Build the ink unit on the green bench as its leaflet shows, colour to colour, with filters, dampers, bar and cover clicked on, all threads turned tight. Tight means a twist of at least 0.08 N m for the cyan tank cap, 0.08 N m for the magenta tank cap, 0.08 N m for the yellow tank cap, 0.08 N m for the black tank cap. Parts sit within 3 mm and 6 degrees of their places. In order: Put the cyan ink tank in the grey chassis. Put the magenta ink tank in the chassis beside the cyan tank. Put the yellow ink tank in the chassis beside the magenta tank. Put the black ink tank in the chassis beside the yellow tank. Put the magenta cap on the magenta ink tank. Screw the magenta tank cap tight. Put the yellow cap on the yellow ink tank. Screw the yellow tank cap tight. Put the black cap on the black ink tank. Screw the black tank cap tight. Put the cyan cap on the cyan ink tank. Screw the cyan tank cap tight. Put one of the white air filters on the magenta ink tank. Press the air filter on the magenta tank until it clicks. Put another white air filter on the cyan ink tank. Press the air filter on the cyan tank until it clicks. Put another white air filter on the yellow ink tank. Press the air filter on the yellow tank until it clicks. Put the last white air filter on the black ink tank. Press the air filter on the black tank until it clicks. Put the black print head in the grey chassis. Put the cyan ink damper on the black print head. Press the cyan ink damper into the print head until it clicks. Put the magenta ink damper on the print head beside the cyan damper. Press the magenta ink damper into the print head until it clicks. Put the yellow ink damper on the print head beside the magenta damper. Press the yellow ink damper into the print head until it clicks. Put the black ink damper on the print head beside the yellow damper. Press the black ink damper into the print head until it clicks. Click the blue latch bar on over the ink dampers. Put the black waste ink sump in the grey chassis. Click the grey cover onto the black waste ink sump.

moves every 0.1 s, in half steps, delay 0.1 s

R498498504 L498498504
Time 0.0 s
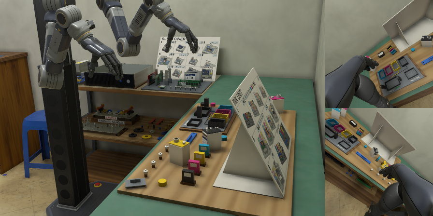C518 R447567551500600500595500468096t515488623i521606624m504606625r487607622l472604602e385575588 L517556609500600500405500532096t515512623i521394624m504394625r487393622l472396602e458558662

B503499498
B512497493
R500500500 L500500500 B523493487
B534490481
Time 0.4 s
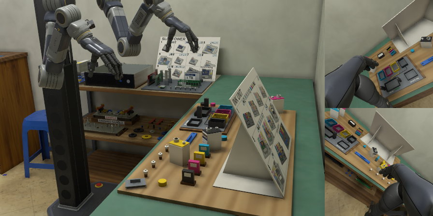C518 R447566548500600500594500466096t515488623i521606624m504606625r487607622l472604602e388575585 L519555604500600500406500534096t515512623i521394624m504394625r487393622l472396602e462558658

B543487476
B548486472
B550485471
B550485471
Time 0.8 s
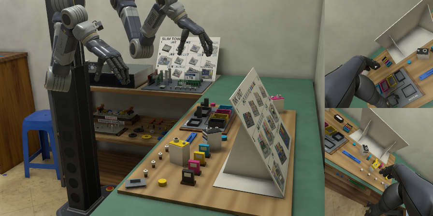C518 R457567530500600500591500458096t515488623i521606624m504606625r487607622l472604602e399575573 L532556580500600500409499542096t515512623i521394624m504394625r487393622l472396602e479558640

B547486473
B541488476
L497498505 B533490481
B523493486
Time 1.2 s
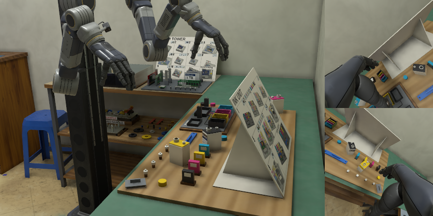C518 R462567514500600500588500452096t515488623i521606624m504606625r487607622l472604602e408575562 L541556559500600500412499548096t515512623i521394624m504394625r487393622l472396602e492558622

B511497493
hold
hold
hold
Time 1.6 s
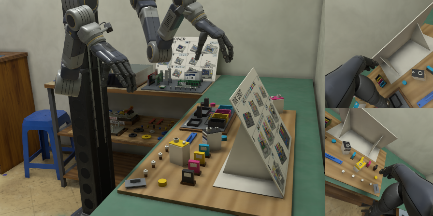C518 R462567513500600500587500451096t515488623i521606624m504606625r487607622l472604602e409575561 L542556557500600500413500549096t515512623i521394624m504394625r487393622l472396602e494558620

hold
hold
hold
hold
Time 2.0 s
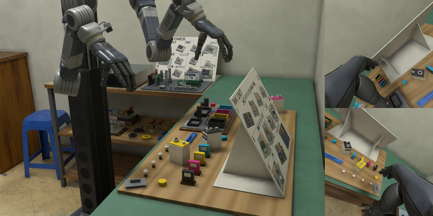C518 R462567512500600501587500451096t515488623i521606624m504606625r487607622l472604602e409575560 L542556556500600500413499549096t515512623i521394624m504394625r487393622l472396602e494558620

hold
hold
hold
R501504502 L501504502
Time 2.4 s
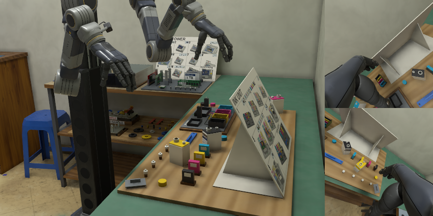C518 R462567513500600500587500451096t515488623i521606624m504606625r487607622l472604602e409575560 L542556556500600500413500549096t515512623i521394624m504394625r487393622l472396602e494558620

R501516502e500516497 L501516502e502514499
R500530503e498532494 L500530503e502532499
R498542504e500542500 L498542504e500542500
R497550503e506546513 L498550504e498546504
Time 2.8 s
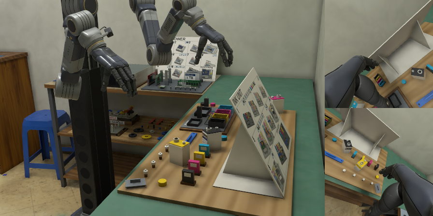C518 R462574512500600500587500451096t515488623i521606624m504606625r487607622l472604602e409581561 L542563556500600500413500549096t515512623i521394624m504394625r487393622l472396602e494564620

R498548504e506544510 L498548504e498546504
R500540503e500540500 L500540503e500540500
R500538503e500538497 L500536503e502538499
R498538501e500540497 L498538501e502538499
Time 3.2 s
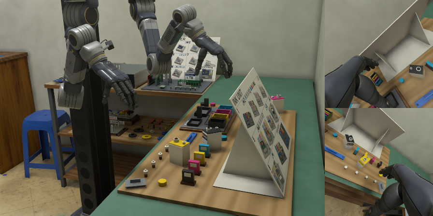C518 R462584512500600500587500451096t515488623i521606624m504606625r487607622l472604602e410591563 L542573556500600500413500549096t515512623i521394624m504394625r487393622l472396602e494574621

R500538503e500540497 L498538501e502540499
R500538503e497540497 L500538503e502540499
R498532504e494538490 L498532504e502536496
R498518504e490528480 L498518504e502526493
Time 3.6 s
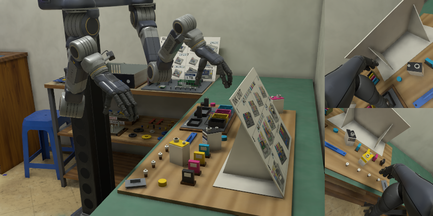C518 R462592512500600500587500451096t515488623i521606624m504606625r487607622l472604602e410600562 L542581556500600500413500549096t515512623i521394624m504394625r487393622l472396602e494583620

hold
hold
hold
hold
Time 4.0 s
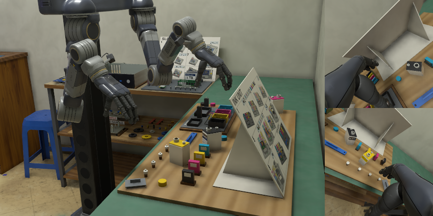C518 R462593512500600500587500451096t515488623i521606624m504606625r487607622l472604602e409601560 L542582556500600500413500549096t515512623i521394624m504394625r487393622l472396602e494584620

hold
hold
Li501500500r500507501l500501500
L500500503i502500500m501500500r500533498l502518507
Lm502500500r502562474l505549500
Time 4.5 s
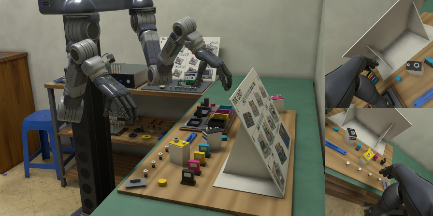C518 R462593512500600500587500451096t515488623i521606624m504606625r487607622l472604602e409601560 L542582556500600500413500549096t515512623i522395624m504394625r487404623l472400604e494584620

Li502500500r502556453l507563475
Lr503533451l505546453
Lr502508471l503518460
Ll500501479
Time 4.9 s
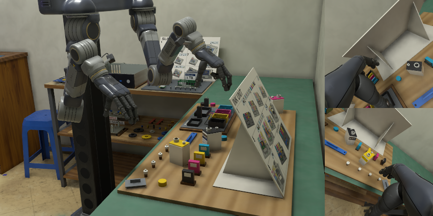C518 R462593512500600500587500451096t515488623i521606624m504606625r487607622l472604602e409601560 L542582556500600500413500549096t515512623i524395624m506394625r490460572l478462567e494584620

Ll501500496
Lr500499496l501499496e493498495
Le477496489
Lr500500498l500500498e463494482
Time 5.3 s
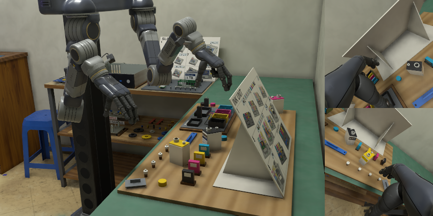C518 R462593512500600500587500451096t515488623i521606624m504606625r487607622l472604602e409601560 L542582556500600500413500549096t515512623i524395624m506394625r490460567l479461560e492584619

Lr500500499l500500499e459492480
Le459488480
Le459486480
Le459484480
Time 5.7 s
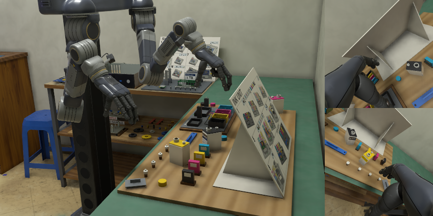C518 R462593512500600500587500451096t515488623i521606624m504606625r487607622l472604602e409601560 L542582556500600500413500549096t515512623i524395624m506394625r490460567l479461559e483582614

Le467486484
hold
hold
hold
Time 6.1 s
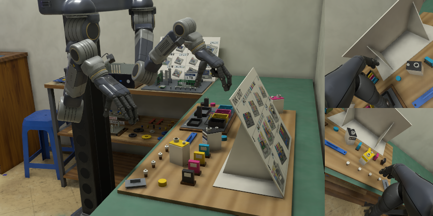C518 R462593512500600500587500451096t515488623i521606624m504606625r487607622l472604602e409601560 L542582556500600500413500549096t515512623i524395624m506394625r490460567l479461559e478580612

L519506528500508500500t500492501i500511501m500508500
L539514554500516500500t500488501i500515501m500512500
R500498503 L554522570500522500500t500488501i500513500m500512500
L562524579500526500500t500495500i500504500m500505500
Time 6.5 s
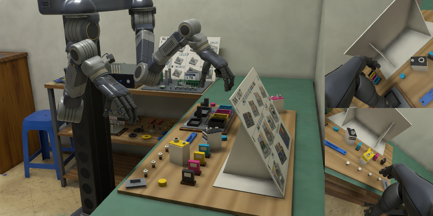C518 R462593512500600500587500451096t515488623i521606624m504606625r487607622l472604602e409601560 L550585565500600501419499558080t515501624i524409625m506405625r490460567l479461559e482584616

L564526582499528498500t500495500i500502500m500505500
L564526582499528498500t500494500i500503500m500502500r500500499e538512522
L563526583500528500500t501480500i499511500m500509499r500500497l500500499
L561526582500528500500t500493500i500503500m500503500r500500499l500500501
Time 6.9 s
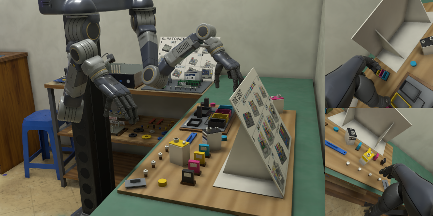C518 R462593512500600500587500451096t515488623i521606624m504606625r487607622l472604602e409601560 L564591583500600500433500574067t515493624i524413625m506409625r490460566l479461559e491587622

L563528581500528500500t500503500i500497500m500501500r500500501l500500501
L564526582500526500500
L564524582500526500500
L564526582500528500500e565482520
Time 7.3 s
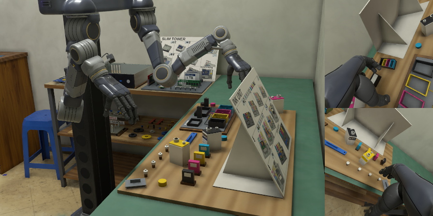C518 R462593512500600500587500451096t515488623i521606624m504606625r487607622l472604602e409601560 L578597601500600500450500586070t515495625i524411625m506411625r490460566l479461560e504586627

L561526582500528500500
L560524580500528500500
L559522576500526500500
L552522569500522500500
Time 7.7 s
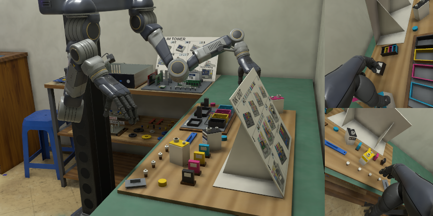C518 R462593512500600500587500451096t515488623i521606624m504606625r487607622l472604602e409601560 L592603618499600500469500595070t515496624i524410625m506411625r490460566l479461560e519581634

L538520552500516497500
L525516534500512497500
L512506516
hold
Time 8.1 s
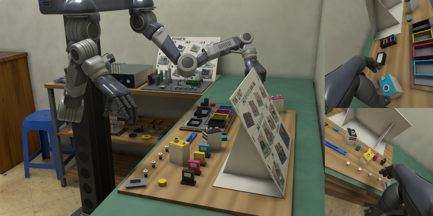C518 R462593513500600500587500451096t515488623i521606624m504606625r487607622l472604602e409601560 L599606626500600500478500598070t515496624i524410625m506411625r490460566l479461560e526578639

hold
hold
L498500501
L497502503
L494506502
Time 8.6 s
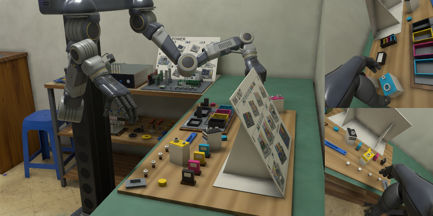C518 R462593513500600500587500451096t515488623i521606624m504606625r487607622l472604602e409601560 L598606626500600500478500598070t515496624i524410625m506411625r490460566l479461560e526579639

L496512501
L498516501
L498520501
L498520501
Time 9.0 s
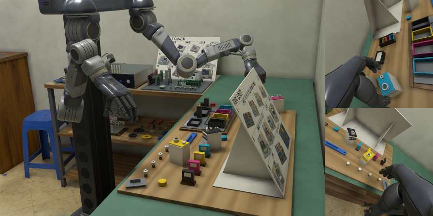C518 R462593512500600500587500451096t515488623i521606624m504606625r487607622l472604602e409601560 L598609626500600500478500598070t515496624i524410625m506411625r490460566l479461560e525580640

L498520501
L497520503
L497516503
hold
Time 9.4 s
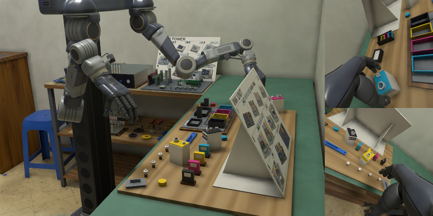C518 R462593512500600500587500451096t515488623i521606624m504606625r487607622l472604602e409601560 L598614626500600500478500598070t515496624i524410625m506411625r490460566l479461560e523581641

hold
hold
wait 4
L498498501
Le501506513
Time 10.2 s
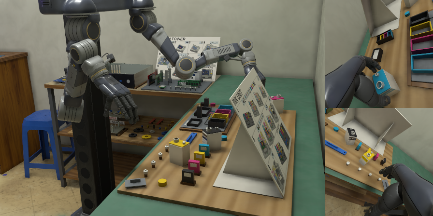C518 R462593513500600500587500451096t515488623i521606624m504606625r487607622l472604602e409601560 L598615626500600500478500597070t515496624i524410625m506411625r490460566l479461560e523581641

Le501512526
Le500514530
Le500512530
hold
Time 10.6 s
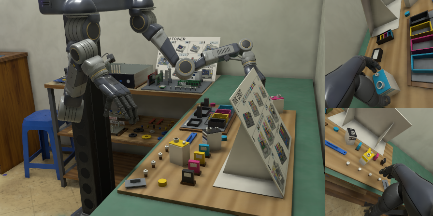C518 R462593513500600500587500451096t515488623i521606624m504606625r487607622l472604602e409601560 L598614626500600500478500598070t515496624i524410625m506411625r490460566l479461560e523584647

hold
Lt500499500i500501500m500501500
Lt500495500i500505500m500505500
hold
Li500505500m500505500
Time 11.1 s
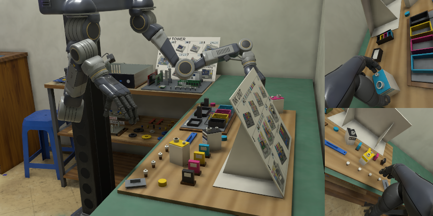C518 R462593512500600500587500451096t515488623i521606624m504606625r487607622l472604602e409601560 L598615626500600500478500598063t515492624i524414625m506414625r490460566l479461560e523584647

Lt500496500i500505500m500505500
Lt500496500i500505500m500505500
Lt500496500i500505500m500505500
Lt500496500i500505500m500505500
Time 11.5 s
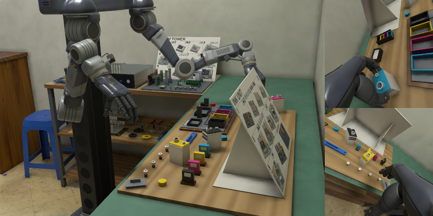C518 R462593512500600500587500451096t515488623i521606624m504606625r487607622l472604602e409601560 L598614626500600500478500597055t515489625i524419625m506419625r490460566l479461560e523584647

Lt500499500i500501500m501500500
Lt500492499i500503499m500503499r500500498l500500499
Lt501485498i499505499m500505498r500500497l500500497
Lt501482498i499508499m500508498l501500497
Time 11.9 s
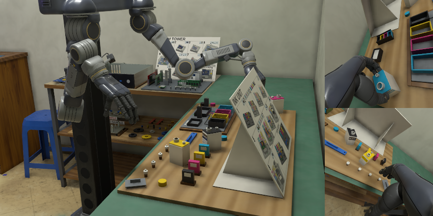C518 R462593513500600500587500451096t515488623i521606624m504606625r487607622l472604602e409601560 L598615626500600500478500597052t515487624i524420625m506420625r490460565l479461559e523584647

Lr500500497
L494490500500496500500t501482498i500510500m500510499r500500497l501499497
L487480498500490500500i500510499
L478472496500482500500r500500497
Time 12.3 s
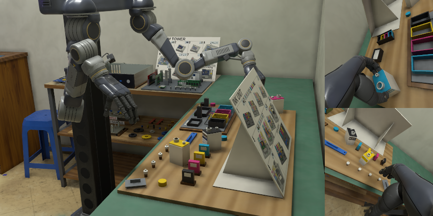C518 R462593513500600500587500451096t515488623i521606624m504606625r487607622l472604602e409601560 L597613626500600500474500597051t515487624i524421626m506421625r491460561l479460555e522585646

L468466494500472500500r500500497l500500498
L462464493500466500500
L459464493500464500500r499499497l500500498
L459468493500464500500
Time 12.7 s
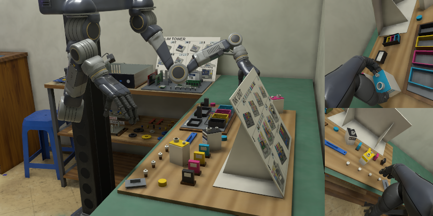C518 R462593513500600500587500451096t515488623i521606624m504606625r487607622l472604602e409601560 L589605624500600500452500588051t515487625i524421625m506421626r491460558l479460553e513590644

L459472493498464501500
L461480495498464501500r500499499l500499499
L461492495501464502500
L459500493501464502500
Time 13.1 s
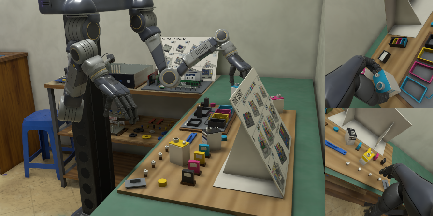C518 R462593512500600500587500451096t515488623i521606624m504606625r487607622l472604602e409601560 L581601623500600500429500571051t515487625i524421625m506421626r490459557l478459552e503595643

L459502493500464500500r500499499l500499499
L459504493500464500500
L461506495500464500500
L466506495500468500500
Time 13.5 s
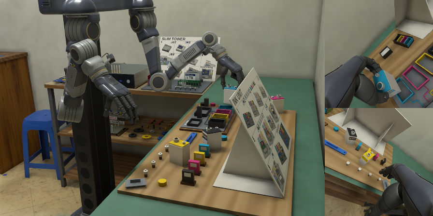C518 R462593512500600500587500451096t515488623i521606624m504606625r487607622l472604602e409601560 L572602621500600500413500549051t515487625i524421625m506421626r490458556l478458551e492600646

L472508495500474500500
L480508499498484501500
hold
hold
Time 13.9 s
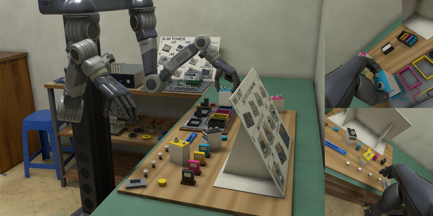C518 R462593512500600500587500451096t515488623i521606624m504606625r487607622l472604602e409601560 L568604620500600500407500537051t515487625i524421625m506421626r490458556l478458551e488601649

hold
hold
L498498501502500499500
L500500500504498499500
L500502500506498500500
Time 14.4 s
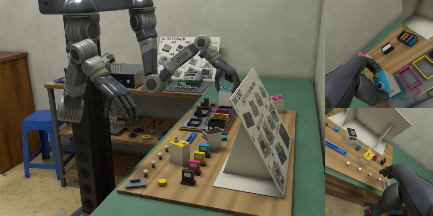C518 R462593512500600500587500451096t515488623i521606624m504606625r487607622l472604602e409601560 L568604620500600501407500537051t515487625i524421625m506421626r490458556l478458551e488601649

L500504500
L500508500
L498510501
L498510504
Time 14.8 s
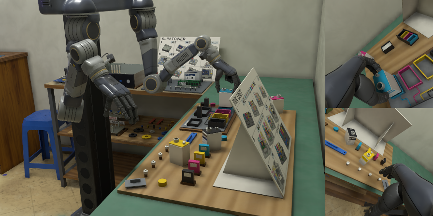C518 R462593512500600500587500451096t515488623i521606624m504606625r487607622l472604602e409601560 L568605620500600503407499536051t515487625i524421625m506421626r490458556l478458551e487601649

L498510504t502481497r499499500
L498510501
L498510501
L498510501
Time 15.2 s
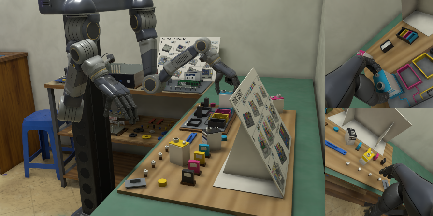C518 R462593512500600500587500451096t515488623i521606624m504606625r487607622l472604602e409601560 L568608620500600503407499536051t516487624i524421625m506421626r490457556l478458551e486602651

L498510501
L498510501
L498510501
L498510501
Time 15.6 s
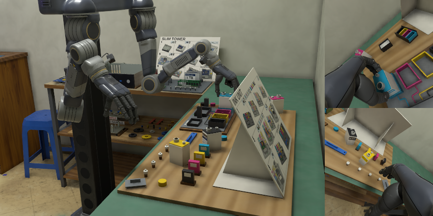C518 R462593512500600500587500451096t515488623i521606624m504606625r487607622l472604602e409601560 L568610620500600503407499536051t516487624i524421625m506421626r489457556l478458551e485602652

L500510503
L500508503
hold
hold
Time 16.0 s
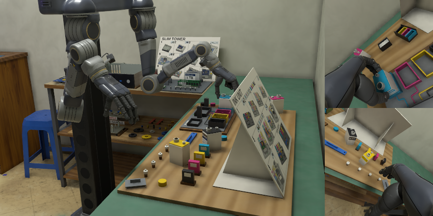C518 R462593512500600500587500451096t515488623i521606624m504606625r487607622l472604602e409601560 L568612620500600502407499536051t516487624i524421625m506421626r489457556l478458551e485603653

Lt501483498
L498504501t501492499i499504500m500504499
Lt500501500i500499500m500499500
Lt500501500i500498500m500498500
Lt500502500i500497500m500497500
Lt500503500i500496500m500496500
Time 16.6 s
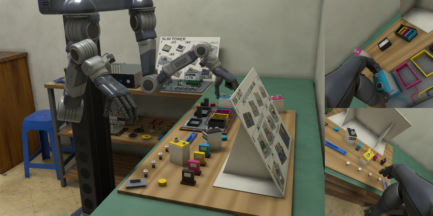C518 R462593512500600500587500451096t515488623i521606624m504606625r487607622l472604602e409601560 L568612620500600503407499536055t516489624i524419625m506419625r489457556l478458551e484603653

Lt500505500i500495500m500495500r500501502l500501502
Lt500503500r501503504l501502503
Lr500502506l501502506
Lt499499500r500501504l500501503
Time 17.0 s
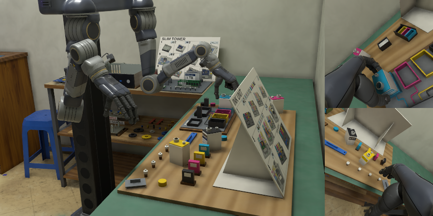C518 R462593512500600500587500451096t515488623i521606624m504606625r487607622l472604602e409601560 L568612620500600503407499536064t516493624i524414625m507414625r490460560l478460554e484603653

Ll500500502
L500486503r500500502l500500502
L498468504
L500458503r500500502
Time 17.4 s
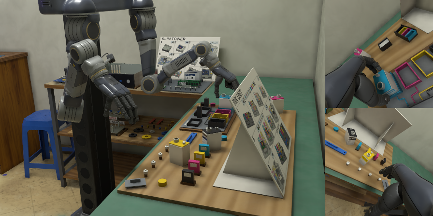C518 R462593512500600500587500451096t515488623i521606624m504606625r487607622l472604602e409601560 L568609620500600503407499536063t515492624i524414625m507414625r490460563l478460557e486602651

L498454501r500500502l501500502
L498458501r500500502
L500466503r500500502
L500478503l500501501
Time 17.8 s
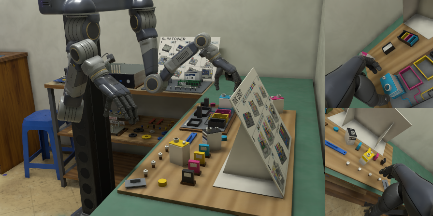C518 R462593512500600500587500451096t515488623i521606624m504606625r487607622l472604602e409601560 L568600620500600503407499536063t515492624i524414625m507414625r490460565l479460559e490600647

L498490501
hold
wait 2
L500498500
L502496499497498500500
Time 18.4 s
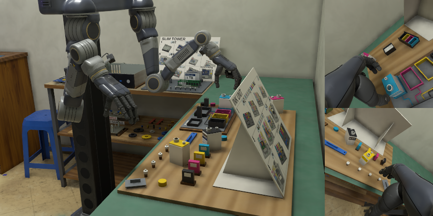C518 R462593512500600500587500451096t515488623i521606624m504606625r487607622l472604602e409601560 L568599620500600503407499536063t515492624i524414625m507414625r490460566l478461560e491600646

L502492496497494500500e508500503
L499488493497492500500e514500509
L501486492496490501500e518498511
L502484490494490500500e523498511
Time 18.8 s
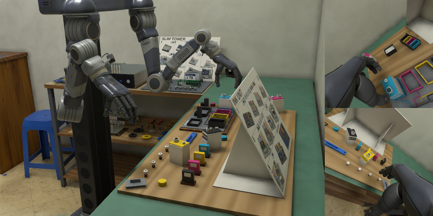C518 R462593512500600500587500451096t515488623i521606624m504606625r487607622l472604602e409601560 L569597618500600500405500531063t515492624i524414625m507414625r490460566l478461560e494600647

L504484489494488500500e526498514
L502486490496484501500e529496517
L501488492497482503500e530496522
L499492496497482503500e530496525
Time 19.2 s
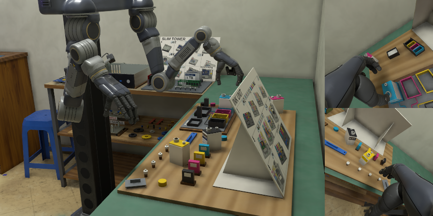C518 R462593512500600500587500451096t515488623i521606624m504606625r487607622l472604602e409601560 L569594615499600497402500520063t515492624i524414625m507414625r490460566l478461560e500599651

L499494498497480500500e528496529
L498498501498480501500e526496530
L498504504500480500500e526494530
L497508508503480500500e525496531
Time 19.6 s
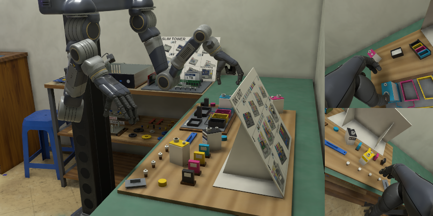C518 R462593512500600500587500451096t515488623i521606624m504606625r487607622l472604602e409601560 L569594615499600496400499504063t515492624i524414625m507414625r490460566l478461560e505598658

L496510511503480500500e522494531
L498512513503480500500e519494531
L496514514503482500500e517494528
L495514515503486500500e511496525
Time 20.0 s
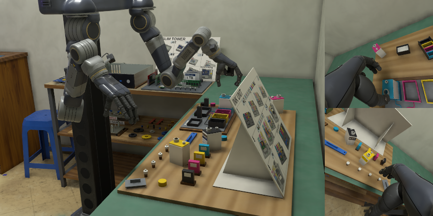C518 R462593512500600500587500451096t515488623i521606624m504606625r487607622l472604602e409601560 L569597618500600498401500489063t515492624i524414625m507414625r490460566l478461560e509597664

L496512514503488500500e510496520
L496508511502490499500e508496515
L498506507502494499500e505498509
L498502504
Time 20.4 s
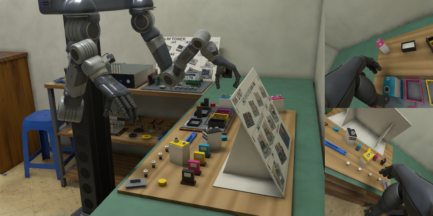C518 R462593512500600500587500451096t515488623i521606624m504606625r487607622l472604602e409601560 L568599620500600500402500482063t515492624i524414625m507414625r490460566l478461560e511596668

hold
hold
hold
L530502500t500504500i500496500m500496500
L562506501
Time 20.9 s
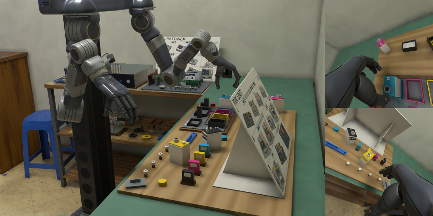C518 R462593512500600500587500451096t515488623i521606624m504606625r487607622l472604602e409601560 L571599620500600500402500482064t515493624i524414625m507414625r490460566l478461560e512596668

L586508501498498501500
L598508499
L601506499
L602506501
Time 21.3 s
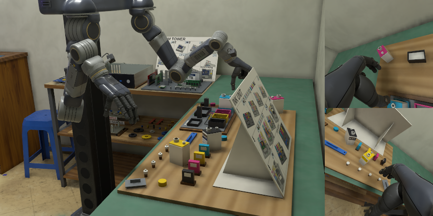C518 R462593512500600500587500451096t515488623i521606624m504606625r487607622l472604602e409601560 L592601619499600500402499481070t515496624i524410625m507411625r490460566l478461560e522590666

L602508501e552456492
L601508499
L595508502500498497500
L585510500
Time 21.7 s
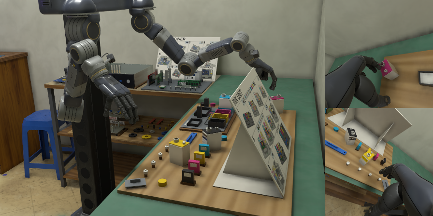C518 R462593513500600500587500451096t515488623i521606624m504606625r487607622l472604602e409601560 L614604619499600500402499481070t515496624i524410625m507411625r490460566l478461560e532579663

L562510498
L540510500
L518506500
hold
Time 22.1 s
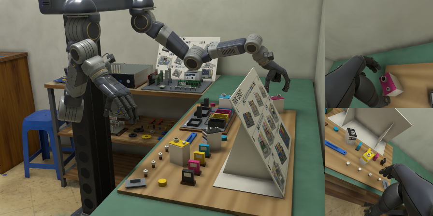C518 R462593512500600500587500451096t515488623i521606624m504606625r487607622l472604602e409601560 L624606619499600500402499480070t515496624i524410625m507411625r490460566l478461560e537574660

L498498501
hold
hold
L500504503
L500508503
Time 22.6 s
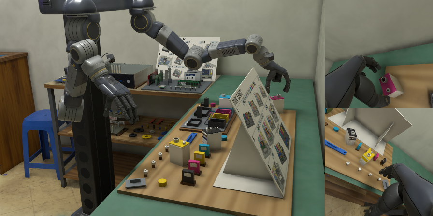C518 R462593513500600500587500451096t515488623i521606624m504606625r487607622l472604602e409601560 L624606619500600500402500480070t515496624i524410625m507411625r490460566l478461560e537574660

L498514501
L497520503
L497522503
L498522501
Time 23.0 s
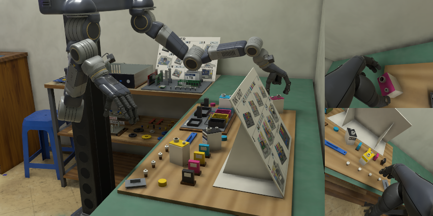C518 R462593513500600500587500451096t515488623i521606624m504606625r487607622l472604602e409601560 L624610619500600500402500480070t515496624i524410625m507411625r490460566l478461560e536575660

L498520501
L498518501
L498512501
hold
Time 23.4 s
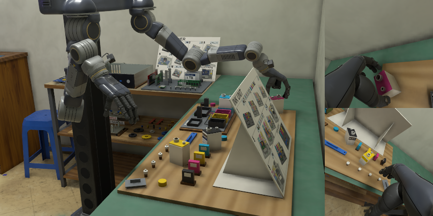C518 R462593513500600500587500451096t515488623i521606624m504606625r487607622l472604602e409601560 L624614619500600500402500480070t515496624i524410625m507411625r490460566l478461560e535576660

hold
hold
Lt500495500i500506500m500505500
hold
Lt500495500m500505500
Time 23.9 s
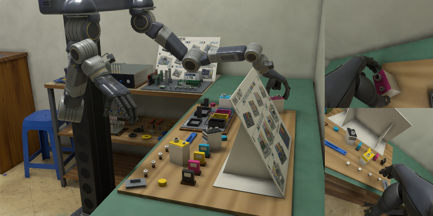C518 R462593513500600500587500451096t515488623i521606624m504606625r487607622l472604602e409601560 L624615619500600500402500480063t515493624i524415625m507414625r490460566l478461560e535576660

Lt500495500i500505500m500505500
Lt500496500i500505500m500505500
Lt500496500i500505500m500505500
Lt500496500i500505500m500505500
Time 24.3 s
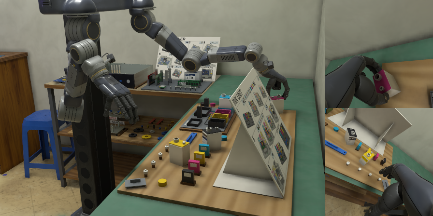C518 R462593513500600500587500451096t515488623i521606624m504606625r487607622l472604602e409601560 L624615619500600500402500480054t515489624i524420625m507420626r490460566l478461560e535576660

Lt500501500i499500500m500502500
Lt500494500i499502500m500503499r500500499l501500499
Lt501486499i499505500m500505499r500500497l501500497
Lt501480498i500508499m500507498
Lt501482498i500508499r500500497
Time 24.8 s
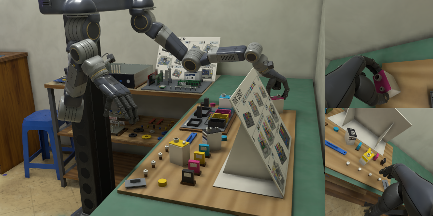C518 R462593513500600500587500451096t515488623i521606624m504606625r487607622l472604602e409601560 L624615619500600500402500480052t515488625i523421626m507421625r490460564l479461558e535576660

L496494501500502500500t501482498i499510499m499510498r500500497l501499497
L493486501500508500500t501482497i499510499
L489480499500518500500r500500497
L482482497500528500500m500509498r500499497l500500498
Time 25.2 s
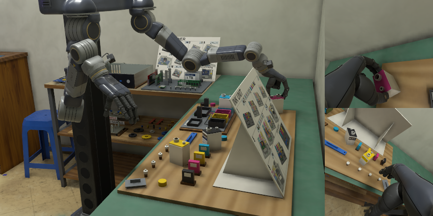C518 R462593512500600500587500451096t515488623i521606624m504606625r487607622l472604602e409601560 L624613619500600500401500485051t515487625i524421625m506421625r490460561l479460555e534577662

L478484496500534500500
L478486496499536498500r500499497l500500498
L476488497500538500500e493510528
L476488497500538500500
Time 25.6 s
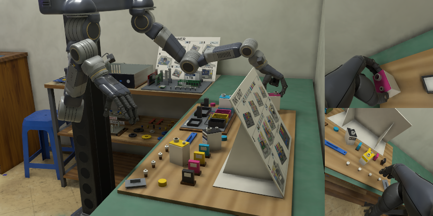C518 R462593513500600500587500451096t515488623i521606624m504606625r487607622l472604602e409601560 L619610618500600500401500511051t515487624i524421625m506421625r490459558l479460553e532581667

L478486496498538501500r500499499l500499499
L478486496498538501500
L477486499500536500500
L477488499500536500500r499499499l500499499
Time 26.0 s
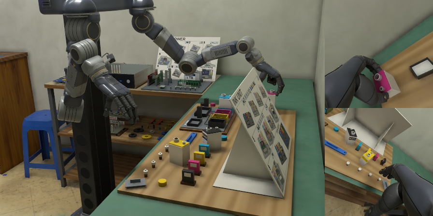C518 R462593513500600500587500451096t515488623i521606624m504606625r487607622l472604602e409601560 L614607617500600500408500539051t515487624i524421625m506421625r490458557l478459552e530582671

L478488496500538500500
L476488497500538500500
L476486497500538500500
L478486496500538500500
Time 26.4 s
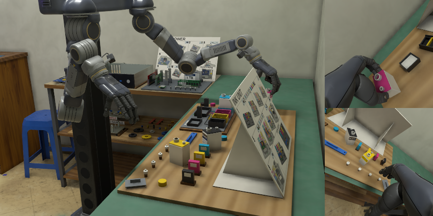C518 R462593513500600500587500451096t515488623i521606624m504606625r487607622l472604602e409601560 L609605616500600500423500564051t515487624i524421625m506421625r490458556l478459551e530582674

L478486496498536501500
L476488497498536501500
L476488497500538500500
L478486496500538500500
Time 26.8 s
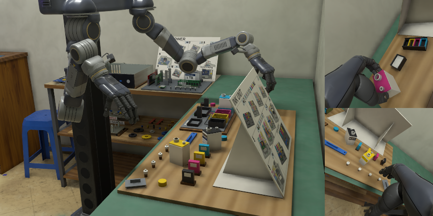C518 R462593513500600500587500451096t515488623i521606624m504606625r487607622l472604602e409601560 L605602615500600500444500583051t515487624i524421625m506421625r490458556l478459551e532580675

L478486496500538500500
L476488497500536500500
L476488497500536500500
L476488497501538502500
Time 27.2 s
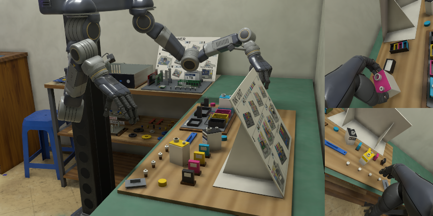C518 R462593513500600500587500451096t515488623i521606624m504606625r487607622l472604602e409601560 L600600614501600500470500595051t515487624i524421625m506421625r490458556l478459551e534578675

L478486496501538502500e518476500
L478486496500538500500
L476486497500536500500
L476488497498536501500
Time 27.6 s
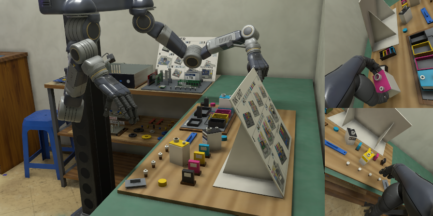C518 R462593513500600500587500451096t515488623i521606624m504606625r487607622l472604602e409601560 L595597613500600500499500600051t515487624i524421625m506421625r490458556l478459551e537573675

L478486496498538501500
L478486496500538500500
L476486497500536500500
L475488496500536500500
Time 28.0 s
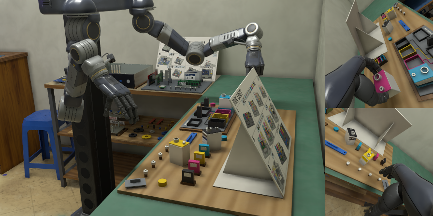C518 R462593513500600500587500451096t515488623i521606624m504606625r487607622l472604602e409601560 L590595612500600500527500596051t515487624i524421625m506421625r490458556l478459551e540569672

L475488496500538500500
L476488497501538502500
L478486496501538502500
L478486496500536500500
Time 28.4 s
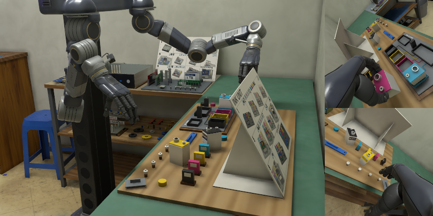C518 R462593513500600500587500451096t515488623i521606624m504606625r487607622l472604602e409601560 L586592611500600500554500584051t515487624i524421625m506421625r490458556l478459551e543565668

L476488497500536500500
L476488497500536500500
L476488497500538500500e511474488
L476492497500538500500e514468495
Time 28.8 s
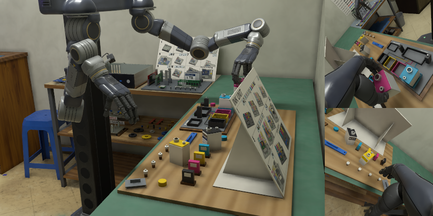C518 R462593513500600500587500451096t515488623i521606624m504606625r487607622l472604602e409601560 L581590610500600500575500566051t515487624i524421625m506421625r490458556l478459551e545561665

L476494497500538500500e514466498
L476496497500536500500e513468497
L482498497500528500500e510472496
hold
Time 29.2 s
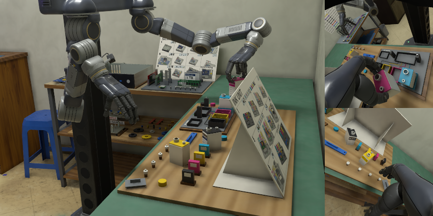C518 R462593513500600500587500451096t515488623i521606624m504606625r487607622l472604602e409601560 L576589609500600500591500543051t515487624i524421625m506421625r490458556l478459551e547554665

hold
hold
L489500499500516500500e506482498
L479500497500532500500e512464495
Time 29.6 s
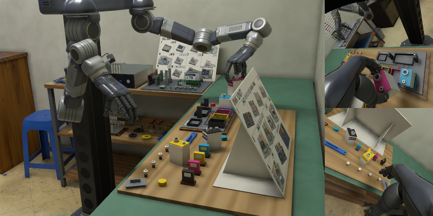C518 R462593513500600500587500451096t515488623i521606624m504606625r487607622l472604602e409601560 L575589608500600500592500539051t515487624i524421625m506421625r490458556l478459551e548552665

L476500497500538500500e512460489
L476504497500538500500e509460489
L476506497500538500500e507464486
L476506497500536500500t500482498i500509499r500499500e507468481
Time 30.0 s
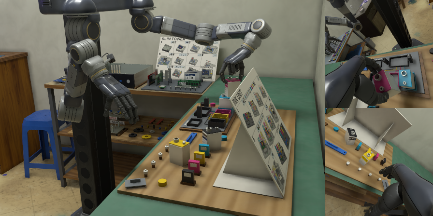C518 R462593512500600500587500451096t515488623i521606624m504606625r487607622l472604602e409601560 L571590607500600500599500511051t515487624i524421625m506421625r490458556l478459551e550544664

L476514497498536501500e504476480
L476522497498538501500e501484477
L476534497500536500500e500492476
L478544496500534500500e497498476
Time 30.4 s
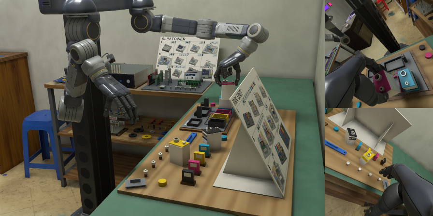C518 R462593513500600500587500451096t515488623i521606624m504606625r487607622l472604602e409601560 L566593607500600500599500485051t514487624i524422625m507421625r490457556l478459551e551541661

L483544499500528500500e497508476
L487536501500520500500e497510481
L493522501500510500500e496508490
hold
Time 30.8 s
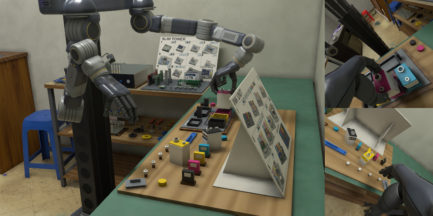C518 R462593512500600500587500451096t515488623i521606624m504606625r487607622l472604602e409601560 L563603606500600500593500464051t514487624i524422625m507421625r490457556l478459551e550542657

hold
hold
L497498503502498499500t502481498
L494498502502496499500
L494502502502496499500
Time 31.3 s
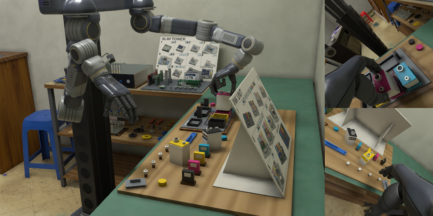C518 R462593512500600500587500451096t515488623i521606624m504606625r487607622l472604602e409601560 L562604606500600501593500464051t514487625i524422625m507421625r490457556l478459551e550542657

L496506501
L498510501
L498510501
L498510501
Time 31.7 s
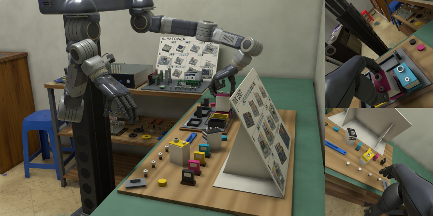C518 R462593512500600500587500451096t515488623i521606624m504606625r487607622l472604602e409601560 L562605606500600501594500466051t514487625i524422625m507421625r490457556l478459551e550543657

L498510501
L498510501
L498508501
L497508503
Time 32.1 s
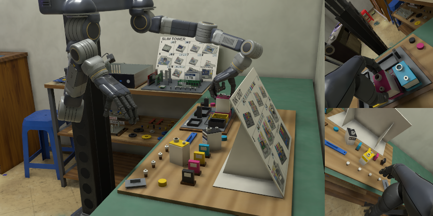C518 R462593512500600500587500451096t515488623i521606624m504606625r487607622l472604602e409601560 L562608606501600501594500466051t514487625i524422625m507421625r490457556l478459551e549544656

L497510503
L498510501
L498510501
L498510501
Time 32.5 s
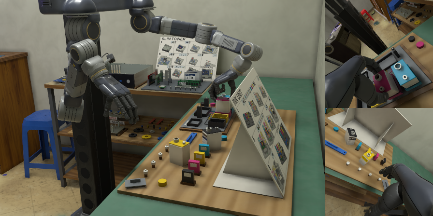C518 R462593512500600500587500451096t515488623i521606624m504606625r487607622l472604602e409601560 L562610606500600501594500466051t514487625i524422625m507421625r490457556l478459551e549546656

L498510501
L498506504t503481497i499509499m499508499
hold
L500502503
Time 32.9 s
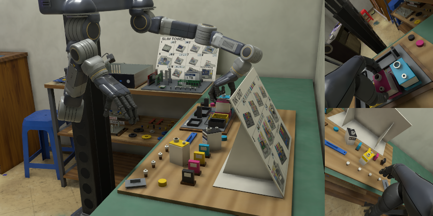C518 R462593512500600500587500451096t515488623i521606624m504606625r487607622l472604602e409601560 L562612606501600501594500466051t514487625i524422625m506421625r490457556l478459551e549546656

hold
hold
hold
Ri501500500r500492501l500499501
Ri502500500m501500500r500462496l502480507
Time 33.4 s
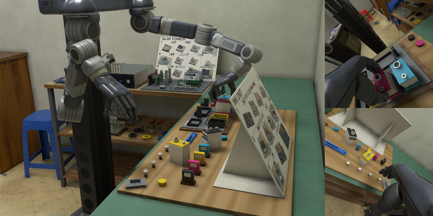C518 R462593512500600500587500451096t515488623i521606624m504606625r487605622l472604602e409601560 L562612606500600501594500465051t515487624i524421625m506421626r490457556l478459551e549546656

Rm502500500r502437471l505448499
Ri502500500m502500500r502445450l507437472
Rr502471450l505457452
Rr501494471
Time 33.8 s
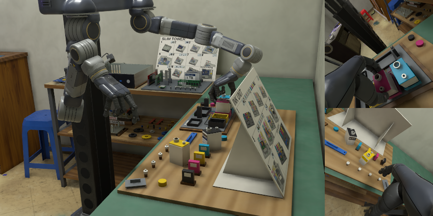C518 R462593512500600500587500451096t515488623i524605624m506606625r489540577l479539580e409601560 L562612606500600501594500465051t515487624i524421625m506421626r490457556l478459551e549546656

Rl500500480
Rr501501497
Rl501500498
Le494518500
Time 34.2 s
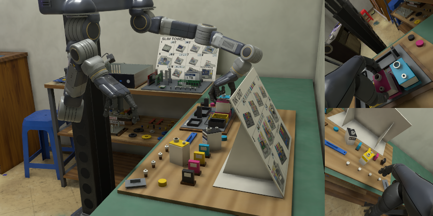C518 R462593512500600500587500451096t515488623i524605624m506606625r490540566l478539560e409601560 L562612606500600501594500465051t515487624i524421625m506421626r490457556l478459551e549546656

Le492530499
Le490532498
Le490530498
hold
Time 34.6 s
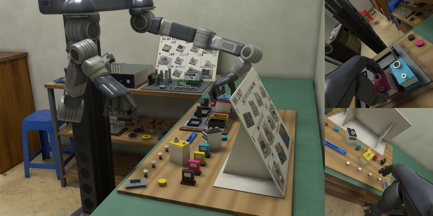C518 R462593512500600500587500451096t515488623i524605624m506606625r491541566l479539560e409601560 L562612606500600501594500465051t515487624i524421625m506421626r490457556l478459551e547551656

hold
hold
R526506499500504500500t500505501i500491501m500494500 Lt501488499i499506499m500506499
R553512493500506500500t500512501i500485501m500488500 Lt500497500i500501500m500501500
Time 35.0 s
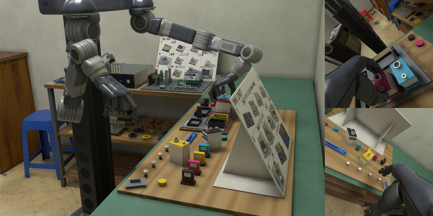C518 R464594512500600500586500450096t515489623i524603625m506605625r491541566l479539560e409601560 L562612606500600501594500465051t515487624i524421625m506421626r490457556l478459551e547553656

R573518489500508500500m500488500 Lt500501500i500499500m500499500
R583520488499512498500t500508500i500496500m500489500 Lt500502500i500497500m500497500
R586520488499512498500t500506500i500498500m500495500 Lt500503500i500496500m500496500
R587520487499510498500t500506501i500497500m500498500 Lt500505500i500494500m500494500r500501501l500500501
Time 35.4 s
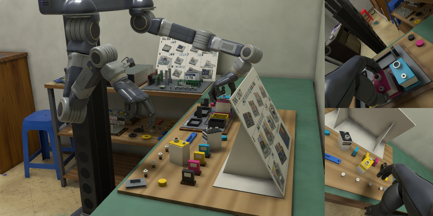C518 R482598509500600501582501443076t515501624i524592626m506591625r491541566l479539560e413600552 L562612606500600501594500466057t515490624i524418625m506418626r490457556l478459551e547553656

R587522487499512498500t501519500i499489500m500493499r499500498l500500498 Lt500503500r500502503l500501504
R586522488499512498500t500507500i500498500m500497500r500500499l500500499e530480449 L497496503r500501503l500501503
R579518489499510498500t500497500i500502500m501500500r500499500e531478451 L497484503r500502506l501502505
R569516490499510498500r500500501l500500501 L497472503500498500500r500501505l501500503e507478505
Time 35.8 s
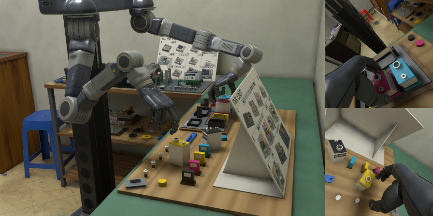C518 R501603506499600500578501437062t515511625i524587626m506588625r490540565l479539559e419596541 L562611606501600501594500466064t515493624i524414625m506414626r490459560l478460554e547553656

R552516492499508498500m500502500 L497468505500494500500r500500504l500500503e509472511
R533514495i500501500 L498472510500490500500r500500502l500500502e508480515
R513508499 L497484508r500500502e504490510
R503500500 Lr500500502l501500501
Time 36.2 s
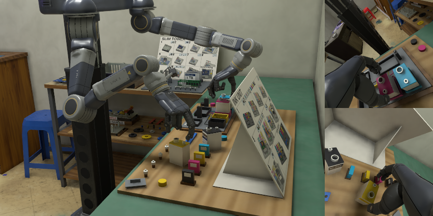C518 R509606505500600500575500434071t515504625i524589626m506590625r490540566l479539560e423594538 L562606607501600501595500470064t515493624i524414625m506414626r490459564l478460558e549548659

R498498501 Lr500500502l501500501
R498498501500502500500
hold
Ll500501501
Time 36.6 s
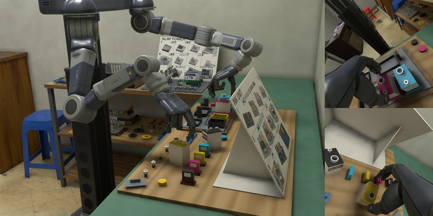C518 R509606505500600500575500434071t515504625i524589626m506590625r490540566l479539560e424594538 L562606607500600501595500470064t515493624i524414625m506414626r490459566l479461559e549548659

hold
hold
R497498503
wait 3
L498494510500488500500e502496514
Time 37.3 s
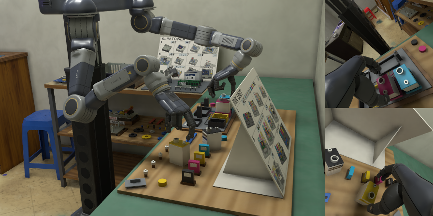C518 R509606505500600500575500434071t515504625i524589626m506590625r490540566l479539560e423594538 L562606607500600501595500470064t515493624i524414625m506414626r490460566l478461560e549548659

L496490520500474500500e503498537
L494488527497468500500e502506551
L491488529497466500500e498512558
L492488531500464500500e495512555
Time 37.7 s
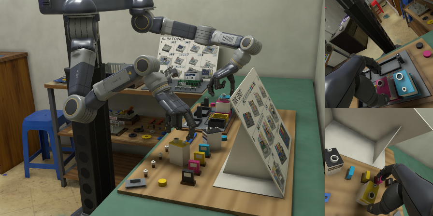C518 R509606505500600500575500434071t515504625i524589626m506590625r490540566l479539560e423594538 L561604611501600501599500489064t515493624i524414625m506414626r490460566l478461560e549549670

L494488529500462500500e492512555
L494488527500462500500e489512555
L493488528500462500500e488512553
L494488529498464501500e484514554
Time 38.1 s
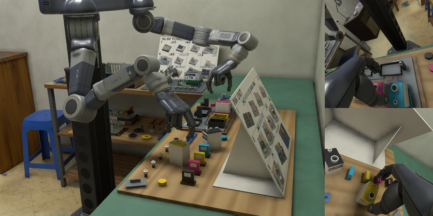C518 R509606505500600500575500434071t515504625i524589626m506590625r490540566l479539560e423594538 L560601617500600501598499518064t515493624i524414625m506414626r490460566l478461560e547552683

L494488529498464501500e482512553
L493490528500464500500e480512553
L493490528500464500500e477510552
R497498500 L494490529500462500500
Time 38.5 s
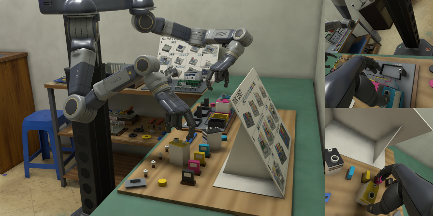C518 R509606505500600500575500434071t515504625i524589626m506590625r490540566l479539560e424594538 L559599623500600501590500544064t515493624i524414625m506414626r490460566l478461560e542555695

L494490529500462500500
L493490528500464500500
L493488528500464500500
L493488528500464500500
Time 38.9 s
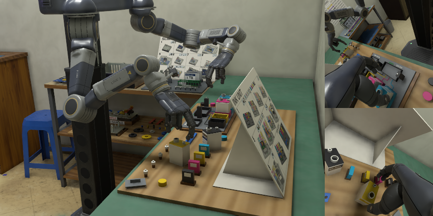C518 R509606505500600500575500434071t515504625i524589626m506590625r490540566l479539560e423594538 L557597629500600501573500568064t515493624i524414625m506414626r490460566l478461560e535558706

L493490528500464500500e465508544
L493490528500462500500e463506543
L494490529500462500500e461508540
L493490528500464500500e459510536
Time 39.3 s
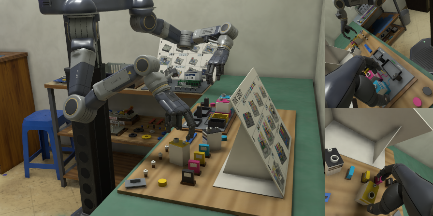C518 R509606505500600500575500434071t515504625i524589626m506590625r490540566l479539560e424594538 L556595635500600501551500586064t515493624i524414625m506414626r490460566l478461560e526560716

L493490528500464500500e458510534
L493490528500464500500e457510533
L493490528500464500500e457510527
L493490528500464500500e456506528
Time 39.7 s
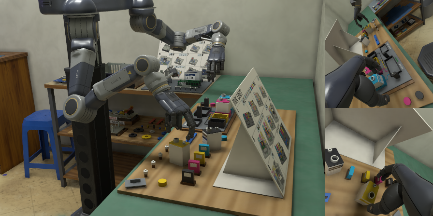C518 R509606505500600500575500434071t515504625i524589626m506590625r490540566l479539560e424594538 L555593642499600500525500597064t515493624i524414625m506414626r490460566l478461560e516562723

L493490528500462500500
L493490528500462500500
L493490528500464500500
L494490529500464500500
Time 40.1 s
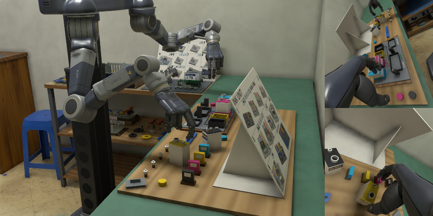C518 R509606505500600500575500434071t515504625i524589626m506590625r490540566l479539560e424594538 L554591648499600500496500600064t515493624i524414625m506414626r490460566l478461560e506564728

L493490528500462500500
L493490528500462500500e456500517
L493490528502464499500e458498516
L493490528502464499500e461498513
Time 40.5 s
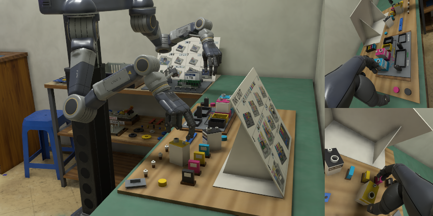C518 R509606505500600500575500434071t515504625i524589626m506590625r490540566l479539560e424594538 L553589654499600500468500595064t515493624i524414625m506414626r490460566l478461560e496564732

L494490527500464500500
L493490528500464500500
L493490528500464500500
L493490528500464500500e472550474
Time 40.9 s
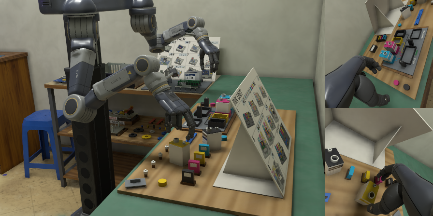C518 R509606505500600500575500434071t515504625i524589626m506590625r490540566l479539560e424594538 L552587660500600500443500582064t515493624i524414625m506414626r490460566l478461560e487565733

L493490528500462500500e481586445
L493492528500462500500e488580441
L493492528503464500500m500501500e495558451
L494492524503468500500e498538464
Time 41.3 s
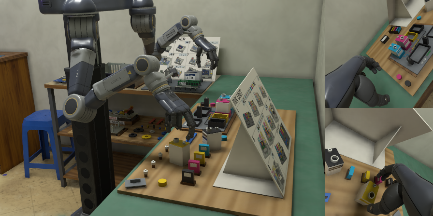C518 R509606505500600500575500434071t515504625i524589626m506590625r490540566l479539560e424594538 L551585666500600499422500562064t515493624i524414625m506414626r490460566l478461560e484581722

L495492518500474500500e499522477
L495496512500486500500e501510492
Le502502499
R498498501
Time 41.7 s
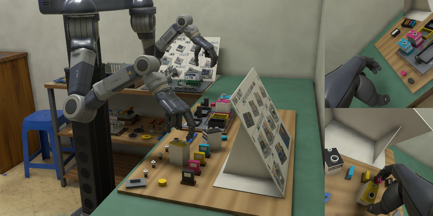C518 R509606505500600500575500434071t515504625i524589626m506590625r490540566l479539560e424594538 L550584670500600500413500549064t515493624i524414625m506414626r490460566l478461560e483585719

hold
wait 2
R499504498
R499508498
R497514500
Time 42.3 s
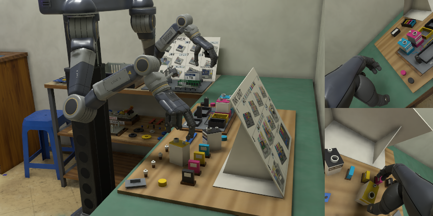C518 R509606505500600500575500434071t515504625i524589626m506590625r490540566l479539560e423594538 L550584670500600500413500549064t515493624i524414625m506414626r490460566l478461560e483585719

R497520500
R498522501
R498522501
R497524500
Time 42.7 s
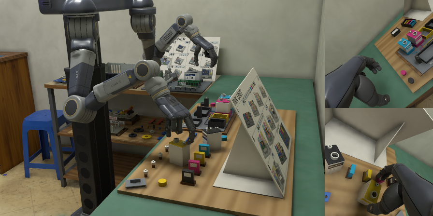C518 R509611505500600500575500434071t515504625i524589626m506590625r490540566l479539560e423596541 L550584670500600500413500549064t515493624i524414625m506414626r490460566l478461560e483585719

R497522500
R498512501
hold
hold
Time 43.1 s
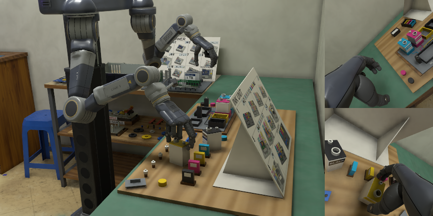C518 R509615505500600500575500434071t515504625i524589626m506590625r490540566l479539560e422597543 L550584670500600500413500549064t515493624i524414625m506414626r490460566l478461560e483585719

hold
Rt500503500i500496500m500495500
hold
Ri500496500m500495500
Rt500502500i500496500m500495500
Rt500502500i500496500m500495500
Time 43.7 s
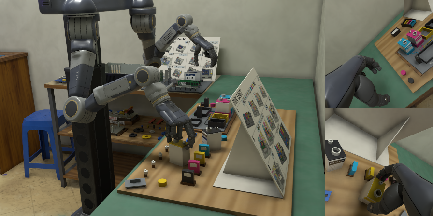C518 R509615505500600500575500434064t515506625i524585626m506585625r490540566l479539560e422597543 L550584670500600500413500549064t515493624i524414625m506414626r490460566l478461560e483585719

Rt500502500i500495500m500495500
Rt500503500i500495500m500495500
Ri500495500m500495500
Rt500503500i500495500m500495500
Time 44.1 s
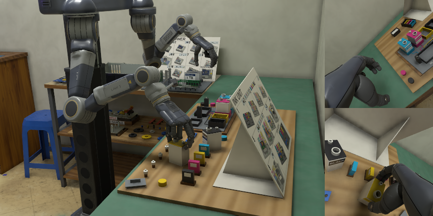C518 R509615505500600500575500434056t515509625i524580626m506579625r490540566l479539560e422597543 L550584670500600500413500549064t515493624i524414625m506414626r490460566l478461560e483585719

Rt500498500i500495500m501500500
Rt500500499i500499500m500499500
Rt500507499i500498499m500497499r500500499l500500499
Rt501516499i499495499m500493498r500500497l501500497
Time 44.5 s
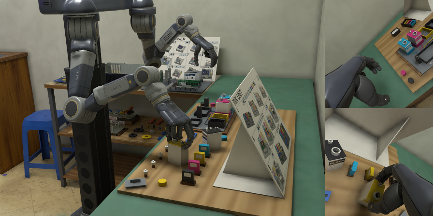C518 R509615505500600500575500434055t515507624i524577626m506577625r490540566l479539560e422597543 L550584670500600500413500549064t515493624i524414625m506414626r490460566l478461560e483585719

Rt501518499i499492499m500492498
R501488504500498500500r500500497
R506472513t500518498i499489499m499489498r500500497l501500497
R514454531499496498500
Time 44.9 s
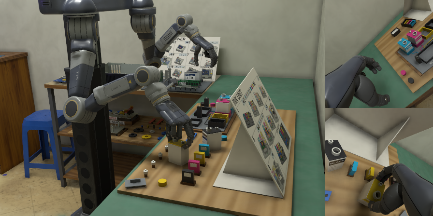C518 R509613506499600500575500434051t516510624i523577625m507577625r490540563l479539557e423596542 L550584670500600500413500549064t515493624i524414625m506414626r490460566l478461560e483585719

R524438548500494500500r500500497
R531430563500494500500r500500497l500500498e540472454
R537432569500492500500e548468455
R539442575500490500500e557470465
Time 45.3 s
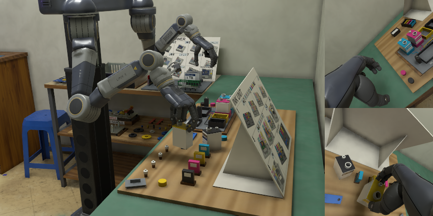C518 R516600517500600499578500437051t515510624i523576626m506575625r490540559l479539554e431591534 L550584670500600500413500549064t515493624i524414625m506414626r490460566l478461560e483585719

R540450579502492499500t501519498i500491498r500501498l500501498e564470476
R543462582502492499500e565472486
R547478587500490500500e565476496
R547494589500488500500r499501499l500501499
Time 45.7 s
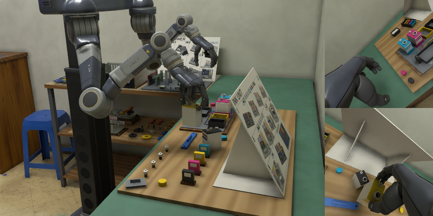C518 R525590535500600500582500443051t515510624i524576625m506575625r491541557l479540552e445585530 L550584670500600500413500549064t515493624i524414625m506414626r490460566l478461560e483584719

R547508589500490500500
R545518588500490500500 L497498500
R545522588502490499500r500502499l500501500
R547522587502490499500e548488524
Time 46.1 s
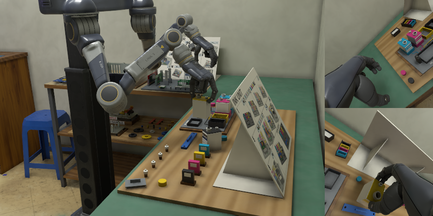C518 R536593554500600500586500450051t515510624i524575625m506575625r490541557l478541551e457583536 L550584670500600500413500549064t515493624i524414625m506414626r490460566l478461560e483584719

R547522587500488500500e551484525
R545522588500488500500e552486532
R545522588502490499500e549488537
R543520582502490499500e546486540
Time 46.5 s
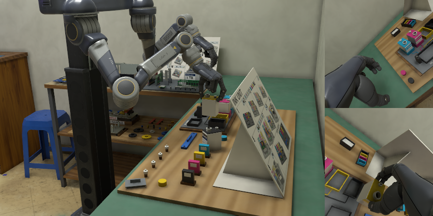C518 R547598574499600500590501457051t515510624i524575625m506575625r490543556l478542551e469580542 L550584670500600500413500549064t515493624i524414625m506414626r490460566l478461560e483584719

R540518576500490497500e541486538
R531518563500492497500e533488532
R521516542
R511510525502498499500
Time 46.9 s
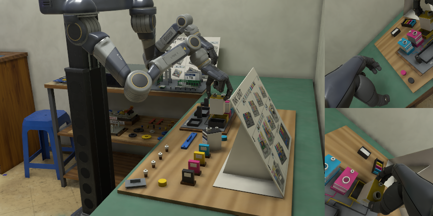C518 R556602590500600499593500463051t515510624i524575625m506575625r490543556l478542551e476577550 L550584670500600500413500549064t515493624i524414625m506414626r490460566l478461560e483585719

hold
hold
R496500498500500500500
R497500500
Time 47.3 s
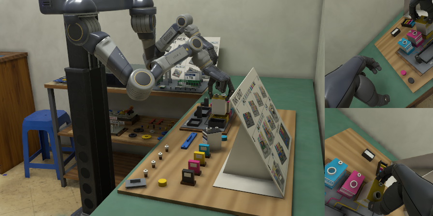C518 R557603592500600500593500463051t515510624i524575625m506575625r490543556l478542551e477577550 L550584670500600500413500549064t515493624i524414625m506414626r490460566l478461560e483585719

hold
R499498498
R502498496
R503500495497498500500
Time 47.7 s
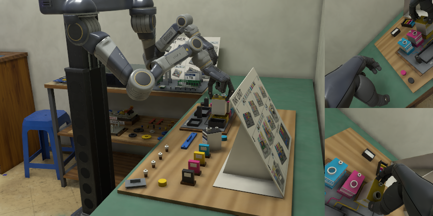C518 R557604592500600500593500464051t515510624i524575625m506575625r490543556l478542551e477577551 L550584670500600500413500549064t515493624i524414625m506414626r490460566l478461560e483585719

R502500496
R500502497
R499504498
R499508498498500501500
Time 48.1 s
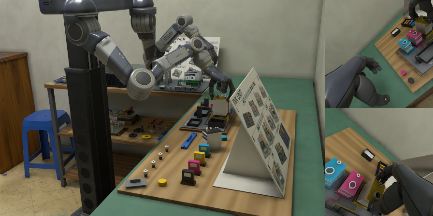C518 R558604591500600499593500464051t515510624i524575625m506575625r490543556l478542551e477577551 L550584670500600500413500549064t515493624i524414625m506414626r490460566l478461560e483585719

R499510498
R497510500
R496510498
R496510498
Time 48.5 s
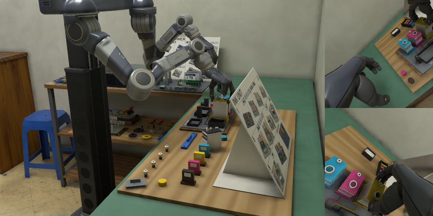C518 R558607591499600498593500464051t515510624i524575625m506575625r490543556l478542551e476578551 L550584670500600500413500549064t515493624i524414625m506414626r490460566l478461560e483585719

R497510500
R497508500
R497508500
R497508500
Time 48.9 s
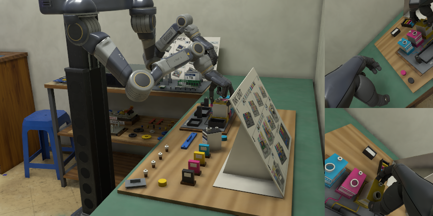C518 R558609591499600498593500464051t515510624i524575625m506575625r490543556l478542551e476579551 L550584670500600500413500549064t515493624i524414625m506414626r490460566l478461560e483585719

R497510500
R497510500
R497510500
R497506500
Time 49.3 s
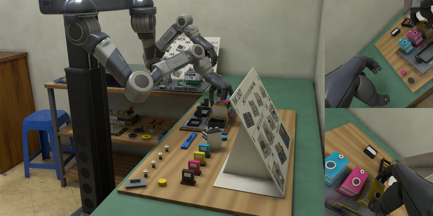C518 R558612591499600498593500464051t515510624i524575625m506575625r490543556l478542551e475580551 L550584670500600500413500549064t515493624i524414625m506414626r490460566l478461560e483585719

hold
hold
R499498498
hold
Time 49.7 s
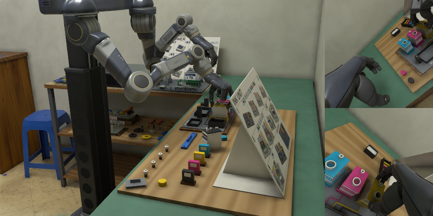C518 R558612591499600498593500464051t515510624i524575625m506575625r490543556l478542551e475580551 L550584670500600500413500549064t515493624i524414625m506414626r490460566l478461560e483585719

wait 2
R497500500t502516499i499492499m501492498
Rt501507500i499497500m500497499
Rt500499500i500501500m500501500
Rt500498500i500502500m499502500
Rt500497500i500503500m500503500
Rt500496500i500504500m500504500
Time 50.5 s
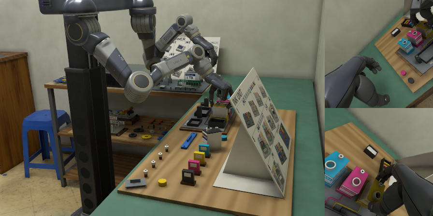C518 R558612591499600498593500464055t515507624i524577625m506577625r490543556l478542551e475580551 L550584670500600500413500549064t515493624i524414625m506414626r490460566l478461560e483585719

Rt500492500i500512500m500513500r500499504l501498502
Rt500496500m500511500l500499503
Rt500499500r500498507l501498506
Rt500502500l500500504
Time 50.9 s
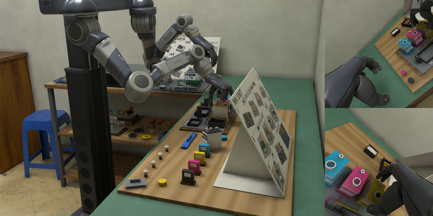C518 R558612591499600498593500464072t515501625i524588625m506589626r490542559l478540553e475580551 L550584670500600500413500549064t515493624i524414625m506414626r490460566l478461560e483585719

Rr500500503l500499502
R497494500r500500502l500500502
R496486498t500501500r500500502
R496480498
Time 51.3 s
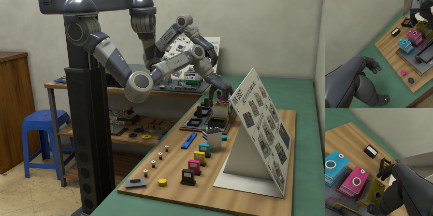C518 R558611591499600498593500464072t515503625i524589625m506590625r490541564l478540557e475579551 L550584670500600500413500549064t515493624i524414625m506414626r490460566l478461560e483585719

R496476495l500500501
R495478488500496500500r500499501
R493482480502492499500
R487488464502488499500l501500501
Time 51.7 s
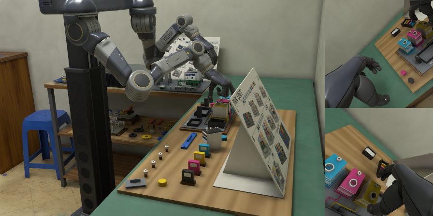C518 R557607589499600498594500466071t515504624i524589625m506590625r490540565l478540559e475579549 L550584670500600500413500549064t515493624i524414625m506414626r490460566l478461560e483585719

R482494449500484500500
R476498433500480500500
R474498422500474500500e444512448
R472498413500472500500e440508447
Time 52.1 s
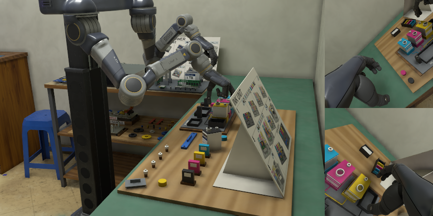C518 R554606577500600498598500479071t515504624i524589625m506590625r490540566l479540559e465582540 L550584670500600500413500549064t515493624i524414625m506414626r490460566l478461560e483585719

R469496407502470499500l500499500
R469496407503470500500
R469496407501470502500
R469498407500470500500
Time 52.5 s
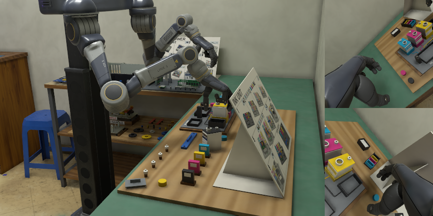C518 R548605557500600500600500502071t515504624i524589625m506590625r490540566l479539559e452583531 L550584670500600500413500549064t515493624i524414625m506414626r490460566l478461560e483585719

R471498406500468500500
R470498412500470500500e468482467
R474498419500474500500
R480502438500480500500
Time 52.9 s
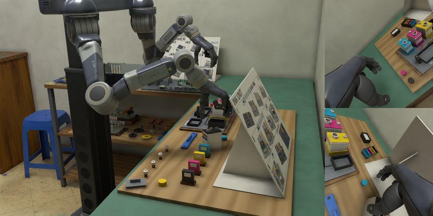C518 R542605537500600500597500524071t515504624i524589625m506590625r490540566l479539559e444580525 L550584670500600500413500549064t515493624i524414625m506414626r490460566l478461560e483585719

R484504458500486500500
R491504478500492500500
R496502493
hold
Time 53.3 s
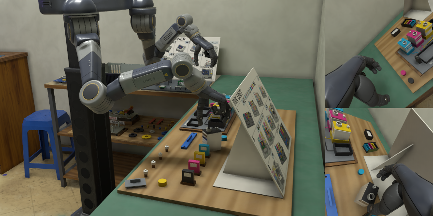C518 R539606529501600500594499533071t515504624i524589625m506590625r490540566l479539559e442579523 L550584670500600500413500549064t515493624i524414625m506414626r490460566l478461560e483585719

hold
R498504501498500501500
R498508501
R498514501
R497520500
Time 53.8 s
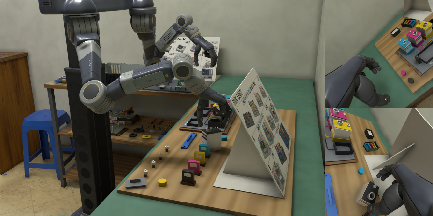C518 R539607529500600500594500533071t515504624i524589625m506590625r490540566l479539559e442580524 L550584670500600500413500549064t515493624i524414625m506414626r490460566l478461560e483585719

R497522500
R497522500500502500500
R497522500
R497520500
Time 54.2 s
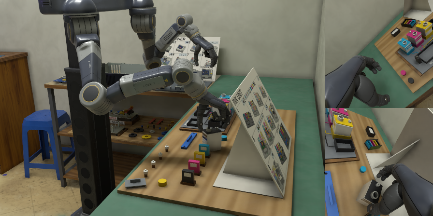C518 R539612529500600500595500533071t515504624i524589625m506590625r490540566l479539559e442582526 L550584670500600500413500549064t515493624i524414625m506414626r490460566l478461560e483585719

R498512501
hold
hold
hold
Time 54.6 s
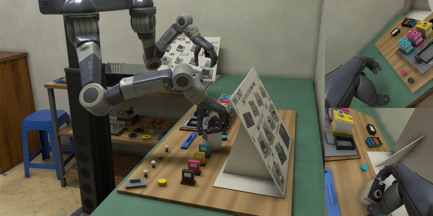C518 R539615529500600500595500532071t515504624i524589625m506590625r490540566l479539559e441583526 L550584670500600500413500549064t515493624i524414625m506414626r490460566l478461560e483585719

Rt500505500i500495500m500495500
hold
Ri500495500m500495500
Rt500504500i500495500m500495500
Rt500504500i500495500m500495500
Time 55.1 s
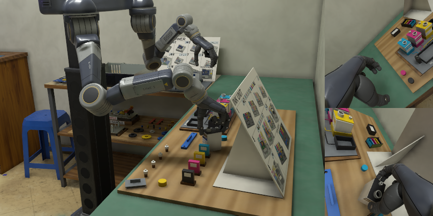C518 R539615529500600500595500532061t515509624i524584625m506584626r490540566l479539559e441583526 L550584670500600500413500549064t515493624i524414625m506414626r490460566l478461560e483585719

Rt500504500i500495500m500495500
Rt500504500i500495500m500495500
Rt500499500i500495500m500495500
Rt500504500i500499500m500498500
Rt500511499i500497500m500497499r500501498l500501498
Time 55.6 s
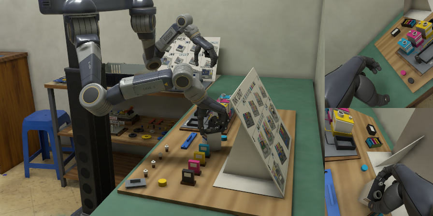C518 R539615529500600500595500532054t515510625i524578626m506578626r490540566l479539559e441583526 L550584670500600500413500549064t515493624i524414625m506414626r490460566l478461560e483585719

Rt501520498i499495499m500495498r500500497l501500497
Ri499493499m500493498
R500492506500502500500t501519498i499490499m500490498r500500497l501501497
R503482516500506500500m500489498r500500497l501500497
R506470534500514500500
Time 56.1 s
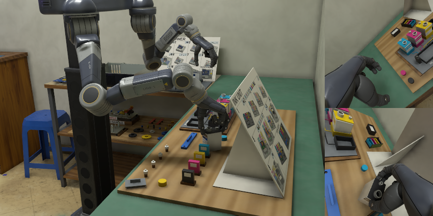C518 R539614530500600500595500531051t515513625i524579625m506579625r490540562l479540556e442583526 L550584670500600500413500549064t515493624i524414625m506414626r490460566l478461560e483585719

R512464556500524500500m500490498r500500497l500500498
R515466572500530500500e522500510
R518472580500532500500e530500513
R519474579500532500500t501519497r500501498l500501498e537500518
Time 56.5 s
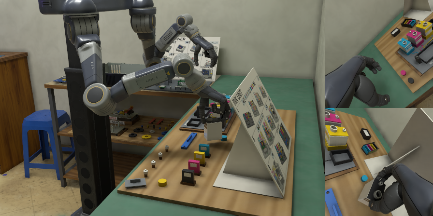C518 R543607543499600500599501513051t515512625i524578626m506578625r491540559l479540553e446583528 L550584670500600500413500549064t515493624i524414625m506414626r490460566l478461560e483584719

R518478580500534500500e545500521
R519480579499534498500e551496525
R519484579502534499500r499501499l500501499e555494529
R518490578502532499500
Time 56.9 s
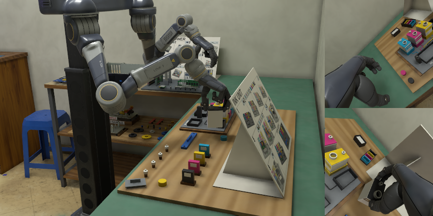C518 R547602560500600499599500488051t515513625i524578626m506579625r491541557l479541552e457582534 L550584670500600500413500549064t515493624i524414625m506414626r490460566l478461560e483584719

R517498573500530500500
R513502560500526500500r500501499
R509508543500520500500
R503508524500512500500
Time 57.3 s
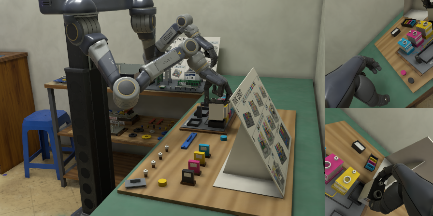C518 R551602575500600500594500467051t515513624i524578626m506579625r490542557l478541551e467581542 L550584670500600500413500549064t515493624i524414625m506414626r490460566l478461560e483585719

hold
R497500500
hold
hold
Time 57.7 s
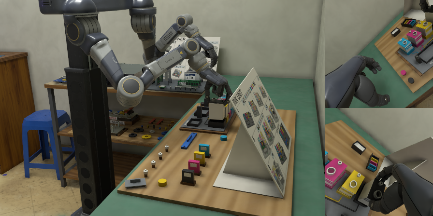C518 R551603577500600500593500464051t515513625i524578626m506579625r490542556l478541551e468581543 L550584670500600500413500549064t515493624i524414625m506414626r490460566l478461560e483585719

hold
hold
R496498498
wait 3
R499500498502502499500
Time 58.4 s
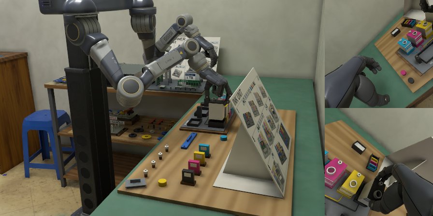C518 R551603577500600500593500464051t515513625i524578626m506579625r490542556l478541551e468581543 L550584670500600500413500549064t515493624i524414625m506414626r490460566l478461560e483585719

R499502496503502497500
R499504496
R499506498
R499508498
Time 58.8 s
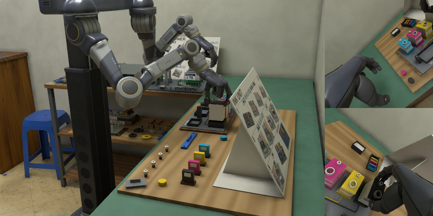C518 R552605577500600501593500463051t515513625i524578626m506579625r490542556l478541551e467582543 L550584670500600500413500549064t515493624i524414625m506414626r490460566l478461560e483585719

R499510498
R496510498
R496510498
R497510500
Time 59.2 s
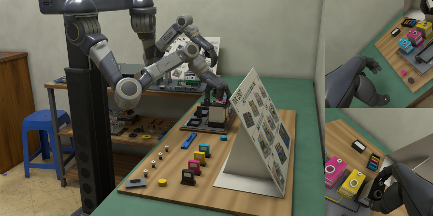C518 R552607577501600501593500463051t515513625i524578626m506579625r490542556l478541551e466583543 L550584670500600500413500549064t515493624i524414625m506414626r490460566l478461560e483585719

R497510500
R497508500
R499508498
R497510500
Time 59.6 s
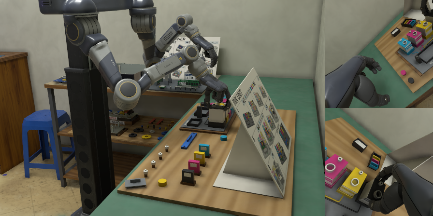C518 R552610577500600501593500463051t515513625i524578626m506579625r490542556l478541551e465584544 L550584670500600500413500549064t515493624i524414625m506414626r490460566l478461560e483585719

R497510500
R497508500
R497508500e499498496
R497508500
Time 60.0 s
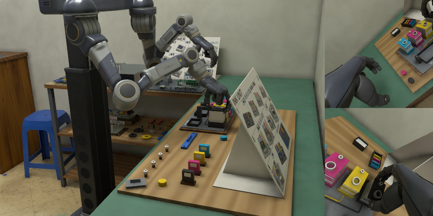C518 R552612577501600501593500463051t515513624i524578626m506578625r490542556l478541551e464584544 L550584670500600500413500549064t515493624i524414625m506414626r490460566l478461560e483585719

hold
hold
hold
R499498498
hold
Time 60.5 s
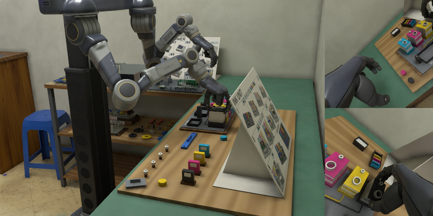C518 R552612577501600501593500463051t515513624i524578626m506578625r490542556l478541551e464584543 L550584670500600500413500549064t515493624i524414625m506414626r490460566l478461560e483585719

R497500500
hold
Rt502517498i500492499m499492498r500501499
Rt501508499i500496499m500496499
Rt500499500i500501500m500501500r500499500
Rt500498500i500502500m500502500r500499500
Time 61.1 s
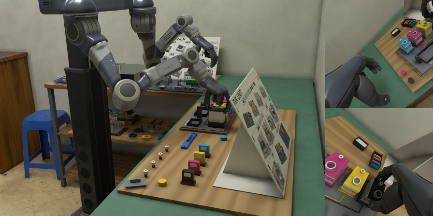C518 R552612577501600501593500463054t516511624i524579625m506580625r490542556l478541551e464584543 L550584670500600500413500549064t515493624i524414625m506414626r490460566l478461560e483585719

Rt500497500i500503500m500503500
Rt500497500i500504500m500504500
Rt500496500i500506500m500505500r500500503l500499502
Rt500498500i500504500r500499503l500498505
Rr500499507l500499504
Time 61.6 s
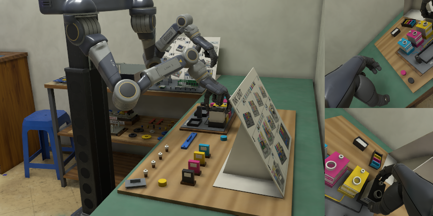C518 R552612577500600501593500463063t516507624i524585626m506585625r490541558l478540553e464584543 L550584670500600500413500549064t515493624i524414625m506414626r490460566l478461560e483585719

hold
Rr500500503l500500502
R498484504r500500502
R496464511500496500500r500500502
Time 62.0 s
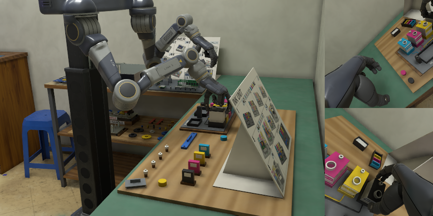C518 R552611577501600501593500463064t515507624i524586626m506586625r490541563l478540556e465584543 L550584670500600500413500549064t515493624i524414625m506414626r490460566l478461560e483585719

R498454534500490500500l501500502
R502454560499482498500r500500502
R505464578499476498500
R506476588500474500500l500500501e541476522
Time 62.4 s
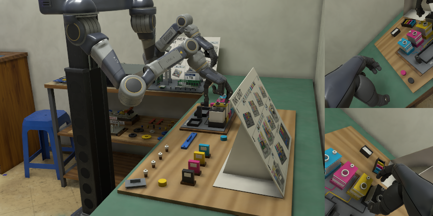C518 R552602589501600500597499475064t515507624i524586625m506586625r490540566l479540558e472580546 L550584670500600500413500549064t515493624i524414625m506414626r490460566l478461560e483585719

R507486593500472500500e539476527
R507490595500470500500l500499501e538478534
R505492597500470500500e536480538
R505496594500470500500e533480540
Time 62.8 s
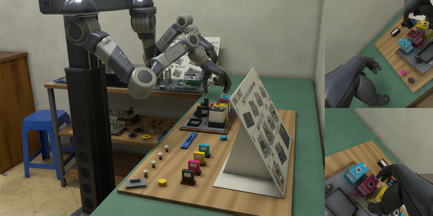C518 R554599610500600500600500497064t515507624i524586625m506586625r490540566l479539559e480575553 L550584670500600500413500549064t515493624i524414625m506414626r490460566l478461560e483585719

R505504594502472499500e527484543
R506514591502472499500e524486545
R506528588500472500500
R505538584500474500500
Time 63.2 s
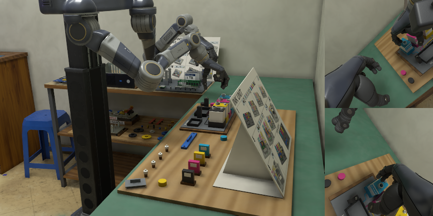C518 R556603631500600500598500519064t515507624i524586625m506586625r490540566l479539559e486571563 L550584670500600500413500549064t515493624i524414625m506414626r490460566l478461560e483584719

R504548577502478499500
R503556567502480499500
R502558557502482499500
R501554547502486499500
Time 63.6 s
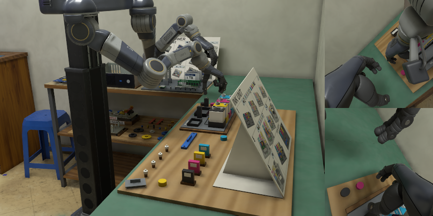C518 R557615646500600500594500534064t515507624i524586625m506586625r490540566l479539559e487572573 L550584670500600500413500549064t515493624i524414625m506414626r490460566l478461560e483584719

R501546534502490499500
R499536523500492500500
R498522513
hold
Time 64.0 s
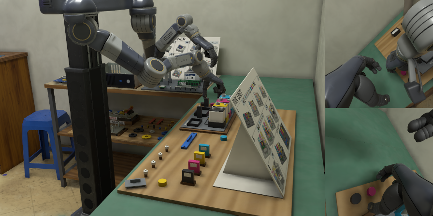C518 R558623652499600500592501540064t515507624i524586625m506586625r490540566l479539559e486572578 L550584670500600500413500549064t515493624i524414625m506414626r490460566l478461560e483584719

hold
hold
hold
R500502497500498497500t500506500i500494500m500494500
R500508497t500512500i500488500m500488500
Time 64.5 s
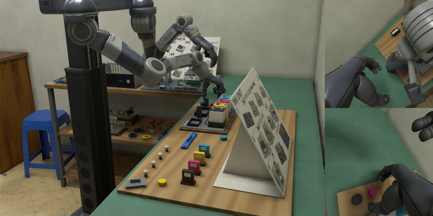C518 R558623652500600500592500540064t515507624i524586625m506585625r490540566l479539559e486573578 L550584670500600500413500549064t515493624i524414625m506414626r490460566l478461560e483584719

R500512497t499512500i500488500m500488500
R499514498t499510500i500495500m500495500
R497516500t500503500i500496500m500496500
R496516498t500502500
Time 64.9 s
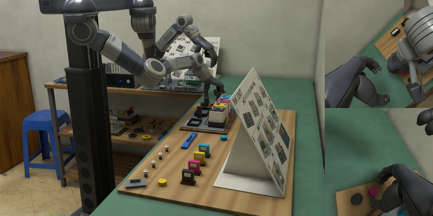C518 R558626652501600500591499541040t515520624i524574626m506574625r490540566l479539559e486574579 L550584670500600500413500549064t515493624i524414625m506414626r490460566l478461560e483584719

R496510498m500498500
R497502500t501507499i499495499m500496499r500500499l500500499
Rt500502500i500498500m500498500r499500500l501500500
Ri499500500m501500500
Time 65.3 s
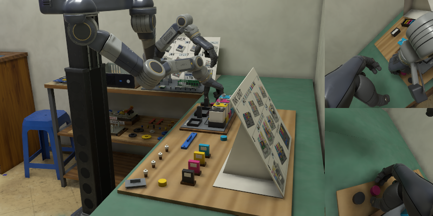C518 R558628652501600500591500541032t515523624i524570625m506571625r490540565l479539559e485574579 L550584670500600500413500549064t515493624i524414625m506414626r490460566l478461560e483584719

Ri500502500m500501500r500500501l500500501
Rm500501500
Rt500505500i500495500m500495500
Ri500496500
Rt500505500i500496500m500495500
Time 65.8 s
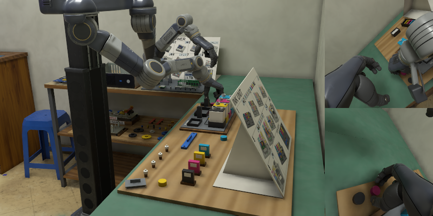C518 R558628652501600500591499541029t515525624i523569625m506569625r490540566l478539560e485574579 L550584670500600500413500549064t515493624i524414625m506414626r490460566l478461560e483584719

Rt500504500i500495500m500495500
Rt500504500m500495500
Rt500504500i500495500m500495500
Rt500501500i500499500m500499500
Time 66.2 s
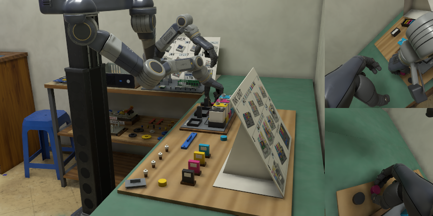C518 R558628652501600500591499541021t515528625i524564626m507563626r490540566l478539560e485574579 L550584670500600500413500549064t515493624i524414625m506414626r490460566l478461560e483584719

Rt500506498i500498499m500498498r500500499l501500499
Rt501512496i499496498m500496497r500500497l501500497
Rt501514496i499495498m499494497
R498488494500498500500t501512497r500500497e505492490
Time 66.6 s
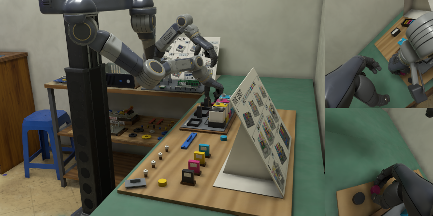C518 R558628652501600500591499541018t515530624i524564625m507563625r490540565l479539558e485574579 L550584670500600500413500549064t515493624i524414625m506414626r490460566l478461560e483584719

R497470484500494500500i499494499r500500497l501500497
R498452467500486500500m500494498r500500497
R499436450500474500500r500500497
R500424436501468502500r500500497l500500498
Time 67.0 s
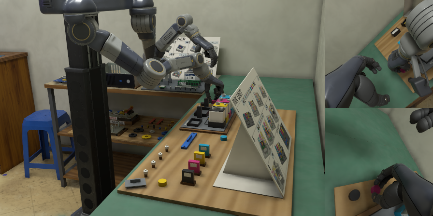C518 R558621647501600500588499548018t516531624i523563625m506563625r490540561l480539555e486572571 L550584670500600500413500549064t515493624i524414625m506414626r490460566l478461560e483584719

R500424431501466502500
R499432429500464500500r500501497l500501498
R499440429500464500500
R500456428498464501500e503476455
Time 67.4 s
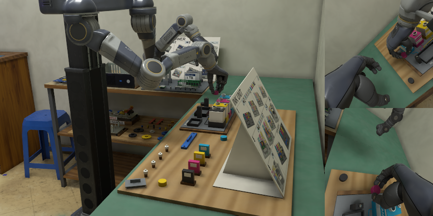C518 R559605632501600500572499569018t515530624i523563625m506563625r491540558l479539553e486569558 L550584670500600500413500549064t515493624i524414625m506414626r490460566l478461560e483584719

R500474428498464501500
R500490428500464500500t500512497r499501499l500501499
R499500429500464500500
R498506438500468500500
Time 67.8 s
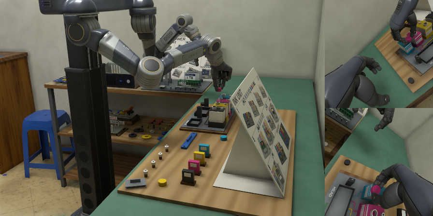C518 R559601616500600500551500586018t515530624i523563625m506563625r490541557l479540552e485567551 L550584670500600500413500549064t515493624i524414625m506414626r490460566l478461560e483585719

R500510452500476500500
R498510470498484501500r500501499l500501499
R498504489
hold
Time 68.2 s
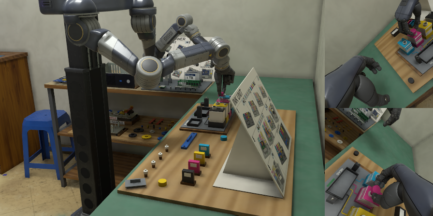C518 R560603607500600500536500593018t515530624i523563625m506563625r490542556l478541551e485566550 L550584670500600500413500549064t515493624i524414625m506414626r490460566l478461560e483585719

hold
hold
R496500498
R495500494501500502500
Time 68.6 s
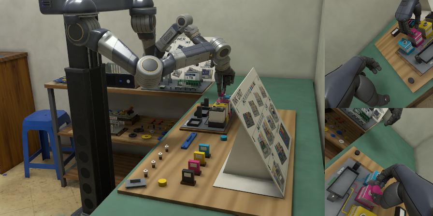C518 R560603607500600500536500593018t515530624i523563625m506563625r490542556l478542550e485566550 L550584670500600500413500549064t515493624i524414625m506414626r490460566l478461560e483585719

R496502493
R496506495
R497508500
R497508500
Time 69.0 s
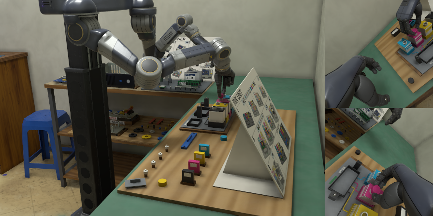C518 R559604606499600500536500593018t515530624i523563625m506563625r490542556l478542550e485566550 L550584670500600500413500549064t515493624i524414625m506414626r490460566l478461560e483585719

R497508500
R497508500
R497506500
hold
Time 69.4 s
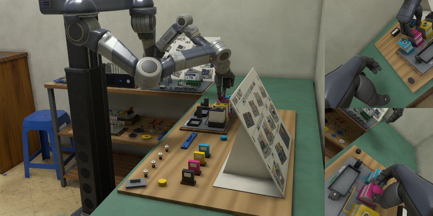C518 R559606606499600500536500593018t515530624i523563625m506563625r490542556l478542550e484567550 L550584670500600500413500549064t515493624i524414625m506414626r490460566l478461560e483585719

hold
R497502500498540501500
R496502498498580501500
R494502500499596498500e466530479
R494502500499596498500
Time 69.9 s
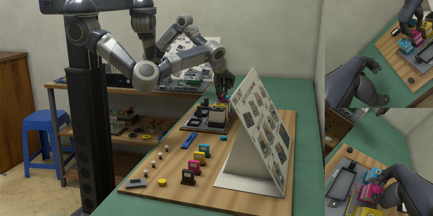C518 R559606606498600500568501573018t514530624i523563625m506563625r490542556l478542550e479572546 L550584670500600500413500549064t515493624i524414625m506414626r490460566l478461560e483585719

R496502501500596500500
R497502503498598501500
R497502503498598501500
R496502501499596498500
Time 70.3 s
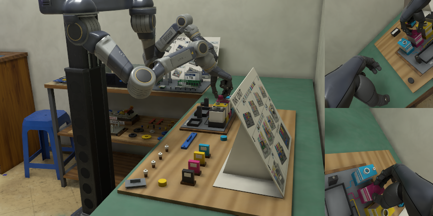C518 R559606607498600500600502509018t514531624i523563625m506563625r490542556l478542550e479575553 L550584670500600500413500549064t515493624i524414625m506414626r490460566l478461560e483584719

R497502500499596498500e533488564
R498502501497598500500
R498502501498598501500
R498502501498596501500
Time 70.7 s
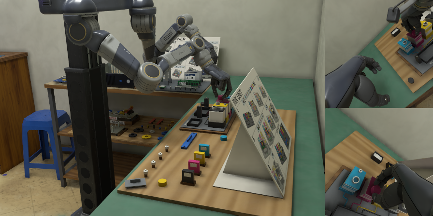C518 R560606607499600501581501441018t514531624i523563625m506563625r490542556l478542550e487571569 L550584670500600500413500549064t515493624i524414625m506414626r490460566l478461560e483584719

R498502501497596500500
R496502501497592500500t503512497i499494498r500501500
R496502501500574500500
R497502500500552500500
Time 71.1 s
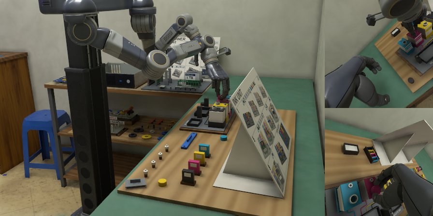C518 R560606607499600500525501403018t514531624i523563625m506563625r490543556l478542550e492562587 L550584670500600500413500549064t515493624i524414625m506414626r490460566l478461560e483584719

R497502500498542501500
R497502500500540500500
R496502501500536500500
R496502501500520500500
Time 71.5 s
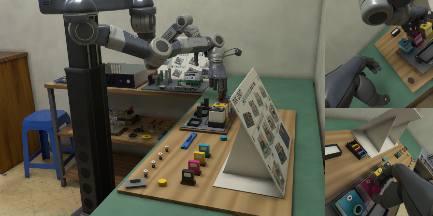C518 R560606607499600500493500400018t514531624i523563625m506563625r490543556l478542550e494550599 L550584670500600500413500549064t515493624i524414625m506414626r490460566l478461560e483584719

hold
hold
R496498498
hold
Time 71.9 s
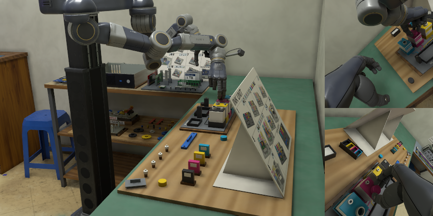C518 R560606607499600500488500401018t515531624i523563625m506563625r490543556l478542550e494549600 L550584670500600500413500549064t515493624i524414625m506414626r490460566l478461560e483584719

hold
hold
R496500498
R496498498
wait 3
Rt501507498i499496499m500497499
Rt500501500i500499500m500499500
Rt500499500i500501500m500501500
Rt500498500i500503500m500503500
Rt500497500i500504500m500504500
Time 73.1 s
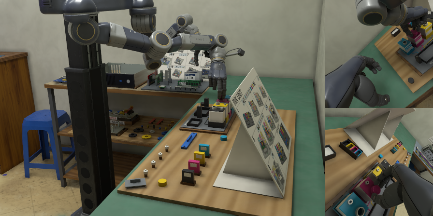C518 R560606607499600500488500401021t515529625i523564625m506564625r490543556l478542550e494549600 L550584670500600500413500549064t515493624i524414625m506414626r490460566l478461560e483584719

Rt500494500i500506500m500506500r500499501l500499501
Rt500495500r500500503l501497503
Rm500502500r500499504l500499504
Rr500497505l500499503
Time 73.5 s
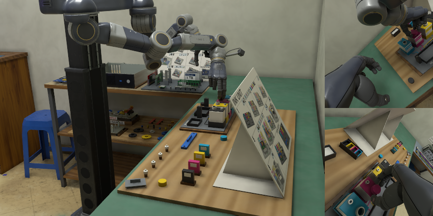C518 R560606607499600500488500401032t515524625i523570625m506570625r490543558l479540552e494549600 L550584670500600500413500549064t515493624i524414625m506414626r490460566l478461560e483584719

Rr500498506l500500506
R496496498r500500504
R496492498r500501503
R496490498500494500500r500500502
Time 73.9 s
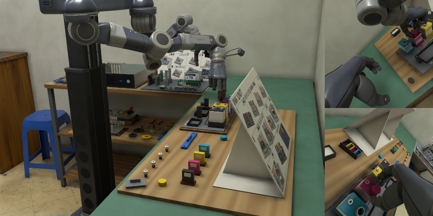C518 R560605607499600500488500401032t515523625i523570625m506570625r490541564l478539558e494549600 L550584670500600500413500549064t515493624i524414625m506414626r490460566l478461560e483584719

R496492498500478500500
R494498500500464500500
R494500500502458499500
R496500498502456499500
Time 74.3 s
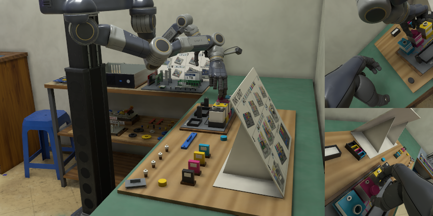C518 R560604607498600500507500400032t515523625i523570625m506570625r490541565l478540559e493559590 L550584670500600500413500549064t515493624i524414625m506414626r490460566l478461560e483584719

R496498498500444500500
R496498501500422500500
R494500500502408499500e473550412
R496498498502402499500l501499501
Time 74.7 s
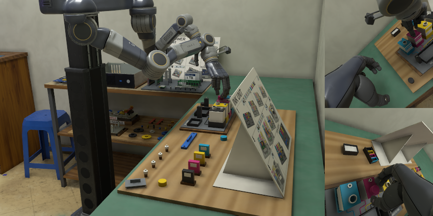C518 R560605607499600500555501416032t515523625i523570625m506570625r490540565l478540559e488570574 L550584670500600500413500549064t515493624i524414625m506414626r490460566l478461560e483584719

R496498498503400500500
R496498501503400500500e464526420
R496498501502398499500
R497498500502398499500
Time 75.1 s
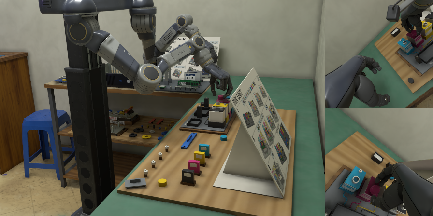C518 R559605607499600500597501477032t515523625i523570625m506570625r490540566l479539560e480576557 L550584670500600500413500549064t515493624i524414625m506414626r490460566l478461560e483585719

R497498497503400500500
R499498496503404500500
R500496497502404499500
R502496499502404499500
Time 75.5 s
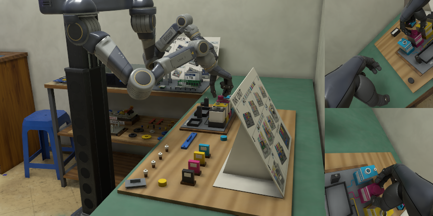C518 R559605607499600500587501550032t515523625i523570625m506570625r490540566l479539560e478575548 L550584670500600500413500549064t515493624i524414625m506414626r490460566l478461560e483584719

R500498497503404500500
R499498498503402500500
R500498500502404499500
R500496500502418499500
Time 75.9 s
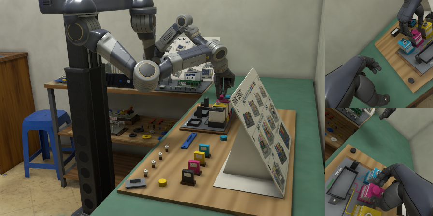C518 R559605606499600500531501595032t515523625i523570625m506570625r490540566l479539560e487565553 L550584670500600500413500549064t515493624i524414625m506414626r490460566l478461560e483585719

R500496500502430499500
R497498500500442500500
R496504501500468500500
R496508498
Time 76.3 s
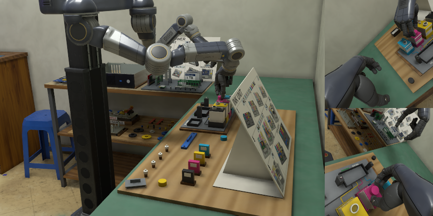C518 R560605607499600500483500598032t515523625i523570625m506570625r490540566l479539560e495554565 L550584670500600500413500549064t515493624i524414625m506414626r490460566l478461560e483584719

R496506495
hold
hold
hold
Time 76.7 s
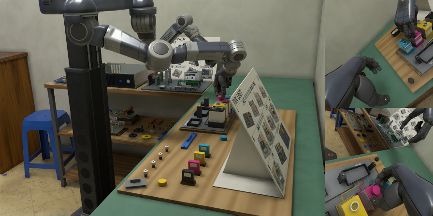C518 R560606607499600500482499598032t515523625i523570625m506570625r490540566l479539560e495554565 L550584670500600500413500549064t515493624i524414625m506414626r490460566l478461560e483584719

Rt500506500i500495500m500495500
hold
Ri500495500m500495500
Rt500505500i500495500m500495500
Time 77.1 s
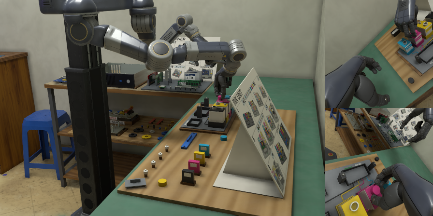C518 R560606607499600500482500598024t515528625i523566625m506566625r490540566l479539560e495554565 L550584670500600500413500549064t515493624i524414625m506414626r490460566l478461560e483584719

Rt500505500i500495500m500495500
Rt500500499i500495500m500495500
Rt500505498i500498499m500499499
Rt501511497i499497499m500497498r500500498l500500498
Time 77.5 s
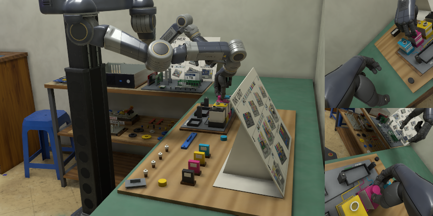C518 R560606607499600500482500598020t515528625i524562626m506562626r490540566l479539560e495554565 L550584670500600500413500549064t515493624i524414625m506414626r490460566l478461560e483584719

Rt501517495i499495498m500495497r500500497
Rl501500497
R496498498500508500500i499493498m500493497r500500497l501501497
R496500498499532498500t501514496r500500497e479530455
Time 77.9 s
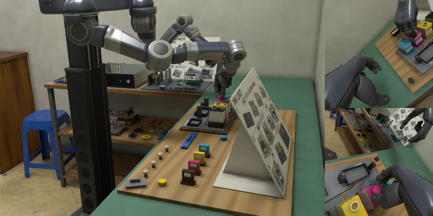C518 R560606607499600500482500598018t515531624i524563626m506563625r490540563l479539557e494555564 L550584670500600500413500549064t515493624i524414625m506414626r490460566l478461560e483584719

R496500498499556498500l500500497
R494500500500570500500r500500497l500500498
R496498501500584500500
R496498501500594500500t502514496r500501497l500501498
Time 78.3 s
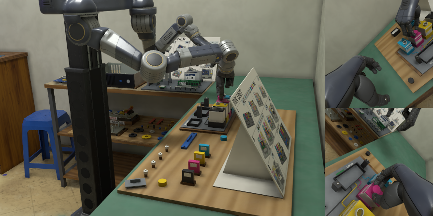C518 R560606606499600499526501596018t515531624i524563626m506563625r490540560l479539554e485567551 L550584670500600500413500549064t515493624i524414625m506414626r490460566l478461560e483584719

R497498503500596500500
R497498503500596500500
R497500503500596500500r499501498l500501499
R497500503500596500500
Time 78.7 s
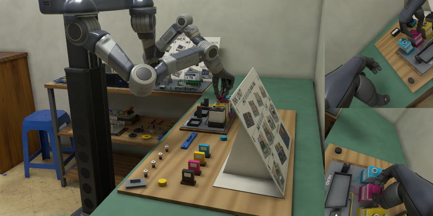C518 R559606607499600500584501555018t515531624i524563626m506563625r491541557l479540552e477575548 L550584670500600500413500549064t515493624i524414625m506414626r490460566l478461560e483585719

R497498503498598501500
R497500503498600501500r500502499l500501499
R498500501497600500500e533488562
R499500498497600500500
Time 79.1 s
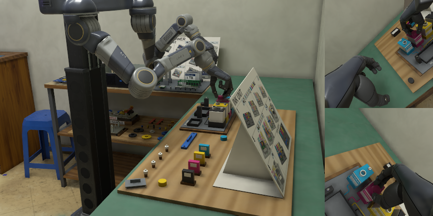C518 R559606607499600501599501484018t515531624i524563625m506563625r490543556l478542551e481576558 L550584670500600500413500549064t515493624i524414625m506414626r490460566l478461560e483584719

R499500498498602501500
R498500501497602503500
R497500503497600503500
R497500500498598501500e534442596
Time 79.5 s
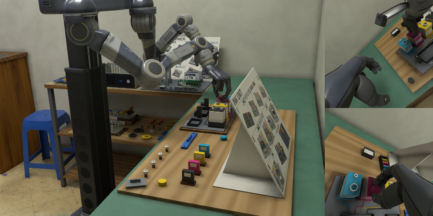C518 R560606607500600501560501420018t515530624i524563625m506563625r490543556l478542551e489569578 L550584670500600500413500549064t515493624i524414625m506414626r490460566l478461560e483584719

R497500500498580501500
R496498501500558503500
R496500501500548503500
R496500498500546500500t503514496
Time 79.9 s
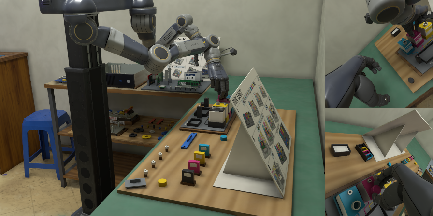C518 R560606607499600500510500400018t515530624i524563625m506563625r490543556l478542551e493557593 L550584670500600500413500549064t515493624i524414625m506414626r490460566l478461560e483584719

R494498500500532500500
hold
hold
hold
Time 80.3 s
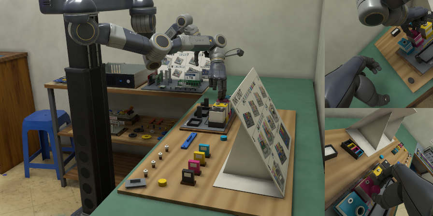C518 R560606607499600500491500400018t515530624i524563625m506563625r490543556l478542551e493551599 L550584670500600500413500549064t515493624i524414625m506414626r490460566l478461560e483584719

hold
hold
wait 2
Rt502508498i499495499m500496499
Rt500501500i500499500m500499500
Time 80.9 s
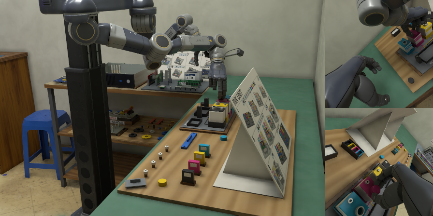C518 R560606607499600500491500400018t516530624i524563626m506563625r490543556l478542551e494551598 L550584670500600500413500549064t515493624i524414625m506414626r490460566l478461560e483584719

Rt500499500i500501500m500501500
Rt500498500i500503500m500503500
Rt500497500i500504500m500504500
Rt500495500i500506500m500506500r500499501l500499501
Rr500499502
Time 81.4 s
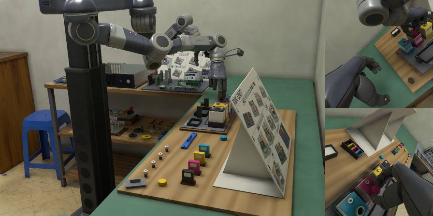C518 R560606607499600500491500400025t515527624i524566626m506567625r490543556l478542551e494551598 L550584670500600500413500549064t515493624i524414625m506414626r490460566l478461560e483584719

Rr500498506l501498505
Rr500499504l501499503
Rr500498507l501499506
R496496498r500499505
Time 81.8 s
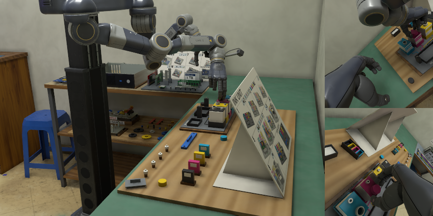C518 R560606607499600500491500400032t515523624i524570626m506570625r490541561l479540555e493551598 L550584670500600500413500549064t515493624i524414625m506414626r490460566l478461560e483584719

R496494498l500499504
R496492498500492500500r500500502l500500502
R496494498500474500500
R495498497500458500500
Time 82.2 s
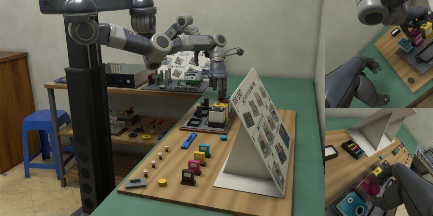C518 R560605607499600500496500400032t515523624i524570626m506570625r490540565l478539559e493555594 L550584670500600500413500549064t515493624i524414625m506414626r490460566l478461560e483584719

R495500497502450499500
R496498498502442499500
R496498501500422500500e482546422
R496498501500406500500
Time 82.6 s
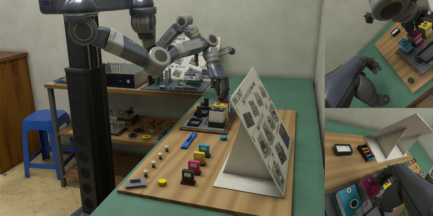C518 R560605607499600500538500407032t515523624i524570626m506570625r490540566l479539559e490567579 L550584670500600500413500549064t515493624i524414625m506414626r490460566l478461560e483584719

R496500501503400500500
R497498500503400500500
R496498498502400499500e466524418
R494498500502398499500
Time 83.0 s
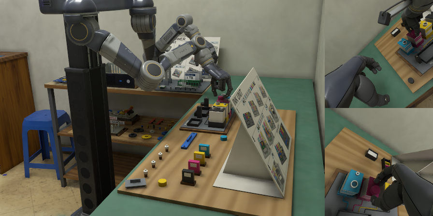C518 R560605607499600500591501459032t515523624i524570626m506570625r490540566l479539559e482575560 L550584670500600500413500549064t515493624i524414625m506414626r490460566l478461560e483585719

R497498500503398500500
R497498500503400500500
R499496498502404499500
R500496497502404499500
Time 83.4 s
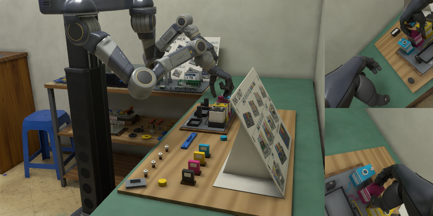C518 R559605607499600500594501533032t515523624i524570626m506570625r490540566l479539559e477575549 L550584670500600500413500549064t515493624i524414625m506414626r490460566l478461560e483585719

R500498497501404502500
R500498497503404500500
R499498498503402500500
R499498498502404499500
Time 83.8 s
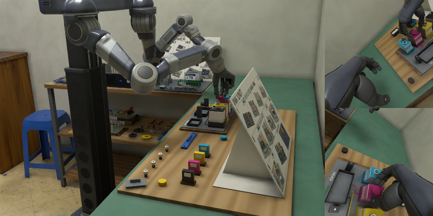C518 R559605607498600500548501588032t515523624i524570626m506570625r490540566l479539559e484568550 L550584670500600500413500549064t515493624i524414625m506414626r490460566l478461560e483585719

R498496501502416499500
R498496501502430499500
R497498500502438499500
R496502498500460500500
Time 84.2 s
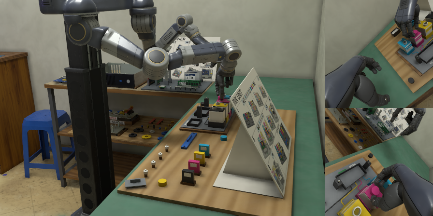C518 R560605607499600500490500599032t515523624i524570626m506570625r490540566l479539559e494555563 L550584670500600500413500549064t515493624i524414625m506414626r490460566l478461560e483585719

R496508498500486500500
hold
hold
R497500497
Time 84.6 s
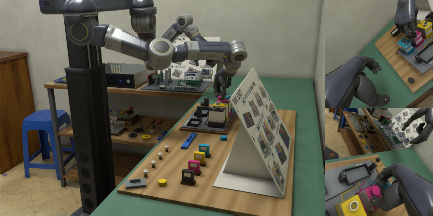C518 R560606607499600500478499598032t515523624i524570626m506570625r490540566l479539559e496553566 L550584670500600500413500549064t515493624i524414625m506414626r490460566l478461560e483585719

hold
Rt500503500i500496500m500497500
Rt500505500i500494500m500495500
Rt500505500i500494500m500495500
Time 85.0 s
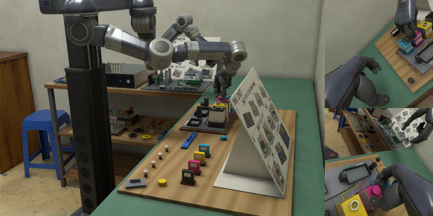C518 R560606607499600500478499598030t515524624i524569626m506569625r490540566l479539559e496553566 L550584670500600500413500549064t515493624i524414625m506414626r490460566l478461560e483585719

Rt500505500i500494500m500495500
Rt500504500i500494500m500495500
Rt500499500i500493500m500495500
Rt500501499i499497499m500499499
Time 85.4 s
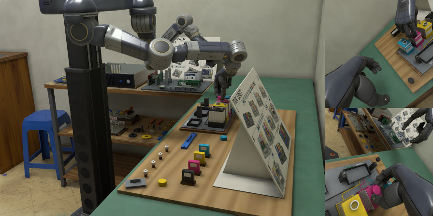C518 R560606607499600500478499598020t515528625i524563626m506563626r490540566l479539559e496553566 L550584670500600500413500549064t515493624i524414625m506414626r490460566l478461560e483585719

Rt500508498i499496498m500498499r500500499l500500499
Rt501515496i499495498m500497498r500500497l500500497
Rt502517496i499493498m499495498l501500497
Rr500500497
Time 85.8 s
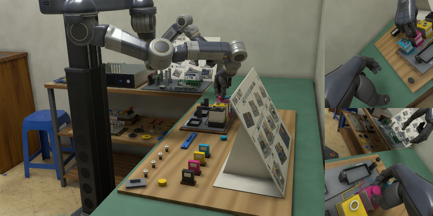C518 R560606607499600500478500598018t515529624i524562626m507563625r490540564l478539558e496553566 L550584670500600500413500549064t515493624i524414625m506414626r490460566l478461560e483585719

R497498500499520498500i498491497m500494498r500500497l501501498
R497498500499546498500l501500498e470546439
R495500497500558500500r500500497l500500498
R494500500500568500500r500500497l500500498
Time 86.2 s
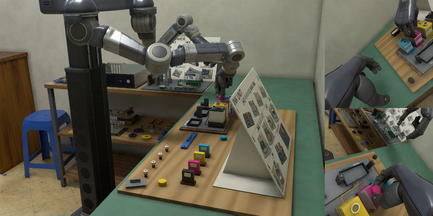C518 R560606607499600499500501600018t515530624i524562626m507563625r490540561l479540555e490561556 L550584670500600500413500549064t515493624i524414625m506414626r490460566l478461560e483584719

R496500501500584500500
R497498503500596500500r500501497l500501498
R495498504500596500500e457550484
R497498503500596500500
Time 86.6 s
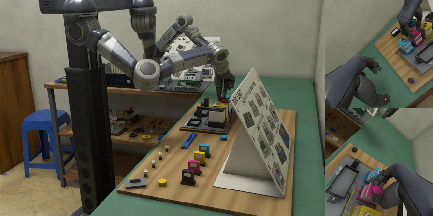C518 R560607607499600500561501579018t515530624i524562626m507563625r491541558l479540553e479573548 L550584670500600500413500549064t515493624i524414625m506414626r490460566l478461560e483585719

R497498500500596500500r499501499l500501499
R498498501500596500500
R497498503498598501500
R498498501498600501500r500502499
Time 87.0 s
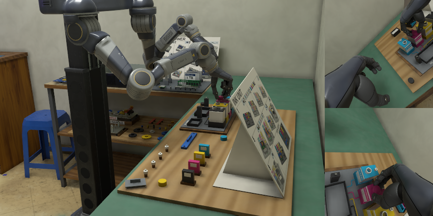C518 R560607607499600501598501519018t515530624i524561626m507563625r490542556l478542552e478578553 L550584670500600500413500549064t515493624i524414625m506414626r490460566l478461560e483584719

R498500501497602500500
R497500500496602501500
R497498500497600503500
R499498498498600501500e543456585
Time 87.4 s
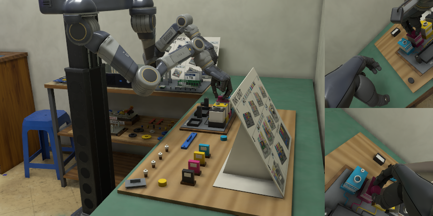C518 R560607607499600501584501446018t515530624i524561626m507563625r490543556l478542551e484575569 L550584670500600500413500549064t515493624i524414625m506414626r490460566l478461560e483584719

R497498500498602501500
R497498500498594501500
R496500501498576501500
R496498501498562501500t503513497i499493498
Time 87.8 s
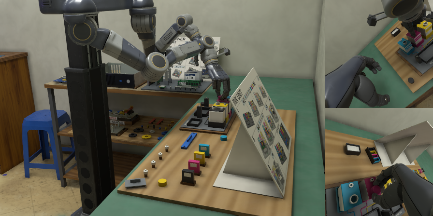C518 R560607607499600501528501404018t514530624i524561626m507563625r490543556l478542551e491563587 L550584670500600500413500549064t515493624i524414625m506414626r490460566l478461560e483584719

R497498500498556501500t503510497i499494498m499495498l500500499
R494498500500538500500
hold
R496500498500502500500
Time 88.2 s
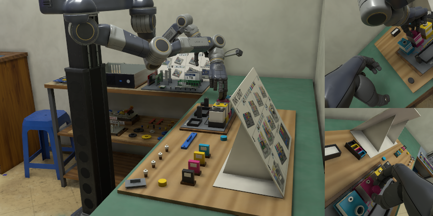C518 R560607607499600500495500400018t515529624i524562626m506562625r490543556l478542551e493554597 L550584670500600500413500549064t515493624i524414625m506414626r490460566l478461560e483584719

hold
hold
Rt502510498m500497499
Rt501504499i499497499m500499499
R496498498t500499500i500501500m500501500
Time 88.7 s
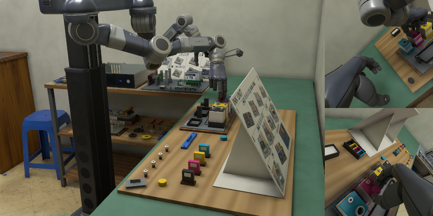C518 R560607607499600500494500400018t515529624i524562626m506562625r490543556l478542550e493553597 L550584670500600500413500549064t515493624i524414625m506414626r490460566l478461560e483584719

Rt500498500i500502500m500502500
Rt500497500i500503500m500503500
Rt500496500i500504500m500504500
Rt500495500i500507500m500505500r500499502l500499501
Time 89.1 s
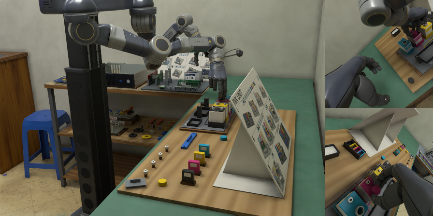C518 R560607607499600500495500400024t515526624i524564626m506565625r490543556l478542550e493554597 L550584670500600500413500549064t515493624i524414625m506414626r490460566l478461560e483584719

Rt500498500m500504500r500498506l501498505
Rt500499500r500498504l501499504
Rr500497504l501499506
Rr500498504
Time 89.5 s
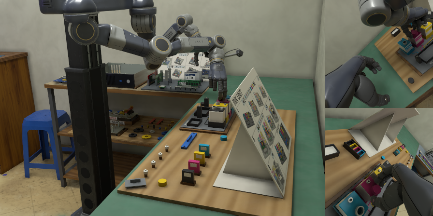C518 R560607607499600500494500400032t515523624i524570626m506570625r490541560l478540554e493554597 L550584670500600500413500549064t515493624i524414625m506414626r490460566l478461560e483584719

R496496498l500499504
R496492498l500500502
R499492498500484500500i499500500r500500502l500500502
R499494498500460500500m501501500
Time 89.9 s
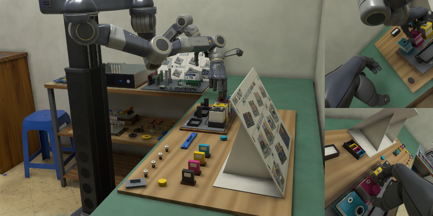C518 R560606607499600500496500400032t515523624i524571626m506570625r490539564l478539559e493555595 L550584670500600500413500549064t515493624i524414625m506414626r490460566l478461560e483584719

R496498498500448500500
R494500500502440499500r500501501e486552435
R496500498503424500500
R497500500501408502500
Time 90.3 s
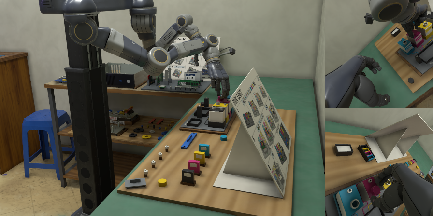C518 R560606607499600500538500407033t515523624i523571626m507571625r490540566l478539560e489568580 L550584670500600500413500549064t515493624i524414625m506414626r490460566l478461560e483584719

R496498501502400499500
R496498501502398499500e463538413
R496498501502400499500
R497498500503400500500
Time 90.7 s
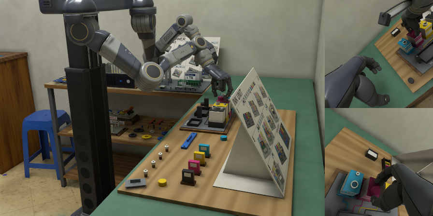C518 R560606607499600500591501459033t515523624i523571626m507571625r490540566l478539560e481577562 L550584670500600500413500549064t515493624i524414625m506414626r490460566l478461560e483585719

R497498500503398500500e473506436
R497496500502400499500
R499496498502402499500
R499498498503404500500
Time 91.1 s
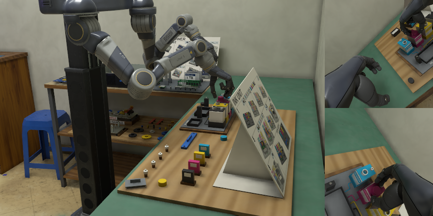C518 R559606607499600499594501533033t515523624i523571626m507571625r490540566l478539560e477576551 L550584670500600500413500549064t515493624i524414625m506414626r490460566l478461560e483585719

R500498497503404500500
R500498497503404500500
R499496498502402499500
R499496498502402499500
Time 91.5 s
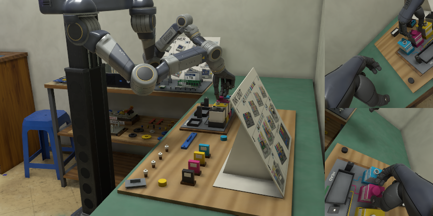C518 R560606607498600500548501588033t515523624i523571626m507571625r490540566l478539560e484568551 L550584670500600500413500549064t515493624i524414625m506414626r490460566l478461560e483585719

R499496498502418499500
R497496500502436499500
R497498500500446500500
R497500500500452500500
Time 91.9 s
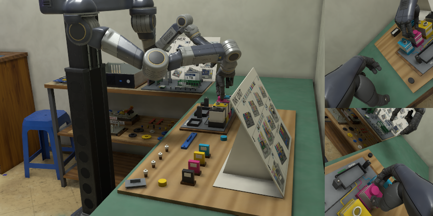C518 R560606607499600500492500600033t515523624i523571626m507571625r490540566l478539560e494556563 L550584670500600500413500549064t515493624i524414625m506414626r490460566l478461560e483585719

R496504498502470499500
R496508498
hold
hold
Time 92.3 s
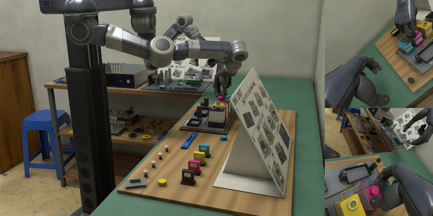C518 R560607607499600501474499597033t515523624i523571626m507571625r490540566l478539560e496551569 L550584670500600500413500549064t515493624i524414625m506414626r490460566l478461560e483585719

R496500498
hold
hold
hold
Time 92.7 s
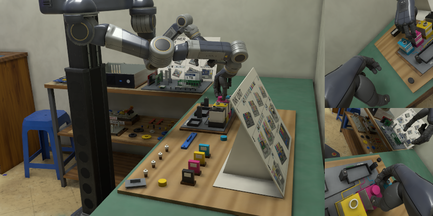C518 R560607607499600500475499597033t515523624i523571626m507571625r490540566l478539560e496551569 L550584670500600500413500549064t515493624i524414625m506414626r490460566l478461560e483585719

Rt500505500i500494500m500496500
hold
Rt500505500i500494500m500496500
Rt500504500i500494500m500496500
Rt500504500i500494500m500496500
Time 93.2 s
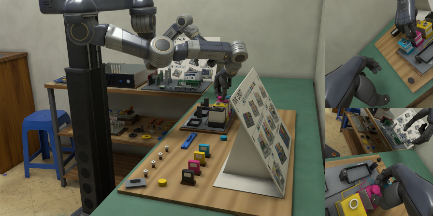C518 R560607607499600500475499597023t515528624i523565626m507567625r490540566l478539560e496551569 L550584670500600500413500549064t515493624i524414625m506414626r490460566l478461560e483585719

Rt500499500i500499500m500496501
Ri500500499m500496500
Rm500495500
Rm500494500
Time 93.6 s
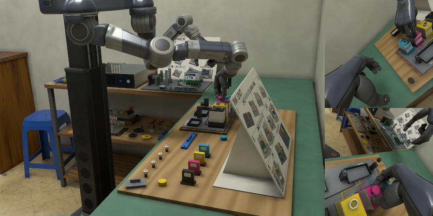C518 R560607607499600500475499597022t515526625i524564626m507562626r490540566l478539560e496551569 L550584670500600500413500549064t515493624i524414625m506414626r490460566l478461560e483585719

Rt500506499i500496499m499498499
Rt501513497i499493499m499497498r500500497l501500498
Rt501514496m499497497
R496498498500510500500t501514496i499493498m500495497r500500497l501500497
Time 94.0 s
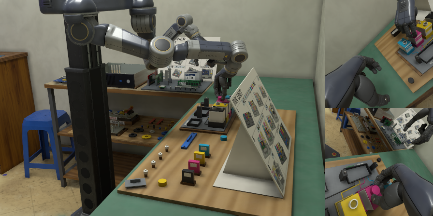C518 R560607607499600500475499597018t515528624i524562626m506561625r490540565l479539559e496551569 L550584670500600500413500549064t515493624i524414625m506414626r490460566l478461560e483585719

R496498498498530501500t501514496i499492497m500494497r500500497l501500497
R496498498500546500500r500500497
R496498498500550500500r500500497l500500498e465546443
R496498498500562500500t503513497r500500497l500500498
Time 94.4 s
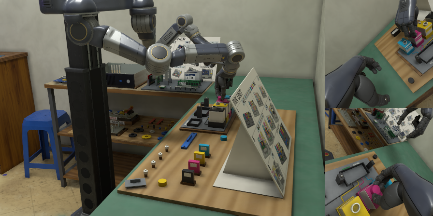C518 R560607607499600500499500600017t514529624i524562625m506561625r490540561l479539556e490561558 L550584670500600500413500549064t515493624i524414625m506414626r490460566l478461560e483585719

R496500501499582498500
R496498501499594498500m500494498r500501497l500501498
R496498501500596500500t503516496i498492498l500501498
R496498501500596500500t503519494i498490497m500492497
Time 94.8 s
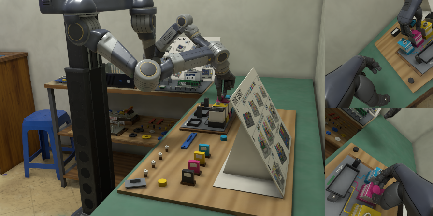C518 R560607606499600499558501582018t514529624i524562625m506560625r491540558l479540553e480573548 L550584670500600500413500549064t515493624i524414625m506414626r490460566l478461560e483585719

R496498501500596500500t503520494r499501499l500501498
R497498500500596500500t503519494i498489496
R497498503500598500500r499501499
R498498501498600501500r500502499e521500548
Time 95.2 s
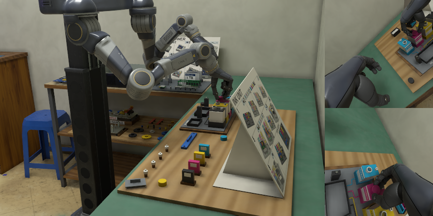C518 R560607606499600500597501523017t515530624i524562625m507561625r490541557l478541551e477578553 L550584670500600500413500549064t515493624i524414625m506414626r490460566l478461560e483585719

R497498500498600501500
R497498500497600500500
R497498500497602500500e542470581
R497498500498602501500
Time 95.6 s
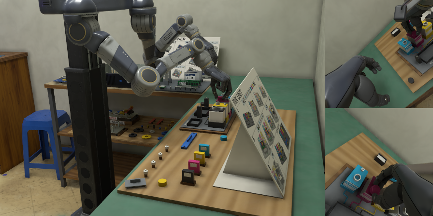C518 R560607607499600501586501450017t515530624i524562625m507561625r490543556l478541551e484575567 L550584670500600500413500549064t515493624i524414625m506414626r490460566l478461560e483584719

R497498500498602501500
R496498501497594503500
R496496501498580501500
R496496501500570500500t508518494m499490496
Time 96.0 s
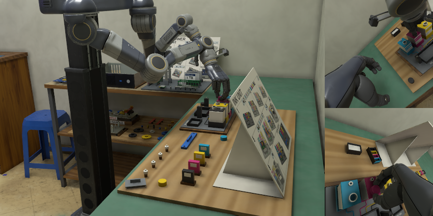C518 R560607607499600500531501405017t511530624i524561625m507562625r490543556l478541551e491564586 L550584670500600500413500549064t515493624i524414625m506414626r490460566l478461560e483584719

R496496501500558500500
R494498502498532501500t511518494m499489495
hold
hold
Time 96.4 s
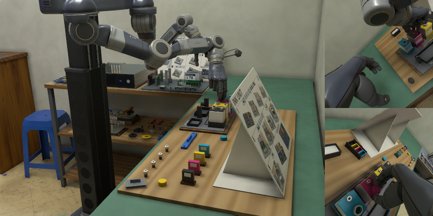C518 R560607607499600500498500400016t511530624i525561625m507562626r490543556l478541551e493556595 L550584670500600500413500549064t515493624i524414625m506414626r490460566l478461560e483584719

R496498498
hold
Rt511518494e506490492
Re509484486
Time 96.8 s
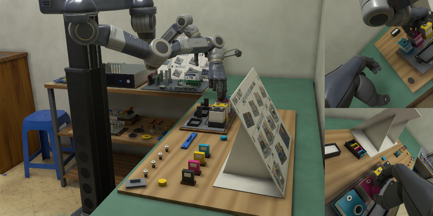C518 R559607607499600500498500400016t512530624i525561625m507562625r490543556l478541551e493555594 L550584670500600500413500549064t515493624i524414625m506414626r490460566l478461560e483585719

Re508482491
Re508480493
Ri497489496e506480492
Re508480493
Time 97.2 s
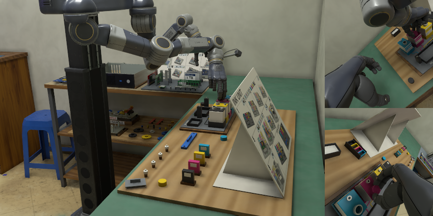C518 R559607607499600500499500400017t513530624i525561625m507562625r490543556l478541551e495552592 L550584670500600500413500549064t515493624i524414625m506414626r490460566l478461560e483585719

Re506480498
hold
Rt511519494
hold
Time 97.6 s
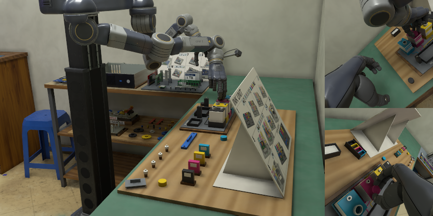C518 R560607607499600500499500400017t513530624i524561625m507562625r490543556l478541551e496550591 L550584670500600500413500549064t515493624i524414625m506414626r490460566l478461560e483584719

hold
Rt505510498i499494498m499495498
Rt495500500i500501500m500499500
Rt495498500i500502500m500501500
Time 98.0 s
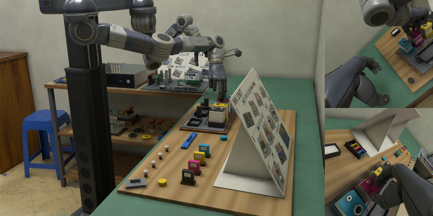C518 R560607607499600500498500400017t518530624i524561625m506562625r490543556l478541551e496550591 L550584670500600500413500549064t515493624i524414625m506414626r490460566l478461560e483584719

Rt496497500i500503500m501503500
Rt498497499i500504500m500503499
Rt499495499i500507500m500507499r500499502l500499501
Rt500497500m500506500r500497503l501497503
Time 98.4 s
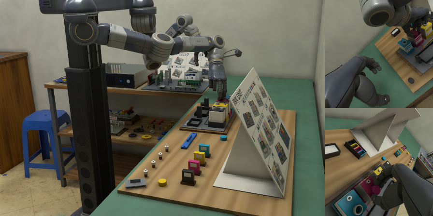C518 R559607607499600500498500400024t514526624i524565625m507565625r490543556l478541551e496550591 L550584670500600500413500549064t515493624i524414625m506414626r490460566l478461560e483584719

Rr500498506l501498505
R497492497t501499501r500499504
R496482495r500500503l500500503
R492476488500498500500r500500502e506492473
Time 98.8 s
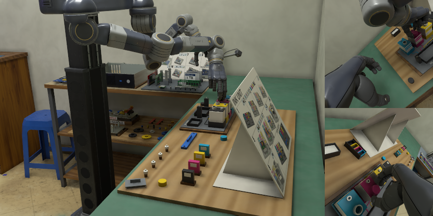C518 R559606607499600500498500400032t514523624i524570625m507571625r490541561l479539556e496549590 L550584670500600500413500549064t515493624i524414625m506414626r490460566l478461560e483584719

R486474478500494500500r500500502l500500502
R478478463500488500500r500500502
R474486449502484499500r500500502l501500502
R467490436500482500500r500500502
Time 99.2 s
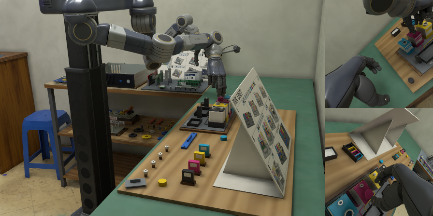C518 R557601601499600500505500400033t514523624i524570625m507571625r490541564l478539558e497552574 L550584670500600500413500549064t515493624i524414625m506414626r490460566l478461560e483585719

R461492425500478500500r500500502l500500502
R456496416500472500500e466522386
R452500409500470500500e455516382
R451504405500470500500e442516386
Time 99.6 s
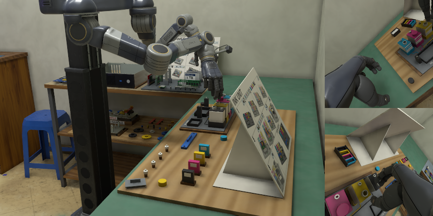C518 R548600584499600500523500403033t514523624i524570625m507571625r490541566l478539560e489557549 L550584670500600500413500549064t515493624i524414625m506414626r490460566l478461560e483584719

R452506403500470500500e430514391
R452510403498470501500e421510399
R451512405498470501500e410510406
R451514405500470500500e398508414
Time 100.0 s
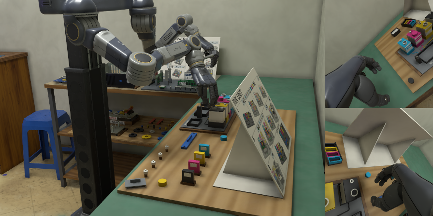C518 R538602562499600499545500411033t514523624i524570625m507571625r490541566l478539560e472560526 L550584670500600500413500549064t515493624i524414625m506414626r490460566l478461560e483585719

R452514403500470500500e390500421
R451514402500470500500e384496432
R451514402500470500500e376494444
R451514402500470500500e374488456
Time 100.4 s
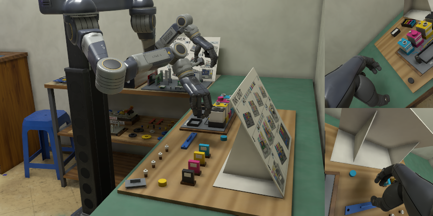C518 R528606541499600499565500424033t514523624i524570625m507571625r490541566l478539560e446560511 L550584670500600500413500549064t515493624i524414625m506414626r490460566l478461560e483585719

R452514403500472500500e377484469
R452514403500472500500e382482481
R452514403502470499500e390476490
R452514403502470499500e401470496
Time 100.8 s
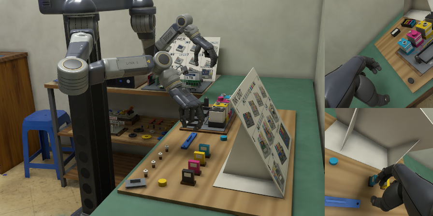C518 R518609520499600499580500440033t514523624i524570625m507571625r490541566l478539560e420555506 L550584670500600500413500549064t515493624i524414625m506414626r490460566l478461560e483585719

R452514403500470500500e421466501
R452516403500470500500e436464503
R454514405500470500500
R454514405500470500500
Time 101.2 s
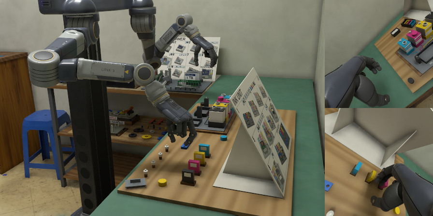C518 R507613498499600500592501460033t514523624i524570625m507571625r490541566l478539560e405547507 L550584669500600500413500549064t515493624i524414625m506414626r490460566l478461560e483584719

R454514405499470498500
R457520412499470498500
R464526425500474500500
R471530446500480500500
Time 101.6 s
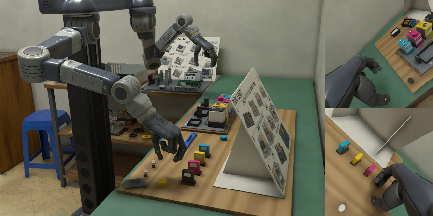C518 R498617478500600500598500480033t514523624i524570625m507571625r490541566l478539560e402551509 L550584669500600500413500549064t515493624i524414625m506414626r490460566l478461560e483585719

R481532466500486500500
R490524482500492500500
hold
R498500501
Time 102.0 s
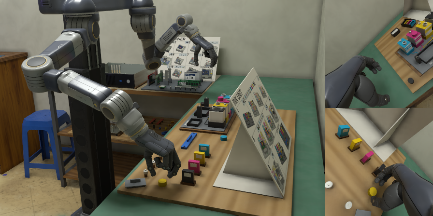C518 R494623471500600501599500489033t514523624i524570625m507571625r490541566l478539560e404556510 L550584669500600500413500549064t515493624i524414625m506414626r490460566l478461560e483584719

R498498501
hold
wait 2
R503498503
hold
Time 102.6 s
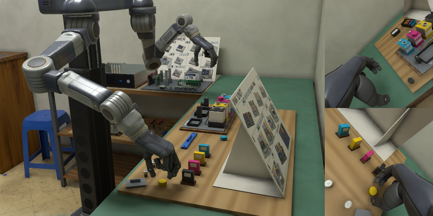C518 R495623471500600501599500489033t514523624i524570625m507571625r490541566l478539560e404556510 L550584669500600500413500549064t515493624i524414625m506414626r490460566l478461560e483584719

hold
hold
R498502501499500498500
R498506501e499496498
R497512503e502500499
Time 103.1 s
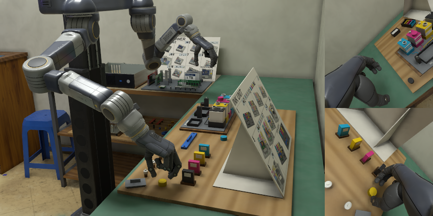C518 R495624471500600500599500489033t514523624i524570625m507571625r490541566l478539560e404555509 L550584669500600500413500549064t515493624i524414625m506414626r490460566l478461560e483585719

R497516500498500501500
R498516501
R498514501
R498510501
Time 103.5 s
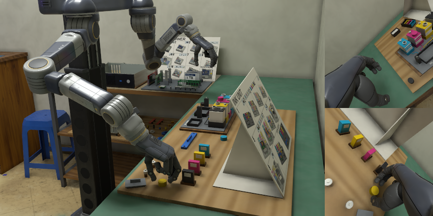C518 R495627471500600500599500489033t514523624i524570625m507571625r490541566l478539560e405557510 L550584669500600500413500549064t515493624i524414625m506414626r490460566l478461560e483585719

hold
R498498501
hold
Rt501505500i500497500m500496500
Ri500496500m500495500
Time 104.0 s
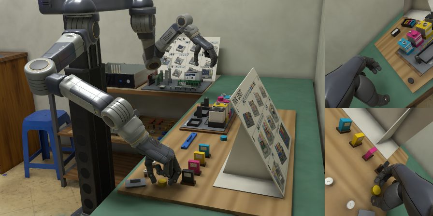C518 R495628471500600500599500489032t515524624i524570625m507570625r490541566l478539560e405557510 L550584669500600500413500549064t515493624i524414625m506414626r490460566l478461560e483585719

Rt500505500m500495500
Rt500505500i500496500m500495500
Rt500504500i500496500m500495500
Rt500504500m500495500
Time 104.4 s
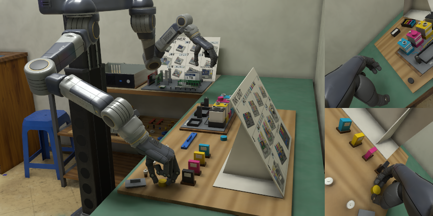C518 R495628471500600500599500489021t515529625i524565625m507564626r490541566l478539560e405557510 L550584669500600500413500549064t515493624i524414625m506414626r490460566l478461560e483585719

Rt500499500i499496501m500500499
Ri499496500
Rt500503499i499500500m500498499
Rt501510498i500499499m499495499r500500499l501500499
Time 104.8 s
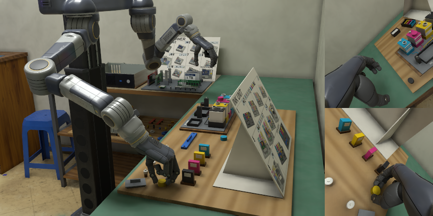C518 R495628471500600500599500489021t515527625i524562626m507564625r490541566l478539560e405557510 L550584669500600500413500549064t515493624i524414625m506414626r490460566l478461560e483585719

Rt501514497i500498499m499493499r500500497l501500497
Rt501512497i500496499
R500496503m500494498r500500497
R504480510500496500500t500510497m500493497r500500497l501501497
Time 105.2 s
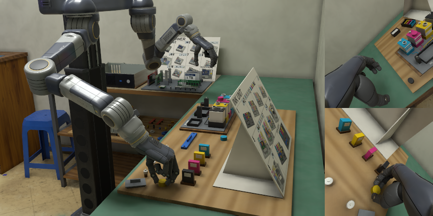C518 R495628471500600500599500489018t516530625i524563625m506563626r490541563l479539557e405557510 L550584669500600500413500549064t515493624i524414625m506414626r490460566l478461560e483585719

R507462520500492500500
R517450541499484498500i499495498r500500497
R526448560500474500500t500511497r500500497l500500498e502476490
R535460573500468500500l500500498e514478488
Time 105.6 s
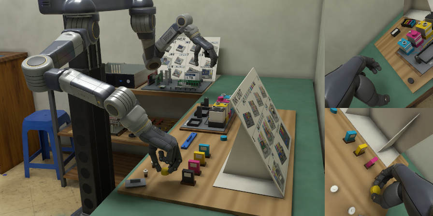C518 R498618479500600499600500501018t515530624i524562625m506563625r490541560l479540554e404553509 L550584669500600500413500549064t515493624i524414625m506414626r490460566l478461560e483585719

R539474580500466500500t500512497r500501497l500500498e523490490
R540482585501464502500l500501498e527496492
R540484585501464502500t500513496m500493497e535498491
R540484585502464499500r499501499e537498491
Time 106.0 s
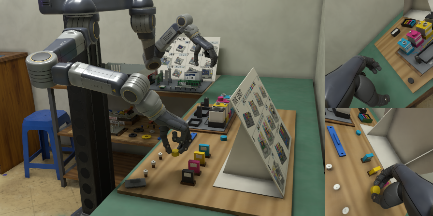C518 R507614497499600499596501528018t515530624i524562625m506562625r491541557l479540552e410551506 L550584669500600500413500549064t515493624i524414625m506414626r490460566l478461560e483585719

R540482585502464499500e543496491
R539482583500464500500t501505499i499498500m500498500r499501499l500501499e549496492
R539484583500464500500t500493504i500502502m500502503r500498510l500498508e553498493
R531488569500472500500t499494504i501500502m500500503e547498496
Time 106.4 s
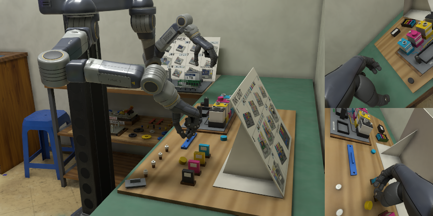C518 R516610515500600499585500553000t516542622i523558624m506556624r490541558l478541552e420550505 L550584670500600500413500549064t515493624i524414625m506414626r490460566l478461560e483585719

R513492533t499497503i501499501m500498502
R501496507502496499500t500503500i500495500m500495500
Rt500506500i500494500m500494500
Rt500505500i500495500
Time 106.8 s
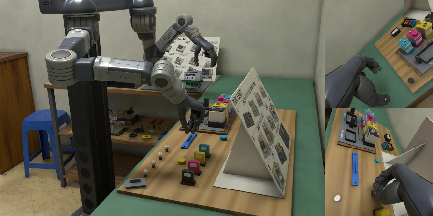C518 R518609519500600500581500559000t515540624i524555626m506553625r490540566l478539559e423550505 L550584670500600500413500549064t515493624i524414625m506414626r490460566l478461560e483585719

R498500501500500500500t500501500i500498500m500502500
R495504494500492500500t500488500i500511500m500513500
R491512484500482500500t500481500i500519500m500519500
R486520472500474500500i500516500m500516500
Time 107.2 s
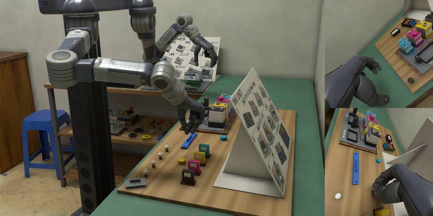C518 R518611518500600500577500564015t515533625i524562626m506562626r490540566l478539559e423552505 L550584670500600500413500549064t515493624i524414625m506414626r490460566l478461560e483585719

R484524466500468500500i500509500
R482526468500466500500
R482526468500466500500
R481526466500466500500e538500501
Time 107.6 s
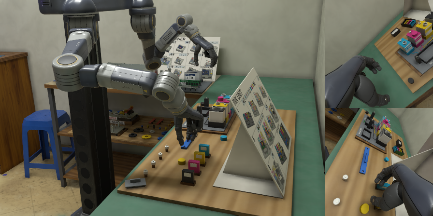C518 R514617510500600500559500581034t515523625i524571626m506571626r490540566l478539559e429555506 L550584669500600500413500549064t515493624i524414625m506414626r490460566l478461560e483585719

R484524466500464500500
R485524471497468500500
R487522479499476498500
R491514487500486500500
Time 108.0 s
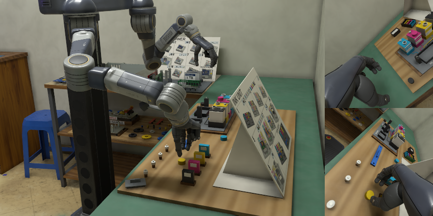C518 R511622504501600500538500592034t515522625i524571626m506571626r490540566l478539559e436555507 L550584669500600500413500549064t515493624i524414625m506414626r490460566l478461560e483585719

hold
R498500501
hold
hold
hold
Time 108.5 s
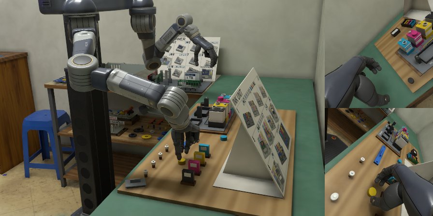C518 R511623503500600500536500593034t515522625i524571626m506571626r490540566l478539559e437555507 L550584670500600500413500549064t515493624i524414625m506414626r490460566l478461560e483585719

R497500500
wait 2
R498504501
R498508501
R498512501
R498514501
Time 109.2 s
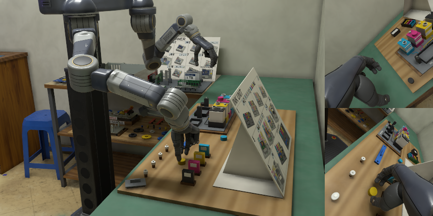C518 R511625503500600500536500593034t515522625i524571626m506571626r490540566l478539559e438556508 L550584670500600500413500549064t515493624i524414625m506414626r490460566l478461560e483585719

R498516501
R498514501
R498508501
hold
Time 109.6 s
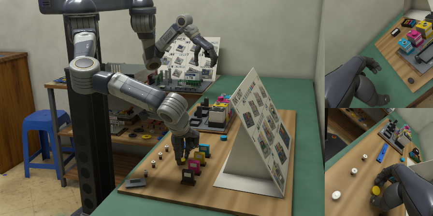C518 R511628503500600500536500593034t515522625i524571626m506571626r490540566l478539559e438557508 L550584670500600500413500549064t515493624i524414625m506414626r490460566l478461560e483585719

hold
Rt500506500i500495500m500495500
Rt500507500i500494500
Rt500507500i500494500m500494500
Rt500506500i500494500m500494500
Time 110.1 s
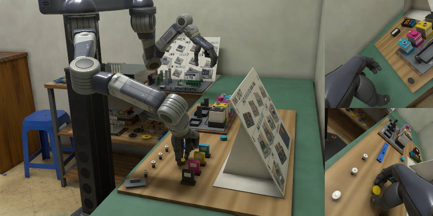C518 R511628503500600500536500593024t515528625i524566626m506567626r490540566l478539559e438557508 L550584670500600500413500549064t515493624i524414625m506414626r490460566l478461560e483585719

Rt500505500i500494500m500494500
Rt500501499i500493499m500499499
R498500501t500507498i499498499m500498499r500500499
Rt501512496i499497498m500496497r500500497l501501498
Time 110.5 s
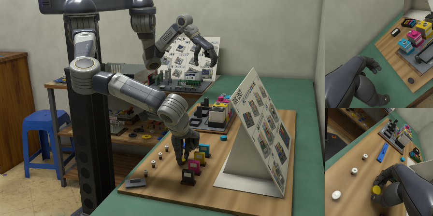C518 R511628503500600500536500593020t515528625i524561626m506564626r490540566l478539559e438557508 L550584670500600500413500549064t515493624i524414625m506414626r490460566l478461560e483585719

R500498503t501513497
R505488514500498500500t501511497m500495498r500500497l501501497
R512476529500494500500i499495499r500500497e505486496
R522468550499490498500r500500497l500500498e509484495
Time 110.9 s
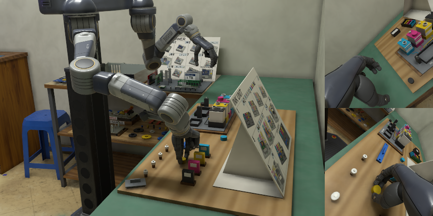C518 R512627505500600500535500594018t515531624i524563625m506564625r490540563l479540557e439556508 L550584669500600500413500549064t515493624i524414625m506414626r490460566l478461560e483585719

R534466572500488500500r500500497l500500498e518488500
R537466582500488500500e525490502
R538466586500486500500m500494498r500501497l500501498e531490505
R538468586500486500500t501511497i499494498l500501498e538488507
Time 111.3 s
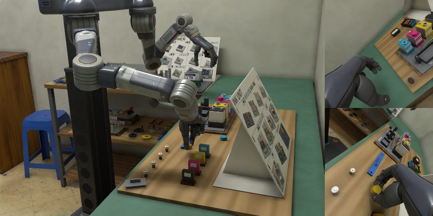C518 R519619520500600500526500596018t515531624i524563626m506564625r490540560l479540555e443554508 L550584670500600500413500549064t515493624i524414625m506414626r490460566l478461560e483585719

R540466585500486500500r500501497l500501498e546488510
R537466585500486500500r500501498l500501498e549488513
R537466585502486499500e551488516
R539466583502486499500t501512497r500501499e555486521
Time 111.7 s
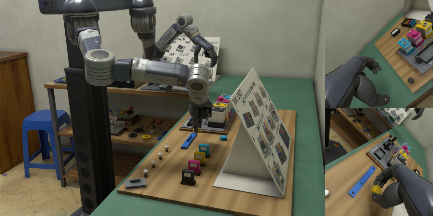C518 R528612539500600499516501599018t515531624i524562625m506564625r490541557l478541552e454551511 L550584670500600500413500549064t515493624i524414625m506414626r490460566l478461560e483585719

R540466585500486500500r500501499e561488527
R540466585500486500500m500493498l500500499e562484531
R537468585502486499500t502513496r499501499e562482534
R538468586502486499500i499494498e561482539
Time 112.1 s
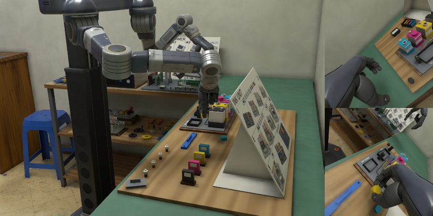C518 R537605558500600500505500600018t515531625i524562625m506564625r490542556l478542551e467547517 L550584670500600500413500549064t515493624i524414625m506414626r490460566l478461560e483584719

R540472585500486500500e568484550
R540482585500486500500r500501500e567488558
R538492586502486499500e564490564
R537500582500486497500e557496567
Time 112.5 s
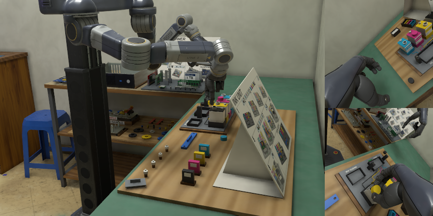C518 R547600577499600500494500600018t516531624i524563625m506564626r490543556l478542551e481544529 L550584670500600500413500549064t515493624i524414625m506414626r490460566l478461560e483585719

R532506573499488498500e551502570
R523510554500492500500e539502559
R513512533500494500500
R505508514
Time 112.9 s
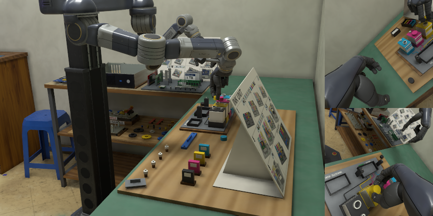C518 R554602592499600500486500599018t516531624i524563625m506564626r490543556l478542551e490544542 L550584670500600500413500549064t515493624i524414625m506414626r490460566l478461560e483585719

hold
hold
hold
hold
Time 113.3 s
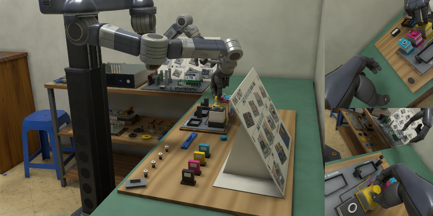C518 R554603593500600500485500599018t516531624i524563625m506564626r490543556l478542551e490544543 L550584670500600500413500549064t515493624i524414625m506414626r490460566l478461560e483585719

hold
R496498498
hold
hold
hold
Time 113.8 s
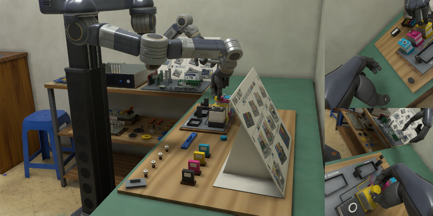C518 R554603593500600500485500599018t516531624i524563625m506564626r490543556l478542551e490544542 L550584670500600500413500549064t515493624i524414625m506414626r490460566l478461560e483585719

R497498500502500499500
R497500497503500497500
R495502494504500499500
R496504495504500499500
R497506497
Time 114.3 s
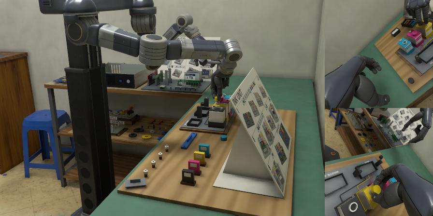C518 R554603592501600502485498599018t516531624i524563625m506564626r490543556l478542551e489545541 L550584670500600500413500549064t515493624i524414625m506414626r490460566l478461560e483585719

R497508500
R497508500
R497508500
R497506500
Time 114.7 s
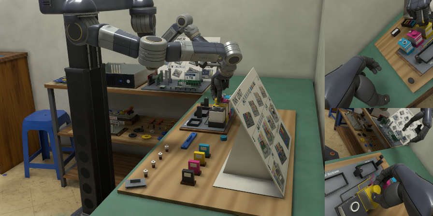C518 R554605592501600503485498599018t516531624i524563625m506564626r490543556l478542551e489546542 L550584670500600500413500549064t515493624i524414625m506414626r490460566l478461560e483585719

R497504500
hold
hold
R497502500498542501500
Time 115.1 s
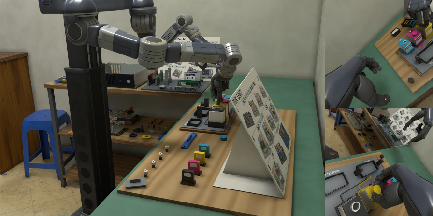C518 R554606592501600503485498599017t516531624i524562625m506564626r490543556l478542551e489547542 L550584670500600500413500549064t515493624i524414625m506414626r490460566l478461560e483585719

R497502500500584503500e443508420
R493500498503594500500
R494500500503586500500e457470439
R496500501501578502500
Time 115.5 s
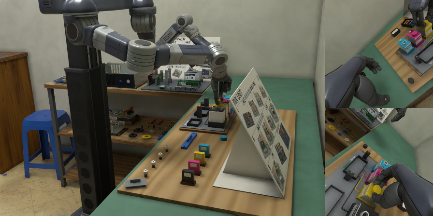C518 R554606592501600502547498588017t515531624i524562625m507564626r490543556l478542551e479545527 L550584669500600500413500549064t515493624i524414625m506414626r490460566l478461560e483585719

R497500503501566502500
R497500503501556502500
R496500501501554502500e511432504
R496500501501554502500e520426517
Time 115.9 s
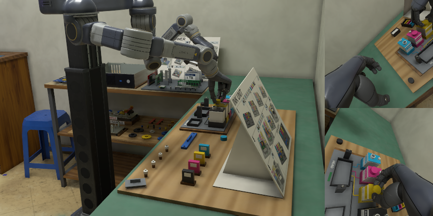C518 R554606592501600502581498559017t515531624i524562625m507564626r490543556l478542551e478532524 L550584670500600500413500549064t515493624i524414625m506414626r490460566l478461560e483585719

R496500501501552502500
R497500503501554502500
R497500503501554502500e516494518
R497500503501560502500
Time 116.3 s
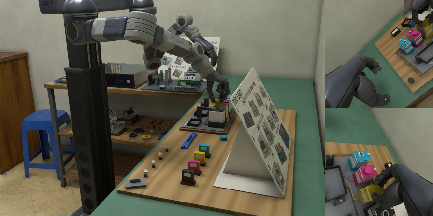C518 R553606593501600502597499523017t515531624i524562625m507564626r490543556l478542551e482525528 L550584670500600500413500549064t515493624i524414625m506414626r490460566l478461560e483585719

R498502501501580502500t501513497m499493497e533516540
R500500503501600502500
R500500503501608502500e550522578
R500502503501608504500
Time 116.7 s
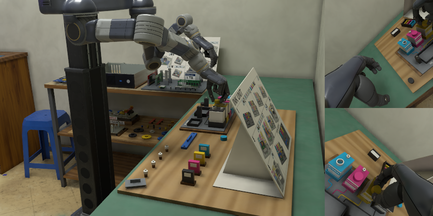C518 R554606593502600503590500456017t515531625i524562625m506564625r490543556l478542551e490529540 L550584670500600500413500549064t515493624i524414625m506414626r490460566l478461560e483585719

R500500500501608504500e544526595
R497502500501610504500 Le501500502
R497502500500610503500
R497502500501606504500e521530599
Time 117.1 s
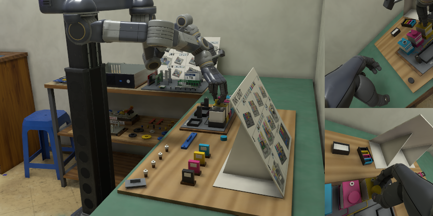C518 R555606593502600502529501404017t514530625i524562625m506563625r490543556l478542551e498536559 L550584670500600500413500549064t515493624i524414625m506414626r490460566l478461560e483585719

R497502500501594504500
R497502500503584503500
R494502500501566502500
R496500498501532502500t503514496i499495499
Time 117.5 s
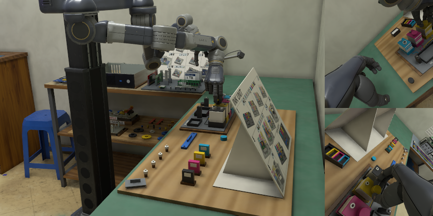C518 R555606593501600502467502406017t514531625i524562625m506563625r490543556l478542551e499540577 L550584670500600500413500549064t515493624i524414625m506414626r490460566l478461560e483584718

hold
R496500501500500500500
hold
R497500500
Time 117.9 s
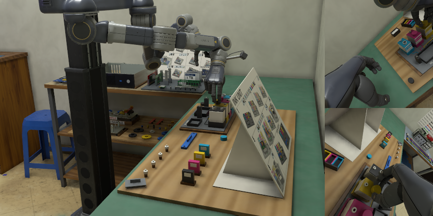C518 R555606593501600502463502407017t516531625i524562625m506563625r490543556l478542551e499540578 L550584670500600500413500549064t515493624i524414625m506414626r490460566l478461560e483584718

Rt500507498i499497499m500496499
Rt500501500i500499500m500499500
Rt500499500i500501500m500501500
Rt500497500i500503500m500503500
Rt500497500i500504500m500504500
Rt500493500i500507500m500507500r500499502l500499501
Rt500495500r500497503l501499504
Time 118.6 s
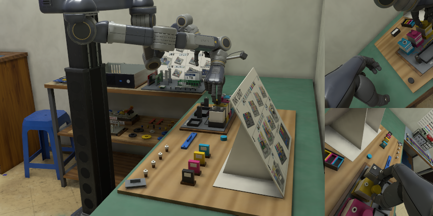C518 R555606593501600502464502407024t515527625i524566626m506567625r490543556l478542551e499540578 L550584670500600500413500549064t515493624i524414625m506414626r490460566l478461560e483584718

Rr500498507l501498506
Rm501500500r500500505
Ri499500500r500500503l500500502
R497496500r500500502l500500502
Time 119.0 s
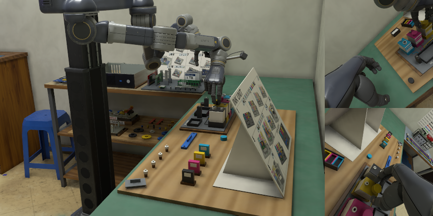C518 R555606593501600502464502407033t515523625i524571626m506571625r490541562l478539556e499540578 L550584670500600500413500549064t515493624i524414625m506414626r490460566l478461560e483584718

R497490500497500500500m500499500r500500502
R497486500496484501500r500500502
R497492500496454501500r500500502l501500502e501484462
R496498498500428500500e503478434
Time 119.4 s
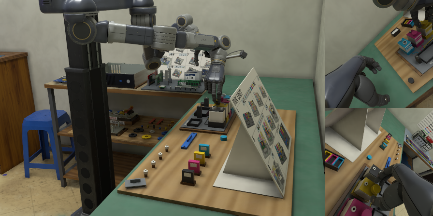C518 R555605593500600500473500404033t515523625i523571626m506570625r490541564l478539558e499538575 L550584670500600500413500549064t515493624i524414625m506414626r490460566l478461560e483584718

R494498500500412500500
R494498500500402500500r500499501
R496498501500398500500e480472411
R496498501500398500500
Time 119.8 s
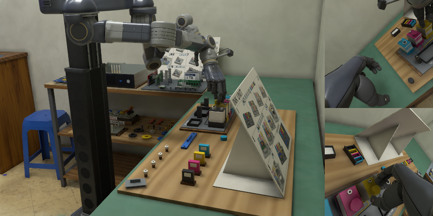C518 R554605593500600500540500408033t515523625i523571626m506570625r490541566l479539559e497533556 L550584670500600500413500549064t515493624i524414625m506414626r490460566l478461560e483584719

R493498501500396500500e469474410
R493500501501396502500e459476411
R494500500501396502500e453478416
R496498498502398499500
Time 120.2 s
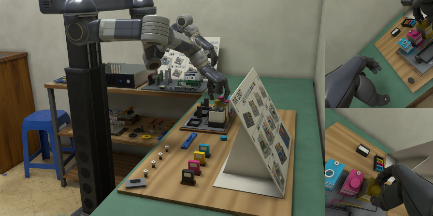C518 R554605593499600499593500465033t515523625i523571626m506570625r490540566l479539559e489527537 L550584670500600500413500549064t515493624i524414625m506414626r490460566l478461560e483585719

R497498500502412499500e461480446
R499496498503428500500e476470473
R500498497501438502500
R502498499500442500500
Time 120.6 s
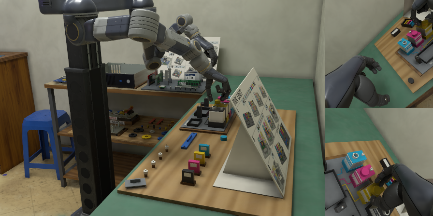C518 R553605593499600499596501527033t515523625i523571626m506570625r490540566l479539559e482523529 L550584670500600500413500549064t515493624i524414625m506414626r490460566l478461560e484585719

R502496499502444499500
R499498498502444499500
R497498497500444500500
R499498498500438500500e489598499
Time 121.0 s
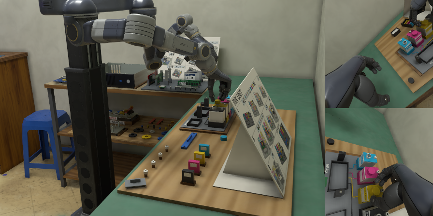C518 R554605593500600500577501564033t515523625i523571626m506570625r490540566l479539559e479532525 L550584670500600500413500549064t515493624i524414625m506414626r490460566l478461560e484585719

R499498498502428499500e499612520
R497502497502426499500e512584538
R497506500499452498500
R497510500499482498500
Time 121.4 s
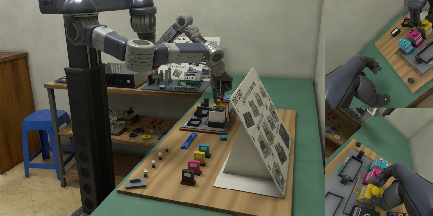C518 R554605592500600501537499593033t515523625i523571626m506570625r490540566l479539559e480549530 L550584670500600500413500549064t515493624i524414625m506414626r490460566l478461560e483585719

hold
R496500498
hold
hold
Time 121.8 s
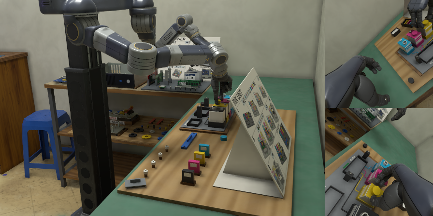C518 R554606592500600500533500594033t515523625i523571626m506570625r490540566l479539559e480550530 L550584670500600500413500549064t515493624i524414625m506414626r490460566l478461560e483585719

Rt500505500i500496500m500496500
Rt500506500i500494500m500495500
Rt500506500m500495500
Rt500506500i500494500m500495500
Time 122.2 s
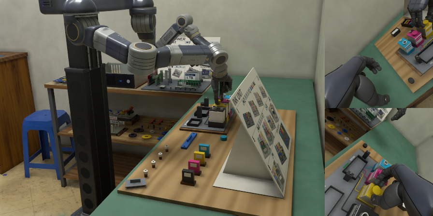C518 R554606592500600500533500594023t515528625i523566626m506566625r490540566l479539559e480550530 L550584670500600500413500549064t515493624i524414625m506414626r490460566l478461560e483585719

Rt500505500i500494500m500495500
Rt499500500i500494500m500499500
Rt500506498i500498499m500498499
Rt501513496i499497498m500496498r500500497l500500498
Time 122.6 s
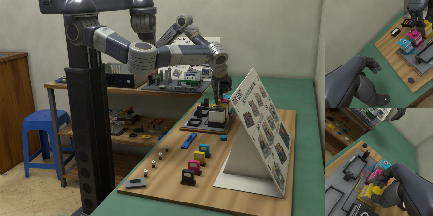C518 R554606592500600500533500594020t515528625i524562626m506564626r490540566l479539559e480550530 L550584670500600500413500549064t515493624i524414625m506414626r490460566l478461560e483585719

R497500500500504500500t501516495i499496498m500495498
R497500500500530500500t501512497r500500497l501500497
R499498498500558500500r500500497
R497498500500572500500r500500497l501501498
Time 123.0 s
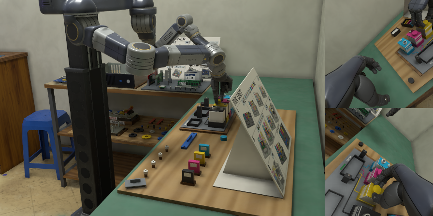C518 R554606592500600500554500584018t515531624i524563625m507564626r490540563l479540557e478549527 L550584670500600500413500549064t515493624i524414625m506414626r490460566l478461560e483585719

R497500500500572500500r500500497l500500498
R497500500500570500500t501512496i499494498m499494497r500500497l500500498
R498498501500570500500t501514496i499493498m499493497l500500498
R498500501500570500500t502515496r500501497l500501498
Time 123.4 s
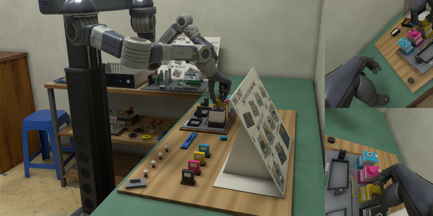C518 R554606592500600499589501545018t515531624i524562625m506564625r490540559l479540554e477543524 L550584670500600500413500549064t515493624i524414625m506414626r490460566l478461560e483585719

R498498501500574500500l500501498
R500498500502580499500l500501498
R500498500502592499500
R499498498500602500500r500501499l500501499e548516570
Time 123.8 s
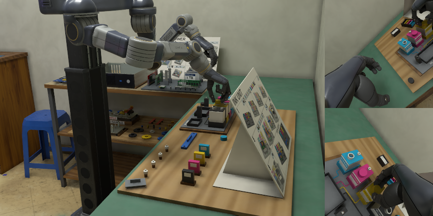C518 R554606593500600501599500486017t515531624i524563625m506564625r490541557l478541552e482546531 L550584670500600500413500549064t515493624i524414625m506414626r490460566l478461560e483585719

R499500498500606500500
R499498498497606500500e549510592
R497500500498606501500r499501499
R497498500500606500500
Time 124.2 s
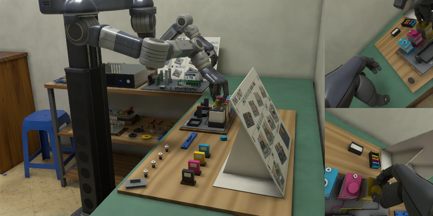C518 R555606592501600500559500419017t515531624i524563625m506564625r490542556l478542551e493549550 L550584670500600500413500549064t515493624i524414625m506414626r490460566l478461560e483585719

R496500498500606500500e529504602
R496500498498600501500
R497498500500590500500
R497498500500582500500
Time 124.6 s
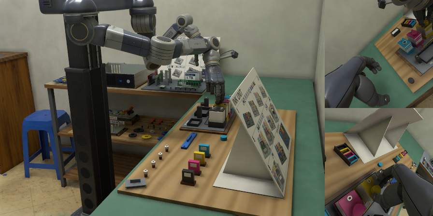C518 R555606592500600500488500401017t515531624i524563625m506564625r490542556l478542551e497549571 L550584670500600500413500549064t515493624i524414625m506414626r490460566l478461560e483585719

R496498498500556500500
R495500497500522500500
hold
R497498497
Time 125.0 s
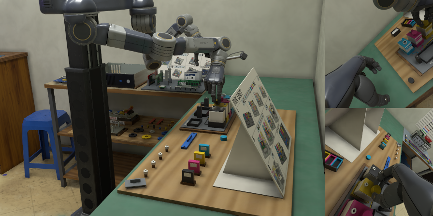C518 R554606592500600500463500407017t515531625i524563625m506564625r490542556l478542551e498548579 L550584670500600500413500549064t515493624i524414625m506414626r490460566l478461560e483585719

R497498500500500500500
R497498500t501513496m500494498r500501500
Rt500506498i499497499m500497499
Rt500499500i500501500m500501500r500499500
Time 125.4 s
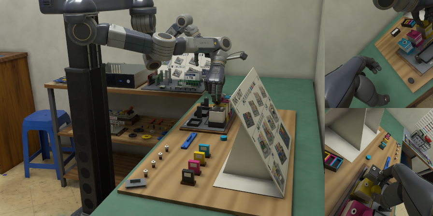C518 R554606592500600500463500407018t515531624i524563625m506564625r490543556l478542551e498548580 L550584670500600500413500549064t515493624i524414625m506414626r490460566l478461560e483585719

Rt500498500i500502500m500502500r500499500
Rt500498500i500503500m500503500
Rt500497500i500504500m500504500
Rt500494500i500506500m500506500r500499502l500499501
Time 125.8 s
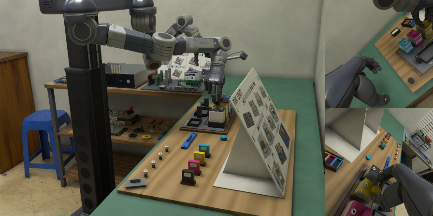C518 R554606592500600500463500407024t515528625i524566625m506567625r490542556l478542551e498548580 L550584670500600500413500549064t515493624i524414625m506414626r490460566l478461560e483585719

Rt500495500m500503500r500499506l501498505
Rl500499503
Rl501499506
Rm501500500r500500502
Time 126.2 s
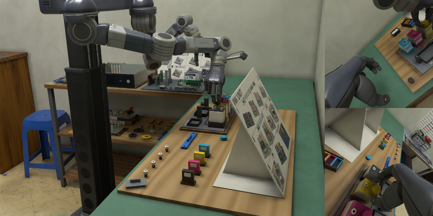C518 R554606592500600500463500407032t515523625i524571625m506570625r490541562l478540555e498548580 L550584670500600500413500549064t515493624i524414625m506414626r490460566l478461560e483585719

R497494500r500500502l501499504
R497490500r500500502
R497490500500474500500r500500502
R496496498500440500500r500500502e497508433
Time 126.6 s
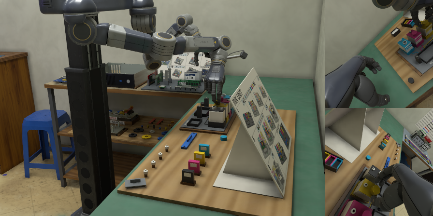C518 R555605593500600500471500404033t515523625i524571625m507570625r490540564l479539559e498548577 L550584670500600500413500549064t515493624i524414625m506414626r490460566l478461560e483585719

R496500495500420500500
R497500497500408500500
R497498500500400500500r500500501e479500407
R496498501500396500500e475490405
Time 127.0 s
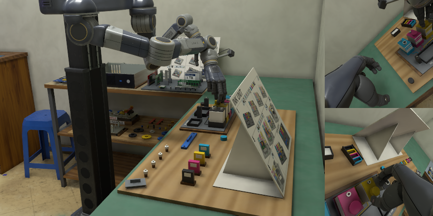C518 R555605592500600499538500407033t515523625i524571625m507570625r490540566l479539559e495549557 L550584670500600500413500549064t515493624i524414625m506414626r490460566l478461560e483585719

R496498501502396499500
R496498501501396502500e458486404
R496498501501396502500
R496498501500396500500e450486419
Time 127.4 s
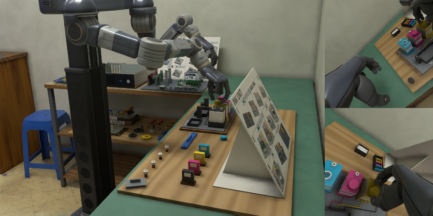C518 R554605592499600500593500463033t515523625i524571625m507570625r490540566l479539559e486547537 L550584670500600500413500549064t515493624i524414625m506414626r490460566l478461560e483585719

R497498500502400499500
R497498500503412500500e465476451
R497498500503422500500
R502496499502428499500e487482482
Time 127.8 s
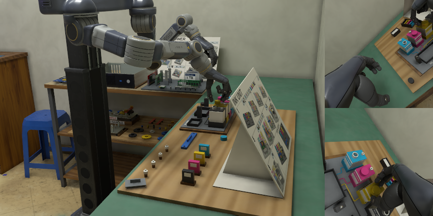C518 R554605592499600499595501530033t515523625i524571625m507570625r490540566l479539559e478542525 L550584670500600500413500549064t515493624i524414625m506414626r490460566l478461560e483585719

R502496499502430499500
R500496497502432499500
R499498498500432500500
R499498498500428500500
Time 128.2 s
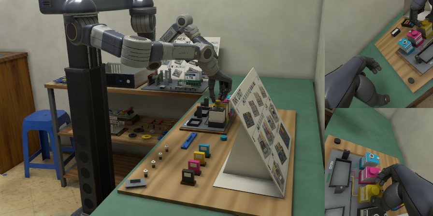C518 R554605592500600500568501573033t515523625i524571625m507570625r490540566l479539559e477545525 L550584670500600500413500549064t515493624i524414625m506414626r490460566l478461560e483585719

R497498500500422500500
R496502501502442499500
R497508503502474499500
R497508500
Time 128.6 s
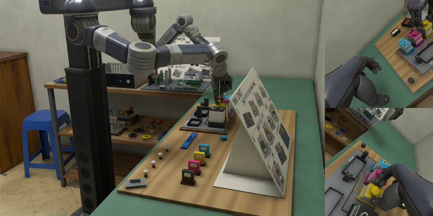C518 R554606592500600501534500594033t515523625i524571625m507570625r490540566l479539559e480550531 L550584670500600500413500549064t515493624i524414625m506414626r490460566l478461560e483585719

hold
hold
hold
Rt500502500i500499500m500499500
Rt500506500i500495500m500495500
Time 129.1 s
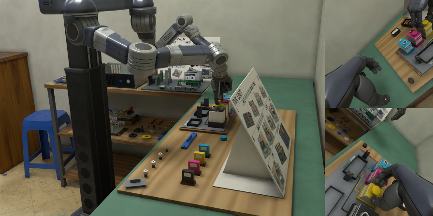C518 R554606592500600500534500594032t515523625i524571625m507570625r490540566l479539559e480550531 L550584670500600500413500549064t515493624i524414625m506414626r490460566l478461560e483585719

hold
Rt500505500i500495500m500495500
Rt500505500i500494500m500495500
Rt500505500i500495500m500495500
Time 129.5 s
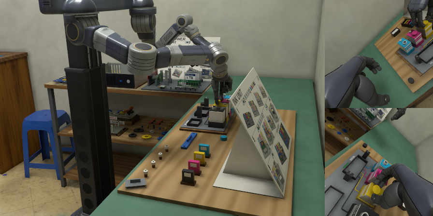C518 R554606592500600500534500594021t515529625i524565626m507564626r490540566l479539559e480550531 L550584670500600500413500549064t515493624i524414625m506414626r490460566l478461560e483585719

Rt500500499m500499500
Rt500506498i499498499m499498499r500500499
Rt501513496i499496498m499496497r500500497l500500498
Rt502517495i499494498m499494497
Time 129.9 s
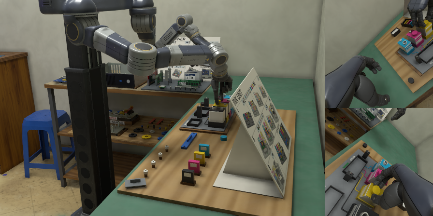C518 R554606592500600500534500594019t515529624i524563625m506563625r490540565l479539559e480550531 L550584670500600500413500549064t515493624i524414625m506414626r490460566l478461560e483585719

Rt501513497i499495499m500495498r500500497l501500497
R497498500500520500500i499494498m500494498r500500497e495488488
R497498500500550500500l501501498
R497498497499568498500t501511497r500500497l500500498
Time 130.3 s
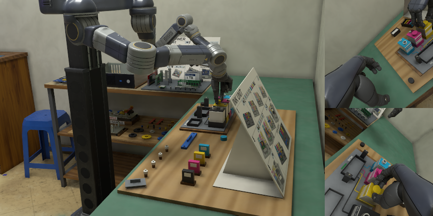C518 R554606592500600500550500587018t515530624i524563625m506563625r490540562l479539556e478548528 L550584670500600500413500549064t515493624i524414625m506414626r490460566l478461560e483585719

R496500498499570498500
R497500500500568500500t502513496r500500497l500500498
R498500501501566502500t502514496m500493498l500501498
R497498500500568500500r500501497l500501498
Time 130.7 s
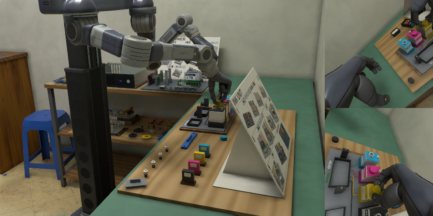C518 R554607592499600499586501551018t515530624i524563625m506563625r490540559l479540553e477541524 L550584670500600500413500549064t515493624i524414625m506414626r490460566l478461560e483585719

R497498500502570499500i499494498l500501498
R498498501502572499500
R498498501500584500500
R500498500500596500500m500493497r499502499l500501499e544516560
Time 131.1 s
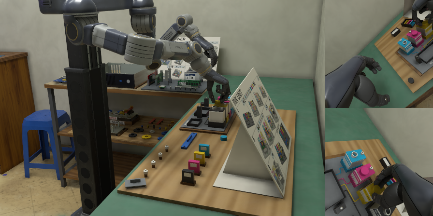C518 R554606592500600500600500497018t515531624i524563625m506563625r490541557l478541552e482543529 L550584670500600500413500549064t515493624i524414625m506414626r490460566l478461560e483585719

R500500500500604500500
R499498498499606498500e550516587
R497498500500606500500
R497500500500606500500e540514600
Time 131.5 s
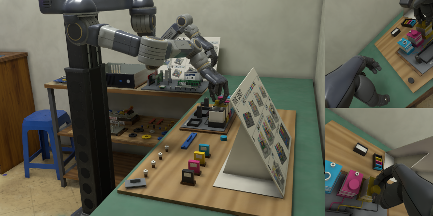C518 R554606592501600501568500427018t515530624i524563625m506563625r490543556l478542551e491547547 L550584670500600500413500549064t515493624i524414625m506414626r490460566l478461560e483584718

R496502498498606501500
R497498500498604501500
R496500501501596502500e519500598
R494500500500586500500
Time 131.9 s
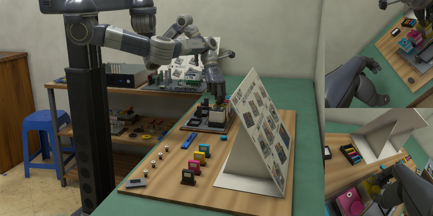C518 R554607592500600500498500400018t515530624i524563625m506563625r490543556l478542551e497548568 L550584670500600500413500549064t515493624i524414625m506414626r490460566l478461560e483585719

R496498498500574500500e509480580
R496498498500544500500
hold
hold
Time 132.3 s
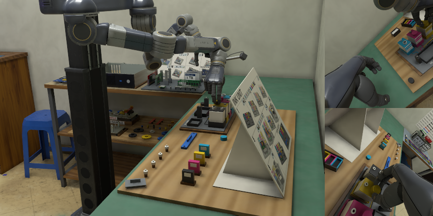C518 R554607592500600500463500407018t515530624i524563625m506563625r490543556l478542551e498546579 L550584670500600500413500549064t515493624i524414625m506414626r490460566l478461560e483585719

hold
hold
R497500500t501510497i499495499m500495498
Rt500504499i500498499m500498499
Rt500499500i500501500m500501500
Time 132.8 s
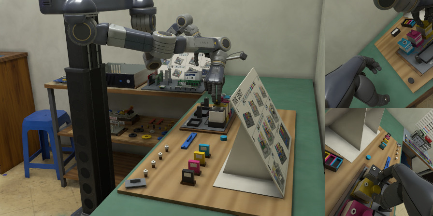C518 R554607592500600500464500407018t515530624i524563625m506563625r490543556l478542551e498546579 L550584670500600500413500549064t515493624i524414625m506414626r490460566l478461560e483585719

Rt500498500i500502500m500502500
Rt500497500i500504500m500503500
Rt500496500i500504500m500504500
Rt500495500i500505500m500505500r500500503l501498504
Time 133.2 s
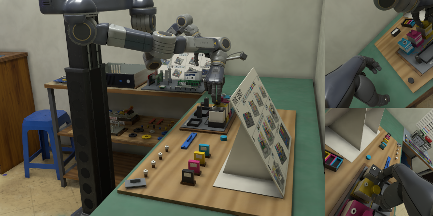C518 R554607592500600500464500407024t515527624i524566625m506566625r490543556l478542551e498546579 L550584670500600500413500549064t515493624i524414625m506414626r490460566l478461560e483585719

Rr500499504l500499503
Ri499502500r500498507l501498506
Rr500499504l500499503
Rr500501504l500500503
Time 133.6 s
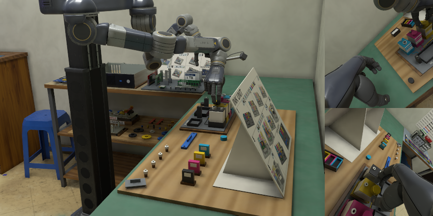C518 R554607592500600500464500407032t514523624i524570625m506570625r490541561l478540556e498546579 L550584670500600500413500549064t515493624i524414625m506414626r490460566l478461560e483585719

R497494500r500500502l500500502
R497492500500494500500r500500502
R496494498500466500500
R497496497500434500500r500499501l501500501
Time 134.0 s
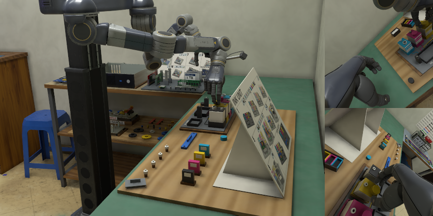C518 R554606593500600500469500405032t514523624i523570625m506570625r490541564l478540558e498546575 L550584670500600500413500549064t515493624i524414625m506414626r490460566l478461560e483585719

R496498498500414500500r500499501
R496500498502404499500e486498408
R496500501502398499500r500500501l500500501
R496498501500396500500e473484406
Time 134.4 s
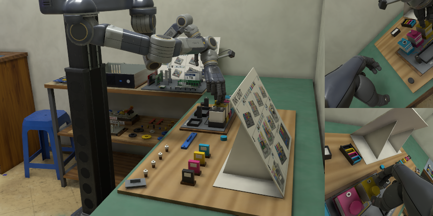C518 R554606592500600500534500406032t514523624i523570625m506570625r490540565l479540559e495546555 L550584670500600500413500549064t515493624i524414625m506414626r490460566l478461560e483585719

R496498501500396500500
R497498500501398502500e459484411
R497498500501398502500
R497498500500396500500e450482422
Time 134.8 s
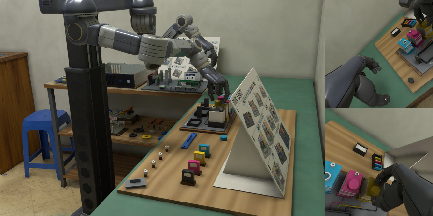C518 R554606592499600500591500458032t514523624i523570625m506570625r490541566l478539560e486543535 L550584670500600500413500549064t515493624i524414625m506414626r490460566l478461560e483585719

R497498500502402499500e457478439
R497498500502416499500e469474458
R498498501503426500500
R500498500501432502500
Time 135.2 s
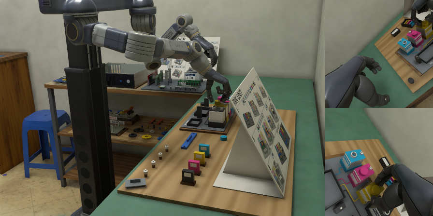C518 R553606592500600499596501527032t514523624i523570625m506570625r490541566l478539560e479538525 L550584670500600500413500549064t515493624i524414625m506414626r490460566l478461560e483584718

R502496499500436500500
R500496497502436499500
R499498498502434499500
R497498500500430500500
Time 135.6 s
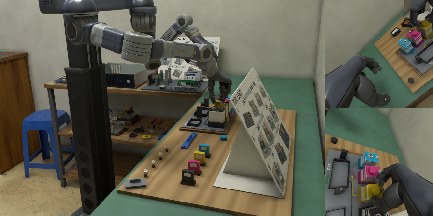C518 R554606592500600500572501569032t514523624i523570625m506570625r490541566l478539560e477543525 L550584670500600500413500549064t515493624i524414625m506414626r490460566l478461560e483585718

R498498501500426500500e519548537
R498502501502442499500
R496508501502472499500e507528520
R496508498499492498500e502514509
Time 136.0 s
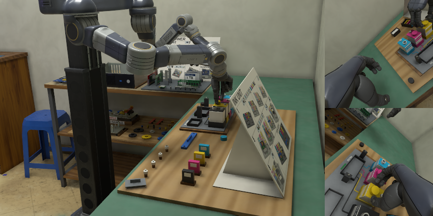C518 R554606592500600501535500594032t514523624i523570625m506570625r490541566l478539560e480551531 L550584670500600500413500549064t515493624i524414625m506414626r490460566l478461560e483585719

hold
hold
hold
hold
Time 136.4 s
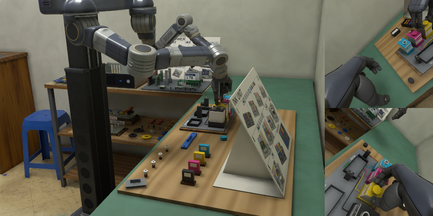C518 R554607592500600500533500594032t514523624i523570625m506570625r490541566l478539560e480552531 L550584670500600500413500549064t515493624i524414625m506414626r490460566l478461560e483585719

Rt501505500i500496500m500495500
hold
Rm500495500
Rt500504500i500496500m500495500
Rt500504500i500496500m500495500
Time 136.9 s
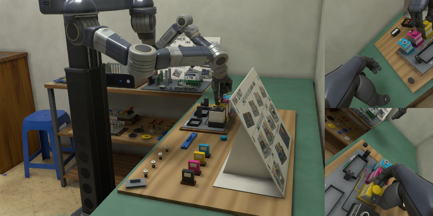C518 R554607592500600500533500594022t515528624i523566625m506565625r490541566l478539560e480552531 L550584670500600500413500549064t515493624i524414625m506414626r490460566l478461560e483585719

Rt500504500m500495500
Rt500501499i500501500m500499499
Rt500507498i500499499m500497498r500500499l501500499
Rt501512496i499496498m500495497r500500497l501500497
Rt501513497i499494499m500494498
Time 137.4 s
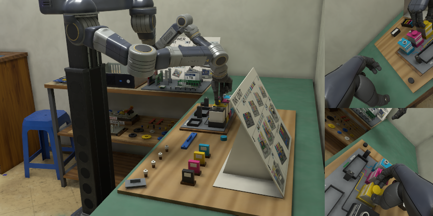C518 R554607592500600500533500594020t515529624i524564625m506563625r490541566l479539559e480552531 L550584670500600500413500549064t515493624i524414625m506414626r490460566l478461560e483585719

R497498500500518500500i499495499r500500497
R497498500500548500500m499493498r500500497l501500498
R496498498500570500500m499493497l501500498
R497498500502574499500i499495499r500500497l500500498
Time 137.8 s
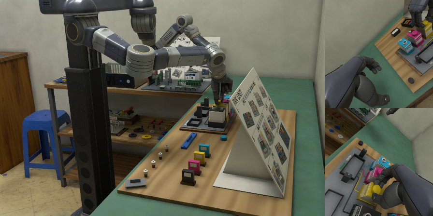C518 R554607592500600499555501584018t515530624i523564625m506563625r490540562l479540556e477550526 L550584670500600500413500549064t515493624i524414625m506414626r490460566l478461560e483585719

R496498501502572499500t501513496i499494498m500493497r500500497l500500498
R496498501500570500500l500500498
R497498503500572500500r500501497l500501498
R497498503500574500500l500501498
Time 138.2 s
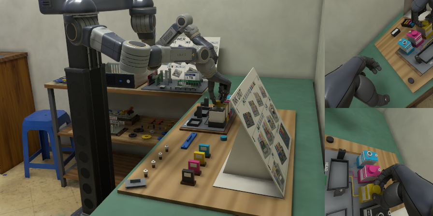C518 R554607592500600499590500544018t515530624i523563625m506562625r490540559l479540553e476547525 L550584670500600500413500549064t515493624i524414625m506414626r490460566l478461560e483585719

R498498501500578500500
R500498500500588500500e535516546
R500498500500600500500r500501499l500501499
R500498500500606500500e552512580
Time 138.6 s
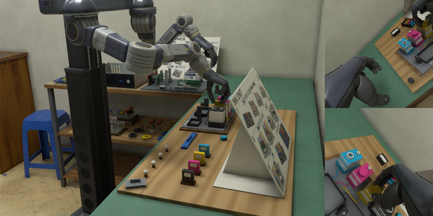C518 R554607592500600500598500482018t515530624i523563625m506562625r490541557l478541552e483550534 L550584670500600500413500549064t515493624i524414625m506414626r490460566l478461560e483585719

R498498501500606500500
R497498500499606498500r499501499e546508598
R497500500498606501500
R497498500498606501500
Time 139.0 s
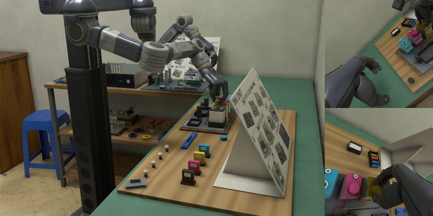C518 R554607593501600500556500417018t515530624i523563625m506562625r490542556l478542551e493552555 L550584670500600500413500549064t515493624i524414625m506414626r490460566l478461560e483585719

R496498501500604503500e523496605
R496500501500594500500
R497498500500582500500t506513497i499496499m500491497r500501500
R496498498500566500500t507509498i499497499m500493497
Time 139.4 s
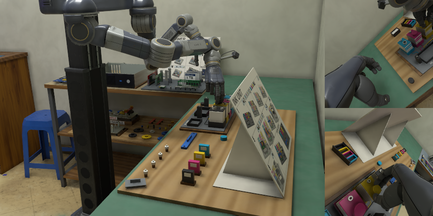C518 R555607593500600500485500401017t510531624i524563625m506564625r489542556l478542551e497551576 L550584670500600500413500549064t515493624i524414625m506414626r490460566l478461560e483585719

R496498498500534500500t508510498m499492497
R496498498500510500500t508511497i499495499
Rt508513497i499494499m499492497
hold
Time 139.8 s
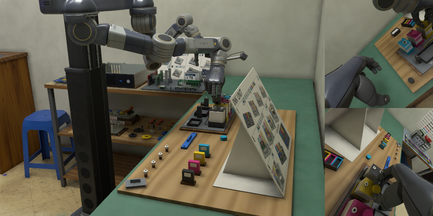C518 R554607593500600500463500407018t513530624i524563625m506563625r490543556l478542551e497549581 L550584670500600500413500549064t515493624i524414625m506414626r490460566l478461560e483585719

Rt504508498i499497499m500495498
Rt500501500i500500499m500499500
Rt500499500i500501500m500501500
Rt500497500i500503500m500503500
Rt500496500i500504500m500504500
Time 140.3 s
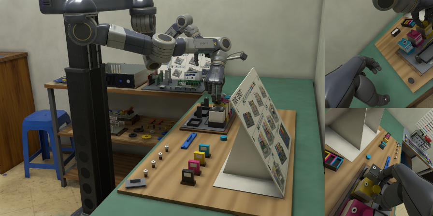C518 R554607593500600500463500407021t513529624i524565625m506564626r490543556l478542551e497549581 L550584670500600500413500549064t515493624i524414625m506414626r490460566l478461560e483585719

Rt501495500i500505500m500506500r500499501l500499501
Rr500500503l500500503
Rt501497500r500498506l500499503
Rt501499500r500499503l501498506
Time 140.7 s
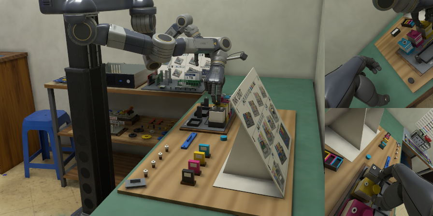C518 R554607593500600500463500407031t514524624i524570625m506570626r490543558l478541553e497549581 L550584670500600500413500549064t515493624i524414625m506414626r490460566l478461560e483585719

Rr500498506
Rr500499505l500500503
R497494500l501500502
R497492500500488500500
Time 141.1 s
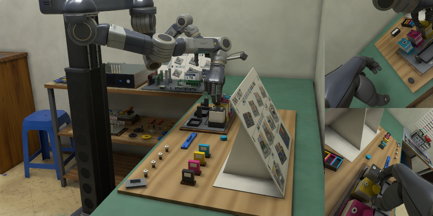C518 R554607593500600500463500407032t514523624i524570625m506570626r490540565l478540558e497549581 L550584670500600500413500549064t515493624i524414625m506414626r490460566l478461560e483585719

R497494500500456500500l501500501e496510450
R496498498500430500500l500500501
R495500497500416500500e487514413
R496500498502404499500
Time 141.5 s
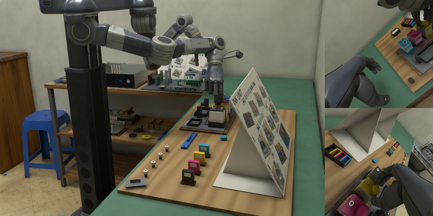C518 R555606593500600500500500400032t514523624i524570625m506570626r490540566l479539559e496552566 L550584670500600500413500549064t515493624i524414625m506414626r490460566l478461560e483585719

R496500501500396500500e475500399
R496498501500394500500
R496498501500394500500e461490401
R496498501501394502500
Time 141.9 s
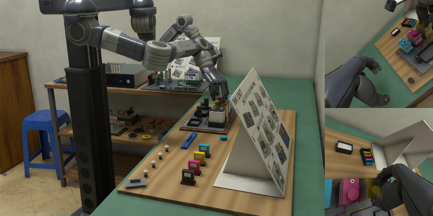C518 R554606593500600500571500430032t514523624i524570625m506570626r490540566l478539559e489551544 L550584670500600500413500549064t515493624i524414625m506414626r490460566l478461560e483585719

R494498500501394502500e449486412
R496498498502394499500
R499496498502402499500e457478439
R500496500503416500500e474466459
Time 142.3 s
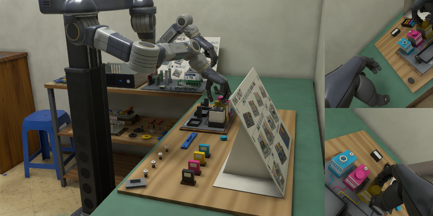C518 R554606592500600499600500502032t514523624i524570625m506570626r490540566l478539559e479548528 L550584670500600500413500549064t515493624i524414625m506414626r490460566l478461560e483585718

R500496500501424502500
R502498499500428500500
R502496499502430499500
R500498497502432499500
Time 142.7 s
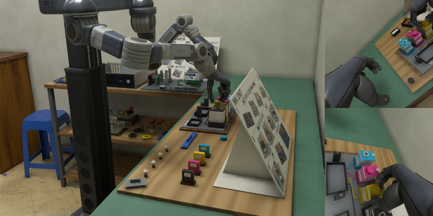C518 R554606593499600499583501556032t514523624i524570625m506570626r490540566l478539559e476546524 L550584670500600500413500549064t515493624i524414625m506414626r490460566l478461560e483585719

R499498498502428499500
R497498500500424500500
R498498501500424500500e535508543
R498502501502450499500
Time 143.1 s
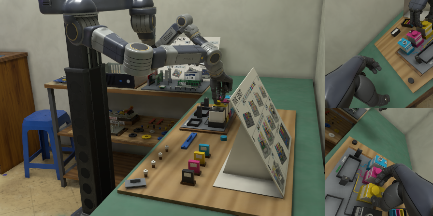C518 R554606592500600499541501591032t514523624i524570625m506570626r490540566l478539559e481550531 L550584670500600500413500549064t515493624i524414625m506414626r490460566l478461560e483585719

R497508500
R496508498500496500500
hold
hold
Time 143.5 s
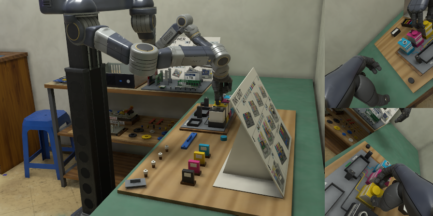C518 R554607592500600500526500596032t514523624i524570625m506570626r490540566l478539559e482551533 L550584670500600500413500549064t515493624i524414625m506414626r490460566l478461560e483585719

hold
Rt501503500i500498500m500496499
Rt501505500i500496500m500494499
hold
Rt500504500i500496500m500496500
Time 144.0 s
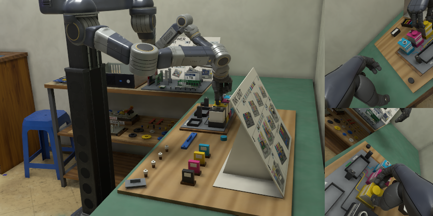C518 R554607592500600500526500596024t515527624i524567625m506565625r490540566l478539559e482551533 L550584670500600500413500549064t515493624i524414625m506414626r490460566l478461560e483585719

Rt500504500i500496500m500496500
Rt500504500i500496500m500496500
Rt500499500i500496500m501500500
Rt500502500i499500500m501500500
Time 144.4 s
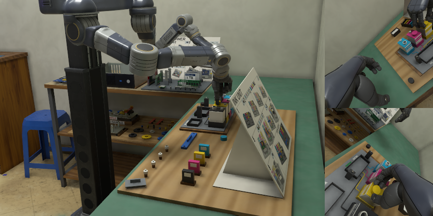C518 R554607592500600500526500596020t515528625i524563625m506563625r490540566l478539559e482551533 L550584670500600500413500549064t515493624i524414625m506414626r490460566l478461560e483585719

Rt501509497i499498499m500497498r500500499l501500499
Rt501518495i499495498m499493497r500500497l501500497
R497498500500504500500t501516495i499494498
R497498500500526500500t501514496i499493498r500500497
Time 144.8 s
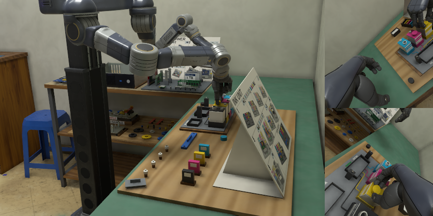C518 R554607592500600500528500596018t515531624i524563625m506563625r490540564l479539557e482551532 L550584670500600500413500549064t515493624i524414625m506414626r490460566l478461560e483585719

R497498500499550498500m500493497r500500497l501500498
R496498498499560498500i499493498m500492497l501500498e475484466
R497496500502564499500t504515496i499493498r500500497l500500498
R498496501502564499500t506517495i498492498m500490497r500501497l500500498
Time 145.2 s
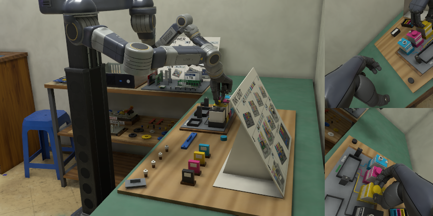C518 R554607592500600500564500576017t511531624i524562625m506564625r490540561l479539555e477548526 L550584670500600500413500549064t515493624i524414625m506414626r490460566l478461560e483585718

R498496501500562500500t508519494m500489496l500500498e501464489
R499496498500542500500r500501497l500501498
Rm499489495l500501498
R497498500t509519494r500501498
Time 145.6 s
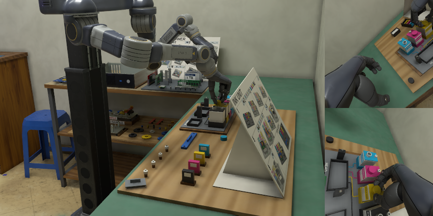C518 R554607592500600499584500554017t511531624i524562625m507563625r490541557l478540552e477543524 L550584670500600500413500549064t515493624i524414625m506414626r490460566l478461560e483585719

hold
Rt508515496i499494498m499491497l500501499
Rt503506499i500498499m500497499l500501500
Rt500499500i500501500m500501500r500499501l500500501
Rt500498500i500502500m501502500l500499501
Rt500497500i500504500m500503500
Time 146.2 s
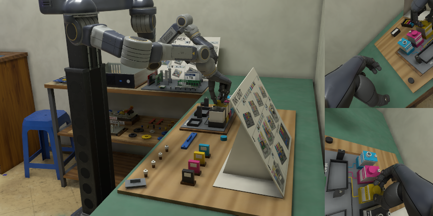C518 R554607592500600500584500554020t510529624i524563625m506564626r490541557l478541552e477544524 L550584670500600500413500549064t515493624i524414625m506414626r490460566l478461560e483585719

Rt501496500i500504500m500504500
Rt503495500i500506500m500505500r500500503l501500502
Rr500499504l501500503
Rt503498500l501499503
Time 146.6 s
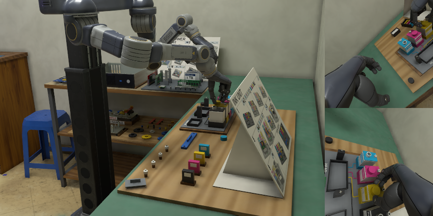C518 R554607593500600500584500554029t512525624i524568625m506569626r490541559l478540553e477543524 L550584670500600500413500549064t515493624i524414625m506414626r490460566l478461560e483585719

Rt502499500r500500505l501498503
Rl501498503
Rt501500500
Rr500500502l500500502
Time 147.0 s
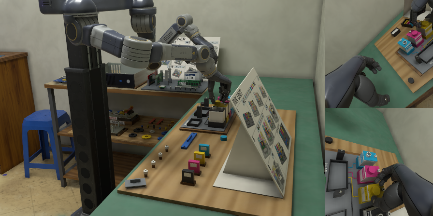C518 R554607592500600499584500554032t514523624i524570625m507570626r490540564l479538558e477543524 L550584670500600500413500549064t515493624i524414625m506414626r490460566l478461560e483585719

hold
hold
R495482512500498500500l500501501
R494466529500496500500
R492464558500490500500e524482521
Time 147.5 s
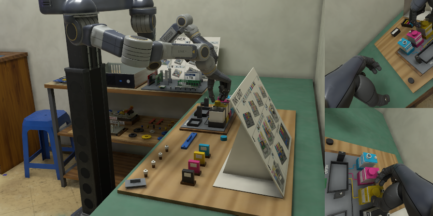C518 R554603595500600499583500555032t514523624i524570625m507570626r490540566l479539559e478542525 L550584670500600500413500549064t515493624i524414625m506414626r490460566l478461560e483585719

R488472583500486500500e537480536
R485490595500484500500e540490545
R485506598500484500500e538504552
R485518598502484499500e537514560
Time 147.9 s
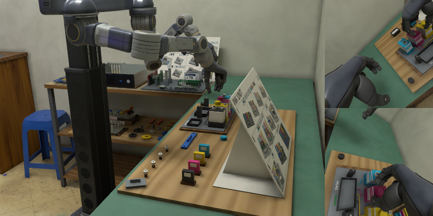C518 R552601615500600499576500565032t515523624i524570625m507570626r490540566l479539559e487540535 L550584670500600500413500549064t515493624i524414625m506414626r490460566l478461560e483585719

R485524598502484499500e534516563
R484528597500484500500e531516566
R485530595500484500500
R486540587500484500500
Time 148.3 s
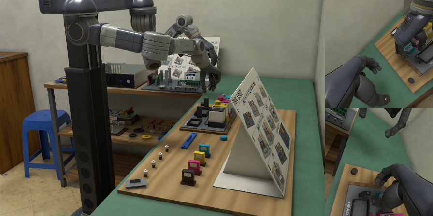C518 R549607637500600499568501574032t515523624i524570625m507570626r490540566l479539559e494543550 L550584670500600500413500549064t515493624i524414625m506414626r490460566l478461560e483585719

R488552577502486499500
R489554566502490499500
R489550555502492499500e506524556
R493540541502492499500
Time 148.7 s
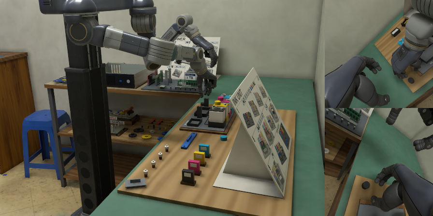C518 R547619652500600500561500579032t515523624i524570625m507570626r490540566l479539559e496550564 L550584670500600500413500549064t515493624i524414625m506414626r490460566l478461560e483585719

R494532527
R495516512
R497504503
hold
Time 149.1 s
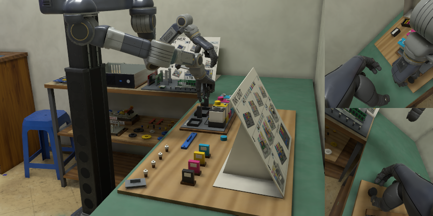C518 R546623656500600500559500580032t515523624i524570625m507570626r490540566l479539559e496553568 L550584670500600500413500549064t515493624i524414625m506414626r490460566l478461560e483585719

hold
R499502498
R499506498499498498500
R499510498
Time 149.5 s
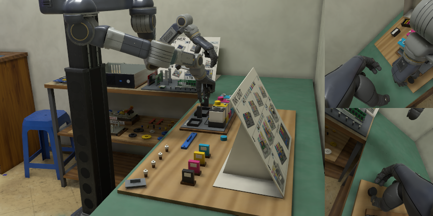C518 R547624656500600500559500581032t515523624i524570625m507570626r490540566l479539559e496553568 L550584670500600500413500549064t515493624i524414625m506414626r490460566l478461560e483585719

R497512500
R497514500
R497514500
R497508500
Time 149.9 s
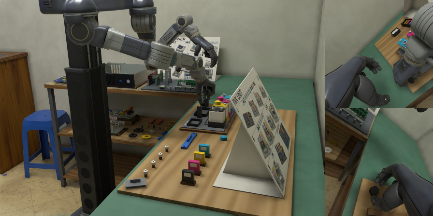C518 R547628656500600499559500581032t515523624i524570625m507570626r490540566l479539559e495555569 L550584670500600500413500549064t515493624i524414625m506414626r490460566l478461560e483585719

hold
hold
Rt500504500i500496500m500494499
Rm500494499
Ri500496500m500495500
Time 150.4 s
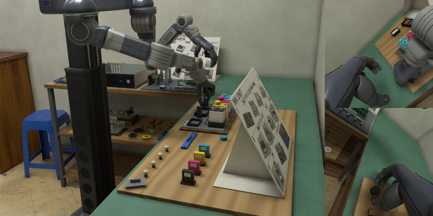C518 R547628656500600499559500581026t515526624i524567625m507566625r490540566l479539559e495555569 L550584670500600500413500549064t515493624i524414625m506414626r490460566l478461560e483585719

Rt500503500i500496500m500496500
Rt500503500i500496500m500496500
Rt500503500i500496500m500495500
Rt500499500i500496500m500501500
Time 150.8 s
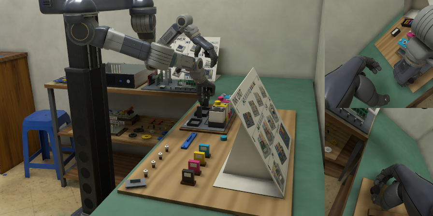C518 R547628656500600500559500581020t515528624i524563625m507563625r490540566l479539559e495555569 L550584670500600500413500549064t515493624i524414625m506414626r490460566l478461560e483585719

Rt500501500i499500500m500499500
Rt501507499i499499500m500498499r500500499l500500499
Rt501512497i499497499m499495498r500500497l500500497
R498488494500498500500t501510498l501500497
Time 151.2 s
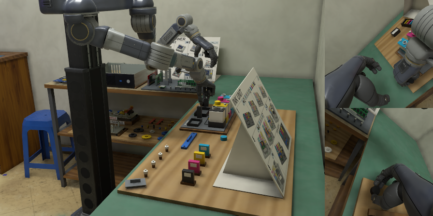C518 R547628656500600500559500581019t515529624i524563626m506563625r490540565l479539558e495555569 L550584670500600500413500549064t515493624i524414625m506414626r490460566l478461560e483585719

R497470484500496500500t501509498i499494498m500494498r500500497
R498450467500492500500r500500497l501501498e501474459
R498432449500486500500t501508498l500500498
R499424435500482500500t500505499i500498500m500497500r500500497l500500498
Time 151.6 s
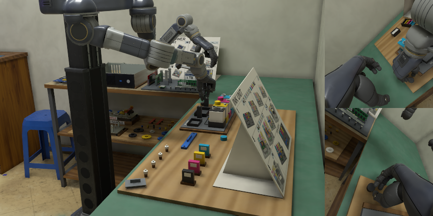C518 R547618649501600499553500585005t516537622i523557624m506557623r491540561l479540555e495551561 L550584670500600500413500549064t515493624i524414625m506414626r490460566l478461560e483585719

R499430429501480502500t499496502i501502502m500500502r499500505l500499504
R497458452501486502500t499497503i501500502m500498502
R497486484500494500500t499499502i501498501m500497501
Rt500503500i500495500m500495500
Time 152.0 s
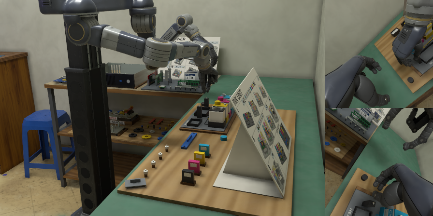C518 R547608639501600500545499590006t515536625i524558626m506555625r490540565l479539559e493549551 L550584669500600500413500549064t515493624i524414625m506414626r490460566l478461560e483585719

Rt500502500i500498500m500501500
R498512515500506500500t500490500i500511500m500513500
R499532538500512500500t500484500i500516500m500519500
R498546555500516500500t500486500m500515500
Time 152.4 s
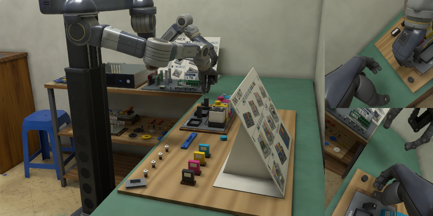C518 R547612643500600500548500588019t515530625i524564626m506564625r490540566l479539559e494550555 L550584670500600500413500549064t515493624i524414625m506414626r490460566l478461560e483585719

R499550562500520500500
R499546554500516500500i500503500
R498536537502512499500e506510543
R497522518
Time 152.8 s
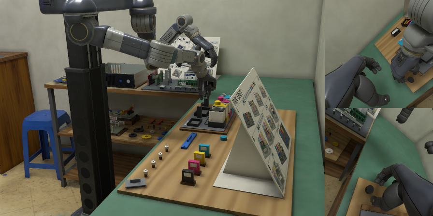C518 R547622655500600500558500581034t515522625i524571626m507571625r490540566l479539559e496553567 L550584670500600500413500549064t515493624i524414625m506414626r490460566l478461560e483585719

hold
R497498500
hold
R497498500
R497502500
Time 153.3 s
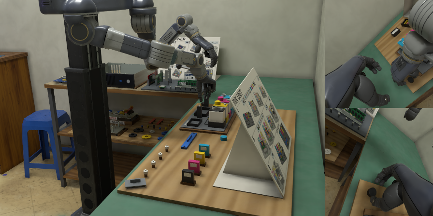C518 R547623656500600500559500581034t515522625i524572626m507571625r490540566l479539559e496553568 L550584670500600500413500549064t515493624i524414625m506414626r490460566l478461560e483585719

R496506498
R496510498500502500500
R497514497
R499516498
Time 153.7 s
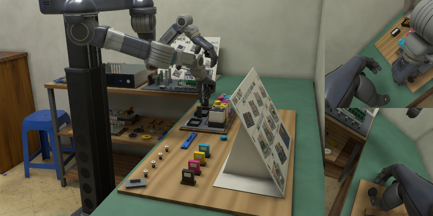C518 R547625656500600500560500580034t515522625i524572626m507571625r490540566l479539559e495554568 L550584670500600500413500549064t515493624i524414625m506414626r490460566l478461560e483585719

R497518500
R497512500
hold
hold
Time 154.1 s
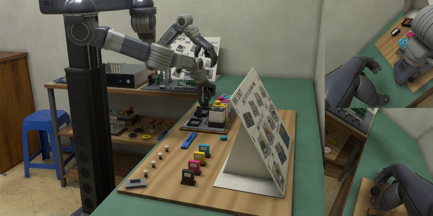C518 R547628656500600500560500580034t515522625i524572626m507571625r490540566l479539559e495556569 L550584670500600500413500549064t515493624i524414625m506414626r490460566l478461560e483585719

Rt500503500i500498500m500498500
Rt500506500i500494500m500495500
Rt500506500m500495500
Rt500505500i500494500m500495500
Rt500505500i500494500m500495500
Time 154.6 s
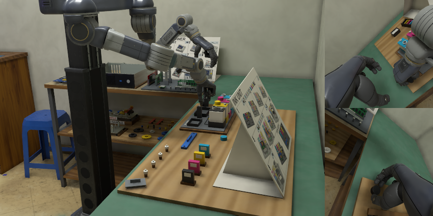C518 R547628656500600500560500580023t515528625i524566626m506566625r490540566l479539559e495556569 L550584670500600500413500549064t515493624i524414625m506414626r490460566l478461560e483585719

Rt500504500i500494500m500495500
Rt500499500i500499500m500495500
Rt500505498i499498499m500498499
Rt501511497i499496498m500497498r500501498l500501498
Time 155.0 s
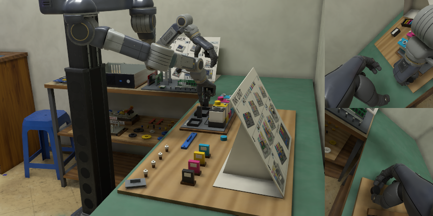C518 R547628656500600500560500580020t515528625i524563626m507563626r490540566l479539559e495556569 L550584670500600500413500549064t515493624i524414625m506414626r490460566l478461560e483585719

Rt501515496i499494498m500497498r500500497l501500497
Rt501512497
R496484493500498500500m499495498r500500497l501500497
R497464481500494500500t501511497m499494498r500500497
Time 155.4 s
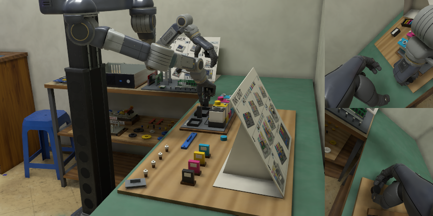C518 R547627655500600500559500581018t515530624i524562625m506564625r490540563l479539556e495556568 L550584670500600500413500549064t515493624i524414625m506414626r490460566l478461560e483585719

R498444464500490500500t501512497l500500498e503474460
R499428448500484500500r500501497l500500498e499466445
R499422435500480500500t501513496i499493498l500500498
R499428426500478500500r500501497l500501498
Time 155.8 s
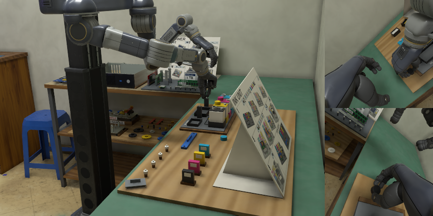C518 R547613645501600500550500587018t515530624i524562625m506563625r490541559l479539554e494549556 L550584670500600500413500549064t515493624i524414625m506414626r490460566l478461560e483585719

R498444416500476500500l500501498
R499462405498472501500m500494497r500501498
R498476398498470501500e474502446
R498480395501470502500e473502452
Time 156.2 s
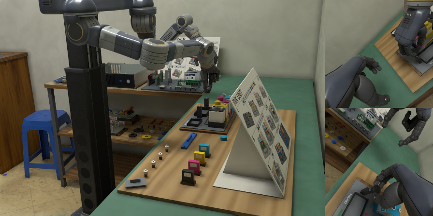C518 R548604624501600500531500595017t515531624i524562625m506563625r490541557l478540552e489549543 L550584670500600500413500549064t515493624i524414625m506414626r490460566l478461560e483585719

R500482394500470500500r500501499l500501499e474504459
R498484395500470500500e479500468
R500486397498468501500e483494475
R500488397498468501500e490492482
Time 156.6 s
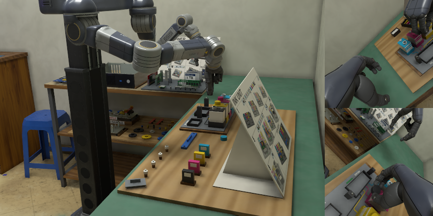C518 R548600601501600500509500600017t515531624i524562625m506563625r490542556l478541551e484549534 L550584670500600500413500549064t515493624i524414625m506414626r490460566l478461560e483585719

R499496402500470500500e495492488
R499508408500474500500
R499514426497478500500
R498516449497484500500
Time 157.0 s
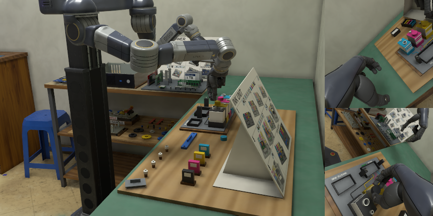C518 R548601581500600500489500599017t515531624i524562625m506563625r490542556l478541551e482548532 L550584670500600500413500549064t515493624i524414625m506414626r490460566l478461560e483585719

R497510473
R498504491500498500500
hold
hold
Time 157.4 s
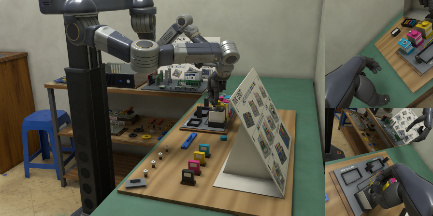C518 R548603578500600500485500599017t515531624i524562625m506563625r490542556l478541551e483549532 L550584670500600500413500549064t515493624i524414625m506414626r490460566l478461560e483585719

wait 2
R496500498499500498500
R495504497
R496508498t500512497r499501500
R497508500
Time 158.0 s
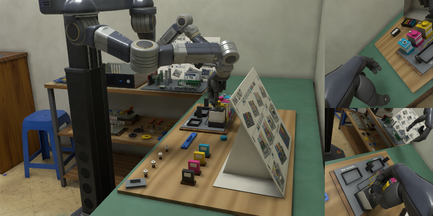C518 R548603578501600500485500599017t515531624i524562625m506563625r490542556l478541551e482549532 L550584670500600500413500549064t515493624i524414625m506414626r490460566l478461560e483585719

R497508500
R497508500
R497508500
R496508498
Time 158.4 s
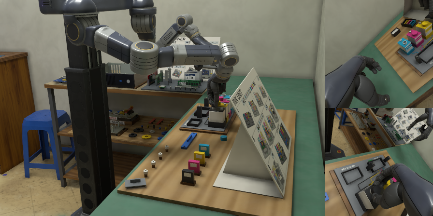C518 R548605578501600500485500599018t514530624i524562625m506563625r489543556l478541551e482550533 L550584670500600500413500549064t515493624i524414625m506414626r490460566l478461560e483585719

R497500500
R499498498
hold
hold
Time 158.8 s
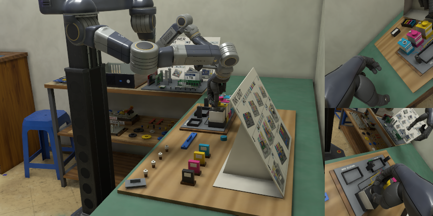C518 R548605578501600500485500599017t514530624i524562625m506564625r489543556l478541551e482550533 L550584670500600500413500549064t515493624i524414625m506414626r490460566l478461560e483585719

hold
hold
hold
R496502498500500497500
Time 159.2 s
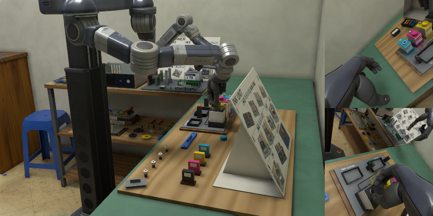C518 R548605578501600500485500599018t514530624i524562625m506564625r489543556l478541551e482550533 L550584670500600500413500549064t515493624i524414625m506414626r490460566l478461560e483585719

R495504497502500496500
R495506497503500495500
R496508495503500495500
R496508495503500497500t502512496
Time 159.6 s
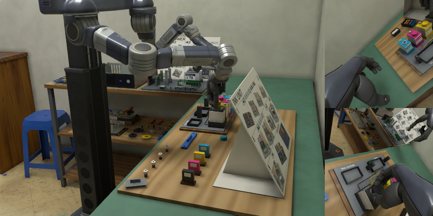C518 R548605578505600501485499599017t514531624i524562625m506564625r489543556l478541551e480551531 L550584670500600500413500549064t515493624i524414625m506414626r490460566l478461560e483585719

hold
hold
hold
hold
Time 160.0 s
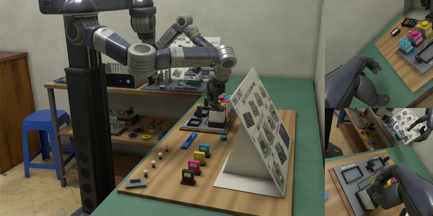C518 R548606578505600502485499599017t515531624i524561625m506564625r489543556l478541551e480552531 L550584670500600500413500549064t515493624i524414625m506414626r490460566l478461560e483585719

R496502498503546500500
R496502501504590502500e427526439
R494502500504598502500
R496502501504590502500
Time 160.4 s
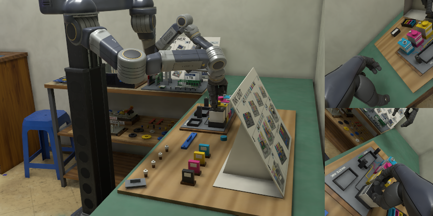C518 R548606578505600502535497594017t515531624i524561625m506564624r489543556l478541551e469555521 L550584670500600500413500549064t515493624i524414625m506414626r490460566l478461560e483585719

R497502503504586502500e456492465
R497502503504580502500e466504479
R497502503504578502500e473530497
R497502503504578502500
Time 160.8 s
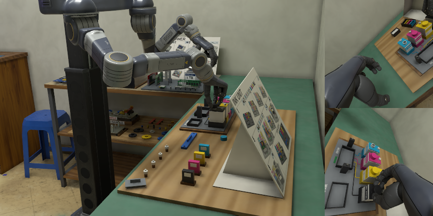C518 R548607578504600502582496557017t514531624i524561625m506564624r489543556l478541551e461558517 L550584670500600500413500549064t515493624i524414625m506414626r490460566l478461560e483585719

R498500504504578502500
R498502504503578500500
R500502503503588500500
R501500504506598500500
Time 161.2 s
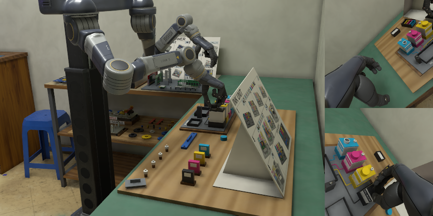C518 R548607578504600502600496499017t514531624i524561625m506564624r489543556l478541551e463564522 L550584670500600500413500549064t515493624i524414625m506414626r490460566l478461560e483585719

R501500504506604500500e557528567
R501502502505608503500t503512497i498494498
R501500502505608503500e570508585
R500500500504608502500
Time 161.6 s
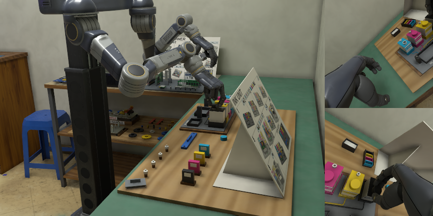C518 R549606579505600503569499428017t515530624i523561625m506563624r489543556l478541551e476569538 L550584670500600500413500549064t515493624i524414625m506414626r490460566l478461560e483585719

R500500500504608502500e561494593
R500502500505608503500
R500502500505604503500e557446565
R497502500503598503500e560408541
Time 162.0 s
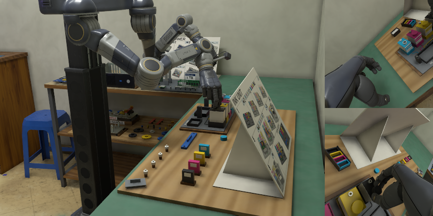C518 R549607578505600503497503400017t515530624i523561625m506563624r489543556l478541551e488563555 L550584670500600500413500549064t515493624i524414625m506414626r490460566l478461560e483585719

R499500498503574500500e544424528
R500498500503536500500
R498498501503510500500
R497500500
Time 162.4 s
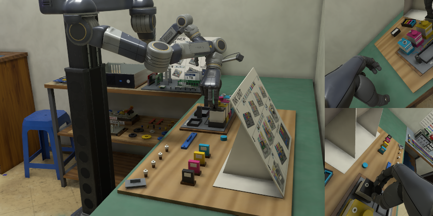C518 R549607578505600502464503407017t515530624i523561625m506563624r489543556l478541551e494554559 L550584670500600500413500549064t515493624i524414625m506414626r490460566l478461560e483585719

hold
Rt500507498i500497499m500497499
Rt499500500i500500501m500499500
Rt500498500i500502500m500502500
Rt500497500i500503500m500503500
Rt500496500i500504499m500504500
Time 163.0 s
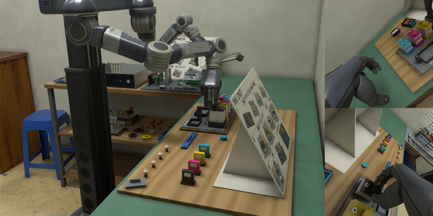C518 R549607578505600502464504407021t515528624i523563625m506565624r489543556l478541551e494554559 L550584670500600500413500549064t515493624i524414625m506414626r490460566l478461560e483585719

Rt500496500i500507500m500505500r500499502l500499501
Rm500504501r500500504l501498505
Rt500498500r500499505l500499504
R497494500497500503500r500499503e507482505
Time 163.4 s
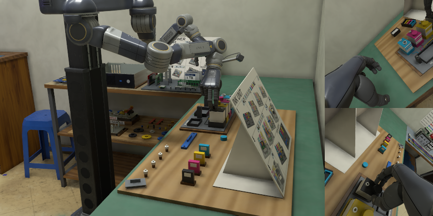C518 R549607578505600502464504407030t515524624i523569625m506570625r490542559l478540553e494554559 L550584670500600500413500549064t515493624i524414625m506414626r490460566l478461560e483585719

R500488500495500507500r501497504l501499504e515466514
R500486500495476507500l501499504e510468496
R498492501497434505500r500498503l501499504e493482458
R496496501500406503500m501500500r500500502e480488429
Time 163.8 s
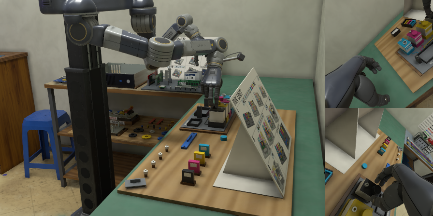C518 R550605578501600499477500403032t515524624i523570625m506571625r490540564l479539558e495548556 L550584670500600500413500549064t515493624i524414625m506414626r490460566l478461560e483585719

R494498500500398500500
R494498500500398500500r500501501
R497498503500396500500r500501501e459480417
R497498503500396500500
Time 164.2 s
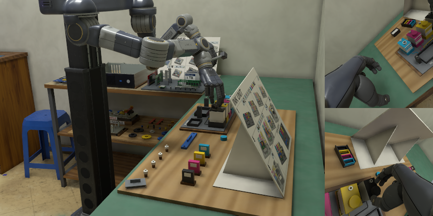C518 R549605579500600499552499415032t515524624i523570625m507570625r490540565l479539559e487545537 L550584670500600500413500549064t515493624i524414625m506414626r490460566l478461560e483585719

R493500501501396502500e441482418
R494498500501396502500e438476424
R496498498500396500500
R496498498502406499500e447476448
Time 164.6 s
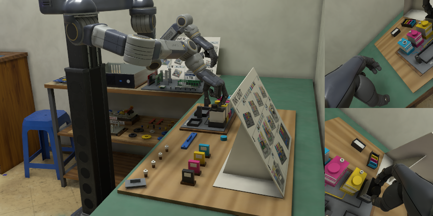C518 R549605579499600499598501478032t515524624i523570625m507570625r490540566l479539559e474541521 L550584670500600500413500549064t515493624i524414625m506414626r490460566l478461560e483585719

R496498498503420500500e465464467
R500498497501430502500
R500498497502436499500
R500498497502438499500
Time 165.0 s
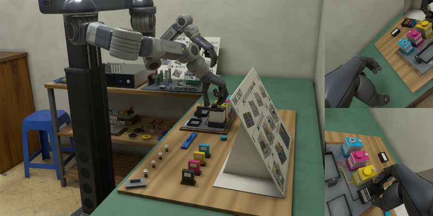C518 R548605579499600499593501537032t515524624i523570625m507570625r490540566l479539559e468536516 L550584670500600500413500549064t515493624i524414625m506414626r490460566l478461560e483585718

R500498497500438500500
R500498497500436500500
R499498498500428500500e507568520
R499498498500420500500
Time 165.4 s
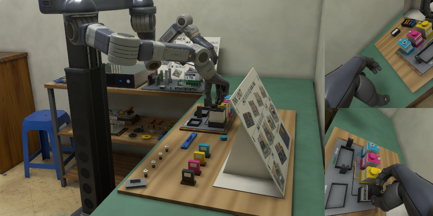C518 R549605578500600499565501576032t515524624i523570625m507570625r490540566l479539559e469545518 L550584670500600500413500549064t515493624i524414625m506414626r490460566l478461560e483585718

R497502500502436499500
R497506500502468499500
R496508498
R496504498
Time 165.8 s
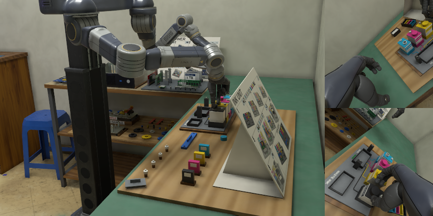C518 R549606578500600500533500594032t515524624i523570625m507570625r490540566l479539559e472550522 L550584670500600500413500549064t515493624i524414625m506414626r490460566l478461560e483585719

hold
hold
hold
Rt500504500i500496500m500495500
hold
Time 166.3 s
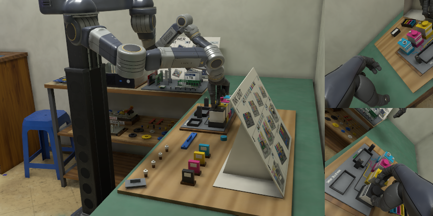C518 R549606578500600500534500594031t515524624i523569625m507570625r490540566l479539559e472550522 L550584670500600500413500549064t515493624i524414625m506414626r490460566l478461560e483585719

R497498500t500504500i500495500m500495500
Rt500504500i500495500m500495500
Ri500495500m500495500
Rt500501500i500495500m500495500
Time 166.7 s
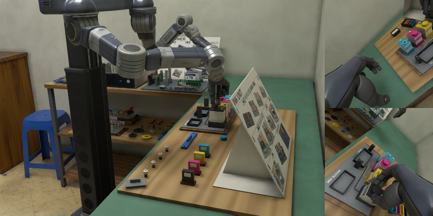C518 R549606578500600500534500594021t515528624i524564625m507563626r490540566l479539559e472550522 L550584670500600500413500549064t515493624i524414625m506414626r490460566l478461560e483585719

Rt500502499i500499499m500499499
Rt501509498i500498499m499498498r500500499l500501499
Rt501515496i499496498m499496497r500500497l501500497
Rt501515496i499494499m499494498
R497498500500520500500i499493498m500493498r500500497l501500497
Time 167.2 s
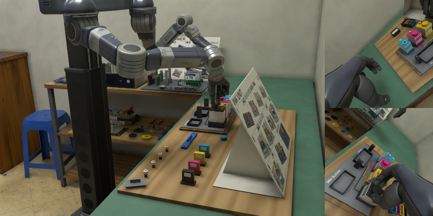C518 R549606578500600500534500594018t515530624i524563625m506563625r490540564l479539558e472550522 L550584670500600500413500549064t515493624i524414625m506414626r490460566l478461560e483585719

R497498500500552500500r500500497l501500497
R497500500499574498500
R497500500499576498500r500500497l500500498e480464475
R497498500502570499500r500500497l500500498e488470484
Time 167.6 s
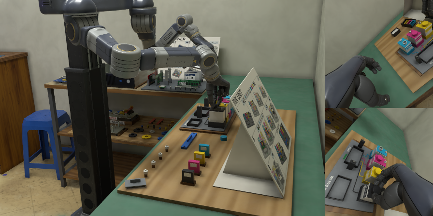C518 R548606578500600499568501573018t515530624i524562625m506563625r491540561l480539555e467546516 L550584670500600500413500549064t515493624i524414625m506414626r490460566l478461560e483585719

R497498500503568500500
R498500501501570502500
R498500501500570500500r499501498l500501499
R498498501500572500500
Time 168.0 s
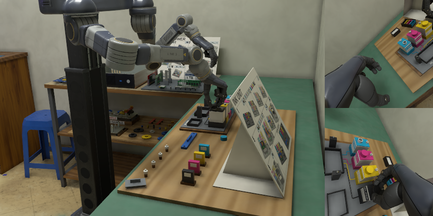C518 R548606578499600499595501530018t515530624i524562625m506563625r491540558l479539553e468544517 L550584670500600500413500549064t515493624i524414625m506414626r490460566l478461560e483585719

R498498501500584500500
R500498500499598498500r500501499l500501499e551528551
R500498500499604498500e561520563
R498498501500606500500
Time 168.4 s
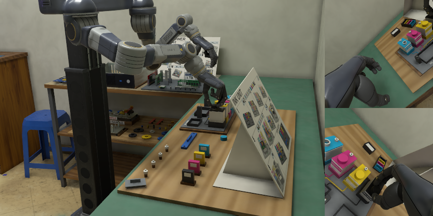C518 R549606578500600500594500465018t515530624i524562625m506563625r490541557l478541552e477549526 L550584670500600500413500549064t515493624i524414625m506414626r490460566l478461560e483585719

R497500500500606500500t502513496r500502499l500501499e563520586
R497500500500606500500
R497498500500606500500e549514592
R496500501498606501500
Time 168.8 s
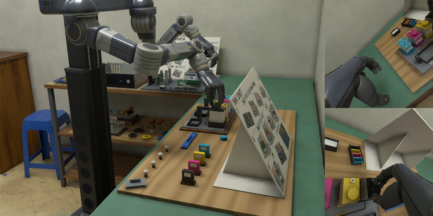C518 R549606578501600500540500408018t515530624i524562625m506563625r490543556l478542551e489553545 L550584670500600500413500549064t515493624i524414625m506414626r490460566l478461560e483585719

R496500501500606503500e535500592
R494500500501600502500e533474577
R496498498500564500500
R497496500499524498500
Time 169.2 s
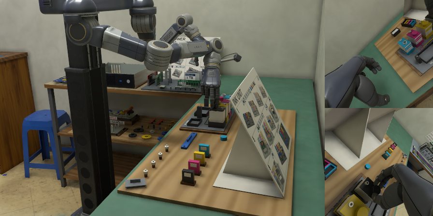C518 R549606578500600499467499406018t515530624i524562625m506563625r490543556l478542551e495550560 L550584670500600500413500549064t515493624i524414625m506414626r490460566l478461560e483585718

Re503492503
hold
hold
Rt502510498i499495499m500494498
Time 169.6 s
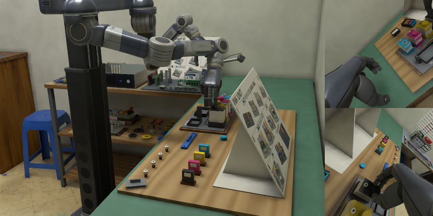C518 R549606578500600499463499407018t515530624i524562625m506563625r490543556l478542551e496549561 L550584670500600500413500549064t515493624i524414625m506414626r490460566l478461560e483585719

Rt501504499i499498499m500498499
Rt500499500i500501500m500501500
Rt500498500i500502500m500502500
Rt500497500i500503500m500503500
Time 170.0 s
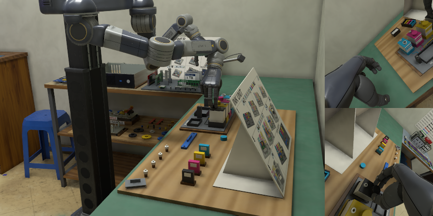C518 R549606578500600499463499407021t515528624i524563625m506564625r490543556l478542551e496549561 L550584670500600500413500549064t515493624i524414625m506414626r490460566l478461560e483585719

Rt500496500i500504500m500504500
Rt500496500i500505500m500506500r500499502l500499501
Ri500504500m500504500r500498506l501498505
Ri500503500r500498504l500498504
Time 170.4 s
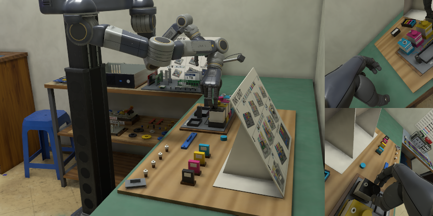C518 R549606578500600499463499407030t515524624i524568625m507569625r490543557l478541551e495549561 L550584670500600500413500549064t515493624i524414625m506414626r490460566l478461560e483585719

Rr500497504l501499506
Rr500498504
Rl501500504
R497496500500494500500l500500502
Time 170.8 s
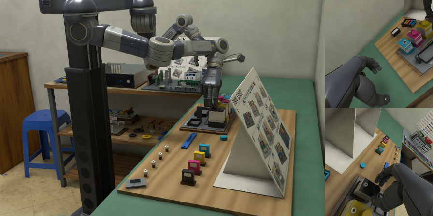C518 R549606578500600499463499407032t515523624i524570625m507570625r490539563l479540557e495549561 L550584670500600500413500549064t515493624i524414625m506414626r490460566l478461560e483585719

R497494500500460500500r500500502
R497496497500420500500r500501501l500500501e483490435
R495498497501400502500r500501501
R496500498501396502500r500501501e469484416
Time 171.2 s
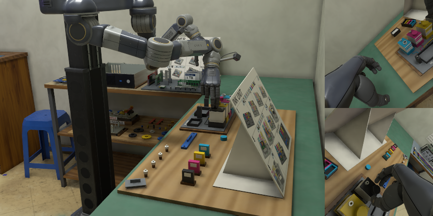C518 R549605578500600499503499400032t515523624i524570625m507570625r490540565l479539559e492548549 L550584670500600500413500549064t515493624i524414625m506414626r490460566l478461560e483585719

R497500500500396500500
R496498501500396500500e453476413
R496498501500396500500
R497498500500396500500e440480422
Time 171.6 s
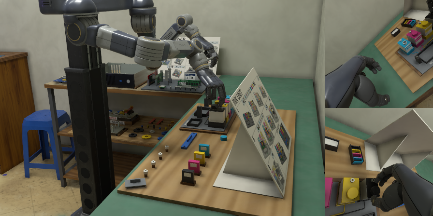C518 R549606578500600499574500432032t515523624i524570625m507570625r490540566l479539560e482543530 L550584670500600500413500549064t515493624i524414625m506414626r490460566l478461560e483585719

R497498500501396502500
R497498500501398502500e443472441
R499498498502412499500e462456459
R500498497502426499500
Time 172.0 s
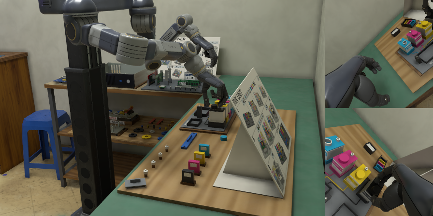C518 R548606578499600499600501504032t515523624i524570625m507570625r490540566l479539560e471537518 L550584670500600500413500549064t515493624i524414625m506414626r490460566l478461560e484585719

R502496499503434500500
R502496499503438500500
R500498497500438500500
R499498498500438500500
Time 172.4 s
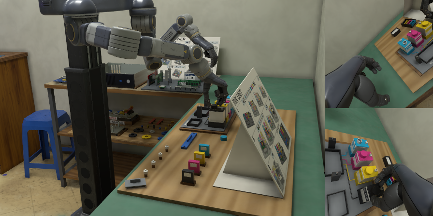C518 R548606578499600499586501551032t515523624i524570625m507570625r490540566l479539560e468537516 L550584670500600500413500549064t515493624i524414625m506414626r490460566l478461560e484585719

R498498501500434500500
R498498501502426499500e511576528
R497500500502420499500e524576543
R494506500500444500500
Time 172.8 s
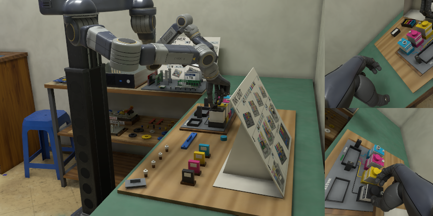C518 R549605578500600500549500587032t515523624i524570625m507570625r490540566l479539560e471551521 L550584670500600500413500549064t515493624i524414625m506414626r490460566l478461560e483585719

R496508501499478498500
R497506500
hold
R499500498500500500500
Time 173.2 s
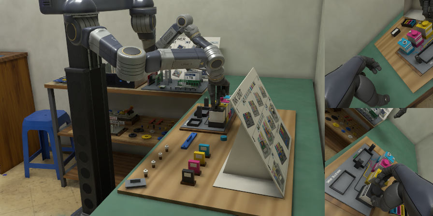C518 R548607578500600500533500594032t515523624i524570625m507570625r490540566l479539560e472552523 L550584670500600500413500549064t515493624i524414625m506414626r490460566l478461560e483585719

hold
hold
R497498500t500502500i500498500m500497500
Rt500504500i500495500m500495500
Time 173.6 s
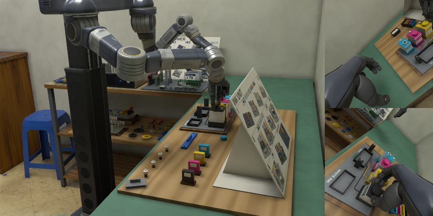C518 R549607578500600500533500594031t515524624i524570625m507570625r490540566l479539560e472552523 L550584670500600500413500549064t515493624i524414625m506414626r490460566l478461560e483585719

Rm500495500
Rt500504500i500495500m500495500
Rt500504500i500495500m500495500
Ri500495500m500495500
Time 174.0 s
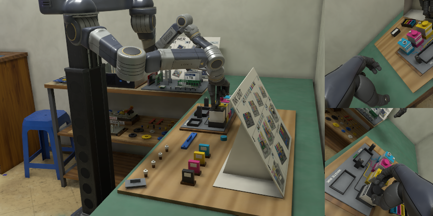C518 R549607578500600500533500594021t515528624i524564625m507564626r490540566l479539560e472552523 L550584670500600500413500549064t515493624i524414625m506414626r490460566l478461560e483585719

Rt500499500i500495500m500499500
Rt500504499i499499499m500498499
Rt501511498i499497499m499496498r500500498l500500498
Rt502514496i499497498m499495497r500500497
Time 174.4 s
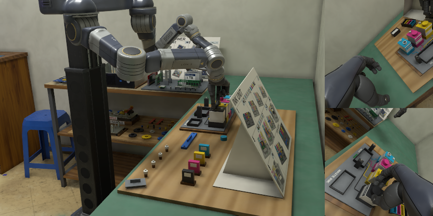C518 R549607578500600500533500594020t515528624i524562625m506562625r490540565l479539559e472552523 L550584670500600500413500549064t515493624i524414625m506414626r490460566l478461560e483585719

R497500500500502500500i499495499l501500497
R497498500500528500500t501513496i499493498m500493497r500500497
R497498500500562500500t501512497r500500497l501501498
R496498498500578500500l501500498
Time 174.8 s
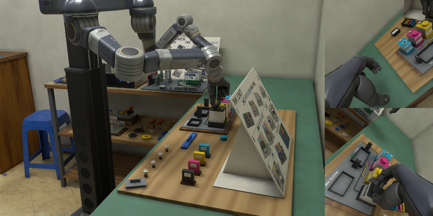C518 R549607578500600499554501584018t515530624i524562625m506562625r490540562l479540556e468552520 L550584670500600500413500549064t515493624i524414625m506414626r490460566l478461560e483585719

R496498501502576499500t501513497r500500497l500500498
R496498501500570500500l500500498e489486488
R498498501500570500500t501514496r500500497l500500498
R498500501500574500500m500492498l500501498
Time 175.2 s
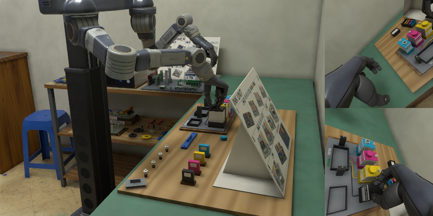C518 R548607578500600499590501544018t515529624i524562625m506562625r491540559l479540554e465549516 L550584670500600500413500549064t515493624i524414625m506414626r490460566l478461560e483585719

R498498501500574500500
R498498501500582500500r499501499l500501498
R498498501499596498500
R498498501499604498500e557522559
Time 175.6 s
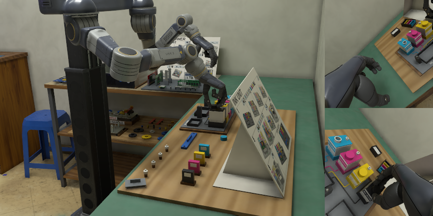C518 R548607578500600500598500482018t514529624i524562625m506562626r490541557l479541552e471554522 L550584670500600500413500549064t515493624i524414625m506414626r490460566l478461560e483585719

R500498500500606500500i498493498r500501499l500501499
R499500498500606500500e564514582
R497500500498606501500
R497498500498606501500t502514496r500502499
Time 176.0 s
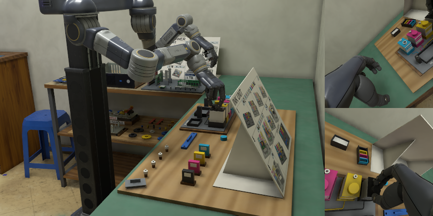C518 R549606578501600500556500417018t514529624i523562625m506562626r490541556l478542551e484557539 L550584670500600500413500549064t515493624i524414625m506414626r490460566l478461560e483585719

R496500501500606500500e547502592
R494500500500604500500
R494500500500604503500e542460578
R496498501501582502500e536442553
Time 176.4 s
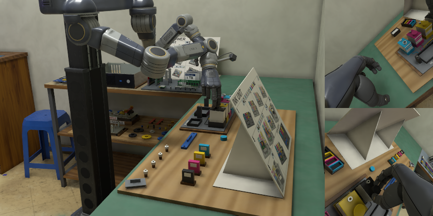C518 R549607578500600500480500402018t515529624i523562625m506562626r490543556l478542551e493554558 L550584670500600500413500549064t515493624i524414625m506414626r490460566l478461560e483585719

R497494500499540498500
hold
hold
hold
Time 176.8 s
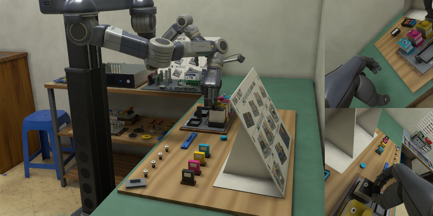C518 R549606578500600499463499407018t515529624i523562625m506562626r490543556l478542551e495550561 L550584670500600500413500549064t515493624i524414625m506414626r490460566l478461560e483585718

hold
Rt501507498i500496499m500496498
Rt499500500i500499500m500499500
Rt500499500i500502500m500502500
Rt500498500i499503500m500503500
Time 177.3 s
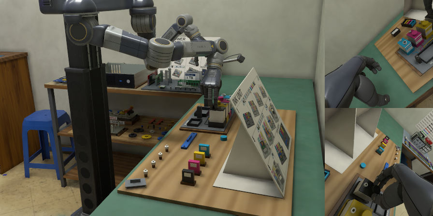C518 R549606578500600499464499407020t515528624i524563626m507562626r490543556l478542551e495550561 L550584670500600500413500549064t515493624i524414625m506414626r490460566l478461560e483585719

Rt500497500i500504500m500504500
Rt500494500i500506500m500508500r500499502l500499501
Rt500497500m500506500r500496503l501497503
Rm500504499r500498506l500499504
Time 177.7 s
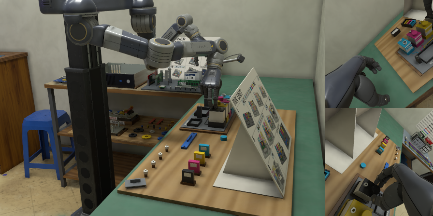C518 R549606578500600499464499407030t514524624i524568626m507569626r490542556l478541551e495550561 L550584670500600500413500549064t515493624i524414625m506414626r490460566l478461560e483585718

Rr500499504l500499503
Rr500500503l500499506
R497498500r500501504
R497494500
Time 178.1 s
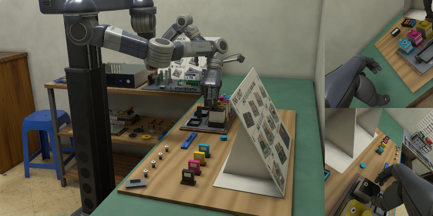C518 R549606578500600499464499407032t515523624i524570626m507571625r490540561l478539557e495550561 L550584670500600500413500549064t515493624i524414625m506414626r490460566l478461560e483585719

R499494498502476499500r500500503e498492480
R499496498500434500500
R496498498500406500500r500499501e479486425
R494500500501398502500r500500501
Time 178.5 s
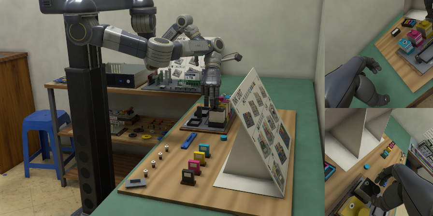C518 R549606578500600499496499400032t515523624i524570626m507571625r490540565l478539559e493548550 L550584670500600500413500549064t515493624i524414625m506414626r490460566l478461560e483585719

R496498498501396502500
R497498500500396500500e457478415
R497498500500396500500
R496498501500396500500e440478417
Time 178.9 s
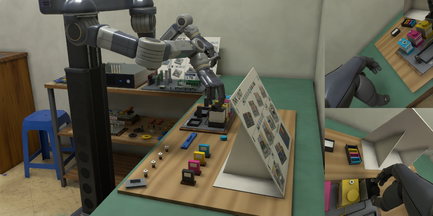C518 R549606578500600499568500427032t515523624i524570626m507571625r490541566l478539559e483544532 L550584670500600500413500549064t515493624i524414625m506414626r490460566l478461560e483585719

R496498501500396500500
R497498500501396502500e439480437
R499500498503406500500e453464453
R500498497502422499500
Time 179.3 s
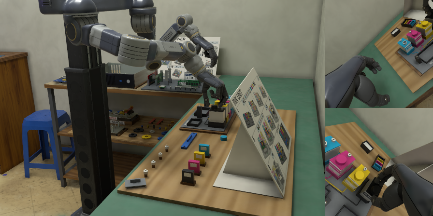C518 R548606578499600499600501497032t515523624i524570626m507571625r490541566l478539559e471538518 L550584670500600500413500549064t515493624i524414625m506414626r490460566l478461560e483585719

R500496497502432499500e483470483
R500498500503436500500
R502498499500438500500
R500498497500438500500
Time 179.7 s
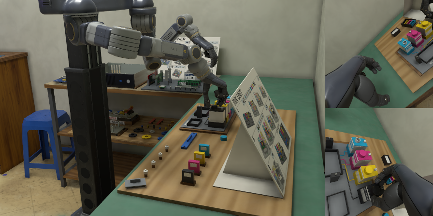C518 R548606578499600499588501547032t515523624i524570626m507571625r490541566l478539559e468535516 L550584670500600500413500549064t515493624i524414625m506414626r490460566l478461560e483585719

R499498498500438500500
R498498501502430499500e509562519
R498498501502422499500e522568534
R496500501500432500500
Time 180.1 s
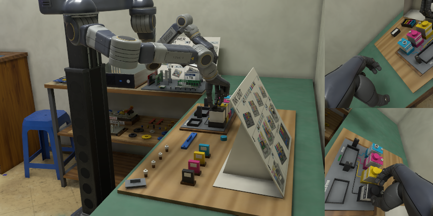C518 R549606578500600500554500584032t515523624i524570626m507571625r490541566l478539559e470548520 L550584670500600500413500549064t515493624i524414625m506414626r490460566l478461560e483585719

R496506501500462500500
R497508500
hold
hold
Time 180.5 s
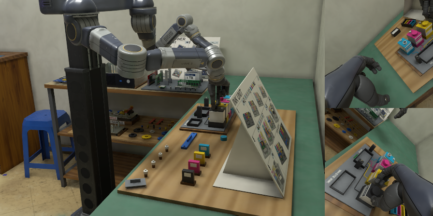C518 R548607578500600500532500595032t515523624i524570626m507571625r490541566l478539559e473550522 L550584670500600500413500549064t515493624i524414625m506414626r490460566l478461560e483585719

R499500498
hold
Rt500505500i500494500m500495500
hold
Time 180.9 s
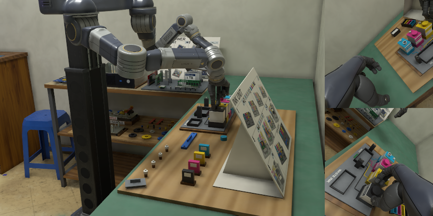C518 R549607578500600500533500595031t515524624i524569626m507570625r490541566l478539559e473550523 L550584670500600500413500549064t515493624i524414625m506414626r490460566l478461560e483585719

Ri500494500
Rt500504500i500494500m500495500
Rt500504500i500494500m500495500
Rt500499500i500499500m500495500
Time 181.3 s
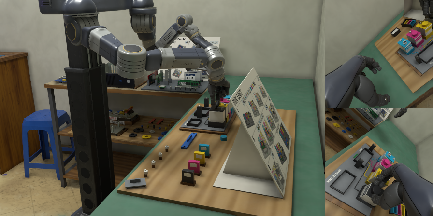C518 R549607578500600500533500595021t515528625i524563626m507564625r490541566l478539559e473550522 L550584670500600500413500549064t515493624i524414625m506414626r490460566l478461560e483585719

Rm500495500
Rt501508498i499495498m500498499
Rt502517496i499491498m499496498r500500497l501501498
hold
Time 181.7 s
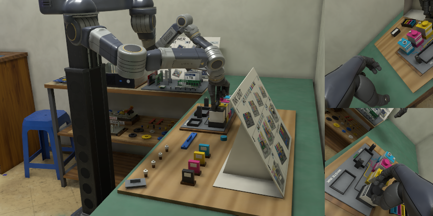C518 R549607578500600500533500595019t515528624i524561626m506562625r490541565l478539559e473550523 L550584670500600500413500549064t515493624i524414625m506414626r490460566l478461560e483585719

R497498500500514500500i499492498m500495498l501501497
R497498500499546498500i498491497m500494497r500500497
R499500498499572498500t502515496l500500498
R497498500502576499500i498491497r500500497l500500498e475470471
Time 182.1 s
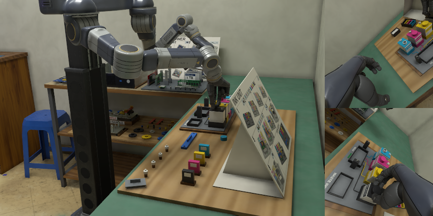C518 R549607578500600499560501580018t515529625i524561626m506562625r490541562l479540556e468549518 L550584670500600500413500549064t515493624i524414625m506414626r490460566l478461560e483585719

R497498500502570499500t502518495i498490497r500500497l500500498
R497500500500566500500t502519494m500493497l500501498e496480493
R498500501500566500500t503521493i498489496m500492497r499501497l500501498
R498498501500568500500l500501498
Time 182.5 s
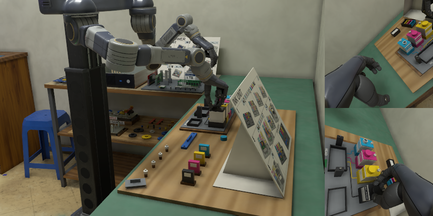C518 R548607578500600499591501541017t514529624i524561626m506562625r490541559l479541553e467544516 L550584670500600500413500549064t515493624i524414625m506414626r490460566l478461560e483585718

R497498500500570500500l500501498
R500498500502580499500m499491496r500501498
R502498499502592499500e543526542
R500498500500600500500
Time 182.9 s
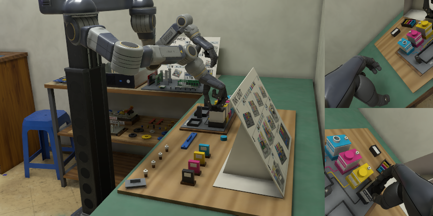C518 R549607578500600500598500482017t514530624i524561626m506562625r490542556l478542551e472548522 L550584670500600500413500549064t515493624i524414625m506414626r490460566l478461560e483585718

R500498500499604498500e565520574
R499498498499604498500
R497498500498606501500e558514587
R496500498500606503500
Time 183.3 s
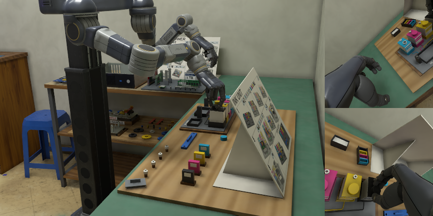C518 R549607578501600500557500418017t514530624i524561626m506562625r490542556l478542551e485552538 L550584670500600500413500549064t515493624i524414625m506414626r490460566l478461560e483585718

R496500498500606500500e545510591
R496500498500606500500
R496498498500604500500t508519494i497489496r500501500e534490584
R494498500500580500500e527476561
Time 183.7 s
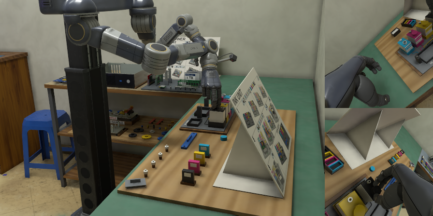C518 R549607578500600500480500402016t509531624i524560625m506563625r490542556l478542551e493553557 L550584670500600500413500549064t515493624i524414625m506414626r490460566l478461560e483585719

R496496501500538500500t512519494m500490496
R497496500500510500500
R496498498
hold
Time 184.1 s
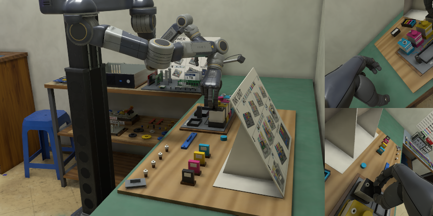C518 R549607578500600499464500407016t511530624i524559625m506563625r490543556l478542551e495551560 L550584670500600500413500549064t515493624i524414625m506414626r490460566l478461560e483585718

Rt505510498i499495499m500494498
Rt499500500i500499500m499500500
Rt500498500i500501500m500501500
Rt500497500i500503500m500503500
Rt501497500i500504500m500504500
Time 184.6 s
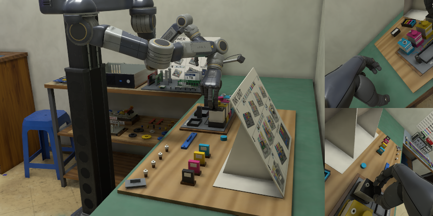C518 R549607578500600499464500407020t509528624i524560626m506565626r490543556l478542551e495551560 L550584670500600500413500549064t515493624i524414625m506414626r490460566l478461560e483585718

Rt502494500i500510500m500507500r500499502l500499501
Rt503496500m500504500r500499504l500499503
Rt504498500l500499503
Rr500499506l501498506
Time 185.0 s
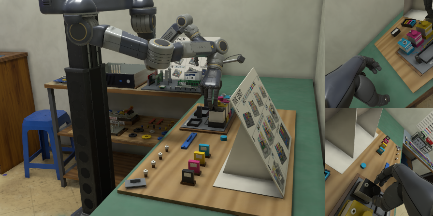C518 R549607578500600499464499407032t512523624i524570626m506571626r490542559l478541553e495551560 L550584670500600500413500549064t515493624i524414625m506414626r490460566l478461560e483585718

Rl500500503
Rr500499505l500500503
Rr500499503l500500502
Rr500500502l501499503
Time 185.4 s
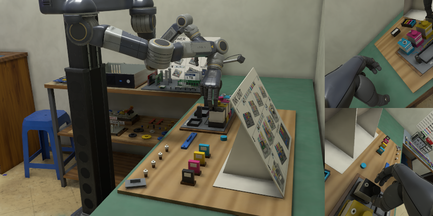C518 R549607578500600499464499407033t514523624i524571626m506571626r490541564l478540557e495551560 L550584670500600500413500549064t515493624i524414625m506414626r490460566l478461560e483585718

Rr500500501l501499502
hold
R497490500e504484499
R497474500e508466493
R499462498e511450491
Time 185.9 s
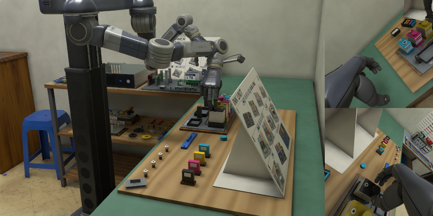C518 R549605578500600499464499407033t514523624i524571626m506571626r490540566l479539560e496548559 L550584670500600500413500549064t515493624i524414625m506414626r490460566l478461560e483585718

R496458498e509448492
R497458500e506452495
R497462500e506458498
R496474498e504470499
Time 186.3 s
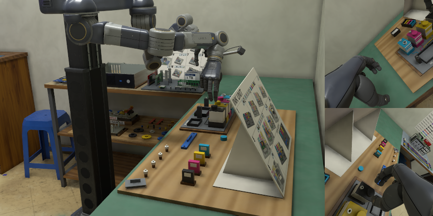C518 R549597578500600499464500407033t514523624i524571626m506571626r490540566l479539560e497537558 L550584670500600500413500549064t515493624i524414625m506414626r490460566l478461560e484585719

hold
R499496498
hold
hold
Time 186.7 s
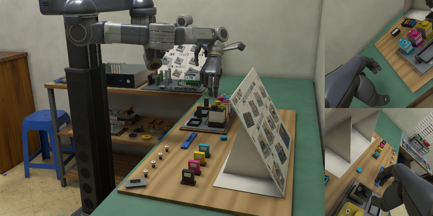C518 R549594578500600499464500407033t514523624i524571626m506571626r490540566l479539560e497535558 L550584670500600500413500549064t515493624i524414625m506414626r490460566l478461560e484585719

hold
R497498500506494500500
R500494500513484502500e493516483
R506484498520474501500e488526471
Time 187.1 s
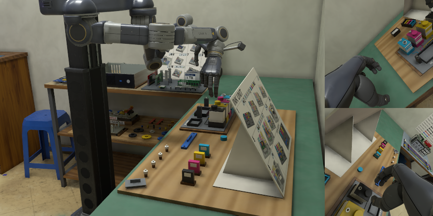C518 R549594578499600504470504405033t514523624i524571626m506571626r490540566l479539560e497537555 L550584670500600500413500549064t515493624i524414625m506414626r490460566l478461560e483585718

R510476494526466499500e484526461
R514464488526464496500e480526456
R515454481523464490500e479526458
R514450474519468486500e477524459
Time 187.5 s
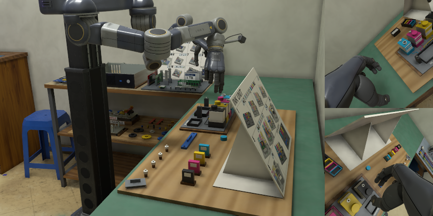C518 R553586576499597522496522403033t514523624i524571626m506571626r490540566l479539560e492542546 L550584670500600500413500549064t515493624i524414625m506414626r490460566l478461560e483585719

R512454471514476485500e481520469
R506466476506486489500e487516482
R501482489503494495500e493508492
R497496497
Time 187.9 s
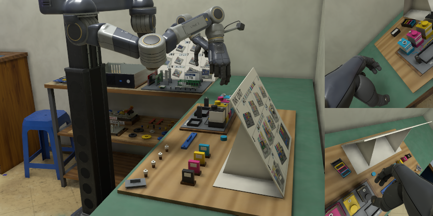C518 R555579572503596529510529405033t514523624i524571626m506571626r490540566l479539560e489546541 L550584670500600500413500549064t515493624i524414625m506414626r490460566l478461560e483585718

hold
hold
hold
R497500500499498498500
R497508503499490498500
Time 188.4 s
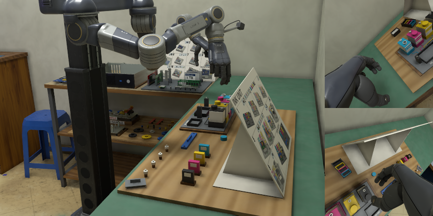C518 R555579572503596529511528405033t514523624i524571626m506571626r490540566l479539560e489546541 L550584670500600500413500549064t515493624i524414625m506414626r490460566l478461560e483585718

R494520505497476500500e493528501
R492532509493462498500e486548502
R489540515490448495500e479560500
R486542518489440494500e472568501
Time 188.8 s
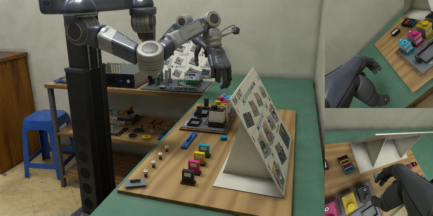C518 R554586574497597524537524410033t514523624i524571626m506571626r490540566l479539560e486555541 L550584670500600500413500549064t515493624i524414625m506414626r490460566l478461560e483585719

R485540519485436492500e464574505
R482532516482436489500e461572507
R481522514481442487500e460568509
R482512510482452489500e462556512
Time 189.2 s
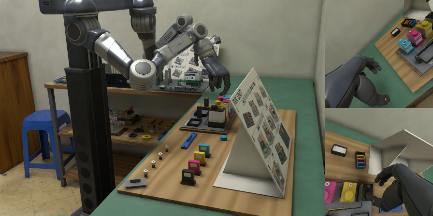C518 R551593577496599510575509435033t514523624i524571626m506571626r490540566l479539560e477571542 L550584670500600500413500549064t515493624i524414625m506414626r490460566l478461560e483585719

R486506505484464490500e470542511
R489502502488476492500e478528509
R493500501495488497500e488516505
hold
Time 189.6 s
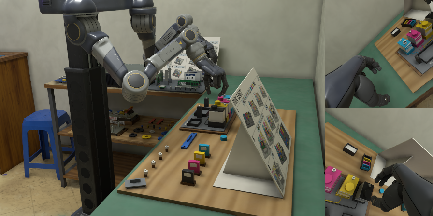C518 R549594578500600500587500451033t514523624i524571626m506571626r490540566l479539560e472578544 L550584670500600500413500549064t515493624i524414625m506414626r490460566l478461560e483585718

hold
hold
B502492494
B505478484
B508464474
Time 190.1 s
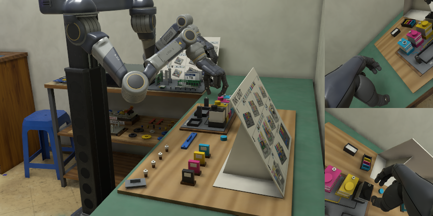C518 R548594575500600500586500450033t514523624i524571626m506571626r490540566l479539560e469578539 L550584667500600499414500550064t515493624i524414625m506414626r490460566l478461560e484585713

B510453466
B511448462
B510450463
B509458469
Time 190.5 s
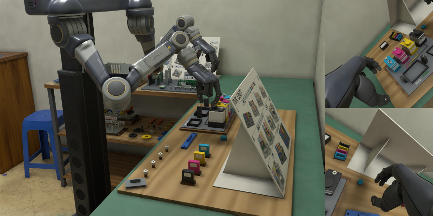C518 R534594541500600501581501441033t514523624i524571626m506571626r490540566l479539560e451578515 L546584632500600500420500559064t515493624i524414625m506414626r490460566l478461560e486585687

R501498513497500500500 B506471479
B503487490
hold
R504498510
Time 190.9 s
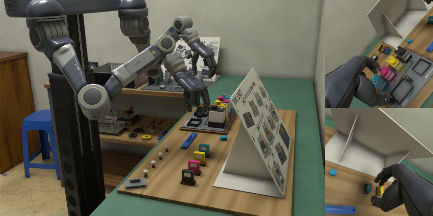C518 R525594525500600500577500436033t514523624i524571626m506571626r490540566l479539560e445578507 L542583616500600501423500564064t515493624i524414625m506414626r490460566l478461560e485585677

hold
hold
hold
hold
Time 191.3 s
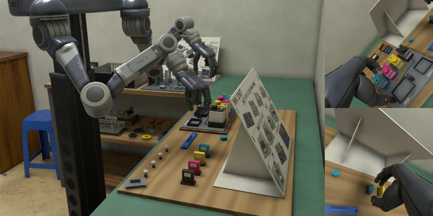C518 R526594527500600500577500437033t514523624i524571626m506571626r490540566l479539560e445578507 L543584618500600500423500563064t515493624i524414625m506414626r490460566l478461560e485585677

hold
hold
hold
R471496483 L502508472500494500500t500498500i500502500m500503500e519518470
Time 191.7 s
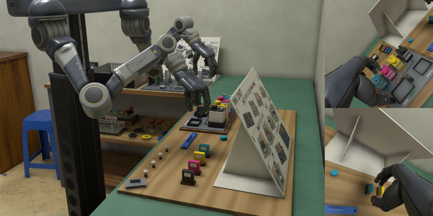C518 R526594527500600500577500437033t514523624i524571626m506571626r490540566l479539560e445578507 L543584618500600500423500564064t515493624i524414625m506414626r490460566l478461560e485585677

R444492464 L508518442500488500500t500489500i500511500m500511500e536526453
R427492450 L509524423500484500500t500488500i500512500m500512500
R418490447 L513526414502480499500t500489500i500512500m500511500
R414488448 L513528412502478499500t500497500i500505500
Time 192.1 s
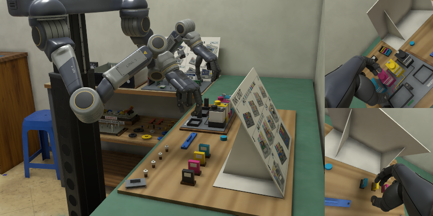C518 R514593519500600500577500436033t514523624i524571626m506571626r490540566l479539560e432583503 L545588605499600500417499556044t515483625i524424626m506425626r490460566l478461560e495589667

R414488448e424522487 L513530412499478498500t500497500i500503500
R413490446e423520491 L511530413499480498500t500497500
R413490446e423520501 L510530411499480498500t501496499i500503499m500502499
R414490445 L510532411499478498500t500498500i500501500m500500499
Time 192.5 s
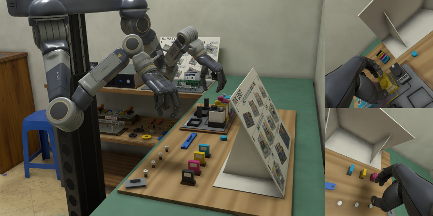C518 R495591507501600500577500437033t514523624i524571626m506571626r490540566l479539560e414588502 L548595585499600500409499542036t515479625i524428626m506429626r490460566l478461560e507589655

R414490445 L508536413499478498500
R416488446 L508542418499480498500m500499500
R416488446 L508550424499480498500e526496442
R414490448 L506558431500482500500
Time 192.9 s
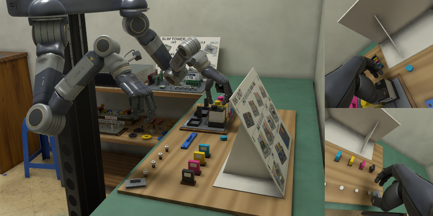C518 R476588494501600500577500437033t514523624i524571626m506571626r490540566l479539560e399593507 L551604566500600500403500526034t515478625i524429625m506429625r490460566l478461560e515589641

R414490448e443508523 L505560437500484500500
R411490456 L505556445499486498500
R407490464 L504550454499490498500
R404492475 L502540466499492498500
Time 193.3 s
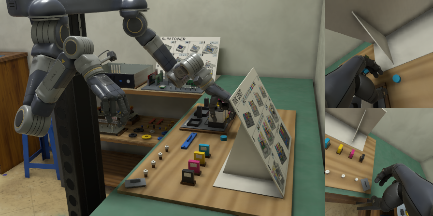C518 R457586484501600500577500437033t514523624i524571626m506571626r490540566l479539560e388595514 L552617552500600501401500515034t515478625i524429626m506429625r490460566l478461560e516589630

R403492484 L501530477499494498500
R409492487 L499516490
R419492489
R437494492
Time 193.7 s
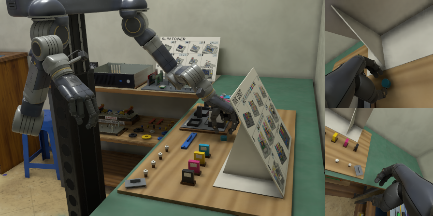C518 R437585479501600500577499437033t514523624i524571626m506571626r490540566l479539560e382597523 L553623548500600500401500511034t515478625i524429626m506429625r490460566l478461560e516589628

R455496494
R476498497
hold
R498498501
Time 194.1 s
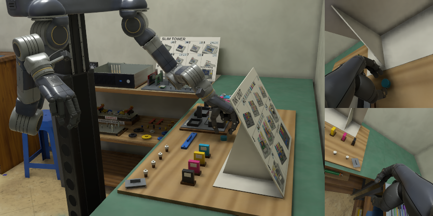C518 R429584478500600500577500437033t514523624i524571626m506571626r490540566l479539560e381597524 L553623548500600500401500511034t515478625i524429626m506429625r490460566l478461560e516589628

hold
L500500503
L501504502498500501500
L501508502
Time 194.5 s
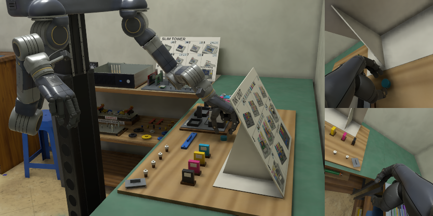C518 R428584478500600500577500437033t514523624i524571626m506571626r490540566l479539560e381597524 L553623548500600500401500511034t515478625i524429626m506429625r490460566l478461560e516589628

L501512502
L498516501
L498518501
L500516503500498500500
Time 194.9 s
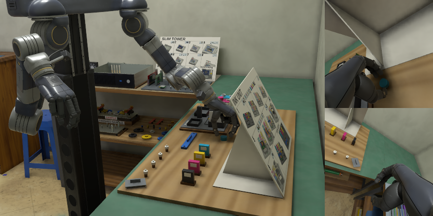C518 R429584478500600500577500437033t514523624i524571626m506571626r490540566l479539560e381597524 L553627548500600500401500511034t515478625i524429626m506429625r490460566l478461560e514590628

L500508503
L498502501
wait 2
Lt500495500i500505500m500503500
Lt500494500m500504500
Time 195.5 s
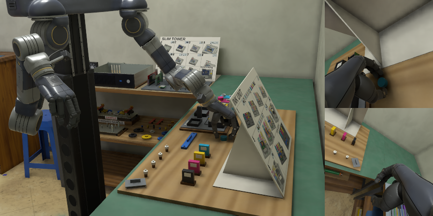C518 R429584478500600500577500437033t514523624i524571626m506571626r490540566l479539560e381597524 L553628548500600500401500511034t515478625i524429626m506429625r490460566l478461560e514590628

Lt500494500i500506500m500504500
Lt500495500i500506500m500504500
Lt500495500i500506500m500504500
Lt500495500i500504500m500504501
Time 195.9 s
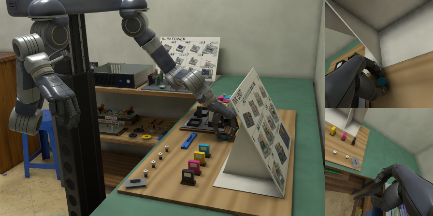C518 R429584478500600500577500437033t514523624i524571626m506571626r490540566l479539560e381597524 L553628548500600500401500510022t515471625i524436626m506434625r490460566l478461560e514590628

Lt500500499i499500499m500504500
Lm500505500
Lt501493498i499505499m500501499
Lt501487498i499507499m500502499r500500498l501499498
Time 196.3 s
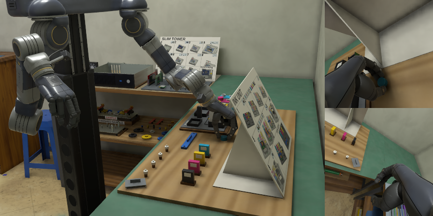C518 R429584478500600500577500437033t514523624i524571626m506571626r490540566l479539560e381597524 L553628548500600500401500510021t515472624i523436625m506438626r490460566l478461560e514590628

L500496503t501486497i500507499m500502498r500500497e507494502
Re493498498 L501480510500498500500i499507498l501499497e510492505
L503460521500494500500i499508498m500504498r500500497l501500497e509494508
L505436539500490500500m500505498r500500497e509494511
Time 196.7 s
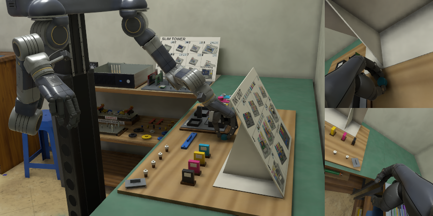C518 R429584478500600500577500437033t514523624i524571626m506571626r490540566l479539560e380597524 L553625549500600500400500509018t514469624i524437626m506436625r490459563l479460557e515589629

L507420553500484500500t502489497l500500498e512490514
L509416562500482500500t502488497i498509497r500500497l500500498e516486515
L511422567500480500500t502487496m500506498l500500498
L513436579500476500500t503486496i498510497r500499497l500499498
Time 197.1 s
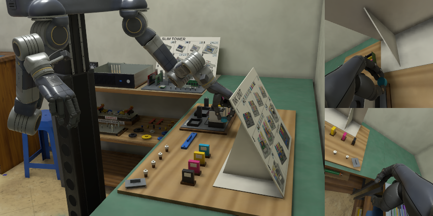C518 R429584478500600500577500437033t514523624i524571626m506571626r490540566l479539560e380597524 L555608561500600499400500497018t514470625i524437626m506437625r490460560l479460554e518587633

L514452589501472502500r500499497l500499498
L514470597501470502500t503485496l500499498
L515482602500470500500e483506544
L517490605502468499500r500499499l500499499e479506545
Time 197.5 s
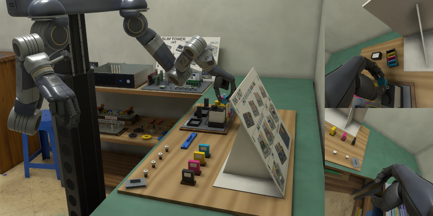C518 R429584478500600500577500437033t514523624i524571626m506571626r490540566l479539560e380597524 L558599580500600499403500476018t515470625i524438626m506437625r490459557l478459552e515588641

L517496605503468500500e472508541
L516500603501468502500e468510539
L516504603500468500500r499499499e466510538
R498500501 L514510597500472500500
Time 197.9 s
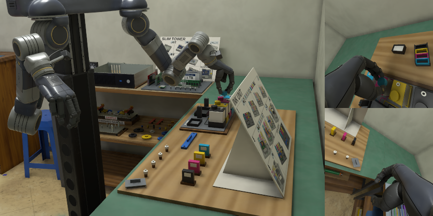C518 R429584478500600500577500437033t514523624i524571626m506571626r490540566l479539560e380597524 L562599603500600499412499453018t515470625i524438626m506437625r490458556l478458551e508591650

L513512584503476500500
L510514563503480500500
L506514543502486499500
L502510520
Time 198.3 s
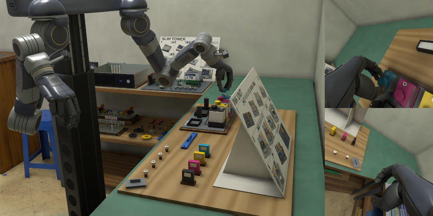C518 R429584478500600500577500437033t514523624i524571626m506571626r490540566l479539560e380597524 L565602620500600500421500439018t515470625i524438626m506437625r490457556l478458551e501593654

L500504506500498500500
L498500501
L498498501
hold
L498498501497500497500
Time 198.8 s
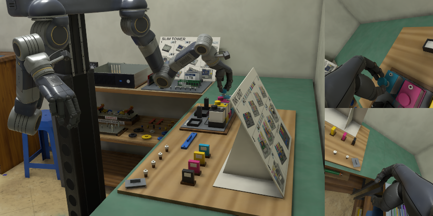C518 R429584478500600500577500437033t514523624i524571626m506571626r490540566l479539560e380597524 L565603621500600500422500437018t515470625i524438626m506437625r490457556l478458551e500593654

L496500501495500494500
L496500501493500492500
L496500501495500494500
L498504501
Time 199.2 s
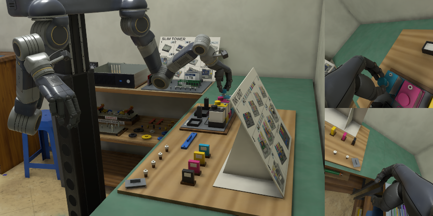C518 R429584478500600500577500437033t514523624i524571626m506571626r490540566l479539560e380597524 L565603621504600496422501437018t515470625i524438626m506437625r490457556l478458551e497595654

L498508501499500498500
L498508501
L498508501
L498510501
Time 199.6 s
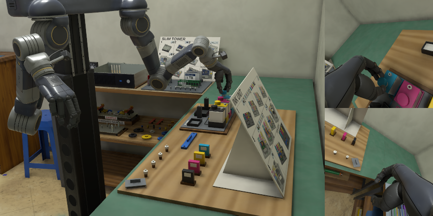C518 R429584478500600500577500437033t514523624i524571626m506571626r490540566l479539560e380597524 L565605621505600495422501437018t515470625i524438626m506437625r490457556l478458551e494596653

L498508501t502486496i498511496m500504498
L498504501
hold
hold
L498500501502544499500e465504520
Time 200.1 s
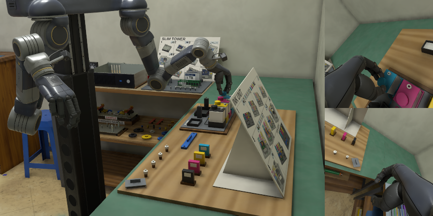C518 R429584478500600500577500437033t514523624i524571626m506571626r490540566l479539560e380597524 L565606621505600495422501437018t515470625i524438626m507437625r490457556l478458551e493597653

L498502501503590497500
L497500503503604495500e425502536
L498500501505604493500
L500500503505598493500e468496518
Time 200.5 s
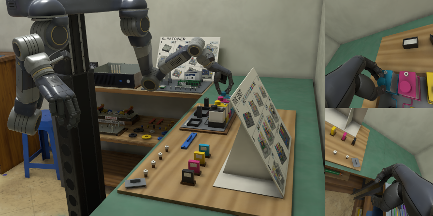C518 R428584478500600500577500437033t514523624i524571626m506571626r490540566l479539560e380597524 L565606621504600495400504494017t515470625i524438625m507437624r490457556l478458551e480596661

L500500503503592495500e489500502
L501502502503594495500e514498501
L501502502503600495500e538494498
L500500503503604495500m499503500e558490494
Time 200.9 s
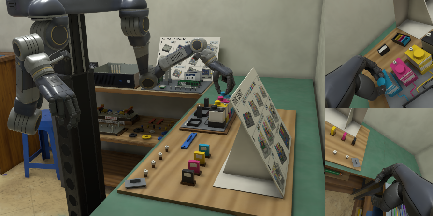C518 R429584478500600500577500437033t514523624i524571626m506571626r490540566l479539560e380597524 L565606621504600496422506562017t515470625i524438625m507437624r490457556l478458551e483596661

L500500503503606495500e572476509
L500502500505606493500
L500500500505606493500e581438543
L500500500505604496500
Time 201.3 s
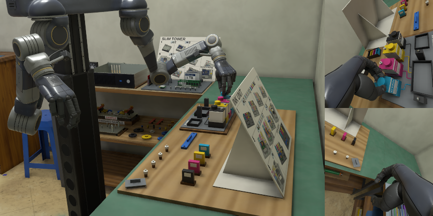C518 R429584478500600500577500437033t514523624i524571626m506571626r490540566l479539560e380597524 L565606621505600495490505599017t516470625i524438625m506437625r490457556l478458551e500587667

L500500500505604496500e589418528
L502500499503606495500e589396534
L500500500506606495500e588380524
L498500501506606495500e585376503
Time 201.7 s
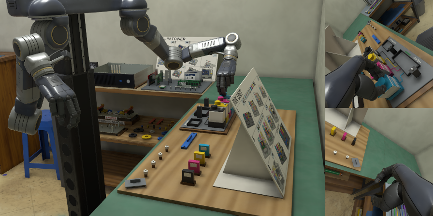C518 R429584478500600500577500437033t514523624i524571626m506571626r490540566l479539560e380597524 L566606621505600494565501576017t516470625i524438625m506437625r490457556l478458551e519565673

L498502501506604495500e578382482
L498500501505576496500e555412478
L498500501502534499500
hold
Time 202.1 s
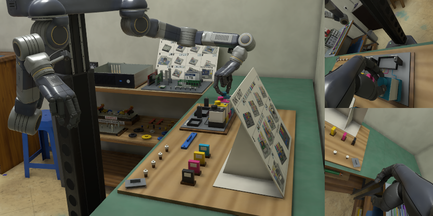C518 R429584478500600500577500437033t514523624i524571626m506571626r490540566l479539560e380597523 L565606621505600495597497523017t516470625i524438625m506437625r490457556l478458551e530548670

L498500501t499486497m501503499
Li498510497
Lt500494499i499505499m500502500
Lt501500500i500499500m499500500
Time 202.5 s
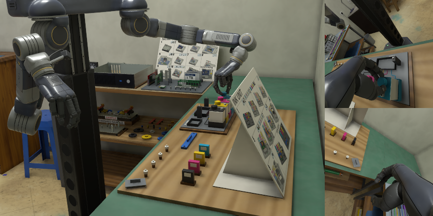C518 R429584478500600500577500437033t514523624i524571626m506571626r490540566l479539560e380597523 L565606621504600495597497522017t515470625i524438625m506437626r490457556l478458551e530548670

Lt501502500i500498500m499499500
Lt501503499i500497499m500497499
Lt500504500i500497500m500496500
Lt500506500i500494500m500494500r500501502l500501502
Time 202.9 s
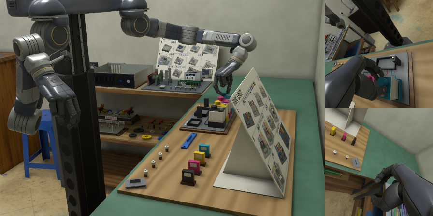C518 R429584478500600500577500437033t514523624i524571626m506571626r490540566l479539560e380597523 L566606621505600495597497522022t516472625i524435625m505435625r490457556l478458551e530548670

Lt500504500r500501504l501502503
Lm501497500r501503505l501502505
Lr500501506l500501503
Lr500500504l500500502
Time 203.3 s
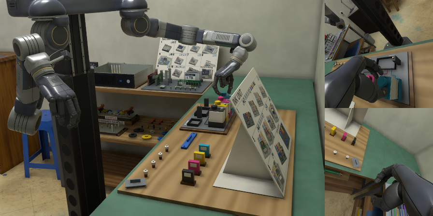C518 R429584478500600500577500437033t514523624i524571626m506571626r490540566l479539560e380597523 L566606621505600495597497522032t516477625i524430626m506430626r490460560l479460555e530548670

L498496501503502503500t499500500r500499503l500500502
L500490500509500508500r500500502e518478481
L500490497509474508500r500500502e510472496
L500494500504432505500r500500502l501500502e478496533
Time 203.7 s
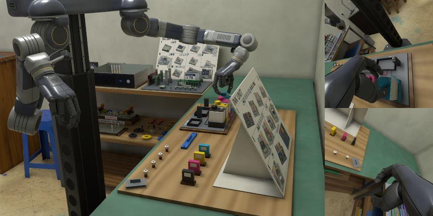C518 R429584478500600500577500437033t514523624i524571626m506571626r490540566l479539560e380597524 L566605621501600499597499524033t515477625i524429626m506429626r490459564l478460557e532544668

L498498504500406500500
L497498503499400498500
L496498501498400501500l500500501
L497498500498400501500e421530559
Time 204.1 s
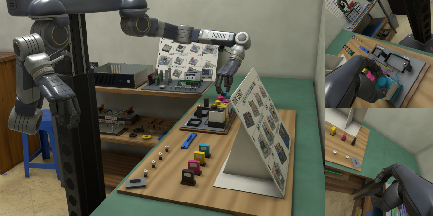C518 R429584478500600500577500437033t514523624i524571626m506571626r490540566l479539560e380597524 L566605621500600500559500581033t515477625i524429626m506429626r490459566l479460559e518551682

L498498501500400500500
L497498500500400500500e418514549
L497498500499402498500
L497498500499408498500e437490534
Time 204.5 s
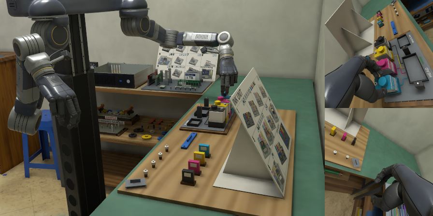C518 R429584478500600500577500437033t514523624i524571626m506571626r490540566l479539560e380597524 L566605621500600500487500599033t515477625i524429626m506429626r490459566l478461559e501554692

L497498500500414500500e458470529
L497498500500420500500
L497500500498424501500
L497500500498422501500
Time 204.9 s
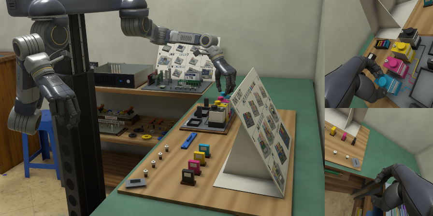C518 R429584478500600500577500437033t514523624i524571626m506571626r490540566l479539560e380597524 L565605621500600500431500572033t515477625i524429626m506429626r490459566l478461559e494550697

L497500500500420500500
L500498500502418499500
L501496502502408499500
L500498500500400500500
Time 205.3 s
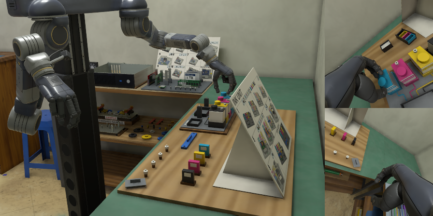C518 R429584478500600500577500437033t514523624i524571626m506571626r490540566l479539560e380597524 L565605621499600500402500519033t515477625i524429626m506429626r490459566l478461559e498560691

L500500500500398500500e574550430
L500502500503408500500
L498506501503444500500
L497510503
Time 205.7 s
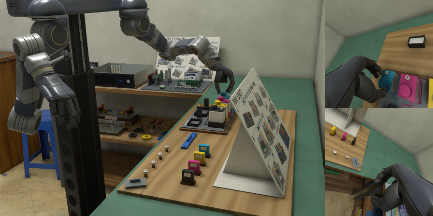C518 R429584478500600500577500437033t514523624i524571626m506571626r490540566l479539560e380597524 L566605620500600499412500452033t515477625i524429626m506429626r490459566l478461559e510569678

hold
hold
hold
hold
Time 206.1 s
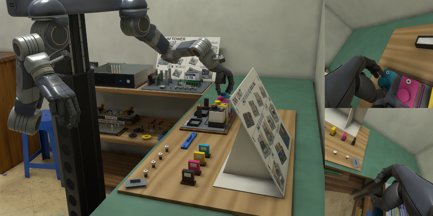C518 R429584478500600500577500437033t514523624i524571626m506571626r490540566l479539560e380597524 L565606621500600500414500449033t515477625i524429626m506429626r490459566l478461559e510570678

hold
Lt500498500i500502500m500502500
Lt500494500i500506500m500506500
hold
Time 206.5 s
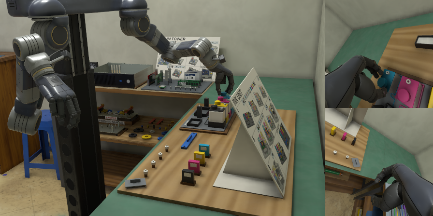C518 R429584478500600500577500437033t514523624i524571626m506571626r490540566l479539560e380597524 L565606621500600500414500449029t515475625i524431626m506431626r490459566l478461559e510570678

Lt500494500i499506500m500506500
Lt500495500i499506500m500506500
Lt500500499i500506500m500506500
Lt500497499i500502499m500502499
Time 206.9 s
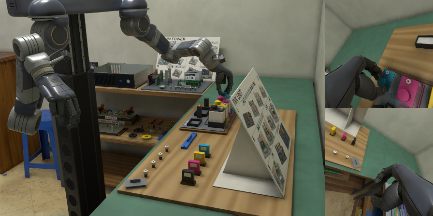C518 R429584478500600500577500437033t514523624i524571626m506571626r490540566l479539560e380597524 L565606621500600500414500449020t515472625i524438626m506437626r490459566l478461559e510570678

Lt501490498i500503499m500503498r500500499l500500499
Lt502483496i499504498m500504497r500500497l501500497
Lt502482495i499506498m499506497
Li498508498m499508497r500500497
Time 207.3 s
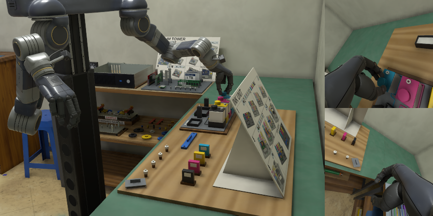C518 R429584478500600500577500437033t514523624i524571626m506571626r490540566l479539560e380597524 L565606621500600500414500449018t515470625i524438626m506437625r490459564l479461557e510570678

L498500501500526500500r500500497l501500498
L498500501500568500500m500509497l500500498e451468556
L498500501500594500500m500508497r500500497l500500498
L497500503498600501500t501484495r500500497l500500498e435440568
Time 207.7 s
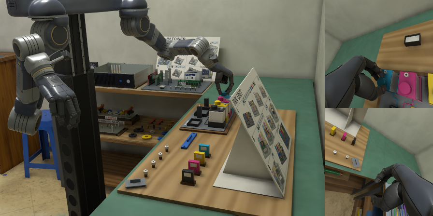C518 R429584478500600500577500437033t514523624i524571626m506571626r490540566l479539560e380597524 L565606621500600501401500490017t516470625i523438626m506438625r490460561l479460555e501564687

L498500501497596500500
L500500500497588500500t500484495i499508497r500499497l500499498e475424541
L499500498499582498500e504394531
L497500500499574498500e524376519
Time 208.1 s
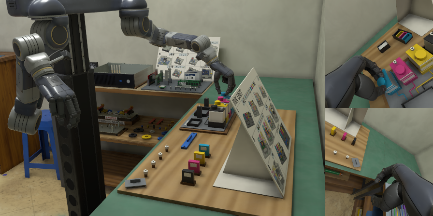C518 R429584478500600500577500437033t514523624i524571626m506571626r490540566l479539560e380597524 L565606621499600500416499555017t515470624i524438625m506438625r490459558l479460552e496546697

L500498503499564498500i499507498r499499499l500499499e528408502
L503498503500560500500
L501498502500566500500
L500498500497574500500r500499499l500499499e521548484
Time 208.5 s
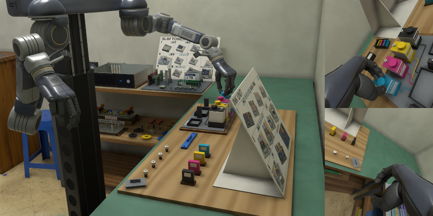C518 R429584478500600500577500437033t514523624i524571626m506571626r490540566l479539560e380597524 L565606621500600501452499588017t515470624i524438625m506438625r490458557l478459552e501537697

L500500500497580500500
L499500498500590500500e556528464
L497500500500598500500
L497500500500602500500e579502444
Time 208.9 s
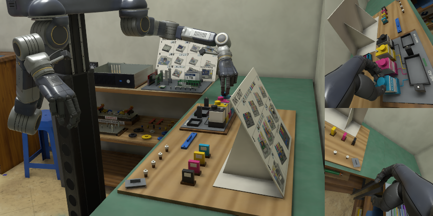C518 R429584478500600500577500437033t514523624i524571626m506571626r490540566l479539560e380597524 L566606621500600500516500599017t515470624i524438626m506438625r490457556l478458551e511544689

L497500500502602499500
L499498498502602499500e577486430
L497500500502602499500
L497500500502602499500e563480426
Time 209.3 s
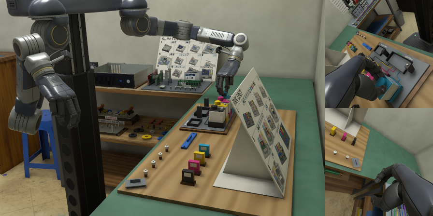C518 R429584478500600500577500437033t514523624i524571626m506571626r490540566l479539560e380597524 L566606621500600499580500560017t515470624i524438626m506437625r490457556l478458551e527542675

L497498500503590500500
L498498501503552500500
hold
Lt499485495
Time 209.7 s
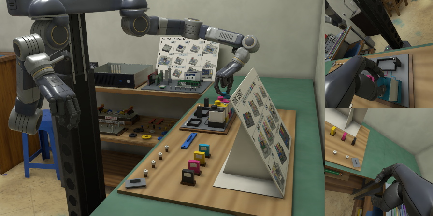C518 R429584478500600500577500437033t514523624i524571626m506571626r490540566l479539560e380597524 L565606621500600499598501522017t515470624i524438626m506437626r490457556l478458551e534540667

hold
hold
Lt500490497i499505498m500505498
Lt501498500i500501500m500501500
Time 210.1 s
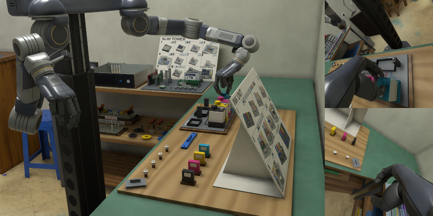C518 R429584478500600500577500437033t514523624i524571626m506571626r490540566l479539560e380597524 L565606621500600500598500522017t514470624i524438625m506437626r490457556l478458551e534540667

Lt501501500i500499500m500499500
Lt501502500i500497500m500498500
Lt500503500i500496500m500496500
Lt500505500i500493500m500494500r500500501l500500501
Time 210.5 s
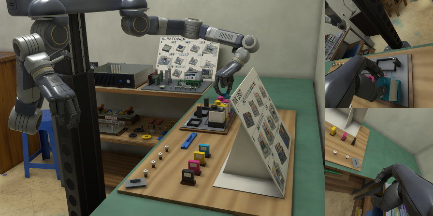C518 R429584478500600500577500437033t514523624i524571626m506571626r490540566l479539560e380597524 L565606621500600500598500522023t515473624i524435625m506435626r490457556l478458551e534540667

Li500494500m500494500r500500503l500502503
Lr500501504l501502505
Lm500499500r500502507l501501503
Lr500501504l501501505
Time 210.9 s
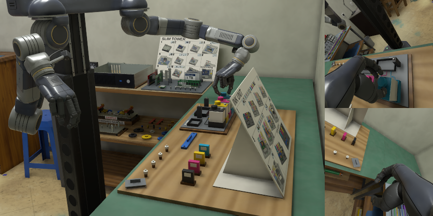C518 R429584478500600500577500437033t514523624i524571626m506571626r490540566l479539560e380597524 L565606621500600500598500522033t514477625i524430625m506429626r490459560l478460555e534540667

Lr500499503
L498494501r500500502l501502503
L498492501500488500500r500500502l500500502
L497494500500450500500l500500501e477504534
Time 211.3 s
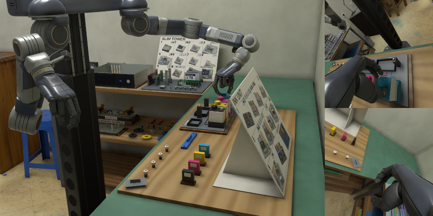C518 R429584478500600500577500437033t514523624i524571626m506571626r490540566l479539560e380597524 L566605621500600500597500525033t514477625i524429625m506430626r490459564l479461559e533540667

L497498500500416500500r500501501l500500501
L498498501500400500500r500501501e443514569
L498498501499398498500
L497498503499400498500r500500501e423512570
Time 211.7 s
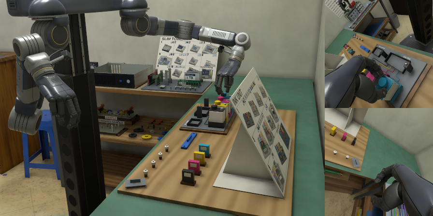C518 R429584478500600500577500437033t514523624i524571626m506571626r490540566l479539560e380597524 L566605621500600500558500582033t514477625i524429625m506430626r490460566l479461560e521543681

L498498501500400500500e422504563
L497498500500398500500e426492555
L497498500499400498500
L497498500499408498500e444466536
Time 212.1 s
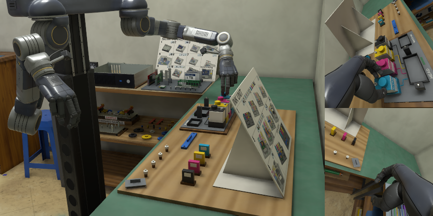C518 R429584478500600500577500437033t514523624i524571626m506571626r490540566l479539560e380597524 L566605621500600500485500599033t514477625i524429625m506430626r490460566l479461560e505542694

L497498500500416500500e480408520
L497498500500432500500e503394503
L500498500499452498500e511418491
Re501498504 L500498500497462500500
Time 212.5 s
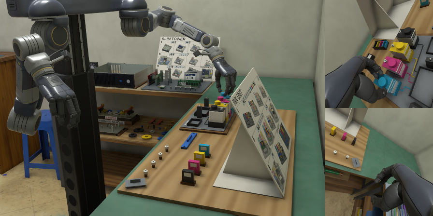C518 R429584478500600500577500436033t514523624i524571626m506571626r490540566l479539560e380597523 L565605621500600501438499579033t514477625i524429625m506430626r490460566l479461560e503523695

L498498501498464501500
L497500500500464500500
L496500498500460500500
L496498498500450500500
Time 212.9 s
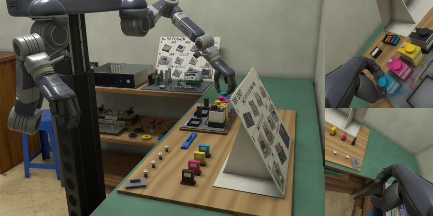C518 R429584478500600500577500437033t514523624i524571626m506571626r490540566l479539560e380597524 L565606621499600500419499559033t514477625i524429625m506430626r490460566l479461560e507514692

L498498501500438500500
L503498503499430498500e505580506
L501498502500416497500
L502498499502404499500e558574463
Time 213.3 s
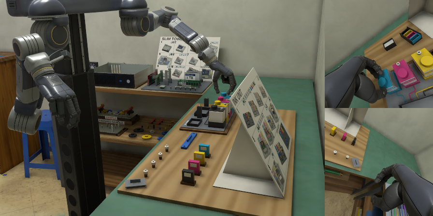C518 R429584478500600500577500437033t514523624i524571626m506571626r490540566l479539560e380597524 L565605621500600500400500509033t514477625i524429625m506430626r490460566l479461560e508532693

L500498500500400500500
L499500498501408502500e572550437
L496506498503444500500
L496508501
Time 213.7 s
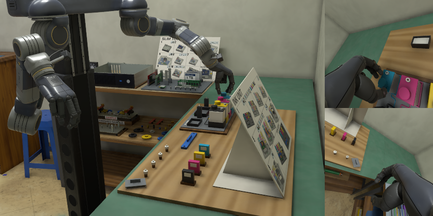C518 R429584478500600500577500437033t514523624i524571626m506571626r490540566l479539560e380597523 L565606620500600499413500450033t514477625i524429625m506430626r490460566l479461560e521543682

L497506503
hold
hold
hold
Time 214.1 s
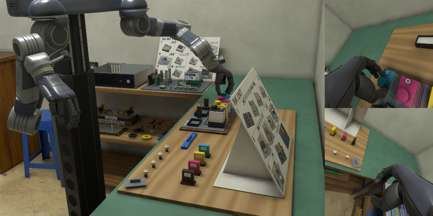C518 R429584478500600500577500437033t514523624i524571626m506571626r490540566l479539560e380597524 L565607621500600500414500449033t514477625i524429625m506430626r490460566l479461560e521543682

hold
Lt501498500i500501500m500502500
Lt501494500i500505500m500506500
hold
Lt500495500i500506500m500506500
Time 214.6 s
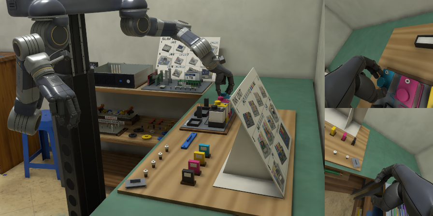C518 R429584478500600500577500437033t514523624i524571626m506571626r490540566l479539560e380597524 L565607621500600500414500449026t515474625i524432626m506433626r490460566l479461560e521543682

Lt500495500i500506500m500506500
Lt499500500i500506500m500504500
Li500506500m500501499
Lt500495498i499502499m500504498
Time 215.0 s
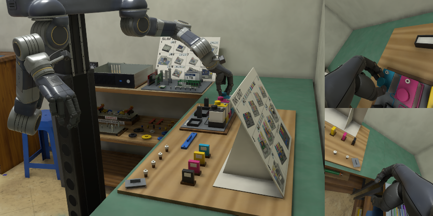C518 R429584478500600500577500437033t514523624i524571626m506571626r490540566l479539560e380597524 L565607621500600500414500449020t515472625i524438626m506437627r490460566l479461560e521543682

Lt501487497i499502499m500506498r500500498l500499498
Lt502483495i499503498m500507497r500500497l501500497
Lt501487497m500506498
Lt500489497m500507497r500500497l501499497e491522502
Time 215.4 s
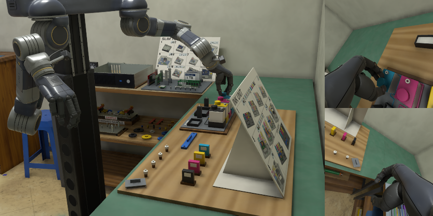C518 R429584478500600500577500437033t514523624i524571626m506571626r490540566l479539560e380597524 L565607621500600500414500449018t516470624i524438625m506437626r490460564l479461558e521543682

Lr500500497l501500497e479556503
Le468584497
Lr500500497l500500498e465588491
Le466582482
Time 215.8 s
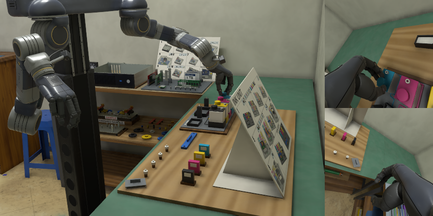C518 R429584478500600500577500437033t514523624i524571626m506571626r490540566l479539560e380597524 L565607621500600500414500449018t516470624i524438625m506437626r490460561l479461554e515559681

Lr500499497l500500498e466578477
Le464576471
Lr500499498l500499498e464572465
Le464568459
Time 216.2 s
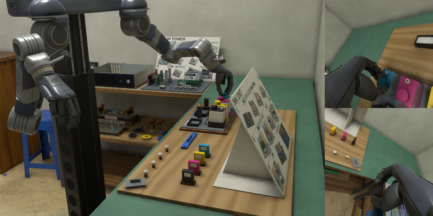C518 R429584478500600500577500437033t514523624i524571626m506571626r490540566l479539560e380597524 L565607621500600500414500449018t516470624i524438625m506437626r490459558l479461552e507576675

Le465564454
Lr499499499l500499499e465558451
Le468554448
Le468548446
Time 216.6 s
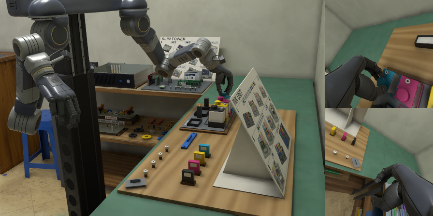C518 R429584478500600500577500437033t514523624i524571626m506571626r490540566l479539560e380597524 L565607621500600500414500449018t516470624i524438625m506437626r490458557l478459551e499589664

Le470542444
Le471536443
Le474532443
L498498501e477526446
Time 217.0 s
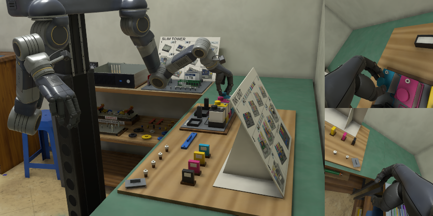C518 R429584478500600500577500437033t514523624i524571626m506571626r490540566l479539560e380597524 L565607621500600500414500449018t516470624i524438625m506437626r490458556l478459551e493597652

L498498501500502500500e478522450
L498500501500532500500e462518469
L498500501500572500500
L497498503499592498500
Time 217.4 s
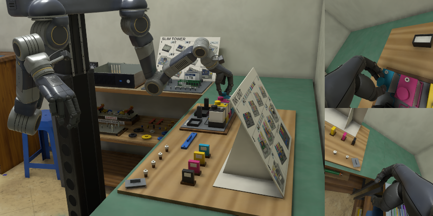C518 R429584478500600500577500437033t514523624i524571626m506571626r490540566l479539560e380597524 L565607621499600500406499465018t516470624i524438625m506437626r490458556l478459551e485601645

L497498503499596498500t500488497i499505499m500508497r500499499
L498498501499598498500t500487497e498492534
L501498502500598500500t500485496i499507498m500509497
L500500503500598500500
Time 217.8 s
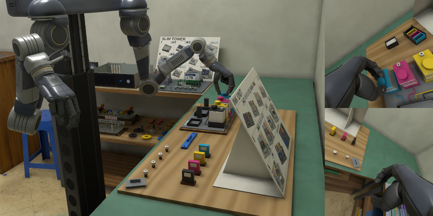C518 R429584478500600500577500437033t514523624i524571626m506571626r490540566l479539560e380597524 L565607621500600500407500537018t516470624i524438625m506437626r490457556l478459551e483600651

L498500504500598500500
L497498503500596500500i498506498m499509496
L498498501500596500500e562450555
L500500500497598500500e569440554
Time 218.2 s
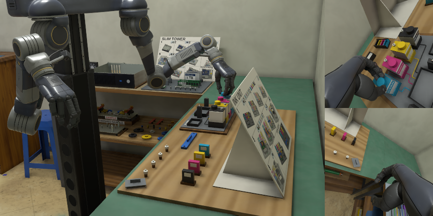C518 R429584478500600500577500437033t514523624i524571626m506571626r490540566l479539560e380597524 L565607621500600501456499590017t516470624i524439625m506437626r490457556l478459551e494591663

L498500501498598501500
L498498501500596500500
L499498498499596498500e581424522
L499498498499598498500e583398531
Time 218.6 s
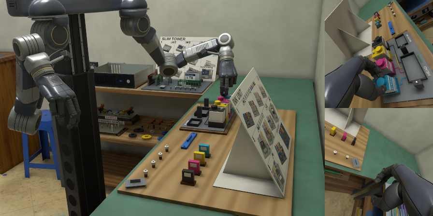C518 R429584478500600500577500437033t514523624i524571626m506571626r490540566l479539560e380597524 L565607621500600500528500596017t516470625i524439625m506438626r490457556l478459551e511577670

L498498501500596500500e582384518
L497498500500596500500e581384495
L497498500499594498500e574390478
L500498500497562500500e547428477
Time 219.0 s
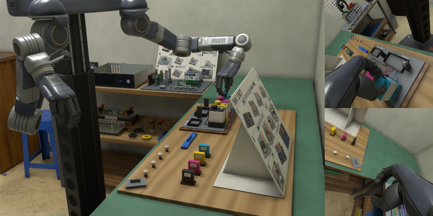C518 R429584478500600500577500437033t514523624i524571626m506571626r490540566l479539560e380597524 L566607621500600500585500552017t516470625i524439625m506438626r490457556l478459551e528552670

L498498501498524501500
hold
hold
hold
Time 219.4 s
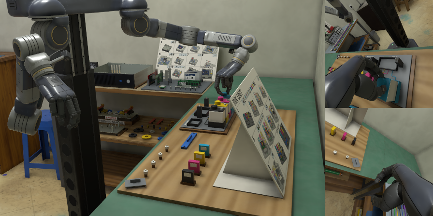C518 R429584478500600500577500437033t514523624i524571626m506571626r490540566l479539560e380597524 L566607621499600500594501535017t516470625i524439625m506438626r490457556l478459551e530549669

hold
hold
L497500497
hold
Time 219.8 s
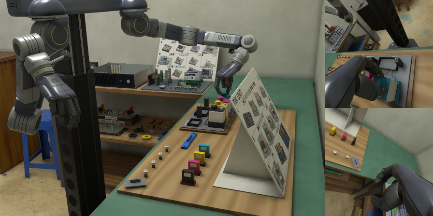C518 R429584478500600500577500437033t514523624i524571626m506571626r490540566l479539560e380597524 L566607621499600500594501535017t516470625i524439625m506438626r490457556l478459551e530549669

hold
Lt499487496i499505498m500507497
Lt499495499i500502500m500503499
Lt500501500i500499500m500499500
Lt500502500i500498500m500498500
L498498501t500503500i500497500m500497500
Lt500504500i500496500m500496500
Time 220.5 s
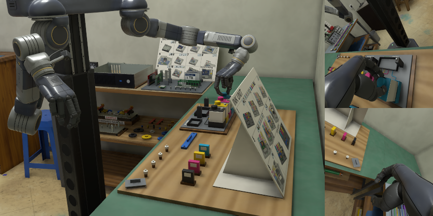C518 R429584478500600500577500437033t514523624i524571626m506571626r490540566l479539560e380597524 L565607621499600500594501535022t516473625i524436625m506435626r490457556l478459551e530549669

Lt500506500i500493500m500494500r500501504l500501503
Lt500503500r500501503
Lr500502507l501502506
Li500499500m501499499r500501504l501501503
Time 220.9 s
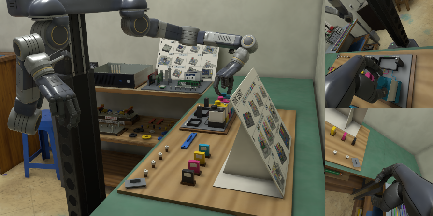C518 R429584478500600500577500437033t514523624i524571626m506571626r490540566l479539560e380597524 L566607621499600500594501535033t515477625i524430625m506429626r490459559l478460554e530549669

hold
L497494500r500500502l500500502
L497490500502498499500r500500502e503484503
L498490501502468499500r500500502e487482525
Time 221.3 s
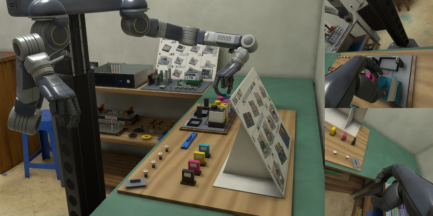C518 R429584478500600500577500437033t514523624i524571626m506571626r490540566l479539560e380597524 L566606621500600500593500536033t515477625i524430625m507429625r490459563l478461557e531547669

L497496503500428500500r500500502l500500502e463504549
L497498503498408501500
L496498501497404500500r500500502
L497498500499402498500l501500501
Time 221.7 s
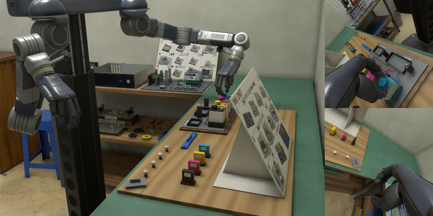C518 R429584478500600500577500437033t514523624i524571626m506571626r490540566l479539560e380597524 L565605621500600500555500584033t515477625i524430625m507429625r490459565l478461559e519551681

L497498500500402500500e420526552
L497498500500404500500
L497500500500404500500e424510540
L497498500500408500500
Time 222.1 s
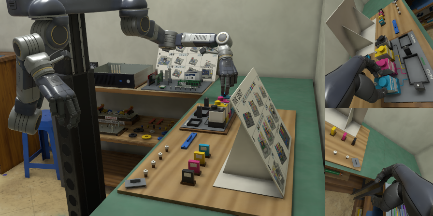C518 R429584478500600500577500437033t514523624i524571626m506571626r490540566l479539560e380597524 L565606621500600500484500599033t515477625i524430625m507429625r490459566l479461560e502556691

L497496500500414500500e451482529
L497498500499416498500
L497500500497420500500
L497500500498422501500
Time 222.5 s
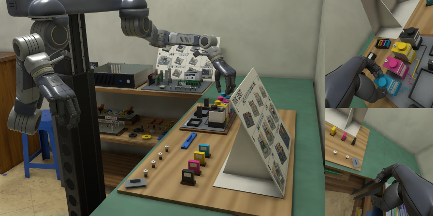C518 R429584478500600500577500437033t514523624i524571626m506571626r490540566l479539560e380597524 L565605621500600500429500570033t515477625i524430625m507429625r490459566l479461560e493553696

L499500498501420502500
L500498497500416500500
L500498500500410500500
L500498503502406499500e550554448
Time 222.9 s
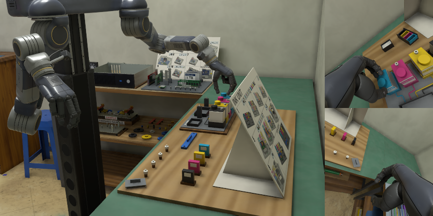C518 R429584478500600500577500437033t514523624i524571626m506571626r490540566l479539560e380597524 L565605620499600499401499514033t515477625i524430625m507429625r490459566l479461560e496563690

L501498502502402499500
L501500502501402502500e574542424
L498506501501430502500
L497510503
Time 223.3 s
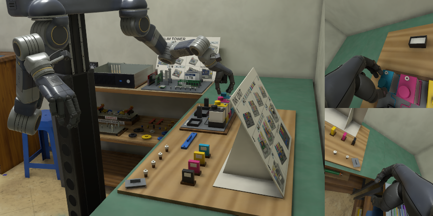C518 R429584478500600500577500437033t514523624i524571626m506571626r490540566l479539560e380597524 L566605620501600499413500451033t515477625i524430625m507429625r490459566l479461560e508572677

L495508504501494502500
hold
hold
hold
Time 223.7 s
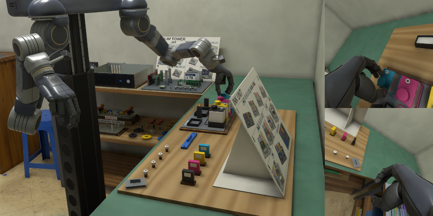C518 R429584478500600500577500437033t514523624i524571626m506571626r490540566l479539560e380597524 L565607621500600499414500449033t515477625i524430625m507429625r490459566l479461560e508573676

Lt500497500i500502500m500501500
Lt500494500i500505500m500504500
hold
Lt499495500i500505500m500504500
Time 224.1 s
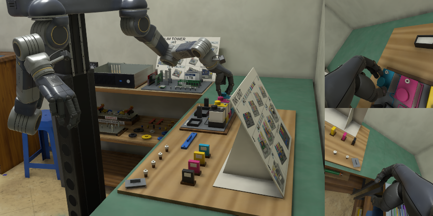C518 R429584478500600500577500437033t514523624i524571626m506571626r490540566l479539560e380597524 L565607621500600499414500449026t516473625i524433625m507431625r490459566l479461560e508572676

Lt499495500i500505500m500504500
Lt500495500i500505500m500504500
Lt500500499i500501500m500505500
Lt501493498i499503499m500502499r500500499l500500499
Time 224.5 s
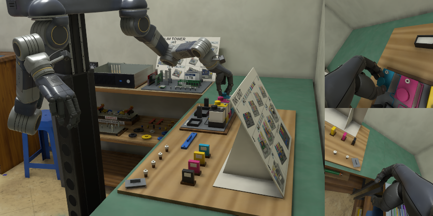C518 R429584478500600500577500437033t514523624i524571626m506571626r490540566l479539560e380597524 L565607621500600500414500449020t515470625i524437626m507435626r490459566l479461560e508572676

Lt501485495i499506498m499505498r500500497l500500497
Lt502481494i499508497m499505497
Lt501485496i499507498r500500497
L498500501500532500500m500506498r500500497l501499498
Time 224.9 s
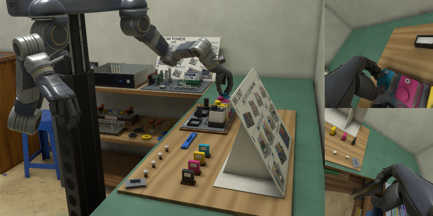C518 R429584478500600500577500437033t514523624i524571626m506571626r490540566l479539560e380597524 L565607621500600500414500449017t515468624i524437625m506435625r490459563l479461557e508572676

L498500501500576500500t501486496m500507498l501499498e448466562
L498500504500600500500t501484495i498508498r500500497l501499498
L498500504500606500500t502481494i498509497m500508497r500500497l500500498e437434571
L498500501499598498500t501480493l500500498
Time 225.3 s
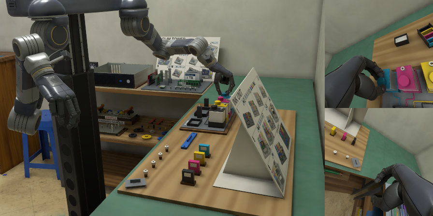C518 R428584478500600500577500437033t514523624i524571626m506571626r490540566l479539560e380597524 L565607621499600501401499514017t515468624i524438625m506436625r490459560l479460554e496562691

L498502501497588500500m500509496r500499497l500500498e482416543
L500502503497580500500l500499498
L503500503499576498500r500499498
L503500503500574500500
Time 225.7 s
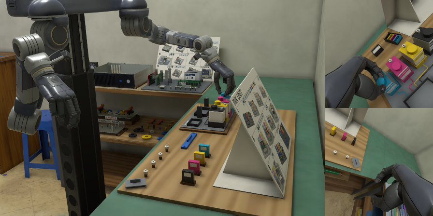C518 R429584478500600500577500437033t514523624i524571626m506571626r490540566l479539560e380597524 L565607621500600500428499569016t515468624i523438625m506436625r490459557l479459552e495547697

L504500502500574500500m500508497r499499499l500499499
L503500500497582500500
L503502500497590500500
L503502500498598501500e569512460
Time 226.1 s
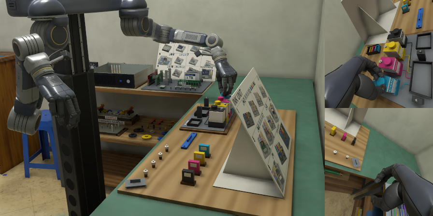C518 R429584478500600500577500437033t514523624i524571626m506571626r490540566l479539560e380597524 L565607621500600500481500598016t516468624i524437625m506436625r490458556l478458551e502550693

L502502499500604500500
L502502499500608500500t498481494i499511497r500499499e590488439
L500500497500606500500
L500500497500572500500t494482493
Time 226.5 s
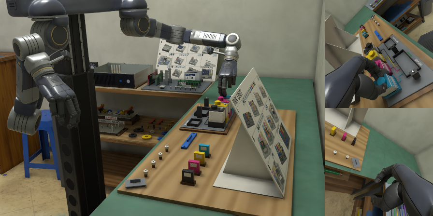C518 R429584478500600500577500437033t514523624i524571626m506571626r490540566l479539560e380597524 L566607621501600500556500583016t520467624i524436626m505437625r490457556l478458551e520548682

L499500498500530503500
Lt492482494
L497500500500502500500
Lt491483494
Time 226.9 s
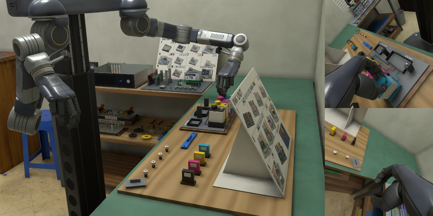C518 R429584478500600500577500437033t514523624i524571626m506571626r490540566l479539560e380597524 L566607621500600500566500575016t519467624i525436626m505437624r490457556l478458551e523547679

Lt494485495i498510497m501505498
Lt497494498i499504499m500502499
Lt501500500i500499500m500499500
Lt501502500i500498500m500498500
Lt500503500i500497500m500497500
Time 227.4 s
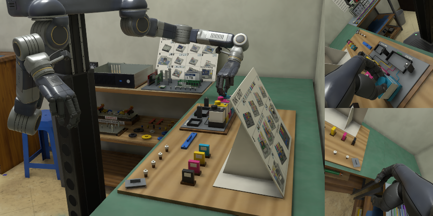C518 R429584478500600500577500437033t514523624i524571626m506571626r490540566l479539560e380597524 L566607621500600500566500575018t520469624i525435626m505436625r490457556l478458551e523547679

Lt499504500i500497500m500496500
Lt497507500i500494500m500494501r500501504l501502502
Lt497506500i499496500m500496501l500501503
Lt496504500i499498499m501498500r500502507l501502506
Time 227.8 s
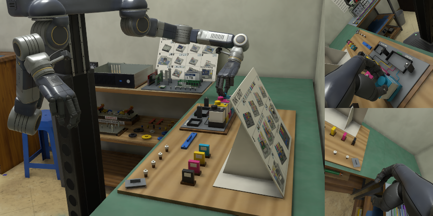C518 R429584478500600500577500437033t514523624i524571626m506571626r490540566l479539560e380597524 L566607621500600500566500575029t519474625i525430626m505431625r490458558l478459552e523547679

Lr500500504l500501504
Lr500499503
Lr500500502l500500502
hold
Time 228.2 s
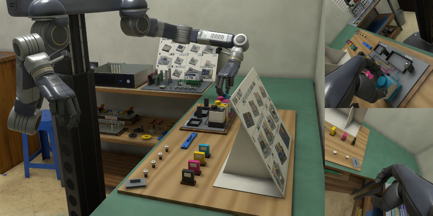C518 R429584478500600500577500437033t514523624i524571626m506571626r490540566l479539560e380597524 L566607621500600500566500575032t516477624i524429625m506430625r490458564l478460557e523547679

hold
L497486497r500501501l501500501
L493476492500498500500r500501501e501484504
L483472480500494500500
L472474466500492500500r500500501l500501501
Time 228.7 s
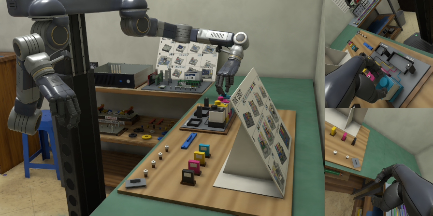C518 R429584478500600500577500437033t514523624i524571626m506571626r490540566l479539560e380597523 L565604620500600500565500576032t516477624i524429625m506430625r490460565l479460559e523545680

L464478449500490500500r500500501
L456482438500486500500e495500504
L451488429500482500500e497500503
L447496424500482500500e502506496
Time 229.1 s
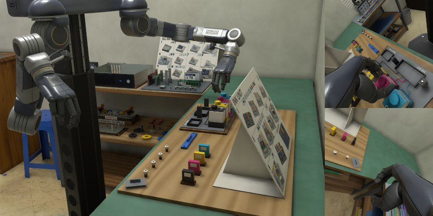C518 R429584478500600500577500437033t514523624i524571626m506571626r490540566l479539560e380597524 L557599608500600500558500582032t515477624i524429625m506430625r490460566l478461560e522545681

L444500418499482498500e505508493
L444502418497480500500e508506491
L444506421498480501500e512508484
L444508421498482501500e519508476
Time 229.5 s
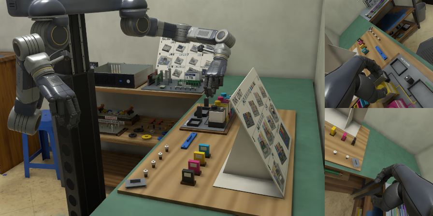C518 R429584478500600500577500437033t514523624i524571626m506571626r490540566l479539560e380597524 L545600590500600500545500589032t515477624i524429625m506430625r490460566l478461560e524547678

L448510426499484498500e522506473
L452512433499484498500e523504472
L461510446498486501500e520502474
L473506463498490501500
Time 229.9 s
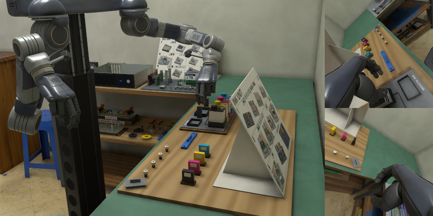C518 R429584478500600500577500437033t514523624i524571626m506571626r490540566l479539560e380597524 L535602574500600500534500594032t515477624i524429625m506430625r490460566l478461560e529547672

L484502482
hold
L498498501499500498500
hold
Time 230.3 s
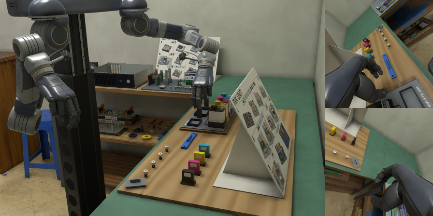C518 R429584478500600500577500437033t514523624i524571626m506571626r490540566l479539560e380597524 L532603570500600499531501595032t515477624i524429625m506430625r490460566l478461560e530547670

hold
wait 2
L500500503
hold
hold
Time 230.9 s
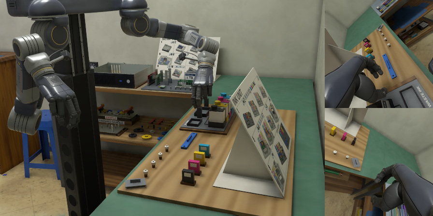C518 R429584478500600500577500437033t514523624i524571626m506571626r490540566l479539560e380597524 L532603570500600499531501595032t515477624i524429625m506430625r490460566l478461560e529547671

hold
Lt500501500i500499501
Lt499508501i498490502m499508496
Lt499521502i496477502m499519479
Lt500530500i496470499m499526461
Lt500528497i494476496m500517458
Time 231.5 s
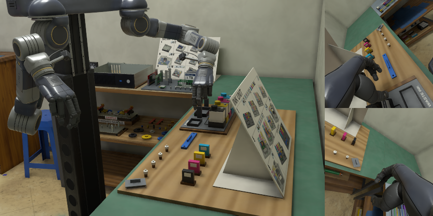C518 R429584478500600500577500437033t514523624i524571626m506571626r490540566l479539560e380597524 L532603571500600499531501595052t515495627i521407628m505450604r490460566l478461560e529547671

Li496487496m501507474
Lt500508498i496495498m501502489
Lm501500495
Lm500500496
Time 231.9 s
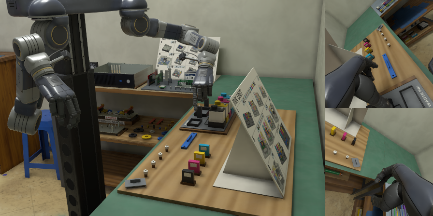C518 R429584478500600500577500437033t514523624i524571626m506571626r490540566l479539560e380597524 L532603571500600499531501595071t515512623i516396624m506457577r490460566l478461560e529547671

L491502489500498500500t500492501i499510501
L477508467500492500500t500489501
L461514446500488500500t500487501i500512501
L451518432500484500500t500487500i500512500e535498440
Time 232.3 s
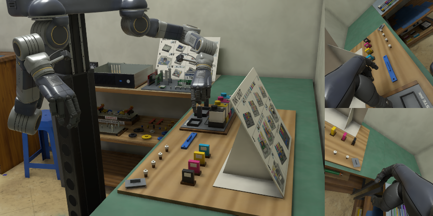C518 R429584478500600500577500437033t514523624i524571626m506571626r490540566l479539560e380597524 L528605564500600499526501597055t515502624i515406625m506457574r490460566l478461560e533548665

L448520426500482500500t500487500i500512500
L447520424500482500500t500487500i500511500
L447518424500482500500t500487500i500511500
L447518424499482498500t500489500i500512500
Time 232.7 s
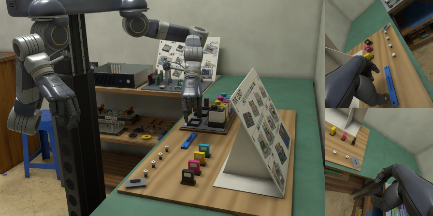C518 R429584478500600500577500437033t514523624i524571626m506571626r490540566l479539560e380597523 L516610547500600500513500599033t515487624i515420626m506457574r490460566l478461560e539551648

L447520424499480498500t500491500i500512500
L447520424500480500500t500491500i500506500
L448518426500482500500t500492500i500506500e489538406
L448518426497482500500t500498499i500506499e482532407
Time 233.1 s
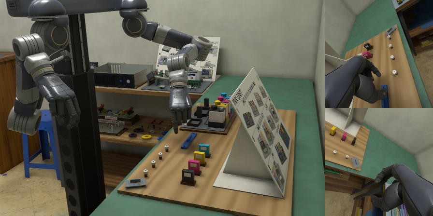C518 R429584478500600500577500437033t514523624i524571626m506571626r490540566l479539560e380597524 L505614530500600501499499600017t515475624i515431626m506457574r490460566l478461560e539560627

L451518429497482500500t500499500i500503500
L454518436500484500500t500496499i500505499
L462516448500488500500t501488498i502511497m500500497r500500498l501499498
L474514464499492498500t500499500i500502500m500499500r500500501l500499500
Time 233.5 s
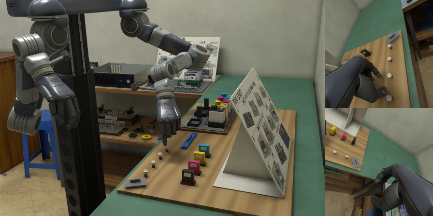C518 R428584478500600500577500437033t514523624i524571626m506571626r490540566l479539560e380597524 L495618515500600501487499599008t515470623i516438625m506457574r490460566l479461559e533566609

L486510481499494498500i499496501m500500501r500500501
Lm500500502r500500501l500500501
hold
L500500503
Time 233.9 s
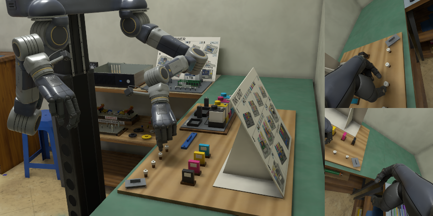C518 R428584478500600500577500437033t514523624i524571626m506571626r490540566l479539560e380597524 L493620512500600500485500599012t515473624i515435625m506457575r490460566l478461559e531567606

hold
L500502503
L501504504498502501500
L501510504
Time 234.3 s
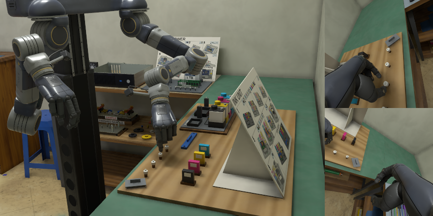C518 R428584478500600500577500437033t514523624i524571626m506571626r490540566l479539560e380597524 L493621512500600500485500599013t515473624i515434626m506457575r490460566l479461559e531568606

L500518503e498502501
L498522501
L498522501
L500518503
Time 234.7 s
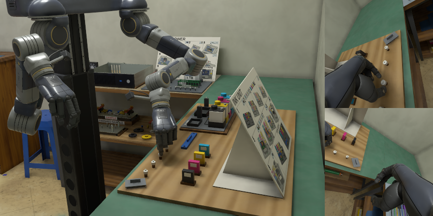C518 R429584478500600500577500437033t514523624i524571626m506571626r490540566l479539560e380597524 L493625512500600500486500599013t515473624i515434626m506457575r490460566l479461559e530569607

hold
hold
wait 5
L501498502t500496500i500505500
hold
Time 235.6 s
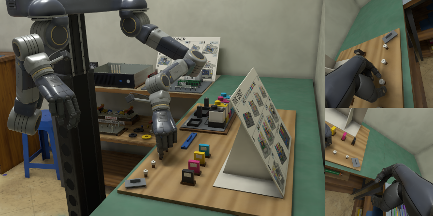C518 R429584478500600500577500437033t514523624i524571626m506571626r490540566l479539560e380597524 L493626512500600500486500599013t515473624i515434626m506457575r490460566l479461559e530570607

L500498503t500496500i501506500
Lt500496500i501506500
Li501506500
Lt500497500i500502500
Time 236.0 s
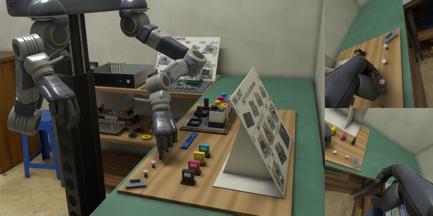C518 R428584478500600500577500437033t514523624i524571626m506571626r490540566l479539560e380597524 L494626512500600500486500599004t515468624i516441626m506457575r490460566l479461559e530570607

Lt500501500i500503499
Lt500496499i501507498m500500499r500500499
Lt501491497i502512496m500500497r500500497l500500497
Lt501487496i502514495l501500497
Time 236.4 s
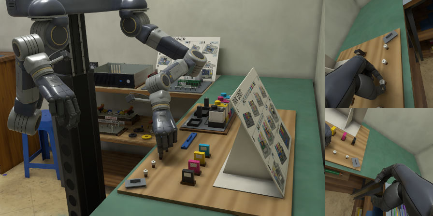C518 R428584478500600500577500437033t514523624i524571626m506571626r490540566l479539560e380597524 L494626512500600500486500599003t515468624i516442626m506457574r490460566l479461559e530570607

L500498503m500500497r500500497
L500494503i502514495m500500497r500500497l501499498
L501488504m500500497l501500498
L502484506i502511496m500500497r500500497l500500498
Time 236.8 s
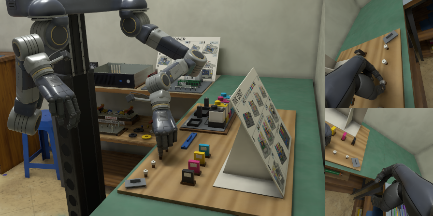C518 R428584478500600500577500437033t514523624i524571626m506571626r490540566l479539560e380597524 L494625512500600500486500599000t515465623i516445625m506456570r490460562l479460556e530569607

L512476519t502489497m500500497r500500497l500500498
L529468539e522484540
L542466557i502511496m500500497r500499497l500499498e529478560
L552466569e528478577
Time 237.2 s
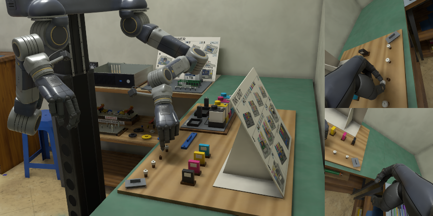C518 R428584478500600500577500437033t514523624i524571626m506571626r490540566l479539560e380597524 L498620518500600499486500599000t515465624i516445625m506456567r490460559l479460554e534566615

L558468575m500500497l500499498e523476586
L559470576e518470590
L559470576m500499498r500499499l500499499e511468591
L559470576e506464591
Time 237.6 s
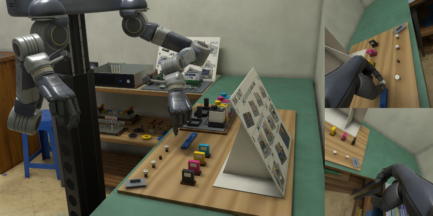C518 R429584478500600500577500437033t514523624i524571626m506571626r490540566l479539560e380597524 L511613534500600499486501599000t515465624i517445625m506456564r490459557l478459551e538560636

L559470576e500460591
L559472576r499499499e493458589
L562472576e485458585
L560470575e479456582
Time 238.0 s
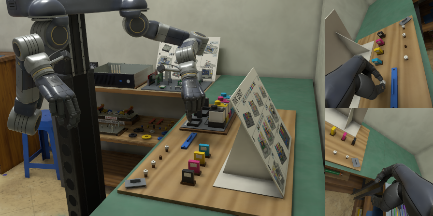C518 R429584478500600500577500437033t514523624i524571626m506571626r490540566l479539560e380597524 L524607551500600499486501599000t515465624i517445625m506455563r490458556l478458551e536552656

L560470575
L559472576
L559474576
L559476576
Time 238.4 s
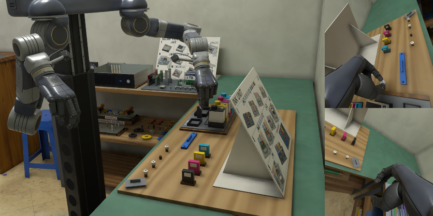C518 R429584478500600500577500437033t514523624i524571626m506571626r490540566l479539560e380597524 L538600567500600499486501599000t515465624i517445625m506455563r490458556l478458551e529544673

L559484576e461486550
L560494578502500499500e462494541
L563502578e462506536
L560506578e466512528
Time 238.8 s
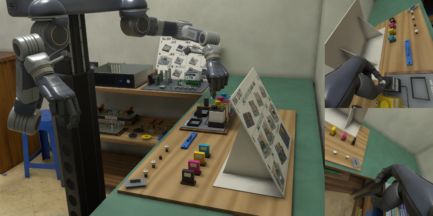C518 R429584478500600500577500437033t514523624i524571626m506571626r490540566l479539560e380597524 L551598584500600500485500599000t515465624i517445625m506455563r490458556l478458551e519544683

L558510575e473510521
L552514569
L543516555
L529516539
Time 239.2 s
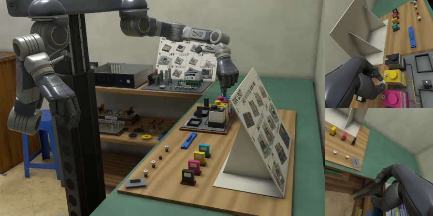C518 R429584478500600500577500437033t514523624i524571626m506571626r490540566l479539560e380597523 L564600600500600499485501599000t515465624i517445625m506455563r490458556l478458551e514547687

L517512522
hold
Lt503489496m500500499r500499500
L497498500
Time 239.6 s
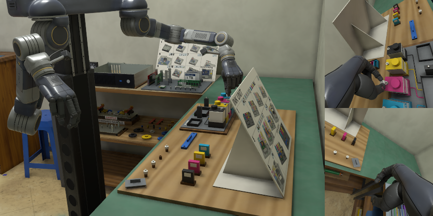C518 R429584478500600500577500437033t514523624i524571626m506571626r490540566l479539560e380597523 L567603604500600500485500599000t515465624i517445625m506455563r490458556l478458551e514548687

hold
hold
hold
L497500500
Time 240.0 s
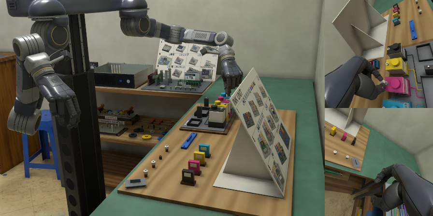C518 R429584478500600500577500437033t514523624i524571626m506571626r490540566l479539560e380597523 L567603604500600500485500599000t516465623i517445625m506455562r490457556l478458551e514548687

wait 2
L497498500
hold
L497498500
L497498500502498496500
L496498498505498490500
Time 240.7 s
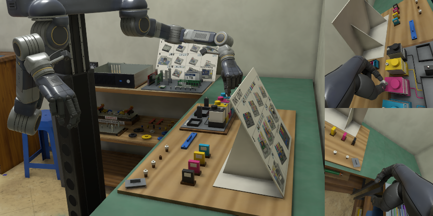C518 R429584478500600500577500437033t514523624i524571626m506571626r490540566l479539560e380597523 L567603604501600500485500599000t516465623i517445625m506455562r490457556l478458551e514548687

L495500497506500489500
L495500497506500489500
L496500498506500489500e501482504
L497500500505500490500t500489497
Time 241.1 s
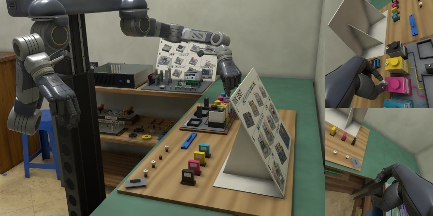C518 R429584478500600500577500437033t514523624i524571626m506571626r490540566l479539560e380597523 L567603603510599505485496599000t516465623i517445625m506455562r490457556l478458551e513545688

L497502500503500495500
L497506500502500499500
L498508501
L498508501
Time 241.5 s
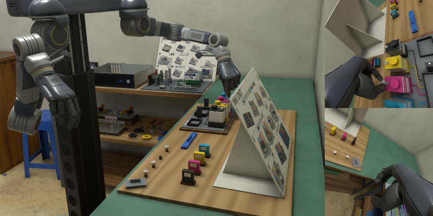C518 R429584478500600500577500437033t514523624i524571626m506571626r490540566l479539560e380597524 L567604603512599507485495599000t515465624i517445625m506455562r490457556l478458551e514545688

L497508500
L497510500
L498512501
L498514501
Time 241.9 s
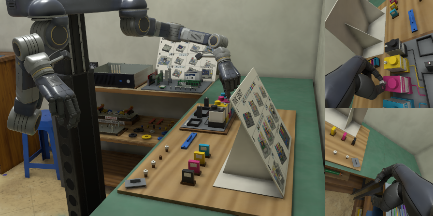C518 R428584478500600500577500437033t514523624i524571626m506571626r490540566l479539560e380597524 L567605603512599507485495599001t515466624i517445625m506455562r490457556l478458551e514546687

L500498500
hold
hold
hold
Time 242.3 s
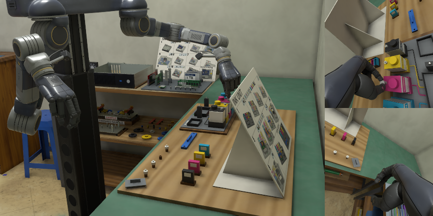C518 R429584478500600500577500437033t514523624i524571626m506571626r490540566l479539560e380597523 L567605603512599507485495599001t515466624i517445625m506455562r490457556l478458551e514546687

hold
hold
L498502501
L498500501
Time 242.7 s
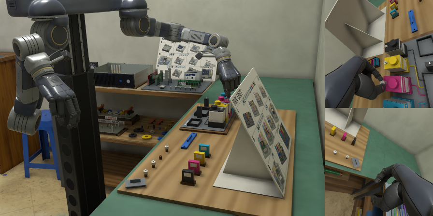C518 R429584478500600500577500437033t514523624i524571626m506571626r490540566l479539560e380597523 L567605603512599507485495599001t515466624i517445625m506455562r490457556l478458551e514546687

L498496501
L498492501
L498490501t502487496i501510497
L497490500
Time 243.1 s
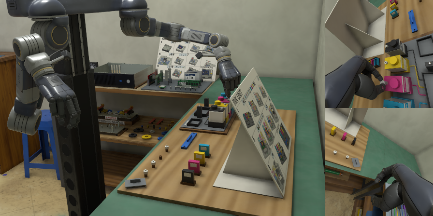C518 R429584478500600500577500437033t514523624i524571626m506571626r490540566l479539560e380597523 L567604603512599507485495599001t515465624i516445625m506455562r490457556l478458551e514545688

hold
Lt502489496i502512495
hold
hold
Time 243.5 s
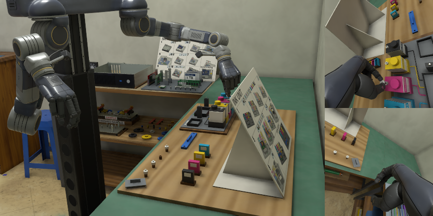C518 R429584478500600500577500437033t514523624i524571626m506571626r490540566l479539560e380597524 L567603603512599507485495599000t516465624i516444626m506455562r490457556l478458551e514545688

L498498501499500498500
L500498500498500494500
L500500500
L497504500500500497500
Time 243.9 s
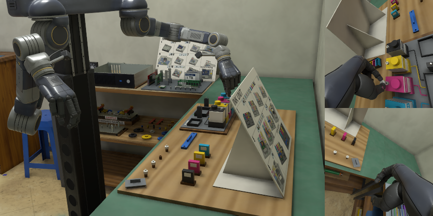C518 R429584478500600500577500437033t514523624i524571626m506571626r490540566l479539560e380597524 L567603603514599506485496599000t516465624i516444625m506455562r490457556l478458551e513546688

L499506498
L500506500
L498508501
L497508503
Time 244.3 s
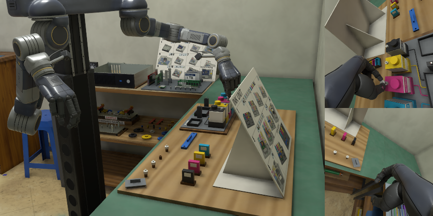C518 R429584478500600500577500437033t514523624i524571626m506571626r490540566l479539560e380597524 L567605603515599506485496599000t516465624i516444625m506455562r490457556l478458551e513547688

L497508503
L498510501
L498510501
hold
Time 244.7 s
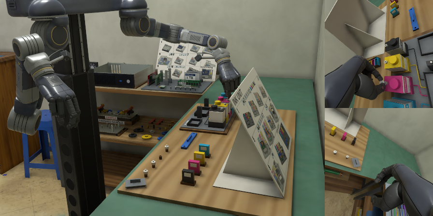C518 R429584478500600500577500437033t514523624i524571626m506571626r490540566l479539560e380597524 L567606603515599506484496599000t516465623i516444625m506455562r490457556l478458551e513547688

L498498501500500500500
hold
hold
L496500501
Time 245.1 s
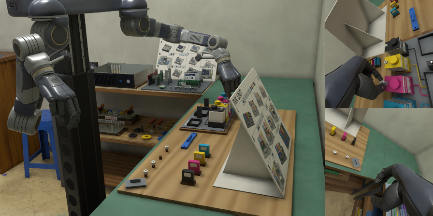C518 R429584478500600500577500437033t514523624i524571626m506571626r490540566l479539560e380597523 L567606603515599506485496599000t516465623i516444625m506455562r490457556l478458551e513547688

hold
hold
Lt501492498i502509497
Lt500497499i500503499
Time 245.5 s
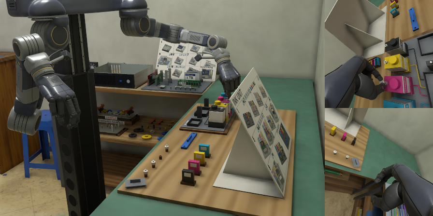C518 R429584478500600500577500437033t514523624i524571626m506571626r490540566l479539560e380597524 L567606603515599506484496599000t516465623i516444625m506455562r490457556l478458551e512547688

Lt500501500i500499500
Lt500502500i499498500
Lt501503500i500497500
Lt500504500i499496500
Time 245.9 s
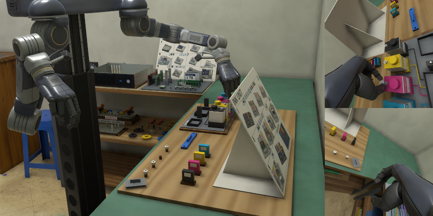C518 R429584478500600500577500437033t514523624i524571626m506571626r490540566l479539560e380597524 L567606603515599506484496599004t515467623i516442626m506455562r490457556l478458551e512547688

Lt500506501i499493500m500501505r500502503l501502502
Lt499504501m500501504r500503504l500501503
Lt500501501m500501508r500501505l501502506
Li500499500m500500505r500501503
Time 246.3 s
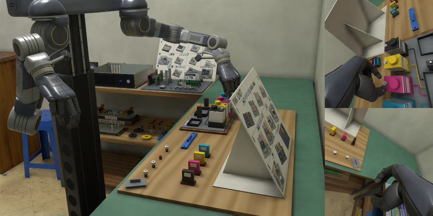C518 R429584478500600500577500437033t514523624i524571626m506571626r490540566l479539560e380597524 L567606603515599506484496599011t515472624i515435626m506456567r490459560l478460554e512547688

L498496501t500499500m500500503r500500502l500501502
L498486504498500501500m500500502r500500502l500500502
L498476507497500505500m500500502r500500502
L498476515495500512500r500500502
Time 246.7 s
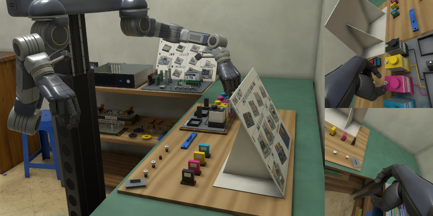C518 R429584478500600500577500437033t514523624i524571626m506571626r490540566l479539560e380597524 L567603604513599505485497599010t515471624i515435626m507457571r490459563l478461558e512547688

L497482524493500517500m500500502r500500502l501500502
L496490525493500517500m500500502r500500502
L496498520495500515500r500500502
L496500511497500508500
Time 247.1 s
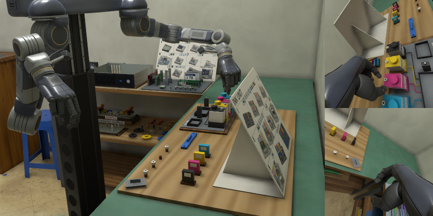C518 R429584478500600500577500437033t514523624i524571626m506571626r490540566l479539560e380597524 L566601608501600500485500599010t515471624i515435626m507457573r490460565l479461560e511548689

hold
hold
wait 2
L498502501
L500506500
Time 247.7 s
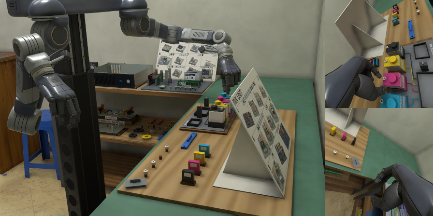C518 R429584478500600500577500437033t514523624i524571626m506571626r490540566l479539560e380597524 L566601609500600500485500599010t515471624i515435626m507457574r490460566l479461560e510548689

L500510500
L498510501
L498510504500500500500
L498510504
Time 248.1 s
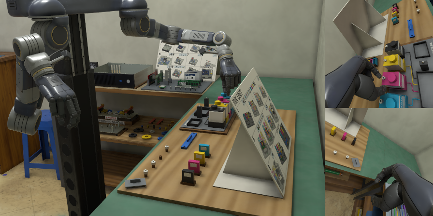C518 R429584478500600500577500437033t514523624i524571626m506571626r490540566l479539560e380597524 L566603609500600500485500599010t515471624i515435626m507457574r490460566l479461560e510550689

L497510503e502498499
L497510500
L498510501
L498510501
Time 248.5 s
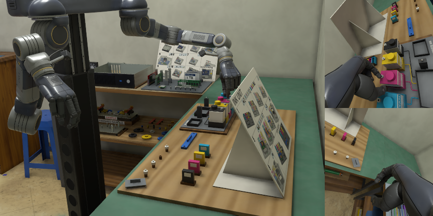C518 R429584478500600500577500437033t514523624i524571626m506571626r490540566l479539560e380597524 L566606609500600500485500599010t515471624i515435626m507457574r490460566l479461560e510550689

L497508503
L497512503
L498516504
L497520505
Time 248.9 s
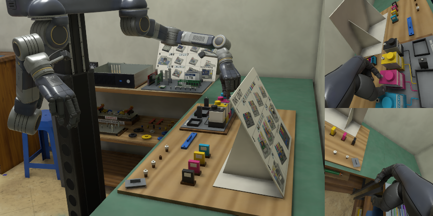C518 R428584478500600500577500437033t514523624i524571626m506571626r490540566l479539560e380597524 L566607609501600499485501599010t515471624i515436625m507457574r490460566l479461560e509551688

L497522505
hold
Li500498501
hold
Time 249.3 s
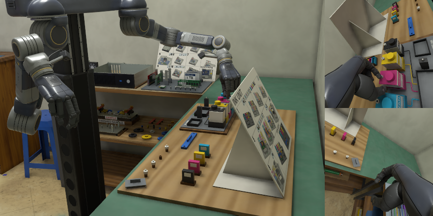C518 R428584478500600500577500437033t514523624i524571626m506571626r490540566l479539560e380597524 L566607609501600498485502599009t515471624i515437625m507457574r490460566l479461560e509552688

Lt500502500i500496501
L498510504i500495501
L500492500501502502500
L508482493497504497500i500496501
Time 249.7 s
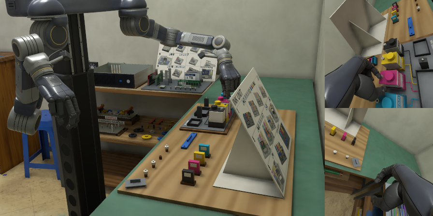C518 R428584478500600500577500437033t514523624i524571626m506571626r490540566l479539560e380597524 L566607609501600498485502599012t515472624i515435625m507457574r490460566l479461560e509552689

L515482490499506493500i500499500
L522492486502510490500i500501500
L534504481499514487500e531500478
L544518474498520486500i500501500
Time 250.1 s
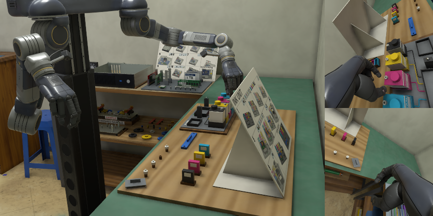C518 R429584478500600500577500437033t514523624i524571626m506571626r490540566l479539560e380597524 L571604606506600497491503600013t515473624i515433626m507457574r490460566l479461560e514552685

L554530471497522481500
L559538467497524479500
L560542468496526477500
L556540470494524478500e532526448
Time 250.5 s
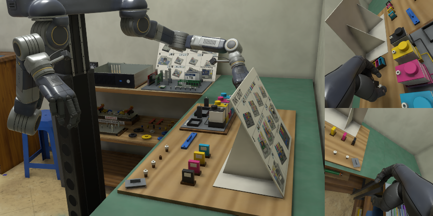C518 R429584478500600500577500437033t514523624i524571626m506571626r490540566l479539560e380597523 L584612599519598493509505599013t515473624i515433626m507457574r490460566l479461560e522558675

L553540472494522481500e529520448
L542534479495518486500
L529528485496512490500
L516516491498506491500
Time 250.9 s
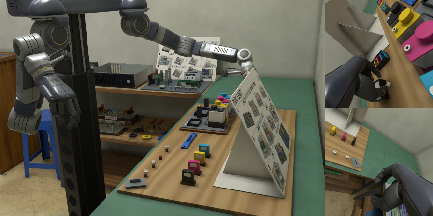C518 R429584478500600500577500437033t514523624i524571626m506571626r490540566l479539560e380597524 L595620593529595485525507597013t515473624i515433626m507457574r490460566l479461560e527562665

L503506497499502496500
hold
hold
hold
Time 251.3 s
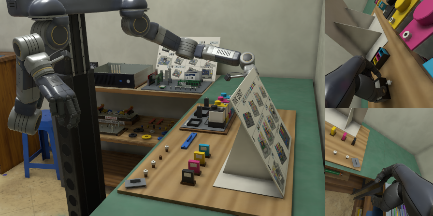C518 R429584478500600500577500437033t514523624i524571626m506571626r490540566l479539560e380597524 L597622592531594484527507596013t515473624i515433626m507457574r490460566l479461560e527563664

L499502498500502497500
L499508498
L498514501500500497500
L497520503
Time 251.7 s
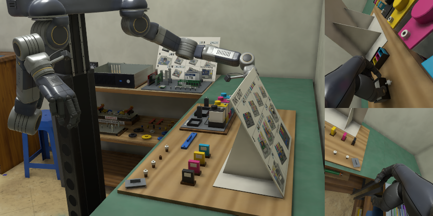C518 R429584478500600500577500437033t514523624i524571626m506571626r490540566l479539560e380597524 L597623592532593484528507596013t515473624i515433626m507457574r490460566l479461560e527564664

L496524501
L497522500
L498512501
L498504501
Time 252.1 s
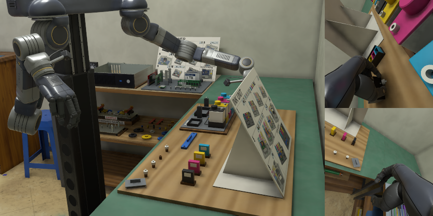C518 R429584478500600500577500437033t514523624i524571626m506571626r490540566l479539560e380597524 L597628592533593484528507596013t515473624i515433626m507457574r490460566l479461560e526566662

hold
hold
Lt500496500i500505500
Lt500495500i500506500
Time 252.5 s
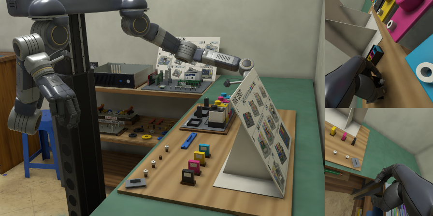C518 R429584478500600500577500437033t514523624i524571626m506571626r490540566l479539560e380597524 L597629592533593484528507596012t515472624i515434626m507457574r490460566l479461560e526567662

Lt500495500i500506500
Lt500495500i501506500
Lt500496500i501506500
Lt500496500i501506500
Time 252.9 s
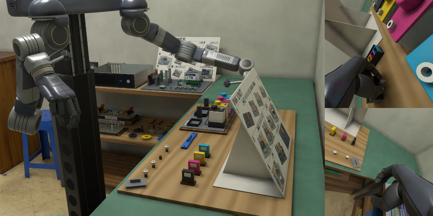C518 R429584478500600500577500437033t514523624i524571626m506571626r490540566l479539560e380597524 L597628592533593484528507596003t515467625i516441626m507457574r490460566l479461560e526566662

Lt500498499i500504499
Lt501494498i501507497m500500499r500500499l500500499
Lt501490496i502511495m500500497r500500497l500500497
Ll501500497
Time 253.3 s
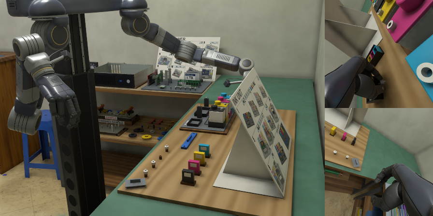C518 R429584478500600500577500437033t514523624i524571626m506571626r490540566l479539560e380597524 L597628592533593484528507596002t515466624i516443625m507456573r490460565l479461559e526566662

Lt501489497i501510497m500500497r500500497
Lm500500497r500500497l501499497
Lm500500497
hold
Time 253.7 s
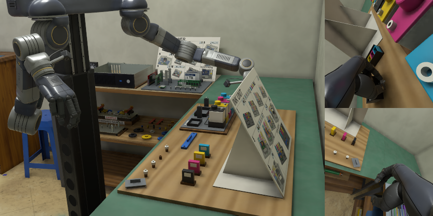C518 R429584478500600500577500437033t514523624i524571626m506571626r490540566l479539560e380597524 L597628592533593484528507596001t515466624i516443626m507456568r490460561l479460555e526566662

Lm500500497r500499497l500500498
L497496500
L497488500
L493478498501498502500m500500497r500499498l500499498
L475464493501490507500e497482524
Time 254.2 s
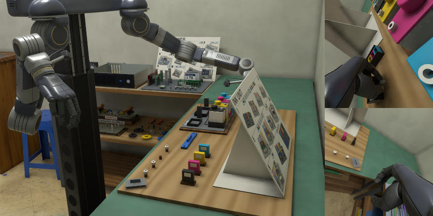C518 R429584478500600500577500437033t514523624i524571626m506571626r490540566l479539560e380597524 L597627592533593484528506596001t515466624i516443626m507456566r490459558l479460553e526566663

L457456487502482511500e491474538
L444450482502474514500m500499498r499499499l500499499e489472542
L434450476502470517500e491468538
L429450474502470520500e494464532
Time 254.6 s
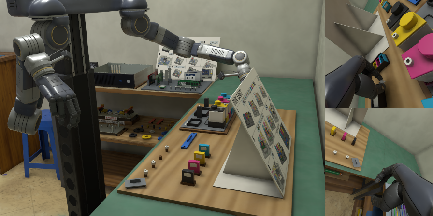C518 R429584478500600500577500437033t514523624i524571626m506571626r490540566l479539560e380597523 L587618589526596490512507599002t515466624i516443626m507456563r490458556l478458551e523559672

L431450473500470521500e498460525
L434452470497468521500e500460521
L434452467497468521500
L434456465496470522500
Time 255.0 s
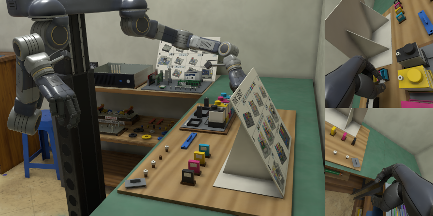C518 R429584478500600500577500437033t514523624i524571626m506571626r490540566l479539560e380597524 L572607583513599495487507599002t515466624i516443626m507455563r490457556l478458551e523550677

L437462462494470521500
L442472458493468519500
L443484454493468519500e515490487
L446506451490468519500e516506478
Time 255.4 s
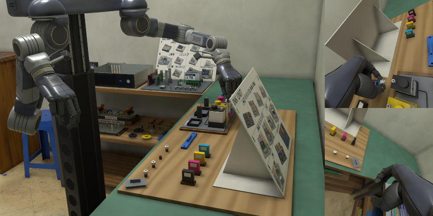C518 R429584478500600500577500437033t514523624i524571626m506571626r490540566l479539560e380597524 L558600574499600492464507593002t515466624i516443626m507455563r490457556l478458551e526546676

L451524447490468519500e512534471
L458542443489470518500
L463556440489470518500
L469562437488468516500
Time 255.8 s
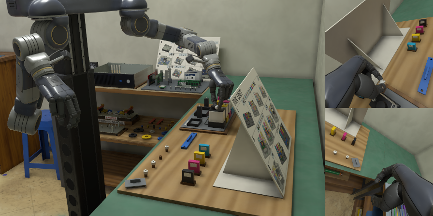C518 R429584478500600500577500437033t514523624i524571626m506571626r490540566l479539560e380597524 L547607561488598483443507582002t515466624i516443626m507455563r490457556l478458551e527559668

L476560436488468513500
L481556439488472511500
L489550445488474511500e472570450
L494542460491480508500e474552461
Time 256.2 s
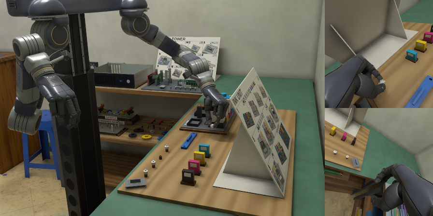C518 R429584478500600500577500437033t514523624i524571626m506571626r490540566l479539560e380597524 L542620547483594471425507566002t515466624i516443626m507455563r490457556l478458551e521577656

L497532473493486504500e479536473
L497516487e488518486
L499504498e496506495
hold
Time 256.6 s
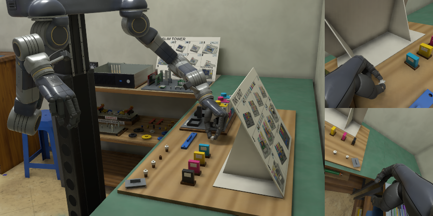C518 R429584478500600500577500437033t514523624i524571626m506571626r490540566l479539560e380597524 L542626541483592466420507559002t515466624i516443626m507455563r490457556l478458551e518582653

hold
hold
hold
L498504501
L500510500
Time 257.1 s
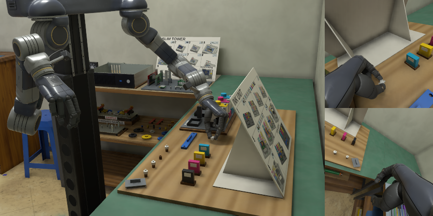C518 R429584478500600500577500437033t514523624i524571626m506571626r490540566l479539560e380597523 L542626541483592466420507559002t515466624i516443626m507455563r490457556l478458551e518582653

L501512502
L500512503
hold
hold
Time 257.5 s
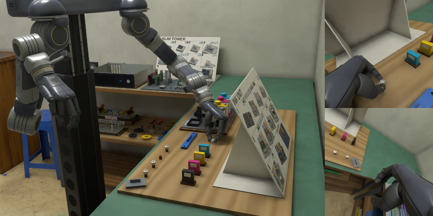C518 R429584478500600500577500437033t514523624i524571626m506571626r490540566l479539560e380597523 L542629541483592466420507559002t515466624i516443626m507455563r490457556l478458551e517583653

hold
Lt501495498i501505498
Lt500499500i500501500
Lt500502500i500498500
Lt500503500i500497500
Lt500504500i499496500
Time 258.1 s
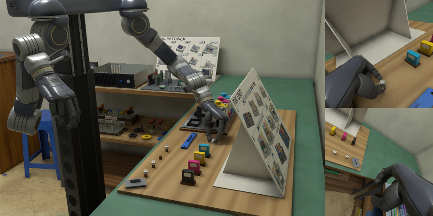C518 R429584478500600500577500437033t514523624i524571626m506571626r490540566l479539560e380597524 L542628541483592466420507559005t515468624i516441626m507455563r490457556l478458551e517583653

Lt500507500i499491500m500500502r500501502l500501501
Lt500505500i499493500m500503504r500501504l501502505
Lm500500506l500501503
Lm500502506r500501507l501502505
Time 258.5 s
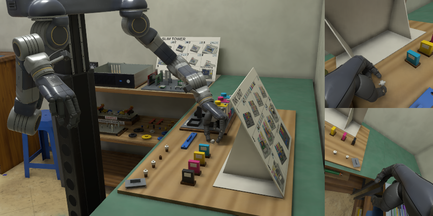C518 R429584478500600500577500437033t514523624i524571626m506571626r490540566l479539560e380597524 L542628541483592466420507559014t515474624i515433626m507457566r490459560l478460555e517583653

Lm499500507r500501505l501501504
L497498500507500496500m499500505r500501505l501501504
L495494497521498487500
L496492495527498479500m500499502l500500501
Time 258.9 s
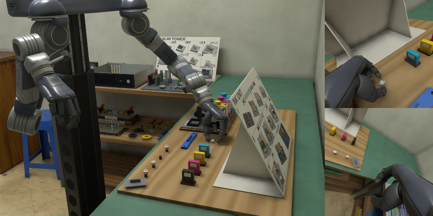C518 R429584478500600500577500437033t514523624i524571626m506571626r490540566l479539560e380597524 L542628541487595473420506559015t515474624i515432626m506457573r490460565l479461559e519583650

L496494495528498478500
L495496497528496478500
L495498497528496478500e529484442
L496500495530498479500
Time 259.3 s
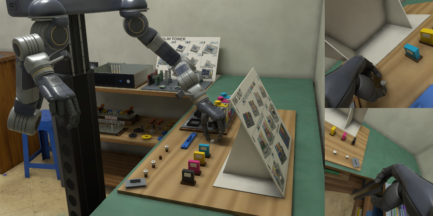C518 R429584478500600500577500437033t514523624i524571626m506571626r490540566l479539560e380597524 L542628541504600494419507559015t515474624i515432626m506456574r490460566l478461559e524581639

L496500495530498479500
L493500495528498478500
L493500495530498476500
L495500497530498479500
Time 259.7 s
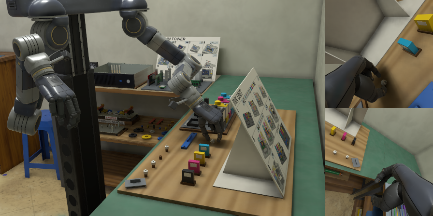C518 R429584478500600500577500437033t514523624i524571626m506571626r490540566l479539560e380597524 L542628541520596517420507559015t515474624i515432626m506456574r490460566l478461559e527578625

L496500495530498479500
L496502495528498478500e502482432
L495502497528498478500
L496502498528498478500
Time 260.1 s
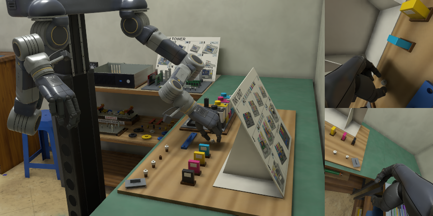C518 R429584478500600500577500437033t514523624i524571626m506571626r490540566l479539560e380597524 L542628540535586538420507559015t515474624i515432626m506456574r490460566l478461559e528575611

L495504497530496479500
L497504497530496479500
L497504497528498478500
L497502500522500483500
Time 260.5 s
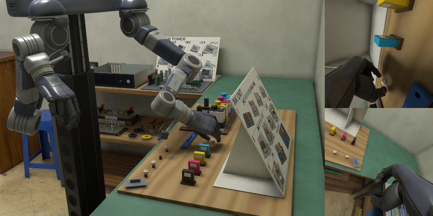C518 R428584478500600500577500437033t514523624i524571626m506571626r490540566l479539560e380597524 L541628540547568556419507559015t515474624i515432626m506456574r490460566l478461559e523573598

hold
hold
hold
hold
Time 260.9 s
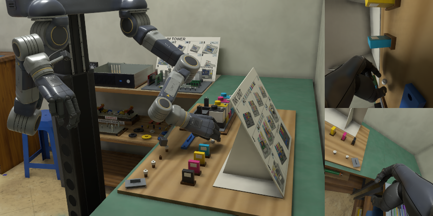C518 R428584478500600500577500437033t514523624i524571626m506571626r490540566l479539560e380597524 L541628540549564559420507559015t515474624i515432626m506456574r490460566l478461559e522573596

L498500501
L500500503
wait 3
L497504503499502498500
L496510501499506498500
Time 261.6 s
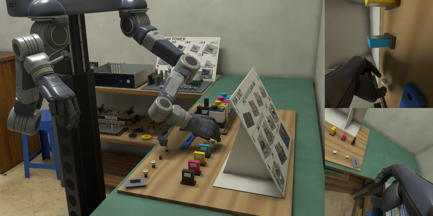C518 R429584478500600500577500437033t514523624i524571626m506571626r490540566l479539560e380597524 L541629540549564559420507560015t515474624i515432626m506456574r490460566l478461559e522573596

hold
hold
L500500503
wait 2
L500498503t501500500
L500496503
hold
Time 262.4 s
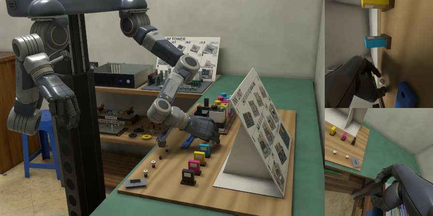C518 R428584478500600500577500437033t514523624i524571626m506571626r490540566l479539560e380597524 L541629540551564557421507561015t515474624i515432626m506456574r490460566l478461559e522574596

hold
hold
Lt500495500i501507500
hold
Li501507499
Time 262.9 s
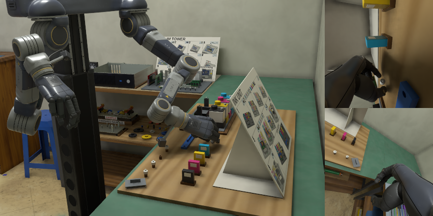C518 R428584478500600500577500437033t514523624i524571626m506571626r490540566l479539560e380597524 L541629540551564557421507561009t515471624i516437626m506456574r490460566l478461559e522574596

Lt500496500i501507499
Lt500496500i500506500
Lt500496500
Lt500499499i500501499
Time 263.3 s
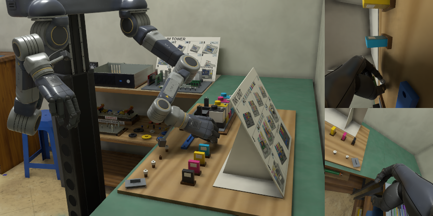C518 R428584478500600500577500437033t514523624i524571626m506571626r490540566l479539560e380597524 L541629540551564557421507561003t515467625i516442626m506456574r490460566l478461559e522574596

Lt500495498i501505497m500500499r500500499l500500499
Lt500494498i501507497m500500497r500500497l501500497
Lt501493498
Lt501493498m500500497r500500497
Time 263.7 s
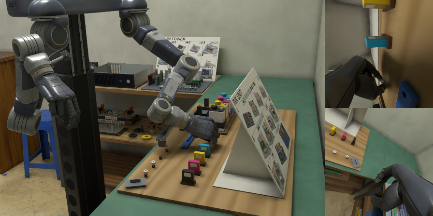C518 R429584478500600500577500437033t514523624i524571626m506571626r490540566l479539560e380597524 L541629540551564557421507561002t515467624i516443625m506456572r490460563l479461557e522574596

Lm500500497r500500497l501499498
Lm500500497l501499498
Lt501493498i501507498m500500497r500500497l500500498
Lm500500497r500499497l500500498
L500494503t501492498m500500497l500500498
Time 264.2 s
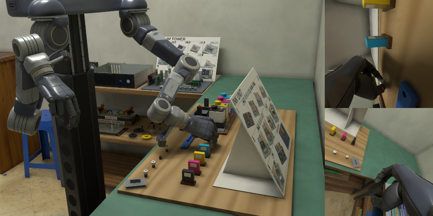C518 R428584478500600500577500437033t514523624i524571626m506571626r490540566l479539560e380597524 L541629540551564557421507561002t515467624i516443625m506456568r490460560l479460554e522574596

L501484504m500500497r500499497l500499498e510490502
L506472513495504504500i502508497m500500497r500499498e523486520
L510462526488508511500m500500497r500499498l500499499e536488553
L514456541482512516500e544488584
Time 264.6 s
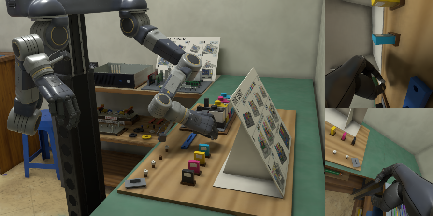C518 R428584478500600500577500437033t514523624i524571626m506571626r490540566l479539560e380597524 L542624542550568553423507564002t515467624i517444625m507456564r490458557l478459552e526572602

L518454548477516520500t501491497i501508497m500499499r500499499l500499499e544486605
L521454554477518523500r500499499e536484617
L521456554479518524500e525484622
L522456552478516527500t501491498i501509497e513480624
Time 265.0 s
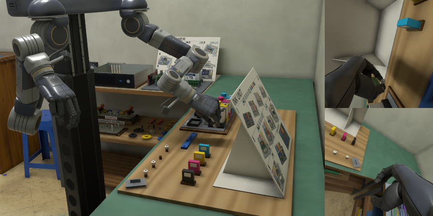C518 R429584478500600500577500437033t514523624i524571626m506571626r490540566l479539560e380597524 L546615552543584534431506572002t515466624i517443625m507455563r490457556l478458551e534568627

L521456554478516527500
L521456554480518526500
L522456552481518527500
L525458553483518529500
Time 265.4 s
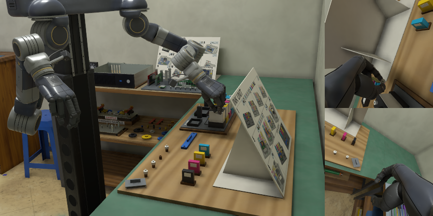C518 R429584478500600500577500437033t514523624i524571626m506571626r490540566l479539560e380597524 L550606563528595515440505580002t515466624i516443625m507455563r490457556l478458551e532563654

L522462552483518529500e468464597
L522472552483516529500e465464584
L524484551484516530500
L524494551485518532500
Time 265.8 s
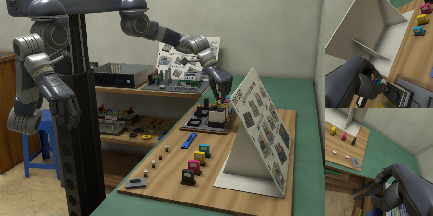C518 R429584478500600500577500437033t514523624i524571626m506571626r490540566l479539560e380597523 L555600573508600500450504587002t515466624i516443625m507455563r490457556l478458551e524556673

L522500550485518532500
L524502548487518530500
L521502548488518532500
L521502548489518533500
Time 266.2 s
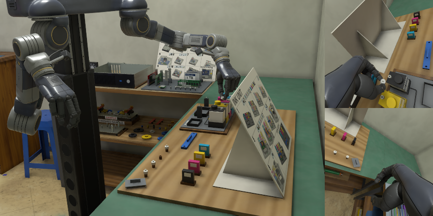C518 R429584478500600500577500437033t514523624i524571626m506571626r490540566l479539560e380597524 L560600584483598491462502592002t515466624i516443625m507455563r490457556l478458551e519556679

L521504545489520533500
L521506545491520532500
L521508545492518531500
L521510545494518532500
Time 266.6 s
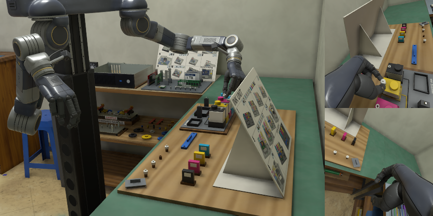C518 R429584478500600500577500437033t514523624i524571626m506571626r490540566l479539560e380597524 L564601594459590488474501597002t515466624i516443625m507455563r490457556l478458551e521559675

L523512547495518534500e540488457
L521512542497516530500
L516514534499514523500
L509512522500510516500
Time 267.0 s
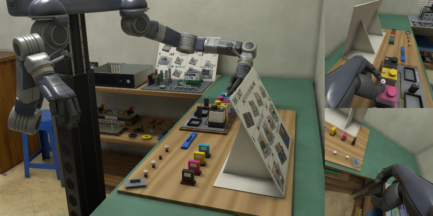C518 R429584478500600500577500437033t514523624i524571626m506571626r490540566l479539560e380597524 L568604603438578491487501599002t515466624i516443625m507455563r490457556l478458551e529557665

L502506511501504507500
hold
L497498500
L497498500
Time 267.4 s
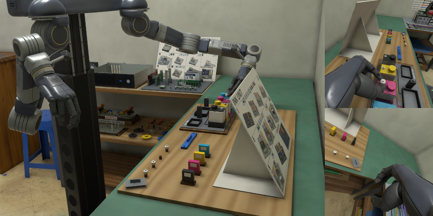C518 R429584478500600500577500437033t514523624i524571626m506571626r490540566l479539560e380597524 L568604605436576492488500599002t515466624i516443625m507455563r490457556l478458551e531557663

L499500498
L500502497502500499500
L502504496503500497500
L502504496503500497500
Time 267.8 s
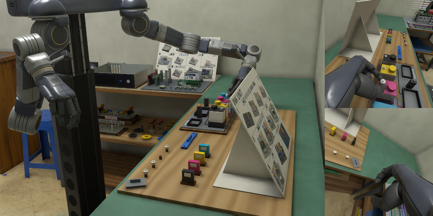C518 R429584478500600500577500437033t514523624i524571626m506571626r490540566l479539560e380597524 L569605604436577493488499599002t515466624i516443625m507455563r490457556l478458551e531557663

L500502497
L497500500502500499500
hold
hold
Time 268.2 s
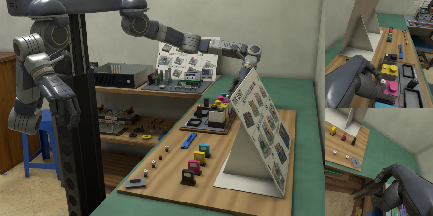C518 R429584478500600500577500437033t514523624i524571626m506571626r490540566l479539560e380597524 L569606604437577494488498599002t515466624i516443625m507455563r490457556l478458551e531557662

hold
hold
hold
L497498500
hold
L497498500
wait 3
L500498500
L500500500
hold
L497502500
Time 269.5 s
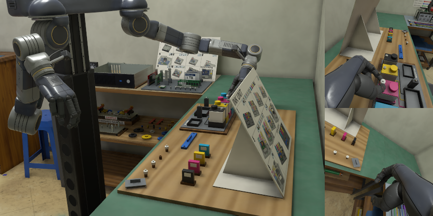C518 R429584478500600500577500437033t514523624i524571626m506571626r490540566l479539560e380597524 L569606603437577494488498599002t515466624i516443625m507455563r490457556l478458551e531557662

L497504500
L498504501
L498504501t502491497
L497504500
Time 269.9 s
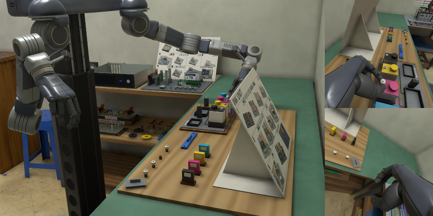C518 R429584478500600500577500437033t514523624i524571626m506571626r490540566l479539560e380597524 L569607603437577494488498599002t515466624i516443625m507455563r490457556l478458551e531557662

L497506500
hold
hold
hold
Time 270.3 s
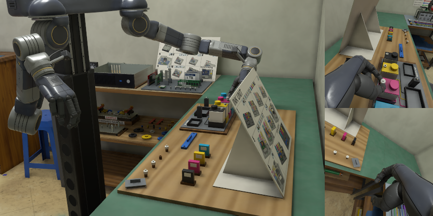C518 R429584478500600500577500437033t514523624i524571626m506571626r490540566l479539560e380597524 L569608603437577494488498599002t516466624i516443625m507455563r490457556l478458551e531558661

Lt500495499i500504499
Lt501500500i500501500
Lt500502500i500499500
Lt500503500i500497500
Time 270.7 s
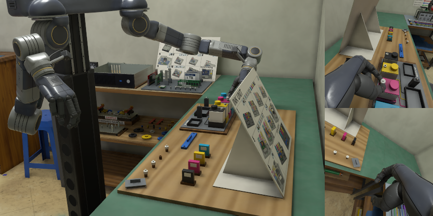C518 R429584478500600500577500437033t514523624i524571626m506571626r490540566l479539560e380597524 L569608603437577494488498599004t516467624i516442625m507455563r490457556l478458551e531557661

Lt500503500i500496500
Lt500503500
Lt500501500i500496500m500502503r500500503l500501503
Lt499501500i499497500m500501503r500501504
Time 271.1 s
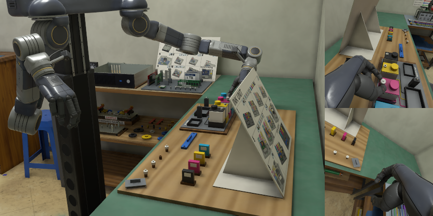C518 R429584478500600500577500437033t514523624i524571626m506571626r490540566l479539560e380597524 L569608603437577494488498599009t516471624i516439625m507455563r490457556l478458551e531558661

Li499497500m500501507r500502507l501502506
hold
L497490500500500497500r500500504l500500503
L496476501499500493500m500500502r500500502l500500502
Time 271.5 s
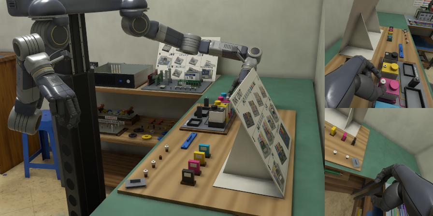C518 R429584478500600500577500437033t514523624i524571626m506571626r490540566l479539560e380597524 L569608603437577494488498599010t515471624i515435625m507456570r490459563l479461557e531557662

L494468505500500484500m500500502r500500502l500500502
L491472508503500473500l501501502e480482547
L489480509503500468500m500500502r500500502
L489486509504500465500m499500502
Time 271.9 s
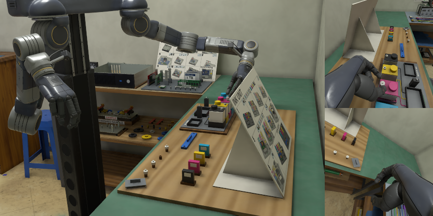C518 R429584478500600500577500437033t514523624i524571626m506571626r490540566l479539560e380597524 L568602604449586496488498599010t515471624i515435625m507456572r490459565l479461559e526555671

L489488509502500463500
L489492509502500463500m500500502
L489496509502500463500m500500501
L488498508502500463500
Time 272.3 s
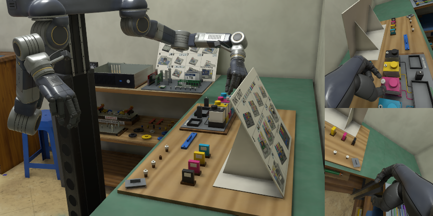C518 R429584478500600500577500437033t514523624i524571626m506571626r490540566l479539560e380597524 L568601606475597498488499599010t515471624i515435625m506457574r490459566l479461560e518555681

L488500508503500468500
L491502508503500473500e467504523
L494502505501500480500e478500517
hold
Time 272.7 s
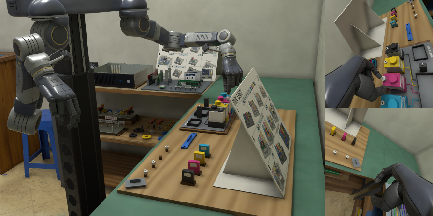C518 R429584478500600500577500437033t514523624i524571626m506571626r490540566l479539560e380597523 L567601608498600500488500599010t515471624i515435625m506457574r490459566l479461560e510556686

hold
hold
L497502500
L497506500
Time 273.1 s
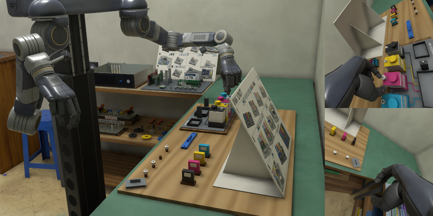C518 R429584478500600500577500437033t514523624i524571626m506571626r490540566l479539560e380597523 L567602608500600500488500599010t515471624i515435625m506457574r490459566l479461560e510556686

L498510501
L497510503
L497510503
L497514503
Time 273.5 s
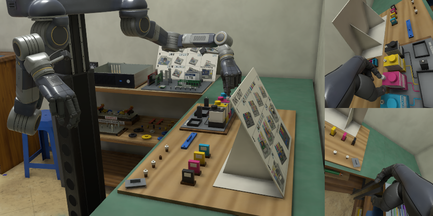C518 R429584478500600500577500437033t514523624i524571626m506571626r490540566l479539560e380597523 L567603608500600499488501599010t515471624i515435625m506457574r490459566l479461560e509558686

L498518504
L498524507
L498528507
L497530508i499498501
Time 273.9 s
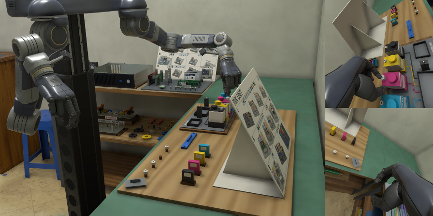C518 R428584478500600500577500437033t514523624i524571626m506571626r490540566l479539560e380597523 L566603608501600498488502599009t515471624i515437624m506457574r490459566l479461560e509559686

L498534510i499497501
L498538510i499496502
L503502503500500500500
Li499495503
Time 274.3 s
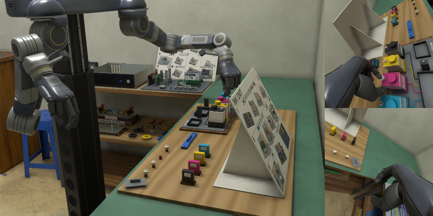C518 R428584478500600500577500437033t514523624i524571626m506571626r490540566l479539560e380597524 L566604608501600497488504599009t515471624i515437624m506457574r490459566l479461560e508560686

hold
Li500501500
Li500502499
hold
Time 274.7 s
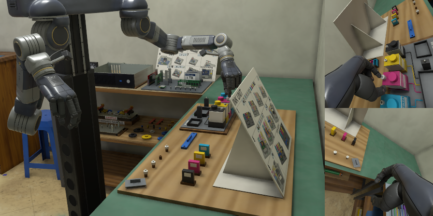C518 R429584478500600500577500437033t514523624i524571626m506571626r490540566l479539560e380597523 L567604608501600496488504599011t515471624i515433627m506457574r490459566l479461560e508560686

L498500501i500502499
L498498501t500502500i500500499
L497492500
L496484498
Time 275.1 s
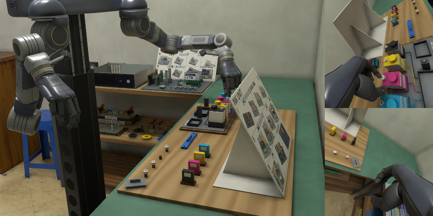C518 R429584478500600500577500437033t514523624i524571626m506571626r490540566l479539560e380597523 L567604608501600497488503599011t515472624i515435625m506457574r490459566l479461560e508559686

L487482488500498503500i500499500
L478484474500498506500e508488501
L463488455498496507500e510492496
L449492439498494510500e513500491
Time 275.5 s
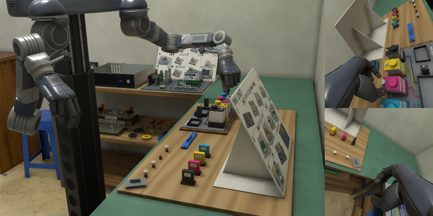C518 R429584478500600500577500437033t514523624i524571626m506571626r490540566l479539560e380597523 L564600604498600497486503599013t515473624i515434625m506457574r490459566l479461560e510558686

L438494427498494513500e518506484
L434494422496492514500e521504482
L434496419495492512500e524504479
L434502422495492512500e526510472
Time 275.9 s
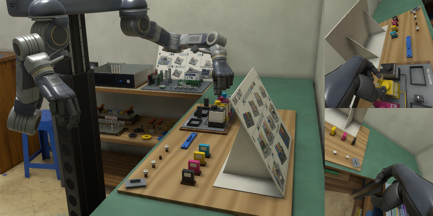C518 R429584478500600500577500437033t514523624i524571626m506571626r490540566l479539560e380597523 L550599587489599494480503598013t515473624i515434625m506457574r490459566l479461560e515558681

L434510422495492512500e526516466
L435520424493494514500e525522462
L437526425493494514500e523528456
L437528425495492512500
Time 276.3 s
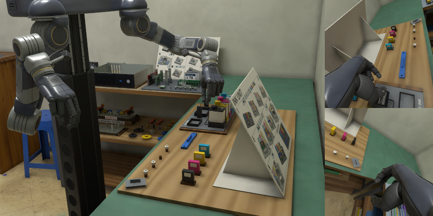C518 R429584478500600500577500436033t514523624i524571626m506571626r490540566l479539560e380597523 L536603570480597490475505597013t515473624i515434625m506457574r490459566l479461560e520563673

L437530425495492512500
L435530426495492512500
L437530428495492512500
R498500501 L437530428495492512500
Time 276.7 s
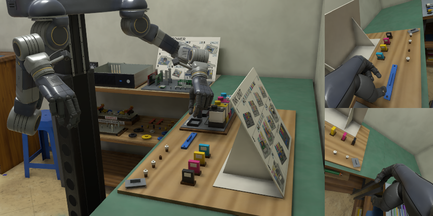C518 R429584478500600500577500437033t514523624i524571626m506571626r490540566l479539560e380597523 L521609552471595485469505595013t515473624i515434625m506457574r490459566l479461560e523572661

L437532428494492511500e496542437
L439530428494492511500
L442528434494494511500
L447526440495494510500
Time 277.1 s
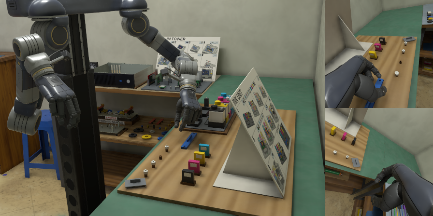C518 R429584478500600500577500437033t514523624i524571626m506571626r490540566l479539560e380597524 L508616536463591480463506593013t515473624i515434625m506457574r490459566l479461560e521582647

L460522455495494507500
L473518473495496504500
L487510488
hold
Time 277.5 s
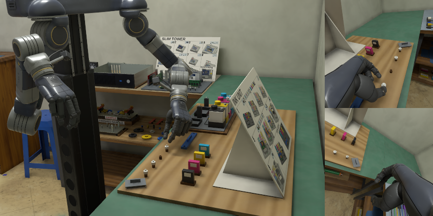C518 R429584478500600500577500437033t514523624i524571626m506571626r490540566l479539560e380597524 L500621527459588476460506591013t515473624i515434625m506457574r490459566l479461560e517587641

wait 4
L500498503
hold
hold
L500500503
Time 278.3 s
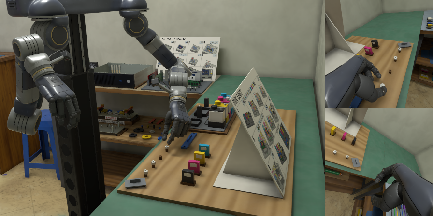C518 R429584478500600500577500437033t514523624i524571626m506571626r490540566l479539560e380597524 L500621527460588476460507591013t515473624i515434625m506457574r490459566l479461560e517587641

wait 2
L500502503
L500508506498500501500
L500516506
L500520503
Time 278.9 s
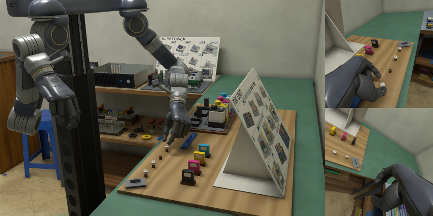C518 R429584478500600500577500437033t514523624i524571626m506571626r490540566l479539560e380597524 L500623527459588475460507591013t515473624i515434625m506457574r490459566l479461560e516587642

L498522501
L498520501
L500512503
hold
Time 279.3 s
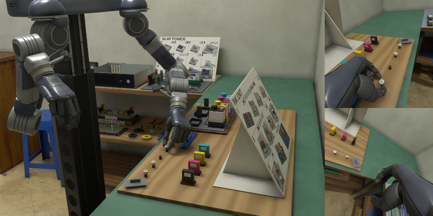C518 R429584478500600500577500437033t514523624i524571626m506571626r490540566l479539560e380597524 L500627527459588475460507591013t515473624i515434625m506457574r490459566l479461560e515588643

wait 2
Lt500495500i500503500
hold
Li500503500
Lt500496500i500504500
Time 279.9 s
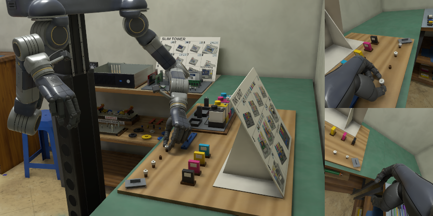C518 R429584478500600500577500437033t514523624i524571626m506571626r490540566l479539560e380597524 L500627527459588476460507591008t515469624i515436625m506457574r490459566l479461560e515588643

Lt500496500
Lt500496500i500504500
Lt500496500i501504500
Lt500499499i500502499
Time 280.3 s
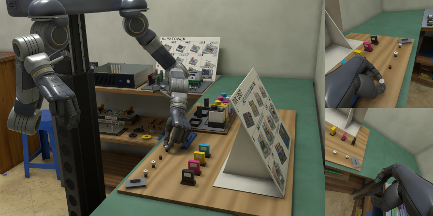C518 R429584478500600500577500437033t514523624i524571626m506571626r490540566l479539560e380597524 L500627527459588475460507591003t515466624i515439625m506457574r490459566l479461560e515588643

Lt500494498i501506498m500500499r500500498l500500499
Lt501490497i501509497m500500497r500500497l500500497
L498498501t501489497i501509497l501500497e507496499
L498494501t501489497i501510497m500500497r500500497
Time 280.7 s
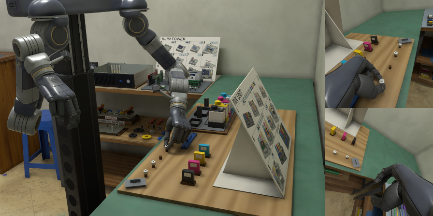C518 R429584478500600500577500437033t514523624i524571626m506571626r490540566l479539560e380597524 L500627527459588476460507591001t515465624i516441625m506456572r490459564l479461558e515588643

L500488503i502511497m500500497r500500497l501499497
L501486502t501489496m500500497
L508480512i502511496m500500497r500500497
L518474527500502500500t502488496m500500497r499500497l500500498
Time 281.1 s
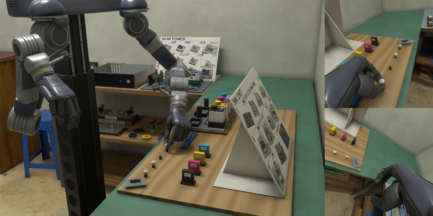C518 R429584478500600500577500437033t514523624i524571626m506571626r490540566l479539560e380597523 L500625528459588476460507591001t515464624i516441625m506456569r491459561l479460555e516587643

L534468545500504500500m500500497l500500498
L549464561500504500500m500500497r500499497l500500498
L558462572500504500500
L560462575500506500500m500500497r500499498l500499499e514448568
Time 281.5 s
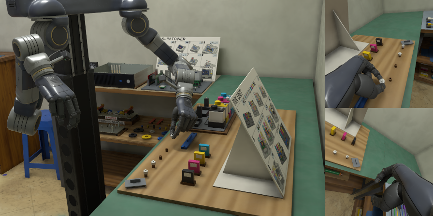C518 R429584478500600500577500437033t514523624i524571626m506571626r490540566l479539560e380597523 L509617538459588476462507592001t515465624i516441625m506456566r490459558l479460552e520579655

L560462578500506500500e509448564
L562462576501506502500e498458558
L560460575501506502500m500499499r499499499l500499499e490468549
L560460575501506502500e487472543
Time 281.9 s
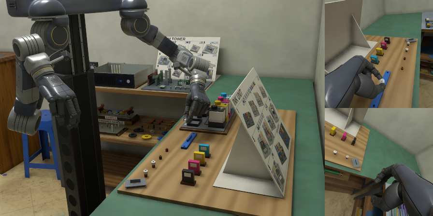C518 R429584478500600500577500437033t514523624i524571626m506571626r490540566l479539560e380597524 L523609555458588478466507594001t515465624i516441625m506456563r490458556l479459551e519570668

L560462575501506502500e488476537
L560464575500506500500e488478532
L562468576500506500500e490478528
L562472576e493480522
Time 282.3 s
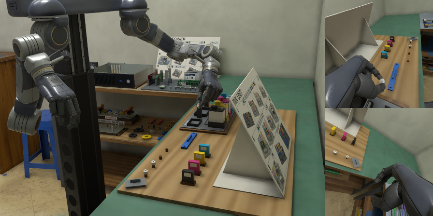C518 R429584478500600500577500437033t514523624i524571626m506571626r490540566l479539560e380597524 L536601572457588480470507595001t515465624i516441625m506455563r489458556l478458551e516565676

L563480578500504500500e495482518
L563490581500506500500e499484511
L563498581501506502500e502486506
L564502579501506502500e508486501
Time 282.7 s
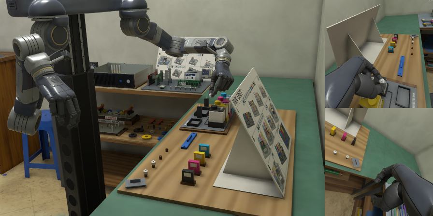C518 R429584478500600500577500437033t514523624i524571626m506571626r490540566l479539560e380597524 L551598589456588482473507596001t515465624i516441625m506455563r489458556l478458551e515562679

L564504579500506500500e514484498
L562506579502506499500e519482494
L559512576502506499500e522484489
L555518569e525486483
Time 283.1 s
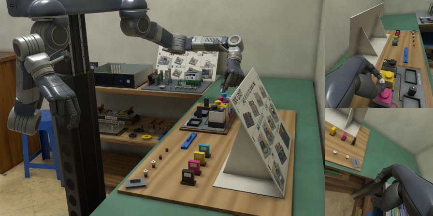C518 R429584478500600500577500437033t514523624i524571626m506571626r490540566l479539560e380597523 L565599607455588484477507597001t515465624i516441625m506455563r489458556l478458551e519558678

L543522555500504500500e524488482
L529520539
L514516522
L505506509
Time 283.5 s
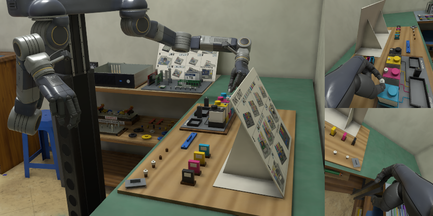C518 R429584478500600500577500437033t514523624i524571626m506571626r490540566l479539560e380597524 L574604618454588484479507598001t515465624i516441625m506455563r489458556l478458551e522557675

hold
hold
hold
hold
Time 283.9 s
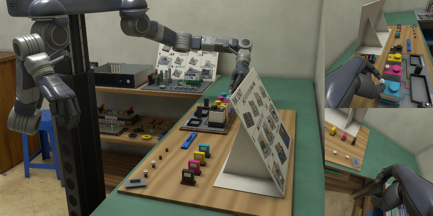C518 R429584478500600500577500437033t514523624i524571626m506571626r490540566l479539560e380597524 L574604618455588485479507598001t515465624i516441625m506455563r489458556l478458551e523557675

hold
hold
L496498498
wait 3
L497504503502502499500
L497506503
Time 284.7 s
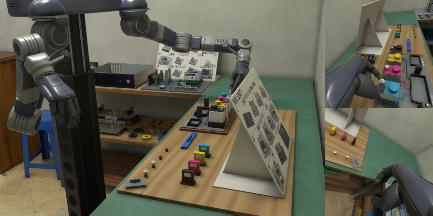C518 R429584478500600500577500437033t514523624i524571626m506571626r490540566l479539560e380597524 L574604618455588485480506598001t515465624i516441625m506455563r489458556l478458551e522557675

L497504503
hold
hold
L497498500
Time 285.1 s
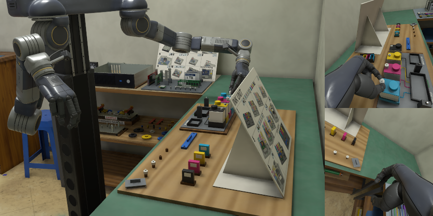C518 R429584478500600500577500437033t514523624i524571626m506571626r490540566l479539560e380597524 L574605619455588486480506598001t515465624i516441625m506455563r489458556l478458551e522557675

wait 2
L499500498
L497502497
L497504500
L497506500
L497508500
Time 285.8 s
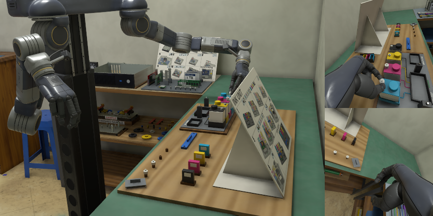C518 R429584478500600500577500437033t514523624i524571626m506571626r490540566l479539560e380597524 L574606618455588486480506598001t515465624i516441625m506455563r489458556l478458551e522558674

L497506500
hold
hold
Lt501494498i500505498
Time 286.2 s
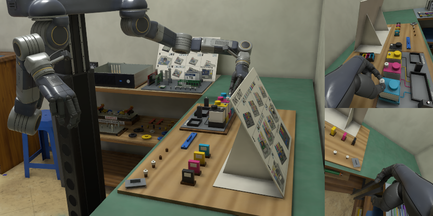C518 R429584478500600500577500437033t514523624i524571626m506571626r490540566l479539560e380597524 L574607618455588485480506598001t516465624i516441625m506455563r489458556l478458551e522558674

Lt499500500i500500501
Lt500502500i500499500
Lt500503500i500498500
Lt500503500i500497499
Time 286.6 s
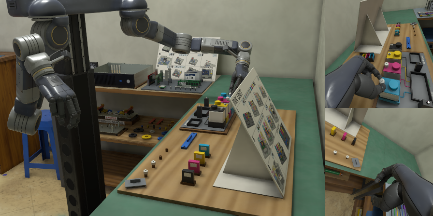C518 R429584478500600500577500437033t514523624i524571626m506571626r490540566l479539560e380597524 L574607618455588486480506598004t515466624i516440625m506455563r489458556l478458551e522558674

hold
Lt500503500m500500502r500501502l500501501
Li500498500m500503504r500502506l501502505
L498490501502498499500m500500506r500501505l500501504
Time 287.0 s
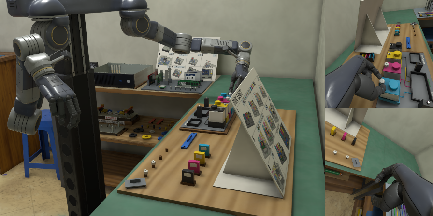C518 R429584478500600500577500437033t514523624i524571626m506571626r490540566l479539560e380597524 L574607618455588486480506598008t515469624i516437625m506455563r490458557l478459551e522558674

L497476503503498495500t500501500m500500504l501502504
L495468504504500486500i499499500m500499507r500500502l501501504
L491474505507502478500r500500502l501501504
L488482508510500472500m500500505
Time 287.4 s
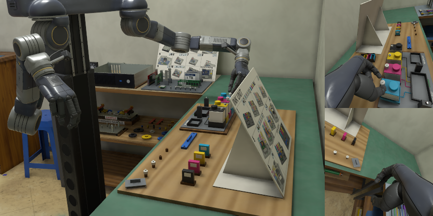C518 R429584478500600500577500437033t514523624i524571626m506571626r490540566l479539560e380597524 L574603619461591488480505598010t515471624i515435625m507456570r490459562l479461557e519556679

L489488509510500469500r500500502e461492537
L489492509509500468500r500500502l500500501e462494533
L489496509509500468500e460500530
L489498509509500471500r500500502e463504525
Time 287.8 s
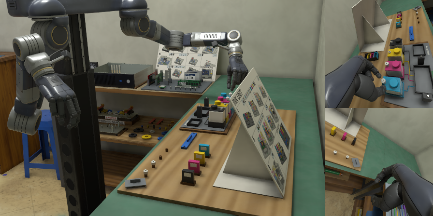C518 R429584478500600500577500437033t514523624i524571626m506571626r490540566l479539560e380597524 L573601621484599495481501598010t515471624i515435625m507456574r490459564l479461559e510556686

L492500507507500475500e469504519
L493502504505500482500
hold
hold
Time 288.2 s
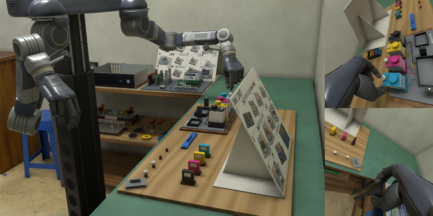C518 R429584478500600500577500437033t514523624i524571626m506571626r490540566l479539560e380597523 L572602623500600501481499598010t515471624i515435625m507456574r490459566l478461559e505556689

hold
L498500501
L498504501
L498510501
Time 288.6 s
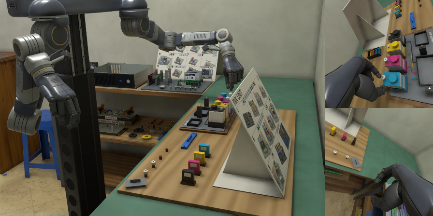C518 R429584478500600500577500437033t514523624i524571626m506571626r490540566l479539560e380597523 L572602623500600501481500598010t515471624i515435625m507456574r490459566l478461559e505557689

L498510501
L498510501
L497514503i500500501
L495518504
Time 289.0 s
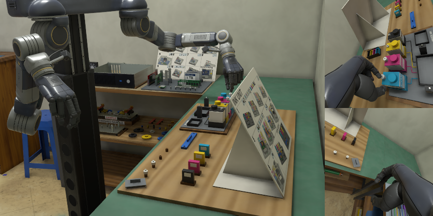C518 R429584478500600500577500437033t514523624i524571626m506571626r490540566l479539560e380597523 L572603622501600500481500598010t515471624i515436624m507456574r490459566l478461559e505558689

L497522505
L497526505
L497532508
L497536508i500497502
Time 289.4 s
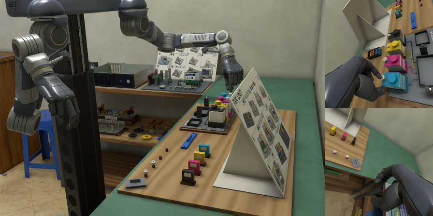C518 R428584478500600500577500437033t514523624i524571626m506571626r490540566l479539560e380597524 L572603622501600498481502598009t515471624i515438624m507456574r490459566l478461559e504559688

L497538508i499495502
L503502503500500500500
Li499494502
hold
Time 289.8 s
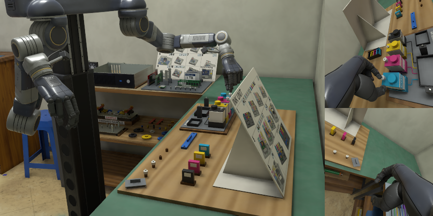C518 R428584478500600500577500437033t514523624i524571626m506571626r490540566l479539560e380597523 L572603622502600497481503598011t515471624i515435626m507456574r490459566l478461559e504560689

Li501500500
Li500501500
hold
Lt500502500i500499499
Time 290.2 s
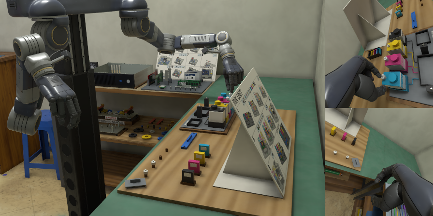C518 R429584478500600500577500437033t514523624i524571626m506571626r490540566l479539560e380597523 L572604622502600498481503598011t515471624i515434626m507456574r490459566l478461559e504560688

L500494500
L497488497
L488482486500500503500
L479480473498498504500e505486503
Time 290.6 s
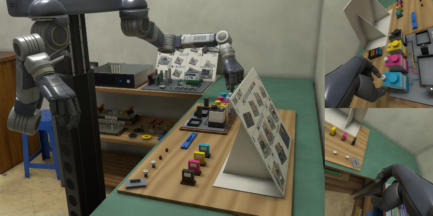C518 R429584478500600500577500437033t514523624i524571626m506571626r490540566l479539560e380597523 L572602622501600498481502598013t515473624i515433625m507456574r490459566l478461559e504559688

L465480451498498504500
L451484432498498507500
L444488418497496508500
L444492416497496508500e519500488
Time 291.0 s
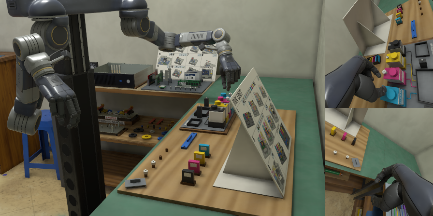C518 R429584478500600500577500437033t514523624i524571626m506571626r490540566l479539560e380597523 L564599609497600497479503598013t515473624i515433625m507456574r490459566l478461559e506558688

L444494416495496510500e525498483
L443494417495496510500e528502478
L443496417497496508500e531504475
L443500417497496508500e536506468
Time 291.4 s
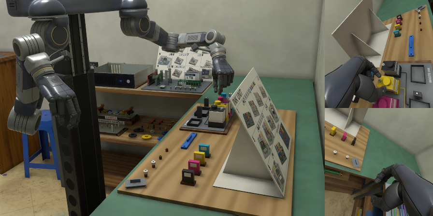C518 R429584478500600500577500437033t514523624i524571626m506571626r490540566l479539560e380597524 L551598590490599494476503597013t515473624i515433625m507456574r490459566l478461559e513558683

L443506417495496510500e537512460
L444512418495496510500e534516460
L444518418495496510500
L446520420497496508500
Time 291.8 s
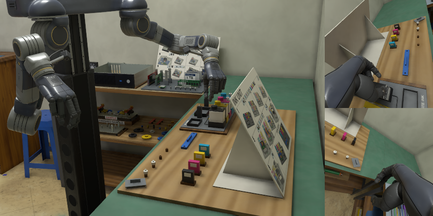C518 R429584478500600500577500437033t514523624i524571626m506571626r490540566l479539560e380597523 L539600572483598491473504596013t515473624i515433625m507456574r490459566l478461559e521561674

L443522420497496508500
L443522420495496510500e527526439
L443522420495496510500
L444522421497496508500i500501500
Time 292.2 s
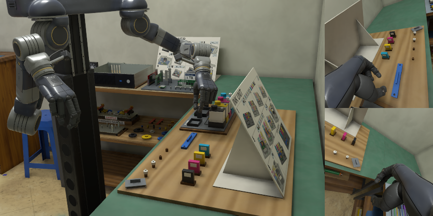C518 R429584478500600500577500437033t514523624i524571626m506571626r490540566l479539560e380597523 L527605553476596488470504595013t515473624i515433625m507456574r490459566l478461559e527567660

R498500501 L444522421495496507500
L444520421495496507500e508532427
L444522421494496508500e503528425
L444522421494496508500
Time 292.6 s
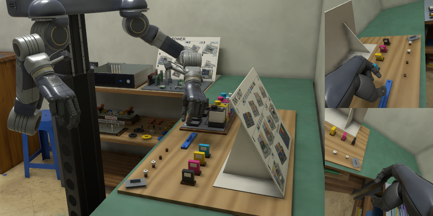C518 R429584478500600500577500437033t514523624i524571626m506571626r490540566l479539560e380597523 L514610535470594485467505594013t515473624i515434625m507456574r490459566l478461559e529574644

L444522421497496508500
L444522421495496510500
L444522421494496508500e484520424
L445522423495494507500e482514425
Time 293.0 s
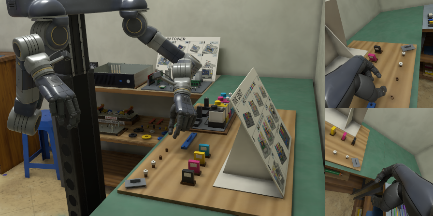C518 R429584478500600500577500437033t514523624i524571626m506571626r490540566l479539560e380597524 L502615517464591481464505593013t515473624i515434625m507456574r490459566l478461559e526580626

L449520427495496507500e479512428
L455518433495496507500e479510436
L466516450494496505500e482508452
L478514469
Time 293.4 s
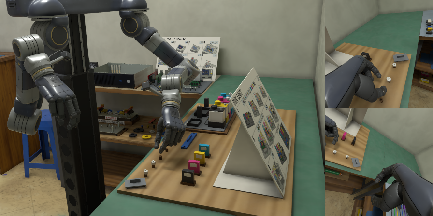C518 R429584478500600500577500437033t514523624i524571626m506571626r490540566l479539560e380597524 L491619501460589478461505592013t515473624i515434625m507456574r490459566l478461559e522582612

L490508485
hold
hold
hold
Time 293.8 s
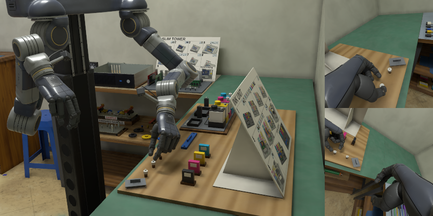C518 R429584478500600500577500437033t514523624i524571626m506571626r490540566l479539560e380597523 L488621498459588476460506592013t515473624i515434625m507456574r490459566l478461559e521582610

hold
hold
hold
L501498504
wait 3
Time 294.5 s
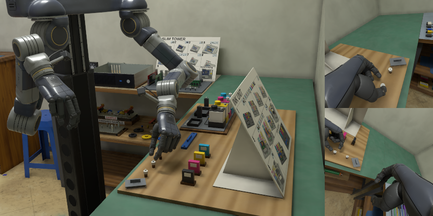C518 R429584478500600500577500437033t514523624i524571626m506571626r490540566l479539560e380597524 L489621498460588476460507592013t515473624i515434625m507456574r490459566l478461559e521582611

L498502504498500501500
L498508504
L498514504
L500520503500498500500
L500522503
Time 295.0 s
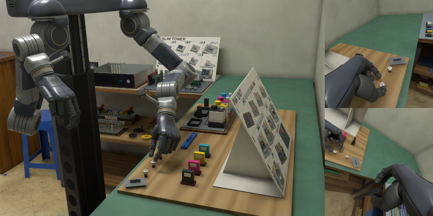C518 R429584478500600500577500437033t514523624i524571626m506571626r490540566l479539560e380597524 L489624498459588476460507591013t515473624i515434625m507456574r490459566l478461559e520584611

L500518503
L500510503
hold
hold
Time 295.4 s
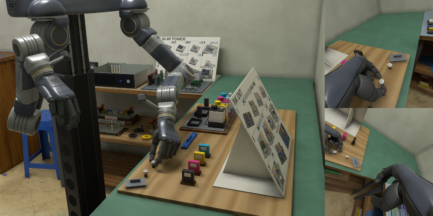C518 R429584478500600500577500437033t514523624i524571626m506571626r490540566l479539560e380597523 L489627498459588475460507591013t515473624i515434625m507456574r490459566l478461559e519585612

hold
Lt500496500i500503500
hold
Li500504500
Lt500497500i500504500
Lt500497500i500504500
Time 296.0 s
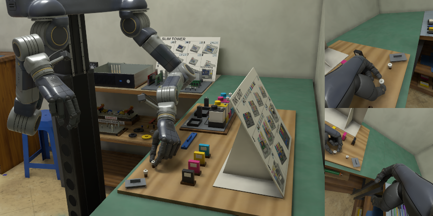C518 R429584478500600500577500437033t514523624i524571626m506571626r490540566l479539560e380597524 L489627498459588475460507591007t515469624i516437625m507456574r490459566l478461559e519585612

Lt500497500i500504500
Lt500497500i501504500
Lt500501500i500501500
Lt500496499i501504499r500500499
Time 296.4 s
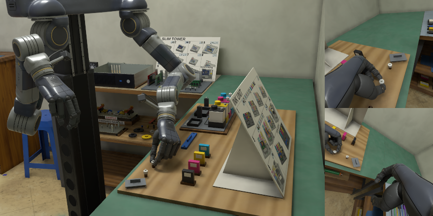C518 R429584478500600500577500437033t514523624i524571626m506571626r490540566l479539560e380597524 L489627498459588475459507591004t515467624i516440626m507456574r490459566l478461559e519585612

Lt500491497i501508497m500500497r500500497l501500498
Lt501489496i502510496
Lt501490497i501510496m500500497r500500497l501499497
Lt502489497i502511497m500500497r500500497l501499497
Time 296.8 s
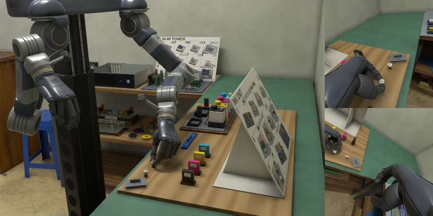C518 R429584478500600500577500437033t514523624i524571626m506571626r490540566l479539560e380597524 L489627498459588475460507591002t515465624i516442625m507456571r490459563l479461558e519585612

L498494501m500500497
L498490501m500500497r500500497l500500498
L500486503i501512496m500500497l500500498
L502484506m500500497r500499497l500500498
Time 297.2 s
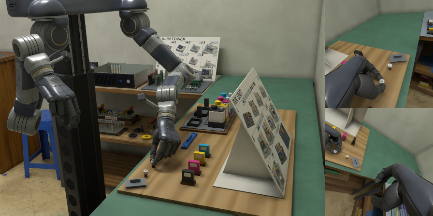C518 R429584478500600500577500437033t514523624i524571626m506571626r490540566l479539560e380597524 L489626498459588475459507591002t515465624i517442626m507456568r490459561l479460555e519584612

L506482510t501488496m500500497l500499498
L517480525500502500500
L537480548500504500500m500500497r500499498l500499498e524486545
L552476566500506500500e530482564
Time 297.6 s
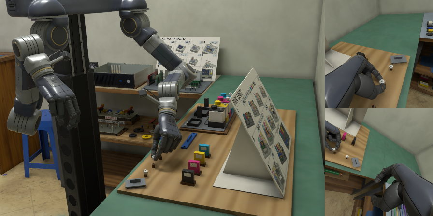C518 R428584478500600500577500437033t514523624i524571626m506571626r490540566l479539560e380597524 L491622502459588476460507592002t515465624i516442625m507456565r490459558l478459552e522583617

L562474576500506500500e528482577
L566474581500506500500m500499499r500499499l500499499e523478581
L567474582501506502500e519474582
L566474584501506502500e515472580
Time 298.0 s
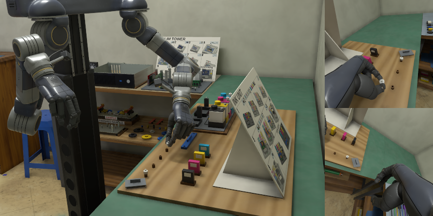C518 R429584478500600500577500437033t514523624i524571626m506571626r490540566l479539560e380597524 L505616518458588477464507593002t515465624i516442625m507455563r490458556l478459551e526579635

L566474584500506500500e509472577
L567474582500506500500
L567474582501506502500
L567472582501506502500
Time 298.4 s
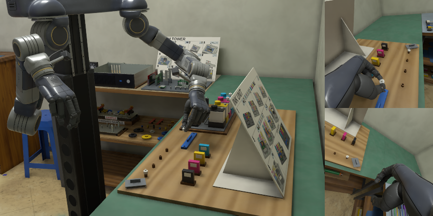C518 R429584478500600500577500437033t514523624i524571626m506571626r490540566l479539560e380597523 L520611537457588479467507594002t515465624i516442625m507455562r490457556l478458551e526574652

L567474582500506500500e491476553
L566474581500506500500e490478546
L566474581503506500500e489482539
L564474582503506500500e492482534
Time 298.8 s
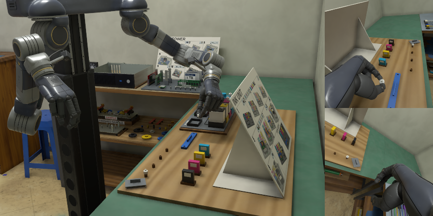C518 R429584478500600500577500437033t514523624i524571626m506571626r490540566l479539560e380597524 L535605555456588481471507596002t515465624i516442625m507455562r490457556l478458551e523569663

L564474582500506500500e494482529
L564478582500506500500e497482524
L564486582500506500500e499482517
L563498578500506500500t502489497e502484511
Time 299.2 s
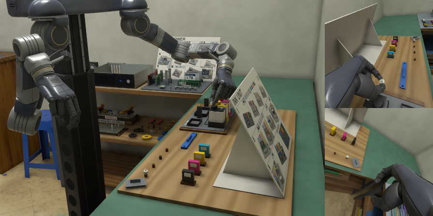C518 R429584478500600500577500437033t514523624i524571626m506571626r490540566l479539560e380597524 L550600573455588483475507597002t515465624i516442625m507455562r490457556l478458551e522566669

L558510572500506500500e504488505
L547518560
L533518543502502499500
L515514524
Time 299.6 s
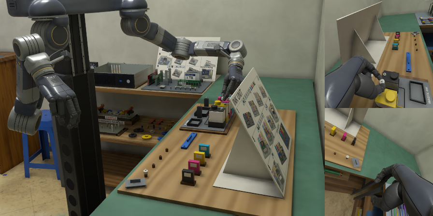C518 R429584478500600500577500437033t514523624i524571626m506571626r490540566l479539560e380597524 L562603588455588484479507597002t516466624i516442625m507455562r490457556l478458551e522564670

L505506509
hold
hold
hold
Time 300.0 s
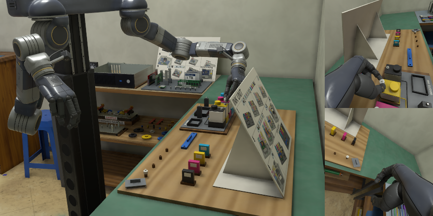C518 R429584478500600500577500437033t514523624i524571626m506571626r490540566l479539560e380597524 L563604590455588485479506598002t516466624i516442625m507455562r490457556l478458551e522565670

hold
hold
L496500498
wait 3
L497500503500502503500
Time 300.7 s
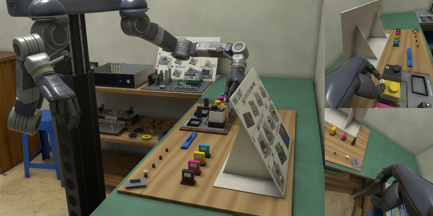C518 R429584478500600500577500437033t514523624i524571626m506571626r490540566l479539560e380597524 L563604589455588485479506598002t516466624i516442625m507455562r490457556l478458551e522565670

L497502503501502504500
hold
hold
hold
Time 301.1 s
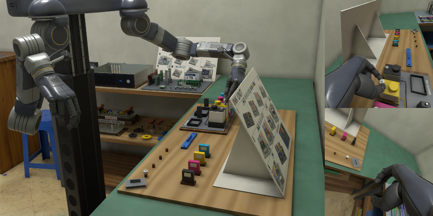C518 R429584478500600500577500437033t514523624i524571626m506571626r490540566l479539560e380597524 L563605590453587485480505598002t516466624i516442625m507455562r490457556l478458551e523565669

hold
L496500501
L497502500
L498504501
L498506501
L498510501
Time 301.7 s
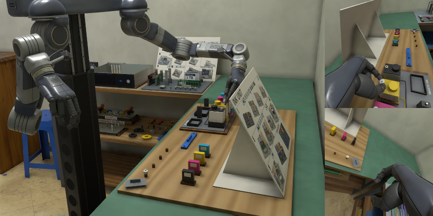C518 R429584478500600500577500437033t514523624i524571626m506571626r490540566l479539560e380597524 L563606590453587485480505598002t516466624i516442625m507455562r490457556l478458551e522565669

L497508500
L497502500
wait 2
Lt501494498i501506498
Lt499500500i500501500
Lt500502500i500498500
Lt500503500i500497500
Lt500504500i499496500
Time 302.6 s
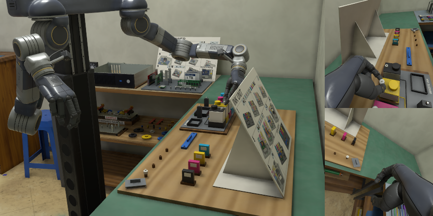C518 R429584478500600500577500437033t514523624i524571626m506571626r490540566l479539560e380597524 L562607589453587485480505598005t516467624i516441626m507455562r490457556l478458551e522566669

Li499496500
Li499496500m500500502r500502502l500501501
Lm500502507r500502506l501502505
Li500499500m500501505r500500505l500502504
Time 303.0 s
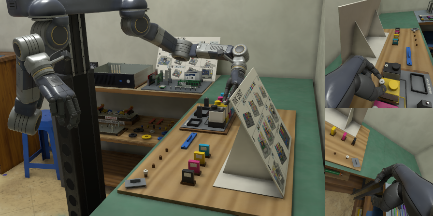C518 R429584478500600500577500437033t514523624i524571626m506571626r490540566l479539560e380597524 L562607590453587486480505598010t515471624i515436626m507455563r490458557l478459551e522566669

Lm499501507r500501503l501502504
L498492501502500499500m499500505r500500502l501501505
L497478503502500493500m499500505r500500502
L494472505504498486500m500500502r500500502
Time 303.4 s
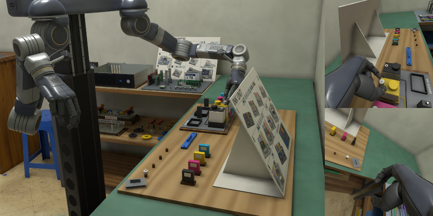C518 R429584478500600500577500437033t514523624i524571626m506571626r490540566l479539560e380597524 L562606590454588486480505598010t515471624i515435626m506457571r490459562l479461557e522565670

L491476508507498478500m500500502r500500502e488482529
L489482509509500471500r500500502
L489488509511500467500r500500502
L489492509511500467500
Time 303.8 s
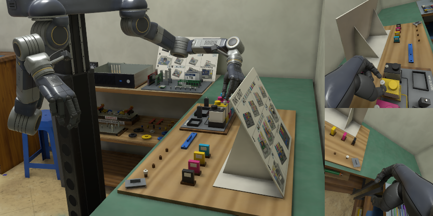C518 R429584478500600500577500437033t514523624i524571626m506571626r490540566l479539560e380597524 L562602591471595491480503598010t515471624i515435626m506457574r490459564l479461559e518562676

L491496508511502467500r500501501
L491498508509500471500
L491500508507500475500e483492520
L494500505505500482500
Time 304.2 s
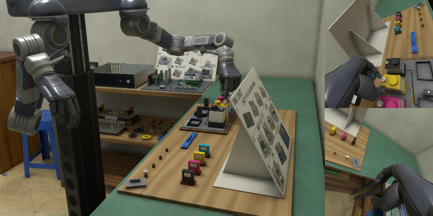C518 R429584478500600500577500437033t514523624i524571626m506571626r490540566l479539560e380597524 L561601593494600498480500598010t515471624i515435626m506457574r490460566l479461559e514560681

hold
hold
hold
hold
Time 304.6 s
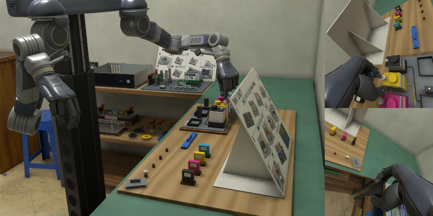C518 R429584478500600500577500437033t514523624i524571626m506571626r490540566l479539560e380597523 L561602594500600500481500598010t515471624i515435626m506457574r490460566l479461559e514560682

hold
L496504501
L496508501
L497510500
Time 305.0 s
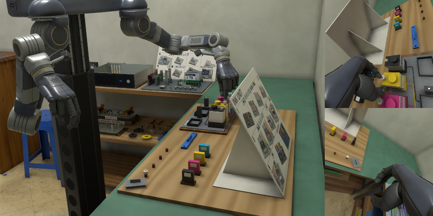C518 R429584478500600500577500437033t514523624i524571626m506571626r490540566l479539560e380597523 L560603594500600500481500598010t515471624i515435626m506457574r490460566l479461559e513561682

L498510501
L498514504
L497518505
L497522505i500499500
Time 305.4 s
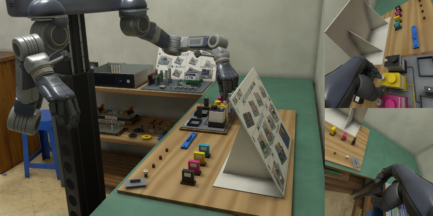C518 R428584478500600500577500437033t514523624i524571626m506571626r490540566l479539560e380597524 L560603593501600499480501598010t515471624i515436625m506457574r490460566l479461559e512562682

L498526507i500498500
L498530507
L499532508
L498536510i499497502
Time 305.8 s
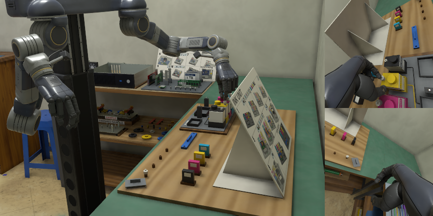C518 R428584478500600500577500437033t514523624i524571626m506571626r490540566l479539560e380597524 L560604593501600497480503598009t515471624i516437624m506456574r490460566l479461559e512563681

L498540510i499496503
L501500502501500502500
L503502503i499495503
hold
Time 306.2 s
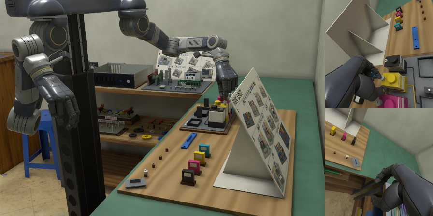C518 R429584478500600500577500437033t514523624i524571626m506571626r490540566l479539560e380597523 L561604593501600497480503598011t515471624i515433626m506457574r490460566l479461559e511564681

Li500501500
Li500502499
Li500503499
R498500501 L497496500t499502500i500501499
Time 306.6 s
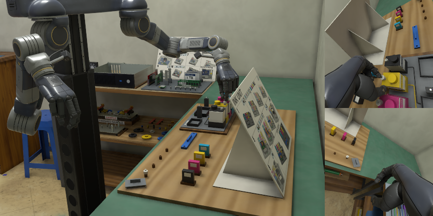C518 R429584478500600500577500437033t514523624i524571626m506571626r490540566l479539560e380597523 L561604593501600497480503598011t515471624i515434626m506457574r490460566l479461559e511563681

L497488500
L493482492
L483482480498500501500i500499500e510488499
L468486461498498504500
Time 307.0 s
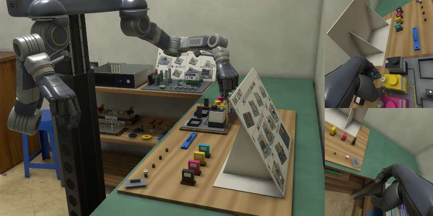C518 R429584478500600500577500437033t514523624i524571626m506571626r490540566l479539560e380597524 L559601591500600497480503598013t515473624i515434625m506457574r490460566l479461559e513562681

L456490440497496508500
L447494424496496511500
L442498415496496511500e537506460
L439504412497496508500e538506453
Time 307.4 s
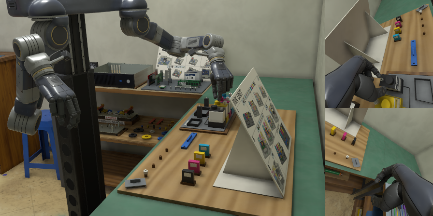C518 R429584478500600500577500437033t514523624i524571626m506571626r490540566l479539560e380597524 L548600575493600495477503597013t515473624i515434625m506456574r490460566l479461559e519562674

L439510412495496510500e534514448
L437516414495496510500
L440518414495496510500
L442518415495496510500
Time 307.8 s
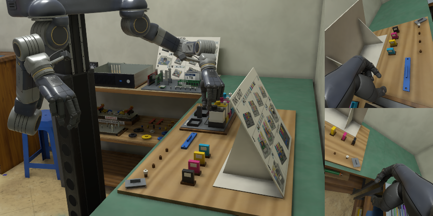C518 R429584478500600500577500437033t514523624i524571626m506571626r490540566l479539560e380597524 L535603556486599492474504596013t515473624i515434625m506456574r490460566l479461559e526567661

L440518417496494511500e520522429
L439518415495494510500e515522426
L437518417495496510500e508526424
L439520418495496510500e504526422
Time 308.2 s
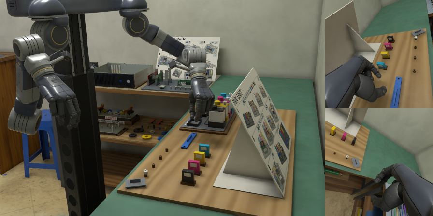C518 R429584478500600500577500437033t514523624i524571626m506571626r490540566l479539560e380597524 L521607536478597489470504595013t515473624i515434625m506456574r490460566l479461559e530572645

L440520417495496510500e498524422
L439518418494496511500e492522422
L439518418494494511500e487520421
L439520418494494508500e484518421
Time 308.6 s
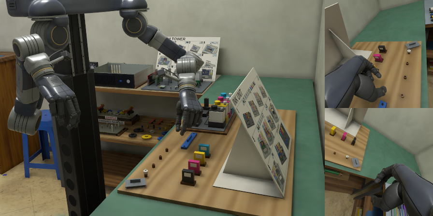C518 R429584478500600500577500437033t514523624i524571626m506571626r490540566l479539560e380597524 L508612517471594485467505594013t515473624i515434625m506456574r490460566l479461559e529576627

L439520418494496508500e480514419
L439520418495496510500e475510420
L440518417494494511500e471506422
L443518420492494509500e469502426
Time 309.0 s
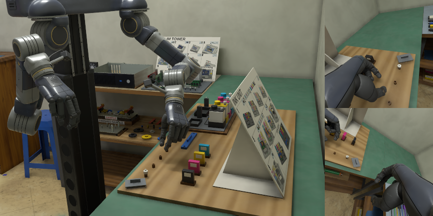C518 R429584478500600500577500437033t514523624i524571626m506571626r490540566l479539560e380597524 L494617498464591481463505593013t515473624i515434625m506456574r490460566l479461559e524578609

L447516427494496508500e469500431
L457514439495496507500e471498443
L470514457495496504500e477500462
L485510476
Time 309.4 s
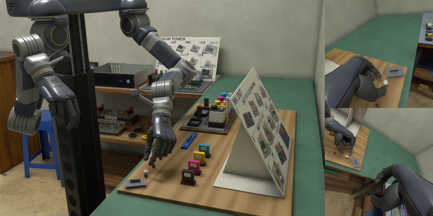C518 R428584478500600500577500437033t514523624i524571626m506571626r490540566l479539560e380597524 L484620484460589477461506592013t515473624i515434625m506456574r490460566l479461559e517578596

hold
L501498502498500501500
L500498503498500501500
hold
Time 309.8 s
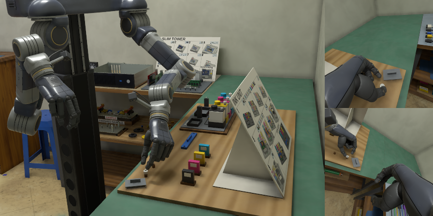C518 R429584478500600500577500437033t514523624i524571626m506571626r490540566l479539560e380597524 L483621483460588476460506592013t515473624i515434625m506456574r490460566l479461559e517578595

L501500504
L501504507497500500500
L501512507
L501518504
L500520503
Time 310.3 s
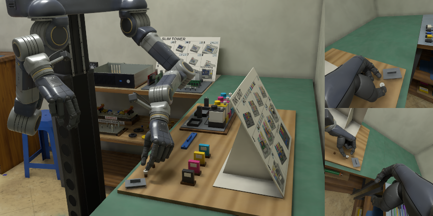C518 R429584478500600500577500437033t514523624i524571626m506571626r490540566l479539560e380597524 L483623484460588475460507591013t515473624i515434625m506456574r490460566l479461559e516580597

L498520504
L500516503
hold
hold
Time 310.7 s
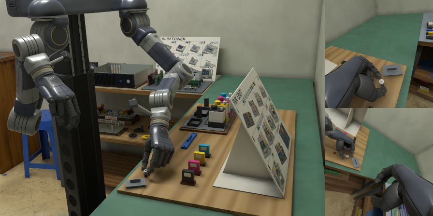C518 R429584478500600500577500437033t514523624i524571626m506571626r490540566l479539560e380597524 L483627484460588475460507591013t515473624i515434625m506456574r490460566l479461559e515581597

hold
hold
L500498503
L501498504
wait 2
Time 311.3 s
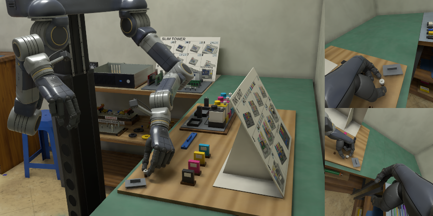C518 R429584478500600500577500437033t514523624i524571626m506571626r490540566l479539560e380597524 L483627484460588475460507591013t515473624i515434625m506456574r490460566l479461559e515581597

L500498503
hold
Lt500495500i500504500
Li500505500
Lt500495500i500505500
Lt500495500i500505500
Lt500496500i500505500
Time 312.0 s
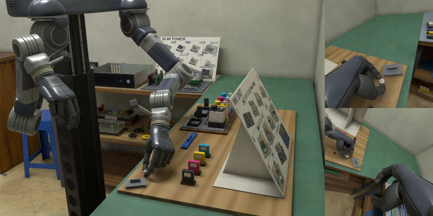C518 R429584478500600500577500437033t514523624i524571626m506571626r490540566l479539560e380597524 L483627484460588475460507591005t515467624i515439626m506457574r490460566l479461559e515581597

Lt501496500i501505500
Lt501498499i501503499
Lt501494498i501507497m500500499r500500499l500500499
Lt501490497i502511496m500500497r500500497l500500497
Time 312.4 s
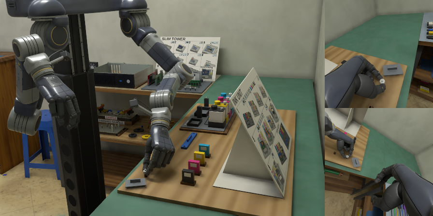C518 R429584478500600500577500437033t514523624i524571626m506571626r490540566l479539560e380597524 L483627484460588475460507591002t515466624i516441626m506457574r490460566l479461559e515581597

Lt501489496l501500497
Lt501488496i502511496m500500497r500500497
L500494503m500500497r500500497l501499497
L500490503i501512496m500500497
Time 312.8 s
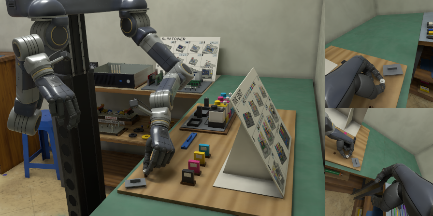C518 R429584478500600500577500437033t514523624i524571626m506571626r490540566l479539560e380597524 L483627484460588475460507591001t515465624i516442625m506456570r491460562l480461556e515581597

L500488503m500500497r500500497
L500488503t502488496m500500497r500500497l500500498
L501486504m500500497l500500498
L505484509m500500497r499499498
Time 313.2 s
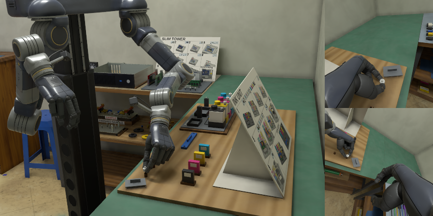C518 R429584478500600500577500437033t514523624i524571626m506571626r490540566l479539560e380597524 L483624484460588475460508591001t515465624i516442625m506456567r491460559l479460553e516580597

L515484524e517496520
L529484539500502500500m500500497r499499499l500499499
L545482557500504500500
L555482572501506502500
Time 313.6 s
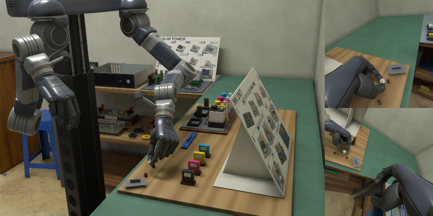C518 R429584478500600500577500437033t514523624i524571626m506571626r490540566l479539560e380597524 L490621492460588476461508592001t515465624i516442625m506456563r490459557l479459552e520581605

L560480578500506500500m500499499r500499499l500499499e530498577
L562480579500506500500e528492577
L563480578500506500500e522488577
L563480578500506500500r500498499e518486575
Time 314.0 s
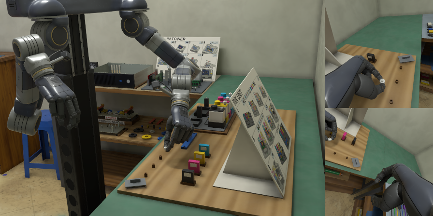C518 R429584478500600500577500437033t514523624i524571626m506571626r490540566l479539560e380597524 L503617509459588477465508593002t515465624i516442625m506455562r490458556l478458551e525580623

L563480578503506500500
L562478576503506500500
L562478576500506500500
L562480576500508500500e500486564
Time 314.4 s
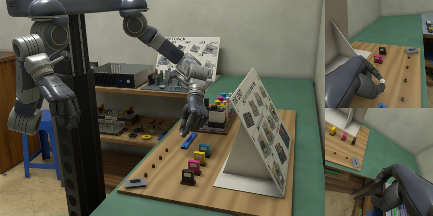C518 R429584478500600500577500437033t514523624i524571626m506571626r490540566l479539560e380597524 L517612525458588479469508595002t515465624i516442625m506455562r490457556l478458551e527578639

L562480576e501482558
L563478578500506500500
L562478579500506500500
L560480578501506502500
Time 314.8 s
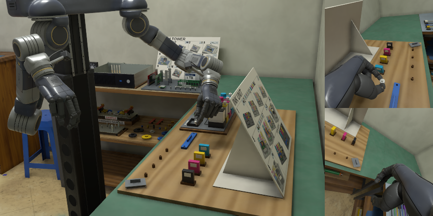C518 R429584478500600500577500437033t514523624i524571626m506571626r490540566l479539560e380597524 L531608543457588480473508596002t515465624i516442625m506455562r490457556l478458551e525575652

L562480576501506502500e498482537
L562478576502506499500e499478535
L560480578502506499500e500480530
L560482575500504500500e500482524
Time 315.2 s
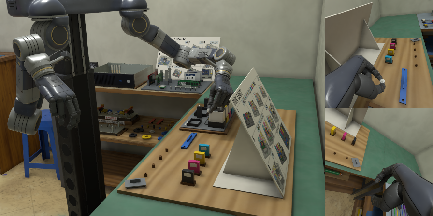C518 R429584478500600500577500437033t514523624i524571626m506571626r490540566l479539560e380597524 L545603560456588483477507597002t515465624i516442625m506455562r490457556l478458551e524571660

L556488570500504500500e500484518
L550496563500504500500e502488511
L537506548501504502500e502492506
L522512531
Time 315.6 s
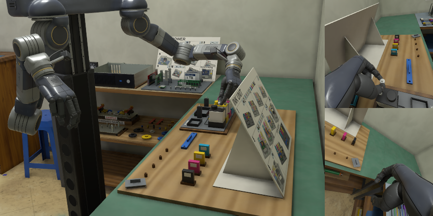C518 R429584478500600500577500437033t514523624i524571626m506571626r490540566l479539560e380597524 L556603573455588484480508598002t515465624i516442625m506455562r490457556l478458551e524569663

L510508515
hold
hold
hold
hold
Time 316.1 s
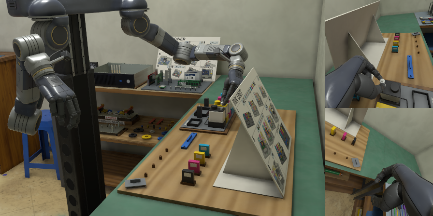C518 R429584478500600500577500437033t514523624i524571626m506571626r490540566l479539560e380597524 L557604575455588485480507598002t515465624i516442625m506455562r490457556l478458551e524569663

L497500500
L496500498
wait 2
L498500501
hold
L498500501
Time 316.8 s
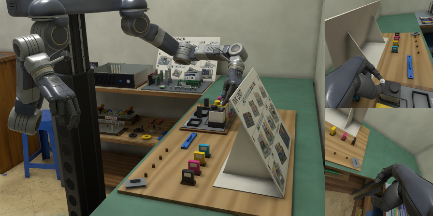C518 R429584478500600500577500437033t514523624i524571626m506571626r490540566l479539560e380597524 L557604575455588485480507598002t515465624i516442625m506455562r490457556l478458551e524569663

L498502501498500501500
L498504504500500503500
L498504504500500503500
L497504503500500503500
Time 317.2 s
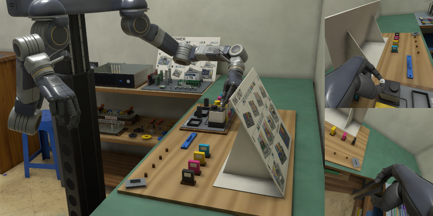C518 R429584478500600500577500437033t514523624i524571626m506571626r490540566l479539560e380597524 L557605575454587484480507598002t515465624i516442625m506455562r490457556l478458551e524569663

hold
hold
L498498501
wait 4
L497500500
L497502500
L498506501i502513495
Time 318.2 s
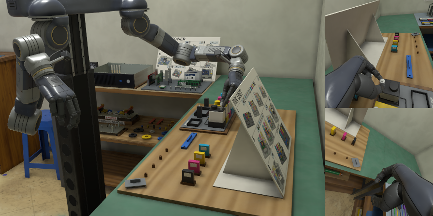C518 R429584478500600500577500437033t514523624i524571626m506571626r490540566l479539560e380597524 L557605575453587484480507598002t515465624i516442625m506455562r490457556l478458551e523570663

L498508501
L497508500
L497506500
hold
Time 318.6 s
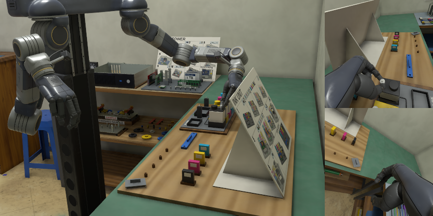C518 R429584478500600500577500437033t514523624i524571626m506571626r490540566l479539560e380597524 L557607575453587484480507598002t515465624i516443625m506455562r490457556l478458551e523571662

L498500501
hold
Lt501491498i502509497
Lt500497499i500503499
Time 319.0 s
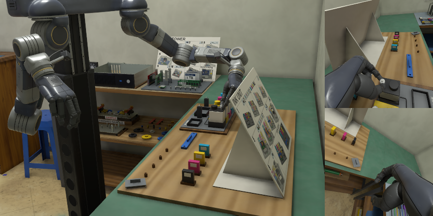C518 R429584478500600500577500437033t514523624i524571626m506571626r490540566l479539560e380597524 L557607575453587484480507598002t515465624i516443625m506455562r490457556l478458551e523571662

Lt500501500i500499500
Lt500502500i499498500
Lt500503500i500497500
Lt500504500i500496500
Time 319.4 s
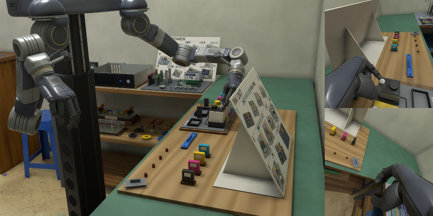C518 R429584478500600500577500437033t514523624i524571626m506571626r490540566l479539560e380597524 L557607575453587484480507598005t515467624i516441625m506455563r490457556l478458551e523571662

hold
Li499497500m500500502r500501502l500501501
L498496501m500501507r500502506l501502505
L498482501502500496500m500501505r500502504l500501504
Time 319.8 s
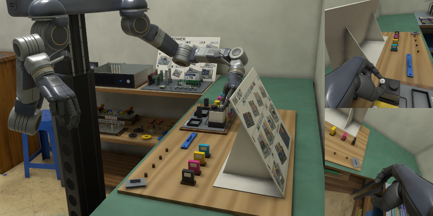C518 R429584478500600500577500437033t514523624i524571626m506571626r490540566l479539560e380597524 L557607575453587484480507598010t515471624i515437625m506455563r490457557l478459551e523571662

L497470503502500490500i500499500m500501508r500503504l500501503
L492472507505500482500r500501505l501502503
L489478509509500474500m500500505l501502503e495482528
L489486509509500468500e494480529
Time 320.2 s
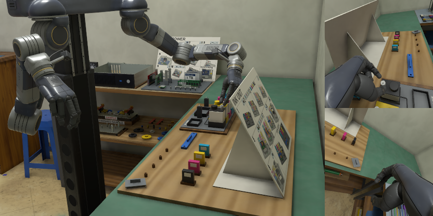C518 R429584478500600500577500437033t514523624i524571626m506571626r490540566l479539560e380597524 L557603576462592487481506598010t515471624i515435625m506457572r490460563l479461556e522568667

L489490509511500467500m500500502r500500502l500500501
L489494509511500467500r500500501l500499501
L489498509511500467500
L491500508510500472500l500499501
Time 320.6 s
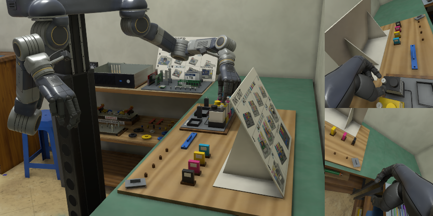C518 R429584478500600500577500437033t514523624i524571626m506571626r490540566l479539560e380597524 L556601578487599495482503598010t515471624i515435625m507457574r490460566l479462558e520565672

L492500507507500478500
L495500504504500486500
hold
hold
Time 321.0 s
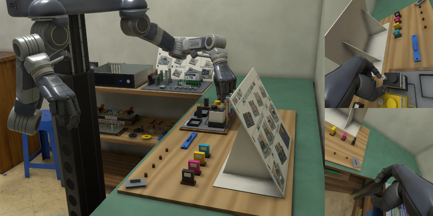C518 R429584478500600500577500437033t514523624i524571626m506571626r490540566l479539560e380597524 L555601579501600500482501598010t515471624i515435625m507457574r490460566l478461559e519564674

L497500500
L496504501
L496508501
L496510501
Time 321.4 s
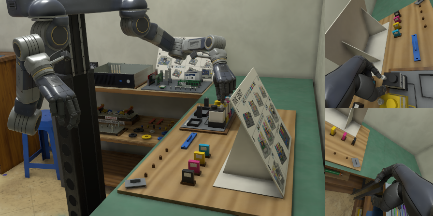C518 R429584478500600500577500437033t514523624i524571626m506571626r490540566l479539560e380597524 L555603579501600500482500598010t515471624i515435625m507457574r490460566l478461559e518565674

L498510501
L498512504
L498516504
L498520504
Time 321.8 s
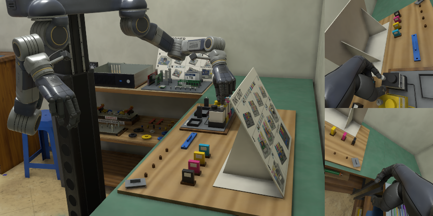C518 R428584478500600500577500437033t514523624i524571626m506571626r490540566l479539560e380597524 L555603579501600498482502598010t515471624i515436625m507457574r490460566l478461559e518566674

L498524507
L498528507
L497532508
L498536510
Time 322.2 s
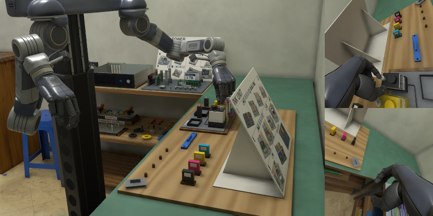C518 R428584478500600500577500437033t514523624i524571626m506571626r490540566l479539560e380597524 L555604579502600496481504598009t515471624i515437624m507457574r490460566l478461559e516567674

L503502500500500500500i500497502
hold
hold
Li500501500
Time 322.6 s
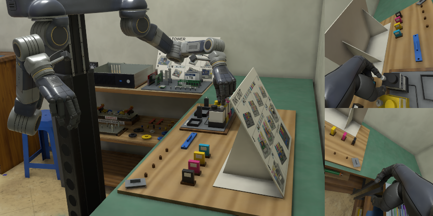C518 R429584478500600500577500437033t514523624i524571626m506571626r490540566l479539560e380597523 L556604579502600496481504598011t515471624i515434626m507457574r490460566l478461559e516568674

hold
hold
L498490501
L498482501i500502499
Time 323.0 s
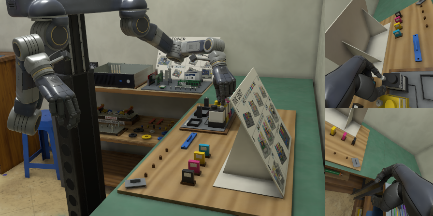C518 R429584478500600500577500437033t514523624i524571626m506571626r490540566l479539560e380597524 L555603579502600497481504598011t515471624i515434626m507457574r490460566l478461559e517567674

L498480501
L498482501i500501499
L498488501
Li500499500
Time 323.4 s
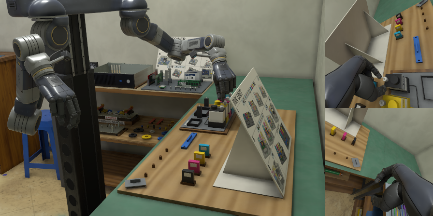C518 R429584478500600500577500437033t514523624i524571626m506571626r490540566l479539560e380597524 L555600579502600497481504598010t515471624i515436625m507457574r490460566l478461559e518566674

hold
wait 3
Lt500505501i500494502m499500504
Lt499517503i500480503m499497521
Lt500531501i502469501m498477542
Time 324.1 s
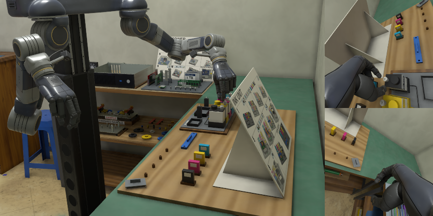C518 R429584478500600500577500437033t514523624i524571626m506571626r490540566l479539560e380597524 L555600579502600497481504598019t515476625i515428627m506457580r490460566l478461559e518566674

Lt500535498i506468498m500445545
Lt501526496i506477496m500443530
Li506488497m502461509
Lm501482500
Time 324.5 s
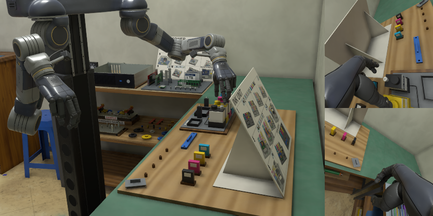C518 R429584478500600500577500437033t514523624i524571626m506571626r490540566l479539560e380597524 L555600579502600497481504598096t515511623i522396625m505401626r490460566l478461559e518566674

hold
hold
hold
L527498492501510502500t500494502i500503501m500502500
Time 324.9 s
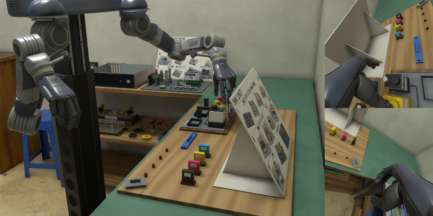C518 R429584478500600500577500437033t514523624i524571626m506571626r490540566l479539560e380597524 L555600579502600497481504598096t515512623i523395625m506394625r490460566l478461559e518566674

L559500483501518502500t500484502i500511501m500511500e548476463
L578514477501524502500t500484501i500512501m500512500
L582532476503526500500i501510500m500512500
L581548477503524500500t499493499i501508499m500512500
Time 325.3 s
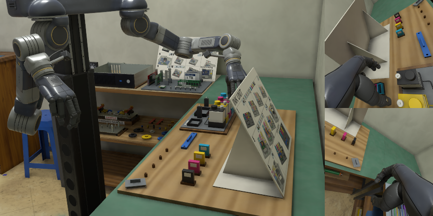C518 R429584478500600500577500437033t514523624i524571626m506571626r490540566l479539560e380597524 L571603574500600498498502600074t516496625i523408626m506406625r490460566l478461559e528562663

L579556478502524499500t499498500i500500499m500503500
L572554479502522499500t500491500i500504500m500505500r500500499l501500499
L562550483502518499500t500498500i500504500m500503500r500500501l500500501
L546540489502514499500t500495500i500503500m500503500r500500499l501500500
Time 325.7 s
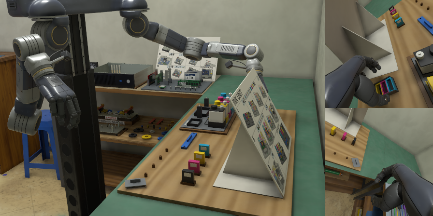C518 R429584478500600500577500437033t514523624i524571626m506571626r490540566l479539560e380597524 L587615569499600499515501599062t515489624i524413626m506413626r490460566l479461559e536561644

L532530494502510499500t500502500i500502500m500502500r500500501l500500501
L517516498i500501500
hold
hold
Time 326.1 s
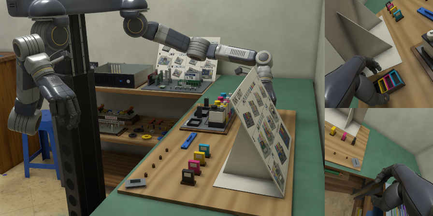C518 R429584478500600500577500437033t514523624i524571626m506571626r490540566l479539560e380597524 L592620568499600500519500598061t515491624i524415625m506415626r490460566l479461560e538560637

hold
hold
hold
L497504503
L497508503
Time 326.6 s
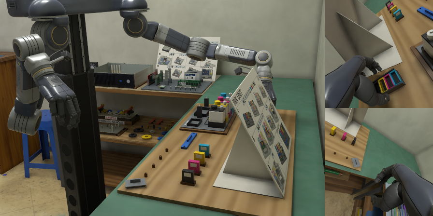C518 R429584478500600500577500437033t514523624i524571626m506571626r490540566l479539560e380597524 L592620568500600500519500598061t515491624i524415625m506415626r490460566l479461560e538560637

L498512501
L498516501e500498494
L497516500
L498514501
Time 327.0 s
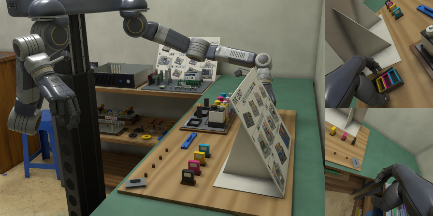C518 R429584478500600500577500437033t514523624i524571626m506571626r490540566l479539560e380597524 L592623569500600500519500598061t515491624i524415625m506415626r490460566l479461560e538560636

L497510500
hold
hold
hold
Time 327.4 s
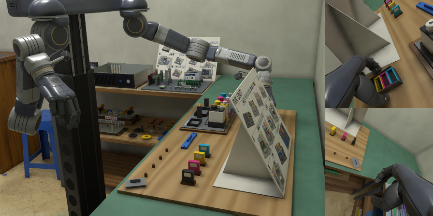C518 R429584478500600500577500437033t514523624i524571626m506571626r490540566l479539560e380597524 L592625568500600500519500598061t515491624i524415625m506415626r490460566l479461560e538561636

hold
hold
L498496504
hold
L498498501
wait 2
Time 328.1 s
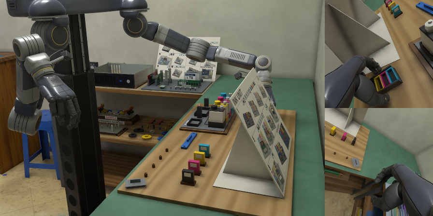C518 R429584478500600500577500437033t514523624i524571626m506571626r490540566l479539560e380597524 L592625569500600500519500598061t515491624i524415625m506415626r490460566l479461560e538561636

Lt500496500i500504500m500504500
Lt500495500i500505500m500505500
Lm500505500
Lt500496500i500505500m501505500
Lt500496500i500505500m501505500
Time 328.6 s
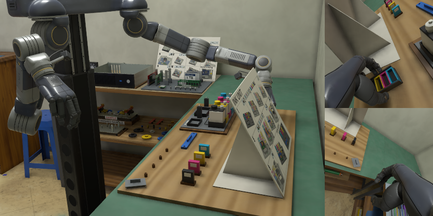C518 R429584478500600500577500437033t514523624i524571626m506571626r490540566l479539560e380597524 L592625569500600500519500598052t515487624i524420625m506420626r490460566l479461560e538561636

Lt500496500i500505500m500505500
Lt500496500i500505500m500506500
Lt500500499i500501500m500501500
Lt500493499i500503499m500503499r500500499l500500499
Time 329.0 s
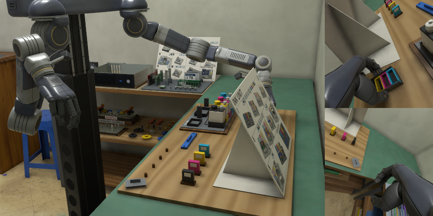C518 R429584478500600500577500437033t514523624i524571626m506571626r490540566l479539560e380597524 L592625569500600500519500598046t515485624i524424626m507424626r490460566l479461560e538561636

Lt501485498i499506499m500505498r500500497l500500497
L497496503500502500500t501481497i499508498m500508497l501500497
L492482507500506500500i499508499r500500497
L488466513500512497500t501482497i499510499m499509498r500500497l501499497
L481450524500520497500r500500497
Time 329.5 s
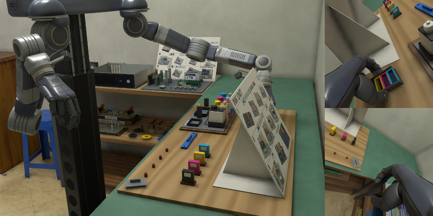C518 R429584478500600500577500437033t514523624i524571626m506571626r490540566l479539560e380597524 L591622569500600500522500597043t515483624i524425625m507425625r490460563l479461557e538560638

L474440537500530500500r500500497
L472436541500534503500i499509498m500509498r500500497l500500498
L469436541500536503500
L469436541501536502500r500499497l500500498e506468522
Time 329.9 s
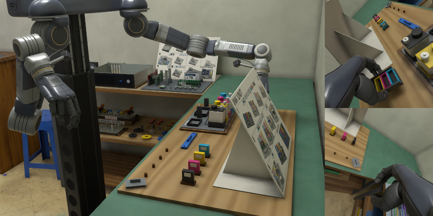C518 R429584478500600500577500437033t514523624i524571626m506571626r490540566l479539560e380597524 L586610577500600500544500590043t515483624i523425626m506425625r490460560l479460554e539556644

L469438541501536502500e506468519
L468444539501536502500e503474516
L468454539500534500500r499499499l500499499e503478516
L466468538498534501500e500484516
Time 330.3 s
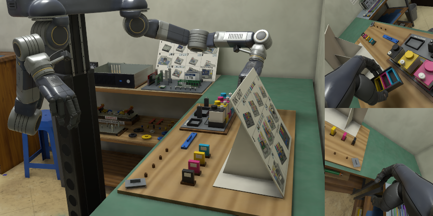C518 R429584478500600500577500437033t514523624i524571626m506571626r490540566l479539560e380597524 L579597586500600501567499575043t515483624i523425625m506425625r491459557l479460552e539550649

L465480536500536503500
L464488535501536502500r500499499l500499499
L462490533501536502500
L461494534501536502500e496488520
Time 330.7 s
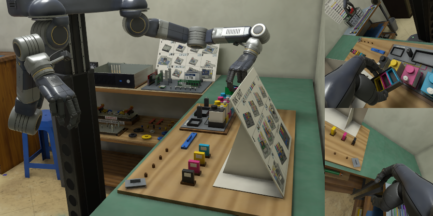C518 R429584478500600500577500437033t514523624i524571626m506571626r490540566l479539560e380597524 L572593594500600500584500554043t515483624i523425625m506425625r490458556l478458551e538549653

L461498534500534500500e499480523
L460500533500534500500e496478525
L458502531500536500500e497476521
L460504530500536500500e497472521
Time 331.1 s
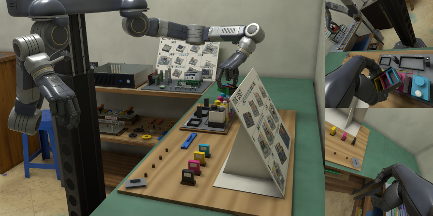C518 R429584478500600500577500437033t514523624i524571626m506571626r490540566l479539560e380597524 L563593601500600500596500529043t515483624i523425625m506425625r490458556l478458551e537544659

L461504532500536500500e496468522
L460504533501534502500e494470521
L458506531500534503500e495470518
L460516530498536501500e496468514
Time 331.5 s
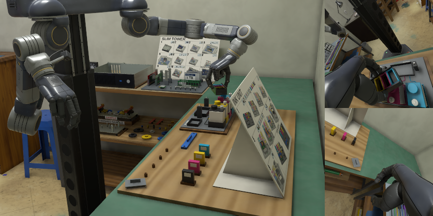C518 R429584478500600500577500437033t514523624i524571626m506571626r490540566l479539560e380597524 L555595608500600501600500502043t515483624i523425625m506425625r490458556l478458551e536538664

L460530530500536500500e498466510
L463542530500532500500e498476507
L466550528500530500500e498494504
L472552522500524500500
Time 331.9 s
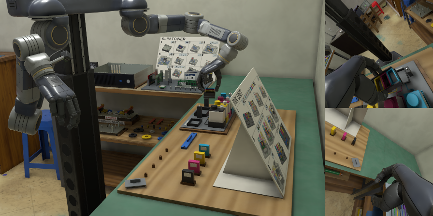C518 R429584478500600500577500437033t514523624i524571626m506571626r490540566l479539560e380597524 L546603614500600500597500476043t515483624i523425625m506425625r490458556l478458551e535533666

L478548517500518500500
L485544510500512500500
L490538506500506500500
L495522504
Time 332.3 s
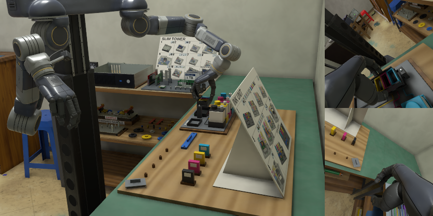C518 R429584478500600500577500437033t514523624i524571626m506571626r490540566l479539560e380597523 L542614617500600500593500464043t515483624i523425625m506425625r490458556l478458551e534538667

L498506501500500500500
hold
hold
L497498500
L493498498
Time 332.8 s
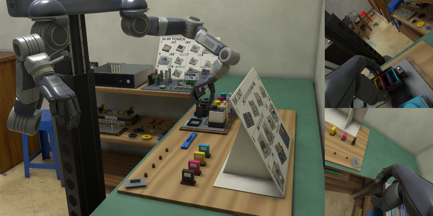C518 R429584478500600500577500437033t514523624i524571626m506571626r490540566l479539560e380597523 L542616617500600500593500464043t515483624i523425625m506425625r490458556l478458551e534539667

L490502498500500497500
L494504500
L496506501
L497508500e503498495
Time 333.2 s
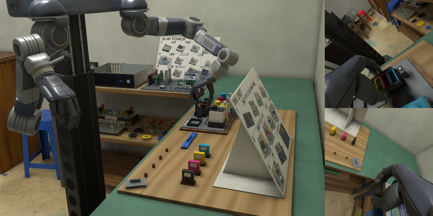C518 R429584478500600500577500437033t514523624i524571626m506571626r490540566l479539560e380597523 L541616617501600500593499464043t515483624i523425625m506425625r490458556l478458551e534539667

L498510501
L498508501
L498508501
L498508501
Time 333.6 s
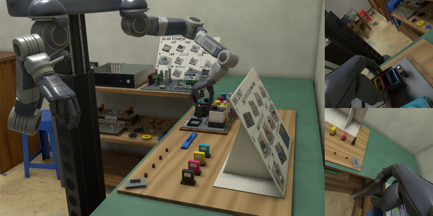C518 R429584478500600500577500437033t514523624i524571626m506571626r490540566l479539560e380597524 L541619617501600500593499464043t515483624i523425625m506425625r490458556l478458551e534540666

L497508500
L497508500
L498508501
L498508501
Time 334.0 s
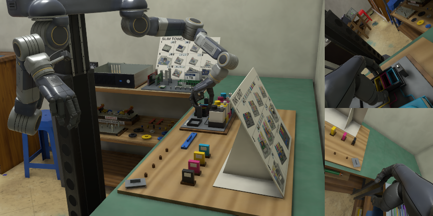C518 R429584478500600500577500437033t514523624i524571626m506571626r490540566l479539560e380597524 L541621617501600500593499464043t515483624i523425625m506425625r490458556l478458551e534541666

L498508501
hold
hold
hold
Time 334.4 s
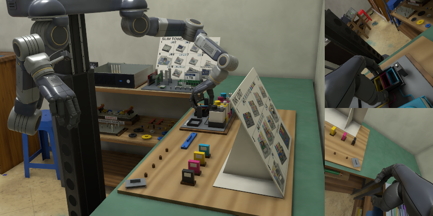C518 R429584478500600500577500437033t514523624i524571626m506571626r490540566l479539560e380597524 L541622617501600500593499464043t515483624i523425625m506425625r490458556l478458551e534542666

L498498501
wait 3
Lt500489499i500505500m500505499r500499500
Lt500498500i500501500m500501500r500499500
Lt500501500i500499500m500499500r500501500
Lt500502500i500497500m500497500r500501500
Lt500503500i500496500m500496500
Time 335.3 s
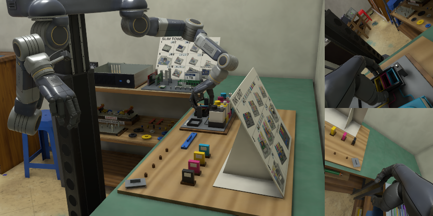C518 R429584478500600500577500437033t514523624i524571626m506571626r490540566l479539560e380597524 L541622617501600500593499464047t515486625i524424625m506424626r490458556l478458551e534542666

Lt500505500i500494500m500494500r500500501l500501501
Lt500503500r500502503
Lr500501506l501502505
Lr500501504l501501504
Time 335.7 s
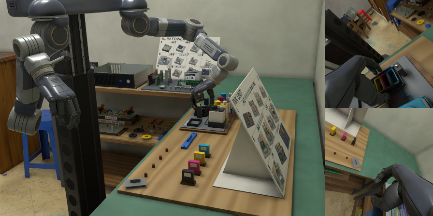C518 R429584478500600500577500437033t514523624i524571626m506571626r490540566l479539560e380597524 L541622617501600500593499464056t515489625i524418625m506418626r490460559l478459552e534542666

Lr500500503l501502504
L499494498500498500500r500500502l500501504
L498476494500494500500r500500502l500501504
L494462484500488500500r500500502l500500503
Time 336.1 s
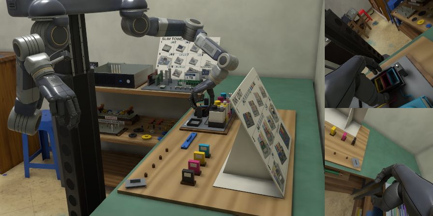C518 R429584478500600500577500437033t514523624i524571626m506571626r490540566l479539560e380597524 L541620617501600500594499466056t515489625i524418625m506418626r490460563l479461558e534541666

L489462472501478502500r500500502
L485468462501468502500r500500502
L484472458500464500500r500500502e502496499
L486478457499464498500e502496499
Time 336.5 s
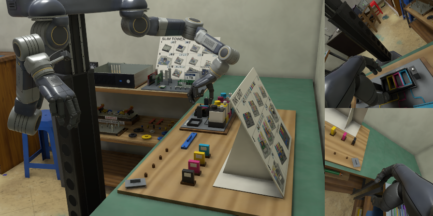C518 R429584478500600500577500437033t514523624i524571626m506571626r490540566l479539560e380597524 L539612609500600501599500487056t515489625i524418625m506418626r490460565l479461559e534540666

L486486457499464498500e498504501
L483492456500462500500e499512498
L483496456500462500500e499512498
L484496458498464501500e497510503
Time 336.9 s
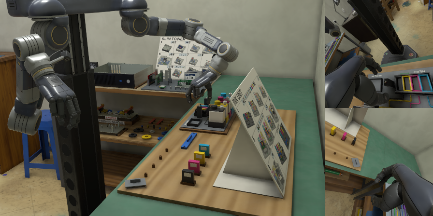C518 R429584478500600500577500437033t514523624i524571626m506571626r490540566l479539560e380597524 L536610599500600502599499515056t515489625i524418625m506418626r490460566l479461559e534541666

L484496458497464500500e495510504
L484498458499462498500e495510504
L486498457500462500500e499510498
L484498455500464500500e500508497
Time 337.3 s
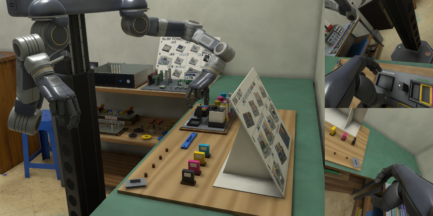C518 R429584478500600500577500437033t514523624i524571626m506571626r490540566l479539560e380597524 L533610589500600501590499543056t515489625i524418625m506418626r490460566l479461559e533543666

L483496456499464498500e498504501
L484496458499464498500
L484498458498464501500
L483498456498464501500
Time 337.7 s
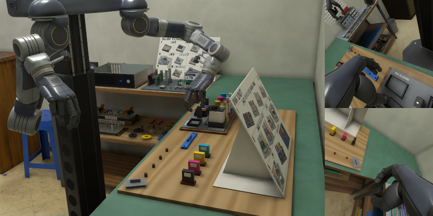C518 R429584478500600500577500437033t514523624i524571626m506571626r490540566l479539560e380597524 L529609579500600501575500566056t515489625i524418625m506418626r490460566l479461559e533545666

L484498458499462498500
L484496458499462498500e506490492
L484496458500464500500
L484496458500464500500
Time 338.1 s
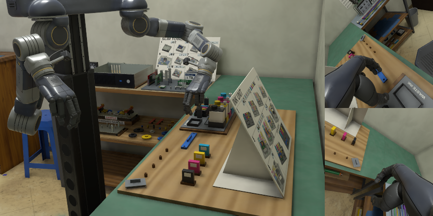C518 R429584478500600500577500437033t514523624i524571626m506571626r490540566l479539560e380597524 L526609569500600501554499584056t515489625i524418625m506418626r490460566l479461559e535543664

L486498457499462498500
L486498457499462498500
L483496456500462500500e521472466
L483496456500462500500e522468459
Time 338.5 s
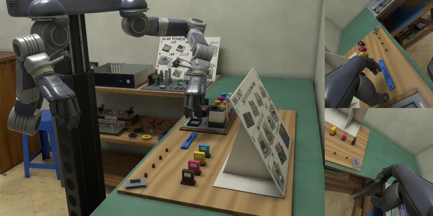C518 R429584478500600500577500437033t514523624i524571626m506571626r490540566l479539560e380597524 L523609560500600501528499596056t515489625i524418625m506418626r490460566l479461559e538539658

L484498458500464500500
L483498456498464501500
L483496456497462500500
L484496458499462498500
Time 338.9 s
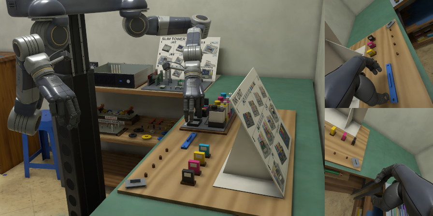C518 R429584478500600500577500437033t514523624i524571626m506571626r490540566l479539560e380597524 L520608550499600501501499600056t515489625i524418625m506418626r490460566l479461559e542538649

L486496457500460500500
L486496457500460500500
L486498457499462498500
L484498458499464498500
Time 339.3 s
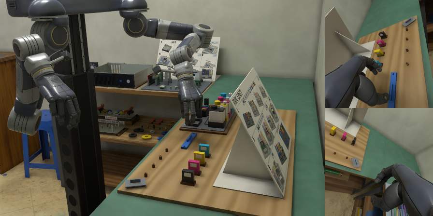C518 R429584478500600500577500437033t514523624i524571626m506571626r490540566l479539560e380597524 L517608540500600501472499596056t515489625i524418625m506418626r490460566l479461559e542548637

L484496458500462500500
L484496458500462500500e494522423
L484498458499464498500e489516421
L486498457499464498500e484512418
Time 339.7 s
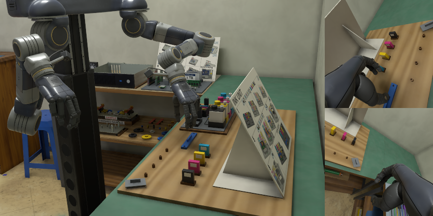C518 R429584478500600500577500437033t514523624i524571626m506571626r490540566l479539560e380597524 L514607530500600500446500584056t515489625i524418625m506418626r490460566l479461559e541554620

L484498458500462500500
L484498461500464500500
L488496465500470500500
L490498474500478500500
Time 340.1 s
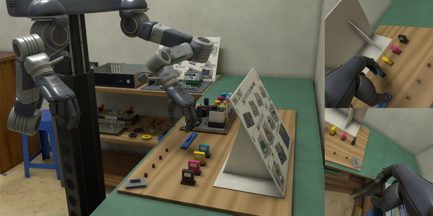C518 R429584478500600500577500437033t514523624i524571626m506571626r490540566l479539560e380597524 L511607521499600500426499567056t515489625i524418625m506418626r490460566l479461559e536556604

hold
L498498501499498498500
L501498504
L500498503500500500500
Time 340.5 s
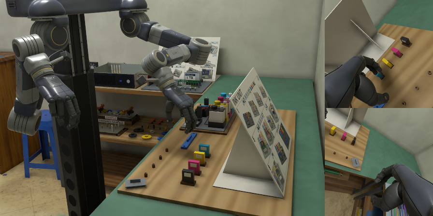C518 R429584478500600500577500437033t514523624i524571626m506571626r490540566l479539560e380597524 L510607519500600500422500563056t515489625i524418625m506418626r490460566l479461559e535557601

hold
hold
L500500503
hold
L501500504
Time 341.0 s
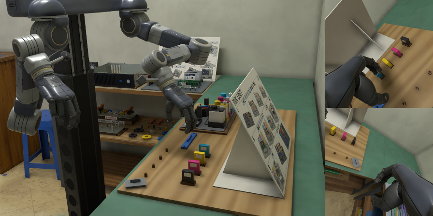C518 R429584478500600500577500437033t514523624i524571626m506571626r490540566l479539560e380597524 L510607519500600500422500563056t515489625i524418625m506418626r490460566l479461559e535557601

L503500503
hold
L500500503
hold
hold
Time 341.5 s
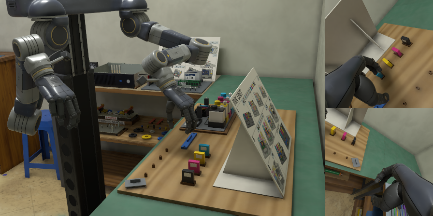C518 R429584478500600500577500437033t514523624i524571626m506571626r490540566l479539560e380597524 L511607519500600500423500563056t515489625i524418625m506418626r490460566l479461559e535557601

B501495507
B503484522
B506471539
B508461553
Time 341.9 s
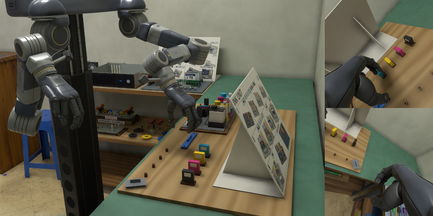C518 R434584474500600499581500442033t514523624i524571626m506571626r490540566l479539560e382597515 L513607520500600500419500558056t515489625i524418625m506418626r490460566l479461559e531557603

B510455561
B510453563
B509456559
B508464549
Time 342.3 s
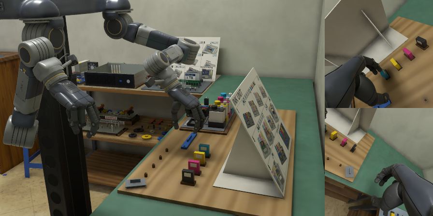C518 R448585458500600500591500458033t514523624i524571626m506571626r490540566l479539560e390597491 L517607518500600500409500542056t515489625i524418625m506418626r490460566l479461559e520557605

B506474536
B503487519
hold
hold
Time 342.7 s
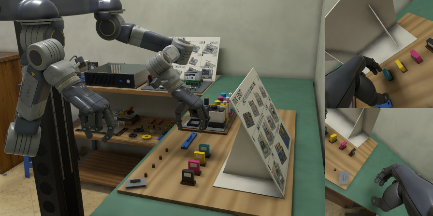C518 R455585454500600500593500464033t514523624i524571626m506571626r490540566l479539560e394597482 L520607519500600500407500536056t515489625i524418625m506418626r490460566l479461559e516557606

hold
hold
hold
hold
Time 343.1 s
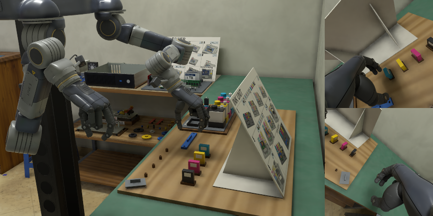C518 R455584455500600500593500464033t514523624i524571626m506571626r490540566l479539560e394597483 L519607520500600500407500536056t515489625i524418625m506418626r490460566l479461559e517557605

hold
hold
hold
Li499498500m500501499
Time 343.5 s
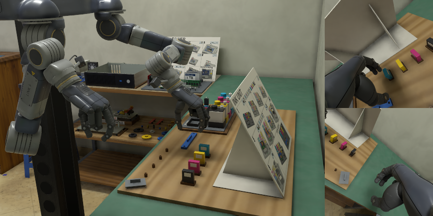C518 R455584455500600500593500464033t514523624i524571626m506571626r490540566l479539560e394597483 L520607519500600500407500536056t515489625i524418625m506418626r490460566l479461559e516557605

Lt500506501i498492501m499514494
Lt500514500i495484500m498527480
Lt501520499i494480499m499533462
Lt501517498i494485498m501525460
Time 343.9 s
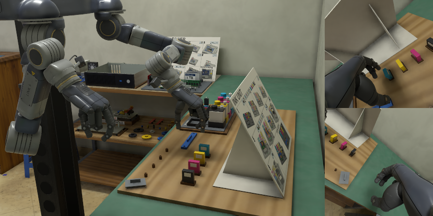C518 R455584454500600500593500464033t514523624i524571626m506571626r490540566l479539560e394597483 L520607519500600500407500536063t515502625i519403626m505445605r490460566l479461559e516557605

Lt500511498i496492498m501512470
hold
Lm500501494
Lt500499500i500501500
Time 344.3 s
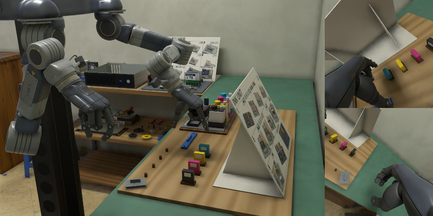C518 R455584454500600500593500464033t514523624i524571626m506571626r490540566l479539560e394597483 L520607519500600500407500536071t515512623i515395624m506457576r490460566l479461559e516557605

L509506498t500491501i500509501
L526518490t500488501i500512501
L536526484t500485501i500511500
L539528484499502498500t500487500i500511499
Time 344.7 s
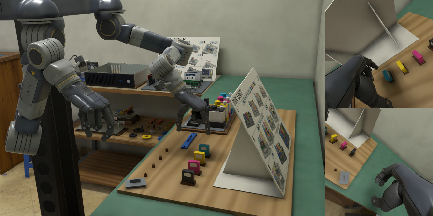C518 R455584454500600500593500464033t514523624i524571626m506571626r490540566l479539560e394597483 L525611517500600500407499536053t515500624i515408625m506457575r490460566l479461559e516558604

L533526487t500487500i500512500
L525524492t500487500i500513500
L513516497t500494500i500504500m500500499e500498494
Lt500490499i500508499m501500497r500500498l500499498e502496496
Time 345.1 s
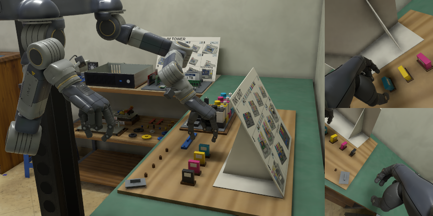C518 R455584454500600500593500464033t514523624i524571626m506571626r490540566l479539560e394597483 L530616515500600500407500536032t515486624i515421625m506457575r490460566l479461559e515559603

Lt500498500i500502500m501500500r499500500l501500500
L498498501t500501500i500501500m500500501
Lt500495500i500507500m499500500r500499500l501500500
L498502501t500500501i499500500m499500500r500500501l500500501
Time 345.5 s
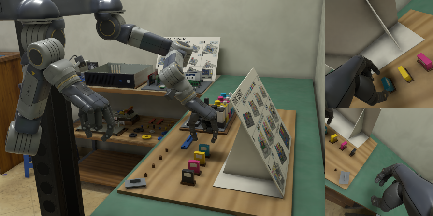C518 R455584454500600500593500464033t514523624i524571626m506571626r490540566l479539560e394597483 L531616514500600500407500536028t515484624i515424625m506457574r490460566l479461559e516559603

L500506503t500499500i500499500
L500512503t500502500m500500501
L500516503
L498518501t500501500
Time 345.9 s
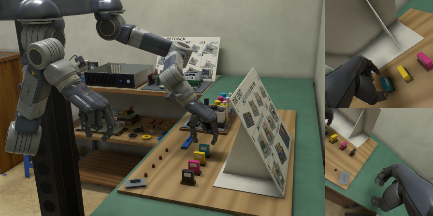C518 R455584454500600500593500464033t514523624i524571626m506571626r490540566l479539560e394597483 L531619514500600500407500536028t515483624i515423625m506457574r490460566l479461560e515560603

L498520501
L498516501
hold
L500498503500500500500
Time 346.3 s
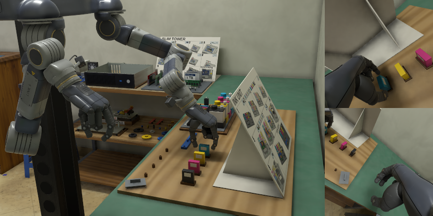C518 R455584454500600500593500464033t514523624i524571626m506571626r490540566l479539560e394597483 L531622514500600500407500536029t515483624i515423625m506457574r490460566l479461560e514562603

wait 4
L498498501
hold
hold
Lt500499500
Lt500495500i500504500
hold
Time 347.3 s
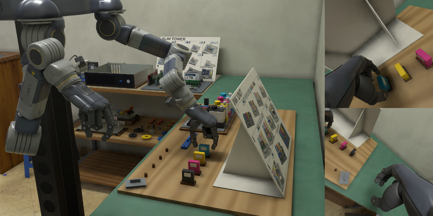C518 R455584454500600500593500464033t514523624i524571626m506571626r490540566l479539560e394597483 L531622514500600500407500536028t515483624i515423625m506457574r490460566l479461560e514562603

Lt500495500i500504500
Lt500496500i500504500
Lt500496500i499504500
Lt500496500
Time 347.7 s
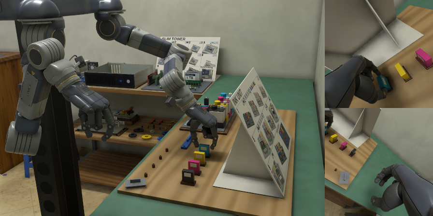C518 R455584454500600500593500464033t514523624i524571626m506571626r490540566l479539560e394597483 L531622514500600500407500536020t515477625i516428625m506457574r490460566l479461560e514562603

Lt500496500i500504500
Lt500501500i500505500
Lt501495499i501505499r500500499l500500499
Lt501486496i501512497m500500497r500500497l500500498
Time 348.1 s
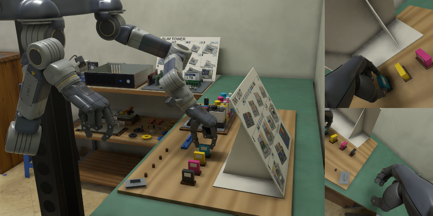C518 R455584454500600500593500464033t514523624i524571626m506571626r490540566l479539560e394597483 L531622514500600500407500537018t515477625i515430626m506457574r490460566l479461560e514562603

Lt502477493i503518494l501500497
Lt502478493i503519494m501500497r500500497
L498496501t502478494i503520494m501500497r500500497l501499497
L498492501t502479494m500500497r500500497
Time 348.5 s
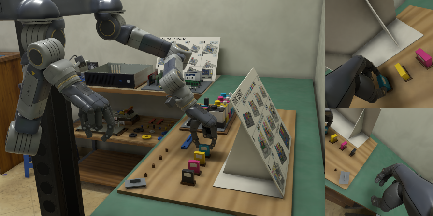C518 R455584454500600500593500464033t514523624i524571626m506571626r490540566l479539560e394597483 L531622514500600500407500536015t515474624i516431625m506457571r490460563l479461557e514562603

L498490501m500500497r500500497l500500498
L500490503m500500497r500500497l500500498
L500490503
L498490501m500500497r500499497l500499498
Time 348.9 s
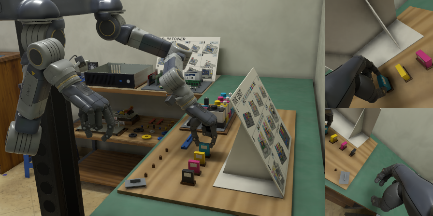C518 R455584454500600500593500464033t514523624i524571626m506571626r490540566l479539560e394597483 L531620514500600500407500536015t515474624i516431625m507457567r490460560l479460554e515561603

L497488505
L497486508e505490506
L493484519m500499498r500499499l500499498e506490516
L489486536e504496531
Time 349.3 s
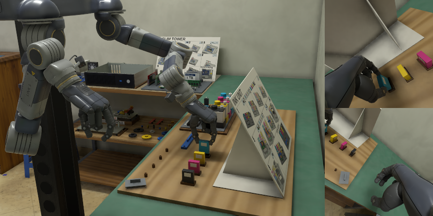C518 R455584454500600500593500464033t514523624i524571626m506571626r490540566l479539560e394597483 L530618515500600500407500537015t515474624i516431625m506457565r490459557l478459553e515560605

L486486557e501500552
L482484577m500499499r500499499e500500572
L480480592e495498585
L484478600e488494596
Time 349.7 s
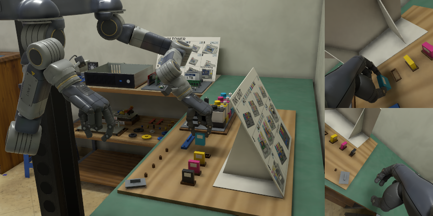C518 R455584454500600500593500464033t514523624i524571626m506571626r490540566l479539560e394597483 L527614529500600500407500536016t515474624i516431625m506455563r490458556l478459551e515559620

L488478601e481488599
L491480601e474484600
L493480602e467478601
L498478603e457472602
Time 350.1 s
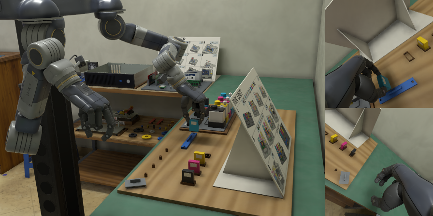C518 R455584455500600500593500464033t514523624i524571626m506571626r490540566l479539560e394597483 L525610551500600499407501536016t515474624i516431625m506455563r490458556l478459551e509556643

L503478601e447468603
L506478601501500502500e437462598
L511478600e427456593
L518480599e421450586
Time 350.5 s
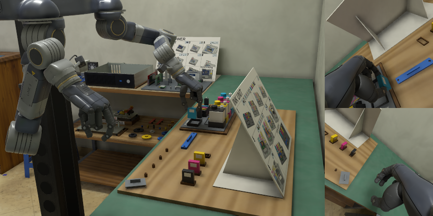C518 R455584455500600500593500464033t514523624i524571626m506571626r490540566l479539560e394597483 L526605573500600500407500537016t515474624i516431625m506455563r490458556l478459551e495548665

L522480598
L525478598
L528482595
L532490594t504479494r499499500e430446535
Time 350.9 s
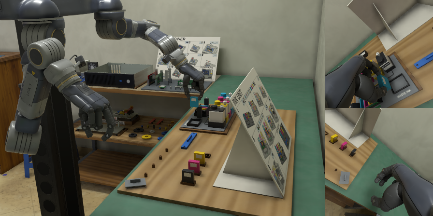C518 R455584455500600500593500464033t514523624i524571626m506571626r490540566l479539560e394597483 L531601595500600500407500537016t515474624i516431625m506455563r490458556l478459551e476537679

L535504592
L538522586
L539534578
L538538570
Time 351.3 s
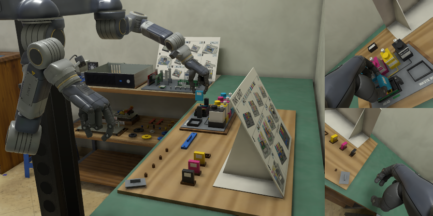C518 R455584455500600500593500464033t514523624i524571626m506571626r490540566l479539560e394597483 L539603614500600500407500536016t517474624i516431625m506455563r489457556l478459551e466531683

L531534553e500496500
L522528537t501479494i502520494
L510516520
L501506507
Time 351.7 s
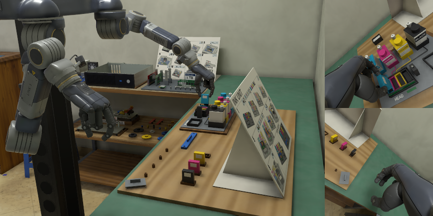C518 R455584455500600500593500464033t514523624i524571626m506571626r490540566l479539560e394597483 L546611625499600500407499536016t517474624i516431625m506455563r489457556l478459551e466531683

hold
hold
hold
L499498498
L497498497
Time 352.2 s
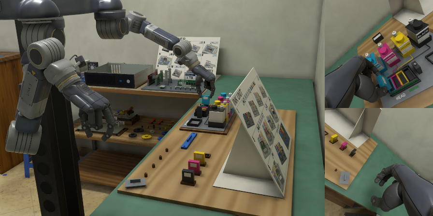C518 R455584455500600500593500464033t514523624i524571626m506571626r490540566l479539560e394597483 L546611626500600500407500536016t517474624i515431625m506455563r489457556l478459551e466531683

L497498497
hold
Lt500479494
hold
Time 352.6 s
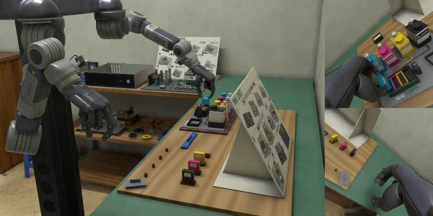C518 R455584455500600500593500464033t514523624i524571626m506571626r490540566l479539560e394597483 L546611625500600500407500536016t517474624i515431625m506455563r489457556l478459551e466531683

hold
L494500500500502500500
L493502501497504500500
L493504501497504500500
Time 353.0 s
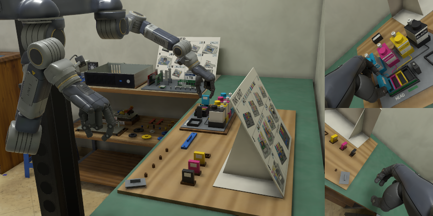C518 R455584455500600500593500464033t514523624i524571626m506571626r490540566l479539560e394597483 L545611625500600499407500538016t516474624i516431625m506455563r489457556l478459551e466531683

L494506502
L496508501
L497510500
L499510498
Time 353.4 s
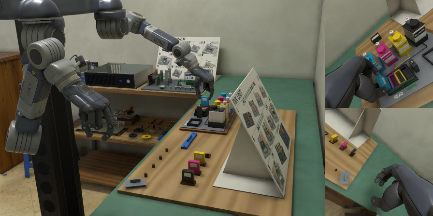C518 R455584455500600500593500464033t514523624i524571626m506571626r490540566l479539560e394597483 L545613625500600499408500539016t516474624i516431625m506455563r489457556l478459551e465532683

L499508498
L497508500
L498508501
L498508501
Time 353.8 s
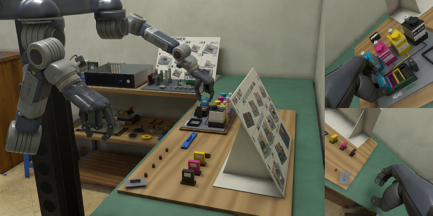C518 R455584455500600500593500464033t514523624i524571626m506571626r490540566l479539560e394597483 L545615625500600499408500539016t516474624i516431625m506455563r489457556l478459551e465534683

L497508500
L497508500
L498508501
L498508501
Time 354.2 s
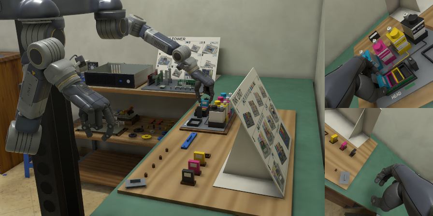C518 R455584455500600500593500464033t514523624i524571626m506571626r490540566l479539560e394597483 L545617625500600499408500539016t516474624i516431625m506455563r489457556l478459551e465536683

hold
L500500500
hold
hold
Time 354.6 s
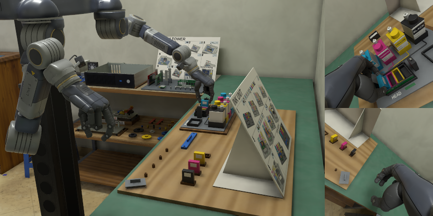C518 R455584455500600500593500464033t514523624i524571626m506571626r490540566l479539560e394597483 L545617625500600499408500539016t516474624i516431625m506455563r489457556l478459551e466536683

hold
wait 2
Lt501476492i503524492
Lt502469488i504530488
Lt503468488i505531488
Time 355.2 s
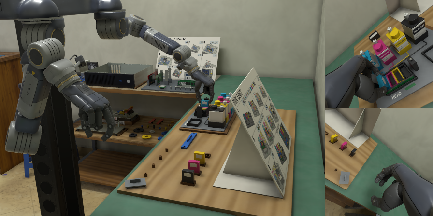C518 R455584455500600500593500464033t514523624i524571626m506571626r490540566l479539560e394597483 L545617625500600499408500539016t516474624i515431625m506455563r489457556l478459551e466536683

L500504500t503467487i506532487
L500508500
L500512500
L498516501
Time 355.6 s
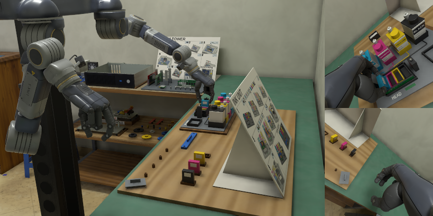C518 R454584455500600500593500464033t514523624i524571626m506571626r490540566l479539560e394597483 L545617625500600499408500539015t515474624i515431625m506455563r489457556l478459551e466536683

L498520501
L498524501
L497528503
L498532504
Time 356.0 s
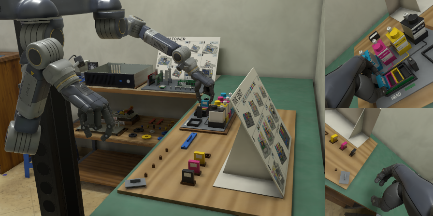C518 R454584455500600500593500464033t514523624i524571626m506571626r490540566l479539560e394597483 L545618625501600499408501539016t515474624i515432624m506455563r489457556l478459551e466537683

L497536505
L498536504
L495534504
L494540505
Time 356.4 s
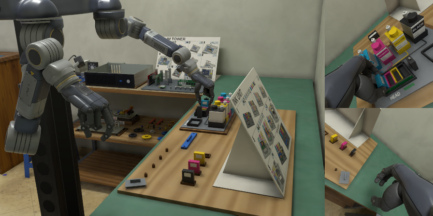C518 R454584454500600500593500464033t514523624i524571626m506571626r490540566l479539560e394597483 L545619625500600499408501539015t516474624i515432624m506455563r489457556l478459551e466538682

L495544507
L503504503
hold
hold
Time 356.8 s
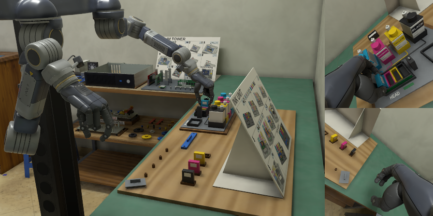C518 R454584455500600500593500464033t514523624i524571626m506571626r490540566l479539560e394597483 L545619625499600499408499539016t515474624i515431624m506455563r489457556l478459551e466538682

hold
hold
hold
hold
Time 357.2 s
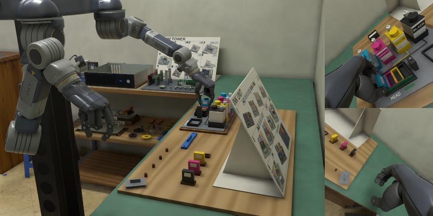C518 R454584455500600500593500464033t514523624i524571626m506571626r490540566l479539560e394597483 L545619625500600499408500539016t515474624i515432624m506455563r489457556l478459551e466538682

L497504503t505457480i508539481
Lt505455479i508541480
L498504501t505455478i508541479
L500506500
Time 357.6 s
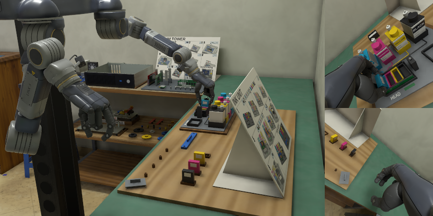C518 R455584455500600500593500464033t514523624i524571626m506571626r490540566l479539560e394597483 L545619625499600499408500539015t515474624i515432624m506455563r489457556l478459551e466538682

L502508499
L502514499
L500518500
L498522501
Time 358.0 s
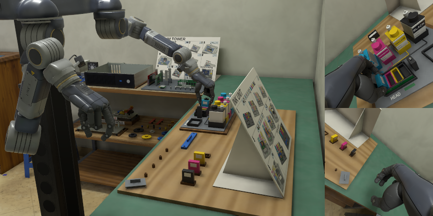C518 R454584455500600500593500464033t514523624i524571626m506571626r490540566l479539560e394597483 L545619625500600499408500538015t515474624i515432624m506455563r489457556l478459551e466538682

L498528501
L498532501
L498538501
L497542503
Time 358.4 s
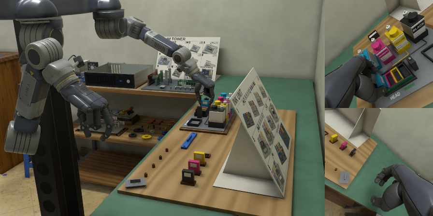C518 R454584454500600500593500464033t514523624i524571626m506571626r490540566l479539560e394597483 L545619625500600499408501538015t515473624i515431624m506455563r489457556l478459551e466539682

L497546503
L498552504
L507504502
hold
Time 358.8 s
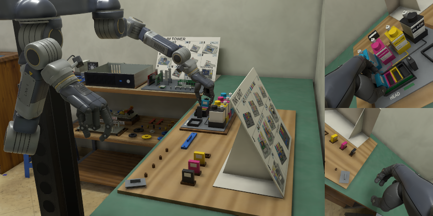C518 R453584454501600500593499464033t514523624i524571626m506571626r490540566l479539560e394597483 L545619625500600499408500539014t515472623i515430624m506455563r489457556l478459551e467538682

hold
hold
hold
hold
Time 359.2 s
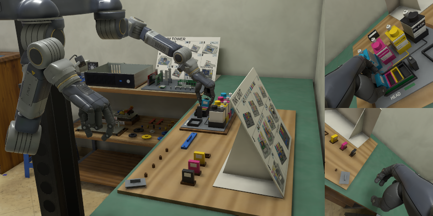C518 R454584455500600500593500464033t514523624i524571626m506571626r490540566l479539560e394597483 L545619625499600499408500539015t515473624i515431624m506455563r489457556l478459551e466538682

L502506499
hold
L503506497
L506508498
L506512498
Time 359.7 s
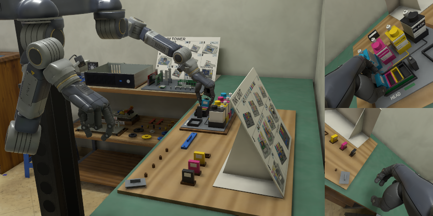C518 R454584455500600500593500464033t514523624i524571626m506571626r490540566l479539560e394597483 L545619625499600499408500538015t515473624i515431624m506455563r489457556l478459551e466538682

L506516498
L505522496
L503526497
L504530499
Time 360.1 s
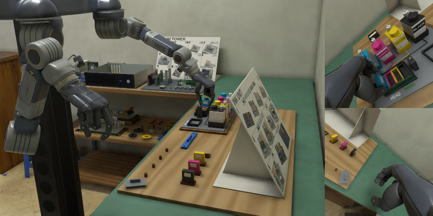C518 R454584455501600500593500464033t514523624i524571626m506571626r490540566l479539560e394597483 L545619625500600499408500538015t515473624i515431624m506455563r489457556l478459551e466539682

L503536500
L502540499
L502546499
L503550500
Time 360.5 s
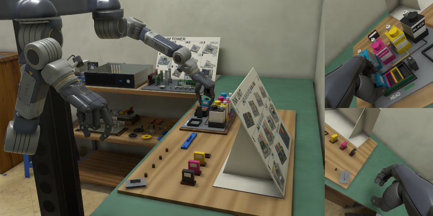C518 R453584454501600500593499464033t514523624i524571626m506571626r490540566l479539560e394597483 L545619625500600499408500538015t514473623i515431624m506455563r489457556l478459551e467539682

L508506501
hold
hold
hold
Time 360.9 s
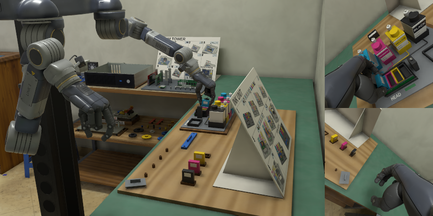C518 R455584455500600500593500464033t514523624i524571626m506571626r490540566l479539560e394597483 L546619625499600499408499538016t516474624i515433624m506455563r489457556l478459551e467539682

hold
hold
L503502500500500500500
hold
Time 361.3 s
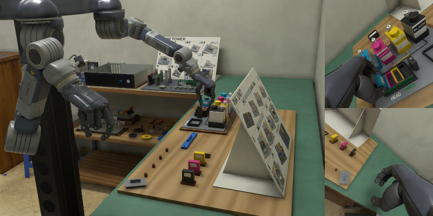C518 R454584455500600500593500464033t514523624i524571626m506571626r490540566l479539560e394597483 L546619625499600499408499538016t515474624i515432624m506455563r489457556l478459551e467539682

hold
L500502500
hold
L500500500
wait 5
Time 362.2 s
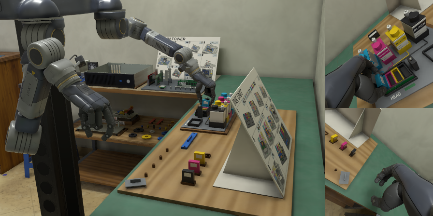C518 R455584455500600500593500464033t514523624i524571626m506571626r490540566l479539560e394597483 L546619625499600499408499538015t515474624i515432624m506455563r489457556l478459551e466539682

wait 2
Lt504465486i505533486
Lt501488497i501512497
L497500500t500501500i500499500
Lt500502500i499498500
Lt500503500i500497500
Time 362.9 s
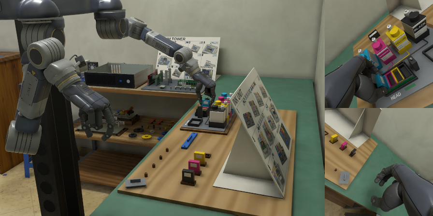C518 R455584455500600500593500464033t514523624i524571626m506571626r490540566l479539560e394597483 L546619625499600499408500538018t515476624i515430624m506455563r489457556l478459551e466539682

Lt500503500i500496500
Lt500508500i500493501m500501505r500501502l500501504
Lt500506500i500495501m500501506r500502506l500501503
L499496498t500503500i500499500m500500506r500501504l501502506
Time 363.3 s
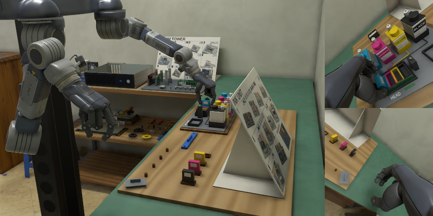C518 R455584455500600500593500464033t514523624i524571626m506571626r490540566l479539560e394597483 L546619625499600499408499538026t515481624i515424625m506456565r490458557l478459552e466539682

L503486497i500502500m500500506l501500503
L506474495499502498500m500500505r500500502l500500503
L500470497m500501504l500500502
L494470502
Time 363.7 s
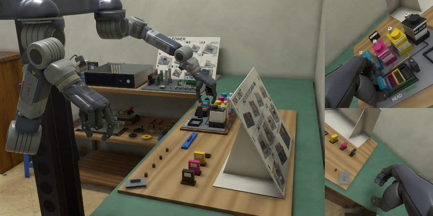C518 R455584455500600500593500464033t514523624i524571626m506571626r490540566l479539560e394597483 L547616624499600498408500539027t515482624i515425625m506456572r490459562l478460557e466536682

L486476505500498500500m500500501r500500502
L477484507502496499500l501500501
L474492510r500500502l501500501
L474498510502498499500i500499500r500500502l501500501
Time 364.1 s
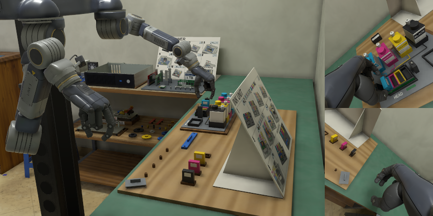C518 R455584455500600500593500464033t514523624i524571626m506571626r490540566l479539560e394597483 L544611626500600499407500538027t515482624i515425625m506456574r490459564l478460558e462534684

L478502509
L483504505500498500500r500501501
hold
L496500501
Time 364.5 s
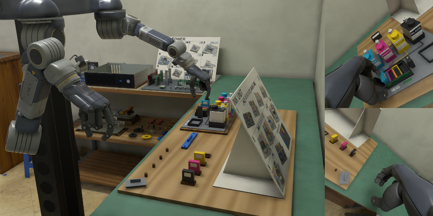C518 R455584455500600500593500464033t514523624i524571626m506571626r490540566l479539560e394597483 L540612627501600500407501536027t515482624i515424625m506456574r490459566l479461559e458535684

hold
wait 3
L498500501
hold
hold
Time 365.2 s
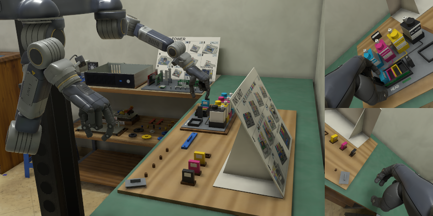C518 R455584455500600500593500464033t514523624i524571626m506571626r490540566l479539560e394597483 L540612627500600500407501536027t515482624i515424625m506456574r490460566l479461559e458535684

hold
L496500501
L493506501
L493508501
L496508501
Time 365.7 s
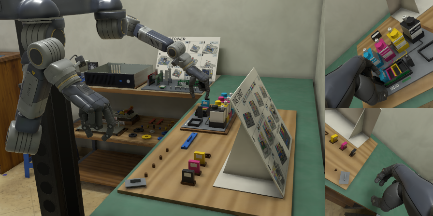C518 R455584455500600500593500464033t514523624i524571626m506571626r490540566l479539560e394597483 L539613627500600500407500536027t515482624i515424625m506456574r490460566l479461559e457536684

L497510500
L496514501
L495518504e504504499
L495522504
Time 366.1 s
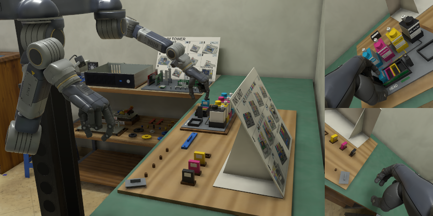C518 R454584455500600500593500464033t514523624i524571626m506571626r490540566l479539560e394597483 L539614627502600499407502537027t515482624i515425625m506456574r490460566l479461559e457537684

L494526505
L494530505i500501501
L492534507
L494538508i500500502
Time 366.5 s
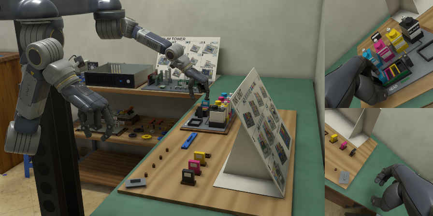C518 R454584454500600500593500464033t514523624i524571626m506571626r490540566l479539560e394597483 L539614627504600498407505537027t515482624i515425624m506456574r490460566l479461559e456538684

L494542508
L503502503501500502500
L503502503
hold
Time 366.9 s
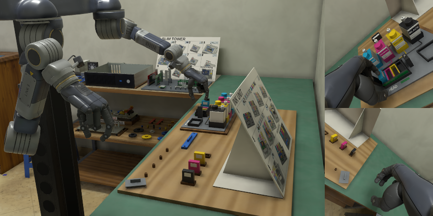C518 R454584455500600500593500464033t514523624i524571626m506571626r490540566l479539560e394597483 L539614627507600498407507537027t515482624i515424626m506456574r490460566l479461559e454539684

L497504500501500504500i500499500
hold
hold
L501488480t500501500i500497499
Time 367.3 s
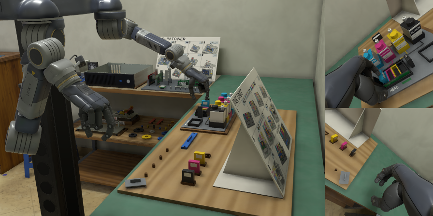C518 R454584455500600500593500464033t514523624i524571626m506571626r490540566l479539560e394597482 L540614627506600497407506537027t515482624i515425626m506456574r490460566l479461559e455538684

L501474456i501496499
L496468429i500498499
L487468410501500502500e551528485
L484470403e564528479
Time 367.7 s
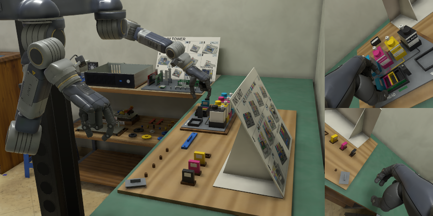C518 R455584455500600500593500464033t514523624i524571626m506571626r490540566l479539560e394597482 L539609615504600498407505537029t515483624i515422625m506456574r490460566l479461559e463543683

L482472401501500502500e573528473
L484472400e583526464
L484474400
L482480398
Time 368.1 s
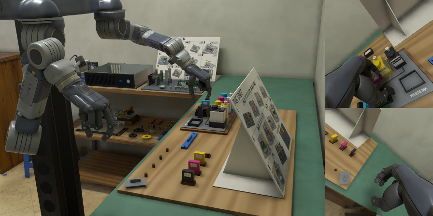C518 R455584455500600500593500464033t514523624i524571626m506571626r490540566l479539560e394597483 L536603593503600499407504537029t515483624i515422625m506456574r490460566l479461559e480549675

L482488398500500503500e594524431
L482500398e592520419
L484510400e581524410
L482514398e570526404
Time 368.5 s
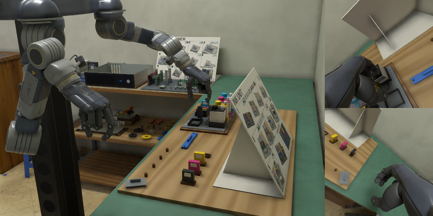C518 R455584455500600500593500464033t514523624i524571626m506571626r490540566l479539560e394597483 L533601571502600499407502536029t515483624i515422625m506456574r490460566l479461559e500554657

L482516398500500500500e562524398
L482516398501500502500e552522393
L482516398e541520392
L482516398e532512392
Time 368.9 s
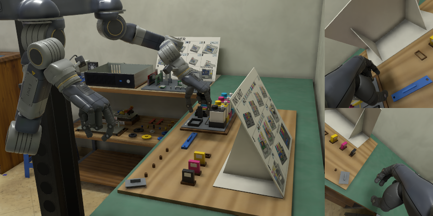C518 R455584455500600500593500464033t514523624i524571626m506571626r490540566l479539560e394597483 L530605548501600500407501536029t515483624i515422625m506456574r490460566l479461559e512559634

L484516400e524508394
L484516400500500500500e514506395
L481518400e505504394
L481516400498502501500e500500397
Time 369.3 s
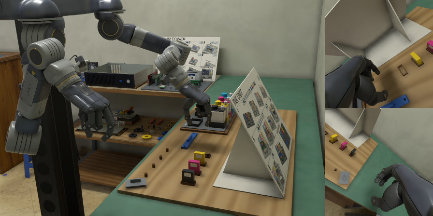C518 R455584454500600500593500464033t514523624i524571626m506571626r490540566l479539560e394597483 L526609525500600500407500536029t515483624i515422625m506456574r490460566l479461559e515560610

L482516401e491498399
L484514400500500500500e484496400
L485514401500500500500e477494401
L485514407e470492409
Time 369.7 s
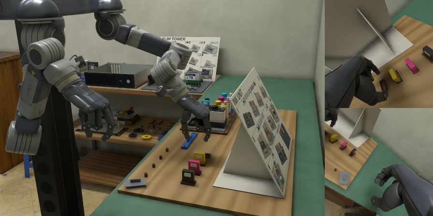C518 R455584454500600500593500464033t514523624i524571626m506571626r490540566l479539560e394597483 L523613503499600501407499537029t515483624i515422625m506456574r490460566l479461559e512559587

L487514418498500501500e467494420
L490512440e473494442
L493512461
L495506483
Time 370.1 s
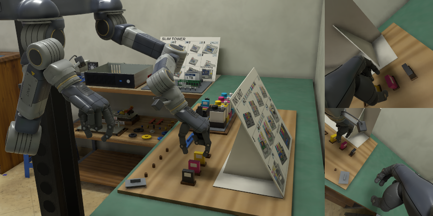C518 R454584454500600500593500464033t514523624i524571626m506571626r490540566l479539560e394597483 L520616486498600501407498536029t515483624i515422625m506456574r490460566l479461559e506558574

hold
L500498503
hold
hold
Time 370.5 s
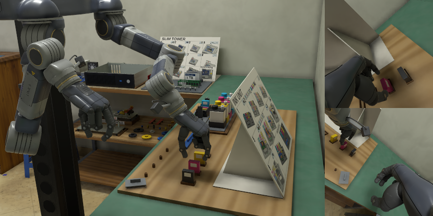C518 R455584455500600500593500464033t514523624i524571626m506571626r490540566l479539560e394597483 L520617485499600501407498536029t515483624i515422625m506456574r490460566l479461559e505558573

L498502507499500498500
L495508510499500496500
L497512508
L500516506
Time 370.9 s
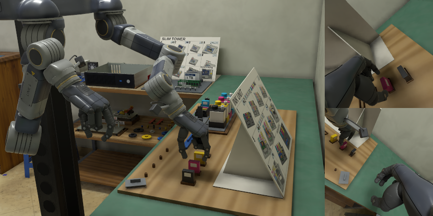C518 R455584454500600500593500464033t514523624i524571626m506571626r490540566l479539560e394597483 L519619486500600500407500537029t515483624i515422625m506456574r490460566l479461559e505559574

L500518503
L498516501
L498508501
L500502503
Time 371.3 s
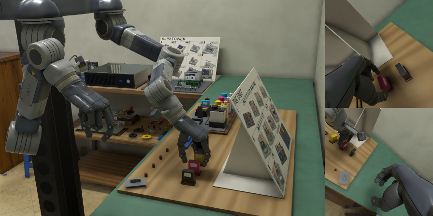C518 R455584454500600500593500464033t514523624i524571626m506571626r490540566l479539560e394597483 L520622486500600500407500537029t515483624i515422625m506456574r490460566l479461559e504561574

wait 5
L498498504
hold
hold
L500498503
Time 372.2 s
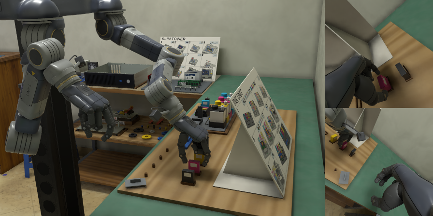C518 R455584454500600500593500464033t514523624i524571626m506571626r490540566l479539560e394597483 L520622486500600500407500537029t515483624i515422625m506456574r490460566l479461559e505561574

hold
Lt500495500i500504500
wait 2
Lt500496500i500504500
hold
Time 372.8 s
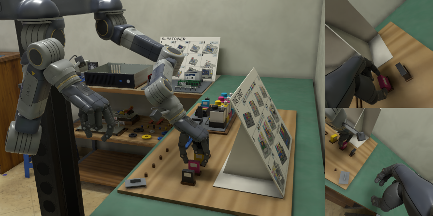C518 R455584454500600500593500464033t514523624i524571626m506571626r490540566l479539560e394597483 L520622486500600500407500536022t515479624i515426625m506456574r490460566l479461559e505561574

Lt500497500i500504500
Lt500497500i500503500
Lt500502500i500503500
Lt499500500i500500501
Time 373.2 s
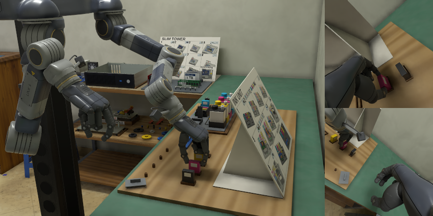C518 R455584454500600500593500464033t514523624i524571626m506571626r490540566l479539560e394597483 L520622486500600500407500537019t515476624i515429625m506456574r490460566l479461559e505561574

Lt500492499i501507499m500500499r500500499l500500499
Lt501482496i502515496m500500497r500500497l500500497
Lt502478494i503521494
L498496501m500500497r500500497
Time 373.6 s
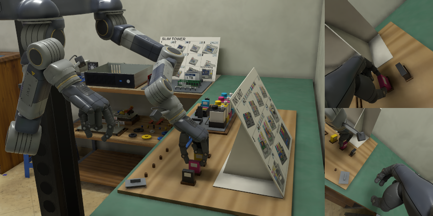C518 R455584454500600500593500464033t514523624i524571626m506571626r490540566l479539560e394597483 L520622486500600500407500536016t515475624i515431625m507456572r490460564l478460557e505561574

L500492503t502479494i503520494m500500497r500500497l501499498
L500490503m500500497l501499498
L500488503m500500497r500500497l501499498
L500486503m500500497r500499497l500500498
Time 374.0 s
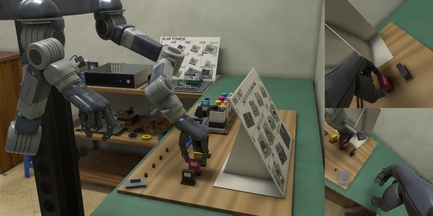C518 R455584454500600500593500464033t514523624i524571626m506571626r490540566l479539560e394597483 L520621486500600500407500536016t515475624i516431625m507456568r490460561l479460555e505560574

L498482504
L499478511m500500497r500499497l500500498
L503470524e517488520
L506462540e526486536
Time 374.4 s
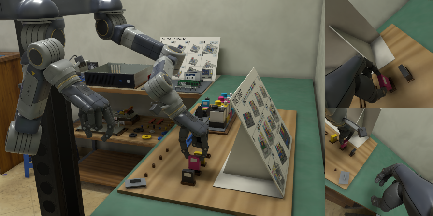C518 R455584454500600500593500464033t514523624i524571626m506571626r490540566l479539560e394597483 L520617487500600500407500537016t515474624i516431625m507456565r490459558l478460553e507559577

L510452560m500499498r500499499l500499499e532488554
L513452579e534492572
L517460592e530498586
L518472599501500502500t503479494r500498499e524502594
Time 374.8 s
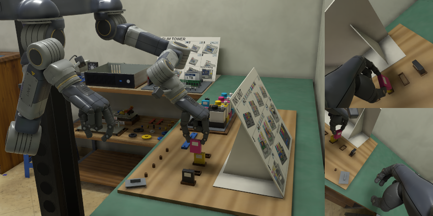C518 R455584454500600500593500464033t514523624i524571626m506571626r490540566l479539560e394597483 L523607501501600500407501537016t515474624i516431625m507455563r490458556l478459551e514557592

L519478603e516502597
L517482605501500502500e509502601
L517482605e502500602
L519482603501500502500e495498603
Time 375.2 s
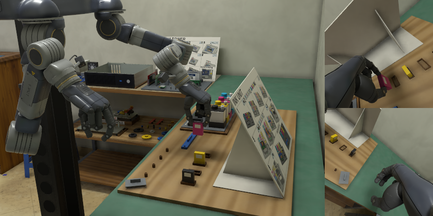C518 R455584454500600500593500464033t514523624i524571626m506571626r490540566l479539560e394597483 L527602524500600500407500537016t515474624i516431625m507455563r490457556l478458551e516557614

L519482603e486496603
L519482603501500502500e478494602
L519482603e469492601
L519482603e459490602
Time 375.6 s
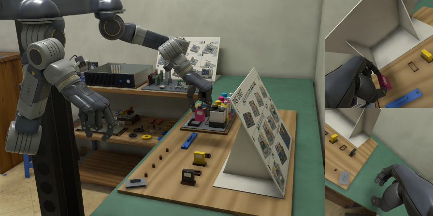C518 R455584455500600500593500464033t514523624i524571626m506571626r490540566l479539560e394597483 L531598547499600500407499537016t515474624i516431625m507455563r490457556l478458551e511556638

L519482603e451488599
L517482605e441488597
L516484603e435488589
L518492602e425490582
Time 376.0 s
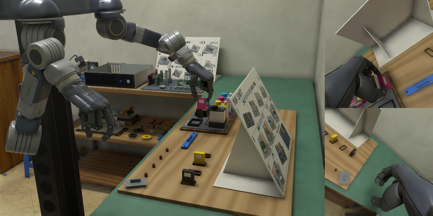C518 R455584455500600500593500464033t514523624i524571626m506571626r490540566l479539560e394597483 L535595569499600500407499537016t515474624i516431625m507455563r490457556l478458551e498554659

L518504602e419494574
L518512602e414496565
L518518602e413496555
L516526600e415496546
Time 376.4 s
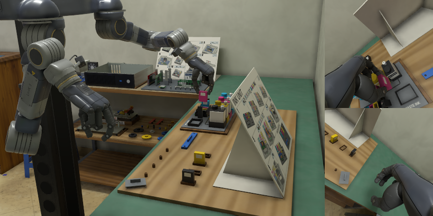C518 R455584455500600500593500464033t514523624i524571626m506571626r490540566l479539560e394597483 L540596592499600500407499537016t515474624i516431625m507455563r490457556l478458551e479553674

L515534596
L513538587
L511544576
L510542560
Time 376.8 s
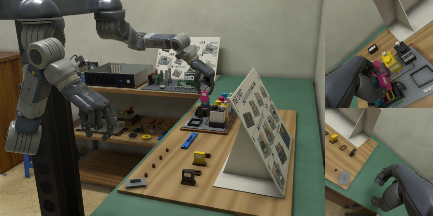C518 R455584455500600500593500464033t514523624i524571626m506571626r490540566l479539560e394597483 L543604612499600500407499537016t515474624i516431625m507455563r490457556l478458551e464554679

L507534542
L503522524
hold
hold
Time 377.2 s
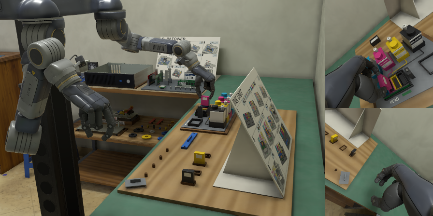C518 R455584455500600500593500464033t514523624i524571626m506571626r490540566l479539560e394597483 L545611620499600500407499537016t515474624i516431625m507455563r490457556l478458551e460555680

L497498500
hold
L496500501499498498500
L493502501496494498500e487504501
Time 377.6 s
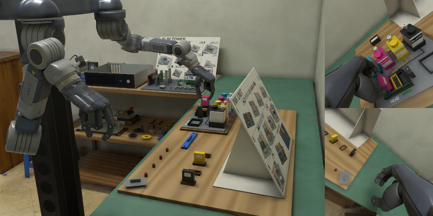C518 R455584455500600500593500464033t514523624i524571626m506571626r490540566l479539560e394597483 L544611620499600500407499536016t515474624i516431625m507455563r490457556l478458551e460556680

L493506501494494500500
L494508500496496498500
L497508500
L497508500500500500500
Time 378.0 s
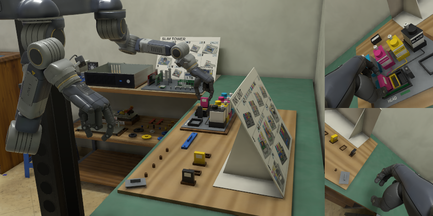C518 R455584455500600500593500464033t514523624i524571626m506571626r490540566l479539560e394597483 L544613620500600497406501533016t515474624i516431625m507455563r490457556l478458551e457557679

L498510501
L497508500
L497508500
L497508500
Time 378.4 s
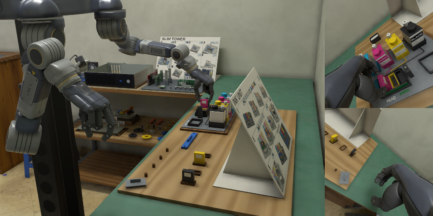C518 R455584455500600500593500464033t514523624i524571626m506571626r490540566l479539560e394597483 L544615620500600497406501533016t515474624i516431625m507455563r490457556l478458551e457558679

L498510501
L498508501t504479494
L497508500
L497508500
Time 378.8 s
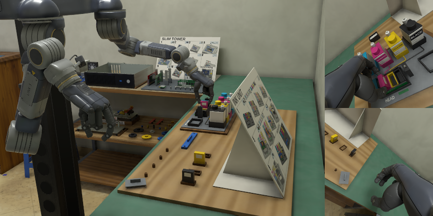C518 R455584455500600500593500464033t514523624i524571626m506571626r490540566l479539560e394597483 L544617620500600497406501533016t516474624i516431625m507455563r490457556l478458551e457560678

L499506498
L499506498
L497498500
hold
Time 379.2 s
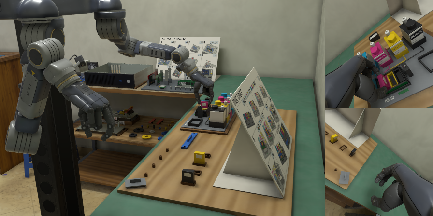C518 R455584455500600500593500464033t514523624i524571626m506571626r490540566l479539560e394597483 L544617620500600497406501533016t516474624i516431625m507455563r490457556l478458551e457560678

L500500500
hold
L497500500
hold
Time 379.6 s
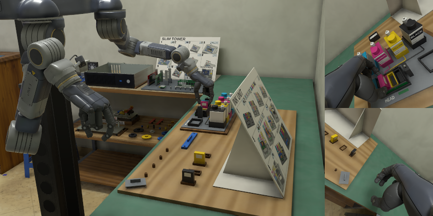C518 R455584455500600500593500464033t514523624i524571626m506571626r490540566l479539560e394597483 L544617620500600497406501533016t516474624i516431625m507455563r490457556l478458551e457560678

Lt501489498i500510498
Lt500501500i500501500
Lt500502500i500499500
Lt501503500i501497500
Lt501503500i501496500
Lt500503500i500496500
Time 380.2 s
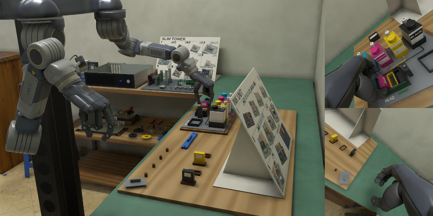C518 R455584455500600500593500464033t514523624i524571626m506571626r490540566l479539560e394597483 L544617620500600497406501533021t516478624i516429625m507455563r490457556l478458551e457560678

Lt499503500m500501503r500502502l500501501
Lt499503500i499499500m500501507r500501504l501503503
Lt499502500i499499500m500502508r500502507l501502505
Lm500501507l501501503
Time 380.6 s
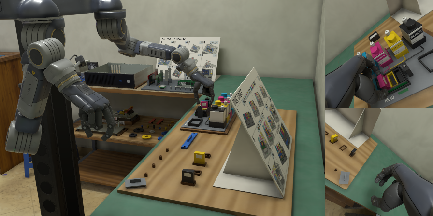C518 R455584455500600500593500464033t514523624i524571626m506571626r490540566l479539560e394597483 L544617620500600497406501533025t516481624i516426625m507456567r490458558l478460553e457560678

L499494498m500500505l500500502
L497486500r500500502l500500502
L496480501r500500502
L494476502
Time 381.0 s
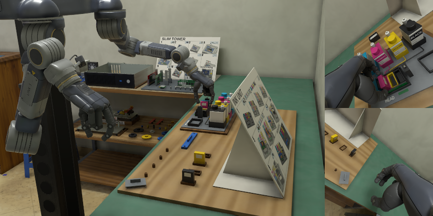C518 R455584455500600500593500464033t514523624i524571626m506571626r490540566l479539560e394597483 L544615620500600497406501533026t516482624i515425625m507457573r490459563l478461557e457559679

L489480502r500500502l500500502
L481486503503500500500
L478492506r500501501
L478496506503502500500r500501501l501500501
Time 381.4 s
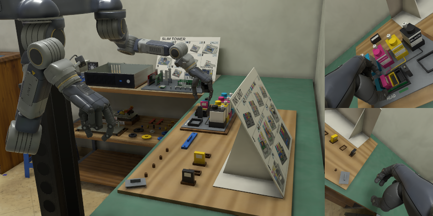C518 R455584455500600500593500464033t514523624i524571626m506571626r490540566l479539560e394597483 L541612621500600499406500533026t516482624i515425625m507457574r490459565l478461559e454557680

L480500504
L481502503502502499500
L487502503
hold
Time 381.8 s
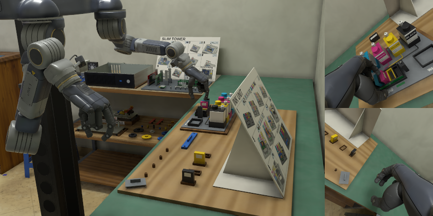C518 R455584455500600500593500464033t514523624i524571626m506571626r490540566l479539560e394597483 L537612622500600500406500534026t516482624i515425625m507457574r490460566l479461559e451557680

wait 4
L497500500
hold
hold
L497498500
hold
hold
L497504500
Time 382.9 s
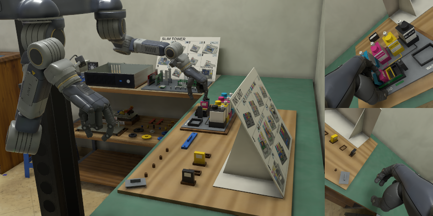C518 R455584455500600500593500464033t514523624i524571626m506571626r490540566l479539560e394597483 L537612622500600500406500534026t516482624i515425625m507457574r490460566l479461559e450557680

L497508500
L498510501
L498510501
L496514501
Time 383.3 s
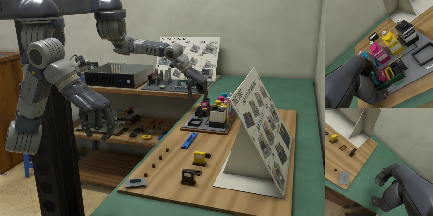C518 R455584455500600500593500464033t514523624i524571626m506571626r490540566l479539560e394597483 L537613622501600500406501535026t516482624i515426625m507457574r490460566l479461559e450558680

L495518504i499499500
L495522504
L495526507
L495530507i500499501
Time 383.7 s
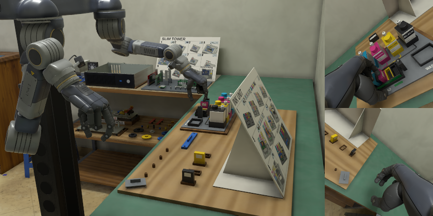C518 R454584454500600500593500464033t514523624i524571626m506571626r490540566l479539560e394597483 L537614621503600499406503535026t516482624i515425624m507457574r490460566l479461559e449559679

L495534507e507502499
L495536507e510496502
L494542508i500498502e513492502
L504502502500500500500e500500500
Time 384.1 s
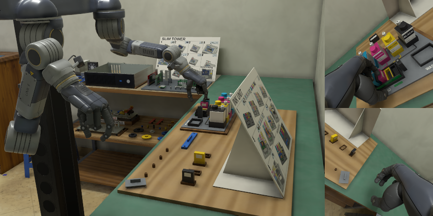C518 R454584454500600500593500464033t514523624i524571626m506571626r490540566l479539560e394597483 L537614621505600498406506535026t516482624i514425624m507457574r490460566l479461559e448558680

Li501498502e500508497
L506506500501500504500
Li501500500
R497500500 Li500499500
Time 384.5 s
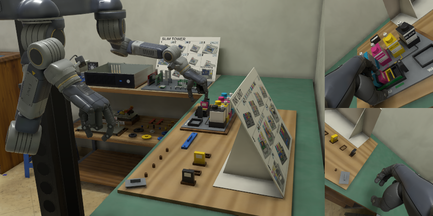C518 R455584455500600500593500464033t514523624i524571626m506571626r490540566l479539560e394597483 L537614621506600498406506535026t516482624i515425626m507457574r490460566l479461559e448559679

hold
L499500496t499502500i500499500
L500486476
L499472450
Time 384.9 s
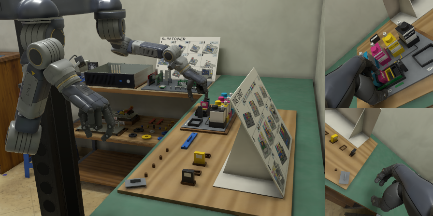C518 R455584455500600500593500464033t514523624i524571626m506571626r490540566l479539560e394597483 L537614621505600498406505534027t515482624i515424626m507457574r490460566l479461559e450559679

L495466425
L490468407
L488470399501500502500
L487470397e595520462
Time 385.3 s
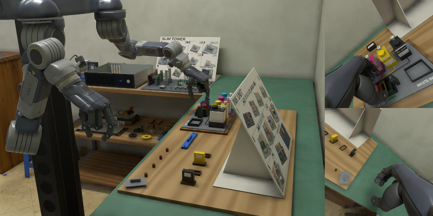C518 R455584455500600500593500464033t514523624i524571626m506571626r490540566l479539560e394597483 L536607603504600499406504535029t515483624i515423626m507457574r490460566l479461559e464565674

L488472396e599514453
L490476397500502503500
L487488397
L487502397
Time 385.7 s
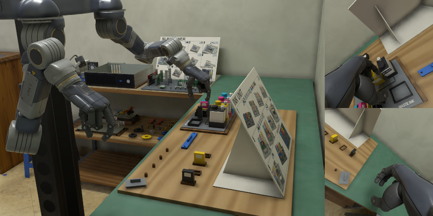C518 R455584455500600500593500464033t514523624i524571626m506571626r490540566l479539560e394597483 L534601580502600499406502535029t515483624i515423626m507457574r490460566l479461559e486568661

L487510397e575516413
L485516396500500500500e570510407
L487520394e559510403
L487520394501502502500e549508401
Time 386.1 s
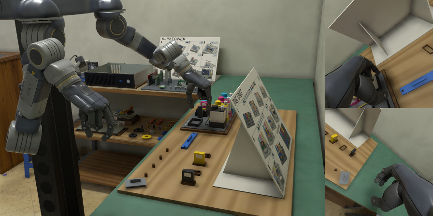C518 R455584455500600500593500464033t514523624i524571626m506571626r490540566l479539560e394597483 L532604557502600499406502535029t515483624i515423626m507457574r490460566l479461559e501571641

L487520397e540504401
L487520397e532500400
L487518397e523498399
L487518397498500501500e516494400
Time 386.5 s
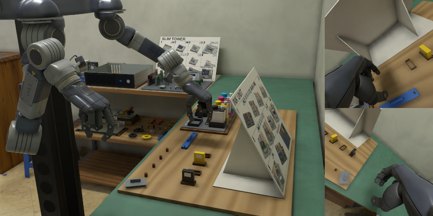C518 R455584455500600500593500464033t514523624i524571626m506571626r490540566l479539560e394597483 L529609534501600500407500536029t515483624i515423626m507457574r490460566l479461559e508571618

L487520397e509492401
L487518400e502488402
L488516407500502500500e494488409
L490516419e491488420
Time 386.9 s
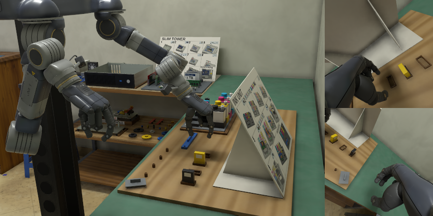C518 R455584454500600500593500464033t514523624i524571626m506571626r490540566l479539560e394597483 L527613511500600501407499536029t515483624i515423626m507457574r490460566l479461559e509569597

L493516440e490490443
L495512464
L498506486
L499500498
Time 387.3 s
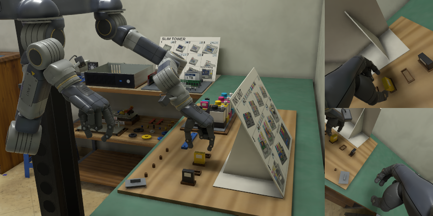C518 R454584454500600500593500464033t514523624i524571626m506571626r490540566l479539560e394597484 L525617499499600501407499536029t515483624i515423626m507457574r490460566l479461559e507568588

L500498503498500501500
hold
hold
hold
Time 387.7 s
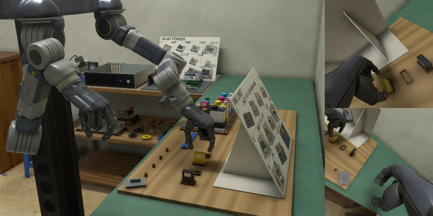C518 R455584454500600500593500464033t514523624i524571626m506571626r490540566l479539560e394597484 L526617499499600500407499536029t515483624i515423626m507457574r490460566l479461559e507568588

hold
L498498504
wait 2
L498504507499500498500
L495508510499502496500
L495512507
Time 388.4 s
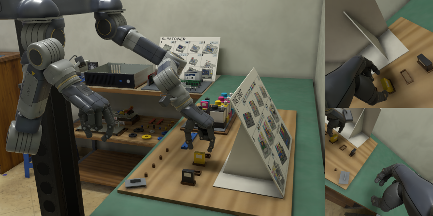C518 R455584454500600500593500464033t514523624i524571626m506571626r490540566l479539560e394597484 L525618500500600500407500536029t515483624i515423626m507457574r490460566l479461559e507569589

L498516504
L500518503
L500518503
L498512501
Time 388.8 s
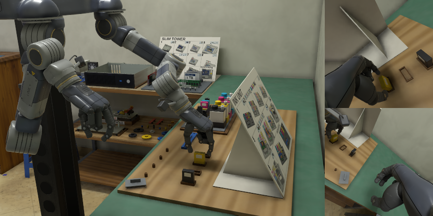C518 R455584454500600500593500464033t514523624i524571626m506571626r490540566l479539560e394597484 L525621500501600500407501537029t515483624i515423626m507457574r490460566l479461559e506570590

hold
hold
hold
Lt500495500i500506500
hold
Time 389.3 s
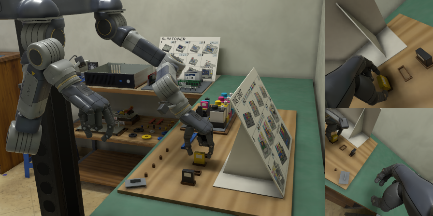C518 R455584454500600500593500464033t514523624i524571626m506571626r490540566l479539560e394597484 L525622500501600500407500537028t515483624i515424626m507457574r490460566l479461559e506570589

Lt500495500i500507500
Lt500496500i500507500
Lt500496500i500507500
Lt500496500i500507500
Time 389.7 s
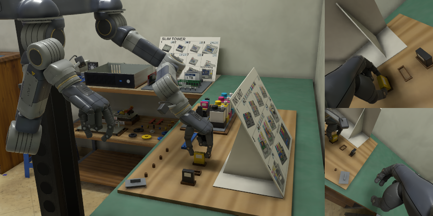C518 R455584454500600500593500464033t514523624i524571626m506571626r490540566l479539560e394597484 L525622500501600500407500537019t515478625i515431626m507457574r490460566l479461559e506570589

Lt501495499i501507498
Lt501487497i502514496m500500498r500500497l500500498
Lt502479494i504521492m500500497
Lt502478494i503521493m500500497l501500497
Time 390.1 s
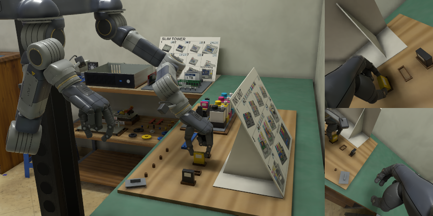C518 R455584454500600500593500464033t514523624i524571626m506571626r490540566l479539560e394597484 L525622500501600500407501537017t515477624i515434626m507457572r490460564l479461558e506570589

L498496504t502477494i503522493m500500497r500500497l501499497
L498492504m500500497
L498488501m500500497r500500497l500500498
L498488501m500500497r500500497l500500498
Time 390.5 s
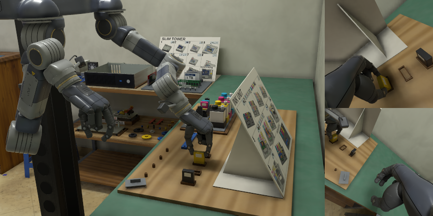C518 R455584454500600500593500464033t514523624i524571626m506571626r490540566l479539560e394597484 L525621500501600500407501537017t515477624i515434626m507457568r491460561l479460555e506570590

L498488501
L500488503m500500497r500500497l500499498
L499486508
L500484516
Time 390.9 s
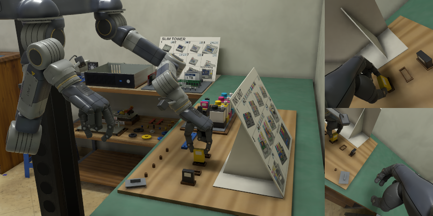C518 R455584454500600500593500464033t514523624i524571626m506571626r490540566l479539560e394597484 L525619501501600500407501537017t515477624i515434626m507456565r491460558l479460553e507570590

L503484527m500499498r499499499l500499499e511496522
L506484543e512498538
L509480564e510504557
L510474584m500499499r500499499l500499499e508508576
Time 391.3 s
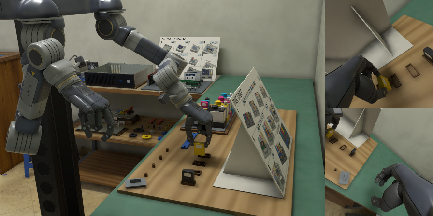C518 R455584454500600500593500464033t514523624i524571626m506571626r490540566l479539560e394597484 L527615510501600500407501537017t515477624i515434626m507455563r490459557l478459552e509570599

L514472597e504508587
L515470602501500502500e498506592
L515468602r500498499e493502592
L515468602e487498591
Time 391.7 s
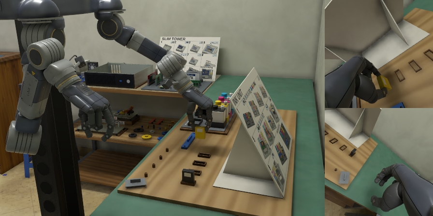C518 R455584455500600500593500464033t514523624i524571626m506571626r490540566l479539560e394597483 L530608531500600500407500537018t515477624i515434626m507455563r490458556l478458551e508571619

L515470602e480496592
L515470602501500502500e473494590
L515470602e469492589
L515470602e463488586
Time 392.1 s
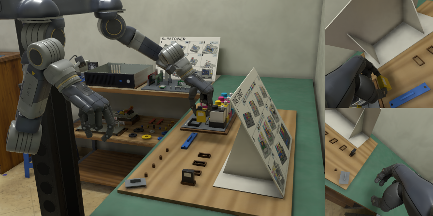C518 R455584455500600500593500464033t514523624i524571626m506571626r490540566l479539560e394597483 L533602553500600500407500537018t515477624i515434626m507455563r490457556l478458551e502570640

L515470602e456486584
L515472602e448486580
L515480602e438490575
L513494603e426494570
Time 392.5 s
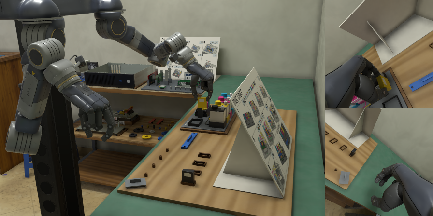C518 R455584455500600500593500464033t514523624i524571626m506571626r490540566l479539560e394597483 L537596576500600500407500537018t515477624i515434626m507455563r490457556l478458551e490568658

L513508603e418498561
L513516603e414496554
L512520596501498502500
L510522584
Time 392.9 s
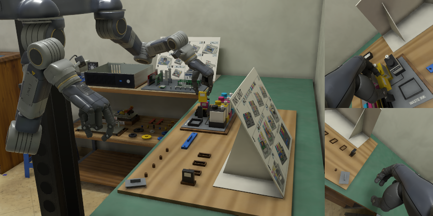C518 R455584455500600500593500464033t514523624i524571626m506571626r490540566l479539560e394597483 L540599598499600501407499537018t515477624i515434626m507455563r490457556l478458551e472567670

L510526569
L507530553t501477493
L503530540
L502528533
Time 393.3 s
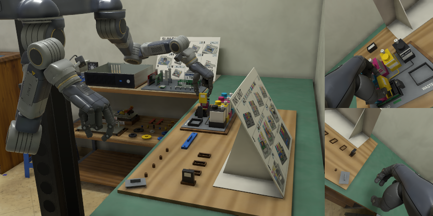C518 R455584455500600500593500464033t514523624i524571626m506571626r490540566l479539560e394597483 L542606610499600501407499536017t515476624i515433626m507455563r490457556l478458551e461569673

L501524526
L500522518
L499516511
hold
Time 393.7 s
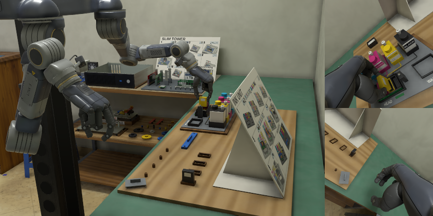C518 R455584455500600500593500464033t514523624i524571626m506571626r490540566l479539560e394597483 L542611615499600501407499536017t515476624i515433626m507455563r490457556l478458551e457570673

L498500501
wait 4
L499498498
L497498497
hold
hold
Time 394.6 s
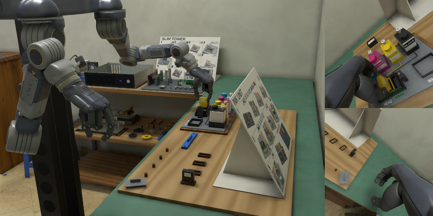C518 R455584455500600500593500464033t514523624i524571626m506571626r490540566l479539560e394597483 L542611615499600501407499536017t515476624i515433626m507455563r490457556l478458551e458570672

hold
L498500501499500498500
L498504501499500496500
L496506501e493500501
L497506500
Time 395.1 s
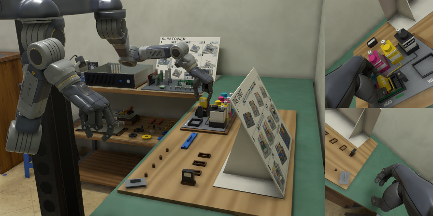C518 R455584455500600500593500464033t514523624i524571626m506571626r490540566l479539560e394597483 L542612615501600500407500536017t515476624i515433626m507455563r490457556l478458551e456570672

L498508501
L497510500
L497510500
L499508498
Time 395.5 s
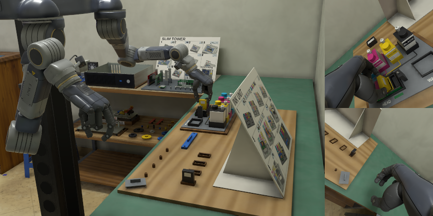C518 R455584455500600500593500464033t514523624i524571626m506571626r490540566l479539560e394597483 L542614615501600500407501536017t515476624i515433626m507455563r490457556l478458551e456571672

L500508500
L498508501
L498508501
L498508501
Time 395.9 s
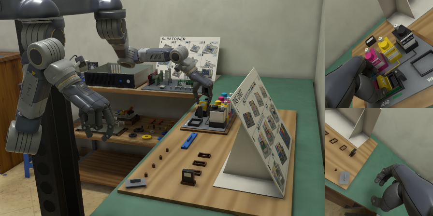C518 R455584455500600500593500464033t514523624i524571626m506571626r490540566l479539560e394597483 L542616615501600500407501536017t515476624i515433626m507455563r490457556l478458551e455572671

L497508500
L497508500
L497508500
hold
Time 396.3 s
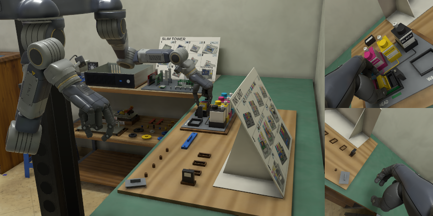C518 R455584455500600500593500464033t514523624i524571626m506571626r490540566l479539560e394597483 L542617615501600500407501536017t514476624i515433626m507455563r490457556l478458551e455573671

L498500501500500500500
hold
hold
hold
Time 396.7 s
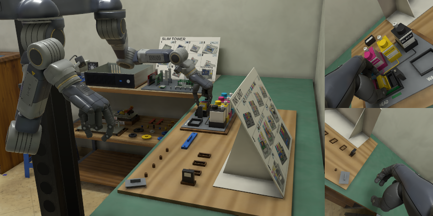C518 R455584455500600500593500464033t514523624i524571626m506571626r490540566l479539560e394597483 L542617615501600500407501536017t514476624i515433626m507455563r490457556l478458551e455573671

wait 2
Lt502482496i503520494
Lt501492499i501509498
Lt500501500i500499500
Lt500501500i500498500
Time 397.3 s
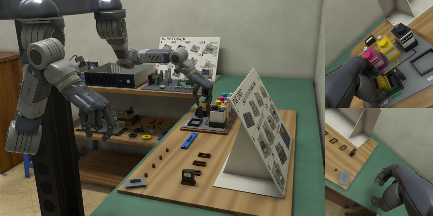C518 R455584455500600500593500464033t514523624i524571626m506571626r490540566l479539560e394597483 L542617615501600500407501536019t514477624i515433626m507455563r490457556l478458551e455573671

Lt500502500i500497500
Lt500504500i500496500
Lt500507500i500492500m500501504r500501504l501502502
Lt501504500i501494500m500502507l500501503
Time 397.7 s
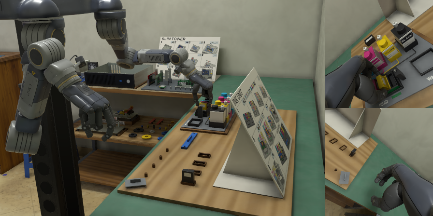C518 R455584455500600500593500464033t514523624i524571626m506571626r490540566l479539560e394597483 L542618615501600500407501536025t514481624i515427626m507455563r490457556l478458551e455573671

Lt501501500m500502508r500502507l501502506
Li500500499m499501507l500501504
Lm499500505r500500504
L497490500t500499500r500500502l500500502
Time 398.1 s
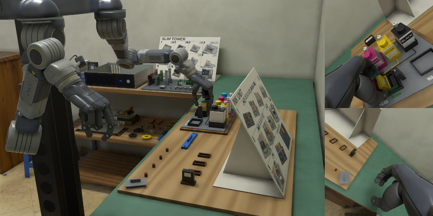C518 R455584455500600500593500464033t514523624i524571626m506571626r490540566l479539560e394597483 L542618615501600500407501536027t515482624i515424625m506457573r490459563l478460557e454573671

L497478500r500500502
L493472501l500500502
L486474505498498501500r500500502
L480482510r500501501
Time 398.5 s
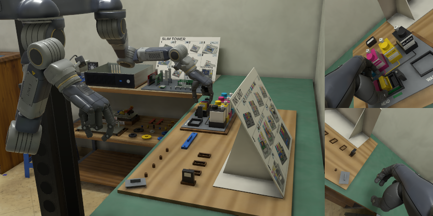C518 R455584455500600500593500464033t514523624i524571626m506571626r490540566l479539560e394597483 L541613615501600500407501536027t515482624i515424625m506457574r490459565l478460559e454571672

L472490511
L473498508l501501501
L478502506501500502500
L487502503
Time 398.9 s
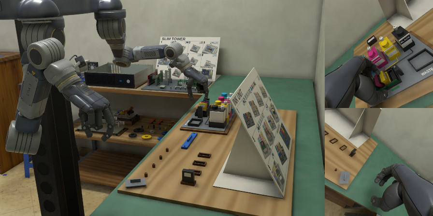C518 R455584455500600500593500464033t514523624i524571626m506571626r490540566l479539560e394597483 L535612617500600500406500535027t515482624i515424625m506457574r490460566l479461560e449571673

hold
L498500501
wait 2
L497502500
L497508500
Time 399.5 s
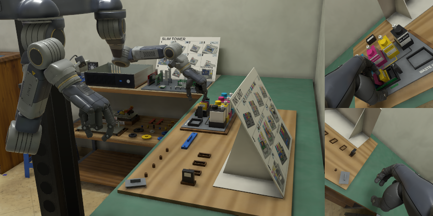C518 R455584455500600500593500464033t514523624i524571626m506571626r490540566l479539560e394597483 L535612617500600500406500535027t515482624i515424625m506457574r490460566l479461560e448571673

L497510503
L497510503
L496512501
L494516502i500500501
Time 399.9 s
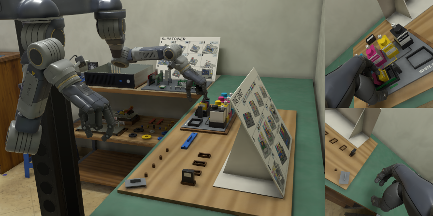C518 R454584455500600500593500464033t514523624i524571626m506571626r490540566l479539560e394597483 L535613617501600500406501535027t515482624i515424625m506457574r490460566l479461560e447572672

L495520504
L497524505i500501501e498498501
L495530507e502492506
L495534507e504492507
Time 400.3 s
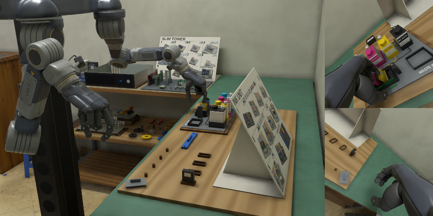C518 R454584454500600500593500464033t514523624i524571626m506571626r490540566l479539560e394597484 L535614617503600499407503536027t515482624i515424625m506457574r490460566l479461560e446571673

L494538508502498509500e505494506
L495540510i501502501e507494505
L504502502501500502500e502502499
Li501502502
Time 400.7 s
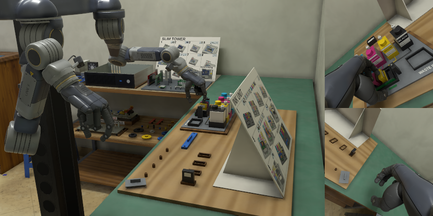C518 R454584454500600500593500464033t514523624i524571626m506571626r490540566l479539560e394597483 L535614617505600498407506535027t515482624i515424625m506457574r490460566l479461560e445570673

hold
Li500499500
R497500500
Li500498499
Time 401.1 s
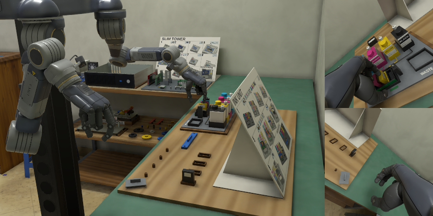C518 R455584455500600500593500464033t514523624i524571626m506571626r490540566l479539560e394597483 L536614616505600498407506535026t515482624i515426626m506457574r490460566l479461560e446570673

L497502497t500501500i500497499
L499488477
L500472452i500497500
L493468426i500499500
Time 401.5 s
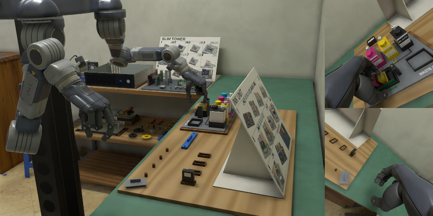C518 R455584455500600500593500464033t514523624i524571626m506571626r490540566l479539560e394597484 L536612613504600498406504535028t515483624i515423625m506457574r490460566l479461560e450572672

L486472408
L482480398i500501500e576526465
L481488397500500503500
L481492397
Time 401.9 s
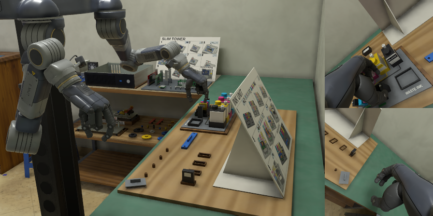C518 R455584455500600500593500464033t514523624i524571626m506571626r490540566l479539560e394597483 L533607593504600499406504535028t515483624i515423625m506457574r490460566l479461560e466577664

L483492395
L483498395500502500500
L481504397e573514422
L480508395e572508418
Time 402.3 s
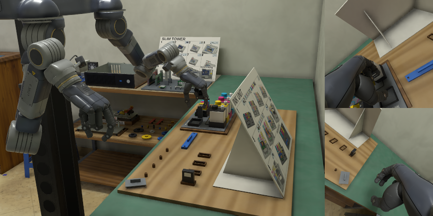C518 R455584455500600500593500464033t514523624i524571626m506571626r490540566l479539560e394597483 L530606570502600499407502536028t515483624i515423625m506457574r490460566l479461560e483583648

L481508394500500500500e565506411
L483510395e556502406
L481510397500502500500e547496405
L481510397e542490405
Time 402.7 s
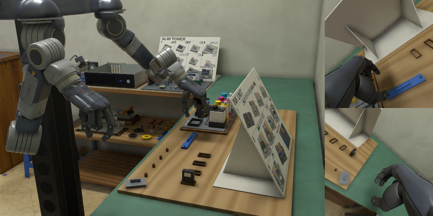C518 R455584455500600500593500464033t514523624i524571626m506571626r490540566l479539560e394597483 L526609546502600500407502535028t515483624i515423625m506457574r490460566l479461560e496583628

L481508397500500500500e536486402
L481508397498500501500e528484401
L480510395498502501500e520480402
L481510397e512476402
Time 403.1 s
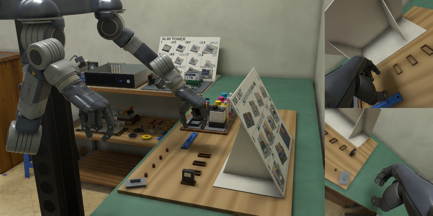C518 R455585454500600500593500464033t514523624i524571626m506571626r490540566l479539560e394597483 L522611523501600500407501536028t515483624i515423625m506457574r490460566l479461560e503579606

L481508397e505474403
L481508397498500501500e496472402
L482508398e488470404
L482508398e479466404
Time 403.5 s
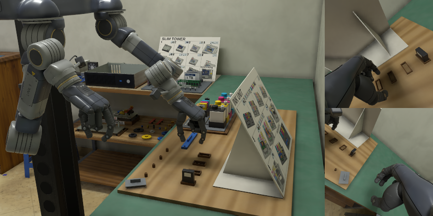C518 R455585454500600500593500464033t514523624i524571626m506571626r490540566l479539560e394597483 L519613500500600501407499536028t515483624i515423625m506457574r490460566l479461560e502573584

L484508400500502500500e471464406
L485508407e465464411
L485508417e460464421
L490508440
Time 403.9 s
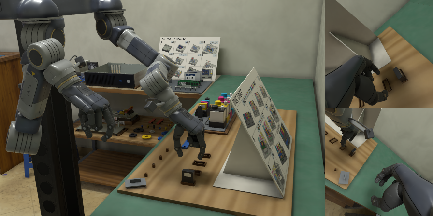C518 R455585454500600500593500464033t514523624i524571626m506571626r490540566l479539560e394597484 L515615478499600501407499536028t515483624i515423625m506457574r490460566l479461560e495564564

L494508463
L498504483
L500500497
L500498503498500501500
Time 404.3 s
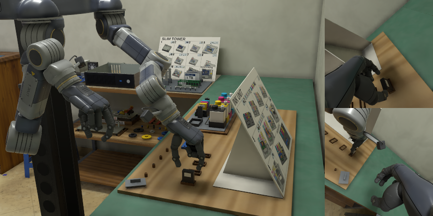C518 R455585454500600500593500464033t514523624i524571626m506571626r490540566l479539560e394597484 L514617470499600501407499536028t515483624i515423625m506457574r490460566l479461560e491562559

hold
hold
hold
hold
L500500506
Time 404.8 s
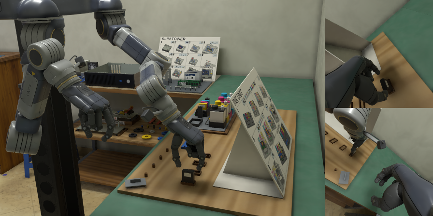C518 R455585454500600500593500464033t514523624i524571626m506571626r490540566l479539560e394597484 L514617470499600500407499536028t515483624i515423625m506457574r490460566l479461560e491562559

hold
hold
hold
L498502507500500497500
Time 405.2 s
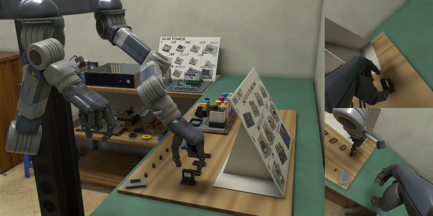C518 R455585454500600500593500464033t514523624i524571626m506571626r490540566l479539560e394597484 L514617470499600500407499536028t515483624i515423625m506457574r490460566l479461560e491562560

L497508508
L497512508499500498500
L500514506
L500516503
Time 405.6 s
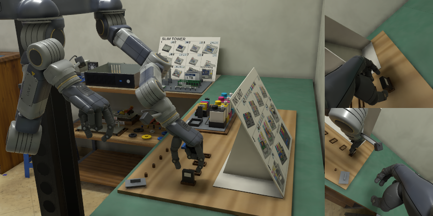C518 R455585454500600500593500464033t514523624i524571626m506571626r490540566l479539560e394597484 L514620471500600500407500536028t515483624i515423625m506457574r490460566l479461560e491564561

L498516501
hold
hold
hold
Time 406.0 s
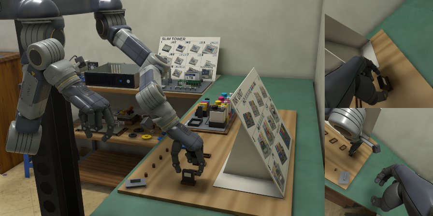C518 R455585454500600500593500464033t514523624i524571626m506571626r490540566l479539560e394597484 L514622471500600500407500536028t515483624i515423625m506457574r490460566l479461560e490565561

Lt500495500i500504500
hold
Li500504500
Lt500496500i500504500
Lt500496500
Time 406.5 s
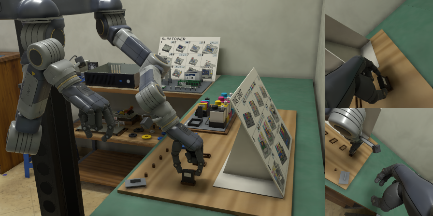C518 R455585454500600500593500464033t514523624i524571626m506571626r490540566l479539560e394597484 L514622471500600500407500536021t515478624i515427625m506457574r490460566l479461560e490565561

Lt500496500i500503500
Lt500499500i499503500
Li500499500
Lt501492498i501507499m500500499r500500499l500500499
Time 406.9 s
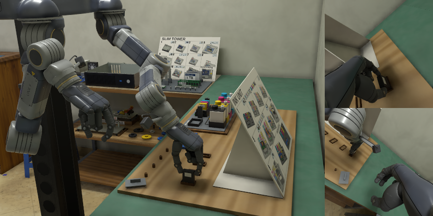C518 R455585454500600500593500464033t514523624i524571626m506571626r490540566l479539560e394597484 L514622471500600500407500536019t515476625i515429625m506457574r490460566l479461560e490565561

Lt501483496i502514497m500500497r500500497l500500497
Lt502478494i502521494l501500497
Lm500500497r500500497
Lm500500497r500500497l501499497
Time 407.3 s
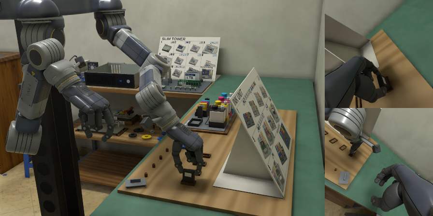C518 R455585454500600500593500464033t514523624i524571626m506571626r490540566l479539560e394597484 L514622471500600500407500536015t515474624i515430625m506457571r490460563l479461557e490565561

L500494503i503520494m500500497
L500490503t502479494m500500497r500500497
L500486503m500500497r500500497l500500498
L500486503
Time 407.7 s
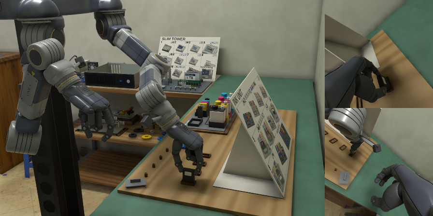C518 R455585454500600500593500464033t514523624i524571626m506571626r490540566l479539560e394597484 L514621471500600500407500536015t515474624i515431625m506457567r491460560l479460554e491564561

L500488503m500500497r500499498l500500498
L498488507
L501484513
L503484527m500499499r499499499l500499499
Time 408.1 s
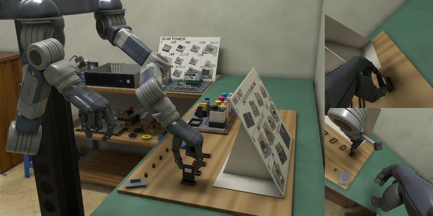C518 R455585454500600500593500464033t514523624i524571626m506571626r490540566l479539560e394597484 L514618472500600500407500536015t515474624i515431625m506457564r491459558l479460552e492564562

L507486544
L511486567e537520558
L516482585m500499499r500499499l500499499e542524575
L516484597e534530584
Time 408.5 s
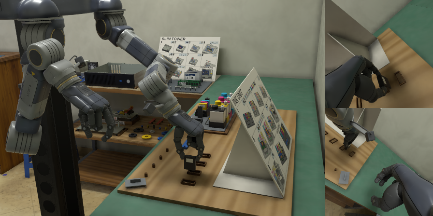C518 R455585454500600500593500464033t514523624i524571626m506571626r490540566l479539560e394597483 L517615486500600500407500536016t515474624i515431625m506456563r490459557l479459551e500569575

L518484602e525530589
L519486603501500502500r500499499e518528590
L519488603e511526591
L520488602501500502500e503524591
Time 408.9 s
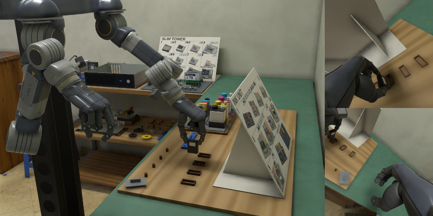C518 R455585454500600500593500464033t514523624i524571626m506571626r490540566l479539560e394597484 L521612508500600500407500536016t515474624i515431625m506455563r490458556l478459551e504576595

L520486602e497522591
L519486603501500502500e491520590
L519488603e483518590
L519488603e477514589
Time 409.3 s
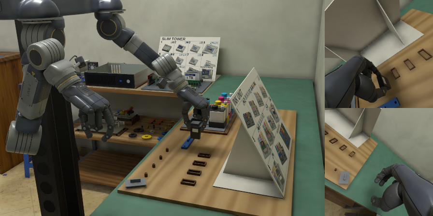C518 R455585454500600500593500464033t514523624i524571626m506571626r490540566l479539560e394597483 L525609530499600500407499536016t515474624i515431625m506455563r490457556l478459551e501581616

L519488603e470512587
L519488603e463508586
L518486602
L518486602
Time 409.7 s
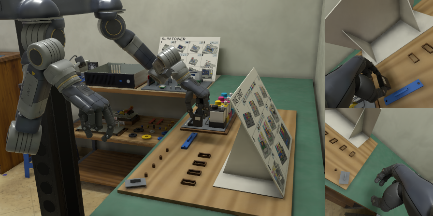C518 R455584455500600500593500464033t514523624i524571626m506571626r490540566l479539560e394597484 L530606553499600500407499537016t515474624i515431625m506455563r490457556l478459551e493583635

L519488603e450498576
L520488602
L520486602
L518486602
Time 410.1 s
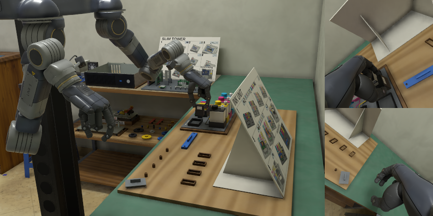C518 R455584455500600500593500464033t514523624i524571626m506571626r490540566l479539560e394597484 L534603575499600500407499537016t515474624i515431625m506455563r490457556l478459551e480583651

L518488602e444484557
L517490595
L516492585
L513494569
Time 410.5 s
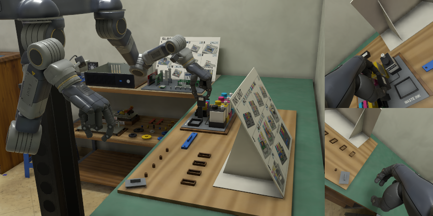C518 R455584455500600500593500464033t514523624i524571626m506571626r490540566l479539560e394597483 L538601596499600500407499537016t515474624i515431625m506455563r490457556l478459551e468580661

L508498552501500502500
L505504536
L504508526
L502512520
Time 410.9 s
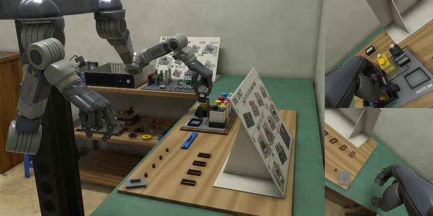C518 R455584455500600500593500464033t514523624i524571626m506571626r490540566l479539560e394597483 L540602605498600501407498537016t515474624i515431625m506455563r490457556l478459551e463579664

L500512516
L501512513
L499514508
L499514508
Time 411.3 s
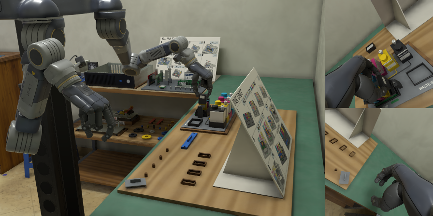C518 R455584455500600500593500464033t514523624i524571626m506571626r490540566l479539560e394597483 L540605607498600501407498537016t515474624i515431625m506455563r490457556l478459551e460580664

L499512508
L500512506e491500502
L500514506e491500502
L498514507
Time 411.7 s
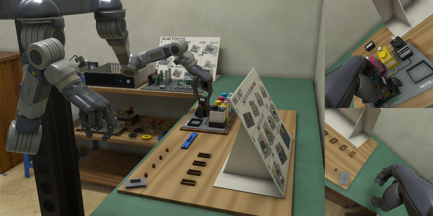C518 R455584455500600500593500464033t514523624i524571626m506571626r490540566l479539560e394597484 L540608609498600501407498537016t515474624i515431625m506455563r490457556l478459551e458581664

L498514504
L500510503
hold
L498500501
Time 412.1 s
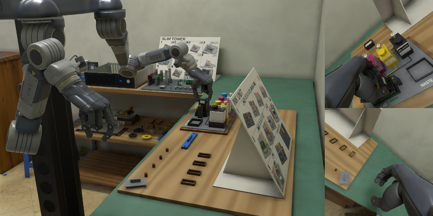C518 R455584455500600500593500464033t514523624i524571626m506571626r490540566l479539560e394597484 L540611610498600501407498537016t515474624i515431625m506455563r490457556l478459551e457581663

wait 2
Lt501480494
hold
L496498498
hold
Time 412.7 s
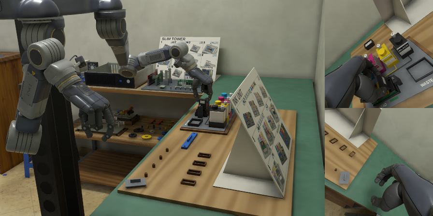C518 R455584455500600500593500464033t514523624i524571626m506571626r490540566l479539560e394597484 L540611609498600501407498537016t515474624i515431625m506455563r490457556l478459551e457582663

hold
hold
L496500501499498498500
L493502501498496494500
L493504501
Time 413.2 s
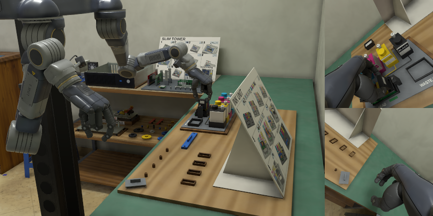C518 R455584455500600500593500464033t514523624i524571626m506571626r490540566l479539560e394597484 L540611609500600500406500535016t514474624i515431625m506455563r490457556l478459551e454583662

L494506500499498498500
L497508500
L498510501
L498510501
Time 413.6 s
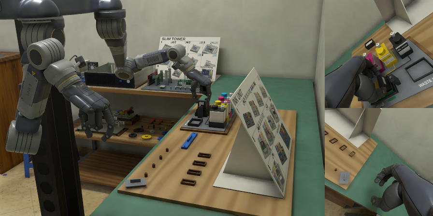C518 R455584455500600500593500464033t514523624i524571626m506571626r490540566l479539560e394597484 L539613609501600499406501534016t514474624i515431625m506455563r490457556l478459551e453584662

L498508501
L498508501
L497508500
L497508500
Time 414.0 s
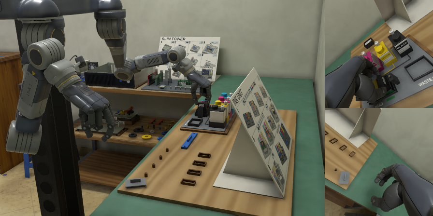C518 R455584455500600500593500464033t514523624i524571626m506571626r490540566l479539560e394597484 L539615609501600499406501534016t514474624i515431625m506455563r490457556l478459551e452584661

L498510501
L498510501
L498508501
L497506500
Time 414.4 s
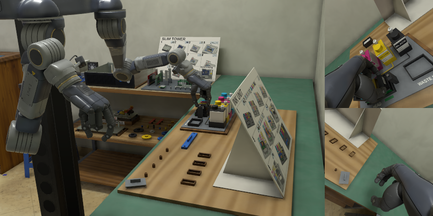C518 R455584455500600500593500464033t514523624i524571626m506571626r490540566l479539560e394597484 L539617610501600499406501534016t514474624i515431625m506455563r490457556l478459551e451585660

hold
L498500501
L500500500
hold
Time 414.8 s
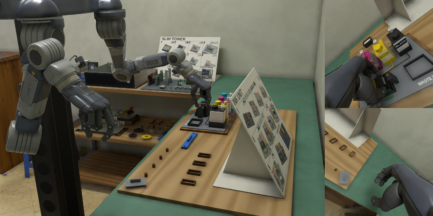C518 R455585455500600500593500464033t514523624i524571626m506571626r490540566l479539560e394597484 L539617609501600499406501534016t514474624i515431625m506455563r490457556l478459551e451585660

hold
hold
hold
Lt503482495i502518495
Lt501492498i501508498
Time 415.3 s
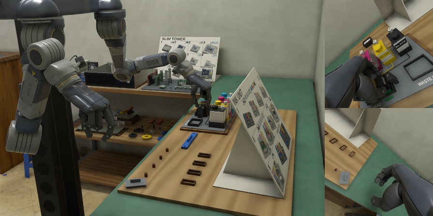C518 R455584455500600500593500464033t514523624i524571626m506571626r490540566l479539560e394597483 L539617609501600499406501534016t514474624i515431625m506455563r490457556l478459551e451585660

Lt500501500i500499500
Lt500502500i500498500
Lt500503500i500497500
Lt500503500i500497500
Lt500503500i500497500
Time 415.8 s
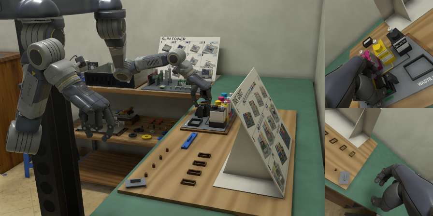C518 R455584455500600500593500464033t514523624i524571626m506571626r490540566l479539560e394597483 L539617609501600499406501534020t514477624i515428625m506455563r490457556l478459551e451585660

Lt500504500i500499500m500501504r500502502l500502502
Lt501504500i500499500m500502507r500502506l500502505
L497490500m500501508r500500505l500501504
L497480500m500500506r500501504l500500503
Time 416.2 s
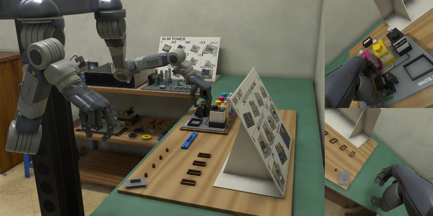C518 R455584455500600500593500464033t514523624i524571626m506571626r490540566l479539560e394597484 L539617609501600499406501534025t514481624i515426625m506457568r490460559l478460554e451585660

L494476502m500500505r500500502l501500504
L488476505r500500502l501501504
L481482509m500500502r500500502
L475492511501498502500r500500502
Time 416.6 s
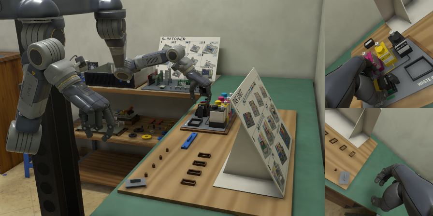C518 R455584455500600500593500464033t514523624i524571626m506571626r490540566l479539560e394597484 L538612610501600499406501534026t515482624i515425625m506457573r490459563l479461558e450584662

L474498510r500500502l500500501
L480502507r500500502
L488502505
hold
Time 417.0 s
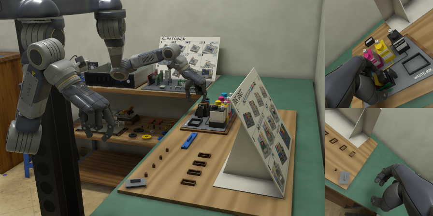C518 R455584455500600500593500464033t514523624i524571626m506571626r490540566l479539560e394597483 L533612612500600500406500533026t515482624i515425625m506457574r490459565l479461560e446584661

hold
hold
L496502501e501490510
L496506501e501478523
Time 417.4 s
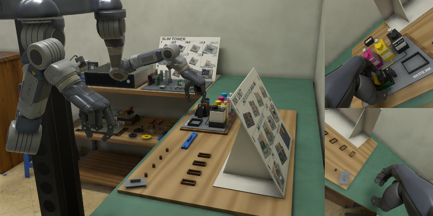C518 R455585455500600500593500464033t514523624i524571626m506571626r490540566l479539560e394597483 L533612612500600500406500533026t515482624i515425625m506457574r490460566l479461560e446583662

L496510501502500499500e503474524
L496512501e502478520
L496512501e500482516
L496516501i500499501e501484513
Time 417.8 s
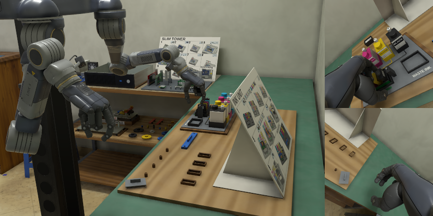C518 R454584455500600500593500464033t514523624i524571626m506571626r490540566l479539560e394597484 L533613612502600500406502534026t515482624i515425625m506457574r490460566l479461560e446578667

L495520504e502486511
L495524504e502488511
L495530504e505490509
L495534504e505492506
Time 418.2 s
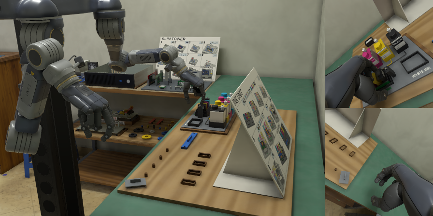C518 R454584454500600500593500464033t514523624i524571626m506571626r490540566l479539560e394597484 L533614611504600499406504534026t515482624i515425625m506457574r490460566l479461560e446575670

L494538505e505492506
L494540505e508494506
L504502502501500502500i501500502e502502499
L504502502500500503500
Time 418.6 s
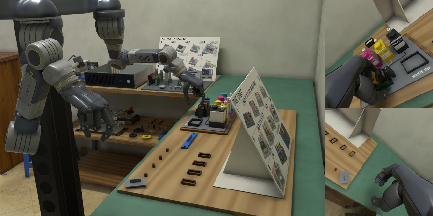C518 R454585455500600500593500464033t514523624i524571626m506571626r490540566l479539560e394597484 L532614612506600499406506533027t515482624i515423625m506457574r490460566l479461560e445574671

Li501501501
hold
Li500500499
hold
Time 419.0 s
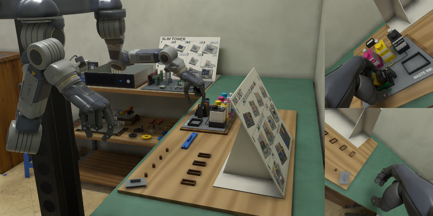C518 R454584455500600500593500464033t514523624i524571626m506571626r490540566l479539560e394597484 L533614612506600498406506533027t515482624i515424626m506457574r490460566l479461560e445574670

L500502500
L504492499
L506482498
L503478497
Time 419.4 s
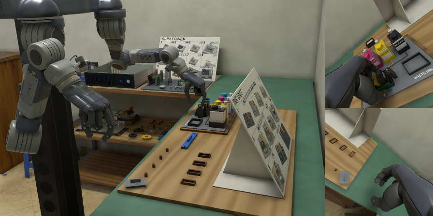C518 R455584455500600500593500464033t514523624i524571626m506571626r490540566l479539560e394597484 L534612611505600499406505533026t515482624i515425625m506457574r490460566l479461560e447573671

L499482498
L497490500
hold
hold
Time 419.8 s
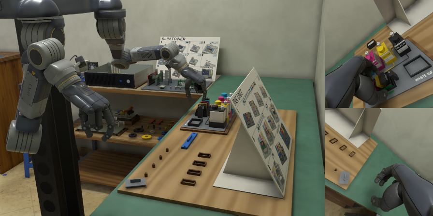C518 R455584455500600500593500464033t514523624i524571626m506571626r490540566l479539560e394597484 L534610611505600499406505534026t515482624i515425625m506457574r490460566l479461560e448573671

hold
Lt500501501i500498501m500500502
Lt500508502i501490502m499499514
Lt500519501i502480501m499486535
Lt500526499i506477499m498455547
Lt501523497i505481497m500446536
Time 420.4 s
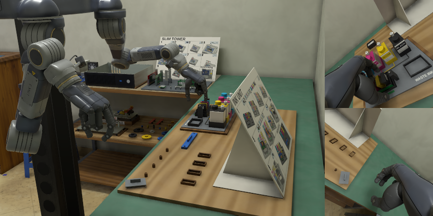C518 R455584455500600500593500464033t514523624i524571626m506571626r490540566l479539560e394597484 L534610611505600499406505534059t515499626i518406627m505444609r490460566l479461560e448573671

Li506488497m501451516
Lm502473502
hold
hold
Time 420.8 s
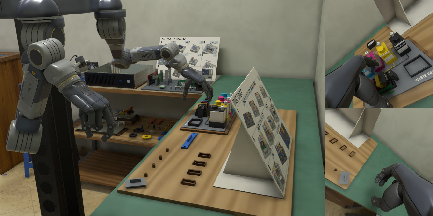C518 R455584455500600500593500464033t514523624i524571626m506571626r490540566l479539560e394597484 L534610611505600499406505534096t515512623i523394624m506395625r490460566l479461560e448573671

hold
hold
L494484476t500488501i500513501m500508500
L489470448t500483501i500517501m500513500
L486466427501500502500i500515501m500513500
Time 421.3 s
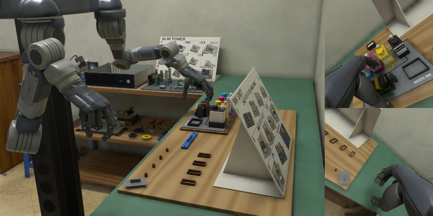C518 R455584455500600500593500464033t514523624i524571626m506571626r490540566l479539560e394597484 L533607606505600499406505534085t516503624i524405625m506401625r490460566l479461560e452574670

L486468414501502502500t499487500i500514500m500513500
L483476408501502502500t499486500i500514500m500512500e589514465
L479486407501502504500t500485500i500513500m500512500e591512455
L479500409t500488500i500512500m500512500e580516446
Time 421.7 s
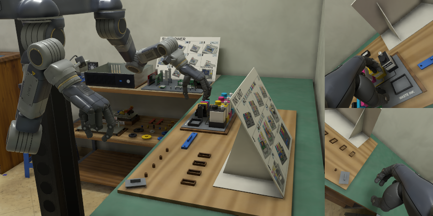C518 R455584455500600500593500464033t514523624i524571626m506571626r490540566l479539560e394597484 L530602586502600500406502535052t515486624i524422625m506416625r490460566l479461560e471578662

L479516412t500490500i500512500m500512500e561522439
L479534415501500502500t500491500i500511500m500512500e546526438
L480546417500502503500t500491500i500504500m500512500e537524439
L480550419500502503500t500498500i500504500m500505500e529524440
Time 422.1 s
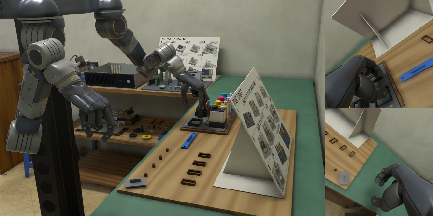C518 R455584455500600500593500464033t514523624i524571626m506571626r490540566l479539560e394597484 L526609567500600500406500535027t515474624i524434625m506431625r490460566l479461560e483583649

L479550422t500497500i500502500m500505500e522522438
L480546429500502500500t500499500i500501500m500501500e518518442
L483542438t501492498i500503499m500504499r500500499l500500499
L487534452498500501500t500498500i500501500m500501500r500500501l501500500
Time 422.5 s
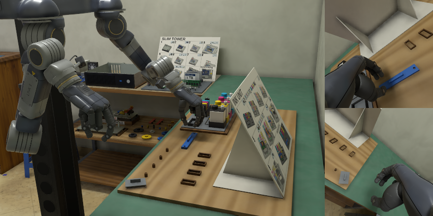C518 R455585455500600500593500464033t514523624i524571626m506571626r490540566l479539560e394597484 L522619551500600501407499536020t515471624i524436625m506435625r490460566l479461560e487587636

L492524470t501492498i499505499m500504499r500500499l500500499
L495512488500500500500t500502501i500499501m500500501r500500501l500500501
L496504498
L498500501
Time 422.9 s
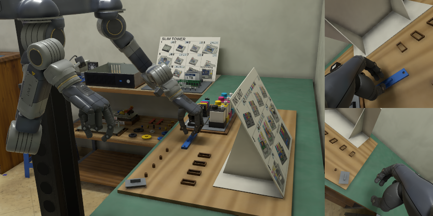C518 R455584455500600500593500464033t514523624i524571626m506571626r490540566l479539560e394597484 L521623546499600501407499536016t515468624i523437625m506437625r490460566l479461560e487588632

Lm500499500
hold
hold
L500498503
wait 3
L500504503499500498500
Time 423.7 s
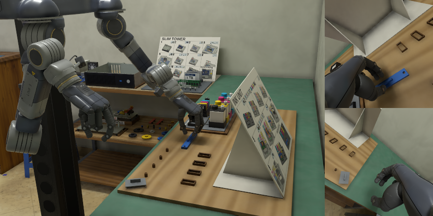C518 R455584455500600500593500464033t514523624i524571626m506571626r490540566l479539560e394597484 L521623546499600501407499536019t515470624i524437626m506436625r490460566l479461560e487588632

L501508502497500497500
L500516500
L498522501
hold
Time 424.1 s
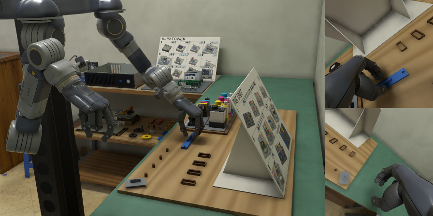C518 R455584455500600500593500464033t514523624i524571626m506571626r490540566l479539560e394597484 L521626546500600500407500536019t515470624i524437626m506436625r490460566l479461560e485589633

L498504501
hold
hold
Lt500496500i500505500m500504500
Lt500495500i500506500m500505500
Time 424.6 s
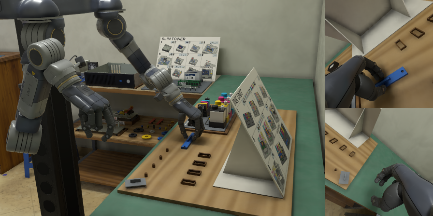C518 R455585455500600500593500464033t514523624i524571626m506571626r490540566l479539560e394597484 L521627546500600500407500536018t515470624i524437626m506437625r490460566l479461560e485590633

Li500506500m500505500
Lt500496500i500506500m500505500
Lt500496500i500506500m500505500
Lt500496500i500507500m500505500
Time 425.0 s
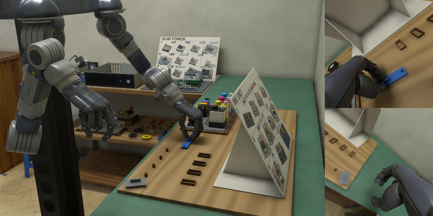C518 R455585455500600500593500464033t514523624i524571626m506571626r490540566l479539560e394597484 L521627546500600500407500536005t515464624i524445626m506443625r490460566l479461560e485590633

Lm500505500
Lt500496499i499504499m500501499l500500499
Lt501488496i498507497m500504497r500500498l500500498
Lt502480492i497510495m499507495r500500497l501500497
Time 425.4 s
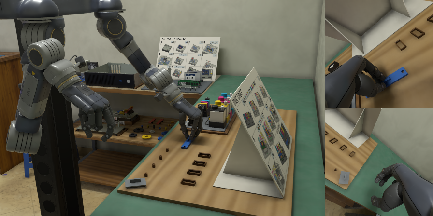C518 R455585455500600500593500464033t514523624i524571626m506571626r490540566l479539560e394597484 L521627546500600500407500536002t515463625i524447626m506446625r490460566l478461559e485590633

L498496504t502478491i497511495m499509495
L502484514i497512495m499510495r500500497l501499497
L507472526r500500497e506486522
L514460549l500500498e502480538
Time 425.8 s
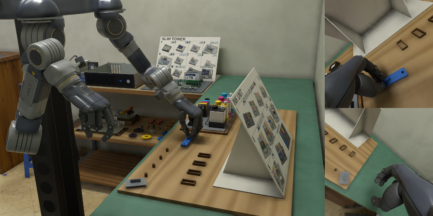C518 R455585454500600500593500464033t514523624i524571626m506571626r490540566l479539560e394597484 L522624549500600500407500536000t515462624i524448626m507446625r491460562l479460556e485588636

L520452568r499500497l500500498e494478553
L523450578e488476562
L524452582501502502500r500500497l500499498e485472561
L524454582e481470560
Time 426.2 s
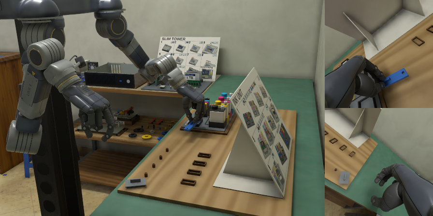C518 R455584455500600500593500464033t514523624i524571626m506571626r490540566l479539560e394597484 L527613565500600500407500537000t515462624i524448626m507446625r490460559l479460554e482583649

L524456582t503479492m499509496r500499498l500499498e476468558
L526460584e472468556
L526468587e467468553
L527480588501500502500r500499499l500499499e457472548
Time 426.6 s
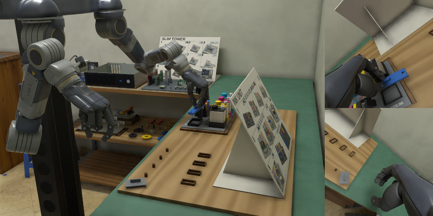C518 R455585455500600500593500464033t514523624i524571626m506571626r490540566l479539560e394597484 L533605584500600500407500537000t515462624i524448626m507446625r490459557l478459552e476576661

L528492590e452476542
L528500592e449478539
L528504592r499499499e452480534
L526506587e457482524
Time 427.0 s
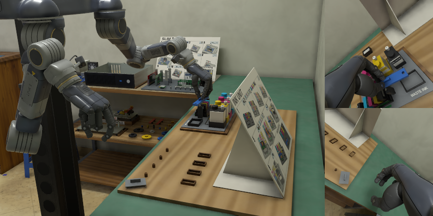C518 R455584455500600500593500464033t514523624i524571626m506571626r490540566l479539560e394597484 L540604604499600501407499537000t515462624i524448626m507446625r490458556l478458551e464571670

L522508577
L515510556
L510510536
L505506517
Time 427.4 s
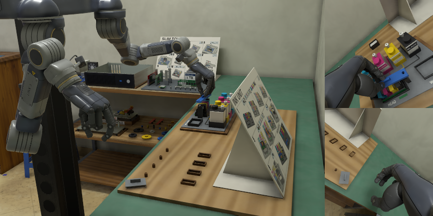C518 R455584455500600500593500464033t514523624i524571626m506571626r490540566l479539560e394597484 L544607617499600501407499537000t515462624i524448626m507446625r489458556l478458551e458569673

hold
Lt504479491r500499500
hold
hold
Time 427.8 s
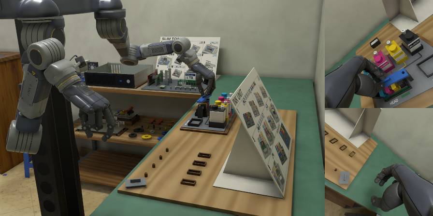C518 R455584455500600500593500464033t514523624i524571626m506571626r490540566l479539560e394597484 L544607617499600501407499537000t515461624i524448626m507446625r490457556l478458551e458569673

hold
hold
L497498497
hold
hold
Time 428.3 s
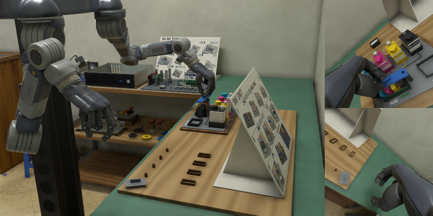C518 R455584455500600500593500464033t514523624i524571626m506571626r490540566l479539560e394597484 L544607617499600501407499537000t516461624i524448626m507446625r490457556l478458551e458569673

L497500500
hold
L496500501500498497500
L494500502499494496500
L494500502499492493500
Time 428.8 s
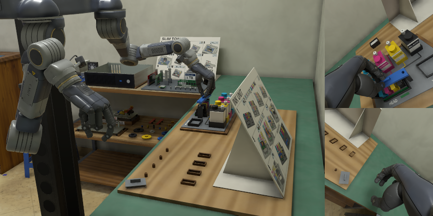C518 R455584455500600500593500464033t514523624i524571626m506571626r490540566l479539560e394597484 L543607617500600501407500536000t516461624i524448626m507446625r490457556l478458551e457570672

L493500504498492491500
L493502501498494494500
L496506501
L497508500
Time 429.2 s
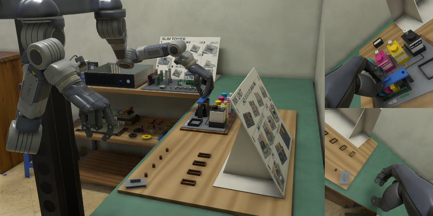C518 R455584455500600500593500464033t514523624i524571626m506571626r490540566l479539560e394597484 L543608617505600499405505531000t516461624i524448626m507446625r490457556l478458551e453573671

L500508500
L498508501
L497508500
L498508501
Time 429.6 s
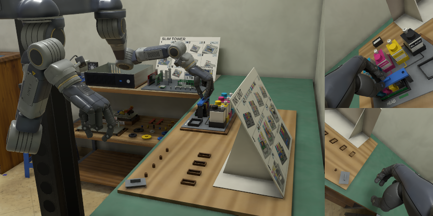C518 R455584455500600500593500464033t514523624i524571626m506571626r490540566l479539560e394597484 L543610617505600499405505531000t516461624i524448626m507446625r490457556l478458551e452574670

L498508501
L497510500
L497514500500500500500
L497516500500500500500
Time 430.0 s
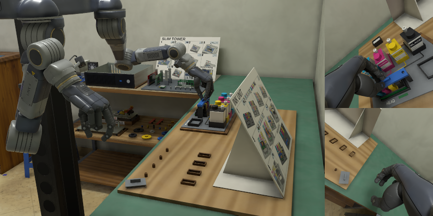C518 R454584455500600500593500464033t514523624i524571626m506571626r490540566l479539560e394597484 L543611617505600499405505531000t515461624i524448626m507446625r490457556l478458551e452575670

hold
hold
L498514501
L500510500
L500512500501500502500
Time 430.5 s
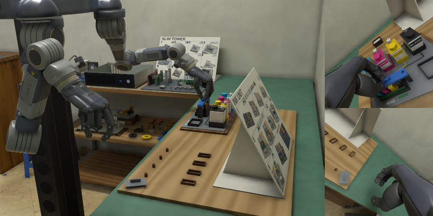C518 R454585455500600500593500464033t514523624i524571626m506571626r490540566l479539560e394597484 L543611617506600499405506531000t515461624i524447626m507446625r490457556l478458551e452575670

L497516500501500502500
L497522500
L496526501t505480492i496513495m498510495
L496530501t502480492i497512495
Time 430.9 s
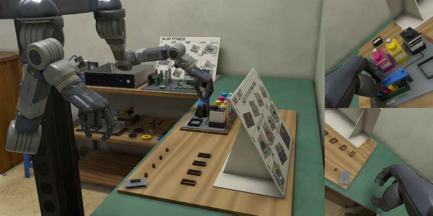C518 R454584455500600500593500464033t514523624i524571626m506571626r490540566l479539560e394597484 L543611617506600500405506531000t515461624i524447626m507446625r490457556l478458551e451575669

L496534501e493504498
L501502502500500500500
L501502502500500503500
hold
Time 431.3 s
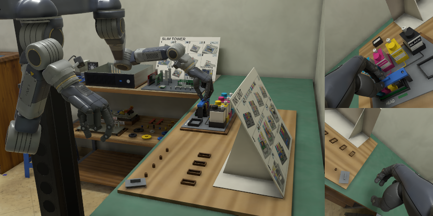C518 R454585455500600500593500464033t514523624i524571626m506571626r490540566l479539560e394597484 L543611617506600500405506531000t515462624i525448626m505446625r490457556l478458551e452574670

L498502501
hold
hold
Lt502483494i497509497m500507497
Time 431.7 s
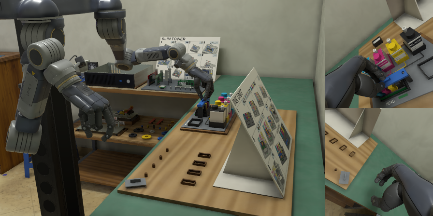C518 R455584455500600500593500464033t514523624i524571626m506571626r490540566l479539560e394597484 L543611617506600500405505531000t515462624i525448626m505447625r490457556l478458551e452574670

L498502501501500502500t501493498i499503499m500503499
Lt500501500i500499500m500499500
Lt500502500i500498500m500498500
Lt500503500i500497500m500497500
Lt500504500i500496500m500496500
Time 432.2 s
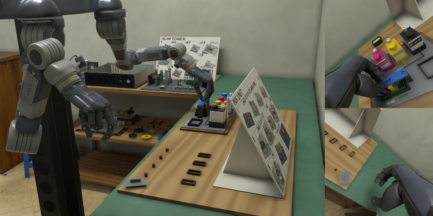C518 R455584455500600500593500464033t514523624i524571626m506571626r490540566l479539560e394597484 L543611617505600500405505531004t515464624i525447626m505445625r490457556l478458551e452574670

Lt500511500i501483500m500489500r500500503l500500502
Lt500518500i499478499m500482500r500502506l501502505
Lt500520500i499473498m501479500r500501504l500501503
Lt500514500i499485499r500502505l501502505
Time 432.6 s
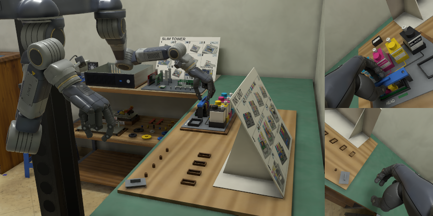C518 R455584455500600500593500464033t514523624i524571626m506571626r490540566l479539560e394597484 L543611617505600500405504531032t515477624i525429625m505431625r490458560l478459554e452574670

Li500493500m501492500r500501504l501501504
Li500500501r500502503
Lr500500502l500500502
Lr500500502l500500501
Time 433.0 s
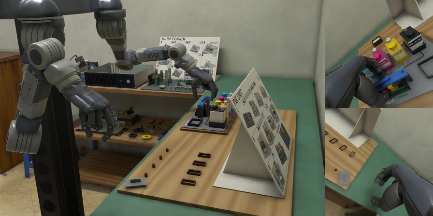C518 R455584455500600500593500464033t514523624i524571626m506571626r490540566l479539560e394597484 L543611617505600500405504531054t515488624i524419625m506419625r490460565l479461559e452574670

L500498500
L506484498
L513468494500502500500
L531460486
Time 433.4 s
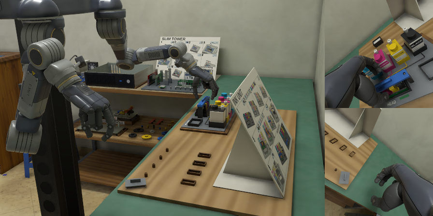C518 R455584455500600500593500464033t514523624i524571626m506571626r490540566l479539560e394597484 L545608617505600500405504531054t515488624i524419625m506419625r490460566l479461559e455573671

L548458479501502502500
L560464474500502503500
L569472469498504501500
L579480465500504500500
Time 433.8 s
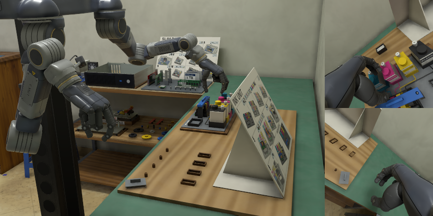C518 R455584455500600500593500464033t514523624i524571626m506571626r490540566l479539560e394597484 L558600611503600500406503533054t515488624i524419625m506419625r490460566l479461559e473568669

L585488463500504500500e590468469
L589498462500504500500e585470463
L589510462501504502500e578476453
L585528463501504502500e569486445
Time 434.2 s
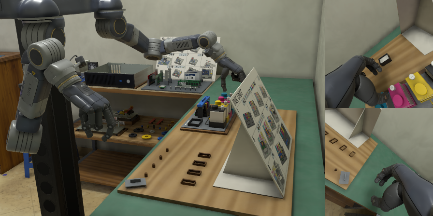C518 R455584455500600500593500464033t514523624i524571626m506571626r490540566l479539560e394597484 L577600603501600500407501536054t515488624i524419625m506419625r490460566l479461559e492561661

L582544466500504500500e559496440
L579554468500504500500e554498437
L574556469
L568552472502502499500
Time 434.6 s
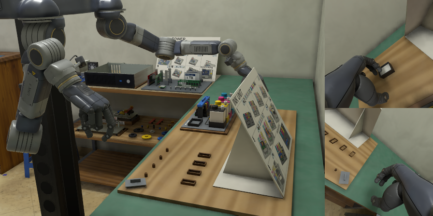C518 R455584455500600500593500464033t514523624i524571626m506571626r490540566l479539560e394597484 L595611595499600500408499539054t515488624i524419625m506419625r490460566l479461559e505560646

L560548477500504500500
L545540484
L529532491
L514518498
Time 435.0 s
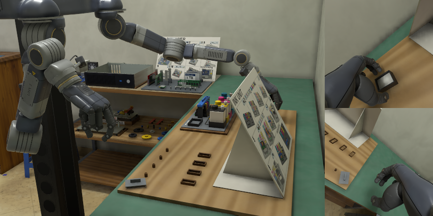C518 R455584455500600500593500464033t514523624i524571626m506571626r490540566l479539560e394597484 L606620590498600500409499541054t515488624i524419625m506419625r490460566l479461559e512559632

hold
hold
hold
hold
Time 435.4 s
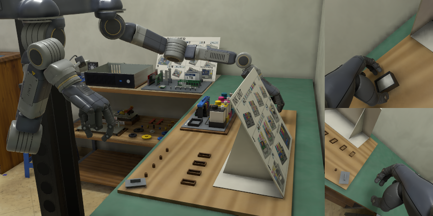C518 R455584455500600500593500464033t514523624i524571626m506571626r490540566l479539560e394597484 L607621590499600500409499541054t515488624i524419625m506419625r490460566l479461559e512559631

hold
L499504498
L500508497500502497500
L499512498
L498514501
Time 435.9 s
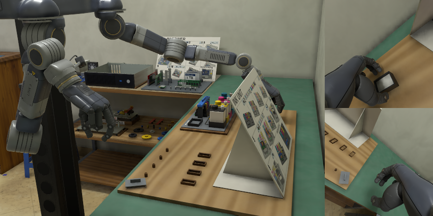C518 R455584455500600500593500464033t514523624i524571626m506571626r490540566l479539560e394597484 L607622590500600500409500541054t515488624i524419625m506419625r490460566l479461559e512560630

L498516501
L497516500
hold
hold
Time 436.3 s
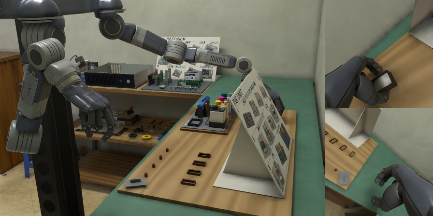C518 R455584455500600500593500464033t514523624i524571626m506571626r490540566l479539560e394597484 L607626590500600500409500541054t515488624i524419625m506419625r490460566l479461559e512561629

L498498501
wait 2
Lt500496500i500504500m500504500
Lt500495500i500505500m500505500
Li500505500m500505500
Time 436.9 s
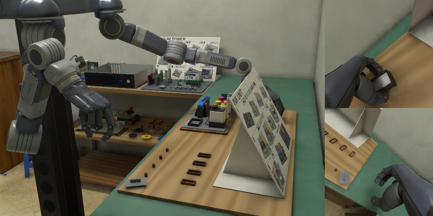C518 R455584455500600500593500464033t514523624i524571626m506571626r490540566l479539560e394597484 L607626590500600500409500541050t515486624i524421625m506421625r490460566l479461559e512561629

Lt500496500i500505500m500505500
Lt500496500i500505500m500505500
Lt500496500i500505500m500505500
Lt500496500i500505500m500505500
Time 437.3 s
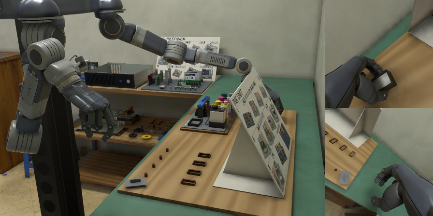C518 R455584455500600500593500464033t514523624i524571626m506571626r490540566l479539560e394597484 L607626590500600500409500541039t515481624i524427625m506427625r490460566l479461559e512561629

Lt500501500i500505500m500501500
Lt501495499i499502499m500502499
Lt501487498i499504499m500505498r500500497l500500498
Lt502479496i499506498m500508497l501500497
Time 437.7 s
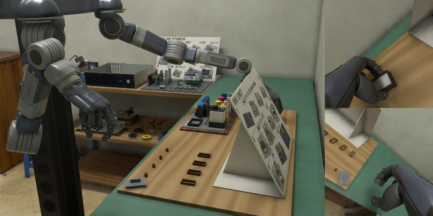C518 R455584455500600500593500464033t514523624i524571626m506571626r490540566l479539560e394597484 L607626590500600500409500541037t515482624i524429625m506429625r490460566l479461559e512561629

Li499508498m500508497r500500497
L494494500t501481496i499510498m500510497r500500497l501499497
L486480499r500500497
L472466498l500500498
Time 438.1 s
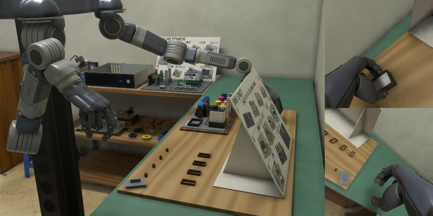C518 R455584455500600500593500464033t514523624i524571626m506571626r490540566l479539560e394597484 L607625590500600500409500541035t515479624i524429625m507430625r490460562l479460556e511561631

L449450500500498500500r500499497l500500498e478496562
L429438498e471494573
L419434496e467496566
L418434495498498501500t501480495r500499497l500499498e468496555
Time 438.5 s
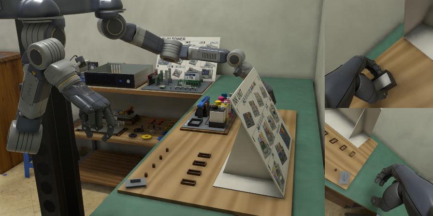C518 R455584455500600500593500464033t514523624i524571626m506571626r490540566l479539560e394597484 L595614589501600501409501541035t515480625i524430625m507430625r490459559l479460553e505561646

L418434495500498503500e472494546
L418434495e475492541
L415440495e476492537
L412450494r500499499l500499499e474494534
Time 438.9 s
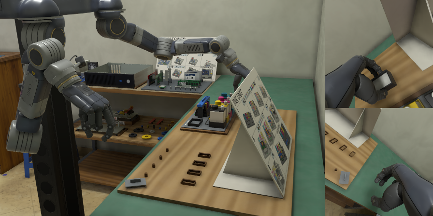C518 R455584455500600500593500464033t514523624i524571626m506571626r490540566l479539560e394597484 L577600588501600500408500540035t515479624i524430625m507430625r490458557l478459552e498560656

L405470495500498503500e470504529
L401490494e464512526
L404506494
L410512494
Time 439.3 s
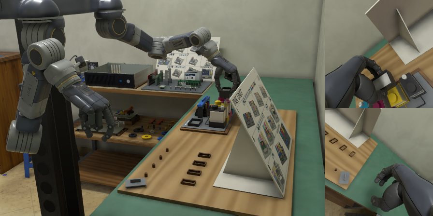C518 R455584455500600500593500464033t514523624i524571626m506571626r490540566l479539560e394597484 L557595587500600500408500539035t515479624i524430625m507430625r490457556l478458551e489563662

L424520495501498502500
L439526498
L451536498
L459542499e467522505
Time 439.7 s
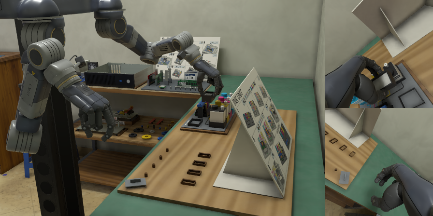C518 R455584455500600500593500464033t514523624i524571626m506571626r490540566l479539560e394597484 L541600586500600501407500537035t515479624i524430625m507430625r490457556l478458551e481569664

L465544499e469520504
L467542499e467522502
L472540498498500501500e470520500
L477538499e473516500
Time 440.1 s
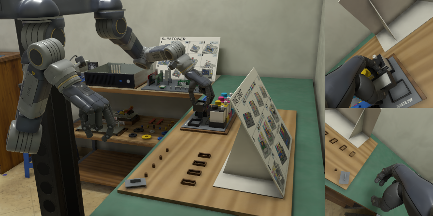C518 R455584455500600500593500464033t514523624i524571626m506571626r490540566l479539560e394597484 L534610585499600501407499538035t515479624i524430625m507430625r490457556l478458551e473574664

L483534499
L487530501
L493518501
hold
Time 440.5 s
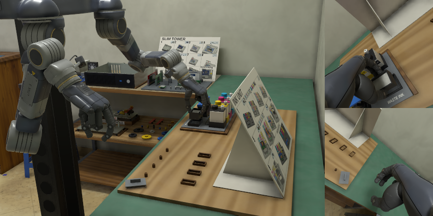C518 R455584455500600500593500464033t514523624i524571626m506571626r490540566l479539560e394597484 L531617585499600500407499538035t515479624i524430625m507430625r490457556l478458551e469576664

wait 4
L498498501
hold
hold
L497500503502498499500
L497504503502498496500
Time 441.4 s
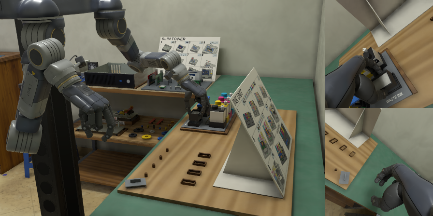C518 R455584455500600500593500464033t514523624i524571626m506571626r490540566l479539560e394597484 L531617585499600500407499537035t515479624i524430625m507430625r490457556l478458551e469576664

L496508501
L496508501499500498500
L498508501
L498510501
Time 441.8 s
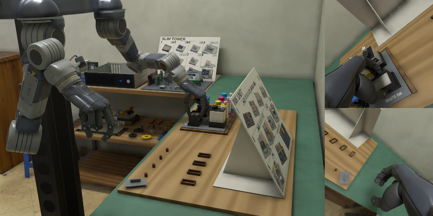C518 R455584455500600500593500464033t514523624i524571626m506571626r490540566l479539560e394597484 L530619586501600500407501537035t515479624i524430625m507430625r490457556l478458551e467577664

L498510501
L498508501
L498508501
L500512503
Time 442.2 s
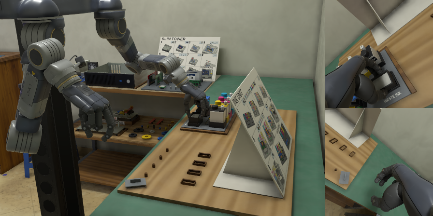C518 R455584455500600500593500464033t514523624i524571626m506571626r490540566l479539560e394597484 L530621585501600500407501537035t515479624i524429625m507430625r490457556l478458551e467578664

L500512503
L500514506
L500514506
L500498503
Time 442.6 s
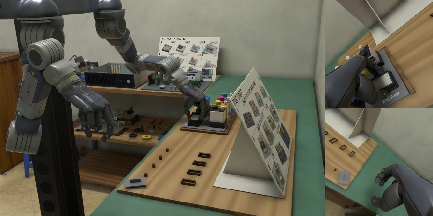C518 R454585454500600500593500464033t514523624i524571626m506571626r490540566l479539560e394597484 L530622585501600500407501537035t515479624i524430625m507430625r490457556l478458551e466578663

hold
L501500504
hold
hold
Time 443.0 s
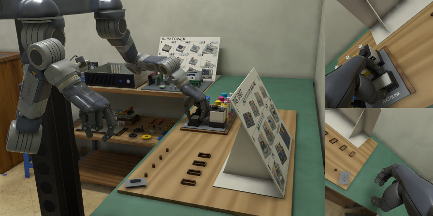C518 R455585455500600500593500464033t514523624i524571626m506571626r490540566l479539560e394597484 L530622585501600500407500537035t515479624i524430625m507429625r490457556l478458551e466578663

hold
L500500503
L498504504497500500500
L498508504
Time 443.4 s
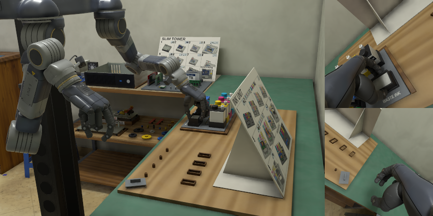C518 R455584455500600500593500464033t514523624i524571626m506571626r490540566l479539560e394597484 L530622585501600500407501537035t515479624i524430625m507429625r490457556l478458551e466578664

L498508504496500498500
L500506503494500500500
hold
hold
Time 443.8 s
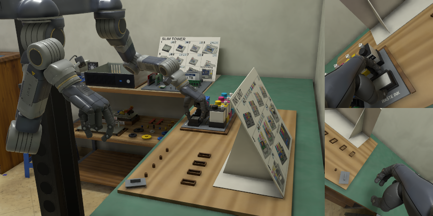C518 R454584455500600500593500464033t514523624i524571626m506571626r490540566l479539560e394597484 L530623586501600497407502537035t515479624i524430625m507429625r490457556l478458551e464578664

L498504501
Lt502481496i500509498m499510497
L498500501
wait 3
L498498501
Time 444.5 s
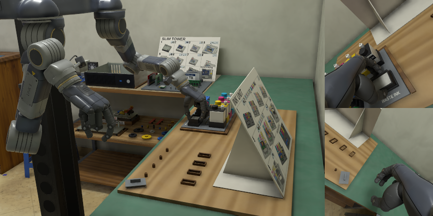C518 R455584455500600500593500464033t514523624i524571626m506571626r490540566l479539560e394597484 L530623586501600497407502537035t515479624i525430625m506429625r490457556l478458551e464578664

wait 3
L498500501t501485497i499507498m499507498
Lt500495499i500502499m500502499
Lt500501500i500499500m500499500
Lt500502500i500498500m500498500
Lt500503500i500497500m500497500
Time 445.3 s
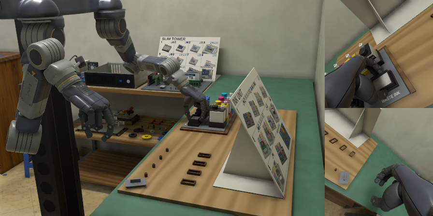C518 R455584455500600500593500464033t514523624i524571626m506571626r490540566l479539560e394597484 L530623586501600497407502537039t515481624i525428625m506428626r490457556l478458551e464578664

Lt500504500i500496500m500496500
Lt500505500i500494500m500494500r500500503l500502504
Lt500502500i499496500r500501504l500501503
Lr500502507l501502506
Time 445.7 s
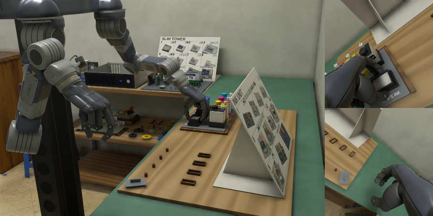C518 R455584455500600500593500464033t514523624i524571626m506571626r490540566l479539560e394597484 L530623586501600497407502537048t515486624i525422625m506422626r490458558l478459553e464578664

Lr500501504l501500503
L497496500r500500504l500500503
L498484501r500500502l500500502
L498470501r500500502
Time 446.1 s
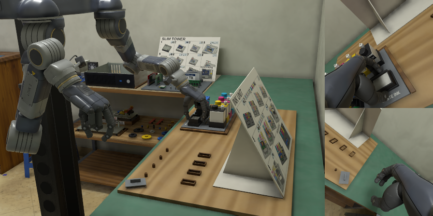C518 R455584455500600500593500464033t514523624i524571626m506571626r490540566l479539560e394597484 L530622586501600497407502537049t515485624i524422625m506421626r490459563l478460557e464578665

L497462497r500500502
L494458490499502498500r500500502l500500501
L485460471500508497500
L472468447502514499500r500501501
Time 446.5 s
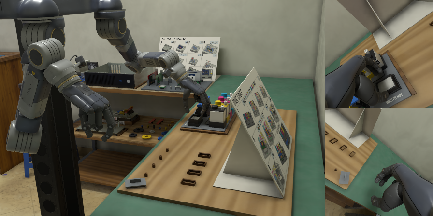C518 R455584455500600500593500464033t514523624i524571626m506571626r490540566l479539560e394597484 L529613583502600497408503539049t515485624i524422625m506421626r490459566l478460559e468577664

L462484427501520502500l501501501
L456498414501524502500e554512458
L453504408500526500500e554514450
L452506406500526500500e552518441
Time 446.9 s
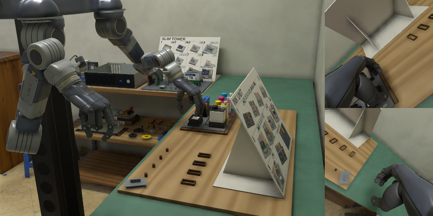C518 R455585455500600500593500464033t514523624i524571626m506571626r490540566l479539560e394597484 L520612565500600497416502555049t515485624i524422625m506421626r490460566l479461560e480580655

L452508406500526500500e548518434
L452510406500526500500e547514429
L452508406500526500500e543512425
L452508406502526499500e540508422
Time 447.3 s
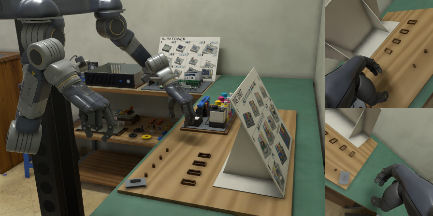C518 R455584455500600500593500464033t514523624i524571626m506571626r490540566l479539560e394597484 L510614543500600498429501570049t515485624i524422625m506421626r490460566l479461560e490583639

L452508406499526498500e535504419
L452510406499526498500e535500419
L452508406500526500500e532494416
L452508406500524500500e527488412
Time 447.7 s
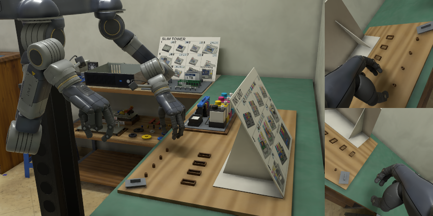C518 R455584455500600500593500464033t514523624i524571626m506571626r490540566l479539560e394597484 L500616522500600499444500583049t515485624i524422625m506421626r490460566l479461560e498583620

L453508408499524498500e523484414
L453508408499526498500e517482413
L453506408499526498500e511480413
L452508409500526500500e504476411
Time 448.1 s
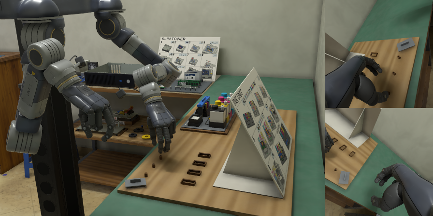C518 R455585454500600500593500464033t514523624i524571626m506571626r490540566l479539560e394597484 L490618501501600500461500592049t515485624i524422625m506421626r490460566l479461560e502578600

L453508408500526500500e499474411
L455508409497526500500e491472414
L457508415497524500500e485472420
L462508424499520498500
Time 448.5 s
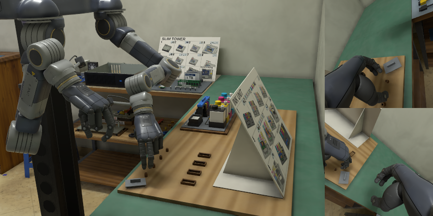C518 R455585454500600500593500464033t514523624i524571626m506571626r490540566l479539560e394597484 L480620481500600501479499598049t515485624i524422625m506421626r490460566l479461560e501572581

L471510443499516498500
L483510462497512500500
L494506484
hold
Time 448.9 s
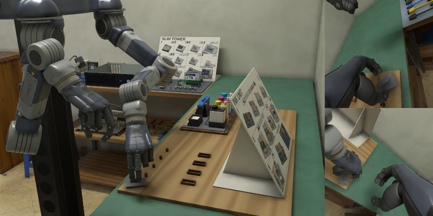C518 R454585454500600500593500464033t514523624i524571626m506571626r490540566l479539560e394597484 L475623471501600500488500599049t515485624i524422625m506421626r490460566l479461560e497570572

hold
hold
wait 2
L498504501t500491500i500508500m500509500
L500508500501500502500t500488500i500512500m500513500
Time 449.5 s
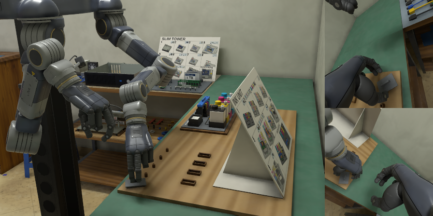C518 R455585454500600500593500464033t514523624i524571626m506571626r490540566l479539560e394597484 L475623472501600500488500599048t515485624i524422625m506421626r490460566l479461560e497570573

L500516503t500488500i500512500m500513500
L500520503t500492500i500505500m500506499
L500514503t500497500i500504500m500504500
L498504501t499500500i499500500m500501500
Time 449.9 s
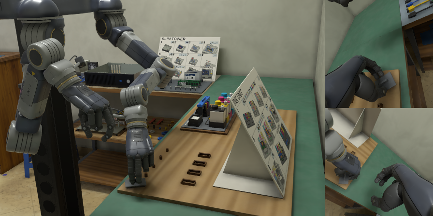C518 R455585454500600500593500464033t514523624i524571626m506571626r490540566l479539560e394597484 L475627472500600501488499599023t515472624i524434625m506435625r490460566l479461560e496571573

Lt500497499i499503499m500504499r500500499
Lt500498500i500501500m500501500r499500500
Lt501495499i500503500m500503499r500500499l500500499
Lt500497501i500503501m500504501r500500501l500499500
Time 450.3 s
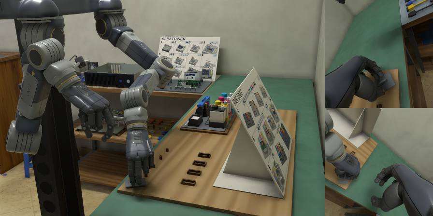C518 R455585454500600500593500464033t514523624i524571626m506571626r490540566l479539560e394597484 L475627471500600501488499599018t515470624i523436625m506437625r490460566l479461560e496571573

Lt500497500i500504500l500500501
Lt500497500i500505500m500504500l500500501
Lt500496500i500506500m500506500
Li500505500m500506500r500500499
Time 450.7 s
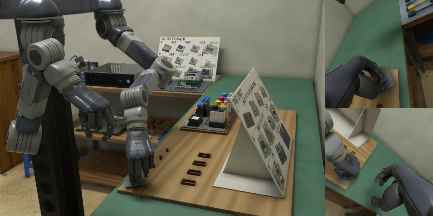C518 R455585454500600500593500464033t514523624i524571626m506571626r490540566l479539560e394597484 L475627471500600501488499599010t515466624i523441625m506442625r490460567l479461560e496571573

Lt499497500i500505500m500505500
Lt500496500i500506500m500505500
Lt500497499i500501499m500502498
Lt501492497i499503498m499505497r500500498l500500498
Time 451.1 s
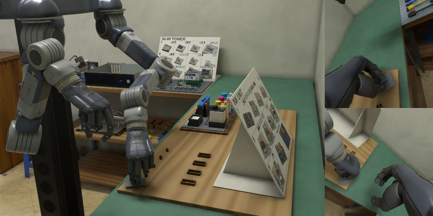C518 R455585454500600500593500464033t514523624i524571626m506571626r490540566l479539560e394597484 L475627471500600500488500599003t515464625i524446626m507447626r490460566l479461560e496571572

Lt501485495i498505497m499507496r500500497l501500497
Lt501485494i498506497
L498496504i499507497r500500497l501499497
L502486509500498500500t501486495i499508497m499508496r500500497
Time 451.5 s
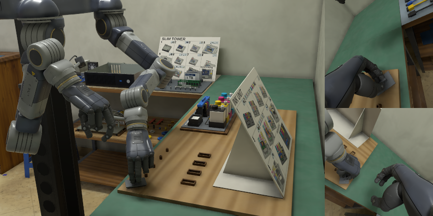C518 R455585454500600500593500464033t514523624i524571626m506571626r490540566l479539560e394597484 L475627471500600501488499599000t515462624i523446625m506447625r490460563l479461557e496571573

L507474517500496500500l500500498
L516466536499490498500r500500497l500500498e524498530
L526464557500486500500
L533472574500482500500r500499497l500499498
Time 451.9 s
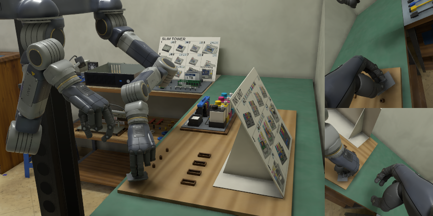C518 R455585454500600500593500464033t514523624i524571626m506571626r490540566l479539560e394597484 L478621477501600500483500598000t515462624i524447625m505448625r490460560l479460555e500572579

L538482586500478500500
L542488591500476500500l500499498e513522582
L544492595502474499500r499499498l500499498e509520583
L545492596503474500500e500522585
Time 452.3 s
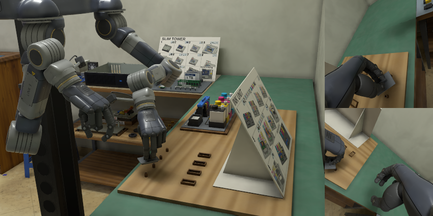C518 R455584455500600500593500464033t514523624i524571626m506571626r490540566l479539560e394597484 L487617495501600499466501594000t515462624i524447625m505448625r490459558l478459552e503577597

L545492596503474500500e493522586
L546492598502474499500r500498499e486518587
L546494598502474499500e480516587
L545494596500474500500e476514585
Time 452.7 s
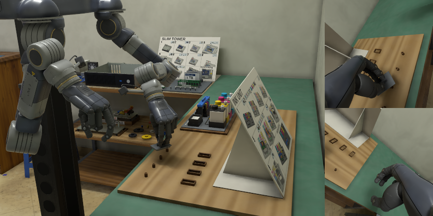C518 R455585454500600500593500464033t514523624i524571626m506571626r490540566l479539560e394597484 L497616516501600500448501585000t515462624i524447625m505448625r490458556l478458551e500582617

L545494596501476502500e472510583
L545492596503476500500e468504582
L543492598502474499500e465498579
L543494598502474499500
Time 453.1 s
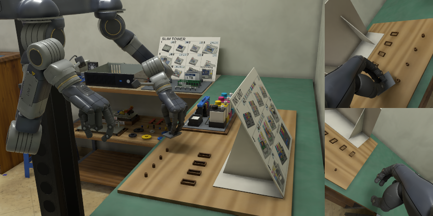C518 R455584454500600500593500464033t514523624i524571626m506571626r490540566l479539560e394597484 L507614537501600500433501574000t515462624i524447625m505448625r490457556l478458551e492583636

L545492596500474500500
L546492595501474502500
L546492595501476502500e460482564
L544494595500476500500e459478563
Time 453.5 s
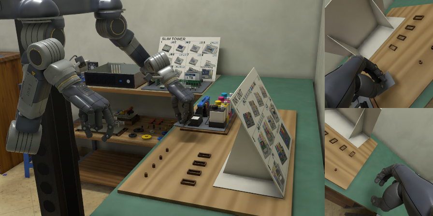C518 R455584455500600500593500464033t514523624i524571626m506571626r490540566l479539560e394597484 L517612558500600500419500559000t515462624i524447625m505448625r490457556l478458551e482581651

L544494595502474499500e454482554
L541500589502476499500e455484542
L536506577500480500500
L529510560500484500500
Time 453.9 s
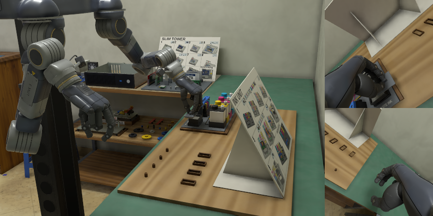C518 R455584455500600500593500464033t514523624i524571626m506571626r490540566l479539560e394597484 L527612578501600500410501543000t515462624i524447625m505448625r490457556l478458551e472577662

L519510539502488499500
L507506520
hold
hold
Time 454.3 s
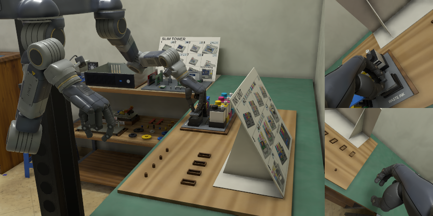C518 R455584455500600500593500464033t514523624i524571626m506571626r490540566l479539560e394597484 L531614586501600500407501537000t515462624i524447625m505448625r490457556l478458551e468577664

L499500498500500500500
hold
L497500500500504500500
L497502500497506500500
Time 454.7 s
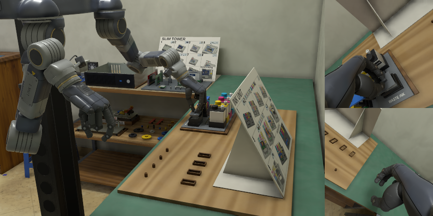C518 R455584455500600500593500464033t514523624i524571626m506571626r490540566l479539560e394597484 L531614586501600501408501538000t515462624i524447625m505448625r490457556l478458551e468577664

L497502500497508500500
L498502501499508498500
L498506501
L497508500500502500500
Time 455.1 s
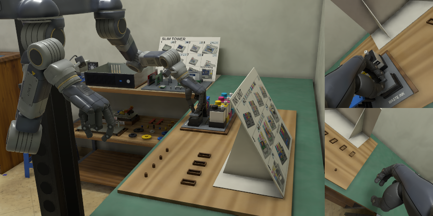C518 R455584455500600500593500464033t514523624i524571626m506571626r490540566l479539560e394597484 L531615585502600499409502542000t515462624i524447625m505448625r490457556l478458551e467576665

L497508500
L497508500
L498508501
L498508501
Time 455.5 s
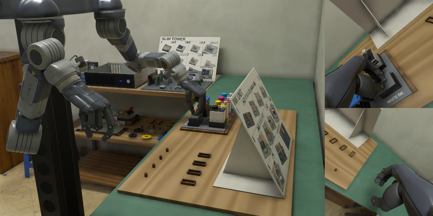C518 R455584455500600500593500464033t514523624i524571626m506571626r490540566l479539560e394597484 L530617585501600499410501543000t515462624i524447625m505448625r490457556l478458551e467576665

L498508501
L498506501
L500508500
hold
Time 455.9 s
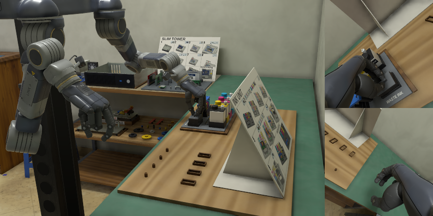C518 R454584455500600500593500464033t514523624i524571626m506571626r490540566l479539560e394597484 L530618585502600499410502543000t515462624i524447625m505448625r490457556l478458551e466577665

L498500501
hold
hold
L498500501
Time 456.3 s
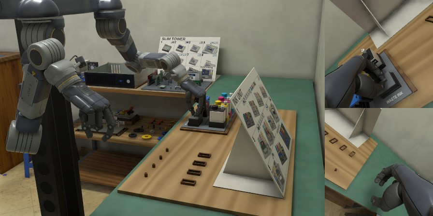C518 R455584455500600500593500464033t514523624i524571626m506571626r490540566l479539560e394597484 L530618585501600499410501543000t515462624i524447625m505448625r490457556l478458551e466577665

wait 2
L498502501t500485495m500507497
L498506501
L498512501
L498516501
L497520503
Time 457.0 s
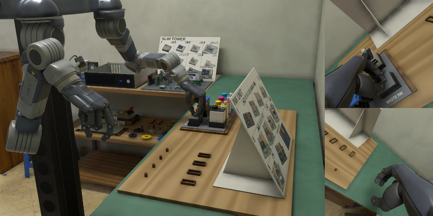C518 R454584455500600500593500464033t514523624i524571626m506571626r490540566l479539560e394597484 L530618585502600499410502543000t515462624i524447625m506448625r490457556l478458551e466577665

L497524503
L497528503t502486495i498507497m500507496
L497534503
L497538503500500503500
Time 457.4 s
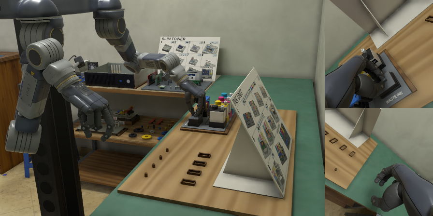C518 R454584455500600500593500464033t514523624i524571626m506571626r490540566l479539560e394597484 L530618585503600499410503543000t515461623i523446625m506447625r490457556l478458551e465577665

L503502500501500502500
hold
L503502500
hold
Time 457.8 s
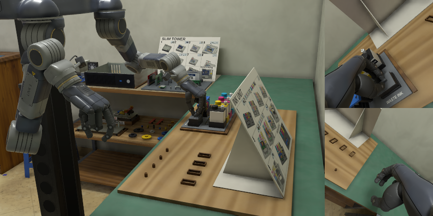C518 R455585455500600500593500464033t514523624i524571626m506571626r490540566l479539560e394597484 L531618585501600499410502543000t516462624i523447625m506448625r490457556l478458551e466577665

L498502501
hold
L498502501498500501500t501491497i499504499m499505498
Lt500498500i500501500m500501500
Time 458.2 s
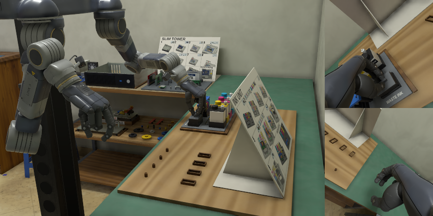C518 R455584455500600500593500464033t514523624i524571626m506571626r490540566l479539560e394597484 L530618585501600499410502543000t515462624i523446625m506447625r490457556l478458551e466577665

Lt500501500i500499500m500499500
Lt500503500i500498500m500498500
Lt500504500i500496500m500496500
Lt500506500i500494500m500493500r500500501l500500501
Lt500507501i500493500m500491500r500502504
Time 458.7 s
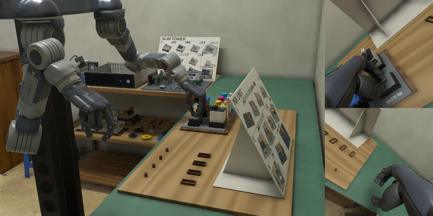C518 R455584455500600500593500464033t514523624i524571626m506571626r490540566l479539560e394597484 L530618585501600499410502543005t515464623i523444625m506445625r490457556l478458551e466577665

Lt500508501i501493500m500491500r500501504l501502505
Lt499508501i501495500r500502507l500501503
Lt499509501i501498500m500499500r500501505l501502506
L497494503t499503501r500501506l500501505
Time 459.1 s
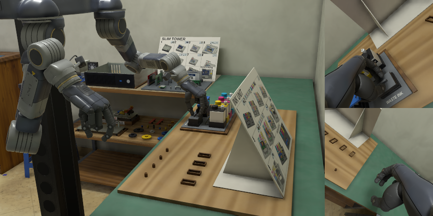C518 R455584455500600500593500464033t514523624i524571626m506571626r490540566l479539560e394597484 L531618585501600499410502543017t515468623i524436625m506435625r490459562l478460555e466577665

L495470510t500494499i499503499m500503499r500500502l501501503
L496442520t501485497i499506499m500505498r500499498l500499498
L497422532t502483495i499507498m500506497r500500497l501499497
L494410542t500505501i500497501m500498501r500500502l500500501
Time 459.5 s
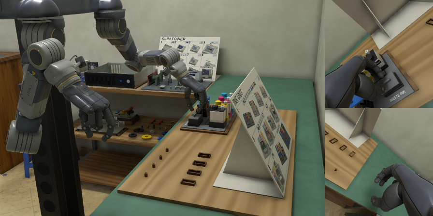C518 R455584455500600500593500464033t514523624i524571626m506571626r490540566l479539560e394597484 L530610588501600499410502543007t516462622i523440624m506439624r490459564l479460557e466572668

L494406548t499510503i501497501m500497502r500500502e502444536
L494406548r500500502e501442534
L494410545r500500501e495450528
L494418542e494452524
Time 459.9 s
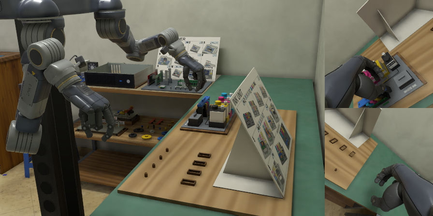C518 R455584455500600500593500464033t514523624i524571626m506571626r490540566l479539560e394597484 L529589599502600499410502543016t515468624i524438625m506437625r490459565l478461559e466561676

L496428538
L497438532
L497452524
L497466518
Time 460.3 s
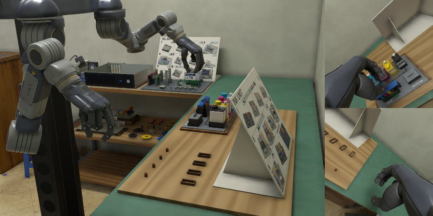C518 R455584455500600500593500464033t514523624i524571626m506571626r490540566l479539560e394597484 L529574606502600499410502543016t515469624i524438625m506437625r490460566l478461559e464553679

L498482510
hold
hold
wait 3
L497502500
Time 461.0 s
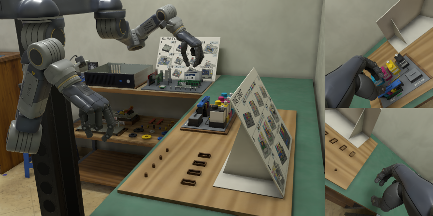C518 R455584455500600500593500464033t514523624i524571626m506571626r490540566l479539560e394597484 L529571608501600499410502543016t515469624i524438625m506437625r490460566l478461559e464552680

hold
hold
hold
hold
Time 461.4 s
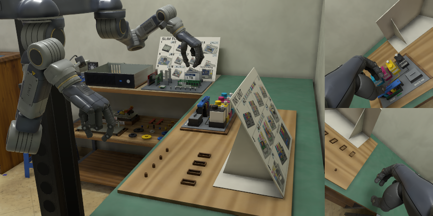C518 R455584455500600500593500464033t514523624i524571626m506571626r490540566l479539560e394597484 L528571608501600499410502543016t515469624i524438625m506437625r490460566l478461559e464552680

hold
hold
hold
hold
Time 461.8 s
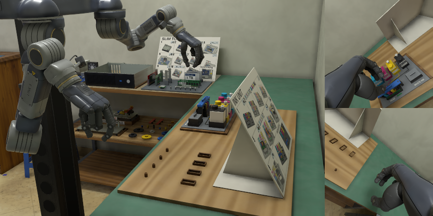C518 R455584455500600500593500464033t514523624i524571626m506571626r490540566l479539560e394597484 L528571608501600499410502543016t515469624i524438625m506437625r490460566l478461559e464552680

hold
hold
hold
hold
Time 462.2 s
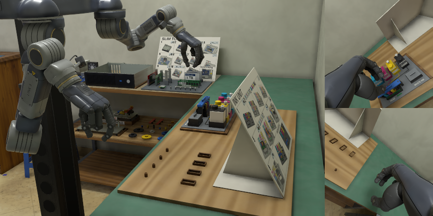C518 R455584455500600500593500464033t514523624i524571626m506571626r490540566l479539560e394597484 L528571608501600499410502543016t515469624i524438625m506437625r490460566l478461559e464552680

done
